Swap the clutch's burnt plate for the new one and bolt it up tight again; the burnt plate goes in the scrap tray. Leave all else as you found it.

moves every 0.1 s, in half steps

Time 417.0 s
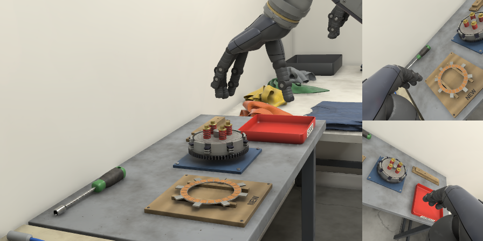C514 R598523524500600500423500564096t515488623i521606624m504606625r487607622l472604602e605522455 L530539453500600500577500436096t515512623i521394624m504394625r487393622l472396602e608536430

R501498499 L500498497
R501494499 L500496497
R502486496e500488500 L500486497e497488500
R502476496e500478500 L503474497e500476500
R502464496e500468500 L503464497e497466500
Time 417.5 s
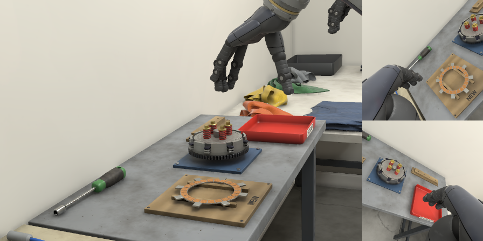C514 R598519524500600500423500564096t515488623i521606624m504606625r487607622l472604602e605519455 L531535453500600500577500436096t515512623i521394624m504394625r487393622l472396602e608533430

R501454499e501460504 L502456496e494460500
R501450499e501456504 L500452497e494454500
R500450497e501454501 L501450499e497452500
R500458497e500460500 L501458499e497458500
R502462496e500462500 L500460497e497462500
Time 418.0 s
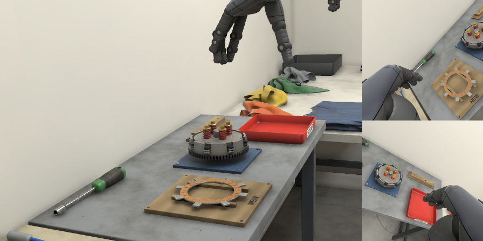C514 R598507524500600500423500564096t515488623i521606624m504606625r487607622l472604602e605507456 L530523453500600500577500436096t515512623i521394624m504394625r487393622l472396602e607521430

R503462497e500464500 L500462497e497464500
R501462499e500466500 L500464497e497466500
R500464497e500466500 L503464497e497466500
R500464497e500468500 L503464497e497466500
R502466496e500470500 L501468499e499468499
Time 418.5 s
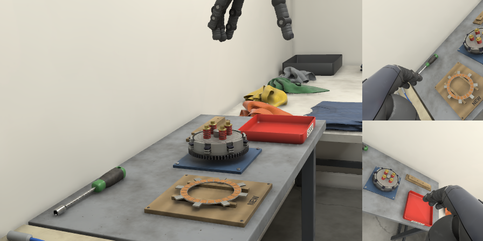C514 R598497524500600500423500564096t515488623i521606624m504606625r487607622l472604602e605497456 L530513453500600500577500436096t515512623i521394624m504394625r487393622l472396602e607511430

R503462497e500464500 L500462497e499462499
R501456499e500458500 L502456496e497456500
R500458497e500460500 L502458496e497458500
R502458496e501462501 L501458499e499458499
R503456497e501460501 L501456499e496458498
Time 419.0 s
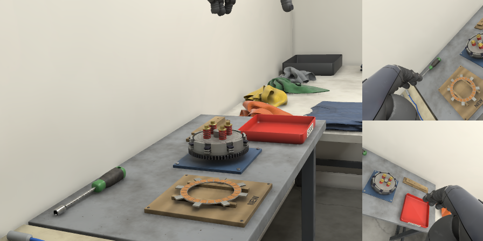C514 R598486524500600500423500564096t515488623i521606624m504606625r487607622l472604602e605486456 L530501453500600500577500436096t515512623i521394624m504394625r487393622l472396602e607500430

R501458499e500458500 L500458497e497458500
R500464497e499464499 L502466496e500464500
R502474496e499474499 L503476497e501472499
R503488497e499490499 L500488497
L500496497
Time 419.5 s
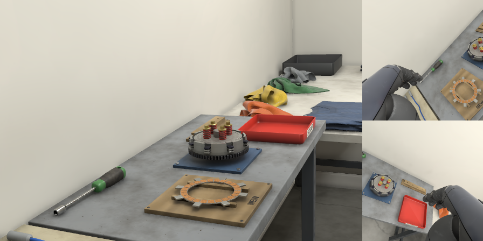C514 R598479524500600500423500564096t515488623i521606624m504606625r487607622l472604602e605478455 L530495453500600500577500436096t515512623i521394624m504394625r487393622l472396602e608491430

hold
hold
hold
R502496496
L503498497
L503504500501500499500
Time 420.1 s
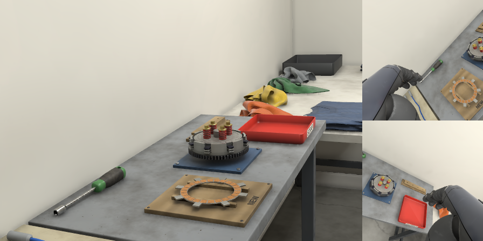C514 R598479524500600500423500564096t515488623i521606624m504606625r487607622l472604602e605478455 L531495453500600500577500436096t515512623i521394624m504394625r487393622l472396602e608492430

L504512502503500497500
L504522504503500497500
L506532506504498496500e499530496
L508540506506498494500e497536494
L510546507506498492500e502538493
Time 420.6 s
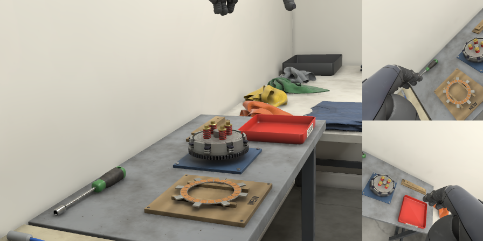C514 R598479524500600500423500564096t515488623i521606624m504606625r487607622l472604602e605478455 L532504455504600504578499437096t515512623i521394624m504394625r487393622l472396602e609497429

L511554509507496490500e504542490
L511562506509494489500e505548487
L513568502512494489500e506554483
L513572499512494486500e505558479
L513574493512492486500e505562473
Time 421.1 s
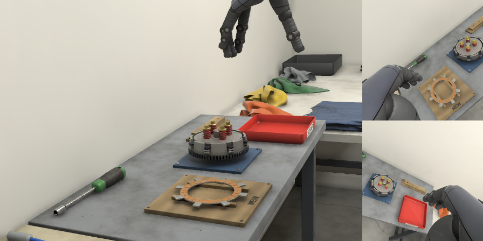C514 R598479524500600500423500564096t515488623i521606624m504606625r487607622l472604602e605478455 L536522457516598513581495441096t515512623i521394624m504394625r487393622l472396602e611511425

L513578488512490486500e508566468
L513580482512488486500e509568463
L512578475512486486500e509568458
L513574468514486486500e508568451
L511570459514484486500e508568442
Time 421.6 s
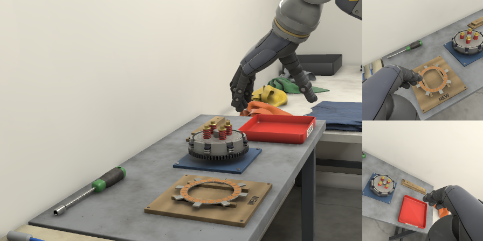C514 R598479524500600500423500564096t515488623i521606624m504606625r487607622l472604602e605478455 L539544452526593527587491451096t515512623i521394624m504394625r487393622l472396602e614530414

L507566452513482488500e506566436
L504560446514482489500e506562431
L503552439514482489500e506560425
L501542432514482492500e503554419
L500532431513482493500e505548415
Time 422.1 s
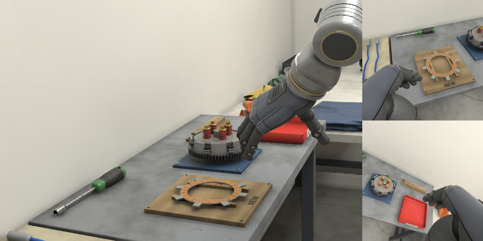C514 R598479524500600500423500564096t515488623i521606624m504606625r487607622l472604602e605478455 L540558436528585544593488465096t515512623i521394624m504394625r487393622l472396602e616548393

L500520428513482493500e501542411
L499508426514484495500e501536408
L499500426514486497500e499528407
L500496428508490500500e498522405
L507500427500498503500e495514405
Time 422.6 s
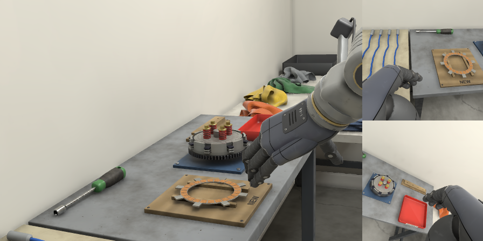C514 R598479524500600500423500564096t515488623i521606624m504606625r487607622l472604602e605478456 L539559417523580556596489476096t515512623i521394624m504394625r487393622l472396602e616557366

L510506424491506505500e495508408
L510504427487512510500e492500411
L509502428483514511500e489494413
L507498432480516514500e483488416
L504496432477516514500e482484418
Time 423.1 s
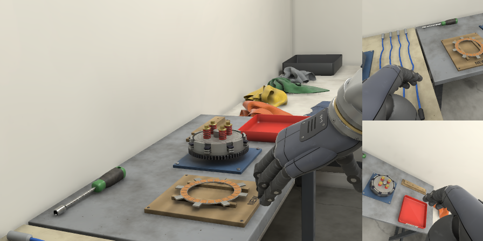C514 R598479524500600500423500564096t515488623i521606624m504606625r487607622l472604602e605478456 L540560397520589540594494466096t515512623i521394624m504394625r487393622l472396602e614556340

L501492438477518514500e476480423
L498486443478518515500e473476429
L497482450480516514500e472474433
L495478457481516512500e470472440
L495476463483516514500e470470448
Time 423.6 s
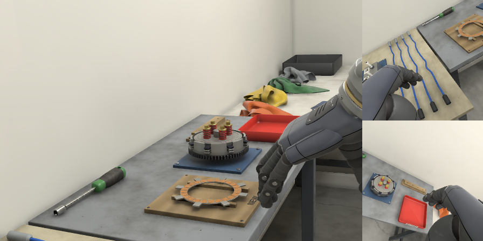C514 R598479524500600500423500564096t515488623i521606624m504606625r487607622l472604602e605478456 L539556382513597519588498452096t515512623i521394624m504394625r487393622l472396602e607550321

L495476469484516512500e471470453
L495476474486514511500e473472460
L496476479486512511500e474474467
L498478483488512511500e477476473
L496482487490512510500
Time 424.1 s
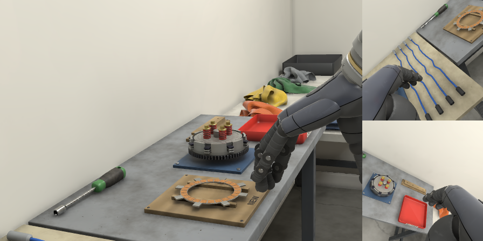C514 R597479524500600500423500564096t515488623i521606624m504606625r487607622l472604602e605478456 L536550375504600505581500441096t515512623i521394624m504394625r487393622l472396602e600542310

L495484491493510507500
L497488494493508504500
L499492496496506504500
hold
hold
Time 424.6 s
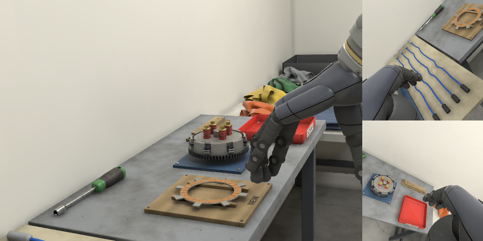C514 R597479524500600500423500564096t515488623i521606624m504606625r487607622l472604602e605478456 L535548374500600500577500436096t515512623i521394624m504394625r487393622l472396602e597539308

L503498500
hold
hold
hold
hold
L504498499
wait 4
R504498502501502501500
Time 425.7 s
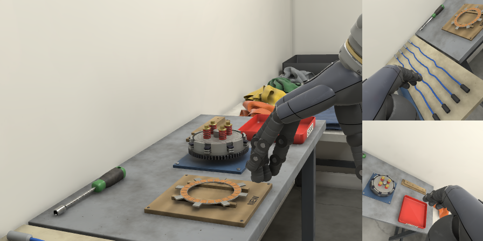C514 R597479524500600500423500564096t515488623i521606624m504606625r487607622l472604602e605478456 L535548374500600501577500437096t515512623i521394624m504394625r487393622l472396602e597539307

R508494506504506502500
R511490509506508503500e503510511
R514484512508512503500e504522518
R514480514510516504500e505526523 L504498502
R515478516513520505500e508528526
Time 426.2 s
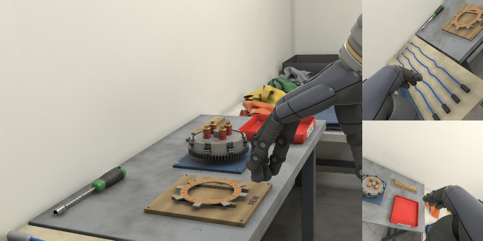C514 R599476526498600507429494570096t515488623i521606624m504606625r487607622l472604602e606482459 L535548374500600501577500437096t515512623i521394624m504394625r487393622l472396602e597539308

R515476516514520506500e509534527
R512472513518520507500e513540531
R508470511521520508500e518544536
R504472507521520508500e520546536
R497476500521518508500e523546536
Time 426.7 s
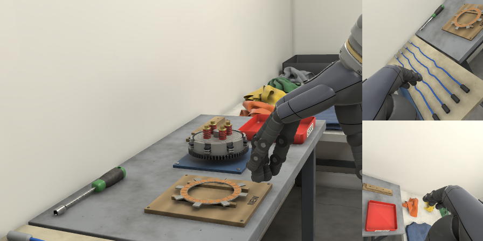C514 R601468531495597525445477580096t515488623i521606624m504606625r487607622l472604602e610492468 L535548374500600501577500437096t515512623i521394624m504394625r487393622l472396602e597539308

R489480494522514509500e530548540
R481488485522510509500e535554539
R472498480521506508500e539554538
R464512474520500506500e544552538
R458528465515496505500e547554532
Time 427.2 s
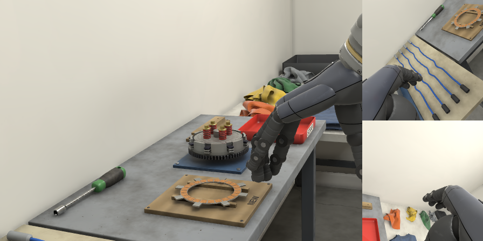C514 R594466527491589545454456577096t515488623i521606624m504606625r487607622l472604602e620507478 L535548374500600501577500437096t515512623i521394624m504394625r487393622l472396602e597539308

R453544457511492503500e549554528
R450560451507488502500e552552525
R452578447501486499500e553550521
R456592440496484496500e555546517
R463604433492482494500e555544514
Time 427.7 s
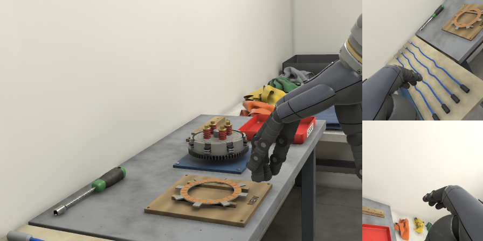C514 R580485513487587548446453569096t515488623i521606624m504606625r487607622l472604602e634521484 L535548374500600501577500437096t515512623i521394624m504394625r487393622l472396602e597539308

R473612429486482494500e554542510
R483618425482482493500e551540504
R493618421478484491500e548536501
R503614419476486490500e545530498
R512606420475488488500e541526497
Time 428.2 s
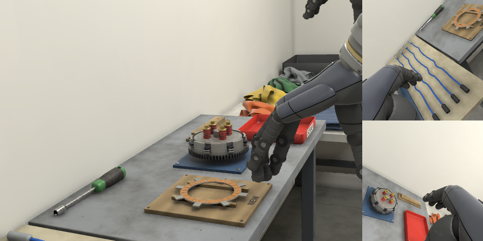C514 R575517491488594531432469566096t515488623i521606624m504606625r487607622l472604602e648532485 L535548374500600501577500437096t515512623i521394624m504394625r487393622l472396602e597539308

R519598421475488488500e537524495
R523588426476490490500e534524495
R526576431476492490500e530520494
R527562438479494490500e524516493
R527550447483496491500e520512492
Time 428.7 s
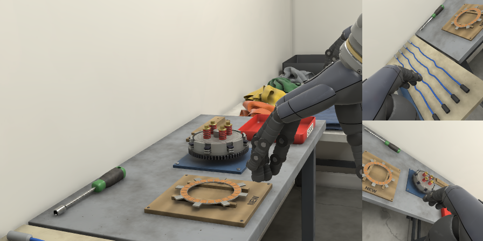C514 R581541471496599509424491565096t515488623i521606624m504606625r487607622l472604602e657538484 L535548374500600501577500437096t515512623i521394624m504394625r487393622l472396602e597539308

R522538457485496493500e516510493
R518526469489498494500e511508497
R512516480493498496500e506504500
R507506490
R504500499
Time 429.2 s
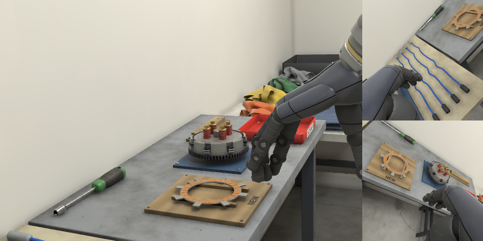C514 R585548462500600500423500563096t515488623i521606624m504606625r487607622l472604602e660539482 L535548374500600501577500437096t515512623i521394624m504394625r487393622l472396602e597539308

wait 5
R504498499
hold
hold
hold
B502499501
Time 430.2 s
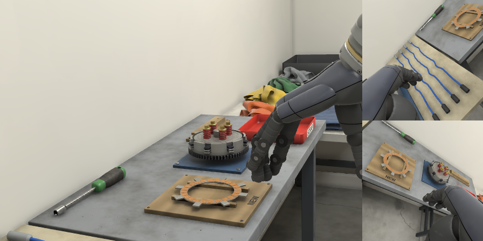C514 R585548462500600500423500563096t515488623i521606624m504606625r487607622l472604602e660539482 L535548374500600501577500437096t515512623i521394624m504394625r487393622l472396602e597539308

B507495503
R503500503 B515491505
B522486508
L500500508497500500500 B529482511
L500500506 B536478514
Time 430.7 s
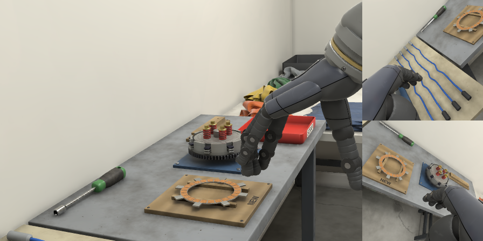C514 R580547471500600501421500561096t515488623i521606624m504606625r487607622l472604602e654540493 L532548381500600500579500439096t515512623i521394624m504394625r487393622l472396602e595539316

B542474515
B546471517
B550469519
B553468520
B556466521
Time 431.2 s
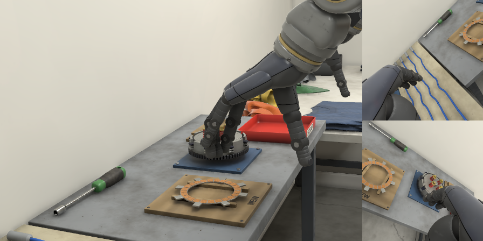C514 R564548494500600500417500556096t515488623i521606624m504606625r487607622l472604602e636539521 L522548401500600500583500444096t515512623i521394624m504394625r487393622l472396602e589539341

B558465522
B559464523
B559464522
B558465521
B555466521
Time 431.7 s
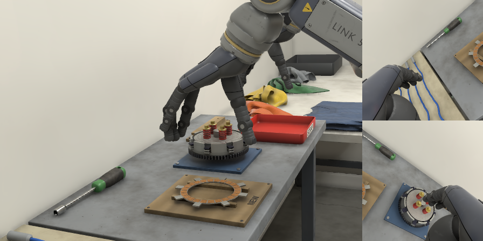C514 R541548522500600500413500549096t515488623i521606624m504606625r487607622l472604602e611539554 L508548426500600500587500451096t515512623i521394624m504394625r487393622l472396602e580539370

B552468520
B548470518
B544473516
B538477515
B532480512
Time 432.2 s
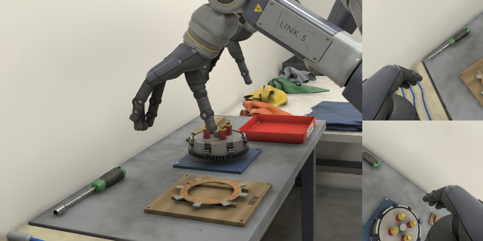C514 R522548542500600500410500543096t515488623i521606624m504606625r487607622l472604602e590540578 L495548444500600500590500457096t515512623i521394624m504394625r487393622l472396602e571539393

B526484510
B519488507
B512493504
hold
hold
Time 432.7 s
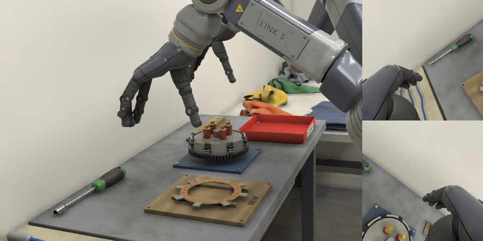C514 R515548549500600500409500541096t515488623i521606624m504606625r487607622l472604602e582540587 L490548450500600500591500459096t515512623i521394624m504394625r487393622l472396602e567539402

hold
B501500500 E500509
E499531
E497559
E496576
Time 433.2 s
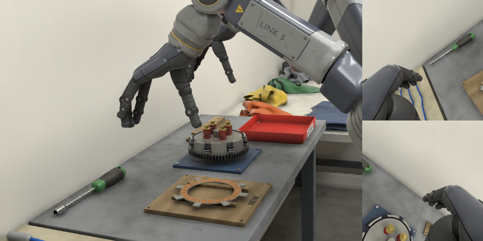C514 R514548548500600500409500541096t515488623i521606624m504606625r487607622l472604602e581539587 L490548450500600500591500459096t515512623i521394624m504394625r487393622l472396602e566539401

E496571
E498547
hold
hold
hold
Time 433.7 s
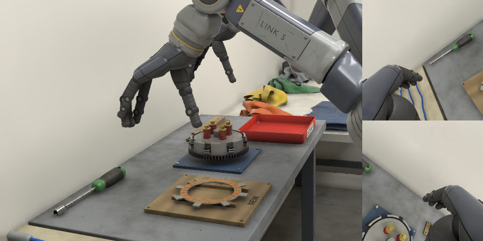C514 R515548548500600501409500541096t515488623i521606624m504606625r487607622l472604602e581539587 L490548449500600500591500459096t515512623i521394624m504394625r487393622l472396602e567539401

hold
hold
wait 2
Li499500500m500508500r500502501
Li497500500m500530494r500525500l501510505
Li495500500m501553474r501555484l504540505
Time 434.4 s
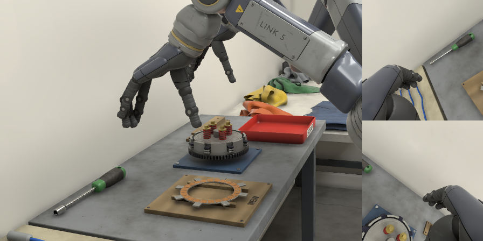C514 R515548548500600500409500541096t515488623i521606624m504606625r487607622l472604602e581539587 L490548449500600500591500459096t515512623i520394624m504406625r488400623l472398603e567539401

Li495500500m502551453r502559458l507562483
Lm502529457r502537446l506551456
Lm501509476r501512463l503524456
Lm500501492r501501485l500502474
Lr500500496l500500494
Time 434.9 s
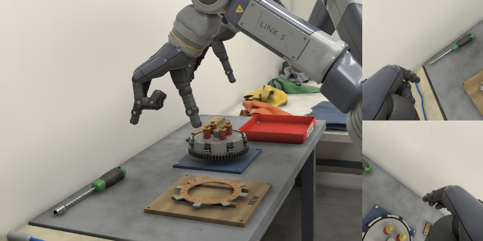C514 R515548548500600500409500541096t515488623i521606624m504606625r487607622l472604602e581539587 L490548449500600500591500459072t515512623i515395624m506456575r490460568l479462563e567539401

Lm500500499r500500498l501500498
Lr500500499l501500498
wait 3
Ri499500500m500490500r500497501
Ri497500500m500466493r500476499l501488505
Ri495500500m501445471r501442481l504457504
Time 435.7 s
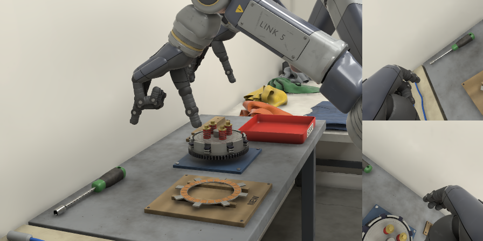C514 R515548548500600500409500541096t515488623i520606624m504592625r487599623l472602604e581539587 L490548449500600500591500459072t515512623i515395624m506456574r490460566l479461560e567539401

Ri495500500m502451457r502440455l507438480
Rm502474462r503463450l506451456
Rm501493480r501490468l503479458
Rm500498493r501499489
Rm500500495l500501492
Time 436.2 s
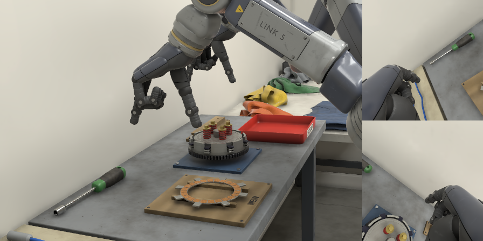C514 R515548548500600500409500541072t515488623i515605624m506544578r490540571l479539564e581539587 L490548449500600500591500459072t515512623i515395624m506456574r490460566l479461560e567539401

Rm500500496r500500498l500501497
Rr500501496l500500497
hold
Rr500500498
Rr500500499
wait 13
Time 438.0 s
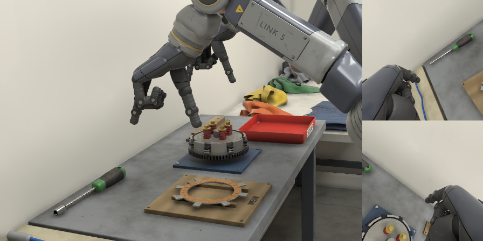C514 R515548548500600500409500541072t515488623i515605624m506544575r490540566l478539559e581539587 L490548449500600500591500459072t515512623i515395624m506456574r490460566l479461560e567539401

R502504499500488500500t500507502i500487502 Lt500493502i500513502
R502510499500478500500t500512502i500483502 Lt500488502i500517502
R502514499500472500500t500511501i500485501 Lt500489501i500515501
R501516497498468501500t500511500i500489500 Lt500489500i500511500
R499516498498468501500t500509500i500489500 Lt500491500i500511500
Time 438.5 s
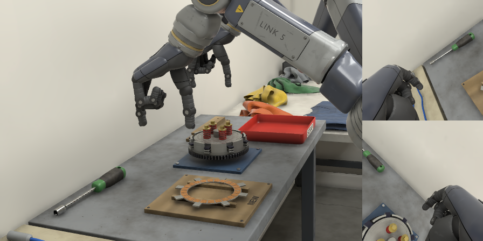C514 R514551548500600500402500521049t515501625i515587626m506544575r490540566l478539559e587541589 L490548449500600500591500459049t515499625i515413626m506456574r490460566l479461560e567539401

R499514498500468500500t500510500i500489500 Lt500490500i500511500
R501514497500468500500t500510500i500489500e524498514 Lt500490500i500511500
R501516497498466501500t500509500i500488500e524496514 Lt500491500i500511500
R499516498498468501500t500509500i500487500 Lt500491500i500506500
R499516498500468500500t499509500i500488500 Lt500491500i500505500
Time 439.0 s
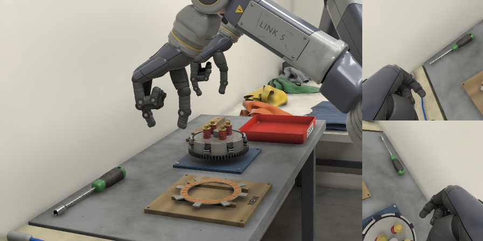C514 R514555547500600500400500490026t515515625i515568626m506544574r490540566l478539559e594541592 L490548449500600500591500459027t515485625i515430626m506456574r490460566l479461560e567539401

R501514497501468502500t500510500i500493500 Lt500490500
R499514498500468500500t500512500i500496500 Lt500494499i501510498r500500499l500499499
R501514497500468500500t500507499i500498499 Li500501500r500500499
R499516498498468501500t501508498i502491497m500500499r500500499 Lt500498500r500500501
R501516497498468501500t500504500i500500499m500499500r499500500 Lr500500501l500500501
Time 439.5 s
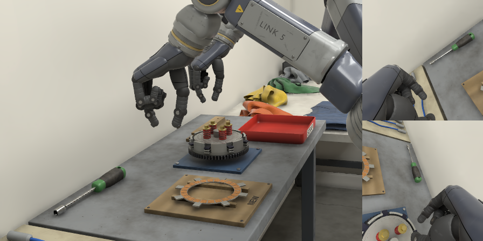C514 R513560546500600500408500460007t515529624i516558625m506544574r490540566l478539559e597540594 L490548449500600500591500459016t515476624i516434626m506456574r490460566l479461559e567539401

R501514497500468500500t500505499i500496499m500500499r500500499e498486517
R499514498500466500500t501512497i502490497m500500497r500500498l501501498
R499516498500466500500t502520493i503482493m500500497r500500497
R498516497498468501500t500498501i499507502m500500501r500500501l500500501
R500514496498468501500t499494502
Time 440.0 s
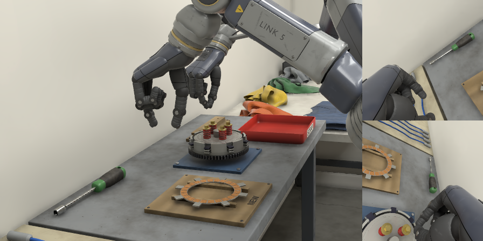C514 R512564545500600500425500434000t516539622i517551623m506543572r490540564l479539558e595536598 L490548450500600500591500459015t515475625i515432626m506456574r490460566l479461560e566539401

R501514497500468500500
R499516498500468500500m500500501
R499516498500468500500
R501514497500468500500
R501512497500472500500
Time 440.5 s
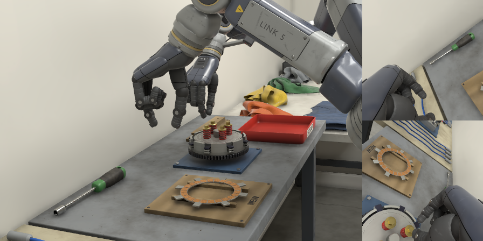C514 R511568545500600500449500414003t515533624i516560625m506544574r490540566l478539560e591534599 L490548450500600500591500459015t515474625i515432626m506456574r490460566l479461560e567539401

R501510497500480500500e486488503
R502506499500490500500e493492504
hold
hold
hold
R503500501
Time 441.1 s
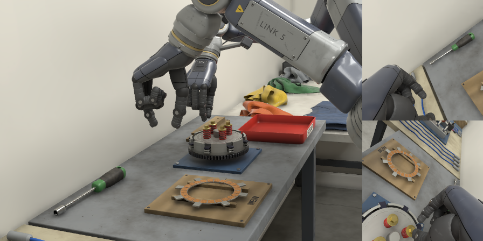C514 R511570544500600500457500410004t515533624i516560625m506544574r490540566l478539560e589532599 L490548450500600500591500459015t515474625i515432626m506456574r490460566l479461560e567539401

R503506501
R502510503
R502510503
R504510503
R504510503499500503500
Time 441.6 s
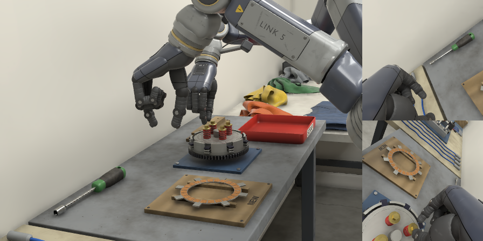C514 R511573545501600500457500410004t515533624i516560625m506544574r490540566l478539560e589533599 L490548450500600500591500459015t515474625i515432626m506456574r490460566l479461560e567539401

R501510502
R501508502
R503506501
R503504501
R503504501
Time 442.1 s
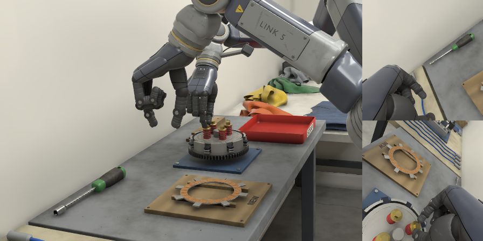C514 R511575545499600500457499410004t515533624i516560625m506544574r490540566l478539560e591534598 L490548450500600500591500459015t515474625i515432626m506456574r490460566l479461560e567539401

R503504501
R502504499
R502504499
hold
R503504501
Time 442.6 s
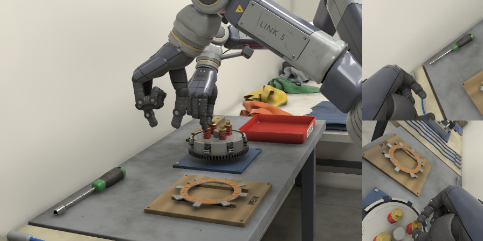C514 R511576545499600500457499410003t515533624i516560625m506544574r490540566l478539560e591535598 L490548449500600500591500459015t515474625i515432626m506456574r490460566l479461560e567539401

hold
R503500501i499501500
hold
hold
Rt500499501
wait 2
Rt500501500
R502500499502498499500i500496500
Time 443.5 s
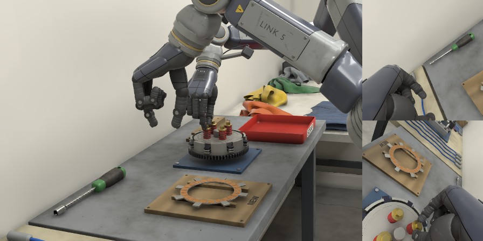C514 R511576545499600500457499410005t515532625i516560625m506544574r490540566l478539560e591535598 L490548449500600500591500459015t515474625i515432626m506456574r490460566l479461560e567539401

hold
Ri500495500
Ri501494500
Ri501494500
R504502503500492500500i501493499
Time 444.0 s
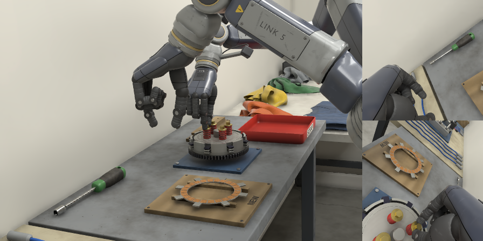C514 R511576545500600500458500409003t515533625i516557627m506544574r490540566l478539560e590534598 L490548449500600500591500459015t515474625i515432626m506456574r490460566l479461560e567539401

R504504503502456499500t501508498i501492497m500500499l501500499
R505504504502418499500t501513496i502488495m500500497r500500497l501500497
R505504504500398500500t501516495i503484493
R504502503500394500500m500500497r500500497l501500497
R504502503502394499500m500500497r500500497l501500497e401444466
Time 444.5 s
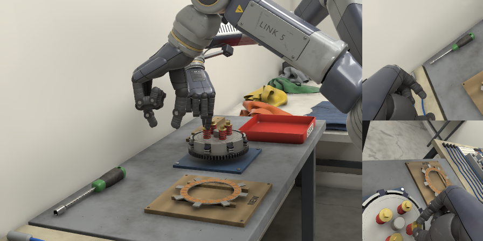C514 R511576545499600500528501404000t515536624i516556626m506544571r490540563l479539557e572525596 L490548449500600500591500459015t515474625i515432626m506456574r490460566l479461560e567539401

R504502503500394500500m500500497
R502502503500394500500m500500497r500500497l500500498
R501502502500394500500m500500497r500500497l500500498e427456440
R501502502500394500500
R501502502500402500500m500500497r500501498l500501498
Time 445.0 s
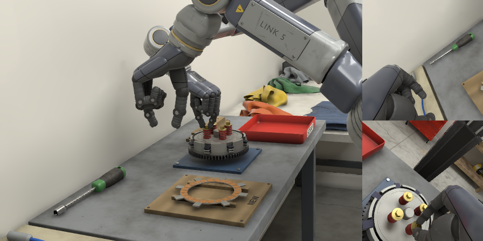C514 R511576545499600500596500471000t515536624i516556626m506544567r490540559l479539553e551513582 L490548449500600500591500459015t515474625i515432626m506456574r490460566l479461560e567539402

R501502502502438499500
Rm500500497r500501498
hold
Rm500501498r499501499l500501499
Rt501510497i502488496
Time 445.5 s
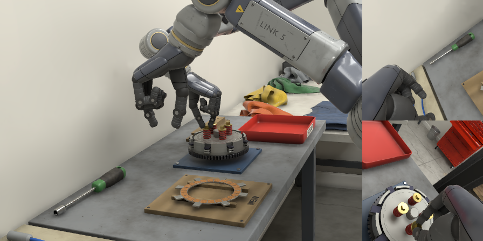C514 R511576545500600500600500498000t515536624i516556626m506544563r490541557l479540551e548511578 L490548449500600500591500459015t515474625i515432626m506456574r490460566l479461560e567539402

R503500501t500503499i500496499m500500501r500500501e497490502
R503498501t500499500i500501500m500499501r501499501l500499501e495486503
R503498501498498501500t500498500i500502500e497492502
R503498501498506501500t500497500i500503500e500496504
R503500501500542500500t500496500i499504500e510502517
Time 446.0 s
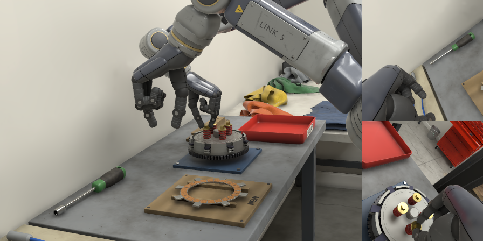C514 R511575545500600500600500496003t515533624i516558626m506544564r491540558l478540552e548509579 L490548449500600500591500459015t515474625i515432626m506456574r490460566l479461560e567539401

R501500502501582502500i499506499m500498503r500499502l501500502
R501500502500600500500t500499500i499506499m500499507r499501505l501499505e546526552
R504500503498602501500r499500505
R505498502500602500500i500501500m500500504r500499503
R504498500500602500500i500499500m500500502r500500502l500500502
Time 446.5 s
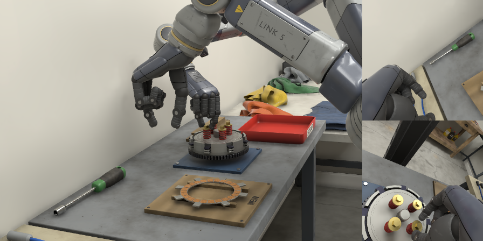C514 R511576545500600501560501420008t515531624i515565625m506543571r490540563l479539557e561517593 L490548450500600500591500459015t515474625i515432626m506456574r490460566l479461560e567539401

R503498501500600500500i500498500m500500502r500500502l500500502
R503498501500600500500m500500502
R503500501500602500500r500500502l500500502e593544523
R503500501500602500500m500501502
R502500499500602500500
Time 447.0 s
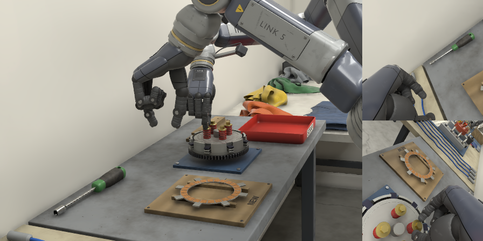C514 R511576545500600501469501405007t515531624i515563625m507543573r490540566l479539560e586529601 L490548450500600500591500459015t515474625i515432626m506456574r490460566l479461560e567539402

R503500498500602500500
R503500498500602500500
R502498499500602500500
R502498499501602502500
R500500500503602501500
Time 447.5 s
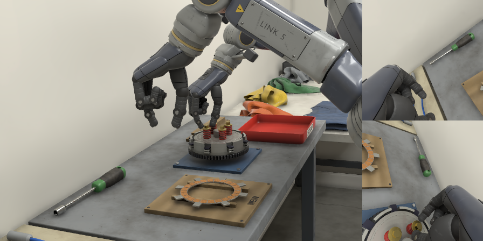C514 R511575545500600500404500471007t515531624i515563625m507543574r490540566l479539560e602544590 L490548450500600500591500459015t515474625i515432626m506456574r490460566l479461560e567539402

R501500502502602499500
R503502501502602499500e468530431
R504504500502602499500
R504504503501604497500e422498463
R504502503501604497500
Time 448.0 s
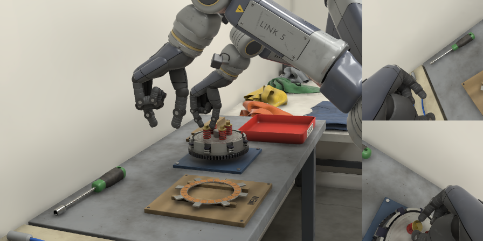C514 R511576545500600499422501562007t515531624i515563625m507543574r490540566l479539560e592551573 L490548449500600500591500459015t515474625i515432626m506456574r490460566l479461560e567539402

R503500501503596498500
R503500498503560498500
hold
R504498503500502500500
hold
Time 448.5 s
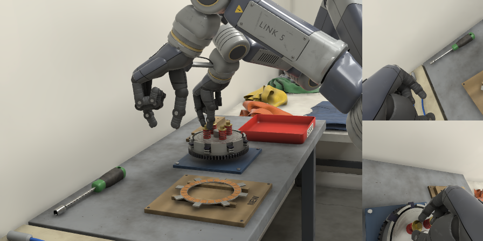C514 R511575545500600500458500591007t515531624i515563625m507543574r490540566l479539560e581549567 L490548449500600500591500459015t515474625i515432626m506456574r490460566l479461560e567539402

R503500501500500500500t500504500i500497500
R503502501500504500500t500505500i500496500
R503502501500506500500
R503500501500504500500t500505500i501496500
Rt500505500i501495500
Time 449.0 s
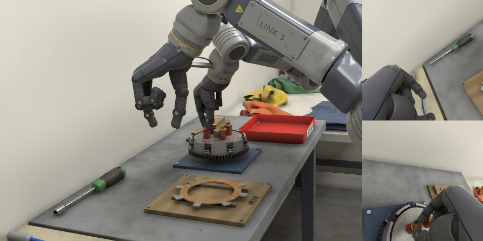C514 R511576545500600500461500592001t515535625i516560625m507543574r490540566l479539560e580549567 L490548449500600500591500459015t515474625i515432626m506456574r490460566l479461560e567539402

Rt500505500
R503502501500494500500t500502499i500498499
R501502502500458500500t501508497i501494497m500500499r500500499l500500499e533508523
R503502501499418498500t501513495i502489496m500500497r500500497l501500497
R504502503499400498500t501517494i502486495e589518532
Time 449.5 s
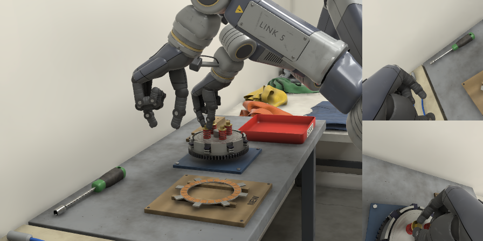C514 R511576545501600500435501576000t515537625i516558625m507544573r490540565l479539559e587550571 L490548449500600500591500459015t515474625i515432626m506456574r490460566l479461560e567539401

R503502501498396501500m500500497r500500497l501501497e587510532
R503502501498394501500m500500497r500500497l501500497
R503502501500394500500t500515495m500500497r500500497l500500498e547482556
R503502501500396500500m500500497r500500497l500500498
R503502501498396501500
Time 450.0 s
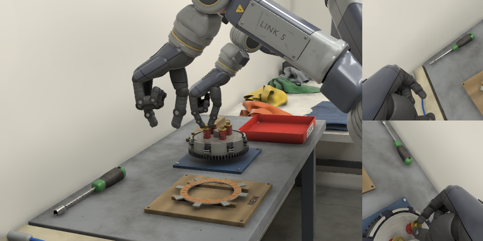C514 R511575545501600501401501488000t516537624i516558625m507544568r491540560l479539555e602547584 L490548449500600500591500459015t515474625i515432626m506456574r490460566l479461560e567539401

R504504500498396501500m500500497r500501497l500501498
R504504500500396500500
R503502501500396500500m500500497l500501498
R503502501500396500500
R503502501500396500500m500501498r499501499l500501499
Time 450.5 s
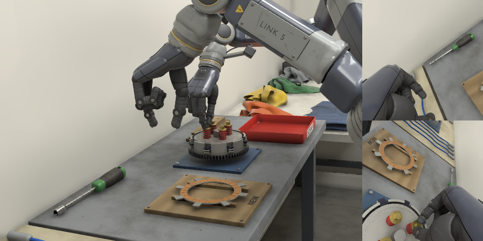C514 R511575545500600501454501411000t515538624i516558625m507544565r491541557l479541552e590531601 L490548450500600500591500459015t515474625i515432626m506456574r490460566l479461560e567539402

R503502501499396498500
R504502500499396498500
R504502500500394500500m500500499r500502499e403452470
R504502500500394500500
R504502500500396500500
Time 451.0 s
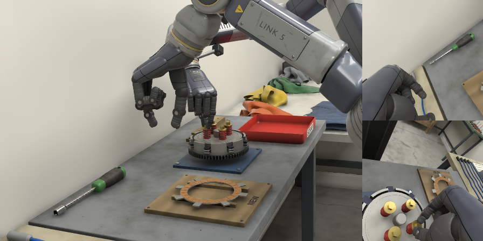C514 R511575545500600500548501412000t515538624i516558625m507545563r490543556l478541551e565519595 L490548450500600500591500459015t515474625i515432626m506456574r490460566l479461560e567539402

R504502500500396500500e419456442
R504502500500396500500
R504502500502396499500
R504500500502402499500e453468446
R504500503500438500500
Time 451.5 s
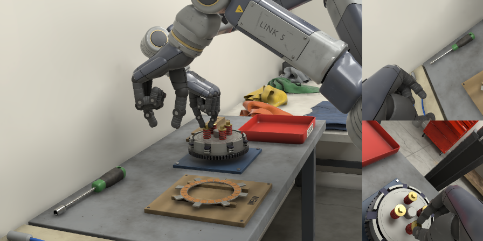C514 R511575545500600500599500488000t516537625i516557625m507545563r490543556l478541551e548509580 L490548449500600500591500459015t515474625i515432626m506456574r490460566l479461560e567539401

R504500503500476500500
hold
hold
Rt500511496i502489496
R504498500t500504499i501496499
Rt500499500i500501500
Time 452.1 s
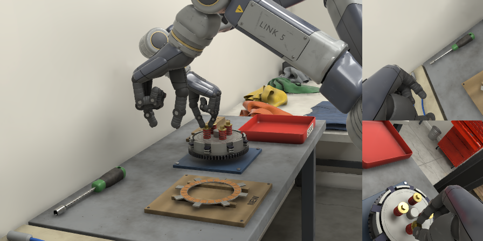C514 R511575545500600500600500498000t515537625i516557625m507545563r490543556l478541551e547508579 L490548449500600500591500459015t515474625i515432626m506456574r490460566l479461560e567539401

R503498501500508500500t500498500i499502500
R503498501500544500500t500497500i499504500
R503500501500582500500t500496500i499504500
R504500503500598500500t500497500e548530553
R504498503498600501500t500497500i500501500m500499505r500498504l500499502
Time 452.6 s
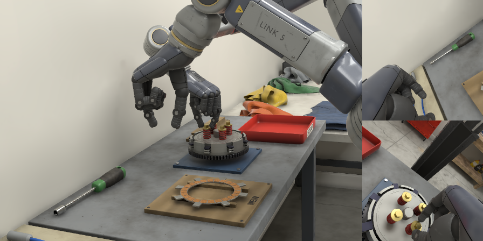C514 R511575545500600501586500449007t515532625i515562625m507545563r490543556l478541551e554513586 L490548449500600500591500459015t515474625i515432626m506456574r490460566l479461560e567539401

R504498503499602503500m500499504r500499504l500498505e571536561
R503498501500602500500t500499500m499499508r500498507l500499504
R503498501500602500500
R503500501500602500500m500501504r500500503l501500502e592542538
R503500501500602500500m500500502r500500502
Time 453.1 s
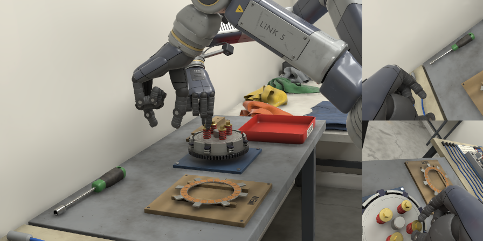C514 R511575545500600501507501400007t515530625i515562625m506543571r490541563l478540556e576524600 L490548449500600500591500459015t515474625i515432626m506456574r490460566l479461560e567539401

R504498500500602500500m500500502r500500502l500500502
R503498498500602500500m500500502l500500502
R502500499500600500500m500500502r500500502
R502500499500600500500
R502500499500602500500
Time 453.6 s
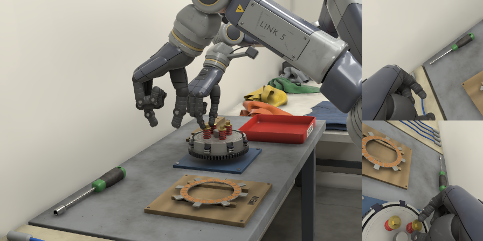C514 R512575545501600500422501437007t515530625i515562625m506543574r490541566l478540559e598536598 L490548450500600500591500459015t515474625i515432626m506456574r490460566l479461560e567539401

R502498499500602500500l500499501
R502498499500602500500
R501500502502604499500
R503502501503604498500e468534426
R503504501503602498500
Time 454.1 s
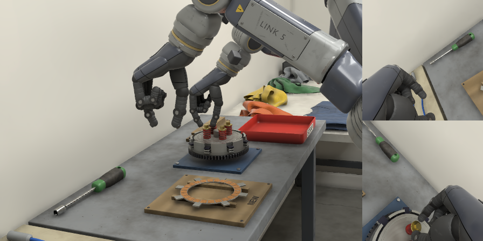C514 R511575545500600499404501528007t515530625i515562625m506543574r490541566l478539560e599550578 L490548449500600500591500459015t515474625i515432626m506456574r490460566l479461560e567539401

R504504503502602499500e426500459
R504504503502604499500
R503500501502596499500
R503498498502560499500
hold
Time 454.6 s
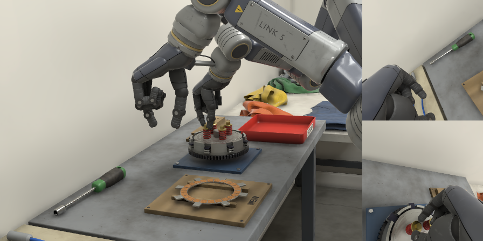C514 R511575545499600499457500590007t515530625i515562625m506543574r490541566l478539560e581549568 L490548449500600500591500459015t515474625i515432626m506456574r490460566l479461560e567539402

hold
hold
hold
hold
R502502499
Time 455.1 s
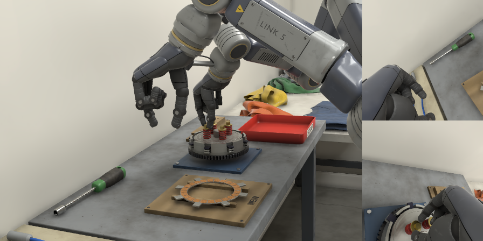C514 R511575545500600500458500591007t515530625i515562625m506543574r490541566l478539560e581549568 L490548449500600500591500459015t515474625i515432626m506456574r490460566l479461560e567539401

hold
hold
hold
R504500503500508500500t500507500i500495500
R503502501500514500500
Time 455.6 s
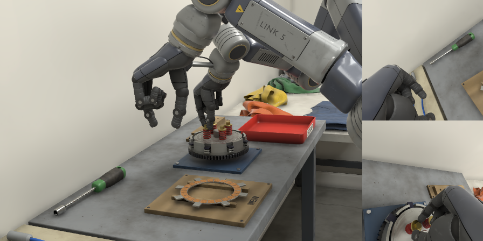C514 R511576545500600500461500592003t515533625i515560626m506543574r490541566l478539560e580548567 L490548449500600500591500459015t515474625i515432626m506456574r490460566l479461560e567539401

R502500499500510500500t500507499i501495500
R503500501t500501499i501494500
hold
R503502501500494500500t501507498i501494498m500500499r500500499l501500499
R503504501499456498500t501514496i501490495m500500497r500500497l501501498e532506524
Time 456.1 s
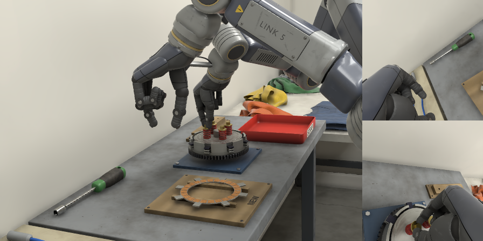C514 R511575545500600500459500591000t515536624i516557626m506543574r490541566l479539559e580548567 L490548449500600500591500459015t515474625i515432626m506456574r490460566l479461560e567539402

R503504501499416498500t502517495i502487494l501501497
R503502501500398500500m500500497r500500497e588518538
R503502501498396501500m500500497r500500497l500500498e587510536
R503502501498396501500m500500497r500500497l500500498
R502502499500394500500m500500497r500500497l500500498e551482558
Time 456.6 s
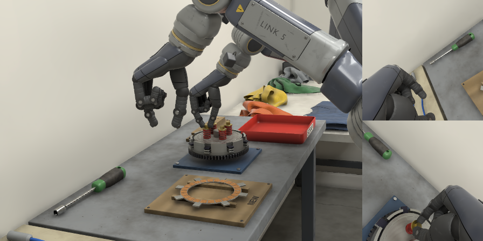C514 R511575545501600500402501520000t516537624i516557625m507544569r490541561l479540555e599551577 L490548449500600500591500459015t515474625i515432626m506456574r490460566l479461560e567539402

R502502499500394500500
R504502500498394501500t501514495m500500497r500500497l500501498
R504504500498394501500
R504504500500394500500i503486495m500500497r500501497l500501498
R504504500500396500500
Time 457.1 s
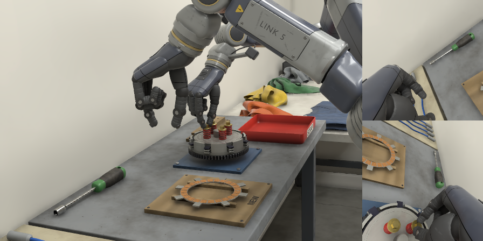C514 R511575545501600501429501429000t515538624i516558626m507544565r490541557l478541552e597536599 L490548450500600500591500459015t515474625i515432626m506456574r490460566l479461560e567539401

R503502501500396500500t501514495m500501498l500501498
R504502500500394500500m500501498r499501499
R504504500500394500500
R504502500499394498500
R504502500499394498500e402452468
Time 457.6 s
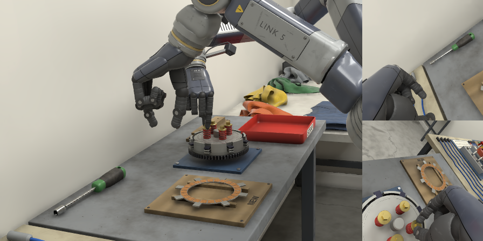C514 R511575545500600501519500402000t515538624i517558626m507545563r490542556l478542551e575523600 L490548449500600500591500459015t515474625i515432626m506456574r490460566l479461560e567539401

R504502500500394500500
R505502502500394500500
R505502502500396500500e421458441
R505502502500396500500
R505502502500394500500
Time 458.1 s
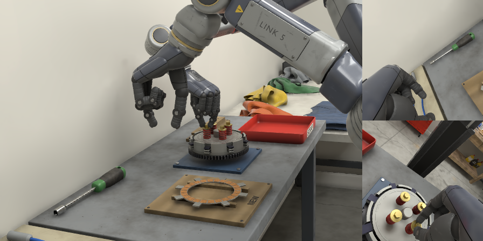C514 R511575545500600500592500461000t515538624i517557626m507545563r490542556l478542551e553512586 L490548449500600500591500459015t515474625i515432626m506456574r490460566l479461560e567539402

R505502502502402499500e456470447
R504502503502438499500
hold
Rt503514495r500501499
hold
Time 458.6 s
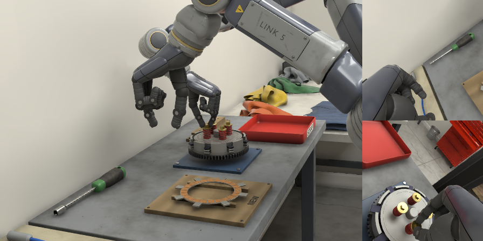C514 R511575545500600500600500498000t515537624i517557626m507545563r490542556l478542551e547508579 L490548449500600500591500459015t515474625i515432626m506456574r490460566l479461560e567539402

Rt502511497i501489496r500501500
R504500503t500504499i500496499r500500501
R504498503t500499500i500501500
Rt500498500i500502500r500499500
R504500503499506503500t500497500i500504500
R503500501499542503500t500497500i500504500
R503498501500582500500
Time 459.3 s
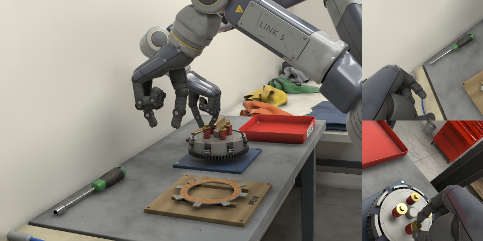C514 R511575545499600500599501484004t515534625i517561626m507545563r490542556l478542551e549509581 L490548449500600500591500459015t515474625i515432626m506456574r490460566l479461560e567539402

R504498503500598500500t500498500i499502500m500499504r500499502l500499501e546526552
R504500503500600500500m500499506r500499506l501498505
R503500501500602500500i499500500m500500506r500499506l500499504e570536559
R504498500500602500500t501499500i499500500m500498504l500499503
R503498501498602501500m500499504r500500502l500500502e589542548
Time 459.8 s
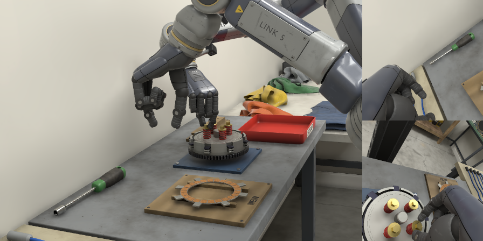C514 R511575545500600501544501410006t515532624i516563626m507543569r490541562l478540555e566519596 L490548450500600500591500459015t515474625i515432626m506456574r490460566l479461560e567539401

R503498501498602501500m500499503r500500502
R503500501500602500500r500500502l501500502
R504500500500602500500m500501502r500500502e588536517
R504500500500602500500r500500502l500500502
R503500498500602500500l500500502
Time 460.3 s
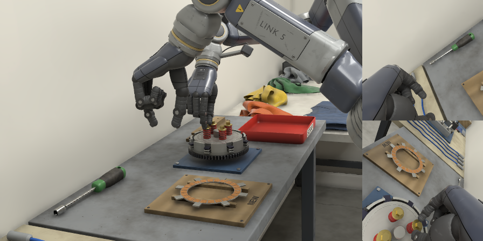C514 R512575546500600501451501413007t515531625i516563626m507543573r490541565l479540558e591529603 L490548450500600500591500459015t515474625i515432626m506456574r490460566l479461560e567539402

R502500499500600500500m499500501
R500498500500602500500
R500498500500602500500
R500498500500602500500
R501500502502604499500
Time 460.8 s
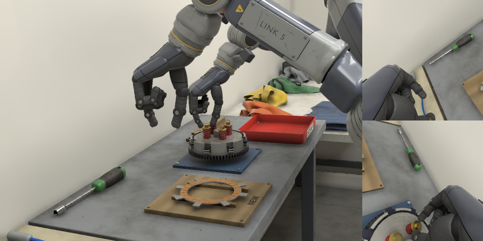C514 R511575545500600499401500490007t515531625i516563626m506543574r490541566l478540559e601544589 L490548450500600500591500459015t515474625i515432626m506456574r490460566l479461560e567539402

R503502501502604499500
R503502501502602499500e446522436
R504504503503602498500
R504502503503604498500e412490458
R504502500502596499500
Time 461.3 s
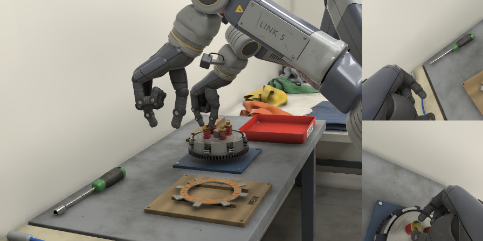C514 R511575545500600499436501577007t515531625i516563626m506543574r490541566l478540559e587550572 L490548449500600500591500459015t515474625i515432626m506456574r490460566l479461560e566539401

R503500498502560499500
hold
hold
R504498503
hold
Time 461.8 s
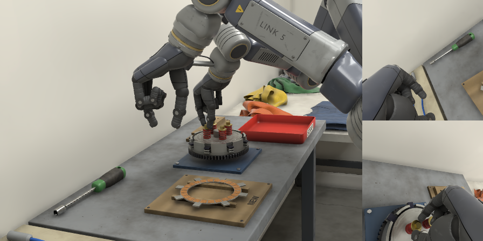C514 R511575545500600500458500591007t515531625i516563626m506543574r490541566l478540559e580548568 L490548449500600500591500459015t515474625i515432626m506456574r490460566l479461560e567539402

hold
R500502500500492500500t499505500i500494500
R500504500500484500500
R504502503500486500500t500505500i501494500
Rt500506500i501493500
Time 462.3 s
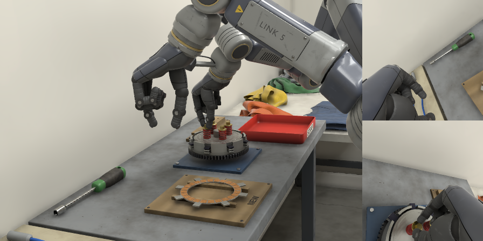C514 R511575545500600500451500587001t515534625i516559626m506543574r490541566l478540559e582549569 L490548449500600500591500459015t515474625i515432626m506456574r490460566l479461560e567539402

Rt500501499i501492499
R503502501500494500500t500504498i501494498
R503504501499454498500t501510496i502489495m500500498r500500499l501500499e536506523
R503504498499412498500t502518494i503485493m501500497r500500497l501500497
R504502500500394500500t502519493i503483493e588508542
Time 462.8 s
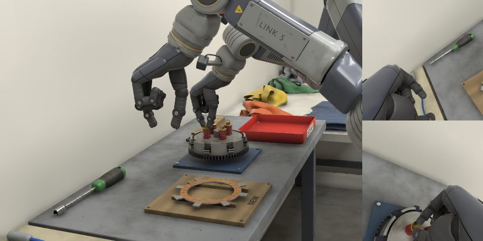C514 R511575545501600500425501566000t516535624i517555626m506543572r490541565l479540558e590550574 L490548449500600500591500459015t515474625i515432626m506456574r490460566l479461560e567539402

R504502500498388501500t501519494m500500497r500500497
R503502498498388501500t501517494m500500497r500500497l500500498e554476568
R503502498500388500500m500500497l500500498
R504504500500390500500m500500497r500500497l500500498
R504504500499394498500i503482493m500500497r500500497l500501498
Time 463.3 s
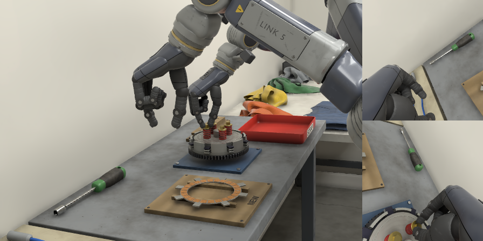C514 R511575545500600501405500468000t516537624i516556626m507543568r490540560l479540555e601541593 L490548450500600500591500459015t515474625i515432626m506456574r490460566l479461560e567539402

R505504502499396498500
R504504503499398498500m500500497r500501498l500501498
R504504503499396498500
R504504503500392500500
R503504501500390500500m500501499r500501499l500501499
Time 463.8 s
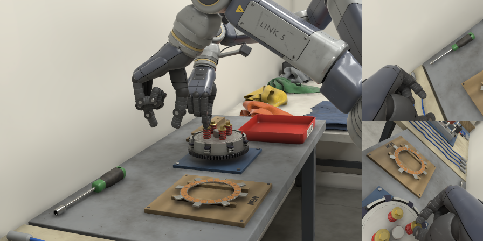C514 R511575545500600501474501404000t515537624i517557626m506543564r490541558l478541552e584526603 L490548449500600500591500459015t515474625i515432626m506456574r490460566l479461560e567539402

R504504503499388498500
R504504503499388498500e396454458
R504502503500388500500m500501499r499501499
R504502503500388500500
R504502503502388499500e418458431
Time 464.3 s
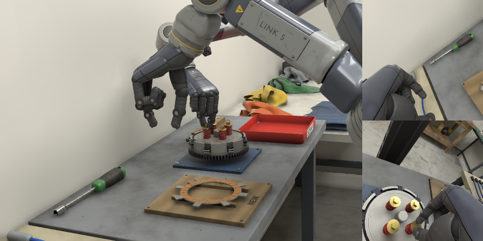C514 R511575545500600499570500429000t515537624i517556626m506545563r490542556l478542551e559515591 L490548449500600500591500459015t515474625i515432626m506456574r490460566l479461560e567539402

R504502503503390501500
R504502503501390502500
R502502503500422500500e468478459
R501502502502466499500
hold
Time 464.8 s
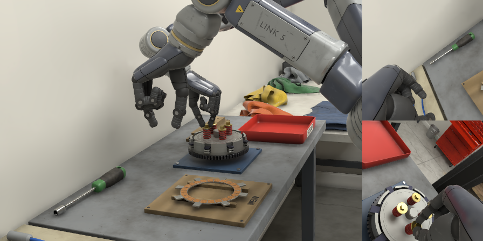C514 R511575545500600500600500497000t515537624i517556626m506545563r490542556l478542551e547507579 L490548449500600500591500459015t515474625i515432626m506456574r490460566l479461560e567539401

hold
R502500503t502514495i501484493
Rt501507498i500492497
R503498501t501500500i501500500
R503498501500508500500t501498500i501502500
R503500501500542500500t501497500i501503500
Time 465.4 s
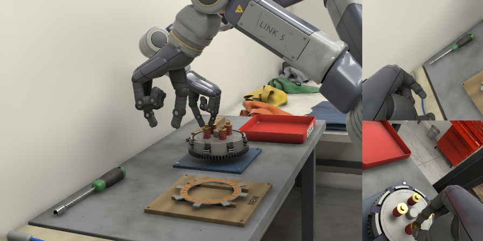C514 R511575545500600500600500496001t515535624i517558626m507545563r490542556l478542551e547508579 L490548449500600500591500459015t515474625i515432626m506456574r490460566l479461560e567539401

R503500501500580500500t500496500i500504500e530520538
R503500501498598501500t500495500i499506500m500500502r500498502l500499501
R504498503499602503500t500497500m500498507r500499504l501498505e560532562
R504498503500602500500t500499500i499502499m500498508l500499503
R503498501500602500500m500500504r500499506l501499505e580538556
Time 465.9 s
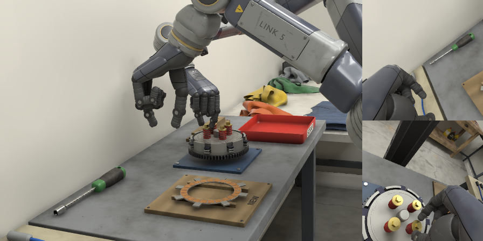C514 R511575545500600500561501421008t515531624i516564626m507543569r490541560l478540555e561515593 L490548450500600500591500459015t515474625i515432626m506456574r490460566l479461560e567539402

R502500499500602500500i499499500m500500502l501499504
R504500500500602500500m500500502r500499505e592540540
R503498501500602500500m500500502r500500502l500500502
R503498501500602500500m500500502r500500502l500500501
R503500498498600501500m500500502e579532510
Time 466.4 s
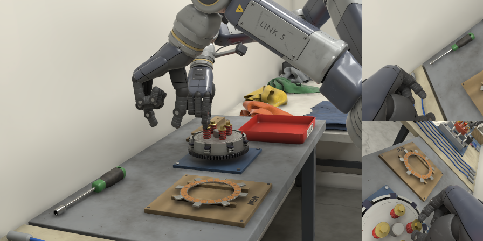C514 R511575546500600501469501405008t515531624i515563626m507543572r490540566l478539559e586526603 L490548450500600500591500459015t515474625i515432626m506456574r490460566l479461560e567539401

R503500498500598500500m500500502
R503500498500596500500m500500502
R502500499500596500500
R500498500500598500500
R500498500500602500500
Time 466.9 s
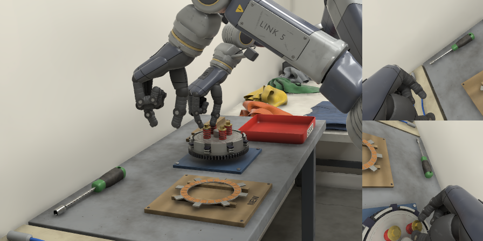C514 R511575545501600500406501467007t515531624i515563626m507543574r490540566l479539559e599538597 L490548450500600500591500459015t515474625i515432626m506456574r490460566l479461560e566539401

R501500502503604501500
R501502502502604499500
R503502501502602499500
R504502503503602498500e431510442
R504502503503604498500
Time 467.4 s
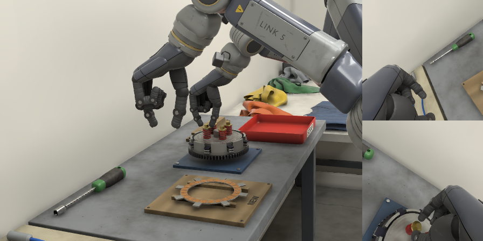C514 R511575545500600499419500559007t515531624i515563626m507543574r490540566l479539559e591549576 L490548449500600500591500459015t515474625i515432626m506456574r490460566l479461560e566539401

R503502501502600499500e414486454
R503500498502568499500
R504498500502528499500
hold
hold
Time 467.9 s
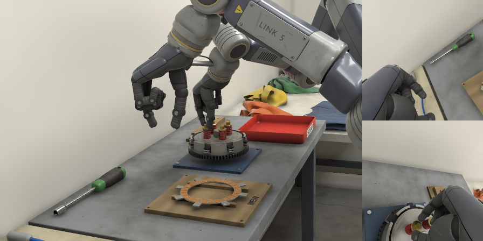C514 R511575545500600500459500591007t515531624i515563626m507543574r490540566l479539559e579547569 L490548449500600500591500459015t515474625i515432626m506456574r490460566l479461560e567539402

R503500501
hold
R500500500500494500500t500505500i501494500
R500502500498484501500
R503502501498480501500t500505500i501493500
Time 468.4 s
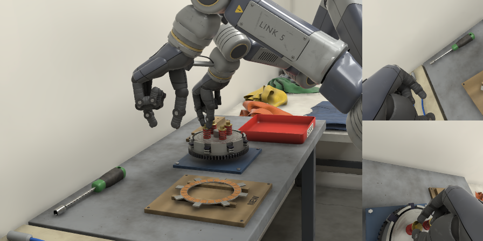C514 R511575545500600500453500589002t515534624i516559626m507543574r490540566l479539559e581548570 L490548449500600500591500459015t515474625i515432626m506456574r490460566l479461560e567539402

R504502500500488500500t500505500i501493500
Rt500501500i501493499
Rt500503499
R503504501499482498500t500509496i501489495m500500498r500501498l500500499
R503504501499440498500t501516494i502484493m500500497r500500497l501500497e551508529
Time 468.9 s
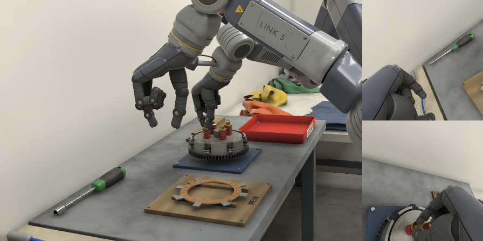C514 R511575545500600500444500583000t516535625i516556626m507543574r490540566l479539559e583548571 L490548449500600500591500459015t515474625i515432626m506456574r490460566l479461560e567539402

R504504500500406500500t501518494i503483493m500500497e579510543
R504502500498392501500m500500497r500500497
R504502500499388498500t501516494m500500497r500500497l501500498e568486560
R504502500500388500500m500500497l500500498
R503504501500390500500m500500497r500500497l500500498e517444591
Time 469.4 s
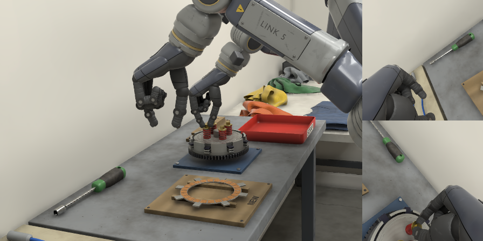C514 R511575545501600501400501501000t516537624i516556626m507543569r490540561l479539555e600546586 L490548449500600500591500459015t515474625i515432626m506456574r490460566l479461560e567539402

R504504500499392498500m500500497l500500498
R505504502499396498500
R504504503497398499500m500500497r500501497l500501498
R504504503499398498500
R504504503500396500500
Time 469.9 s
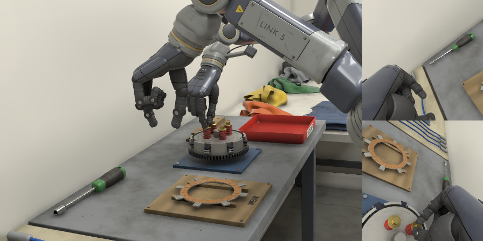C514 R511575545501600501444501417000t516537624i516556626m507544565r490541557l478540552e591528604 L490548449500600500591500459015t515474625i515432626m506456574r490460566l479461560e567539402

R502504503500392500500t500515495m500501498r500501499l500501499
R502504503500388500500
R502502503500388500500
R502502503500390500500i503483493r500501499l500501499e399454456
R501502502500390500500
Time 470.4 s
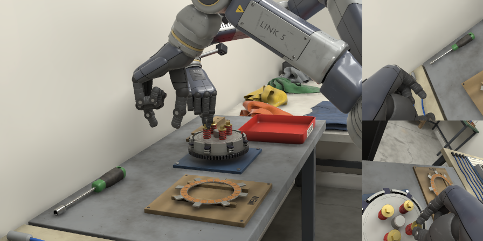C514 R511575545499600500541501409000t516536624i517556626m507545563r490542556l478542551e566517597 L490548449500600500591500459015t515474625i515432626m506456574r490460566l479461560e567539402

R501502502502388499500
R501502502502388499500e423460429
R501502502500390500500
R501502502500398500500e452468442
R501502502502434499500
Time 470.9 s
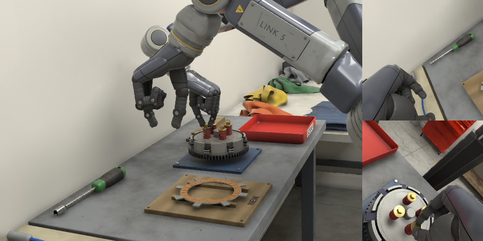C514 R511575545500600499599500487000t516536624i517556626m507545563r490542556l478542551e548507581 L490548449500600500591500459015t515474625i515432626m506456574r490460566l479461560e567539402

hold
R501502502501496502500
hold
hold
R500500500t500512496i501487495r500501500
Rt500504499i500495499
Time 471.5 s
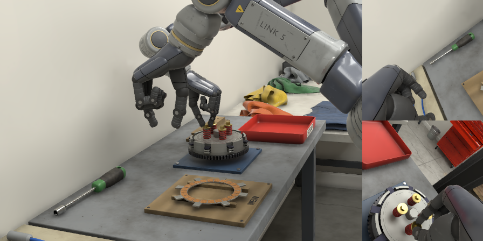C514 R511575545500600500600500498000t516536624i517556626m507545563r490543556l478542551e547506579 L490548449500600500591500459015t515474625i515432626m506456574r490460566l479461560e567539402

Rt500499500i500501500r500499500
R500500500500506500500t500498500i500502500r500499500
R502500499500542500500t500496500i500503500
R503500501501582502500t500495500i500504500
R504500503499600503500t500497500i499506499m500499505r500499502l500498504e547528559
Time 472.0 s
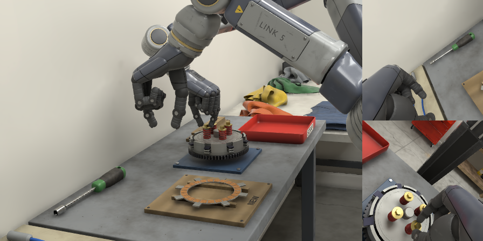C514 R511575545500600501591501458006t516532624i517560626m507545563r490542556l478542551e550509583 L490548449500600500591500459015t515474625i515432626m506456574r490460566l479461560e567539402

R504500503498602501500m500499504r500499506l501497504
R503498501500602500500i498504499m500499508l500499504e568534560
R503498501500602500500t499500500i499500500l500500502
R503498501500600500500m499501504r500500502l500500502e586536550
R503498501500600500500m499500502r500500502
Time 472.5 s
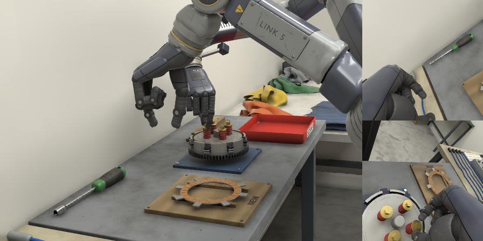C514 R511575545500600501517501401008t515531624i515564625m506544571r491541562l478540556e570519599 L490548449500600500591500459015t515474625i515432626m506456574r490460566l479461560e567539401

R503500501500602500500m500500502l501500502e592536533
R503500501498602501500i500499500m500500502r500500502
R503498501498600501500m500500502r500500502l500500502
R503498498500598500500
R503500496500596500500r500500502
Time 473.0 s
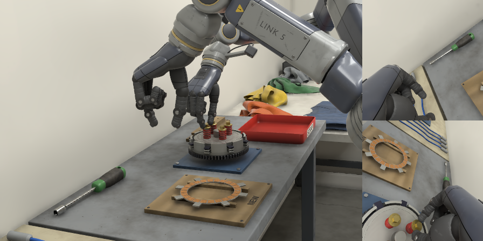C514 R511575545501600500430501429007t515531624i515563625m506543574r491541565l478540558e593528604 L490548450500600500591500459015t515474625i515432626m506456574r490460566l479461560e567539401

R501500497500594500500l501500501
R500498500500596500500l501499501
R501500502502600499500
R501500502502602499500
R503500501502602499500e473548419
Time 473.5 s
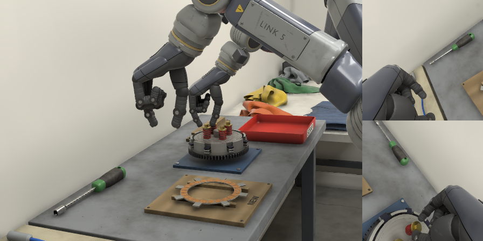C514 R511574545500600499401500513007t515531624i515563625m506543574r491541566l479539560e599544589 L490548449500600500591500459015t515474625i515432626m506456574r490460566l479461560e566539401

R503502501502602499500
R504504503503604498500e432514437
R504504503503604498500
R503502501502602499500e414490450
R503500498502572499500
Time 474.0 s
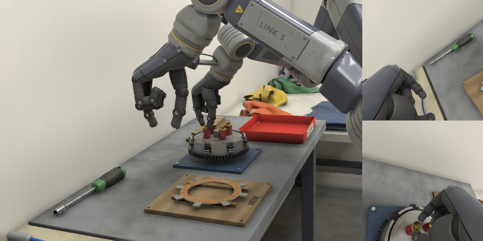C514 R511575545499600499452500588007t515531624i515563625m506543574r491541566l479539560e582548572 L490548449500600500591500459015t515474625i515432626m506456574r490460566l479461560e567539402

R504498500502530499500
hold
hold
hold
R502500499
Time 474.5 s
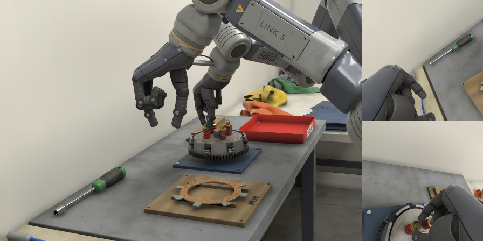C514 R511575545500600500458500591007t515531624i515563625m506543574r491541566l479539560e579547570 L490548449500600500591500459015t515474625i515432626m506456574r490460566l479461560e567539401

Rt500504500i500495500
R502502499499496498500
R503504501499492498500t500504500i500495500
R504502503500494500500t500504500i501494500
Rt500504500i501494500
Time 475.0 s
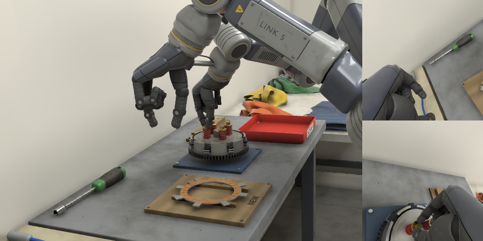C514 R511575545500600500454500589000t515535625i516558626m506543574r491541566l479539560e579547571 L490548449500600500591500459015t515474625i515432626m506456574r490460566l479461560e567539401

Rt500499500i501493500
R504504500500488500500t500505499i501494498
R504504500500450500500t501511496i502488495m500500498r499500497l500501498
R503504498499414498500t502518494i503484493m500500497l500500497e571510540
R504504500499400498500t501518493i503483493m500500497r500500497l501500497e579504550
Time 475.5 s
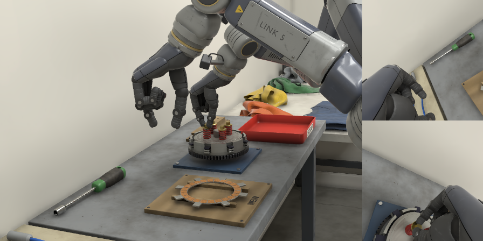C514 R511575545501600500421501561000t516536624i516556626m506543572r490540564l479539557e588548575 L490548449500600500591500459015t515474625i515432626m506456574r490460566l479461560e567539402

R504502500500396500500m500500497r500500497l501501497
R503502498500396500500t501517494m500500497r500500497l501501498e557478564
R503502498498398501500m500500497r500500497l500500498
R504502500497398499500m500500497r500500497l500500498
R504504500499398498500
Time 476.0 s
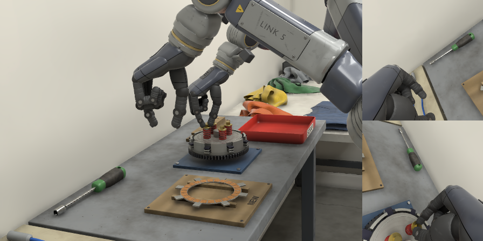C514 R511575545501600501405501470000t516536624i516556626m506543568r490540560l479540554e600541594 L490548450500600500591500459015t515474625i515432626m506456574r490460566l479461560e567539402

R504504500500400500500m500500497r500501497l500501498
R505504502500402500500
R504504503499402498500m500500497l500501498
R504504503499402498500m500501498r500501499
R504504503500400500500
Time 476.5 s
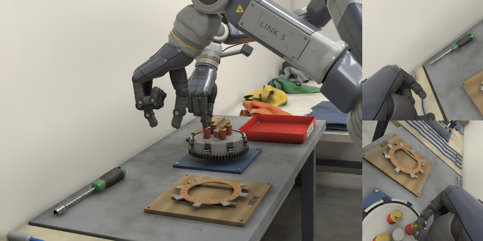C514 R511575545500600501466501406000t516537624i516556626m506544564r490542557l478541551e587524605 L490548449500600500591500459015t515474625i515432626m506456574r490460566l479461560e567539402

R504504503500398500500
R502504503500398500500i503482493m500501499r499501499l500501500e407464470
R501502502500398500500
R501502502500398500500
R501502502500398500500e412462442
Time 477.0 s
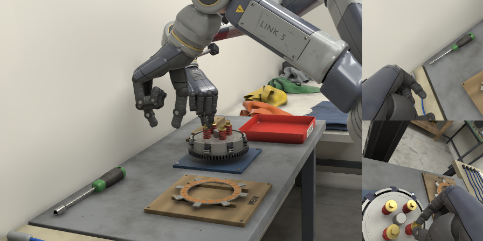C514 R511575545499600500557500418000t516537624i516556626m506545563r490543556l478542551e564516596 L490548449500600500591500459015t515474625i515432626m506456574r490460566l479461560e567539402

R501502502500398500500
R501502502500396500500
R501502502501396502500e441466437
R501502502503404501500t499516494
R501502502502440499500
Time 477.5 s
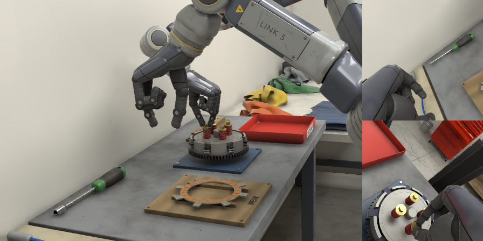C514 R511575545500600500600500494000t516537624i516556626m506545563r490543556l478542551e548507581 L490548449500600500591500459015t515474625i515432626m506456574r490460566l479461560e567539402

hold
hold
hold
R502500499t500508498i501491497
Rt501500500i500499500
Rt500499500i500501500
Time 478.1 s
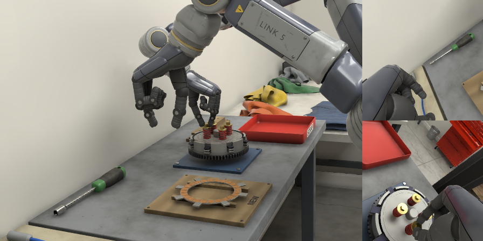C514 R511575545500600500600500497000t516536624i516557626m506545563r490543556l478542551e546506579 L490548449500600500591500459015t515474625i515432626m506456574r490460566l479461560e567539402

R502500499499506503500t500497500i500503500
R502500499499542503500t500496500i500504500
R503500501500580500500t500495500i499506499m500500502r500499502l500499501e529518539
R502500503500598500500t500498500i499506499m500498506r500499504l501498505
R504500503500602500500t500499500i499504499m500499504l500499503
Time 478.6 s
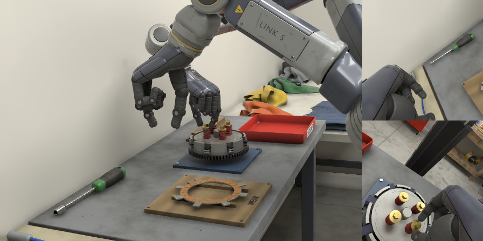C514 R511575545499600501581501441008t515531624i515564625m507544567r490541559l478540554e553510587 L490548449500600500591500459015t515474625i515432626m506456574r490460566l479461560e567539402

R504498503498602501500i500501500m500499507r500499506l501498505e570534564
R503498501498602501500i500499500m500500505l501499504
R504498500500602500500i500498500m500500505r500499505e587536552
R504498500500602500500r500500502
R503500501500602500500m500500502r500500502l500500502e590532534
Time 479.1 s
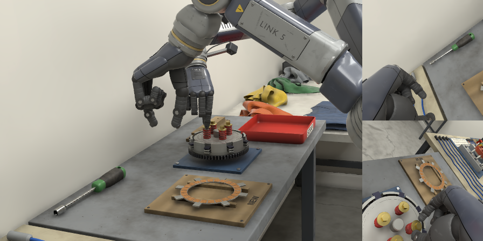C514 R511575545500600501497501400007t515531624i515563625m507544573r490540565l479539558e575520602 L490548449500600500591500459015t515474625i515432626m506456574r490460566l479461560e567539402

R503500501500600500500
R502498499500598500500
R502498499500594500500e561524507
R503500498500592500500
R503500498500592500500
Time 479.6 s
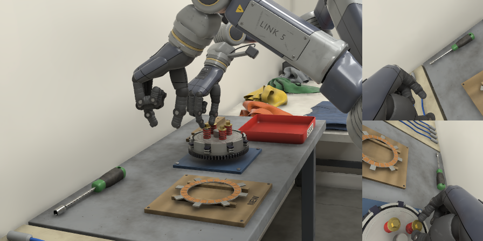C514 R511575545501600501420501440007t515531624i515563625m507544574r490540566l478539560e594527605 L490548450500600500591500459015t515474625i515432626m506456574r490460566l479461560e567539402

R502498499498596501500
R500500500501600502500
R500500500503602501500
R501500502502604499500
R502502503502604499500e454538423
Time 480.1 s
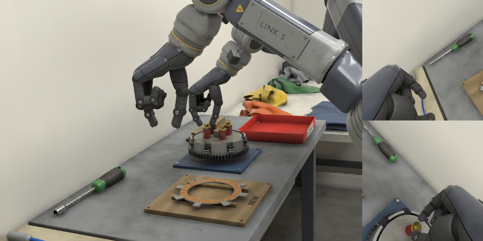C514 R511574545500600499405500530007t515531624i515563625m507544574r490540566l478539560e597545587 L490548449500600500591500459015t515474625i515432626m506456574r490460566l479461560e567539402

R504504503501604497500
R504502503501604497500e422504438
R504502500503602498500
R504500500503576498500
R504500500502534499500
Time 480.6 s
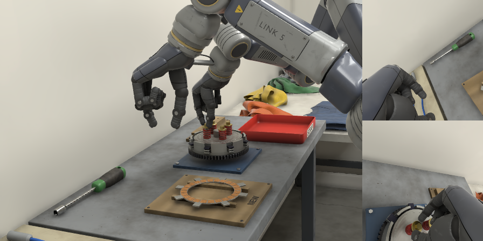C514 R511574545500600500457500590007t515531624i515563625m507544574r490540566l478539560e579547571 L490548449500600500591500459015t515474625i515432626m506456574r490460566l479461560e567539402

hold
hold
R503500501
hold
R502500499t500505500i501496500
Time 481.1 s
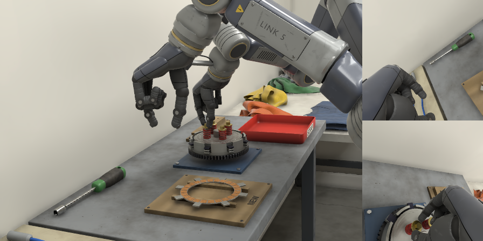C514 R511575545500600500458500591007t515531624i515563625m507544574r490540566l478539560e578546570 L490548449500600500591500459015t515474625i515432626m506456574r490460566l479461560e567539402

R503502501500502500500
Ri500496500
Rt499505500i500496500
Ri500495500
R503502501i501495500
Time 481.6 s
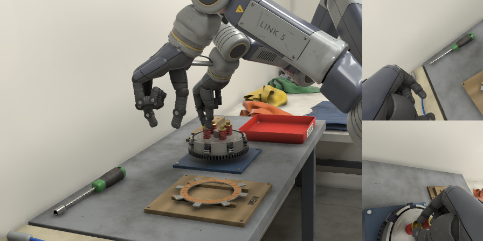C514 R511575545500600500459500591000t515536625i516558626m507544574r490540566l478539560e578546570 L490548449500600500591500459015t515474625i515432626m506456574r490460566l479461560e567539402

R503502501500474500500t500505498i501496498e517502518
R503504501499436498500t501511496i502490496m500500498r500500498l500500498
R503504501499412498500t502517494i503485494m500500497r500500497l501500497e570510548
R503502501498404501500t502518493i503484494m500500497e575502552
R503502501498402501500m500500497r500500497l501501497
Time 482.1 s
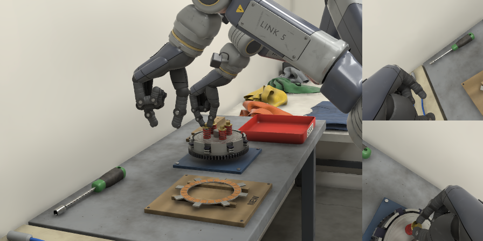C514 R511575545501600500411501546000t516537624i517557625m507544571r490540563l479539557e591547580 L490548449500600500591500459015t515474625i515432626m506456574r490460566l479461560e567539402

R502502499500402500500i502485494m500500497r500500497e555478565
R502502499500404500500m500500497l500500498
R502502499500404500500t501517494m500500497r500500497l500500498e518442581
R503502501500404500500
R504504500497404499500m500500497r500501497l500501498
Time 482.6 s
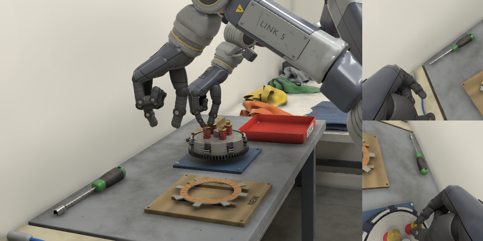C514 R511575545501600501409501458000t516537624i517557625m507544567r490540559l479540554e598535599 L490548450500600500591500459015t515474625i515432626m506456574r490460566l479461560e567539402

R504502500497404499500
R503502501500406500500m500500497r500501498l500501498
R502502499498428501500
R502502499498466501500
Rm500501499r500501499l500501499
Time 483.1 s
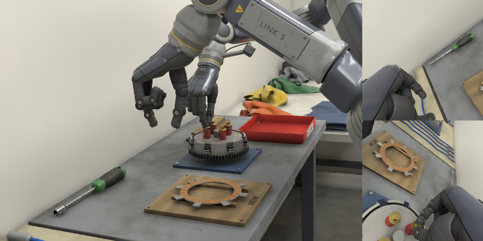C514 R511575545500600500448500415000t516537624i517557625m507544564r490541557l478541552e589523607 L490548450500600500591500459015t515474625i515432626m506456574r490460566l479461560e567539402

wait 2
R503500501t500509497i501492497
R503498501t500501500i500501500m500499500r500499500l500499500
Rt500498500i500501500
R502498499500504500500t500497500i500503500
R502500499502536499500t500496500i500503500
R504500500502572499500i500503500
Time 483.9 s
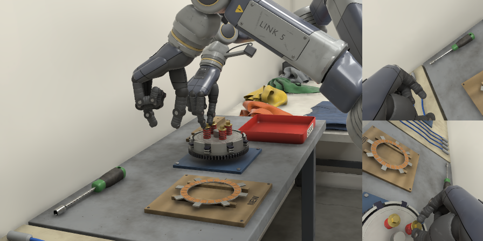C514 R511575545501600501433501426004t516533625i517561625m507544563r490541556l478541551e591524607 L490548450500600500591500459015t515474625i515432626m506456574r490460566l479461560e567539402

R504498500501588502500e540546477
R502498499501590502500
R500500500500592500500t500499500m500500502r500500501l501500501
R500500500500596500500t499499500i499500500m500499506r500499504l501498503
R500498500500596500500i499501500m500499507l501498505
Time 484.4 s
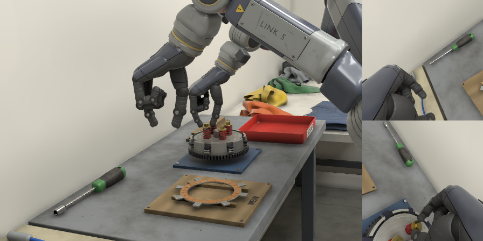C514 R511575545501600499400501504006t516531625i516562626m507543567r490540559l478540553e598540594 L490548450500600500591500459015t515474625i515432626m506456574r490460566l479461560e567539402

R503498501503596501500r500499506l500499503e464546424
R503502501502596499500l500500502
R503502501502596499500m499500502r500500504l500500502e434514436
R504502500502596499500m499500502
R503500501502594499500m500500502r500500502l500500502e424492446
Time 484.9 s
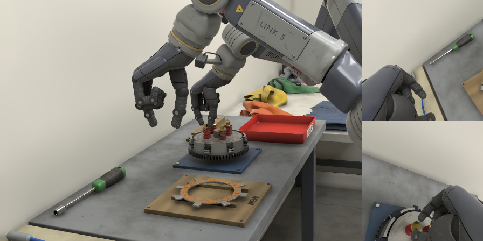C514 R511575545500600499441501581007t516531625i516563626m506543572r490540565l478539557e584547576 L490548449500600500591500459015t515474625i515432626m506456574r490460566l479461560e567539402

R503500498502564499500m500500502
Rl501500502
R504500503500504500500m500501502
hold
hold
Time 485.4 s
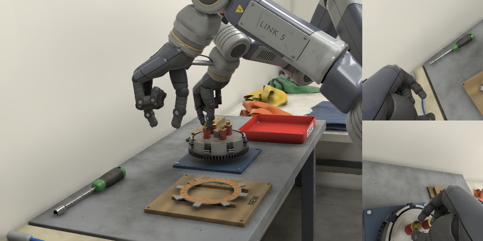C514 R511575545500600500458500591007t516531625i516563626m506543574r490540566l479539559e578546571 L490548449500600500591500459015t515474625i515432626m506456574r490460566l479461560e567539402

hold
R502500499500506500500t499506500i500495500
R502502499500510500500
R503502501500508500500t500506500i500494500
Rt500506500i500494500
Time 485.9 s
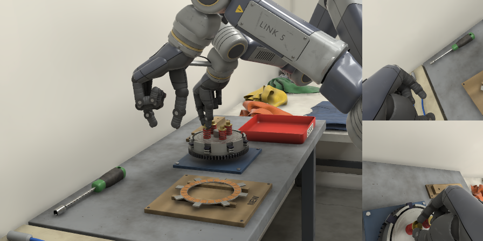C514 R511575545500600500463500593001t515535625i516559626m506544574r490540566l479539559e577546570 L490548449500600500591500459015t515474625i515432626m506456574r490460566l479461560e567539402

Rt500507499i501493499
R503502501499492498500t500502499i501493499
R503504501499456498500t501509497i502491497m500500499
R503504501500418500500t501515495i502486495m500500497r500500498l500500498e563510547
R504504500500400500500t502521492i503482492r500500497
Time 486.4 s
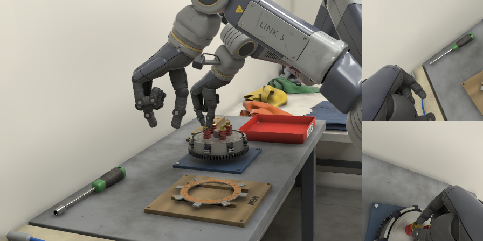C514 R511575545500600500429500571000t515536625i516556626m506544572r490540565l479539558e583547575 L490548449500600500591500459015t515474625i515432626m506456574r490460566l479461560e567539402

R504502500500396500500i503483493m500500497l501500497e580498561
R504502500498394501500t502520493m500500497r500500497
R503502501498394501500m500500497r500500497l501500498e550462580
R502502499500396500500m500500497r500500497l500500498
R504504500500396500500
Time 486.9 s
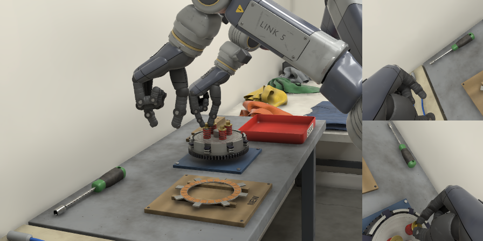C514 R511575545501600501402501481000t515537625i516556626m507544568r491539560l479539555e598540595 L490548450500600500591500459015t515474625i515432626m506456574r490460566l479461560e566539401

R504504500499400498500t502519493m500500497r500500497l500500498
R504504503499406498500
R503504501497410499500m500500497r500501498l500501498
R503504501498410501500
R503504501498408501500m500501498r499501499l500501499
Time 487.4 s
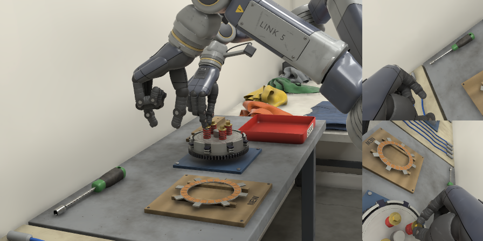C514 R511575545500600501451501413000t515537625i516557626m507544564r491540558l479540552e589522608 L490548449500600500591500459015t515474625i515432626m506456574r490460566l479461560e566539401

R503504501500402500500
R503504501500396500500
R503504501500394500500m500500499r500501499l500501499e408470462
R503504501499396498500
R503504501499396498500
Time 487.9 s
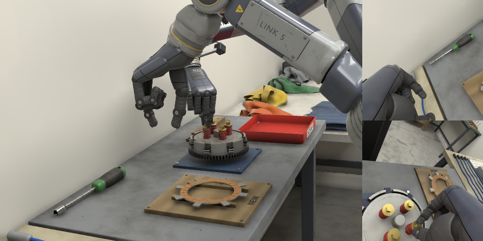C514 R511575545500600500544500410000t515537625i516557626m507545563r490541557l478542551e567515599 L490548449500600500591500459015t515474625i515432626m506456574r490460566l479461560e567539402

R503502501500396500500r500502499e414464436
R503502501500396500500
R502502499500414500500
R502502499500456500500
hold
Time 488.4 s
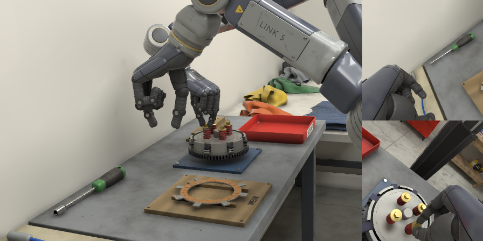C514 R511575545500600500590500457000t516537625i516556626m507545563r490543556l478542551e551509586 L490548449500600500591500459015t515474625i515432626m506456574r490460566l479461560e567539402

hold
hold
R503500501t501510497i502490497
Rt500501500i500499500
Rt500499500i500501500
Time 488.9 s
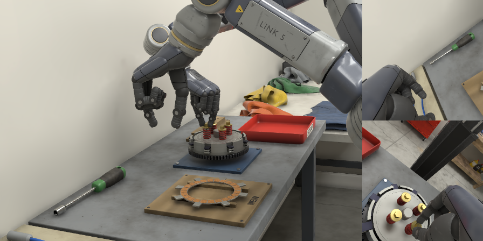C514 R511574545500600500590500457000t516536625i516557626m507545563r490543556l478542551e551508586 L490548449500600500591500459015t515474625i515432626m506456574r490460566l479461560e567539402

R503498501t500497500i499502500
R503490501t500497499i499504499e497490502
R505482502500504500500t500494499i499507499m500500502r500499502l500499501
R514482504500534500500m500498504r500499504l500498504
R525484509501568502500i500503500m500499507l500499503e560518565
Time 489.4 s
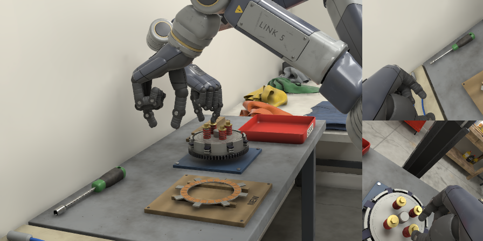C514 R513571545500600501581501442009t516530624i515564625m507544566r490542559l478540553e553508589 L490548449500600500591500459015t515474625i515432626m506456574r490460566l479461560e567539402

R537490516500582500500t500499500m500500504r500499506l501499505e585526578
R545494518498584501500m500500503l500500503e601532574
R548498516498586501500m500500502r499500503l500500503e614536564
R545502514500586500500r500500502l500500502e618536551
R533508509500584500500m499500502r500500502e610536532
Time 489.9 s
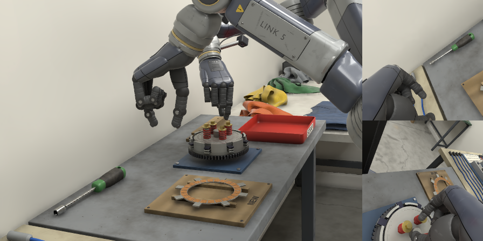C514 R524571550499600501514501401009t516529624i515564625m507543571r490541564l478540558e582516608 L490548450500600500591500459015t515474625i515432626m506456574r490460566l479461560e567539402

R519512505500584500500m499500502e599534518
R511520503499584498500m500500502r500499501l501500501e588532506
R505524502499578498500m500500502r500499501e574528497
R502514499498548501500m500500502
Rl500499501
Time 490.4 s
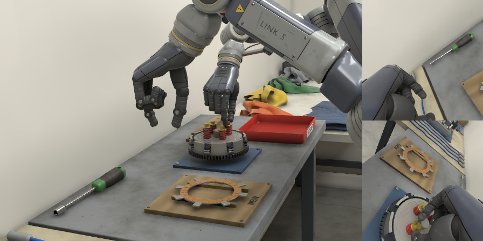C514 R525575550500600500454500411009t516529624i516564625m506543574r490540566l479540559e603524609 L490548450500600500591500459015t515474625i515432626m506456574r490460566l479461560e567539402

R502500499500502500500
hold
hold
R503502501500496500500t499504500i500496500
R503504501500492500500t499505500i500495500
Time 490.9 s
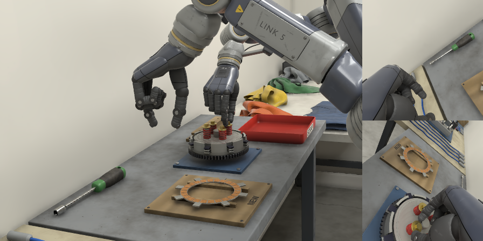C514 R525576550500600500456500410007t515531624i516562626m506543574r490540566l479539560e603524609 L490548450500600500591500459015t515474625i515432626m506456574r490460566l479461560e567539402

Ri500495500
Rt500504500i500499500
Rt501503499i501496499
R503500501502492499500t501506498i501492498m500500498r500501498l500501498
R503502501502458499500t501507498i501491498m500500497r500500497l501500497
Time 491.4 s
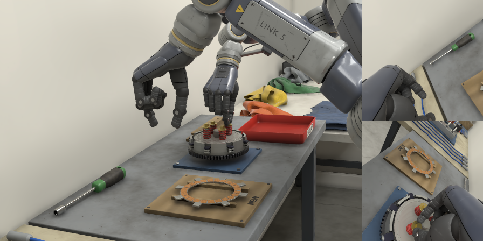C514 R525576550500600501463501407000t515536624i516558625m506543573r490540565l478539559e602524609 L490548450500600500591500459015t515474625i515432626m506456574r490460566l479461560e567539402

R503502501500420500500t501507498i501492497m500500497r500500497l501500497
R503502501500402500500t500508498i501491497m500500497r500500497l501500497e404470492
R503502501500398500500t500509497i502490496m500500497r500500497
R503502501500398500500t500511497i502489497m500500497r500500497l500500498
R503502501500398500500t500511496i502488496m500500497r500500497l500500498e400464465
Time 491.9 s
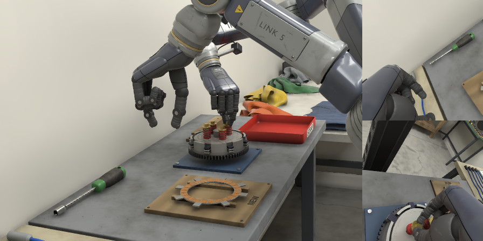C514 R525576550500600500551500414000t516536624i516557625m506544568r490540560l479539555e578517606 L490548450500600500591500459015t515474625i515432626m506456574r490460566l479461560e567539402

R503502501500396500500t500513496i502487496m500500497l500501498
R503502501501396502500
R503502501501398502500i502487495m500500497r500501498l500501498e424464451
R503502501502398499500
R500502500502398499500e439454452
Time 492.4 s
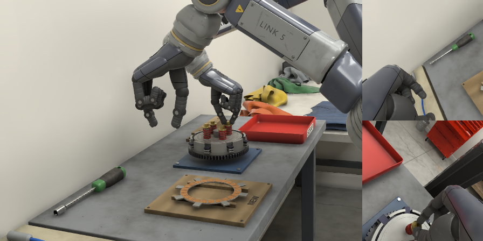C514 R525576550500600500600500493000t516536624i516556625m506544564r491541557l479541552e557507594 L490548449500600500591500459015t515474625i515432626m506456574r490460566l479461560e567539402

R500502500500404500500m500501498r499501499l500501499e451452461
R503502501500440500500
R503502501500478500500
Rr500501499
hold
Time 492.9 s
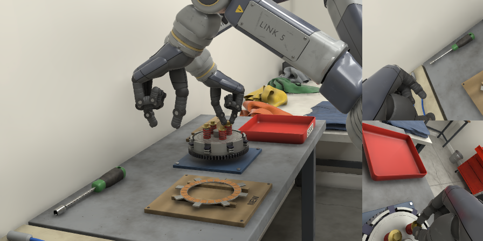C514 R525576550500600500596500529000t516537624i516557625m506545563r490542556l478541551e551501589 L490548449500600500591500459015t515474625i515432626m506456574r490460566l479461560e567539402

Rt500509497i502490496
Rt500503499i501497499
R502500499t500499500i500501500r500499501
R503498501t500498500i500502500
R503500501501508502500t500497500i499503500
R503500501501542502500t500497500i499503500
R503500501498580501500e531520531
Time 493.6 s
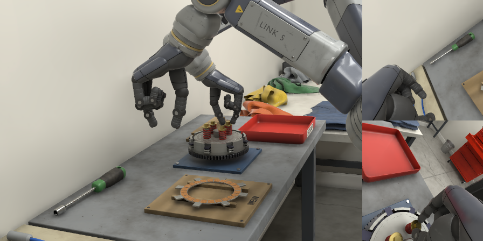C514 R525576550499600500600501508005t516533624i515561625m506545563r490541557l478541551e552502590 L490548449500600500591500459015t515474625i515432626m506456574r490460566l479461560e567539402

R504500503498600501500i500502500m500500501r500500501l500500501
R504498503500602500500t499499500m500499505r500500502l500500503e554526548
R504498503500602500500t499499500i500501500m500499504r500499506l500499503
R503498501500602500500m500499507r500499504l501498505e574526550
R502500499500600500500t500499500l500499503
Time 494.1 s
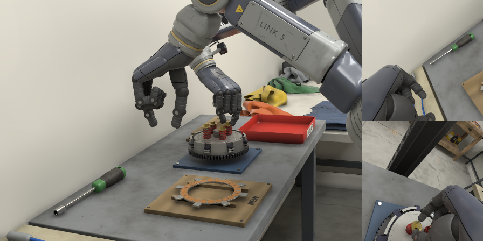C514 R525575550500600501562501422006t515532624i516563625m507543569r490540562l478540556e568510603 L490548450500600500591500459015t515474625i515432626m506456574r490460566l479461560e567539402

R503500501500600500500t500499500m500501504r500500502l500500503e589524544
R503500501500602500500m500500502l500500502
R503500501500602500500m500500502r500500502e597520530
R503498501501602502500m500500502r500500502
R504498500500600500500m500500502r500500502l501500501
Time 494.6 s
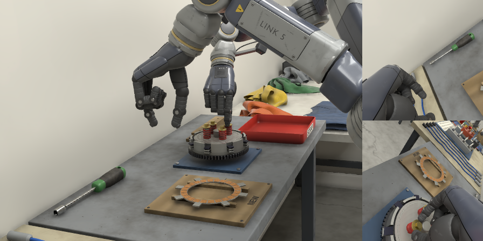C514 R525576551500600502471502404007t515531624i516563625m507543573r490540565l478540558e594515613 L490548450500600500591500459015t515474625i515432626m506456574r490460566l479461560e567539402

R503500498498596501500e581532498
R502500499500594500500l500499501e571546483
R502500499500594500500
R502500499500594500500e549572449
R500500500500594500500
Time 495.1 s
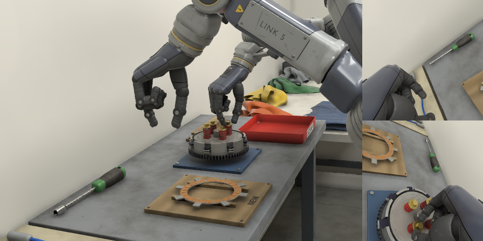C514 R526576550501600499407501462007t515531624i515563625m507543574r490540566l478539560e613529606 L490548450500600500591500459015t515474625i515432626m506456574r490460566l479461560e567539402

R498498501503600501500
R501498502503602501500
R501500502502604499500
R501502502502592499500e467560397
R504504500503574498500
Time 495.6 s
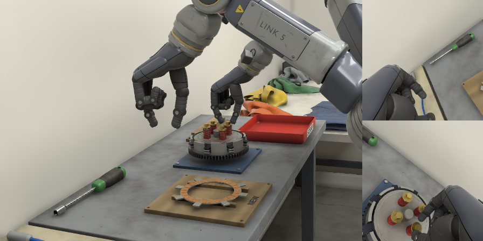C514 R525575550499600499413500549007t515531624i515563625m507543574r490540566l478539560e612551579 L490548449500600500591500459015t515474625i515432626m506456574r490460566l479461560e566539402

R504504503503562496500e468528426
R506504499501552497500e473520435
R506502499502530499500
R505502502502510499500
hold
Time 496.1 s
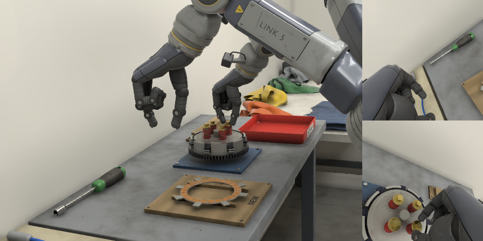C514 R525575550500600500432500574007t515531624i515563625m507543574r490540566l478539560e607555566 L490548449500600500591500459015t515474625i515432626m506456574r490460566l479461560e566539402

R503500501
hold
hold
R503502501500510500500t500504500i501495500
R503502501500518500500
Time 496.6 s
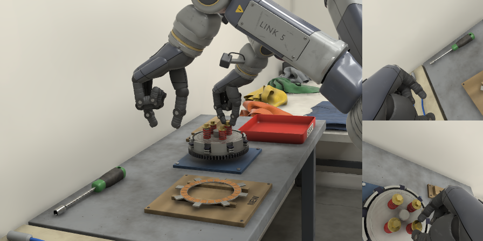C514 R525576550501600500436500577004t515533624i516561626m507543574r490540566l478539560e606555566 L490548449500600500591500459015t515474625i515432626m506456574r490460566l479461560e566539402

R503502501500514500500i500495500
Rt499504500i499500499
Rt500504500
R503502501500496500500t500504500i500501500
R503502501500482500500t500502499i500497499e533508472
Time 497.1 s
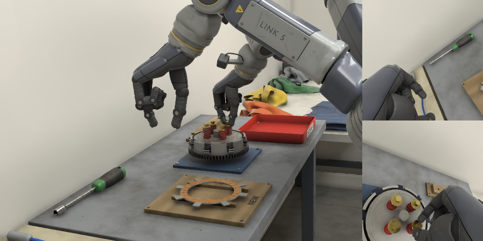C514 R525576550500600500437500578001t515536625i515561625m507543574r490540566l478539560e604555566 L490548449500600500591500459015t515474625i515432626m506456574r490460566l479461560e566539402

R501502502500466500500t500507498i501492498m500500498r500500499l501501499e549510465
R501500502500458500500t501512496i502487496m500500497r500500497l501501497e539500503
R501500502500456500500t501513495i502487496m500500497e523488549
R501500502498450501500t501513495m500500497r500500497l501500497
R501500502498428501500m500500497r500500497l500500498
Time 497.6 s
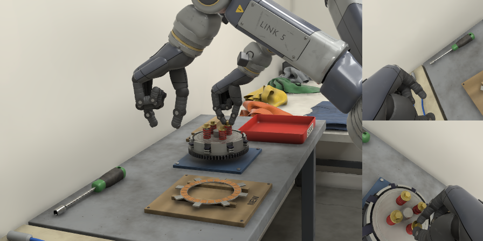C514 R525576550500600500410500544000t516537624i516557625m507544570r490540562l479540556e613554571 L490548449500600500591500459015t515474625i515432626m506456574r490460566l479461560e566539402

R502502499500406500500m500500497l500500498
R504502500500398500500m500500497r500500497l500500498
R504502500499396498500
R504504500499398498500m500500497r500501497l500501498
R503504501500402500500
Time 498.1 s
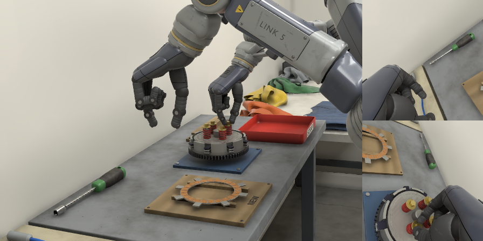C514 R525576550501600501412501452000t516537624i516558625m507544566r490540558l479540553e614532603 L490548450500600500591500459015t515474625i515432626m506456574r490460566l479461560e567539402

R503504501500406500500i502487495m500500497l500501498e446420560
R503504501500406500500m500501498r499501499
R503502501500402500500
R503502501500396500500
R502502499500394500500t500512496m500501499r500501499l500501499
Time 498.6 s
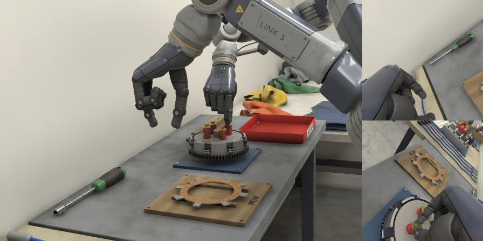C514 R525576550500600501485501401000t516537624i516558625m507545563r490541557l478541552e596518612 L490548449500600500591500459015t515474625i515432626m506456574r490460566l479461560e567539402

R502502499500394500500
R502502499500394500500e390464472
R502502499500394500500
R502502499500394500500e398464454
R502502499502394499500
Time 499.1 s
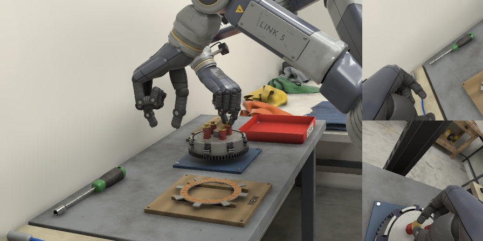C514 R525576550500600500574500433000t516537624i516557625m507546563r490542556l478542551e569509604 L490548449500600500591500459015t515474625i515432626m506456574r490460566l479461560e567539402

R502502499502392499500e419472442
R503502501500392500500
R503502501501394502500e440472447
R502502499501396502500
R502500499500426500500
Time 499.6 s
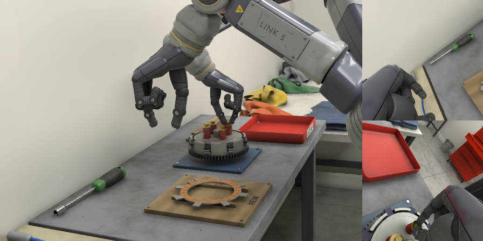C514 R525575550500600500598500522000t516537624i516557625m507546563r490542556l478542551e552502591 L490548449500600500591500459015t515474625i515432626m506456574r490460566l479461560e567539402

R503502501500468500500
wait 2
R502500499t500508497i502492497r500501500
R502498499t500502499i500498499r500501500
Rt500499500i500501500r500499500
R503498501500506500500t500497500i499502500r500499500
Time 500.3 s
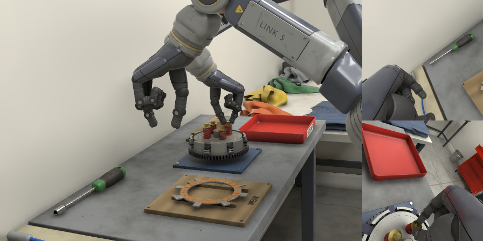C514 R525575550500600500596500529001t516536624i516559625m507546563r490542556l478542551e551501589 L490548449500600500591500459015t515474625i515432626m506456574r490460566l479461560e567539402

R503498501500542500500t500497500i500502500e512506514
R503498501500582500500i500502500
R503500501500598500500t500498500m500500502r500499502l500499501e544524542
R504500503500600500500t500498500m500498506r500499506l501497503
R504500503500602500500t499498500i499501500m500499504l500499504e565526551
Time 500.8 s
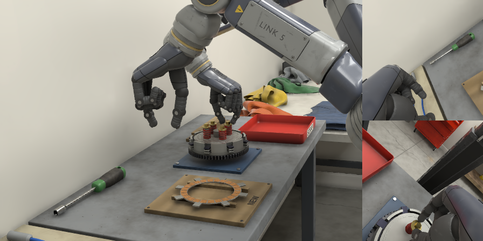C514 R525575550500600500592500460005t516533624i516561625m507545565r490541558l478541552e560506598 L490548449500600500591500459015t515474625i515432626m506456574r490460566l479461560e567539402

R504500500500602500500m499499506l500499503
R503498501500602500500m499501504r500500502l500501504e583526550
R503498501500602500500i500501500m499501504r500500502l501499504
R503500501500600500500m500500502r500500502l501499504e598524539
R502500499501600502500m500500502r500500502
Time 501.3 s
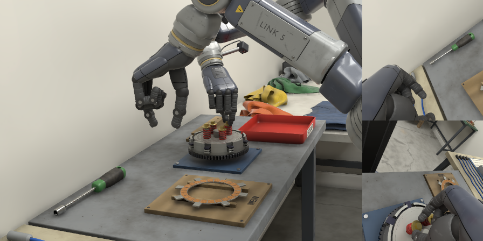C514 R525575550500600501519500402007t515531624i515563625m506545571r490541564l479539558e583513610 L490548450500600500591500459015t515474625i515432626m506456574r490460566l479461560e567539402

R502498499501602502500r500500502e593516523
R502498499498602501500m500500502
R504500500498596501500r500500501e580528499
R503500498500590500500e569542484
R502500499500588500500m500499501
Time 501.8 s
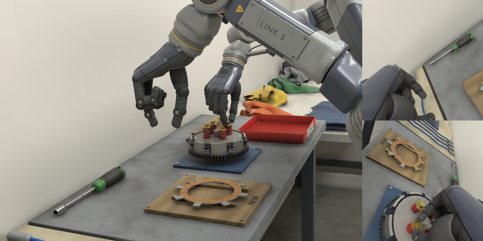C514 R526576550500600501433501425007t515531624i515563625m506544574r490540566l479539559e606520612 L490548450500600500591500459015t515474625i515432626m506456574r490460566l479461560e567539402

R502500499500588500500e546566456
R502500499500592500500
R500498500502598499500
R499498503502602499500
R499500503502602499500
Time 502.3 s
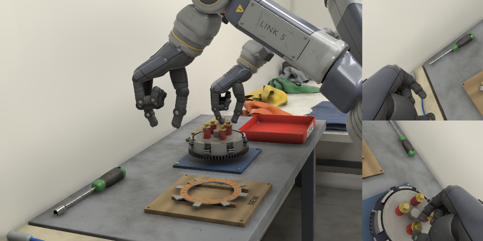C514 R525575550500600499400500505007t515531624i515563625m506543575r490540566l479539559e615543592 L490548450500600500591500459015t515474625i515432626m506456574r490460566l479461560e566539402

R501502502502596499500e470566393
R503502501502580499500
R504502500503566498500e467532420
R507504501503556496500e471522429
R507504501501534497500
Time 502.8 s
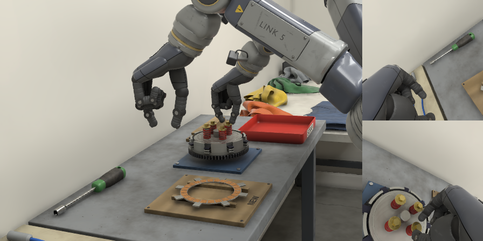C514 R525575550500600499428500570007t515531624i515563625m506543575r490540566l479539559e607555568 L490548449500600500591500459015t515474625i515432626m506456574r490460566l479461560e566539402

hold
hold
hold
R503502501501510502500t500503500i500496500
R502504499503522501500
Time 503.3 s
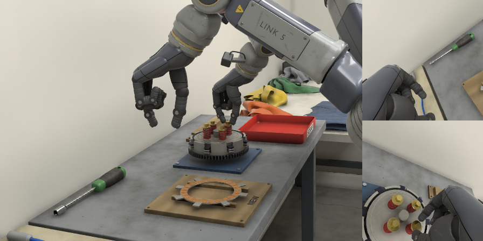C514 R525575550500600500434500575006t515532624i515562625m506543574r490540566l479539559e606555566 L490548450500600500591500459015t515474625i515432626m506456574r490460566l479461560e567539402

R502502499502516499500i500496500
Rt500503501i500501500
hold
R504502503500498500500t500504500
R504502503500482500500t500506500e534510474
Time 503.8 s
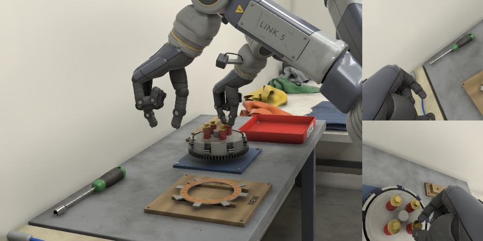C514 R525576550500600500440500580002t515535625i516561625m506543575r490540566l479539559e604555566 L490548449500600500591500459015t515474625i515432626m506456574r490460566l479461560e567539402

R501500502500464500500e551510472
R499500503500456500500e537498513
R499500503501454502500t500506498i501495499m500500499e524486555
R500502504501442502500t500511495i501490497m500500497r500500497l500500498
R501502506500418500500t501515494i502487496l501500497
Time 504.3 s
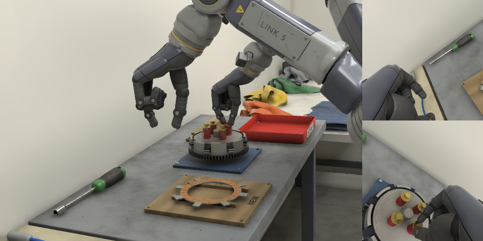C514 R525575550500600501412499548000t516538625i516558625m506543573r490540565l479539559e612553573 L490548449500600500591500459015t515474625i515432626m506456574r490460566l479461560e566539402

R503502505499402498500m500500497r500500497
R503502505499396498500t499514495m500500497r500500497l501501497
R505504504498396501500m500500497r500500497
R502504503498402501500m500500497r500500497l500500498
R502504503500406500500t498514495m500500497r500500497l500500498
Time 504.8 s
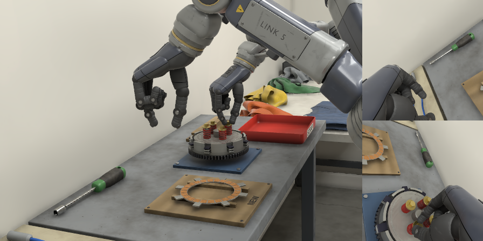C514 R526575550500600500410500457000t518539624i516558625m506544569r490540560l479540555e613530605 L490548450500600500591500459015t515474625i515432626m506456574r490460566l479461560e567539402

R500502504500408500500e446420555
R500502504500410500500t497514495i502489496m500500497r500501498l500501498
R499502503500404500500
R499502503500398500500t497513495m500500497r499501498l500501498
R498502501498394501500
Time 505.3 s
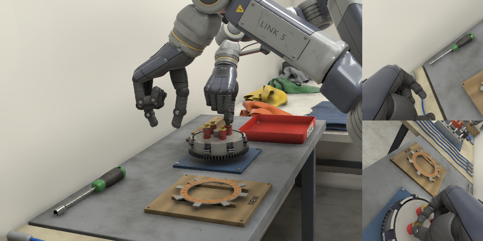C514 R526575550500600501477501403000t518539624i516559625m507544565r490541557l479541552e595516613 L490548450500600500591500459015t515474625i515432626m506456574r490460566l479461560e566539402

R498502501498394501500e399480476
R499502498500394500500m500501499r500502499l500501500e392462471
R499502498501394502500
R501502497501394502500e399468451
R501502497500394500500
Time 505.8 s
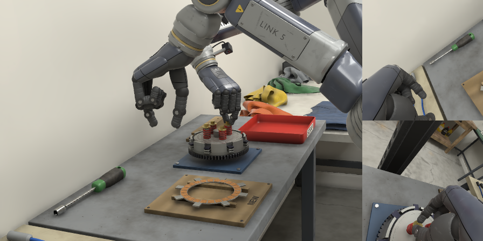C514 R525575551500600500569500427000t518539624i516559625m507545563r490543556l478542551e569509604 L490548450500600500591500459015t515474625i515432626m506456574r490460566l479461560e567539402

R501502497500394500500e420470444
R503500496500394500500t496513495
R503500496500392500500e442472446
R503500496500396500500
R503500498500430500500
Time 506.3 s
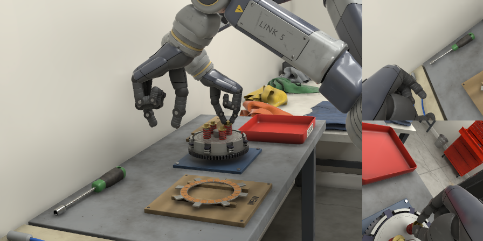C514 R525575551500600500599500517000t518539624i516559625m507545563r490543556l478542551e552501590 L490548450500600500591500459015t515474625i515432626m506456574r490460566l479461560e567539402

R505500497500470500500
hold
hold
Rt497508497i501493497
R505498497t499501500i500499500
Rt500499500i500501500
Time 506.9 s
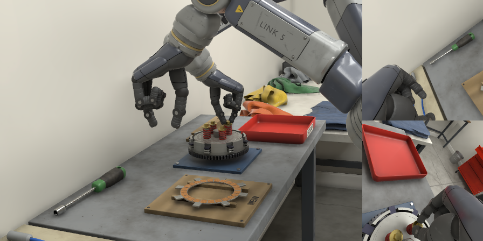C514 R525575551500600500596500529000t518538625i516559625m507545563r490543556l478542551e551501589 L490548449500600500591500459015t515474625i515432626m506456574r490460566l479461560e567539402

R505498497500506500500t500498500i500503500
R503498498500542500500t500497500i500504500e512506514
R503500501498582501500
R504500503498598501500i499500500e543522544
R504500503500602500500t499497499m500499504r500499502l500499501
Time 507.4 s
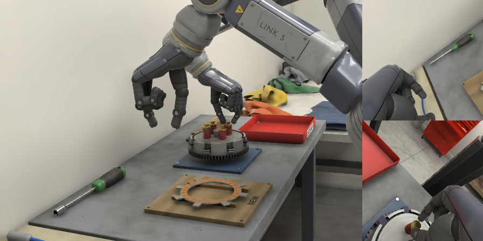C514 R525575550500600500595500470004t518534625i516562625m507545563r490543556l478542551e556504595 L490548449500600500591500459015t515474625i515432626m506456574r490460566l479461560e567539402

R502498503500602500500t498497499m500500503l500500503
R503500501500602500500t498497500i500500501m500497504r500498506l501498505e575526552
R503500501500600500500m500500505r500499504l500499503
R504498500500600500500t499499500i500501500l501498504e590524546
R503498501500602500500m500500504r500500502
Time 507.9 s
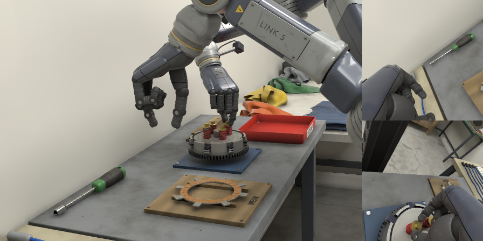C514 R525575550500600500529500404007t516531624i516562625m507543570r490541561l478539557e578511608 L490548450500600500591500459015t515474625i515432626m506456574r490460566l479461560e567539402

R503500501500602500500t499500500m500499503l501499503e599518534
R503500501501602502500m499500502r500500502
R503498501501600502500m499500502r500500502e586506518
R503498498498594501500m500501502r500500502l500500501e573514507
R503500496498588501500r500500502e566536491
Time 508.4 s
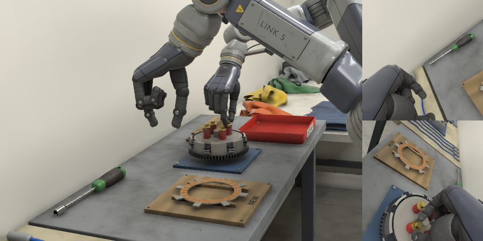C514 R526575551500600500441500419007t515531624i516563625m506543574r490541565l479539559e602515614 L490548450500600500591500459015t515474625i515432626m506456574r490460566l479461560e567539402

R501500497500586500500m500501501e559556474
R502500499500588500500r500499501
R502500499500590500500
R500498500502596499500
R499500503502602499500
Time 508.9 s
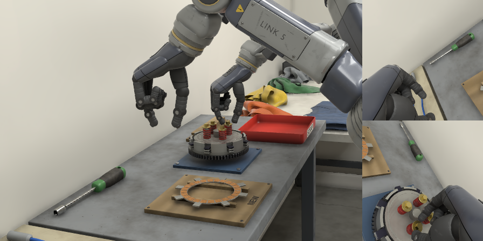C514 R525575550500600499400500493007t515531624i516563625m506544574r490540566l479539560e614536600 L490548450500600500591500459015t515474625i515432626m506456574r490460566l479461560e567539402

R499500503503604501500
R501500502502598499500e469572391
R503500501502582499500
R504504503503568498500e464536419
R505504502503558496500e470526425
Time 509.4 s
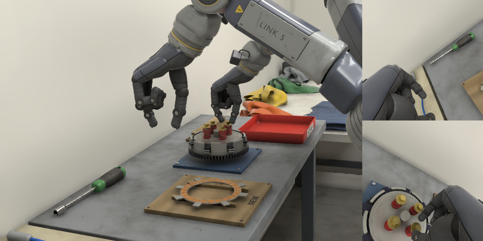C514 R525575550499600500425500566007t515531624i516563625m506544574r490540566l479539560e608553573 L490548449500600500591500459015t515474625i515432626m506456574r490460566l479461560e566539402

R506504499501534497500
hold
R504500503
hold
R503500501500500500500
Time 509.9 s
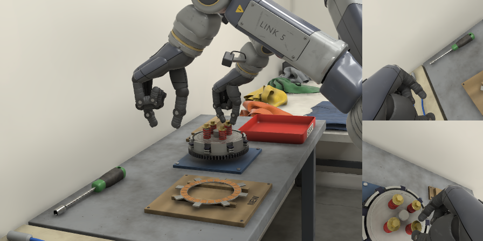C514 R525575550500600500431500573007t515531624i516563625m506544574r490540566l479539560e606555567 L490548450500600500591500459015t515474625i515432626m506456574r490460566l479461560e567539402

hold
R503500501500518500500e478498506
R503500501500544500500
R502500499500548500500
R502498499500536500500
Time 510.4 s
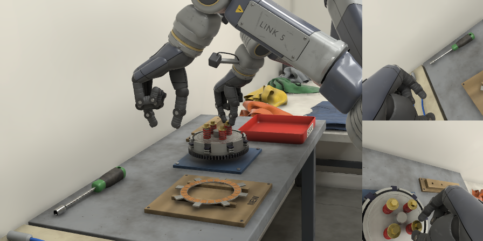C514 R525575550500600500454500589007t515531624i516563625m506544574r490540566l479539560e598554567 L490548449500600500591500459015t515474625i515432626m506456574r490460566l479461560e566539402

R503498501500524500500
R501498502500520500500e480498493
R501498502500520500500e493506467
R500498500501520502500e506514441
R504500500500518500500e512514436
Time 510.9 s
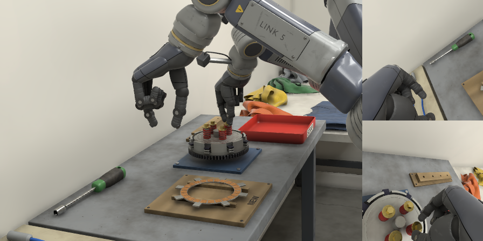C514 R525575550500600500473500596007t515531624i516563625m506544574r490540566l479539560e595555560 L490548449500600500591500459015t515474625i515432626m506456574r490460566l479461560e567539402

R505502502
R505502502500504500500
hold
hold
hold
hold
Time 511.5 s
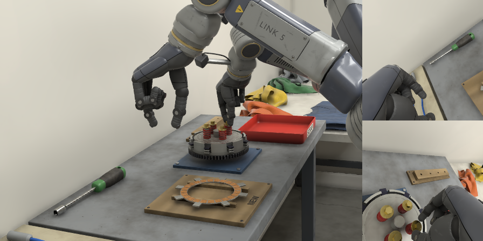C514 R525575550500600500476500597007t515531624i516563625m506544574r490540566l479539560e596556556 L490548450500600500591500459015t515474625i515432626m506456574r490460566l479461560e566539402

Re501500493
R503496501
R503498501
hold
hold
R501500502t500505500i500496500
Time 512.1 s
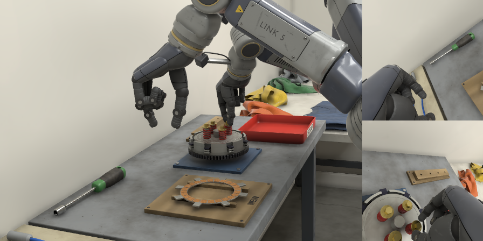C514 R525575550500600500476500597007t515531624i516563625m506544574r490540566l479539560e596556555 L490548449500600500591500459015t515474625i515432626m506456574r490460566l479461560e567539402

R503502501
R503502501t500505500i500496500
Rt500504500i501496500
Rt500505500i501495500
R503500501500492500500t500500499i501495500
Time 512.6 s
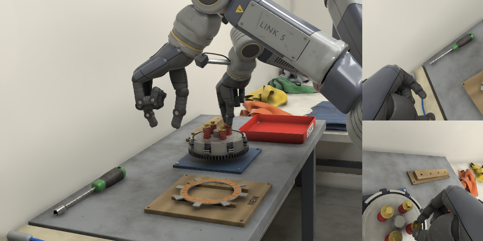C514 R525575550500600500476500597000t515536625i516559626m506544574r490540566l479539560e596556555 L490548449500600500591500459015t515474625i515432626m506456574r490460566l479461560e567539402

R503502501500456500500t500504499i500496499
R503502501500416500500t501510497i501492497m500500498r500501498l500501498
R504502500500400500500t501516495i502488495m500500497r500500497l501500497
R504502500500398500500t501516494i502487494m500500497r500500497l501500497
R503502501501400502500i502486495m500500497r500500497l501501497
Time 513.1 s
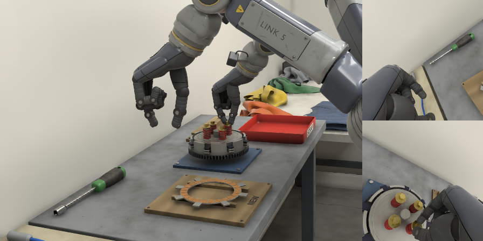C514 R525575550501600500419501558000t516538624i516558625m506544572r490540563l479539557e616558547 L490548449500600500591500459015t515474625i515432626m506456574r490460566l479461560e567539402

R503502501501402502500t500514495m500500497r500500497l501500498
R503502501498402501500m500500497r500500497l500500498
R503502501498402501500m500500497r500500497l500500498
R503502501499398503500
R503502501500396500500i503485494m500500497r500501497l500501498
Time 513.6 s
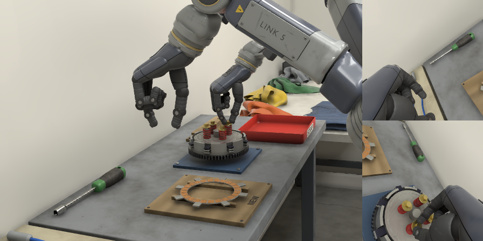C514 R525575550500600500405500470000t516537624i516557626m506544568r491540559l479540553e616557545 L490548449500600500591500459015t515474625i515432626m506456574r490460566l479461560e566539402

R503502501500394500500
R503502501498394501500m500500497l500501498
R503502501498394501500t500515495m500500497r499501499
R503500501500394500500
R503500501500400500500
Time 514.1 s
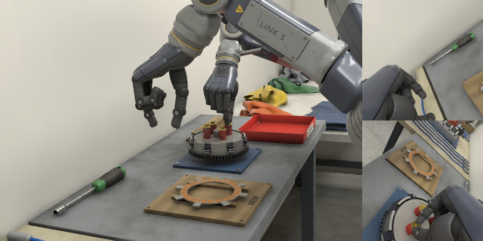C514 R525575550499600500472500404000t516537624i517557625m506544563r490541557l478541551e596555562 L490548449500600500591500459015t515474625i515432626m506456574r490460566l479461560e567539402

R503500501499412498500m500501499r500502499l500501500
R502500499500418500500e442466556
R501500497500416500500e447450581
R502500499500412500500e441432591
R503500501500408500500e433418581
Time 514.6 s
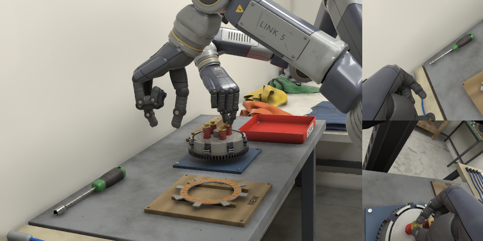C514 R525575550500600500553500415000t516537625i517557625m506545562r490543556l478542551e580543580 L490548450500600500591500459015t515474625i515432626m506456574r490460566l479461560e567539402

R503500501500402500500e425408563
R503500501500398500500e421404540
R503500501499396498500e422410516
R502500499499396498500e429414501
R502500499500396500500e433404494
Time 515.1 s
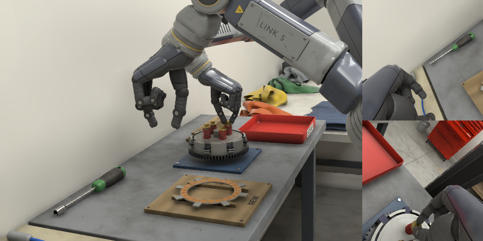C514 R525575550500600500600500495000t516537624i517557625m506545562r490543556l478542551e559518590 L490548449500600500591500459015t515474625i515432626m506456574r490460566l479461560e567539402

R503500501498424501500e450422493
R503500501500466500500
R503500501500492500500
hold
hold
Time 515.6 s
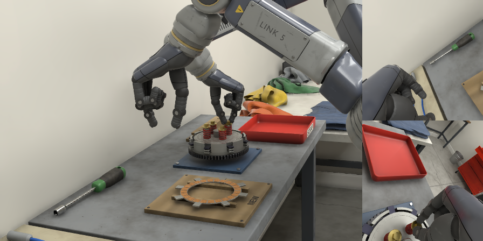C514 R525575550500600500596500529000t516538624i517558626m506545562r490543556l478542551e553508589 L490548449500600500591500459015t515474625i515432626m506456574r490460566l479461560e567539402

hold
hold
R504502500
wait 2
R503500501t500510497i501489497e498494501
R503498501t500503499i500497499e497486504
Rt500499500i500501500e496490500
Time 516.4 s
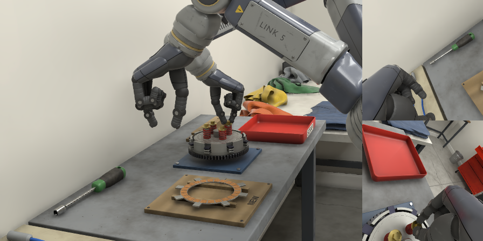C514 R525575550500600500596500529000t515537625i516558626m506545562r490543556l478542551e553507589 L490548449500600500591500459015t515474625i515432626m506456574r490460566l479461560e567539402

R504500500500508500500t500498500i500502500
R503498501500542500500t500497500i500503500
R503498501498580501500t500496500i500504500e531522526
R504500503498600501500t500496500i500503500m500500501
R504500503500602500500i499502500m500500502r500499502l500500503
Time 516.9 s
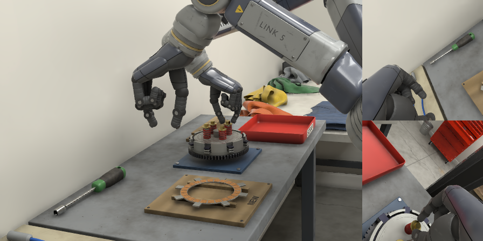C514 R525575550500600500598500478006t515532625i517562626m506545563r490543556l478542551e559511594 L490548449500600500591500459015t515474625i515432626m506456574r490460566l479461560e567539402

R504500503500602500500m500498507r500498506l501498505e565532542
R503498501500602500500m500499504r500498504l501497504
R503498501500600500500m500499507r500498506l501498504e584534540
R503500501500600500500m500500505r500499505l500499504
R503500501500602500500m500500505l500500503e599538525
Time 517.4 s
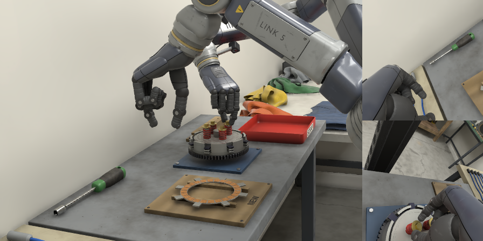C514 R525575550500600500538500407007t515531625i516563626m507543571r490540564l479539558e581521605 L490548449500600500591500459015t515474625i515432626m506456574r490460566l479461560e567539402

R503498501500602500500
R504498500500600500500m500500502r500500501
R503500498500602500500e597536493
R502500499500602500500
R502500499500600500500
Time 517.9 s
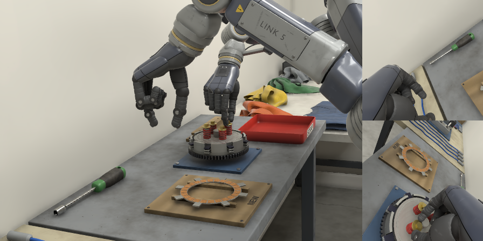C514 R526575551500600500445500416007t515531625i516563626m507543574r490540566l478539559e607531605 L490548450500600500591500459015t515474625i515432626m506456574r490460566l479461560e567539402

R503500498500600500500
R502500499500602500500e551568423
R500500500502604499500
R500498500502604499500
R501498502503602501500
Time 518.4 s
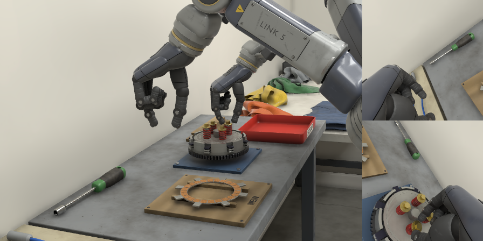C514 R525575550500600499400500497007t515531625i516563626m507543574r490540566l478539559e619548583 L490548450500600500591500459015t515474625i515432626m506456574r490460566l479461560e566539402

R501502502502600499500
R503502501502588499500
R505504502503574496500
R509506500503564496500e491510333
R511508496502540495500e493498401
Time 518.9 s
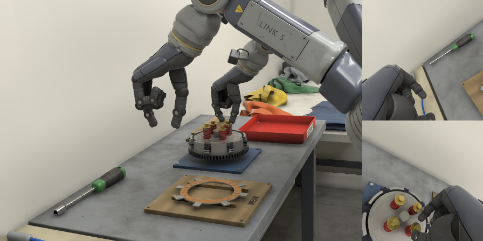C514 R525574550499600499427500569007t515531625i516563626m507543574r490540566l478539559e615558543 L490548449500600500591500459015t515474625i515432626m506456574r490460566l479461560e566539402

Re493498467
hold
R504502503500500500500
hold
hold
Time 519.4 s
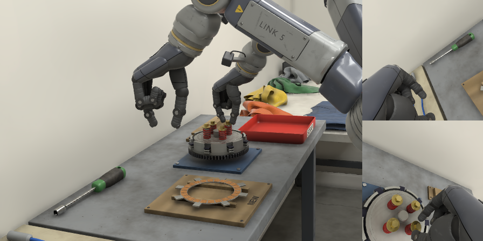C514 R525575551500600500432500573007t515531625i516563626m507543574r490540566l478539559e614557540 L490548450500600500591500459015t515474625i515432626m506456574r490460566l479461560e566539402

R503502498500502500500t499504500i500496500
R502504499500504500500t499506500i500494500
Rt500506500i501494500
R503500501500502500500t500506500i501493500
Rt500507499i501492499
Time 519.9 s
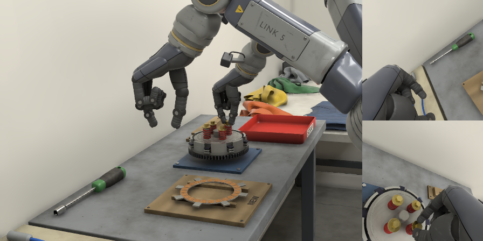C514 R525575550500600500434500575001t515535625i516559627m507543574r490540566l478539559e614557538 L490548449500600500591500459015t515474625i515432626m506456574r490460566l479461560e566539402

R504504500499496498500t501503499
R503504501499470498500t501508497i501491497m500500499r500500499
R501502502500444500500t501513495i502486494m500500497r500500497l501500497e515500634
R503502501500430500500t501517494i503483493e518488650
R504502500499416498500m500500497r500500497e524472640
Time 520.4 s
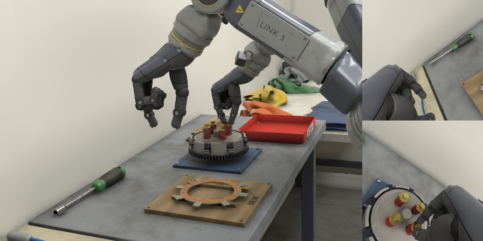C514 R525575550500600501412499548000t515536625i516556626m507543572r490540563l479539557e617557560 L490548449500600500591500459015t515474625i515432626m506456574r490460566l479461560e566539402

R504502500499404498500i503485494m500500497r500500497l501500498
R504504500499398498500m500500497l500500498e516450622
R504504500497396499500m500500497r500500497l500500498
R504504500497394499500i502484494m500500497r500500497l500500498
R504504500500396500500e459430599
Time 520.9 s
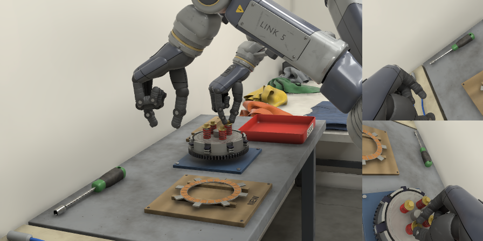C514 R525575550500600500410501457000t515537625i516557626m507544567r490540559l479539554e617542593 L490548450500600500591500459015t515474625i515432626m506456574r490460566l479461560e567539402

R503504501500396500500m500500497r500501498l500501498
R503504501500396500500
R503504501500396500500
R503502501500396500500m500501498r499501499l500501499
R503502501499396498500
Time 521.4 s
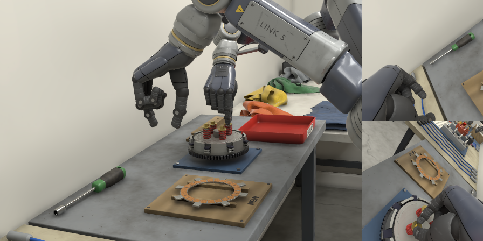C514 R525575550500600501484501401000t515537625i516557626m507544564r490541557l478541552e597527606 L490548449500600500591500459015t515474625i515432626m506456574r490460566l479461560e567539402

R503502501499396498500
R502502499500396500500r500501499l500501499e392454483
R502502499500396500500e395446476
R502502499500394500500
R502502499500394500500e414460457
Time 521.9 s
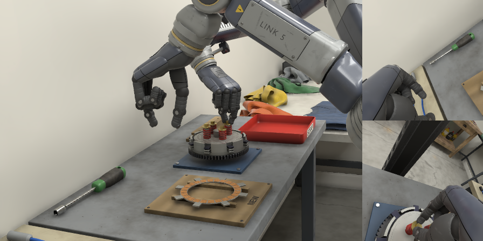C514 R525575550500600500573500432000t515537625i516556626m507545563r490542556l478542551e569515601 L490548450500600500591500459015t515474625i515432626m506456574r490460566l479461560e567539402

R502502499500396500500
R502502499500396500500e427444456
R502502499500396500500e433432458
R502502499500402500500e448444460
R502502499500438500500
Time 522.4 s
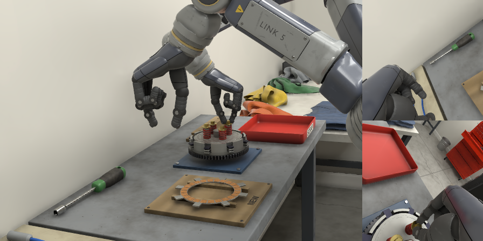C514 R525575550500600500598500520000t516537625i516556626m507545563r490542556l478542551e552501590 L490548449500600500591500459015t515474625i515432626m506456574r490460566l479461560e567539402

hold
hold
R502500499t499512496i502488496r500501500
R502498499t500504499i501496499
Rt500499500i500501500r500499500
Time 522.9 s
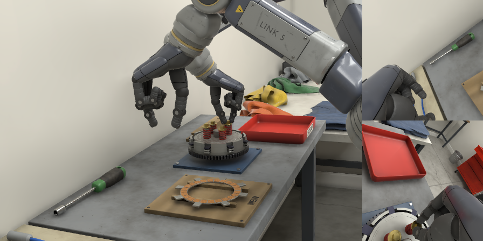C514 R525575550500600500596500529000t515537625i516557626m507545563r490543556l478542551e550500589 L490548450500600500591500459015t515474625i515432626m506456574r490460566l479461560e567539402

R504498500500506500500t501498500i500502500r500499500
R504500500500542500500t500497500i499503500e513506515
R503500501500580500500t500496500i499504500
R501500502500598500500t499495499i499505499m500498503r500499502l500498504e545524543
R504500503498602501500t499497499i500503499m500499507r500499506l500499503
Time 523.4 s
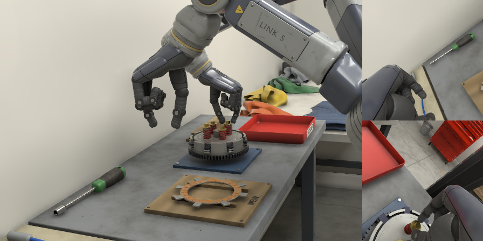C514 R525575550500600500598500479006t516532625i515562626m507544564r490541556l478541551e556504595 L490548449500600500591500459015t515474625i515432626m506456574r490460566l479461560e567539402

R504498503499602503500m500500506r500499505l501498505e567526554
R503498501500602500500m500500503l501499502
R504498500500602500500i500499500m499500502r500500502l500500502e583524550
R504500500500600500500m499500502r500500502l500500502
R503500501500600500500m500501503r500500502e593520539
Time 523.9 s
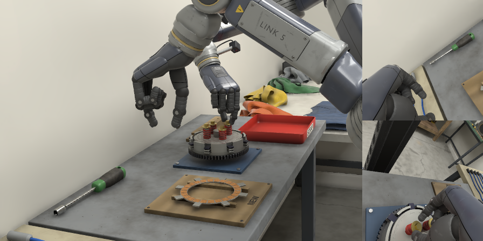C514 R525575550500600500538500407008t515531624i515563625m506543570r490540563l478540556e578511609 L490548450500600500591500459015t515474625i515432626m506456574r490460566l479461560e567539402

R502500499500602500500m500500502r500500502
R503500501500602500500m500500502r500500502l500500502e594512525
R502498499500600500500m500500502r500500502
R502498499500594500500m500500502e571512508
R503500498498588501500l501500501e568538490
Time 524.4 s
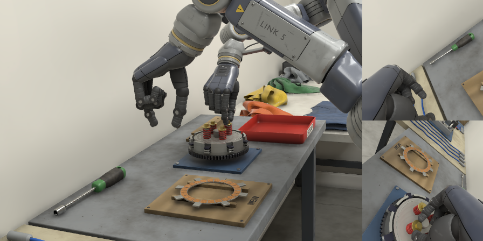C514 R526575550501600501447501415007t515531624i516563625m506544574r490540565l478540559e601514615 L490548450500600500591500459015t515474625i515432626m506456574r490460566l479461560e567539402

R503500498500586500500e560556476
R502498499500588500500
R500500500501590502500
R498500501503596501500
R498498501502602499500
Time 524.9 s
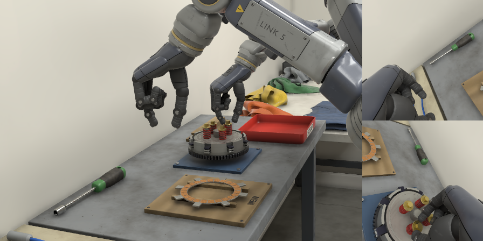C514 R526575550500600500401500483007t515531624i516563625m506543574r490540566l479539559e614535601 L490548450500600500591500459015t515474625i515432626m506456574r490460566l479461560e567539402

R501498502502604499500
R501502502502598499500e467572392
R503502501502584499500
R503502501503574498500e461538414
R505504502503558496500e469526428
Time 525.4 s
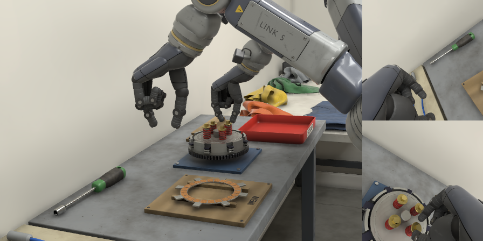C514 R525574550499600499423500563007t515531624i516563625m506543574r490540566l479540559e607553573 L490548449500600500591500459015t515474625i515432626m506456574r490460566l479461560e566539402

R507506501501530497500
hold
hold
hold
R503500501502504499500t500503500i500496500
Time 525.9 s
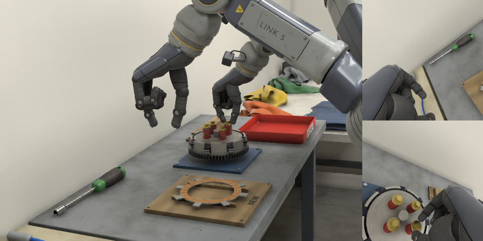C514 R525575550500600500432500573007t515531624i516563625m506543574r490540566l479540559e606555568 L490548450500600500591500459015t515474625i515432626m506456574r490460566l479461560e566539402

R502502499502508499500
R503502501500506500500t500503500i500495500
Rt500503500i501495500
Rt500503501i501495500
R504502500500496500500i501494500
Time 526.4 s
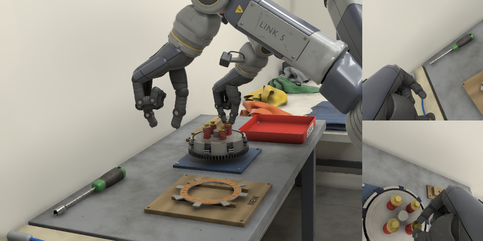C514 R525575550500600500435500576001t515535624i516558626m506543574r490540566l479540559e604555568 L490548449500600500591500459015t515474625i515432626m506456574r490460566l479461560e566539402

R502502499500474500500t499500500i500497499
R502502499500452500500t500505498i501493497m500500499e532490537
R503502498500442500500t501511496i502488495m500500497r500500497l500500497
R504502500500428500500t502514495i503485494e529458596
R503502498499410498500t501513495m500500497r500500497
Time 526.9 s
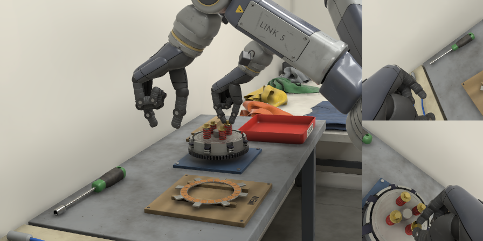C514 R525575550500600501408499540000t516536624i516556626m506544572r490540563l479540557e611550581 L490548449500600500591500459015t515474625i515432626m506456574r490460566l479461560e566539402

R504502500499398498500t501513495i503485494m500500497r500500497l501501498
R506502499497396499500m500500497l501501498
R506504499497402499500m500500497r500500497l500501498
R504504500499408498500
R504504500500412500500t501511497m500500497r500500497l500500498
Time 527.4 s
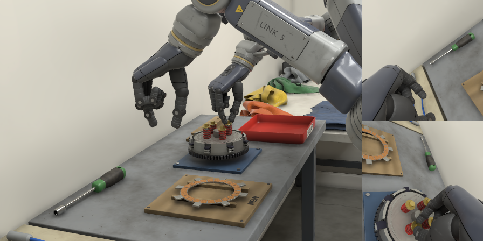C514 R525575550500600500413500451000t515538623i517557626m506544568r490540560l479541554e610524610 L490548450500600500591500459015t515474625i515432626m506456574r490460566l479461560e566539402

R504504500500414500500e445426538
R503504501500414500500t502511497m500500497r500501498l500501498
R503502501500408500500e430472502
R503502501500400500500
R503502501500396500500m500501498r499501499l500500499
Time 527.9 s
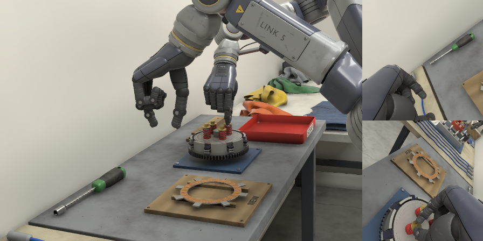C514 R525575550499600500479500402000t515537624i517557626m506544564r491541557l478542552e593511615 L490548449500600500591500459015t515474625i515432626m506456574r490460566l479461560e567539402

R503502501500394500500e400488469
R504502500502394499500
R504502500502396499500t502511496i501484494r500502499e398478454
R503502501502396499500
R503502501500394500500e410476443
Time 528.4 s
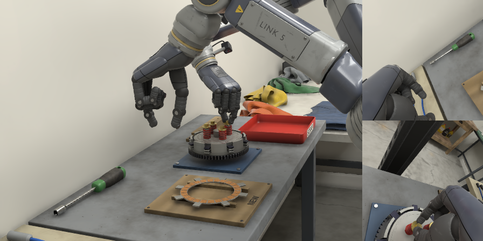C514 R525575550499600499569500428000t515537624i516557626m506545562r490543556l478542551e568507604 L490548449500600500591500459015t515474625i515432626m506456574r490460566l479461560e567539402

R503502501500394500500
R503502501502396499500e429476439
R502502499502396499500
R502502499503398501500e455476452
R503502501501430502500
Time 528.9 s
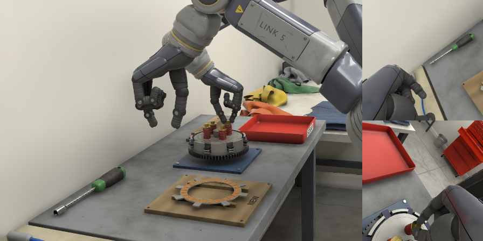C514 R525575550500600499599500516000t516536624i516556626m506545562r490543556l478542551e552500591 L490548449500600500591500459015t515474625i515432626m506456574r490460566l479461560e567539402

R500502500500470500500
R500502500
hold
Rt501511497i502487496
R502500499t501504499i501495499
R502498499t500499500i500501500
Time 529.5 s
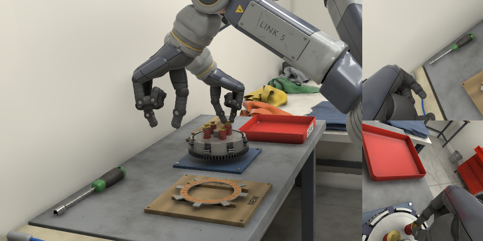C514 R525574550500600499596500529000t516536624i516557626m506545562r490543556l478542551e550499589 L490548449500600500591500459015t515474625i515432626m506456574r490460566l479461560e567539402

Rt500498500i500502500
R502500499500502500500t500497500i500503499
R503500501500534500500t500496500i499503499
R503498501500576500500t500497500e528518530
R503500501500598500500t500499500i499504500m500500502r500499502l500499501
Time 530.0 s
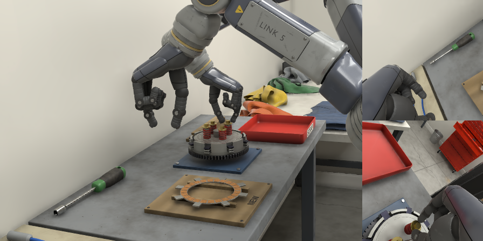C514 R525574550500600499600500492006t516532624i515561625m507545562r490543556l478542551e553501592 L490548449500600500591500459015t515474625i515432626m506456574r490460566l479461560e567539402

R504500503500600500500m500497504r500498505l500499504e553524548
R504498503500600500500t499500500i500501500m500499507r500499504l500499503
R503498501500602500500t499499500m500500504r500498506l501499505e572522554
R503500501500602500500m500500503r500499505
R503498501500602500500m500501504l500500503e589522548
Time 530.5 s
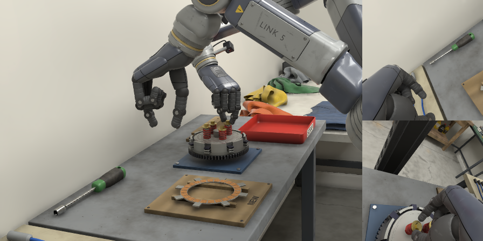C514 R525575550500600500550500413007t515531624i515563625m507543569r490541564l479540557e571508606 L490548450500600500591500459015t515474625i515432626m506456574r490460566l479461560e567539402

R503498501500602500500r500500502l500500502
R504500500500600500500m500501504r500500502e596514536
R503500498500600500500
R503500501500600500500l501500501
R502500499501596502500
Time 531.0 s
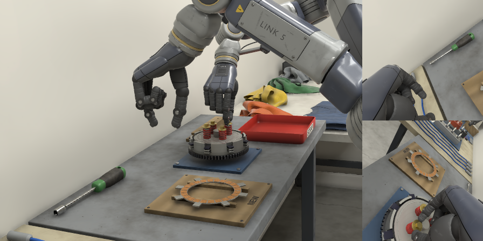C514 R526575551500600501458501409007t515531624i515563625m507544574r490541566l479540559e596511615 L490548450500600500591500459015t515474625i515432626m506456574r490460566l479461560e567539402

R503500498500588500500l500499501e562522500
R502498499498582501500e556544485
R501498497500580500500
R501500497500582500500
R500500500503590501500
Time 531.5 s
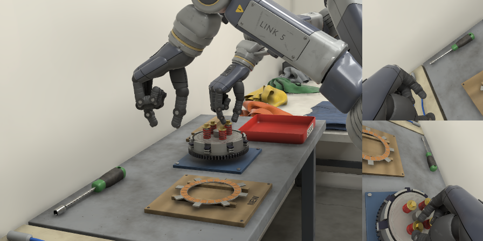C514 R526575550500600500406500466007t515531624i515563625m507544574r490541566l478539560e611524610 L490548450500600500591500459015t515474625i515432626m506456574r490460566l479461560e567539402

R499498503503598501500
R499498503502602499500
R501500502502602499500
R501502502502594499500e461566398
R503502501502584499500
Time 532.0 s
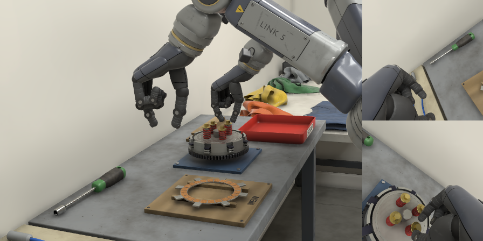C514 R525574550499600499415500553007t515531624i515563625m507544574r490541566l478539560e609549583 L490548449500600500591500459015t515474625i515432626m506456574r490460566l479461560e566539402

R504504500502570499500
R507506501503542496500e479520446
hold
hold
hold
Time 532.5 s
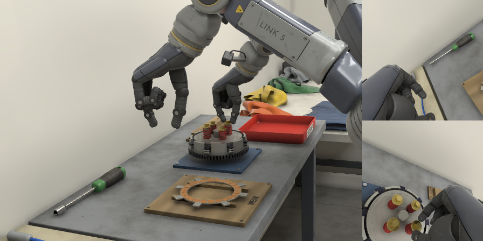C514 R525574550501600500432500573007t515531624i515563625m507544574r490541566l478539560e604553571 L490548449500600500591500459015t515474625i515432626m506456574r490460566l479461560e567539402

R503502501501510502500t500504500i500496500
R503502501501518502500
R502502499500514500500i501495500
Rt500503500i501495500
Rt500503500i501495500
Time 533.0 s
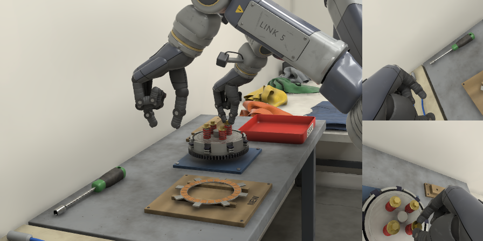C514 R525575550500600501439499580001t515535624i516558626m507544574r490541566l478539560e602554570 L490548449500600500591500459015t515474625i515432626m506456574r490460566l479461560e567539402

R503502501500494500500t500504500i501494500
R503502501500472500500t500503499i500495498e534506495
R502500499500450500500t500508497i501491496m500500498r500500498l501501498e540494530
R502502499500438500500t501514495i502487494m500500497r500500497e531474572
R503502501499424498500i503486494m500500497l501501497
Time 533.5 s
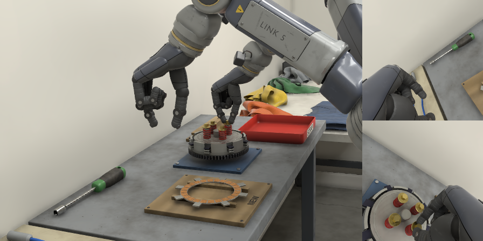C514 R525575550500600501414499550000t516536624i516556625m507544571r490541564l479540558e608552577 L490548449500600500591500459015t515474625i515432626m506456574r490460566l479461560e567539402

R504502500499408498500t501514495m500500497r500500497
R504502500499396498500m500500497r500500497l501500498e528412624
R506504499499392498500m500500497r500500497l500500498
R506504499497398499500t500513496i501485495m500500497r500500497l500500498
R504504500497410499500
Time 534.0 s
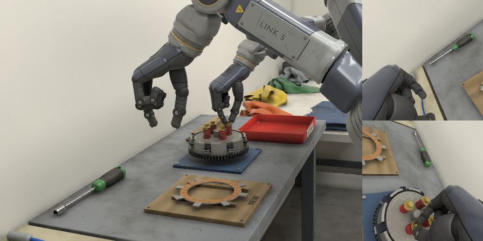C514 R525575550500600500409500459000t515537624i516557626m507544567r490540560l479540555e612527607 L490548450500600500591500459015t515474625i515432626m506456574r490460566l479461560e567539402

R503504501500416500500m500500497r500501497l500501498
R504504503500418500500
R502504503500420500500i503485494m500500497r500501498l500501498
R502504503500418500500
R501504502500408500500t501511496m500501498r499501498l500501498
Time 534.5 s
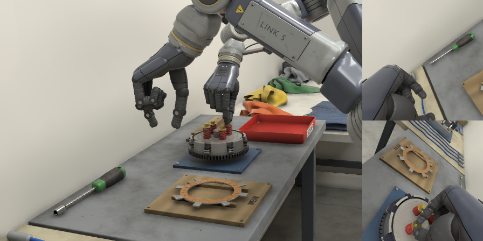C514 R525575550500600500463500407000t516538624i516557626m507544563r490542557l478541552e598509616 L490548449500600500591500459015t515474625i515432626m506456574r490460566l479461560e567539402

R503504501500398500500e415500479
R503504501500394500500
R503502501500392500500e396488462
R503502501502392499500
R502502499502392499500e398480445
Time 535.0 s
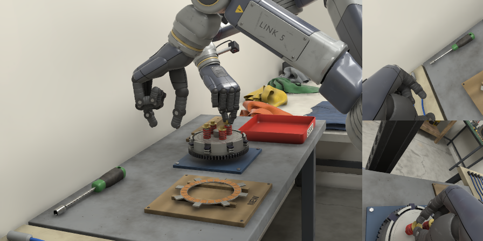C514 R525575550500600499557500418000t515537624i517557626m507545562r490542556l478542551e574507608 L490548449500600500591500459015t515474625i515432626m506456574r490460566l479461560e567539402

R502502499500390500500
R502502499500390500500e416476437
R502502499502392499500
R502502499503392501500e440474442
R502502499503392501500
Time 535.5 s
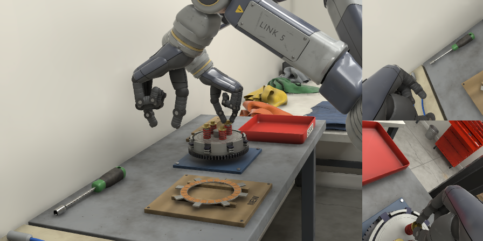C514 R525575550500600500600500506000t515537624i517556626m507545562r490542556l478542551e554500593 L490548449500600500591500459015t515474625i515432626m506456574r490460566l479461560e567539402

R502502499502404499500e466478460
R502502499500444500500
R503502501500482500500
hold
R502502499
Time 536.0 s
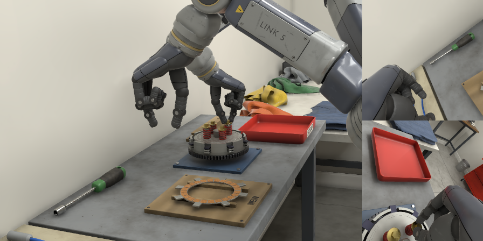C514 R525575551501600500592500539000t515536624i517556625m507545562r490542556l478542551e549497588 L490548449500600500591500459015t515474625i515432626m506456574r490460566l479461560e567539402

Rt502508498i501491497r500501500
R502500499t500502499i500498499r500501500
Rt500499500i500501500r500499500
Rt500498500i500503500r500499500
R503496498t500497500i500504500
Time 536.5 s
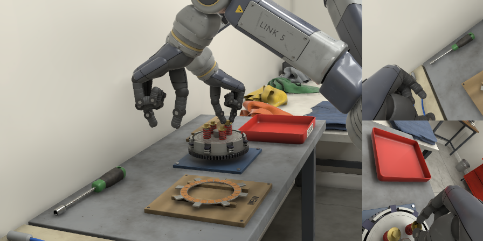C514 R525575550500600500592500539002t515534624i517559625m507545562r490542556l478542551e549497588 L490548449500600500591500459015t515474625i515432626m506456574r490460566l479461560e567539402

R503488498t500495500i499506500m500500501r500500501l500500501
R502482499500514500500t500496500m500499505r500499502l500498504
R499482494500554500500i499503500m500499504r500499506l500499503e511502515
R498486488500590500500m499499507l501498505e521514525
R493492483500604500500m499500504l500500503e533522534
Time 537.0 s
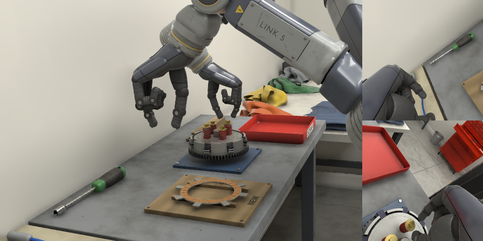C514 R524571548500600500600500493009t515530624i516564626m506544569r490541562l478540556e551498591 L490548449500600500591500459015t515474625i515432626m506456574r490460566l479461560e567539402

R492496482500606500500m500501504r500500502l500500503e540526539
R492498477498608501500m500500502r500500502l500500502e552528547
R492500474498608501500m500500502r500500502e560526549
R493502479500606500500m500500502r500500502l501500501e567524550
R496506484500606500500m500500502r500500502l501500501e576524549
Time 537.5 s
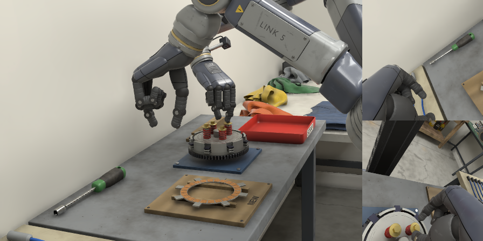C514 R521571542500600500546500411009t515530624i516564626m506544572r490541565l478540558e566505603 L490548449500600500591500459015t515474625i515432626m506456574r490460566l479461560e567539402

R499510489501606502500e586524548
R501514493499604503500m500500501l500499501e585516542
R503516496499598503500m500500501e577506535
R504518500500590500500e558498525
R503512498498560501500e533496514
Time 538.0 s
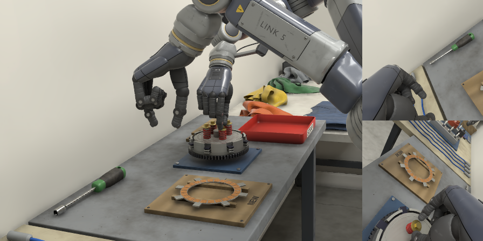C514 R521575541500600500459500409009t515530624i516564626m506544574r490541566l478539560e586507614 L490548450500600500591500459015t515474625i515432626m506456574r490460566l479461560e567539402

hold
R502500499500504500500
hold
hold
R503500501500494500500t500501500i500497500
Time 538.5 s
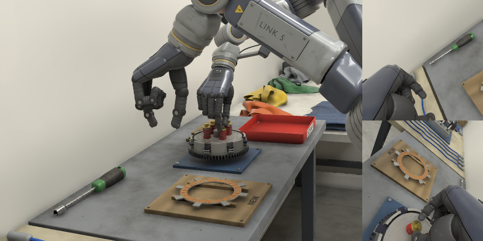C514 R521576541500600500455500411009t515530624i516564626m506544574r490541566l478539560e588507614 L490548450500600500591500459015t515474625i515432626m506456574r490460566l479461560e567539402

R502502499500490500500t500504500i500495500
R502502499i500495500
Rt500504500i500494500
Rt500503501i500500499
R503500501501494502500t500504500i500501499
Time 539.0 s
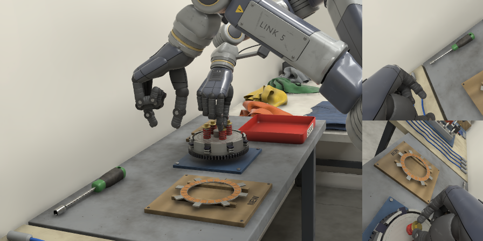C514 R521576541500600500459500409002t515534625i516559625m506544574r490541566l478539560e587508614 L490548449500600500591500459015t515474625i515432626m506456574r490460566l479461560e567539402

R504502503503462501500t500505500
R503502501500426500500t500506499
R502502499499406498500t500505500i500501501e427506463
R501502497500396500500t500503499i501498500
R501500497500390500500t500508497i501492498m500499498r500500498l501500498e404486444
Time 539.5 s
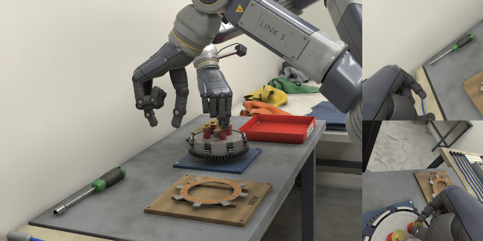C514 R521576541499600500533500406000t517538625i516561626m506544574r490541566l478539560e573509607 L490548450500600500591500459015t515474625i515432626m506456574r490460566l479461560e567539402

R503500496500388500500t500513494i502487495m500500497r500500497
R500502496500388500500i502488496m500500497l501501497e408478426
R503502496500388500500t498514495i502488496m500500497r500500497
R503500498502388499500m500500497r500500497l501500498e429474423
R503500498502388499500m500500497l500500498
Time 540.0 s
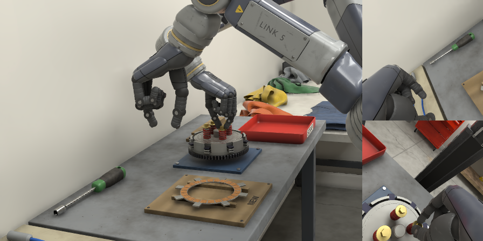C514 R521576541500600500598500482000t519539624i516558625m507544569r490540561l479540556e551503589 L490548449500600500591500459015t515474625i515432626m506456574r490460566l479461560e567539402

R503500498500418500500m500500497r500500497l500500498e463482450
R503500498500462500500
Rt496514495m500500497r500501497l500501498
hold
Rt496513495i502489496m500500498
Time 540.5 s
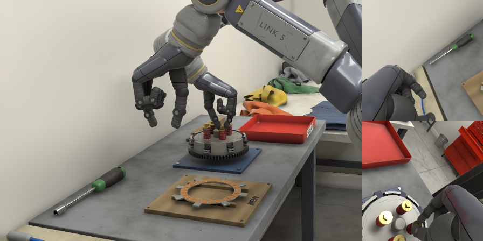C514 R521576541500600499600500509000t519539624i516558625m507544565r490541557l478541553e546500583 L490548450500600500591500459015t515474625i515432626m506456574r490460566l479461560e567539402

Rt498506498i501495498
R505498497t501500500i500501500m500500501r500499501l500499501
Rt500498500i500502500
Rt500497500i500503500
R504500500500528500500t499497500i499503500m500500501
R503500501500568500500i499501500e524514535
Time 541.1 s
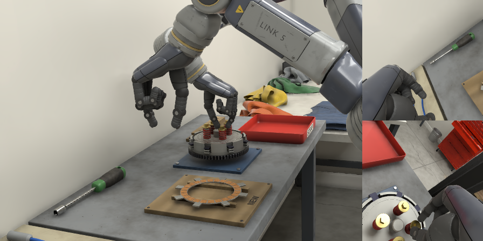C514 R521576540500600500600500494004t520534625i516562625m507544567r490540559l478540553e547501584 L490548449500600500591500459015t515474625i515432626m506456574r490460566l479461560e567539402

R502500503500594500500i500499500
R502498503500602500500t500500499e557524564
R504498503500602500500t499498499m500500501r500500501l500500501e565520567
R503498501500602500500i500501500m500500502r500500502l501500502
R504500500500602500500t497497500m500499505r500500503l501499502e584520563
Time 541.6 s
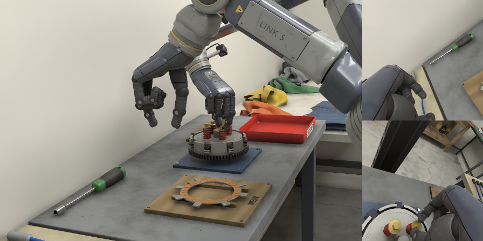C514 R521576541500600500552500414005t519532624i516561625m507544568r490540560l479540555e563507600 L490548450500600500591500459015t515474625i515432626m506456574r490460566l479461560e567539402

R503500501500600500500m499499505r500500504l501499503
R503500501500600500500t497499501r500500504e586508550
R503498501501602502500i499501501m500500502r500501503
R503498501501596502500m500501502r500500502l500500502
R502498499498584501500r500500502e546482525
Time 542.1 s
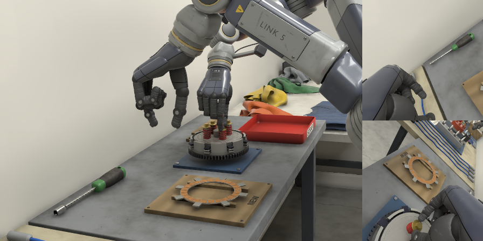C514 R521576541500600501463501407007t515531625i515563626m506543573r491540565l479539558e585508613 L490548450500600500591500459015t515474625i515432626m506456574r490460566l479461560e567539402

R503500498498576501500e544508512
R503500498500574500500e557562491
R502498499500576500500
R500498500500580500500e546586463
R500500500500588500500
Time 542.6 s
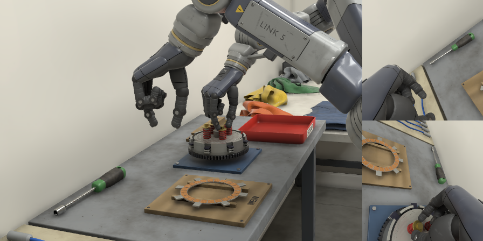C514 R521576540500600500411500455007t515531625i515563626m506544574r491540566l479539559e598522610 L490548450500600500591500459015t515474625i515432626m506456574r490460566l479461560e567539402

R498500501503596501500
R499500503503600501500l500500501
R501500502502602499500
R500500500502604499500e464570392
R503502501502602499500
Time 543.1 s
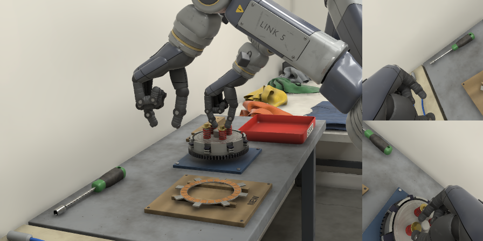C514 R520575540499600499412500547007t515531625i515563626m506544574r490540566l479539560e599547585 L490548449500600500591500459015t515474625i515432626m506456574r490460566l479461560e566539402

R505504502503598498500e439528415
R507504501503590496500
R504502500502558499500
hold
R503500501502504499500
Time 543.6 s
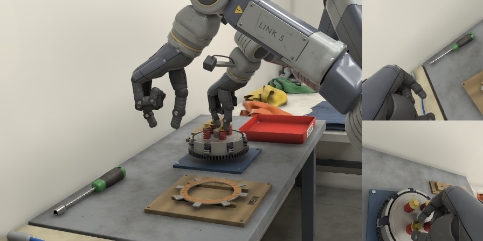C514 R521575541500600500448500586007t515531625i515563626m506544574r490540566l479539560e587550570 L490548449500600500591500459015t515474625i515432626m506456574r490460566l479461560e566539402

hold
hold
R503502501500508500500t500505500i501495500
R502502499498518501500t500506500i501493500
R501500497498522501500t500506500i501493500e508516452
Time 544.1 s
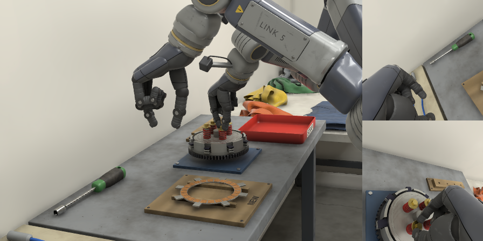C514 R520575540500600500456500590001t515535625i516559626m506544574r490540566l479539560e585550569 L490548449500600500591500459015t515474625i515432626m506456574r490460566l479461560e566539402

R502500499500522500500t500504499i501495499e527528425
R507504501500514500500t501509497i502490496m500500499r500500498l500501498e526520444
R506504503500496500500t501510496i502488495m500500497r500500497l501500497
R505504502500454500500t501511496i502487495l501500497
R505504502499416498500t501512496i502486495m500500497r500500497l501501497
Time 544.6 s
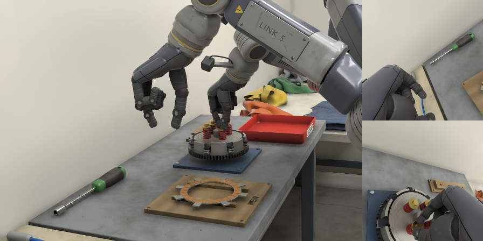C514 R521576541500600500444500583000t516537624i516557625m506544571r491540563l479539557e594555558 L490548449500600500591500459015t515474625i515432626m506456574r490460566l479461560e567539402

R504504500499400498500t500514496i502486495m500500497r500500497l501500497
R504504500500400500500t500515495i502485495m500500497l500500498
R504504500501402502500t499515495m500500497r499500497l500500498
R504504500501406502500
R503504501500404500500t499513495m500500497r500501497l500501498
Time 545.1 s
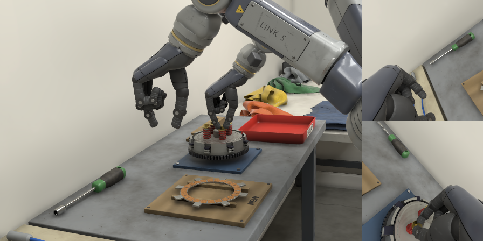C514 R521575540501600501400501507000t516538624i516558626m506544567r490540559l479540553e616558547 L490548449500600500591500459015t515474625i515432626m506456574r490460566l479461560e566539402

R503504501498400501500
R503504501498396501500
R503504501500394500500i503484494m500500497r499501499l500501499
R503504501500392500500
R503504501498392501500
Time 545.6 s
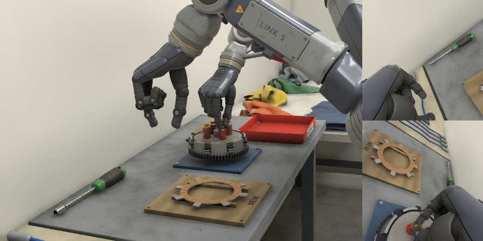C514 R521575540500600501439501421000t516537624i517556626m506544563r490541557l478541552e605557559 L490548449500600500591500459015t515474625i515432626m506456574r490460566l479461560e566539402

R503504501497392499500m500501499r500501499l500501499
R504504503500392500500e415456585
R504502503500392500500
R503502501500392500500
R502502499500392500500e406430548
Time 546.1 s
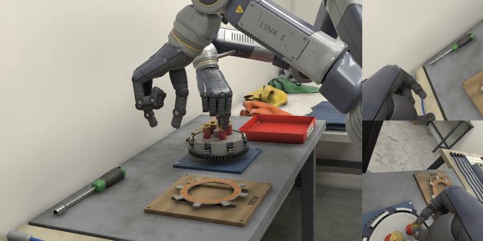C514 R521575540500600500534500406000t516536624i517556626m506545563r490542556l478542551e582545578 L490548450500600500591500459015t515474625i515432626m506456574r490460566l479461560e567539402

R502502499500392500500e404410554
R503502501500392500500e401394544
R503502501500392500500e403388523
R503502501500392500500e409386501
R501502502499394498500e419388482
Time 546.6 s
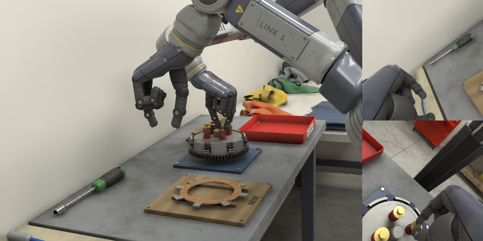C514 R521575540500600501598500480000t517536624i517556626m506545563r490542556l478542551e556518586 L490548450500600500591500459015t515474625i515432626m506456574r490460566l479461560e567539402

R501502502499414498500e440412474
R501502502498456501500
R503502501498486501500
hold
hold
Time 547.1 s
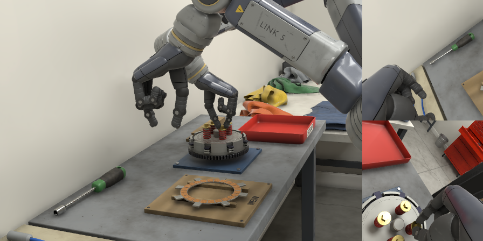C514 R521575541500600500600500509000t517537624i517556626m506545563r490542556l478542551e549507583 L490548450500600500591500459015t515474625i515432626m506456574r490460566l479461560e567539402

R503500501t499508497i501492497
Rt500501500i500499500
R503500501t500499500i500501500
R503500501500508500500t500497500i500502500
R503500501500544500500t500496500i500503500e513506518
R503500501500582500500t499495500i499505500m500500502r500499502l500499501
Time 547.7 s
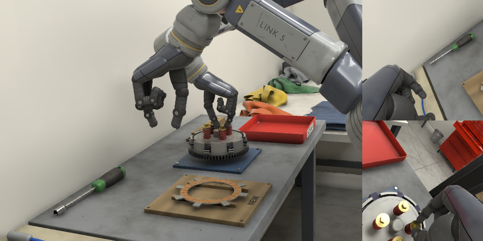C514 R521575540500600500600500495003t517534624i517559626m506545563r490542556l478542551e550507584 L490548449500600500591500459015t515474625i515432626m506456574r490460566l479461560e567539402

R502500503500598500500t499497500m500498504r500500504l501498503e551526554
R505500504498600501500t499499500i499503499m500498508r500499503l501498506
R504498503498602501500t499500500m500499504r500499506l500500504e574532559
R503498501500602500500i499500500m500500502l500499502
R503498501500602500500m500500502r500499505l500500502e587532549
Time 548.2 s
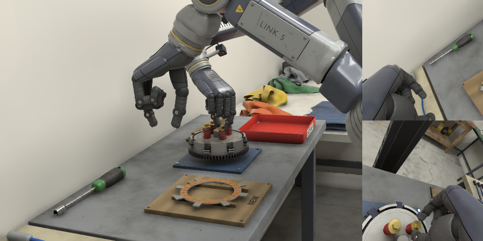C514 R521575541500600500554500416008t516531624i516563625m506544569r490540563l478540556e568516600 L490548450500600500591500459015t515474625i515432626m506456574r490460566l479461560e567539402

R503500501500602500500r500500502
R503500501500602500500m500500502r500500502
R503500501500600500500m500500502l500500501e591526522
R503498501500598500500m500500502
R503500498500598500500m500500502l501500501
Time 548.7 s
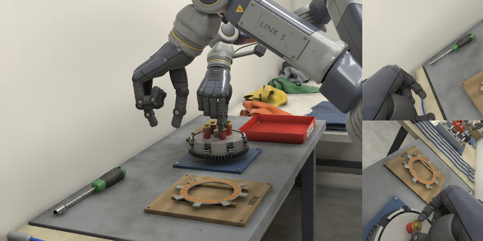C514 R521575541500600501462501407007t515531624i515563626m507543572r490540566l478540558e593524608 L490548450500600500591500459015t515474625i515432626m506456574r490460566l479461560e567539402

R503500498500596500500m500500502
R502500499500594500500
R502500499500596500500l500499501
R500498500501600502500
R499498503503602501500
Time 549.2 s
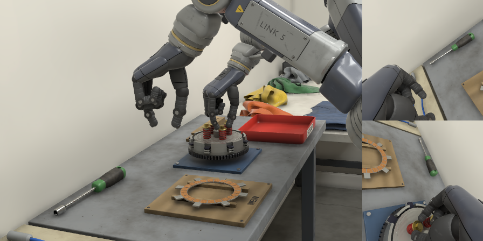C514 R521575540500600500404500473007t515531624i515563626m507543574r490540566l479539559e606540596 L490548450500600500591500459015t515474625i515432626m506456574r490460566l479461560e567539402

R501500502502602499500
R503502501502596499500
R504504503502588499500e469540407
R505504502503582496500e446516445
R505504502503580496500e426500470
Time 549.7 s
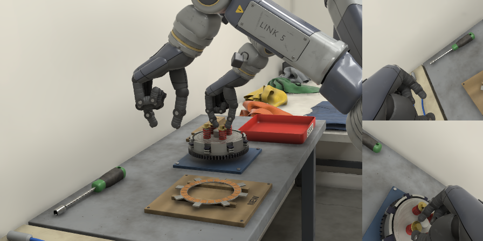C514 R521575541500600499418500557007t515531624i515563626m507543574r490540566l478539560e601553571 L490548449500600500591500459015t515474625i515432626m506456574r490460566l479461560e566539402

R503502501502580499500
R503500501500560500500
R503500498500526500500
R504500500
hold
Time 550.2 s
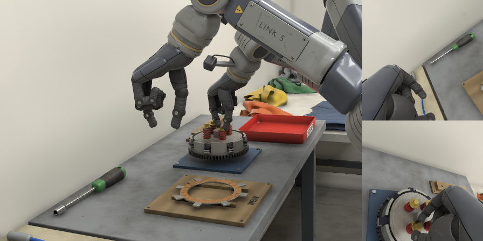C514 R521575540500600500448500586007t515531624i515563626m507543574r490540566l478539560e589552567 L490548449500600500591500459015t515474625i515432626m506456574r490460566l479461560e567539402

R504498503500500500500
R501500502
Rt500505500i501494500
R500502500500504500500
R503502501500508500500t500505500i501493500
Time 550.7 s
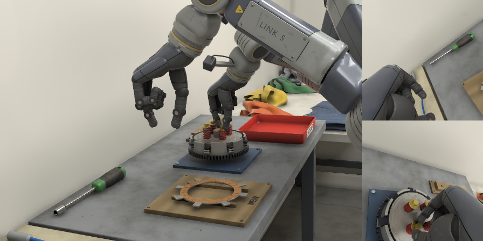C514 R521575541500600500449500586002t515534625i516559626m507543574r490540566l478539560e589552567 L490548449500600500591500459015t515474625i515432626m506456574r490460566l479461560e566539402

R503502501500506500500t500505500i501493500
Rt500505500i501492499
Rt500504499i501494498
R504504500500492500500t501509496i502489495m500500498r500500498l500501498
R504504500499462498500t501515494i502484493m500500497r500500497l501500497
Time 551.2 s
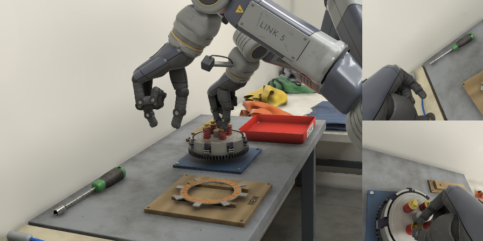C514 R521575541500600500450500587000t515535625i516556626m507543574r490540566l478539559e589552567 L490548449500600500591500459015t515474625i515432626m506456574r490460566l479461560e566539402

R504504500499432498500m500500497r500500497l501501497
R504504500500422500500t501515495i503485494m500500497r500500497l501501497
R504502500500424500500m500500497r500500497e583512497
R504502500500426500500t500514495m500500497r500500497l500500498
R502502499500416500500i502484494m500500497r500500497l500500498
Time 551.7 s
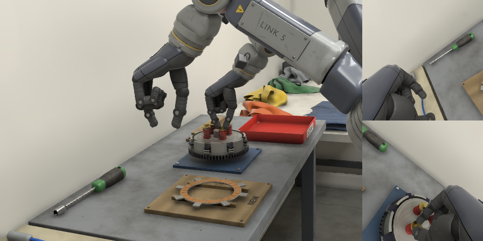C514 R521575541500600500407500537000t516536624i517556626m507543569r490540561l479540555e608555568 L490548449500600500591500459015t515474625i515432626m506456574r490460566l479461560e567539402

R502502499500404500500e519462599
R504502500500398500500m500500497r500501497l500501498
R505504502499396498500
R505504502499396498500
R505504502499396498500t500514495m500501498r499501499l500501499
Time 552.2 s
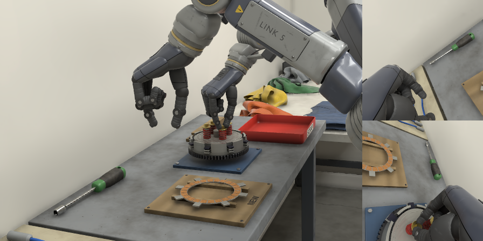C514 R521575540500600501415501447000t516536624i516556626m507543565r490541557l478541552e606539597 L490548450500600500591500459015t515474625i515432626m506456574r490460566l479461560e566539402

R504504503499396498500
R504504503498396501500
R504504503498396501500m500501499r500501499l500500499
R504502503500396500500
R502502503500396500500
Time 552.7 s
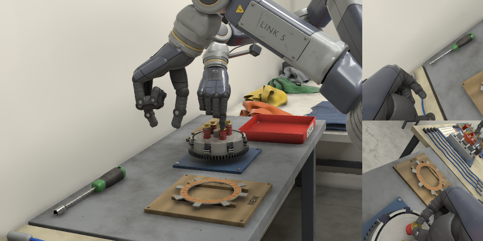C514 R521575540500600500496500400000t516537624i516556626m507545563r490542556l478542551e585524604 L490548449500600500591500459015t515474625i515432626m506456574r490460566l479461560e567539402

R502502503500394500500
R503502501500394500500e399460458
R503502501500396500500e404448455
R501502502500396500500
R501502502500396500500e423462440
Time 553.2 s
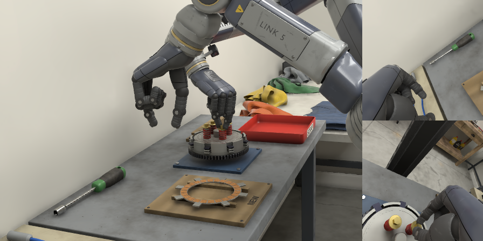C514 R521575541500600500581500441000t516537624i516556626m507545563r490542556l478542551e560513594 L490548450500600500591500459015t515474625i515432626m506456574r490460566l479461560e567539402

R501502502500396500500
R501502502501396502500e446468445
R501502502501426502500
R501502502500468500500
hold
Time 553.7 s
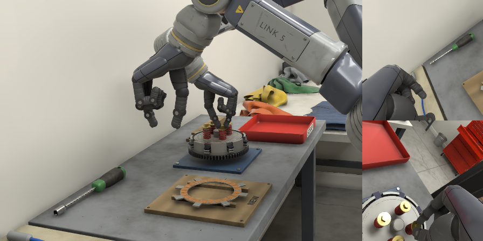C514 R521575541500600500600500508000t516537624i516556626m507545563r490542556l478542551e549507583 L490548449500600500591500459015t515474625i515432626m506456574r490460566l479461560e566539402

hold
R501500502t500512496i503486495r500501500
Rt500506498i501493498e495488498
R503498501t500499500i500501500r500499500
R503498501500506500500t500498500i499502500r500499500
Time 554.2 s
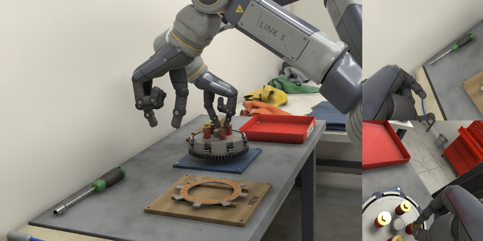C514 R521575541500600500600500509000t516536624i516557626m507545563r490543556l478542551e548505583 L490548449500600500591500459015t515474625i515432626m506456574r490460566l479461560e567539402

R503500501500542500500t500497500i499502499e511500519
R503500501501582502500t500496500i499503500
R502500503500600500500t500496500i500506499m500500502r500499502l500499501e550522557
R504500503498602501500i499505499m500499506r500499506l501498505
R503498501500602500500i500503499m500499504r500499506l501499504
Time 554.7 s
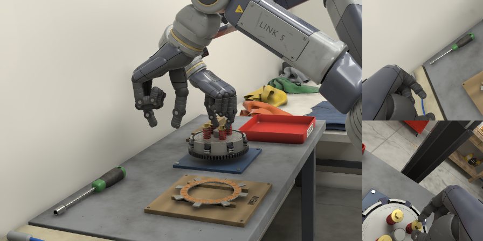C514 R521575541500600500581500442008t516531624i515563625m507545565r490541558l478541552e558509594 L490548450500600500591500459015t515474625i515432626m506456574r490460566l479461560e567539402

R504498500500602500500t499500500i500500501m499499506l501498504
R503498501500600500500m499501504r500500502l500499504
R503500501500600500500i500499500r500500502l500499504e593530544
R503500501500602500500m500500502r500500502
R503500501500602500500m500500502r500500502e590522530
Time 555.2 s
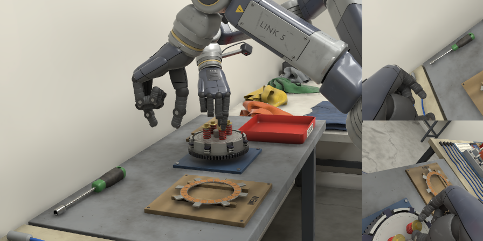C514 R521575541500600501498501400008t515531624i516563625m506545572r490541564l478539559e583519607 L490548450500600500591500459015t515474625i515432626m506456574r490460566l479461560e567539402

R502498499501596502500r500500502
R503498498500590500500m500500501
R503500498498588501500m500499501
R502500499500588500500
R502500499500592500500m500499501
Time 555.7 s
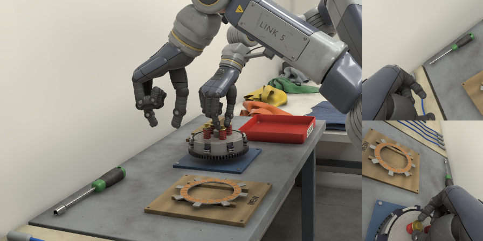C514 R521575541500600500423500436008t515531624i516563625m506544574r490541566l478539559e600526608 L490548450500600500591500459015t515474625i515432626m506456574r490460566l479461560e566539402

R500500500500598500500
R500498500501602502500
R501498502503604501500
R501500502502600499500
R501502502502592499500
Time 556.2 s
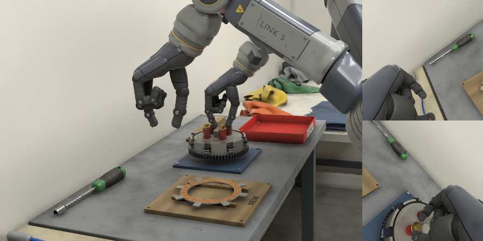C514 R520574540499600499403499525007t515531624i516563625m506543574r490541566l478539559e604549583 L490548449500600500591500459015t515474625i515432626m506456574r490460566l479461560e566539402

R504504503503588496500e454530418
R506506503503584496500
R505504502502582499500e427496463
R504502500502564499500
R502498499502530499500
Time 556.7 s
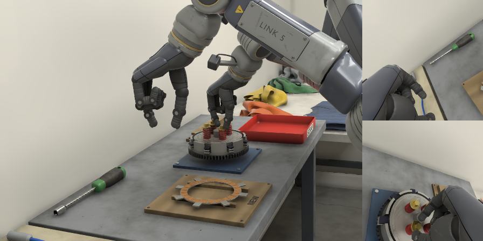C514 R521575541500600500446500584007t515531624i516563625m506543574r490541566l478539559e589552568 L490548449500600500591500459015t515474625i515432626m506456574r490460566l479461560e566539402

hold
R504500503500500500500
hold
Rt500504500i500496500
R503504501
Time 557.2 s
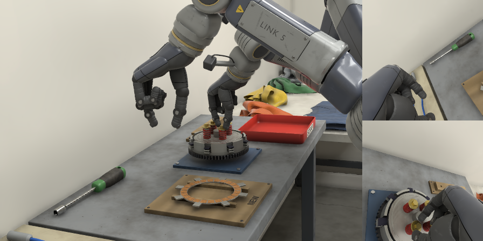C514 R521575541500600500448500586006t515532624i516563625m506543574r490541566l478539559e588551568 L490548449500600500591500459015t515474625i515432626m506456574r490460566l479461560e567539402

Rt500504500i500495500
Rt500504500i500495500
Ri501495500
Rt500504500i501494500
R503502501499480498500t500499500i501493500
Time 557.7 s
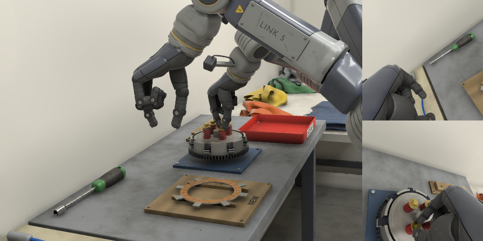C514 R521575541500600500448500586000t515535625i516558626m506543574r490541566l478539559e588551568 L490548449500600500591500459015t515474625i515432626m506456574r490460566l479461560e567539402

R503504501499448498500t500504499i500495498
R504504500500426500500t501511497i502490496m500500498r500500498l501500499
R506504499498420501500t501518494i502486494m500500497r500500497l501500497e592516496
R505502497498422501500t501520493i503485493m500500497
R503502496500420500500t500519493m500500497r500500497l501500497
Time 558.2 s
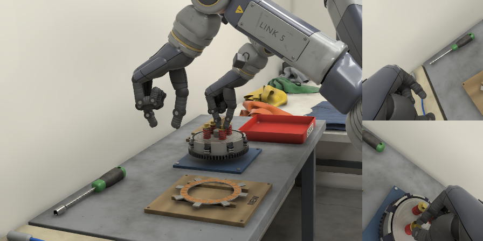C514 R521575541500600500408500540000t516536625i516555627m506543572r490540563l479539557e606554570 L490548449500600500591500459015t515474625i515432626m506456574r490460566l479461560e566539402

R503502498500408500500t500517493i503483492m500500497r500500497
R504504500499400498500t501516494m500500497l501501498
R504504500499398498500m500500497r500500497l500500498
R504504500499396498500
R505504502499396498500m500500497r500501497l500500498
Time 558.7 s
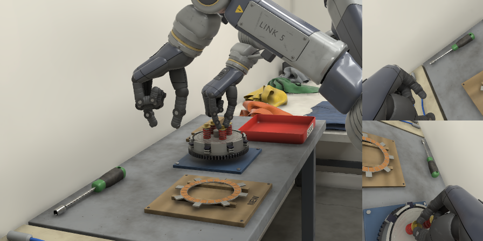C514 R521575541501600501413501451000t515537624i516556626m506544567r490540559l479539554e606539597 L490548450500600500591500459015t515474625i515432626m506456574r490460566l479461560e566539402

R505504502500398500500
R505504502498398501500m500500497l500501499
R504502503499396498500r499501499l500501499
R504502503499396498500
R504502503500396500500m500501498r500501499l500501499
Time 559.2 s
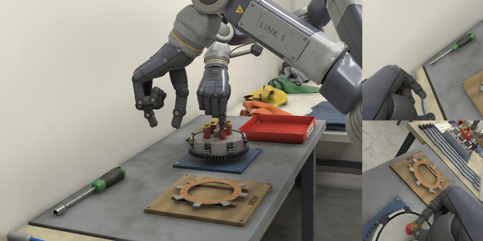C514 R521575541500600500490500401000t515537624i516556626m506544564r490542557l479540552e586523605 L490548449500600500591500459015t515474625i515432626m506456574r490460566l479461560e567539402

R504502503500396500500
R504502503500398500500e402460464
R504502503500398500500e403450458
R504502503500396500500
R504502503503396501500e421462441
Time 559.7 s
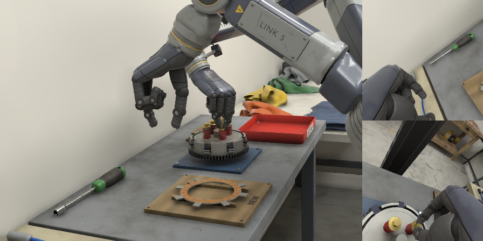C514 R521575541500600499576500435000t515537624i516556626m506545562r490542556l478541551e561513595 L490548449500600500591500459015t515474625i515432626m506456574r490460566l479461560e567539402

R503502501503396501500
R503502501502396499500e441466439
R504502503500412500500
R502502503500452500500
hold
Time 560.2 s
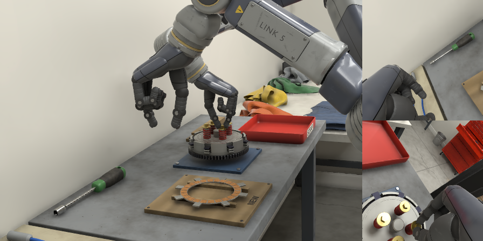C514 R521575541500600499600500508000t515537624i516556626m506545562r490542556l478541551e549506583 L490548449500600500591500459015t515474625i515432626m506456574r490460566l479461560e567539402

hold
R503500501t501514495i502485494r499501499l500501500
R503498501t501506498i501494498r500501500
Rt500499500i500501500r500499500l500499500
R503498501501506502500t500498500i500502500r500499500l500499500
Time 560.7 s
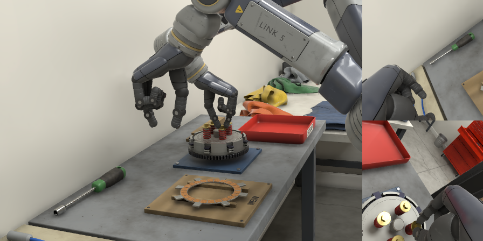C514 R521575541500600500600500508000t515536624i516557626m506545562r490543556l478542551e549506583 L490548449500600500591500459015t515474625i515432626m506456574r490460566l479461560e567539402

R503498501501542502500t500497500i500503500
R503500501500582500500t500496500i499504500e533520539
R502500503498600501500t500496500i499506500m500499504r500499502l500500502
R504500503498602501500t500498500i499504500r500499506l501499503e563530559
R503500501500602500500m500499508r500499505l501498506
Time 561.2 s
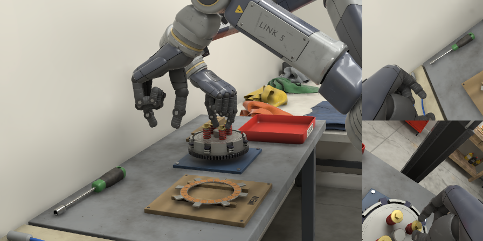C514 R521575541500600500581500442008t515531624i515563626m506544565r490541559l478540553e559512594 L490548450500600500591500459015t515474625i515432626m506456574r490460566l479461560e567539402

R503498501500600500500l500500504e581532553
R504498500500600500500r500500502l500500503
R503498501500602500500m500500502r500500502e592532542
R503500501498602501500m500500502r500500502l501500502
R503500501500600500500m500500502r500500502e590524525
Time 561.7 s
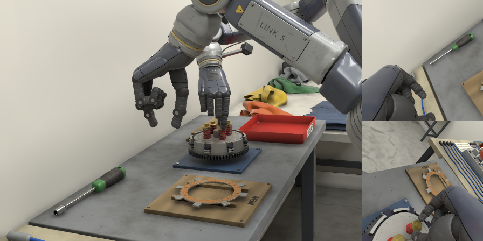C514 R521575541500600501498501400008t515531624i515564626m507543572r490540563l478540558e584521606 L490548449500600500591500459015t515474625i515432626m506456574r490460566l479461560e567539402

R502498499500598500500m500500502r500500502
R502500499500594500500r500500502l500499501
R503500498500592500500
R503500498500592500500
R502500499500596500500
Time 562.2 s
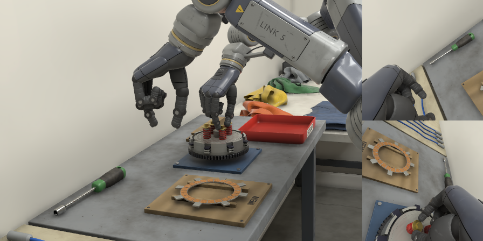C514 R521575541501600500421501439008t515531624i515564626m507543574r490540566l478539559e602529605 L490548450500600500591500459015t515474625i515432626m506456574r490460566l479461560e567539402

R501500502500600500500
R499498503501602502500
R501500502503604501500
R501500502502598499500
R503502501501590497500e465544405
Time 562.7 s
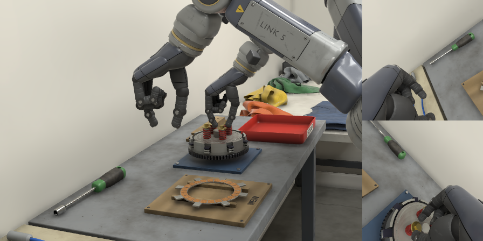C514 R520574541499600499404499528008t515531624i515564626m507543574r490540566l478539559e605550579 L490548449500600500591500459015t515474625i515432626m506456574r490460566l479461560e566539402

R505506502503584496500e443518440
R505506502503582496500e428500465
R504502503502582499500
R504500500502560499500
R503498498502526499500
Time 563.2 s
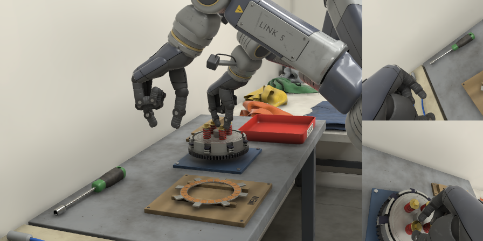C514 R521575541500600500446500584008t515531624i515564626m507543574r490540566l478539559e589552568 L490548449500600500591500459015t515474625i515432626m506456574r490460566l479461560e566539402

R503498501500506500500
hold
hold
hold
R503502501500498500500t500504500i501493500
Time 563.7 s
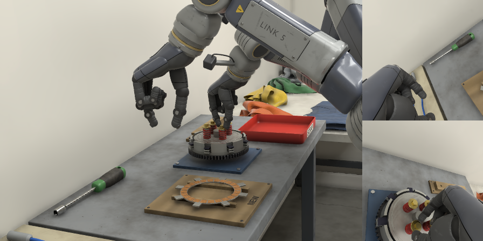C514 R521575541500600500449500586008t515531624i515564626m507543574r490540566l478539559e588552567 L490548449500600500591500459015t515474625i515432626m506456574r490460566l479461560e567539402

R503504501
R503502501500498500500t500504500i501493499
Rt500504500i500499499
R502502499t500504500
R502502499500494500500t500503500
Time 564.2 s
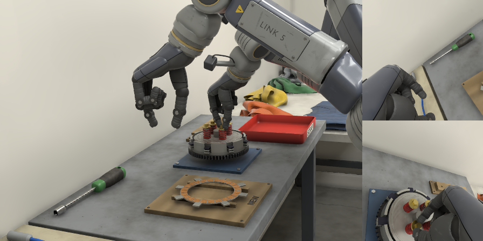C514 R521575541500600500447500585001t515535625i516559626m507543574r490540566l478539559e589552568 L490548449500600500591500459015t515474625i515432626m506456574r490460566l479461560e567539402

R503502501500466500500t500505498i501492498
R502504503500436500500t501511496i502486496m500500497r500500497l501501498
R503502501500422500500t502516494i503482494
R504502500500420500500i503485494m500500497r500500497l501501497
R502502499500422500500i503484494m500500497r500500497
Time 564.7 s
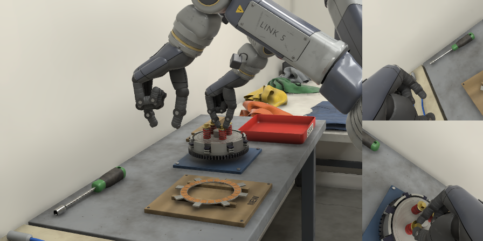C514 R521575541500600500411500546000t516536624i516557625m507543571r490540563l479540557e605554569 L490548449500600500591500459015t515474625i515432626m506456574r490460566l479461560e566539402

R502502499500414500500t500516494m500500497l500500498e532474574
R503502498500404500500m500500497r500500497l500500498
R504502500499398498500
R504504500499396498500m500500497r500501497l500501498
R504504500499396498500
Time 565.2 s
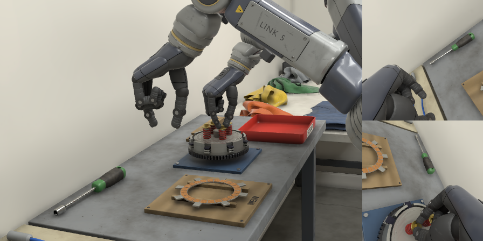C514 R521575541500600501409501460000t515537624i517557626m507543567r490541559l479540554e607541595 L490548450500600500591500459015t515474625i515432626m506456574r490460566l479461560e566539402

R505504502499398498500m500500497r500501498l500501498
R504504503499398498500
R504504503498398501500t502515495m500501498r499501498l500501498
R503504501498398501500
R503504501500396500500
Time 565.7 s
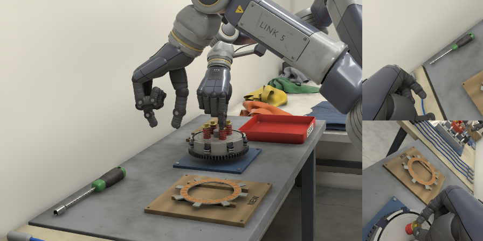C514 R521575541499600500480500402000t515537624i517557626m507544563r490542556l478542551e589524606 L490548449500600500591500459015t515474625i515432626m506456574r490460566l479461560e567539402

R503502501500396500500
R503502501500396500500
R503504501502396499500e400458457
R503502501502396499500e405448453
R504502503500396500500
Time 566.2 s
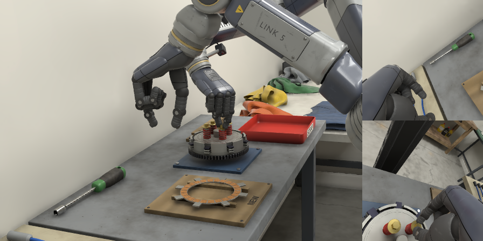C514 R521575541500600500570500428000t515537624i517557626m507545563r490542556l478542551e563514597 L490548449500600500591500459015t515474625i515432626m506456574r490460566l479461560e567539402

R504502503500396500500e427464440
R503502501500398500500
R503502501500400500500e448470444
R503502501500432500500
R501502502503472501500
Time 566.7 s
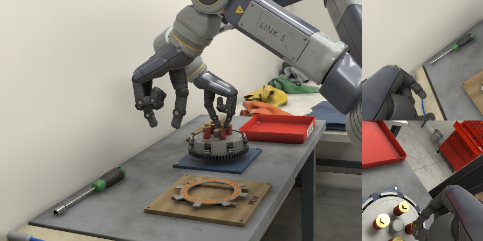C514 R521575540500600499600500506000t516537624i517557626m507545563r490542556l478542551e549506583 L490548449500600500591500459015t515474625i515432626m506456574r490460566l479461560e567539402

hold
hold
R502500503t501513495i502486494r500501500
R501500502498500501500t501505498i501494498
R503500501t500499500i500501500r500499500
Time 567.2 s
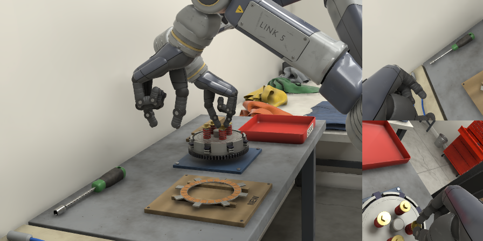C514 R521575541500600500600500509000t515537624i516557626m507545563r490543556l478542551e548506583 L490548449500600500591500459015t515474625i515432626m506456574r490460566l479461560e567539402

R503498501500508500500t500498500i500502500r500499500
R503500501500542500500t500497500i500503500
R503500501500580500500t500496500i499504500e533520539
R504500503500598500500
R504498503500602500500
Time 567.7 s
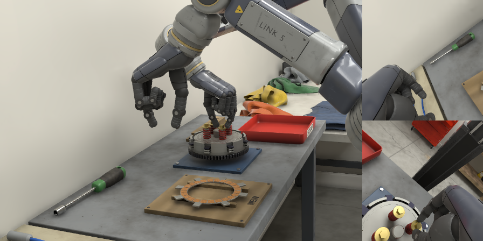C514 R521575541500600500591500459006t515532624i516562626m507545563r490542556l478542551e555510590 L490548449500600500591500459015t515474625i515432626m506456574r490460566l479461560e567539402

R504498503498602501500i500501500m500500502r500500501l500499501e573532560
R503498501500602500500m500498504r500498503
R504498500500602500500m500499507r500499506l501498505e587532549
R503500501500602500500m500500505r500499504l501499503
R503500501500602500500m500500503r500500503l501499506e595528534
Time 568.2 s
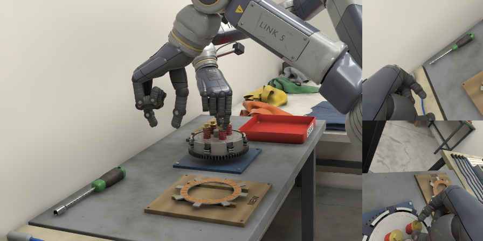C514 R521575541500600500517500402007t515531624i516563626m507543569r490540561l479540555e578519605 L490548449500600500591500459015t515474625i515432626m506456574r490460566l479461560e567539402

R502500499500600500500m500500502r500500502
R502498499501598502500m499500502r500500502
R504500500500594500500m499500502r500500502
R503500498500592500500m500500502r500500502l500500501
R502500499500592500500m500500502r500500502
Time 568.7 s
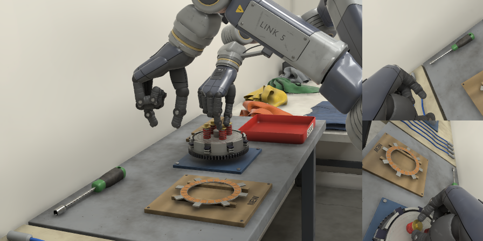C514 R521575541500600501433501426006t515531624i516563626m506543572r490540564l479539559e599526607 L490548450500600500591500459015t515474625i515432626m506456574r490460566l479461560e566539402

R502500499500596500500i499500499
R500498500500600500500
R499498503503602501500
R499500503503602501500m500500501
R500500500502598499500
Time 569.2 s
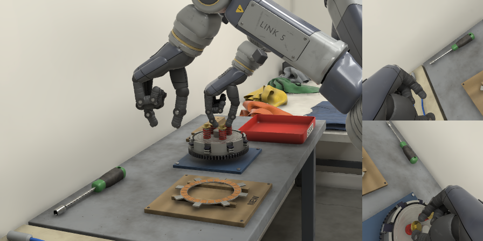C514 R521574541500600499400500510006t515531624i515563625m506543574r490540565l479539559e606547586 L490548450500600500591500459015t515474625i515432626m506456574r490460566l479461560e566539402

R503502501502590499500
R505504502503584498500e450518439
R506504503503584496500e427498468
R504502503502584499500
R502500499500560500500
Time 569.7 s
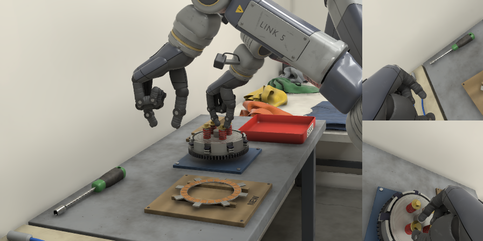C514 R521575541500600500439500580006t515531624i515563625m506543574r490540565l479539559e591552569 L490548449500600500591500459015t515474625i515432626m506456574r490460566l479461560e567539402

R502500499500524500500
hold
hold
R504500503500504500500t500501500
R503502501500506500500t499504500i500497500
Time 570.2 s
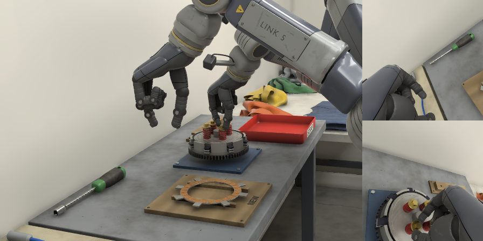C514 R521575541500600500450500586006t515532624i515563625m506543574r490540565l479539559e588551567 L490548449500600500591500459015t515474625i515432626m506456574r490460566l479461560e567539402

hold
R503500501t500504500
Rt500504500i500496500
R504500503500494500500t500504500
R503502501500466500500t500505500i500496500
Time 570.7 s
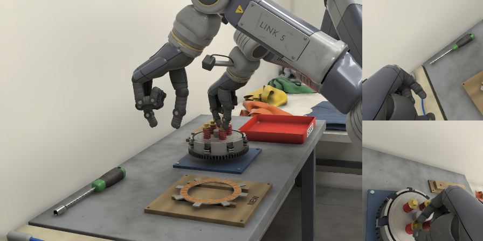C514 R521575541500600500449500586001t515536625i516559625m506543574r490540565l479539559e588552567 L490548449500600500591500459015t515474625i515432626m506456574r490460566l479461560e567539402

R503502501500436500500t500499500i500495500
R504502503500422500500t500504498i500497499
R503504501500420500500t500511496i501492497m500500498r500500499l500500499
R502502499500420500500t500518494i502487495m500500497r500500497l501500497e563500522
R501502497500412500500t501518494i503485494m500500497
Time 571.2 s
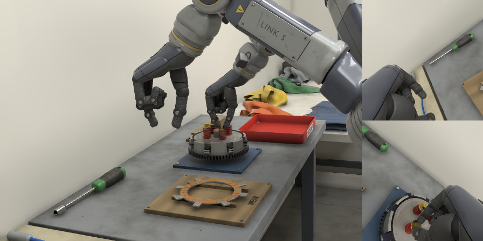C514 R521575541500600501407500535000t515537624i516557625m506543573r490540564l479539558e607554570 L490548449500600500591500459015t515474625i515432626m506456574r490460566l479461560e566539402

R502502499500402500500m500500497r500500497e519456604
R503502501498398501500m500500497r500500497l500500498
R504504500497396499500m500500497l500500498
R504504500499396498500m500500497r500500497l500500498
R504504500499398498500m500500497r500501497l500501498
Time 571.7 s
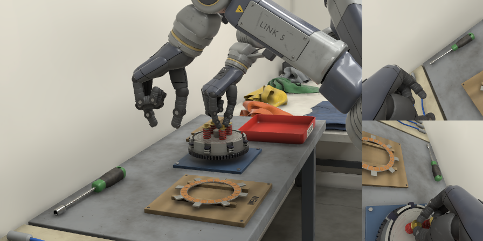C514 R521575541500600501417500445000t515538624i517558625m506544568r490540560l479540555e605537599 L490548450500600500591500459015t515474625i515432626m506456574r490460566l479461560e566539402

R504504500500398500500
R504502500500396500500m500500497r500501498l500501498e426452523
R504502500499396498500
R503502498499396498500
R504502500500396500500t502515495m500501498r500501499l500501498
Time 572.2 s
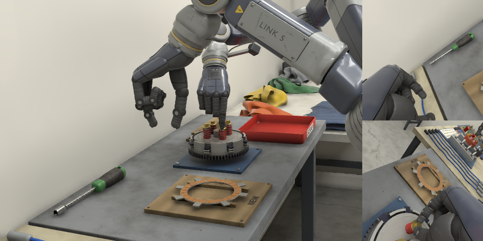C514 R521575541500600500498500400000t515538624i517558625m506544565r490541557l478541552e584523605 L490548449500600500591500459015t515474625i515432626m506456574r490460566l479461560e566540402

R504502500500394500500e399460467
R504502500500394500500
R504502500502396499500r499501499e404452451
R504502500502396499500
R505502502502396499500e423460440
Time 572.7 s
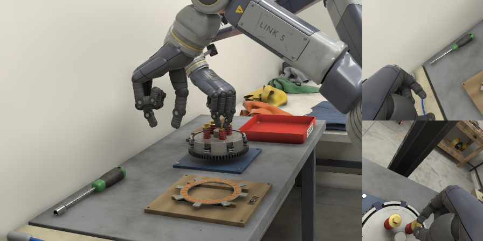C514 R521575541499600500582500442000t514538624i517558625m506545563r490542556l478542550e559512594 L490548449500600500591500459015t515474625i515432626m506456574r490460566l479461560e567539402

R505502502500396500500
R505502502500398500500t503516494r500501500
R504502503502432499500e467480461
R504502503502472499500
hold
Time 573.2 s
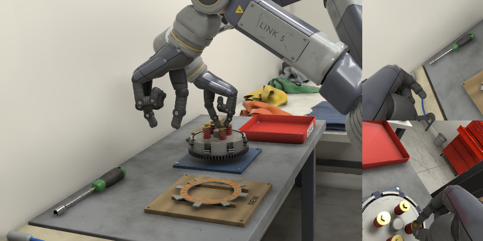C514 R521575540500600499600500508000t515537624i517557625m506545563r490543556l478542550e548506583 L490548449500600500591500459015t515474625i515432626m506456574r490460566l479461560e567539402

hold
R504500503t502510497i501491497
R504498503t500502500i500498500
Rt500499500i500501500
R504498503501508502500t500498500i500503500
R504500503501544502500t501497499i500504499
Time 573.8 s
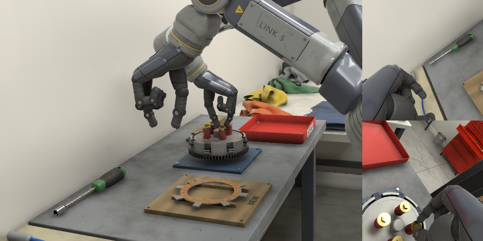C514 R521575541500600500600500502002t515535625i517560625m506545563r490543556l478542550e549506583 L490548449500600500591500459015t515474625i515432626m506456574r490460566l479461560e567539402

R504500500500582500500t501497500i500504500e536522539
R503500501500598500500i500501500
R503498501498602501500t500497500i499500500m500499503r500499502l500499501e562530557
R503498501498602501500i499500500m500500506r500498506l501498505
R503498501500602500500r500499504l500498504e581532555
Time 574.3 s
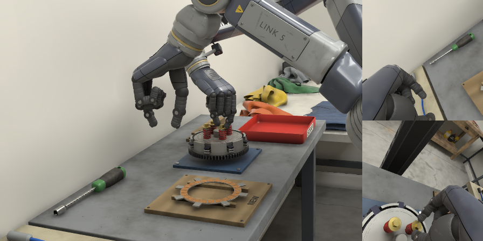C514 R521575541500600500561500421007t515531624i516562625m507544567r490541560l478540553e564514597 L490548450500600500591500459015t515474625i515432626m506456574r490460566l479461560e567539402

R503500501500602500500m500500505r500497504l501499506
R503500501500600500500m500501504r500498504e594532541
R503498501500600500500m500500502l501500504
R503498501500602500500m500500502e592526524
R503500501500600500500r500501502
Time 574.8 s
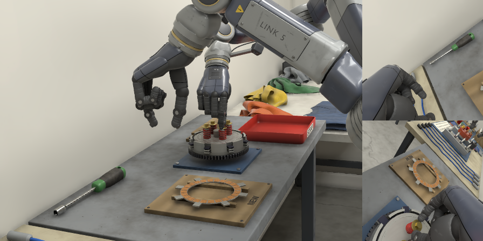C514 R521575541500600501470501405008t515531624i516562625m507544572r490539564l479539559e588522607 L490548450500600500591500459015t515474625i515432626m506456574r490460566l479461560e567539402

R503500498500598500500m500500502
R503500498500596500500
R502500499500594500500
R502500499500594500500m500499501
R500498500501600502500
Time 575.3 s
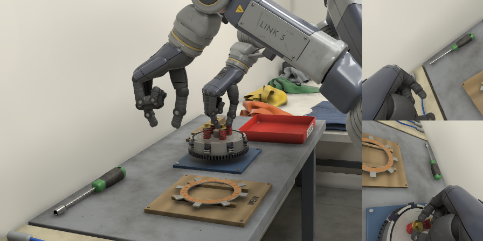C514 R521575541500600500407500464007t515531624i516562625m507544574r490540566l479540559e604534601 L490548450500600500591500459015t515474625i515432626m506456574r490460566l479461560e567539402

R498498501503604501500
R501500502502602499500
R503502501502596499500
R504504503502590499500
R505506502503584496500e443518443
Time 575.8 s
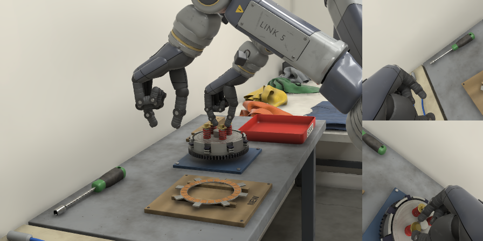C514 R521574541500600499414500552007t515531624i516562625m507543574r490540566l479540559e603552574 L490548449500600500591500459015t515474625i515432626m506456574r490460566l479461560e567539402

R505504502503582496500
R503500501502580499500e417490475
R504500500502556499500
R503500501502524499500
R504500500500506500500
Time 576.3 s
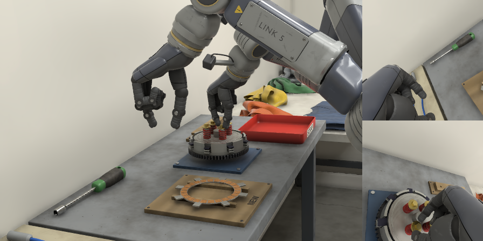C514 R521574541500600500449500586007t515531624i516562625m507543574r490540566l479540559e588551568 L490548449500600500591500459015t515474625i515432626m506456574r490460566l479461560e566539402

hold
Rt500502500i500499500
R501502502500502500500t500505500i500496500
R501504502500506500500i500496500
R503502501500506500500t500505500i500495500
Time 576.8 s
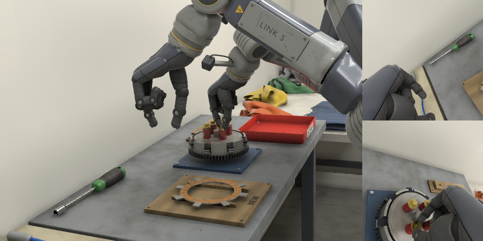C514 R521575541500600500451500587002t515534625i516560626m507543574r490540566l479540559e587551567 L490548449500600500591500459015t515474625i515432626m506456574r490460566l479461560e566539402

Rt500505500i501495500
Rt500505500i501494500
R503502501t500502499i500497499
R503502501500474500500t500508497i501492497m500500499r500500499l500500499
R503504501499436498500t501514494i502486494m500500497r500500497l500500497e576520501
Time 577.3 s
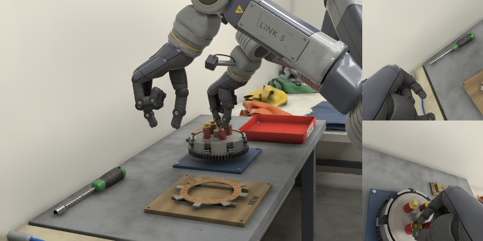C514 R521575541500600501440500580000t515536625i516557626m507543574r490540565l479540559e589552568 L490548449500600500591500459015t515474625i515432626m506456574r490460566l479461560e566539402

R504504500497420499500t502518493i503483493e612530467
R504504500498426501500m500500497r500500497e609528441
R503504498500432500500t501516494m500500497r500500497l501501498e592520419
R503502496500432500500t500516495m500500497l501501498
R502502499500430500500m500500497r500500497l501501498e551504398
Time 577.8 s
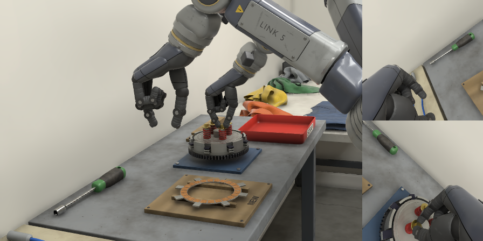C514 R521575541501600500403501525000t516538624i516557626m507544569r490540561l479541555e614557551 L490548449500600500591500459015t515474625i515432626m506456574r490460566l479461560e567539402

R502502499500426500500t499515495m500500497l500500498
R503502498501440502500m500500497r500501497l500500498
R503502501499470503500
Rt501515494m500500497l500501498
hold
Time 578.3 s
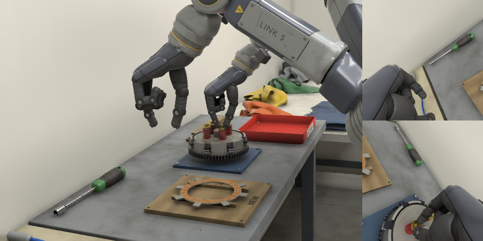C514 R521575541500600500400500491000t515538624i516557626m507544564r490541557l478541552e616557545 L490548449500600500591500459015t515474625i515432626m506456574r490460566l479461560e566539402

Rm500501498r500501499
Rt500508497i501491497m500501500
R503500501t500500501i500501500m500500501r500500501l500499501
R503498501t500499500i500502500r500499501
Rt500498500i500503500m500499501
R503500501500518500500t500497500i500503500
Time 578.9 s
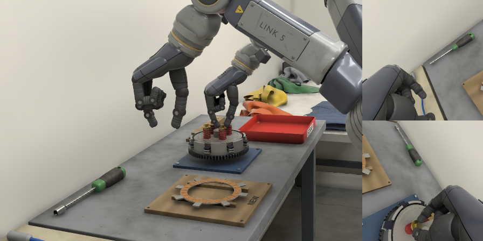C514 R521575541500600500400500493002t515535624i516560626m507544565r490541558l478541552e616557545 L490548449500600500591500459015t515474625i515432626m506456574r490460566l479461560e566539402

R503500501499554498500t500495500i499504500m500500502r500500502l501500502
R503500498500576500500i499504500r500498503l501499504
R504500500502580499500i499503500m499500507r500500505e460500571
R503500501500580500500i500501500r500500504l500500503
R499498503500586500500m500501504r500501503l500500503
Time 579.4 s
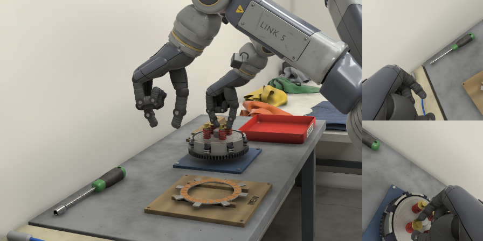C514 R521575541501600500419501559008t515531624i515564626m506543571r491540563l479540557e608557557 L490548449500600500591500459015t515474625i515432626m506456574r490460566l479461560e566539402

R499498503500592500500i500499500m500500502r500500502l500500502
R500496500499568503500i500498500m500500502r500500502
R503496496500530500500r499500502l500500501
Ri500499500m500500502
Rl500499501
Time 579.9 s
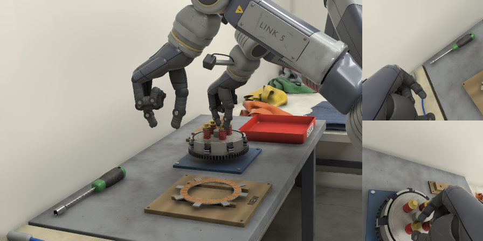C514 R521574540500600501449500586007t515531624i515563626m506543574r490540566l478540559e591554563 L490548449500600500591500459015t515474625i515432626m506456574r490460566l479461560e567539402

hold
hold
R501500502
R501502502
hold
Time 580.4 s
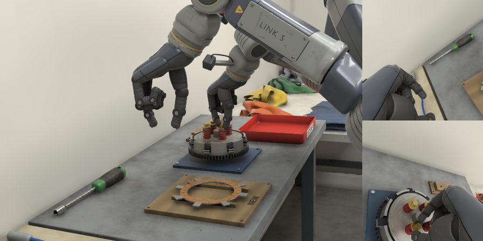C514 R521575541501600500448500586007t515531624i515563626m506543574r490540566l478539560e591554563 L490548449500600500591500459015t515474625i515432626m506456574r490460566l479461560e567539402

hold
R503500501498502501500t500502500i500497500
R503500501499504503500t500505500i501494500
hold
R503500501t500505500i500499500
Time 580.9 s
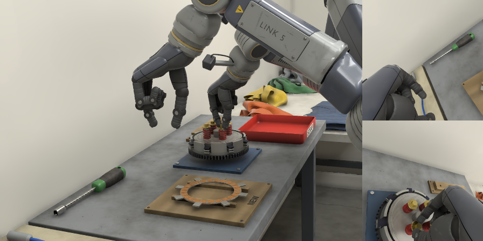C514 R521575541500600500450500587002t515534625i516559626m506544574r490540566l478539560e591554562 L490548449500600500591500459015t515474625i515432626m506456574r490460566l479461560e567539402

Rt500505500
R503502501500494500500t500504500
R504504503499458498500t500506498i501491498m500500499l501500499
R504504503499420498500t501512495i502485495m500500497r500500497l501500497
R505504502500410500500t501517493i503481493
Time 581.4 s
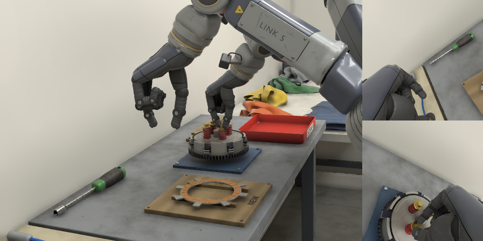C514 R521575541501600500421501561000t517536624i516557626m506544573r490540564l479539558e602556561 L490548449500600500591500459015t515474625i515432626m506456574r490460566l479461560e567539402

R504504500500414500500m500500497r500500497
R502502499500416500500m500500497r500500497l501501497
R502502499498414501500m500500497
R503502501499412503500m500500497r500500497
R503502501499406503500m500500497r500501497l500500498
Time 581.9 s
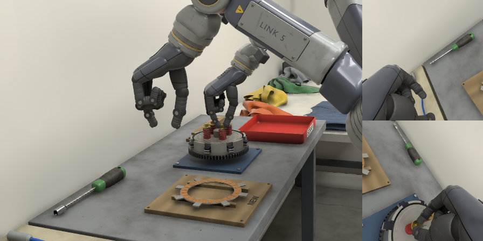C514 R521575541500600500401500485000t516537624i516557626m507544568r490540560l479540554e616558546 L490548449500600500591500459015t515474625i515432626m506456574r490460566l479461560e566539402

R503502501500398500500
R503502501500394500500m500500497r500501497l500500498e447488614
R503504501500394500500
R504504503499394498500m500500497r500501498l500501499
R504502503499394498500
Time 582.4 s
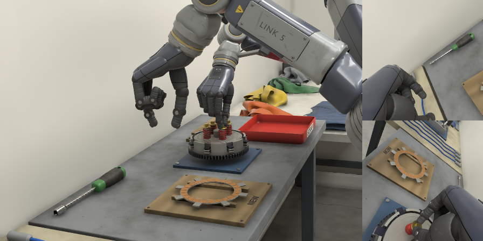C514 R521575541500600500458500409000t516537624i516557626m507544564r490541557l478540552e601552574 L490548449500600500591500459015t515474625i515432626m506456574r490460566l479461560e566539402

R504504503500394500500
R504504503500394500500m500501499r500502499l500501499
R504502503500394500500
R503502501500394500500
R503502501500392500500e401424512
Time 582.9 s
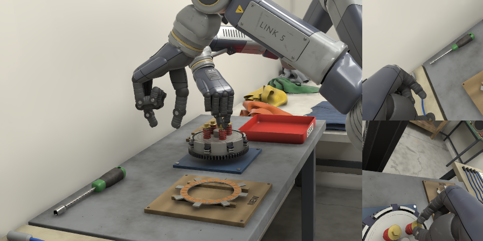C514 R521575541500600500554500416000t516537624i516557626m507545563r490543556l478542551e576537586 L490548449500600500591500459015t515474625i515432626m506456574r490460566l479461560e566540402

R503502501499392498500e400400517
R503502501500394500500e403388507
R503502501500396500500e410388486
R501502502500396500500e421398469
R501502502500400500500e438424459
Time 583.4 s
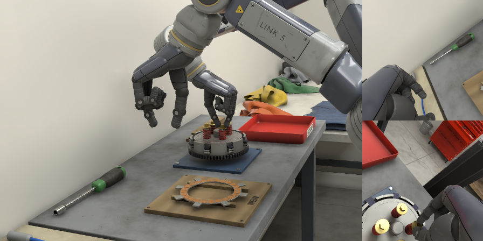C514 R521575541500600500600500499000t516537624i516557626m507545563r490543556l478542551e551509585 L490548449500600500591500459015t515474625i515432626m506456574r490460566l479461560e567539402

R501502502500434500500
R503502501500474500500
R504502503
hold
Rt501512496i503486495
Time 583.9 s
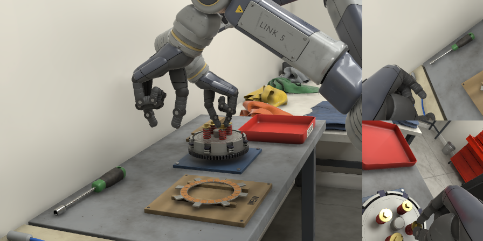C514 R521575541500600500598500519000t515537624i516557626m507545563r490543556l478542551e547504582 L490548449500600500591500459015t515474625i515432626m506456574r490460566l479461560e567539402

Rt500505499i501495499
R503500501t500499500i500501500
Rt500498500i499502500
R503498501t500497500i499504500
R503492501t500496500i499504500e496488500
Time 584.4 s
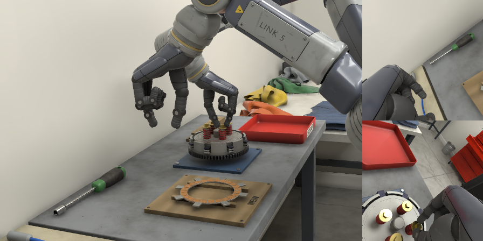C514 R521574541500600500598500519003t515534624i516559626m507545563r490543556l478542551e547504582 L490548449500600500591500459015t515474625i515432626m506456574r490460566l479461560e567539402

R501482502500504500500t500496500i499506500m500500503r500499502l500499501e496476505
R499480510500538500500m500499507r500498506l501498505e508482523
R496486518500576500500i500502500m500499504r500498504l500499504e527498544
R492492527500594500500t500499500m500498505r500497504l500499503e540510555
R492494534500598500500m500499504r500498504l501498503e557518564
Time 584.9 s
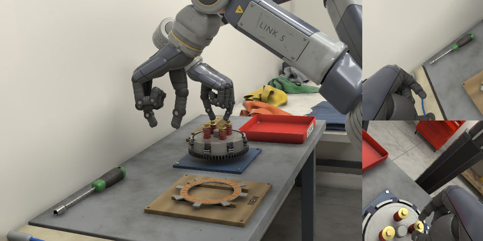C514 R519571545500600501593500463008t515530624i515564626m507543570r490540561l478540555e552502590 L490548449500600500591500459015t515474625i515432626m506456574r490460566l479461560e567539402

R491496537498598501500m500499504e564522565
R490500535498596501500l501499502e574528562
R491502533500596500500m499500502r500501502l500500501
R493504529500598500500m499501502
R496508521500598500500l500501501e591528543
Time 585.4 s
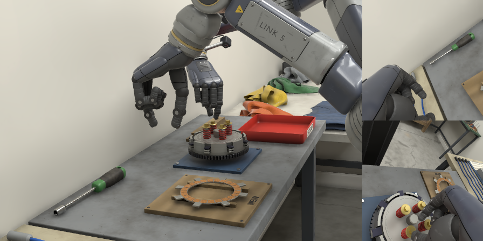C514 R516571554500600500526500403008t515530624i515564626m506543574r490540565l479538558e573510606 L490548449500600500591500459015t515474625i515432626m506456574r490460566l479461560e567540402

R500514512500598500500e589524535
R501518506500596500500l500501501e588524526
R501518502500592500500e579522518
R501512497500560500500e549512509
R503504496498522501500e518504504
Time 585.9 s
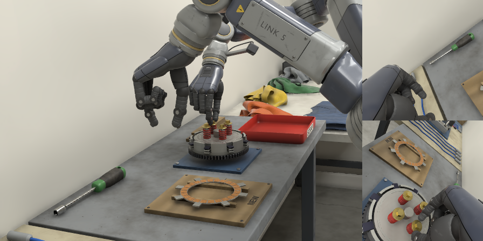C514 R516576555501600500455500411009t515530624i515564626m506543574r490540566l479539559e593515613 L490547450500600500591500459015t515474625i515432626m506456574r490460566l479461560e567539402

hold
hold
hold
hold
hold
R503498498
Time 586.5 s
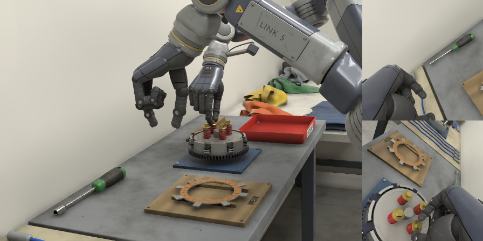C514 R516576555500600499455499411009t515530624i515564626m506543574r490540566l479539559e594515613 L490548450500600500591500459015t515474625i515432626m506456574r490460566l479461560e567540402

hold
R503498501
hold
hold
R502500499503496501500t500505500i500494500
R502502499503494501500
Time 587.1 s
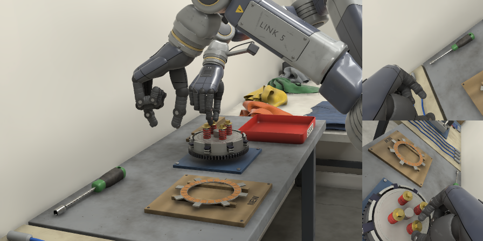C514 R516575555500600500456500410007t515531624i515563626m506543574r490540566l479539559e593515613 L490548450500600500591500459015t515474625i515432626m506456574r490460566l479461560e567540402

R500502500t500505500i501493500
R502502499500498500500t500504500i501493500
Rt500504500i501493499
R503502501500492500500t500501500i500496499
R504502503500456500500t501506498i502491497m500500499r500500499
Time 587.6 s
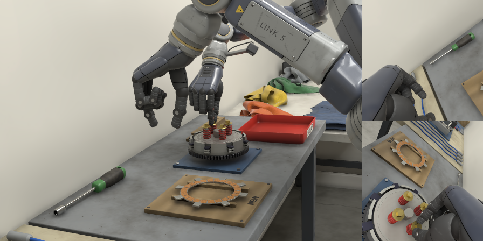C514 R516576555500600500460500408000t515535625i516557627m506543574r490540566l479539559e592515613 L490548449500600500591500459015t515474625i515432626m506456574r490460566l479461560e567540402

R504502503502416499500t501512496i502486495m500500497r500500497l501500497
R503502501502398499500t501514495i503483493e404480469
R503502501500394500500m500500497r500500497
R503502501500394500500t500514495i503482493m500500497r500500497l500500498e400470453
R503502501500394500500m500500497l500500498
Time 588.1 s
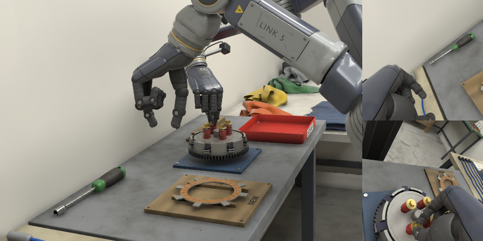C514 R516576555499600500546500411000t516537624i516556626m506544570r491540562l479539556e570510604 L490548449500600500591500459015t515474625i515432626m506456574r490460566l479461560e567540402

R503502501500394500500i503483494m500500497r500500497l500501498
R503502501500394500500e424472437
R503502501502394499500m500500497r500501497l500501498
R501502502502400499500
R501502502500438500500m500500497l500501498e471484468
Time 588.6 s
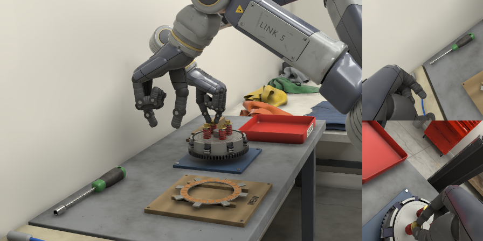C514 R516575555500600500599500488000t516537624i516556626m506544566r491541558l479541553e552504589 L490548449500600500591500459015t515474625i515432626m506456574r490460566l479461560e567539402

R503502501500478500500m500500497r499501499l500501498
hold
hold
R503500501t500511497i502487496m500501499r500501499
R503498501t500504499i501496499m500501500r501500500
Rt500499500i500501500m500500501
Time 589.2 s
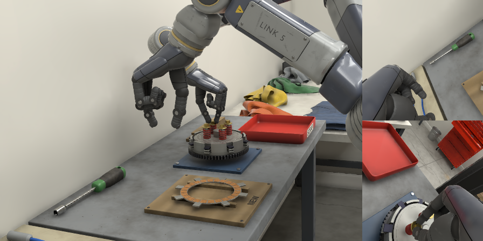C514 R516575555500600500600500498000t516536624i516556627m506545563r490542556l478542551e550502588 L490548449500600500591500459015t515474625i515432626m506456574r490460566l479461560e567539402

R503500501500506500500t500498500i500502500r500499501
R503500501500542500500t500497500i500503500
R503500501501582502500t500496500i499504500e535520538
R503500501500598500500t500495500i499507499m500500502r500500503l501498502
R504498503498600501500t500498500m500497504r500499504l500498505e561524555
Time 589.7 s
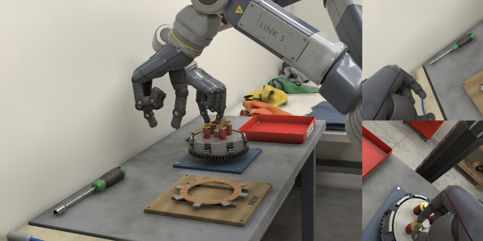C514 R516575555500600500586500449006t516531625i515561626m506544565r490541558l479541551e557506595 L490548449500600500591500459015t515474625i515432626m506456574r490460566l479461560e567540402

R504500503500602500500i500503499m500499507l500499504
R503498501500602500500i500499500m500501505r500500505l500499503e583526554
R502498499500602500500m500501504l500500502
R503498501500602500500r499501503e593522544
R503500501498602501500m500500502r500500502l500500502
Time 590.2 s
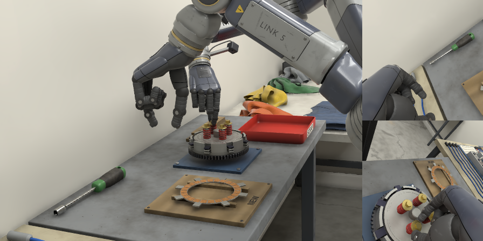C514 R516575555500600501507501400007t516531625i515563626m506543572r490540564l478539557e580513609 L490548450500600500591500459015t515474625i515432626m506456574r490460566l479461560e567540402

R504500500500600500500m500500502r500500502e589514528
R503498498500596500500l501500502
R502500499500590500500e566524504
R502500499500586500500e555536492
R501498497500584500500
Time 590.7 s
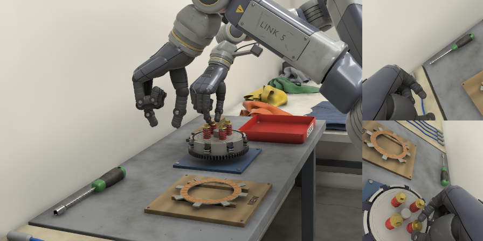C514 R516576555501600501427501432007t516531625i515563626m506543574r490540566l479539559e600519612 L490548450500600500591500459015t515474625i515432626m506456574r490460566l479461560e567539402

R502498499501584502500
R502500499501590502500
R498500501500596500500
R499498503502602499500
R501500502502604499500
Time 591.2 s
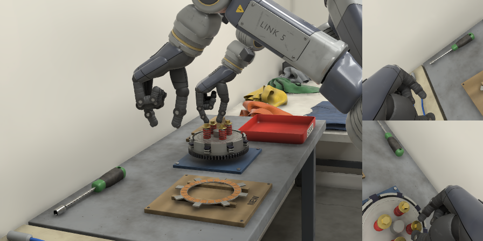C514 R516575555500600499401501511007t516531625i515563626m506543574r490540566l479539559e605538597 L490548450500600500591500459015t515474625i515432626m506456574r490460566l479461560e567539402

R501502502502604499500
R503502501502602499500e433540421
R505504502503602498500
R505502502503594498500e419504447
R504502500501556497500
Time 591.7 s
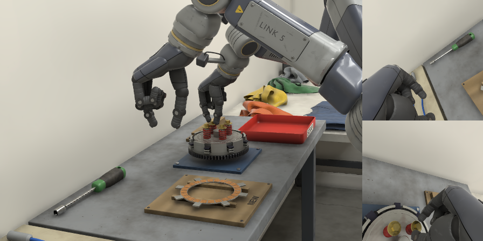C514 R516575555500600500451500587007t516531625i515563626m506543574r490540566l479539559e589548577 L490548449500600500591500459015t515474625i515432626m506456574r490460566l479461560e566540402

hold
R504500500
R504500500502500499500
hold
hold
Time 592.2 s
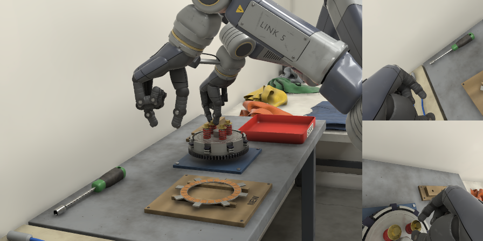C514 R516575555500600500458500591007t516531625i515563626m506543574r490540566l479539559e586548576 L490548449500600500591500459015t515474625i515432626m506456574r490460566l479461560e567540402

hold
Rt499501500i500498500
R503500501498506501500t499505500i500494500
R503502501498512501500t500505500
Rt500505500i501494500
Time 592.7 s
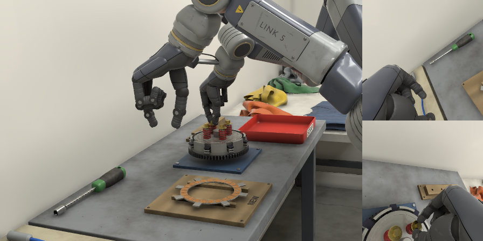C514 R516576555500600499462500593002t515534625i516559626m506543574r490540566l479539559e585548575 L490548449500600500591500459015t515474625i515432626m506456574r490460566l479461560e567540402

Rt500505500i501493500
R503502501t500501500i501492499
R503502501500494500500t501506498i501493497r500500499
R503504501500458500500t501511496i502488495m500500497r500500497l500500498
R502504499500416500500t502517494i503485494e571502540
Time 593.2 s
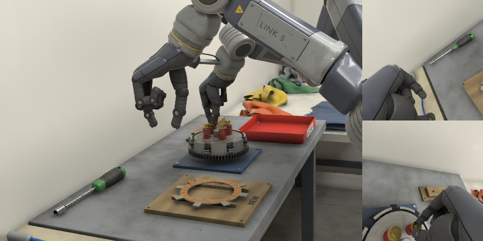C514 R515576555500600500451500587000t515535625i516556626m506543573r490540565l479539559e588548577 L490548449500600500591500459015t515474625i515432626m506456574r490460566l479461560e566540402

R503502498500398500500m500500497r500500497l501500497e581492558
R504502500500396500500t501515495m500500497r500500497
R502502499500394500500i502485494m500500497l501500498e561456580
R502502499499394498500m500500497r500500497l500500498
R504502500497396499500
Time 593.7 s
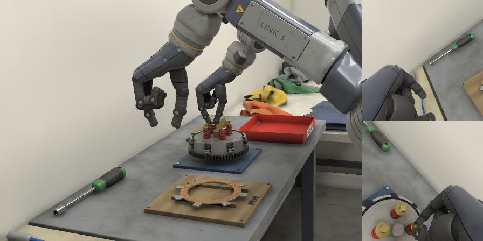C514 R515575555501600501400501509000t515536625i516556626m506543568r491540561l479539555e605539596 L490548450500600500591500459015t515474625i515432626m506456574r490460566l479461560e566539402

R506502499497400499500m500500497r500500497l500500498
R506502499500406500500
R505502502500412500500m500500497r499501497l500501498
R504502503498416501500
R504502503498416501500
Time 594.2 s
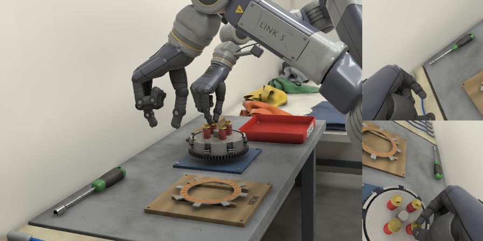C514 R516575555500600501428501430000t515537624i516556626m506544565r490541557l479540552e599518613 L490548449500600500591500459015t515474625i515432626m506456574r490460566l479461560e567539402

R504502503500412500500m500501498r500501499l500501499
R503502501500404500500
R503502501500398500500
R504502503500396500500r500502499e403478470
R504502503500394500500
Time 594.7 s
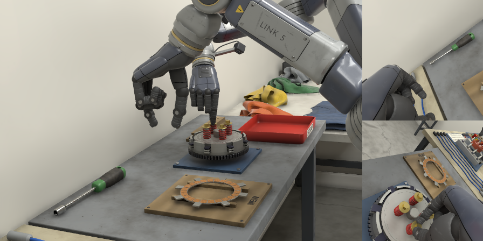C514 R516575555500600500510500400000t515537624i516556626m506545563r490542556l478541551e580514608 L490548450500600500591500459015t515474625i515432626m506456574r490460566l479461560e567539402

R503502501500394500500e402470452
R503502501500396500500
R503502501500396500500e417470441
R503502501502394499500
R501502502502394499500
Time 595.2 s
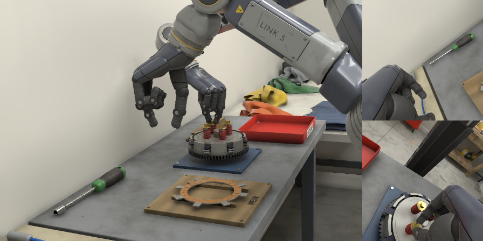C514 R516575555500600500588500453000t516537624i516556626m506545563r490543556l478541551e557506594 L490548450500600500591500459015t515474625i515432626m506456574r490460566l479461560e567540402

R501500502500402500500e452474451
R501500502500440500500
R501502502500478500500
hold
hold
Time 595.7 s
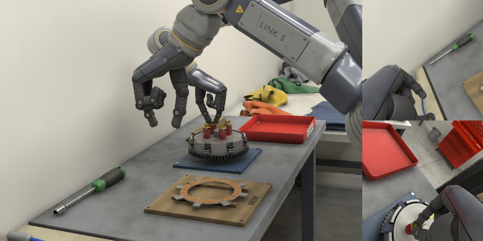C514 R516575555500600500600500498000t516537624i516556626m506545563r490543556l478541551e550503588 L490548449500600500591500459015t515474625i515432626m506456574r490460566l479461560e566540402

R503500501501500502500t500511496i502488496
R503498501t500504499i501496499
Rt500499500i500501500
R503498501500506500500t500498500i500502500
R503498501500542500500t500497500i499503500
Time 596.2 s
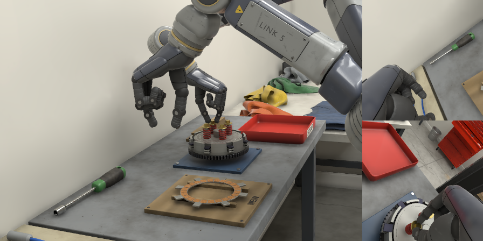C514 R516575555500600500600500496001t516535625i516558626m506545563r490543556l478541551e550503588 L490548449500600500591500459015t515474625i515432626m506456574r490460566l479461560e567540402

R503500501500582500500t500496500i499504500e534518536
R504500503500598500500t500496500i499505499m500499505r500498504l500500503
R504498503498602501500i500503499m500499504l500499503
R503500501498602501500m500499508r500498507l501498506e574526557
R503498501500602500500r500500504
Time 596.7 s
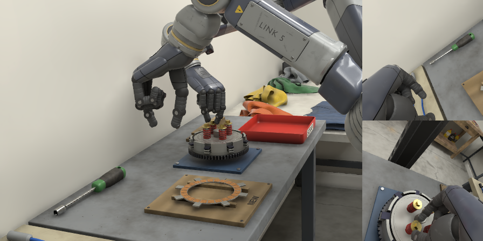C514 R515575555500600500561500421007t516531624i515563625m507543568r490541560l478540555e565509601 L490548450500600500591500459015t515474625i515432626m506456574r490460566l479461560e567540402

R503498501500602500500m500501504r500500504l500500503
R503500501500602500500m500500502l500500502e594526541
R503500501500600500500m500500502r500500502l500500502
R503498501500600500500e586512527
R502498499500598500500m500500502r500499501
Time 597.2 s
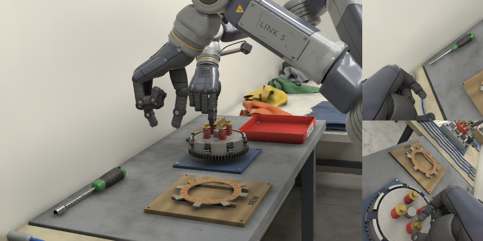C514 R516575555500600501469501405008t516531624i515563625m507543573r490541565l478539559e590515612 L490548450500600500591500459015t515474625i515432626m506456574r490460566l479461560e567539402

R503500498500594500500r500499501e569524505
R503500498500590500500e559540490
R502498499500588500500
R502498499501588502500e533560465
R500500500501592502500
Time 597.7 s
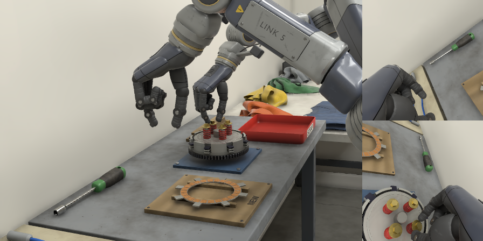C514 R516575555501600500408501460007t516531624i515563625m507543574r490540566l478539559e605526608 L490548450500600500591500459015t515474625i515432626m506456574r490460566l479461560e566540402

R498500501500598500500
R499500503502602499500
R501500502502602499500
R503500501502602499500e448552415
R503502501502604499500
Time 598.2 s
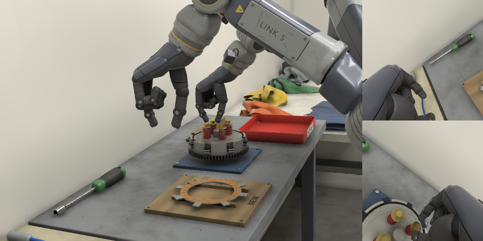C514 R515575555500600499414500551007t516531624i515563625m507543574r490540566l478539559e600546586 L490548449500600500591500459015t515474625i515432626m506456574r490460566l479461560e566540402

R505504502503604496500e416514437
R506504499503588496500
R503500498502548499500
hold
hold
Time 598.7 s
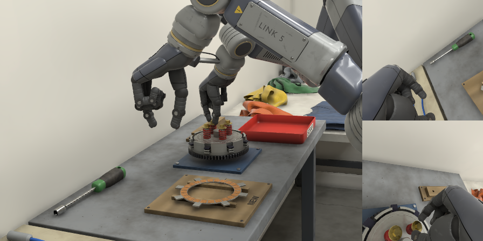C514 R515575555500600499458500591007t516531624i515563625m507543574r490540566l478539559e587548575 L490548449500600500591500459015t515474625i515432626m506456574r490460566l479461560e566540402

hold
R504504503502502499500t499505500i500496500
R501506502
R503504501500502500500t499505500i500496500
R503500501t500505500i500495500
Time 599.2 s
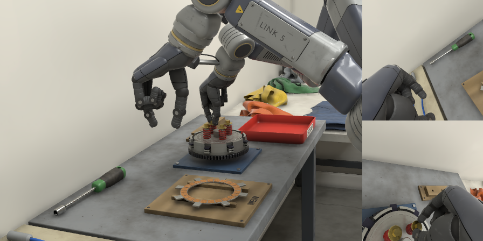C514 R516576555500600500459500591003t514534625i515560625m507543574r490540566l478539559e586548575 L490548449500600500591500459015t515474625i515432626m506456574r490460566l479461560e566540402

Rt501506500i500501500
R503502501500492500500t500507500i500501500
R503502501499456498500t501505498i501495499e535502522
R502502503499418498500t501510496i502489497m500500498r500500498l500500499e567500542
R502502503500402500500t502514494i503484495m500500497r500500497l501500497e581492555
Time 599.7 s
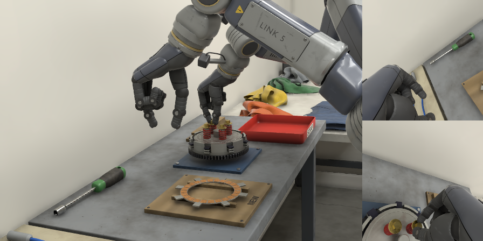C514 R516575555501600500433501574000t515536625i516558626m507543574r490540565l478539559e594548580 L490548449500600500591500459015t515474625i515432626m506456574r490460566l479461560e566540402

R503502501501396502500t501516494m500500497e575474568
R503502501500396500500t501516494m500500497r500500497l501501497
R503502501500396500500m500500497r500500497e539434590
R503502501498398501500t500515495m500500497l500500498
R504504500497400499500m500500497r500500497l500500498
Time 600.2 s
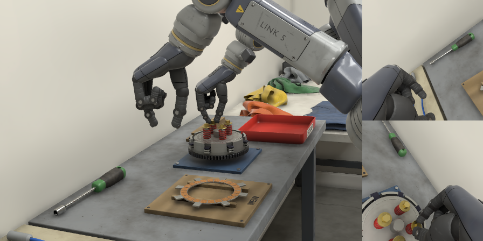C514 R516575555500600501401500487000t516537624i517557625m507543569r490540561l479540555e606534602 L490548450500600500591500459015t515474625i515432626m506456574r490460566l479461560e566539402

R504504500499406498500
R504504503500410500500t501515495m500500497r500501497l500501498
R504504503500414500500
R504504503500414500500m500500497l500501498
R503502501500412500500m500501498r499501499
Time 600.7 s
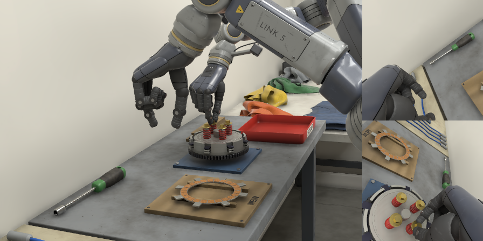C514 R516575555500600501443500418000t515537624i517557626m507544565r491541557l479541552e596516613 L490548449500600500591500459015t515474625i515432626m506456574r490460566l479461560e567540402

R503502501500404500500
R503504501500398500500
R503502501500396500500t502515495m500501499r500501499
R503502501500396500500e400472460
R503502501500396500500
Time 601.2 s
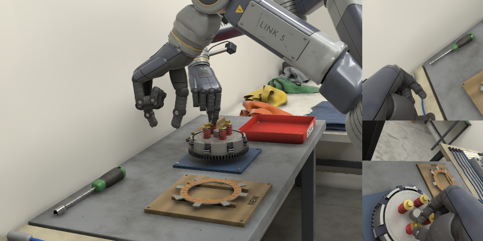C514 R516575555499600500532500405000t515537625i517557626m507545563r490542556l478542551e574512606 L490548450500600500591500459015t515474625i515432626m506456574r490460566l479461560e567539402

R503502501502396499500e407468445
R503502501502396499500
R503502501500396500500e430472441
R504502503500396500500
R504502503501404502500e457476456
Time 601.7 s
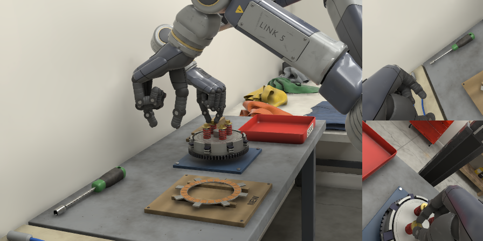C514 R516575555500600499596500473000t516537625i517557626m507545563r490542556l478541551e554505591 L490548449500600500591500459015t515474625i515432626m506456574r490460566l479461560e567540402

R504502503502442499500
R504502503502480499500
hold
hold
R504500503t501510497i501490497r500501500
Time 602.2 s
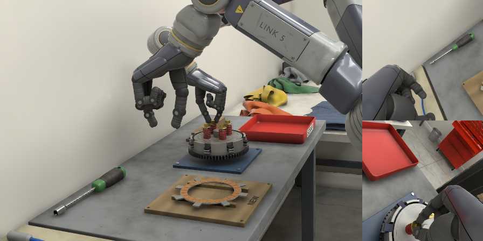C514 R516575555500600500600500498000t515537625i517557626m507545563r490543556l478541551e550503588 L490548449500600500591500459015t515474625i515432626m506456574r490460566l479461560e567540402

Rt500503499i500497499r500501500
R504498503t500499500i500501500r500499500
R503498501498508501500t500498500i500503500r500499500
R503500501498542501500t500497500i500504500
R503500501500580500500t501495500i500504500m500500501e533518534
R504500503500598500500t500496500i499503500m500501503r500498503l500499504
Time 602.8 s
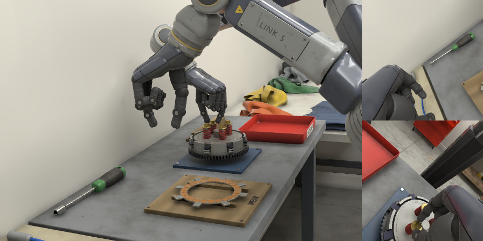C514 R516575555500600500591500459007t516532625i517562626m507545563r490542556l478541551e554505592 L490548449500600500591500459015t515474625i515432626m506456574r490460566l479461560e567540402

R504498503500602500500m500499506r500499506l500499503e564524556
R503498501500602500500m500497506r500499505l500498506
R503498501500602500500m499498506e583526554
R504500500500602500500m499501503r500500502l501499504
R504500500500602500500m500501503r500500502e595526543
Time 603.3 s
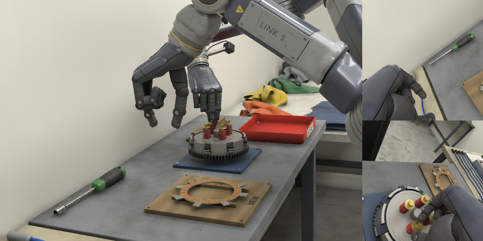C514 R516575555500600500517500401008t515531625i516563626m506544571r490540563l479539558e575512606 L490548450500600500591500459015t515474625i515432626m506456574r490460566l479461560e567539402

R503498501500602500500r500500502
R503498501500600500500m500500502r500500502l500500501e588516526
R502500499501596502500m500500502r500500502
R502500499501590502500e569528500
R502500499498588501500 Le499494494
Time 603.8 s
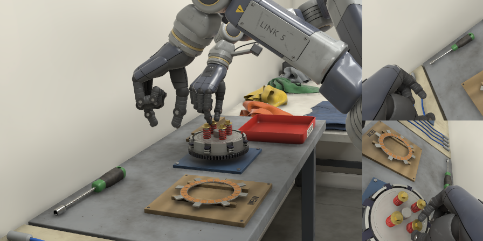C514 R516575555500600501433501426008t515531625i516563626m507544574r490540566l479539560e598518612 L490548450500600500591500459015t515474625i515432626m506456574r490460566l479461560e567539402

R502500499498586501500i499500500e547544481
R501500497500586500500
R500498500502592499500
R501498502502598499500
R501500502500602500500
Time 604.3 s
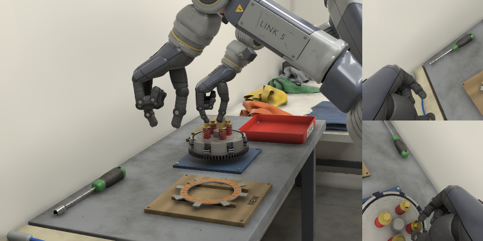C514 R516575555500600499400500503008t515531625i515563626m507544574r490540566l479539560e606535601 L490548450500600500591500459015t515474625i515432626m506456574r490460566l479461560e567539401

R500500500502602499500
R501500502503602498500e447554413
R504502503503604498500
R505504502502604499500e419516438
R506504499502590499500
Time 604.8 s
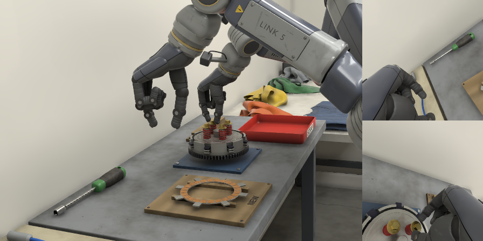C514 R516575555499600499445500583008t515531625i515563626m507544574r490540566l479539560e593549579 L490548449500600500591500459015t515474625i515432626m506456574r490460566l479461560e567539401

R503502498502552499500
hold
hold
hold
R503500501501504497500t500507500i501494500
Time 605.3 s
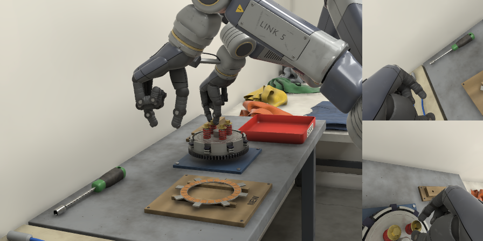C514 R516575555500600500458500591008t515531625i515563626m507544574r490540566l479539560e587548575 L490548449500600500591500459015t515474625i515432626m506456574r490460566l479461560e567539401

R503502501501510497500
Rt500507500i501493500
Rt500507499i501493499
R503502501t500502499i501492499
R503502501498494501500t500506498i501494498
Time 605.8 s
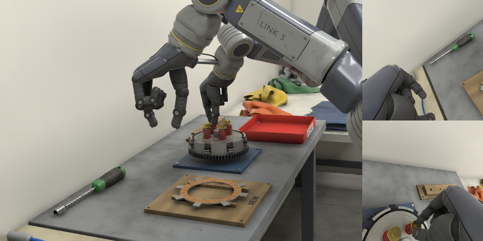C514 R516575555501600501462500592000t515535625i516557627m507544574r490540566l479539560e585548575 L490548449500600500591500459015t515474625i515432626m506456574r490460566l479461560e567539401

R503504501498456501500t501512496i502489496m500500498r500500498l500500498e539504520
R503504501500416500500t502518494i503485494m500500497r500500497l501500497
R503502501500400500500t502519494m500500497e583496550
R502502499500396500500t501518494m500500497r500500497l501501497
R502502499500394500500t501517494m500500497r500500497e561458580
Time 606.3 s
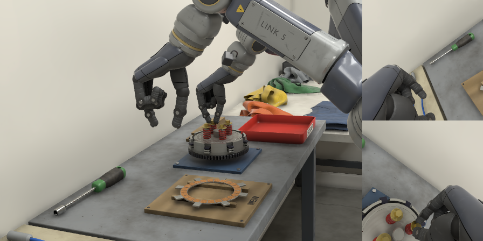C514 R516575555500600501407500537000t515537625i517556626m507544570r490540562l479540556e601547585 L490548449500600500591500459015t515474625i515432626m506456574r490460566l479461560e566539401

R503502498500394500500i501485494m500500497l500500498
R504504500499396498500t502517494m500500497r500500497l500500498
R504504500499400498500
R505504502497406499500m500500497r500501497l500501498
R505504502497410499500
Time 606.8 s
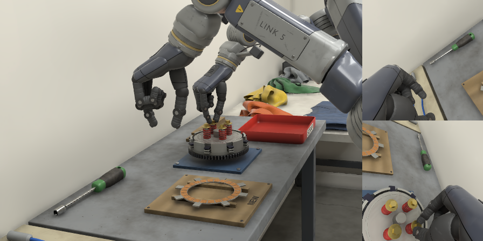C514 R516575555500600501415501448000t515538625i516557626m507544566r491541558l479540553e604526608 L490548450500600500591500459015t515474625i515432626m506456574r490460566l479461560e567539401

R504504503500412500500
R504504503500410500500m500500497r499501499l500501499
R503502501500408500500
R503502501500402500500
R505502502500396500500t501515495m500501499r500502499l500501499
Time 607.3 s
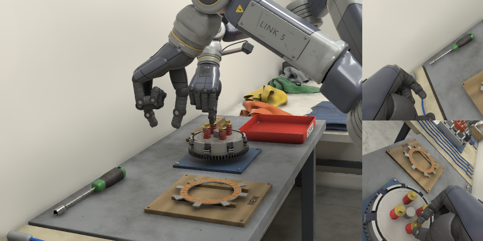C514 R516575555499600501485501401000t516538625i516557626m507544563r490542557l478541552e589517611 L490548449500600500591500459015t515474625i515432626m506456574r490460566l479461560e567539401

R505502502500396500500e403476470
R504502500500396500500
R503502501500394500500e402468452
R504502503500394500500
R504502503500396500500e418468443
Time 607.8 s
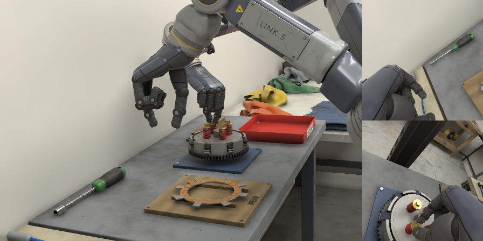C514 R516575555499600499574500433000t515537625i516557626m507545562r490543556l478542551e564509600 L490548449500600500591500459015t515474625i515432626m506456574r490460566l479461560e567539401

R504502503502396499500
R504502503502394499500
R504502503502408499500e456476454
R504502503500448500500
R504502503500482500500
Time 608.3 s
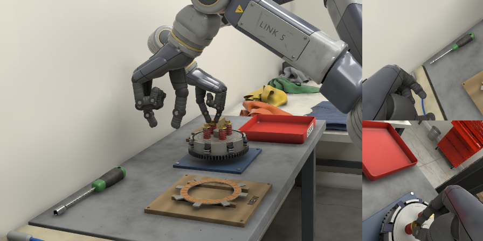C514 R516575555500600499600500498000t515537625i516557626m507545562r490543556l478542551e551503588 L490548449500600500591500459015t515474625i515432626m506456574r490460566l479461560e567539401

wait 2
R504500503t501511497i502489497
R504498503t500502499i500497499
Rt500499500i500501500
R504500503500508500500t500498500i500502500
R503500501500544500500t500497500i499503500
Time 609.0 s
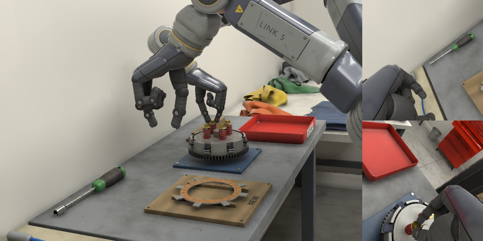C514 R516575555500600499600500496002t515535625i516558626m507545562r490543556l478542551e551503588 L490548449500600500591500459015t515474625i515432626m506456574r490460566l479461560e567539401

R503500501500582500500t500495500i499505500m500500501r500499501l500500501e534518536
R504500503500598500500t500495499i499506499m500499505r500498504l501498503
R504498503499600503500t500498499i500504499m500497506r500499503l501498506
R503498501499602503500i500501500m500499504r500499506l500499503e575528556
R503498501500602500500m500498504l501498503
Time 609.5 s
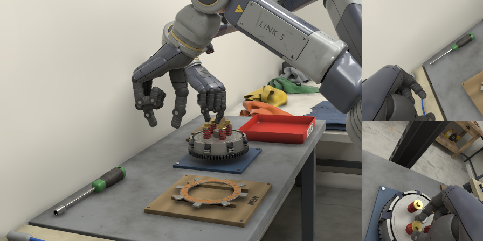C514 R516575555499600500561501421008t515530624i515564625m507543568r490541560l478540556e566510601 L490548450500600500591500459015t515474625i515432626m506456574r490460566l479461560e567539401

R503498501500602500500i500499500m500499504l501498503e588526547
R503500498500602500500r500500502
R504500500500602500500m499500502r500500502e594524532
R503498501498600501500m499501502r500500502l500500501
R502498499498598501500l500501501e579512518
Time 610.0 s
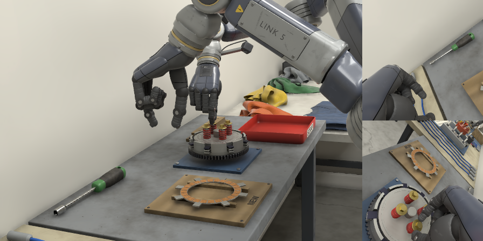C514 R516575555500600501470501405007t515531624i515563625m506542572r490541565l479538559e591517611 L490548450500600500591500459015t515474625i515432626m506456574r490460566l479461560e567539401

R503500498500594500500r500499501e569526500
R502500499500590500500m500501501e558544486
R501500497500590500500m500501501
R502500499500592500500
R500498500500594500500
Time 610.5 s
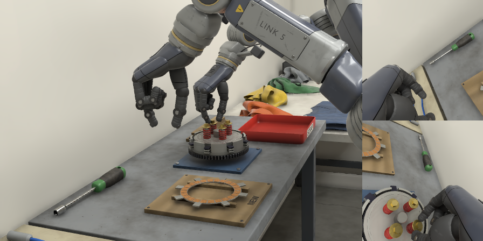C514 R516575555501600500408501462008t515531624i515563625m506544574r490540566l479539559e606528607 L490548450500600500591500459015t515474625i515432626m506456574r490460566l479461560e566539401

R498498501501598502500
R499500503503602501500
R501500502502604499500
R503502501501604497500
R504504503503602496500e428526428
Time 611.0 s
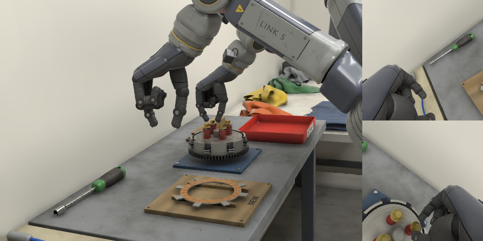C514 R515574555500600499415500553008t515531624i515563625m506544574r490540566l479539559e600548583 L490548449500600500591500459015t515474625i515432626m506456574r490460566l479461560e566539401

R505504502503602496500
R504502500502584499500e426496462
R505502497502542499500
R504500500502512499500
hold
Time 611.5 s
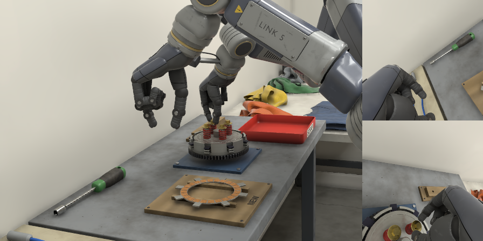C514 R516575555500600500458500591008t515531624i515563625m506544574r490540566l479539559e587548575 L490548449500600500591500459015t515474625i515432626m506456574r490460566l479461560e567539401

hold
R501502502t500504500i500495500
hold
Rt500504500i500495500
R502500499t500504500i501494500
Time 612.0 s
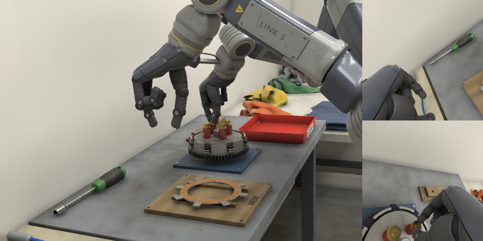C514 R516575555501600500458500591002t515534624i516559626m506544574r490540566l479539559e587548575 L490548449500600500591500459015t515474625i515432626m506456574r490460566l479461560e567539401

Rt500504500i501494500
R503502501500492500500t500499500i501493499
R503502501500456500500t501504499i501494498
R503502501499418498500t501511496i502490495m500500497r500501498l500500498e572506535
R503502498499402498500t501516494i502486494r500500497e581494551
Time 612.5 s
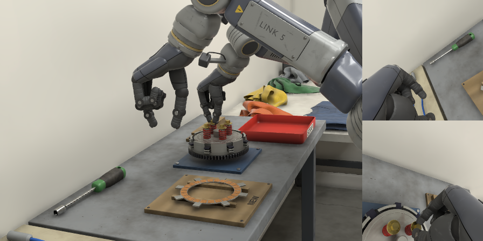C514 R515575555501600500432500573000t516534624i516556626m506544573r490540565l479539559e594549579 L490548449500600500591500459015t515474625i515432626m506456574r490460566l479461560e567539401

R503502498498398501500m500500497r500500497l501500497e573478564
R504500500498396501500m500500497r500500497
R504502500500396500500t500513496m500500497r500500497l501501498e538440589
R504502500500398500500i503485494m500500497r500500497l500500498
R504502500499402498500
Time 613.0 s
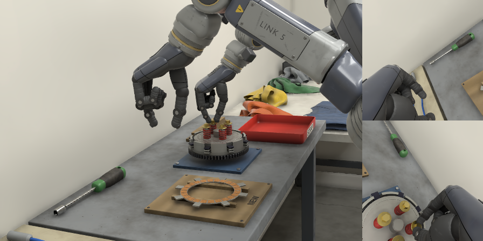C514 R516575555500600501401500485000t516537624i516556626m506544569r490540561l479540555e607536600 L490548450500600500591500459015t515474625i515432626m506456574r490460566l479461560e566539401

R504504500499406498500m500500497r500500497l500500498
R505504502497410499500
R505502502500410500500m500500497r500501498l500501498
R504502503500410500500
R504502503500408500500m500501497r499501499l500501498
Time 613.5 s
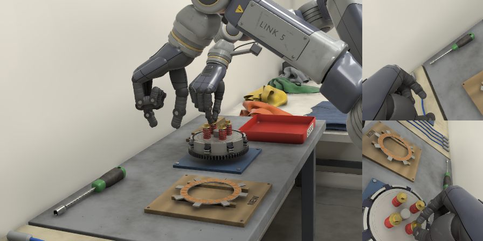C514 R515575555500600501446501416000t515537624i517557626m506544565r491541558l479540552e596519612 L490548449500600500591500459015t515474625i515432626m506456574r490460566l479461560e567539401

R504502503500402500500
R504502503499398498500
R504502503499396498500r500501499l500501500e400472469
R504502503500396500500
R504502503502396499500e405466453
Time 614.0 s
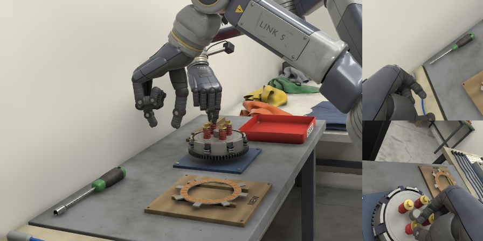C514 R516575555499600499537500407000t515537624i517557626m506545563r490542556l478542551e573513605 L490548449500600500591500459015t515474625i515432626m506456574r490460566l479461560e567539401

R504502503502398499500r500502499
R504502503502396499500e418468440
R504502503503396501500
R504502503503396501500
R502500503502414499500e458476457
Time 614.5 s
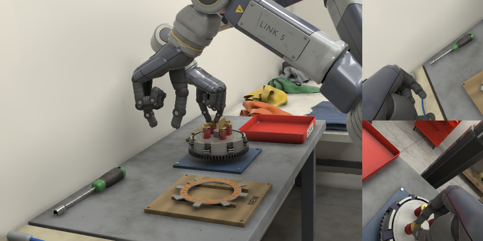C514 R516575555499600499597500478000t515537624i517556626m506545563r490543556l478542551e554505591 L490548449500600500591500459015t515474625i515432626m506456574r490460566l479461560e567539401

R502500503502452499500
hold
hold
Rt502510496i502487495
R503498501t501504499i500495499
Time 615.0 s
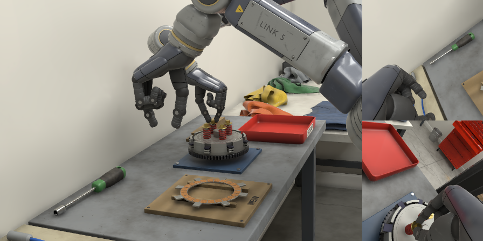C514 R516575555500600499600500499000t515537624i517556626m506545563r490543556l478542551e551503588 L490548449500600500591500459015t515474625i515432626m506456574r490460566l479461560e567539401

Rt500499500i500501500
R501498502500508500500t500498500i500502500
R503498501498544501500t500497500i500503500
R504500503500582500500t500496500i499503500e537520537
R504500503500598500500t500498500
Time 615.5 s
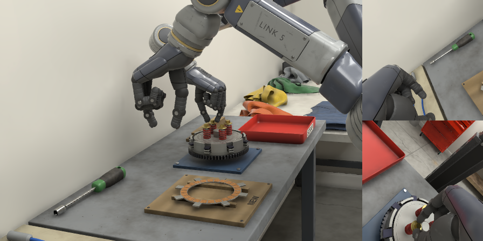C514 R516575555500600500594500467004t515533624i516560626m506545563r490543556l478542551e555506592 L490548449500600500591500459015t515474625i515432626m506456574r490460566l479461560e567539401

R503498501500600500500t500499500i499503499m500500502r500499502l500499501e562526553
R504498500498602501500
R504498500498602501500t500499500m500498503r500498502l501499502e585530553
R503498501500602500500i500501500m500498504r500499504l501499504
R503500501500602500500m500500503r500499504l500499503e592528538
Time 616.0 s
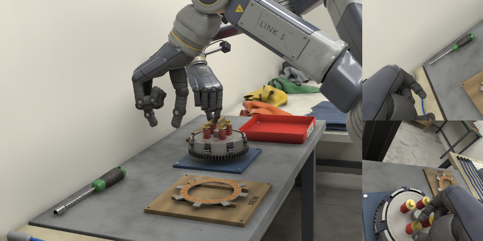C514 R516575555500600500526500404006t515532624i516563625m506543566r490541559l478540554e576514606 L490548450500600500591500459015t515474625i515432626m506456574r490460566l479461560e567539401

R502500499500602500500m500500507
R502500499500600500500r500500502l500500502
R502498499500598500500m500500505r500500502e579512518
R503498498500594500500r500500502e570526502
R503500498500590500500r500500502l500500502e562546484
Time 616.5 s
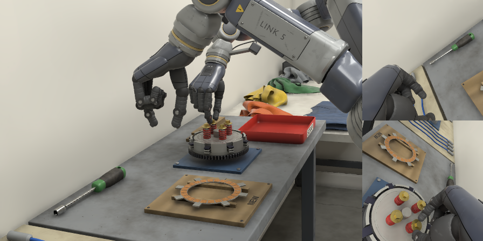C514 R516575555500600501438501421007t515532624i516563625m506543573r490541563l478540557e599520611 L490548450500600500591500459015t515474625i515432626m506456574r490460566l479461560e567539401

R502500499500590500500m500500501r500500502
R500500500500592500500
R500498500501594502500r500499501l501500501
R500498500503598501500r500499501
R501500502502602499500l501499501
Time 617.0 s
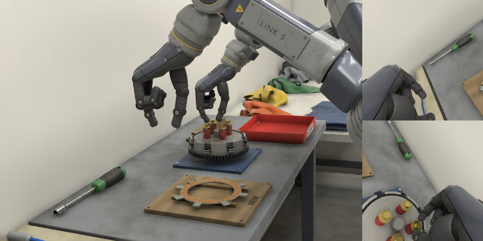C514 R516574555500600500400500497007t515532624i516563625m506543574r490540565l479540559e607538598 L490548450500600500591500459015t515474625i515432626m506456574r490460566l479461560e567539401

R501502502502602499500
R501502502502602499500e444546417
R504502503502604499500
R505504502501604497500e412508446
R506504499501584497500
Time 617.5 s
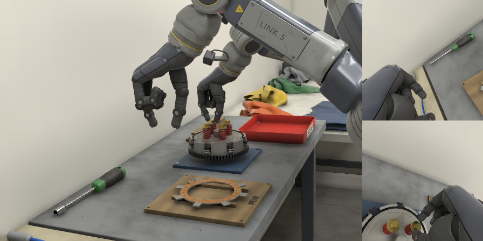C514 R516575555500600499441501581007t515532624i516563625m506543574r490540566l479539560e592549577 L490548449500600500591500459015t515474625i515432626m506456574r490460566l479461560e566539401

R502500499503542498500
hold
Ri499500500
R505498502500500500500
hold
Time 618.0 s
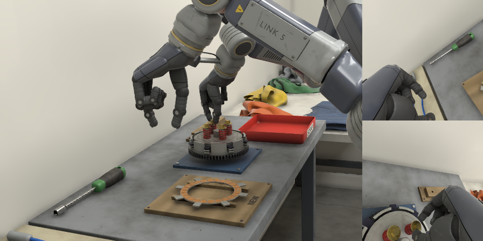C514 R516574555500600500458500591007t515532624i515563625m506543574r490540566l479539560e587549575 L490548449500600500591500459015t515474625i515432626m506456574r490460566l479461560e567539401

hold
R500502500500492500500t500503500i500496500
R500504500500484500500
R503504501500488500500t500503500i500496500
Rt500503500i500496500
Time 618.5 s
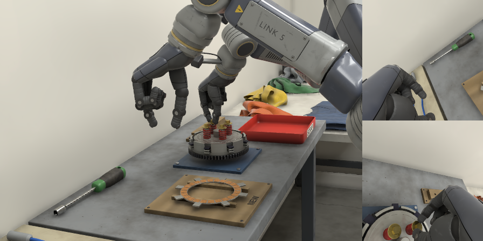C514 R515575555500600500451500587003t515534624i516560625m506543574r490540566l479539560e589549575 L490548449500600500591500459015t515474625i515432626m506456574r490460566l479461560e566539401

Ri500495500
R503500501500492500500t500504500i501495500
R503502501499456498500t500499500i501493500e540502519
R503502501499416498500i501493499e573500537
R504502500498396501500t500505499i501495498e583490554
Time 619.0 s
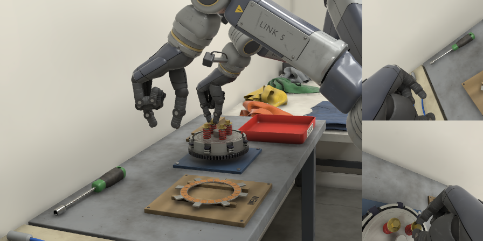C514 R515575555501600501426500567001t515533625i516556627m506543574r490540566l479539560e597549579 L490548449500600500591500459015t515474625i515432626m506456574r490460566l479461560e567539402

R503502498498390501500t501512497i502492496m500500498r500500498l500500498
R505502497500390500500t501517495i502487494m500500497r500500497e549446587
R503502498499392498500i503485494m500500497l501500497
R504504500497398499500m500500497r500500497
R504504500497404499500i503484494m500500497r500500497l501501497
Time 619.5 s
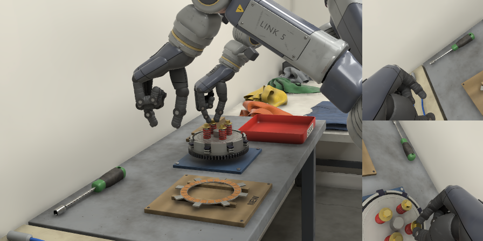C514 R515575555500600501404501473000t515536624i517556626m506544571r490540563l479539557e607534602 L490548450500600500591500459015t515474625i515432626m506456574r490460566l479461560e567539401

R504504500499406498500m500500497r500500497
R505504502500408500500
R504504503500408500500m500500497r500500497l500500498
R504502503499400498500
R504502503499392498500
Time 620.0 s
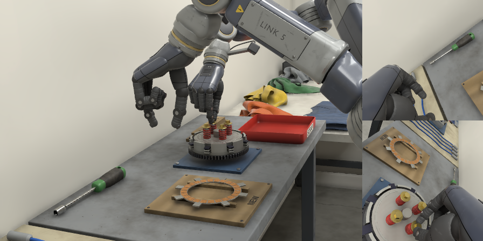C514 R516575555500600501460501408000t514537624i517557626m506544566r491540558l479540553e593519611 L490548449500600500591500459015t515474625i515432626m506456574r490460566l479461560e567539401

R504502503498388501500t503513496m500500497r499501498l500501498
R503502501500388500500e395470468
R503502501500388500500
R504502503500388500500t502513495m500501499r500502499l500501499e397462448
R504502503502388499500
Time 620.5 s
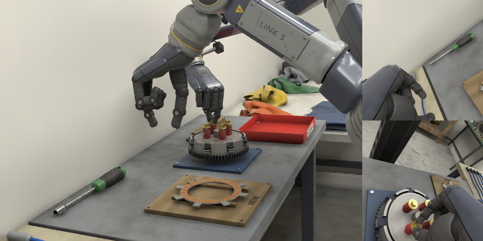C514 R516575555499600499559500419000t515536624i517556626m507544563r490541556l478541551e567511601 L490548449500600500591500459015t515474625i515432626m506456574r490460566l479461560e567539401

R502502503502388499500
R502502503500388500500e433468441
R502502503500396500500
R501502502502434499500
hold
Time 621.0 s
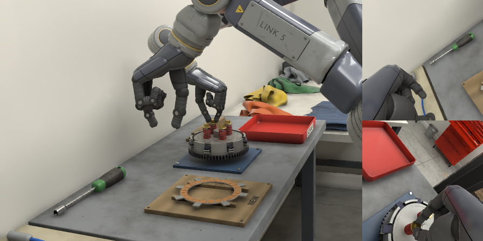C514 R516575555500600499600500497000t515536624i517556626m507545563r490542556l478542551e551504588 L490548449500600500591500459015t515474625i515432626m506456574r490460566l479461560e567539401

R501502502501496502500
hold
hold
R501500502t502510497i501489496
R501498502t501504499i500496499
Rt500499500i500501500
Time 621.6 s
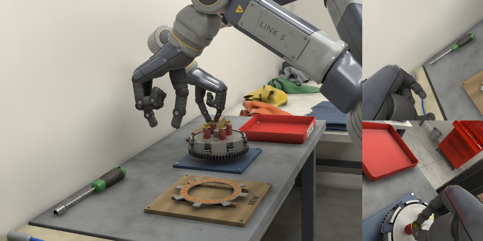C514 R516575555500600500600500498000t515536624i516557626m507545563r490542556l478542551e551504588 L490548449500600500591500459015t515474625i515432626m506456574r490460566l479461560e567539401

R501498502500508500500t500498500i500502500
R501500502500542500500t500496500i500503500e516506516
R503500501500580500500t500495500i500503500
R504500503500598500500t500498500i500503500e550524548
R504500503498602501500t500499500
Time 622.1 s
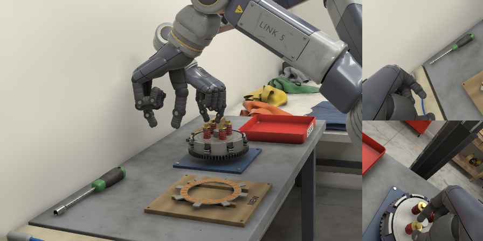C514 R515575555500600500581500442007t515531624i517561626m507545563r490542556l478542551e558507595 L490548449500600500591500459015t515474625i515432626m506456574r490460566l479461560e567539401

R503498501499602503500e575530556
R504498500500602500500i500501499
R504498500500602500500e590530546
R503500501500602500500m500500502r500499502l500499501
R503500501500602500500i499501500m500499506r500499504l500499504e595528529
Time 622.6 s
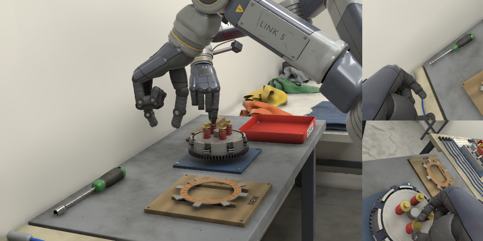C514 R516575555500600501498501400007t515531624i517563625m507545564r490542557l478541551e581516608 L490548450500600500591500459015t515474625i515432626m506456574r490460566l479461560e567539401

R502500499500600500500m500497505l500499503
R502498499498598501500m500498505r500499506l501499505e580516515
R503500498498594501500m500499504l500500503e574532497
R503500498500592500500m500500502r500499505l500500503e562550479
R502500499500592500500m500500502r500500502
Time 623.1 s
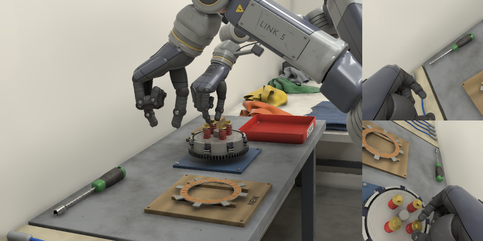C514 R516575555500600500420501440006t515531624i516563625m507542571r490540565l478540557e602525609 L490548450500600500591500459015t515474625i515432626m506456574r490460566l479461560e567539401

R502498499500596500500m500500502r500500502l500500502
R500498500502600499500
R498498501502602499500m500501502
R501500502503604501500l501499501
R501502502502604499500
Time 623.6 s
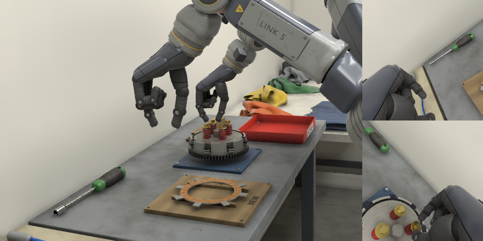C514 R515574555500600499405500530007t515531624i516563625m507543574r490540566l478540559e606544591 L490548450500600500591500459015t515474625i515432626m506456574r490460566l479461560e566539401

R503502501502602499500m499501501
R505504502503602498500e424518437
R505504502503604496500
R503502501502576499500
R503500498502534499500
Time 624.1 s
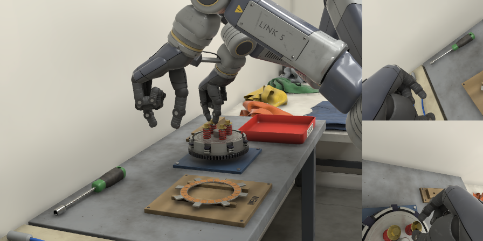C514 R515575555500600500457500590007t515531624i516563625m506543574r490540566l479539559e588549574 L490548449500600500591500459015t515474625i515432626m506456574r490460566l479461560e566539401

hold
hold
R503500501
R503502501500502500500t500504500i500496500
R501504502
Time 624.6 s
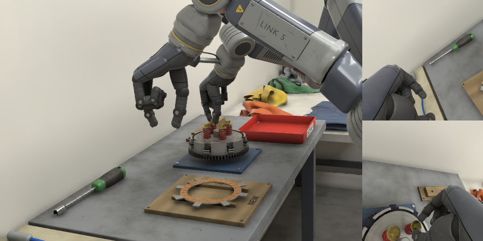C514 R516575555500600500459500591004t515533624i516561625m506543574r490540566l479539559e587549573 L490548449500600500591500459015t515474625i515432626m506456574r490460566l479461560e567539401

R502504499500502500500t500504500i500496500
Rt500504500i500496500
R503500501t500504500i500501500
R503500501500492500500t500504500
R503502501499456498500t501504499i501495499e538502522
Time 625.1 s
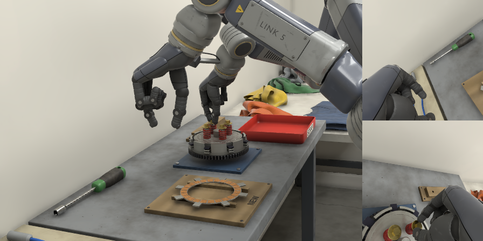C514 R516575554501600500453500588001t515536625i516561625m506544575r490540566l479539559e587549573 L490548449500600500591500459015t515474625i515432626m506456574r490460566l479461560e567539401

R502502503499416498500t501509497i501489497m500500497r500500498l500500498e573504537
R502502503498398501500t501513495i502484495r500500497e589500544
R504502503498394501500t500514494i502487495m500500497l501500497e579484559
R503502501500394500500t500515494i502487495m500500497r500500497
R503502501500394500500t500514495m500500497r500500497l501501498e538442591
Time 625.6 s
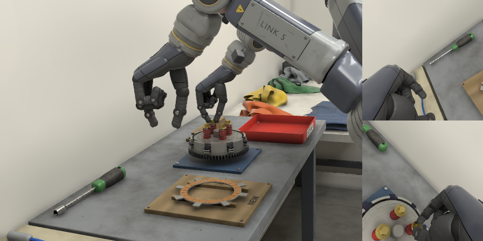C514 R515575555501600501401501513000t516536624i516557625m506544570r490540562l479539556e605546588 L490548449500600500591500459015t515474625i515432626m506456574r490460566l479461560e566539401

R505502502500396500500m500500497r500500497l500500498
R505504502500398500500
R504504503500402500500m500500497r500500497l500500498
R505504504500406500500
R505504504499408498500m500500497r500501497l500501498
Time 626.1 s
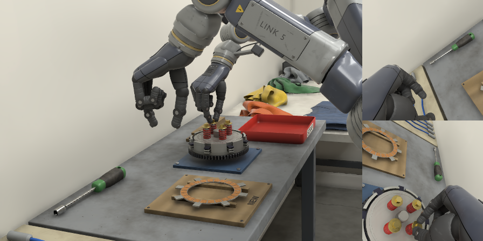C514 R516575555500600501430501429000t516537624i516557625m506544567r491540558l479540553e602525609 L490548449500600500591500459015t515474625i515432626m506456574r490460566l479461560e567539401

R502504503499406498500
R502504503500402500500m500500497l500501498
R502504503500396500500t499514495r499501499
R501504502500394500500
R501504502500394500500e397466468
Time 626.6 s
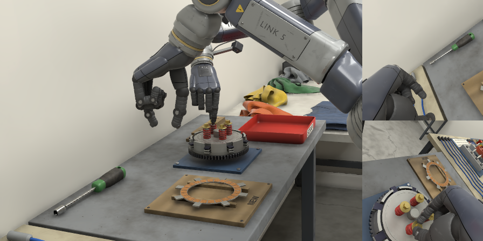C514 R516575555500600500516500401000t516537624i516557625m506544563r490541556l478541551e581518607 L490548450500600500591500459015t515474625i515432626m506456574r490460566l479461560e567539401

R503504501500394500500m500501499r500502499l500501500
R503504501500392500500e404464448
R501504502500392500500
R503502501503394501500e425466444
R502502499503394501500
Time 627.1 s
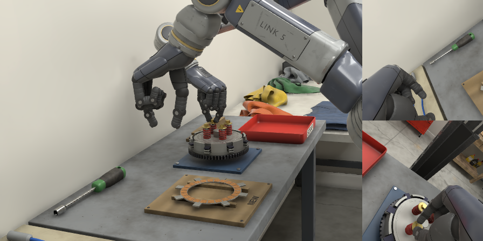C514 R516575555499600500592501460000t515537624i516557625m506545563r490543556l478542551e558508595 L490548449500600500591500459015t515474625i515432626m506456574r490460566l479461560e567539402

R500502500500392500500e445472446
R502502499500414500500
R502502499500456500500
R502502499500486500500
hold
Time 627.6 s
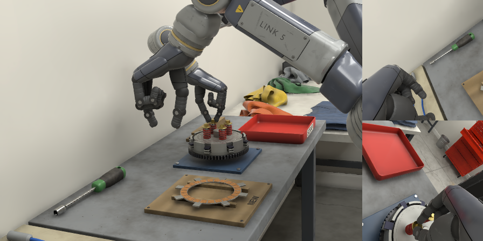C514 R516575555500600499600500509000t515537624i516557625m506545563r490543556l478542551e550504587 L490548449500600500591500459015t515474625i515432626m506456574r490460566l479461560e567539402

hold
R502504499t500507498i502492498
Rt500501500i500499500
Rt500499500i500501500
Rt500498500i499503500
Rt500497500i499504500
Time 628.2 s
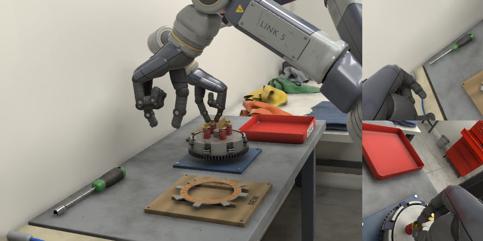C514 R516575555500600499600500509002t516535624i516558625m506545563r490543556l478542551e550504587 L490548449500600500591500459015t515474625i515432626m506456574r490460566l479461560e567539402

R503502501t500497500i499505500
R503490501t500497499i499505500
R503478501t500497499e496478505
R503472501t500498500m500499503r500498502l500499502e494468506
R504478500m500499504r500499504e495474503
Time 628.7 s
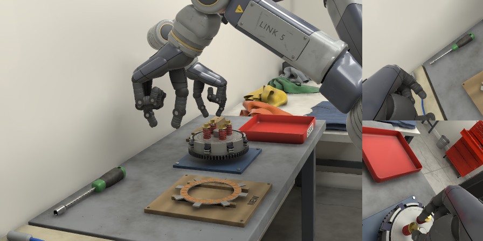C514 R516571555500600499600500509008t515531624i515564625m506545564r490542557l478541552e550500588 L490548449500600500591500459015t515474625i515432626m506456574r490460566l479461560e567539401

R503488501t500499501m500499508r500497505l501498505
Rr500499506l501499503
R503498501r500500504l501498503
Rm500500502r500500504l501499503
Ri500500501m500500502r500500502l500500501
Rt500495501i500506502m500500502l500501501
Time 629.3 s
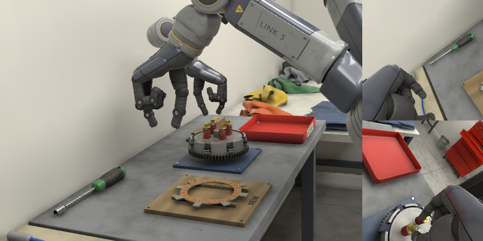C514 R516570555500600499600500509009t515530624i515564625m506543572r490540565l479539558e550498588 L490548449500600500591500459015t515474625i515432626m506456574r490460566l479461560e567539402

Rt499483502i499519502m500500502
Rt500469501i500529500m500500502l500500501
Rt500468499i500531498r500500501l500500501
Rt501474496i501523496l500500501
Rt500486497
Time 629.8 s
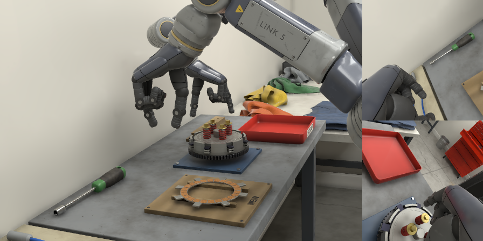C514 R516570555500600499600500509063t515494625i515601625m506543574r490540566l478540559e550498588 L490548449500600500591500459015t515474625i515432626m506456574r490460566l479461560e567539402

hold
Rl501499501
hold
hold
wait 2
R503500501500514500500t500509501i499488502
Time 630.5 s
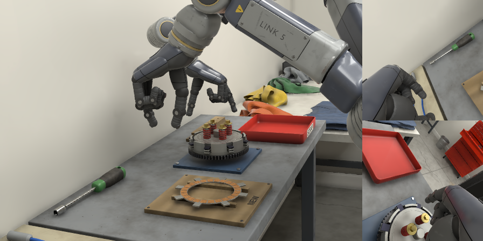C514 R516570555500600499600500509072t515488623i515606623m506543574r490540566l479539560e550498588 L490548449500600500591500459015t515474625i515432626m506456574r490460566l479461560e567539402

R503500501500530500500t500516501i499481497
R501500502500542500500t500515499i500484496
R501500502500550500500t500511494i501487486e514510517
R504500503500552500500t501511486i502489486
R504500503500554500500t501510484i501490489
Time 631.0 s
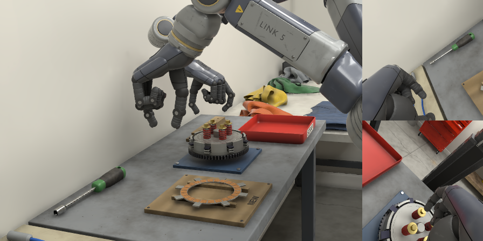C514 R515570555500600500595500470037t516509618i516579612m506543574r490540566l479539560e554501593 L490548449500600500591500459015t515474625i515432626m506456574r490460566l479461560e567539402

R503500501500554500500t501510488i501490495
R503498501500552500500t501512494i501490499e529510527
R503498501498552501500t501510498i501490500
R503500501501554502500t501511500i501495501
R503500501500554500500i500497500e540512530
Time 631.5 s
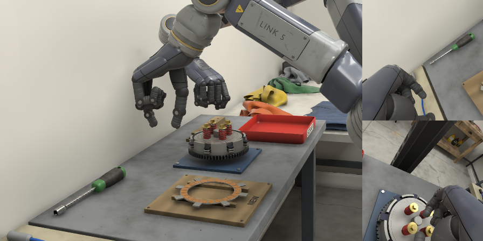C514 R515570555500600500568500427014t517526606i517565608m506543574r490540566l479539560e563505601 L490548449500600500591500459015t515474625i515432626m506456574r490460566l479461560e567539402

R503500501498554501500t500501501
R502500503500552500500t499495499i500496498m500500499r500500499l500500499
R501500502500552500500t500498500i500499500m500500501r500500501l500501500
R503500501500554500500t500501499i500499500m500500501r499500500e549510525
R503500501500554500500t501505499i501497499m500500498r500500499l500500499
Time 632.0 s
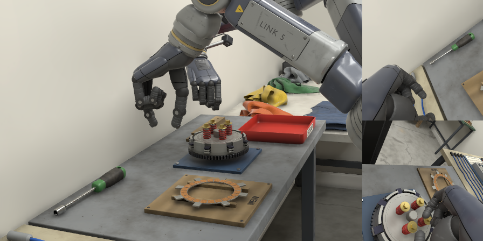C514 R515570555500600500523500403011t517527606i518563608m506543574r490540566l479539559e575509608 L490548450500600500591500459015t515474625i515432626m506456574r490460566l479461560e567539401

R503500501500554500500t500501500i500499500m500501500r500499500l500499500
R503500501499554503500t500503499i500498499m500500499r500500499l500500499e549510518
R503498501499552503500t500501501i499502501m500500501r500500501l500500501
R503498501500552500500
R502500499500554500500e539500512
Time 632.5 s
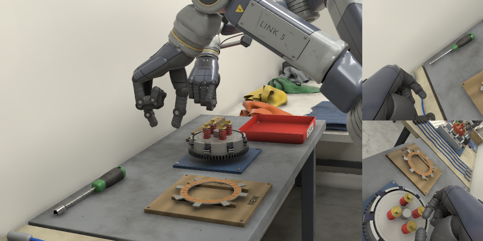C514 R515570556500600500473500404008t517530606i518563608m506543574r490540566l479539559e589511613 L490548450500600500591500459015t515474625i515432626m506456574r490460566l479461560e567539402

R502500499500554500500
R501500502500554500500
R501500502500554500500
R503500501500554500500e521490509
R503500501500554500500
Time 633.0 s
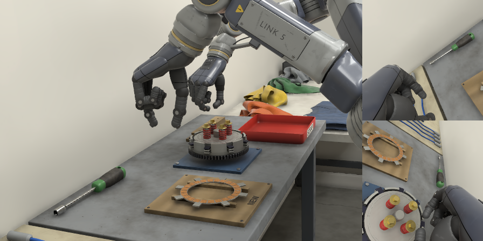C514 R515571556500600501429500430008t517530607i518563608m506544574r490540566l478539560e597510616 L490548450500600500591500459015t515474625i515432626m506456574r490460566l479461560e567539401

R502500499500554500500
R502500499500556500500
R502500499500556500500
R501500502500554500500
R501506502500548500500
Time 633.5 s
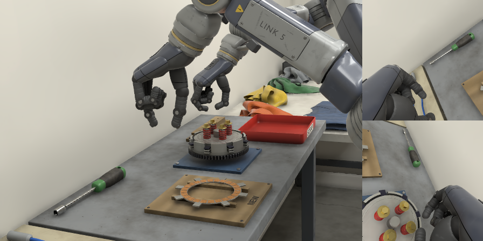C514 R515571556501600500403501474008t517530607i518563608m506544574r490540566l479539560e601519613 L490548450500600500591500459015t515474625i515432626m506456574r490460566l479461560e567539401

R500512500501536502500
R500520500501520502500
R502526499
R503518501
hold
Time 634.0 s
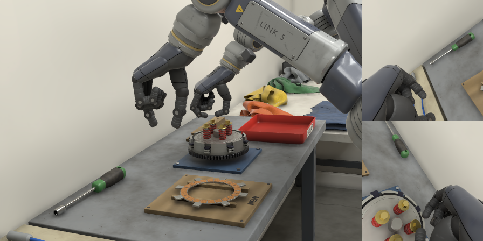C514 R515576556500600500400500491008t517530607i518563608m506544574r490540566l479539560e603526608 L490548450500600500591500459015t515474625i515432626m506456574r490460566l479461560e567539401

hold
hold
R502502499500512500500
R502506499500522500500
R503508498500526500500
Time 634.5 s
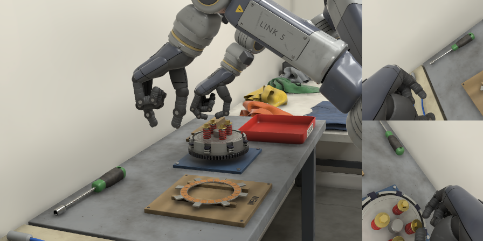C514 R515577556500600500400500502008t517530607i518563608m506544574r490540566l479539560e603529606 L490548450500600500591500459015t515474625i515432626m506456574r490460566l479461560e567539401

R504508500500526500500e494520481
R503506501500516500500e494510490
hold
hold
hold
Rt500505500i501495500
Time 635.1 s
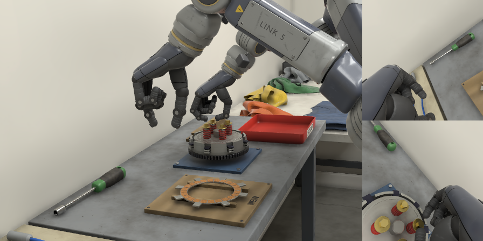C514 R515578556500600500401500512008t517530607i518563608m506544574r490540566l479539560e603532603 L490548450500600500591500459015t515474625i515432626m506456574r490460566l479461560e567539401

hold
R502498499i501495500
Ri500495500
Rt500497499i500495500
Ri500495500
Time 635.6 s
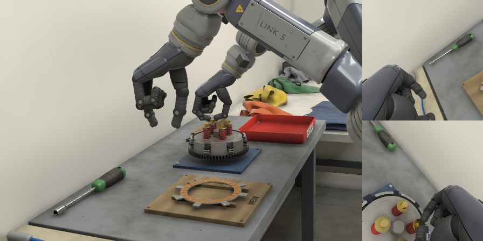C514 R515578556500600500401500512001t517533606i519555608m506543574r490540566l479539560e602532603 L490548450500600500591500459015t515474625i515432626m506456574r490460566l479461560e567539401

Rt500499499i500499499
Rt500503499i500498498m500500499r500500499l500500499
Rt501505499i501497498m500500497r500500497l501500497
Rt501505498i501497498
Rt501505498i501495498m500500497r500500497l501501497
Rt501506498i501494497m500500497r500500497l501500497
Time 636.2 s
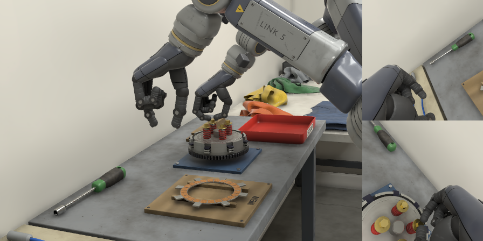C514 R515578556500600500401500512000t518534606i519555608m507544571r490540563l479539557e602532603 L490548450500600500591500459015t515474625i515432626m506456574r490460566l479461560e567539401

Rt500505498m500500497r500500497l500500498
Rm500500497r500500497l500500498
hold
Rm500500497r500501497l500501498
hold
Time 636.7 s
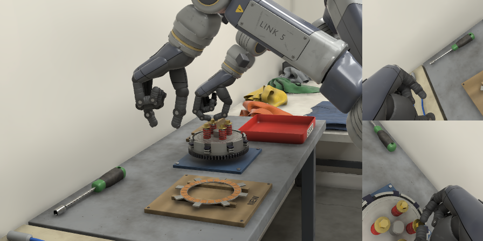C514 R515578556500600500401500512000t518534606i519554608m507544566r490540559l479540553e602532603 L490548450500600500591500459015t515474625i515432626m506456574r490460566l479461560e567539401

Rm500500498l501500502
Rl501500502
hold
Rl501499501
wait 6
R503498501
R501494502
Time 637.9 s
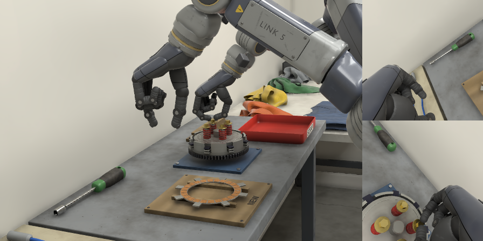C514 R515578556500600500401500512000t517534607i519554608m507544564r490541558l479539555e602532603 L490548450500600500591500459015t515474625i515432626m506456574r490460566l479461560e567539401

R501478502
R500464504
R497464527500494500500
R493474552500486500500
R488488580500482500500
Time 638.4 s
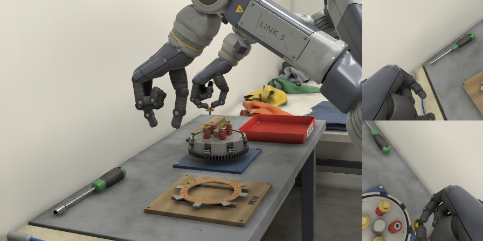C514 R513571564500600500400500505000t517534607i519554608m507544564r490541558l479539555e603527607 L490548449500600500591500459015t515474625i515432626m506456574r490460566l479461560e567539401

R484496598500478500500
R484498606500476500500
R484500606500476500500e516440532
R485504600500474500500
R486514588500472500500
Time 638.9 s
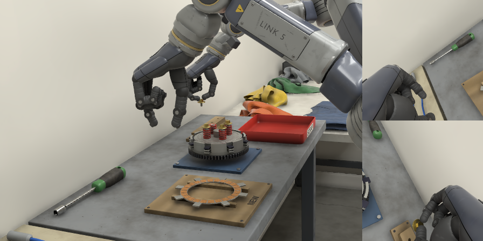C514 R509572592501600501402501482000t517534607i519554608m507544564r490541558l479539555e609513616 L490548450500600500591500459015t515474625i515432626m506456574r490460566l479461560e567539401

R489548561499474503500
R496578530499476503500
R500578509500482500500
R503556501502490499500
R503528498
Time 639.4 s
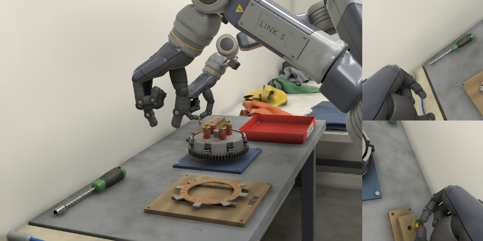C514 R507588599501600500406501466000t517534607i519554608m507544564r490541558l479539555e606519613 L490548450500600500591500459015t515474625i515432626m506456574r490460566l479461560e567539401

R503508496501498502500
Re497496502
hold
hold
hold
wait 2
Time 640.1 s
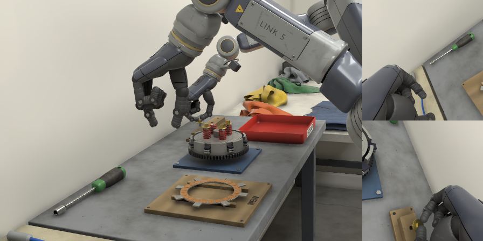C514 R507589599500600500406500466000t517534607i519554608m507544564r490541558l479539555e606519613 L490548450500600500591500459015t515474625i515432626m506456574r490460566l479461560e567539402

R499496498
hold
R502498499
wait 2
R502502499
R502506499
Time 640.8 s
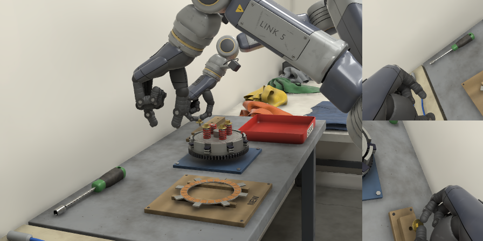C514 R507589599500600500406500466000t517534607i519554608m507544564r490541558l479539555e606519613 L490548450500600500591500459015t515474625i515432626m506456574r490460566l479461560e567539402

R502508499
R502508499
R502508499
R503508498
R503508498
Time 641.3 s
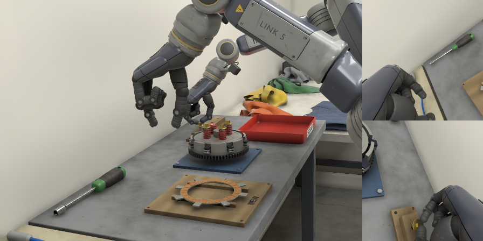C514 R507591598500600500406500466000t517534607i519554608m507544564r490541558l479539555e606521612 L490548450500600500591500459015t515474625i515432626m506456574r490460566l479461560e567539402

R503508501
R501508502
R500508500
R502508499
R502508499
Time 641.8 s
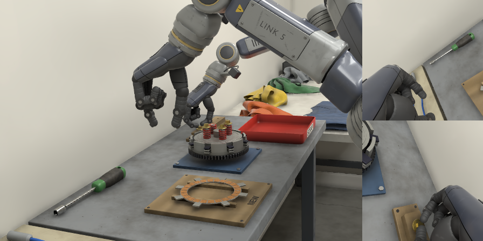C514 R507594599500600500406500466000t517534607i519554608m507544564r490541558l479539555e605522611 L490548450500600500591500459015t515474625i515432626m506456574r490460566l479461560e567539402

R502506499
hold
hold
hold
Rt500503499i500497499l500500501
Rt499500500i500499500l500500501
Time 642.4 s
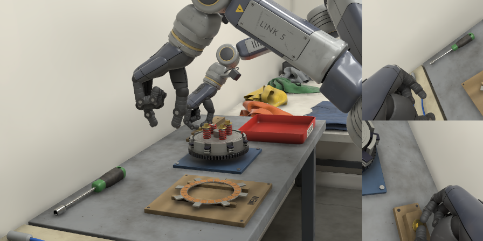C514 R507595599500600500406500466000t517534607i519554608m507544564r490541558l479539555e605523610 L490548450500600500591500459015t515474625i515432626m506456574r490460566l479461560e567539402

Rt500498500i500502500l501500500
Rt500497500i500503500l501500500
Rt501496500i500506500m500500501r500500501
Ri499508500m500500505r500500503l500500502
Rm500500506l500500503
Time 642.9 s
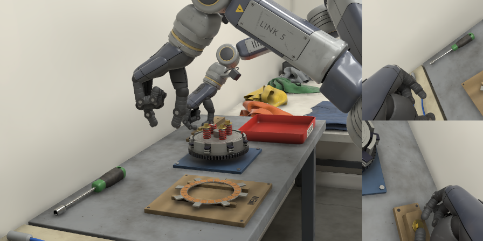C514 R507595599500600500406500466008t518530607i519562608m507543567r491540560l479539556e605523611 L490548450500600500591500459015t515474625i515432626m506456574r490460566l479461560e567539402

Rm500500506
Rm500500505r500500502l500500502
hold
Rt500501500r500500502l500500501
Rr499500502l500500501
R502484499
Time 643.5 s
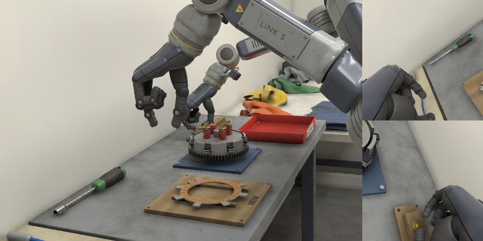C514 R507595599500600500406500466008t518530607i518564608m507543574r490540563l479539559e605523611 L490548450500600500591500459015t515474625i515432626m506456574r490460566l479461560e567539402

R502460499r500500502
R503432498m500500501r500500502e506464522
R505410493500498500500r500500502e508452526
R513416470500496500500e512458521
R524442436
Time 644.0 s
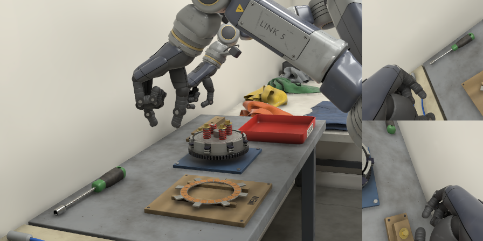C514 R508577596500600501406500465008t518531607i518564608m507543574r490540566l478539560e608514615 L490548450500600500591500459015t515474625i515432626m506456574r490460566l479461560e567539402

R534470410499498498500
R538486401499496498500
R539496398
R537500399498498501500
R537500399498498501500e496524489
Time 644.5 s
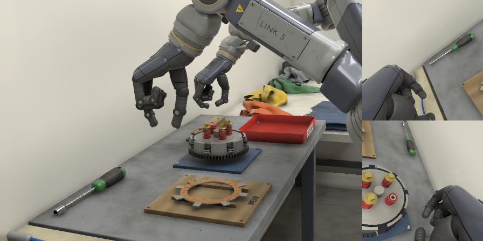C514 R518573570500600500407500462008t518531607i518564608m507543574r490540566l478539560e611516615 L490548450500600500591500459015t515474625i515432626m506456574r490460566l479461560e567539401

R538500401
R533506415500498500500
R521516444
R511518471
hold
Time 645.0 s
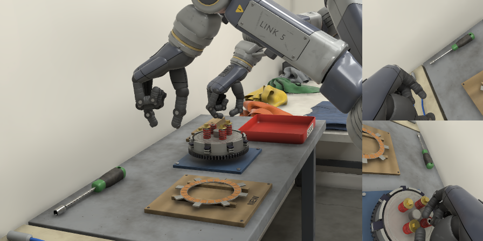C514 R524576551500600500408500461008t518531607i518564608m507543574r490540566l478539560e610523610 L490548449500600500591500459015t515474625i515432626m506456574r490460566l479461560e566539401

hold
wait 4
R503500501
hold
hold
hold
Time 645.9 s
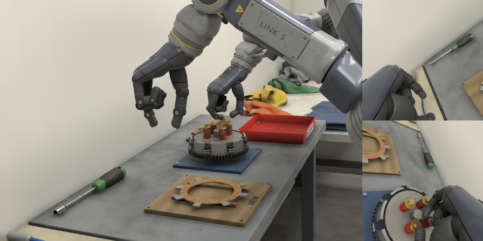C514 R524576551500600500408500461008t518531607i518564608m507543574r490540566l478539560e610524610 L490548450500600500591500459015t515474625i515432626m506456574r490460566l479461560e567539401

R503508498500492500500
R503516498500484500500
R502512499
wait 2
R502498499500500500500
Rt500504500i500495500
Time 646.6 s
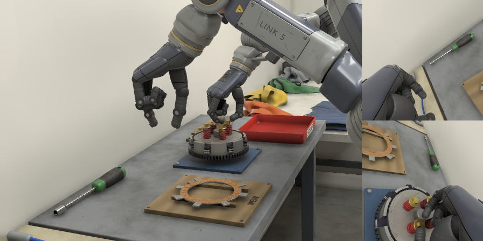C514 R524578551500600500411500455008t518531607i518564608m507543574r490540566l478539560e609522611 L490548450500600500591500459015t515474625i515432626m506456574r490460566l479461560e567539401

hold
R503500501t500504500i501494500
Ri501494500
Rt500498500i501494500
Rt500496499i500497499
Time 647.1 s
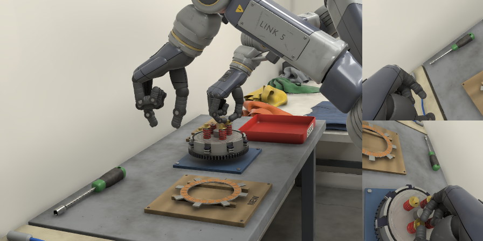C514 R525578551500600500411500455000t518534607i519556609m507543574r490540566l478539560e609522611 L490548450500600500591500459015t515474625i515432626m506456574r490460566l479461560e567539401

Rt500501498m500500499
Rt500503498i500497497m500500497r500500498l501500498
Rr500500497l501500497
Rt500504499i501496498m500500497
Ri501494497m500500497r500500497l501500497
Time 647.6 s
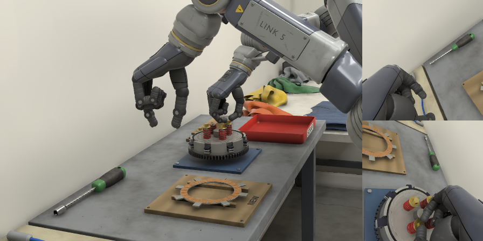C514 R525578551500600500411500455000t518535606i519555608m507543571r490540563l479539557e609522611 L490548450500600500591500459015t515474625i515432626m506456574r490460566l479461560e567539401

Rt500505498m500500497r500500497
Rm500500497l500500498
Rm500500497r500500497l500500498
Rm500500497l500500498
Rr500501498l501500501
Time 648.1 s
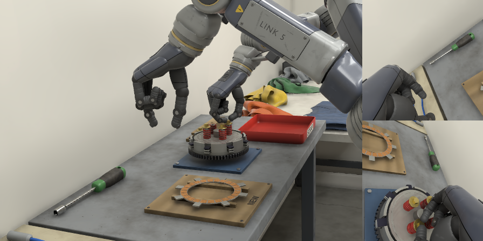C514 R525578551500600500411500455000t518535606i519555608m507544566r490540559l479539554e609522611 L490548450500600500591500459015t515474625i515432626m506456574r490460566l479461560e567539401

hold
hold
hold
hold
Rl501499501
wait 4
R501498502
R499492503
R501476502
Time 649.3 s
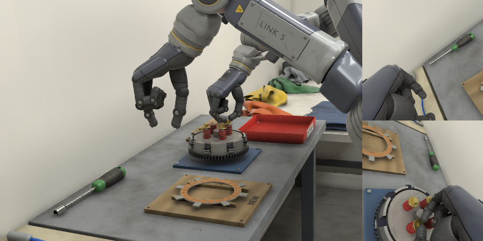C514 R524578551500600500411500455000t518535606i519555608m507544566r490541559l480538556e609521612 L490548450500600500591500459015t515474625i515432626m506456574r490460566l479461560e567539401

R500464504
R496466530
R490476560500502500500
R486486588500504500500
R482494602500506500500
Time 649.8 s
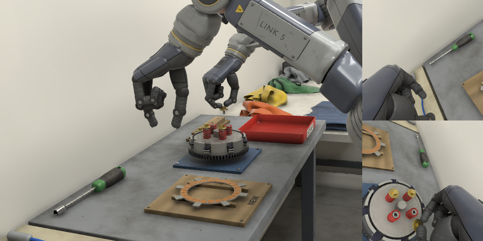C514 R522571563500600500410500456000t518535606i519555608m507543566r490541559l480538556e611514616 L490548449500600500591500459015t515474625i515432626m506456574r490460566l479461560e567539401

R479498610500506500500
R481500609500504500500e512476509
R480500608500506500500e506482506
R479500606500506500500e499492503
R481502605501506502500e493502499
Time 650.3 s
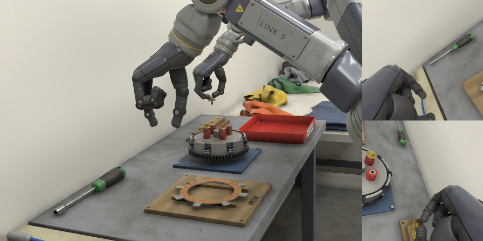C514 R516571593501600500408500461000t518535606i519555608m507543566r490541559l480538556e614509618 L490548450500600500591500459015t515474625i515432626m506456574r490460566l479461560e567539402

R482512599501506502500e487510498
R487548571e483526491
R495580540500504500500e481540483
R499578514502504499500
R501558502
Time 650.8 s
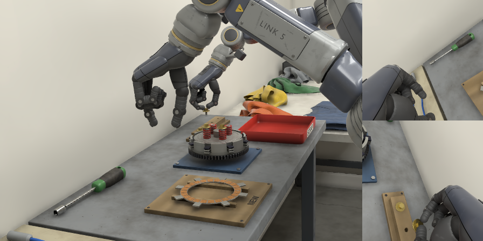C514 R513585610501600500406500465000t518535606i519555608m507543566r490541559l480538556e611516615 L490548450500600500591500459015t515474625i515432626m506456574r490460566l479461560e567539402

R503532498
hold
hold
hold
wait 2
R499498498
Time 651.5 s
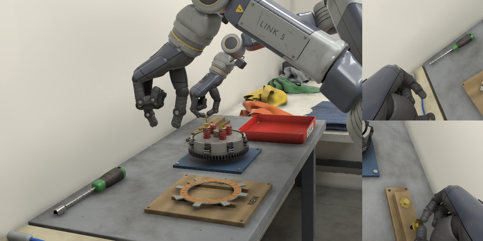C514 R513589610501600500406501465000t518535606i519555608m507543566r490541559l480538556e610518613 L490548450500600500591500459015t515474625i515432626m506456574r490460566l479461560e567539402

hold
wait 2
R502500499
R502504499
R500508500
R499510498
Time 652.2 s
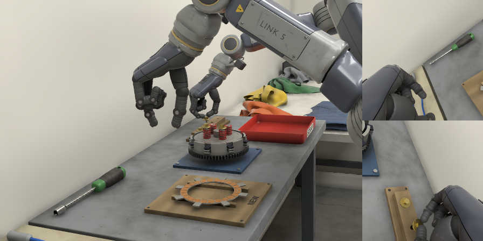C514 R512590610501600500406501465000t518535606i519555608m507543566r490541559l480538556e610519613 L490548450500600500591500459015t515474625i515432626m506456574r490460566l479461560e567539402

R502510499
R503510501
R503510501
R501508497
R501508497
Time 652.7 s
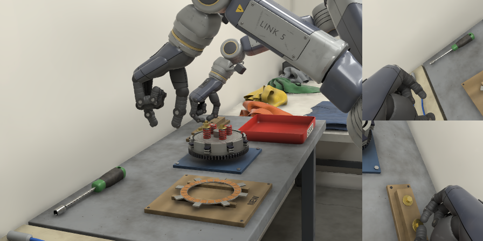C514 R512593610501600500406501465000t518535606i519555608m507543566r490541559l480538556e609520612 L490548450500600500591500459015t515474625i515432626m506456574r490460566l479461560e567539402

R502510499
R503508501
hold
hold
hold
Rt500503499i500497499l500500501
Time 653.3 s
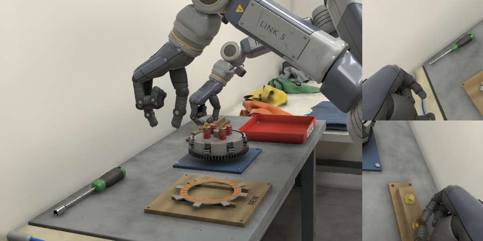C514 R512595610501600500406501465000t518535606i519555608m507543566r490541559l480538556e609521611 L490548450500600500591500459015t515474625i515432626m506456574r490460566l479461560e567539402

Rt500500499i500499500l500500501
Rt500498500i500502500l501500500
Rt500497500i500503500l501500500
Rt500496501i499506500r500500501
Rt500497500i499508499m500500504r500499504l500500501
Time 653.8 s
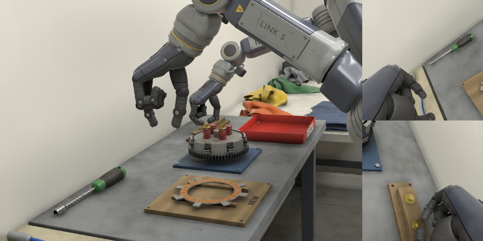C514 R512595610501600500406501465005t518531606i518559608m507543566r490541559l480538556e609521611 L490548450500600500591500459015t515474625i515432626m506456574r490460566l479461560e567539402

Ri499506500m500500506l500501503
Rm499500506r500500504
Rm499500505r500501503l500500501
Rr500500502l500500501
Rr500500502
hold
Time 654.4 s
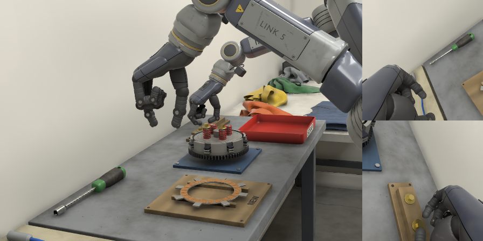C514 R512595610501600500406501465009t518530606i518564608m506543574r491540565l479539559e609521611 L490548450500600500591500459015t515474625i515432626m506456574r490460566l479461560e567539402

R501486497
R501462497500502500500e505478513
R502436499e511464519
R503416496498504501500e514456522
R504416475498506501500e518456520
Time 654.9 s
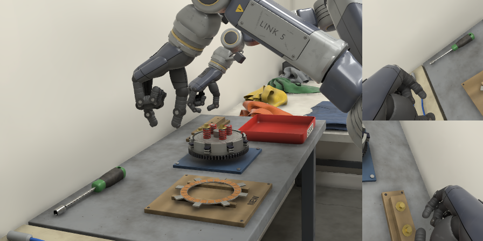C514 R512582610500600500406500467009t518530606i518564608m506543574r491540565l479539559e611514615 L490548450500600500591500459015t515474625i515432626m506456574r490460566l479461560e567539402

R509436442500506500500e518464515
R512464415500506500500e512478509
R512484404500506500500e502490503
R512496399500506500500e493502499
R513500396498506501500e488514495
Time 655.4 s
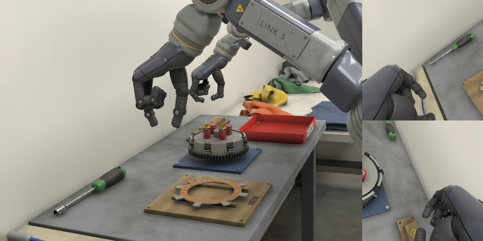C514 R515573588500600501404500473009t518530606i518564608m506543574r491540565l479539559e614509617 L490548450500600500591500459015t515474625i515432626m506456574r490460566l479461560e567539402

R513500396498506501500
R514498398500506500500
R513500396500506500500
R514500398500506500500
R512498399500506500500
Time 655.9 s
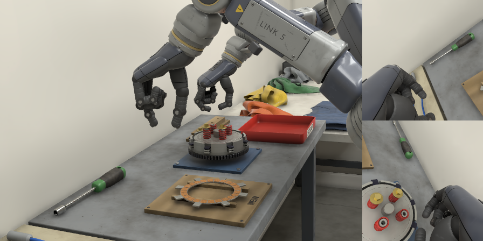C514 R518573560499600500402499478009t518530606i518564608m506543574r491540565l479539559e608521612 L490548450500600500591500459015t515474625i515432626m506456574r490460566l479461560e567539401

R513498401500506500500
R511506418500504500500e461538467
R507516448
R504518475500502500500
hold
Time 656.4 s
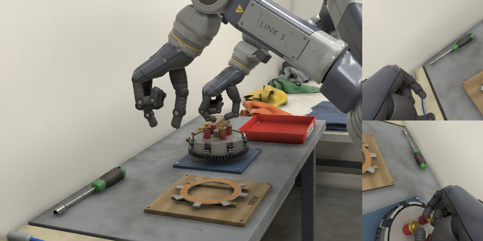C514 R520575541500600500402500481009t518530606i518564608m506543574r491540565l479539559e600530604 L490548449500600500591500459015t515474625i515432626m506456574r490460566l479461560e567539402

R504502500
R503500501
hold
R500504500500498500500
R501512502500496500500
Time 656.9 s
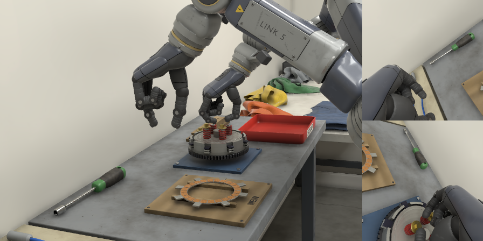C514 R520576541500600500402500481009t518530606i518564608m506543574r491540565l479539559e600531604 L490548450500600500591500459015t515474625i515432626m506456574r490460566l479461560e567539402

R503514501
R503508501
hold
hold
Rt500504500i501495499
Rt500505500
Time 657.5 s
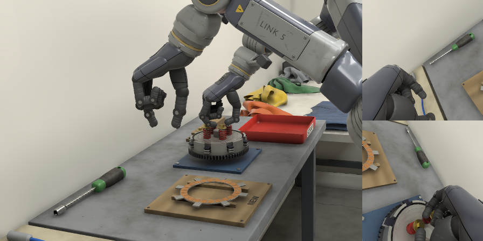C514 R520578541500600500402500480008t518531606i518563608m506543574r491540565l479539559e600531604 L490548450500600500591500459015t515474625i515432626m506456574r490460566l479461560e567539402

Ri501495500
Ri500495500
Rt500497500i500495500
Ri500495500
Ri501495500
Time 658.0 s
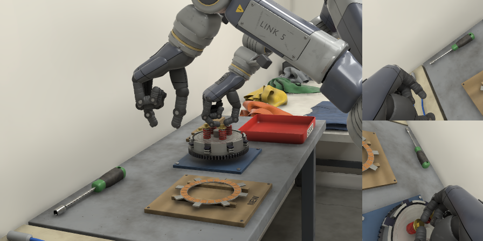C514 R520578541500600500402500480002t517532606i519556608m506543574r491540565l479539559e600531604 L490548450500600500591500459015t515474625i515432626m506456574r490460566l479461560e567539402

Rt501500500i500499499
Rt500504499i500498498m500500499r499500499l500500499
Rt500505499i500497498m500500497r499500497l500500498
Rt500504498i501496498r500500497l501500497
Rt500505498i501495498m500500497r500500497
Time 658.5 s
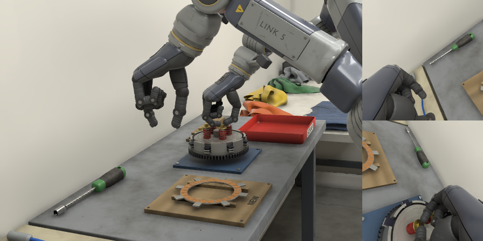C514 R520578541500600500402500480000t518534606i519554608m506543571r490540563l479539557e600531604 L490548449500600500591500459015t515474625i515432626m506456574r490460566l479461560e567539402

R503500501t500505498i501494497m500500497r500500497l501501497
Rm500500497
Rm500500497r500500497l500500498
Rm500500497r500501497l500500498
hold
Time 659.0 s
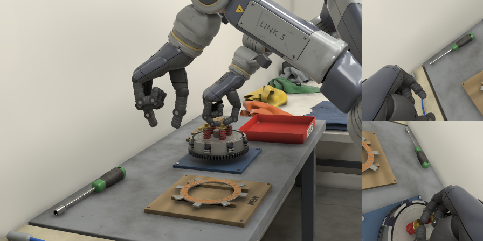C514 R520578541500600500402500480000t518534606i519554608m506543567r490540559l479539554e600531604 L490548449500600500591500459015t515474625i515432626m506456574r490460566l479461560e567539402

Rm500500498l501500502
Rr500500499l501500502
hold
Rl501499501
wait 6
R501498502
R501494502
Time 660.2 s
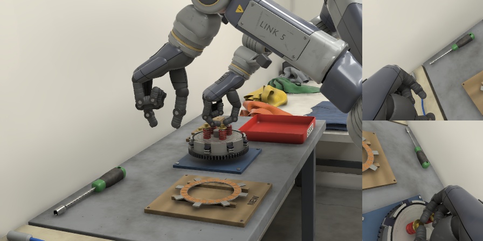C514 R520578541500600500402500480000t518534607i519554608m506543565r490541558l479539555e600531604 L490548449500600500591500459015t515474625i515432626m506456574r490460566l479461560e567539402

R501478502
R501464506
R501464527500498500500
R501474555500496500500
R500486582
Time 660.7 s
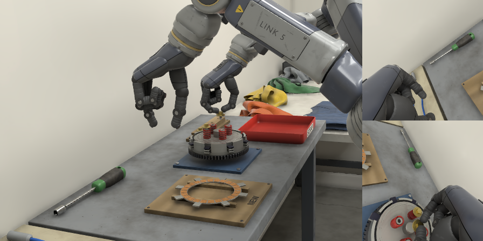C514 R519571550500600500402500478000t518534607i519554608m506543565r490541558l479539555e602526608 L490548449500600500591500459015t515474625i515432626m506456574r490460566l479461560e567539402

R500496601500496500500e549444539
R499498608499494498500
R498498607
R499498604498496501500
R499500604501494502500
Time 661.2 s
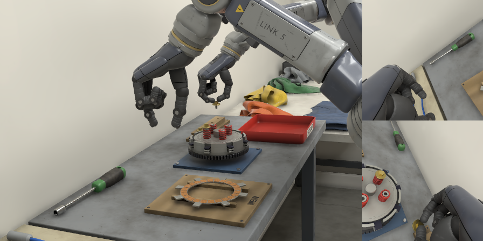C514 R519570579500600500403500474000t518534607i519554608m506543565r490541558l479539555e614511616 L490548450500600500591500459015t515474625i515432626m506456574r490460566l479461560e567539402

R500500606501494502500
R500498606500496500500
R500498606500496500500
R499500604500494500500e501498502
R500506601500494500500e491504500
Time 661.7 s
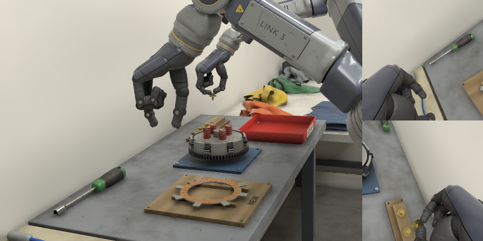C514 R518571609500600500405500470000t518534607i519554608m506543565r490541558l479539555e619507618 L490548450500600500591500459015t515474625i515432626m506456574r490460566l479461560e567539402

R498516595500494500500e482514496
R500548564500494500500e478532489
R500578532503494501500e477544483
R501578511e481540483
R503556501502498499500e486528487
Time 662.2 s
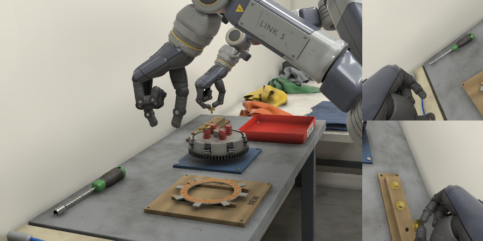C514 R518586621500600500406500466000t518534607i519554608m506543565r490541558l479539555e614515615 L490548450500600500591500459015t515474625i515432626m506456574r490460566l479461560e567539402

R503530498e492516493
R502508499
hold
hold
hold
R501502497
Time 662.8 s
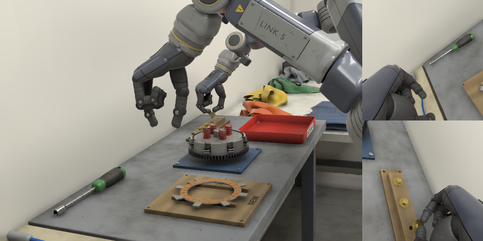C514 R518589621500600500406500466000t518534607i519554608m506543565r490541558l479539555e613517614 L490548450500600500591500459015t515474625i515432626m506456574r490460566l479461560e567539401

R500506496
R500510496
R501510497
R502510499
R502510499
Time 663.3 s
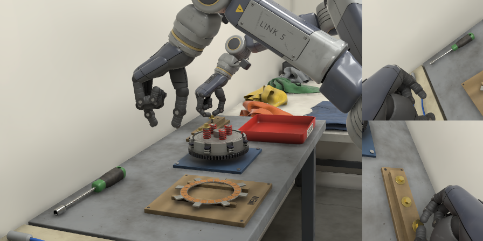C514 R517592621501600500406501466000t518534607i519554608m506543565r490541558l479539555e612519613 L490548450500600500591500459015t515474625i515432626m506456574r490460566l479461560e567539401

R501510497
R500508500
R500508500
R502508499
R502506499
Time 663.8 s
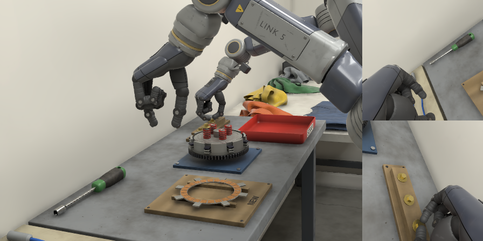C514 R517595621501600500406500466000t518534607i519554608m506543565r490541558l479539555e611520612 L490548450500600500591500459015t515474625i515432626m506456574r490460566l479461560e567539401

hold
hold
hold
R502498499t500502499i501497499l500500501
Rt501500500i500499500l500500501
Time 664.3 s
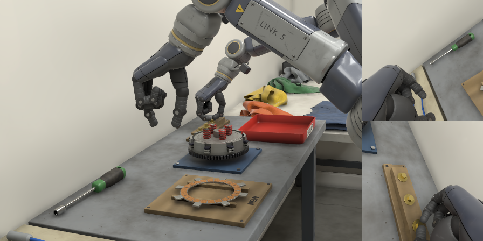C514 R517595621500600500406500466000t518534607i519554608m506543565r490541558l479539556e611521612 L490548450500600500591500459015t515474625i515432626m506456574r490460566l479461560e567539401

Rt500498500i500502500l501500500
Rt500497500i499503500l501500500
Rt499495501i499506500r500500501
R502498499t500497500i499508500m500500505r500499504l500500502
Rt500499499m500500506l500500503
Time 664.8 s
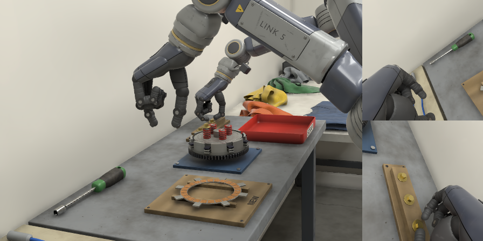C514 R517595621500600500406500466008t518529607i518561608m506543567r491540560l479538557e611521612 L490548450500600500591500459015t515474625i515432626m506456574r490460566l479461560e567539401

Rt500501499m500500506
Rm500500505r500500502
Rm500500502r500500502l500501501
Rm500500502r500500502
Rm500501501r500500502
R502484499r500500502
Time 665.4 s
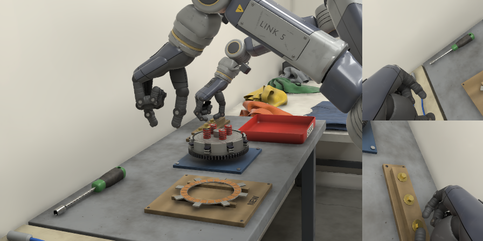C514 R517595621500600500406500466008t518530606i518564608m506543573r491540564l479539559e611521612 L490548450500600500591500459015t515474625i515432626m506456574r490460566l479461560e567539401

R502458499e507478512
R503430496501496502500m500500501r500500502e513464518
R501410490499492503500e513454523
R497414467498490501500
R496442431499490498500
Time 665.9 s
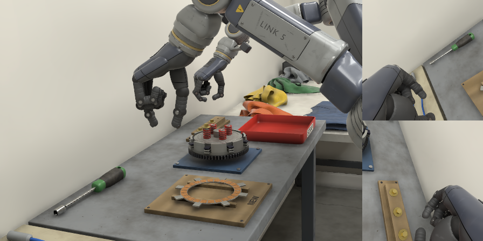C514 R517577618499600500408499461008t518530606i518564608m506543574r491540566l479539559e615511617 L490548450500600500591500459015t515474625i515432626m506456574r490460566l479461560e567539401

R492470404500490500500
R490488393500490500500e490492503
R491498390500490500500e481492504
R493500389500492500500e474494503
R491498390500492500500e466498501
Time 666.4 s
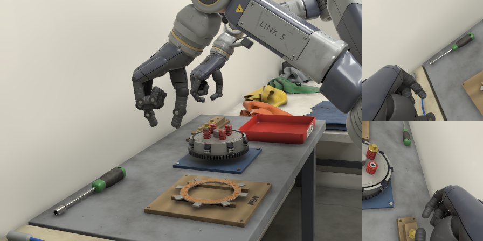C514 R514573590500600500412500453008t518530606i518564608m506543574r491540566l479539559e611508618 L490548450500600500591500459015t515474625i515432626m506456574r490460566l479461560e567539401

R491498390498490501500e458500498
R491500390498490501500
R491500390500492500500
R491498390500492500500
R492498392500492500500e438512484
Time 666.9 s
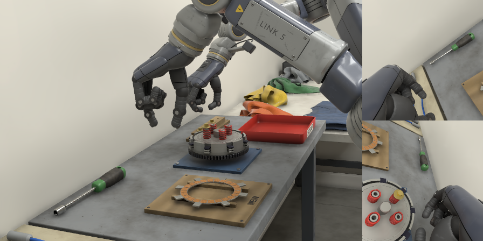C514 R511573560500600500416500445008t518530606i518564608m506543574r491540566l479539559e598510616 L490548450500600500591500459015t515474625i515432626m506456574r490460566l479461560e567539402

R493504410498492501500e446514482
R496516440
R501518469500498500500
hold
hold
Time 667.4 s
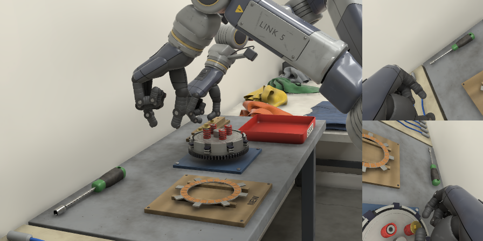C514 R510576545500600500418500442008t518530606i518564608m506543574r491540566l479539559e589514612 L490548449500600500591500459015t515474625i515432626m506456574r490460566l479461560e567539401

R503500501
hold
R502504499500498500500
R503514501500496500500
R503514501500496500500
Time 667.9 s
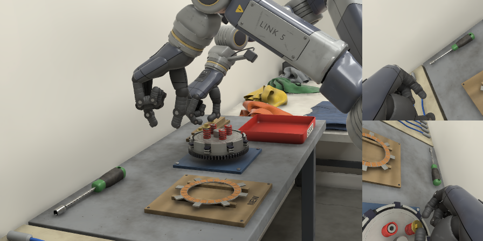C514 R510577545500600500419500441008t518530606i518564608m506543574r491540566l479539559e589514612 L490548449500600500591500459015t515474625i515432626m506456574r490460566l479461560e567539401

R501506502
hold
hold
hold
Rt500505500i501494499
hold
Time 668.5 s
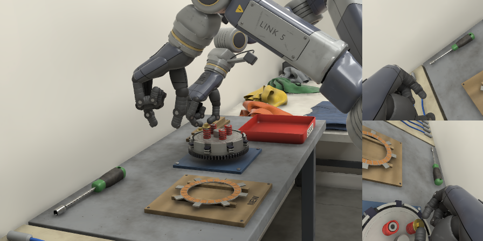C514 R510578545500600500420500440004t518533606i518561608m506543574r491540566l479539559e589514612 L490548450500600500591500459015t515474625i515432626m506456574r490460566l479461560e567539401

Ri501495500
Rt500501500i500495500
Rt500497500i500495500
R502500499i500495500
Rt500499500i500499500
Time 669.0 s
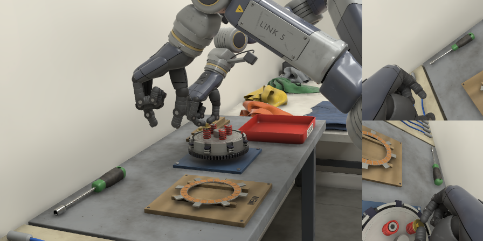C514 R510578545500600500420500440002t517532606i519554608m506543574r491540566l479539559e589514612 L490548450500600500591500459015t515474625i515432626m506456574r490460566l479461560e567539401

Rt500503499i500498499m500500499r499500499
Rt501505498i501497498m500500497r500500497l500500498
Rr500500497
Rt500504499i501496498m500500497r500500497l500500497
Rt500505498i501495497m500500497r500500497
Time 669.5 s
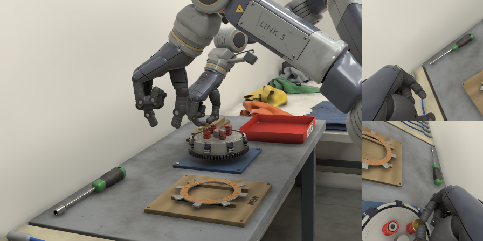C514 R510578545500600500420500440000t518534606i519554608m506543571r490540563l479539557e589514612 L490548450500600500591500459015t515474625i515432626m506456574r490460566l479461560e567539401

Ri501494497m500500497r500500497l501501498
Rm500500497r500500497l501501498
hold
Rm500500498r500500498l501499500
hold
hold
Rl501500501
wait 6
R503498501
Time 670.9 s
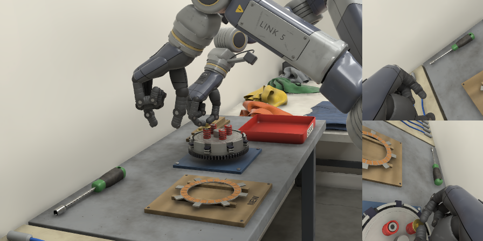C514 R510578545500600500420500440000t518534606i519554608m506544566r491540559l480540555e589514612 L490548450500600500591500459015t515474625i515432626m506456574r490460566l479461560e567539401

R501494502
R501478502
R502464503
R507466524e513476515
R510474550498504501500e532474521
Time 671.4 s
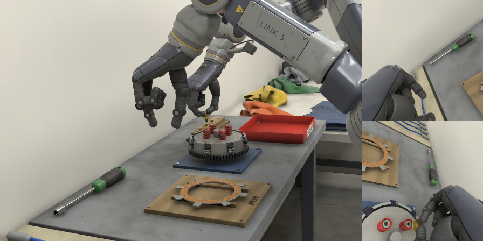C514 R510572549500600500420500441000t518534607i519554608m506544566r491540559l480540555e590511614 L490548449500600500591500459015t515474625i515432626m506456574r490460566l479461560e567539401

R514486577498506501500
R517494596500508500500
R517498603500508500500
R517498603500508500500e556490510
R517500600500508500500e550490507
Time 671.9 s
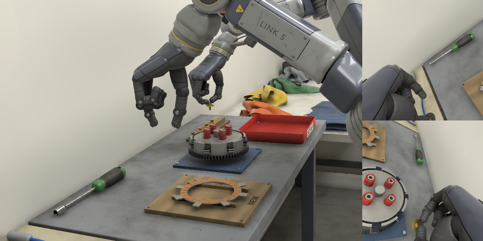C514 R514570576500600499415499447000t518534607i519554608m506544566r491540559l480540555e606507618 L490548450500600500591500459015t515474625i515432626m506456574r490460566l479461560e567539401

R516500601502510499500e545496502
R516500601502510499500e538500499
R517500600500508500500e533502498
R517500600500508500500e526504497
R516498601500508500500e517504497
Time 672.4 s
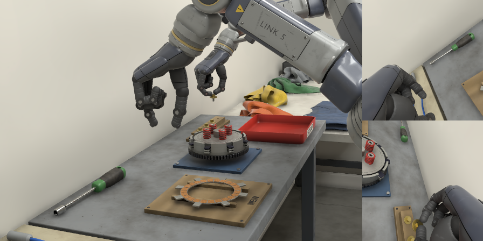C514 R518571604500600500411500454000t518534607i519554608m506544566r491540559l480540555e616507618 L490548450500600500591500459015t515474625i515432626m506456574r490460566l479461560e567539402

R517498600502508499500e511502499
R517500600502508499500e504500500
R516506599500510500500e497504499
R514518591501510502500e492508498
R511552560503510501500
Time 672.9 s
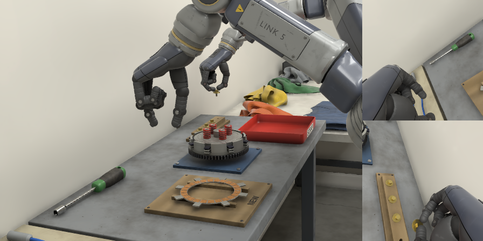C514 R522574631499600500407499462000t518534607i519554608m506544566r491540559l480540555e617509617 L490548450500600500591500459015t515474625i515432626m506456574r490460566l479461560e567539401

R505578529502508499500
R502574508500506500500
R502554499
R501528497
hold
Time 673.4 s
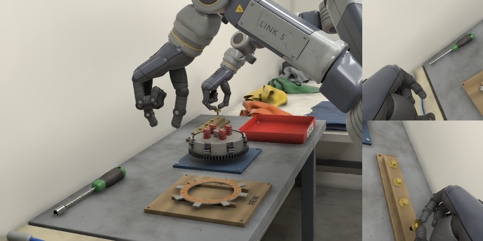C514 R523589633500600500406500466000t518534607i519554608m506544566r491540559l480540555e614518614 L490548450500600500591500459015t515474625i515432626m506456574r490460566l479461560e567539401

R502498499
hold
hold
R502502499
R500506500
R500510500
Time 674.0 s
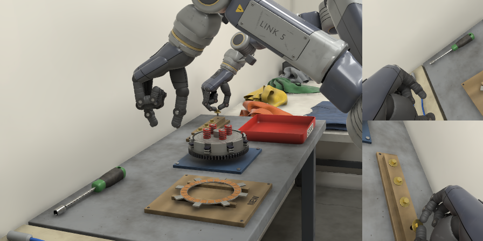C514 R523590633500600500406500466000t518534607i519554608m506544566r491540559l480540555e614518613 L490548450500600500591500459015t515474625i515432626m506456574r490460566l479461560e567539402

R502510499e494498501
R502508499
R502508499
R501510497
R501510497
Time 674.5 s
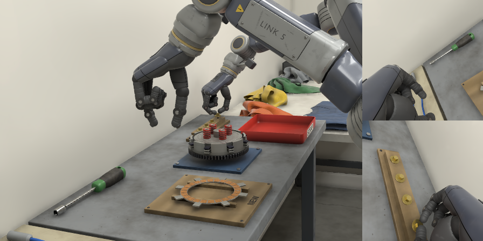C514 R523593633500600500406500466000t518534607i519554608m506544566r491540559l480540555e612519613 L490548450500600500591500459015t515474625i515432626m506456574r490460566l479461560e567539402

R502510499
R502508499
R502504499
hold
hold
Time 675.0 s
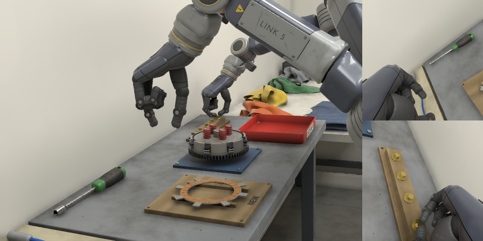C514 R523595633500600500406500466000t518534607i519554608m506544566r491540559l480540555e612520613 L490548450500600500591500459015t515474625i515432626m506456574r490460566l479461560e567539402

Rt500504498i500496498l500499501
Rt500501499i500499499l500500501
Rt500499500i500501500l500501500
Rt500497500i500502500l500501500
Rt500496501i500504500
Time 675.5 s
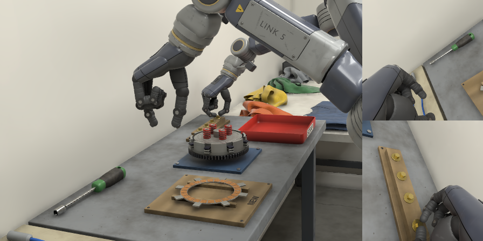C514 R523595633500600500406500466002t517532606i519556608m506543566r491540559l479540555e612520613 L490548450500600500591500459015t515474625i515432626m506456574r490460566l479461560e567539402

Rt500494501i499509500m500500503r500500502l500500501
Rt500498500m500500505l500500502
Rm500500506r500501504
Rr500500504l500500502
Rm500500503r499501503l500500502
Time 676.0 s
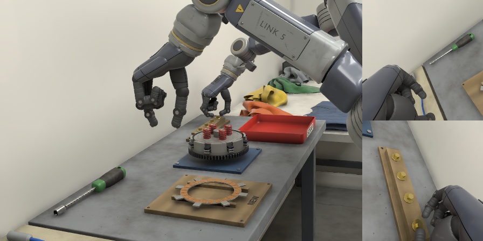C514 R523595633500600500406500466009t517529607i518564608m506543573r491540563l478540558e612520613 L490548450500600500591500459015t515474625i515432626m506456574r490460566l479461560e567539402

Rr500500502
Rr500500502
R502494499r500500502l501499501
R501478497
R502462499
R502460499
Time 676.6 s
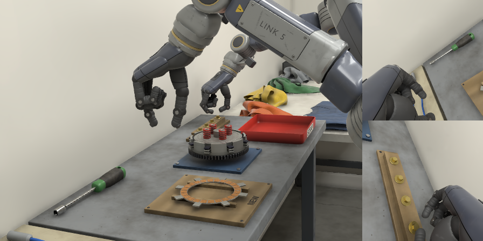C514 R523590633500600500406500466009t517529607i518564608m506543574r490540566l479539560e613518613 L490548450500600500591500459015t515474625i515432626m506456574r490460566l479461560e567539402

R502468499
R502482499
R501494497499500498500
R501498497
hold
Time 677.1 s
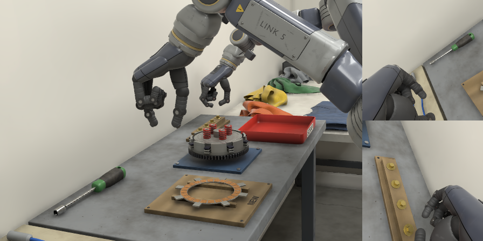C514 R523586633500600500406500466009t517529607i518564608m506543574r490540566l479539560e614516614 L490548450500600500591500459015t515474625i515432626m506456574r490460566l479461560e567539402

R502498499i499500500
Rt500497504i499504505m500500504
Rt500487514i500517515m499502521
Rt501475517i500530516m498522542
Rt499466512i506534509m500555545
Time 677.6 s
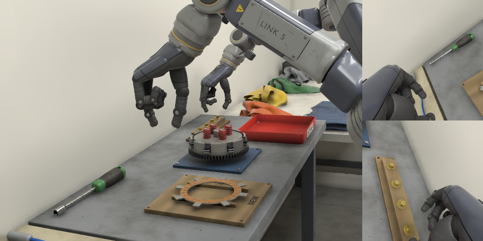C514 R523586633500600500406500466045t518511623i517589625m505553608r490540566l479539560e614516614 L490548450500600500591500459015t515474625i515432626m506456574r490460566l479461560e567539402

Rt499472503i505521502m501553528
Rt497484499i505508500m502540508
Rt498493498i502503499m501518499
hold
hold
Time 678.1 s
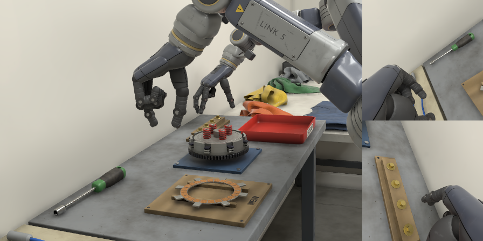C514 R523586633500600500406500466096t515488623i523603625m506606625r490540566l479539560e614516614 L490548450500600500591500459015t515474625i515432626m506456574r490460566l479461560e567539402

hold
hold
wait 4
R502484499t500510501i501497500m500495500
R502468499t500518501i501489500m500487500e508478509
R502454499t500516501m500487500
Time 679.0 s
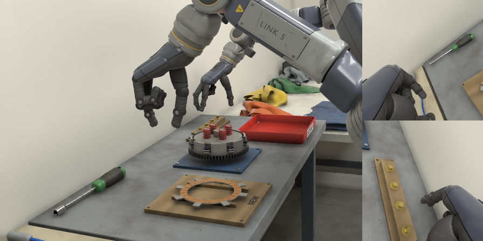C514 R523583633500600500406500466087t515497624i524598627m506601625r490540566l479539560e615514615 L490548450500600500591500459015t515474625i515432626m506456574r490460566l479461560e567539402

R501448493t500514500m500487500
R500450479t500514500i500492499m500488500
R499460462t500513500i500488500m500488500
R497478446t500512500i500488500m500488500e514484504
R497490442t500509500i500488500m500488500
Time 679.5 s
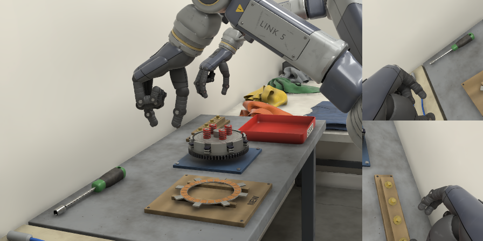C514 R522572625500600500406500466047t515518624i524581625m506580625r490540566l479539560e619508617 L490548450500600500591500459015t515474625i515432626m506456574r490460566l479461560e567539401

R495496438t500506500i500488500m500488500
R495500438t500501500i500498500m500499500
R497500437i500498500m500498500
R497498437t500499500i500498500m500499500e500488504
R497498437t500505499i499494499m500495499r500500498l500500498e496488505
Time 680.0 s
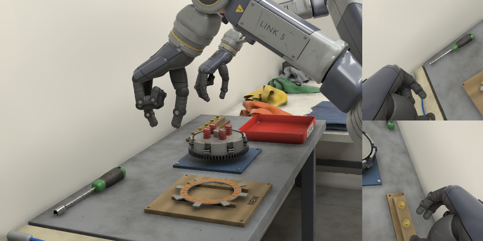C514 R521572609500600500406500466034t515522624i524572625m506571625r490540566l479539560e620507618 L490548450500600500591500459015t515474625i515432626m506456574r490460566l479461560e567539402

R497500437t500501500i500499500m500499500r499500500l499500500e495494503
R497500437t500505500i500498500m500498500r500500499l500500499
R495498438t500500501i500500501m500500501r500500501l500500501
R495498438t500502500i500498500m500498500l501500500
R496498440t500498500i500499500m500500501l500500501
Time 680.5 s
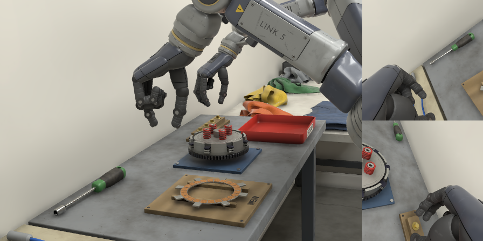C514 R519572592500600500406500466028t515526624i524569626m506569625r490540566l479539559e617506618 L490548450500600500591500459015t515474625i515432626m506456574r490460566l479461560e567539402

R498498439t500499500i500500499m501500500
R497500437i500501500m500501500e476500502
R497500437
R495498438
R497500437
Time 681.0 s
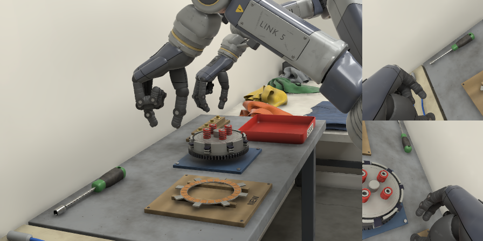C514 R518572575500600500406500466029t515525624i524569625m506569625r490540566l478539560e611507618 L490548450500600500591500459015t515474625i515432626m506456574r490460566l479461560e566539401

R497500437
R496498440
R497498442
R497500446
R498500455
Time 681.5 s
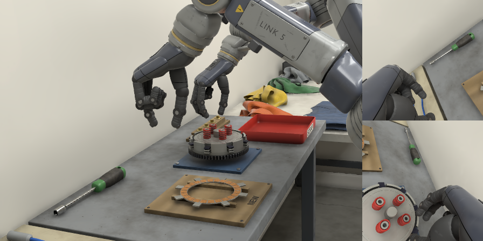C514 R516572559500600500406500466029t515525624i524569625m506569625r490540566l478539560e603514615 L490548450500600500591500459015t515474625i515432626m506456574r490460566l479461560e567539401

R499506470
R501512486e490508494
R503510494e495500498
hold
hold
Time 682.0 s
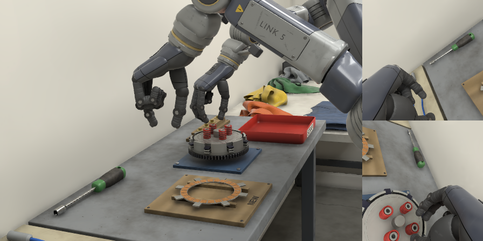C514 R516574555500600500406500466029t515525624i524569625m506569625r490540566l478539560e601516614 L490548450500600500591500459015t515474625i515432626m506456574r490460566l479461560e567539402

hold
hold
hold
R502500503
hold
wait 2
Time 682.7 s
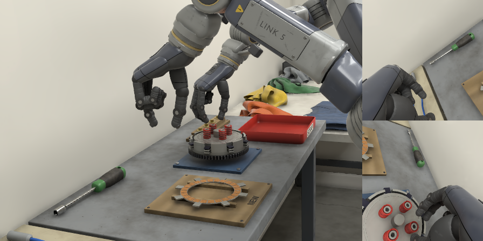C514 R516574555500600500406500466029t515525624i524569625m506569625r490540566l478539560e601516614 L490548450500600500591500459015t515474625i515432626m506456574r490460566l479461560e567539402

R501510497t500505500i500495500m500495500
R503520496
R501522497501502502500t500505500i500495500m500495500
R502520499t500504500i500495500m500495500
R502512499t500504500i500495500m500495500
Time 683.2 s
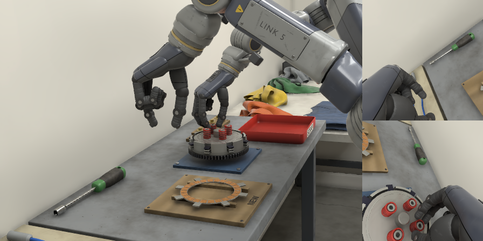C514 R516579555500600500406500467016t515531624i524562626m506562626r490540566l478539560e602519612 L490548450500600500591500459015t515474625i515432626m506456574r490460566l479461560e567539402

Rt500504500i500494500m500495500
Rt500501500i500499500m500499500
Rt500506498i499498499m500498498r500500499l501500499
Rt501508497i499498498m500497498r500500497l501500497
Ri499497499
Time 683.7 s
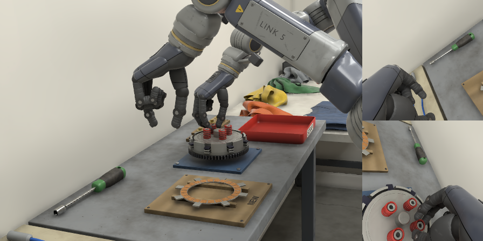C514 R516579555500600500406500466014t515532624i524561625m506561625r490540564l479539558e602519612 L490548450500600500591500459015t515474625i515432626m506456574r490460566l479461560e567539402

Rt501508498i499495499m500495499r500500497l501500497
Rr500500497l501500497
hold
Rt500508498i500496499r500500497l500500498
Rl501500501
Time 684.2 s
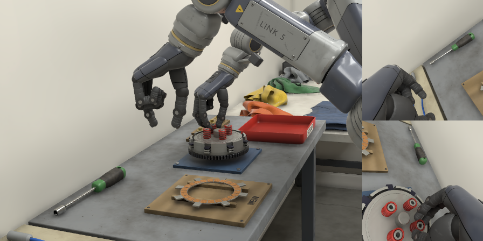C514 R516579555500600500406500466013t515532624i524560626m506560626r490540560l479539554e602519612 L490548450500600500591500459015t515474625i515432626m506456574r490460566l479461560e567539402

Rm500497499
hold
hold
Rt501508498i499497499
hold
hold
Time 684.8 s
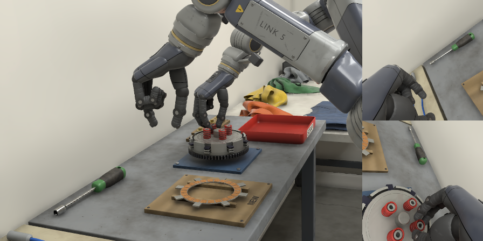C514 R516579555500600500406500466013t515532624i524560626m507561626r490540560l480539555e602519612 L490548450500600500591500459015t515474625i515432626m506456574r490460566l479461560e567539402

hold
hold
hold
R503478501
R505460504
R512458521502506499500
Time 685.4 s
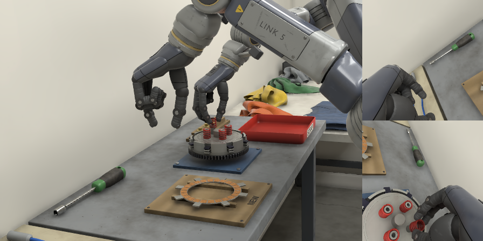C514 R516574555500600500406500467013t515532624i524561626m507561626r490540560l480539555e602517613 L490548450500600500591500459015t515474625i515432626m506456574r490460566l479461560e567539402

R522468543502514499500
R536482569500522500500l500499501e567482513
R545496585498528501500e584486506
R543520584500532500500m500497499
R533544566500534500500
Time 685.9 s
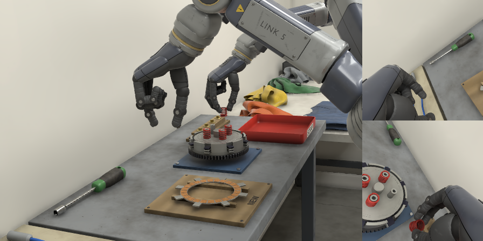C514 R526574575500600500400500491013t516533624i524561626m507561626r490540559l479538556e619515614 L490547450500600500591500459015t515474625i515432626m506456574r490460566l479461560e567539401

R519572538500534500500
R507588512502530499500
R502576499502516499500
R501554497
R502528499500500500500
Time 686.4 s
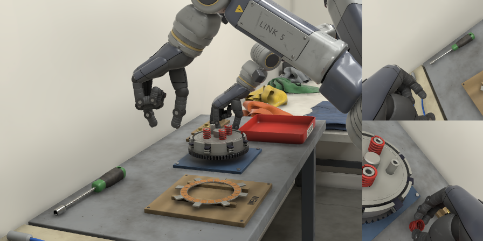C514 R527592578500600500400500508013t516533624i524561626m507561626r490540559l479538556e626529605 L490548449500600500591500459015t515474625i515432626m506456574r490460566l479461560e566539401

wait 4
R502500499
hold
R502500499
hold
hold
R502502499
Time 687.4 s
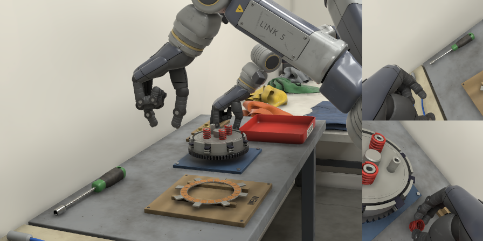C514 R527593578500600500400500508013t516533624i524561626m507561626r490540559l479538556e626529604 L490548450500600500591500459015t515474625i515432626m506456574r490460566l479461560e566539401

R502506499
R502508499
R502508499
hold
hold
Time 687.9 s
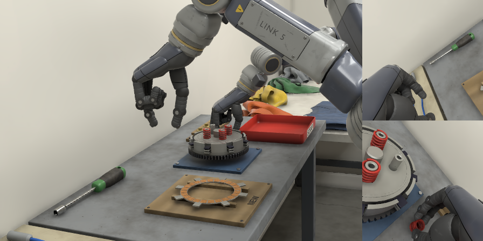C514 R527595578500600500400500508013t516533624i524561626m507561626r490540559l479538556e626530604 L490548450500600500591500459015t515474625i515432626m506456574r490460566l479461560e566539401

hold
R501502502t500504499i500498499m500499499
Rt500501500i500499500m500499500
Rt500498500i500502500m500502500
Rt500497500i500503500m500503500
Rt500496500i500504500m500504500
Rt500493500i500507500m500507500r500500502l500500501
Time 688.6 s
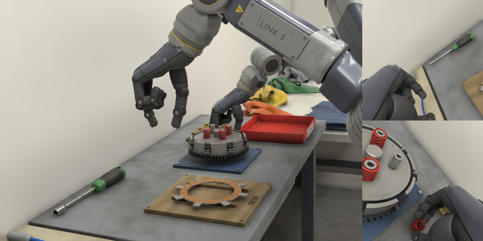C514 R527595578500600500400500508019t515530624i524564626m507564626r490540559l479538556e625530604 L490548450500600500591500459015t515474625i515432626m506456574r490460566l479461560e566539401

Rt500496500
R502494499t500497500i499503500m500503499l500500502
R502474499500502500500r500500502
R502450499500508500500r500500502
R500424496500528500500r500500502l500501501e495510491
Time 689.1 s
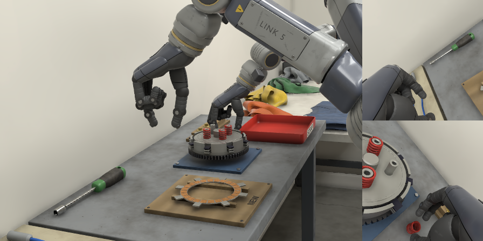C514 R527589578500600500401500511029t515525624i523569626m507569625r490540563l479538558e626529604 L490548450500600500591500459015t515474625i515432626m506456574r490460566l479461560e566539401

R497408490500550500500r500500502e478536473
R487420468500564500500r500500502l500501501e440562454
R474444446500566500500e402574436
R467470434501558502500r500501502e395572415
R469492428502550499500e404556414
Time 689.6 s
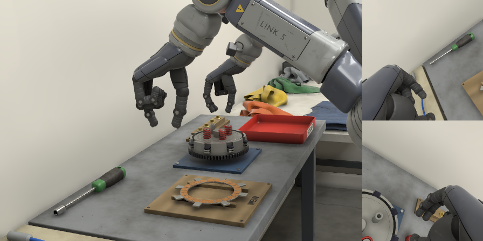C514 R521572568499600500420500560029t515525624i523569626m507569625r491540565l478539559e609545590 L490548450500600500591500459015t515474625i515432626m506456574r490460566l479461560e566539401

R473502428501544497500e403528433
R474502430500542500500e400506453
R471500432501542502500e399492458
R471502436501538502500
R477508447500530500500
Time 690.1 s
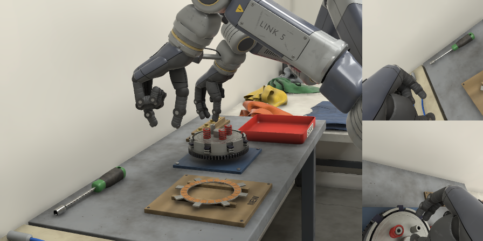C514 R513572550500600500450500587029t515525624i523569626m507569625r491541566l478539559e582546575 L490548450500600500591500459015t515474625i515432626m506456574r490460566l479461560e567539402

R488512463500518500500
R497506483498508501500
R503502496498502501500
hold
R503500501
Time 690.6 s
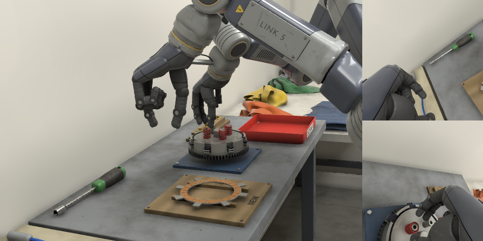C514 R511574545500600500458500591029t515525624i523569626m507569625r491541566l478539559e577546571 L490548449500600500591500459015t515474625i515432626m506456574r490460566l479461560e567539402

hold
Rt500502500i500496500m500497500
R501508502t500505500i500494500m500495500
R502518503i500494500m500495500
R504522503t500504500i500493500m500495500
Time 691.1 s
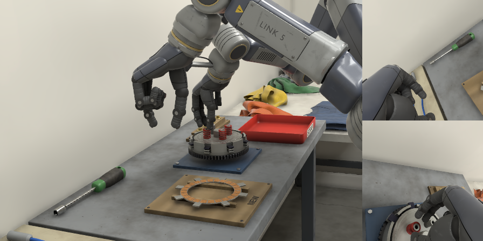C514 R511576545500600500458500591021t515529624i523563626m507565625r491541566l478539559e578546571 L490548449500600500591500459015t515474625i515432626m506456574r490460566l479461560e567539402

R504520503t500504500i500493500m500495500
R502514503t500504500i500493499m500495500
R501506502500498500500t500499500i500498499m500495500
Rt500504499i500497499m500499499
Rt500509498i499496499m499498499r500500497l501500498
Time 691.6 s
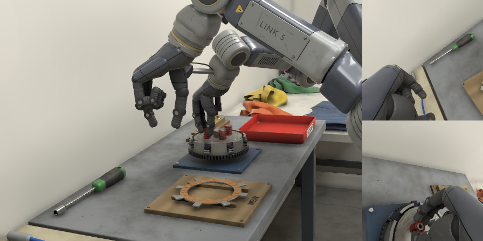C514 R511579545500600500457500590015t515529625i524558625m507560626r491541566l478539559e580547571 L490548449500600500591500459015t515474625i515432626m506456574r490460566l479461560e567539402

Rt500507498i499497499m499500499
Rm500499499l501500497
Rm500498499r499500497
Rl500500498
hold
Rr500501498l500501498
hold
Rt501506499r500501498
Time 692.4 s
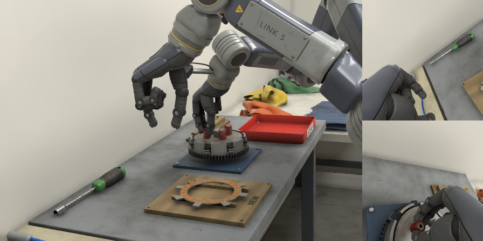C514 R511579545500600500457500590013t515531624i524558625m506561625r490541560l479540554e580547571 L490548449500600500591500459015t515474625i515432626m506456574r490460566l479461560e567539402

hold
R504498503i500496499
Rl500500499
Rt500507498r500501499
hold
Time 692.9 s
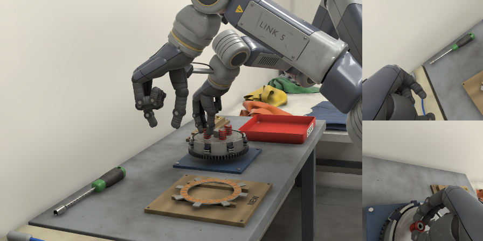C514 R511579545500600500457500590013t515531624i524558626m506561625r490542559l478540553e580547571 L490548449500600500591500459015t515474625i515432626m506456574r490460566l479461560e567539402

hold
Rm500497499l501500501
hold
hold
Rl501500501
Rm500498499
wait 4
R504480503
R503460501
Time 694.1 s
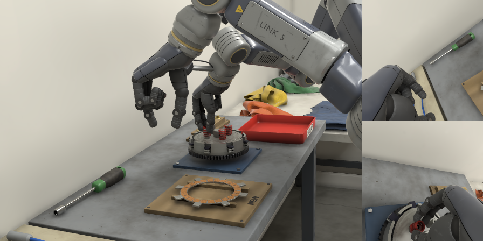C514 R511576545500600500457500590013t515531624i525558626m506560625r490542559l479540554e579547571 L490548449500600500591500459015t515474625i515432626m506456574r490460566l479461560e567539402

R493458492500494500500e472482507
R480466481500488500500
R464480465500478500500
R451492454500470500500
R446496448498466501500
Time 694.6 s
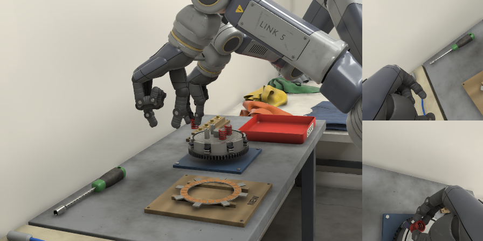C514 R502570537501600500441500581013t515531624i525558626m506561625r490542559l479540554e570542570 L490548449500600500591500459015t515474625i515432626m506456574r490460566l479461560e567539402

R448500449498466501500
R456508458499466503500e473480497
R465518467499466503500
R476538477500466500500
R485556486500464500500
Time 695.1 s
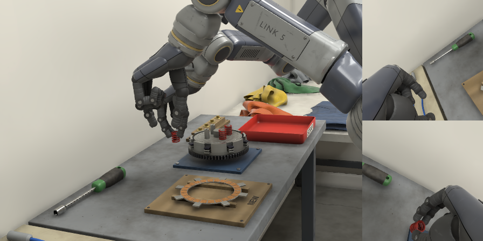C514 R491577527501600501418500558013t515531624i525558626m506561625r490542559l479540554e564538569 L490548449500600500591500459015t515474625i515432626m506456574r490460566l479461560e567539402

R495566496498466501500
R503568501498470501500
R505560502499482503500
R503546501e513508502
R503526501
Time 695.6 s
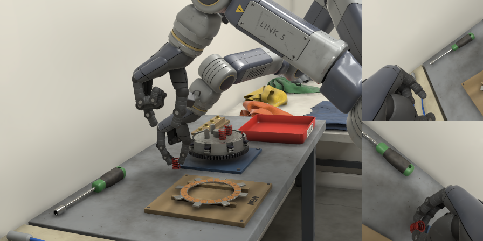C514 R490592526500600500409500542013t515531624i525558626m506561625r490542559l479540554e571542571 L490548449500600500591500459015t515474625i515432626m506456574r490460566l479461560e567539402

hold
hold
hold
R503502501
R503506501
R502508499
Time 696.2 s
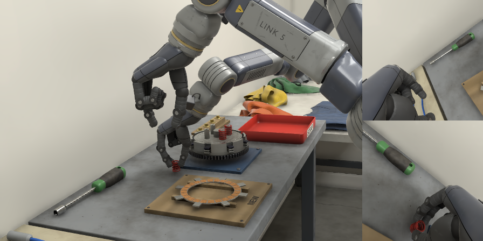C514 R490594526500600500409500542013t515531624i525558626m506561625r490542559l479540554e571542571 L490548449500600500591500459015t515474625i515432626m506456574r490460566l479461560e567539402

R502506499
R503502501
hold
hold
hold
R503500501t500503499i500498499m500499499
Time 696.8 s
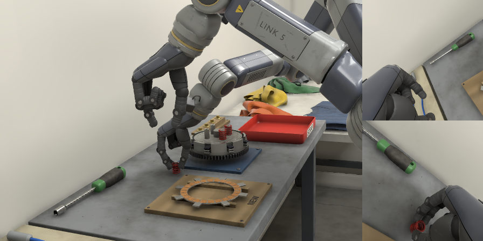C514 R490595526500600500409500542013t515531624i525558626m506561625r490542559l479540554e572542571 L490548449500600500591500459015t515474625i515432626m506456574r490460566l479461560e567539402

Rt501500500i500499500m500499500
Rt500499500i500502500m500502500
R503500501t500497500i500503500m500503500
Rt500496500i500504500m500504500
Rt500494500i500510500m500506500r500499502l500500501
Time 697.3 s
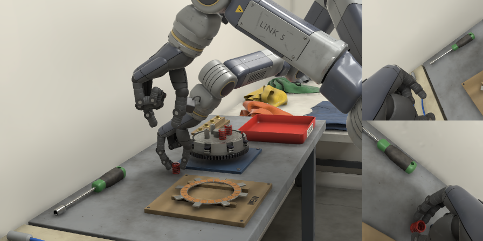C514 R490595526500600500409500542021t515527624i525561626m506565625r490542559l479540554e572543571 L490548449500600500591500459015t515474625i515432626m506456574r490460566l479461560e567539402

Rt500497500i499509500r500499504l500500502
R501496502i499506500r500499504l500500503
R501478502r500499504
R503454501500502500500r500499503l500500502
R503430501500514500500r500500502
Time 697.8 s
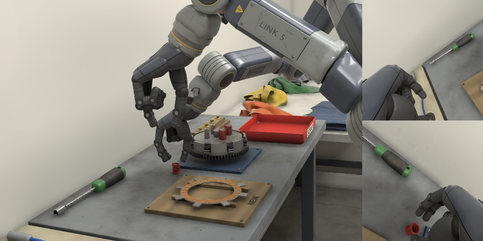C514 R490588526500600500410500544029t515525624i524569626m506569625r490540565l479540558e571542571 L490548449500600500591500459015t515474625i515432626m506456574r490460566l479461560e567539402

R506416503500526500500r500500502e467478494
R524420514499536498500l500499501e475484496
R544432530499540498500e496496500
R566460543500538500500e523514508
R579486554500536500500l500500501e546526513
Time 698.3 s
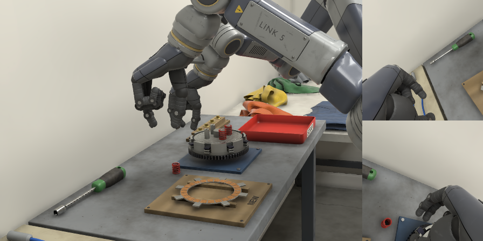C514 R501572533500600499430500571029t515525624i524569626m506569625r490540566l478539559e569540571 L490548449500600500591500459015t515474625i515432626m506456574r490460566l479461560e567539402

R586500559502534499500e560532512
R586502559502534499500e565532509
R584502556500534500500e567530506
R578502553499532498500
R558508538501522497500
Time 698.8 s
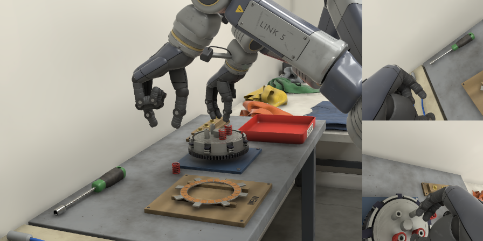C514 R522572548500600499454501589029t515525624i524569626m506569625r490540566l478539560e587549574 L490548449500600500591500459015t515474625i515432626m506456574r490460566l479461560e567539402

R536514523502514499500
R520512512
hold
hold
hold
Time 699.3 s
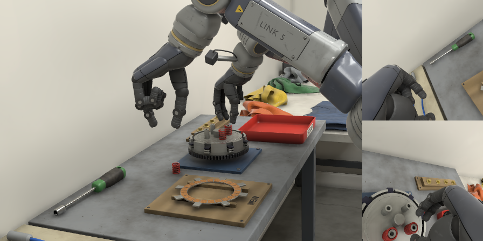C514 R525574550500600500458500591029t515525624i524569626m506569625r490540566l478539560e593551573 L490548449500600500591500459015t515474625i515432626m506456574r490460566l479461560e567539402

R501510502t500505500i500494500m500496500
R501522502
R502526499i500494499m500496500
R502522499t500504500i500494499m500495500
R503512501t500504500i500495500
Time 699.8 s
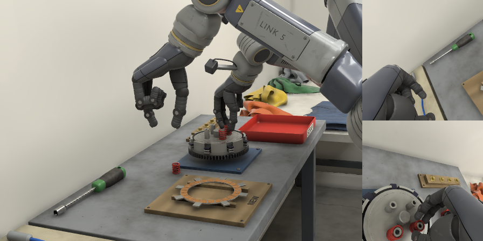C514 R525579550500600500458500591016t515531624i524561625m506562625r490540566l478539560e595552571 L490548449500600500591500459015t515474625i515432626m506456574r490460566l479461560e567539402

Rm500495500
Rt500499500i500501500m500498500
Rt500504499i499498499m500499499r500500499l501500499
Rt501508498i499497499m500498499r500500497l501500497
Rt501506498i499498499m500499499
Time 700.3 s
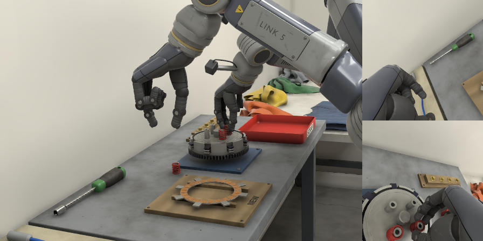C514 R525579550500600500458500591014t515531624i524560625m506561625r490540564l479539558e596552571 L490548449500600500591500459015t515474625i515432626m506456574r490460566l479461560e567539402

Ri500498499m500498499r500500497l500500497
Rt500505499i500497499r500500497l500500498
Rl500500498
Rr500501498l500501498
Rl501499500
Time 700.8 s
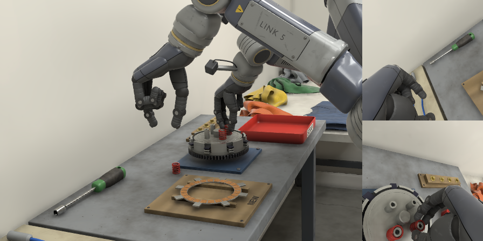C514 R525579550500600500458500591014t515531624i524560625m506561625r491541561l479539556e596552571 L490548449500600500591500459015t515474625i515432626m506456574r490460566l479461560e567539402

Rl501499501
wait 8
R503480501
R504460503502498499500
R510458510502494499500e489492518
R519468521500488500500
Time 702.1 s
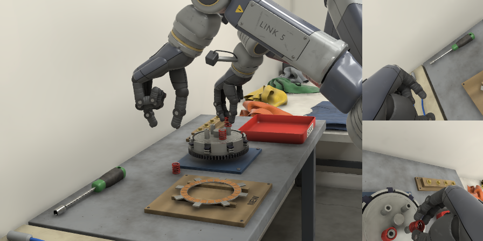C514 R526573551500600501456500590014t515531624i524560625m506561625r490541561l479539556e594551573 L490548449500600500591500459015t515474625i515432626m506456574r490460566l479461560e567539402

R529482534500482500500e556510505
R532492541500478500500e575510504
R534494545500474500500e572492535
R539498549500472500500e572468572
R542502554500470500500e581452587
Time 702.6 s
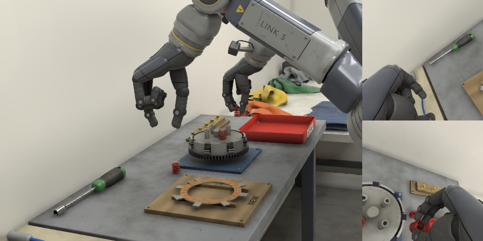C514 R534570562500600501437499578014t515531624i524560625m506561625r490541561l479539556e611549582 L490548449500600500591500459015t515474625i515432626m506456574r490460566l479461560e567539402

R539512549500468500500e582440585
R533524539500466500500e575428580
R525542525499466498500e563430563
R517556514499466498500
R507564505500468500500
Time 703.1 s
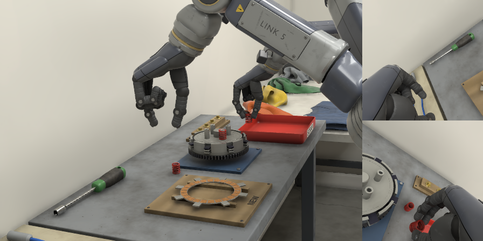C514 R542579571501600501416500554014t515531624i524560625m506561625r490541561l479539556e630532600 L490548450500600500591500459015t515474625i515432626m506456574r490460566l479461560e567539402

R501566502500472500500
R500556500498484501500
R502542499
R502522499
hold
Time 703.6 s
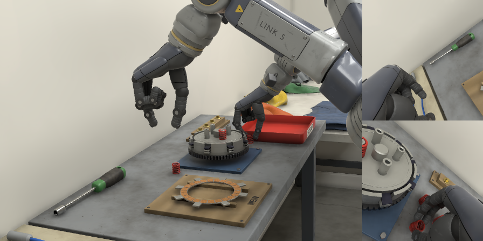C514 R542593571500600500409500542014t515531624i524560625m506561625r490541561l479539556e632529602 L490548450500600500591500459015t515474625i515432626m506456574r490460566l479461560e567539402

hold
hold
hold
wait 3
R501504497
R501508497
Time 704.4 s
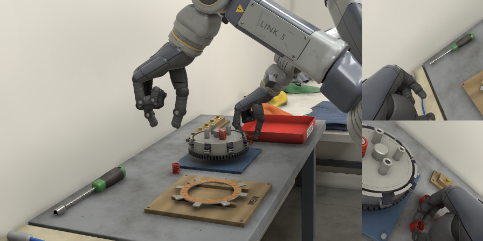C514 R541593571500600500409500542014t515531624i524560625m506561625r490541561l479539556e632529602 L490548450500600500591500459015t515474625i515432626m506456574r490460566l479461560e567539402

R502508499
R503508501
hold
hold
R502500499
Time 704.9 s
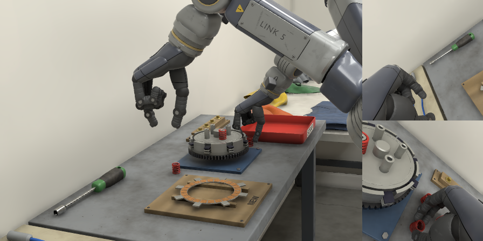C514 R542595571500600500409500542014t515531624i524560625m506561625r490541561l479539556e632530601 L490548450500600500591500459015t515474625i515432626m506456574r490460566l479461560e567539402

hold
hold
hold
Rt500503500i500499500m500499500
R503502501t500501500i500501500m500500501
Rt500499500i500502500m500502500
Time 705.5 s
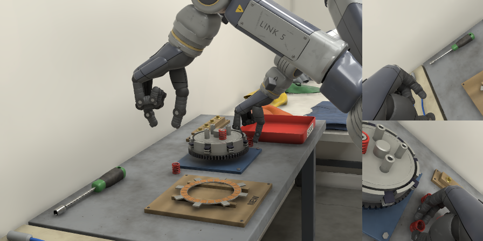C514 R541595571500600500409500542015t515531625i524560625m506562626r490541561l479539556e632530601 L490548450500600500591500459015t515474625i515432626m506456574r490460566l479461560e566539402

Rt500497500i500503500m500503500
Rt500496500i500504500m500504500
R502498499t500495500i500507500m500505500r500500501l500500501
Rm500504500r500500502l500500502
R502494499m500503500r500499503l500500503
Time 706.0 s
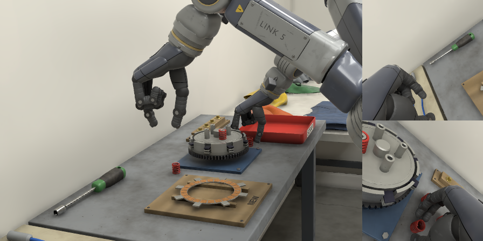C514 R542595571500600500409500542027t515525625i524568625m507568625r491541562l479539557e632530601 L490548450500600500591500459015t515474625i515432626m506456574r490460566l479461560e567539402

R502476499500498500500r500499503
R502452499500494500500i499500500
R499424498500480500500r499500502l500500501
R496408493500462500500
R481420467501452502500e457428559
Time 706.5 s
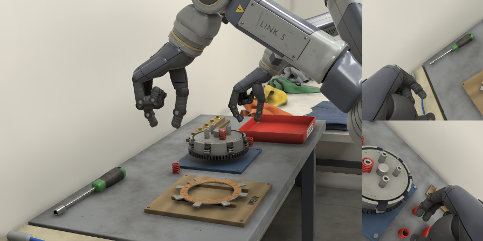C514 R540577570500600500403500523028t515525625i523568625m507569625r490540565l479539559e631520609 L490548450500600500591500459015t515474625i515432626m506456574r490460566l479461560e567539402

R462442441501448502500r500500501
R450470423500450500500
R443490415500454500500
R441498412498456501500
R446500416498458501500e390490493
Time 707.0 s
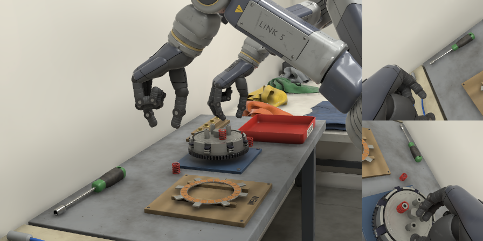C514 R526572548500600500402500478028t515525625i523568625m507569625r490540566l479539559e604514615 L490548450500600500591500459015t515474625i515432626m506456574r490460566l479461560e566539401

R462506436500468500500e416490490
R477512460500482500500e450500489
R490510483498492501500e480504493
Re497500499
hold
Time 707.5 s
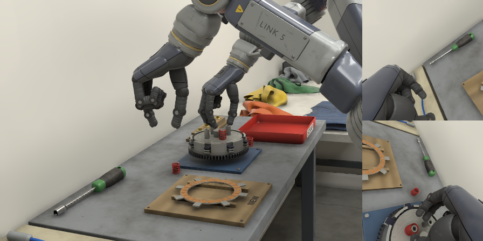C514 R521574540500600500406500465028t515525625i523568625m507569625r490540566l479539559e591513613 L490548450500600500591500459015t515474625i515432626m506456574r490460566l479461560e567539402

hold
hold
hold
R502510499t500506500i500496500m500495500
R503522501
R503524501t500506500i500495500m500495500
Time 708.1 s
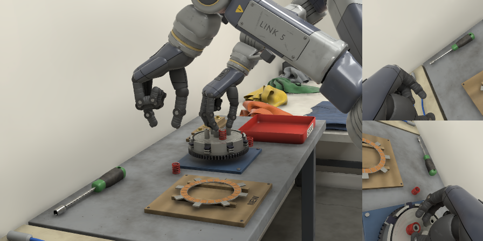C514 R521576540500600500406500466021t515529625i523566625m507565625r490540566l479539559e592514613 L490548450500600500591500459015t515474625i515432626m506456574r490460566l479461560e567539402

R503520501t500506500i500495500m500495500
R503512501t500501500i500495500m500495500
Ri500495500m500495500
R502500499t501505499i500499500m500499500
Rt501511497i500499499m500498498r500500498l500501499
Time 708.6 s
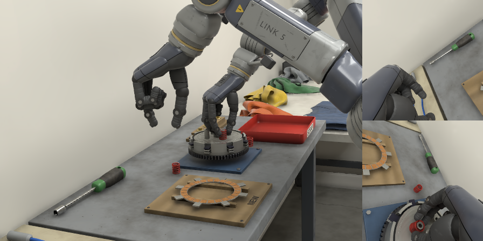C514 R521579541500600500406500466015t515530625i524560626m507560626r490540566l479539559e592516612 L490548450500600500591500459015t515474625i515432626m506456574r490460566l479461560e567539402

Rt501512497r500500497l501500497
Ri499497499m500496498
Ri499496499r500500497l501500497
Rr500500497
Rl500500498
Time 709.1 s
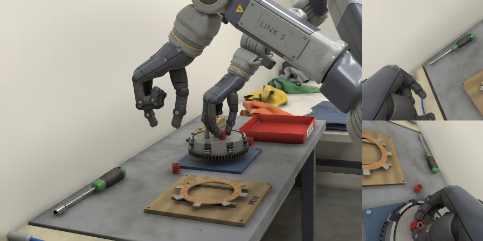C514 R521579541500600500406500466013t515533625i524561625m507561625r490540562l479539556e592516612 L490548450500600500591500459015t515474625i515432626m506456574r490460566l479461560e567539402

Rr500500497l500501498
Rl501500501
Rt500507498m499497499r500501498l501500501
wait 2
Rt501508498m500497499
Ri500497499
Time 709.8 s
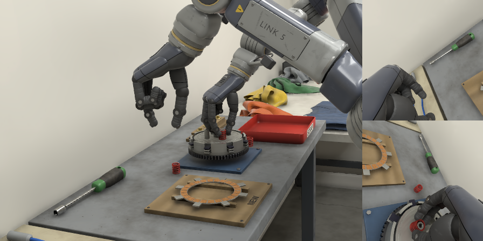C514 R521579541500600500406500466013t515532625i523561625m506561625r490541559l479539555e592516612 L490548450500600500591500459015t515474625i515432626m506456574r490460566l479461560e567539402

hold
hold
hold
hold
R502478499
R497458499
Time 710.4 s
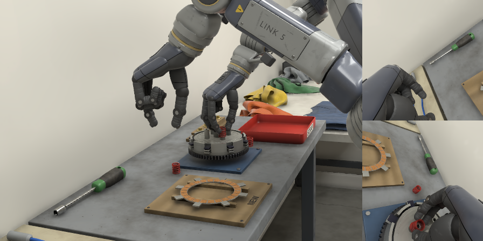C514 R521576541500600500406500466013t515532625i524561625m506561625r490541559l479539555e592515612 L490548450500600500591500459015t515474625i515432626m506456574r490460566l479461560e567539402

R475458500
R447468500e452472497
R419482499e435474486
R401492499e426480475
R393496498e425484469
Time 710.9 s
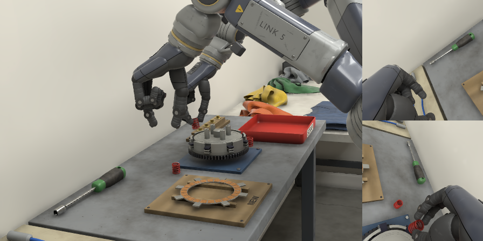C514 R501571540501600500406501466013t515532625i524561625m506561625r490541559l479539555e578508610 L490548450500600500591500459015t515474625i515432626m506456574r490460566l479461560e567539402

R396500499e429486464
R406518500e438498459
R420542501e450512457
R453572501e471532461
R485590502e492544470
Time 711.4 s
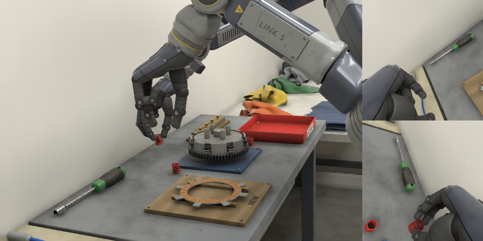C514 R480582540501600500406501466013t515532625i524561625m506561625r490541559l479539555e563509599 L490548449500600500591500459015t515474625i515432626m506456574r490460566l479461560e567539401

R502582503e503542477
R506558503e505530484
R505530502e501516490
Re501506497
R503500501501500502500
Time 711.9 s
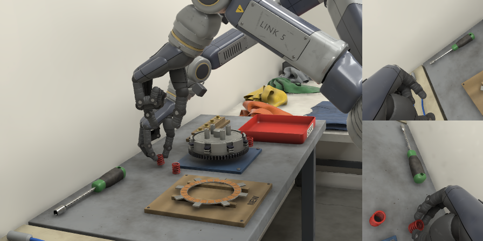C514 R480593541500600500406500466013t515532625i524561625m506561625r490541559l479539555e563516595 L490548449500600500591500459015t515474625i515432626m506456574r490460566l479461560e567539402

hold
hold
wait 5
R504502500
R504506500
R503508501
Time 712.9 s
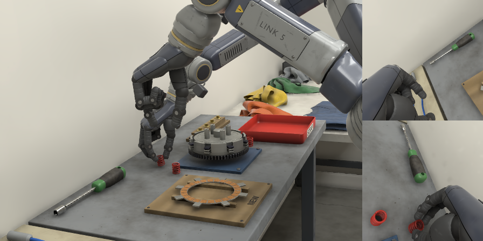C514 R481594540500600500406500466013t515532625i524561625m506561625r490541559l479539555e564517595 L490548449500600500591500459015t515474625i515432626m506456574r490460566l479461560e567539402

R503508501
hold
hold
hold
Rt500504499i500498500m500499500
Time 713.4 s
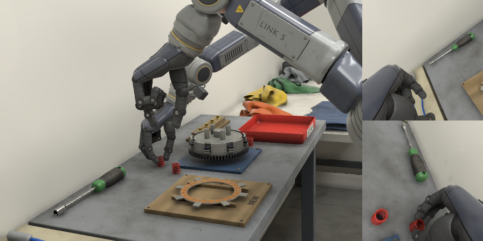C514 R481595540499600500406500466013t515532625i524561625m506560625r490541559l479539555e564517595 L490548449500600500591500459015t515474625i515432626m506456574r490460566l479461560e567539402

R503502501t500501500i500500501m500500501
Rt500498500i500502500m500502500
Rt500497500i500503500m500503500
Rt500496500i500504499m500504499
Rt500493500i500506500m500506500r500500502l500500501
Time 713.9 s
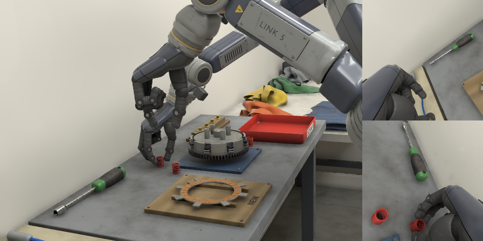C514 R481595541500600500406500466021t515528625i524565625m506564625r490541559l479539555e564517595 L490548449500600500591500459015t515474625i515432626m506456574r490460566l479461560e567539402

Rt500495500m500505500l500500502
R502496499
R502480499i499501500r500500502l500500502
R503462501500502500500r500500502l500500502
R501442502500510500500r500500502e499476514
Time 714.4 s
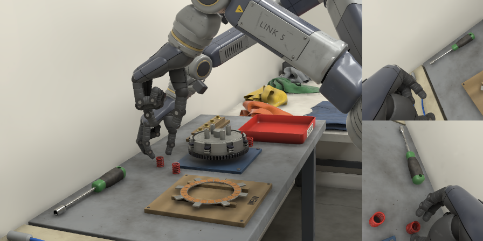C514 R481590541500600500406500467029t515524625i524569625m506569625r490540563l479539558e564516596 L490548449500600500591500459015t515474625i515432626m506456574r490460566l479461560e567539402

R504428500500520500500r500500502l500500502e496474514
R517420502499532498500r500500502e503476517
R533420506499542498500r500500502
R561446511500546500500r500500502
R585478516500548500500
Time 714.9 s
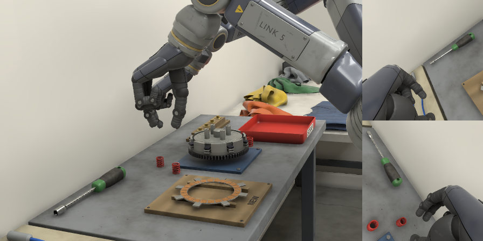C514 R490572542500600500400500502029t515524625i523569625m506569625r490540566l478539560e567512601 L490548449500600500591500459015t515474625i515432626m506456574r490460566l479461560e567539402

R598496519500546500500e545532514
R600500519500544500500e545530511
R599502518501542497500e542532506
R593504514501538497500e539532501
R570510511501528497500e531526498
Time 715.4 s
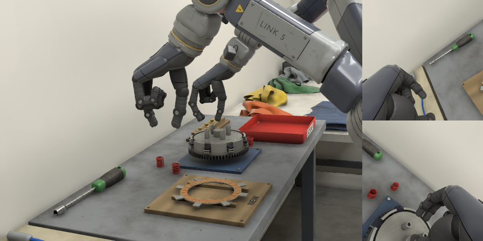C514 R515572547499600500408499540029t515524625i523569625m506569625r490540566l479539560e580521604 L490548450500600500591500459015t515474625i515432626m506456574r490460566l479461560e567539402

R543516508501518497500e519518496
R522512502
hold
R503502501500500500500
R503500501
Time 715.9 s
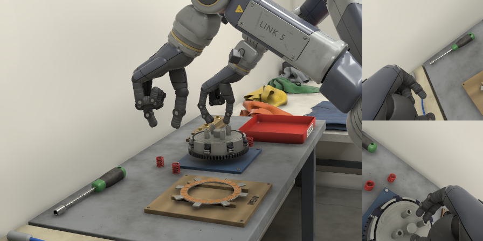C514 R519574548500600500411500545029t515524625i523569625m506569625r490540566l479539560e583524604 L490548450500600500591500459015t515474625i515432626m506456574r490460566l479461560e567539402

hold
hold
R502500499e520532486
Re540562469
Re547568457
Re547564453
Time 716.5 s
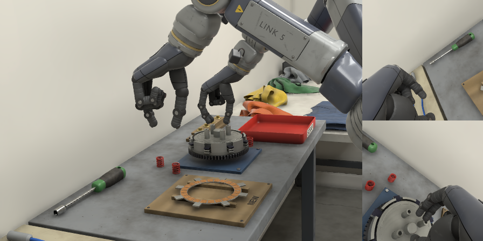C514 R519574547500600500411500545029t515524625i523569625m506569625r490540566l479539560e590534598 L490548449500600500591500459015t515474625i515432626m506456574r490460566l479461560e567539402

Re546562447
Re542558440
Re542552435
Re539546430
Re535540428
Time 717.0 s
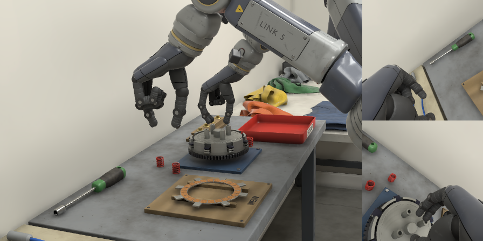C514 R519574547500600500411500545029t515524625i523569625m506569625r490540566l479539560e602549581 L490548449500600500591500459015t515474625i515432626m506456574r490460566l479461560e567539402

Re531536425
Re529530424
Re523522427
Re518516435
Re515510446
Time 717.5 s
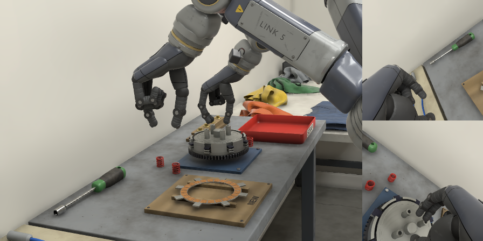C514 R519574547500600500411500545029t515524625i523569625m506569625r490540566l479539560e609556561 L490548449500600500591500459015t515474625i515432626m506456574r490460566l479461560e566539402

Re510506457
Re507504468
R503500501
Re501502490
hold
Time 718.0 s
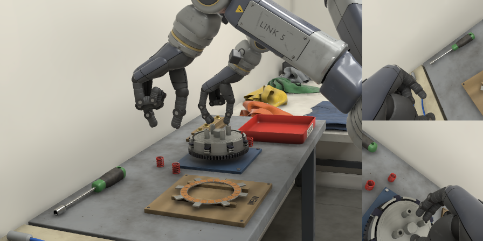C514 R519574548500600500411500545029t515524625i523569625m506569625r490540566l479539560e610558554 L490548449500600500591500459015t515474625i515432626m506456574r490460566l479461560e566539402

hold
hold
R503510501t501504499i500499500m500499500
R503522501t501509498i500496499m500497499r500500498l500500498
R503526501t500504500i500499500m500499500r499500500l501500500
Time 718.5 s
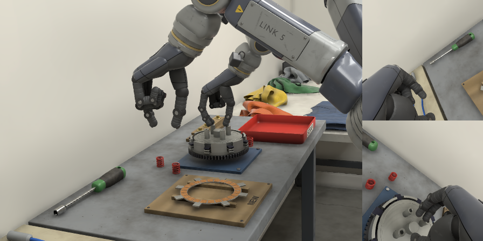C514 R519576547500600500411500545024t515528624i523567625m506567625r490540566l478539559e612558552 L490548449500600500591500459015t515474625i515432626m506456574r490460566l479461560e566539401

R503522501t500505499i500498499m500497499r500500498l501500498
R502520503t500496501i500501501m500500501r500500501l500500501
R502520503
R503512501m500502501
R503502501500500500500
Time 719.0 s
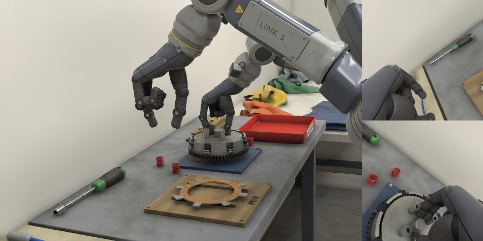C514 R518581547500600500411500545024t515527624i523567626m506566625r490540566l478539560e615558548 L490548449500600500591500459015t515474625i515432626m506456574r490460566l479461560e566539401

hold
Ri501499499
Rt500505500i501498499m500496500
Rt500506500i500498500m500495500
Ri499500500m500495500
Ri500501500m500494500
Rt500504499i500497500m500498499
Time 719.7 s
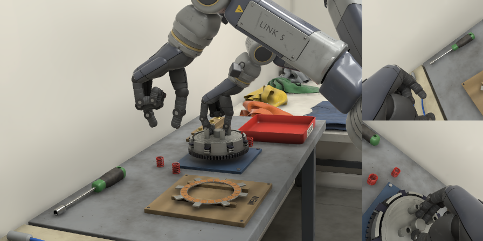C514 R519581548500600500411500545019t515531625i523567625m507563626r490540566l478539560e615558548 L490548449500600500591500459015t515474625i515432626m506456574r490460566l479461560e566539401

Rt501511497i500494499m499495497r500500498l501500498
Rt501517495i499491498m499492496r500500497
Rt501513496i499494498m499493497l501500497
Rm500492497r500500497
Rr500500497l501500498
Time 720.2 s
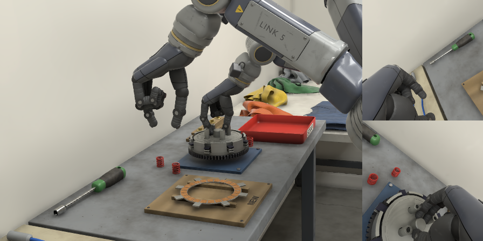C514 R519581547500600500411500545015t515533624i523564625m506563625r490540562l479539556e615558548 L490548449500600500591500459015t515474625i515432626m506456574r490460566l479461560e566539401

Ri500495499r500500497l500500498
Rt500512496r500500497l500500498
hold
Rr500501498l501499501
hold
hold
Rl501499502
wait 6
R503496501
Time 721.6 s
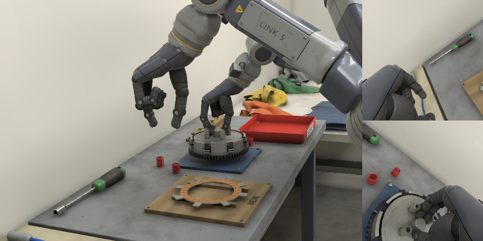C514 R519581548500600500411500545015t515533624i524564625m507563625r491541558l480538557e615558548 L490548449500600500591500459015t515474625i515432626m506456574r490460566l479461560e566539401

R503494501
R504492500
R504490500
R504490500
R504488503
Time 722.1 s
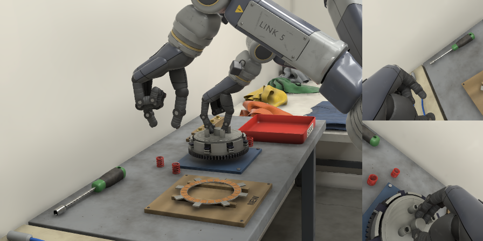C514 R519580547500600500411500545015t515533624i524564625m507563626r491541558l480538557e615558549 L490548449500600500591500459015t515474625i515432626m506456574r490460566l479461560e566539401

R503488501
R503490501
hold
R504494503l500499501
hold
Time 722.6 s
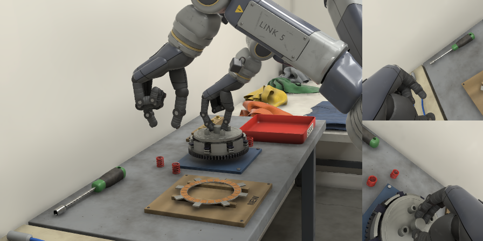C514 R519578547500600500411500545015t515533624i524564625m507563626r491541558l480537557e614558550 L490548449500600500591500459015t515474625i515432626m506456574r490460566l479461560e566539401

hold
R503490501501500502500l501499502
R503478501503500505500
R504470500
R501464502
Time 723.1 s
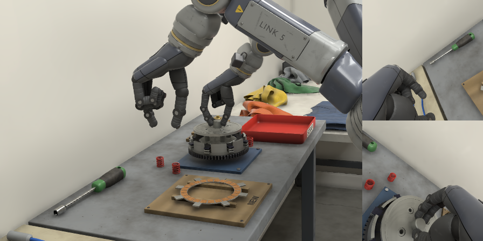C514 R519574548498600501411497545015t515533624i524564625m507563626r491541558l480536559e613558550 L490548449500600500591500459015t515474625i515432626m506456574r490460566l479461560e566539401

R484462509
R464466518
R441480531
R423492539498500501500
R415498541
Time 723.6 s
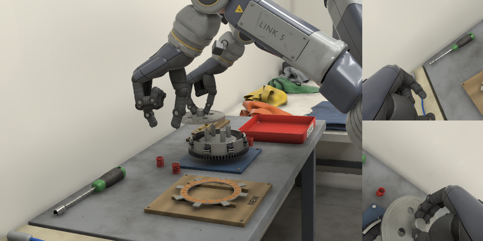C514 R506568554498600501411498545015t515533624i524564625m507563626r491541558l480536559e596554566 L490548450500600500591500459015t515474625i515432626m506456574r490460566l479461560e566539401

R417500540
R419504539e437464540
R421512540
R438536533
R459560521
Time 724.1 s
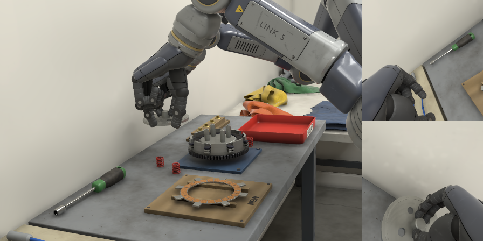C514 R484572564498600501411498545015t515533624i524564625m507563626r491541558l480536559e581546575 L490548449500600500591500459015t515474625i515432626m506456574r490460566l479461560e567539402

R481578511
R497582504
R506574499
R506558499
R504532500
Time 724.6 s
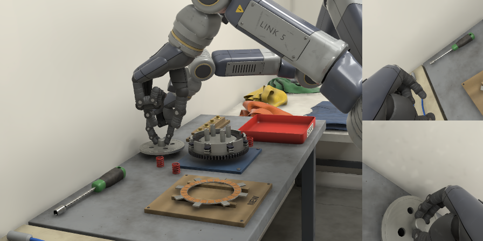C514 R482592565498600501411498545015t515533624i524564625m507563626r491541558l480536559e583548572 L490548449500600500591500459015t515474625i515432626m506456574r490460566l479461560e567539402

hold
hold
hold
R503502501
R503506501
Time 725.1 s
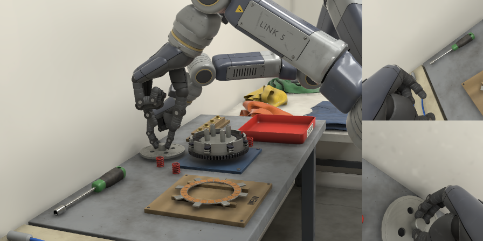C514 R482594565497600501411497545015t515533624i524564625m507563626r491541558l480536559e584549571 L490548449500600500591500459015t515474625i515432626m506456574r490460566l479461560e567539402

R503506501
R503506501
hold
hold
hold
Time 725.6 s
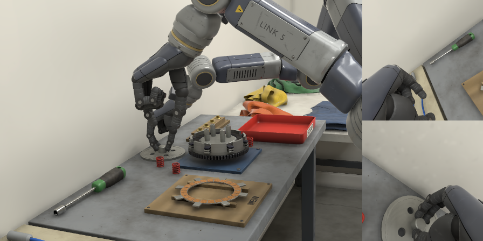C514 R482595565497600501411497545015t515533624i524564625m507563626r491541558l480536559e584549571 L490548449500600500591500459015t515474625i515432626m506456574r490460566l479461560e567539402

R502500499t500506498i500498499m500496498 L508504518502500499500
Rt500499500i500499500m500499500 L514508541503500498500
Rt500499500i500502500m500502500 L516512557503500498500
Rt500498500i500503500m500503500 L518516568504500500500
Rt500497500i500504500m500504500 L520518572506500499500
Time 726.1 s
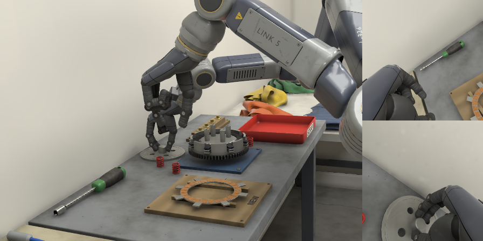C514 R481595565497600501411497545020t515531624i524566625m507565626r491541558l480536559e584549571 L493551463502600503591500459015t515474625i515432626m506456574r490460566l479461560e564542406

Rt500494500i500504500m500505500r500500502l500501500 L521516573507502496500
Rt500495500i500502500m500503500r500500503 L521516573505502497500
R503496501r500500504l500502500 L521518573506500499500
R503480501r499500504 L521518573506500499500
R503458501e492492514 L521516573505500497500
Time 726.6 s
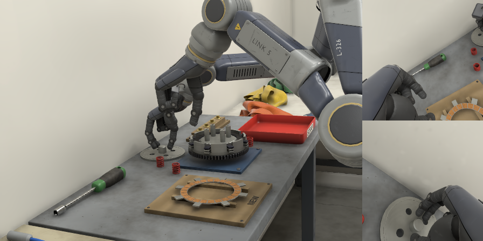C514 R482593565497600501411497545028t515526624i524569625m507569626r490541563l479538559e584549571 L498556483504600509591500459015t515474625i515432626m506456574r490460566l479461560e560548414

R501434502496500500500r500500502l500501500 L521518573505500497500
R506418503493498499500r500500502 L521518573508500498500
R527416503489498501500 L520516572508500498500
R550424504488498502500l500501501 L521518571506502499500e518528573
R577450503487498505500r500499501 L522518572506502499500e545534596
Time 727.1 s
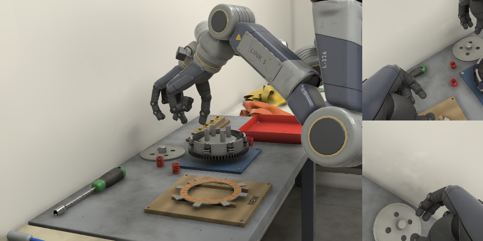C514 R489572565495600492410499543028t515526624i524569625m507569626r490541565l479539560e586548574 L503561504507599515591500458015t515474625i515432626m506456574r490460566l479461560e559554429

R596476503489498504500 L520516572506500499500e567528616
R592490504490500503500 L519514563505500497500e590514628
R577492503492500502500 L518514552503500498500e578500605
R573494500492498502500 L511512549504500500500e540496563
R582492500492498502500 L512514553506500499500e513496532
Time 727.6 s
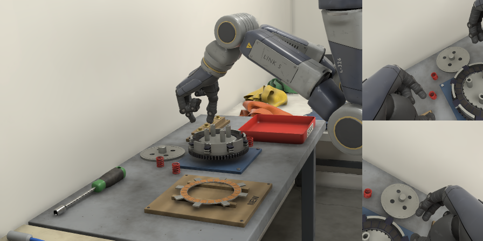C514 R512569566492598483410500543028t515525624i524569625m507569626r490540566l479539560e606556561 L507566520509598519591500458015t515474625i515432626m506456574r490460566l479461560e577557456

R590490500492500502500 L514514554506500499500e503498521
R578492500493500504500 L514510545504500500500e498498513
R559496499495498503500 L511506533e495500507
R532498500 L505504518502500499500e495500503
R510500501499500498500 Le498500501
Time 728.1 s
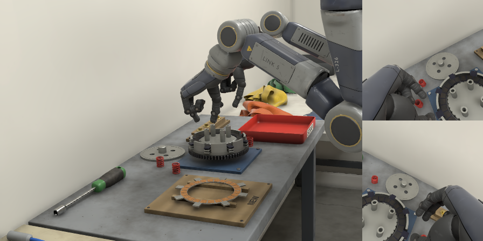C514 R527568566489597478409499542028t515525624i524569625m507569626r490540566l479539560e617557539 L510568530510597521591500458015t515474625i515432626m506456574r490460566l479461560e576557460

R500500500
L502498499
hold
hold
R503498496 L503498496
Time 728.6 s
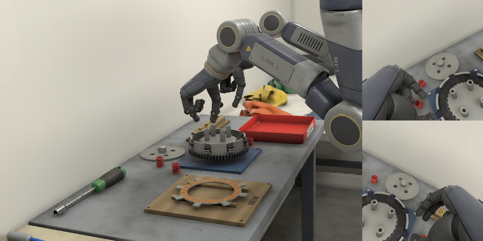C514 R527568566490597478409500542028t515525624i524569625m507569626r490540566l479539560e617557539 L510568530510597522591500458015t515474625i515432626m506456574r490460566l479461560e576557460

hold
R501500497
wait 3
Rt500499501i500502501m499499499
Rt499491502i498511503m499491494
Rt500478502i497524502m498478477
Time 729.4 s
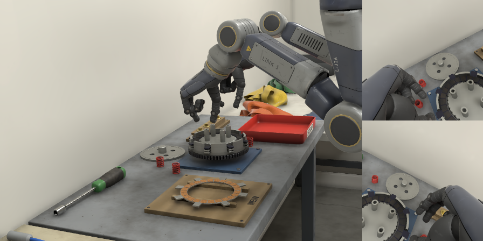C514 R527568566490597478409500542034t515520626i523576628m506563621r490540566l479539560e617557539 L510568530510597522591500458015t515474625i515432626m506456574r490460566l479461560e576557459

Rt500470499i494528499m500477462
Rt500472497i495524496m498488461
Ri496515496m501496474
Rt500492498i496506498
Ri497502499m501499495
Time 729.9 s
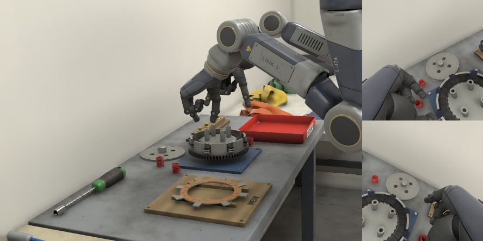C514 R527568566490597478409500542071t515488623i516605624m506544576r490540566l479539560e617557539 L510568530510597522591500458015t515474625i515432626m506456574r490460566l479461560e576557459

hold
Rt500512501i499492501 L502500499
R502502499t501511501i500489501 L502502499
R502504499t500514501i500488501 L503506498
R502506499t500512500i500487500 L503506496e487504482
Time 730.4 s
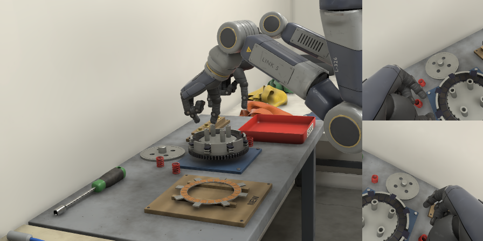C514 R527569566490597478409500542051t515502625i515593625m506543574r490540566l479539560e617557539 L510569530510597522591500458015t515474625i515432626m506456574r490460566l479461560e576557458

R501508497t500512500i500486500 L501506497
R501508497t500512500i500488500 L501508497
R502508499t500512500i500487500 L502508499
R502508499t500510500i500488500 L502510499
R502508499t500509500i500493500 L502510499
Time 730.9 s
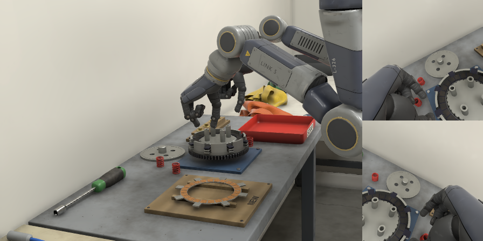C514 R526571566490597478409500542023t515520625i515572625m506543574r490540566l479539560e618557537 L510571529510597521591500458015t515474625i515432626m506456574r490460566l479461560e574558455

R502510499t500507500i500495500 L502508499
R502510499t500503500 L502508499
R502508499i500498500 L502510499
R502508499t501506498i501492498m500500499r500500499l500500499 L502510499
R502508499t500504499i500497499r500501500 L502508499
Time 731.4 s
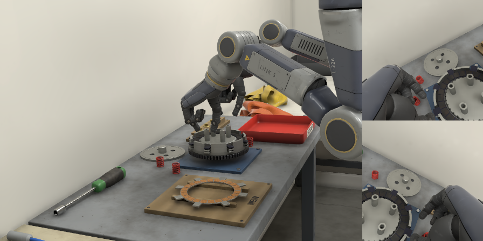C514 R527574566490597478409500542012t516527624i516565624m506543574r490540566l479539560e619556535 L510574530510597522591500458015t515474625i515432626m506456574r490460566l479461560e573558452

R502508499t500508498i500493498m500500498r500501498l500500498 L502506499
R502506499t501510498i501492498m500500497r500500497l501500497 L502506499
R502506499t501508498m500500497r500500497 L502506499
R502506499t499493502i499507502m500500502r500500502l500500502 L502506499
R503504498m500500502r500500502l500500502 L502504499
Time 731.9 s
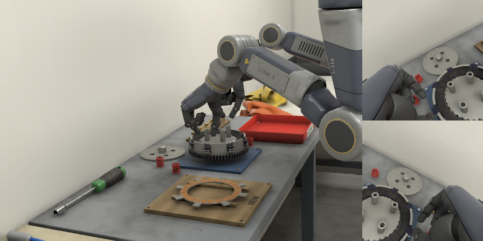C514 R527576566490597478409500542007t515531623i516563624m506543572r490540564l479539558e619556533 L510576530510597522591500458015t515474625i515432626m506456574r490460566l479461560e572558450

R503504498t499491502m500500502r500500502 L502504499
R502502499m500500502r500500501l500500501
R500502500 L502502499
hold
R502500499
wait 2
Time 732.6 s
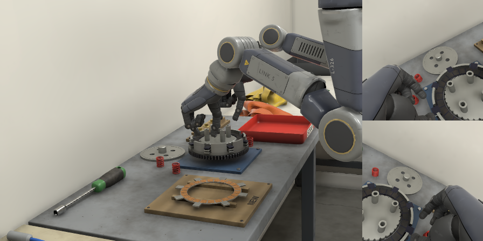C514 R527577566490597478409500542015t515526624i515568625m506543575r490540566l479539560e619556533 L510577530510597522591500458015t515474625i515432626m506456574r490460566l479461560e571558449

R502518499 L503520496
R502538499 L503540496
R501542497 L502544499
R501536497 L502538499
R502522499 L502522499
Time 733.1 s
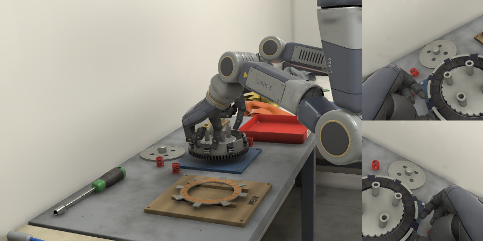C514 R526585566490597478409500542015t515526624i515568625m506543575r490540566l479539560e621555529 L510585529510597521591500458015t515474625i515432626m506456574r490460566l479461560e568557442

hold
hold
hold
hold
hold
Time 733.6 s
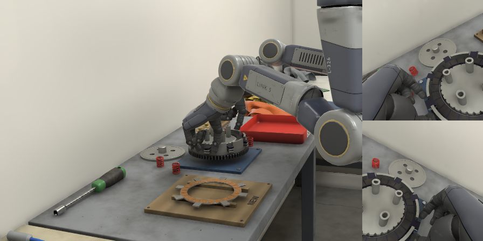C514 R527586566490597478409500542015t515526624i515568625m506543575r490540566l479539560e621555529 L510586529510597522591500458015t515474625i515432626m506456574r490460566l479461560e568557442

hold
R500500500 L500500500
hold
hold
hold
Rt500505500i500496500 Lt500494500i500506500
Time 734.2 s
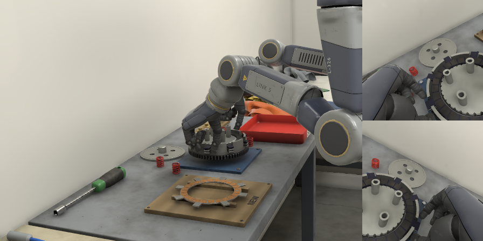C514 R526586566490597478409500542015t515526624i515568625m506543575r490540566l479539560e621555529 L509586529510597522591500458015t515474625i515432626m506456574r490460566l479461560e568557442

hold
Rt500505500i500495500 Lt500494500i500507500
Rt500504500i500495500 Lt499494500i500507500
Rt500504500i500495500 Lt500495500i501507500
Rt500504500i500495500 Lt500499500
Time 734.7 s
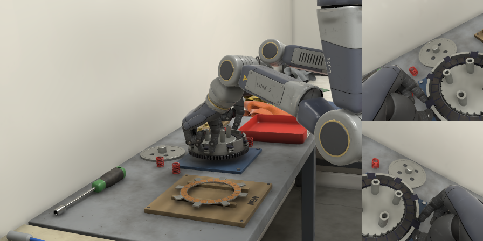C514 R526586566490597478409500542005t515532624i515561625m506543575r490540566l479539560e621555529 L509586529510597522591500458003t515467625i516441627m506456574r490460566l479461560e568557442

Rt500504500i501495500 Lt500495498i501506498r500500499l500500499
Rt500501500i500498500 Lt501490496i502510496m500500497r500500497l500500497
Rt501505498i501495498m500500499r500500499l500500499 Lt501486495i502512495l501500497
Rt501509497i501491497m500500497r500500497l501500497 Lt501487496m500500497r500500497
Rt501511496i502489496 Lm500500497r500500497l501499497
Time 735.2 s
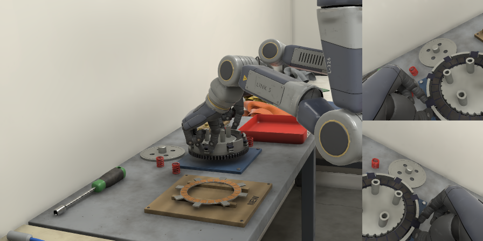C514 R526586566490597478409500542002t515534624i516559625m506543574r490540565l479539559e621555529 L509586529510597522591500458002t515466624i516442626m506456571r490460563l479461557e568557442

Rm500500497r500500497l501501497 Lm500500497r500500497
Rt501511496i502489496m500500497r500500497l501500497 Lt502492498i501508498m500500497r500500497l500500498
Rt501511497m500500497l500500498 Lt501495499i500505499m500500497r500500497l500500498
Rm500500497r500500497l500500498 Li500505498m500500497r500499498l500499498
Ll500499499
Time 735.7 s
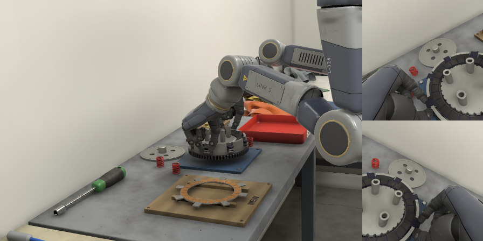C514 R526586566490597478409500542002t515534624i516558625m507543569r490540560l479539554e621555529 L509586529510597522591500458003t515467625i516442626m506456566r490459559l479459553e568557442

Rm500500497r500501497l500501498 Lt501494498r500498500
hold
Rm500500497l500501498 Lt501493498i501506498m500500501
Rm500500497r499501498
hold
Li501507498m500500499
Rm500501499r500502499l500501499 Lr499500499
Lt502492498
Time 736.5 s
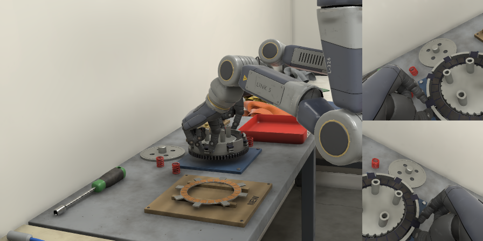C514 R526586566490597478409500542002t515534624i516558625m507544563r490543556l478541551e621555529 L509586529510597522591500458003t515467624i516442626m506456566r490458559l479459553e568557442

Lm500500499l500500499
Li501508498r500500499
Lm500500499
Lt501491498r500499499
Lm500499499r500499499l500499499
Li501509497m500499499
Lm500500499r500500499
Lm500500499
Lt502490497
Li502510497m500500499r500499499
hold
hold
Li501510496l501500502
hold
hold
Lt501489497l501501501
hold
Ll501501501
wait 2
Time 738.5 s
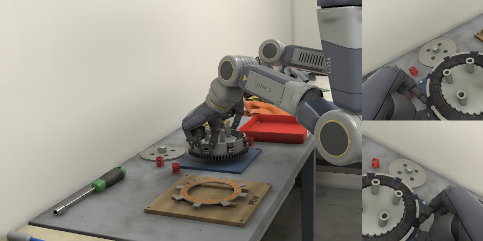C514 R526586566490597478409500542002t515535624i516559625m507545563r490543556l478541551e621555529 L509586529510597522591500458003t515466624i516442625m506455563r490457556l479459554e568557442

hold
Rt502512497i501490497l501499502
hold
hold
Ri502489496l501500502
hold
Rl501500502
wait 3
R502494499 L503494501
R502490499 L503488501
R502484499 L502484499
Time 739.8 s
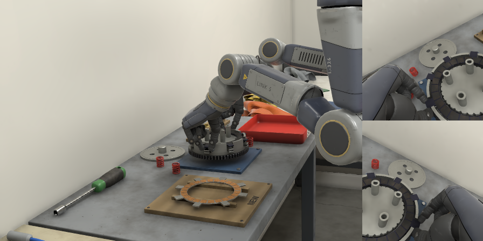C514 R526585566490597478409500542002t515535624i516559625m507545563r490544556l479541554e620555529 L510585530510597521591500458003t515466624i516442625m506455563r490457556l479459554e568557443

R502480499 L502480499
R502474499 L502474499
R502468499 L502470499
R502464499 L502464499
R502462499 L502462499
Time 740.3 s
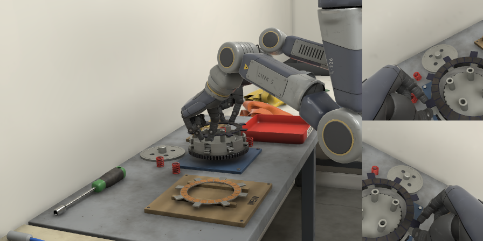C514 R526578566490597478409500542002t516535624i516559625m507545563r490544556l479541554e620556533 L509578529510597522591500458003t515466624i516442625m506455563r490457556l479459554e571558448

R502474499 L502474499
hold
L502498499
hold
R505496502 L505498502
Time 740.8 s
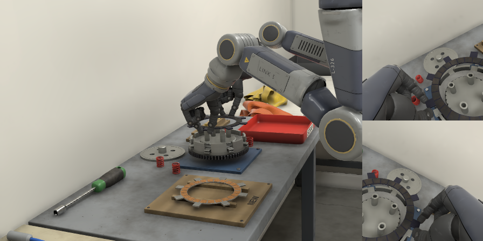C514 R526575566490597478409500542002t516535624i516559625m507545563r490544556l479541554e619556535 L509575529510597522591500458003t515466624i516442625m506455563r490457556l479459554e572558451

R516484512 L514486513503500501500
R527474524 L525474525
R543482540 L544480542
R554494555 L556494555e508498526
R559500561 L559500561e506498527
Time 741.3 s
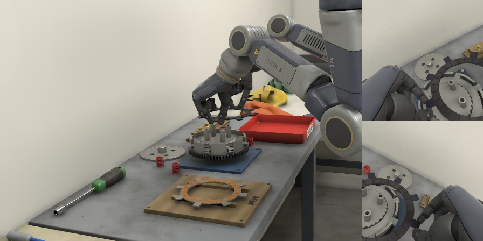C514 R535571575490597478409500543002t516535624i516559625m507545563r490544556l479541554e618556532 L518572538510597523591500458003t515466624i516442625m506455563r490457556l479459554e574557456

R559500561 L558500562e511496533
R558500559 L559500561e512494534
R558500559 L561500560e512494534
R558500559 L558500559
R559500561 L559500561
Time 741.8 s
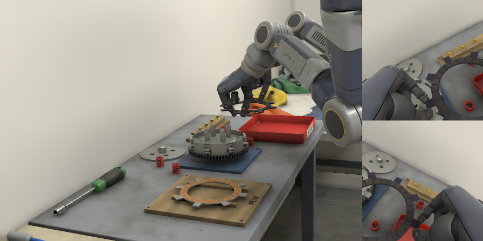C514 R551571592489597478409500542002t516535624i516559625m507545563r490544556l479541554e614557534 L534572555510597523591501458003t515466624i516442625m506455563r490457556l479459554e577556465

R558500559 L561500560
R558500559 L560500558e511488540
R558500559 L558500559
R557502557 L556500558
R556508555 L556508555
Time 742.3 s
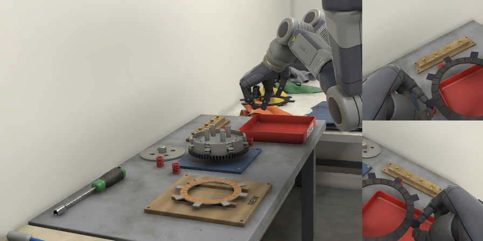C514 R567572609490597478409500542002t516535624i516559625m507545563r490544556l479541554e611558546 L550572572510597522591500458003t515466624i516442625m506455563r490457556l479459554e582552477

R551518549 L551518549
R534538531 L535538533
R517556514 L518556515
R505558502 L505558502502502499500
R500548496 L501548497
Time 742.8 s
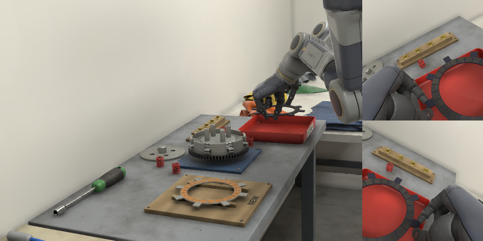C514 R575583617490597478409500542002t516535624i516559625m507545563r490544556l479541554e611558548 L558584581510597522590500457003t515466624i516442625m506455563r490457556l479459554e583550480

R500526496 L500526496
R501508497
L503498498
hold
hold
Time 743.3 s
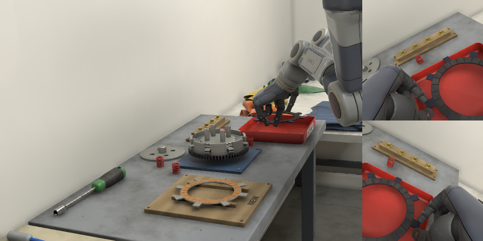C514 R575587617490597478409500542002t516535624i516559625m507545563r490544556l479541554e611558547 L558587581510597523590500457003t515466624i516442625m506455563r490457556l479459554e583551479

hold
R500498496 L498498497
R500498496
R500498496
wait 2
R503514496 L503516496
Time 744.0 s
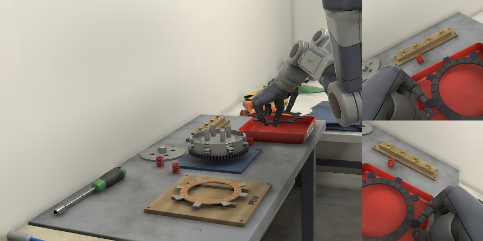C514 R575587617490597478409500542002t516535624i516559625m507545563r490544556l479541554e611558547 L558587580510597523590500457003t515466624i516442625m506455563r490457556l479459554e583551479

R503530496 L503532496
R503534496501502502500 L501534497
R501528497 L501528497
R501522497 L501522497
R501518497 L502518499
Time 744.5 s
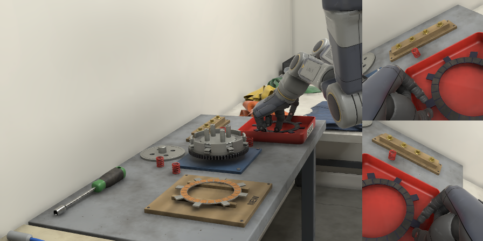C514 R575595617489597479410499543002t516535624i516559625m507545563r490544556l479541554e611558544 L558595580510597523590500457003t515466624i516442625m506455563r490457556l479459554e582552478

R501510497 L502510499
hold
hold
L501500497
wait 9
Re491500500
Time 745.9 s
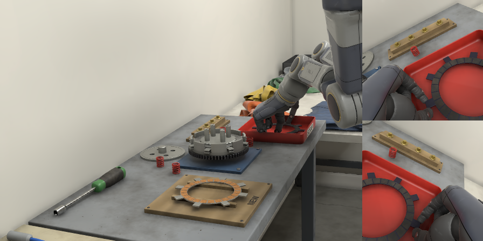C514 R575597617489597479410499543002t515535624i516559625m507545563r490544556l479541554e611558544 L558597580511597523590500457003t515466624i516442626m506455563r490457556l479459554e582552478

Rt501508498i501492498l500499501 Lt501493498i501507498l500501501
R500498496t500502499i500498499l500500501 Lt500498499i500502499l500500501
R501496497t500499500i500501500l500501500 L501498497t500501500i500499500l500499500
Rt500498500i500502500l500501499 Lt500502500i500498500l500499499
R501498497t500497500i500503500 Lt500504500i500497500
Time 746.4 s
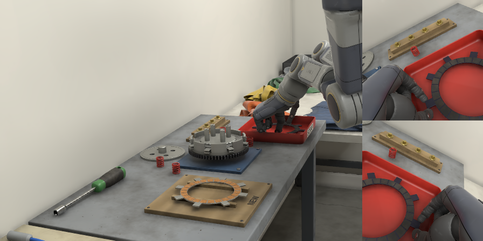C514 R575596617489597479410499543005t515533625i516561626m507545563r490544556l478541554e610558544 L558597580511597523590500457005t515468624i516440626m506455563r490456556l478459554e582552478

Rt500495500i499504500m500500501r500500501l501499500 Lt500505500i499495500m500500501r500500501l501501500
R501494497t500493500i499507500m500498504r500498503l501498503 L501494497t500507500i499492500m500500502r500500503l500500502
R501476497m500499507r500496505l501499504 L501476497t500505500m500501507r500502506l500500502e509496504
R501456497m500501505r500499504l500499504 L502458499m500501504r500503507l500500502
R502442499m500500503r500499503l500500502 L502442499m500501507r500502505l500500502
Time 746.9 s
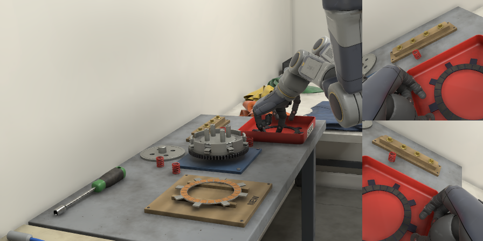C514 R575591617489597479410499543015t515526624i515568626m507544569r490541560l479539558e609558545 L558592580510597523590500457016t515475624i515431626m506456568r490459561l478459555e583551478

R500430496m499500502r500500502l500500502 L500430496m500500505r500500502
R494416485m499500502r500500502 L495416487m500500505r500500502l500500502
R487414468m500500502r500500502 L488414470
R470444439m500500502r500500502 L473442440
R458476413m500500502r500500502 L458476413r500500501l501502502e465528442
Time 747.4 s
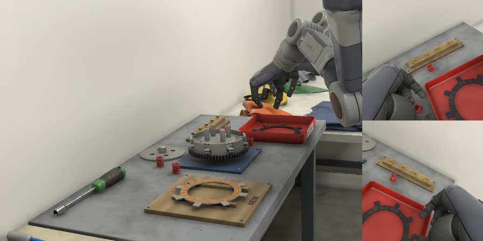C514 R571572610489597479410499543015t515525624i515569626m506543572r490541563l478539560e610558544 L554572574510597523590500457016t515475624i515431626m507457574r490459565l478459558e583552477

R453492400m500500502r500500502 L453494400
R452498398m500500502r500500502e566484430 L452498398l501501501
R451500401e571478439 L451500401
R455500404 L452500403
R454500402 L453500405
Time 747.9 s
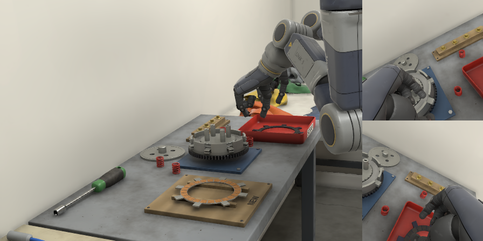C514 R558572583489597479410499543015t515525624i515569626m506543574r490541566l478539560e627553526 L541572547510597523590501457016t515475624i515431626m507457574r490459566l479461559e571558454

R452500403 L452500403
R452498403 L451500401
R453498400 L451500401
R454500402 L452500403498498501500e475470399
R452500403 L455500404e482462398
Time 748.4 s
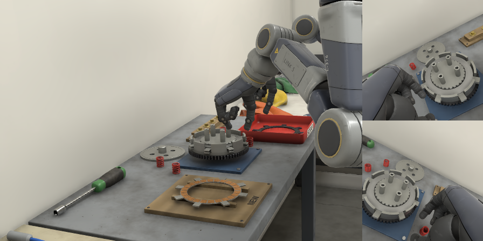C514 R545572556489597479410499543015t515525624i515569626m506543574r490541566l478539560e640548525 L527572520510597523590501457016t515475624i515431626m507457574r490459566l479461559e563553426

R452500403 L453500405e494452400
R453500405 L452500403e507446402
R453498405 L452500403e514438407
R452498403 L452500403e519432416
R452498403497500499500 L453498405e520426422
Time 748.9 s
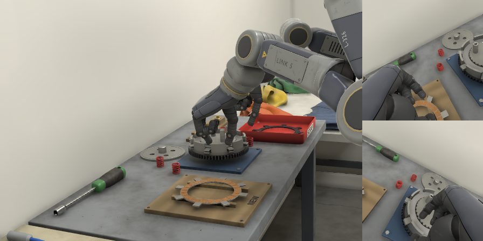C514 R531571529489597479410499543015t515525624i515569626m506543574r490541566l478539560e632554536 L514572493510597522591500458016t515475624i515431626m507457574r490459566l479461559e565538400

R454500402 L453500405
R455500404 L453502405e530434447
R456508410e354498582 L456508410e545464475
R465536430e406490537 L466534427e555504508
R479558450498500501500 L480560452e541520520
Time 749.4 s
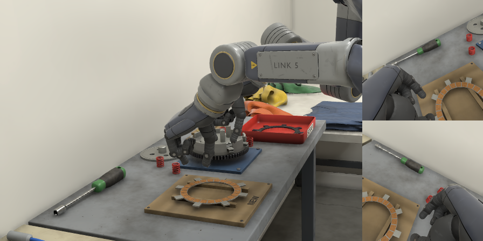C514 R519575505490597479410500543015t515525624i515569626m506543574r490541566l478539560e600556556 L501575469510597522591500458016t515475624i515431626m507457574r490459566l479461559e575525390

R493562476 L494566478e519518517
R502552495 L503552496
R504530503 L504528503
hold
R501498502
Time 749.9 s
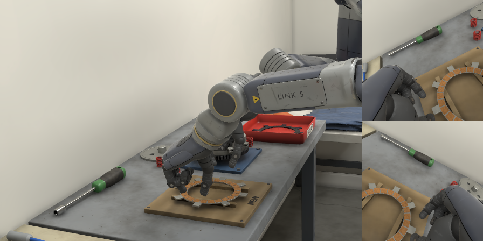C514 R518586502489597478410500543015t515525624i515569626m506543574r490541566l478539560e602557555 L500586466510597522591500458016t515475624i515431626m507457574r490459566l479461559e578528393

hold
hold
L503498501
R504498503 L504498503
R504498507 L505498504
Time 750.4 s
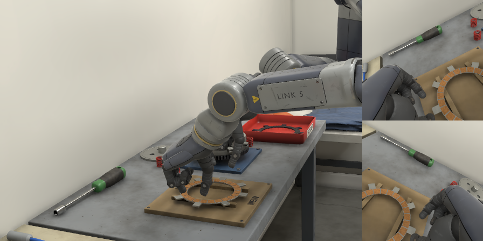C514 R517586502489597478410500543015t515525624i515569626m506543574r490541566l478539560e602557555 L500586466510597522591500458016t515475624i515431626m507457574r490459566l479461559e578528393

hold
hold
hold
R504518500500498500500 L503516501
R504536500 L505534502
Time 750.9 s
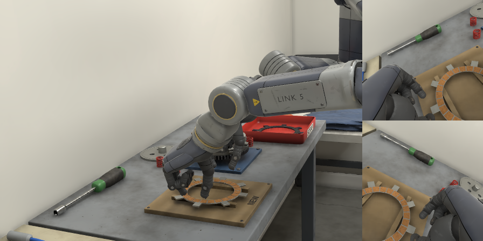C514 R518589502490597478409500542015t515525624i515569626m506543574r490541566l478539560e604557555 L501589466510597522591500458016t515475624i515431626m507457574r490459566l479461559e578529393

R505540502 L505538502
R505532502 L504532503
R504520500500498500500 L503518501
hold
R503500501500500500500
hold
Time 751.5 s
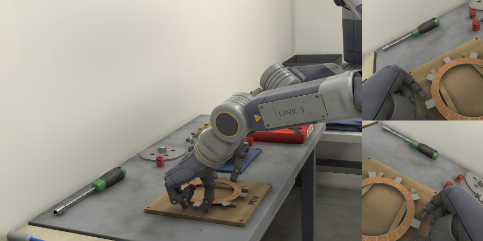C514 R518595502490597478409500542015t515525624i515569626m506543574r490541566l478539560e607557553 L501595466510597522591500458016t515475624i515431626m507457574r490459566l479461559e578530394

Rt500505500i500495500 Lt500496500i500506500
Ri500494500 Lt500495500
Rt500505500i500494500 Lt500495500i500507500
Rt500505500i501494500 Lt500496500i501507500
Rt500505500i501494500 Lt500496500i501507500
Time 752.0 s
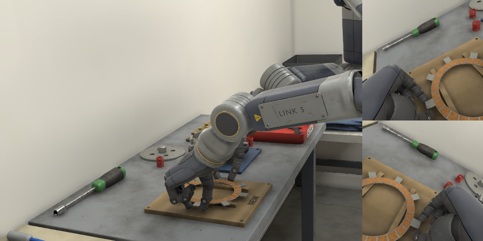C514 R518595502490597478409500542005t515532625i516561626m506543574r490541566l478539560e607557553 L501595466510597522591500458006t515469624i515440626m507456574r490459566l479461559e578530394

Rt500505500i501494500 Lt500496500i501507500
Rt500501500i500498500 Lt500496500
Rt501505498i501494498m500500499 Lt500496499i501506498
Rt501509497i502490496m500500497r500500497l501500498 L503500501t501492497i502509496m500500498r500500498l500500498
Rt501512496i502488495 Lt501488496i502512495m500500497r500500497
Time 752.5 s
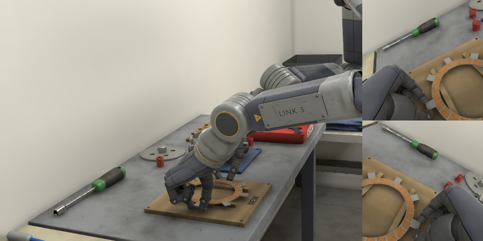C514 R518595502490597478409500542002t515533624i516558625m506543572r490541564l479539559e607557553 L501595466510597522591500458003t515468624i516444626m507456573r490459565l479461558e578530394

Rm500500497r500500497l501500497 Lm500500497l501500497
Rt501513496m500500497r500500497 Lt501488496i502512496m500500497r500500497
Rt501512496m500500497l501500498 Lm500500497r500500497l501499497
Rm500500497r500500497l500500498 Lm500500497
Lm500500497r500500497l500500498
Rm500500497r500500497l500500498 Ll501501501
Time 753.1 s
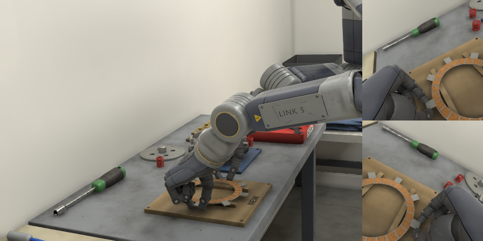C514 R518595502490597478409500542002t515534624i516558625m506544567r490540560l479540555e607557553 L501595466510597522591500458003t515467624i517443626m507456567r490460560l479460554e578530394

Lm500500498
Rm500500497r500501498l500501498
hold
Ll501501501
Rm500501498r499501499l500501499
hold
hold
Rr500501499l500501499
hold
hold
Rl501500502
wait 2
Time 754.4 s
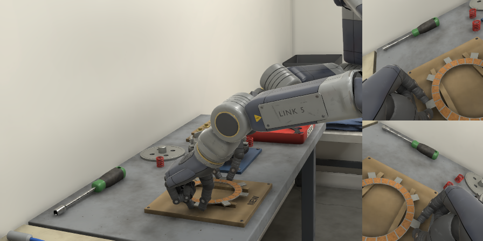C514 R518595502490597478409500542002t515534624i516558625m507545563r490543556l478542553e607557553 L501595466510597522591500458003t515467624i517443626m507456566r490460559l480462556e578530394

Rl501499501
hold
Rl501499501
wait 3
R501488502 L503488501
R501474502 L503474501
R503458501 L503456501
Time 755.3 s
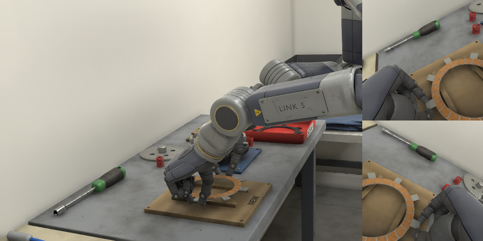C514 R518591502490597478409500542002t515534624i516558625m507545563r490543556l479541553e606557554 L501591466510597522591500458002t515467624i517443626m507456566r490460559l480462556e579530394

R504442503 L504442503497500499500
R503426510 L505428509e492490491
R504420519 L505420520500500500500e484496493
R508438539 L506438540e477516508
R510462559 L510462559e471536526
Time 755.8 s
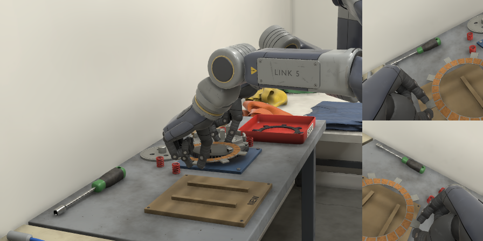C514 R519574509490597478409500542002t515534624i516558625m507545563r490543556l479541553e602557556 L502574472510597522591500458002t515467624i517443626m507456566r490460559l480462556e576530393

R510480568 L513478568e468544536
R513488568 L511488569
R512494567 L510494568
R511498565 L512498567
R511500569 L513498568
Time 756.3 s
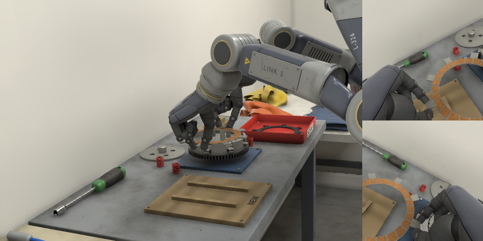C514 R521572527490597478409500542002t515534624i516558625m507545563r490543556l479541553e618557547 L504572491510597522591500458002t515467624i517443626m507456566r490460559l480462556e568542406

R512500574 L513498573e475540562
R513500576 L512498578e478540572
R512500578 L510500579e490542584
R513500580 L513500580e502540593
R513498580 L513498580e514534598
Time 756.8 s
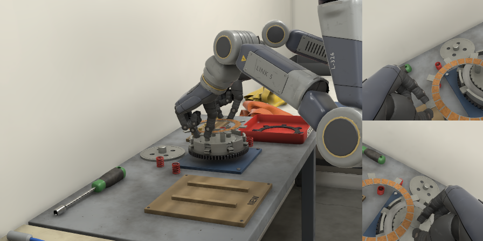C514 R524572549490597478409500542002t515534624i516558625m507545563r490543556l479541553e623556539 L507572512510597522591500458002t515467624i517443626m507456566r490460559l480462556e564554427

R513500576 L514498577
R512504571 L513504573
R510514563 L513514564
R509524552 L509524552
R505530529 L505530529
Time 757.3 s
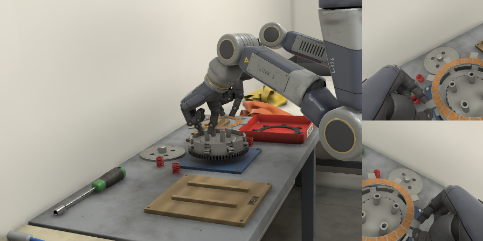C514 R526576566490597478409500542002t515534624i516558625m507545563r490543556l479541553e621556537 L510576530510597521591500458002t515467624i517443626m507456566r490460559l480462556e572558450

R504532507 L502532508
R503530496 L501530497
R500526496 L503526496
R501516497 L503516496
L502504499
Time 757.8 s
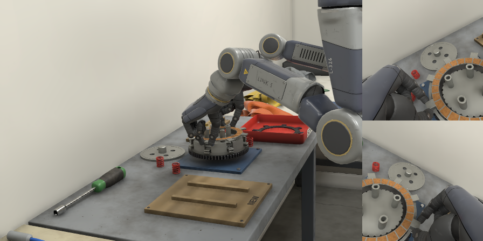C514 R526583566490597478409500542002t515534624i516558625m507545563r490543556l479541553e622556535 L509582530510597522591500458002t515467624i517443626m507456566r490460559l480462556e569557445

hold
hold
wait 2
R501498497
L501498497
R501500497
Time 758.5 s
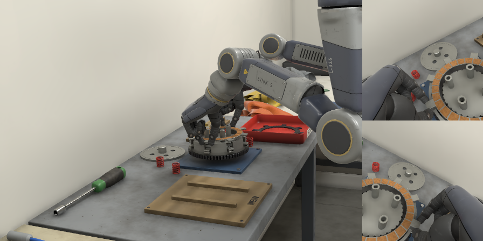C514 R526582566490597478409500542002t515534624i516558625m507545563r490543556l479541553e622556535 L509582530510597522591500458002t515467624i517443626m507456566r490460559l480462556e569557445

hold
L502500499
hold
R502500499501500502500 L502502499
R503502498502500503500 L503504498502502503500
R503504498502502503500 L503504498
R503506496 L502506499501500502500
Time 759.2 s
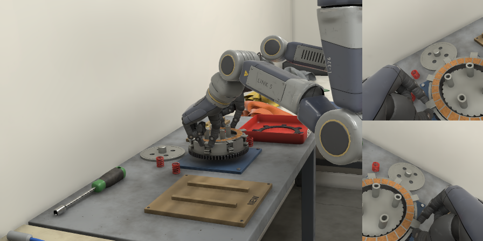C514 R526583566488597479409498542002t515534624i516558625m507545563r490543556l479541553e624555533 L509583530509597522590502457002t515467624i517443626m507456566r490460559l480462556e568557442

R502506499
L503502501
hold
hold
hold
R501502497 L502502499
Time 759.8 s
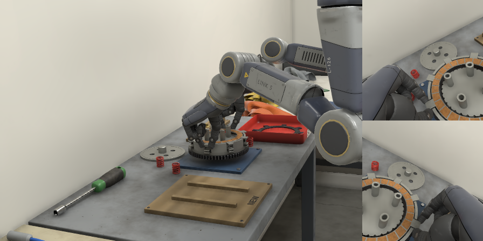C514 R526584566488597479410498543002t515534624i516558625m507545563r490543556l479541553e624555533 L509584530509597522591502458002t515467624i517443626m507456566r490460559l480462556e568557442

R501506497 L502506499
R503508498499498503500 L502508499
R503508498 L502508499501500502500
R502506499500500500500
hold
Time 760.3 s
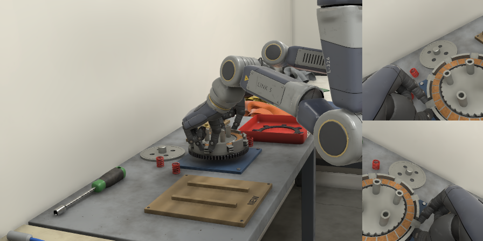C514 R527586566487597479409497542002t515534624i516558625m507545563r490543556l479541553e624555532 L509586530508597523591503458002t515467624i517443626m507456566r490460559l480462556e567557440

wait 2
Rt501506498i501494498l500500501 Lt501494498i501506498l500500501
R502498499t499500500i500499500l500500501 L503498498t499500500i500501500l500500501
Rt500499500i500501500l501500500 Lt500501500i500498500l501500500
Rt500497500i500503500l500500499 L502498499t500502500i500497500l501500500
R502498499t501497500i500504500 Lt500503500i499496500
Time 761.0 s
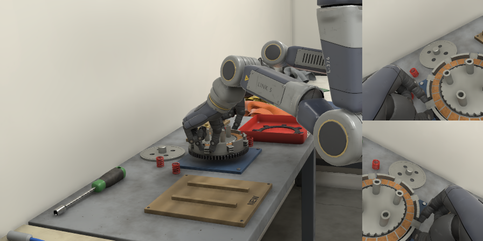C514 R526586566487597479409497542005t515532624i516560625m507545563r490543556l479541554e624555532 L509586530508597523590503458006t515469624i517441626m507456566r490460559l480462556e567557440

R502496499t500492500i499509500m500500502r500499502l500500501 L502496499t500508500i499490499m500500502r500500502l500500501
R502488499i499509500m500497504r500497503l501498503 L502480499t500506500r500500504
R502478499t500494500m500499507r500498506l500499503 L502460499t500502500m500500502l499499503
R502474499m500500506r500499504 L500442496497500499500i499498500m500500502r500500504
R502472499m500500506r500500503l500500502 L497434486494500497500m500500506
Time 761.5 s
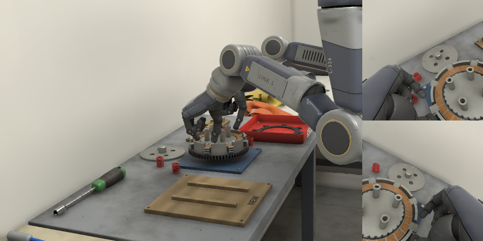C514 R526582566487597479409497542018t515524624i515570625m507543569r490540561l478540556e624555533 L509578529508597522591502458016t515475624i516431625m507456568r491460563l479461559e570558445

R503468501501500497500m500500505r500500502 L492444454493500499500
R500464500503500496500m500500502r500500502l501500502 L485458421492500502500r499500502
R487464493504500495500m499501502r500500502 L480468403492500502500m499500502
R472466491508500493500r500500502l501500501 L479470402493500504500r500500501
R457480490508500493500r500500502 L480470403493500504500m500500501
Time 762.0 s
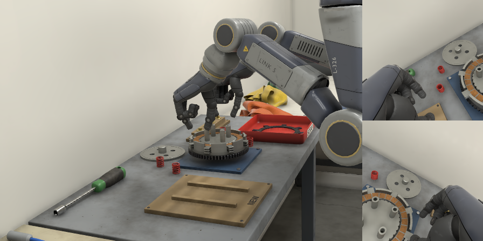C514 R523573565491598483409499542019t515523624i515571625m506543574r490540564l479540559e619557541 L505566509507599515591501458015t515474624i515431625m506457574r490460566l478461559e569557439

R448494490508500493500r500500502l500499501 L481470405492500502500
R447498491509500495500 L484470406492500502500e501490461
R446498489510500497500 L484470406492500502500e502490462
R445498487510500497500 L482470402493500504500e504492475
R445498487508500498500e443488553 L482472402493500504500e505494481
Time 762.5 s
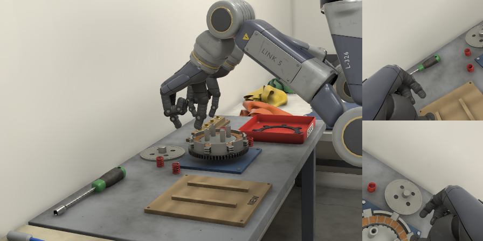C514 R508573563496600491409500542019t515523624i515571626m506543574r490540566l478539560e604557557 L499558483504600509591500458015t515474624i515431625m507457574r490460566l478461559e569554429

R446500489508500498500 L483472404492500502500e498492476
R448500493509500495500 L482470407492500502500e489486465
R454498491507500496500 L482470407493500504500e490482453
R461498492506500499500 L482472411493500504500e491478448
R471498493504500500500 L487476427495500503500e492480457
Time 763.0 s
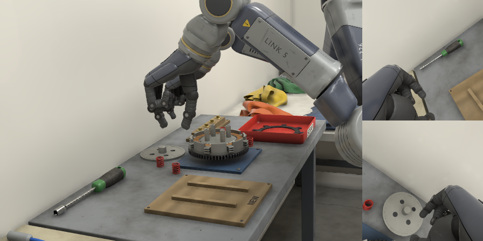C514 R495573560500600498409501542019t515523624i515571626m506543574r490540566l478539560e590552566 L493550457501600502591500457015t515474624i515431625m507457574r490460566l478461559e568550418

R481496495503500501500 L491482448497500502500
R492498498 L499490473
hold
R502500503500500500500 L503500501
hold
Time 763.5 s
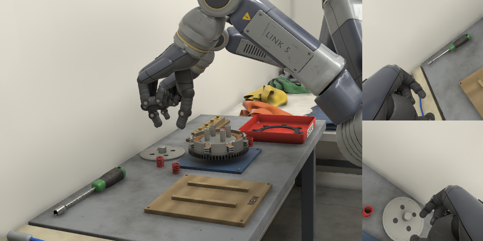C514 R491573560500600500409500542019t515523624i515571626m506543574r490540566l478539560e586551567 L492548449500600501590500457015t515474624i515431625m507457574r490460566l478461559e568548414

R503498501
Rt500496501i500505501m500500504
Rt500486502i500516502m499505523
Rt500474501i504523501m499528544
Rt500471498i506525498m500552543
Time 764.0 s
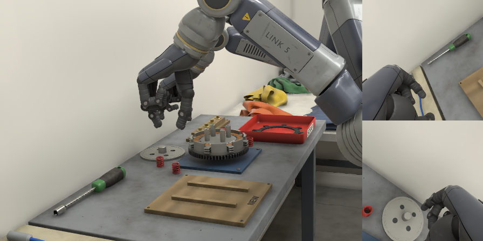C514 R492573560500600500409500542055t515504626i518591627m505557610r490540566l478539560e586551567 L492548449500600501590500457015t515474624i515431625m507457574r490460566l478461559e568548414

Rt500478497i505517497m501551526
Ri505511497m501536507
Ri503505499m501518501
hold
hold
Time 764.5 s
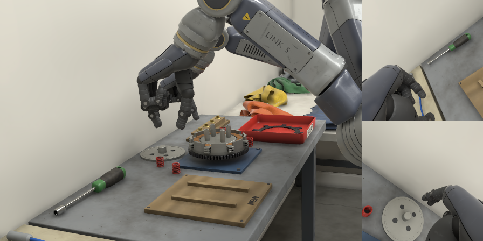C514 R492573560500600500409500542096t515488623i524606624m506607626r490540566l478539560e586551567 L492548449500600501590500457015t515474624i515431625m507457574r490460566l478461559e568548414

hold
R500502500t500509501i500496501m500496499
R497504502t500517501i500488501m500488499
R494506506i500487501m500489500
R494508506t500513500i500489500m500487500
R493510504t500514500i500489500m500488500
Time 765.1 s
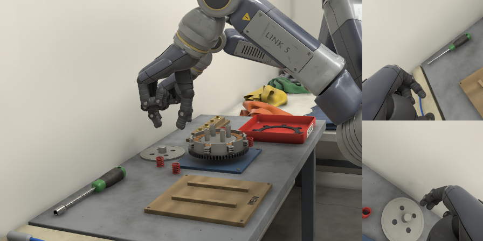C514 R490574561500600500409500542073t515505624i523592626m506594625r490540566l478539560e586551568 L492548449500600501591500457015t515474624i515431625m507457574r490460566l478461559e568548414

R491510505t500515500i500489500m500488500
R490510506t500514500i500489500m500488500
R490510506t500505500i500489500m500488500
R488514507t500502500i500489500m500489500
R486514508t500501500i500494500m500495500
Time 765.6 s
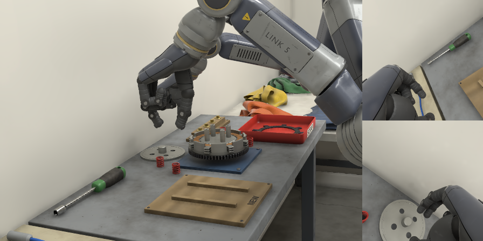C514 R486578562500600500409500542038t515520624i523574626m506574625r490540566l478539560e584550568 L492548449500600501591500457015t515474624i515431625m507457574r490460566l478461559e568548414

R489514509t500502500i500496500m500496500
R489512509t500499500m500499500
R488512507t500504499i500496499m500497499r500500499l501501499
R490510506t500502500i501500500m500499500r500501500l501500500
R491510505t500503500i500499500m500499500
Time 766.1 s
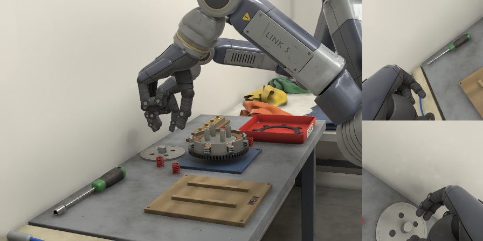C514 R483581564500600500409500542031t515523624i524569625m506570625r490540566l479539559e582549569 L492548449500600501591500457015t515474624i515431625m507457574r490460566l478461559e568548414

R491510505t500500501i500502500m500501500r500500501
R496510505i500501500
R499508503
R501508502
R501508502
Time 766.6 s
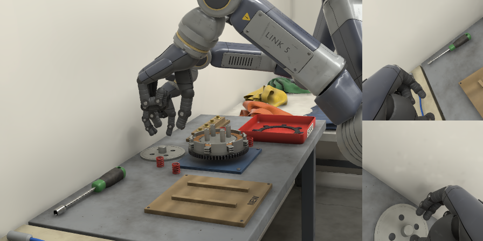C514 R481584565500600500409500542032t515523625i524570625m506571625r490540567l479539560e581549569 L492548449500600501590500457015t515474624i515431625m507457574r490460566l478461559e568548414

R503506501
R502504499
R502502499
hold
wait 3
R505498504
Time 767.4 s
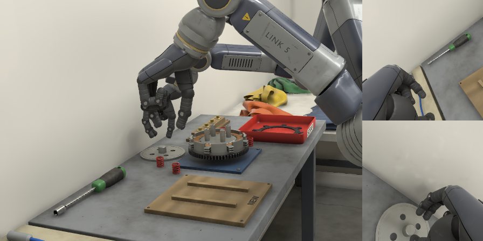C514 R481586565500600500409500542032t515523625i524570625m506571625r490540567l479539560e581549568 L492548449500600501591500457015t515474624i515431625m507457574r490460566l478461559e568548414

hold
hold
hold
R503520498500502500500
R505542497500506500500
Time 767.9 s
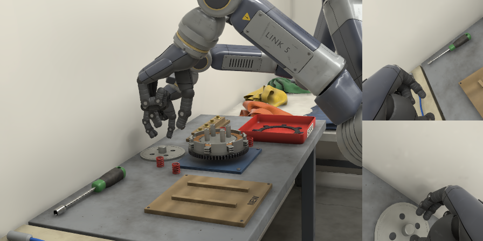C514 R481587565500600500410500543032t515523625i524570625m506571625r490540567l479539560e582549568 L492548449500600501591500457015t515474624i515431625m507457574r490460566l478461559e568548414

R506546499
R503538501501502502500
R503520501
R503506501
R503498501500500500500
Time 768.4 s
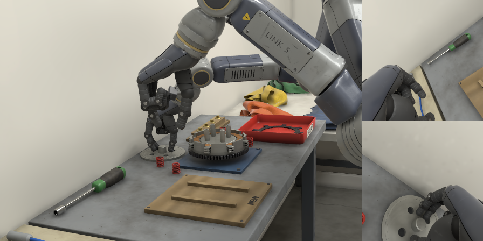C514 R481596565500600500411500545032t515523625i524570625m506571625r490540567l479539560e583550567 L492548449500600501590500457015t515474624i515431625m507457574r490460566l478461559e568548414

hold
Rt500506500i500496500m500497501
Ri500495500m500496501
Rt500506500i500495500m500495500
Rt500505500i500495500m500494500
Rt500505500i500495500m500494500
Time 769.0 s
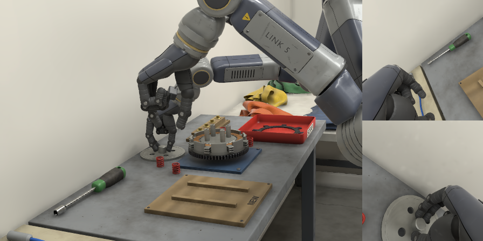C514 R481595565500600500411500545020t515530625i524565626m506565625r490540567l479539560e583550567 L492548449500600501590500457015t515474624i515431625m507457574r490460566l478461559e568548414

Rt500505500i500499500m500495500
Rt500502499i500498499m500499499
Rt501509497i499495498m500496498r500500498l500500499
Rt501515495i498492498m500493497r500500497l500500497
hold
Rr500500497l501500497
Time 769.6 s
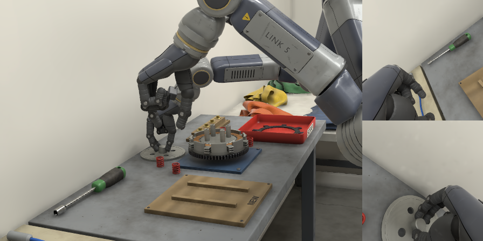C514 R481595565500600500411500545015t515533624i523563625m506562625r490540564l479539557e583550567 L492548449500600501591500457015t515474624i515431625m507457574r490460566l478461559e568548414

Rr500500497l501501497
hold
Rt501515495i499492497r500500497l500500498
Rl500500498
Ri499492498r500500498l501499502
hold
Rt502515495
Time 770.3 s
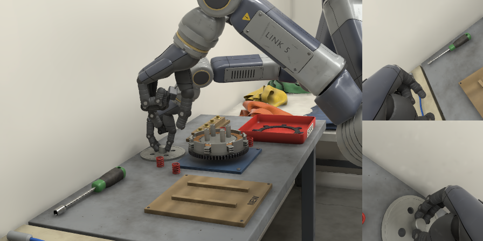C514 R481595565500600500411500545014t515533624i524563626m506562625r491540559l480539556e583550567 L492548449500600501590500457015t515474624i515431625m507457574r490460566l478461559e568548414

Rm499493497l501499502
hold
Rm500493497
hold
hold
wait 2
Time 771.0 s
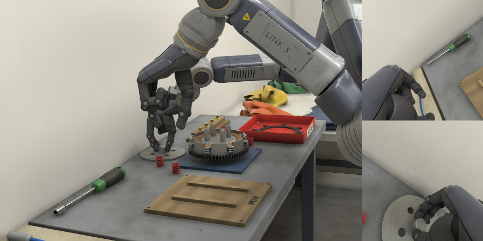C514 R481595565500600500411500545014t515533624i524563626m506562625r491540559l480538557e583550567 L492548449500600501590500457015t515474624i515431625m507457574r490460566l478461559e568548414

R502480499
R502458499
R501434502
R503418501500502500500
R508410498e479484516 L503498501
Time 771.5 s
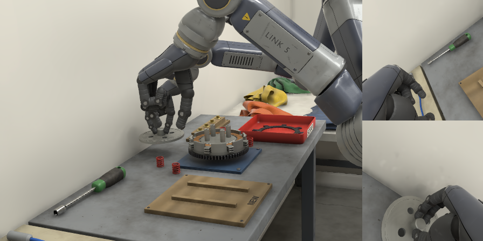C514 R482580565500600500411500546014t515533624i524563626m506562625r491540559l480538557e581549568 L492548449500600501590500457015t515474624i515431625m507457574r490460566l478461559e568548414

R517412493
R541434484
R567462472
R582484463
R586494461
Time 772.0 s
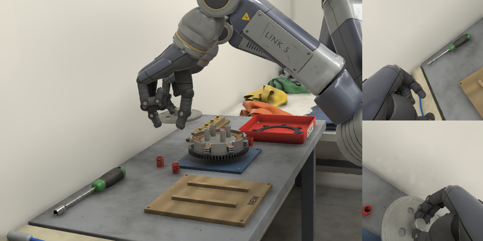C514 R497568558499600500411499546014t515533624i524563626m506562625r491540559l480538557e587551566 L492548449500600501590500457015t515474624i515431625m507457574r490460566l478461559e568548414

R586498461
R586500461
R582502463
R575506467
R547516478
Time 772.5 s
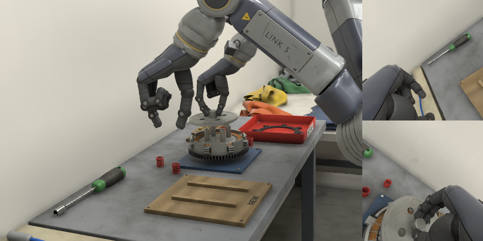C514 R518569548499600500411500546014t515533624i524563626m506562625r491540559l480538557e606557555 L492548449500600501591500457015t515474624i515431625m507457574r490460566l478461559e568548414

R520526491
R506520499
hold
hold
hold
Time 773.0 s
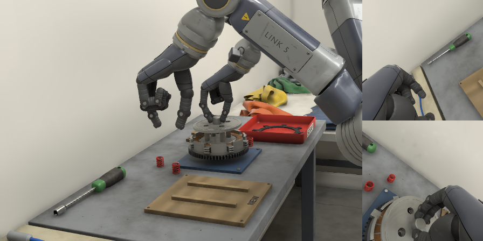C514 R519573547500600500411500546014t515533624i524563626m506562625r491540559l480538557e610558552 L492548449500600500591500457015t515474624i515431625m507457574r490460566l478461559e568548414

R505498502497500504500
R505500502497498506500
R505502502497498506500
R503504501
R503506501
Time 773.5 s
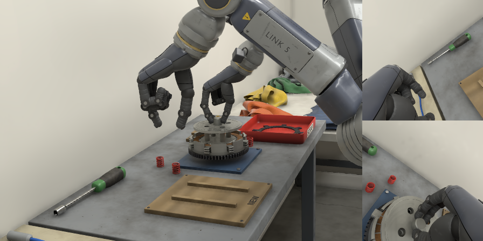C514 R519574547496600498411498545014t515533624i524563626m506562625r491540559l480538557e614558549 L492548449500600501590500457015t515474624i515431625m507457574r490460566l478461559e568548414

R503504501
R503502501
hold
hold
hold
R503504501
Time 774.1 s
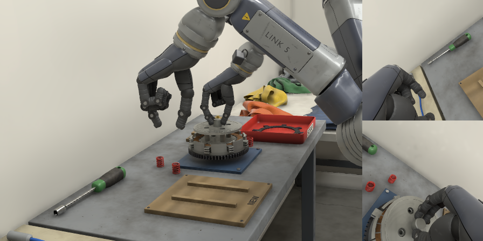C514 R519574547496600498411498545014t515533624i524563626m506562625r491540559l480538557e615558548 L492548449500600501591500457015t515474624i515431625m507457574r490460566l478461559e568548414

R503512501
R503518501
R503520501
R503516501
R503514501l500499501
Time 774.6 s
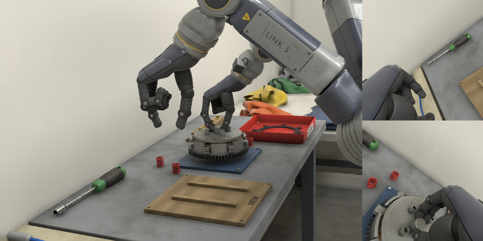C514 R519579547496600498411498545014t515533624i524563626m507562625r491540559l480538557e617557546 L492548449500600501591500457015t515474624i515431625m507457574r490460566l478461559e568548414

R501512502
R501510502
Rl501499501
Ri499493498
Rm500494498l501499501
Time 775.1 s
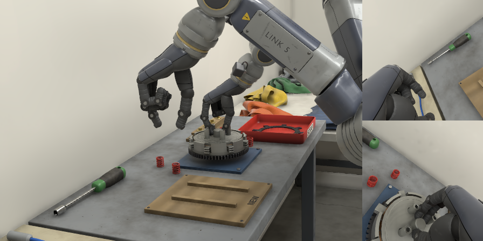C514 R519581548496600498411497545014t515533624i524563626m507562625r491540559l480536558e618557546 L492548449500600501590500457015t515474624i515431625m507457574r490460566l478461559e568548414

R504500500
hold
Rt501511496i499495498m500495498l501500501
Rt500504499i500498499m500498499l500500501
Rt500499500i500501500m500501500l500500499
Rt500498500i500502500m500502500l500500499
Rt500497500i500503500m500503500
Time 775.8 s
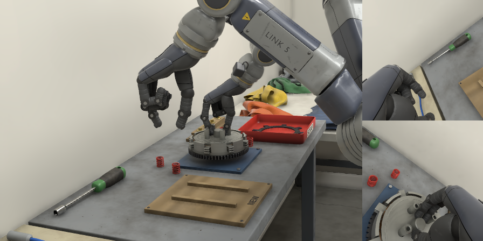C514 R519581548496600498411498545018t515532624i524565626m507564626r491540559l480535558e618557545 L492548449500600501590500457015t515474624i515431625m507457574r490460566l478461559e568548414

Rt500496500i500504500m500504500
hold
Ri500503500m500503500
Ri500502500
Rm499502500
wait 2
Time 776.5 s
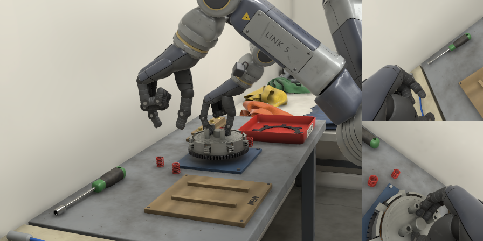C514 R519581547496600498411498545026t515528624i524569626m507569625r491540559l480535558e618557545 L492548449500600501591500457015t515474624i515431625m507457574r490460566l478461559e568548414

hold
Rm500499500
R504496500m500499500
R504486500i500499500
R503478501
R498474501
R493472499
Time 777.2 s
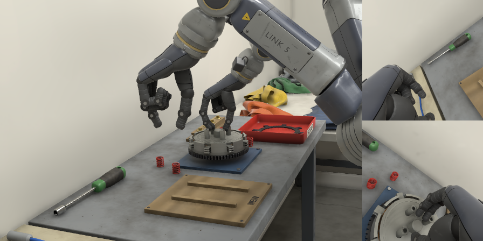C514 R519578547496600498411498545026t515528624i524568626m507568625r491540559l480535558e616557547 L492548449500600501590500457015t515474624i515431625m507457574r490460566l478461559e568548414

R483472498
R477476499i500499500m500499500r500500503l500502500
R484486500t500499500r500500504l500502502
Ri500499500r500499503l500502502
Rr499500502l500502501
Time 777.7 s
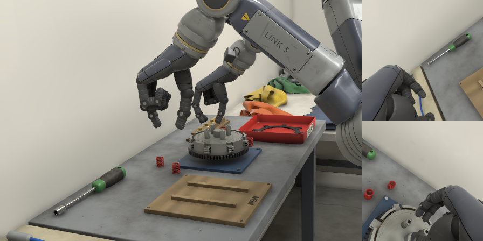C514 R514573547497600498411498545025t515527624i524568626m507567625r491540562l479537560e608557553 L492548449500600500590500457015t515474624i515431625m507457574r490460566l478461559e568548414

R504498500i500499500r499500502
R497498499501498502500t500498500i500501500m500502500
R472498495502484499500r500500502
R441498489502468499500r500500502e438490549
R416500485502456499500
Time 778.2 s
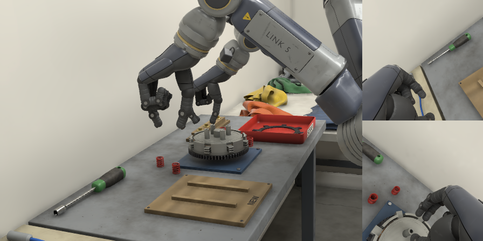C514 R508573545497600499406498534028t515525624i524568626m507569625r490540565l479539560e602557558 L492548449500600501591500458015t515474624i515431625m507457574r490460566l478461559e568548414

R403500483501450497500r500501501
R399500479501446497500
R404504480500444500500
R430534486501444502500
R461564492501448502500
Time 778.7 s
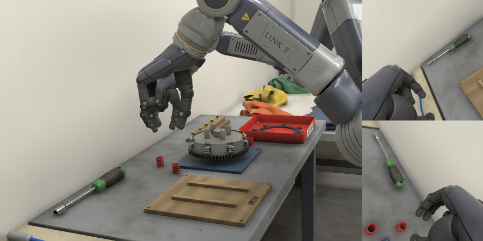C514 R483576541500600500401500484029t515525624i524568626m507569625r490540566l479539560e579547571 L492548449500600500591500457015t515474624i515431625m507457574r490460566l478461559e568548414

R485568497499464503500
R498554501499480503500
R504532503
hold
hold
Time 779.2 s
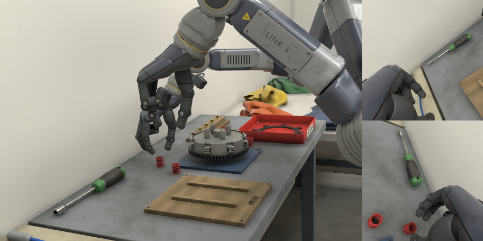C514 R480588541500600500406500466029t515525624i524568626m507569625r490540566l479539560e579547571 L492548449500600501590500457015t515474624i515431625m507457574r490460566l478461559e568548414

hold
R502512499t500505500i500494500m500495500
R502526499500498500500
R503530498t500505500i500494500m500495500
R503526498t500504500i500494500m500494500
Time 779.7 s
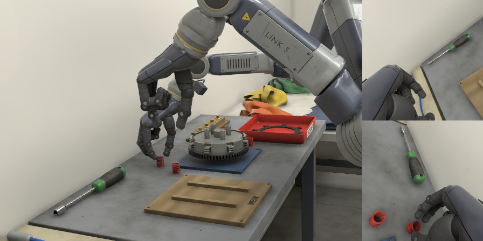C514 R480593540500600500406500465019t515530624i524563626m507564625r490540566l479539560e579547571 L492548449500600501591500457015t515474624i515431625m507457574r490460566l478461559e568548414

Rt500504500i500494500m500495500
R503502501t500504500i500493500m500494500
Rt500503499i499498499m500499499
Rt501508497i499497498m499497498r500500498l500501498
Rt501509497r500500497l501500497
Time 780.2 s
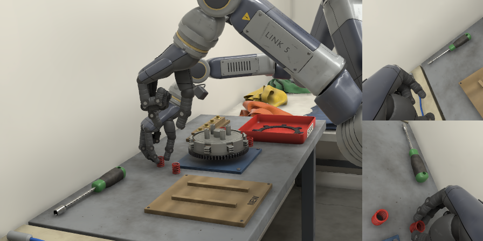C514 R481595540500600500406500465014t515531624i524559626m507561625r490540565l479539559e580547570 L492548449500600501591500457015t515474624i515431625m507457574r490460566l478461559e568548414

Rt501509498i499496499m500496499r500500497l501500497
Ri499495499r500500497l501500497
Rr500500497
hold
Rm499495498r500500497l500500498
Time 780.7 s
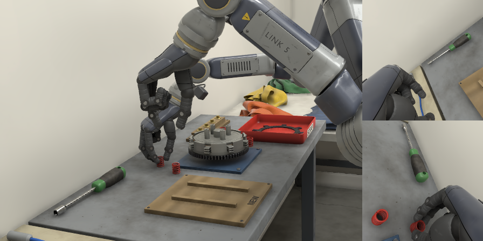C514 R481595540500600500406500465013t515532624i524558626m507561626r490540561l479539555e580547570 L492548449500600501591500457015t515474624i515431625m507457574r490460566l478461559e568548414

Rl501500501
Rm500496498r500501498
Rm500497499
hold
hold
hold
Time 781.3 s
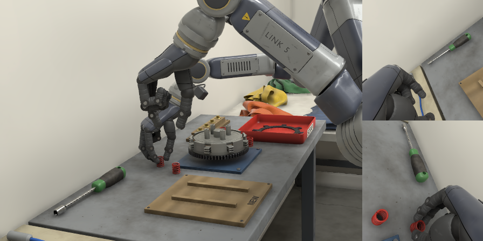C514 R481595540500600500406500465013t515532624i524558626m506561626r490541559l480539556e580547570 L492548449500600501590500457015t515474624i515431625m507457574r490460566l478461559e568548414

hold
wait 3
R502482499
R502460499
R501434502
R505418502e485484518
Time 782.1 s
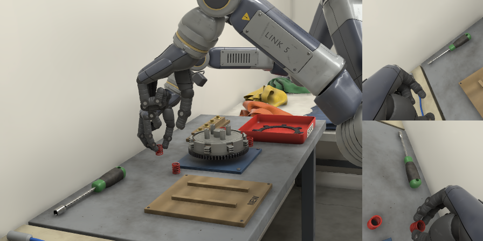C514 R480584540499600500406499465013t515532624i524558626m506561626r490541559l480539556e579546571 L492548449500600501590500457015t515474624i515431625m507457574r490460566l478461559e568548414

R522412502
R542420502499500498500
R571448499
R592478501
R601494500
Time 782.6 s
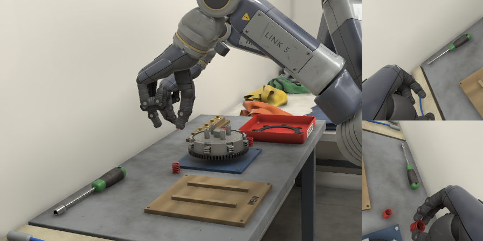C514 R497570540500600500406499465013t515532624i524558626m506561626r490541559l480539556e586549572 L492548449500600501590500457015t515474624i515431625m507457574r490460566l478461559e568548414

R603498499
R603500499
R596502499
R570510498
R541518500
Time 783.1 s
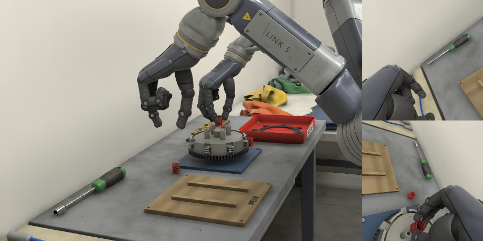C514 R520571540500600500406499465013t515532624i524558626m506561626r490541559l480539556e609557555 L492548449500600501591500457015t515474624i515431625m507457574r490460566l478461559e568548414

R519514501
R507504501500502500500
hold
hold
R503502501
R503506501
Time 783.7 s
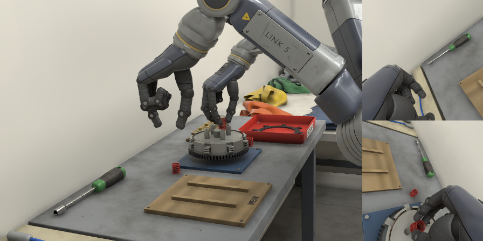C514 R521572540500600500406500466013t515532624i524558626m506561626r490541559l480539556e612558551 L492548449500600501590500457015t515474624i515431625m507457574r490460566l478461559e568548414

R504510503
R503508501
R503504501
hold
hold
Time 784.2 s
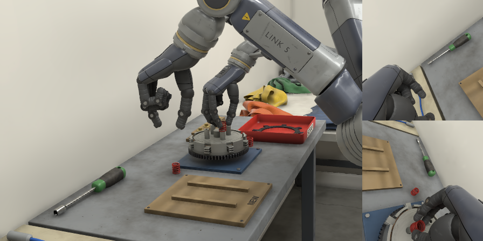C514 R521574540500600500406500466013t515532624i524558626m506561626r490541559l480539556e613558550 L492548449500600501590500457015t515474624i515431625m507457574r490460566l478461559e568548414

hold
R502508499
R502518499
R503524501
R503522501
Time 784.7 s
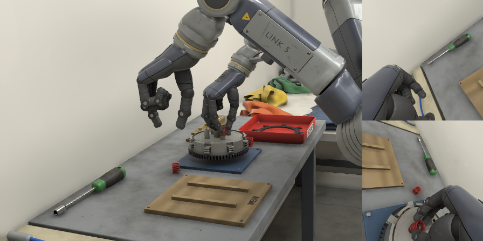C514 R521577540500600500406500466013t515532624i524558626m506561626r490541559l480539556e615558548 L492548449500600501591500457015t515474624i515431625m507457574r490460566l478461559e568548414

R503514501
hold
hold
Rt501506499i499497499m500497499l500499500
Rt500502500i500499500m500499500l500499500
Rt500499500i500501500m500501500l500501500
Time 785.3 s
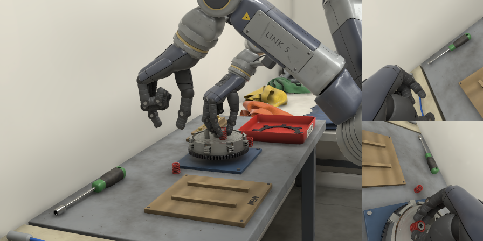C514 R521579540500600500406500466014t515531625i524559626m506561626r490541559l479539556e616558546 L492548449500600501590500457015t515474624i515431625m507457574r490460566l478461559e568548414

Rt500498500i500502500m500502500l500501500
R501502502t500497500i500503500m500504500
Rt500496500i500505500m500505500
Rt500495500i500509500m500506500r500500502l500500502
R503494501
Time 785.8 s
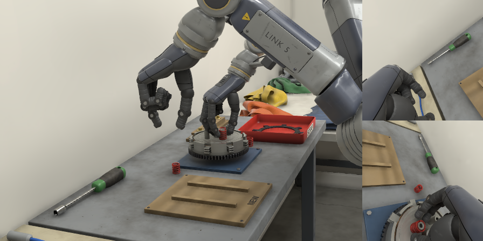C514 R521579540500600500406500466027t515525625i524567626m506568626r490541560l479539556e615558546 L492548449500600501591500457015t515474624i515431625m507457574r490460566l478461559e568548414

R505478502i500504499m500502499r499501504
R508462507500502500500r500500504l500500502
R524470535500518500500r500501503
R543484565500536500500r500500502
R557494581500544500500r500500502l501500501
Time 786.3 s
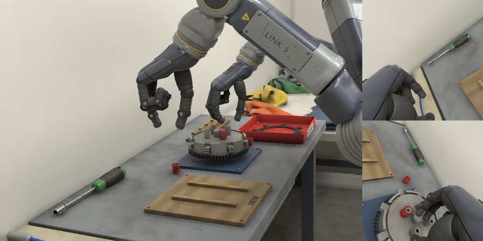C514 R527573550499600500401499484029t515524625i524569625m506569625r490542564l478539559e618557542 L492548449500600501590500457015t515474624i515431625m507457574r490460566l478461559e568548414

R561498585502546499500e526486419
R561500587501550497500r500499501e516484427
R556506583502552499500r500499501
R542538562502550499500
R525568536500546500500
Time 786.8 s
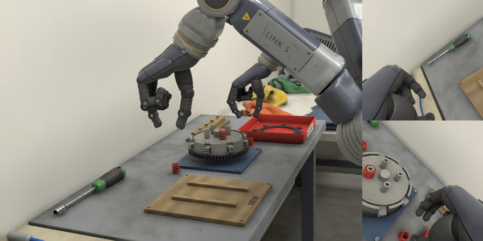C514 R541579570500600500405500530029t515524625i524569625m506569625r490540566l479539559e623552522 L492548449500600500590500457015t515474624i515431625m507457574r490460566l478461559e568548414

R513570515500534500500
R505554504502518499500
R502530499
R502510499
hold
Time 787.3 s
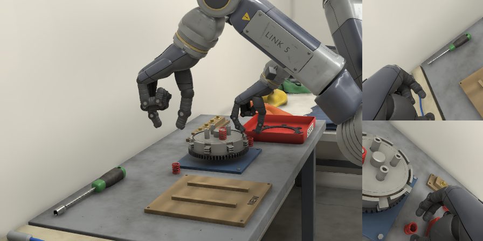C514 R542588571501600500409501541029t515524625i524569625m506569625r490540566l479539559e625549515 L492548449500600501590500457015t515474624i515431625m507457574r490460566l478461559e568548414

hold
R501512502501502502500t500507499i500496500m500496500
R501526502
R501530502i500496500m500496500
R501526502t500504500i500496500m500496500
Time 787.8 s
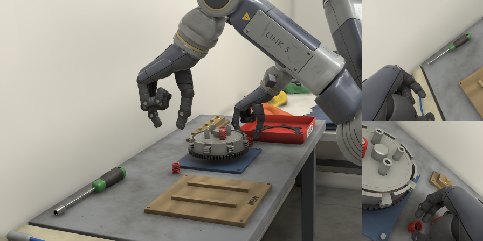C514 R541593571500600501409500542019t515531624i524564625m506564625r490540566l479539559e626548514 L492548449500600501590500457015t515474624i515431625m507457574r490460566l478461559e568548414

R501516502i500496500m500496500
Rt500503500i500496500m500496500
Rt500499500i500496500m500498500
Rt500502500i499500500
Rt501508498i499499499m500498499r500500498l500500498
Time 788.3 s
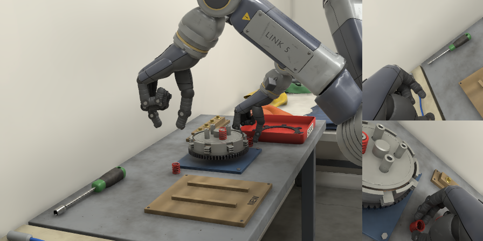C514 R541595571500600501409500542015t515531625i524561625m506561625r490540566l479539559e626548514 L492548449500600501590500457015t515474624i515431625m507457574r490460566l478461559e568548414

Rr500500497
Rt501508498i500496499m500497499l500500497
Rr500500497
Rm500496498r500500497l501500498
Rr500500497l501501498
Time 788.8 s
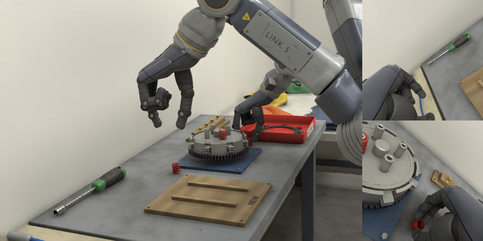C514 R541595571500600501409500542013t515533624i524561625m506561625r490540561l479539556e626548514 L492548449500600501591500457015t515474624i515431625m507457574r490460566l478461559e568548414

Rl501499500
Rm500497499l501499500
hold
Rt500507498l501500501
hold
hold
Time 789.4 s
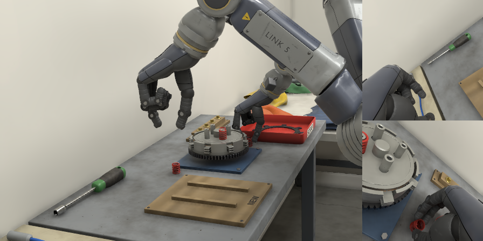C514 R541595571500600501409500542013t515533624i524561625m506561625r491540560l480539556e626548514 L492548449500600501591500457015t515474624i515431625m507457574r490460566l478461559e568548414

hold
hold
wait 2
R503480501498502501500e494500497
R503460501498504501500e493500495
R502444499500514500500
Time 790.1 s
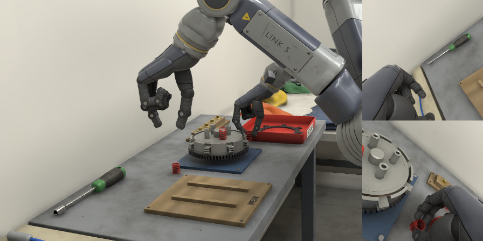C514 R541589572500600500411500545013t515533624i524561625m506561625r491540560l480539556e625548513 L492548449500600501591500457015t515474624i515431625m507457574r490460566l478461559e568548414

R502432499500526500500
R498426497500534500500
R494430490500536500500
R486446478499534498500
R476462465497534499500e475510512
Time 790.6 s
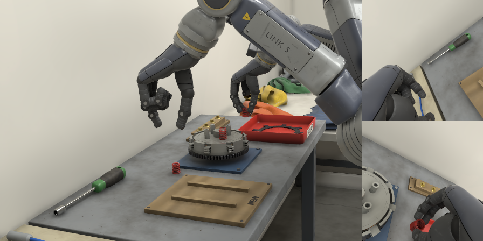C514 R539572568500600500429500570013t515533624i524561625m506561625r491540560l480539556e622550515 L492548449500600501591500457015t515474624i515431625m507457574r490460566l478461559e568548414

R466480452498536501500
R459492440500536500500
R457498435500534500500
R458498437501532502500
R467504454501522502500
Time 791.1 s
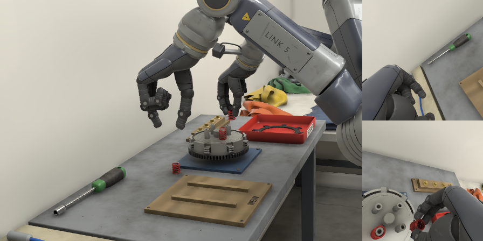C514 R527570552500600500455500589013t515533624i524561625m506561625r491540560l480539556e611547509 L492548449500600501591500457015t515474624i515431625m507457574r490460566l478461559e568548414

R482512476499512503500
R495510491
hold
hold
R503500501500500500500
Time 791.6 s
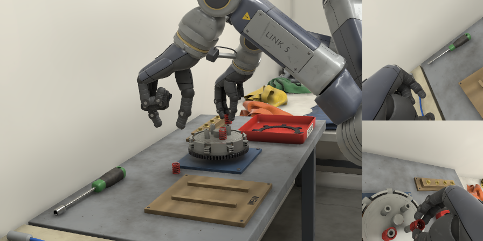C514 R526572550499600500458500591013t515533624i524561625m506561625r491540560l480539556e610546507 L492548449500600500590500457015t515474624i515431625m507457574r490460566l478461559e568548414

hold
R503504501
R501506502
R501508502
R504506503
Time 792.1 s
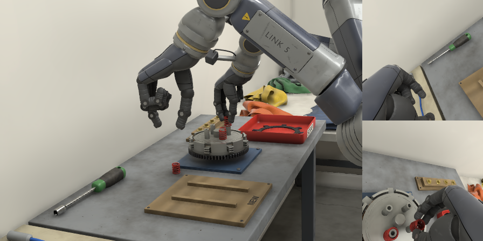C514 R525574550499600500458500591013t515533624i524561625m506561625r491540560l480539556e610546507 L492548449500600501591500457015t515474624i515431625m507457574r490460566l478461559e568548414

R503504501
hold
hold
hold
R504508503
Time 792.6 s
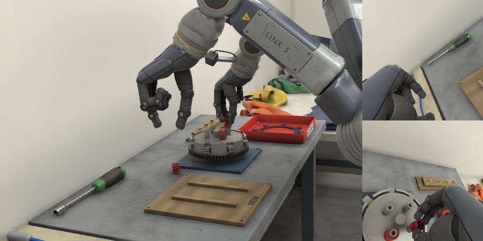C514 R525574550499600500458500591013t515533624i524561625m506561625r491540560l480539556e610546507 L492548449500600501591500457015t515474624i515431625m507457574r490460566l478461559e568548414

R504518503
R503522501
R503520501
R503512501
hold
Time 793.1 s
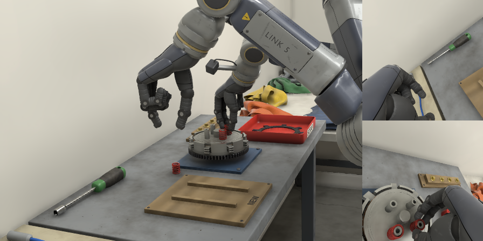C514 R525579550499600500458500591013t515533624i524561625m506561625r491540560l480539556e612547509 L492548449500600501590500457015t515474624i515431625m507457574r490460566l478461559e568548414

R503500501
hold
Rt500505498i499497499m500498499
Rt500502500i500499500m500499500
R503500501t500499500i500501500m500501500
Rt500498500i500502500m500502500
Rt500497500i500504500m500504500
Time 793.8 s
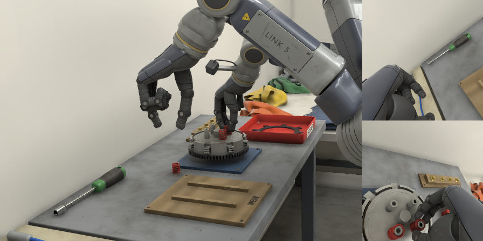C514 R525579550499600500458500591017t514531624i524563625m506563625r491540560l480539556e612547509 L492548449500600501590500457015t515474624i515431625m507457574r490460566l478461559e568548414

Rt500496500i500505500m500505500
Rt500495500i500505500m500505500r500500502l500500502
hold
R504496503t501497500
R504482503r500500502l500500502
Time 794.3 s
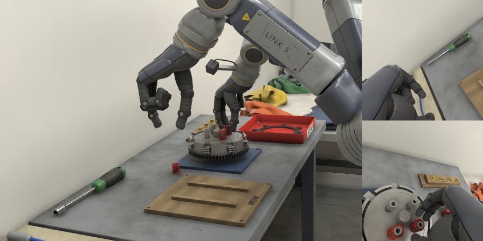C514 R525579550499600500458500591028t515525624i524568625m506569625r491540562l479539558e612547509 L492548449500600501590500457015t515474624i515431625m507457574r490460566l478461559e568548414

R499466498500498500500
R484466488500492500500r499500502
R466478476500482500500r499500502l500500501
R443490461500472500500
R427496452500466500500
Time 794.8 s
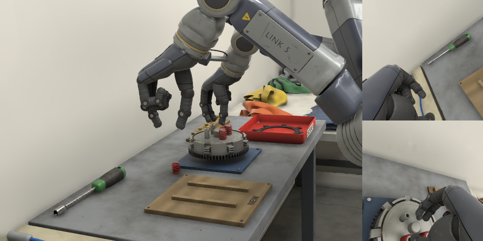C514 R515573543500600500444500583029t515525624i524568625m506569625r490540565l479539560e605545505 L492548449500600501591500457015t515474624i515431625m507457574r490460566l478461559e568548414

R419498447500464500500r500500501
R419500445500462500500
R419502445499460503500
R425510448499458503500e457490501
R446540461500460500500e475506516
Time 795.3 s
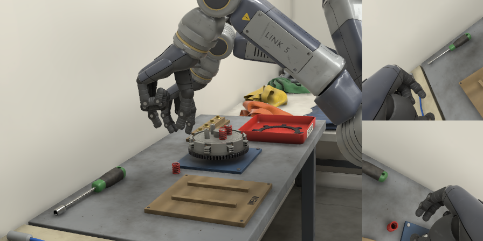C514 R493574529501600501418500557029t515525624i524568625m506569625r490540566l479539560e592539502 L492548449500600501591500458015t515474624i515431625m507457574r490460566l478461559e568548414

R469568478500464500500
R489570492499474503500
R502554499499486503500
R504530500
R504510500498498501500
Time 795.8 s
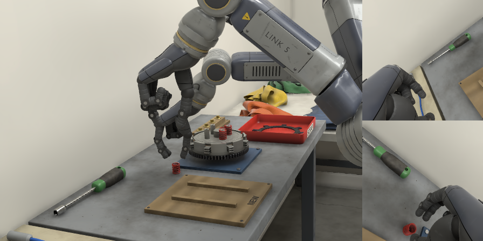C514 R491588527500600501409500542029t515525624i524568625m506569625r490540566l479539560e592543507 L492548449500600500590500457015t515474624i515431625m507457574r490460566l478461559e568548414

hold
hold
R503512501t500504500i500496500m500496500
R503526501t500505500i500495500m500495500
R504530503i500495500m500495500
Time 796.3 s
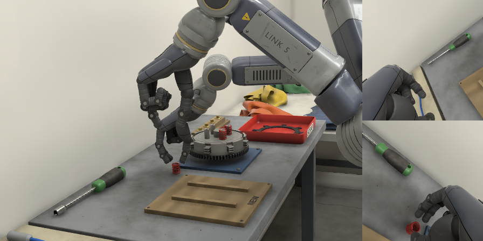C514 R491592527500600500409500542021t515529624i524564625m506565625r490540566l479539560e593544507 L492548449500600501591500457015t515474624i515431625m507457574r490460566l478461559e568548414

R503524501t500504500i500495500m500495500
R503514501t500504500i500495500m500495500
Ri500495500m500495500
Rt499500500i499498500m500499500
Rt500505499i499498499m500498499r500500499l500500499
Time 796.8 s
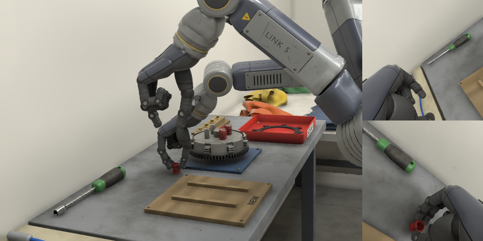C514 R491595527500600500409500542015t515530625i524560626m506560626r490540566l479539560e593544508 L492548449500600501590500457015t515474624i515431625m507457574r490460566l478461559e568548414

Rt501508497i499498498m500498498r500500497l500500497
Rl501500497
Rt501508498i499496499m500496499r500500497
Rr500500497l501501497
hold
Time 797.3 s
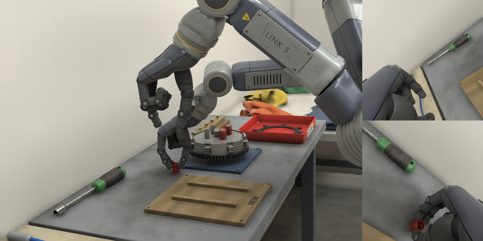C514 R491595527500600500409500542013t515532624i524560625m507560626r490540561l479539555e593545508 L492548449500600501591500457015t515474624i515431625m507457574r490460566l478461559e568548414

Rr500500497l500500498
Rl501500501
hold
Rr500501499l501500501
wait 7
R503480501500502500500
R503460501500504500500e496494493
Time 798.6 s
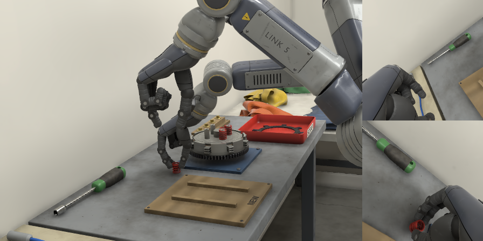C514 R491593527500600500410500543013t515532624i524560625m507560626r490540559l479539555e593544508 L492548449500600501591500457015t515474624i515431625m507457574r490460566l478461559e568548414

R502442499500516500500e490486483
R503430501500528500500
R507424505500532500500
R513428511500534500500
R523444521500534500500
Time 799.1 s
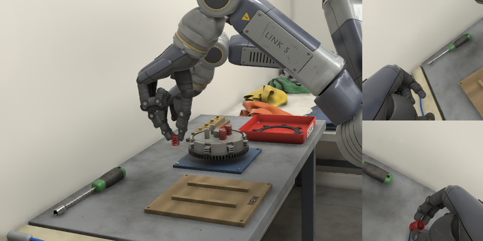C514 R492575528500600500422500563013t515532624i524560625m507560626r490541559l479539555e589538500 L492548449500600501591500457015t515474624i515431625m507457574r490460566l478461559e568548414

R536462531500534500500
R549480542500536500500
R558492550500536500500e522512506
R563496554500534500500
R562500553500532500500
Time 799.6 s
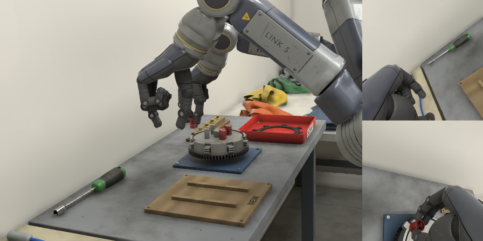C514 R505570539499600500447500585013t515532624i524560625m507560626r490541559l479539555e594539500 L492548449500600501590500457015t515474624i515431625m507457574r490460566l478461559e568548414

R545508539500522500500
R526514522502512499500
R512510509501506497500
R504504503
R501500502500500500500
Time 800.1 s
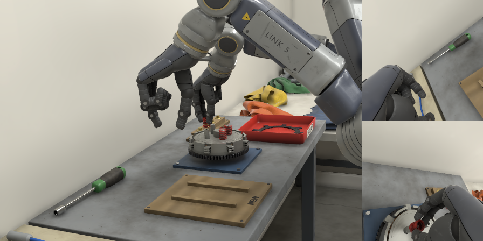C514 R511572545500600500458500591013t515532624i524560625m507560626r490541559l479539555e596540501 L492548449500600501591500457015t515474624i515431625m507457574r490460566l478461559e568548414

hold
hold
R503502501
R503506501
R503508501
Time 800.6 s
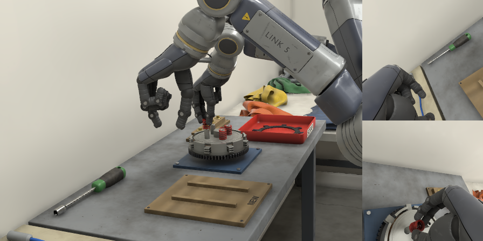C514 R511573545500600500458500591013t515532624i524560625m507560626r490541559l479539555e597540501 L492548449500600501590500457015t515474624i515431625m507457574r490460566l478461559e568548414

R501506502
hold
R503500501
hold
hold
R503510501
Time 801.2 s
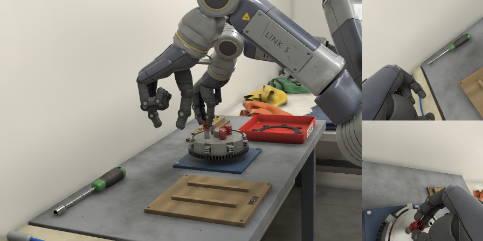C514 R511574545500600500458500591013t515532624i524560625m507560626r490541559l479539555e597541501 L492548449500600501591500457015t515474624i515431625m507457574r490460566l478461559e568548414

R503520501
R503524501
R504522503
R504514503
R503504501
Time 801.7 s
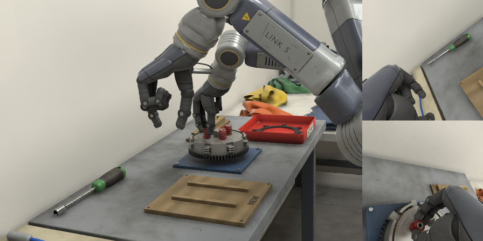C514 R511579545500600500458500591013t515532624i524560625m507560626r490541559l479539555e598542503 L492548449500600501590500457015t515474624i515431625m507457574r490460566l478461559e568548414

hold
hold
R503500501t500504499i500498499m500498499
Rt501500500i500499500m500499500
R503502501t500498500i500502500m500502500
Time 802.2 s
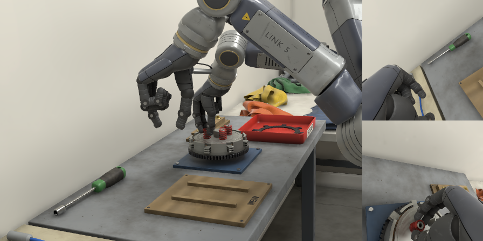C514 R511579545500600500458500591015t516531624i524560625m507560626r490541559l479539555e598542503 L492548449500600501591500457015t515474624i515431625m507457574r490460566l478461559e568548414

Rt500497500i500503500m500503500
Rt500497500i500504500m500504500
Rt500495500i500507500m500508500r500500502l500500501
Rm500506500r500499503l500500502
R503494501r500498503
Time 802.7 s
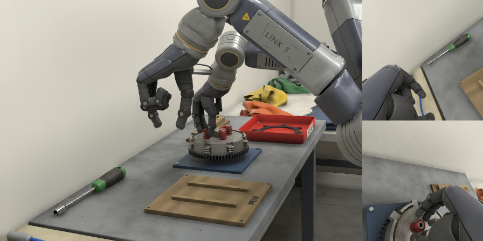C514 R511580545500600500458500591028t515525624i524568625m507569626r490540561l479539557e599542503 L492548449500600501591500457015t515474624i515431625m507457574r490460566l478461559e568548414

R504476503r500500502l500500502
R506460506500498500500r500500502l500500502e494496497
R517468518500484500500r500500502
R529484534500468500500r500500502
R537494546498458501500l500500501
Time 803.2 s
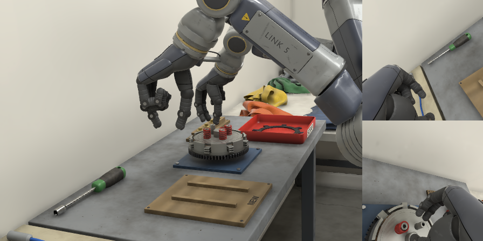C514 R515573550500600500444500583029t515524624i524569625m507569626r490539565l479539559e601544505 L492548449500600501591500457015t515474624i515431625m507457574r490460566l478461559e568548414

R540498551498456501500r500501501
R540498551500454500500r500501501
R541498548500454500500
R541498548500454500500
R537498550500454500500
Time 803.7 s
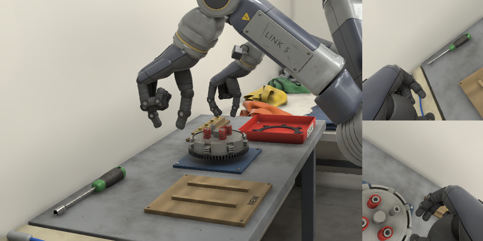C514 R526573564500600500414500551029t515524624i524569625m507569626r490540566l479539560e613554524 L492548449500600501591500457015t515474624i515431625m507457574r490460566l478461559e568548414

R532498549500454500500
R527500549500454500500
R522500552500452500500
R515502556497452499500
R508506560497454499500
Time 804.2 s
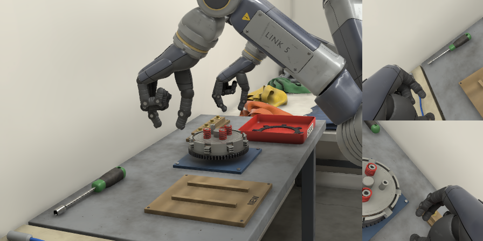C514 R531573578500600500400500509029t515524624i524569625m507569626r490540566l479539560e614557540 L492548449500600501590500457015t515474624i515431625m507457574r490460566l478461559e568548414

R502506565500454500500
R493506566500454500500
R486506565498454501500e506474632
R484508562498454501500e498466623
R484512557498454501500
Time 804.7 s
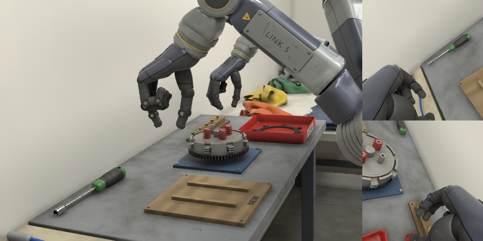C514 R528576596501600500406501465029t515524624i524569625m507569626r490540566l479539560e615553574 L492548450500600500591500457015t515474624i515431625m507457574r490460566l478461559e568548414

R486530545499456503500
R491550528499458503500
R498556513501468502500
R501548502501482502500
R502528499
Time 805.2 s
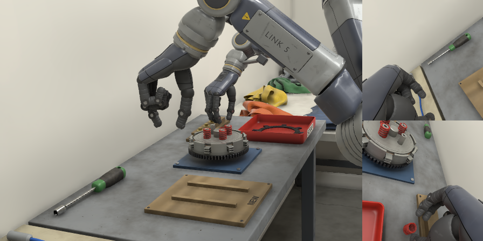C514 R526588602500600499420500440029t515524624i524569625m507569626r490540566l479539560e611548585 L492548450500600500590500457015t515474624i515431625m507457574r490460566l478461559e568548414

hold
hold
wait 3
R501500497
hold
R501498497
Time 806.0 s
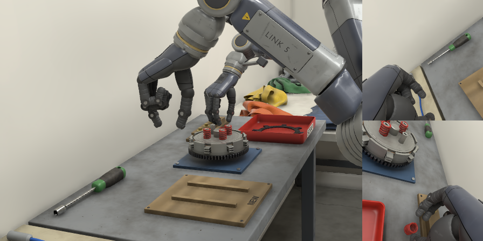C514 R526589602500600500420500440029t515524624i524569625m507569626r490540566l479539560e611548585 L492548450500600500591500457015t515474624i515431625m507457574r490460566l478461559e568548414

hold
hold
R502512499t500504500i500496500m500495500
R502526499502498499500t500505500i500495500m500494500
R502530499i500495500m500494500
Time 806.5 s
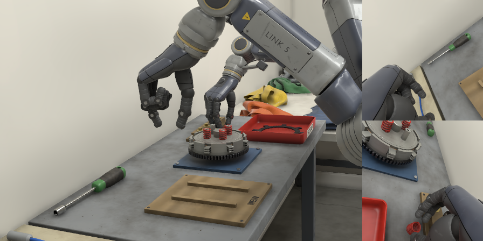C514 R526592602500600500420500439021t516528624i524565625m507564626r490540566l479539560e611548584 L492548450500600500591500457015t515474624i515431625m507457574r490460566l478461559e568548414

R500524500t499504500i500495500m500494500
R500514500t499504500i500495500m500494500
Rt500504500i500495500m500494499
Rt500499500i500494500m500499499
Rt501505498i499498499m499497498
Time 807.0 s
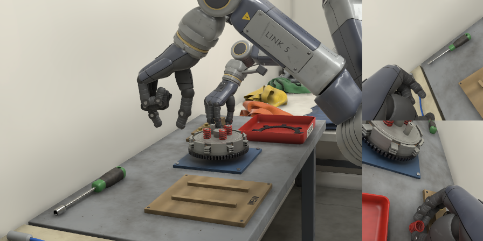C514 R525595602500600500420500439015t515529625i524559626m507559626r490540566l479539560e611548584 L492548449500600500590500457015t515474624i515431625m507457574r490460566l478461559e568548414

Rt501510497i499498498m499496498r500500497l500500497
Rt501509498i499500499m500497499l501500497
Rt500506499m500498500r500500497
Ri500497499r500500497l501501498
Rm500497499l500500498
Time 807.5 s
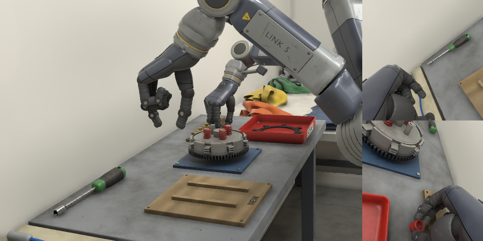C514 R525595602500600500420500439014t515531624i524560625m506559626r491540561l479540556e611548584 L492548450500600500591500457015t515474624i515431625m507457574r490460566l478461559e568548414

Rr499501498l500500498
Rl501499500
hold
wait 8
R502478499
R502454499500502500500
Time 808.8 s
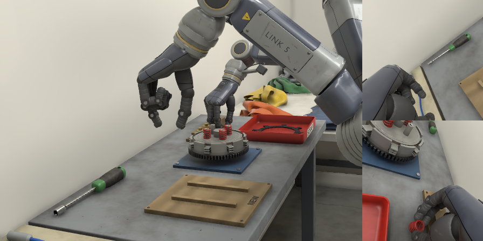C514 R525593602500600500421500439014t515531624i524560625m507559626r490541560l479539555e611548584 L492548450500600500591500457015t515474624i515431625m507457574r490460566l478461559e568548414

R502426499500508500500e505490518
R502408495500512500500e506488519
R497410470500514500500
R489426440498516501500
R483458413498516501500
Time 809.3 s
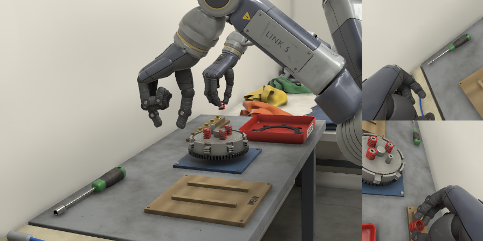C514 R524572595500600500414500449014t515531624i524560625m507559626r490541560l479539555e611547585 L492548450500600500590500457015t515474624i515431625m507457574r490460566l478461559e568548414

R480486399500516500500
R479498393500514500500
R479498393500514500500
R480498394500514500500e490512469
R480500399498512501500
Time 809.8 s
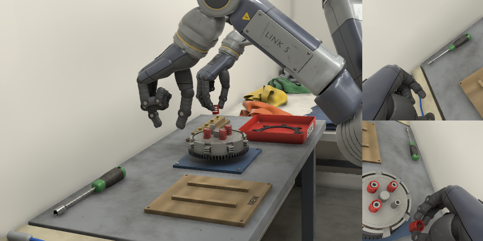C514 R518570567500600500408500461014t515531624i524560625m507559626r490541560l479539555e609553574 L492548449500600500591500457015t515474624i515431625m507457574r490460566l478461559e568548414

R487508424498508501500
R493514456500506500500
R498510480
R502504495
hold
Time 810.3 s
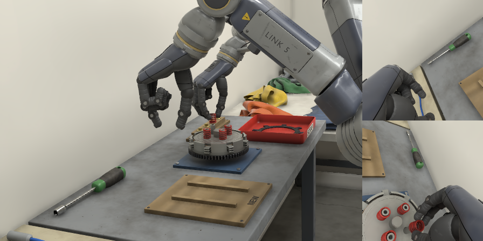C514 R515572555500600500406500466014t515531624i524560625m507559626r490541560l479539555e608554569 L492548449500600501590500457015t515474624i515431625m507457574r490460566l478461559e568548414

hold
hold
hold
R503502501
R503506501
R503508501
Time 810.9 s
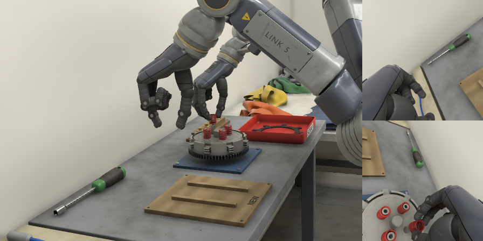C514 R515573555500600500406500466014t515531624i524560625m507559626r490541560l479539555e608555569 L492548449500600501591500457015t515474624i515431625m507457574r490460566l478461559e568548414

R502508499
hold
R503500501
hold
hold
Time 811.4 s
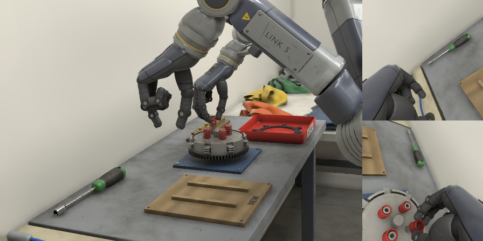C514 R516574555500600500406500466014t515531624i524560625m507559626r490541560l479539555e609555568 L492548449500600501591500457015t515474624i515431625m507457574r490460566l478461559e568548414

R502508499
R502518499
R503524501
R503522501
R502512499
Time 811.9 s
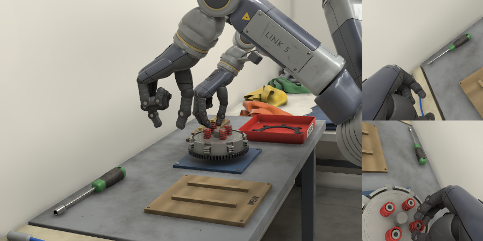C514 R515579555500600500406500466014t515531624i524560625m507559626r490541560l479539555e610556565 L492548449500600501591500457015t515474624i515431625m507457574r490460566l478461559e568548414

hold
hold
R503500501
Rt500504499i500498499m500498499
Rt500501500i500499500m500499500
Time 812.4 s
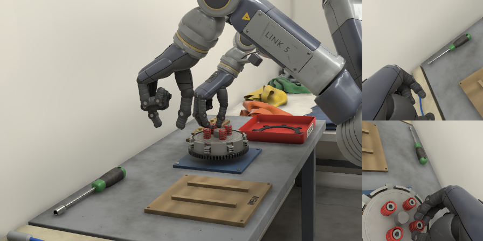C514 R515579555500600500406500466014t515531624i524560625m507559626r490541560l479539555e611556564 L492548449500600501591500457015t515474624i515431625m507457574r490460566l478461559e568548414

R503500501t500499500i500501500m500501500
Rt500498500i500502500m500502500
Rt500497500i500504500m500504500
Rt500496500i500505500m500505500
Rt500496500i500506500m500508500r500500502l500500502
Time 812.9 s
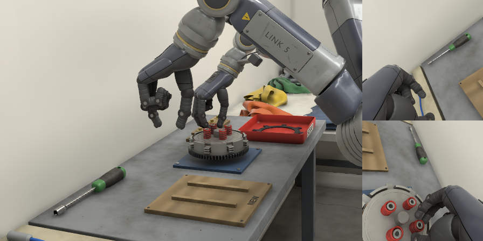C514 R515579555500600500406500466023t515526625i525565625m507564626r490541560l479539555e611556564 L492548449500600501591500457015t515474624i515431625m507457574r490460566l478461559e568548414

Ri499505500r500499504l500500503
R502496499r500499504
R502478499r500500502l500500502
R503460501r500500502
R503456501l500500501
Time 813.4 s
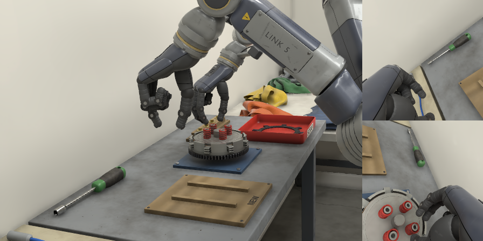C514 R516574555500600500406500466029t515525625i524569625m507569626r490540565l479539559e609555567 L492548449500600501591500457015t515474624i515431625m507457574r490460566l478461559e568548414

R503462501
R502476499
hold
hold
R503500501
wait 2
R503500501
hold
R503500501
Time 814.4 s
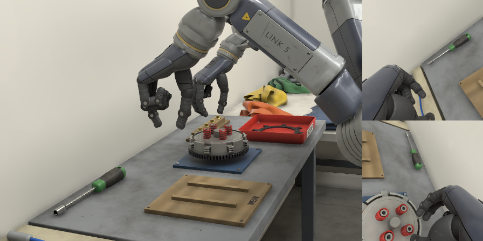C514 R516570555500600500406500466029t515524625i524569625m507569626r490540566l479539559e607554570 L492548449500600501591500457015t515474624i515431625m507457574r490460566l478461559e568548414

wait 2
Rt500499500i500502501m500499499
Rt500492501i499511502m499491494
Rt500479502i496522502m498478477
Rt501470500i496530499m499478462
Rt501472497i496524497m498487463
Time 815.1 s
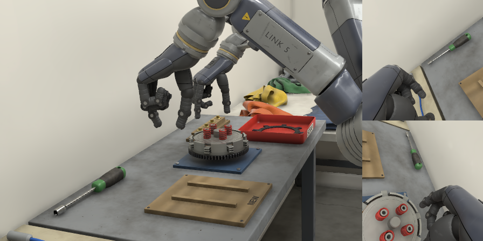C514 R516570555500600500406500466056t515499626i521596627m504546594r490540566l479539559e607554570 L492548449500600501591500457015t515474624i515431625m507457574r490460566l478461559e568548414

Ri496516496m500496476
Ri495506498m501499488
Rm501499494
Rm501499496
R503500505t500512501i499492501
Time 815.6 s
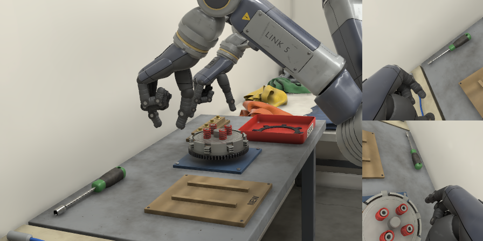C514 R516570555500600500406500466071t515488623i515605624m506543575r490540566l479539559e607554570 L492548449500600501591500457015t515474624i515431625m507457574r490460566l478461559e568548414

R500500512t500516500i500484501
R499500519t500514499i500484497
R499500523t500510493i500486489
R497500527t500512486i500487484
R494502531t500510485i501490487e500492521
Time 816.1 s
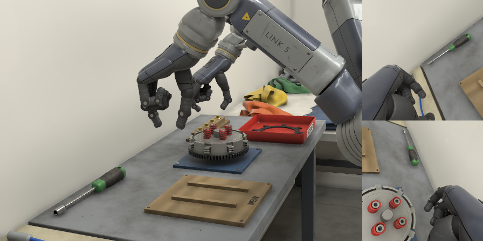C514 R514570561500600500406500466033t516513614i515579611m506543574r490540566l479539559e607553573 L492548449500600501590500457015t515474624i515431625m507457574r490460566l478461559e568548414

R496502534t501511489i502490493e500492521
R496502537t501511495i501491498e499492519
R495502535t501510498i501489500e496494518
R495500535t501510499i500495500e496494518
R495502535i501495500e498492517
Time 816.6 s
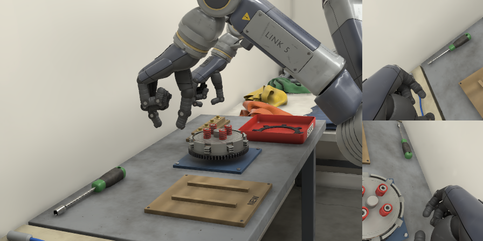C514 R512571571500600500406500466012t517528606i517566608m506543574r490540566l479539559e606551578 L492548449500600501591500458015t515474624i515431625m507457574r490460566l478461559e568548414

R496502537t500501500i500499499e498492517
R496502537t500495500i501495499m500500499r500500499l500500499e498492517
R495502535t500498500i500499500m500501500r500500501l501500500
R495500535r500500501
R496500534t500504499i500498499m500500499r500500499l500500499
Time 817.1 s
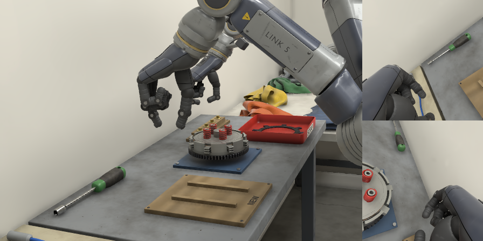C514 R511572581500600500406500466011t517527606i518564608m506544574r490540566l479539559e605549583 L492548449500600500590500457015t515474624i515431625m507457574r490460566l478461559e568548414

R496502534t500501500i500499500m500500501r500501500l500500501
R495502535t500502499i500498499m500500499r500500499l500500499
R495500535t500502501i500501501m500500501r500500501l500500501
R495502535
R495504535
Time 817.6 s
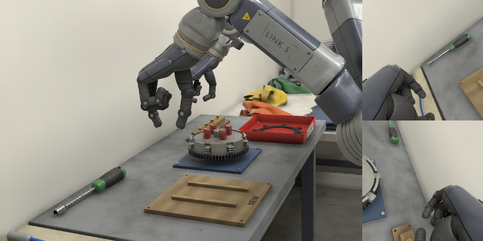C514 R509573591500600500406500466008t517530607i518563608m506543574r490540566l478539560e603546587 L492548450500600500590500457015t515474624i515431625m507457574r490460566l478461559e568548414

R496506534
R497510531
R497518527
R498526522
R499530514
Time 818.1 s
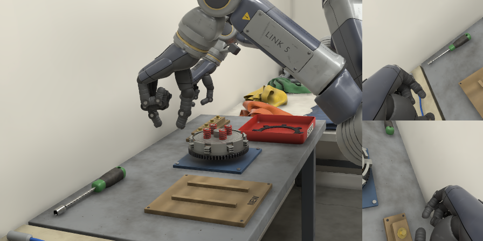C514 R507578599500600500406500466008t517531607i518563608m506543574r490540566l478539560e602544589 L492548450500600500591500457015t515474624i515431625m507457574r490460566l478461559e568548414

R501534506
R501534502
R502534499
R502532499
R502528499
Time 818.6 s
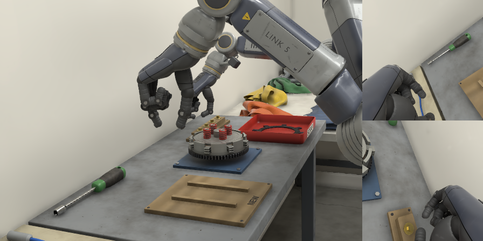C514 R507587599500600500406500466008t517531607i518563608m506543574r490540566l478539560e602546587 L492548450500600500590500457015t515474624i515431625m507457574r490460566l478461559e568548414

R502524499e503502498
R503520498e504500500
R502516499
R502514499
R502510499
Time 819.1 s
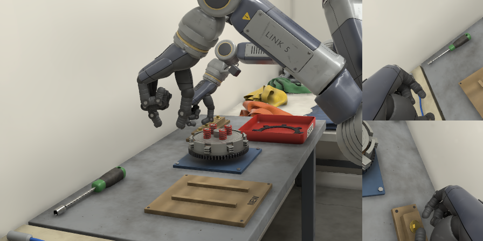C514 R507592599500600500406500466008t517531607i518563608m506543574r490540566l478539560e603547586 L492548450500600500590500457015t515474624i515431625m507457574r490460566l478461559e568548414

R502506499
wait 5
R502498499
hold
R502498499
hold
hold
R502506499498494501500
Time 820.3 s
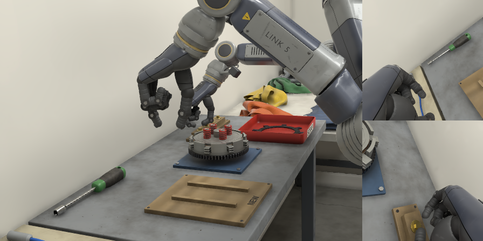C514 R507593599500600500406500466008t517531607i518563608m506543574r490540566l478539560e603547585 L492548450500600500590500457015t515474624i515431625m507457574r490460566l478461559e568548414

R502514499498490501500
hold
R502502499501498502500
R502500499
hold
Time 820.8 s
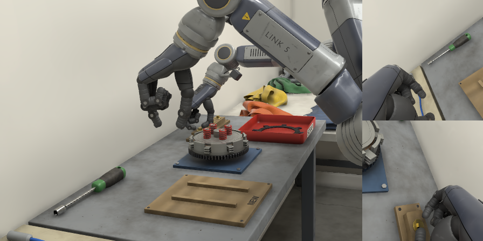C514 R507595599499600500408499461008t517531607i518563608m506543574r490540566l478539560e602547586 L492548450500600500590500457015t515474624i515431625m507457574r490460566l478461559e568548414

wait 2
Rt500505500i500495500
hold
Ri500495500
Ri501495500
Ri501495500
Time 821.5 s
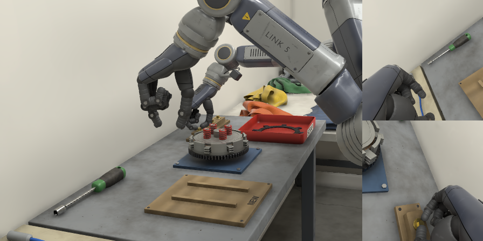C514 R507595599499600500408499461000t517535607i518558608m506543574r490540566l478539560e602547586 L492548450500600500590500457015t515474624i515431625m507457574r490460566l478461559e568548414

Rt500496499i501495499
Rt500499499i500499499
Rt501503498i500498498m500500498r500500498l501500498
Ri500498498m500500497r500500497l501500497
Rt501504498i501496498m500500497
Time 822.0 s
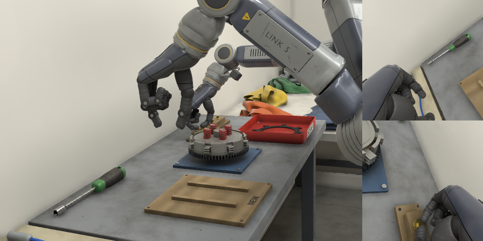C514 R507595599499600500408499461000t518534606i519555608m506543572r490540565l479539558e602547586 L492548450500600500590500457015t515474624i515431625m507457574r490460566l478461559e568548414

Rt500505498i501495498m500500497r500500497l501500497
Rm500500497r500500497
Rt500506498i501494497m500500497l501500498
Rl501499501
hold
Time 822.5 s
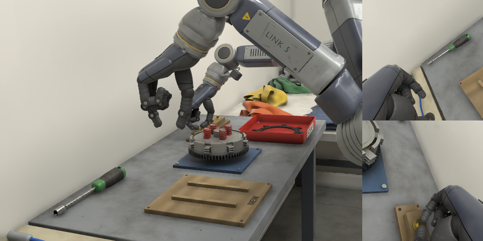C514 R507595599499600500408499461000t517535606i519555608m506544568r490540561l480538556e602547586 L492548450500600500590500457015t515474624i515431625m507457574r490460566l478461559e568548414

hold
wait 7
R501498502
R501492502
R500472500
R500450500
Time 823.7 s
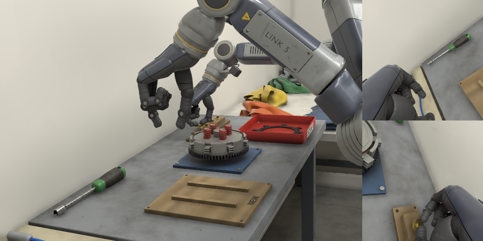C514 R507591599499600500408499461000t517535607i519555608m506544568r490540561l480538556e602546586 L492548450500600500591500457015t515474624i515431625m507457574r490460566l478461559e568548414

R502424499
R502406492500502500500
R508414466e501492513
R514434435499504498500e506504499
R517464412e511518475
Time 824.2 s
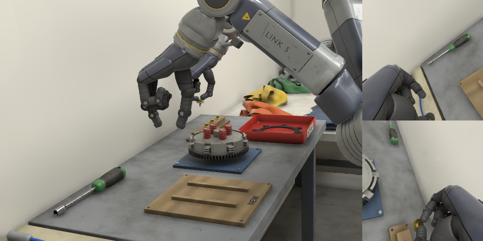C514 R508571589500600500407500464000t517535607i519555608m506544568r490540561l480538556e603545589 L492548450500600500591500458015t515474624i515431625m507457574r490460566l478461559e568548414

R519488400500502500500e513526458
R521500394500502500500e514528451
R522500396
R521500399500502500500
R519504407
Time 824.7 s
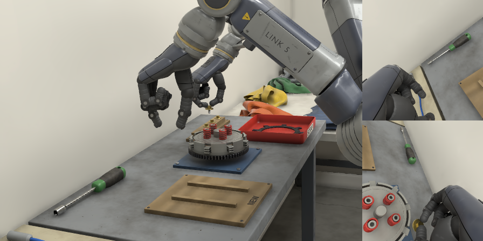C514 R514570561499600500406499466000t517535607i519555608m506544568r490540561l480538556e607552575 L492548449500600500591500457015t515474624i515431625m507457574r490460566l478461559e568548414

R512518440
R506528474
R503522494
hold
hold
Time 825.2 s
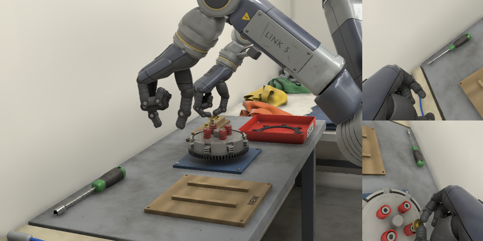C514 R515575555500600500406500465000t517535607i519555608m506544568r490540561l480538556e609555568 L492548449500600500590500457015t515474624i515431625m507457574r490460566l478461559e568548414

hold
hold
R503502501
R503506501
R503508501
R503506501
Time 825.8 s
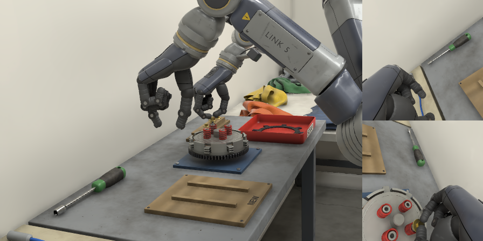C514 R515576555500600500406500465000t517535607i519555608m506544568r490540561l480538556e609555567 L492548449500600501591500457015t515474624i515431625m507457574r490460566l478461559e568548414

R503506501
R502508499
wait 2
R503498501
hold
Rt501504498i501495497l500499501
Rt500501499i500498499l500500501
Rt500499500i500501500l500501500
Rt500498500i500502500l500501499
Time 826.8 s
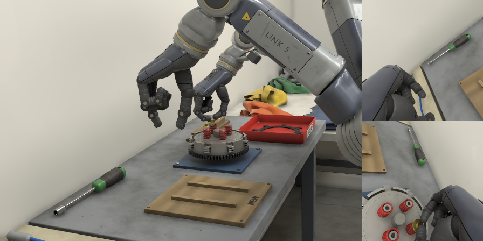C514 R515578555500600500406500465000t517534607i519555608m506544568r490540561l479538556e610555566 L492548449500600501591500457015t515474624i515431625m507457574r490460566l478461559e568548414

Rt500496502i500504500
Rt500495500i499508500m500500502r500500502l500500501
Rt500497500m500500504
Rt500499499m500500505l500501503
Rm500500504r500500502l500500502
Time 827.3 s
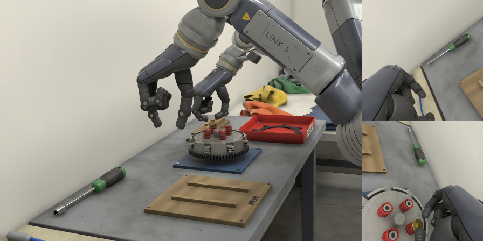C514 R515578555500600500406500465008t517530607i518563608m506543572r490540563l479539558e610555566 L492548449500600501590500457015t515474624i515431625m507457574r490460566l478461559e568548414

Rr500500502
Rr500500502l500500501
Rm500500501r500500502
R502496503
R503484514
R504472532
R505478566
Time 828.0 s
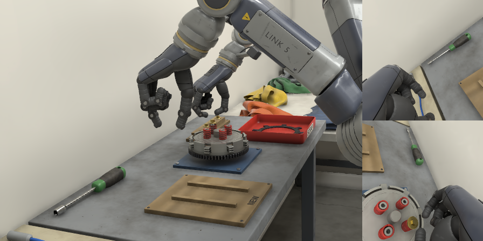C514 R515574559500600500406500465008t517530607i518563608m506543574r490540566l478539560e609555569 L492548449500600501591500457015t515474624i515431625m507457574r490460566l478461559e568548414

R506490596e500484546
R506498609e503480551
R507498611
R507498611500502500500
R507498611
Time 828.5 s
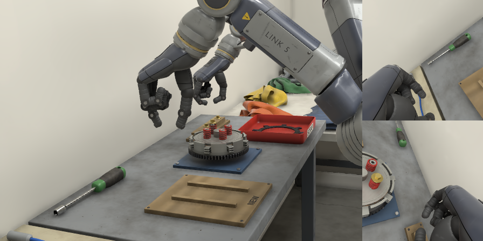C514 R516573587500600500406500466008t517530607i518564608m506543574r490540566l478539560e609549582 L492548450500600500590500457015t515474624i515431625m507457574r490460566l478461559e568548414

R507498611500500500500
R506498609
R505506607
R505520598e490468543
R505554566
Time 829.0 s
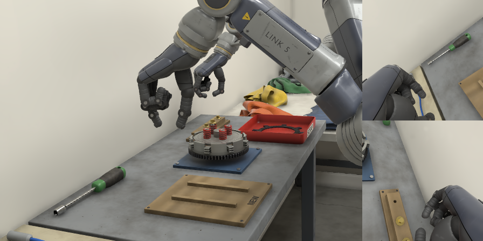C514 R517575617500600499406500466008t517530607i518564608m506543574r490540566l478539560e606541594 L492548450500600500591500457015t515474624i515431625m507457574r490460566l478461559e568548414

R504582532
R502582508
R502562499
R503532498
hold
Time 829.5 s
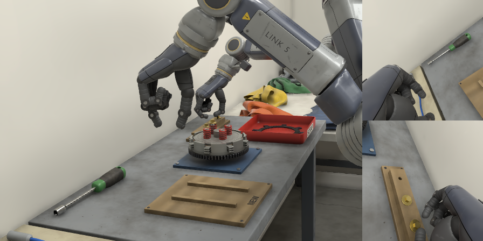C514 R518593622500600499406500466008t517530607i518564608m506543574r490540566l478539560e605543592 L492548450500600500591500457015t515474624i515431625m507457574r490460566l478461559e568548414

hold
hold
R498508497500496500500
R497514495500492500500
R498510497
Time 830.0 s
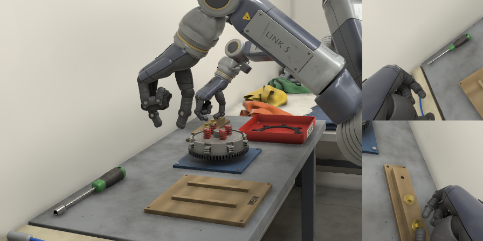C514 R517595621500600500407500463008t517530607i518564608m506543574r490540566l478539560e604543592 L492548450500600500591500457015t515474624i515431625m507457574r490460566l478461559e568548414

R502502499
hold
hold
Rt500504500i500495500
Rt500505500
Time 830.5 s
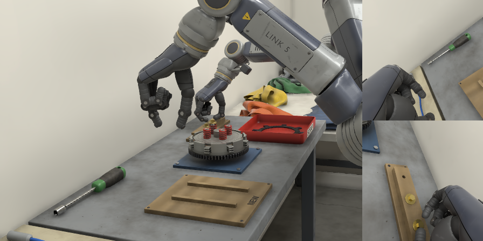C514 R517595621500600500407500462007t517531607i518563608m506543574r490540566l478539560e604543592 L492548450500600500591500457015t515474624i515431625m507457574r490460566l478461559e568548414

Ri500494500
Ri500494500
Rt500497500i501494500
Ri501494499
Rt500500499i500499499
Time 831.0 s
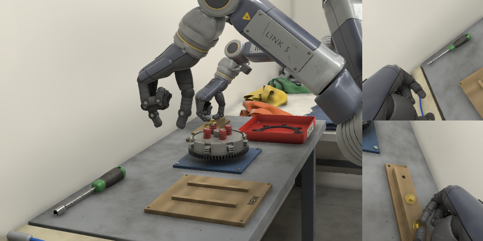C514 R517595621500600500407500463001t517532607i519553609m506543574r490540566l478539560e604543592 L492548450500600500590500457015t515474624i515431625m507457574r490460566l478461559e568548414

Rt501505498i501497497m500500498r500501498l500501498
Rm500500497r500500497l501500497
Ri501496498m500500497l501500497
Rt500504498i500495497m500500497r500500497l501501497
Rt500505498i501494497m500500497r500500497l501501498
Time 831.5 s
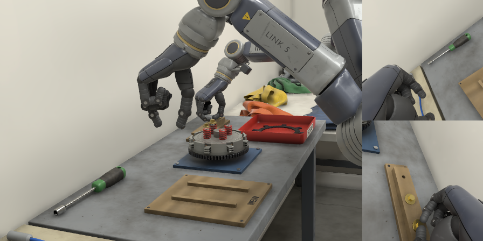C514 R517595621500600500407500463000t518534607i519554608m506543571r490540563l479539556e604543592 L492548450500600500591500457015t515474624i515431625m507457574r490460566l478461559e568548414

Rm500500497r500500497l500500498
Rm500500497l501499500
Rt500505497
hold
Rl501500501
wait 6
R500498500
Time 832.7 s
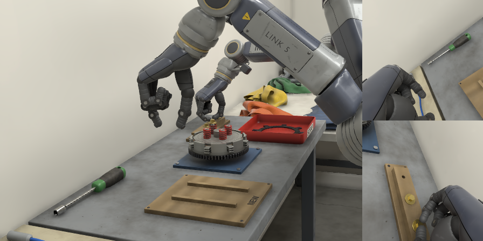C514 R517595621500600500407500463000t518534607i520554608m507543567r491540560l480539555e604543592 L492548450500600500590500457015t515474624i515431625m507457574r490460566l478461559e568548414

R500492500
R500472500
R500448500
R502422499e506484519
R502408492e508482523
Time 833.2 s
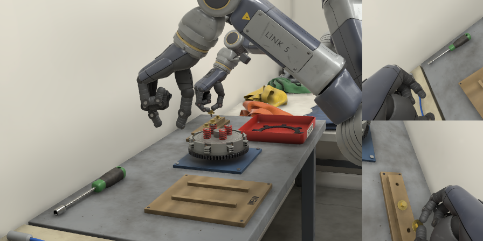C514 R517584621500600500407500463000t518534607i520554608m507543567r491540560l480539555e605541594 L492548450500600500590500457015t515474624i515431625m507457574r490460566l478461559e568548414

R503416464500502500500
R504434434
R505464408
R506488396
R505498391499502498500
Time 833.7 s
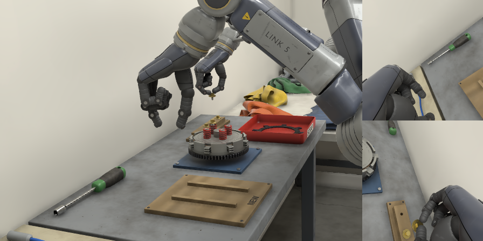C514 R518570602500600500407500464000t518534607i520554608m507543567r491540560l480539555e608545589 L492548450500600500591500457015t515474624i515431625m507457574r490460566l478461559e568548414

R506500393e511528455
R504500392
R505500394500500500500
R506500393
R505500391
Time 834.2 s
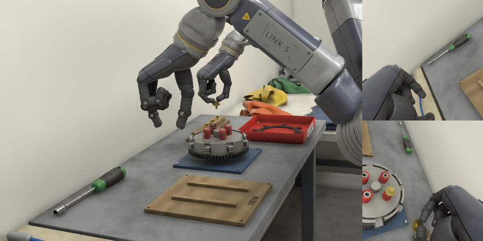C514 R519570573500600500406500465000t518534606i520554608m507543567r491540560l480539555e610552575 L492548450500600500590500457015t515474624i515431625m507457574r490460566l478461559e568548414

R505500391500502500500
R505500394
R505500399e499508466
R505502408e500506472
R505516440e507508468
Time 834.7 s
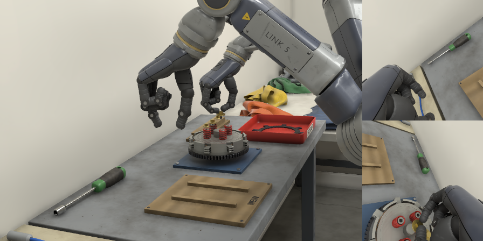C514 R519571545500600500406500466000t518534606i520554608m507543567r491540560l480539555e610556564 L492548449500600501590500457015t515474624i515431625m507457574r490460566l478461559e568548414

R505528472e513508463
R502522492498500501500e511506475
Re504502491
hold
hold
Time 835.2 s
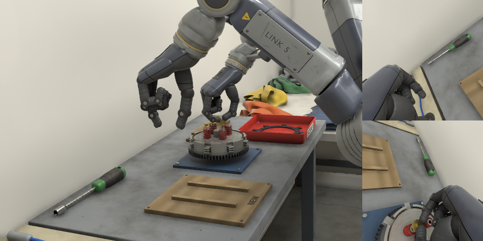C514 R520575541500600500406500466000t518534606i520554608m507543567r491540560l480539555e612557558 L492548449500600500591500457015t515474624i515431625m507457574r490460566l478461559e568548414

hold
R503500501
R504500503
R504500503
hold
R503500501
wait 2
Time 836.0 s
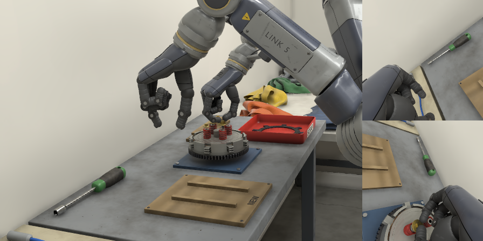C514 R520575541500600500406500466000t518534606i520554608m507543567r491540560l480539555e613557557 L492548449500600501591500457015t515474624i515431625m507457574r490460566l478461559e568548414

R502502499
R500506500
R500508500
R503506501
R503506501
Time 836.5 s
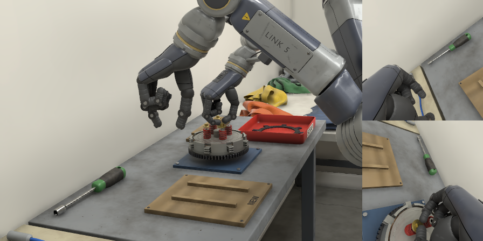C514 R519577541500600500406500466000t518534606i520554608m507543567r491540560l480539555e613557556 L492548449500600501591500457015t515474624i515431625m507457574r490460566l478461559e568548414

R503506501
R503504501
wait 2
Rt500503498i500497498
Rt500501500i500499500
R503500501t500498500i500502500
Rt500496501i500503500
Rt500495500i500505500
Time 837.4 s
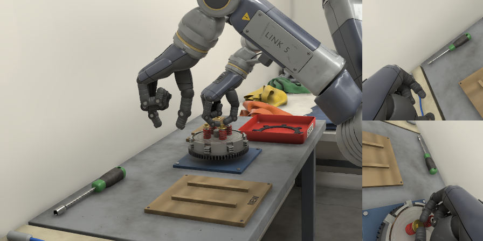C514 R520578541500600500406500465003t517531607i520556608m507543567r491540560l480539555e614557555 L492548449500600501591500457015t515474624i515431625m507457574r490460566l478461559e568548414

Rt500496500i499508500m500500503r500500502l500500502
Rt500499499m500500505r500501503l500500503
Rt500501499i498504499m500500506r499501503
Rr499500503l500500502
Ri499501500
Rm500500501r500500502l500500501
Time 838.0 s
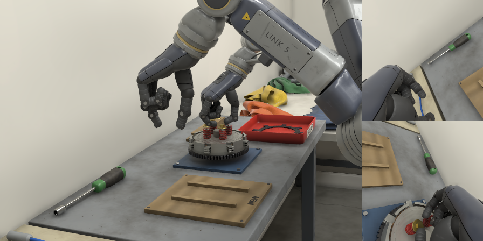C514 R520578541500600500406500466008t517530606i518564608m507543573r490540565l479539559e614557554 L492548449500600501591500457015t515474624i515431625m507457574r490460566l478461559e568548414

hold
R501490506r500500501
R500476516
R497474540
R496486574500502500500
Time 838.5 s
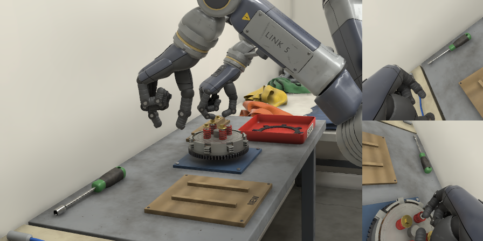C514 R519574548500600500406500466008t517530606i518564608m507543574r490540566l479539559e612557561 L492548449500600501590500457015t515474624i515431625m507457574r490460566l478461559e568548414

R494496595
R492498601e494484559
R492498601e494480563
R492498601
R491498602
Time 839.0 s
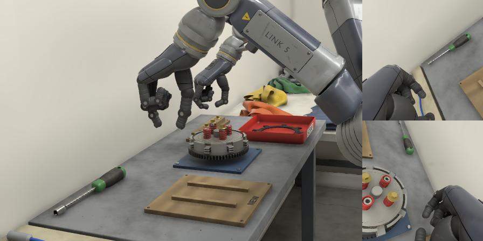C514 R516573575500600500406500466008t517530606i518564608m507543574r490540566l479539559e610552576 L492548450500600501590500457015t515474624i515431625m507457574r490460566l478461559e568548414

R490498600
R491498599
R491498599503500501500
R492506596
R492520592
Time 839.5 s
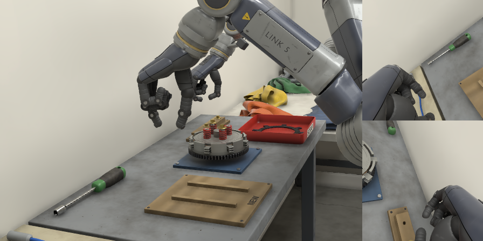C514 R513575603500600500406500466008t517530606i518564608m507543574r490540566l479539559e606545589 L492548450500600500590500457015t515474624i515431625m507457574r490460566l478461559e568548414

R495544569e492482523
R499572535
R501580511
R502566499
R502540499
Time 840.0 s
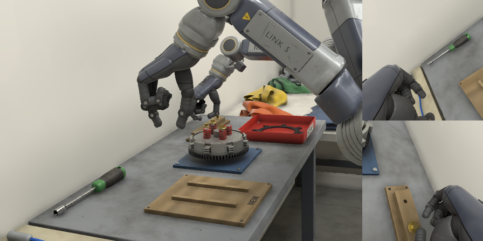C514 R512592610500600500406500466008t517530606i518564608m507543574r490540566l479539559e605544589 L492548450500600500590500457015t515474624i515431625m507457574r490460566l478461559e568548414

R502516499
hold
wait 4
R501498497
hold
R501498497
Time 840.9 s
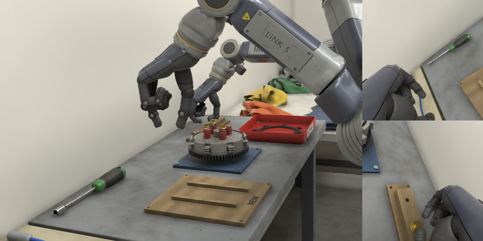C514 R512593610500600501406500466008t517530606i518564608m507543574r490540566l479539559e605545589 L492548450500600500591500457015t515474624i515431625m507457574r490460566l478461559e568548414

hold
hold
R503506498498488501500
R504514500498478501500
R503510501498484501500
hold
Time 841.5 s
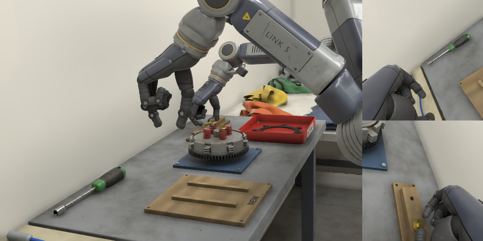C514 R512595610500600500410499456008t517530606i518564608m507543574r490540566l479539559e603544590 L492548450500600500591500457015t515474624i515431625m507457574r490460566l478461559e568548414

hold
hold
Rt500505500i500495500
R502500499
Ri500495500
Ri501495500
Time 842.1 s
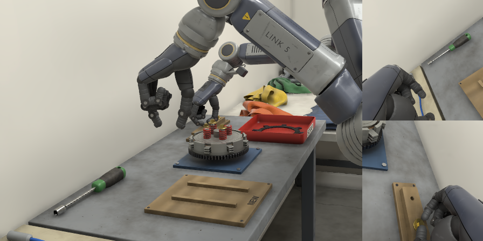C514 R512595610500600499410499456001t517535606i518559608m507543574r490540566l479539559e603544590 L492548450500600500591500457015t515474624i515431625m507457574r490460566l478461559e568548414

Ri501495500
Rt500501500i501495499
Rt500499500i500499499
Rt501501499i500498498
Rt501503498i500497498m500500497r500500497l500500498
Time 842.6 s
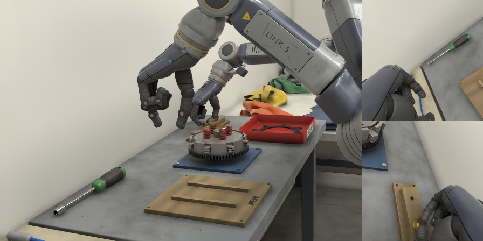C514 R512595610500600499410499456000t517535606i519555608m507543574r490540566l479539559e603544590 L492548450500600500591500457015t515474624i515431625m507457574r490460566l478461559e568548414

Ri501496498l500500497
Rt500505498i501495498m500500497r500500497
Ri501494498m500500497r500500497l501501497
Rm500500497r500500497
Ri501494497m500500497l501501498
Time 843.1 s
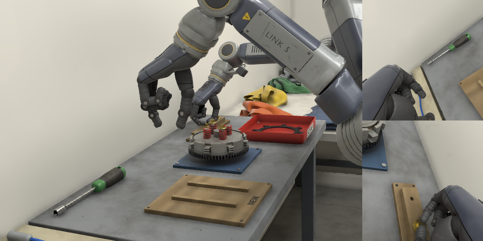C514 R512595610500600499410499456000t517534606i519555608m507543568r490540560l479540555e603544590 L492548450500600500591500457015t515474624i515431625m507457574r490460566l478461559e568548414

Rt501506497m500500497r500501497l500500498
hold
Rm500500497l501499501
Rr500500499
Rm500500499
Rl501500501
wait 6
R501498502
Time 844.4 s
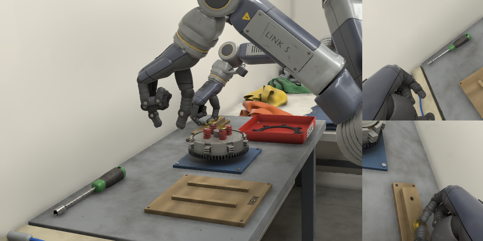C514 R512595610500600499410499456000t518534606i519555608m507543564r490541558l480539555e603544590 L492548450500600500590500457015t515474624i515431625m507457574r490460566l478461559e568548414

R501492502
R500470500
R500446500
R502420499502502499500e505486520
R504402491502504499500e508484523
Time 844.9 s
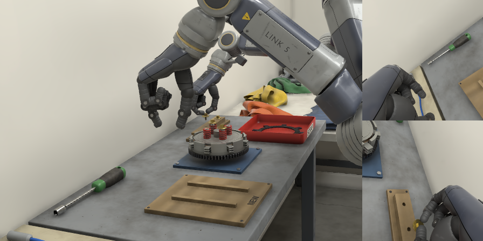C514 R512584610500600500410500457000t518534606i519555608m507543564r490541558l480539555e604542593 L492548450500600500591500457015t515474624i515431625m507457574r490460566l478461559e568548414

R510414457500504500500e514498504
R518440426498504501500
R521470403500504500500
R523490393500504500500
R524500388499504498500
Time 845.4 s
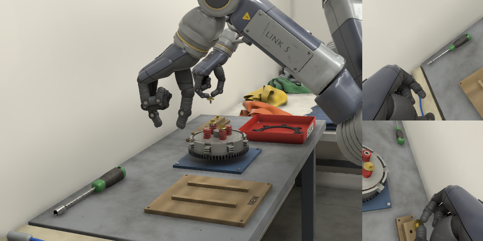C514 R516570590499600500408499461000t518534606i519555608m507543564r490541558l480539555e609547586 L492548450500600500591500457015t515474624i515431625m507457574r490460566l478461559e568548414

R525500390499504498500
R523500391500504500500e517530433
R523500391500504500500e517526428
R524500392500504500500e513524421
R523504402e513522413
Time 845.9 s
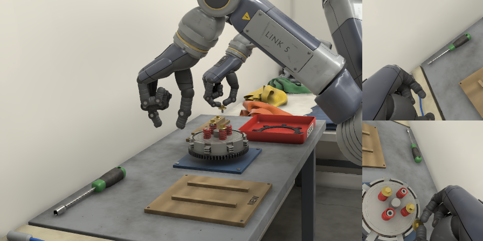C514 R523570560499600500406500465000t518534606i519555608m507543564r490541558l480539555e614555565 L492548449500600500590500457015t515474624i515431625m507457574r490460566l478461559e568548414

R515518437499502498500
R508530470
R505522493
hold
hold
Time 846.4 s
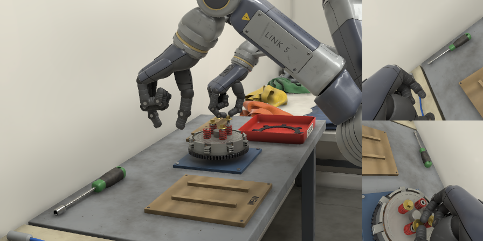C514 R524575551500600500406500466000t518534606i519555608m507543564r490541558l480539555e615558550 L492548449500600501591500457015t515474624i515431625m507457574r490460566l478461559e567548414

R503500501
hold
hold
R502500499
R502504499
R503508501
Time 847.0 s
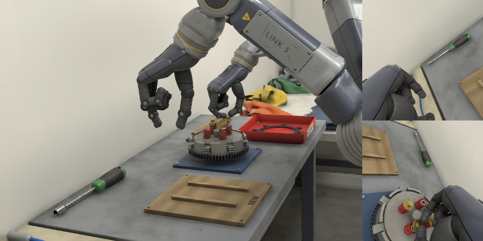C514 R524575551500600500406500466000t518534606i519555608m507543564r490541558l480539555e615558549 L492548449500600501591500457015t515474624i515431625m507457574r490460566l478461559e568548414

R503508501
R502506499
R503508501
hold
Rl500499501
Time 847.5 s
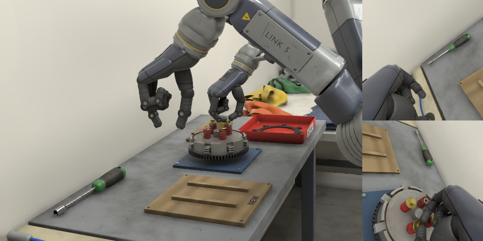C514 R524578551500600500406500466000t518534607i519555608m507543564r490541558l480539555e615558544 L492548449500600501591500457015t515474624i515431625m507457574r490460566l478461559e568548414

hold
hold
Rl500499501
R503500501
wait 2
Rt500503498i500497498
R504498503t500499500i500499500
Rt500498500i500502500
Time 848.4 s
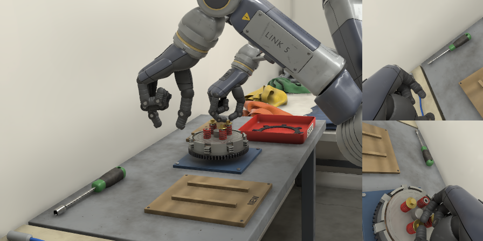C514 R524578551500600500406500466000t518534606i519555609m507543564r490541558l479537556e615558544 L492548449500600501591500457015t515474624i515431625m507457574r490460566l478461559e568548414

Rt500496501i500503500
Rt500496500i500504499
Rt500496500i499508500m500500504r500500502l500501501
Rt500499500i499506500m500500506
Rm500500506r500501504
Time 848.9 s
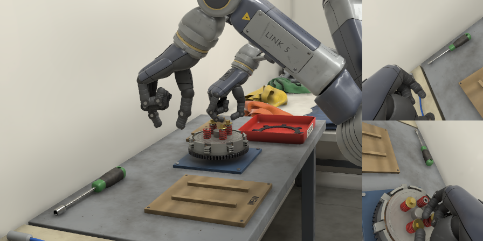C514 R525578551500600500406500466009t518529607i518563608m507543569r490541560l478538557e615558544 L492548449500600501590500457015t515474624i515431625m507457574r490460566l478461559e568548414

Rt500501500m499500505r500500504l501500502
Rm499500504
hold
Rr500500502l500501501
R501490506
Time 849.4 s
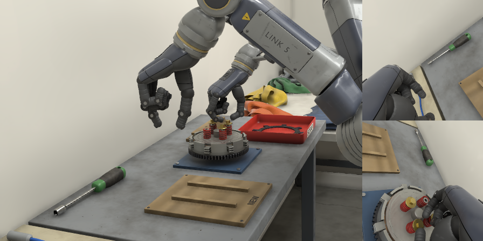C514 R524577551500600500406500466008t518530607i518564608m506543574r490541564l479538559e615558544 L492548449500600501590500457015t515474624i515431625m507457574r490460566l478461559e568548414

R501476518r500500502
R501474543
R501486575
R501496596498500501500e502486572
R502498602e503482571
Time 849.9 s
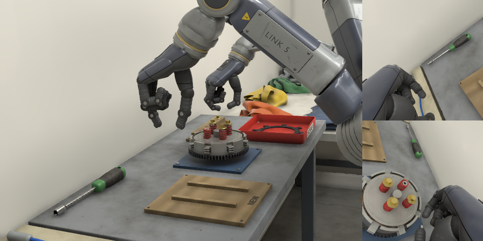C514 R524573569500600500406500466008t518530607i518564608m506543574r490541565l479539560e615556564 L492548450500600501590500457015t515474624i515431625m507457574r490460566l478461559e568548414

R501498603e502480570
R501498603e500478564
R500498601501500502500e498474561
R500500601e497472559
R501500603
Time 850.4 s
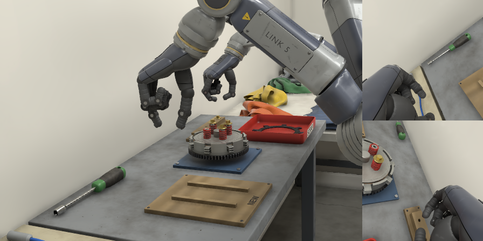C514 R523573597500600500406499465008t518530607i518564608m506543574r490541565l479539560e615549582 L492548450500600501590500457015t515474624i515431625m507457574r490460566l478461559e568548414

R501498603
R500496601
R500498601
R500506598
R499518592
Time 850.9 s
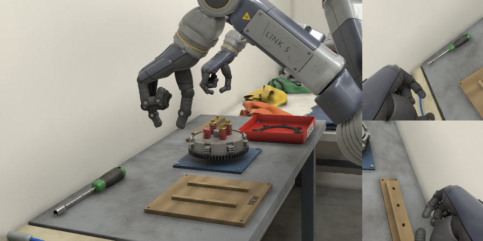C514 R523574625499600499406499465008t518530607i518564608m506543574r490541565l479539560e610540596 L492548450500600500590500457015t515474624i515431625m507457574r490460566l478461559e568548414

R501542571
R503574537e489496504
R501582511
R502566499
R503540496
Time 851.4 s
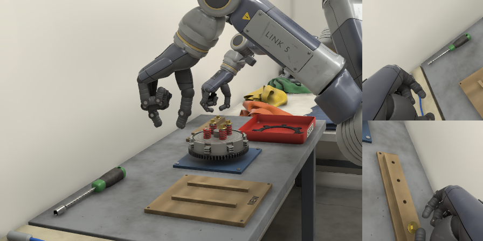C514 R523592633500600499406499465008t518530607i518564608m506543574r490541565l479539560e606538598 L492548450500600500591500457015t515474624i515431625m507457574r490460566l478461559e568548414

R503518498
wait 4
R501498497
hold
R501498497
hold
hold
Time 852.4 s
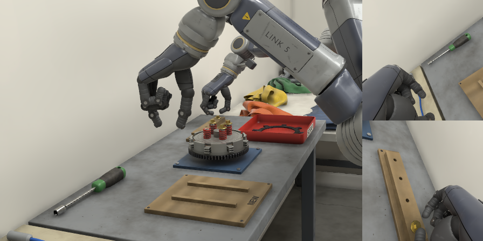C514 R523593633499600500406499466008t518530607i518564608m506543574r490541565l479539560e606539597 L492548450500600500591500457015t515474624i515431625m507457574r490460566l478461559e568548414

R502506499500492500500
R502514499500484500500
R500510500500488500500
hold
hold
hold
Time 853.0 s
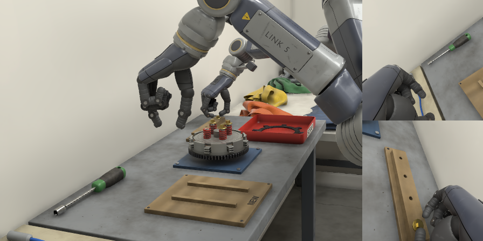C514 R523595633500600500409500458008t518530607i518564608m506543574r490541565l479539560e604537598 L492548450500600500590500457015t515474624i515431625m507457574r490460566l478461559e568548414

Rt500505500i501495500
hold
R502500499i501494500
Ri500494500
Rt500501500i500494500
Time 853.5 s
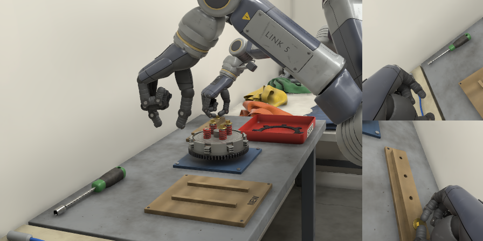C514 R523595633500600500409500459000t518535607i519557609m506543574r490541565l479539560e604537598 L492548450500600500591500457015t515474624i515431625m507457574r490460566l478461559e568548414

Rt500502500i500494500
Rt500499499i500498498
Rt501502498i501497497m500501499r500500499l500500499
Rm500500497r500500497l501500497
Rt501505498i501496498
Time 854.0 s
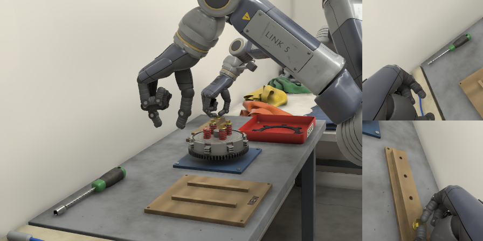C514 R523595633500600500409500459000t518534606i519555608m506543572r491541564l479539558e604537598 L492548450500600500591500457015t515474624i515431625m507457574r490460566l478461559e568548414

Rt500505498i501495498m500500497r499500497l501500497
Rt500506498i501494498m500500497r499500497l500500497
Rt500506497m500500497
Rm500500497r500501497l500501498
Rl501500501
hold
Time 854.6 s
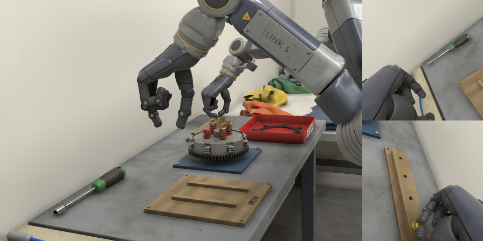C514 R523595633500600500409499459000t518534607i519554608m506543567r490541559l479539555e604537598 L492548450500600500591500457015t515474624i515431625m507457574r490460566l478461559e568548414

Rr500500499
hold
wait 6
R502498499
R500492500
R500474500
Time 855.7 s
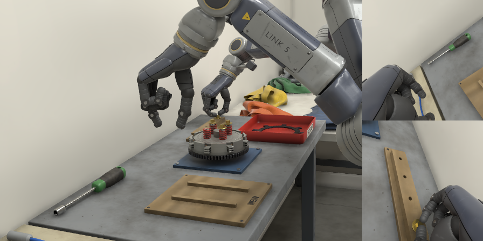C514 R523594633500600500409500458000t518535606i519554609m506543567r490541559l479539555e604537598 L492548450500600500591500457015t515474624i515431625m507457574r490460566l478461559e568548414

R500450500
R502426499
R501410493500502500500e513482518
R497414467
R493430439500502500500
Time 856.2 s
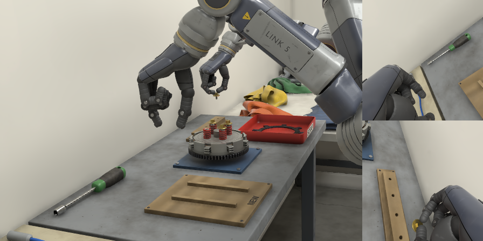C514 R522574628499600500409500459000t517535606i519554609m506543567r490541559l479539555e607535601 L492548450500600500590500457015t515474624i515431625m507457574r490460566l478461559e568548414

R490462416499504498500
R489486403
R487498395500502500500
R485500396e507530464
R487500395498502501500e503526469
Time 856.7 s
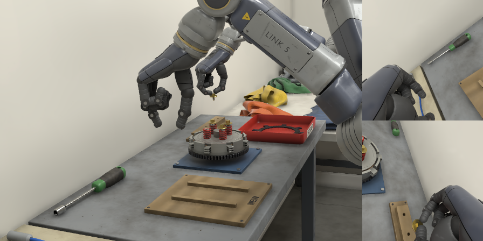C514 R518570601500600500408500462000t517535606i519554609m506543567r490541559l479539555e610543592 L492548449500600500591500458015t515474624i515431625m507457574r490460566l478461559e568548414

R488498397e499524466
R488500397500502500500
R488500397500502500500
R488500397
R486500398500502500500
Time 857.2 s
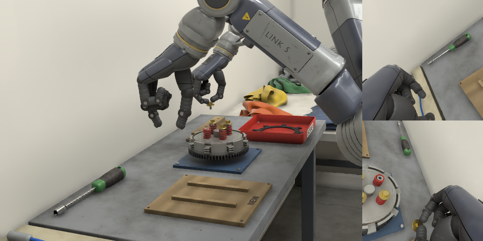C514 R514571573500600500407500464000t517535606i519554609m506543567r490541559l479539555e608549582 L492548449500600500591500457015t515474624i515431625m507457574r490460566l478461559e568548414

R486500398
R488498397498502501500e481506483
R490500400498502501500
R489504412500502500500
R494516444
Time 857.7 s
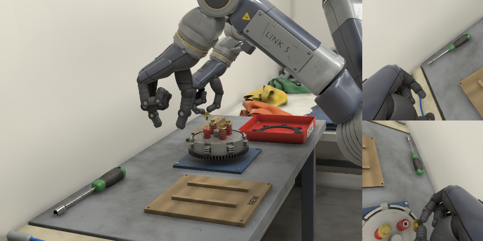C514 R510571547500600500406500465000t517535606i519554609m506543567r490541559l479539555e603551577 L492548449500600500590500457015t515474624i515431625m507457574r490460566l478461559e568548414

R500528475
R502522495
hold
hold
hold
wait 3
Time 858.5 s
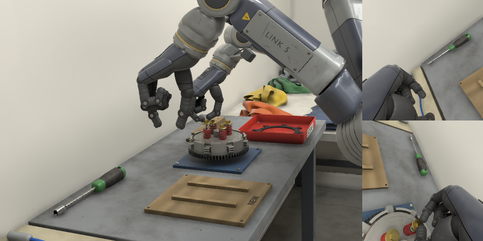C514 R510575546500600500406500466000t517535606i519554609m506543567r490541559l479539555e603552574 L492548449500600501591500457015t515474624i515431625m507457574r490460566l478461559e568548414

R504500503
hold
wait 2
R502500499
R500502500
R500506500
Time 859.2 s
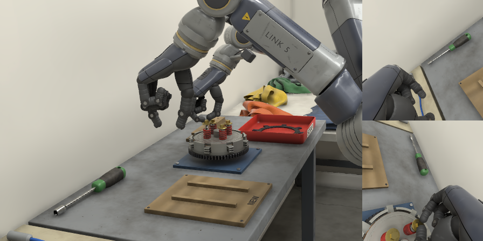C514 R510576546500600500406500466000t517535606i519554609m506543567r490541559l479539555e604552574 L492548449500600501590500457015t515474624i515431625m507457574r490460566l478461559e568548414

R500506500
R503508501
R503508501
R503506501
Rl500499501
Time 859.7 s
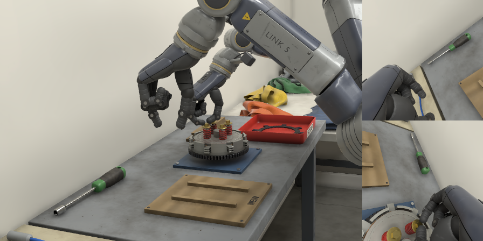C514 R510578546500600500406500466000t517534607i519554609m506543567r490541559l479539555e604553573 L492548449500600500590500457015t515474624i515431625m507457574r490460566l478461559e568548414

Rt501505497
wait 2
Rt500503499i500497499
Rt499500500i500499500
Rt500498500i500502500
Rt500497501i500503500
R503498501t501495500i500506500r500500501
Rt500490500i499514499m500500504r500499504l500500501
Ri498513499m500500506l500501503
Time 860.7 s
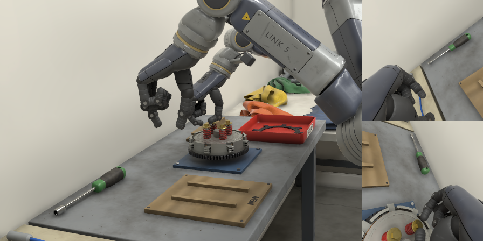C514 R510577546500600500406500466009t517528607i519561608m506543567r490541560l479538556e604553573 L492548449500600501591500457015t515474624i515431625m507457574r490460566l478461559e568548414

Rt500496500m500500506r500500504
Rr500501503
Rt500501499m500500502r500500502
Rr500500502
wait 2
Rr500500501
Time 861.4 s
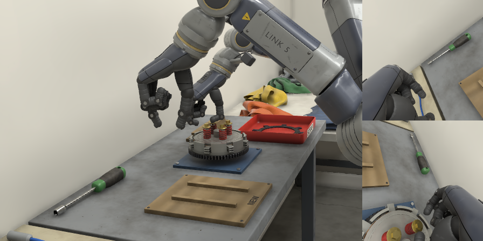C514 R510577546500600500406500466017t517524606i517570608m506543574r490541565l478539559e604553573 L492548449500600501590500457015t515474624i515431625m507457574r490460566l478461559e568548414

R502490499
R502470499500498500500l500500501
R503464501500480500500
R503476501501452502500
R501486502501436502500
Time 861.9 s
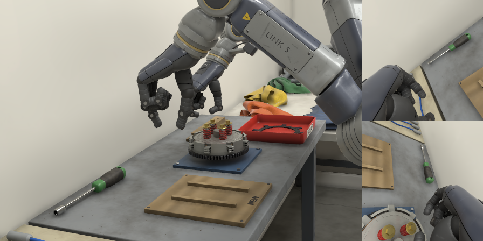C514 R510572546500600501417500444017t517524606i517570608m506543574r490540566l478539560e600550579 L492548449500600501590500457015t515474624i515431625m507457574r490460566l478461559e568548414

R503488501500432500500e460460559
R503490501500432500500e454458553
R502490499498432501500e452458541
R503490498497432499500
R507492496500432500500
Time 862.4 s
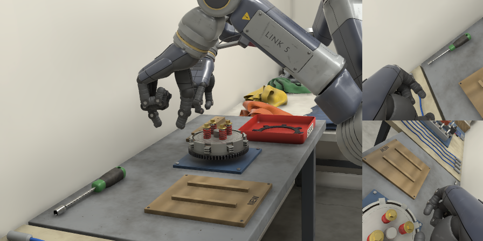C514 R510569546500600500468500405017t517524606i517570608m506543574r490540566l478539560e588539592 L492548449500600500590500457015t515474624i515431625m507457574r490460566l478461559e568548414

R509494495500440500500
R507496496498454501500
R506498499498472501500
R504498500500488500500
hold
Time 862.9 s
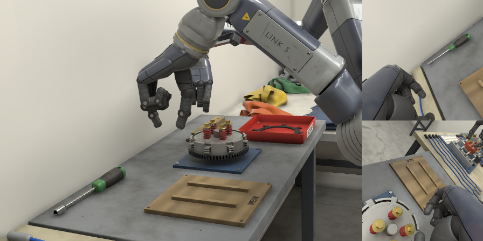C514 R511568545499600499498499400017t517524606i517570608m506543574r490540566l478539560e580533593 L492548449500600501590500457015t515474624i515431625m507457574r490460566l478461559e568548414

R503500501
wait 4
R504502500
hold
hold
R502498499
hold
Rt500498504i499504506
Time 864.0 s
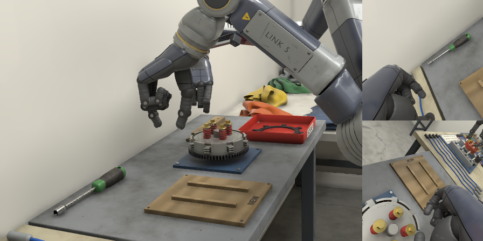C514 R511569545499600500497500400017t517524606i517570608m506543574r490540566l478539560e580533593 L492548449500600500591500457015t515474624i515431625m507457574r490460566l478461559e568548414

Rt500489514i497514515
Rt502477518i498527516
Rt498470512i499529508
Rt499475503
Rt498486499i501508499
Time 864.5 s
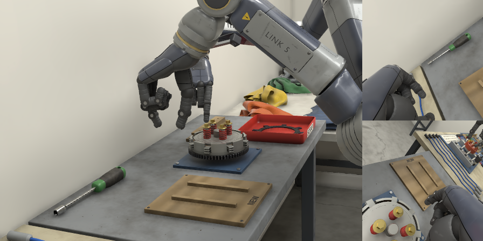C514 R511569545499600500497500400065t516494624i515604624m506543574r490540566l478539560e580533593 L492548449500600501590500457015t515474624i515431625m507457574r490460566l478461559e568548414

Rt499494499
hold
Rt499504501i500497501
R503498501t500513501i500489501
R503496501t500516501i500488501
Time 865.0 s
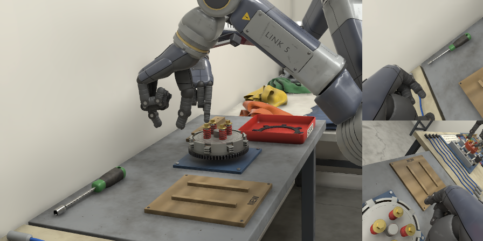C514 R511569545499600500497500400063t515493624i515600625m506543574r490540566l478539560e580533593 L492548449500600501590500457015t515474624i515431625m507457574r490460566l478461559e568548414

Rt500513500i500488500
Rt500511500i500489500
Rt500513500i500489500
Rt500514500i500489500
Rt500511500i500489500
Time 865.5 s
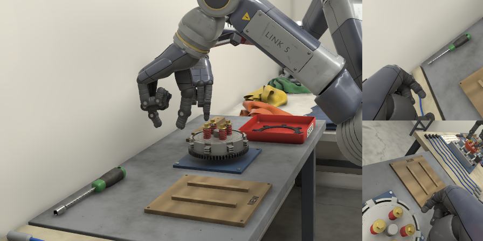C514 R511568545499600500497500400032t515515625i515580626m506543574r490540566l478539560e580533593 L492548449500600501591500457015t515474624i515431625m507457574r490460566l478461559e568548414

Rt500509500i500488500
Rt500508500i500488500
Rt500509500i500494500
Rt500503500i500494500
Rt500504500
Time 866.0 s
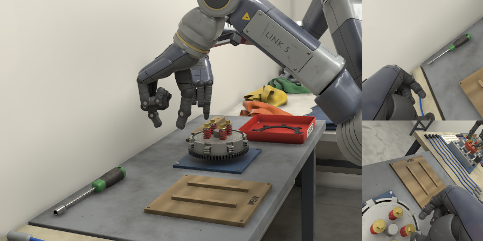C514 R511568545499600500497500400012t515528625i516567626m506543574r490540566l478539560e580533593 L492548449500600501591500457015t515474624i515431625m507457574r490460566l478461559e568548414

Rt500503499i500494499r500500499l501500499
Rt500502500i500499500r500499500l501500500
hold
hold
hold
Rr500501500
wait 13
R502502499
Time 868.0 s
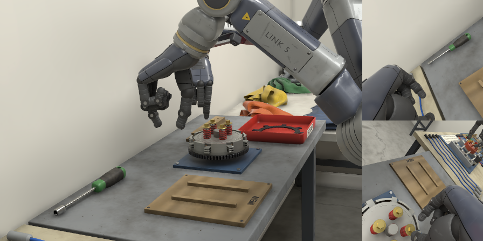C514 R511568545499600500497500400009t515529625i516564626m506543574r490540566l479539560e580533593 L492548449500600501590500457015t515474624i515431625m507457574r490460566l478461559e568548414

R502512499
R503524501
R503528501
R503524501
R503512501
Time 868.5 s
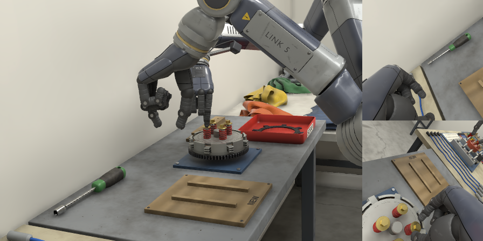C514 R511574545500600500497499400009t515529625i516564626m506543574r490540566l479539560e581535592 L492548449500600501591500457015t515474624i515431625m507457574r490460566l478461559e568548414

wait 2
R502500499
Rt499505500i500494500
R502500499500506500500t499506500
R500500500500512500500t500506500i501493500
R501500502500510500500t500502499i500496499
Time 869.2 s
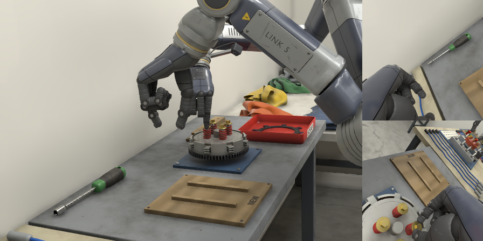C514 R511575545500600500493500400003t515533625i516559626m506543574r490540566l479539560e582536592 L492548449500600501590500457015t515474624i515431625m507457574r490460566l478461559e568548414

Rt501508498i501490497m500500499r500500499l500500499
R503502501t501511497i502488496m500500497r500500497l500500497
R503502501500506500500t501511497i502488496
R503504501502540499500t501512496i502488496m500500497r500500497l501500497e536518498
R503504501502576499500t501513496i502487496m500500497r500500497l501501497
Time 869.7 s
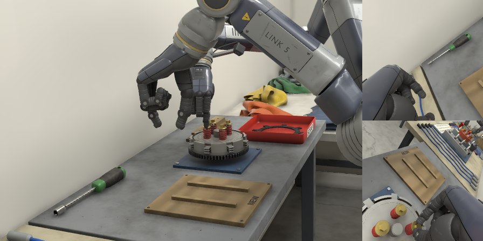C514 R511575545500600500479500402000t514536624i516556625m506543571r490540563l479539557e585538591 L492548449500600501590500457015t515474624i515431625m507457574r490460566l478461559e568548414

R504504503501592502500t502514495i502487495m500500497
R504504503501596502500t503515495i503485494m500500497r500500497l500500498
R503504501500598500500m500500497r500500497l500500498
R503504501499598498500
R503504501499598498500i501485494m500500497r499501498l500501498
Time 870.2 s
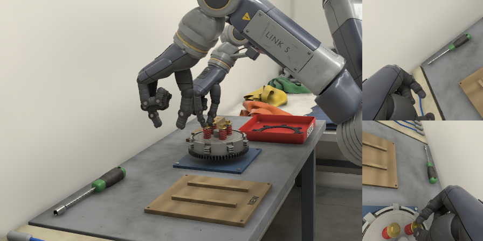C514 R511575545499600500411499455000t514536624i518556626m506543566r491540559l479540553e603552576 L492548449500600501591500457015t515474624i515431625m507457574r490460566l478461559e568548414

R503504498502598499500
R504504500502596499500e499514453
R504504500502596499500t504514495m500501498r500501498l500501499
R504506500502598499500
R504506500500598500500
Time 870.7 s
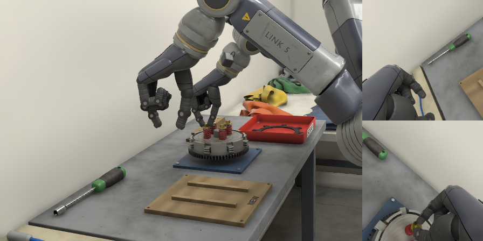C514 R511575545500600501410500543000t514536624i516556626m506544563r490542556l478541551e600555565 L492548449500600501591500457015t515474624i515431625m507457574r490460566l478461559e568548414

R504504500499598498500
R504504500499592498500r500502499
R503504498502558499500e441482494
hold
hold
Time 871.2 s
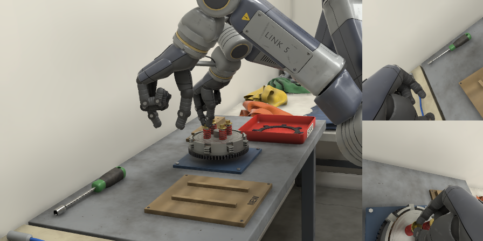C514 R511575545500600501452499588000t514536624i516556626m506545563r490543556l478541551e584551565 L492548449500600501590500457015t515474624i515431625m507457574r490460566l478461559e568548414

hold
R503502498t502507498i501493498
R503500498t499500500i500499500
Rt500498500i500501500
R503502498499494498500t500497500i500502500
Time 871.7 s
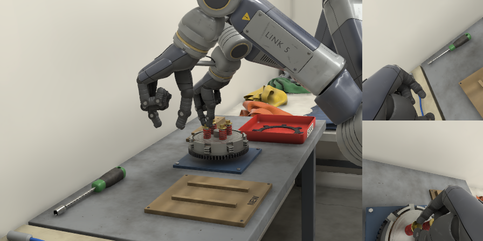C514 R511575545500600501452499588001t514535624i516557626m506545563r490543556l478541551e583551565 L492548449500600501591500457015t515474624i515431625m507457574r490460566l478461559e568548414

R503502501499458498500t501496500i500504500
R503502501498418501500i499506499m500500502r500499502l500499501
R504500500498400501500i499506499m500497504r500496504l501497503e594524504
R504498500500396500500i499505499m500499507r500499505l500498505
R503498501501398502500m500500504r500499503l500499503
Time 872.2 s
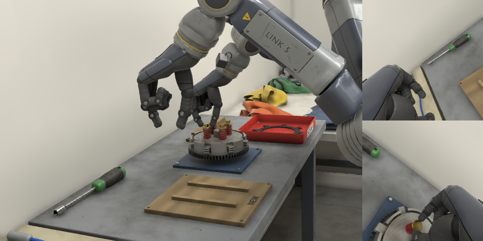C514 R511575545501600501406501535007t515531624i515564625m506542567r490541559l479539554e601555566 L492548449500600501591500458015t515474624i515431625m507457574r490460566l478461559e568548414

R500498500499398503500i500499500m500500503r500501505l500500502e536498519
R500498500498398501500i500498501m500500502l501500502
R502500503500398500500m500500502
R504500503500398500500m500500502r500500502l500500502
R504500503500398500500m500500502l500500502
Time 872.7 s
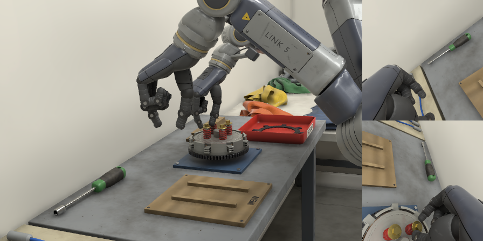C514 R511575545500600501417500444007t515531624i515564626m506543571r490541564l479539557e601550580 L492548449500600501591500457015t515474624i515431625m507457574r490460566l478461559e568548414

R503498501497396499500m500500502r500499501
R503498501499396498500m500500502r500499501l500500502
R500498500500398500500m500501502
R500498500498398501500
R502498499498396501500
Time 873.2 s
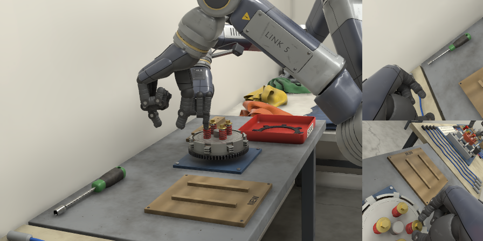C514 R511575545500600500500500400007t515531624i515563626m507543574r490540566l478539560e580534592 L492548450500600500590500457015t515474624i515431625m507457574r490460566l478461559e568548414

R502498499500398500500e402436489
R502498499500398500500
R503498501500398500500
R503498498500398500500
R502498499500398500500e433444455
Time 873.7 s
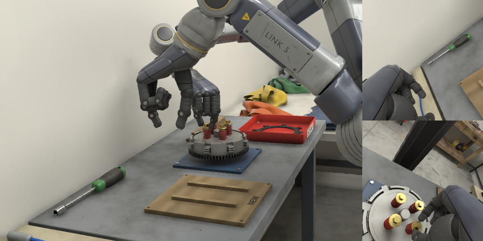C514 R511575545500600499583500444007t515531624i515563626m507543574r490540566l478539560e557520584 L492548449500600500591500457015t515474624i515431625m507457574r490460566l478461559e568548414

R503500501500398500500e440432463
R503498501500406500500e452436467
R503498501500442500500
R503498501500480500500
R504500503
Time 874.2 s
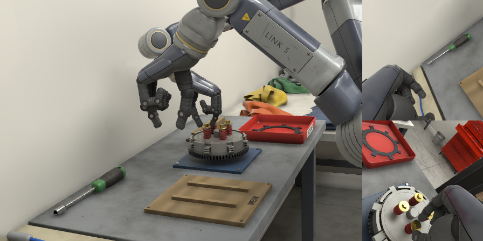C514 R511575545501600500600499505007t515531624i515563626m507543574r490540566l478539560e546508578 L492548449500600501591500458015t515474624i515431625m507457574r490460566l478461559e568548414

hold
R503500501498500501500t500504500i500495500
R503502501498496501500i501494500
R503502501501494502500t500504500i501493500
R503502501501496502500t500504500i501493499
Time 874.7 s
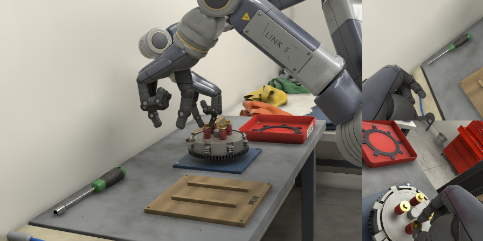C514 R511575545500600500600500508002t515534624i516559626m507544574r490540566l478539560e547508578 L492548449500600501590500457015t515474624i515431625m507457574r490460566l478461559e568548414

Rt500504500i501492499
Rt500501500
R501504502500508500500t501506498i502492497m500500499r500500499l501500499
R501504502500544500500t501511496i502487495m500500497r500500497l501500497e511506515
R501504502500582500500t502515494i503484493
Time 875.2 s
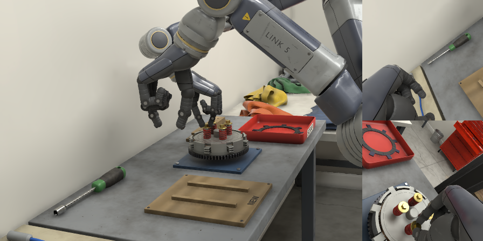C514 R511575545500600500600500495000t514536624i516556626m507544573r490540565l479539559e547508579 L492548449500600501590500457015t515474624i515431625m507457574r490460566l478461559e568548414

R501504502500600500500t502514495m500500497r500500497l501500497
R501504502499604503500m500500497r500500497l501500497e557534560
R502504503501606502500m500500497
R502504503500606500500t504513495i502485494m500500497r500500497l500500498
R502504503500606500500t505513496m500500497l500500498e588544554
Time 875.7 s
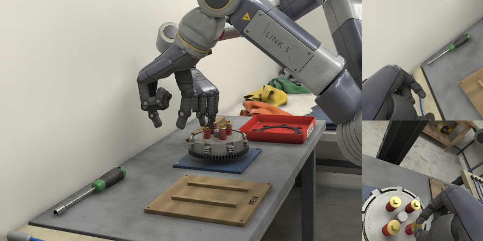C514 R511575545500600500554500416000t513536624i517556626m507544568r491540560l479539555e563518594 L492548449500600501590500457015t515474624i515431625m507457574r490460566l478461559e568548414

R502504503500606500500m500500497r499500497l500500498
R502504503501604502500
R502504503501604502500m500500497r500501498l500501499e597542521
R502504503500606500500
R505506504500606500500t506514496m500501498l500501499
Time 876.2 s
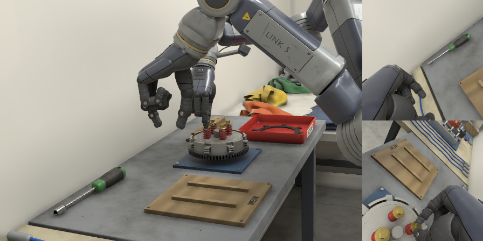C514 R511575545500600501460501408000t513536624i517556626m507544564r490541557l479540552e588529602 L492548449500600501590500457015t515474624i515431625m507457574r490460566l478461559e568548414

R505506504500604500500r499501499l500501499
R505506502500604500500
R504506500500604500500
R504504500500604500500r500502499l500501499
R504504500499606498500
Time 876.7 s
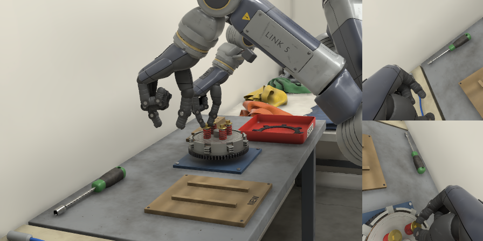C514 R511575545500600500402500481000t514537624i517556626m507545563r490542556l478541551e602544589 L492548450500600500590500457015t515474624i515431625m507457574r490460566l478461559e568548414

R502504499501606497500e477544419
R503504498502606499500
R504506500500606500500e433508450
R504506500500604500500t506514495
R503504498502598499500
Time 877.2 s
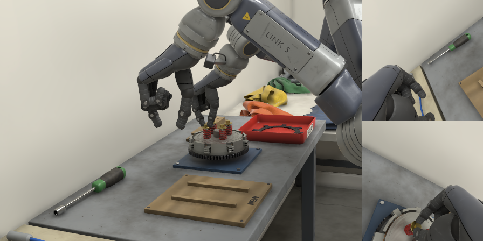C514 R511575546500600500430500571000t515536624i517556626m507545563r490543556l478542551e589550572 L492548449500600500591500457015t515474624i515431625m507457574r490460566l478461559e567548414

R503504496500562500500
R502504499500522500500
R502504499
Rt507514495i501486495
Rt505511496i501489496
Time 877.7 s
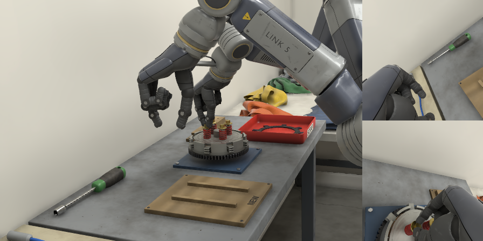C514 R511575545500600501452499587000t515536624i517556626m507545563r490543556l478542551e582549569 L492548449500600500590500457015t515474624i515431625m507457574r490460566l478461559e568548414

R502502499t501503499i500496499
Rt499499500i501501500
Rt500498500i501502500
R502502499499494498500t500497500i501504500
R502502499499458498500t500496500i500505500e533504523
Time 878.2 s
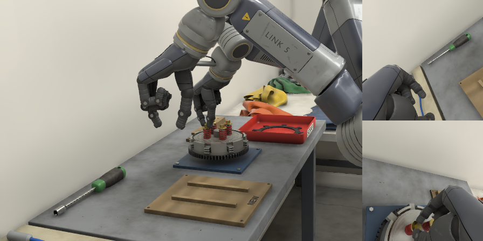C514 R511575545501600501446500584003t515533624i517558626m507545563r490543556l478542551e582549569 L492548449500600501591500457015t515474624i515431625m507457574r490460566l478461559e568548414

R502502499498418501500i499506500m500499505r500498504l500499504
R504500500498402501500i498505500m500498507r500499504l500499503e585512537
R505498502498398501500i498504500r500498507l501498505
R503498501500398500500i499500500r500499504l501499502e556488551
R500498500499398503500m500500502r500500503l501498503
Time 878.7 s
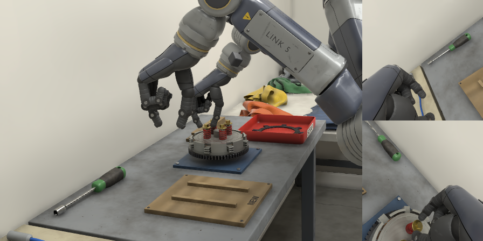C514 R511575545501600501400501507008t515530624i515565626m507543569r490541563l479540556e600550580 L492548449500600501591500457015t515474624i515431625m507457574r490460566l478461559e568548414

R501498502498398501500i500498500m500500502r500500502l501499503
R501500502500398500500m500500502r500500502
R501500502500398500500m500500502r500500502
R504498503499398498500m500500502r500500502l500500501
R503496501497398499500
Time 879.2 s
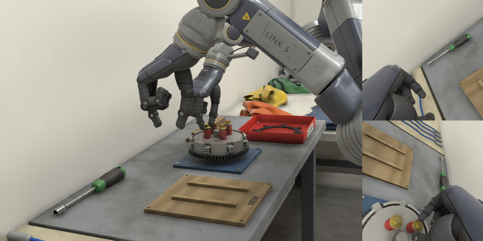C514 R512575545500600502437501422008t515530624i515564626m507542573r490541566l479539559e596534600 L492548450500600500590500457015t515474624i515431625m507457574r490460566l478461559e568548414

R500496500497398499500m499501502r500499501
R500498500498396501500i500498499l500501501
R500498500498396501500
R502498499500398500500i500498499e403454474
R502498499500398500500
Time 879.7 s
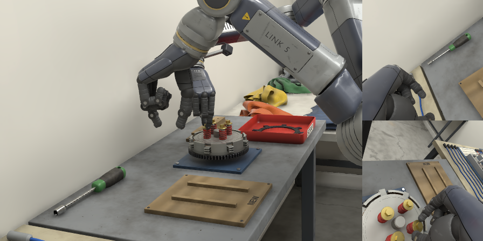C514 R511575545500600501529501404008t515530624i515563625m506543574r490540566l479539560e573522599 L492548450500600500590500457015t515474624i515431625m507457574r490460566l478461559e568548414

R502498499500398500500i500499500
R502498499500398500500e414456445
R502498499500398500500i500500501
R502500499500398500500
R503500501500398500500e449466442
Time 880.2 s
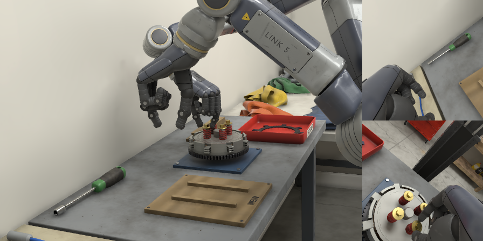C514 R511575545500600500595500470008t515530624i515563626m506543574r490540566l479539560e552511584 L492548449500600500591500457015t515474624i515431625m507457574r490460566l478461559e568548414

R503498501498406501500
R503498501500442500500
R503500501500480500500
hold
hold
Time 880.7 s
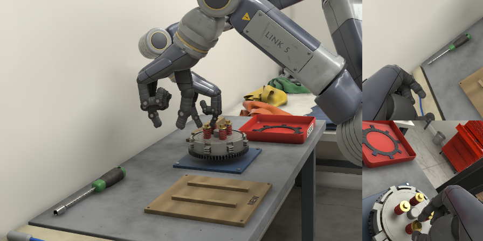C514 R511575545500600499600500505008t515530624i515562626m506543574r490540566l479539560e547508578 L492548449500600501590500457015t515474624i515431625m507457574r490460566l478461559e568548414

R504502503501494502500t500504500i500494499
R503502501501486502500i501493500
Rt500505500i500499500
R503500501t501501500i501496499
R503502501500500500500t501506498i501491497m500500499r500500498l500500499
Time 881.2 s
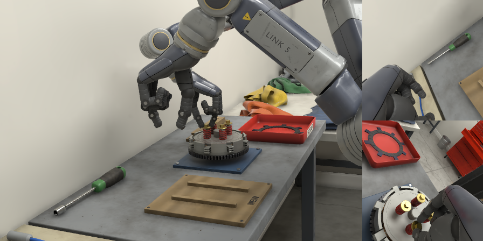C514 R511575545500600500599500511002t515534624i516560626m506543574r490540566l479539560e546507578 L492548449500600501591500457015t515474624i515431625m507457574r490460566l478461559e568548414

R501502502500506500500m500500497r500500497l500500497
R501502502500544500500t501508498i502490497r500500497
R503502501501584502500i502491497m500500497r500500497l501500497e528518537
R503504501501600502500t501508498i501489497m500500497r500500497
R501504502498604501500t502510497i501489496m500500497r500500497l501501498
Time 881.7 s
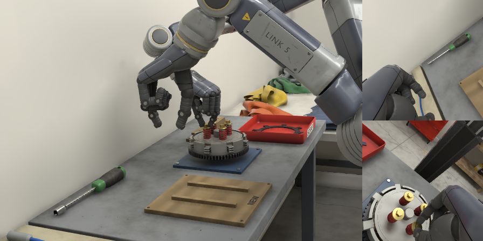C514 R511575545500600501588501453000t514536624i516556625m506544570r490540561l479540556e551511584 L492548449500600501591500457015t515474624i515431625m507457574r490460566l478461559e568548414

R501504502498606501500t503511496i502488495m500500497r500500497l500500498e567538561
R501504502500606500500t503513496i503487495m500500497l500500498
R501504502500606500500m500500497r500501498l500500498e587542557
R502504503500606500500
R502504503500606500500m500500497r500501498l500501498
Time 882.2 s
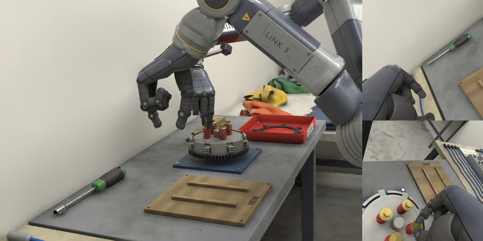C514 R511575545501600501510501400000t514536624i518556625m506544566r490541558l479540553e572522599 L492548449500600501591500458015t515474624i515431625m507457574r490460566l478461559e568548414

R502504503501606502500e599542525
R504506503501606502500
R504506503500606500500t504512496m500501499r499501499l500501499
R504506503500604500500
R504506503500602500500
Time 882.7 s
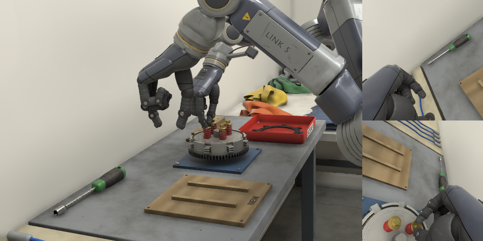C514 R511575545500600500423500436000t514537624i518557626m506545563r490542556l478542551e595533601 L492548449500600501590500457015t515474624i515431625m507457574r490460566l478461559e568548414

R503506501500602500500r500502499
R503506501500604500500
R503506501500606500500
R503504501501606497500e482548416
R503506501501606497500t505512496i500486495
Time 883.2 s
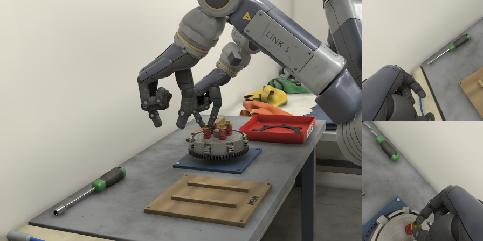C514 R511575545500600500404501527000t515536624i518556625m506545563r490543556l478542551e600549581 L492548449500600500590500457015t515474624i515431625m507457574r490460566l478461559e568548414

R503506501502606499500e437512446
R504506500500606500500
R504506500500600500500
R503504498500566500500
R503504498
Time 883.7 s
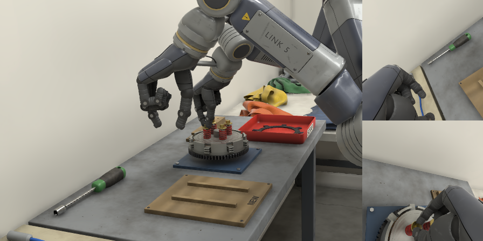C514 R511575545500600500451500587000t516536624i516556625m506545563r490543556l478542551e583549569 L492548449500600500590500457015t515474624i515431625m507457574r490460566l478461559e568548414

R504504500499506498500
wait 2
Rt502511497i502490496
R503502498t501504499i501496499
Rt500499500i500501500
R502502499500492500500t500498500i499502500e502498508
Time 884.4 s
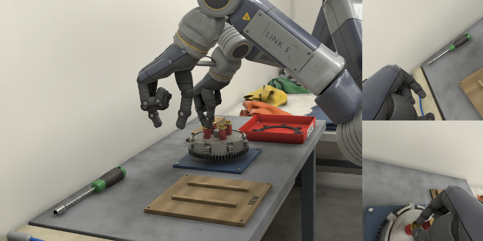C514 R511575545500600500452500588001t516535624i516556626m506545563r490543556l478542551e582549569 L492548449500600501591500457015t515474624i515431625m507457574r490460566l478461559e568548414

R503502501500456500500t500496500i499503500e534506524
R503502501499420498500t500496500i499504500
R504502500497402499500e584512535
R504500500498396501500i499503500
R502500499498396501500t501501500i500502500e558486554
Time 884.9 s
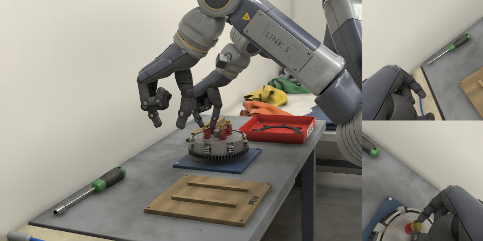C514 R511575545501600500406501535007t516531624i515561626m506545563r490543556l478542551e598550577 L492548449500600501591500457015t515474624i515431625m507457574r490460566l478461559e568548414

R502500499498398501500t500501500
R503500501500398500500t500501500
R503500501500398500500e488434589
R503500501498398501500
R504498503497398499500i500498500
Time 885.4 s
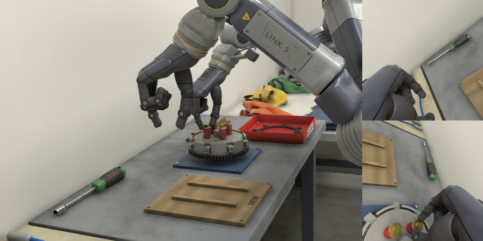C514 R511576545501600501418501443007t516531624i515563626m506545563r490543556l478542551e598536598 L492548449500600501590500457015t515474624i515431625m507457574r490460566l478461559e568548414

R501498502497398499500i500497499
R500498500500398500500
R502498499500398500500i500496499
R502498499499396498500i500496499
R502498499498396501500
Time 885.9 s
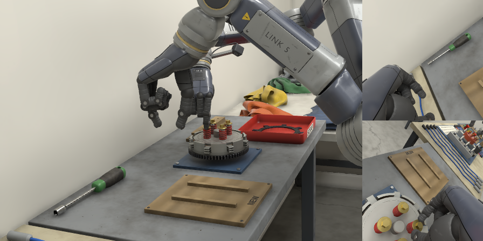C514 R511576545500600501500501400007t516531624i515562625m506545563r490543556l478542551e578524601 L492548449500600500590500457015t515474624i515431625m507457574r490460566l478461559e568548414

R503498501498398501500e405456462
R503500501500398500500i500498500
R502500499500398500500i500498500
R502500499500398500500e425460439
R503500501501398502500i500499500
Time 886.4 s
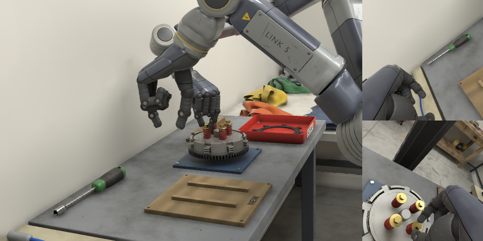C514 R511575545500600500583500443006t516531624i516559625m506545563r490543556l478542551e555513588 L492548449500600500591500457015t515474624i515431625m507457574r490460566l478461559e568548414

R503500501501398502500
R503500501500406500500e461472451
R503500501500442500500i499500500
R501500502500480500500
hold
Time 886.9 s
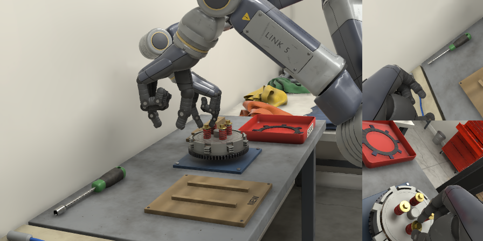C514 R511575545500600500600500505006t516531624i516560625m506545563r490543556l478542551e546507578 L492548449500600501591500457015t515474624i515431625m507457574r490460566l478461559e568548414

hold
Rt499504500i501496500m500499511r500497510l501497509
R504502500501504502500
Rt499504500i501495500
Rt499504500i500494500
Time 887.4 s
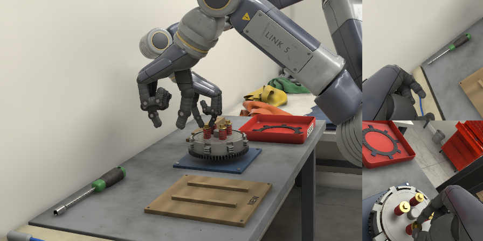C514 R511575545500600500600500504002t515534624i516558626m506544573r490540565l479539559e547507579 L492548449500600501590500457015t515474624i515431625m507457574r490460566l478461559e568548414

Rt499501500i500494500
R501504502498508501500t500502499
R500504500498544501500t501507498i502492497m500500499l500501499
R500504500500582500500t501513496i502487495m500500497r500500497l501500497
R501504502500598500500t502515495i503484493e544528549
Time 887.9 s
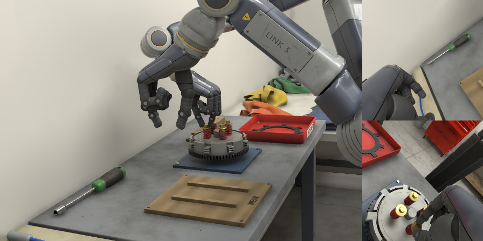C514 R511575545500600500596500472000t514535624i516556626m506544573r490540565l479539559e550510582 L492548449500600501590500457015t515474624i515431625m507457574r490460566l478461559e568548414

R501504502500602500500m500500497r500500497l501500497
R501504502501604502500m500500497r500500497l501500497e569536562
R501504502501604502500m500500497
R501504502498604501500t504514496m500500497r500500497l500500498e589542553
R502504503498604501500
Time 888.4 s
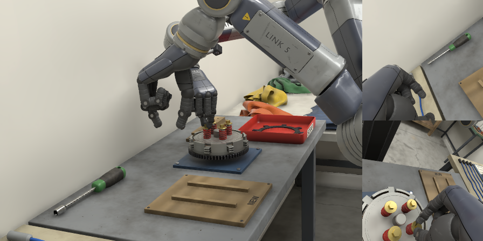C514 R511575545500600501533501406000t514536624i517556626m506544568r490540560l479539554e569519598 L492548449500600501590500457015t515474624i515431625m507457574r490460566l478461559e568548414

R502506503500604500500m500500497r500501497l500501498
R502506503500604500500e593540523
R502506503500604500500m500500497l500501498
R504506503502604499500
R504506503502604499500t504513495m500501498r499501499l500501499
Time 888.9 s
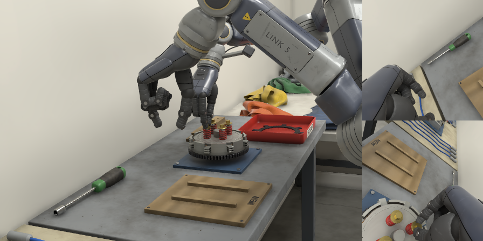C514 R511575545501600500441501419000t514536624i517556626m506544564r490541557l479540552e592530603 L492548449500600501591500457015t515474624i515431625m507457574r490460566l478461559e568548414

R504506503500602500500
R504506503500602500500
R504506503500604500500t504513496r500501499l500501499
R503506501502604499500
R503506501502604499500
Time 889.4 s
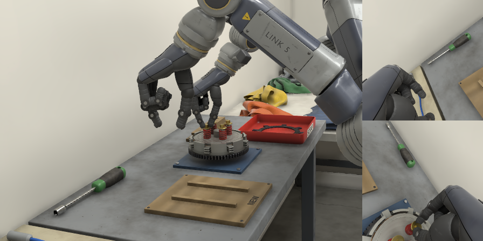C514 R511575545500600500400500502000t515536624i517556626m506545563r490542556l478542551e600546586 L492548449500600500591500457015t515474624i515431625m507457574r490460566l478461559e568548414

R505506502502604499500e459532427
R505506502500604500500
R504506500499604498500t504514495r500501500e421498453
R504506500499598498500
R504504500502562499500
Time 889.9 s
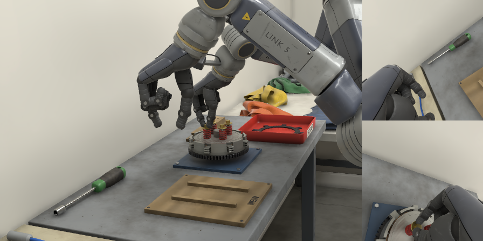C514 R511575546500600499443501582000t515535624i517555626m506545563r490543556l478542551e584549571 L492548449500600500591500457015t515474624i515431625m507457574r490460566l478461559e567548414

hold
hold
hold
Rt502507498i500493497
R503502498t499500500i500499500
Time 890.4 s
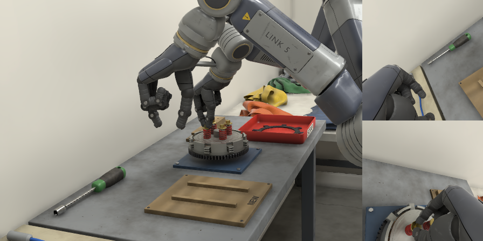C514 R511575545500600500451500587000t515535624i517555626m506545563r490543556l478542551e582548570 L492548449500600501591500457015t515474624i515431625m507457574r490460566l478461559e568548414

Rt500498500i500501500
R504502500499494498500t500497500i500503500
R503502501497458499500t500496500i500504500
R503502501498420501500t500496500i499507500m500500502r500499502l500499501e571512536
R504502500500402500500t500498500i499507500m500500504r500500504l501498505
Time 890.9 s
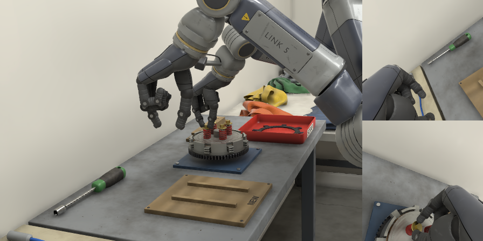C514 R511575545501600500427501568006t515531624i517560626m506545563r490543556l478542551e589550574 L492548449500600501590500457015t515474624i515431625m507457574r490460566l478461559e568548414

R504500500500398500500i498505499m500499504r500499504l500499504e576498545
R503498501498396501500m500499507r500498506l501498504
R503498501498398501500i499499500m500500504r500498505l500499504e535466574
R503498501498398501500m500501504r500499504l501499504
R503500501498398501500m500500502
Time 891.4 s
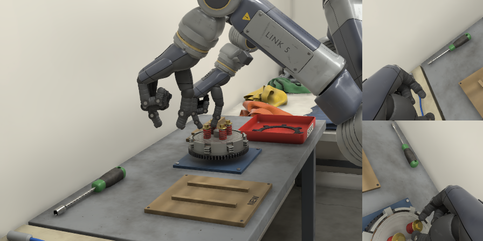C514 R511576545501600501402501478009t515530624i515564625m506544571r490540564l478539558e601543591 L492548449500600501591500458015t515474624i515431625m507457574r490460566l478461559e568548414

R501500502500398500500m500500502r500500502
R501498502499398498500m500500502l500500501
R501496502497398499500i500498500m500500502
R502496499497398499500
R502496499498398501500i500497499
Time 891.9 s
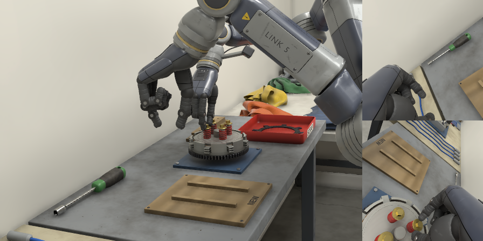C514 R511576546501600501462501408009t515530624i515565626m506544574r490540566l479539559e587527603 L492548450500600500590500457015t515474624i515431625m507457574r490460566l478461559e568548414

R502498499498396501500i501496499
R502498499500396500500
R502498499500398500500e401456459
R502500499500398500500
R502500499500398500500
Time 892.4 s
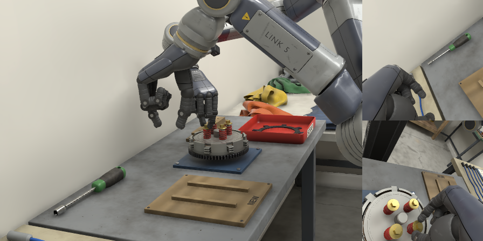C514 R511576545500600501555500417007t515530624i516561625m506544574r490540566l479539560e563516594 L492548449500600500590500457015t515474624i515431625m507457574r490460566l478461559e568548414

R502498499500398500500i499500500e426460438
R503498501500398500500
R503500501500398500500i499501500
R502500499498406501500i500501500e462472453
R503498501500442500500i500501500
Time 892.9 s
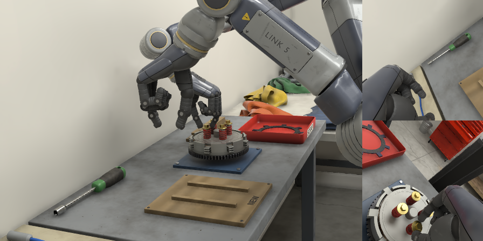C514 R511576545500600500600500496008t515530624i515562625m506544574r490540566l479539560e547508579 L492548449500600501590500457015t515474624i515431625m507457574r490460566l478461559e568548414

R504498503500480500500
hold
R501500502
hold
R502500499501498502500t500504500i500497500
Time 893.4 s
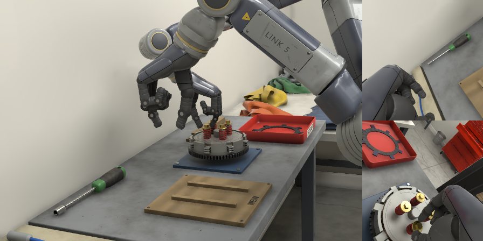C514 R511575545500600500600500505008t515530624i515562625m506544574r490540566l479539560e546507578 L492548449500600501590500457015t515474624i515431625m507457574r490460566l478461559e568548414

R503500498501486502500t500505500i500496500
R504500500500478500500t500505500i500496500
R503502501500484500500t500505500i500501500
Rt501505499i501495499r500500499
Rt501510497i502489497m500499497r500500497l501501498
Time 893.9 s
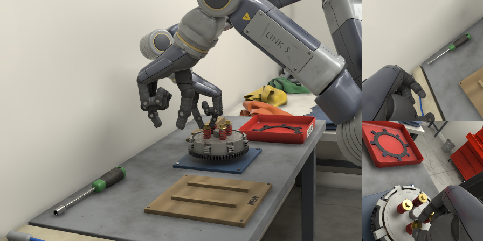C514 R511576545500600500599500517002t515535625i516560626m506544574r490540566l479539560e546506577 L492548449500600501591500457015t515474624i515431625m507457574r490460566l478461559e568548414

R503502501500508500500t501514495i503484495m500500497
R503502501500544500500m500500497r500500497l501500497
R503504501500584500500i502486495m500500497r500500497l500500498e525520532
R504504503498602501500m500500497r500500497l500500498
R504504503498606501500m500500497r500500497l500500498e552532560
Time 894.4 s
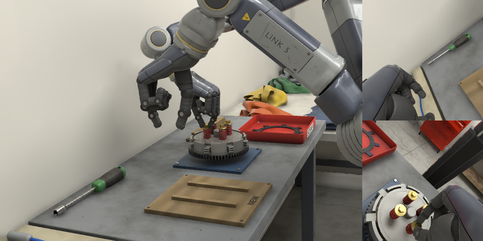C514 R511575545500600500594500466000t515537624i517557625m507544569r490540561l479540556e550510583 L492548449500600501591500457015t515474624i515431625m507457574r490460566l478461559e568548414

R503504501500608500500
R503504501500608500500t503513495m500500497r500501497l500501498e576540563
R503504501500608500500
R503504501500608500500m500500497r500501497l500501498e595544550
R502504503500608500500
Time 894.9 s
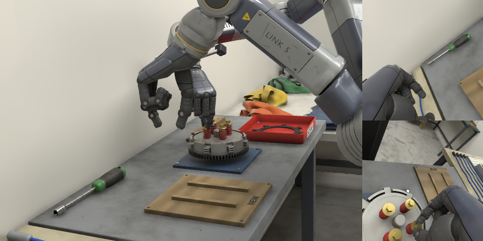C514 R511575545500600501523501403000t515536624i516557625m507544565r490541558l478541553e571520599 L492548449500600501590500457015t515474624i515431625m507457574r490460566l478461559e568548414

R504504503500608500500m500501498r499501498l500501498e599542529
R504504503500608500500
R504506503500606500500
R504506503500602500500
R504506500500598500500
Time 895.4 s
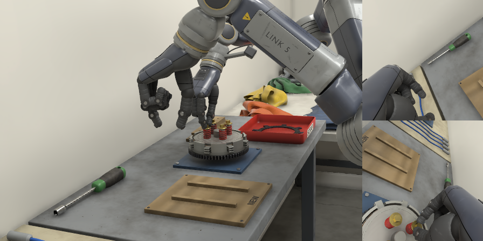C514 R511575545501600501432501427000t515537624i516557625m507545563r490542556l478542551e594531602 L492548449500600501591500457015t515474624i515431625m507457574r490460566l478461559e568548414

R504506500500600500500
R503506501500604500500
R503504501500608500500
R503504501499608498500e485556412
R502504499499608498500
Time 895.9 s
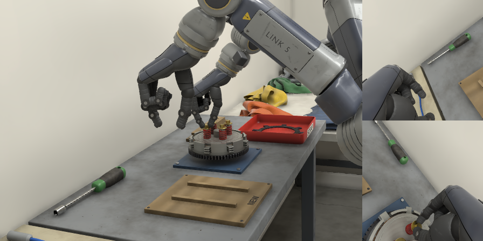C514 R511575545500600499401500514000t515537624i516557625m507545563r490542556l478542551e600547584 L492548449500600500591500457015t515474624i515431625m507457574r490460566l478461559e568548414

R503504501502608499500e439518436
R504506500502608499500
R503506501500604500500e414490454
R503504498500572500500
R503504498500530500500
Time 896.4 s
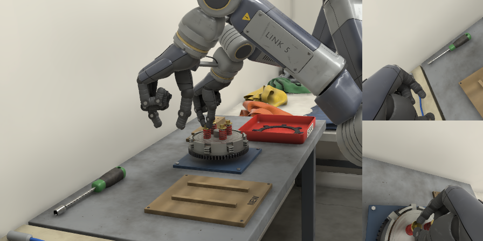C514 R511575545500600500449500586000t515536624i516556625m507545563r490542556l478542551e582548571 L492548449500600501591500457015t515474624i515431625m507457574r490460566l478461559e568548414

hold
hold
R503502501t503512497i502489496m500500499r500501500
Rt501505499i501495499
Rt500499500i500501500m500500501r500499500
R502502499499494498500t499498500i499502500m500500501r500499500
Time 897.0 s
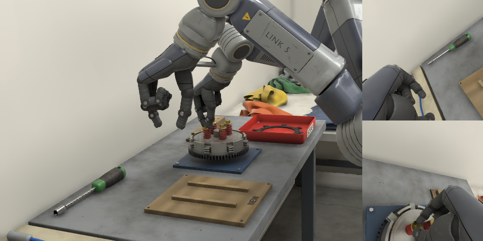C514 R511575545500600500451500587000t515535624i517557625m507545563r490542556l478542551e581548570 L492548449500600501591500457015t515474624i515431625m507457574r490460566l478461559e568548414

R502502499499458498500t499497500i499504500
R503502501497420499500t500497500e570512534
R505502502498402501500i500503500
R504500500498398501500i500502500e577498546
R502498499498396501500t500499499
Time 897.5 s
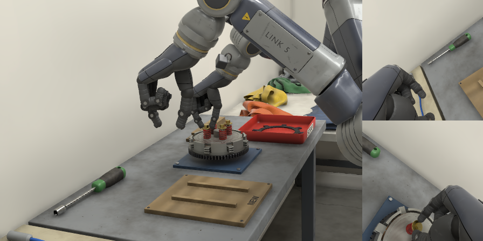C514 R511576545501600500407501536007t515532624i516561625m507545564r490542556l478542551e597549579 L492548449500600501590500457015t515474624i515431625m507457574r490460566l478461559e568548414

R503500501500398500500t500500499e531464576
R503500501500398500500
R503500501498398501500t500501500
R503500501497398499500
R504498503497398499500
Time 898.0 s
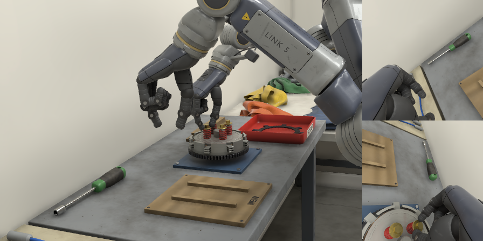C514 R511576545501600501418501443007t515532623i516563625m507545564r490542556l478542551e598535600 L492548449500600500591500457015t515474624i515431625m507457574r490460566l478461559e568548414

R501498502498398501500i500498499
R500498500498398501500
R502498499499398498500i501497499
R502498499500396500500i501497499
R502498499498396501500i501497500
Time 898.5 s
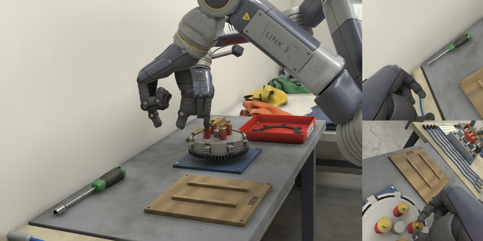C514 R511576545500600501500501400006t515532623i516561625m507545564r490542556l478542551e577523602 L492548449500600500590500457015t515474624i515431625m507457574r490460566l478461559e568548414

R502498499498398501500e404456460
R502498499500398500500i500498500
R500500500500398500500
R502500499500398500500i499500500e425462436
R503500501501398502500
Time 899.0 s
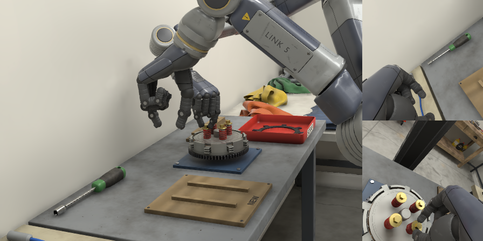C514 R511576545500600500583500444005t515532624i516559625m507545564r490542556l478542551e554512588 L492548449500600500591500457015t515474624i515431625m507457574r490460566l478461559e568548414

R503500501501398502500
R504500503500406500500e461472451
R503498501500442500500
R503500501500480500500
Ri500501500
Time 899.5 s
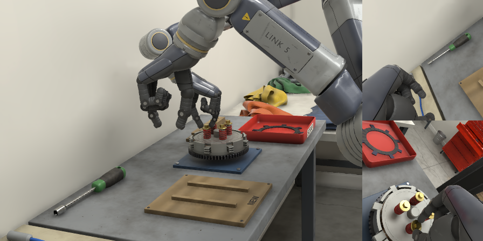C514 R511576545500600500600500505005t515532624i516560625m507545564r490542556l478542551e546506578 L492548449500600501590500457015t515474624i515431625m507457574r490460566l478461559e568548414

hold
Rt500502501i500498501m499498511r500499510l501497509
R503500501500500500500
R503500501500498500500t500503500i500496500
R501502502t500505500i501493500m500501502
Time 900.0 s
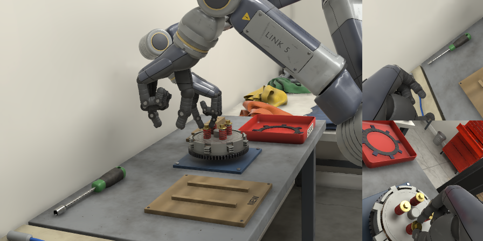C514 R511576545500600500600500506002t515534624i516559626m506543574r490540565l479538560e546506578 L492548449500600501590500457015t515474624i515431625m507457574r490460566l478461559e568548414

Rt500505500
Rt500505500i501492499
R501504502501508502500t501505498i502491497l500501499
R501504502501544502500t501510496i502487495m500500497r500500497l500500498
R501504502498582501500t502515494i503482492l501500497
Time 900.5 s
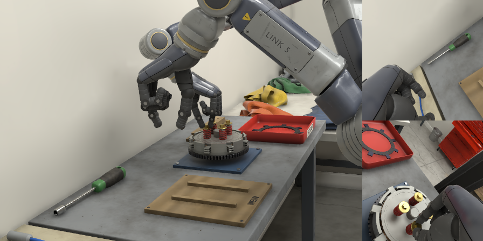C514 R511575545500600501600500492000t514536624i516556627m506544573r490541565l479539559e547507579 L492548449500600501590500457015t515474624i515431625m507457574r490460566l478461559e568548414

R501504502498600501500i503483493m500500497r500500497l501501497e544528553
R501504502499604503500t503514495m500500497r500500497l501501497
R501504502501604502500i503484494m500500497r500500497
R501504502500604500500t504513496m500500497r500500497l500500498e577538560
R502504503500604500500
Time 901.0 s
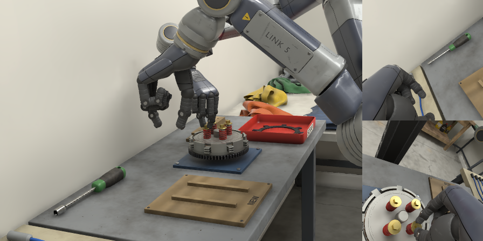C514 R511576545500600501552501415000t513536624i518556626m506544568r490540560l479540555e563516595 L492548449500600501591500457015t515474624i515431625m507457574r490460566l478461559e568548414

R502504503500606500500t505514496m500500497r500501497l500500498e594540548
R502504503500606500500
R502506503501604502500t505514495m500500497r500501498l500501498
R502506503501602502500e589534516
R505506504500600500500t505514495m500501498r500501498
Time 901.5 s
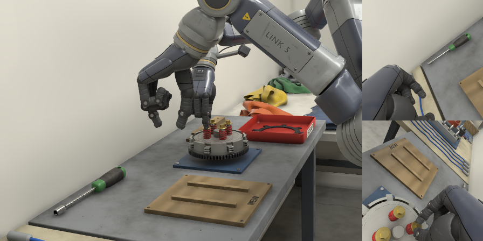C514 R511576545500600501459501409000t514537624i518556626m506544564r490541557l478541552e587526604 L492548449500600501590500457015t515474624i515431625m507457574r490460566l478461559e568548414

R504506503500600500500
R504506503500598500500m500501499r500501499l500501499
R505506502500600500500
R503506501500604500500
R503506501500604500500
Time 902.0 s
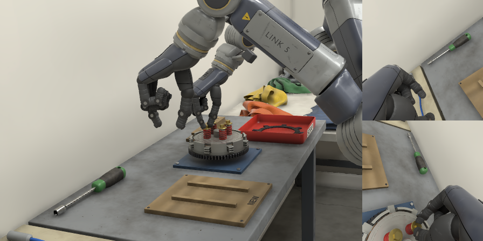C514 R511576545500600500402500478000t514536624i518556626m506545563r490542556l478542551e600540594 L492548449500600501590500457015t515474624i515431625m507457574r490460566l478461559e568548414

R503506501500604500500
R503506501501606497500t506514495i501485494e462540420
R503506501501606497500
R504506500502604499500e423502449
R504506500500602500500
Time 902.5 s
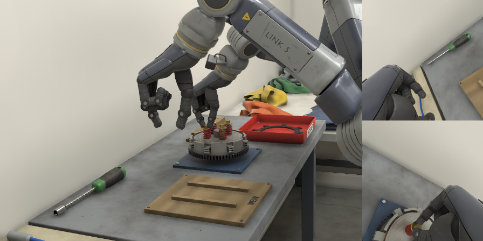C514 R511576545500600500427500568000t516535624i516555626m506545563r490543556l478542551e589549574 L492548449500600500591500457015t515474624i515431625m507457574r490460566l478461559e568548414

R503504498500570500500
R503504498500528500500i502487495
hold
hold
R503502498t502509497i501492497
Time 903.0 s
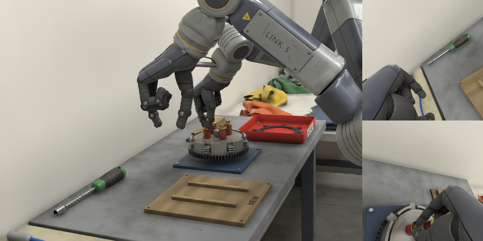C514 R511576546500600500452500587000t516535624i516555626m506545563r490543556l478542551e582548570 L492548449500600500590500457015t515474624i515431625m507457574r490460566l478461559e568548414

Rt500501500i500499500
Rt500498500i500501500
R502502499500494500500t500497500i500502500
R503502501499456498500t501496500i500503500e533506523
R503502501499416498500t500495500i499507500m500500502r500499501l500499501
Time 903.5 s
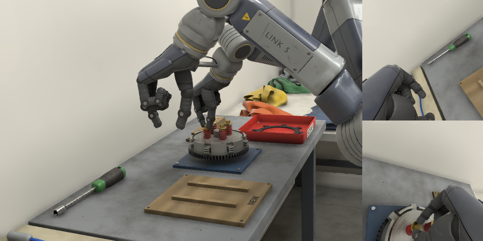C514 R511576545501600500440500580004t515532624i516557626m506545563r490543556l478542551e584549572 L492548449500600501591500457015t515474624i515431625m507457574r490460566l478461559e568548414

R504502500498396501500t500497500i499507499m500501504r500497503l500500503e585508544
R503500498498392501500t499500500i499507499m500499505r500498506l500499503
R502498499498394501500t500501500m500498507l501497504e553476566
R502498499498394501500i500500501r500500503l501498505
R503498501498396501500i500498501m500499504r500500502l500500503
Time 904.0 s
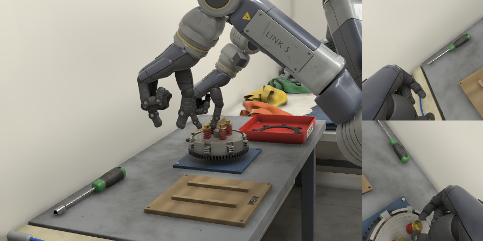C514 R511576545501600501400501493009t515530624i515565625m506543571r490540562l479539556e600545588 L492548449500600501590500457015t515474624i515431625m507457574r490460566l478461559e568548414

R504498503498398501500r500500502l500501503
R501498502498400501500m500500502r500500502l500500502
R501498502497404499500r500500502
R501498502497404499500i500498499r500500502
R502496499498400501500
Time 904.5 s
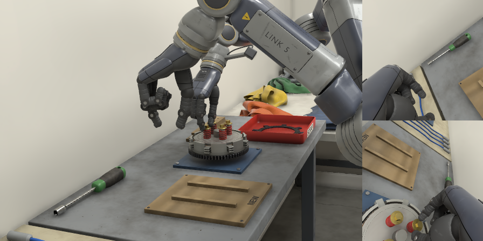C514 R511576546501600501446501416008t515530624i515565626m506543574r490540565l478539559e591528604 L492548450500600500590500457015t515474624i515431625m507457574r490460566l478461559e568548414

R502496499498396501500i501497499
R502498499498396501500i500497499
R502498499498394501500e401458466
R502498499500394500500
R500498500500422500500i500499500
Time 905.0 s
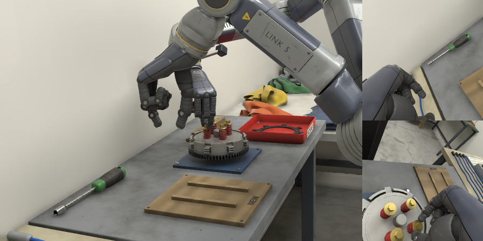C514 R511576545500600500541500409007t515530624i515562625m506543574r490540566l478539559e566517597 L492548450500600500590500457015t515474624i515431625m507457574r490460566l478461559e568548414

R502498499500466500500i500501500
Ri500501501
hold
R503500501500500500500
hold
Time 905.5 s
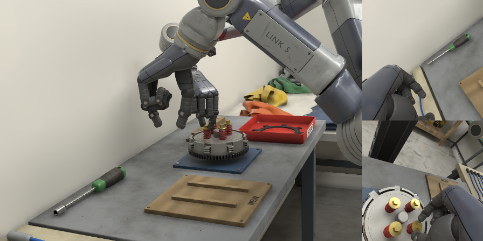C514 R511576545500600500554500416007t515530624i516563626m506543574r490540566l478539559e563516595 L492548449500600500590500457015t515474624i515431625m507457574r490460566l478461559e568548414

Rt500505500i501494500
R503502501500496500500
R503502501500492500500i501493500
Rt500504500i500499499
R501504502501498502500t500505500
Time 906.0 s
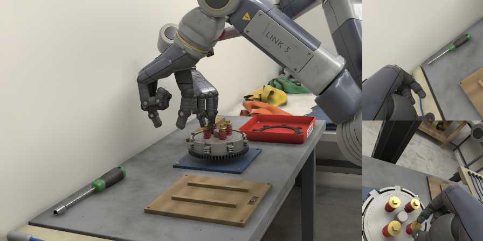C514 R511576545500600500557500418002t515534625i516559626m506543574r490540566l478539559e562516594 L492548449500600501591500457015t515474624i515431625m507457574r490460566l478461559e568548414

Rt500503499i501493498
R503502501500510500500t501508497i502487497m500500498r500500498l501500499
R503504501500548500500t501513495i503481494m500500497r500500497l501500497e538516527
R504504503500586500500t501515494i502483493m500500497
R503504505500604500500i502484494m500500497r500500497l501500497e594538546
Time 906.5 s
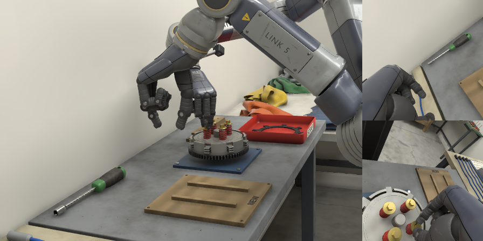C514 R511576545500600500528500404000t514536624i516555626m506543571r490540563l479539557e570519599 L492548449500600501591500457015t515474624i515431625m507457574r490460566l478461559e568548414

R502504503500606500500t503515495m500500497r500500497
R502504503501604502500m500500497l501500498
R502506503501602502500m500500497r500500497l500500498e584530515
R504506503500600500500
R504506503500598500500m500500497r500501497l500500498
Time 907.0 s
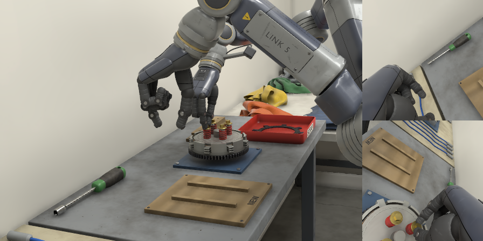C514 R511576545500600500437500422000t514536624i517556626m506543567r491540559l479539554e592528605 L492548449500600501591500457015t515474624i515431625m507457574r490460566l478461559e568548414

R504506503500598500500
R504506503500600500500
R503504501500604500500t505515495m500501498r499501499l500501499
R503504501501606497500
R503504501501606497500
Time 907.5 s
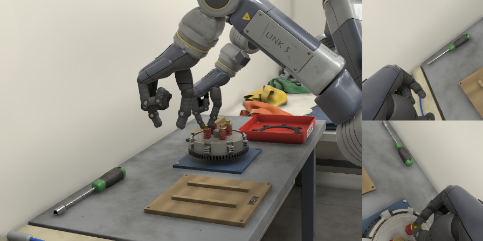C514 R511576545500600500400500505000t514536624i517555626m506544564r490541557l479540552e599545588 L492548449500600500591500457015t515474624i515431625m507457574r490460566l478461559e568548414

R504504500500606500500m500501499r500501499l500501499e456534422
R504506500500608500500
R504506500500606500500e419498445
R504504500502576499500
R504504500502534499500t508515495r500501500l500501500
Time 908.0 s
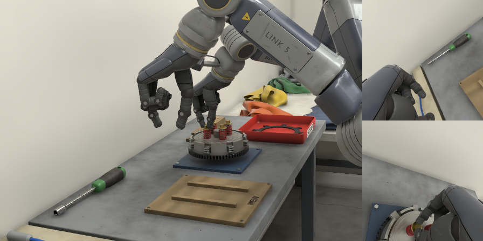C514 R511576545500600500442500581000t511536624i517555626m506545563r490542556l478541551e583548572 L492548449500600500590500457015t515474624i515431625m507457574r490460566l478461559e568548414

hold
hold
R504502500t507510497i501490496
Rt501502499i500498499
Rt500499500i500501500
R504498500t500498500i500502500
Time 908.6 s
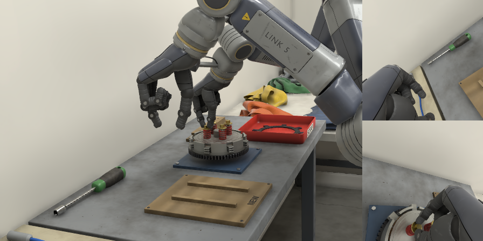C514 R511576545500600500445500584001t511535624i518556626m506545563r490543556l478542551e582548572 L492548449500600501591500457015t515474624i515431625m507457574r490460566l478461559e568548414

R504488500t500497500i499504500
R505478502498494501500t501495500i499507500m500500501r500499501l500499501
R512478505500458500500t502496500i498507499m500498504r500498503l500500503
R518484508499418498500t503498501i499504500m500497506r500498506l500499504e575510540
R525490509500406500500i499501500m500499505r500500505l501498506e594506546
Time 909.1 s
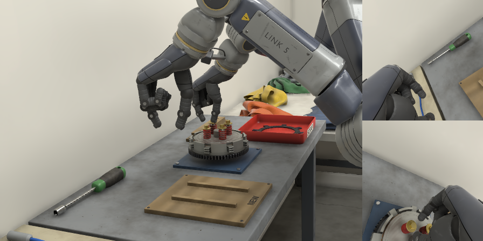C514 R513572546501600500422501562009t513530624i516564625m506543566r490541559l478541554e590549576 L492548449500600501590500457015t515474624i515431625m507457574r490460566l478461559e568548414

R528494509498408501500t502500500m500500503r500500503l501498503e592496549
R531496510498406501500m500500502r500500502l501499503e580480561
R533498514500400500500m500500502r500500502e568456584
R536500514500396500500m500500502l500500502e548432597
R531502515500396500500m500500502r500500502e523418595
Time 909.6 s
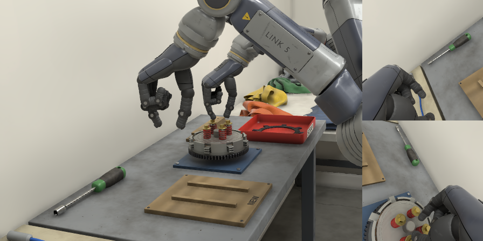C514 R521571548500600501403501474009t515530624i516564626m507543570r490541564l479539559e610540596 L492548449500600501591500457015t515474624i515431625m507457574r490460566l478461559e568548414

R527506515500398500500m500500502e498418579
R518508511499400498500m500500502e471432558
R510510506499398498500m500500502r500500501
R504510503498394501500m500501502
R501512502498394501500
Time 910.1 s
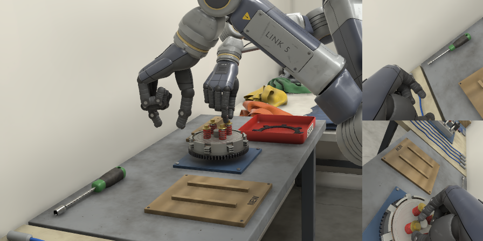C514 R525574551500600501467501406009t515530624i516564626m507543573r490541566l478539559e600524609 L492548450500600500591500457015t515474624i515431625m507457574r490460566l478461559e568548414

R501506497498426501500
R501500497498470501500
R503500501500494500500
hold
Rt500502500i500497500
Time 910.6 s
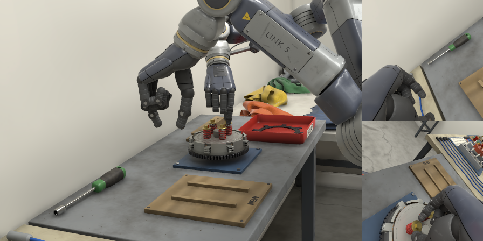C514 R525575550500600500500500400009t515530624i516564626m507544574r490541566l478539559e591522608 L492548449500600500590500457015t515474624i515431625m507457574r490460566l478461559e568548414

R502500499500510500500t500504500i500494500
R502502499500520500500
R503502501500516500500t500504500i500499499
Rt500504500
hold
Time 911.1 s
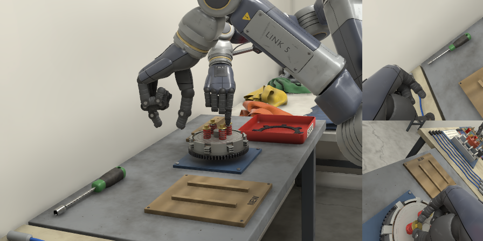C514 R525575550500600500490500401003t515534624i516560625m507544574r490541566l478539559e594523608 L492548449500600501591500457015t515474624i515431625m507457574r490460566l478461559e568548414

R502502499500504500500t500504500i500501500
R502502499502534499500t500504500i500501500e530504504
R502502499502572499500t500505500
R504502500500592500500t501505500
R505502497501598502500t501506500i499501501
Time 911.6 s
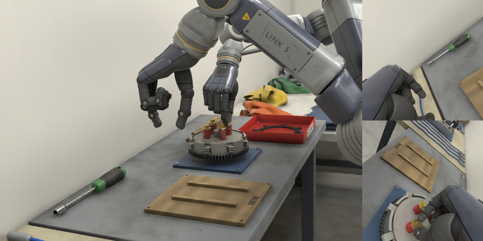C514 R525575551501600501447501415000t513538625i516562625m507544574r490541566l478539559e605526608 L492548450500600500590500457015t515474624i515431625m507457574r490460566l478461559e568548415

R503504496500598500500t502505498i500497499
R502504495498598501500t503509496i501491497m500500497r500500498l501500498
R500504496500598500500t504514494i502486495r500500497
R498502497500598500500m500500497l501500497
R499502498501598502500i502490497m500500497r500500497
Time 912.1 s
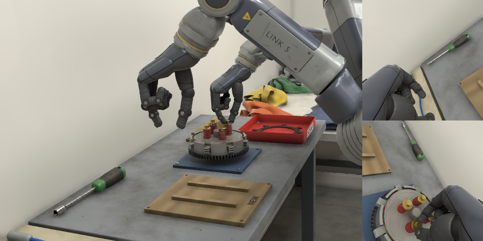C514 R526575551501600500401501490000t512539624i516559624m507544571r490541563l479539557e617543591 L492548450500600500590500457015t515474624i515431625m507457574r490460566l478461559e568548414

R501502497501598502500m500500497r500500497l500500498
R501502497500576500500m500500497l500500498
R501502497500548500500m500500497r499500497l500500498
R499502498500532500500
R499502498500528500500t507514495m500500497r500501497l500501498
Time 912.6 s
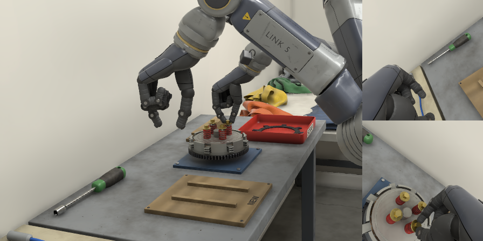C514 R525575551500600500413500549000t511539624i517558624m507544567r490540559l479540554e615554568 L492548449500600500590500457015t515474624i515431625m507457574r490460566l478461559e568548414

R499500498500528500500
R499502498500528500500m500500497r500501498l500501498
R501502497500526500500e489508456
R501502497500518500500
R499502498500508500500t508514495m500501499r500501499l500501499e493500499
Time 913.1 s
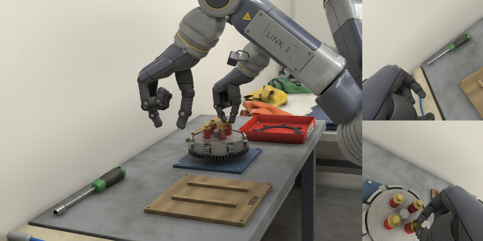C514 R526575551500600500426500568000t511539624i517558624m507544563r490541557l478541552e612557557 L492548449500600501591500458015t515474624i515431625m507457574r490460566l478461559e568548414

Re496500497
hold
hold
R499500498t507512496i501493498r500501500
Rt503505499i500497499
Rt500499500i500501500r500499500
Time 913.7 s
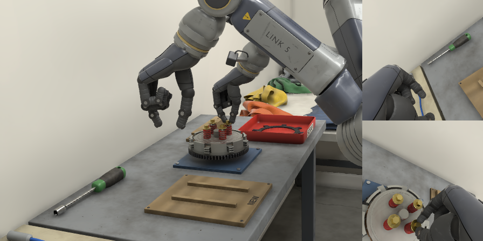C514 R526575551500600500427500568000t511538624i516558624m507545563r490543556l478542551e612557556 L492548449500600500591500457015t515474624i515431625m507457574r490460566l478461559e567548414

R499500498500496500500t500498500i500502500r500499500
R498498497500482500500t501497500i500503500e528504427
R501498497498468501500e546500369
R502498499500462500500i500502500
R504502500503458501500i500499500
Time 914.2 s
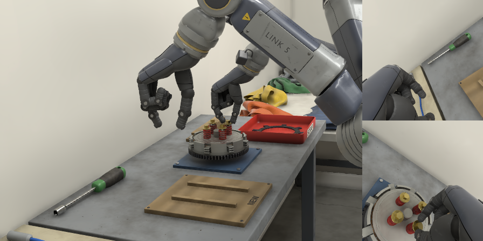C514 R525575550501600500413501549003t511535624i517561624m507545563r490542556l478542551e618557539 L492548449500600501591500458015t515474624i515431625m507457574r490460566l478461559e567548414

R502500503501456502500i500497500
R502500503500436500500t500501500
R502500503500414500500
R503500501500402500500
R503500501500398500500i500499500
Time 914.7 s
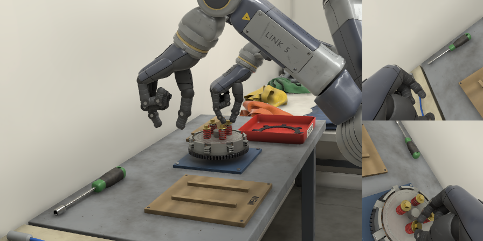C514 R525575550501600501402501478002t511535624i516559624m507545563r490542556l478542551e617557541 L492548449500600501590500457015t515474624i515431625m507457574r490460566l478461559e567548414

R502500499498398501500
R502500499498398501500t499501499i500498500e454490622
R504500500498396501500
R505500502499398498500e439462628
R504500500499398498500
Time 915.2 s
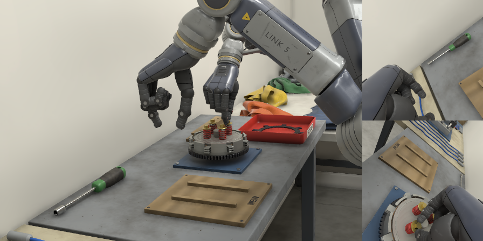C514 R525575550500600501463501407001t511536623i516559625m507545563r490542556l478542551e604553572 L492548450500600500590500457015t515474624i515431625m507457574r490460566l478461559e568548414

R504500500499398498500t501500500
R504500500500398500500i501499499
R504500500500398500500i501498499e411436554
R502500499500398500500e408414561
R502500499500398500500e403394557
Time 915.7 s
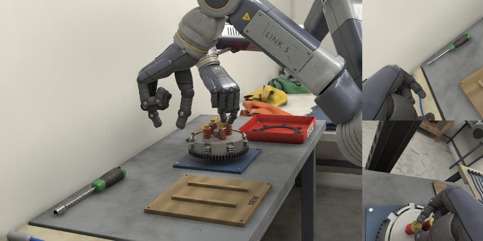C514 R525575550500600501556501417001t512535624i517558624m507545563r490542556l478542551e581536591 L492548449500600500590500457015t515474624i515431625m507457574r490460566l478461559e568548414

R503500501500398500500e402386537
R503500501500400500500e402384514
R503500501500400500500e408388492
R503500501500398500500t500501500e423408472
R501500502497398499500e436432460
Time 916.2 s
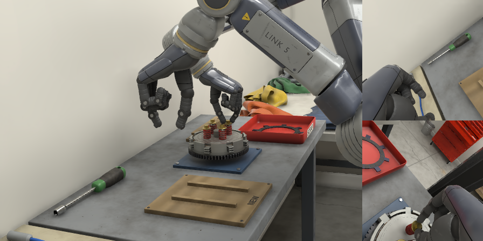C514 R525575550499600500600501499001t512535624i517558624m507545563r490542556l478542551e556506594 L492548449500600501591500457015t515474624i515431625m507457574r490460566l478461559e568548414

R503500501499404498500e452438463
R503498501500438500500i500499499e470458475
hold
hold
R503500501500500500500
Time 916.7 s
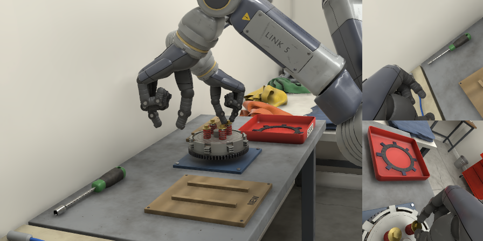C514 R525575550500600500593500536002t511535624i517559624m507545563r490542556l478542551e549497588 L492548449500600501590500457015t515474624i515431625m507457574r490460566l478461559e568548414

R503500501500504500500i500498500
R503500501500532500500t500501500e508506509
R503500501500562500500
R503500501500550500500
Rt500501500
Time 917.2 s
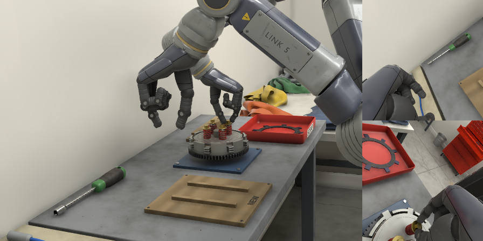C514 R525575550500600500600500504001t511535624i517558624m507545563r490542556l478542551e552500591 L492548449500600501591500457015t515474624i515431625m507457574r490460566l478461559e568548414

Ri500498500
hold
Rt504502500i498502501m499498512r500498510l501497509
Rt504506499i499499500m499498510r500498509l501497508
R501502502t504511497i501494498m500500505r499500504l501499504
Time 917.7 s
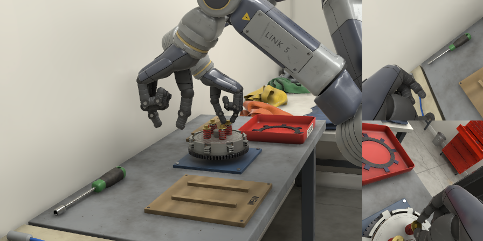C514 R525575550500600500600500505000t513536624i516559625m506543572r490540564l479539558e552500592 L492548449500600501591500457015t515474624i515431625m507457574r490460566l478461559e568548414

Rt503513496i501491497m500500497r500500497l501500497
R504502503t503513496i502490496r500500497l501500497
Rm500500497r500500497l500500498
R504502503500506500500t503513496i502489496m500500497r500500497l500500498
R504502503500540500500m500500497e517508518
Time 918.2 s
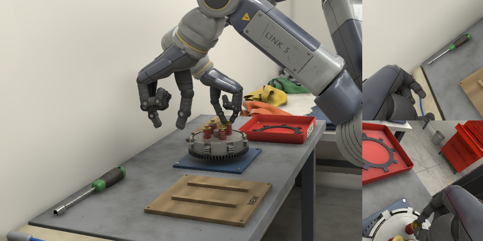C514 R525575550500600500600500499000t513538624i516558625m506543567r490540559l479539554e552500592 L492548449500600501591500457015t515474624i515431625m507457574r490460566l478461559e568548414

R504504503500580500500m500500497r500501497l500501498
R504504503498600501500e556524551
R504504503498604501500m500501498l500501498
R505504502500606500500e581524558
R505504502500606500500m500501498r499501499l500501499
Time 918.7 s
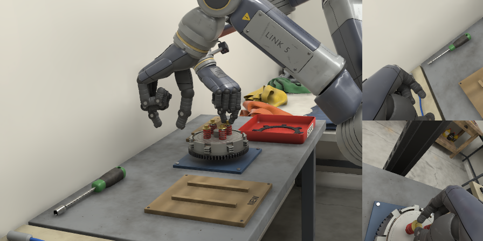C514 R525575550500600500559500419000t513538624i516558625m506544564r490541557l479540552e568506605 L492548449500600501591500457015t515474624i515431625m507457574r490460566l478461559e568548415

R503504501500606500500e594522548
R503504501500606500500
R503504501500606500500r500502499e598512535
R503504501500604500500
R503504501500596500500e572492522
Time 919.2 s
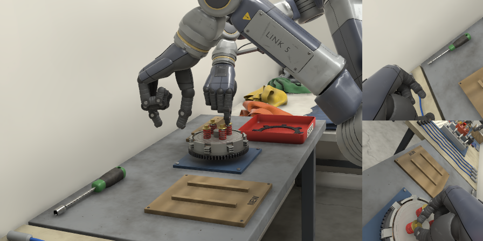C514 R525575550500600501466501406000t513538624i516558625m506545563r490543556l478541551e593509615 L492548449500600501590500457015t515474624i515431625m507457574r490460566l478461559e568548414

R503504501500586500500e555496513
R504506500500580500500e554526497
R504506500500578500500e553552484
R504506500500578500500
R503506498500584500500
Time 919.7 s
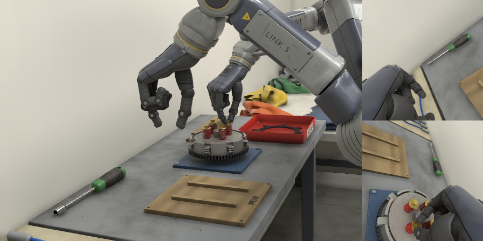C514 R525575550500600500411500454000t513538624i516558625m506545563r490543556l478541551e608517614 L492548450500600500590500457015t515474624i515431625m507457574r490460566l478461559e568548414

R502506499502590499500
R502504499502596499500
R500504500500602500500
R500504500500604500500
R500504500500600500500
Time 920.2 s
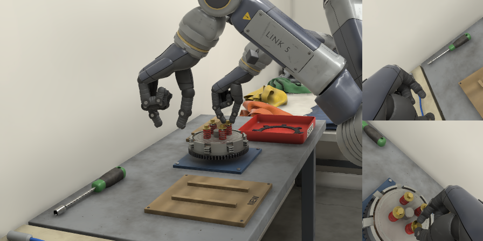C514 R525575550500600500409500543000t512538624i516558624m506545563r490543556l478541551e610545589 L492548449500600500591500457015t515474624i515431625m507457574r490460566l478461559e567548414

R500504500500586500500t505514495l500501500e463552397
R503504501502550499500
hold
hold
R503502501t506512496i501491497
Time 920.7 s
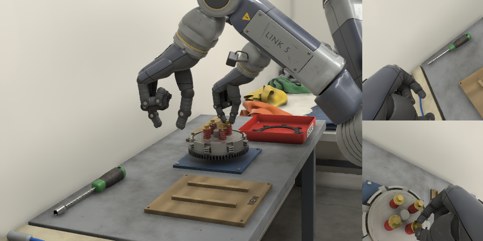C514 R525575550500600500427500568000t512538624i516558624m506545563r490543556l478542551e605552575 L492548449500600501590500457015t515474624i515431625m507457574r490460566l478461559e568548414

R503500501t503506499i501496499
Rt499500500i500501500
R501500502500494500500t499498500i500502500
R501500502500464500500t500497500i500503500
R501500502500430500500e533462580
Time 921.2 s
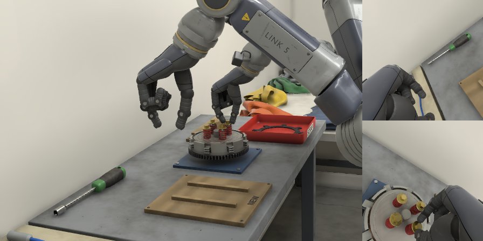C514 R525575550500600501415500553003t511535624i517560625m506545563r490543556l478542551e607551578 L492548449500600501590500457015t515474624i515431625m507457574r490460566l478461559e568548414

R504500503500410500500i500501500
R505500502499402498500i499499500
R504500500497400499500t500500499i500498500
R503500498497400499500i500498500
R503500498498406501500
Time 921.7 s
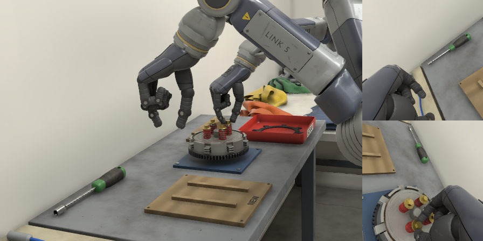C514 R526575551501600501406501465004t512534623i516561625m506545562r490543556l478542551e611529606 L492548450500600500591500457015t515474624i515431625m507457574r490460566l478461559e568548414

R502500499498414501500i500497499
R502502499497420499500
R500502500499422498500
R502500499500422500500
R503500498498416501500i501498500
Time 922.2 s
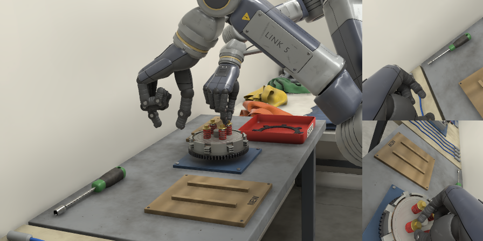C514 R525575551500600501456501410004t512534623i516560624m506545562r490543556l478542551e599508617 L492548449500600500590500457015t515474624i515431625m507457574r490460566l478461559e568548414

R503500498499406498500
R503500498499398498500
R503502498500396500500i501497499e403494467
R503502498500396500500
R502500499500398500500e403480454
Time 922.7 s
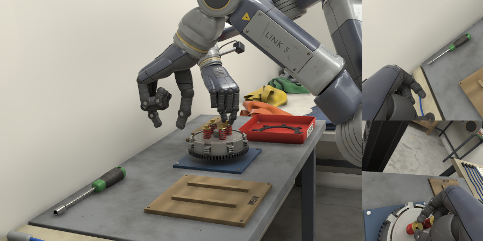C514 R525575550499600500547500412003t512534623i517559624m506545562r490543556l478542551e577508610 L492548449500600500591500457015t515474624i515431625m507457574r490460566l478461559e568548414

R500500500500398500500i500498500
R502500499502398499500e412476442
R503500501502398499500
R503500501500398500500e437474446
R500500500500398500500i499499500
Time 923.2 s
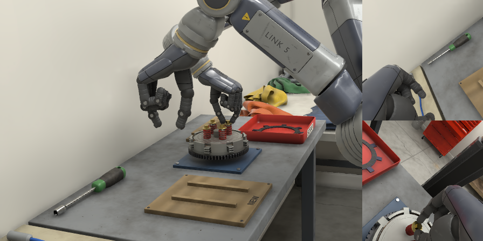C514 R525575550500600500599500489003t512534623i517558625m506545562r490543556l478542551e556502595 L492548449500600500590500457015t515474624i515431625m507457574r490460566l478461559e568548414

R500500500501398502500i499499499e456474454
R503500501500418500500i500499499
R503500501500458500500
hold
hold
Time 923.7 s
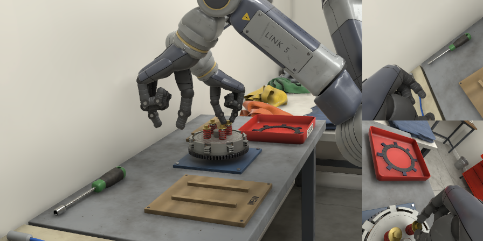C514 R525575550500600500593500536003t512534623i516558624m506545562r490543556l478542551e549498588 L492548449500600501591500457015t515474624i515431625m507457574r490460566l478461559e568548414

R503500501500490500500t503501501i499504501m500499511r500497510l501497509
R502502499500478500500t503503501i499505501m500499512
R503502498500472500500e493490492
R504500500500472500500t501504500
R503502501500484500500t500505500i499501500
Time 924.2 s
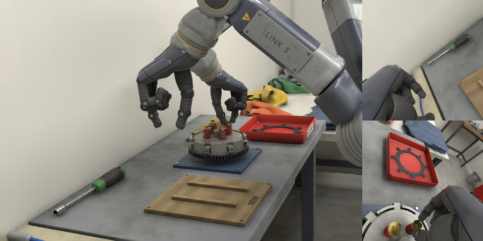C514 R525575550500600500584500555003t515536625i515563625m507544574r490540566l479539560e548496587 L492548449500600501590500457015t515474624i515431625m507457574r490460566l478461559e568548414

R503502501500502500500t500505500
R504502503500544500500t500505500
R506502503500586500500t500502499e525524527
R505502504500606500500t501507497i501494499m500500499r500500499l500500499
R505504504500610500500t502513495i502489497m500500497r500500497l501500497e544526546
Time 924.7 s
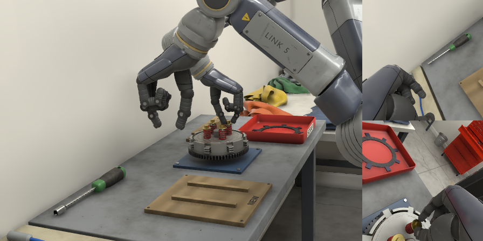C514 R525575550499600500600501496000t513538624i516561625m507544574r490540565l478539559e552500591 L492548449500600501591500457015t515474624i515431625m507457574r490460566l478461559e568548414

R505502504500610500500t503515494i502487496
R506502503499610498500t504514495i501491497m500500497r500500497l501501497e566528557
R506502503499610498500m500500497r500500497l501500497
R505502502500610500500m500500497e590526557
R505502502500610500500m500500497r500500497l500500498
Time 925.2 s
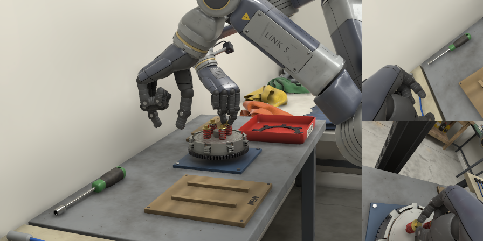C514 R525575550500600501549501413000t511539624i516559624m507544569r490540560l479539555e571507606 L492548449500600501590500457015t515474624i515431625m507457574r490460566l478461559e568548414

R505502502498610501500e604520547
R505502502498610501500m500500497r500501497l500500498
R504504500499608498500e596506531
R504504500499602498500t506514496m500500497l500501498
R506504499500592500500e569508512
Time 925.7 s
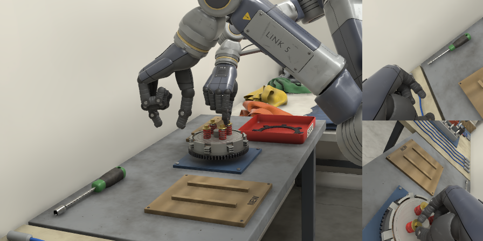C514 R525575551500600501455501411000t512540624i516560624m507544565r490541557l478540552e596509616 L492548450500600501591500457015t515474624i515431625m507457574r490460566l478461559e568548415

R505504497500588500500m500501498r500501499e572550489
R505504497499586498500e569580468
R504504495497586499500m500501498r499501499l500501499
R503506496500590500500
R503506496500596500500
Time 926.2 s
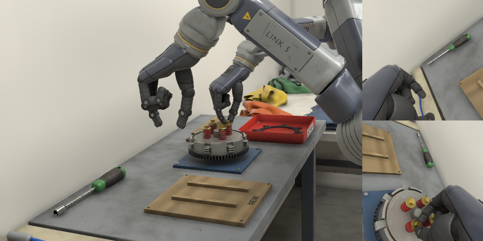C514 R526575551500600501404500471000t512540624i516560624m507545562r490542556l478542551e612528607 L492548450500600500590500457015t515474624i515431625m507457574r490460566l478461559e568548414

R501504497499602498500
R498504497497606499500
R496504497500600500500
R497502499500590500500
R499504498500578500500t507514495r500501500
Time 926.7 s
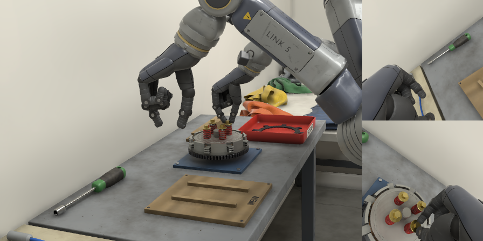C514 R525575551500600500417500556000t509540624i516557624m507545562r490542556l478542551e610551578 L492548450500600500591500457015t515474624i515431625m507457574r490460566l478461559e568548414

R501504497500550500500
R503504496500520500500t507511497i501496499m500500501
Rt506506499i500499500m500499502r500500501l501500501
Rm500499504r500499502l501499502
Rm500499503
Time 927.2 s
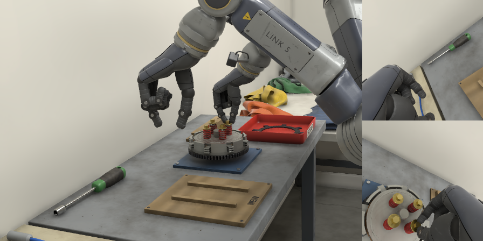C514 R526575551500600500427500568000t509541624i516558624m507544565r490542558l478541552e608554569 L492548450500600500590500457015t515474624i515431625m507457574r490460566l478461559e568548414

R499502498t506503499i500499500m500499503r500500502l501499502
R499500498t506496500i500502501m499498504r500500502l501499504
Rt506491501i499504501m499500507r500498506l500499503
R499500498498498501500t506491501i499504501r500499504
R500500500500472500500t504494500r500501503l500500502e508486543
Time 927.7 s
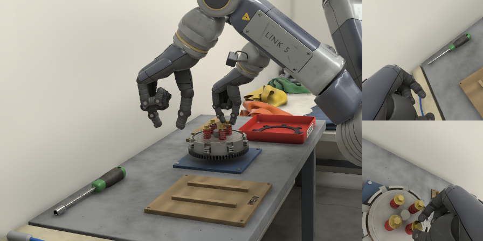C514 R525575550500600500424500565006t515532625i515562625m506543572r490541563l478540556e608554569 L492548449500600501591500457015t515474624i515431625m507457574r490460566l478461559e568548414

R501500502500440500500t502496500m500500502r500500502
R504500503500422500500t500499500m500500502r500500502l500500502e531450604
R505500502500408500500t499501500l500500502
R505500502497402499500r500499501
R504500500497400499500r500499501
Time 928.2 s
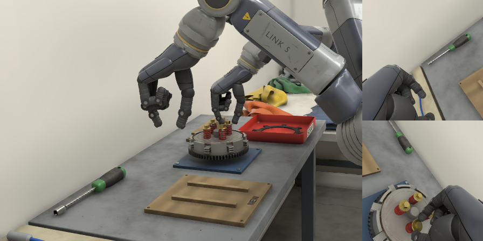C514 R526576550501600501401501490008t515531624i515564626m506543574r490540566l478540559e614539596 L492548450500600500590500457015t515474624i515431625m507457574r490460566l478461559e568548415

R502498499497402499500
R502498499498408501500
R500498500498414501500i500498499e452408557
R500498500498416501500i501497499
R500498500498416501500
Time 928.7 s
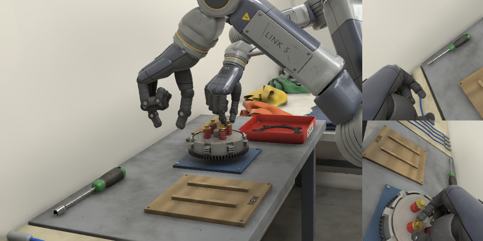C514 R526576551500600501441501419008t515531624i515564625m506544575r490540566l478540559e604514615 L492548449500600500591500458015t515474624i515431625m507457574r490460566l478461559e568548414

R499496498498412501500
R501498497497404499500i500497500
R502498499499398498500i500497500
R502500499500398500500e405488471
R501500497498398501500
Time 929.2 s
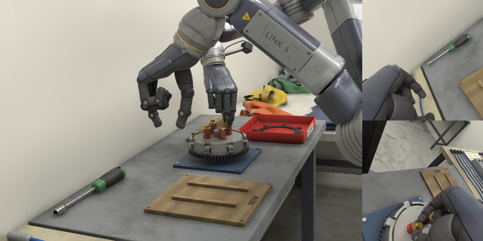C514 R525575551500600500529500404007t515531624i516561625m506543575r490540566l478540559e583511611 L492548450500600500590500457015t515474624i515431625m507457574r490460566l478461559e568548414

R502500499500398500500e402476456
R503500501501398502500i499500500e405466453
R503500501501398502500e414462450
R502500499500398500500
R502500499500398500500i500501500e434474443
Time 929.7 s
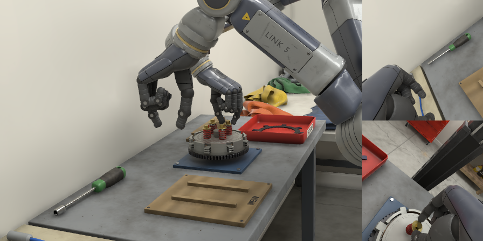C514 R525575550500600500595500470007t515531624i515562626m506543575r490540566l478540559e559504598 L492548449500600500591500457015t515474624i515431625m507457574r490460566l478461559e568548414

R503500501500398500500
R503498501500400500500e456472454
R503498501500418500500
R503500501500458500500
hold
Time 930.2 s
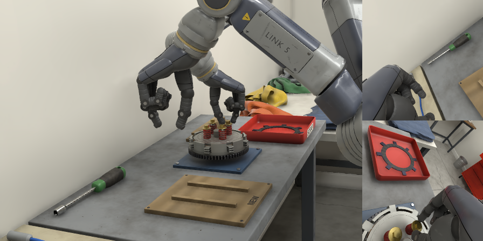C514 R525575550500600500593500536007t515531624i515562625m506544575r490540566l478540559e549498588 L492548449500600501590500457015t515474624i515431625m507457574r490460566l478461559e568548415

hold
Rt500503500i500497500
R503502501501502502500t500505500i500495500
Rt500505500i501495500
Rt500502499i500497499
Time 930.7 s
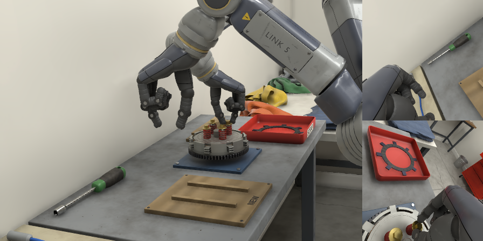C514 R525575550500600500594500535004t515533625i516560626m506543575r490540566l478540559e549498588 L492548449500600501590500457015t515474624i515431625m507457574r490460566l478461559e568548415

Rt500507497i501492497m500500498r500500498l501500499
R502502499500506500500m500500497r500500497l501500498
R502502499500542500500t500507498i501492498m500500497l501500497
R503502501498582501500t501507499i501492498m500500497r500500497e527520531
R503502501498600501500t501508498i501491497m500500497r500500497l500500498
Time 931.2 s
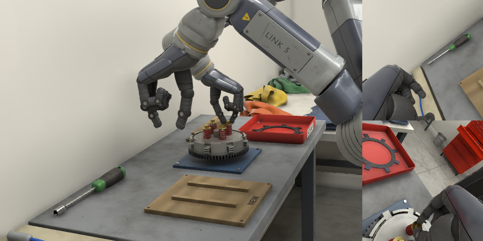C514 R525575550500600500600500496000t514536624i516557625m506544571r490540562l479540556e552500591 L492548449500600501591500457015t515474624i515431625m507457574r490460566l478461559e568548415

R502504499500604500500t502510497m500500497r500500497l500500498e550526548
R500504500500604500500t502511497i502489496m500500497r500501497l500500498
R501504502499604503500t502512496i502488495m500500497l500501498e573526556
R501504502499604503500
R501504502500604500500t502512496i502487495m500500497r500501498l500501498e590526550
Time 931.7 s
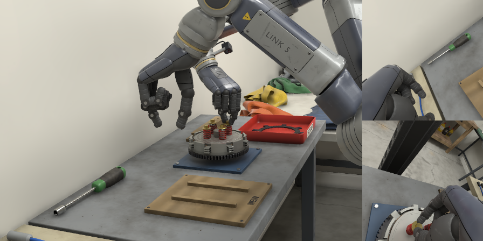C514 R525575550500600501553500415000t514536624i516557625m506544567r490541559l478541553e570507606 L492548449500600501590500457015t515474624i515431625m507457574r490460566l478461559e568548415

R501504502500604500500e594520546
R501504502500604500500
R501504502500604500500m500501498r500501498l500501499e597510533
R502504503501602502500
R502504503501594502500
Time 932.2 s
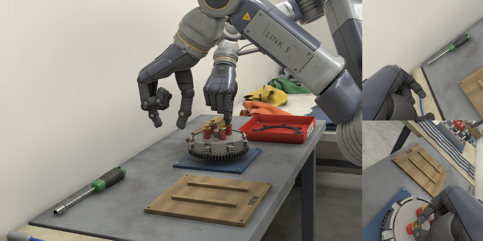C514 R525575550500600501462501407000t514537624i516557625m506545563r490542556l478542551e594510615 L492548449500600501591500457015t515474624i515431625m507457574r490460566l478461559e568548414

R502506503500586500500e562516504
R502506503500582500500e555534492
R504506503500580500500
R504506503500580500500
R503506501500586500500
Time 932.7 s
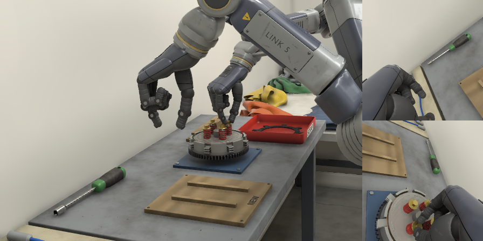C514 R525575550500600500409500459000t514537624i516557625m506545563r490542556l478542551e609520612 L492548449500600501590500457015t515474624i515431625m507457574r490460566l478461559e568548415

R504506503502594499500
R504506503502600499500
R501506502499602498500
R501504502499600498500
R501504502500596500500
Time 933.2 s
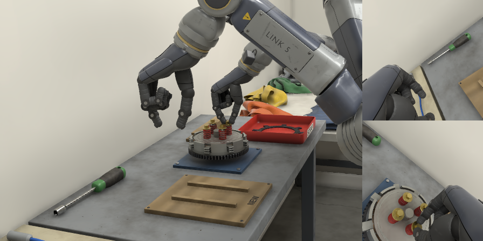C514 R525575550500600499412500547000t514536624i516556625m506545563r490542556l478542551e610547585 L492548449500600500591500457015t515474624i515431625m507457574r490460566l478461559e568548415

R503504501502576499500
R505504502501538497500t503514496m500500499r499501500e482520455
hold
R505504502500502500500
hold
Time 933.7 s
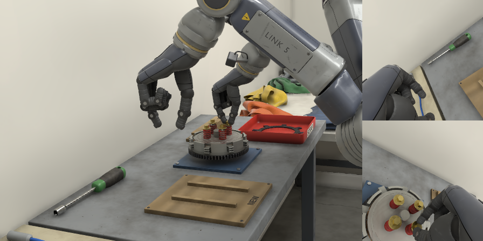C514 R525575550499600500427500568000t515536624i516556625m506545562r490543556l478542551e606553573 L492548449500600501591500457015t515474624i515431625m507457574r490460566l478461559e568548414

hold
Rt501507498i501493498
R503502501t500501500i500499500
Rt500498500i500501500
R503502501499494498500t500497500i500503500e498496513
R501500502500462500500t500497500i500504500e512476558
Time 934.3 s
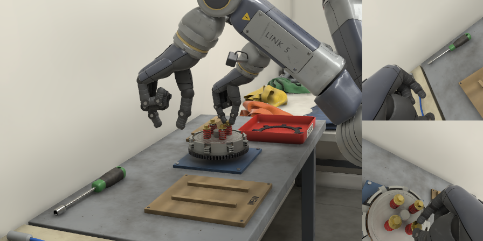C514 R525575550500600500426500567002t515534624i516558625m506545562r490543556l478542551e606553574 L492548449500600501591500457015t515474624i515431625m507457574r490460566l478461559e568548414

R501502502500426500500
R505502502499408498500e537432615
R507500501497400499500t500499500
R504500500498398501500
R503500498498400501500
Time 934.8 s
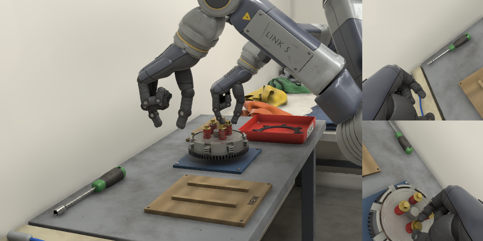C514 R525576550501600501401501490007t515532624i516562625m506545562r490543556l478542551e612534602 L492548450500600500590500457015t515474624i515431625m507457574r490460566l478461559e568548415

R502500499497408499500
R503498501497416499500i500498499
R503498501498420501500i500497499e449412540
R501498502498424501500i500496499
R500498500498424501500
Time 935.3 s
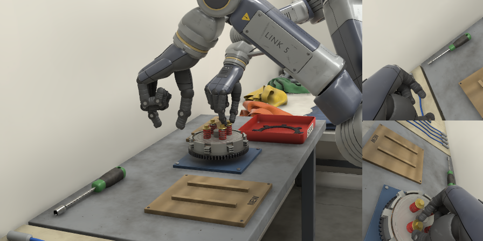C514 R525576551501600501438501422007t515532624i515563625m506545562r490543556l478542551e601509617 L492548449500600501591500458015t515474624i515431625m507457574r490460566l478461559e567548414

R502498499500418500500i500496499
R502500499500408500500
R502500499498400501500
R502502499498398501500e405494466
R502502499500398500500i500498500
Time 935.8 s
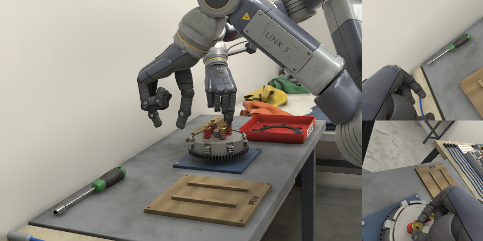C514 R525576551500600500520500402006t515532624i516560625m506545562r490543556l478542551e582509612 L492548450500600500590500457015t515474624i515431625m507457574r490460566l478461559e568548414

R502500499502398499500e402482452
R502500499500398500500e406476447
R502500499500398500500e411464444
R503500501501398502500
R503500501501398502500e436474444
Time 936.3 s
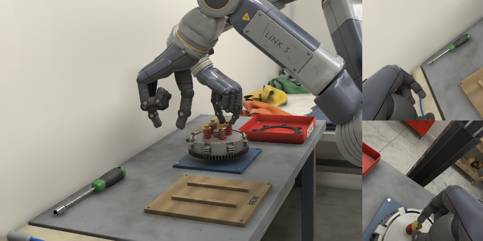C514 R525575550500600500592500461006t515531624i516559625m506545562r490543556l478542551e558502598 L492548449500600501591500457015t515474624i515431625m507457574r490460566l478461559e568548414

R503500501500398500500i499500500
R501500502500398500500e454472450
R503500501500418500500
R503500501500460500500i500501500
R503500501500490500500
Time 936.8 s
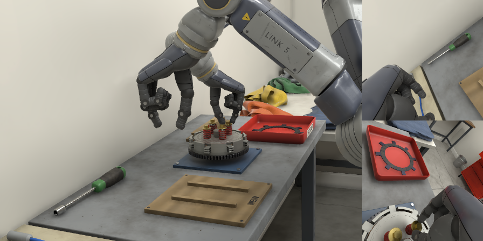C514 R525575550500600500594500535006t515531624i516560625m506545562r490543556l478542551e549496588 L492548449500600501590500457015t515474624i515431625m507457574r490460566l478461559e568548414

hold
hold
Rt500505500i500497500m500499512r500497510l501497508
R502500499
R502502499501500502500t500505500
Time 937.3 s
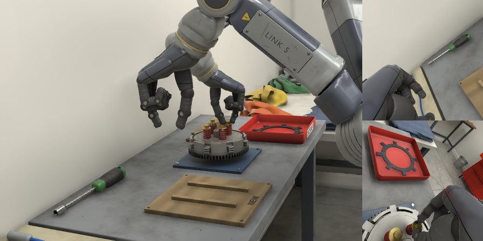C514 R525575550500600500593500536002t515534625i516559625m507543571r490540564l479539557e549496588 L492548449500600501590500457015t515474624i515431625m507457574r490460566l478461559e568548414

R503502501t500499500i501496500
hold
R503502501500508500500i501495500
R501502502500544500500i501494500
R500504500498582501500e530522533
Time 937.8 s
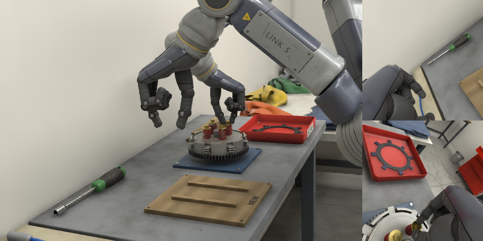C514 R525575550500600501597500523002t515533625i516557626m507544574r490540566l479539559e550497589 L492548449500600501590500457015t515474624i515431625m507457574r490460566l478461559e568548414

R500504500498600501500t500505499i500495498
R500504500498604501500t501511497i501490495m500500498r500501498l500500498e552524551
R500506500501604502500t501516495i502484493m500500497r500500497l501500497
R499504498501604502500t502516495i503483493m500500497e571524557
R499504498498604501500m500500497r500500497l501501497
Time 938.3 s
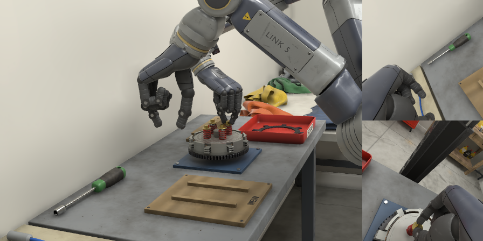C514 R526575550500600501575501434000t515535624i516556626m507544571r490540563l479539557e564503603 L492548449500600501590500457015t515474624i515431625m507457574r490460566l478461559e568548415

R498504501498604501500m500500497r500500497e588520554
R498504501501604502500m500500497l500500498
R498504501501604502500m500500497r500501497l500500498e594512541
R499506503501604502500
R499506503501602502500m500500497r500501497l500501498e582494527
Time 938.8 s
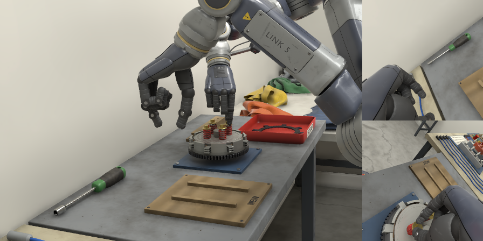C514 R526575550501600501489501401000t516536624i517556626m507544567r490541559l479540553e589507615 L492548449500600501591500457015t515474624i515431625m507457574r490460566l478461559e567548414

R498506505500592500500
R500506504500582500500m500500497r500501498l500501498
R500506504501576502500e546514504
R500506504501572502500e550548490
R503506505500572500500t499514495m500501499r500501499l500501500
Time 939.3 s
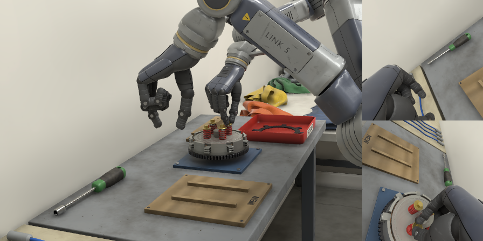C514 R525575550500600500423500436000t517536624i517555626m507544564r490542557l478541551e602509617 L492548449500600501591500457015t515474624i515431625m507457574r490460566l478461559e568548414

R503506505502576499500
R503506505502586499500
R503506505502596499500
R503506505502602499500
R503506505500604500500
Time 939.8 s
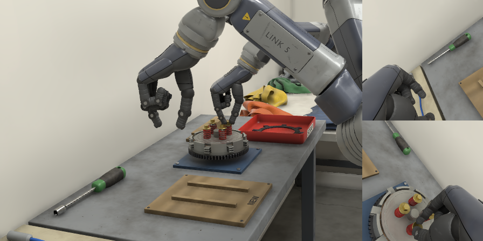C514 R525575550500600500401500512000t517537624i517556626m507545563r490543556l478542551e610537598 L492548449500600501591500457015t515474624i515431625m507457574r490460566l478461559e568548415

R501504506500606500500e464586383
R503504505501594497500
R506506503501554497500
hold
hold
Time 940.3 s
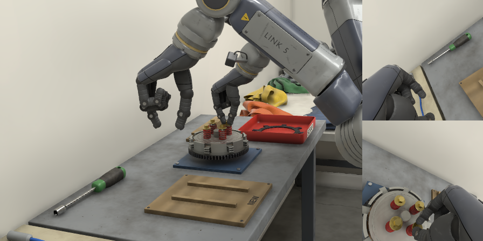C514 R525575550499600500427500568000t516536624i517555626m507545563r490543556l478542551e604551578 L492548449500600501591500457015t515474624i515431625m507457574r490460566l478461559e567548414

R508504502t499513495i502486494
R506502503t499506498i501493498
Rt500499500i499500500
R506502503500494500500t500498500i500501500
R504502503500458500500t500497500i500503500e521476550
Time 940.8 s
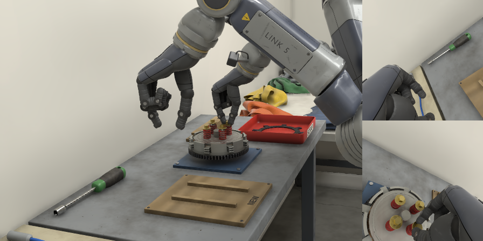C514 R525575550499600500422500563001t517535624i517557626m507545563r490543556l478542551e604551578 L492548449500600501590500457015t515474624i515431625m507457574r490460566l478461559e568548414

R502502503501420497500t500496500i500504500
R505502504499402498500t499495500i499507499m500500502r500498502l500499501
R505502502498398501500t498496500i498507499m500499506r500499504l501498505e529404612
R506500499498398501500m500499504l500499503
R506500499499402498500t499501500i499501500m500499506r500499506l501499505
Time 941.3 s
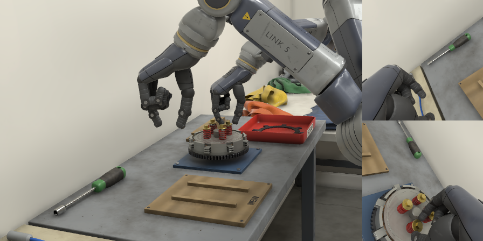C514 R526576550501600501403501477010t515529624i515565625m507544568r490541560l478540555e610530606 L492548450500600500590500457015t515474624i515431625m507457574r490460566l478461559e568548414

R502498499497412499500m500501504l501499504
R500496500498420501500i500498500r500499505
R501496502498426501500i500497500m499500502r500500502l500500502e451412532
R501498502498430501500m499500502r500500502
R500498500498430501500l500500501
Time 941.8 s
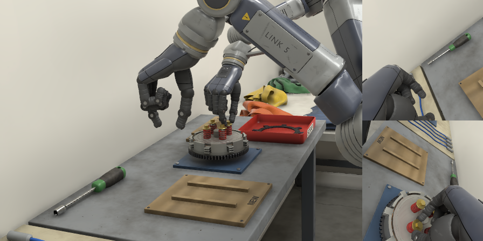C514 R525576551501600501442501418008t515531624i515564625m506544572r490540566l478539559e599505618 L492548450500600500591500457015t515474624i515431625m507457574r490460566l478461559e568548414

R502498499498426501500i500498500m500500502
R503498498498412501500
R502500499500402500500m500499501e425510473
R501500497500398500500
R502500499500398500500e404490460
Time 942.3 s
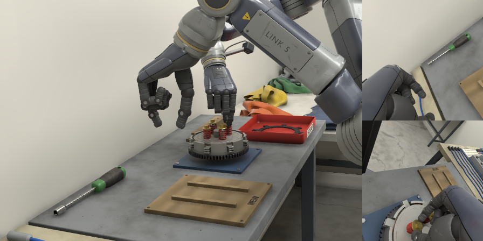C514 R525576550500600500525500403007t515531624i515562625m506544574r490540566l479539560e582507612 L492548450500600500590500457015t515474624i515431625m507457574r490460566l478461559e568548415

R503500498500398500500
R503498501500398500500e409480448
R503500501500398500500
R503500501500398500500i500501500e423478440
R503500501501398502500
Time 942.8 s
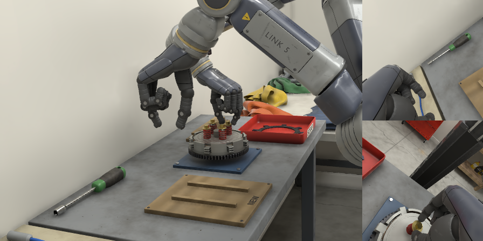C514 R525576550500600500594500466007t515531624i515563625m506544574r490540566l479539560e559502598 L492548449500600500591500457015t515474624i515431625m507457574r490460566l478461559e568548415

R503498501501398502500e445476446
R502498499500398500500
R503500501502412499500e467480461
R503500501502450499500
hold
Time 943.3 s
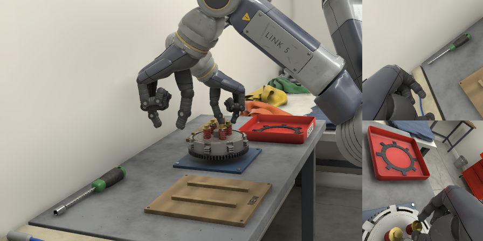C514 R525576550500600500593500536007t515531624i515563625m506544574r490540566l479539560e549497588 L492548449500600501591500457015t515474624i515431625m507457574r490460566l478461559e568548415

hold
R503500501498476501500
R503500501498450501500e488482486
R503498501501444502500
R504498500501454502500e497502495
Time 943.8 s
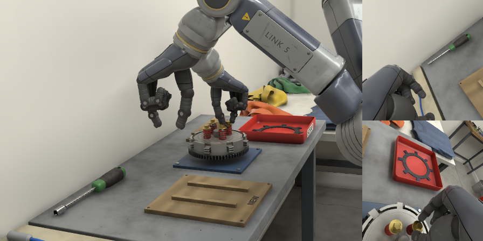C514 R525576550499600500576500565007t515531624i515563625m506544574r490540566l479539560e547494586 L492548449500600501590500457015t515474624i515431625m507457574r490460566l478461559e568548415

R504498500501474502500e510532506
hold
hold
hold
Ri500499500
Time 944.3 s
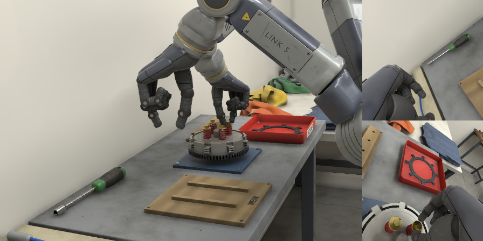C514 R525575551499600500571501570007t515531624i515563625m506544574r490540566l479539560e548498586 L492548449500600500590500457015t515474624i515431625m507457574r490460566l478461559e568548415

R503500501t500504500i500495500
Re496492497
Rt500504500i501495500
R503500501t500504500i500501500
Rt500504500i500501500
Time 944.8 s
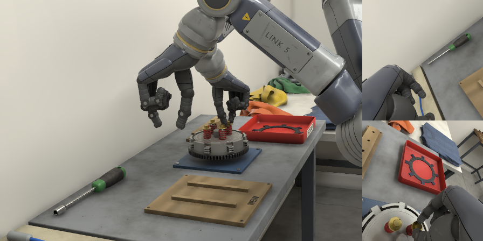C514 R525575551499600500572501570002t515534625i516559626m506544574r490540566l479539560e548497586 L492548449500600501591500457015t515474624i515431625m507457574r490460566l478461559e568548415

R503502501499508498500t500503499i500495499e496490497
R503502501499544498500t501509497i502488497m500500498r500500498l500500498e498486501
R503502501500582500500t501515495i503483494m500500497r500500497l501500497e510502513
R503502501500600500500t502516494i503485493m500500497r500500497
R503502501500604500500i503484493m500500497r500500497l501501497e532526537
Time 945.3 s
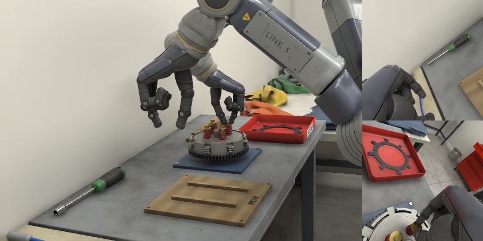C514 R525575550500600501599500516000t514536624i517556625m506544571r490540563l479539557e550497589 L492548449500600501590500457015t515474624i515431625m507457574r490460566l478461559e568548415

R503502501500606500500i502484494m500500497r500500497
R502502503501606502500t504515495m500500497r500500497l500500498e553524553
R502502503499606503500m500500497r500500497l500500498
R501502502498606501500
R501502502500606500500t505515495m500500497r500501497l500501498
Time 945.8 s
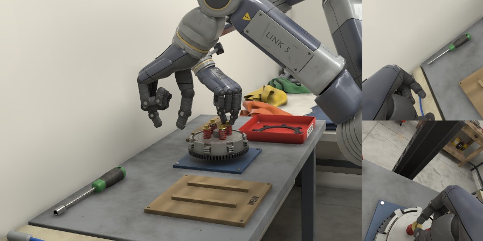C514 R526575550501600501568500427000t514536624i516556626m506544567r490540559l479540553e565504603 L492548449500600501590500457015t515474624i515431625m507457574r490460566l478461559e568548415

R502502503500604500500e591526552
R502502503501604502500m500500497l500501498
R502504503501606502500m500501498r499501499e599514541
R502504503501606502500
R503504505500604500500e585500525
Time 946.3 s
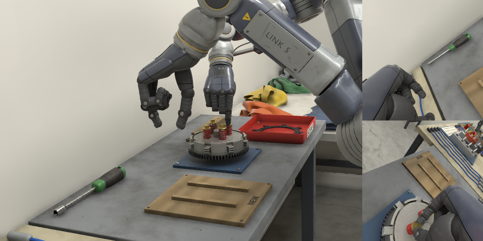C514 R525575550501600501477501403000t515536624i516556626m506545564r490541557l478541551e590509614 L492548449500600501591500457015t515474624i515431625m507457574r490460566l478461559e568548415

R503504505500596500500m500500499r500501499l500501499
R505504504500586500500e560512505
R505504504500580500500e562550488
R506504503502580499500e558572472
R505504502502582499500
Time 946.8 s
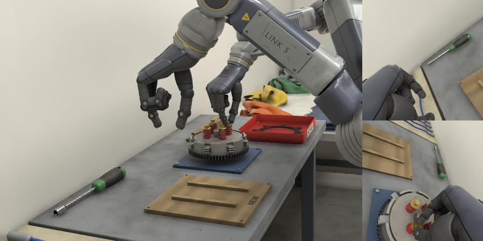C514 R525575550501600499414501448000t515537624i516557626m506545563r490542556l478542550e607517614 L492548449500600501591500457015t515474624i515431625m507457574r490460566l478461559e567548414

R504506503502588499500
R504506503502596499500
R504504503502602499500
R504504503500604500500
R501504502500598500500
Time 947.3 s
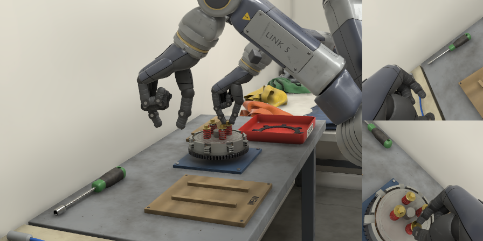C514 R525575550499600498407500536000t516536624i516556626m506545563r490542556l478542550e612544590 L492548449500600501590500457015t515474624i515431625m507457574r490460566l478461559e568548415

R501502502502590499500
R504504500502576499500e463542406
R505504502502546499500
hold
hold
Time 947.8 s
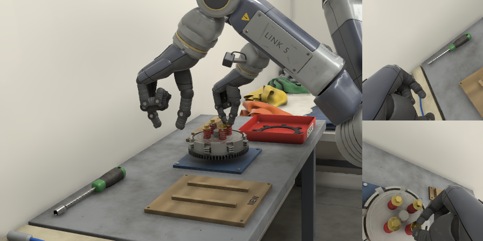C514 R525575551499600500431500573000t516536624i516555625m506545563r490542556l478542550e605554572 L492548449500600501590500457015t515474624i515431625m507457574r490460566l478461559e567548414

Rt501515495r500501500
R504502500499500498500t500507498i501493498
R504500500t499500500i500501500r500499500
Rt500498500i500502500r500499500
R503500501500494500500t500497500i500503500
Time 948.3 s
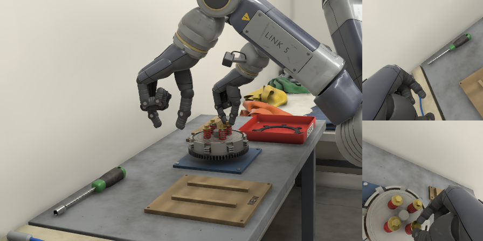C514 R525575551500600499431501572002t516534624i516557626m506545563r490542556l478542550e605554572 L492548449500600501591500457015t515474624i515431625m507457574r490460566l478461559e567548414

R501500502500466500500t500496500i499504500e515482547
R501500502500436500500
R504500503500416500500t500499500i499504500m500500501r500500501l500500501e536446604
R504500500498404501500m500499505r500499502l500498503
R504500500498400501500m500499504r500499506l500499503
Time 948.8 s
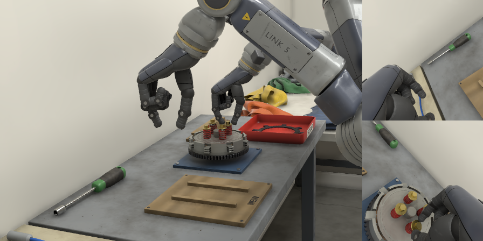C514 R525576551501600500401501511007t516531624i515563626m506544566r490541558l478541552e612542593 L492548450500600501591500457015t515474624i515431625m507457574r490460566l478461559e568548414

R504500500499398498500t499500500m500497505r500499505l501498505
R503498498499402498500m500498504
R501496497498410501500i500498499m500499503r500500502
R500498500497416502500r500500502l500500502
R500498500498420501500i501497499m500501501
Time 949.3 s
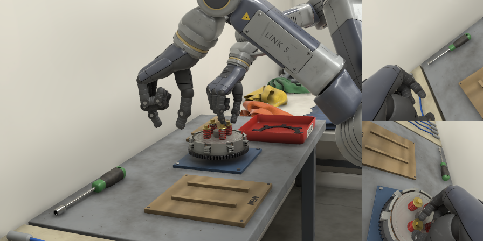C514 R526576551501600501427501432007t515531624i515565625m506542570r490540563l478540557e605514615 L492548450500600500591500457015t515474624i515431625m507457574r490460566l478461559e568548414

R500498500498422501500i500496499m500501501
R499498498498416501500m500501501
R501498497498406501500m500501501
R501498497500400500500i500497500m500501501
R501500497500398500500e407496470
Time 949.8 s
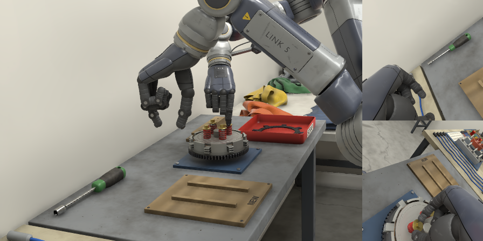C514 R526576551501600501504501400006t515531624i515562625m507543571r490540564l478540558e589510614 L492548450500600500591500457015t515474624i515431625m507457574r490460566l478461559e568548414

R501500497500396500500
R502500499500396500500i500499500e401482455
R503498501500398500500
R504500500500398500500i500501500e412468446
R503500498500398500500e418462443
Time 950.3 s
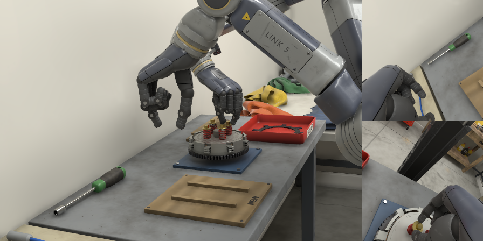C514 R526576551500600501585500447006t515531624i516561625m507543572r490540564l478540558e564504602 L492548450500600500590500457015t515474624i515431625m507457574r490460566l478461559e568548415

R502498499500398500500i500502500
R503498501500400500500m500500501r500500501l501500501e446476448
R503500501501400502500m500500502r500500502
R503500501501418502500
R503500501500458500500l500499501
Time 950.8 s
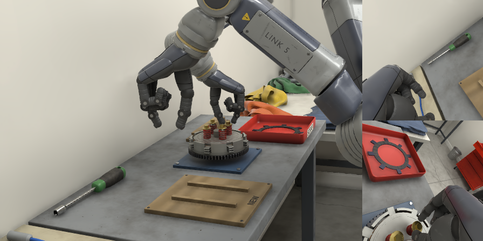C514 R525575551499600501596501529007t515531624i516563625m507543574r490540565l479540559e550498589 L492548449500600501591500457015t515474624i515431625m507457574r490460566l478461559e568548415

R503500501
R503500501500500500500
hold
Rt500505500i500496500m500500501
R502500499500502500500
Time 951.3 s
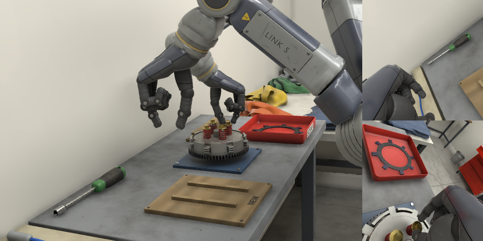C514 R525576551500600501595500530004t515533624i516561625m507543574r490540566l479539559e550498589 L492548449500600501590500457015t515474624i515431625m507457574r490460566l478461559e568548415

R502502499i500496500
Rt500505500i501496500
Rt500505500i501495500
Rt500500499i501495500
R503502501500520500500t500500499i501494499e502500503
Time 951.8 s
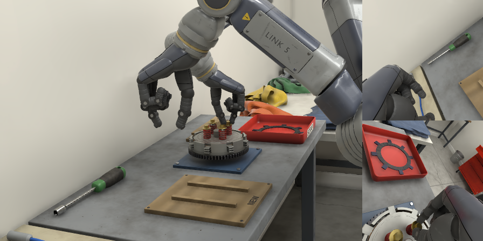C514 R525576550500600501596500528001t515535625i516557626m507543574r490540566l479539559e549498589 L492548449500600501590500457015t515474624i515431625m507457574r490460566l478461559e568548415

R503504501498560501500t500508498i500494498m500500499
R501504502498590501500t501516496i501489496m500500497r500500498l500501498e536522539
R501504502498600501500t502521493i502484493r500500497l501500497
R503504501500602500500t504520493m500500497l501501497e557524553
R503504501500604500500i503483493m500500497r500500497l501501497
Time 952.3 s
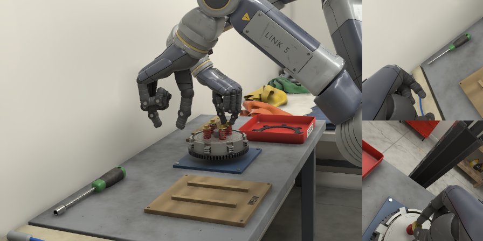C514 R525576550500600501585500447000t514537624i516557626m507544571r490540563l479540556e559502599 L492548449500600501591500457015t515474624i515431625m507457574r490460566l478461559e568548414

R503504501500604500500m500500497r500500497e577522555
R503504501500604500500
R503504501500602500500m500500497r500500497l500500498e592518549
R501504502500602500500
R501504502501604502500e594508537
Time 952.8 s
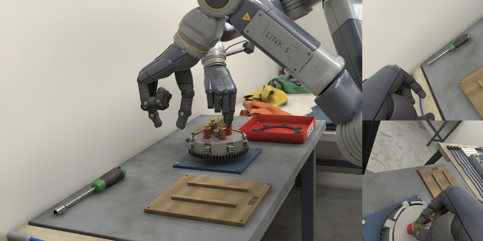C514 R525576550501600501505501400000t514537625i516557626m507544567r491540559l479540553e582507612 L492548449500600501591500457015t515474624i515431625m507457574r490460566l478461559e568548415

R502504503501604502500t504518494m500500497r500501498l500501498
R502504503500598500500e571486524
R502504503500586500500
R504506503500576500500m500501498r499501499l500501499e549512505
R504506503500572500500e551544492
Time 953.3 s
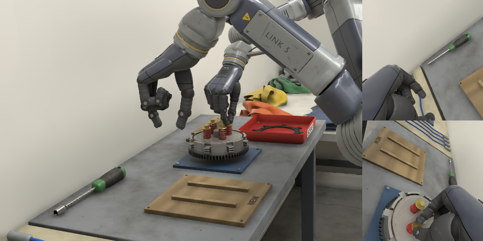C514 R525576550501600500430500429000t515538625i516557626m507544564r490542557l478542551e600506618 L492548449500600501590500457015t515474624i515431625m507457574r490460566l478461559e568548415

R503506501500574500500
R503506501500574500500r500501499
R503506501502584499500
R503506501502596499500
R501504502500602500500
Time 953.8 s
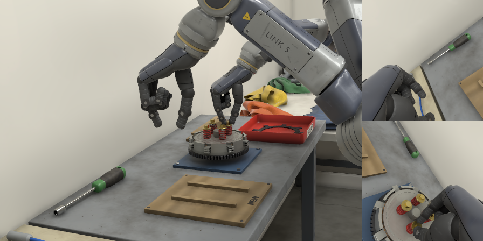C514 R525576550500600500400500499000t515537625i516557626m507545563r490542556l478542551e611531605 L492548449500600500591500457015t515474624i515431625m507457574r490460566l478461559e568548415

R501504502500604500500
R501504502500602500500
R501504502500598500500e459568383
R504504503502570499500
R504504503502530499500
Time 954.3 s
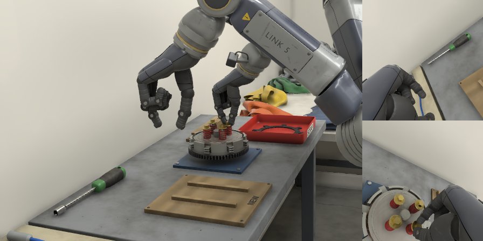C514 R525576550499600500428500570000t515537625i516557626m507545563r490542556l478542551e604551577 L492548449500600501591500457015t515474624i515431625m507457574r490460566l478461559e567548414

hold
R504504503499502498500
hold
hold
Rt503517494i503485494
R503502501t501508498i501493498
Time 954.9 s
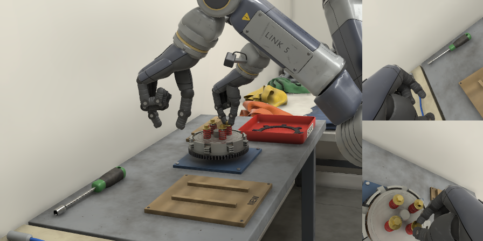C514 R525576550500600500429500570000t515537625i516557626m507545563r490542556l478542551e604552576 L492548449500600501591500457015t515474624i515431625m507457574r490460566l478461559e567548414

Rt500499500i500501500
R503502501500494500500t500498500i499502500
R501500502500462500500t500497500i499503500
R501500502500426500500t500496500i499504500e538458584
R504502503500406500500t500495500i499506500m500500502r500498502l500499501
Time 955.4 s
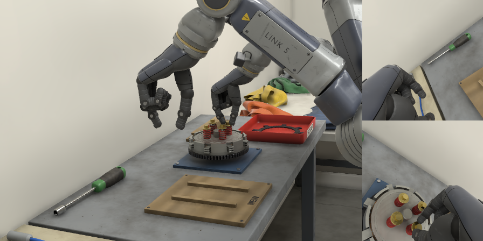C514 R525576550500600500412500548004t515533625i516560626m507545563r490542556l478542551e608548585 L492548449500600501590500457015t515474624i515431625m507457574r490460566l478461559e568548414

R505502502498398501500t500496499i500503500m500500504r500498506l501498505
R505500502497398499500t500497499m500499504l500499504
R504498500497400499500t500500499m499499507l500499506e490382604
R503498498498408501500t500501500m499500504r500500502l500499504
R502498499498418501500m500501504r500500502
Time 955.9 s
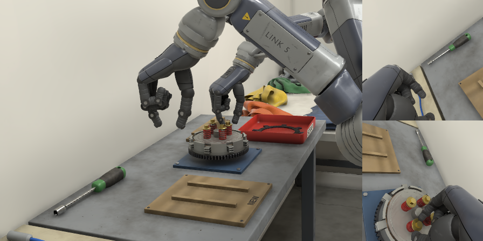C514 R526576551501600501409501458009t515530624i515564626m506544570r490540562l478540558e608520612 L492548450500600500591500457015t515474624i515431625m507457574r490460566l478461559e568548414

R502498499498424501500i500498499m500500502r500500502
R500498500498428501500m500500502r500500502l501500501e449436519
R500498500500428500500i500497499m500500502r500500502
R500498500500426500500m500500502r500500502
R502498499498416501500
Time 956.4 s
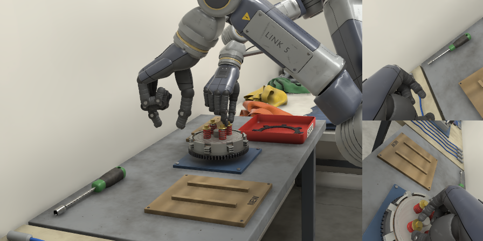C514 R525576551501600501457501410008t515530624i515563625m506544573r490540565l479539559e596506617 L492548449500600500591500457015t515474624i515431625m507457574r490460566l478461559e567548414

R501498497497402499500
R501500497500396500500e409498469
R501500497500394500500
R502498499500394500500i500501500e400482453
R503500498500396500500
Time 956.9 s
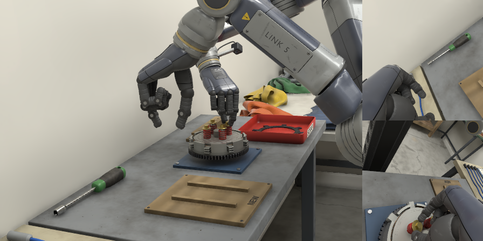C514 R525576551500600500550500413007t515530624i515562625m506544574r490540566l479539559e573506608 L492548450500600500590500457015t515474624i515431625m507457574r490460566l478461559e568548415

R503498501500426500500
R503498501500468500500
hold
hold
R503502501500494500500t500502500e491492496
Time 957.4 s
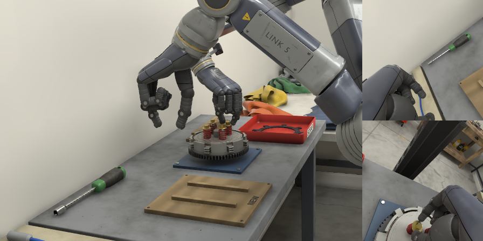C514 R525576551500600500576500435008t515530624i516562625m506544574r490540566l479539559e565505603 L492548449500600501590500457015t515474624i515431625m507457574r490460566l478461559e568548415

R502502499500488500500t500505500i500497501
R502502499500490500500t500505500
Rt500505500i500495500
Rt500504498i501496498
R503502501501508502500t500507497i501493497m500500498r500500498l500500498
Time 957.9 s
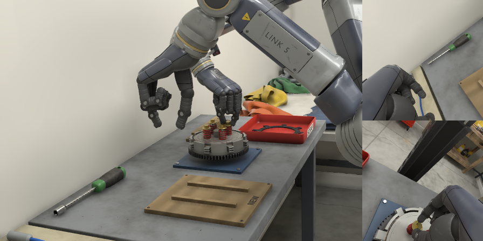C514 R525576550500600500580500440003t515534625i516560626m506544574r490540566l479539559e563504602 L492548449500600501591500457015t515474624i515431625m507457574r490460566l478461559e568548415

R503502501501546502500t500509497i501491497m500500497r500500497
R503502501500586500500t501509498i501492498m500500497l500500497e571520545
R503502501498606501500t501510498i501491498m500500497r500500497
R501502502500612500500t502511497i501490497m500500497r500500497l500500498e603516548
R501504502500612500500t503512496i502490496m500500497l500501498
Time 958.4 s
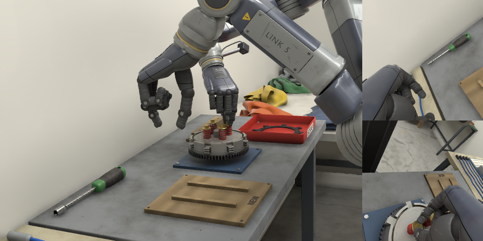C514 R526576550501600500518500402000t514537624i516557625m506544570r490540562l479539556e581507612 L492548450500600501590500457015t515474624i515431625m507457574r490460566l478461559e568548415

R501504502501610502500t503512496i502488496m500500497r500501498l501501498e595498534
R501504502501598502500t504514495i502487495m500500497r500501498l501501498
R502504503500586500500
R502506503500580500500t505516495i502485494m500500497r500501498l500500498e556524501
R502506503500578500500e567570481
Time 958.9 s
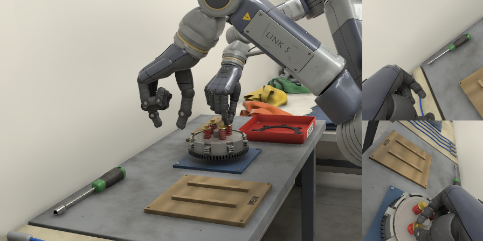C514 R526576550501600500436501423000t514538624i516558625m507544566r490541559l479541553e600508617 L492548449500600501591500457015t515474624i515431625m507457574r490460566l478461559e568548414

R500504504501578502500
R498504505503582501500t504514495m500501498r499501498l500501499
R499506507502590499500
R499504507500590500500t503514495l500501499
R500502509501560502500
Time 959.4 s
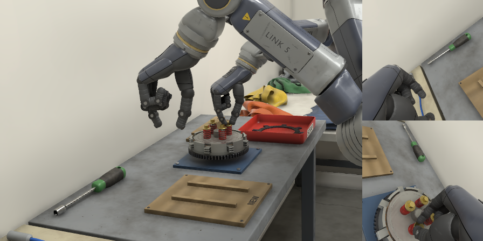C514 R525576549500600499401500489000t516538624i516558625m507546563r490542556l478542551e613533603 L492548449500600501591500457015t515474624i515431625m507457574r490460566l478461559e568548415

hold
R502502508502506499500
hold
hold
Rr500501500
R502500508t500509496i502490496m500500502r500500502l500499501
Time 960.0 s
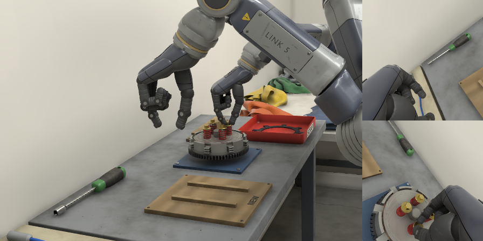C514 R525576549500600499400500498000t516538624i516558625m507546563r490543556l478542551e613536600 L492548449500600501591500457015t515474624i515431625m507457574r490460566l478461559e568548415

Rt499499499i500499499m500498507r500499504l501498505
R502498508t498492501i499506501m500499507r500499506
R503488505t498491501i499507501r500499504l501499506
R501476502500494500500t498492501i499507501m500500502l500499504
R498476492500466500500t499497500i500502500m499500502r500500502
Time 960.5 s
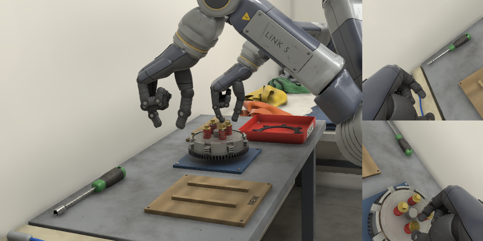C514 R525573551500600500400500497009t515530624i515564626m507544570r490541562l479539558e612535601 L492548450500600500590500457015t515474624i515431625m507457574r490460566l478461559e568548415

R496482484500436500500m499500502r500500502l500500502
R492490477500422500500t500501500m500500502r500500502
R489496472500420500500m500500502r500500502
R488498470498420501500e437436531
R488500470498420501500m500500502r500499501e436456513
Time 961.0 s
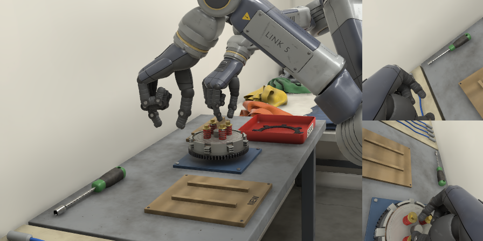C514 R523571544501600501425501434009t515530624i515564626m506544573r490541565l478539560e599517613 L492548450500600500591500457015t515474624i515431625m507457574r490460566l478461559e568548415

R490506478498422501500r500499501
R495512487498420501500
R501516493498420501500
R503516496498424501500
R503508498498452501500
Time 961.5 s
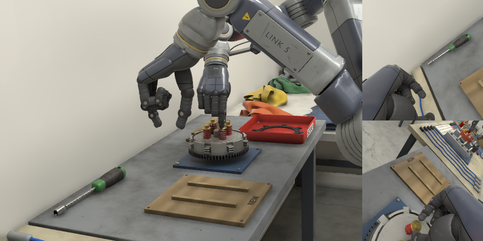C514 R521574541500600500489500401009t515530624i515564626m506544574r490540566l478539560e584515610 L492548450500600500591500457015t515474624i515431625m507457574r490460566l478461559e568548415

R502502499
hold
hold
R503500501500508500500t500504500i500495500
R503502501500512500500t500505500
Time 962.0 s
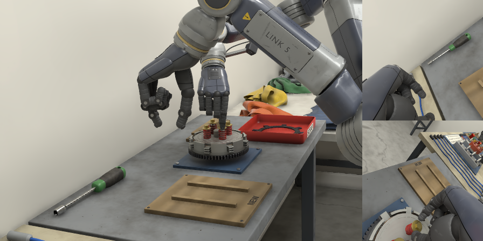C514 R521575541500600500494500400008t515531624i515563626m506544574r490540566l478539560e583515609 L492548449500600501590500457015t515474624i515431625m507457574r490460566l478461559e568548415

R502502499500508500500i500494500
Rt500504500i500499500
Rt500502499i501496499
R503502501502508499500t501508498i502490497m500500498r500500498l501500498e503494505
R503502501502542499500t501510497i502488496m500500497r500500497e528496514
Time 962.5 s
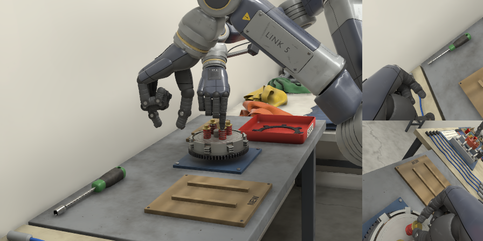C514 R521575541500600500488500401001t515535624i516558625m506544574r490540566l479539560e584515610 L492548449500600501591500457015t515474624i515431625m507457574r490460566l478461559e568548415

R504502503502578499500t501510497i502489496m500500497l501500497e557510516
R504504503501590502500t501511496i501488496m500500497r500500497e571536504
R504504503501590502500t502512496i502487495m500500497r500500497l500500497
R504504503500588500500t502512496i502486495m500500497r500500497e553558475
R503504501500590500500
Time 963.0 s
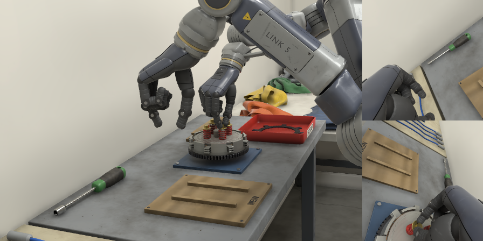C514 R521575541500600500422500437000t515537624i516557625m506544569r490540561l479539555e599524609 L492548449500600501591500458015t515474624i515431625m507457574r490460566l478461559e568548415

R503504501500596500500m500500497r500501497l501501498
R503504501500602500500
R503502501502606499500
R501502502502604499500m500500497r500501498l500501498e479574390
R501502502500602500500
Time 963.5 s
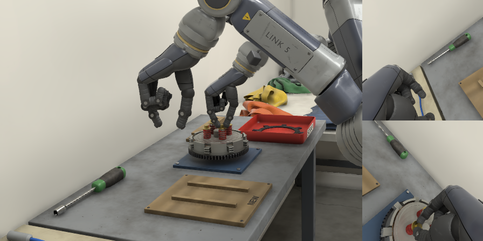C514 R521575541500600500403500526000t515536624i516556625m507544566r490541558l479541553e602547584 L492548449500600500591500457015t515474624i515431625m507457574r490460566l478461559e568548415

R504502503500596500500e453534412
R505504502500590500500m500501498r499501499l499501499
R504504500502576499500
R504502500502542499500
hold
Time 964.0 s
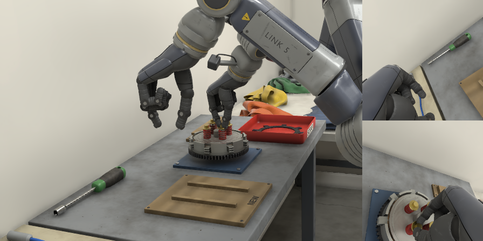C514 R521575541500600500443499582000t515536624i516556625m507546563r490542556l478542551e590552569 L492548449500600500590500457015t515474624i515431625m507457574r490460566l478461559e567548415

hold
Rt502511496i502489496r500501499
R504500500t500505499i501495499r500501500
Rt500499500i500501500r500499500
R503500501497494499500t500498500i500502500r500499500
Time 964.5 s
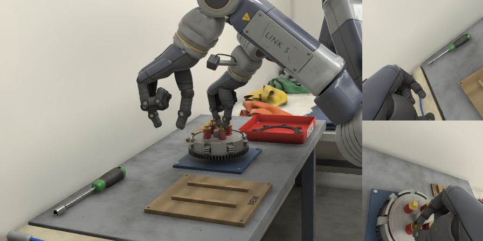C514 R521575541500600500443500582001t515535624i516557625m507546563r490542556l478542551e589552569 L492548449500600501591500457015t515474624i515431625m507457574r490460566l478461559e568548415

R503500501497466499500t499497500i499503500
R504500500500436500500t500497500i500503500
R505500502500422500500
R503500501500420500500i500502500
R500500500500420500500
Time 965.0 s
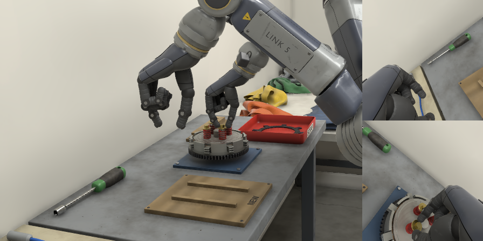C514 R521575540501600500406501533006t515532624i516561625m507546563r490542556l478542551e605553573 L492548449500600501590500457015t515474624i515431625m507457574r490460566l478461559e568548415

R501500502500412500500i499501500e526462587
R502500503498404501500
R504500503498400501500
R504500503500398500500i500500499
R503498501500398500500
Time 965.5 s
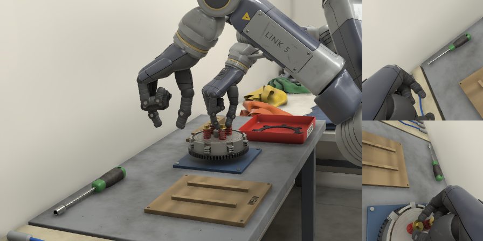C514 R521575541501600501417501444008t515532624i515563625m507546563r490542556l478542551e605537599 L492548450500600500591500457015t515474624i515431625m507457574r490460566l478461559e568548414

R501498502499398498500i500498499
R499498503497398499500
R498496501498398501500i500497500
R499498498498398501500
R501498497500398500500
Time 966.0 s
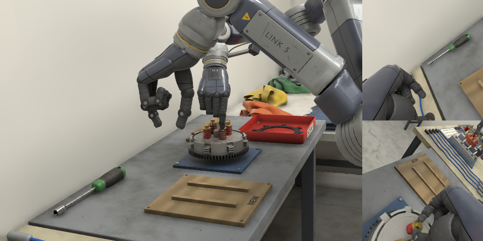C514 R521575541500600500498500400006t515532624i515561625m507545562r490542556l478542551e586522607 L492548450500600500590500457015t515474624i515431625m507457574r490460566l478461559e568548415

R502498499500396500500i500498500
R502498499500396500500e404466460
R502500499500398500500e404456455
R502500499500398500500e412454449
R502498499500398500500i499500500
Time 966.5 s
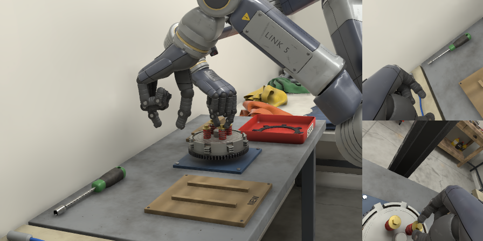C514 R521575541500600500582500442006t515532624i516560625m507545562r490542556l478542551e561512596 L492548449500600500591500457015t515474624i515431625m507457574r490460566l478461559e568548414

R503498501500398500500e433468439
R503500501500400500500i500502500m500500502r500499502l500499501
R501500502500404500500m500497504r500499503l501498504e455472449
R503500501500438500500t500499500i500502500m500499505r500499507l501499503
R503498501500476500500m500499507r500499506l501499505
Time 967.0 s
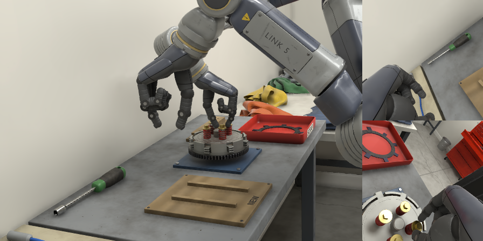C514 R521575541500600500599500514007t515531624i516562625m507544567r490540561l478540554e548505582 L492548449500600501591500457015t515474624i515431625m507457574r490460566l478461559e568548414

Rm500500506
R503500501m499501504r500500502l500500503
Rt500503500i500498500m499500504r500500503l501499503
R502500499498504501500t500504500i500496500
R503502501498506501500t500504500i500496500
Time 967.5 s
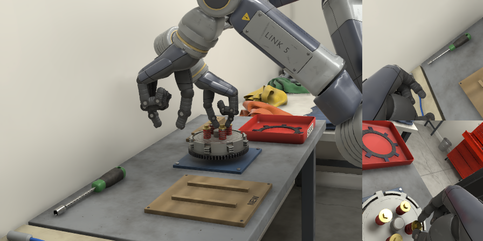C514 R521575541500600500599500513003t515534624i516560625m506543574r490540566l479539559e548505582 L492548449500600501590500457015t515474624i515431625m507457574r490460566l478461559e568548414

Rt500504500i500496500
R503500501501502502500t500504500i500495500
Rt500504500
R503502501500504500500t501500500i501494500
R503502501500538500500i501493499
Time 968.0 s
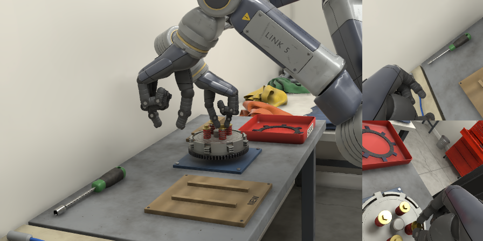C514 R521575541500600500600500508001t515534625i516557627m506543574r490540566l479539560e548505583 L492548449500600501591500457015t515474624i515431625m507457574r490460566l478461559e568548414

R501504502500578500500t501506498i501494498r500500499e532520537
R501504502498598501500t501513496i502490496m500500497r500500497l500500498
R501504502498604501500t502518494i502486494e561530560
R501504502500604500500m501500497r500500497l501500497
R501504502500604500500t504516495m501500497r500500497e578532557
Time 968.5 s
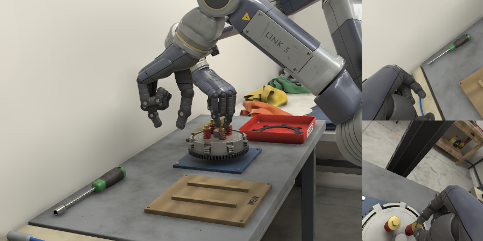C514 R521575541500600500567500426000t513536624i516556626m506543571r490540563l479539557e561512596 L492548449500600501590500457015t515474624i515431625m507457574r490460566l478461559e568548415

R501504502501604502500t504515495m500500497r500500497l501501497
R501504502501602502500m500500497r500500497
R501504502500602500500e595530538
R501504502500604500500m500500497r500501497l500500498
R502504503500600500500
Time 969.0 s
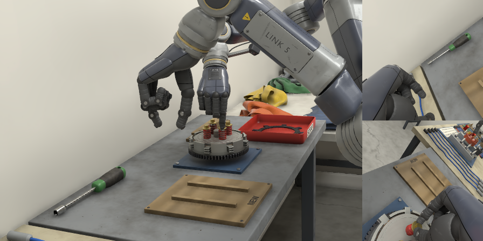C514 R521575541500600501478501403000t514537624i516556626m506544567r490540559l479540553e585520608 L492548449500600501591500457015t515474624i515431625m507457574r490460566l478461559e568548415

R502504503500596500500e574518513
R504506503500594500500i503485494m500500497r500501498l500501498
R504506503500594500500
R504506503502594499500e549568456
R503506501502596499500t504514495m500501499r499501499l500501499
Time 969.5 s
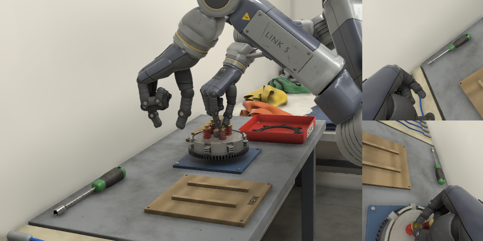C514 R521575541501600500411501455000t514537624i517556626m507544564r490541557l479541551e602530605 L492548449500600500590500457015t515474624i515431625m507457574r490460566l478461559e568548415

R503506501500598500500
R503504501500602500500
R503504501502600499500
R503504501502594499500e475554399
R504504500502588499500e458534421
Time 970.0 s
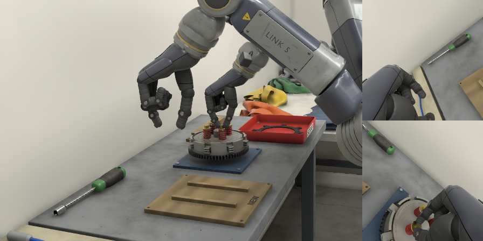C514 R521575541500600500409500542000t515536624i517556626m506545563r490542556l478542551e603550579 L492548449500600500591500457015t515474624i515431625m507457574r490460566l478461559e568548415

R504504500502586499500e440514447
R503504501500586500500
R504504500500564500500t504515495r500501500
R503504498500530500500
hold
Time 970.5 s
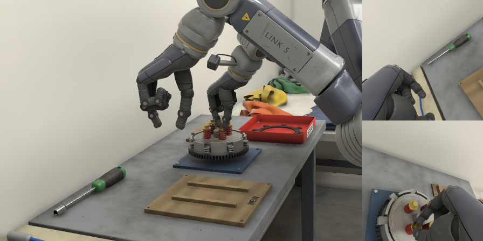C514 R521575541499600500443500582000t515536624i517556626m506545563r490543556l478542551e590552569 L492548449500600501590500457015t515474624i515431625m507457574r490460566l478461559e568548415

hold
Ri502486495
R502502499499500498500t502507498i500493498
Rt499500500i499500500
R503502501t500498500i500502500
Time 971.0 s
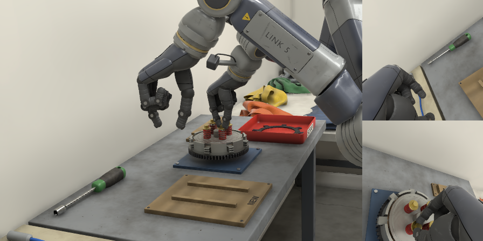C514 R521575541500600500443500582001t514535624i516556626m506545563r490543556l478542551e590552569 L492548449500600501591500457015t515474624i515431625m507457574r490460566l478461559e568548415

R504502500500494500500t500497500i500503500
R504502500500466500500t501496500i500504500
R503502501499436498500i500504500
R503500501500420500500t500498500i500505500e576508517
R503500501498420501500
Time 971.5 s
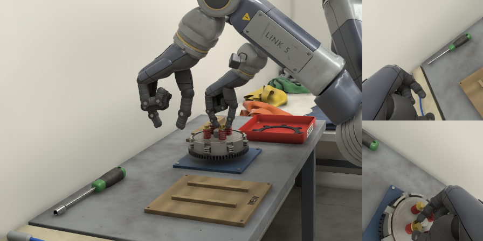C514 R521575541501600500411501547007t515531624i517562625m506545563r490543556l478542551e601553571 L492548449500600501591500457015t515474624i515431625m507457574r490460566l478461559e568548415

R502500499498420501500
R502498499500412500500i499500500
R503500501500404500500m500499503r500499502l500499502
R504500503498400501500m500499506r500500504l500499504
R504500503498398501500r500499503l500499503
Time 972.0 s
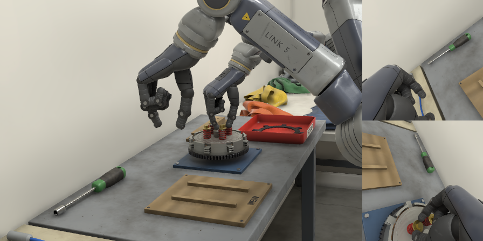C514 R521576541501600501408501462008t514531624i516563626m507543567r490542559l478541553e607542593 L492548449500600501591500457015t515474624i515431625m507457574r490460566l478461559e567548414

R502498503500398500500m500500505
R499498503499398498500m500500502r500500502l500500502e438424560
R500498500499398498500m500500502r500500502
R500496500498398501500i500497499
R500496500498396501500r500499501l501500501
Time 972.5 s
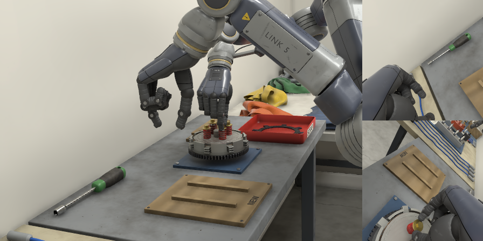C514 R521575541500600501479501402008t514531624i516564625m507543571r490542561l478541556e591524607 L492548449500600500590500457015t515474624i515431625m507457574r490460566l478461559e568548415

R502498499498396501500i500497499r500499501
R501498497500398500500l501499501e401466471
R501498497500398500500r500500501
R502498499500398500500i500499500e404454455
R502500499500398500500i500501501
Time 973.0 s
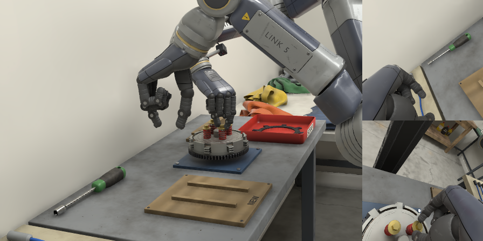C514 R521575541500600501569501427007t514531624i516562625m507543571r490541563l479540557e566515598 L492548449500600500590500457015t515474624i515431625m507457574r490460566l478461559e568548415

R500498500500398500500m500500502r500500502l500500501e421460441
R503500501500398500500
R503500501500398500500m500500502r500500502l500500502e445470444
R503500501500404500500
R503498501500438500500m500500501r500500501
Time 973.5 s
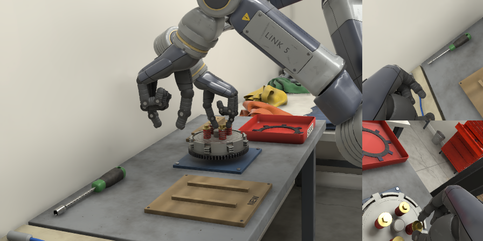C514 R521575541500600500599500511007t514531624i516563626m507543573r490541565l478540559e549506583 L492548449500600501591500457015t515474624i515431625m507457574r490460566l478461559e568548415

R503498501500476500500
R503500501
hold
Rt500503500i500495500
R503500501498492501500t500505500i500494500e497492499
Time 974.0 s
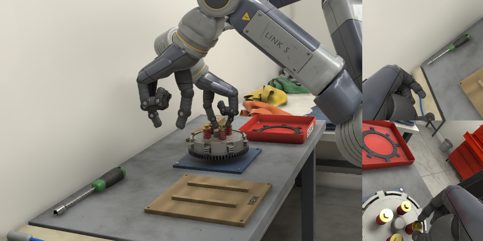C514 R521575541500600500599500516005t515532624i516561626m507543574r490541566l478540559e548506582 L492548449500600500590500457015t515474624i515431625m507457574r490460566l478461559e568548415

R503502501498482501500i500493500e489480492
R502502499500476500500t500505500i500499499e483470486
R502502499500476500500t500505500
R501502502500486500500t500501500i501495499
R503502501500500500500t500506498i502488498
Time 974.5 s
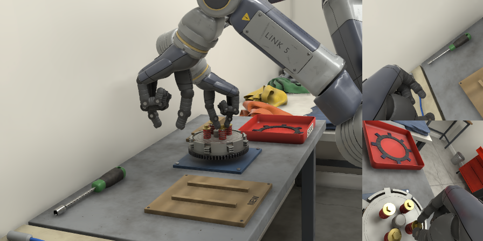C514 R521575541500600500595500532001t515536625i516559626m507543574r490541566l478540559e545501580 L492548449500600501591500457015t515474624i515431625m507457574r490460566l478461559e568548415

R503502501501540502500t500508497i502486497m500500497r500500497l501500498
R503504501499582503500t501511496i502486495e527522535
R503504501498602501500t502512496i502486495m500500497r500500497l501500497
R501504502500608500500t503514496m500500497r500500497e551530558
R501504502500610500500t503515495i502485495m500500497l500500498
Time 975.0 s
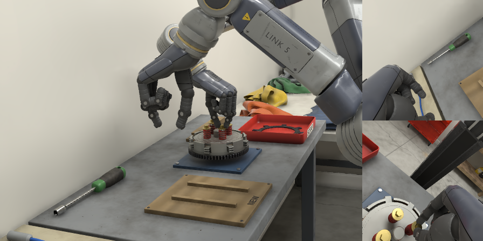C514 R521575541500600501589500455000t514536624i516556626m507544569r490541561l479540556e553506590 L492548449500600501591500457015t515474624i515431625m507457574r490460566l478461559e568548415

R501504502500610500500t504516495i503484494m500500497r500500497l500500498
R501504502498608501500
R501504502499608503500t504515495m500500497r500501497l501501498e594534557
R502506503500610500500
R502506503500610500500m500500497r500501498l500501498e597524542
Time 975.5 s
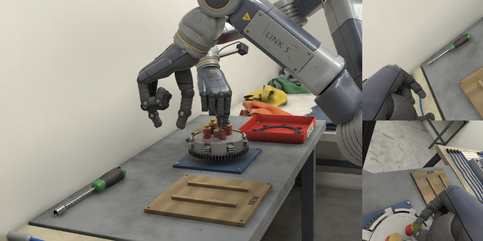C514 R521575540500600500509500400000t514536624i517555626m507544565r490541558l479541553e576515606 L492548449500600501591500457015t515474624i515431625m507457574r490460566l478461559e568548415

R502506503500606500500
R502506503500600500500
R503506505500596500500m500501499r499501499l500501499e570528506
R505506504500594500500
R504506503502592499500e553558472
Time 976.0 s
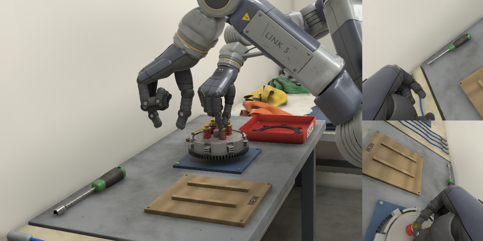C514 R521575540500600500427500432000t514536624i517556626m507545563r490542556l478542551e597522610 L492548449500600501591500457015t515474624i515431625m507457574r490460566l478461559e567548414

R504508503502594499500
R504506503500598500500
R504506503500604500500t505515495r500501499
R503506501500608500500
R503506501501606497500e480572387
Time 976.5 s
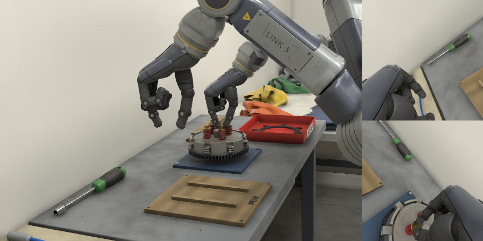C514 R521575541500600500402500519000t514536624i517555626m507545563r490543556l478542551e605545588 L492548449500600500590500457015t515474624i515431625m507457574r490460566l478461559e568548415

R503504501501600497500
R504506500502596499500e443526427
R504506500500594500500e427506452
R504506500500572500500
R504506500500536500500
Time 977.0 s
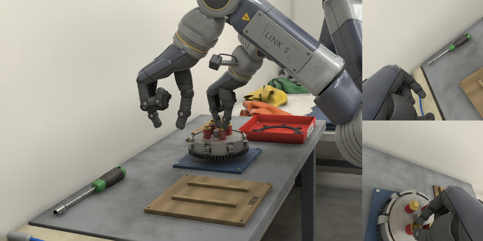C514 R521575541500600500442500581000t515536624i517555626m507545563r490543556l478542551e590551570 L492548449500600501590500457015t515474624i515431625m507457574r490460566l478461559e567548415

Rt506515495
hold
hold
R503504498t502508498i500492498
R503502498499500498500t499500500i500501500
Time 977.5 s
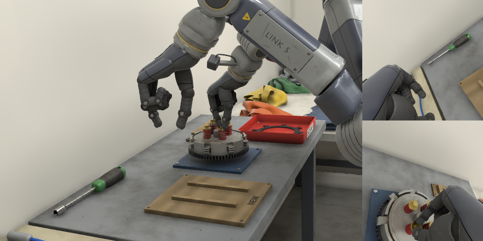C514 R521575541500600500443500582000t515536625i516556626m507545563r490543556l478542551e589551570 L492548449500600501591500457015t515474624i515431625m507457574r490460566l478461559e567548415

Rt499498500i500501500
R503502501499496498500t500497500i501502500
R503502501500466500500t500496500i500503500
R503504501500434500500t500495500i499507499m500500502r500499502l500499501
R504502500498420501500t500498500i498507499m500499505r501497503l500500503e584510515
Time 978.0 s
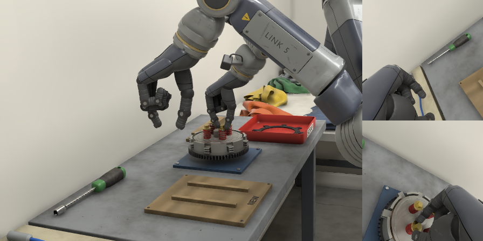C514 R521575541501600500419500559007t515530625i516561626m507544564r490542557l478541552e596552572 L492548449500600501590500457015t515474624i515431625m507457574r490460566l478461559e567548414

R503500501498416501500i498507499m500499504r500499505l500499503
R502498499498414501500i499503500m499499507r500499504l501498506
R501498502500408500500i500499500
R501500502500402500500m500500505r500500502l500500503
R504500503500398500500r500500502l500500502
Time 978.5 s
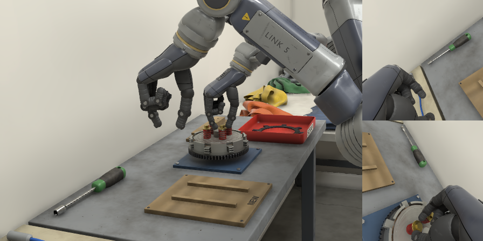C514 R521576541501600501403501476008t515531625i515564625m506543573r490541562l478540558e607544590 L492548449500600501591500457015t515474624i515431625m507457574r490460566l478461559e567548414

R505500502497398499500r500500502
R503498501497400499500i500499500r500500502
R500496500498402501500i500498500r500500502
R498496501498404501500i500497500r500500502
R498496501500404500500
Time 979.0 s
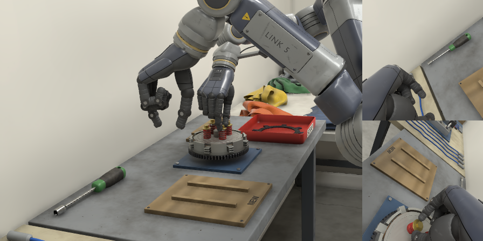C514 R521576541500600501461501408008t515531625i515564626m507543573r490541565l478539559e594523608 L492548450500600500590500457015t515474624i515431625m507457574r490460566l478461559e568548415

R502498499500400500500i500497500e413468489
R501498497498398501500e406466480
R502498499498398501500i500497499
R502498499500396500500
R502500499500396500500i500498499e404466448
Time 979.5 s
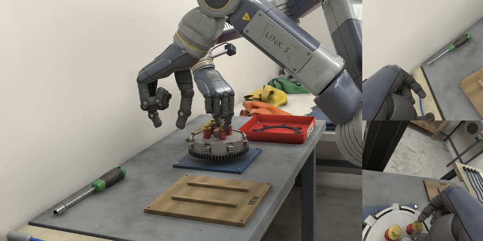C514 R521575541500600500554500416007t515531625i515561625m507543574r490541566l478539559e570515602 L492548450500600500591500457015t515474624i515431625m507457574r490460566l478461559e568548415

R502500499500398500500
R502498499500400500500
R503500501500398500500i500501500e433468439
R503500501501398502500
R503498501501404502500i500502501
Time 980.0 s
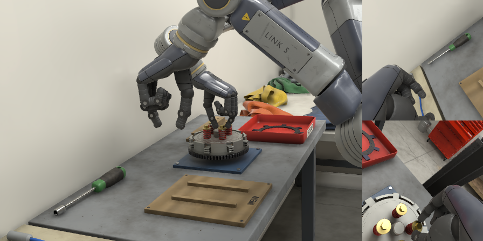C514 R521575541499600500600501496007t515531625i516562625m507543574r490541566l478539559e551507586 L492548449500600501591500457015t515474624i515431625m507457574r490460566l478461559e568548415

R503500501500438500500e475484468
R503500501500476500500i500501500m500500501
R503500501500496500500
hold
Rt500505500i500497500
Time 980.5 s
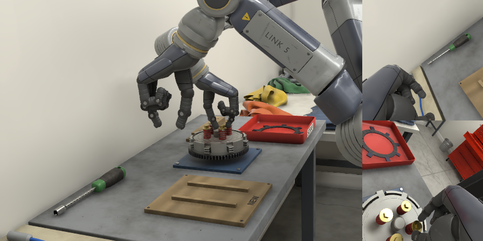C514 R521575541500600500599500515007t515531625i516563625m507543575r490541566l478539559e547504582 L492548449500600500590500457015t515474624i515431625m507457574r490460566l478461559e568548415

R503500501500496500500t500506499i500496500
R503500501500490500500t500506499i500496500
R503500501500490500500t500503499i500498499
Rt501508498i501493498m500500498r500500499l501500499
Rt501509497i502492497m500500497r500500497l501500497
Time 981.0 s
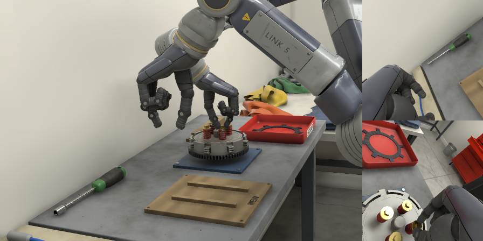C514 R521575541500600500598500521000t515536624i516558625m507544574r490541565l479539559e547504581 L492548449500600501591500457015t515474624i515431625m507457574r490460566l478461559e568548415

R503502501500506500500t501510497i501492497m500500497
R503502501500540500500t501510497i501492497m500500497r500500497
R503502501500580500500t501511497i501491497m500500497r500500497l500500498e530520536
R504502503500600500500t501512496i502489496m500500497l500500498
R504502503500604500500t501513495i502488496m500500497r500500497l500501498e556528558
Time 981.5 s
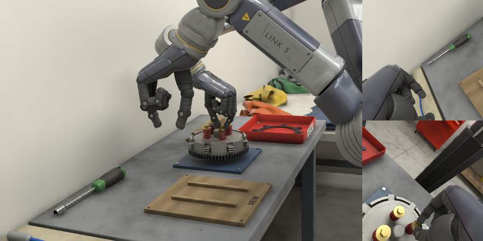C514 R521575541500600500593500463000t514537624i516558624m507544569r490540561l479540555e553508588 L492548449500600501590500457015t515474624i515431625m507457574r490460566l478461559e568548415

R503502501500606500500
R503502501500606500500t503513496m500500497r500501497l500501498e578532562
R503504501499604503500
R503504501501604502500m500500497r500501498l500501498e594532553
R501504502500606500500
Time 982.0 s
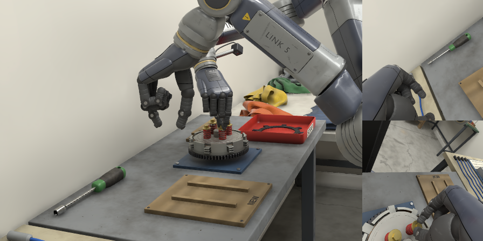C514 R521575541500600501521501402000t515537624i516558625m507544565r490541557l478541552e574516604 L492548449500600501591500457015t515474624i515431625m507457574r490460566l478461559e568548415

R501504502500604500500e596524536
R503504501500602500500m500501498r499501499
R504504503500598500500
R504504503500594500500
R503506501500592500500
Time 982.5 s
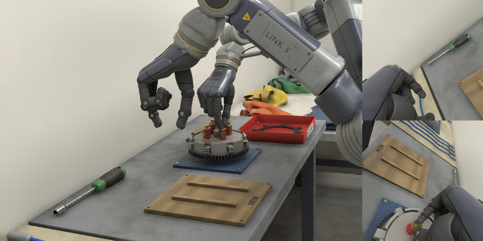C514 R521575541501600500435500424000t515538624i516558625m507545563r490542556l478542552e596522609 L492548449500600501591500457015t515474624i515431625m507457574r490460566l478461559e568548415

R504506500500592500500
R504506500502596499500
R502504499502600499500
R500504500502604499500
R500504500500604500500
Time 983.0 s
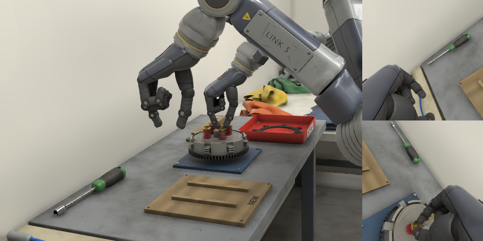C514 R521575541500600500400500506000t515537624i516557625m507545563r490542556l478542552e605543592 L492548449500600500590500457015t515474624i515431625m507457574r490460566l478461559e567548415

R500504500500600500500
R501504502502596499500e465544401
R503504501502590499500e440516438
R503504501502586499500
R503504501502564499500
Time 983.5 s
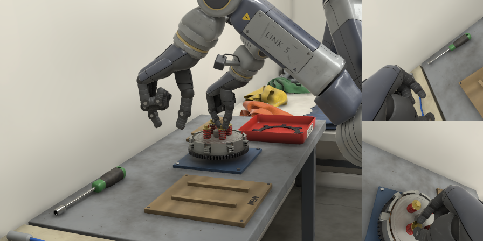C514 R521575541500600500438500578000t514537624i516557625m507545563r490542556l478542552e593552570 L492548449500600500591500457015t515474624i515431625m507457574r490460566l478461559e567548415

hold
R503504501500508500500
hold
Ri502490496r500501499l500500499
R503502501t502506498i501495498
Rt499500500i500501500r500499500l500500501
R501500502t500498500i500501500r500499501l500500501
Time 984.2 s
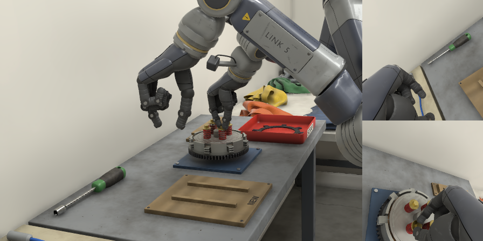C514 R521575541500600500443500583000t515536624i516558625m507545563r490543556l478542551e590552569 L492548449500600501591500457015t515474624i515431625m507457574r490460566l478461559e567548415

Rt500497500i500503500
R503500501500478500500t500497500i499503500
R503500501500446500500
R505500502500428500500
R505500502498422501500t500499500i500499500
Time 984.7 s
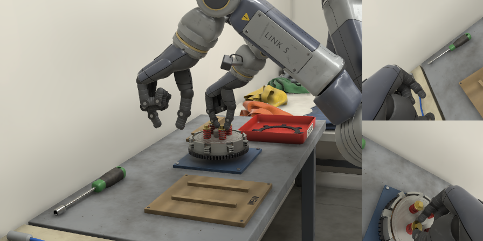C514 R521576541501600500419500559005t515533624i515561625m507545563r490542557l478542552e600553570 L492548449500600501590500457015t515474624i515431625m507457574r490460566l478461559e568548415

R500498500498422501500
R500498500501418502500
R501500502500408500500m500500501
R502500503500400500500t500499500i500501500m500500502r500498503l500500502
R504500503500398500500
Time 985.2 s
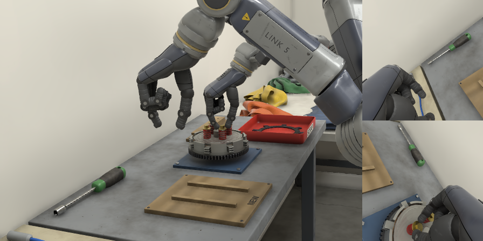C514 R521576540500600501402500479006t515532624i516561625m507545563r490541557l477542552e608544590 L492548449500600501591500457015t515474624i515431625m507457574r490460566l478461559e567548415

R504500503499398498500t500499500m500500502
R502498503497398499500m500500502r500500501l501500501
R499498503498400501500i500499500r500501501
R498498501498400501500i500498500m500500502
R500498500500398500500r500501501l500499501
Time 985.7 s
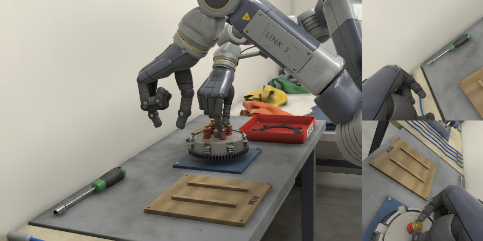C514 R521576541500600501460501408008t515531624i515563625m507545566r490541560l478542554e593524607 L492548450500600500590500457015t515474624i515431625m507457574r490460566l478461559e568548415

R502498499500396500500i500497500m500500502r500500501
R502498499498396501500
R502498499497398499500m500499501l501499501e402468464
R502498499500398500500
R502498499501398502500i500498499e405456450
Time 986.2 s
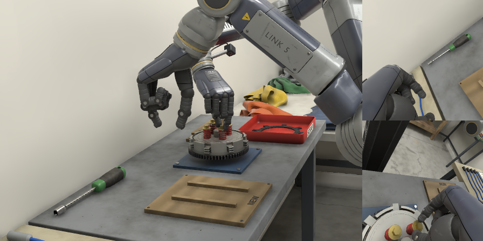C514 R521575541500600500554500416006t515531624i515561625m507544568r490541561l478540556e568516600 L492548449500600500591500457015t515474624i515431625m507457574r490460566l478461559e568548415

R502500499500398500500e414454445
R502500499500398500500i500500499
R502500499500398500500i500501500e438468439
R503500501500398500500
R503498501500418500500i500501501
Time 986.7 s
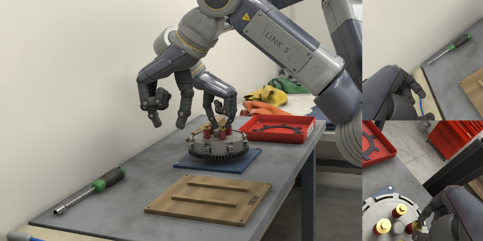C514 R521575541500600500600500497006t515531624i516561625m507544568r490541561l478540556e549506584 L492548449500600500591500457015t515474624i515431625m507457574r490460566l478461559e568548415

R503498501500458500500m499500501
Ri499501500m499500502r500500502l500500501
Rm499499503l500500502
Ri500501500m500499503r500500502
R503502501t500505500i500496500m500500504r500500503l501499503
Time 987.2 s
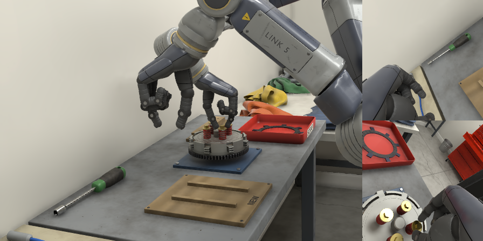C514 R521575541500600500599500515006t515531624i515562625m506543571r490540563l478540557e548505582 L492548449500600500590500457015t515474624i515431625m507457574r490460566l478461559e568548415

Ri500496500
R503502501i500496500
Rt501503499
Rt501509497i501491497m500500499r500500498l500501499
R503502501t501511497i502489497m500500497r500500497l500500497
R503502501501520502500t501511497i502489496e505500509
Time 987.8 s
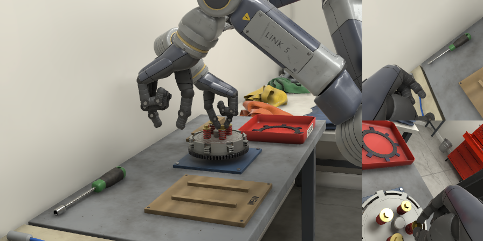C514 R521575541500600500599500513000t515536624i516557625m506543572r490540564l479539558e548505582 L492548449500600501591500457015t515474624i515431625m507457574r490460566l478461559e568548415

R503502501501560502500i502489496m500500497r500500497l501500497
R503504501498590501500t502512496i502488496m500500497r500500497e540524546
R503504501498602501500t502513495i502487495m500500497l501501498
R503504501500604500500m500500497r500500497l500501498e563532559
R501504502500604500500
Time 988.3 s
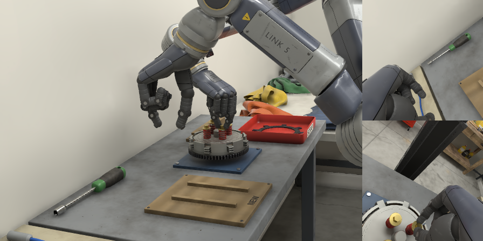C514 R521576541500600500575500434000t514537624i516557625m506543568r490540560l479540554e559511594 L492548449500600501591500457015t515474624i515431625m507457574r490460566l478461559e568548415

R501504502500604500500m500500497r500501497l500500498e585534558
R501504502501604502500
R501504502501604502500t503513496m500500497r500501498l500501498e597530546
R502504503501604502500
R502504503500602500500
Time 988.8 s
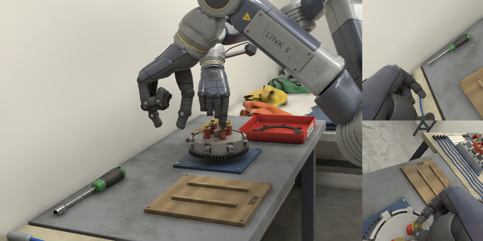C514 R521576541500600501489501401000t514537624i516557625m507544564r490541557l478541552e583519607 L492548449500600501591500457015t515474624i515431625m507457574r490460566l478461559e568548415

R501504502500598500500m500501499r499501499l500501499e581520518
R502506503501596502500
R504506503501592502500
R504506503500590500500
R503506501500594500500
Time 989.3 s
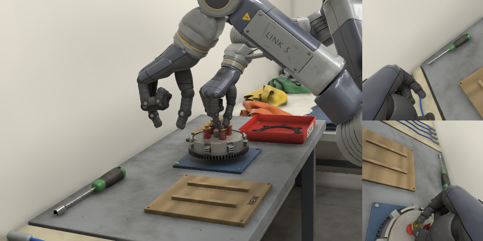C514 R521576541500600500417500445000t515537624i516557625m507545563r490542556l478542551e601527607 L492548449500600501591500457015t515474624i515431625m507457574r490460566l478461559e568548415

R503506501500598500500
R501504502502600499500
R501504502501602497500
R501504502500600500500
R501504502500594500500
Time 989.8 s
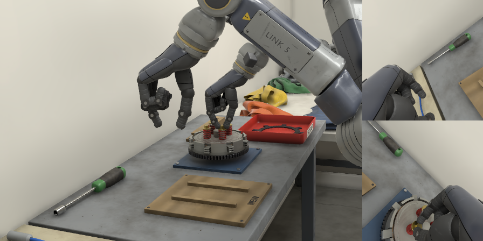C514 R521575541500600499406500533000t515536624i516557625m507545563r490542556l478542551e605549581 L492548449500600500590500457015t515474624i515431625m507457574r490460566l478461559e567548415

R504504503502590499500e452526426
R504504503502586499500e431504459
R503504501502578499500
R503504501500550500500
hold
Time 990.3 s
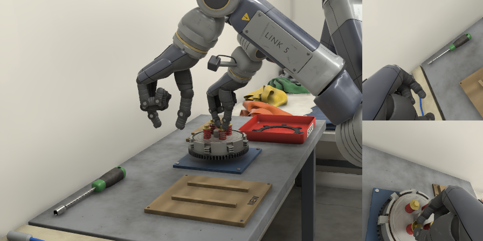C514 R521576541500600500443500582000t514537624i516557625m507545563r490542556l478542551e591552569 L492548449500600501590500457015t515474624i515431625m507457574r490460566l478461559e567548415

R504504500500504500500
hold
R503504501
Rt502510497i501491497r500501500
R503502501t501504499i500497499
Rt500499500i500501500r500499500
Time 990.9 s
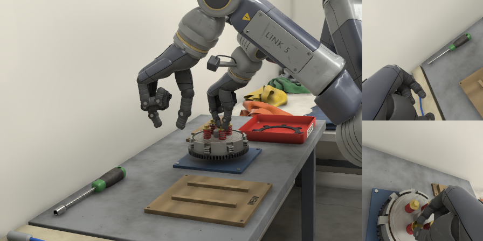C514 R521575541500600500443500582000t515536624i516557625m507545563r490543556l478542551e590552568 L492548449500600501591500457015t515474624i515431625m507457574r490460566l478461559e568548415

Rt500498500i500502500r500499500
R504500503499494498500t500497500i500504500
R504502503499468498500t500497500
R503502501500438500500
R503500501498424501500
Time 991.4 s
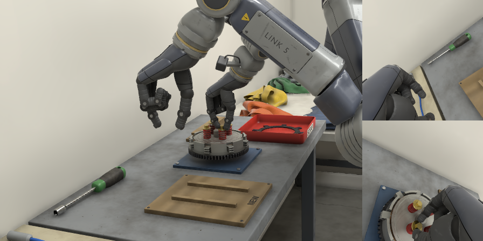C514 R521576541501600500425501566005t515533624i516561625m507545563r490542556l478542551e598553570 L492548449500600501590500457015t515474624i515431625m507457574r490460566l478461559e568548415

R503498501498424501500i500501500
R502498499501424502500
R501500502501416502500
R502500503500406500500i500499500m500500501r500500501l500500501
R504500503499400498500m500500502r500499502
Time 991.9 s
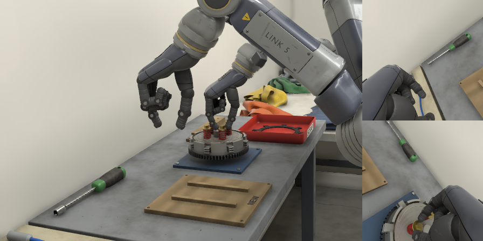C514 R521576540500600501400500493006t515532624i516562625m507545563r490542556l478542551e609548585 L492548449500600501591500457015t515474624i515431625m507457574r490460566l478461559e567548415

R504500503499398498500
R502498503497398499500m500500502r500500501l500499501
R501498502497400499500
R501498502498400501500e434442537
R500498500498398501500i500496499l501500501
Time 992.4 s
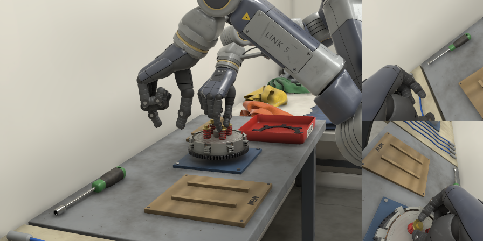C514 R521576541500600501448501414007t514532624i516564625m507544566r490541558l477541552e597527606 L492548450500600500591500457015t515474624i515431625m507457574r490460566l478461559e568548415

R500498500500396500500
R500498500500396500500
R500498500498396501500i500496499e402464473
R502498499500398500500
R502498499500398500500e404458455
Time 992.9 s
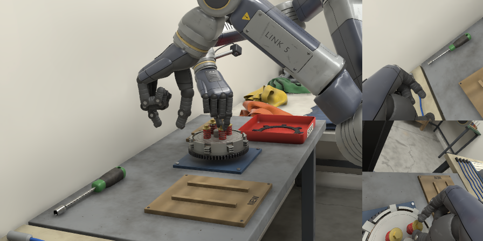C514 R521576541500600501542501409005t514532624i516560625m507544566r490541558l478541553e572518601 L492548449500600500590500457015t515474624i515431625m507457574r490460566l478461559e568548415

R502500499500398500500i500498500e408454451
R502500499500398500500
R503500501500398500500i500500501e432466440
R503500501500398500500
R503500501500400500500
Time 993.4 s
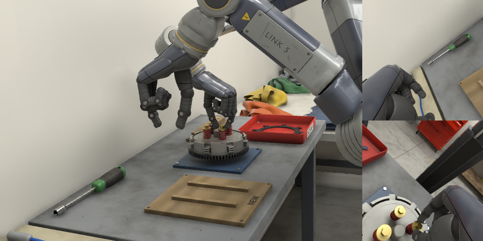C514 R521576541500600500599500483005t514532624i516560625m507544566r490541558l478541553e551508586 L492548449500600501590500457015t515474624i515431625m507457574r490460566l478461559e568548415

R503500501500430500500e472480467
R503500501500470500500i500500499
R501500502
Ri500501499
Rt501501500i500501500m500499506r500499505l501498504
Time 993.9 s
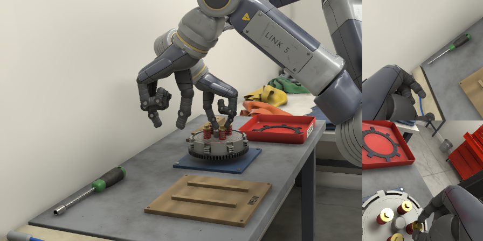C514 R521576541500600500599500516005t514532624i516560625m507544566r490541558l478541553e548505582 L492548449500600501591500457015t515474624i515431625m507457574r490460566l478461559e568548415

Rt501504500i500498501m500499508r500499508l501498507
Ri500498501
R503502501t500504500i500497500l500500503
R503502501499500503500t500498500i501495500
Rt500498500i501494500
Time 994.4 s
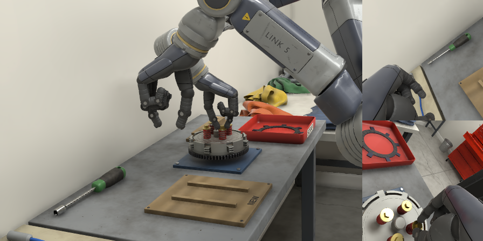C514 R521576541500600500599500515002t515535624i516559626m507543574r490540566l479539560e548505582 L492548449500600501591500457015t515474624i515431625m507457574r490460566l478461559e568548415

hold
R500504500500530500500i501493499
R500504500500572500500t500506499i501493498r500500499l500500499e527520531
R500504500498598501500t501511497i502488495m500500497r500500497l500500497
R498504501498604501500t501515495i502484493l501500497e557530557
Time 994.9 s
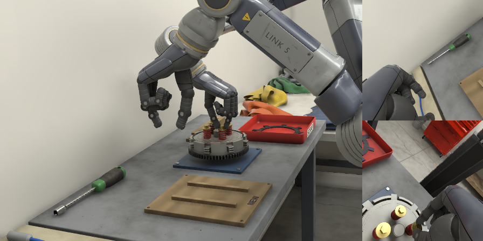C514 R521576541500600500596500471000t514534624i517555626m507544573r490540565l478539559e553509588 L492548449500600501590500457015t515474624i515431625m507457574r490460566l478461559e568548415

R498504501501604502500i502485494m500500497r500500497
R501504502501604502500t502513496m500500497r500500497l501501497e577532560
R499504503499604503500m500500497
R499504503500604500500t503512496m500500497r500500497e594534548
R499504503500604500500m500500497r500501497l500500498
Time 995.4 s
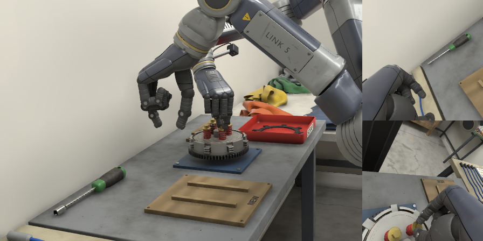C514 R521576540500600501531500405000t514536624i517556626m507544568r490540561l479540555e574517603 L492548449500600501591500457015t515474624i515431625m507457574r490460566l478461559e568548415

R500504504501604502500e597530533
R500504504501604502500m500500497r500501497l500501498
R502506503501602502500
R502506503500598500500
R503506505500594500500m500501498r500501499l500501499
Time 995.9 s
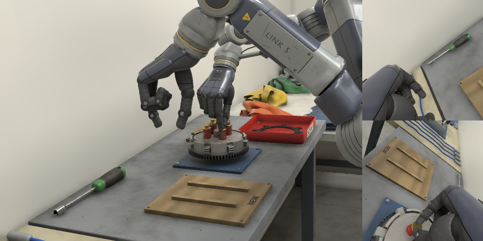C514 R521576540500600500441501419000t514536624i517556626m507544564r490541557l479541552e597525608 L492548449500600501591500457015t515474624i515431625m507457574r490460566l478461559e567548414

R504506503502594499500
R504506503502598499500
R504506503500600500500
R504506503500602500500
R504504503502602499500
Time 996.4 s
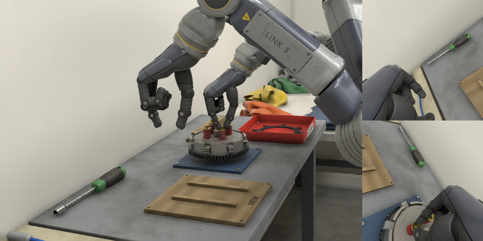C514 R521576541500600499400500497000t515536624i517556626m507545563r490542556l478542551e607545589 L492548449500600501590500457015t515474624i515431625m507457574r490460566l478461559e567548414

R501504502502596499500
R504506503502590499500e467534413
R505506502501586497500e444510449
R505506502501584497500
R504504500500568500500
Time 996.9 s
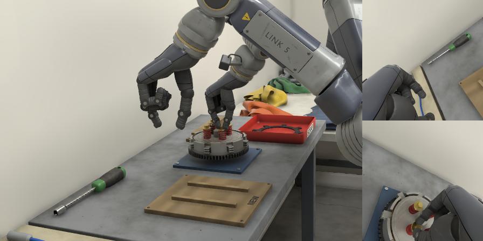C514 R520576541500600500431500573000t515535624i517555626m507545563r490542556l478542551e595552569 L492548449500600500591500457015t515474624i515431625m507457574r490460566l478461559e568548415

R506504499500536500500
hold
hold
Rt502511497i502488496r500501499
R504502500t501504499i501496499
Rt500499500i500501500r500499500
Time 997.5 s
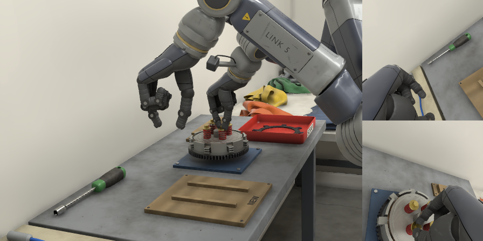C514 R521576541500600500443500582000t515535624i517555626m507545563r490543556l478542551e591552568 L492548449500600501591500457015t515474624i515431625m507457574r490460566l478461559e568548415

R503502498499494498500t499498500i499502500r500499501
R504502500499466498500t500497500i499503500
R504504500500436500500t500496500i499504500
R504502500500424500500t500498500i500504500e579512506
R503502498500422500500t500501500i500505500
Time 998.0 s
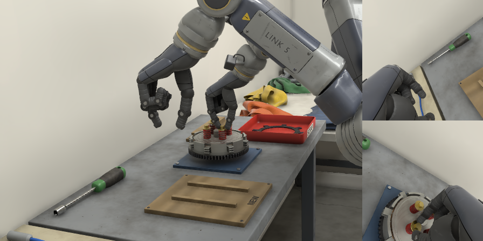C514 R521576541501600500416500555006t515531624i516558626m507545563r490542557l478542551e602554569 L492548449500600501590500457015t515474624i515431625m507457574r490460566l478461559e568548415

R500502500498422501500t500501500i500504500
R499500498498416501500
R502500499500406500500
R504500503500400500500i500499500
R504500503497398499500
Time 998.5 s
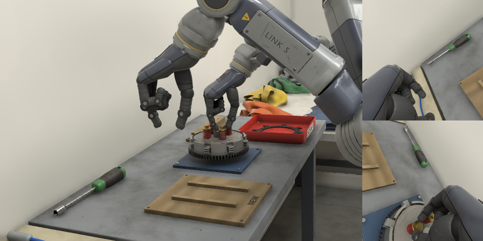C514 R521576541501600501403501474007t515532624i516563626m507545563r490542557l478542551e609545589 L492548449500600501591500457015t515474624i515431625m507457574r490460566l478461559e568548415

R504498503497398499500i500498500
R503498501498398501500i500496500e444426568
R500498500498398501500
R500498500500398500500i501494499
R500496500500398500500i501494498
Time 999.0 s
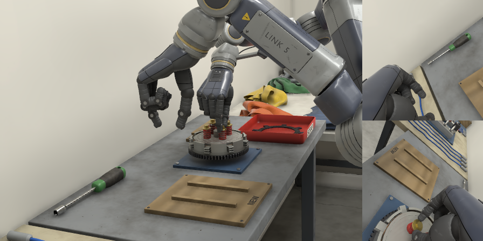C514 R521576541500600501466501406008t515531624i515564627m507545563r490542557l478542551e593526606 L492548449500600501591500457015t515474624i515431625m507457574r490460566l478461559e568548415

R502498499499396498500i501493498
R503498501499396498500i501494498
R503498501500398500500e402462465
R503500501500398500500i501496499e401454459
R503500501500396500500e405452450
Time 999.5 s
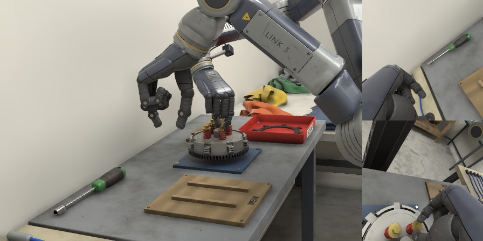C514 R521576541499600500558500418005t515531624i516559625m507545563r490542557l478542551e567516599 L492548449500600500591500457015t515474624i515431625m507457574r490460566l478461559e568548415

R502500499502396499500i500498500
R502502499503398501500i500499500e429466439
R503502501501398502500i500499500
R502500503500398500500e452470447
R501500502500428500500i500501500
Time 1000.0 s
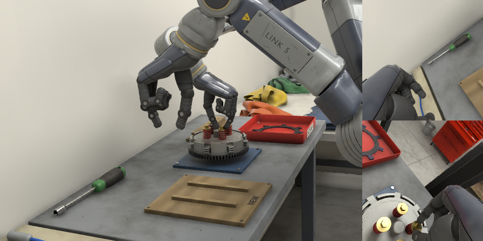C514 R521576541500600500600500502005t515531624i516558625m507545563r490542557l478542551e550507584 L492548449500600501591500457015t515474624i515431625m507457574r490460566l478461559e568548415

R500500500500470500500
hold
hold
R503502501501486502500t500501500m500499505r500499504l500498504e489482492
R503502501503474501500t500504500i500496500m499499512r500498509l501497508e483472486
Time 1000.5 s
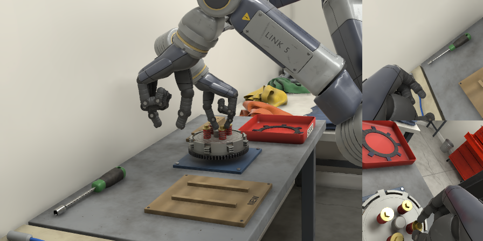C514 R521576541500600500598500519005t515532624i516559625m507544564r490541558l478541552e547504581 L492548449500600501590500457015t515474624i515431625m507457574r490460566l478461559e568548415

R503502501500482500500i500497500
R503502501500494500500t500504500i500496500
Rt500504500i500495500
R503502501500508500500t500501500
R502504499498546501500t501503499i501497499e512512516
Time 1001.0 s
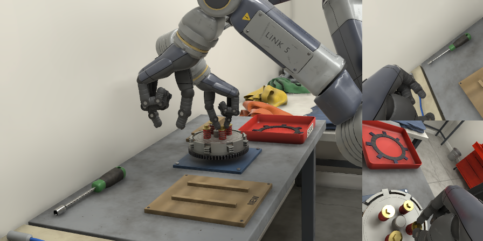C514 R521576541500600501597500526001t515535625i516557626m506544575r490540566l479539559e546502580 L492548449500600501590500457015t515474624i515431625m507457574r490460566l478461559e568548415

R502504499498586501500t501509497i501491496m500500498r500501499l500500499
R503504501498604501500t502515495i503486494m500500497r500500497l500500497e544528553
R501504502498608501500t502517494i503484493l501500497
R501504502500608500500m500500497r500500497
R501504502500608500500t504516495m501500497r500500497l501501497
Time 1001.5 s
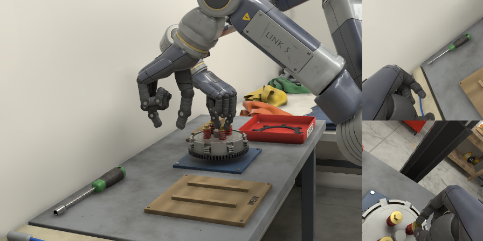C514 R521576541500600500580500440000t513536624i517556625m506544571r491540563l479539556e558509594 L492548449500600501590500457015t515474624i515431625m507457574r490460566l478461559e568548415

R501504502501608502500m501500497
R501504502501608502500m500500497r500500497l500500498e598536555
R502504503500608500500m500500497r499500497l500500498
R502504503500608500500e599526538
R502504503500606500500t505515495m500500497r500501498l500501498
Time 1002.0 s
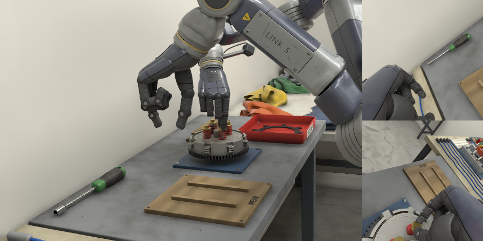C514 R521576541501600501493501400000t514537624i517557625m507544567r490540558l479540553e583518608 L492548449500600501591500457015t515474624i515431625m507457574r490460566l478461559e568548415

R502504503500602500500
R502506503500596500500m500500497l500501499
R504506503500592500500m500501498r499501499l500501499
R504506503500592500500
R503506501502594499500
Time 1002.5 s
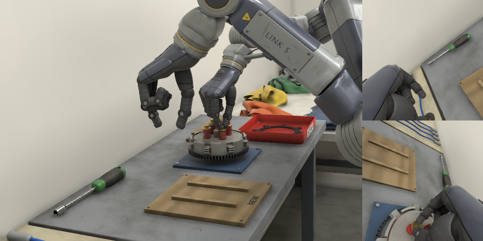C514 R521576541500600500418500443000t514537624i517557625m506545563r490541557l478541551e601527607 L492548449500600501590500457015t515474624i515431625m507457574r490460566l478461559e567548415

R503504501502598499500r500502499l500501500
R503504501500604500500
R501504502500608500500
R501502502500604500500t507515495
R502504503500598500500e466546400
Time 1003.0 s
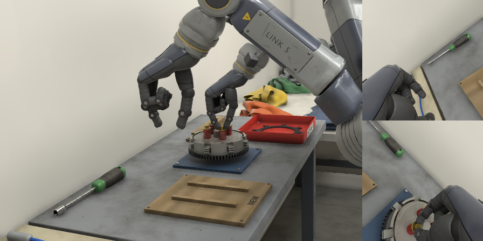C514 R521576540500600499405500532000t512536624i517557625m506545563r490543556l478542551e603550580 L492548449500600500590500457015t515474624i515431625m507457574r490460566l478461559e567548415

R504504503501592497500
R506506506501588497500t503513495i501489496e433504450
R507506505502572499500t497507497r500500501
R510504506502540499500i500493498m500500501l501499501
Rt497502499i499498499m500499502r500499502 L506498503498500501500
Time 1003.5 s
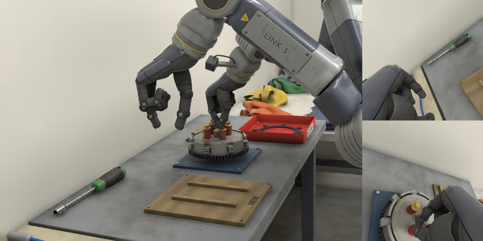C514 R520575540499600500444499583000t518540623i518551624m506545563r490543557l478542551e589552568 L491548449500600501591500457015t515474624i515431625m507457574r490460566l478461559e568548415

Rm500499503r500499502l501499502
Rt498504499i500497499m500499503r500499502l500499502
Rt498504499i500497500
Rt498499500i499502501m500500502r500499503l501499502
R510504506t497493500i498509501m500501504r500499505l501498503
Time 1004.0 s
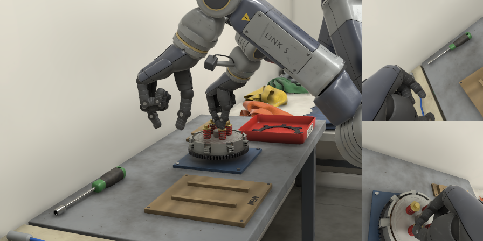C514 R520575540499600500445499583000t517538624i517551624m506544567r490541560l479540554e589552568 L492548449500600500591500458015t515474624i515431625m507457574r490460566l478461559e568548415

Rt498491501i498513501m500500505r500499503l500499505
R510500506i498514502m500501504r500500502
R506484503i499509501m500500502r500500502
R500474504500488500500i500502500m500500502l501500501
R496480509500454500500i500499500r500500502
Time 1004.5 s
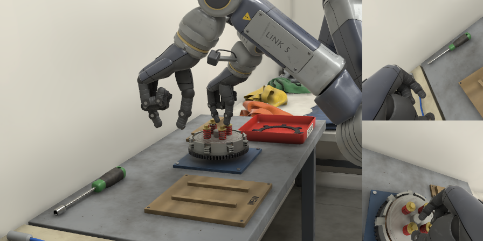C514 R521572541500600500438500579010t515530624i515565625m507544573r490540565l479539559e589551569 L492548449500600500591500457015t515474624i515431625m507457574r490460566l478461559e568548415

R495490516497426499500r500500502
R497492523498418501500m500499501e588514506
R495494528501418502500e576506512
R492496530501414502500e551486545
R489498534500408500500e532466581
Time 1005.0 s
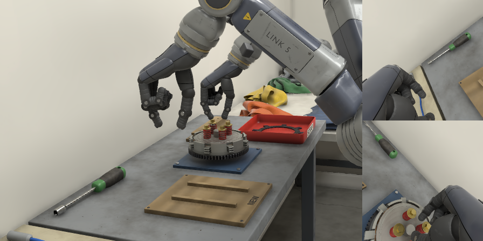C514 R518571548500600500401500511009t515530625i515564625m507543574r490540566l479539559e607552576 L492548449500600500591500458015t515474624i515431625m507457574r490460566l478461559e568548415

R490502535500404500500
R492504534500400500500
R493506529499398498500
R496508521497398499500
R497510511498398501500
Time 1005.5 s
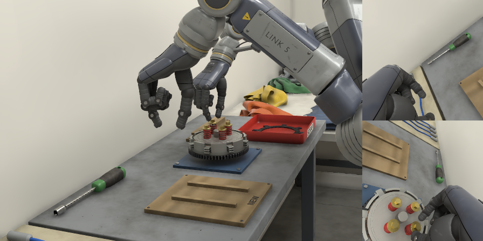C514 R516573555501600501433501426009t515530625i515564625m507543574r490540566l479539559e604535600 L492548450500600500591500457015t515474624i515431625m507457574r490460566l478461559e568548415

R497510504498398501500
R499508498498412501500
R501504497498452501500
hold
hold
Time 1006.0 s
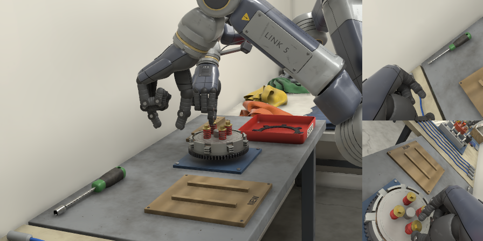C514 R516575555501600500477500403009t515530625i515564625m507543574r490540566l479539559e591528604 L492548449500600500591500457015t515474624i515431625m507457574r490460566l478461559e568548415

hold
hold
R500500500500484500500t500505500i501495500
R500502500500472500500
R502502499500480500500t499505500i500495500
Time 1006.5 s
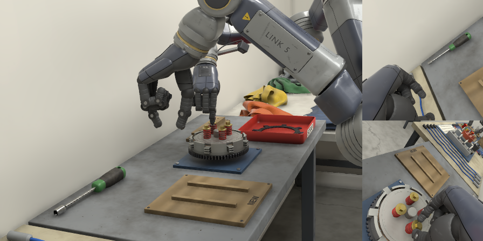C514 R516575555501600500489500401003t515534625i516561626m507543574r490540566l479539559e588527603 L492548449500600500591500458015t515474624i515431625m507457574r490460566l478461559e568548415

R502500499500492500500t500505500i500494500
R503500501t500500499i500494500
R503502501501506502500i501493500
R503504501501542502500t500502499i501493499 L503498501
R504504503502578499500t500508499i501492497m500500499r500500499e571532497
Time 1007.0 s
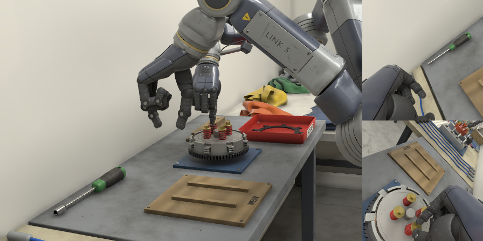C514 R516575554500600500471500404000t515534624i516556627m507543574r490540566l479539559e591529603 L492548449500600500591500457015t515474624i515431625m507457574r490460566l478461559e568548415

R503504505500594500500t501514497i502488495m500500497r500500497l500500498
R503504505500598500500t503517495i503485493
R502504503500598500500m500500497r500500497l501500497
R501504502500598500500t504514496m500500497r500500497
R503504501500598500500i502484494m500500497l501501497
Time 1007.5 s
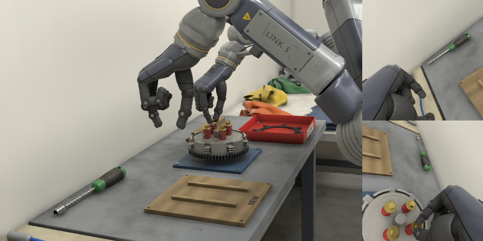C514 R516575555500600500407500464000t514537624i517557626m507543570r490540562l480539556e609541594 L492548449500600500591500457015t515474624i515431625m507457574r490460566l478461559e568548415

R503504501502598499500t504514495m500500497r500500497
R503504501502598499500
R501504502500598500500m500500497r500500497l500500498e482542416
R503504501500598500500
R503504501502598499500i503485494m500500497r499501498l500500498e441510464
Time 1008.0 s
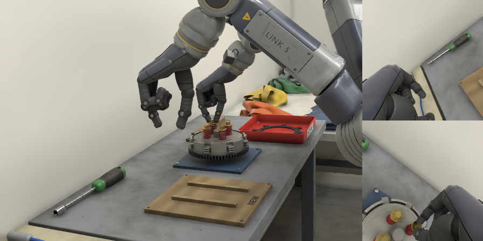C514 R516575555500600499414500551000t514537624i516556626m507543566r491540558l479540553e606553573 L492548449500600500591500457015t515474624i515431625m507457574r490460566l478461559e567548415

R503504501502598499500
R503504501500592500500
R504504500500558500500t504515495m500501498r500501499l500501499
hold
R503504501500504500500
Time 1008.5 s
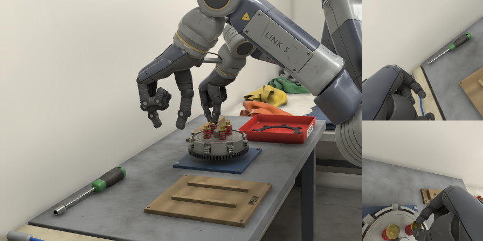C514 R516575555500600500451500587000t514536624i517556626m507544563r490542557l479541551e591552570 L492548449500600500591500457015t515474624i515431625m507457574r490460566l478461559e568548415

Rt505515495i501486495m500501500r500501499l500501500
Rt504512496i501489496
R502502499t501504499i501496499
R503500501t499499500i501501500m500499500r500499500l500499500
Rt499498500i500502500
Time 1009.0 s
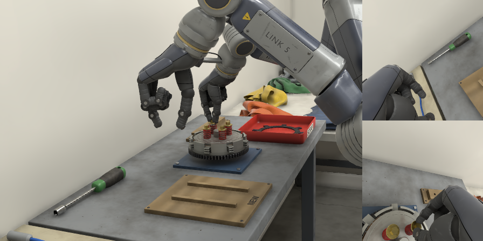C514 R516575555500600500451500587001t514535624i517557626m507545563r490542556l478541551e591552570 L492548449500600500591500457015t515474624i515431625m507457574r490460566l478461559e568548415

R502502499498494501500t500497500i500503500e506500506
R502502499498460501500t500496500i500505500e540506510
R503502501500422500500t501496500i499506500m500501504r500499502l500500503
R504500500500406500500i498506500m500499506r500499506l501499503e588514501
R503498501498402501500m499501507r500499505l501499506e572502514
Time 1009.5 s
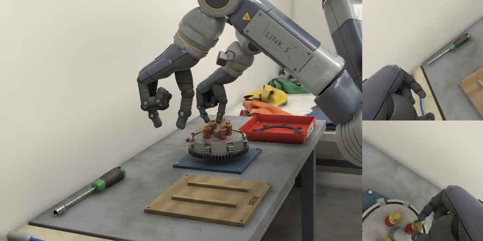C514 R516575555501600500412501547009t515530624i516564626m507544567r490540560l478540554e604554571 L492548449500600500591500457015t515474624i515431625m507457574r490460566l478461559e568548415

R500496500499400503500m500500503e551486545
R500498500499400503500t500501500i499499500m500500502r500500502l500499504
R503500501498398501500i500498500m500500502r500500502l500500502
R504498503498398501500r500500502l500500502
R504498503500398500500m500500502r500500502
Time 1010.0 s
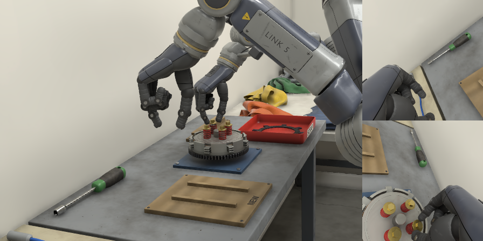C514 R516575555500600501411501455008t515531624i515564626m506544571r490540564l478539559e610544591 L492548450500600500591500457015t515474624i515431625m507457574r490460566l478461559e567548415

R501498502500398500500m500500502r500500502
R500496500497398499500i500498499
R502496499497398499500m500500502
R501498497498396501500i500497499
R499498498498396501500
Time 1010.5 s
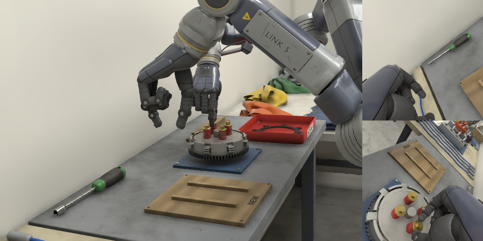C514 R516575555500600500487500401007t515531624i515563625m507544574r490540566l478539560e591529603 L492548450500600500591500457015t515474624i515431625m507457574r490460566l478461559e568548415

R502498499500398500500
R502498499500398500500e401450480
R502498499500398500500
R502498499500398500500i500500501
R502500499500398500500i500501500e422460455
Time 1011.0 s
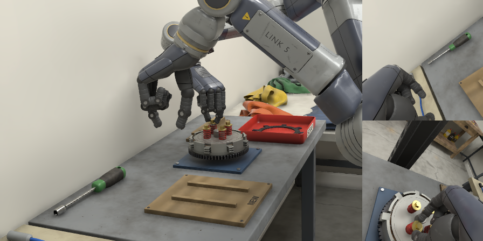C514 R516575555500600500574500433007t515531624i515562626m507544574r490540566l478539560e565517597 L492548449500600500591500458015t515474624i515431625m507457574r490460566l478461559e568548415

R502500499500398500500i500501500
R502498499498398501500e440452458
R502498499498402501500e444436465
R503498501500434500500
R503500501500474500500e485480490
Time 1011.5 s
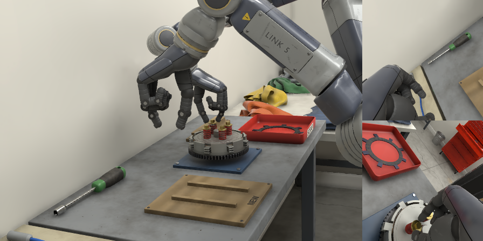C514 R516575555500600500600500505007t515531624i515563625m507544574r490540566l478539560e550504587 L492548449500600500591500458015t515474624i515431625m507457574r490460566l478461559e568548415

hold
hold
R504500503500492500500t500503500i500499500
R504502503501484502500t500505500i500496500
R504502500501480502500t500505500
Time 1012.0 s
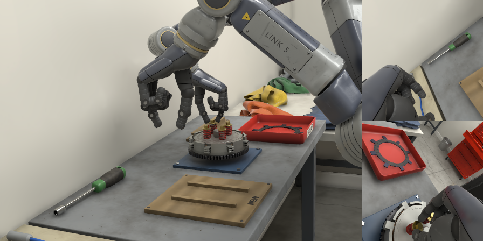C514 R516575555500600500599500513004t515533625i515561625m507544574r490540566l478539560e550503587 L492548449500600500591500457015t515474624i515431625m507457574r490460566l478461559e568548415

R503500498500482500500t500500499i500498500
R503500501500488500500t500505498i501496498
R503502501500504500500t500509498i501492498m500499497r500501498l501500498
R503500501500544500500t500510498i501492498m500500497r500500497
R503502501498584501500t501509498i501492498m500500497l501500497e527522528
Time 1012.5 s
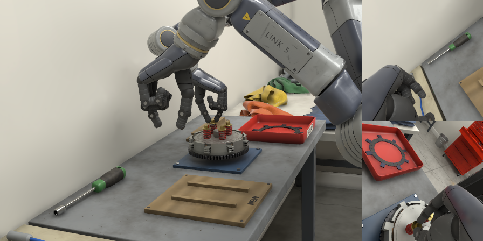C514 R516575555500600501600500498000t514536624i516557625m507544572r490540563l479539558e550504587 L492548449500600500591500457015t515474624i515431625m507457574r490460566l478461559e568548415

R503502501498604501500t502511497i502491497m500500497r500500497
R503504501500608500500t503512496i502490496m500500497r500500497l500500498e553528548
R503504501500608500500t503513496i502489496m500500497r500500497l500500498
R503504501500608500500t503514495i501488495m500500497r500500497l500500498e578532557
R503504501500608500500
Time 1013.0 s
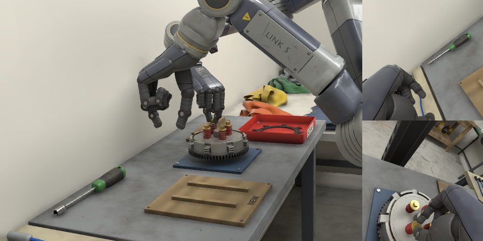C514 R516575555500600501553501415000t514537624i516557625m507544567r491540559l479539554e566511600 L492548449500600500591500458015t515474624i515431625m507457574r490460566l478461559e568548415

R503504501500608500500i502488496m500500497r500501498l500501498e596532549
R501504502498608501500
R502504503500608500500m500500497r499501498l500501498
R504504503500606500500e597526521
R503506501500604500500e587528508
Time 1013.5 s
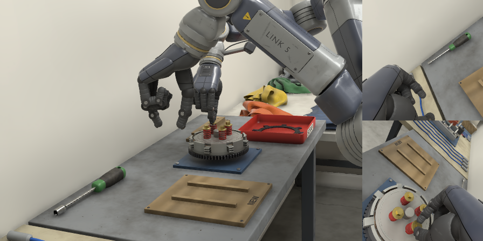C514 R516575555500600500458501409000t514538624i517558625m507544563r490541557l478541552e592519610 L492548449500600500591500458015t515474624i515431625m507457574r490460566l478461559e568548415

R503506501500600500500m500501499r500502499l500501499e578546488
R503506501500596500500
R503506501500594500500
R503506501502596499500e534570446
R503504501502600499500
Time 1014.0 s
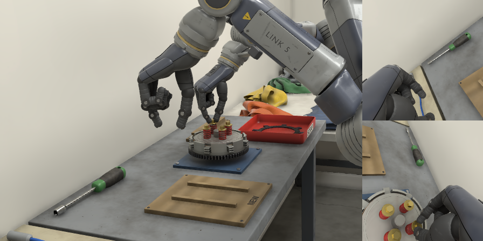C514 R516575555500600500403500477000t514537624i517558625m507545563r490543556l478542551e607533603 L492548450500600500591500458015t515474624i515431625m507457574r490460566l478461559e567548415

R501504502500604500500t504513496
R501504502500608500500
R501504502500608500500e454556406
R503504501499608498500
R503504501499606498500e419512445
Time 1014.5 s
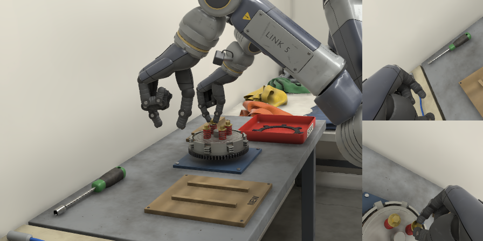C514 R516575555500600499427501569000t515537624i517557625m507545563r490543556l478542551e600550579 L492548449500600500591500457015t515474624i515431625m507457574r490460566l478461559e567548414

R503504501502588499500
R503504501502548499500
hold
hold
R503504501500502500500
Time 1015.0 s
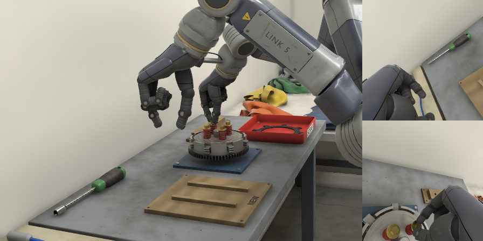C514 R516575555500600500451500587000t515537624i517557625m507545563r490543556l478542551e589550574 L492548449500600500591500457015t515474624i515431625m507457574r490460566l478461559e567548415

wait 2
R503502501t503509497i501493497
R503500501t500501500i500499500
Rt500499500i500501500
R501500502500494500500t500497500i500503500
R503502501500458500500t500496500i499504500
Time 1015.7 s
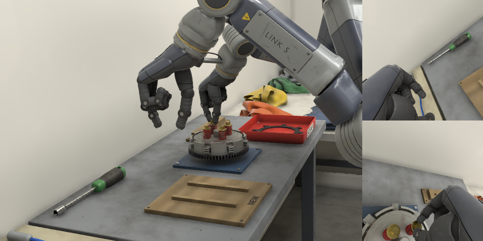C514 R516575555500600500450500587002t514535624i517559625m507545563r490543556l478542551e590550574 L492548449500600500591500457015t515474624i515431625m507457574r490460566l478461559e567548414

R504502503500418500500i500503500e574504530
R504498503500400500500
R503498501498398501500i500501500e568476563
R502498499498398501500t501499500m500500501
R503500501500398500500m500499505r500498503l500500503
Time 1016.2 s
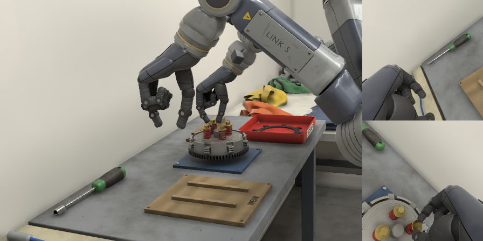C514 R516575555501600500401501517007t515532624i516562625m507545563r490543556l478542551e607546588 L492548449500600500591500458015t515474624i515431625m507457574r490460566l478461559e567548415

R503500501498400501500t500499500m500499505r500497503
R503500501497402499500m500499505r500497503
R501498502499404498500i499499500r500500502l500500502
R501498502498406501500r500500502
R500498500498404501500l500499501
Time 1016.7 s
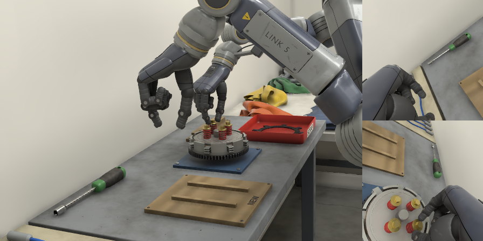C514 R516575555501600501427501432008t515531624i515564626m507544569r490540560l478542555e602526608 L492548450500600500591500457015t515474624i515431625m507457574r490460566l478461559e567548415

R500498500498400501500i500497500r500500501
R502496499498398501500r500501501
R502498499500398500500l501499500
R501498497500398500500i501497499e398468474
R500498500500398500500l501499501
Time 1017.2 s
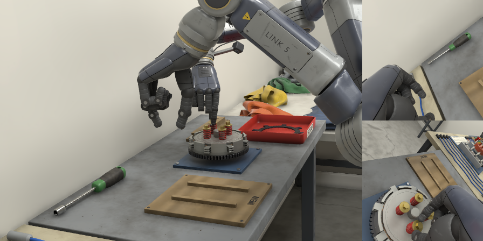C514 R516575555500600501513500401007t515531624i515562626m507544569r490541562l478540555e580518606 L492548450500600500591500457015t515474624i515431625m507457574r490460566l478461559e568548415

R500500500500398500500e403462458
R502500499500398500500
R503500498500398500500e419466447
R504500500500398500500i500501500
R503498501501398502500
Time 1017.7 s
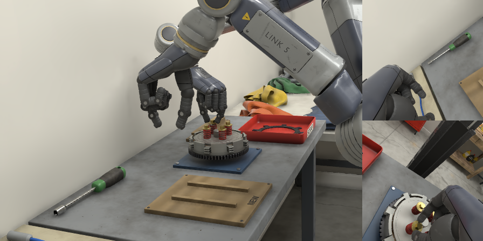C514 R516575555500600500589500455006t515531624i516561625m507544569r490541562l479539556e557509593 L492548449500600500591500457015t515474624i515431625m507457574r490460566l478461559e568548415

R503498501500400500500e451470454
R503500501500428500500i499501500m499500502r500500501l500500501
R501500502500470500500r500500502l500500502
R503500501m500500502
Ri500501500m500500502r500500502l500500502
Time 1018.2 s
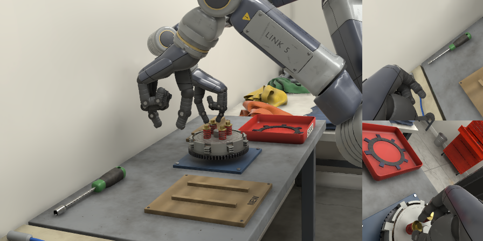C514 R516575555500600500600500505007t515531624i515562625m506544571r490541564l478539558e551504587 L492548449500600500591500457015t515474624i515431625m507457574r490460566l478461559e568548415

Rt500502500i500500501m500500503r500499502
R502500499500490500500t500505500i500497501
R502500499500476500500t500505500i500495500r500500501
R502500499500476500500t500501500
Rt500504499i501493498e493486495
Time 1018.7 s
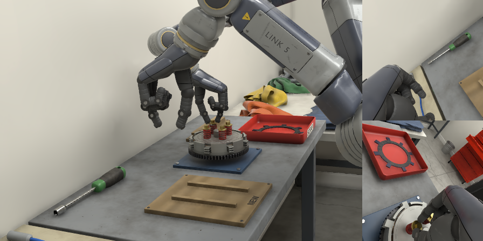C514 R516575555500600500598500518003t515534625i515560626m506544574r490540566l478539559e549504586 L492548449500600500591500457015t515474624i515431625m507457574r490460566l478461559e568548415

Rt501509497i502490497m500500498r500500498l501500498
R503502501501502502500t501510497i502490497m500500497r500500497e495488498
R503502501499532503500t501510497i502490497m500500497l501500497e506498510
R503502501498574501500i502490497m500500497r500500497
R503504501498600501500t501511497i501489496m500500497r500500497l500500498e536526539
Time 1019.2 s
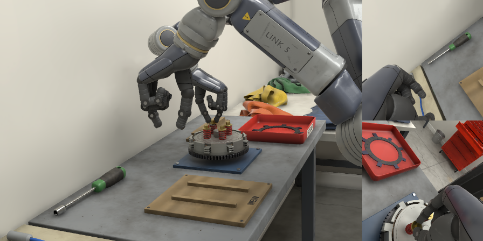C514 R516575555500600500600500493000t515536624i517557625m506544571r490540563l479540556e551503589 L492548449500600500591500457015t515474624i515431625m507457574r490460566l478461559e568548415

R503504501500608500500t501512496i501488495m500500497l500500498
R501504502500608500500t502513495i501487495m500500497r500500497l500500498e564530556
R503504501500608500500
R501504502500608500500m500500497r500501497l500501498
R501504502498608501500
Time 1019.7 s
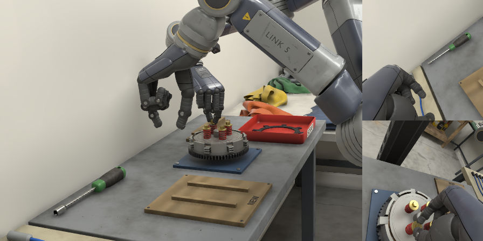C514 R516575555501600501548501412000t515536624i516557625m506544566r491540559l479540553e569511603 L492548449500600500591500457015t515474624i515431625m507457574r490460566l478461559e568548415

R501504502499608503500m500500497l500501498e602536543
R501504502501608502500m500501498r499501499
R502504503500604500500
R502504503500600500500e583516517
R502504503500596500500m500500499r500501499l500501499e571518508
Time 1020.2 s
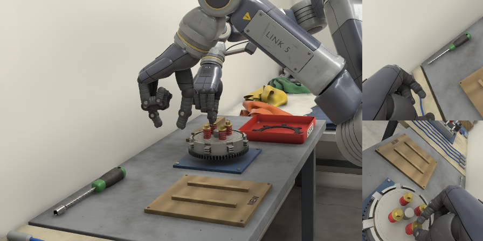C514 R516575555500600501454501411000t515537624i516557625m507545563r490541557l478541551e594518611 L492548449500600500591500458015t515474624i515431625m507457574r490460566l478461559e568548415

R504504503500590500500
R504504503500588500500e548540482
R503506501500590500500
R503506501500592500500
R503504501500598500500
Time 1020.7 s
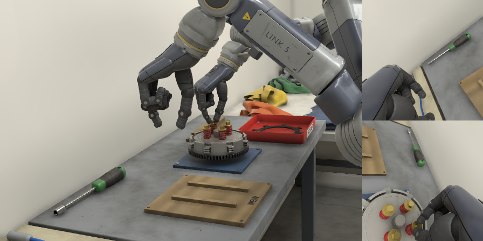C514 R516575555500600500403500474000t515537623i516557625m507545563r490542556l478542551e606531605 L492548449500600500591500457015t515474624i515431625m507457574r490460566l478461559e567548415

R503504501499604498500
R501504502499608498500
R503504501502608499500e447556410
R503504501502608499500
R504504503500606500500e419514438
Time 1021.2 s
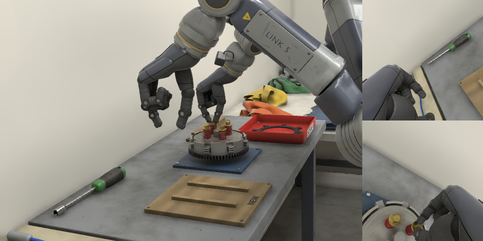C514 R515575555500600500425500566000t515536624i516556625m507545563r490542556l478542551e597548581 L492548449500600500591500458015t515474624i515431625m507457574r490460566l478461559e567548415

R504504500500576500500
R504504500500534500500
Rt503513496r500501500
R504504500499502498500
hold
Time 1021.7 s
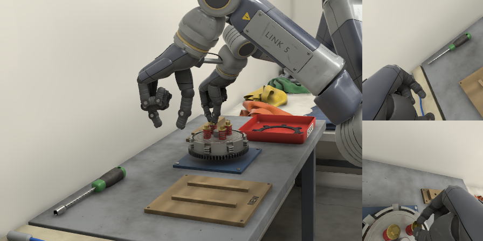C514 R516575555499600500451500587000t515537624i516557625m507545563r490543556l478542551e588549576 L492548449500600500591500457015t515474624i515431625m507457574r490460566l478461559e567548415

Rt503512497i502488496
R503502501t501505498i501495498
Rt500499500i500501500
R503500501t500498500i500502500
Rt500497500i499503500
R503500501500470500500t500497500i499503500
R504502503500428500500t500498500e566502532
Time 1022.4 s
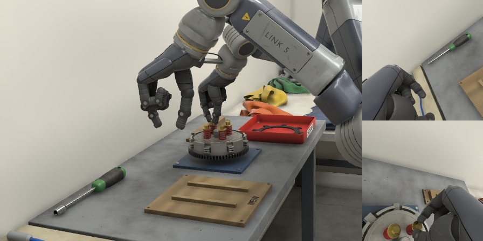C514 R515575555500600500444500583004t515533624i516559625m507545563r490543556l478542551e590549577 L492548449500600500591500457015t515474624i515431625m507457574r490460566l478461559e567548415

R504500503498404501500e580492552
R504498500498398501500i500501500
R503498501500398500500e554454580
R502500499500398500500
R502500499497400499500
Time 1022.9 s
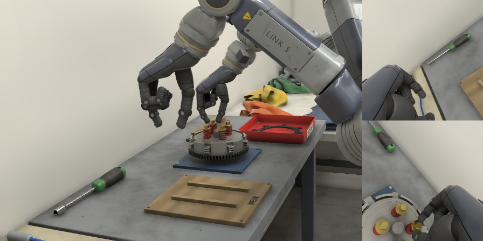C514 R516575555501600501400501503006t515532624i516561625m507545563r490543556l478542551e606540596 L492548449500600500591500457015t515474624i515431625m507457574r490460566l478461559e568548415

R503500501497402499500
R503498501498404501500i500499500
R501498502498408501500
R501498502497410499500
R500498500497410499500i500497499
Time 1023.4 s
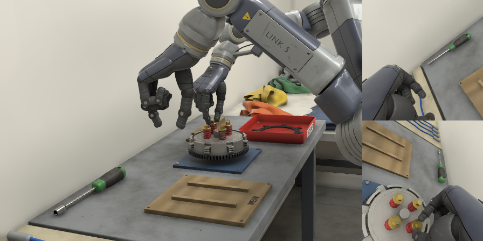C514 R516575555501600501434501425006t515532624i515563626m507545563r490543556l478542551e599519612 L492548450500600500591500457015t515474624i515431625m507457574r490460566l478461559e568548415

R501498497498406501500
R501498497500402500500i500497499
R502498499500398500500
R502500499500398500500i500498500e402472468
R502500499498398501500
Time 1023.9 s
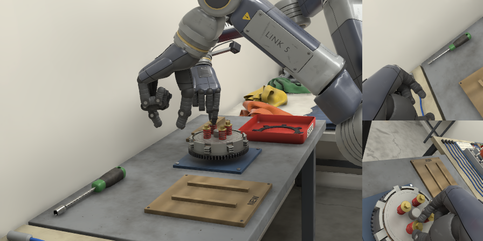C514 R516575555501600501521500402005t515532624i516560625m507545562r490543556l478542551e577514606 L492548450500600500591500458015t515474624i515431625m507457574r490460566l478461559e568548415

R502498499500398500500e406466452
R502498499501398502500
R502500499501398502500e423468445
R503500501500398500500i500501500
R503500501500398500500
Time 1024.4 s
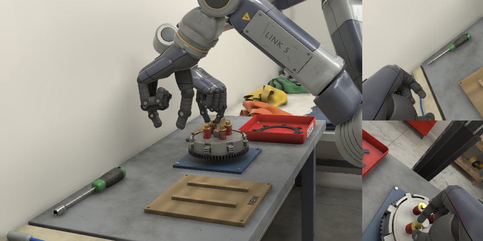C514 R516575555500600500593500462005t515532624i516560625m507545562r490543556l478542551e555506593 L492548449500600500591500458015t515474624i515431625m507457574r490460566l478461559e567548415

R503500501500408500500e459476456
R503498501500446500500
R503498501500482500500
Ri500501500m500500502r500499502l500499501
Rt500499500i499502500m500499507r500500504l501498505
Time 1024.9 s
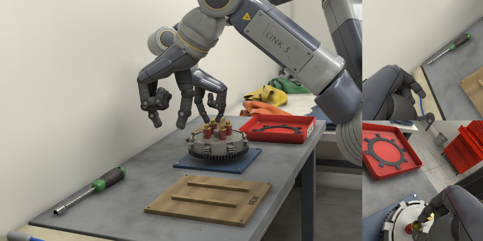C514 R516575555500600500600500505005t515532624i516561625m507545563r490543556l478542551e550503587 L492548449500600500591500457015t515474624i515431625m507457574r490460566l478461559e568548415

Rt500504500i500497500m500499511r500497510l501497509
R502502499r500498508
hold
Rt500504500i501496500
Ri501495500
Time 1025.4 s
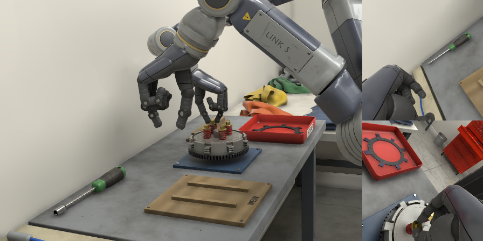C514 R516575555500600500600500505001t515535624i516559626m507544574r490540566l479539560e550503587 L492548449500600500591500457015t515474624i515431625m507457574r490460566l478461559e568548415

Rt500499500
R503502501500510500500i501494500
R503504501501548502500t500506498i500494498
R501504502501584502500t501513497i501490496m500500498r500500498l500501498e533522534
R501504502498600501500t502518495i502487494m500500497r500500497l501500497
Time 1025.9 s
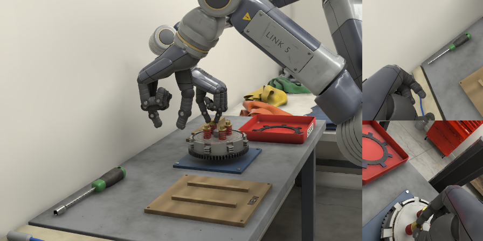C514 R516575555500600501596500472000t514535624i516556626m507544573r490540566l479539559e554505591 L492548449500600500591500457015t515474624i515431625m507457574r490460566l478461559e568548415

R501504502498604501500t503516495m500500497l501500497e560528553
R500504500500604500500i503485495m500500497r500500497l501501497
R503504501500604500500i503485494m500500497r500500497l501500497e581532553
R503504501499604503500m500500497r500500497l500500498
R501504502501604502500t504515495m500500497r500500497l500500498e598532544
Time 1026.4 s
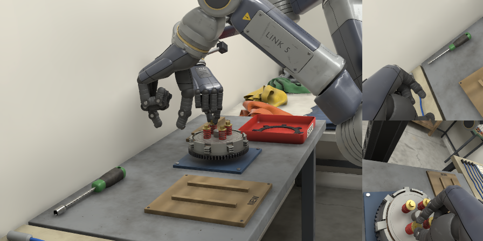C514 R516575555500600501532501405000t513537624i517556626m507544568r490540561l479539555e574513605 L492548449500600500591500458015t515474624i515431625m507457574r490460566l478461559e568548415

R501504502500604500500
R502506503500604500500m500500497r500501497l500501498e595522527
R502506503500602500500
R504506503500600500500t505515495m500500497e581528505
R504506503500596500500m500501498r499501499l500501499e571546488
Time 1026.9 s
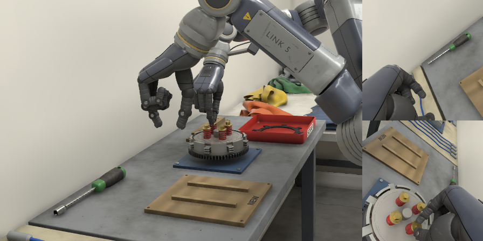C514 R516575555501600500441501419000t514537624i517557626m507544564r491541557l479540552e597520611 L492548449500600500591500458015t515474624i515431625m507457574r490460566l478461559e568548415

R503506501500592500500
R504506500500592500500e541562459
R504506500502596499500t505515495r500501499l500501499
R503506501502600499500
R503506501500604500500
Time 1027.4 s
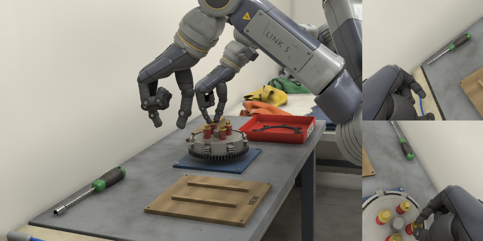C514 R516575555500600500400500494000t514537624i517557626m507545563r490542556l478542551e607538598 L492548450500600500591500457015t515474624i515431625m507457574r490460566l478461559e568548415

R502504499500604500500
R502504499500604500500e451550413
R503506501500604500500
R503506501501604497500t506516495r500501500e417510446
R502504499501578497500
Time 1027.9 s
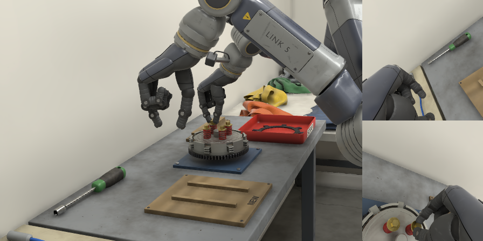C514 R516575555500600499439500579000t515536625i517556626m507545563r490543556l478542551e593550577 L492548449500600500591500458015t515474624i515431625m507457574r490460566l478461559e567548415

R502504499500536500500
hold
hold
Rt506515495i501486495
Rt502507498i500493498
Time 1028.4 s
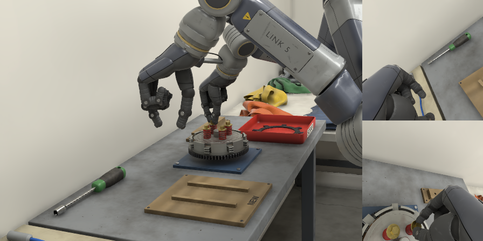C514 R516575555499600500452500588000t515537625i517557626m507545563r490543556l478542551e589549575 L492548449500600500591500457015t515474624i515431625m507457574r490460566l478461559e567548415

R502502499t499500500i501500500
Rt500498500i501502500
R503502501500494500500t500497500i500503500
R503502501500458500500t501496500i500504500
R501502502499418498500t500495500i499506500m500499503r500498502l500499502e571502533
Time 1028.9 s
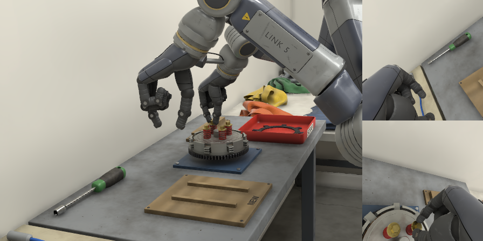C514 R516575555500600500441500580003t515533625i517559626m507545563r490543556l478542551e593550576 L492548449500600500591500457015t515474624i515431625m507457574r490460566l478461559e567548415

R503500501500400500500i498505500m500499507r500497504l500499503e577490551
R503500501498398501500i498504500m500498507r500498507l501498506
R503500501498398501500i499500500m500498504l500499504e549454583
R503498501498398501500t500501500m500499503r500500504
R503498501500398500500r500500502l500500502
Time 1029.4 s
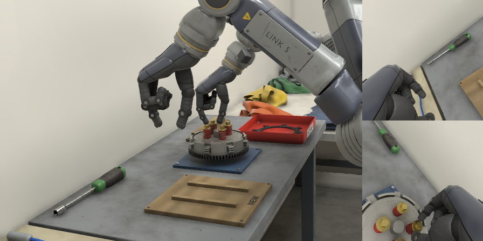C514 R516576555501600500400501498008t515530625i515564626m507542571r490541563l478540556e607541595 L492548450500600500591500457015t515474624i515431625m507457574r490460566l478461559e567548415

R503500501498400501500m500500502r500500502
R503498501498404501500m499501502r500500502
R501496502498408501500l501500501
R500496500497406499500i500498499
R500498500497404499500i500497499m500501501l500500501
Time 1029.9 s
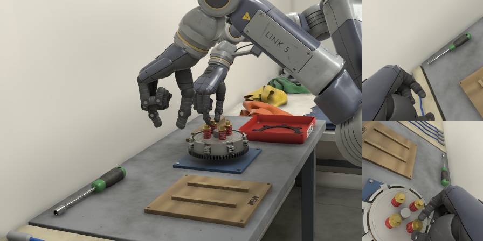C514 R516576555501600501440501420008t515531625i515564626m506543573r490540566l479540558e598521610 L492548450500600500591500457015t515474624i515431625m507457574r490460566l478461559e567548415

R499498498498402501500l500499501
R501498497498398501500
R502498499498398501500i500498500e403472474
R502498499500398500500
R502498499501398502500
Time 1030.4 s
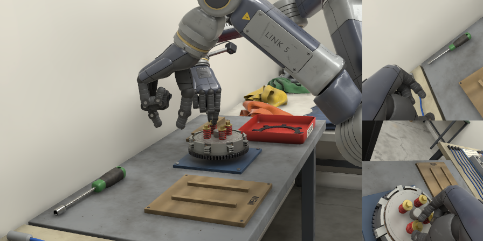C514 R516576555500600500530500405007t515531625i515562625m506544574r490540566l479539559e574515605 L492548450500600500591500457015t515474624i515431625m507457574r490460566l478461559e567548415

R502500499500398500500e410464450
R503500501500398500500i500501500
R503498501501398502500
R503500501501398502500e441470448
R503500501500398500500
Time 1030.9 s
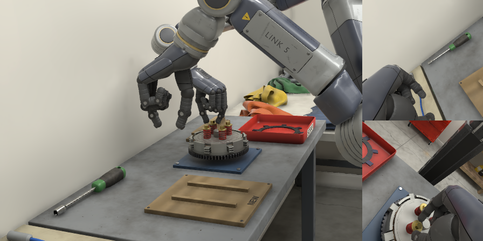C514 R516576555499600500596501471007t515531625i516562625m506544574r490540566l479539559e554506591 L492548449500600500591500457015t515474624i515431625m507457574r490460566l478461559e568548415

R502498499500426500500
R502498499500468500500
hold
R504500503500500500500
Rt500502500
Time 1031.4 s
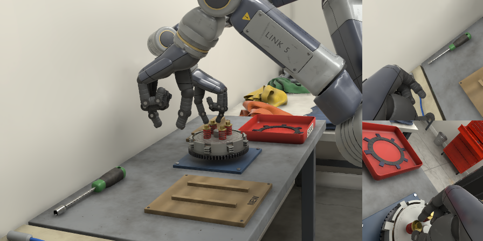C514 R516575555500600500600500505007t515531625i516563625m506544574r490540566l479539559e550504587 L492548449500600500591500457015t515474624i515431625m507457574r490460566l478461559e568548415

R503502501500492500500t500506499i500496500
R502502499500478500500
R503500498500478500500t500501500i500497500
Rt501506498i501495498e495492496
Rt500508498i501492498m500500497r500500498l500501498
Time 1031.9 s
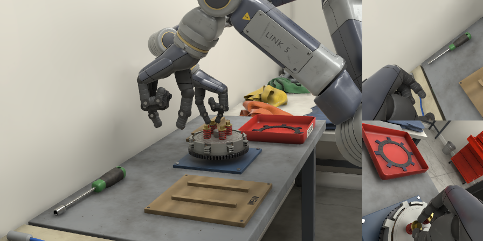C514 R516575555500600500599500517002t515535624i516559625m506544574r490540566l479539559e549503586 L492548449500600500591500457015t515474624i515431625m507457574r490460566l478461559e568548415

Ri501493498r500500497
R504502503500528500500t500508498i501493498m500500497l501500497
R503504501500570500500t501509497i501492497m500500497r500500497l501501498
R503504501500598500500t502511497i501491497m500500497r500500497l501501498e534524536
R503504501498606501500t503512496m500500497l500500498
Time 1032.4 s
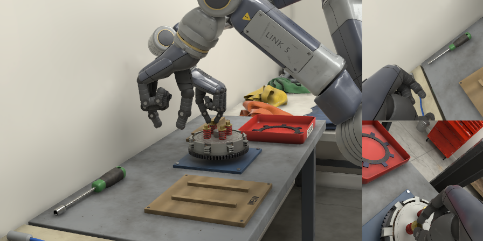C514 R516575555500600501596500474000t514536624i516557625m506544569r490540562l479540556e553506590 L492548449500600500591500458015t515474624i515431625m507457574r490460566l478461559e568548415

R503504501499606503500t503513496i502489496m500500497r500500497l500500498
R503504501500606500500t503514495i502488495m500500497l500500498e575532556
R503504501500608500500
R504504503500608500500t503516495i502486495m500500497r500501498l500501498e595534550
R504504503500608500500
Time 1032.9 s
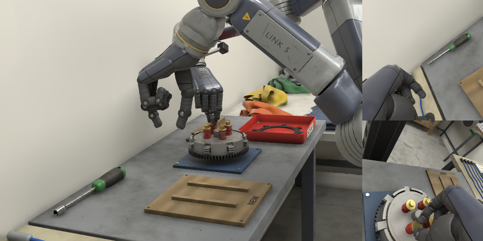C514 R516575555500600501531501405000t514537624i516557625m506544565r490541558l479541553e574515605 L492548449500600500591500457015t515474624i515431625m507457574r490460566l478461559e568548415

R503504501500606500500e603534532
R503504501500604500500m500501499r499501499l500501499
R503504501500600500500e587522515
R503506501500596500500
R503506501500592500500t504515494m500500499r500501499
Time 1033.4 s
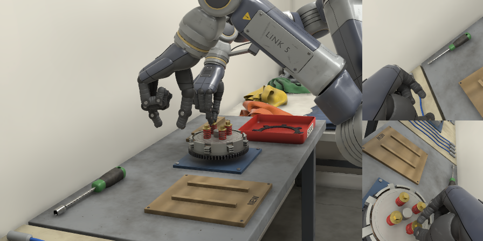C514 R516575555501600500440501420000t514537624i516557625m506545563r490542557l478542551e598521611 L492548449500600500591500457015t515474624i515431625m507457574r490460566l478461559e567548415

R503506501500590500500
R503506501500590500500
R503506501500592500500
R503506501502598499500
R503504501502604499500
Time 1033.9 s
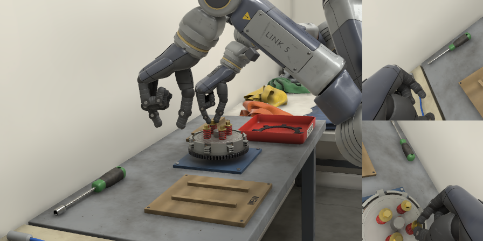C514 R516575555500600500400500493000t515538624i516558625m506545563r490542556l478542551e607537599 L492548450500600500591500457015t515474624i515431625m507457574r490460566l478461559e567548414

R501504502499608498500
R501504502499608498500
R503504501502608499500e432532424
R503504501502606499500
R503504501500576500500
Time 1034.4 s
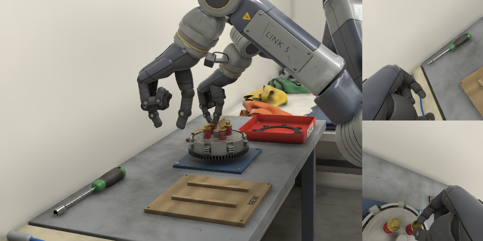C514 R516575555500600500440500580000t515537624i516557625m507545562r490542556l478542551e593549577 L492548449500600500591500458015t515474624i515431625m507457574r490460566l478461559e567548415

R504504500500534500500
hold
hold
R503502501t504514495i502488495
Rt502506498i501494498
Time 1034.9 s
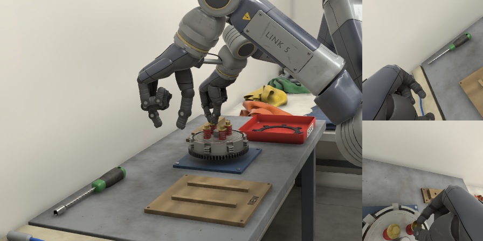C514 R516575555500600500452500588000t515537624i516557625m507545562r490542556l478542551e589549575 L492548449500600500591500457015t515474624i515431625m507457574r490460566l478461559e567548415

Rt499500500i500501500
R503500501500492500500t500498500i500502500
R503502501500458500500t500497500i500503500e538500522
R501502502500420500500t500497500i499503500
R504500503500402500500e579490550
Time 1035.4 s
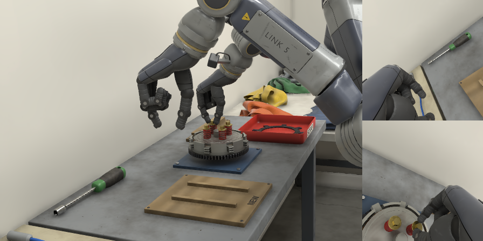C514 R515576555500600500421500561004t515533624i516561625m507545562r490542556l478542551e597549579 L492548449500600500591500457015t515474624i515431625m507457574r490460566l478461559e568548415

R503498501498398501500
R503500501498398501500i500501500e546450586
R503500501500398500500
R503500501499400498500
R503498501497402499500i500499500
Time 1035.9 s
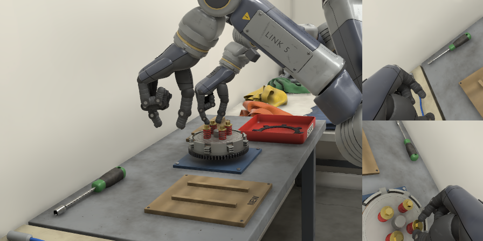C514 R516576555501600501405501470006t515533624i515563625m506545562r490542556l478542551e607535601 L492548450500600500591500457015t515474624i515431625m507457574r490460566l478461559e567548415

R503498501497406499500
R501498502498410501500
R500498500498408501500i500497499
R502498499497404499500i501496499
R501498497499402498500
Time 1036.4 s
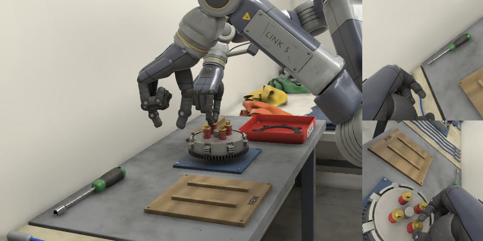C514 R516576555501600501462501407006t514533624i515562625m506545562r490542556l478542551e595519611 L492548449500600500591500457015t515474624i515431625m507457574r490460566l478461559e567548415

R500498500500400500500
R502498499498398501500
R502498499498396501500i500498500e402470465
R502500499500396500500
R502500499501398502500e407466449
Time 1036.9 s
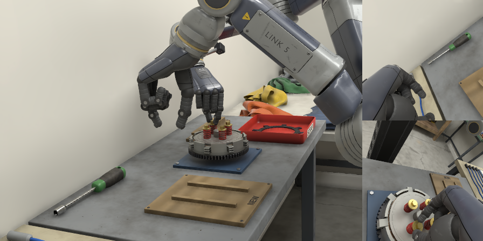C514 R516576555500600500555500417005t514532624i516560625m507545562r490542556l478542551e570513603 L492548450500600500591500457015t515474624i515431625m507457574r490460566l478461559e568548415

R502500499501398502500
R503500501500398500500i499500500
R503500501500398500500e437470446
R503500501500398500500i500501500
R503498501500422500500
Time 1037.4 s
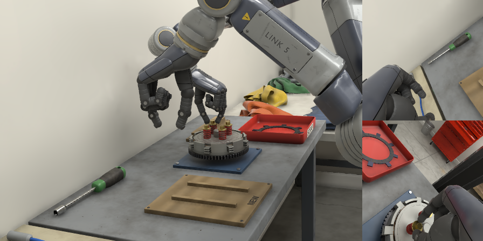C514 R516576555500600500600500496005t514533624i516561625m507545562r490543556l478542551e552505589 L492548449500600500591500458015t515474624i515431625m507457574r490460566l478461559e568548415

R502498499500464500500
Rm500500501
Rt500499500i499501500m500500502r500498503l500500503
Rm500499507r500498506l501498505
R503502501500498500500t500504500i500496500m500499511r500498509l501497508
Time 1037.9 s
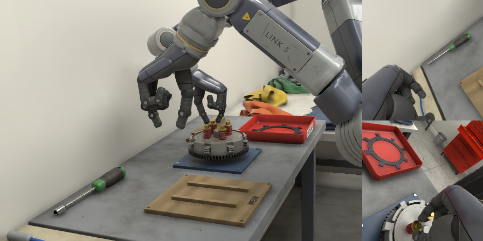C514 R516576555500600500600500505006t514532624i515562625m507544567r490540561l478541555e550504587 L492548449500600500591500457015t515474624i515431625m507457574r490460566l478461559e568548415

R503502501501492502500t501504500i501496500
R503502501501490502500i500498500r500500504
Rt501504499i501496499
Rt501509497i501490497m500500498r500501498l500500498
Rt501510497i502489497m500500497r500500497
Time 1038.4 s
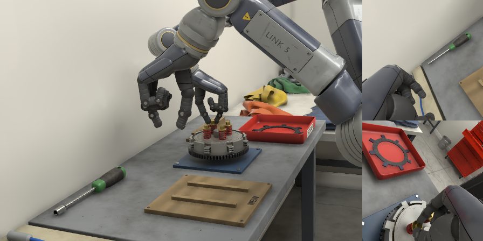C514 R516576555500600500599500510000t515536624i516557625m507544573r490541565l479539559e550504587 L492548449500600500591500458015t515474624i515431625m507457574r490460566l478461559e568548415

R503502501500524500500t501510497i502491497m500500497r500500497l501500497e506502506
R503502501500566500500t501511497i502490496m500500497r500500497l501501497
R503502501498594501500t502512496i502488495m500500497r500500497e538524538
R503502501498604501500t502513496i501487495m500500497r500500497l500500498
R503502501500606500500t503514495i502486495m500500497r500500497l500500498e563530554
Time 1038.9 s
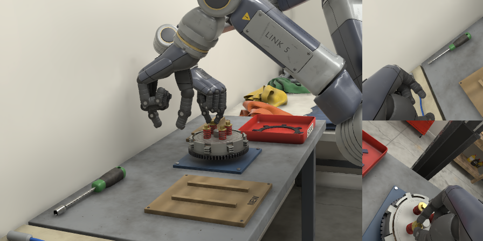C514 R516576555500600501582500443000t515537624i516557625m507544568r490540560l479540555e557508594 L492548449500600500591500457015t515474624i515431625m507457574r490460566l478461559e568548415

R503502501500604500500
R503504501500604500500m500500497r500501498l500501498e585532553
R503504501500606500500
R504504503500606500500m500500497r500501498l500501498e600534540
R504504503500606500500
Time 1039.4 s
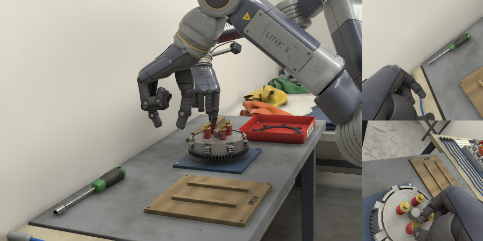C514 R516576555501600501499501400000t515537624i517557625m507544564r490541557l478541552e580516607 L492548449500600500591500457015t515474624i515431625m507457574r490460566l478461559e568548415

R504504503500604500500e596524524
R504504503501598502500m500501499r499501499l500501499
R504504503501594502500
R504506503500592500500
R504506503499590498500
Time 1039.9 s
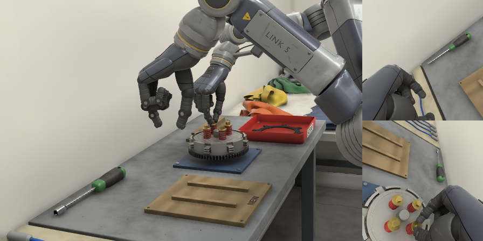C514 R516576555500600500421500438000t515537623i517557625m507545563r490542556l478542551e601522611 L492548449500600500591500458015t515474624i515431625m507457574r490460566l478461559e568548415

R504506500500590500500
R503506501502592499500
R503504501500598500500
R503504501500604500500
R503504501501606497500e469574405
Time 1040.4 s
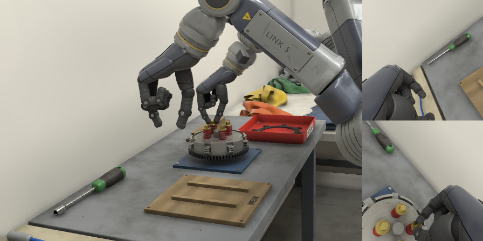C514 R516576555500600499403500524000t515537624i517557625m507545563r490542556l478542551e606541594 L492548449500600500591500457015t515474624i515431625m507457574r490460566l478461559e567548415

R503504501501606497500
R503504501500606500500e434534423
R503504501500604500500t504514495i501486494r500501500
R504504500502574499500
R504504500502532499500
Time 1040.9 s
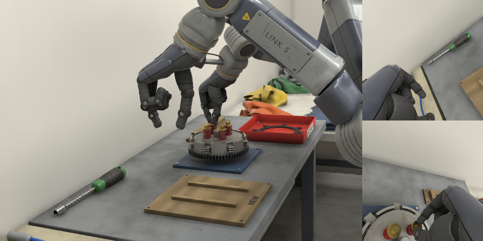C514 R516576555499600500450500587000t515537624i516557625m507545563r490543556l478542551e590549576 L492548449500600500591500457015t515474624i515431625m507457574r490460566l478461559e567548415

R504504500499508498500
hold
Rt503513496i502487496
R503502501t501506498i501494498
Rt499500500i500501500
R503502501t500498500i500502500
Rt500497500i500503500
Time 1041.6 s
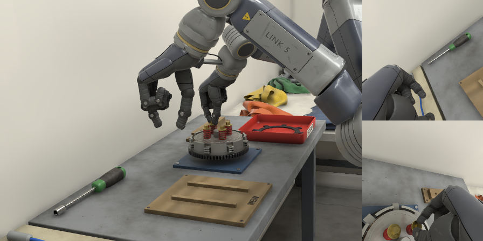C514 R516576555500600500452500587001t516535624i516558625m507545563r490543556l478542551e589549575 L492548449500600500591500457015t515474624i515431625m507457574r490460566l478461559e567548415

R503502501500470500500e526500518
R503502501500428500500
R504500503500404500500i499502500e579492550
R503498501498398501500
R503498501498398501500e553454582
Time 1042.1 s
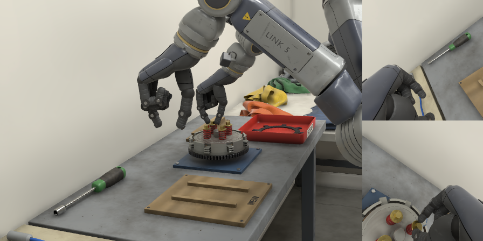C514 R516576555501600500409501541005t516533624i516561625m507545563r490543556l478542551e603547585 L492548449500600500591500457015t515474624i515431625m507457574r490460566l478461559e567548415

R503500501500398500500
R503500501500400500500
R503500501497402499500
R503500501497404499500i500499500
R501498502498408501500i500498500
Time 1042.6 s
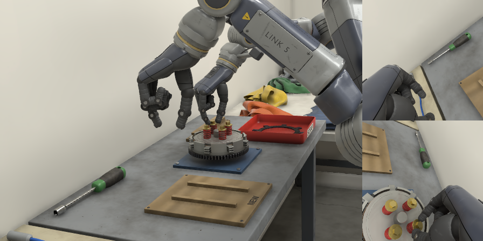C514 R516576555501600500413501450006t516533624i515563625m507545563r490543556l478542551e604526608 L492548450500600500591500458015t515474624i515431625m507457574r490460566l478461559e567548415

R500498500500410500500
R500498500500410500500i501496499
R501498497497406499500
R502500499499402498500
R502500499500398500500i500497499
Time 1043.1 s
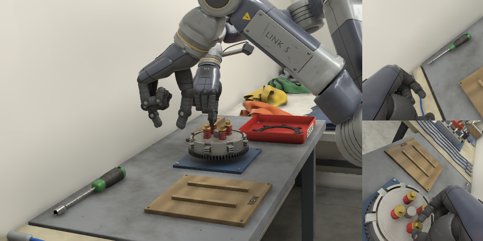C514 R516576555500600500482501402005t516533624i516561625m507545563r490543556l478542551e587517610 L492548449500600500591500458015t515474624i515431625m507457574r490460566l478461559e568548415

R502500499500396500500e399472467
R502500499500396500500
R502500499500396500500e404464451
R502500499502398499500i500499500
R502498499503398501500
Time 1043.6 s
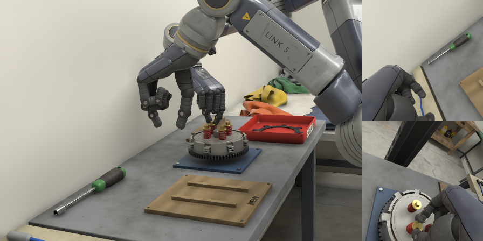C514 R516576555500600500571500430004t516533624i516559624m507545563r490543556l478542551e562509599 L492548449500600500591500457015t515474624i515431625m507457574r490460566l478461559e568548415

R503500501501398502500e434472443
R503500501500398500500i500500501
R503498501500408500500
R502500499500446500500
R502500499500482500500
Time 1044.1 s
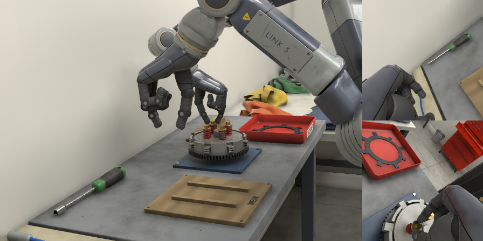C514 R516576555500600500600500504005t516533624i516560625m507545563r490543556l478542551e550504587 L492548449500600500591500457015t515474624i515431625m507457574r490460566l478461559e568548415

hold
Ri500500499
R503500501500502500500t499503501i500495500m499499512r500497510l501497509
R503500501500508500500i500496500
R503500501500512500500t499504500
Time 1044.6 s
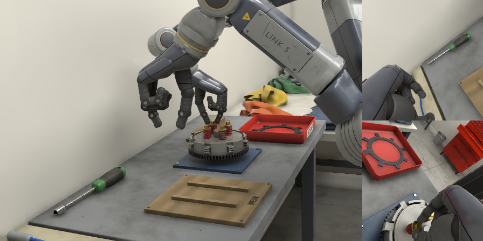C514 R516576555500600500600500503002t515534625i516558626m506543572r490540564l479539557e550504587 L492548449500600500591500457015t515474624i515431625m507457574r490460566l478461559e568548415

Rt500506500i501494500
Ri500499500
Rt501508497i501493497m500500499l500500499
R501504502500512500500t501514494i502487494m500500497r500500497l500500497e501498502
R503504501500552500500t502517493i503483493l501500497
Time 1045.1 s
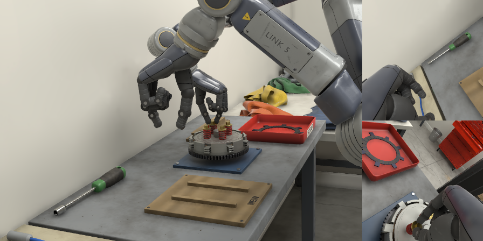C514 R516576555500600500600500496000t515536625i516557626m506544573r490540565l478539558e551504588 L492548449500600500591500457015t515474624i515431625m507457574r490460566l478461559e568548415

R503504501501590502500m500500497r500500497e539522540
R503504501499606503500m500500497r500500497l501501498
R501504502498610501500m500500497l501501498e569532558
R501504502500612500500m500500497r500500497l500500498
R501504502500612500500m500500497r500501497l500500498e596534556
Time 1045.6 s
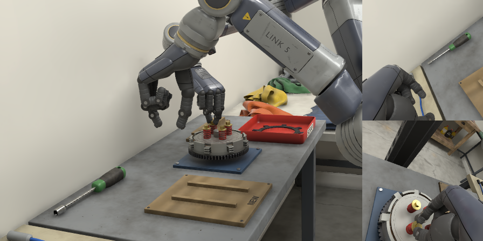C514 R516576555501600501556500417000t515537624i516557625m506544569r490540561l479540555e567511601 L492548449500600500591500457015t515474624i515431625m507457574r490460566l478461559e568548415

R501504502501612502500
R502504503501612502500m500500497r500501497l500501498e606530541
R502504503500612500500
R502504503500610500500m500500497r500501498l500501498
R504504503500600500500
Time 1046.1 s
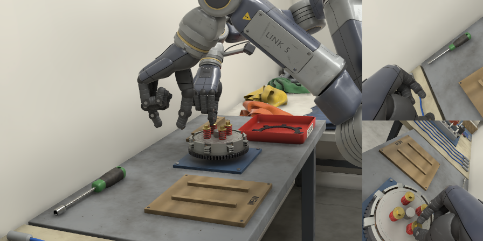C514 R516576555501600500457501410000t515537624i516557626m506545565r490541557l478541552e593519611 L492548449500600500591500457015t515474624i515431625m507457574r490460566l478461559e567548415

R504504503501592502500e568538490
R504504503500590500500m500500498r500502499l500501499
R504504503500588500500e543560462
R503504501500590500500
R502504503502598499500
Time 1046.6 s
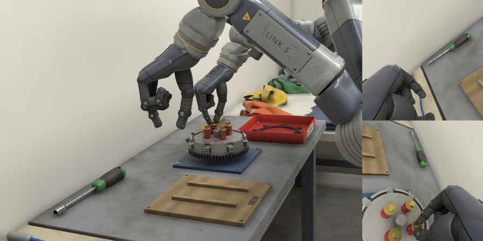C514 R516576554500600499404500471000t513537624i516557626m506545562r490543556l478542550e607533603 L492548449500600500591500458015t515474624i515431625m507457574r490460566l478461559e567548415

R502504503502604499500
R502504503502608499500t506516495
R502504503502610499500e453556405
R503504505502610499500t509516494
R504504503500604500500e422512443
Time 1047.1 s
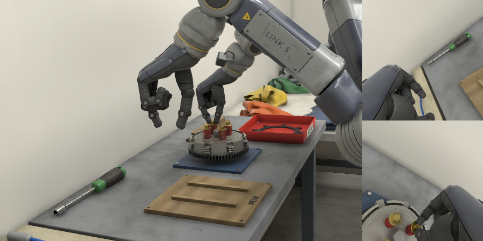C514 R515576555500600500423500564000t511536624i516555625m506545562r490543556l478542550e599550579 L492548449500600500591500457015t515474624i515431625m507457574r490460566l478461559e567548415

R503504498500568500500
R503504498502526499500
Rt510516495
hold
Rt508513496i502488495
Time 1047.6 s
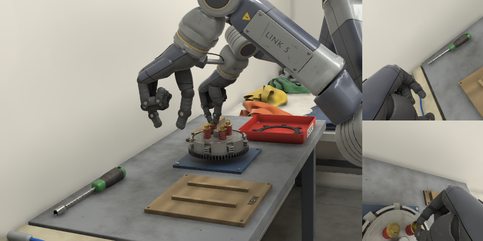C514 R516576555500600500446500584000t512537624i516556625m506545562r490543556l478542550e591550576 L492548449500600500591500457015t515474624i515431625m507457574r490460566l478461559e568548415

Rt503505499i501495499
Rt499500500i500501500
R502506499t500498500i500502500
Rt500497500i499503500
Rt500496500i499505500
R504502500t502488500i499514500m500500502r500499502l500499501
R508488502500498500500t503482500i499525500m500499507r500498506l501498505
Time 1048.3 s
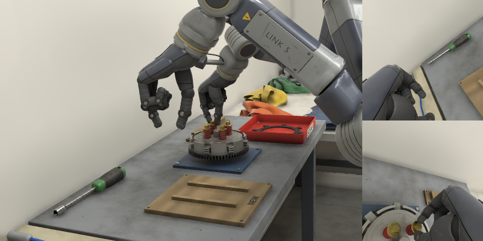C514 R516576555500600500446500584008t511530624i516561625m506545563r490543556l478542551e591550575 L492548449500600500591500458015t515474624i515431625m507457574r490460566l478461559e568548415

R510468506498492501500t503486500i499522499m500499505r500499505l500498504
R523454517498472501500t502493500i500508500m500499508r500499503l501499506
R540446530500454500500i500499500m500500506r500498504e561500527
R549444534500446500500i500496501m500500505l501499504e572496535
R547446535500446500500l500500502e571490536
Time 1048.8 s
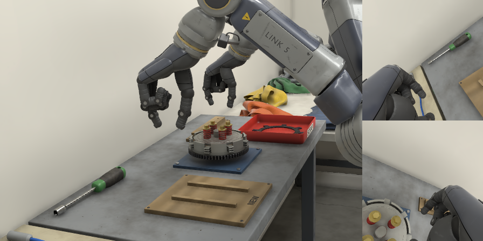C514 R523564560500600500423500564029t515517624i515578625m506543573r490540564l479539558e603549581 L492548449500600500591500457015t515474624i515431625m507457574r490460566l478461559e568548415

R539458529500456500500m500500501r500500502l500500501e556488530
R528470521500468500500
R515484510500482500500r500501501
R506494503
hold
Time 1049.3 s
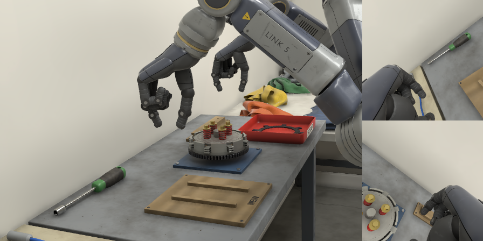C514 R529557565500600500409500542028t515517624i515577625m506543574r490540566l479539559e612547586 L492548450500600500591500457015t515474624i515431625m507457574r490460566l478461559e567548415

hold
hold
hold
hold
hold
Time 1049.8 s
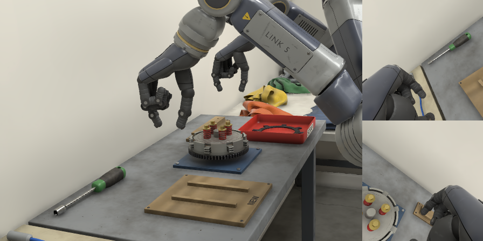C514 R529557565500600500409500542028t515517624i515577625m506543574r490540566l479539559e612547586 L492548449500600500591500457015t515474624i515431625m507457574r490460566l478461559e567548415

hold
hold
hold
hold
hold
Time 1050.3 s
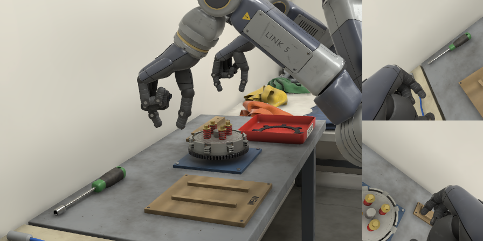C514 R529557565500600500409500542028t515517624i515577625m506543574r490540566l479539559e612547586 L492548449500600500591500457015t515474624i515431625m507457574r490460566l478461559e567548415

done
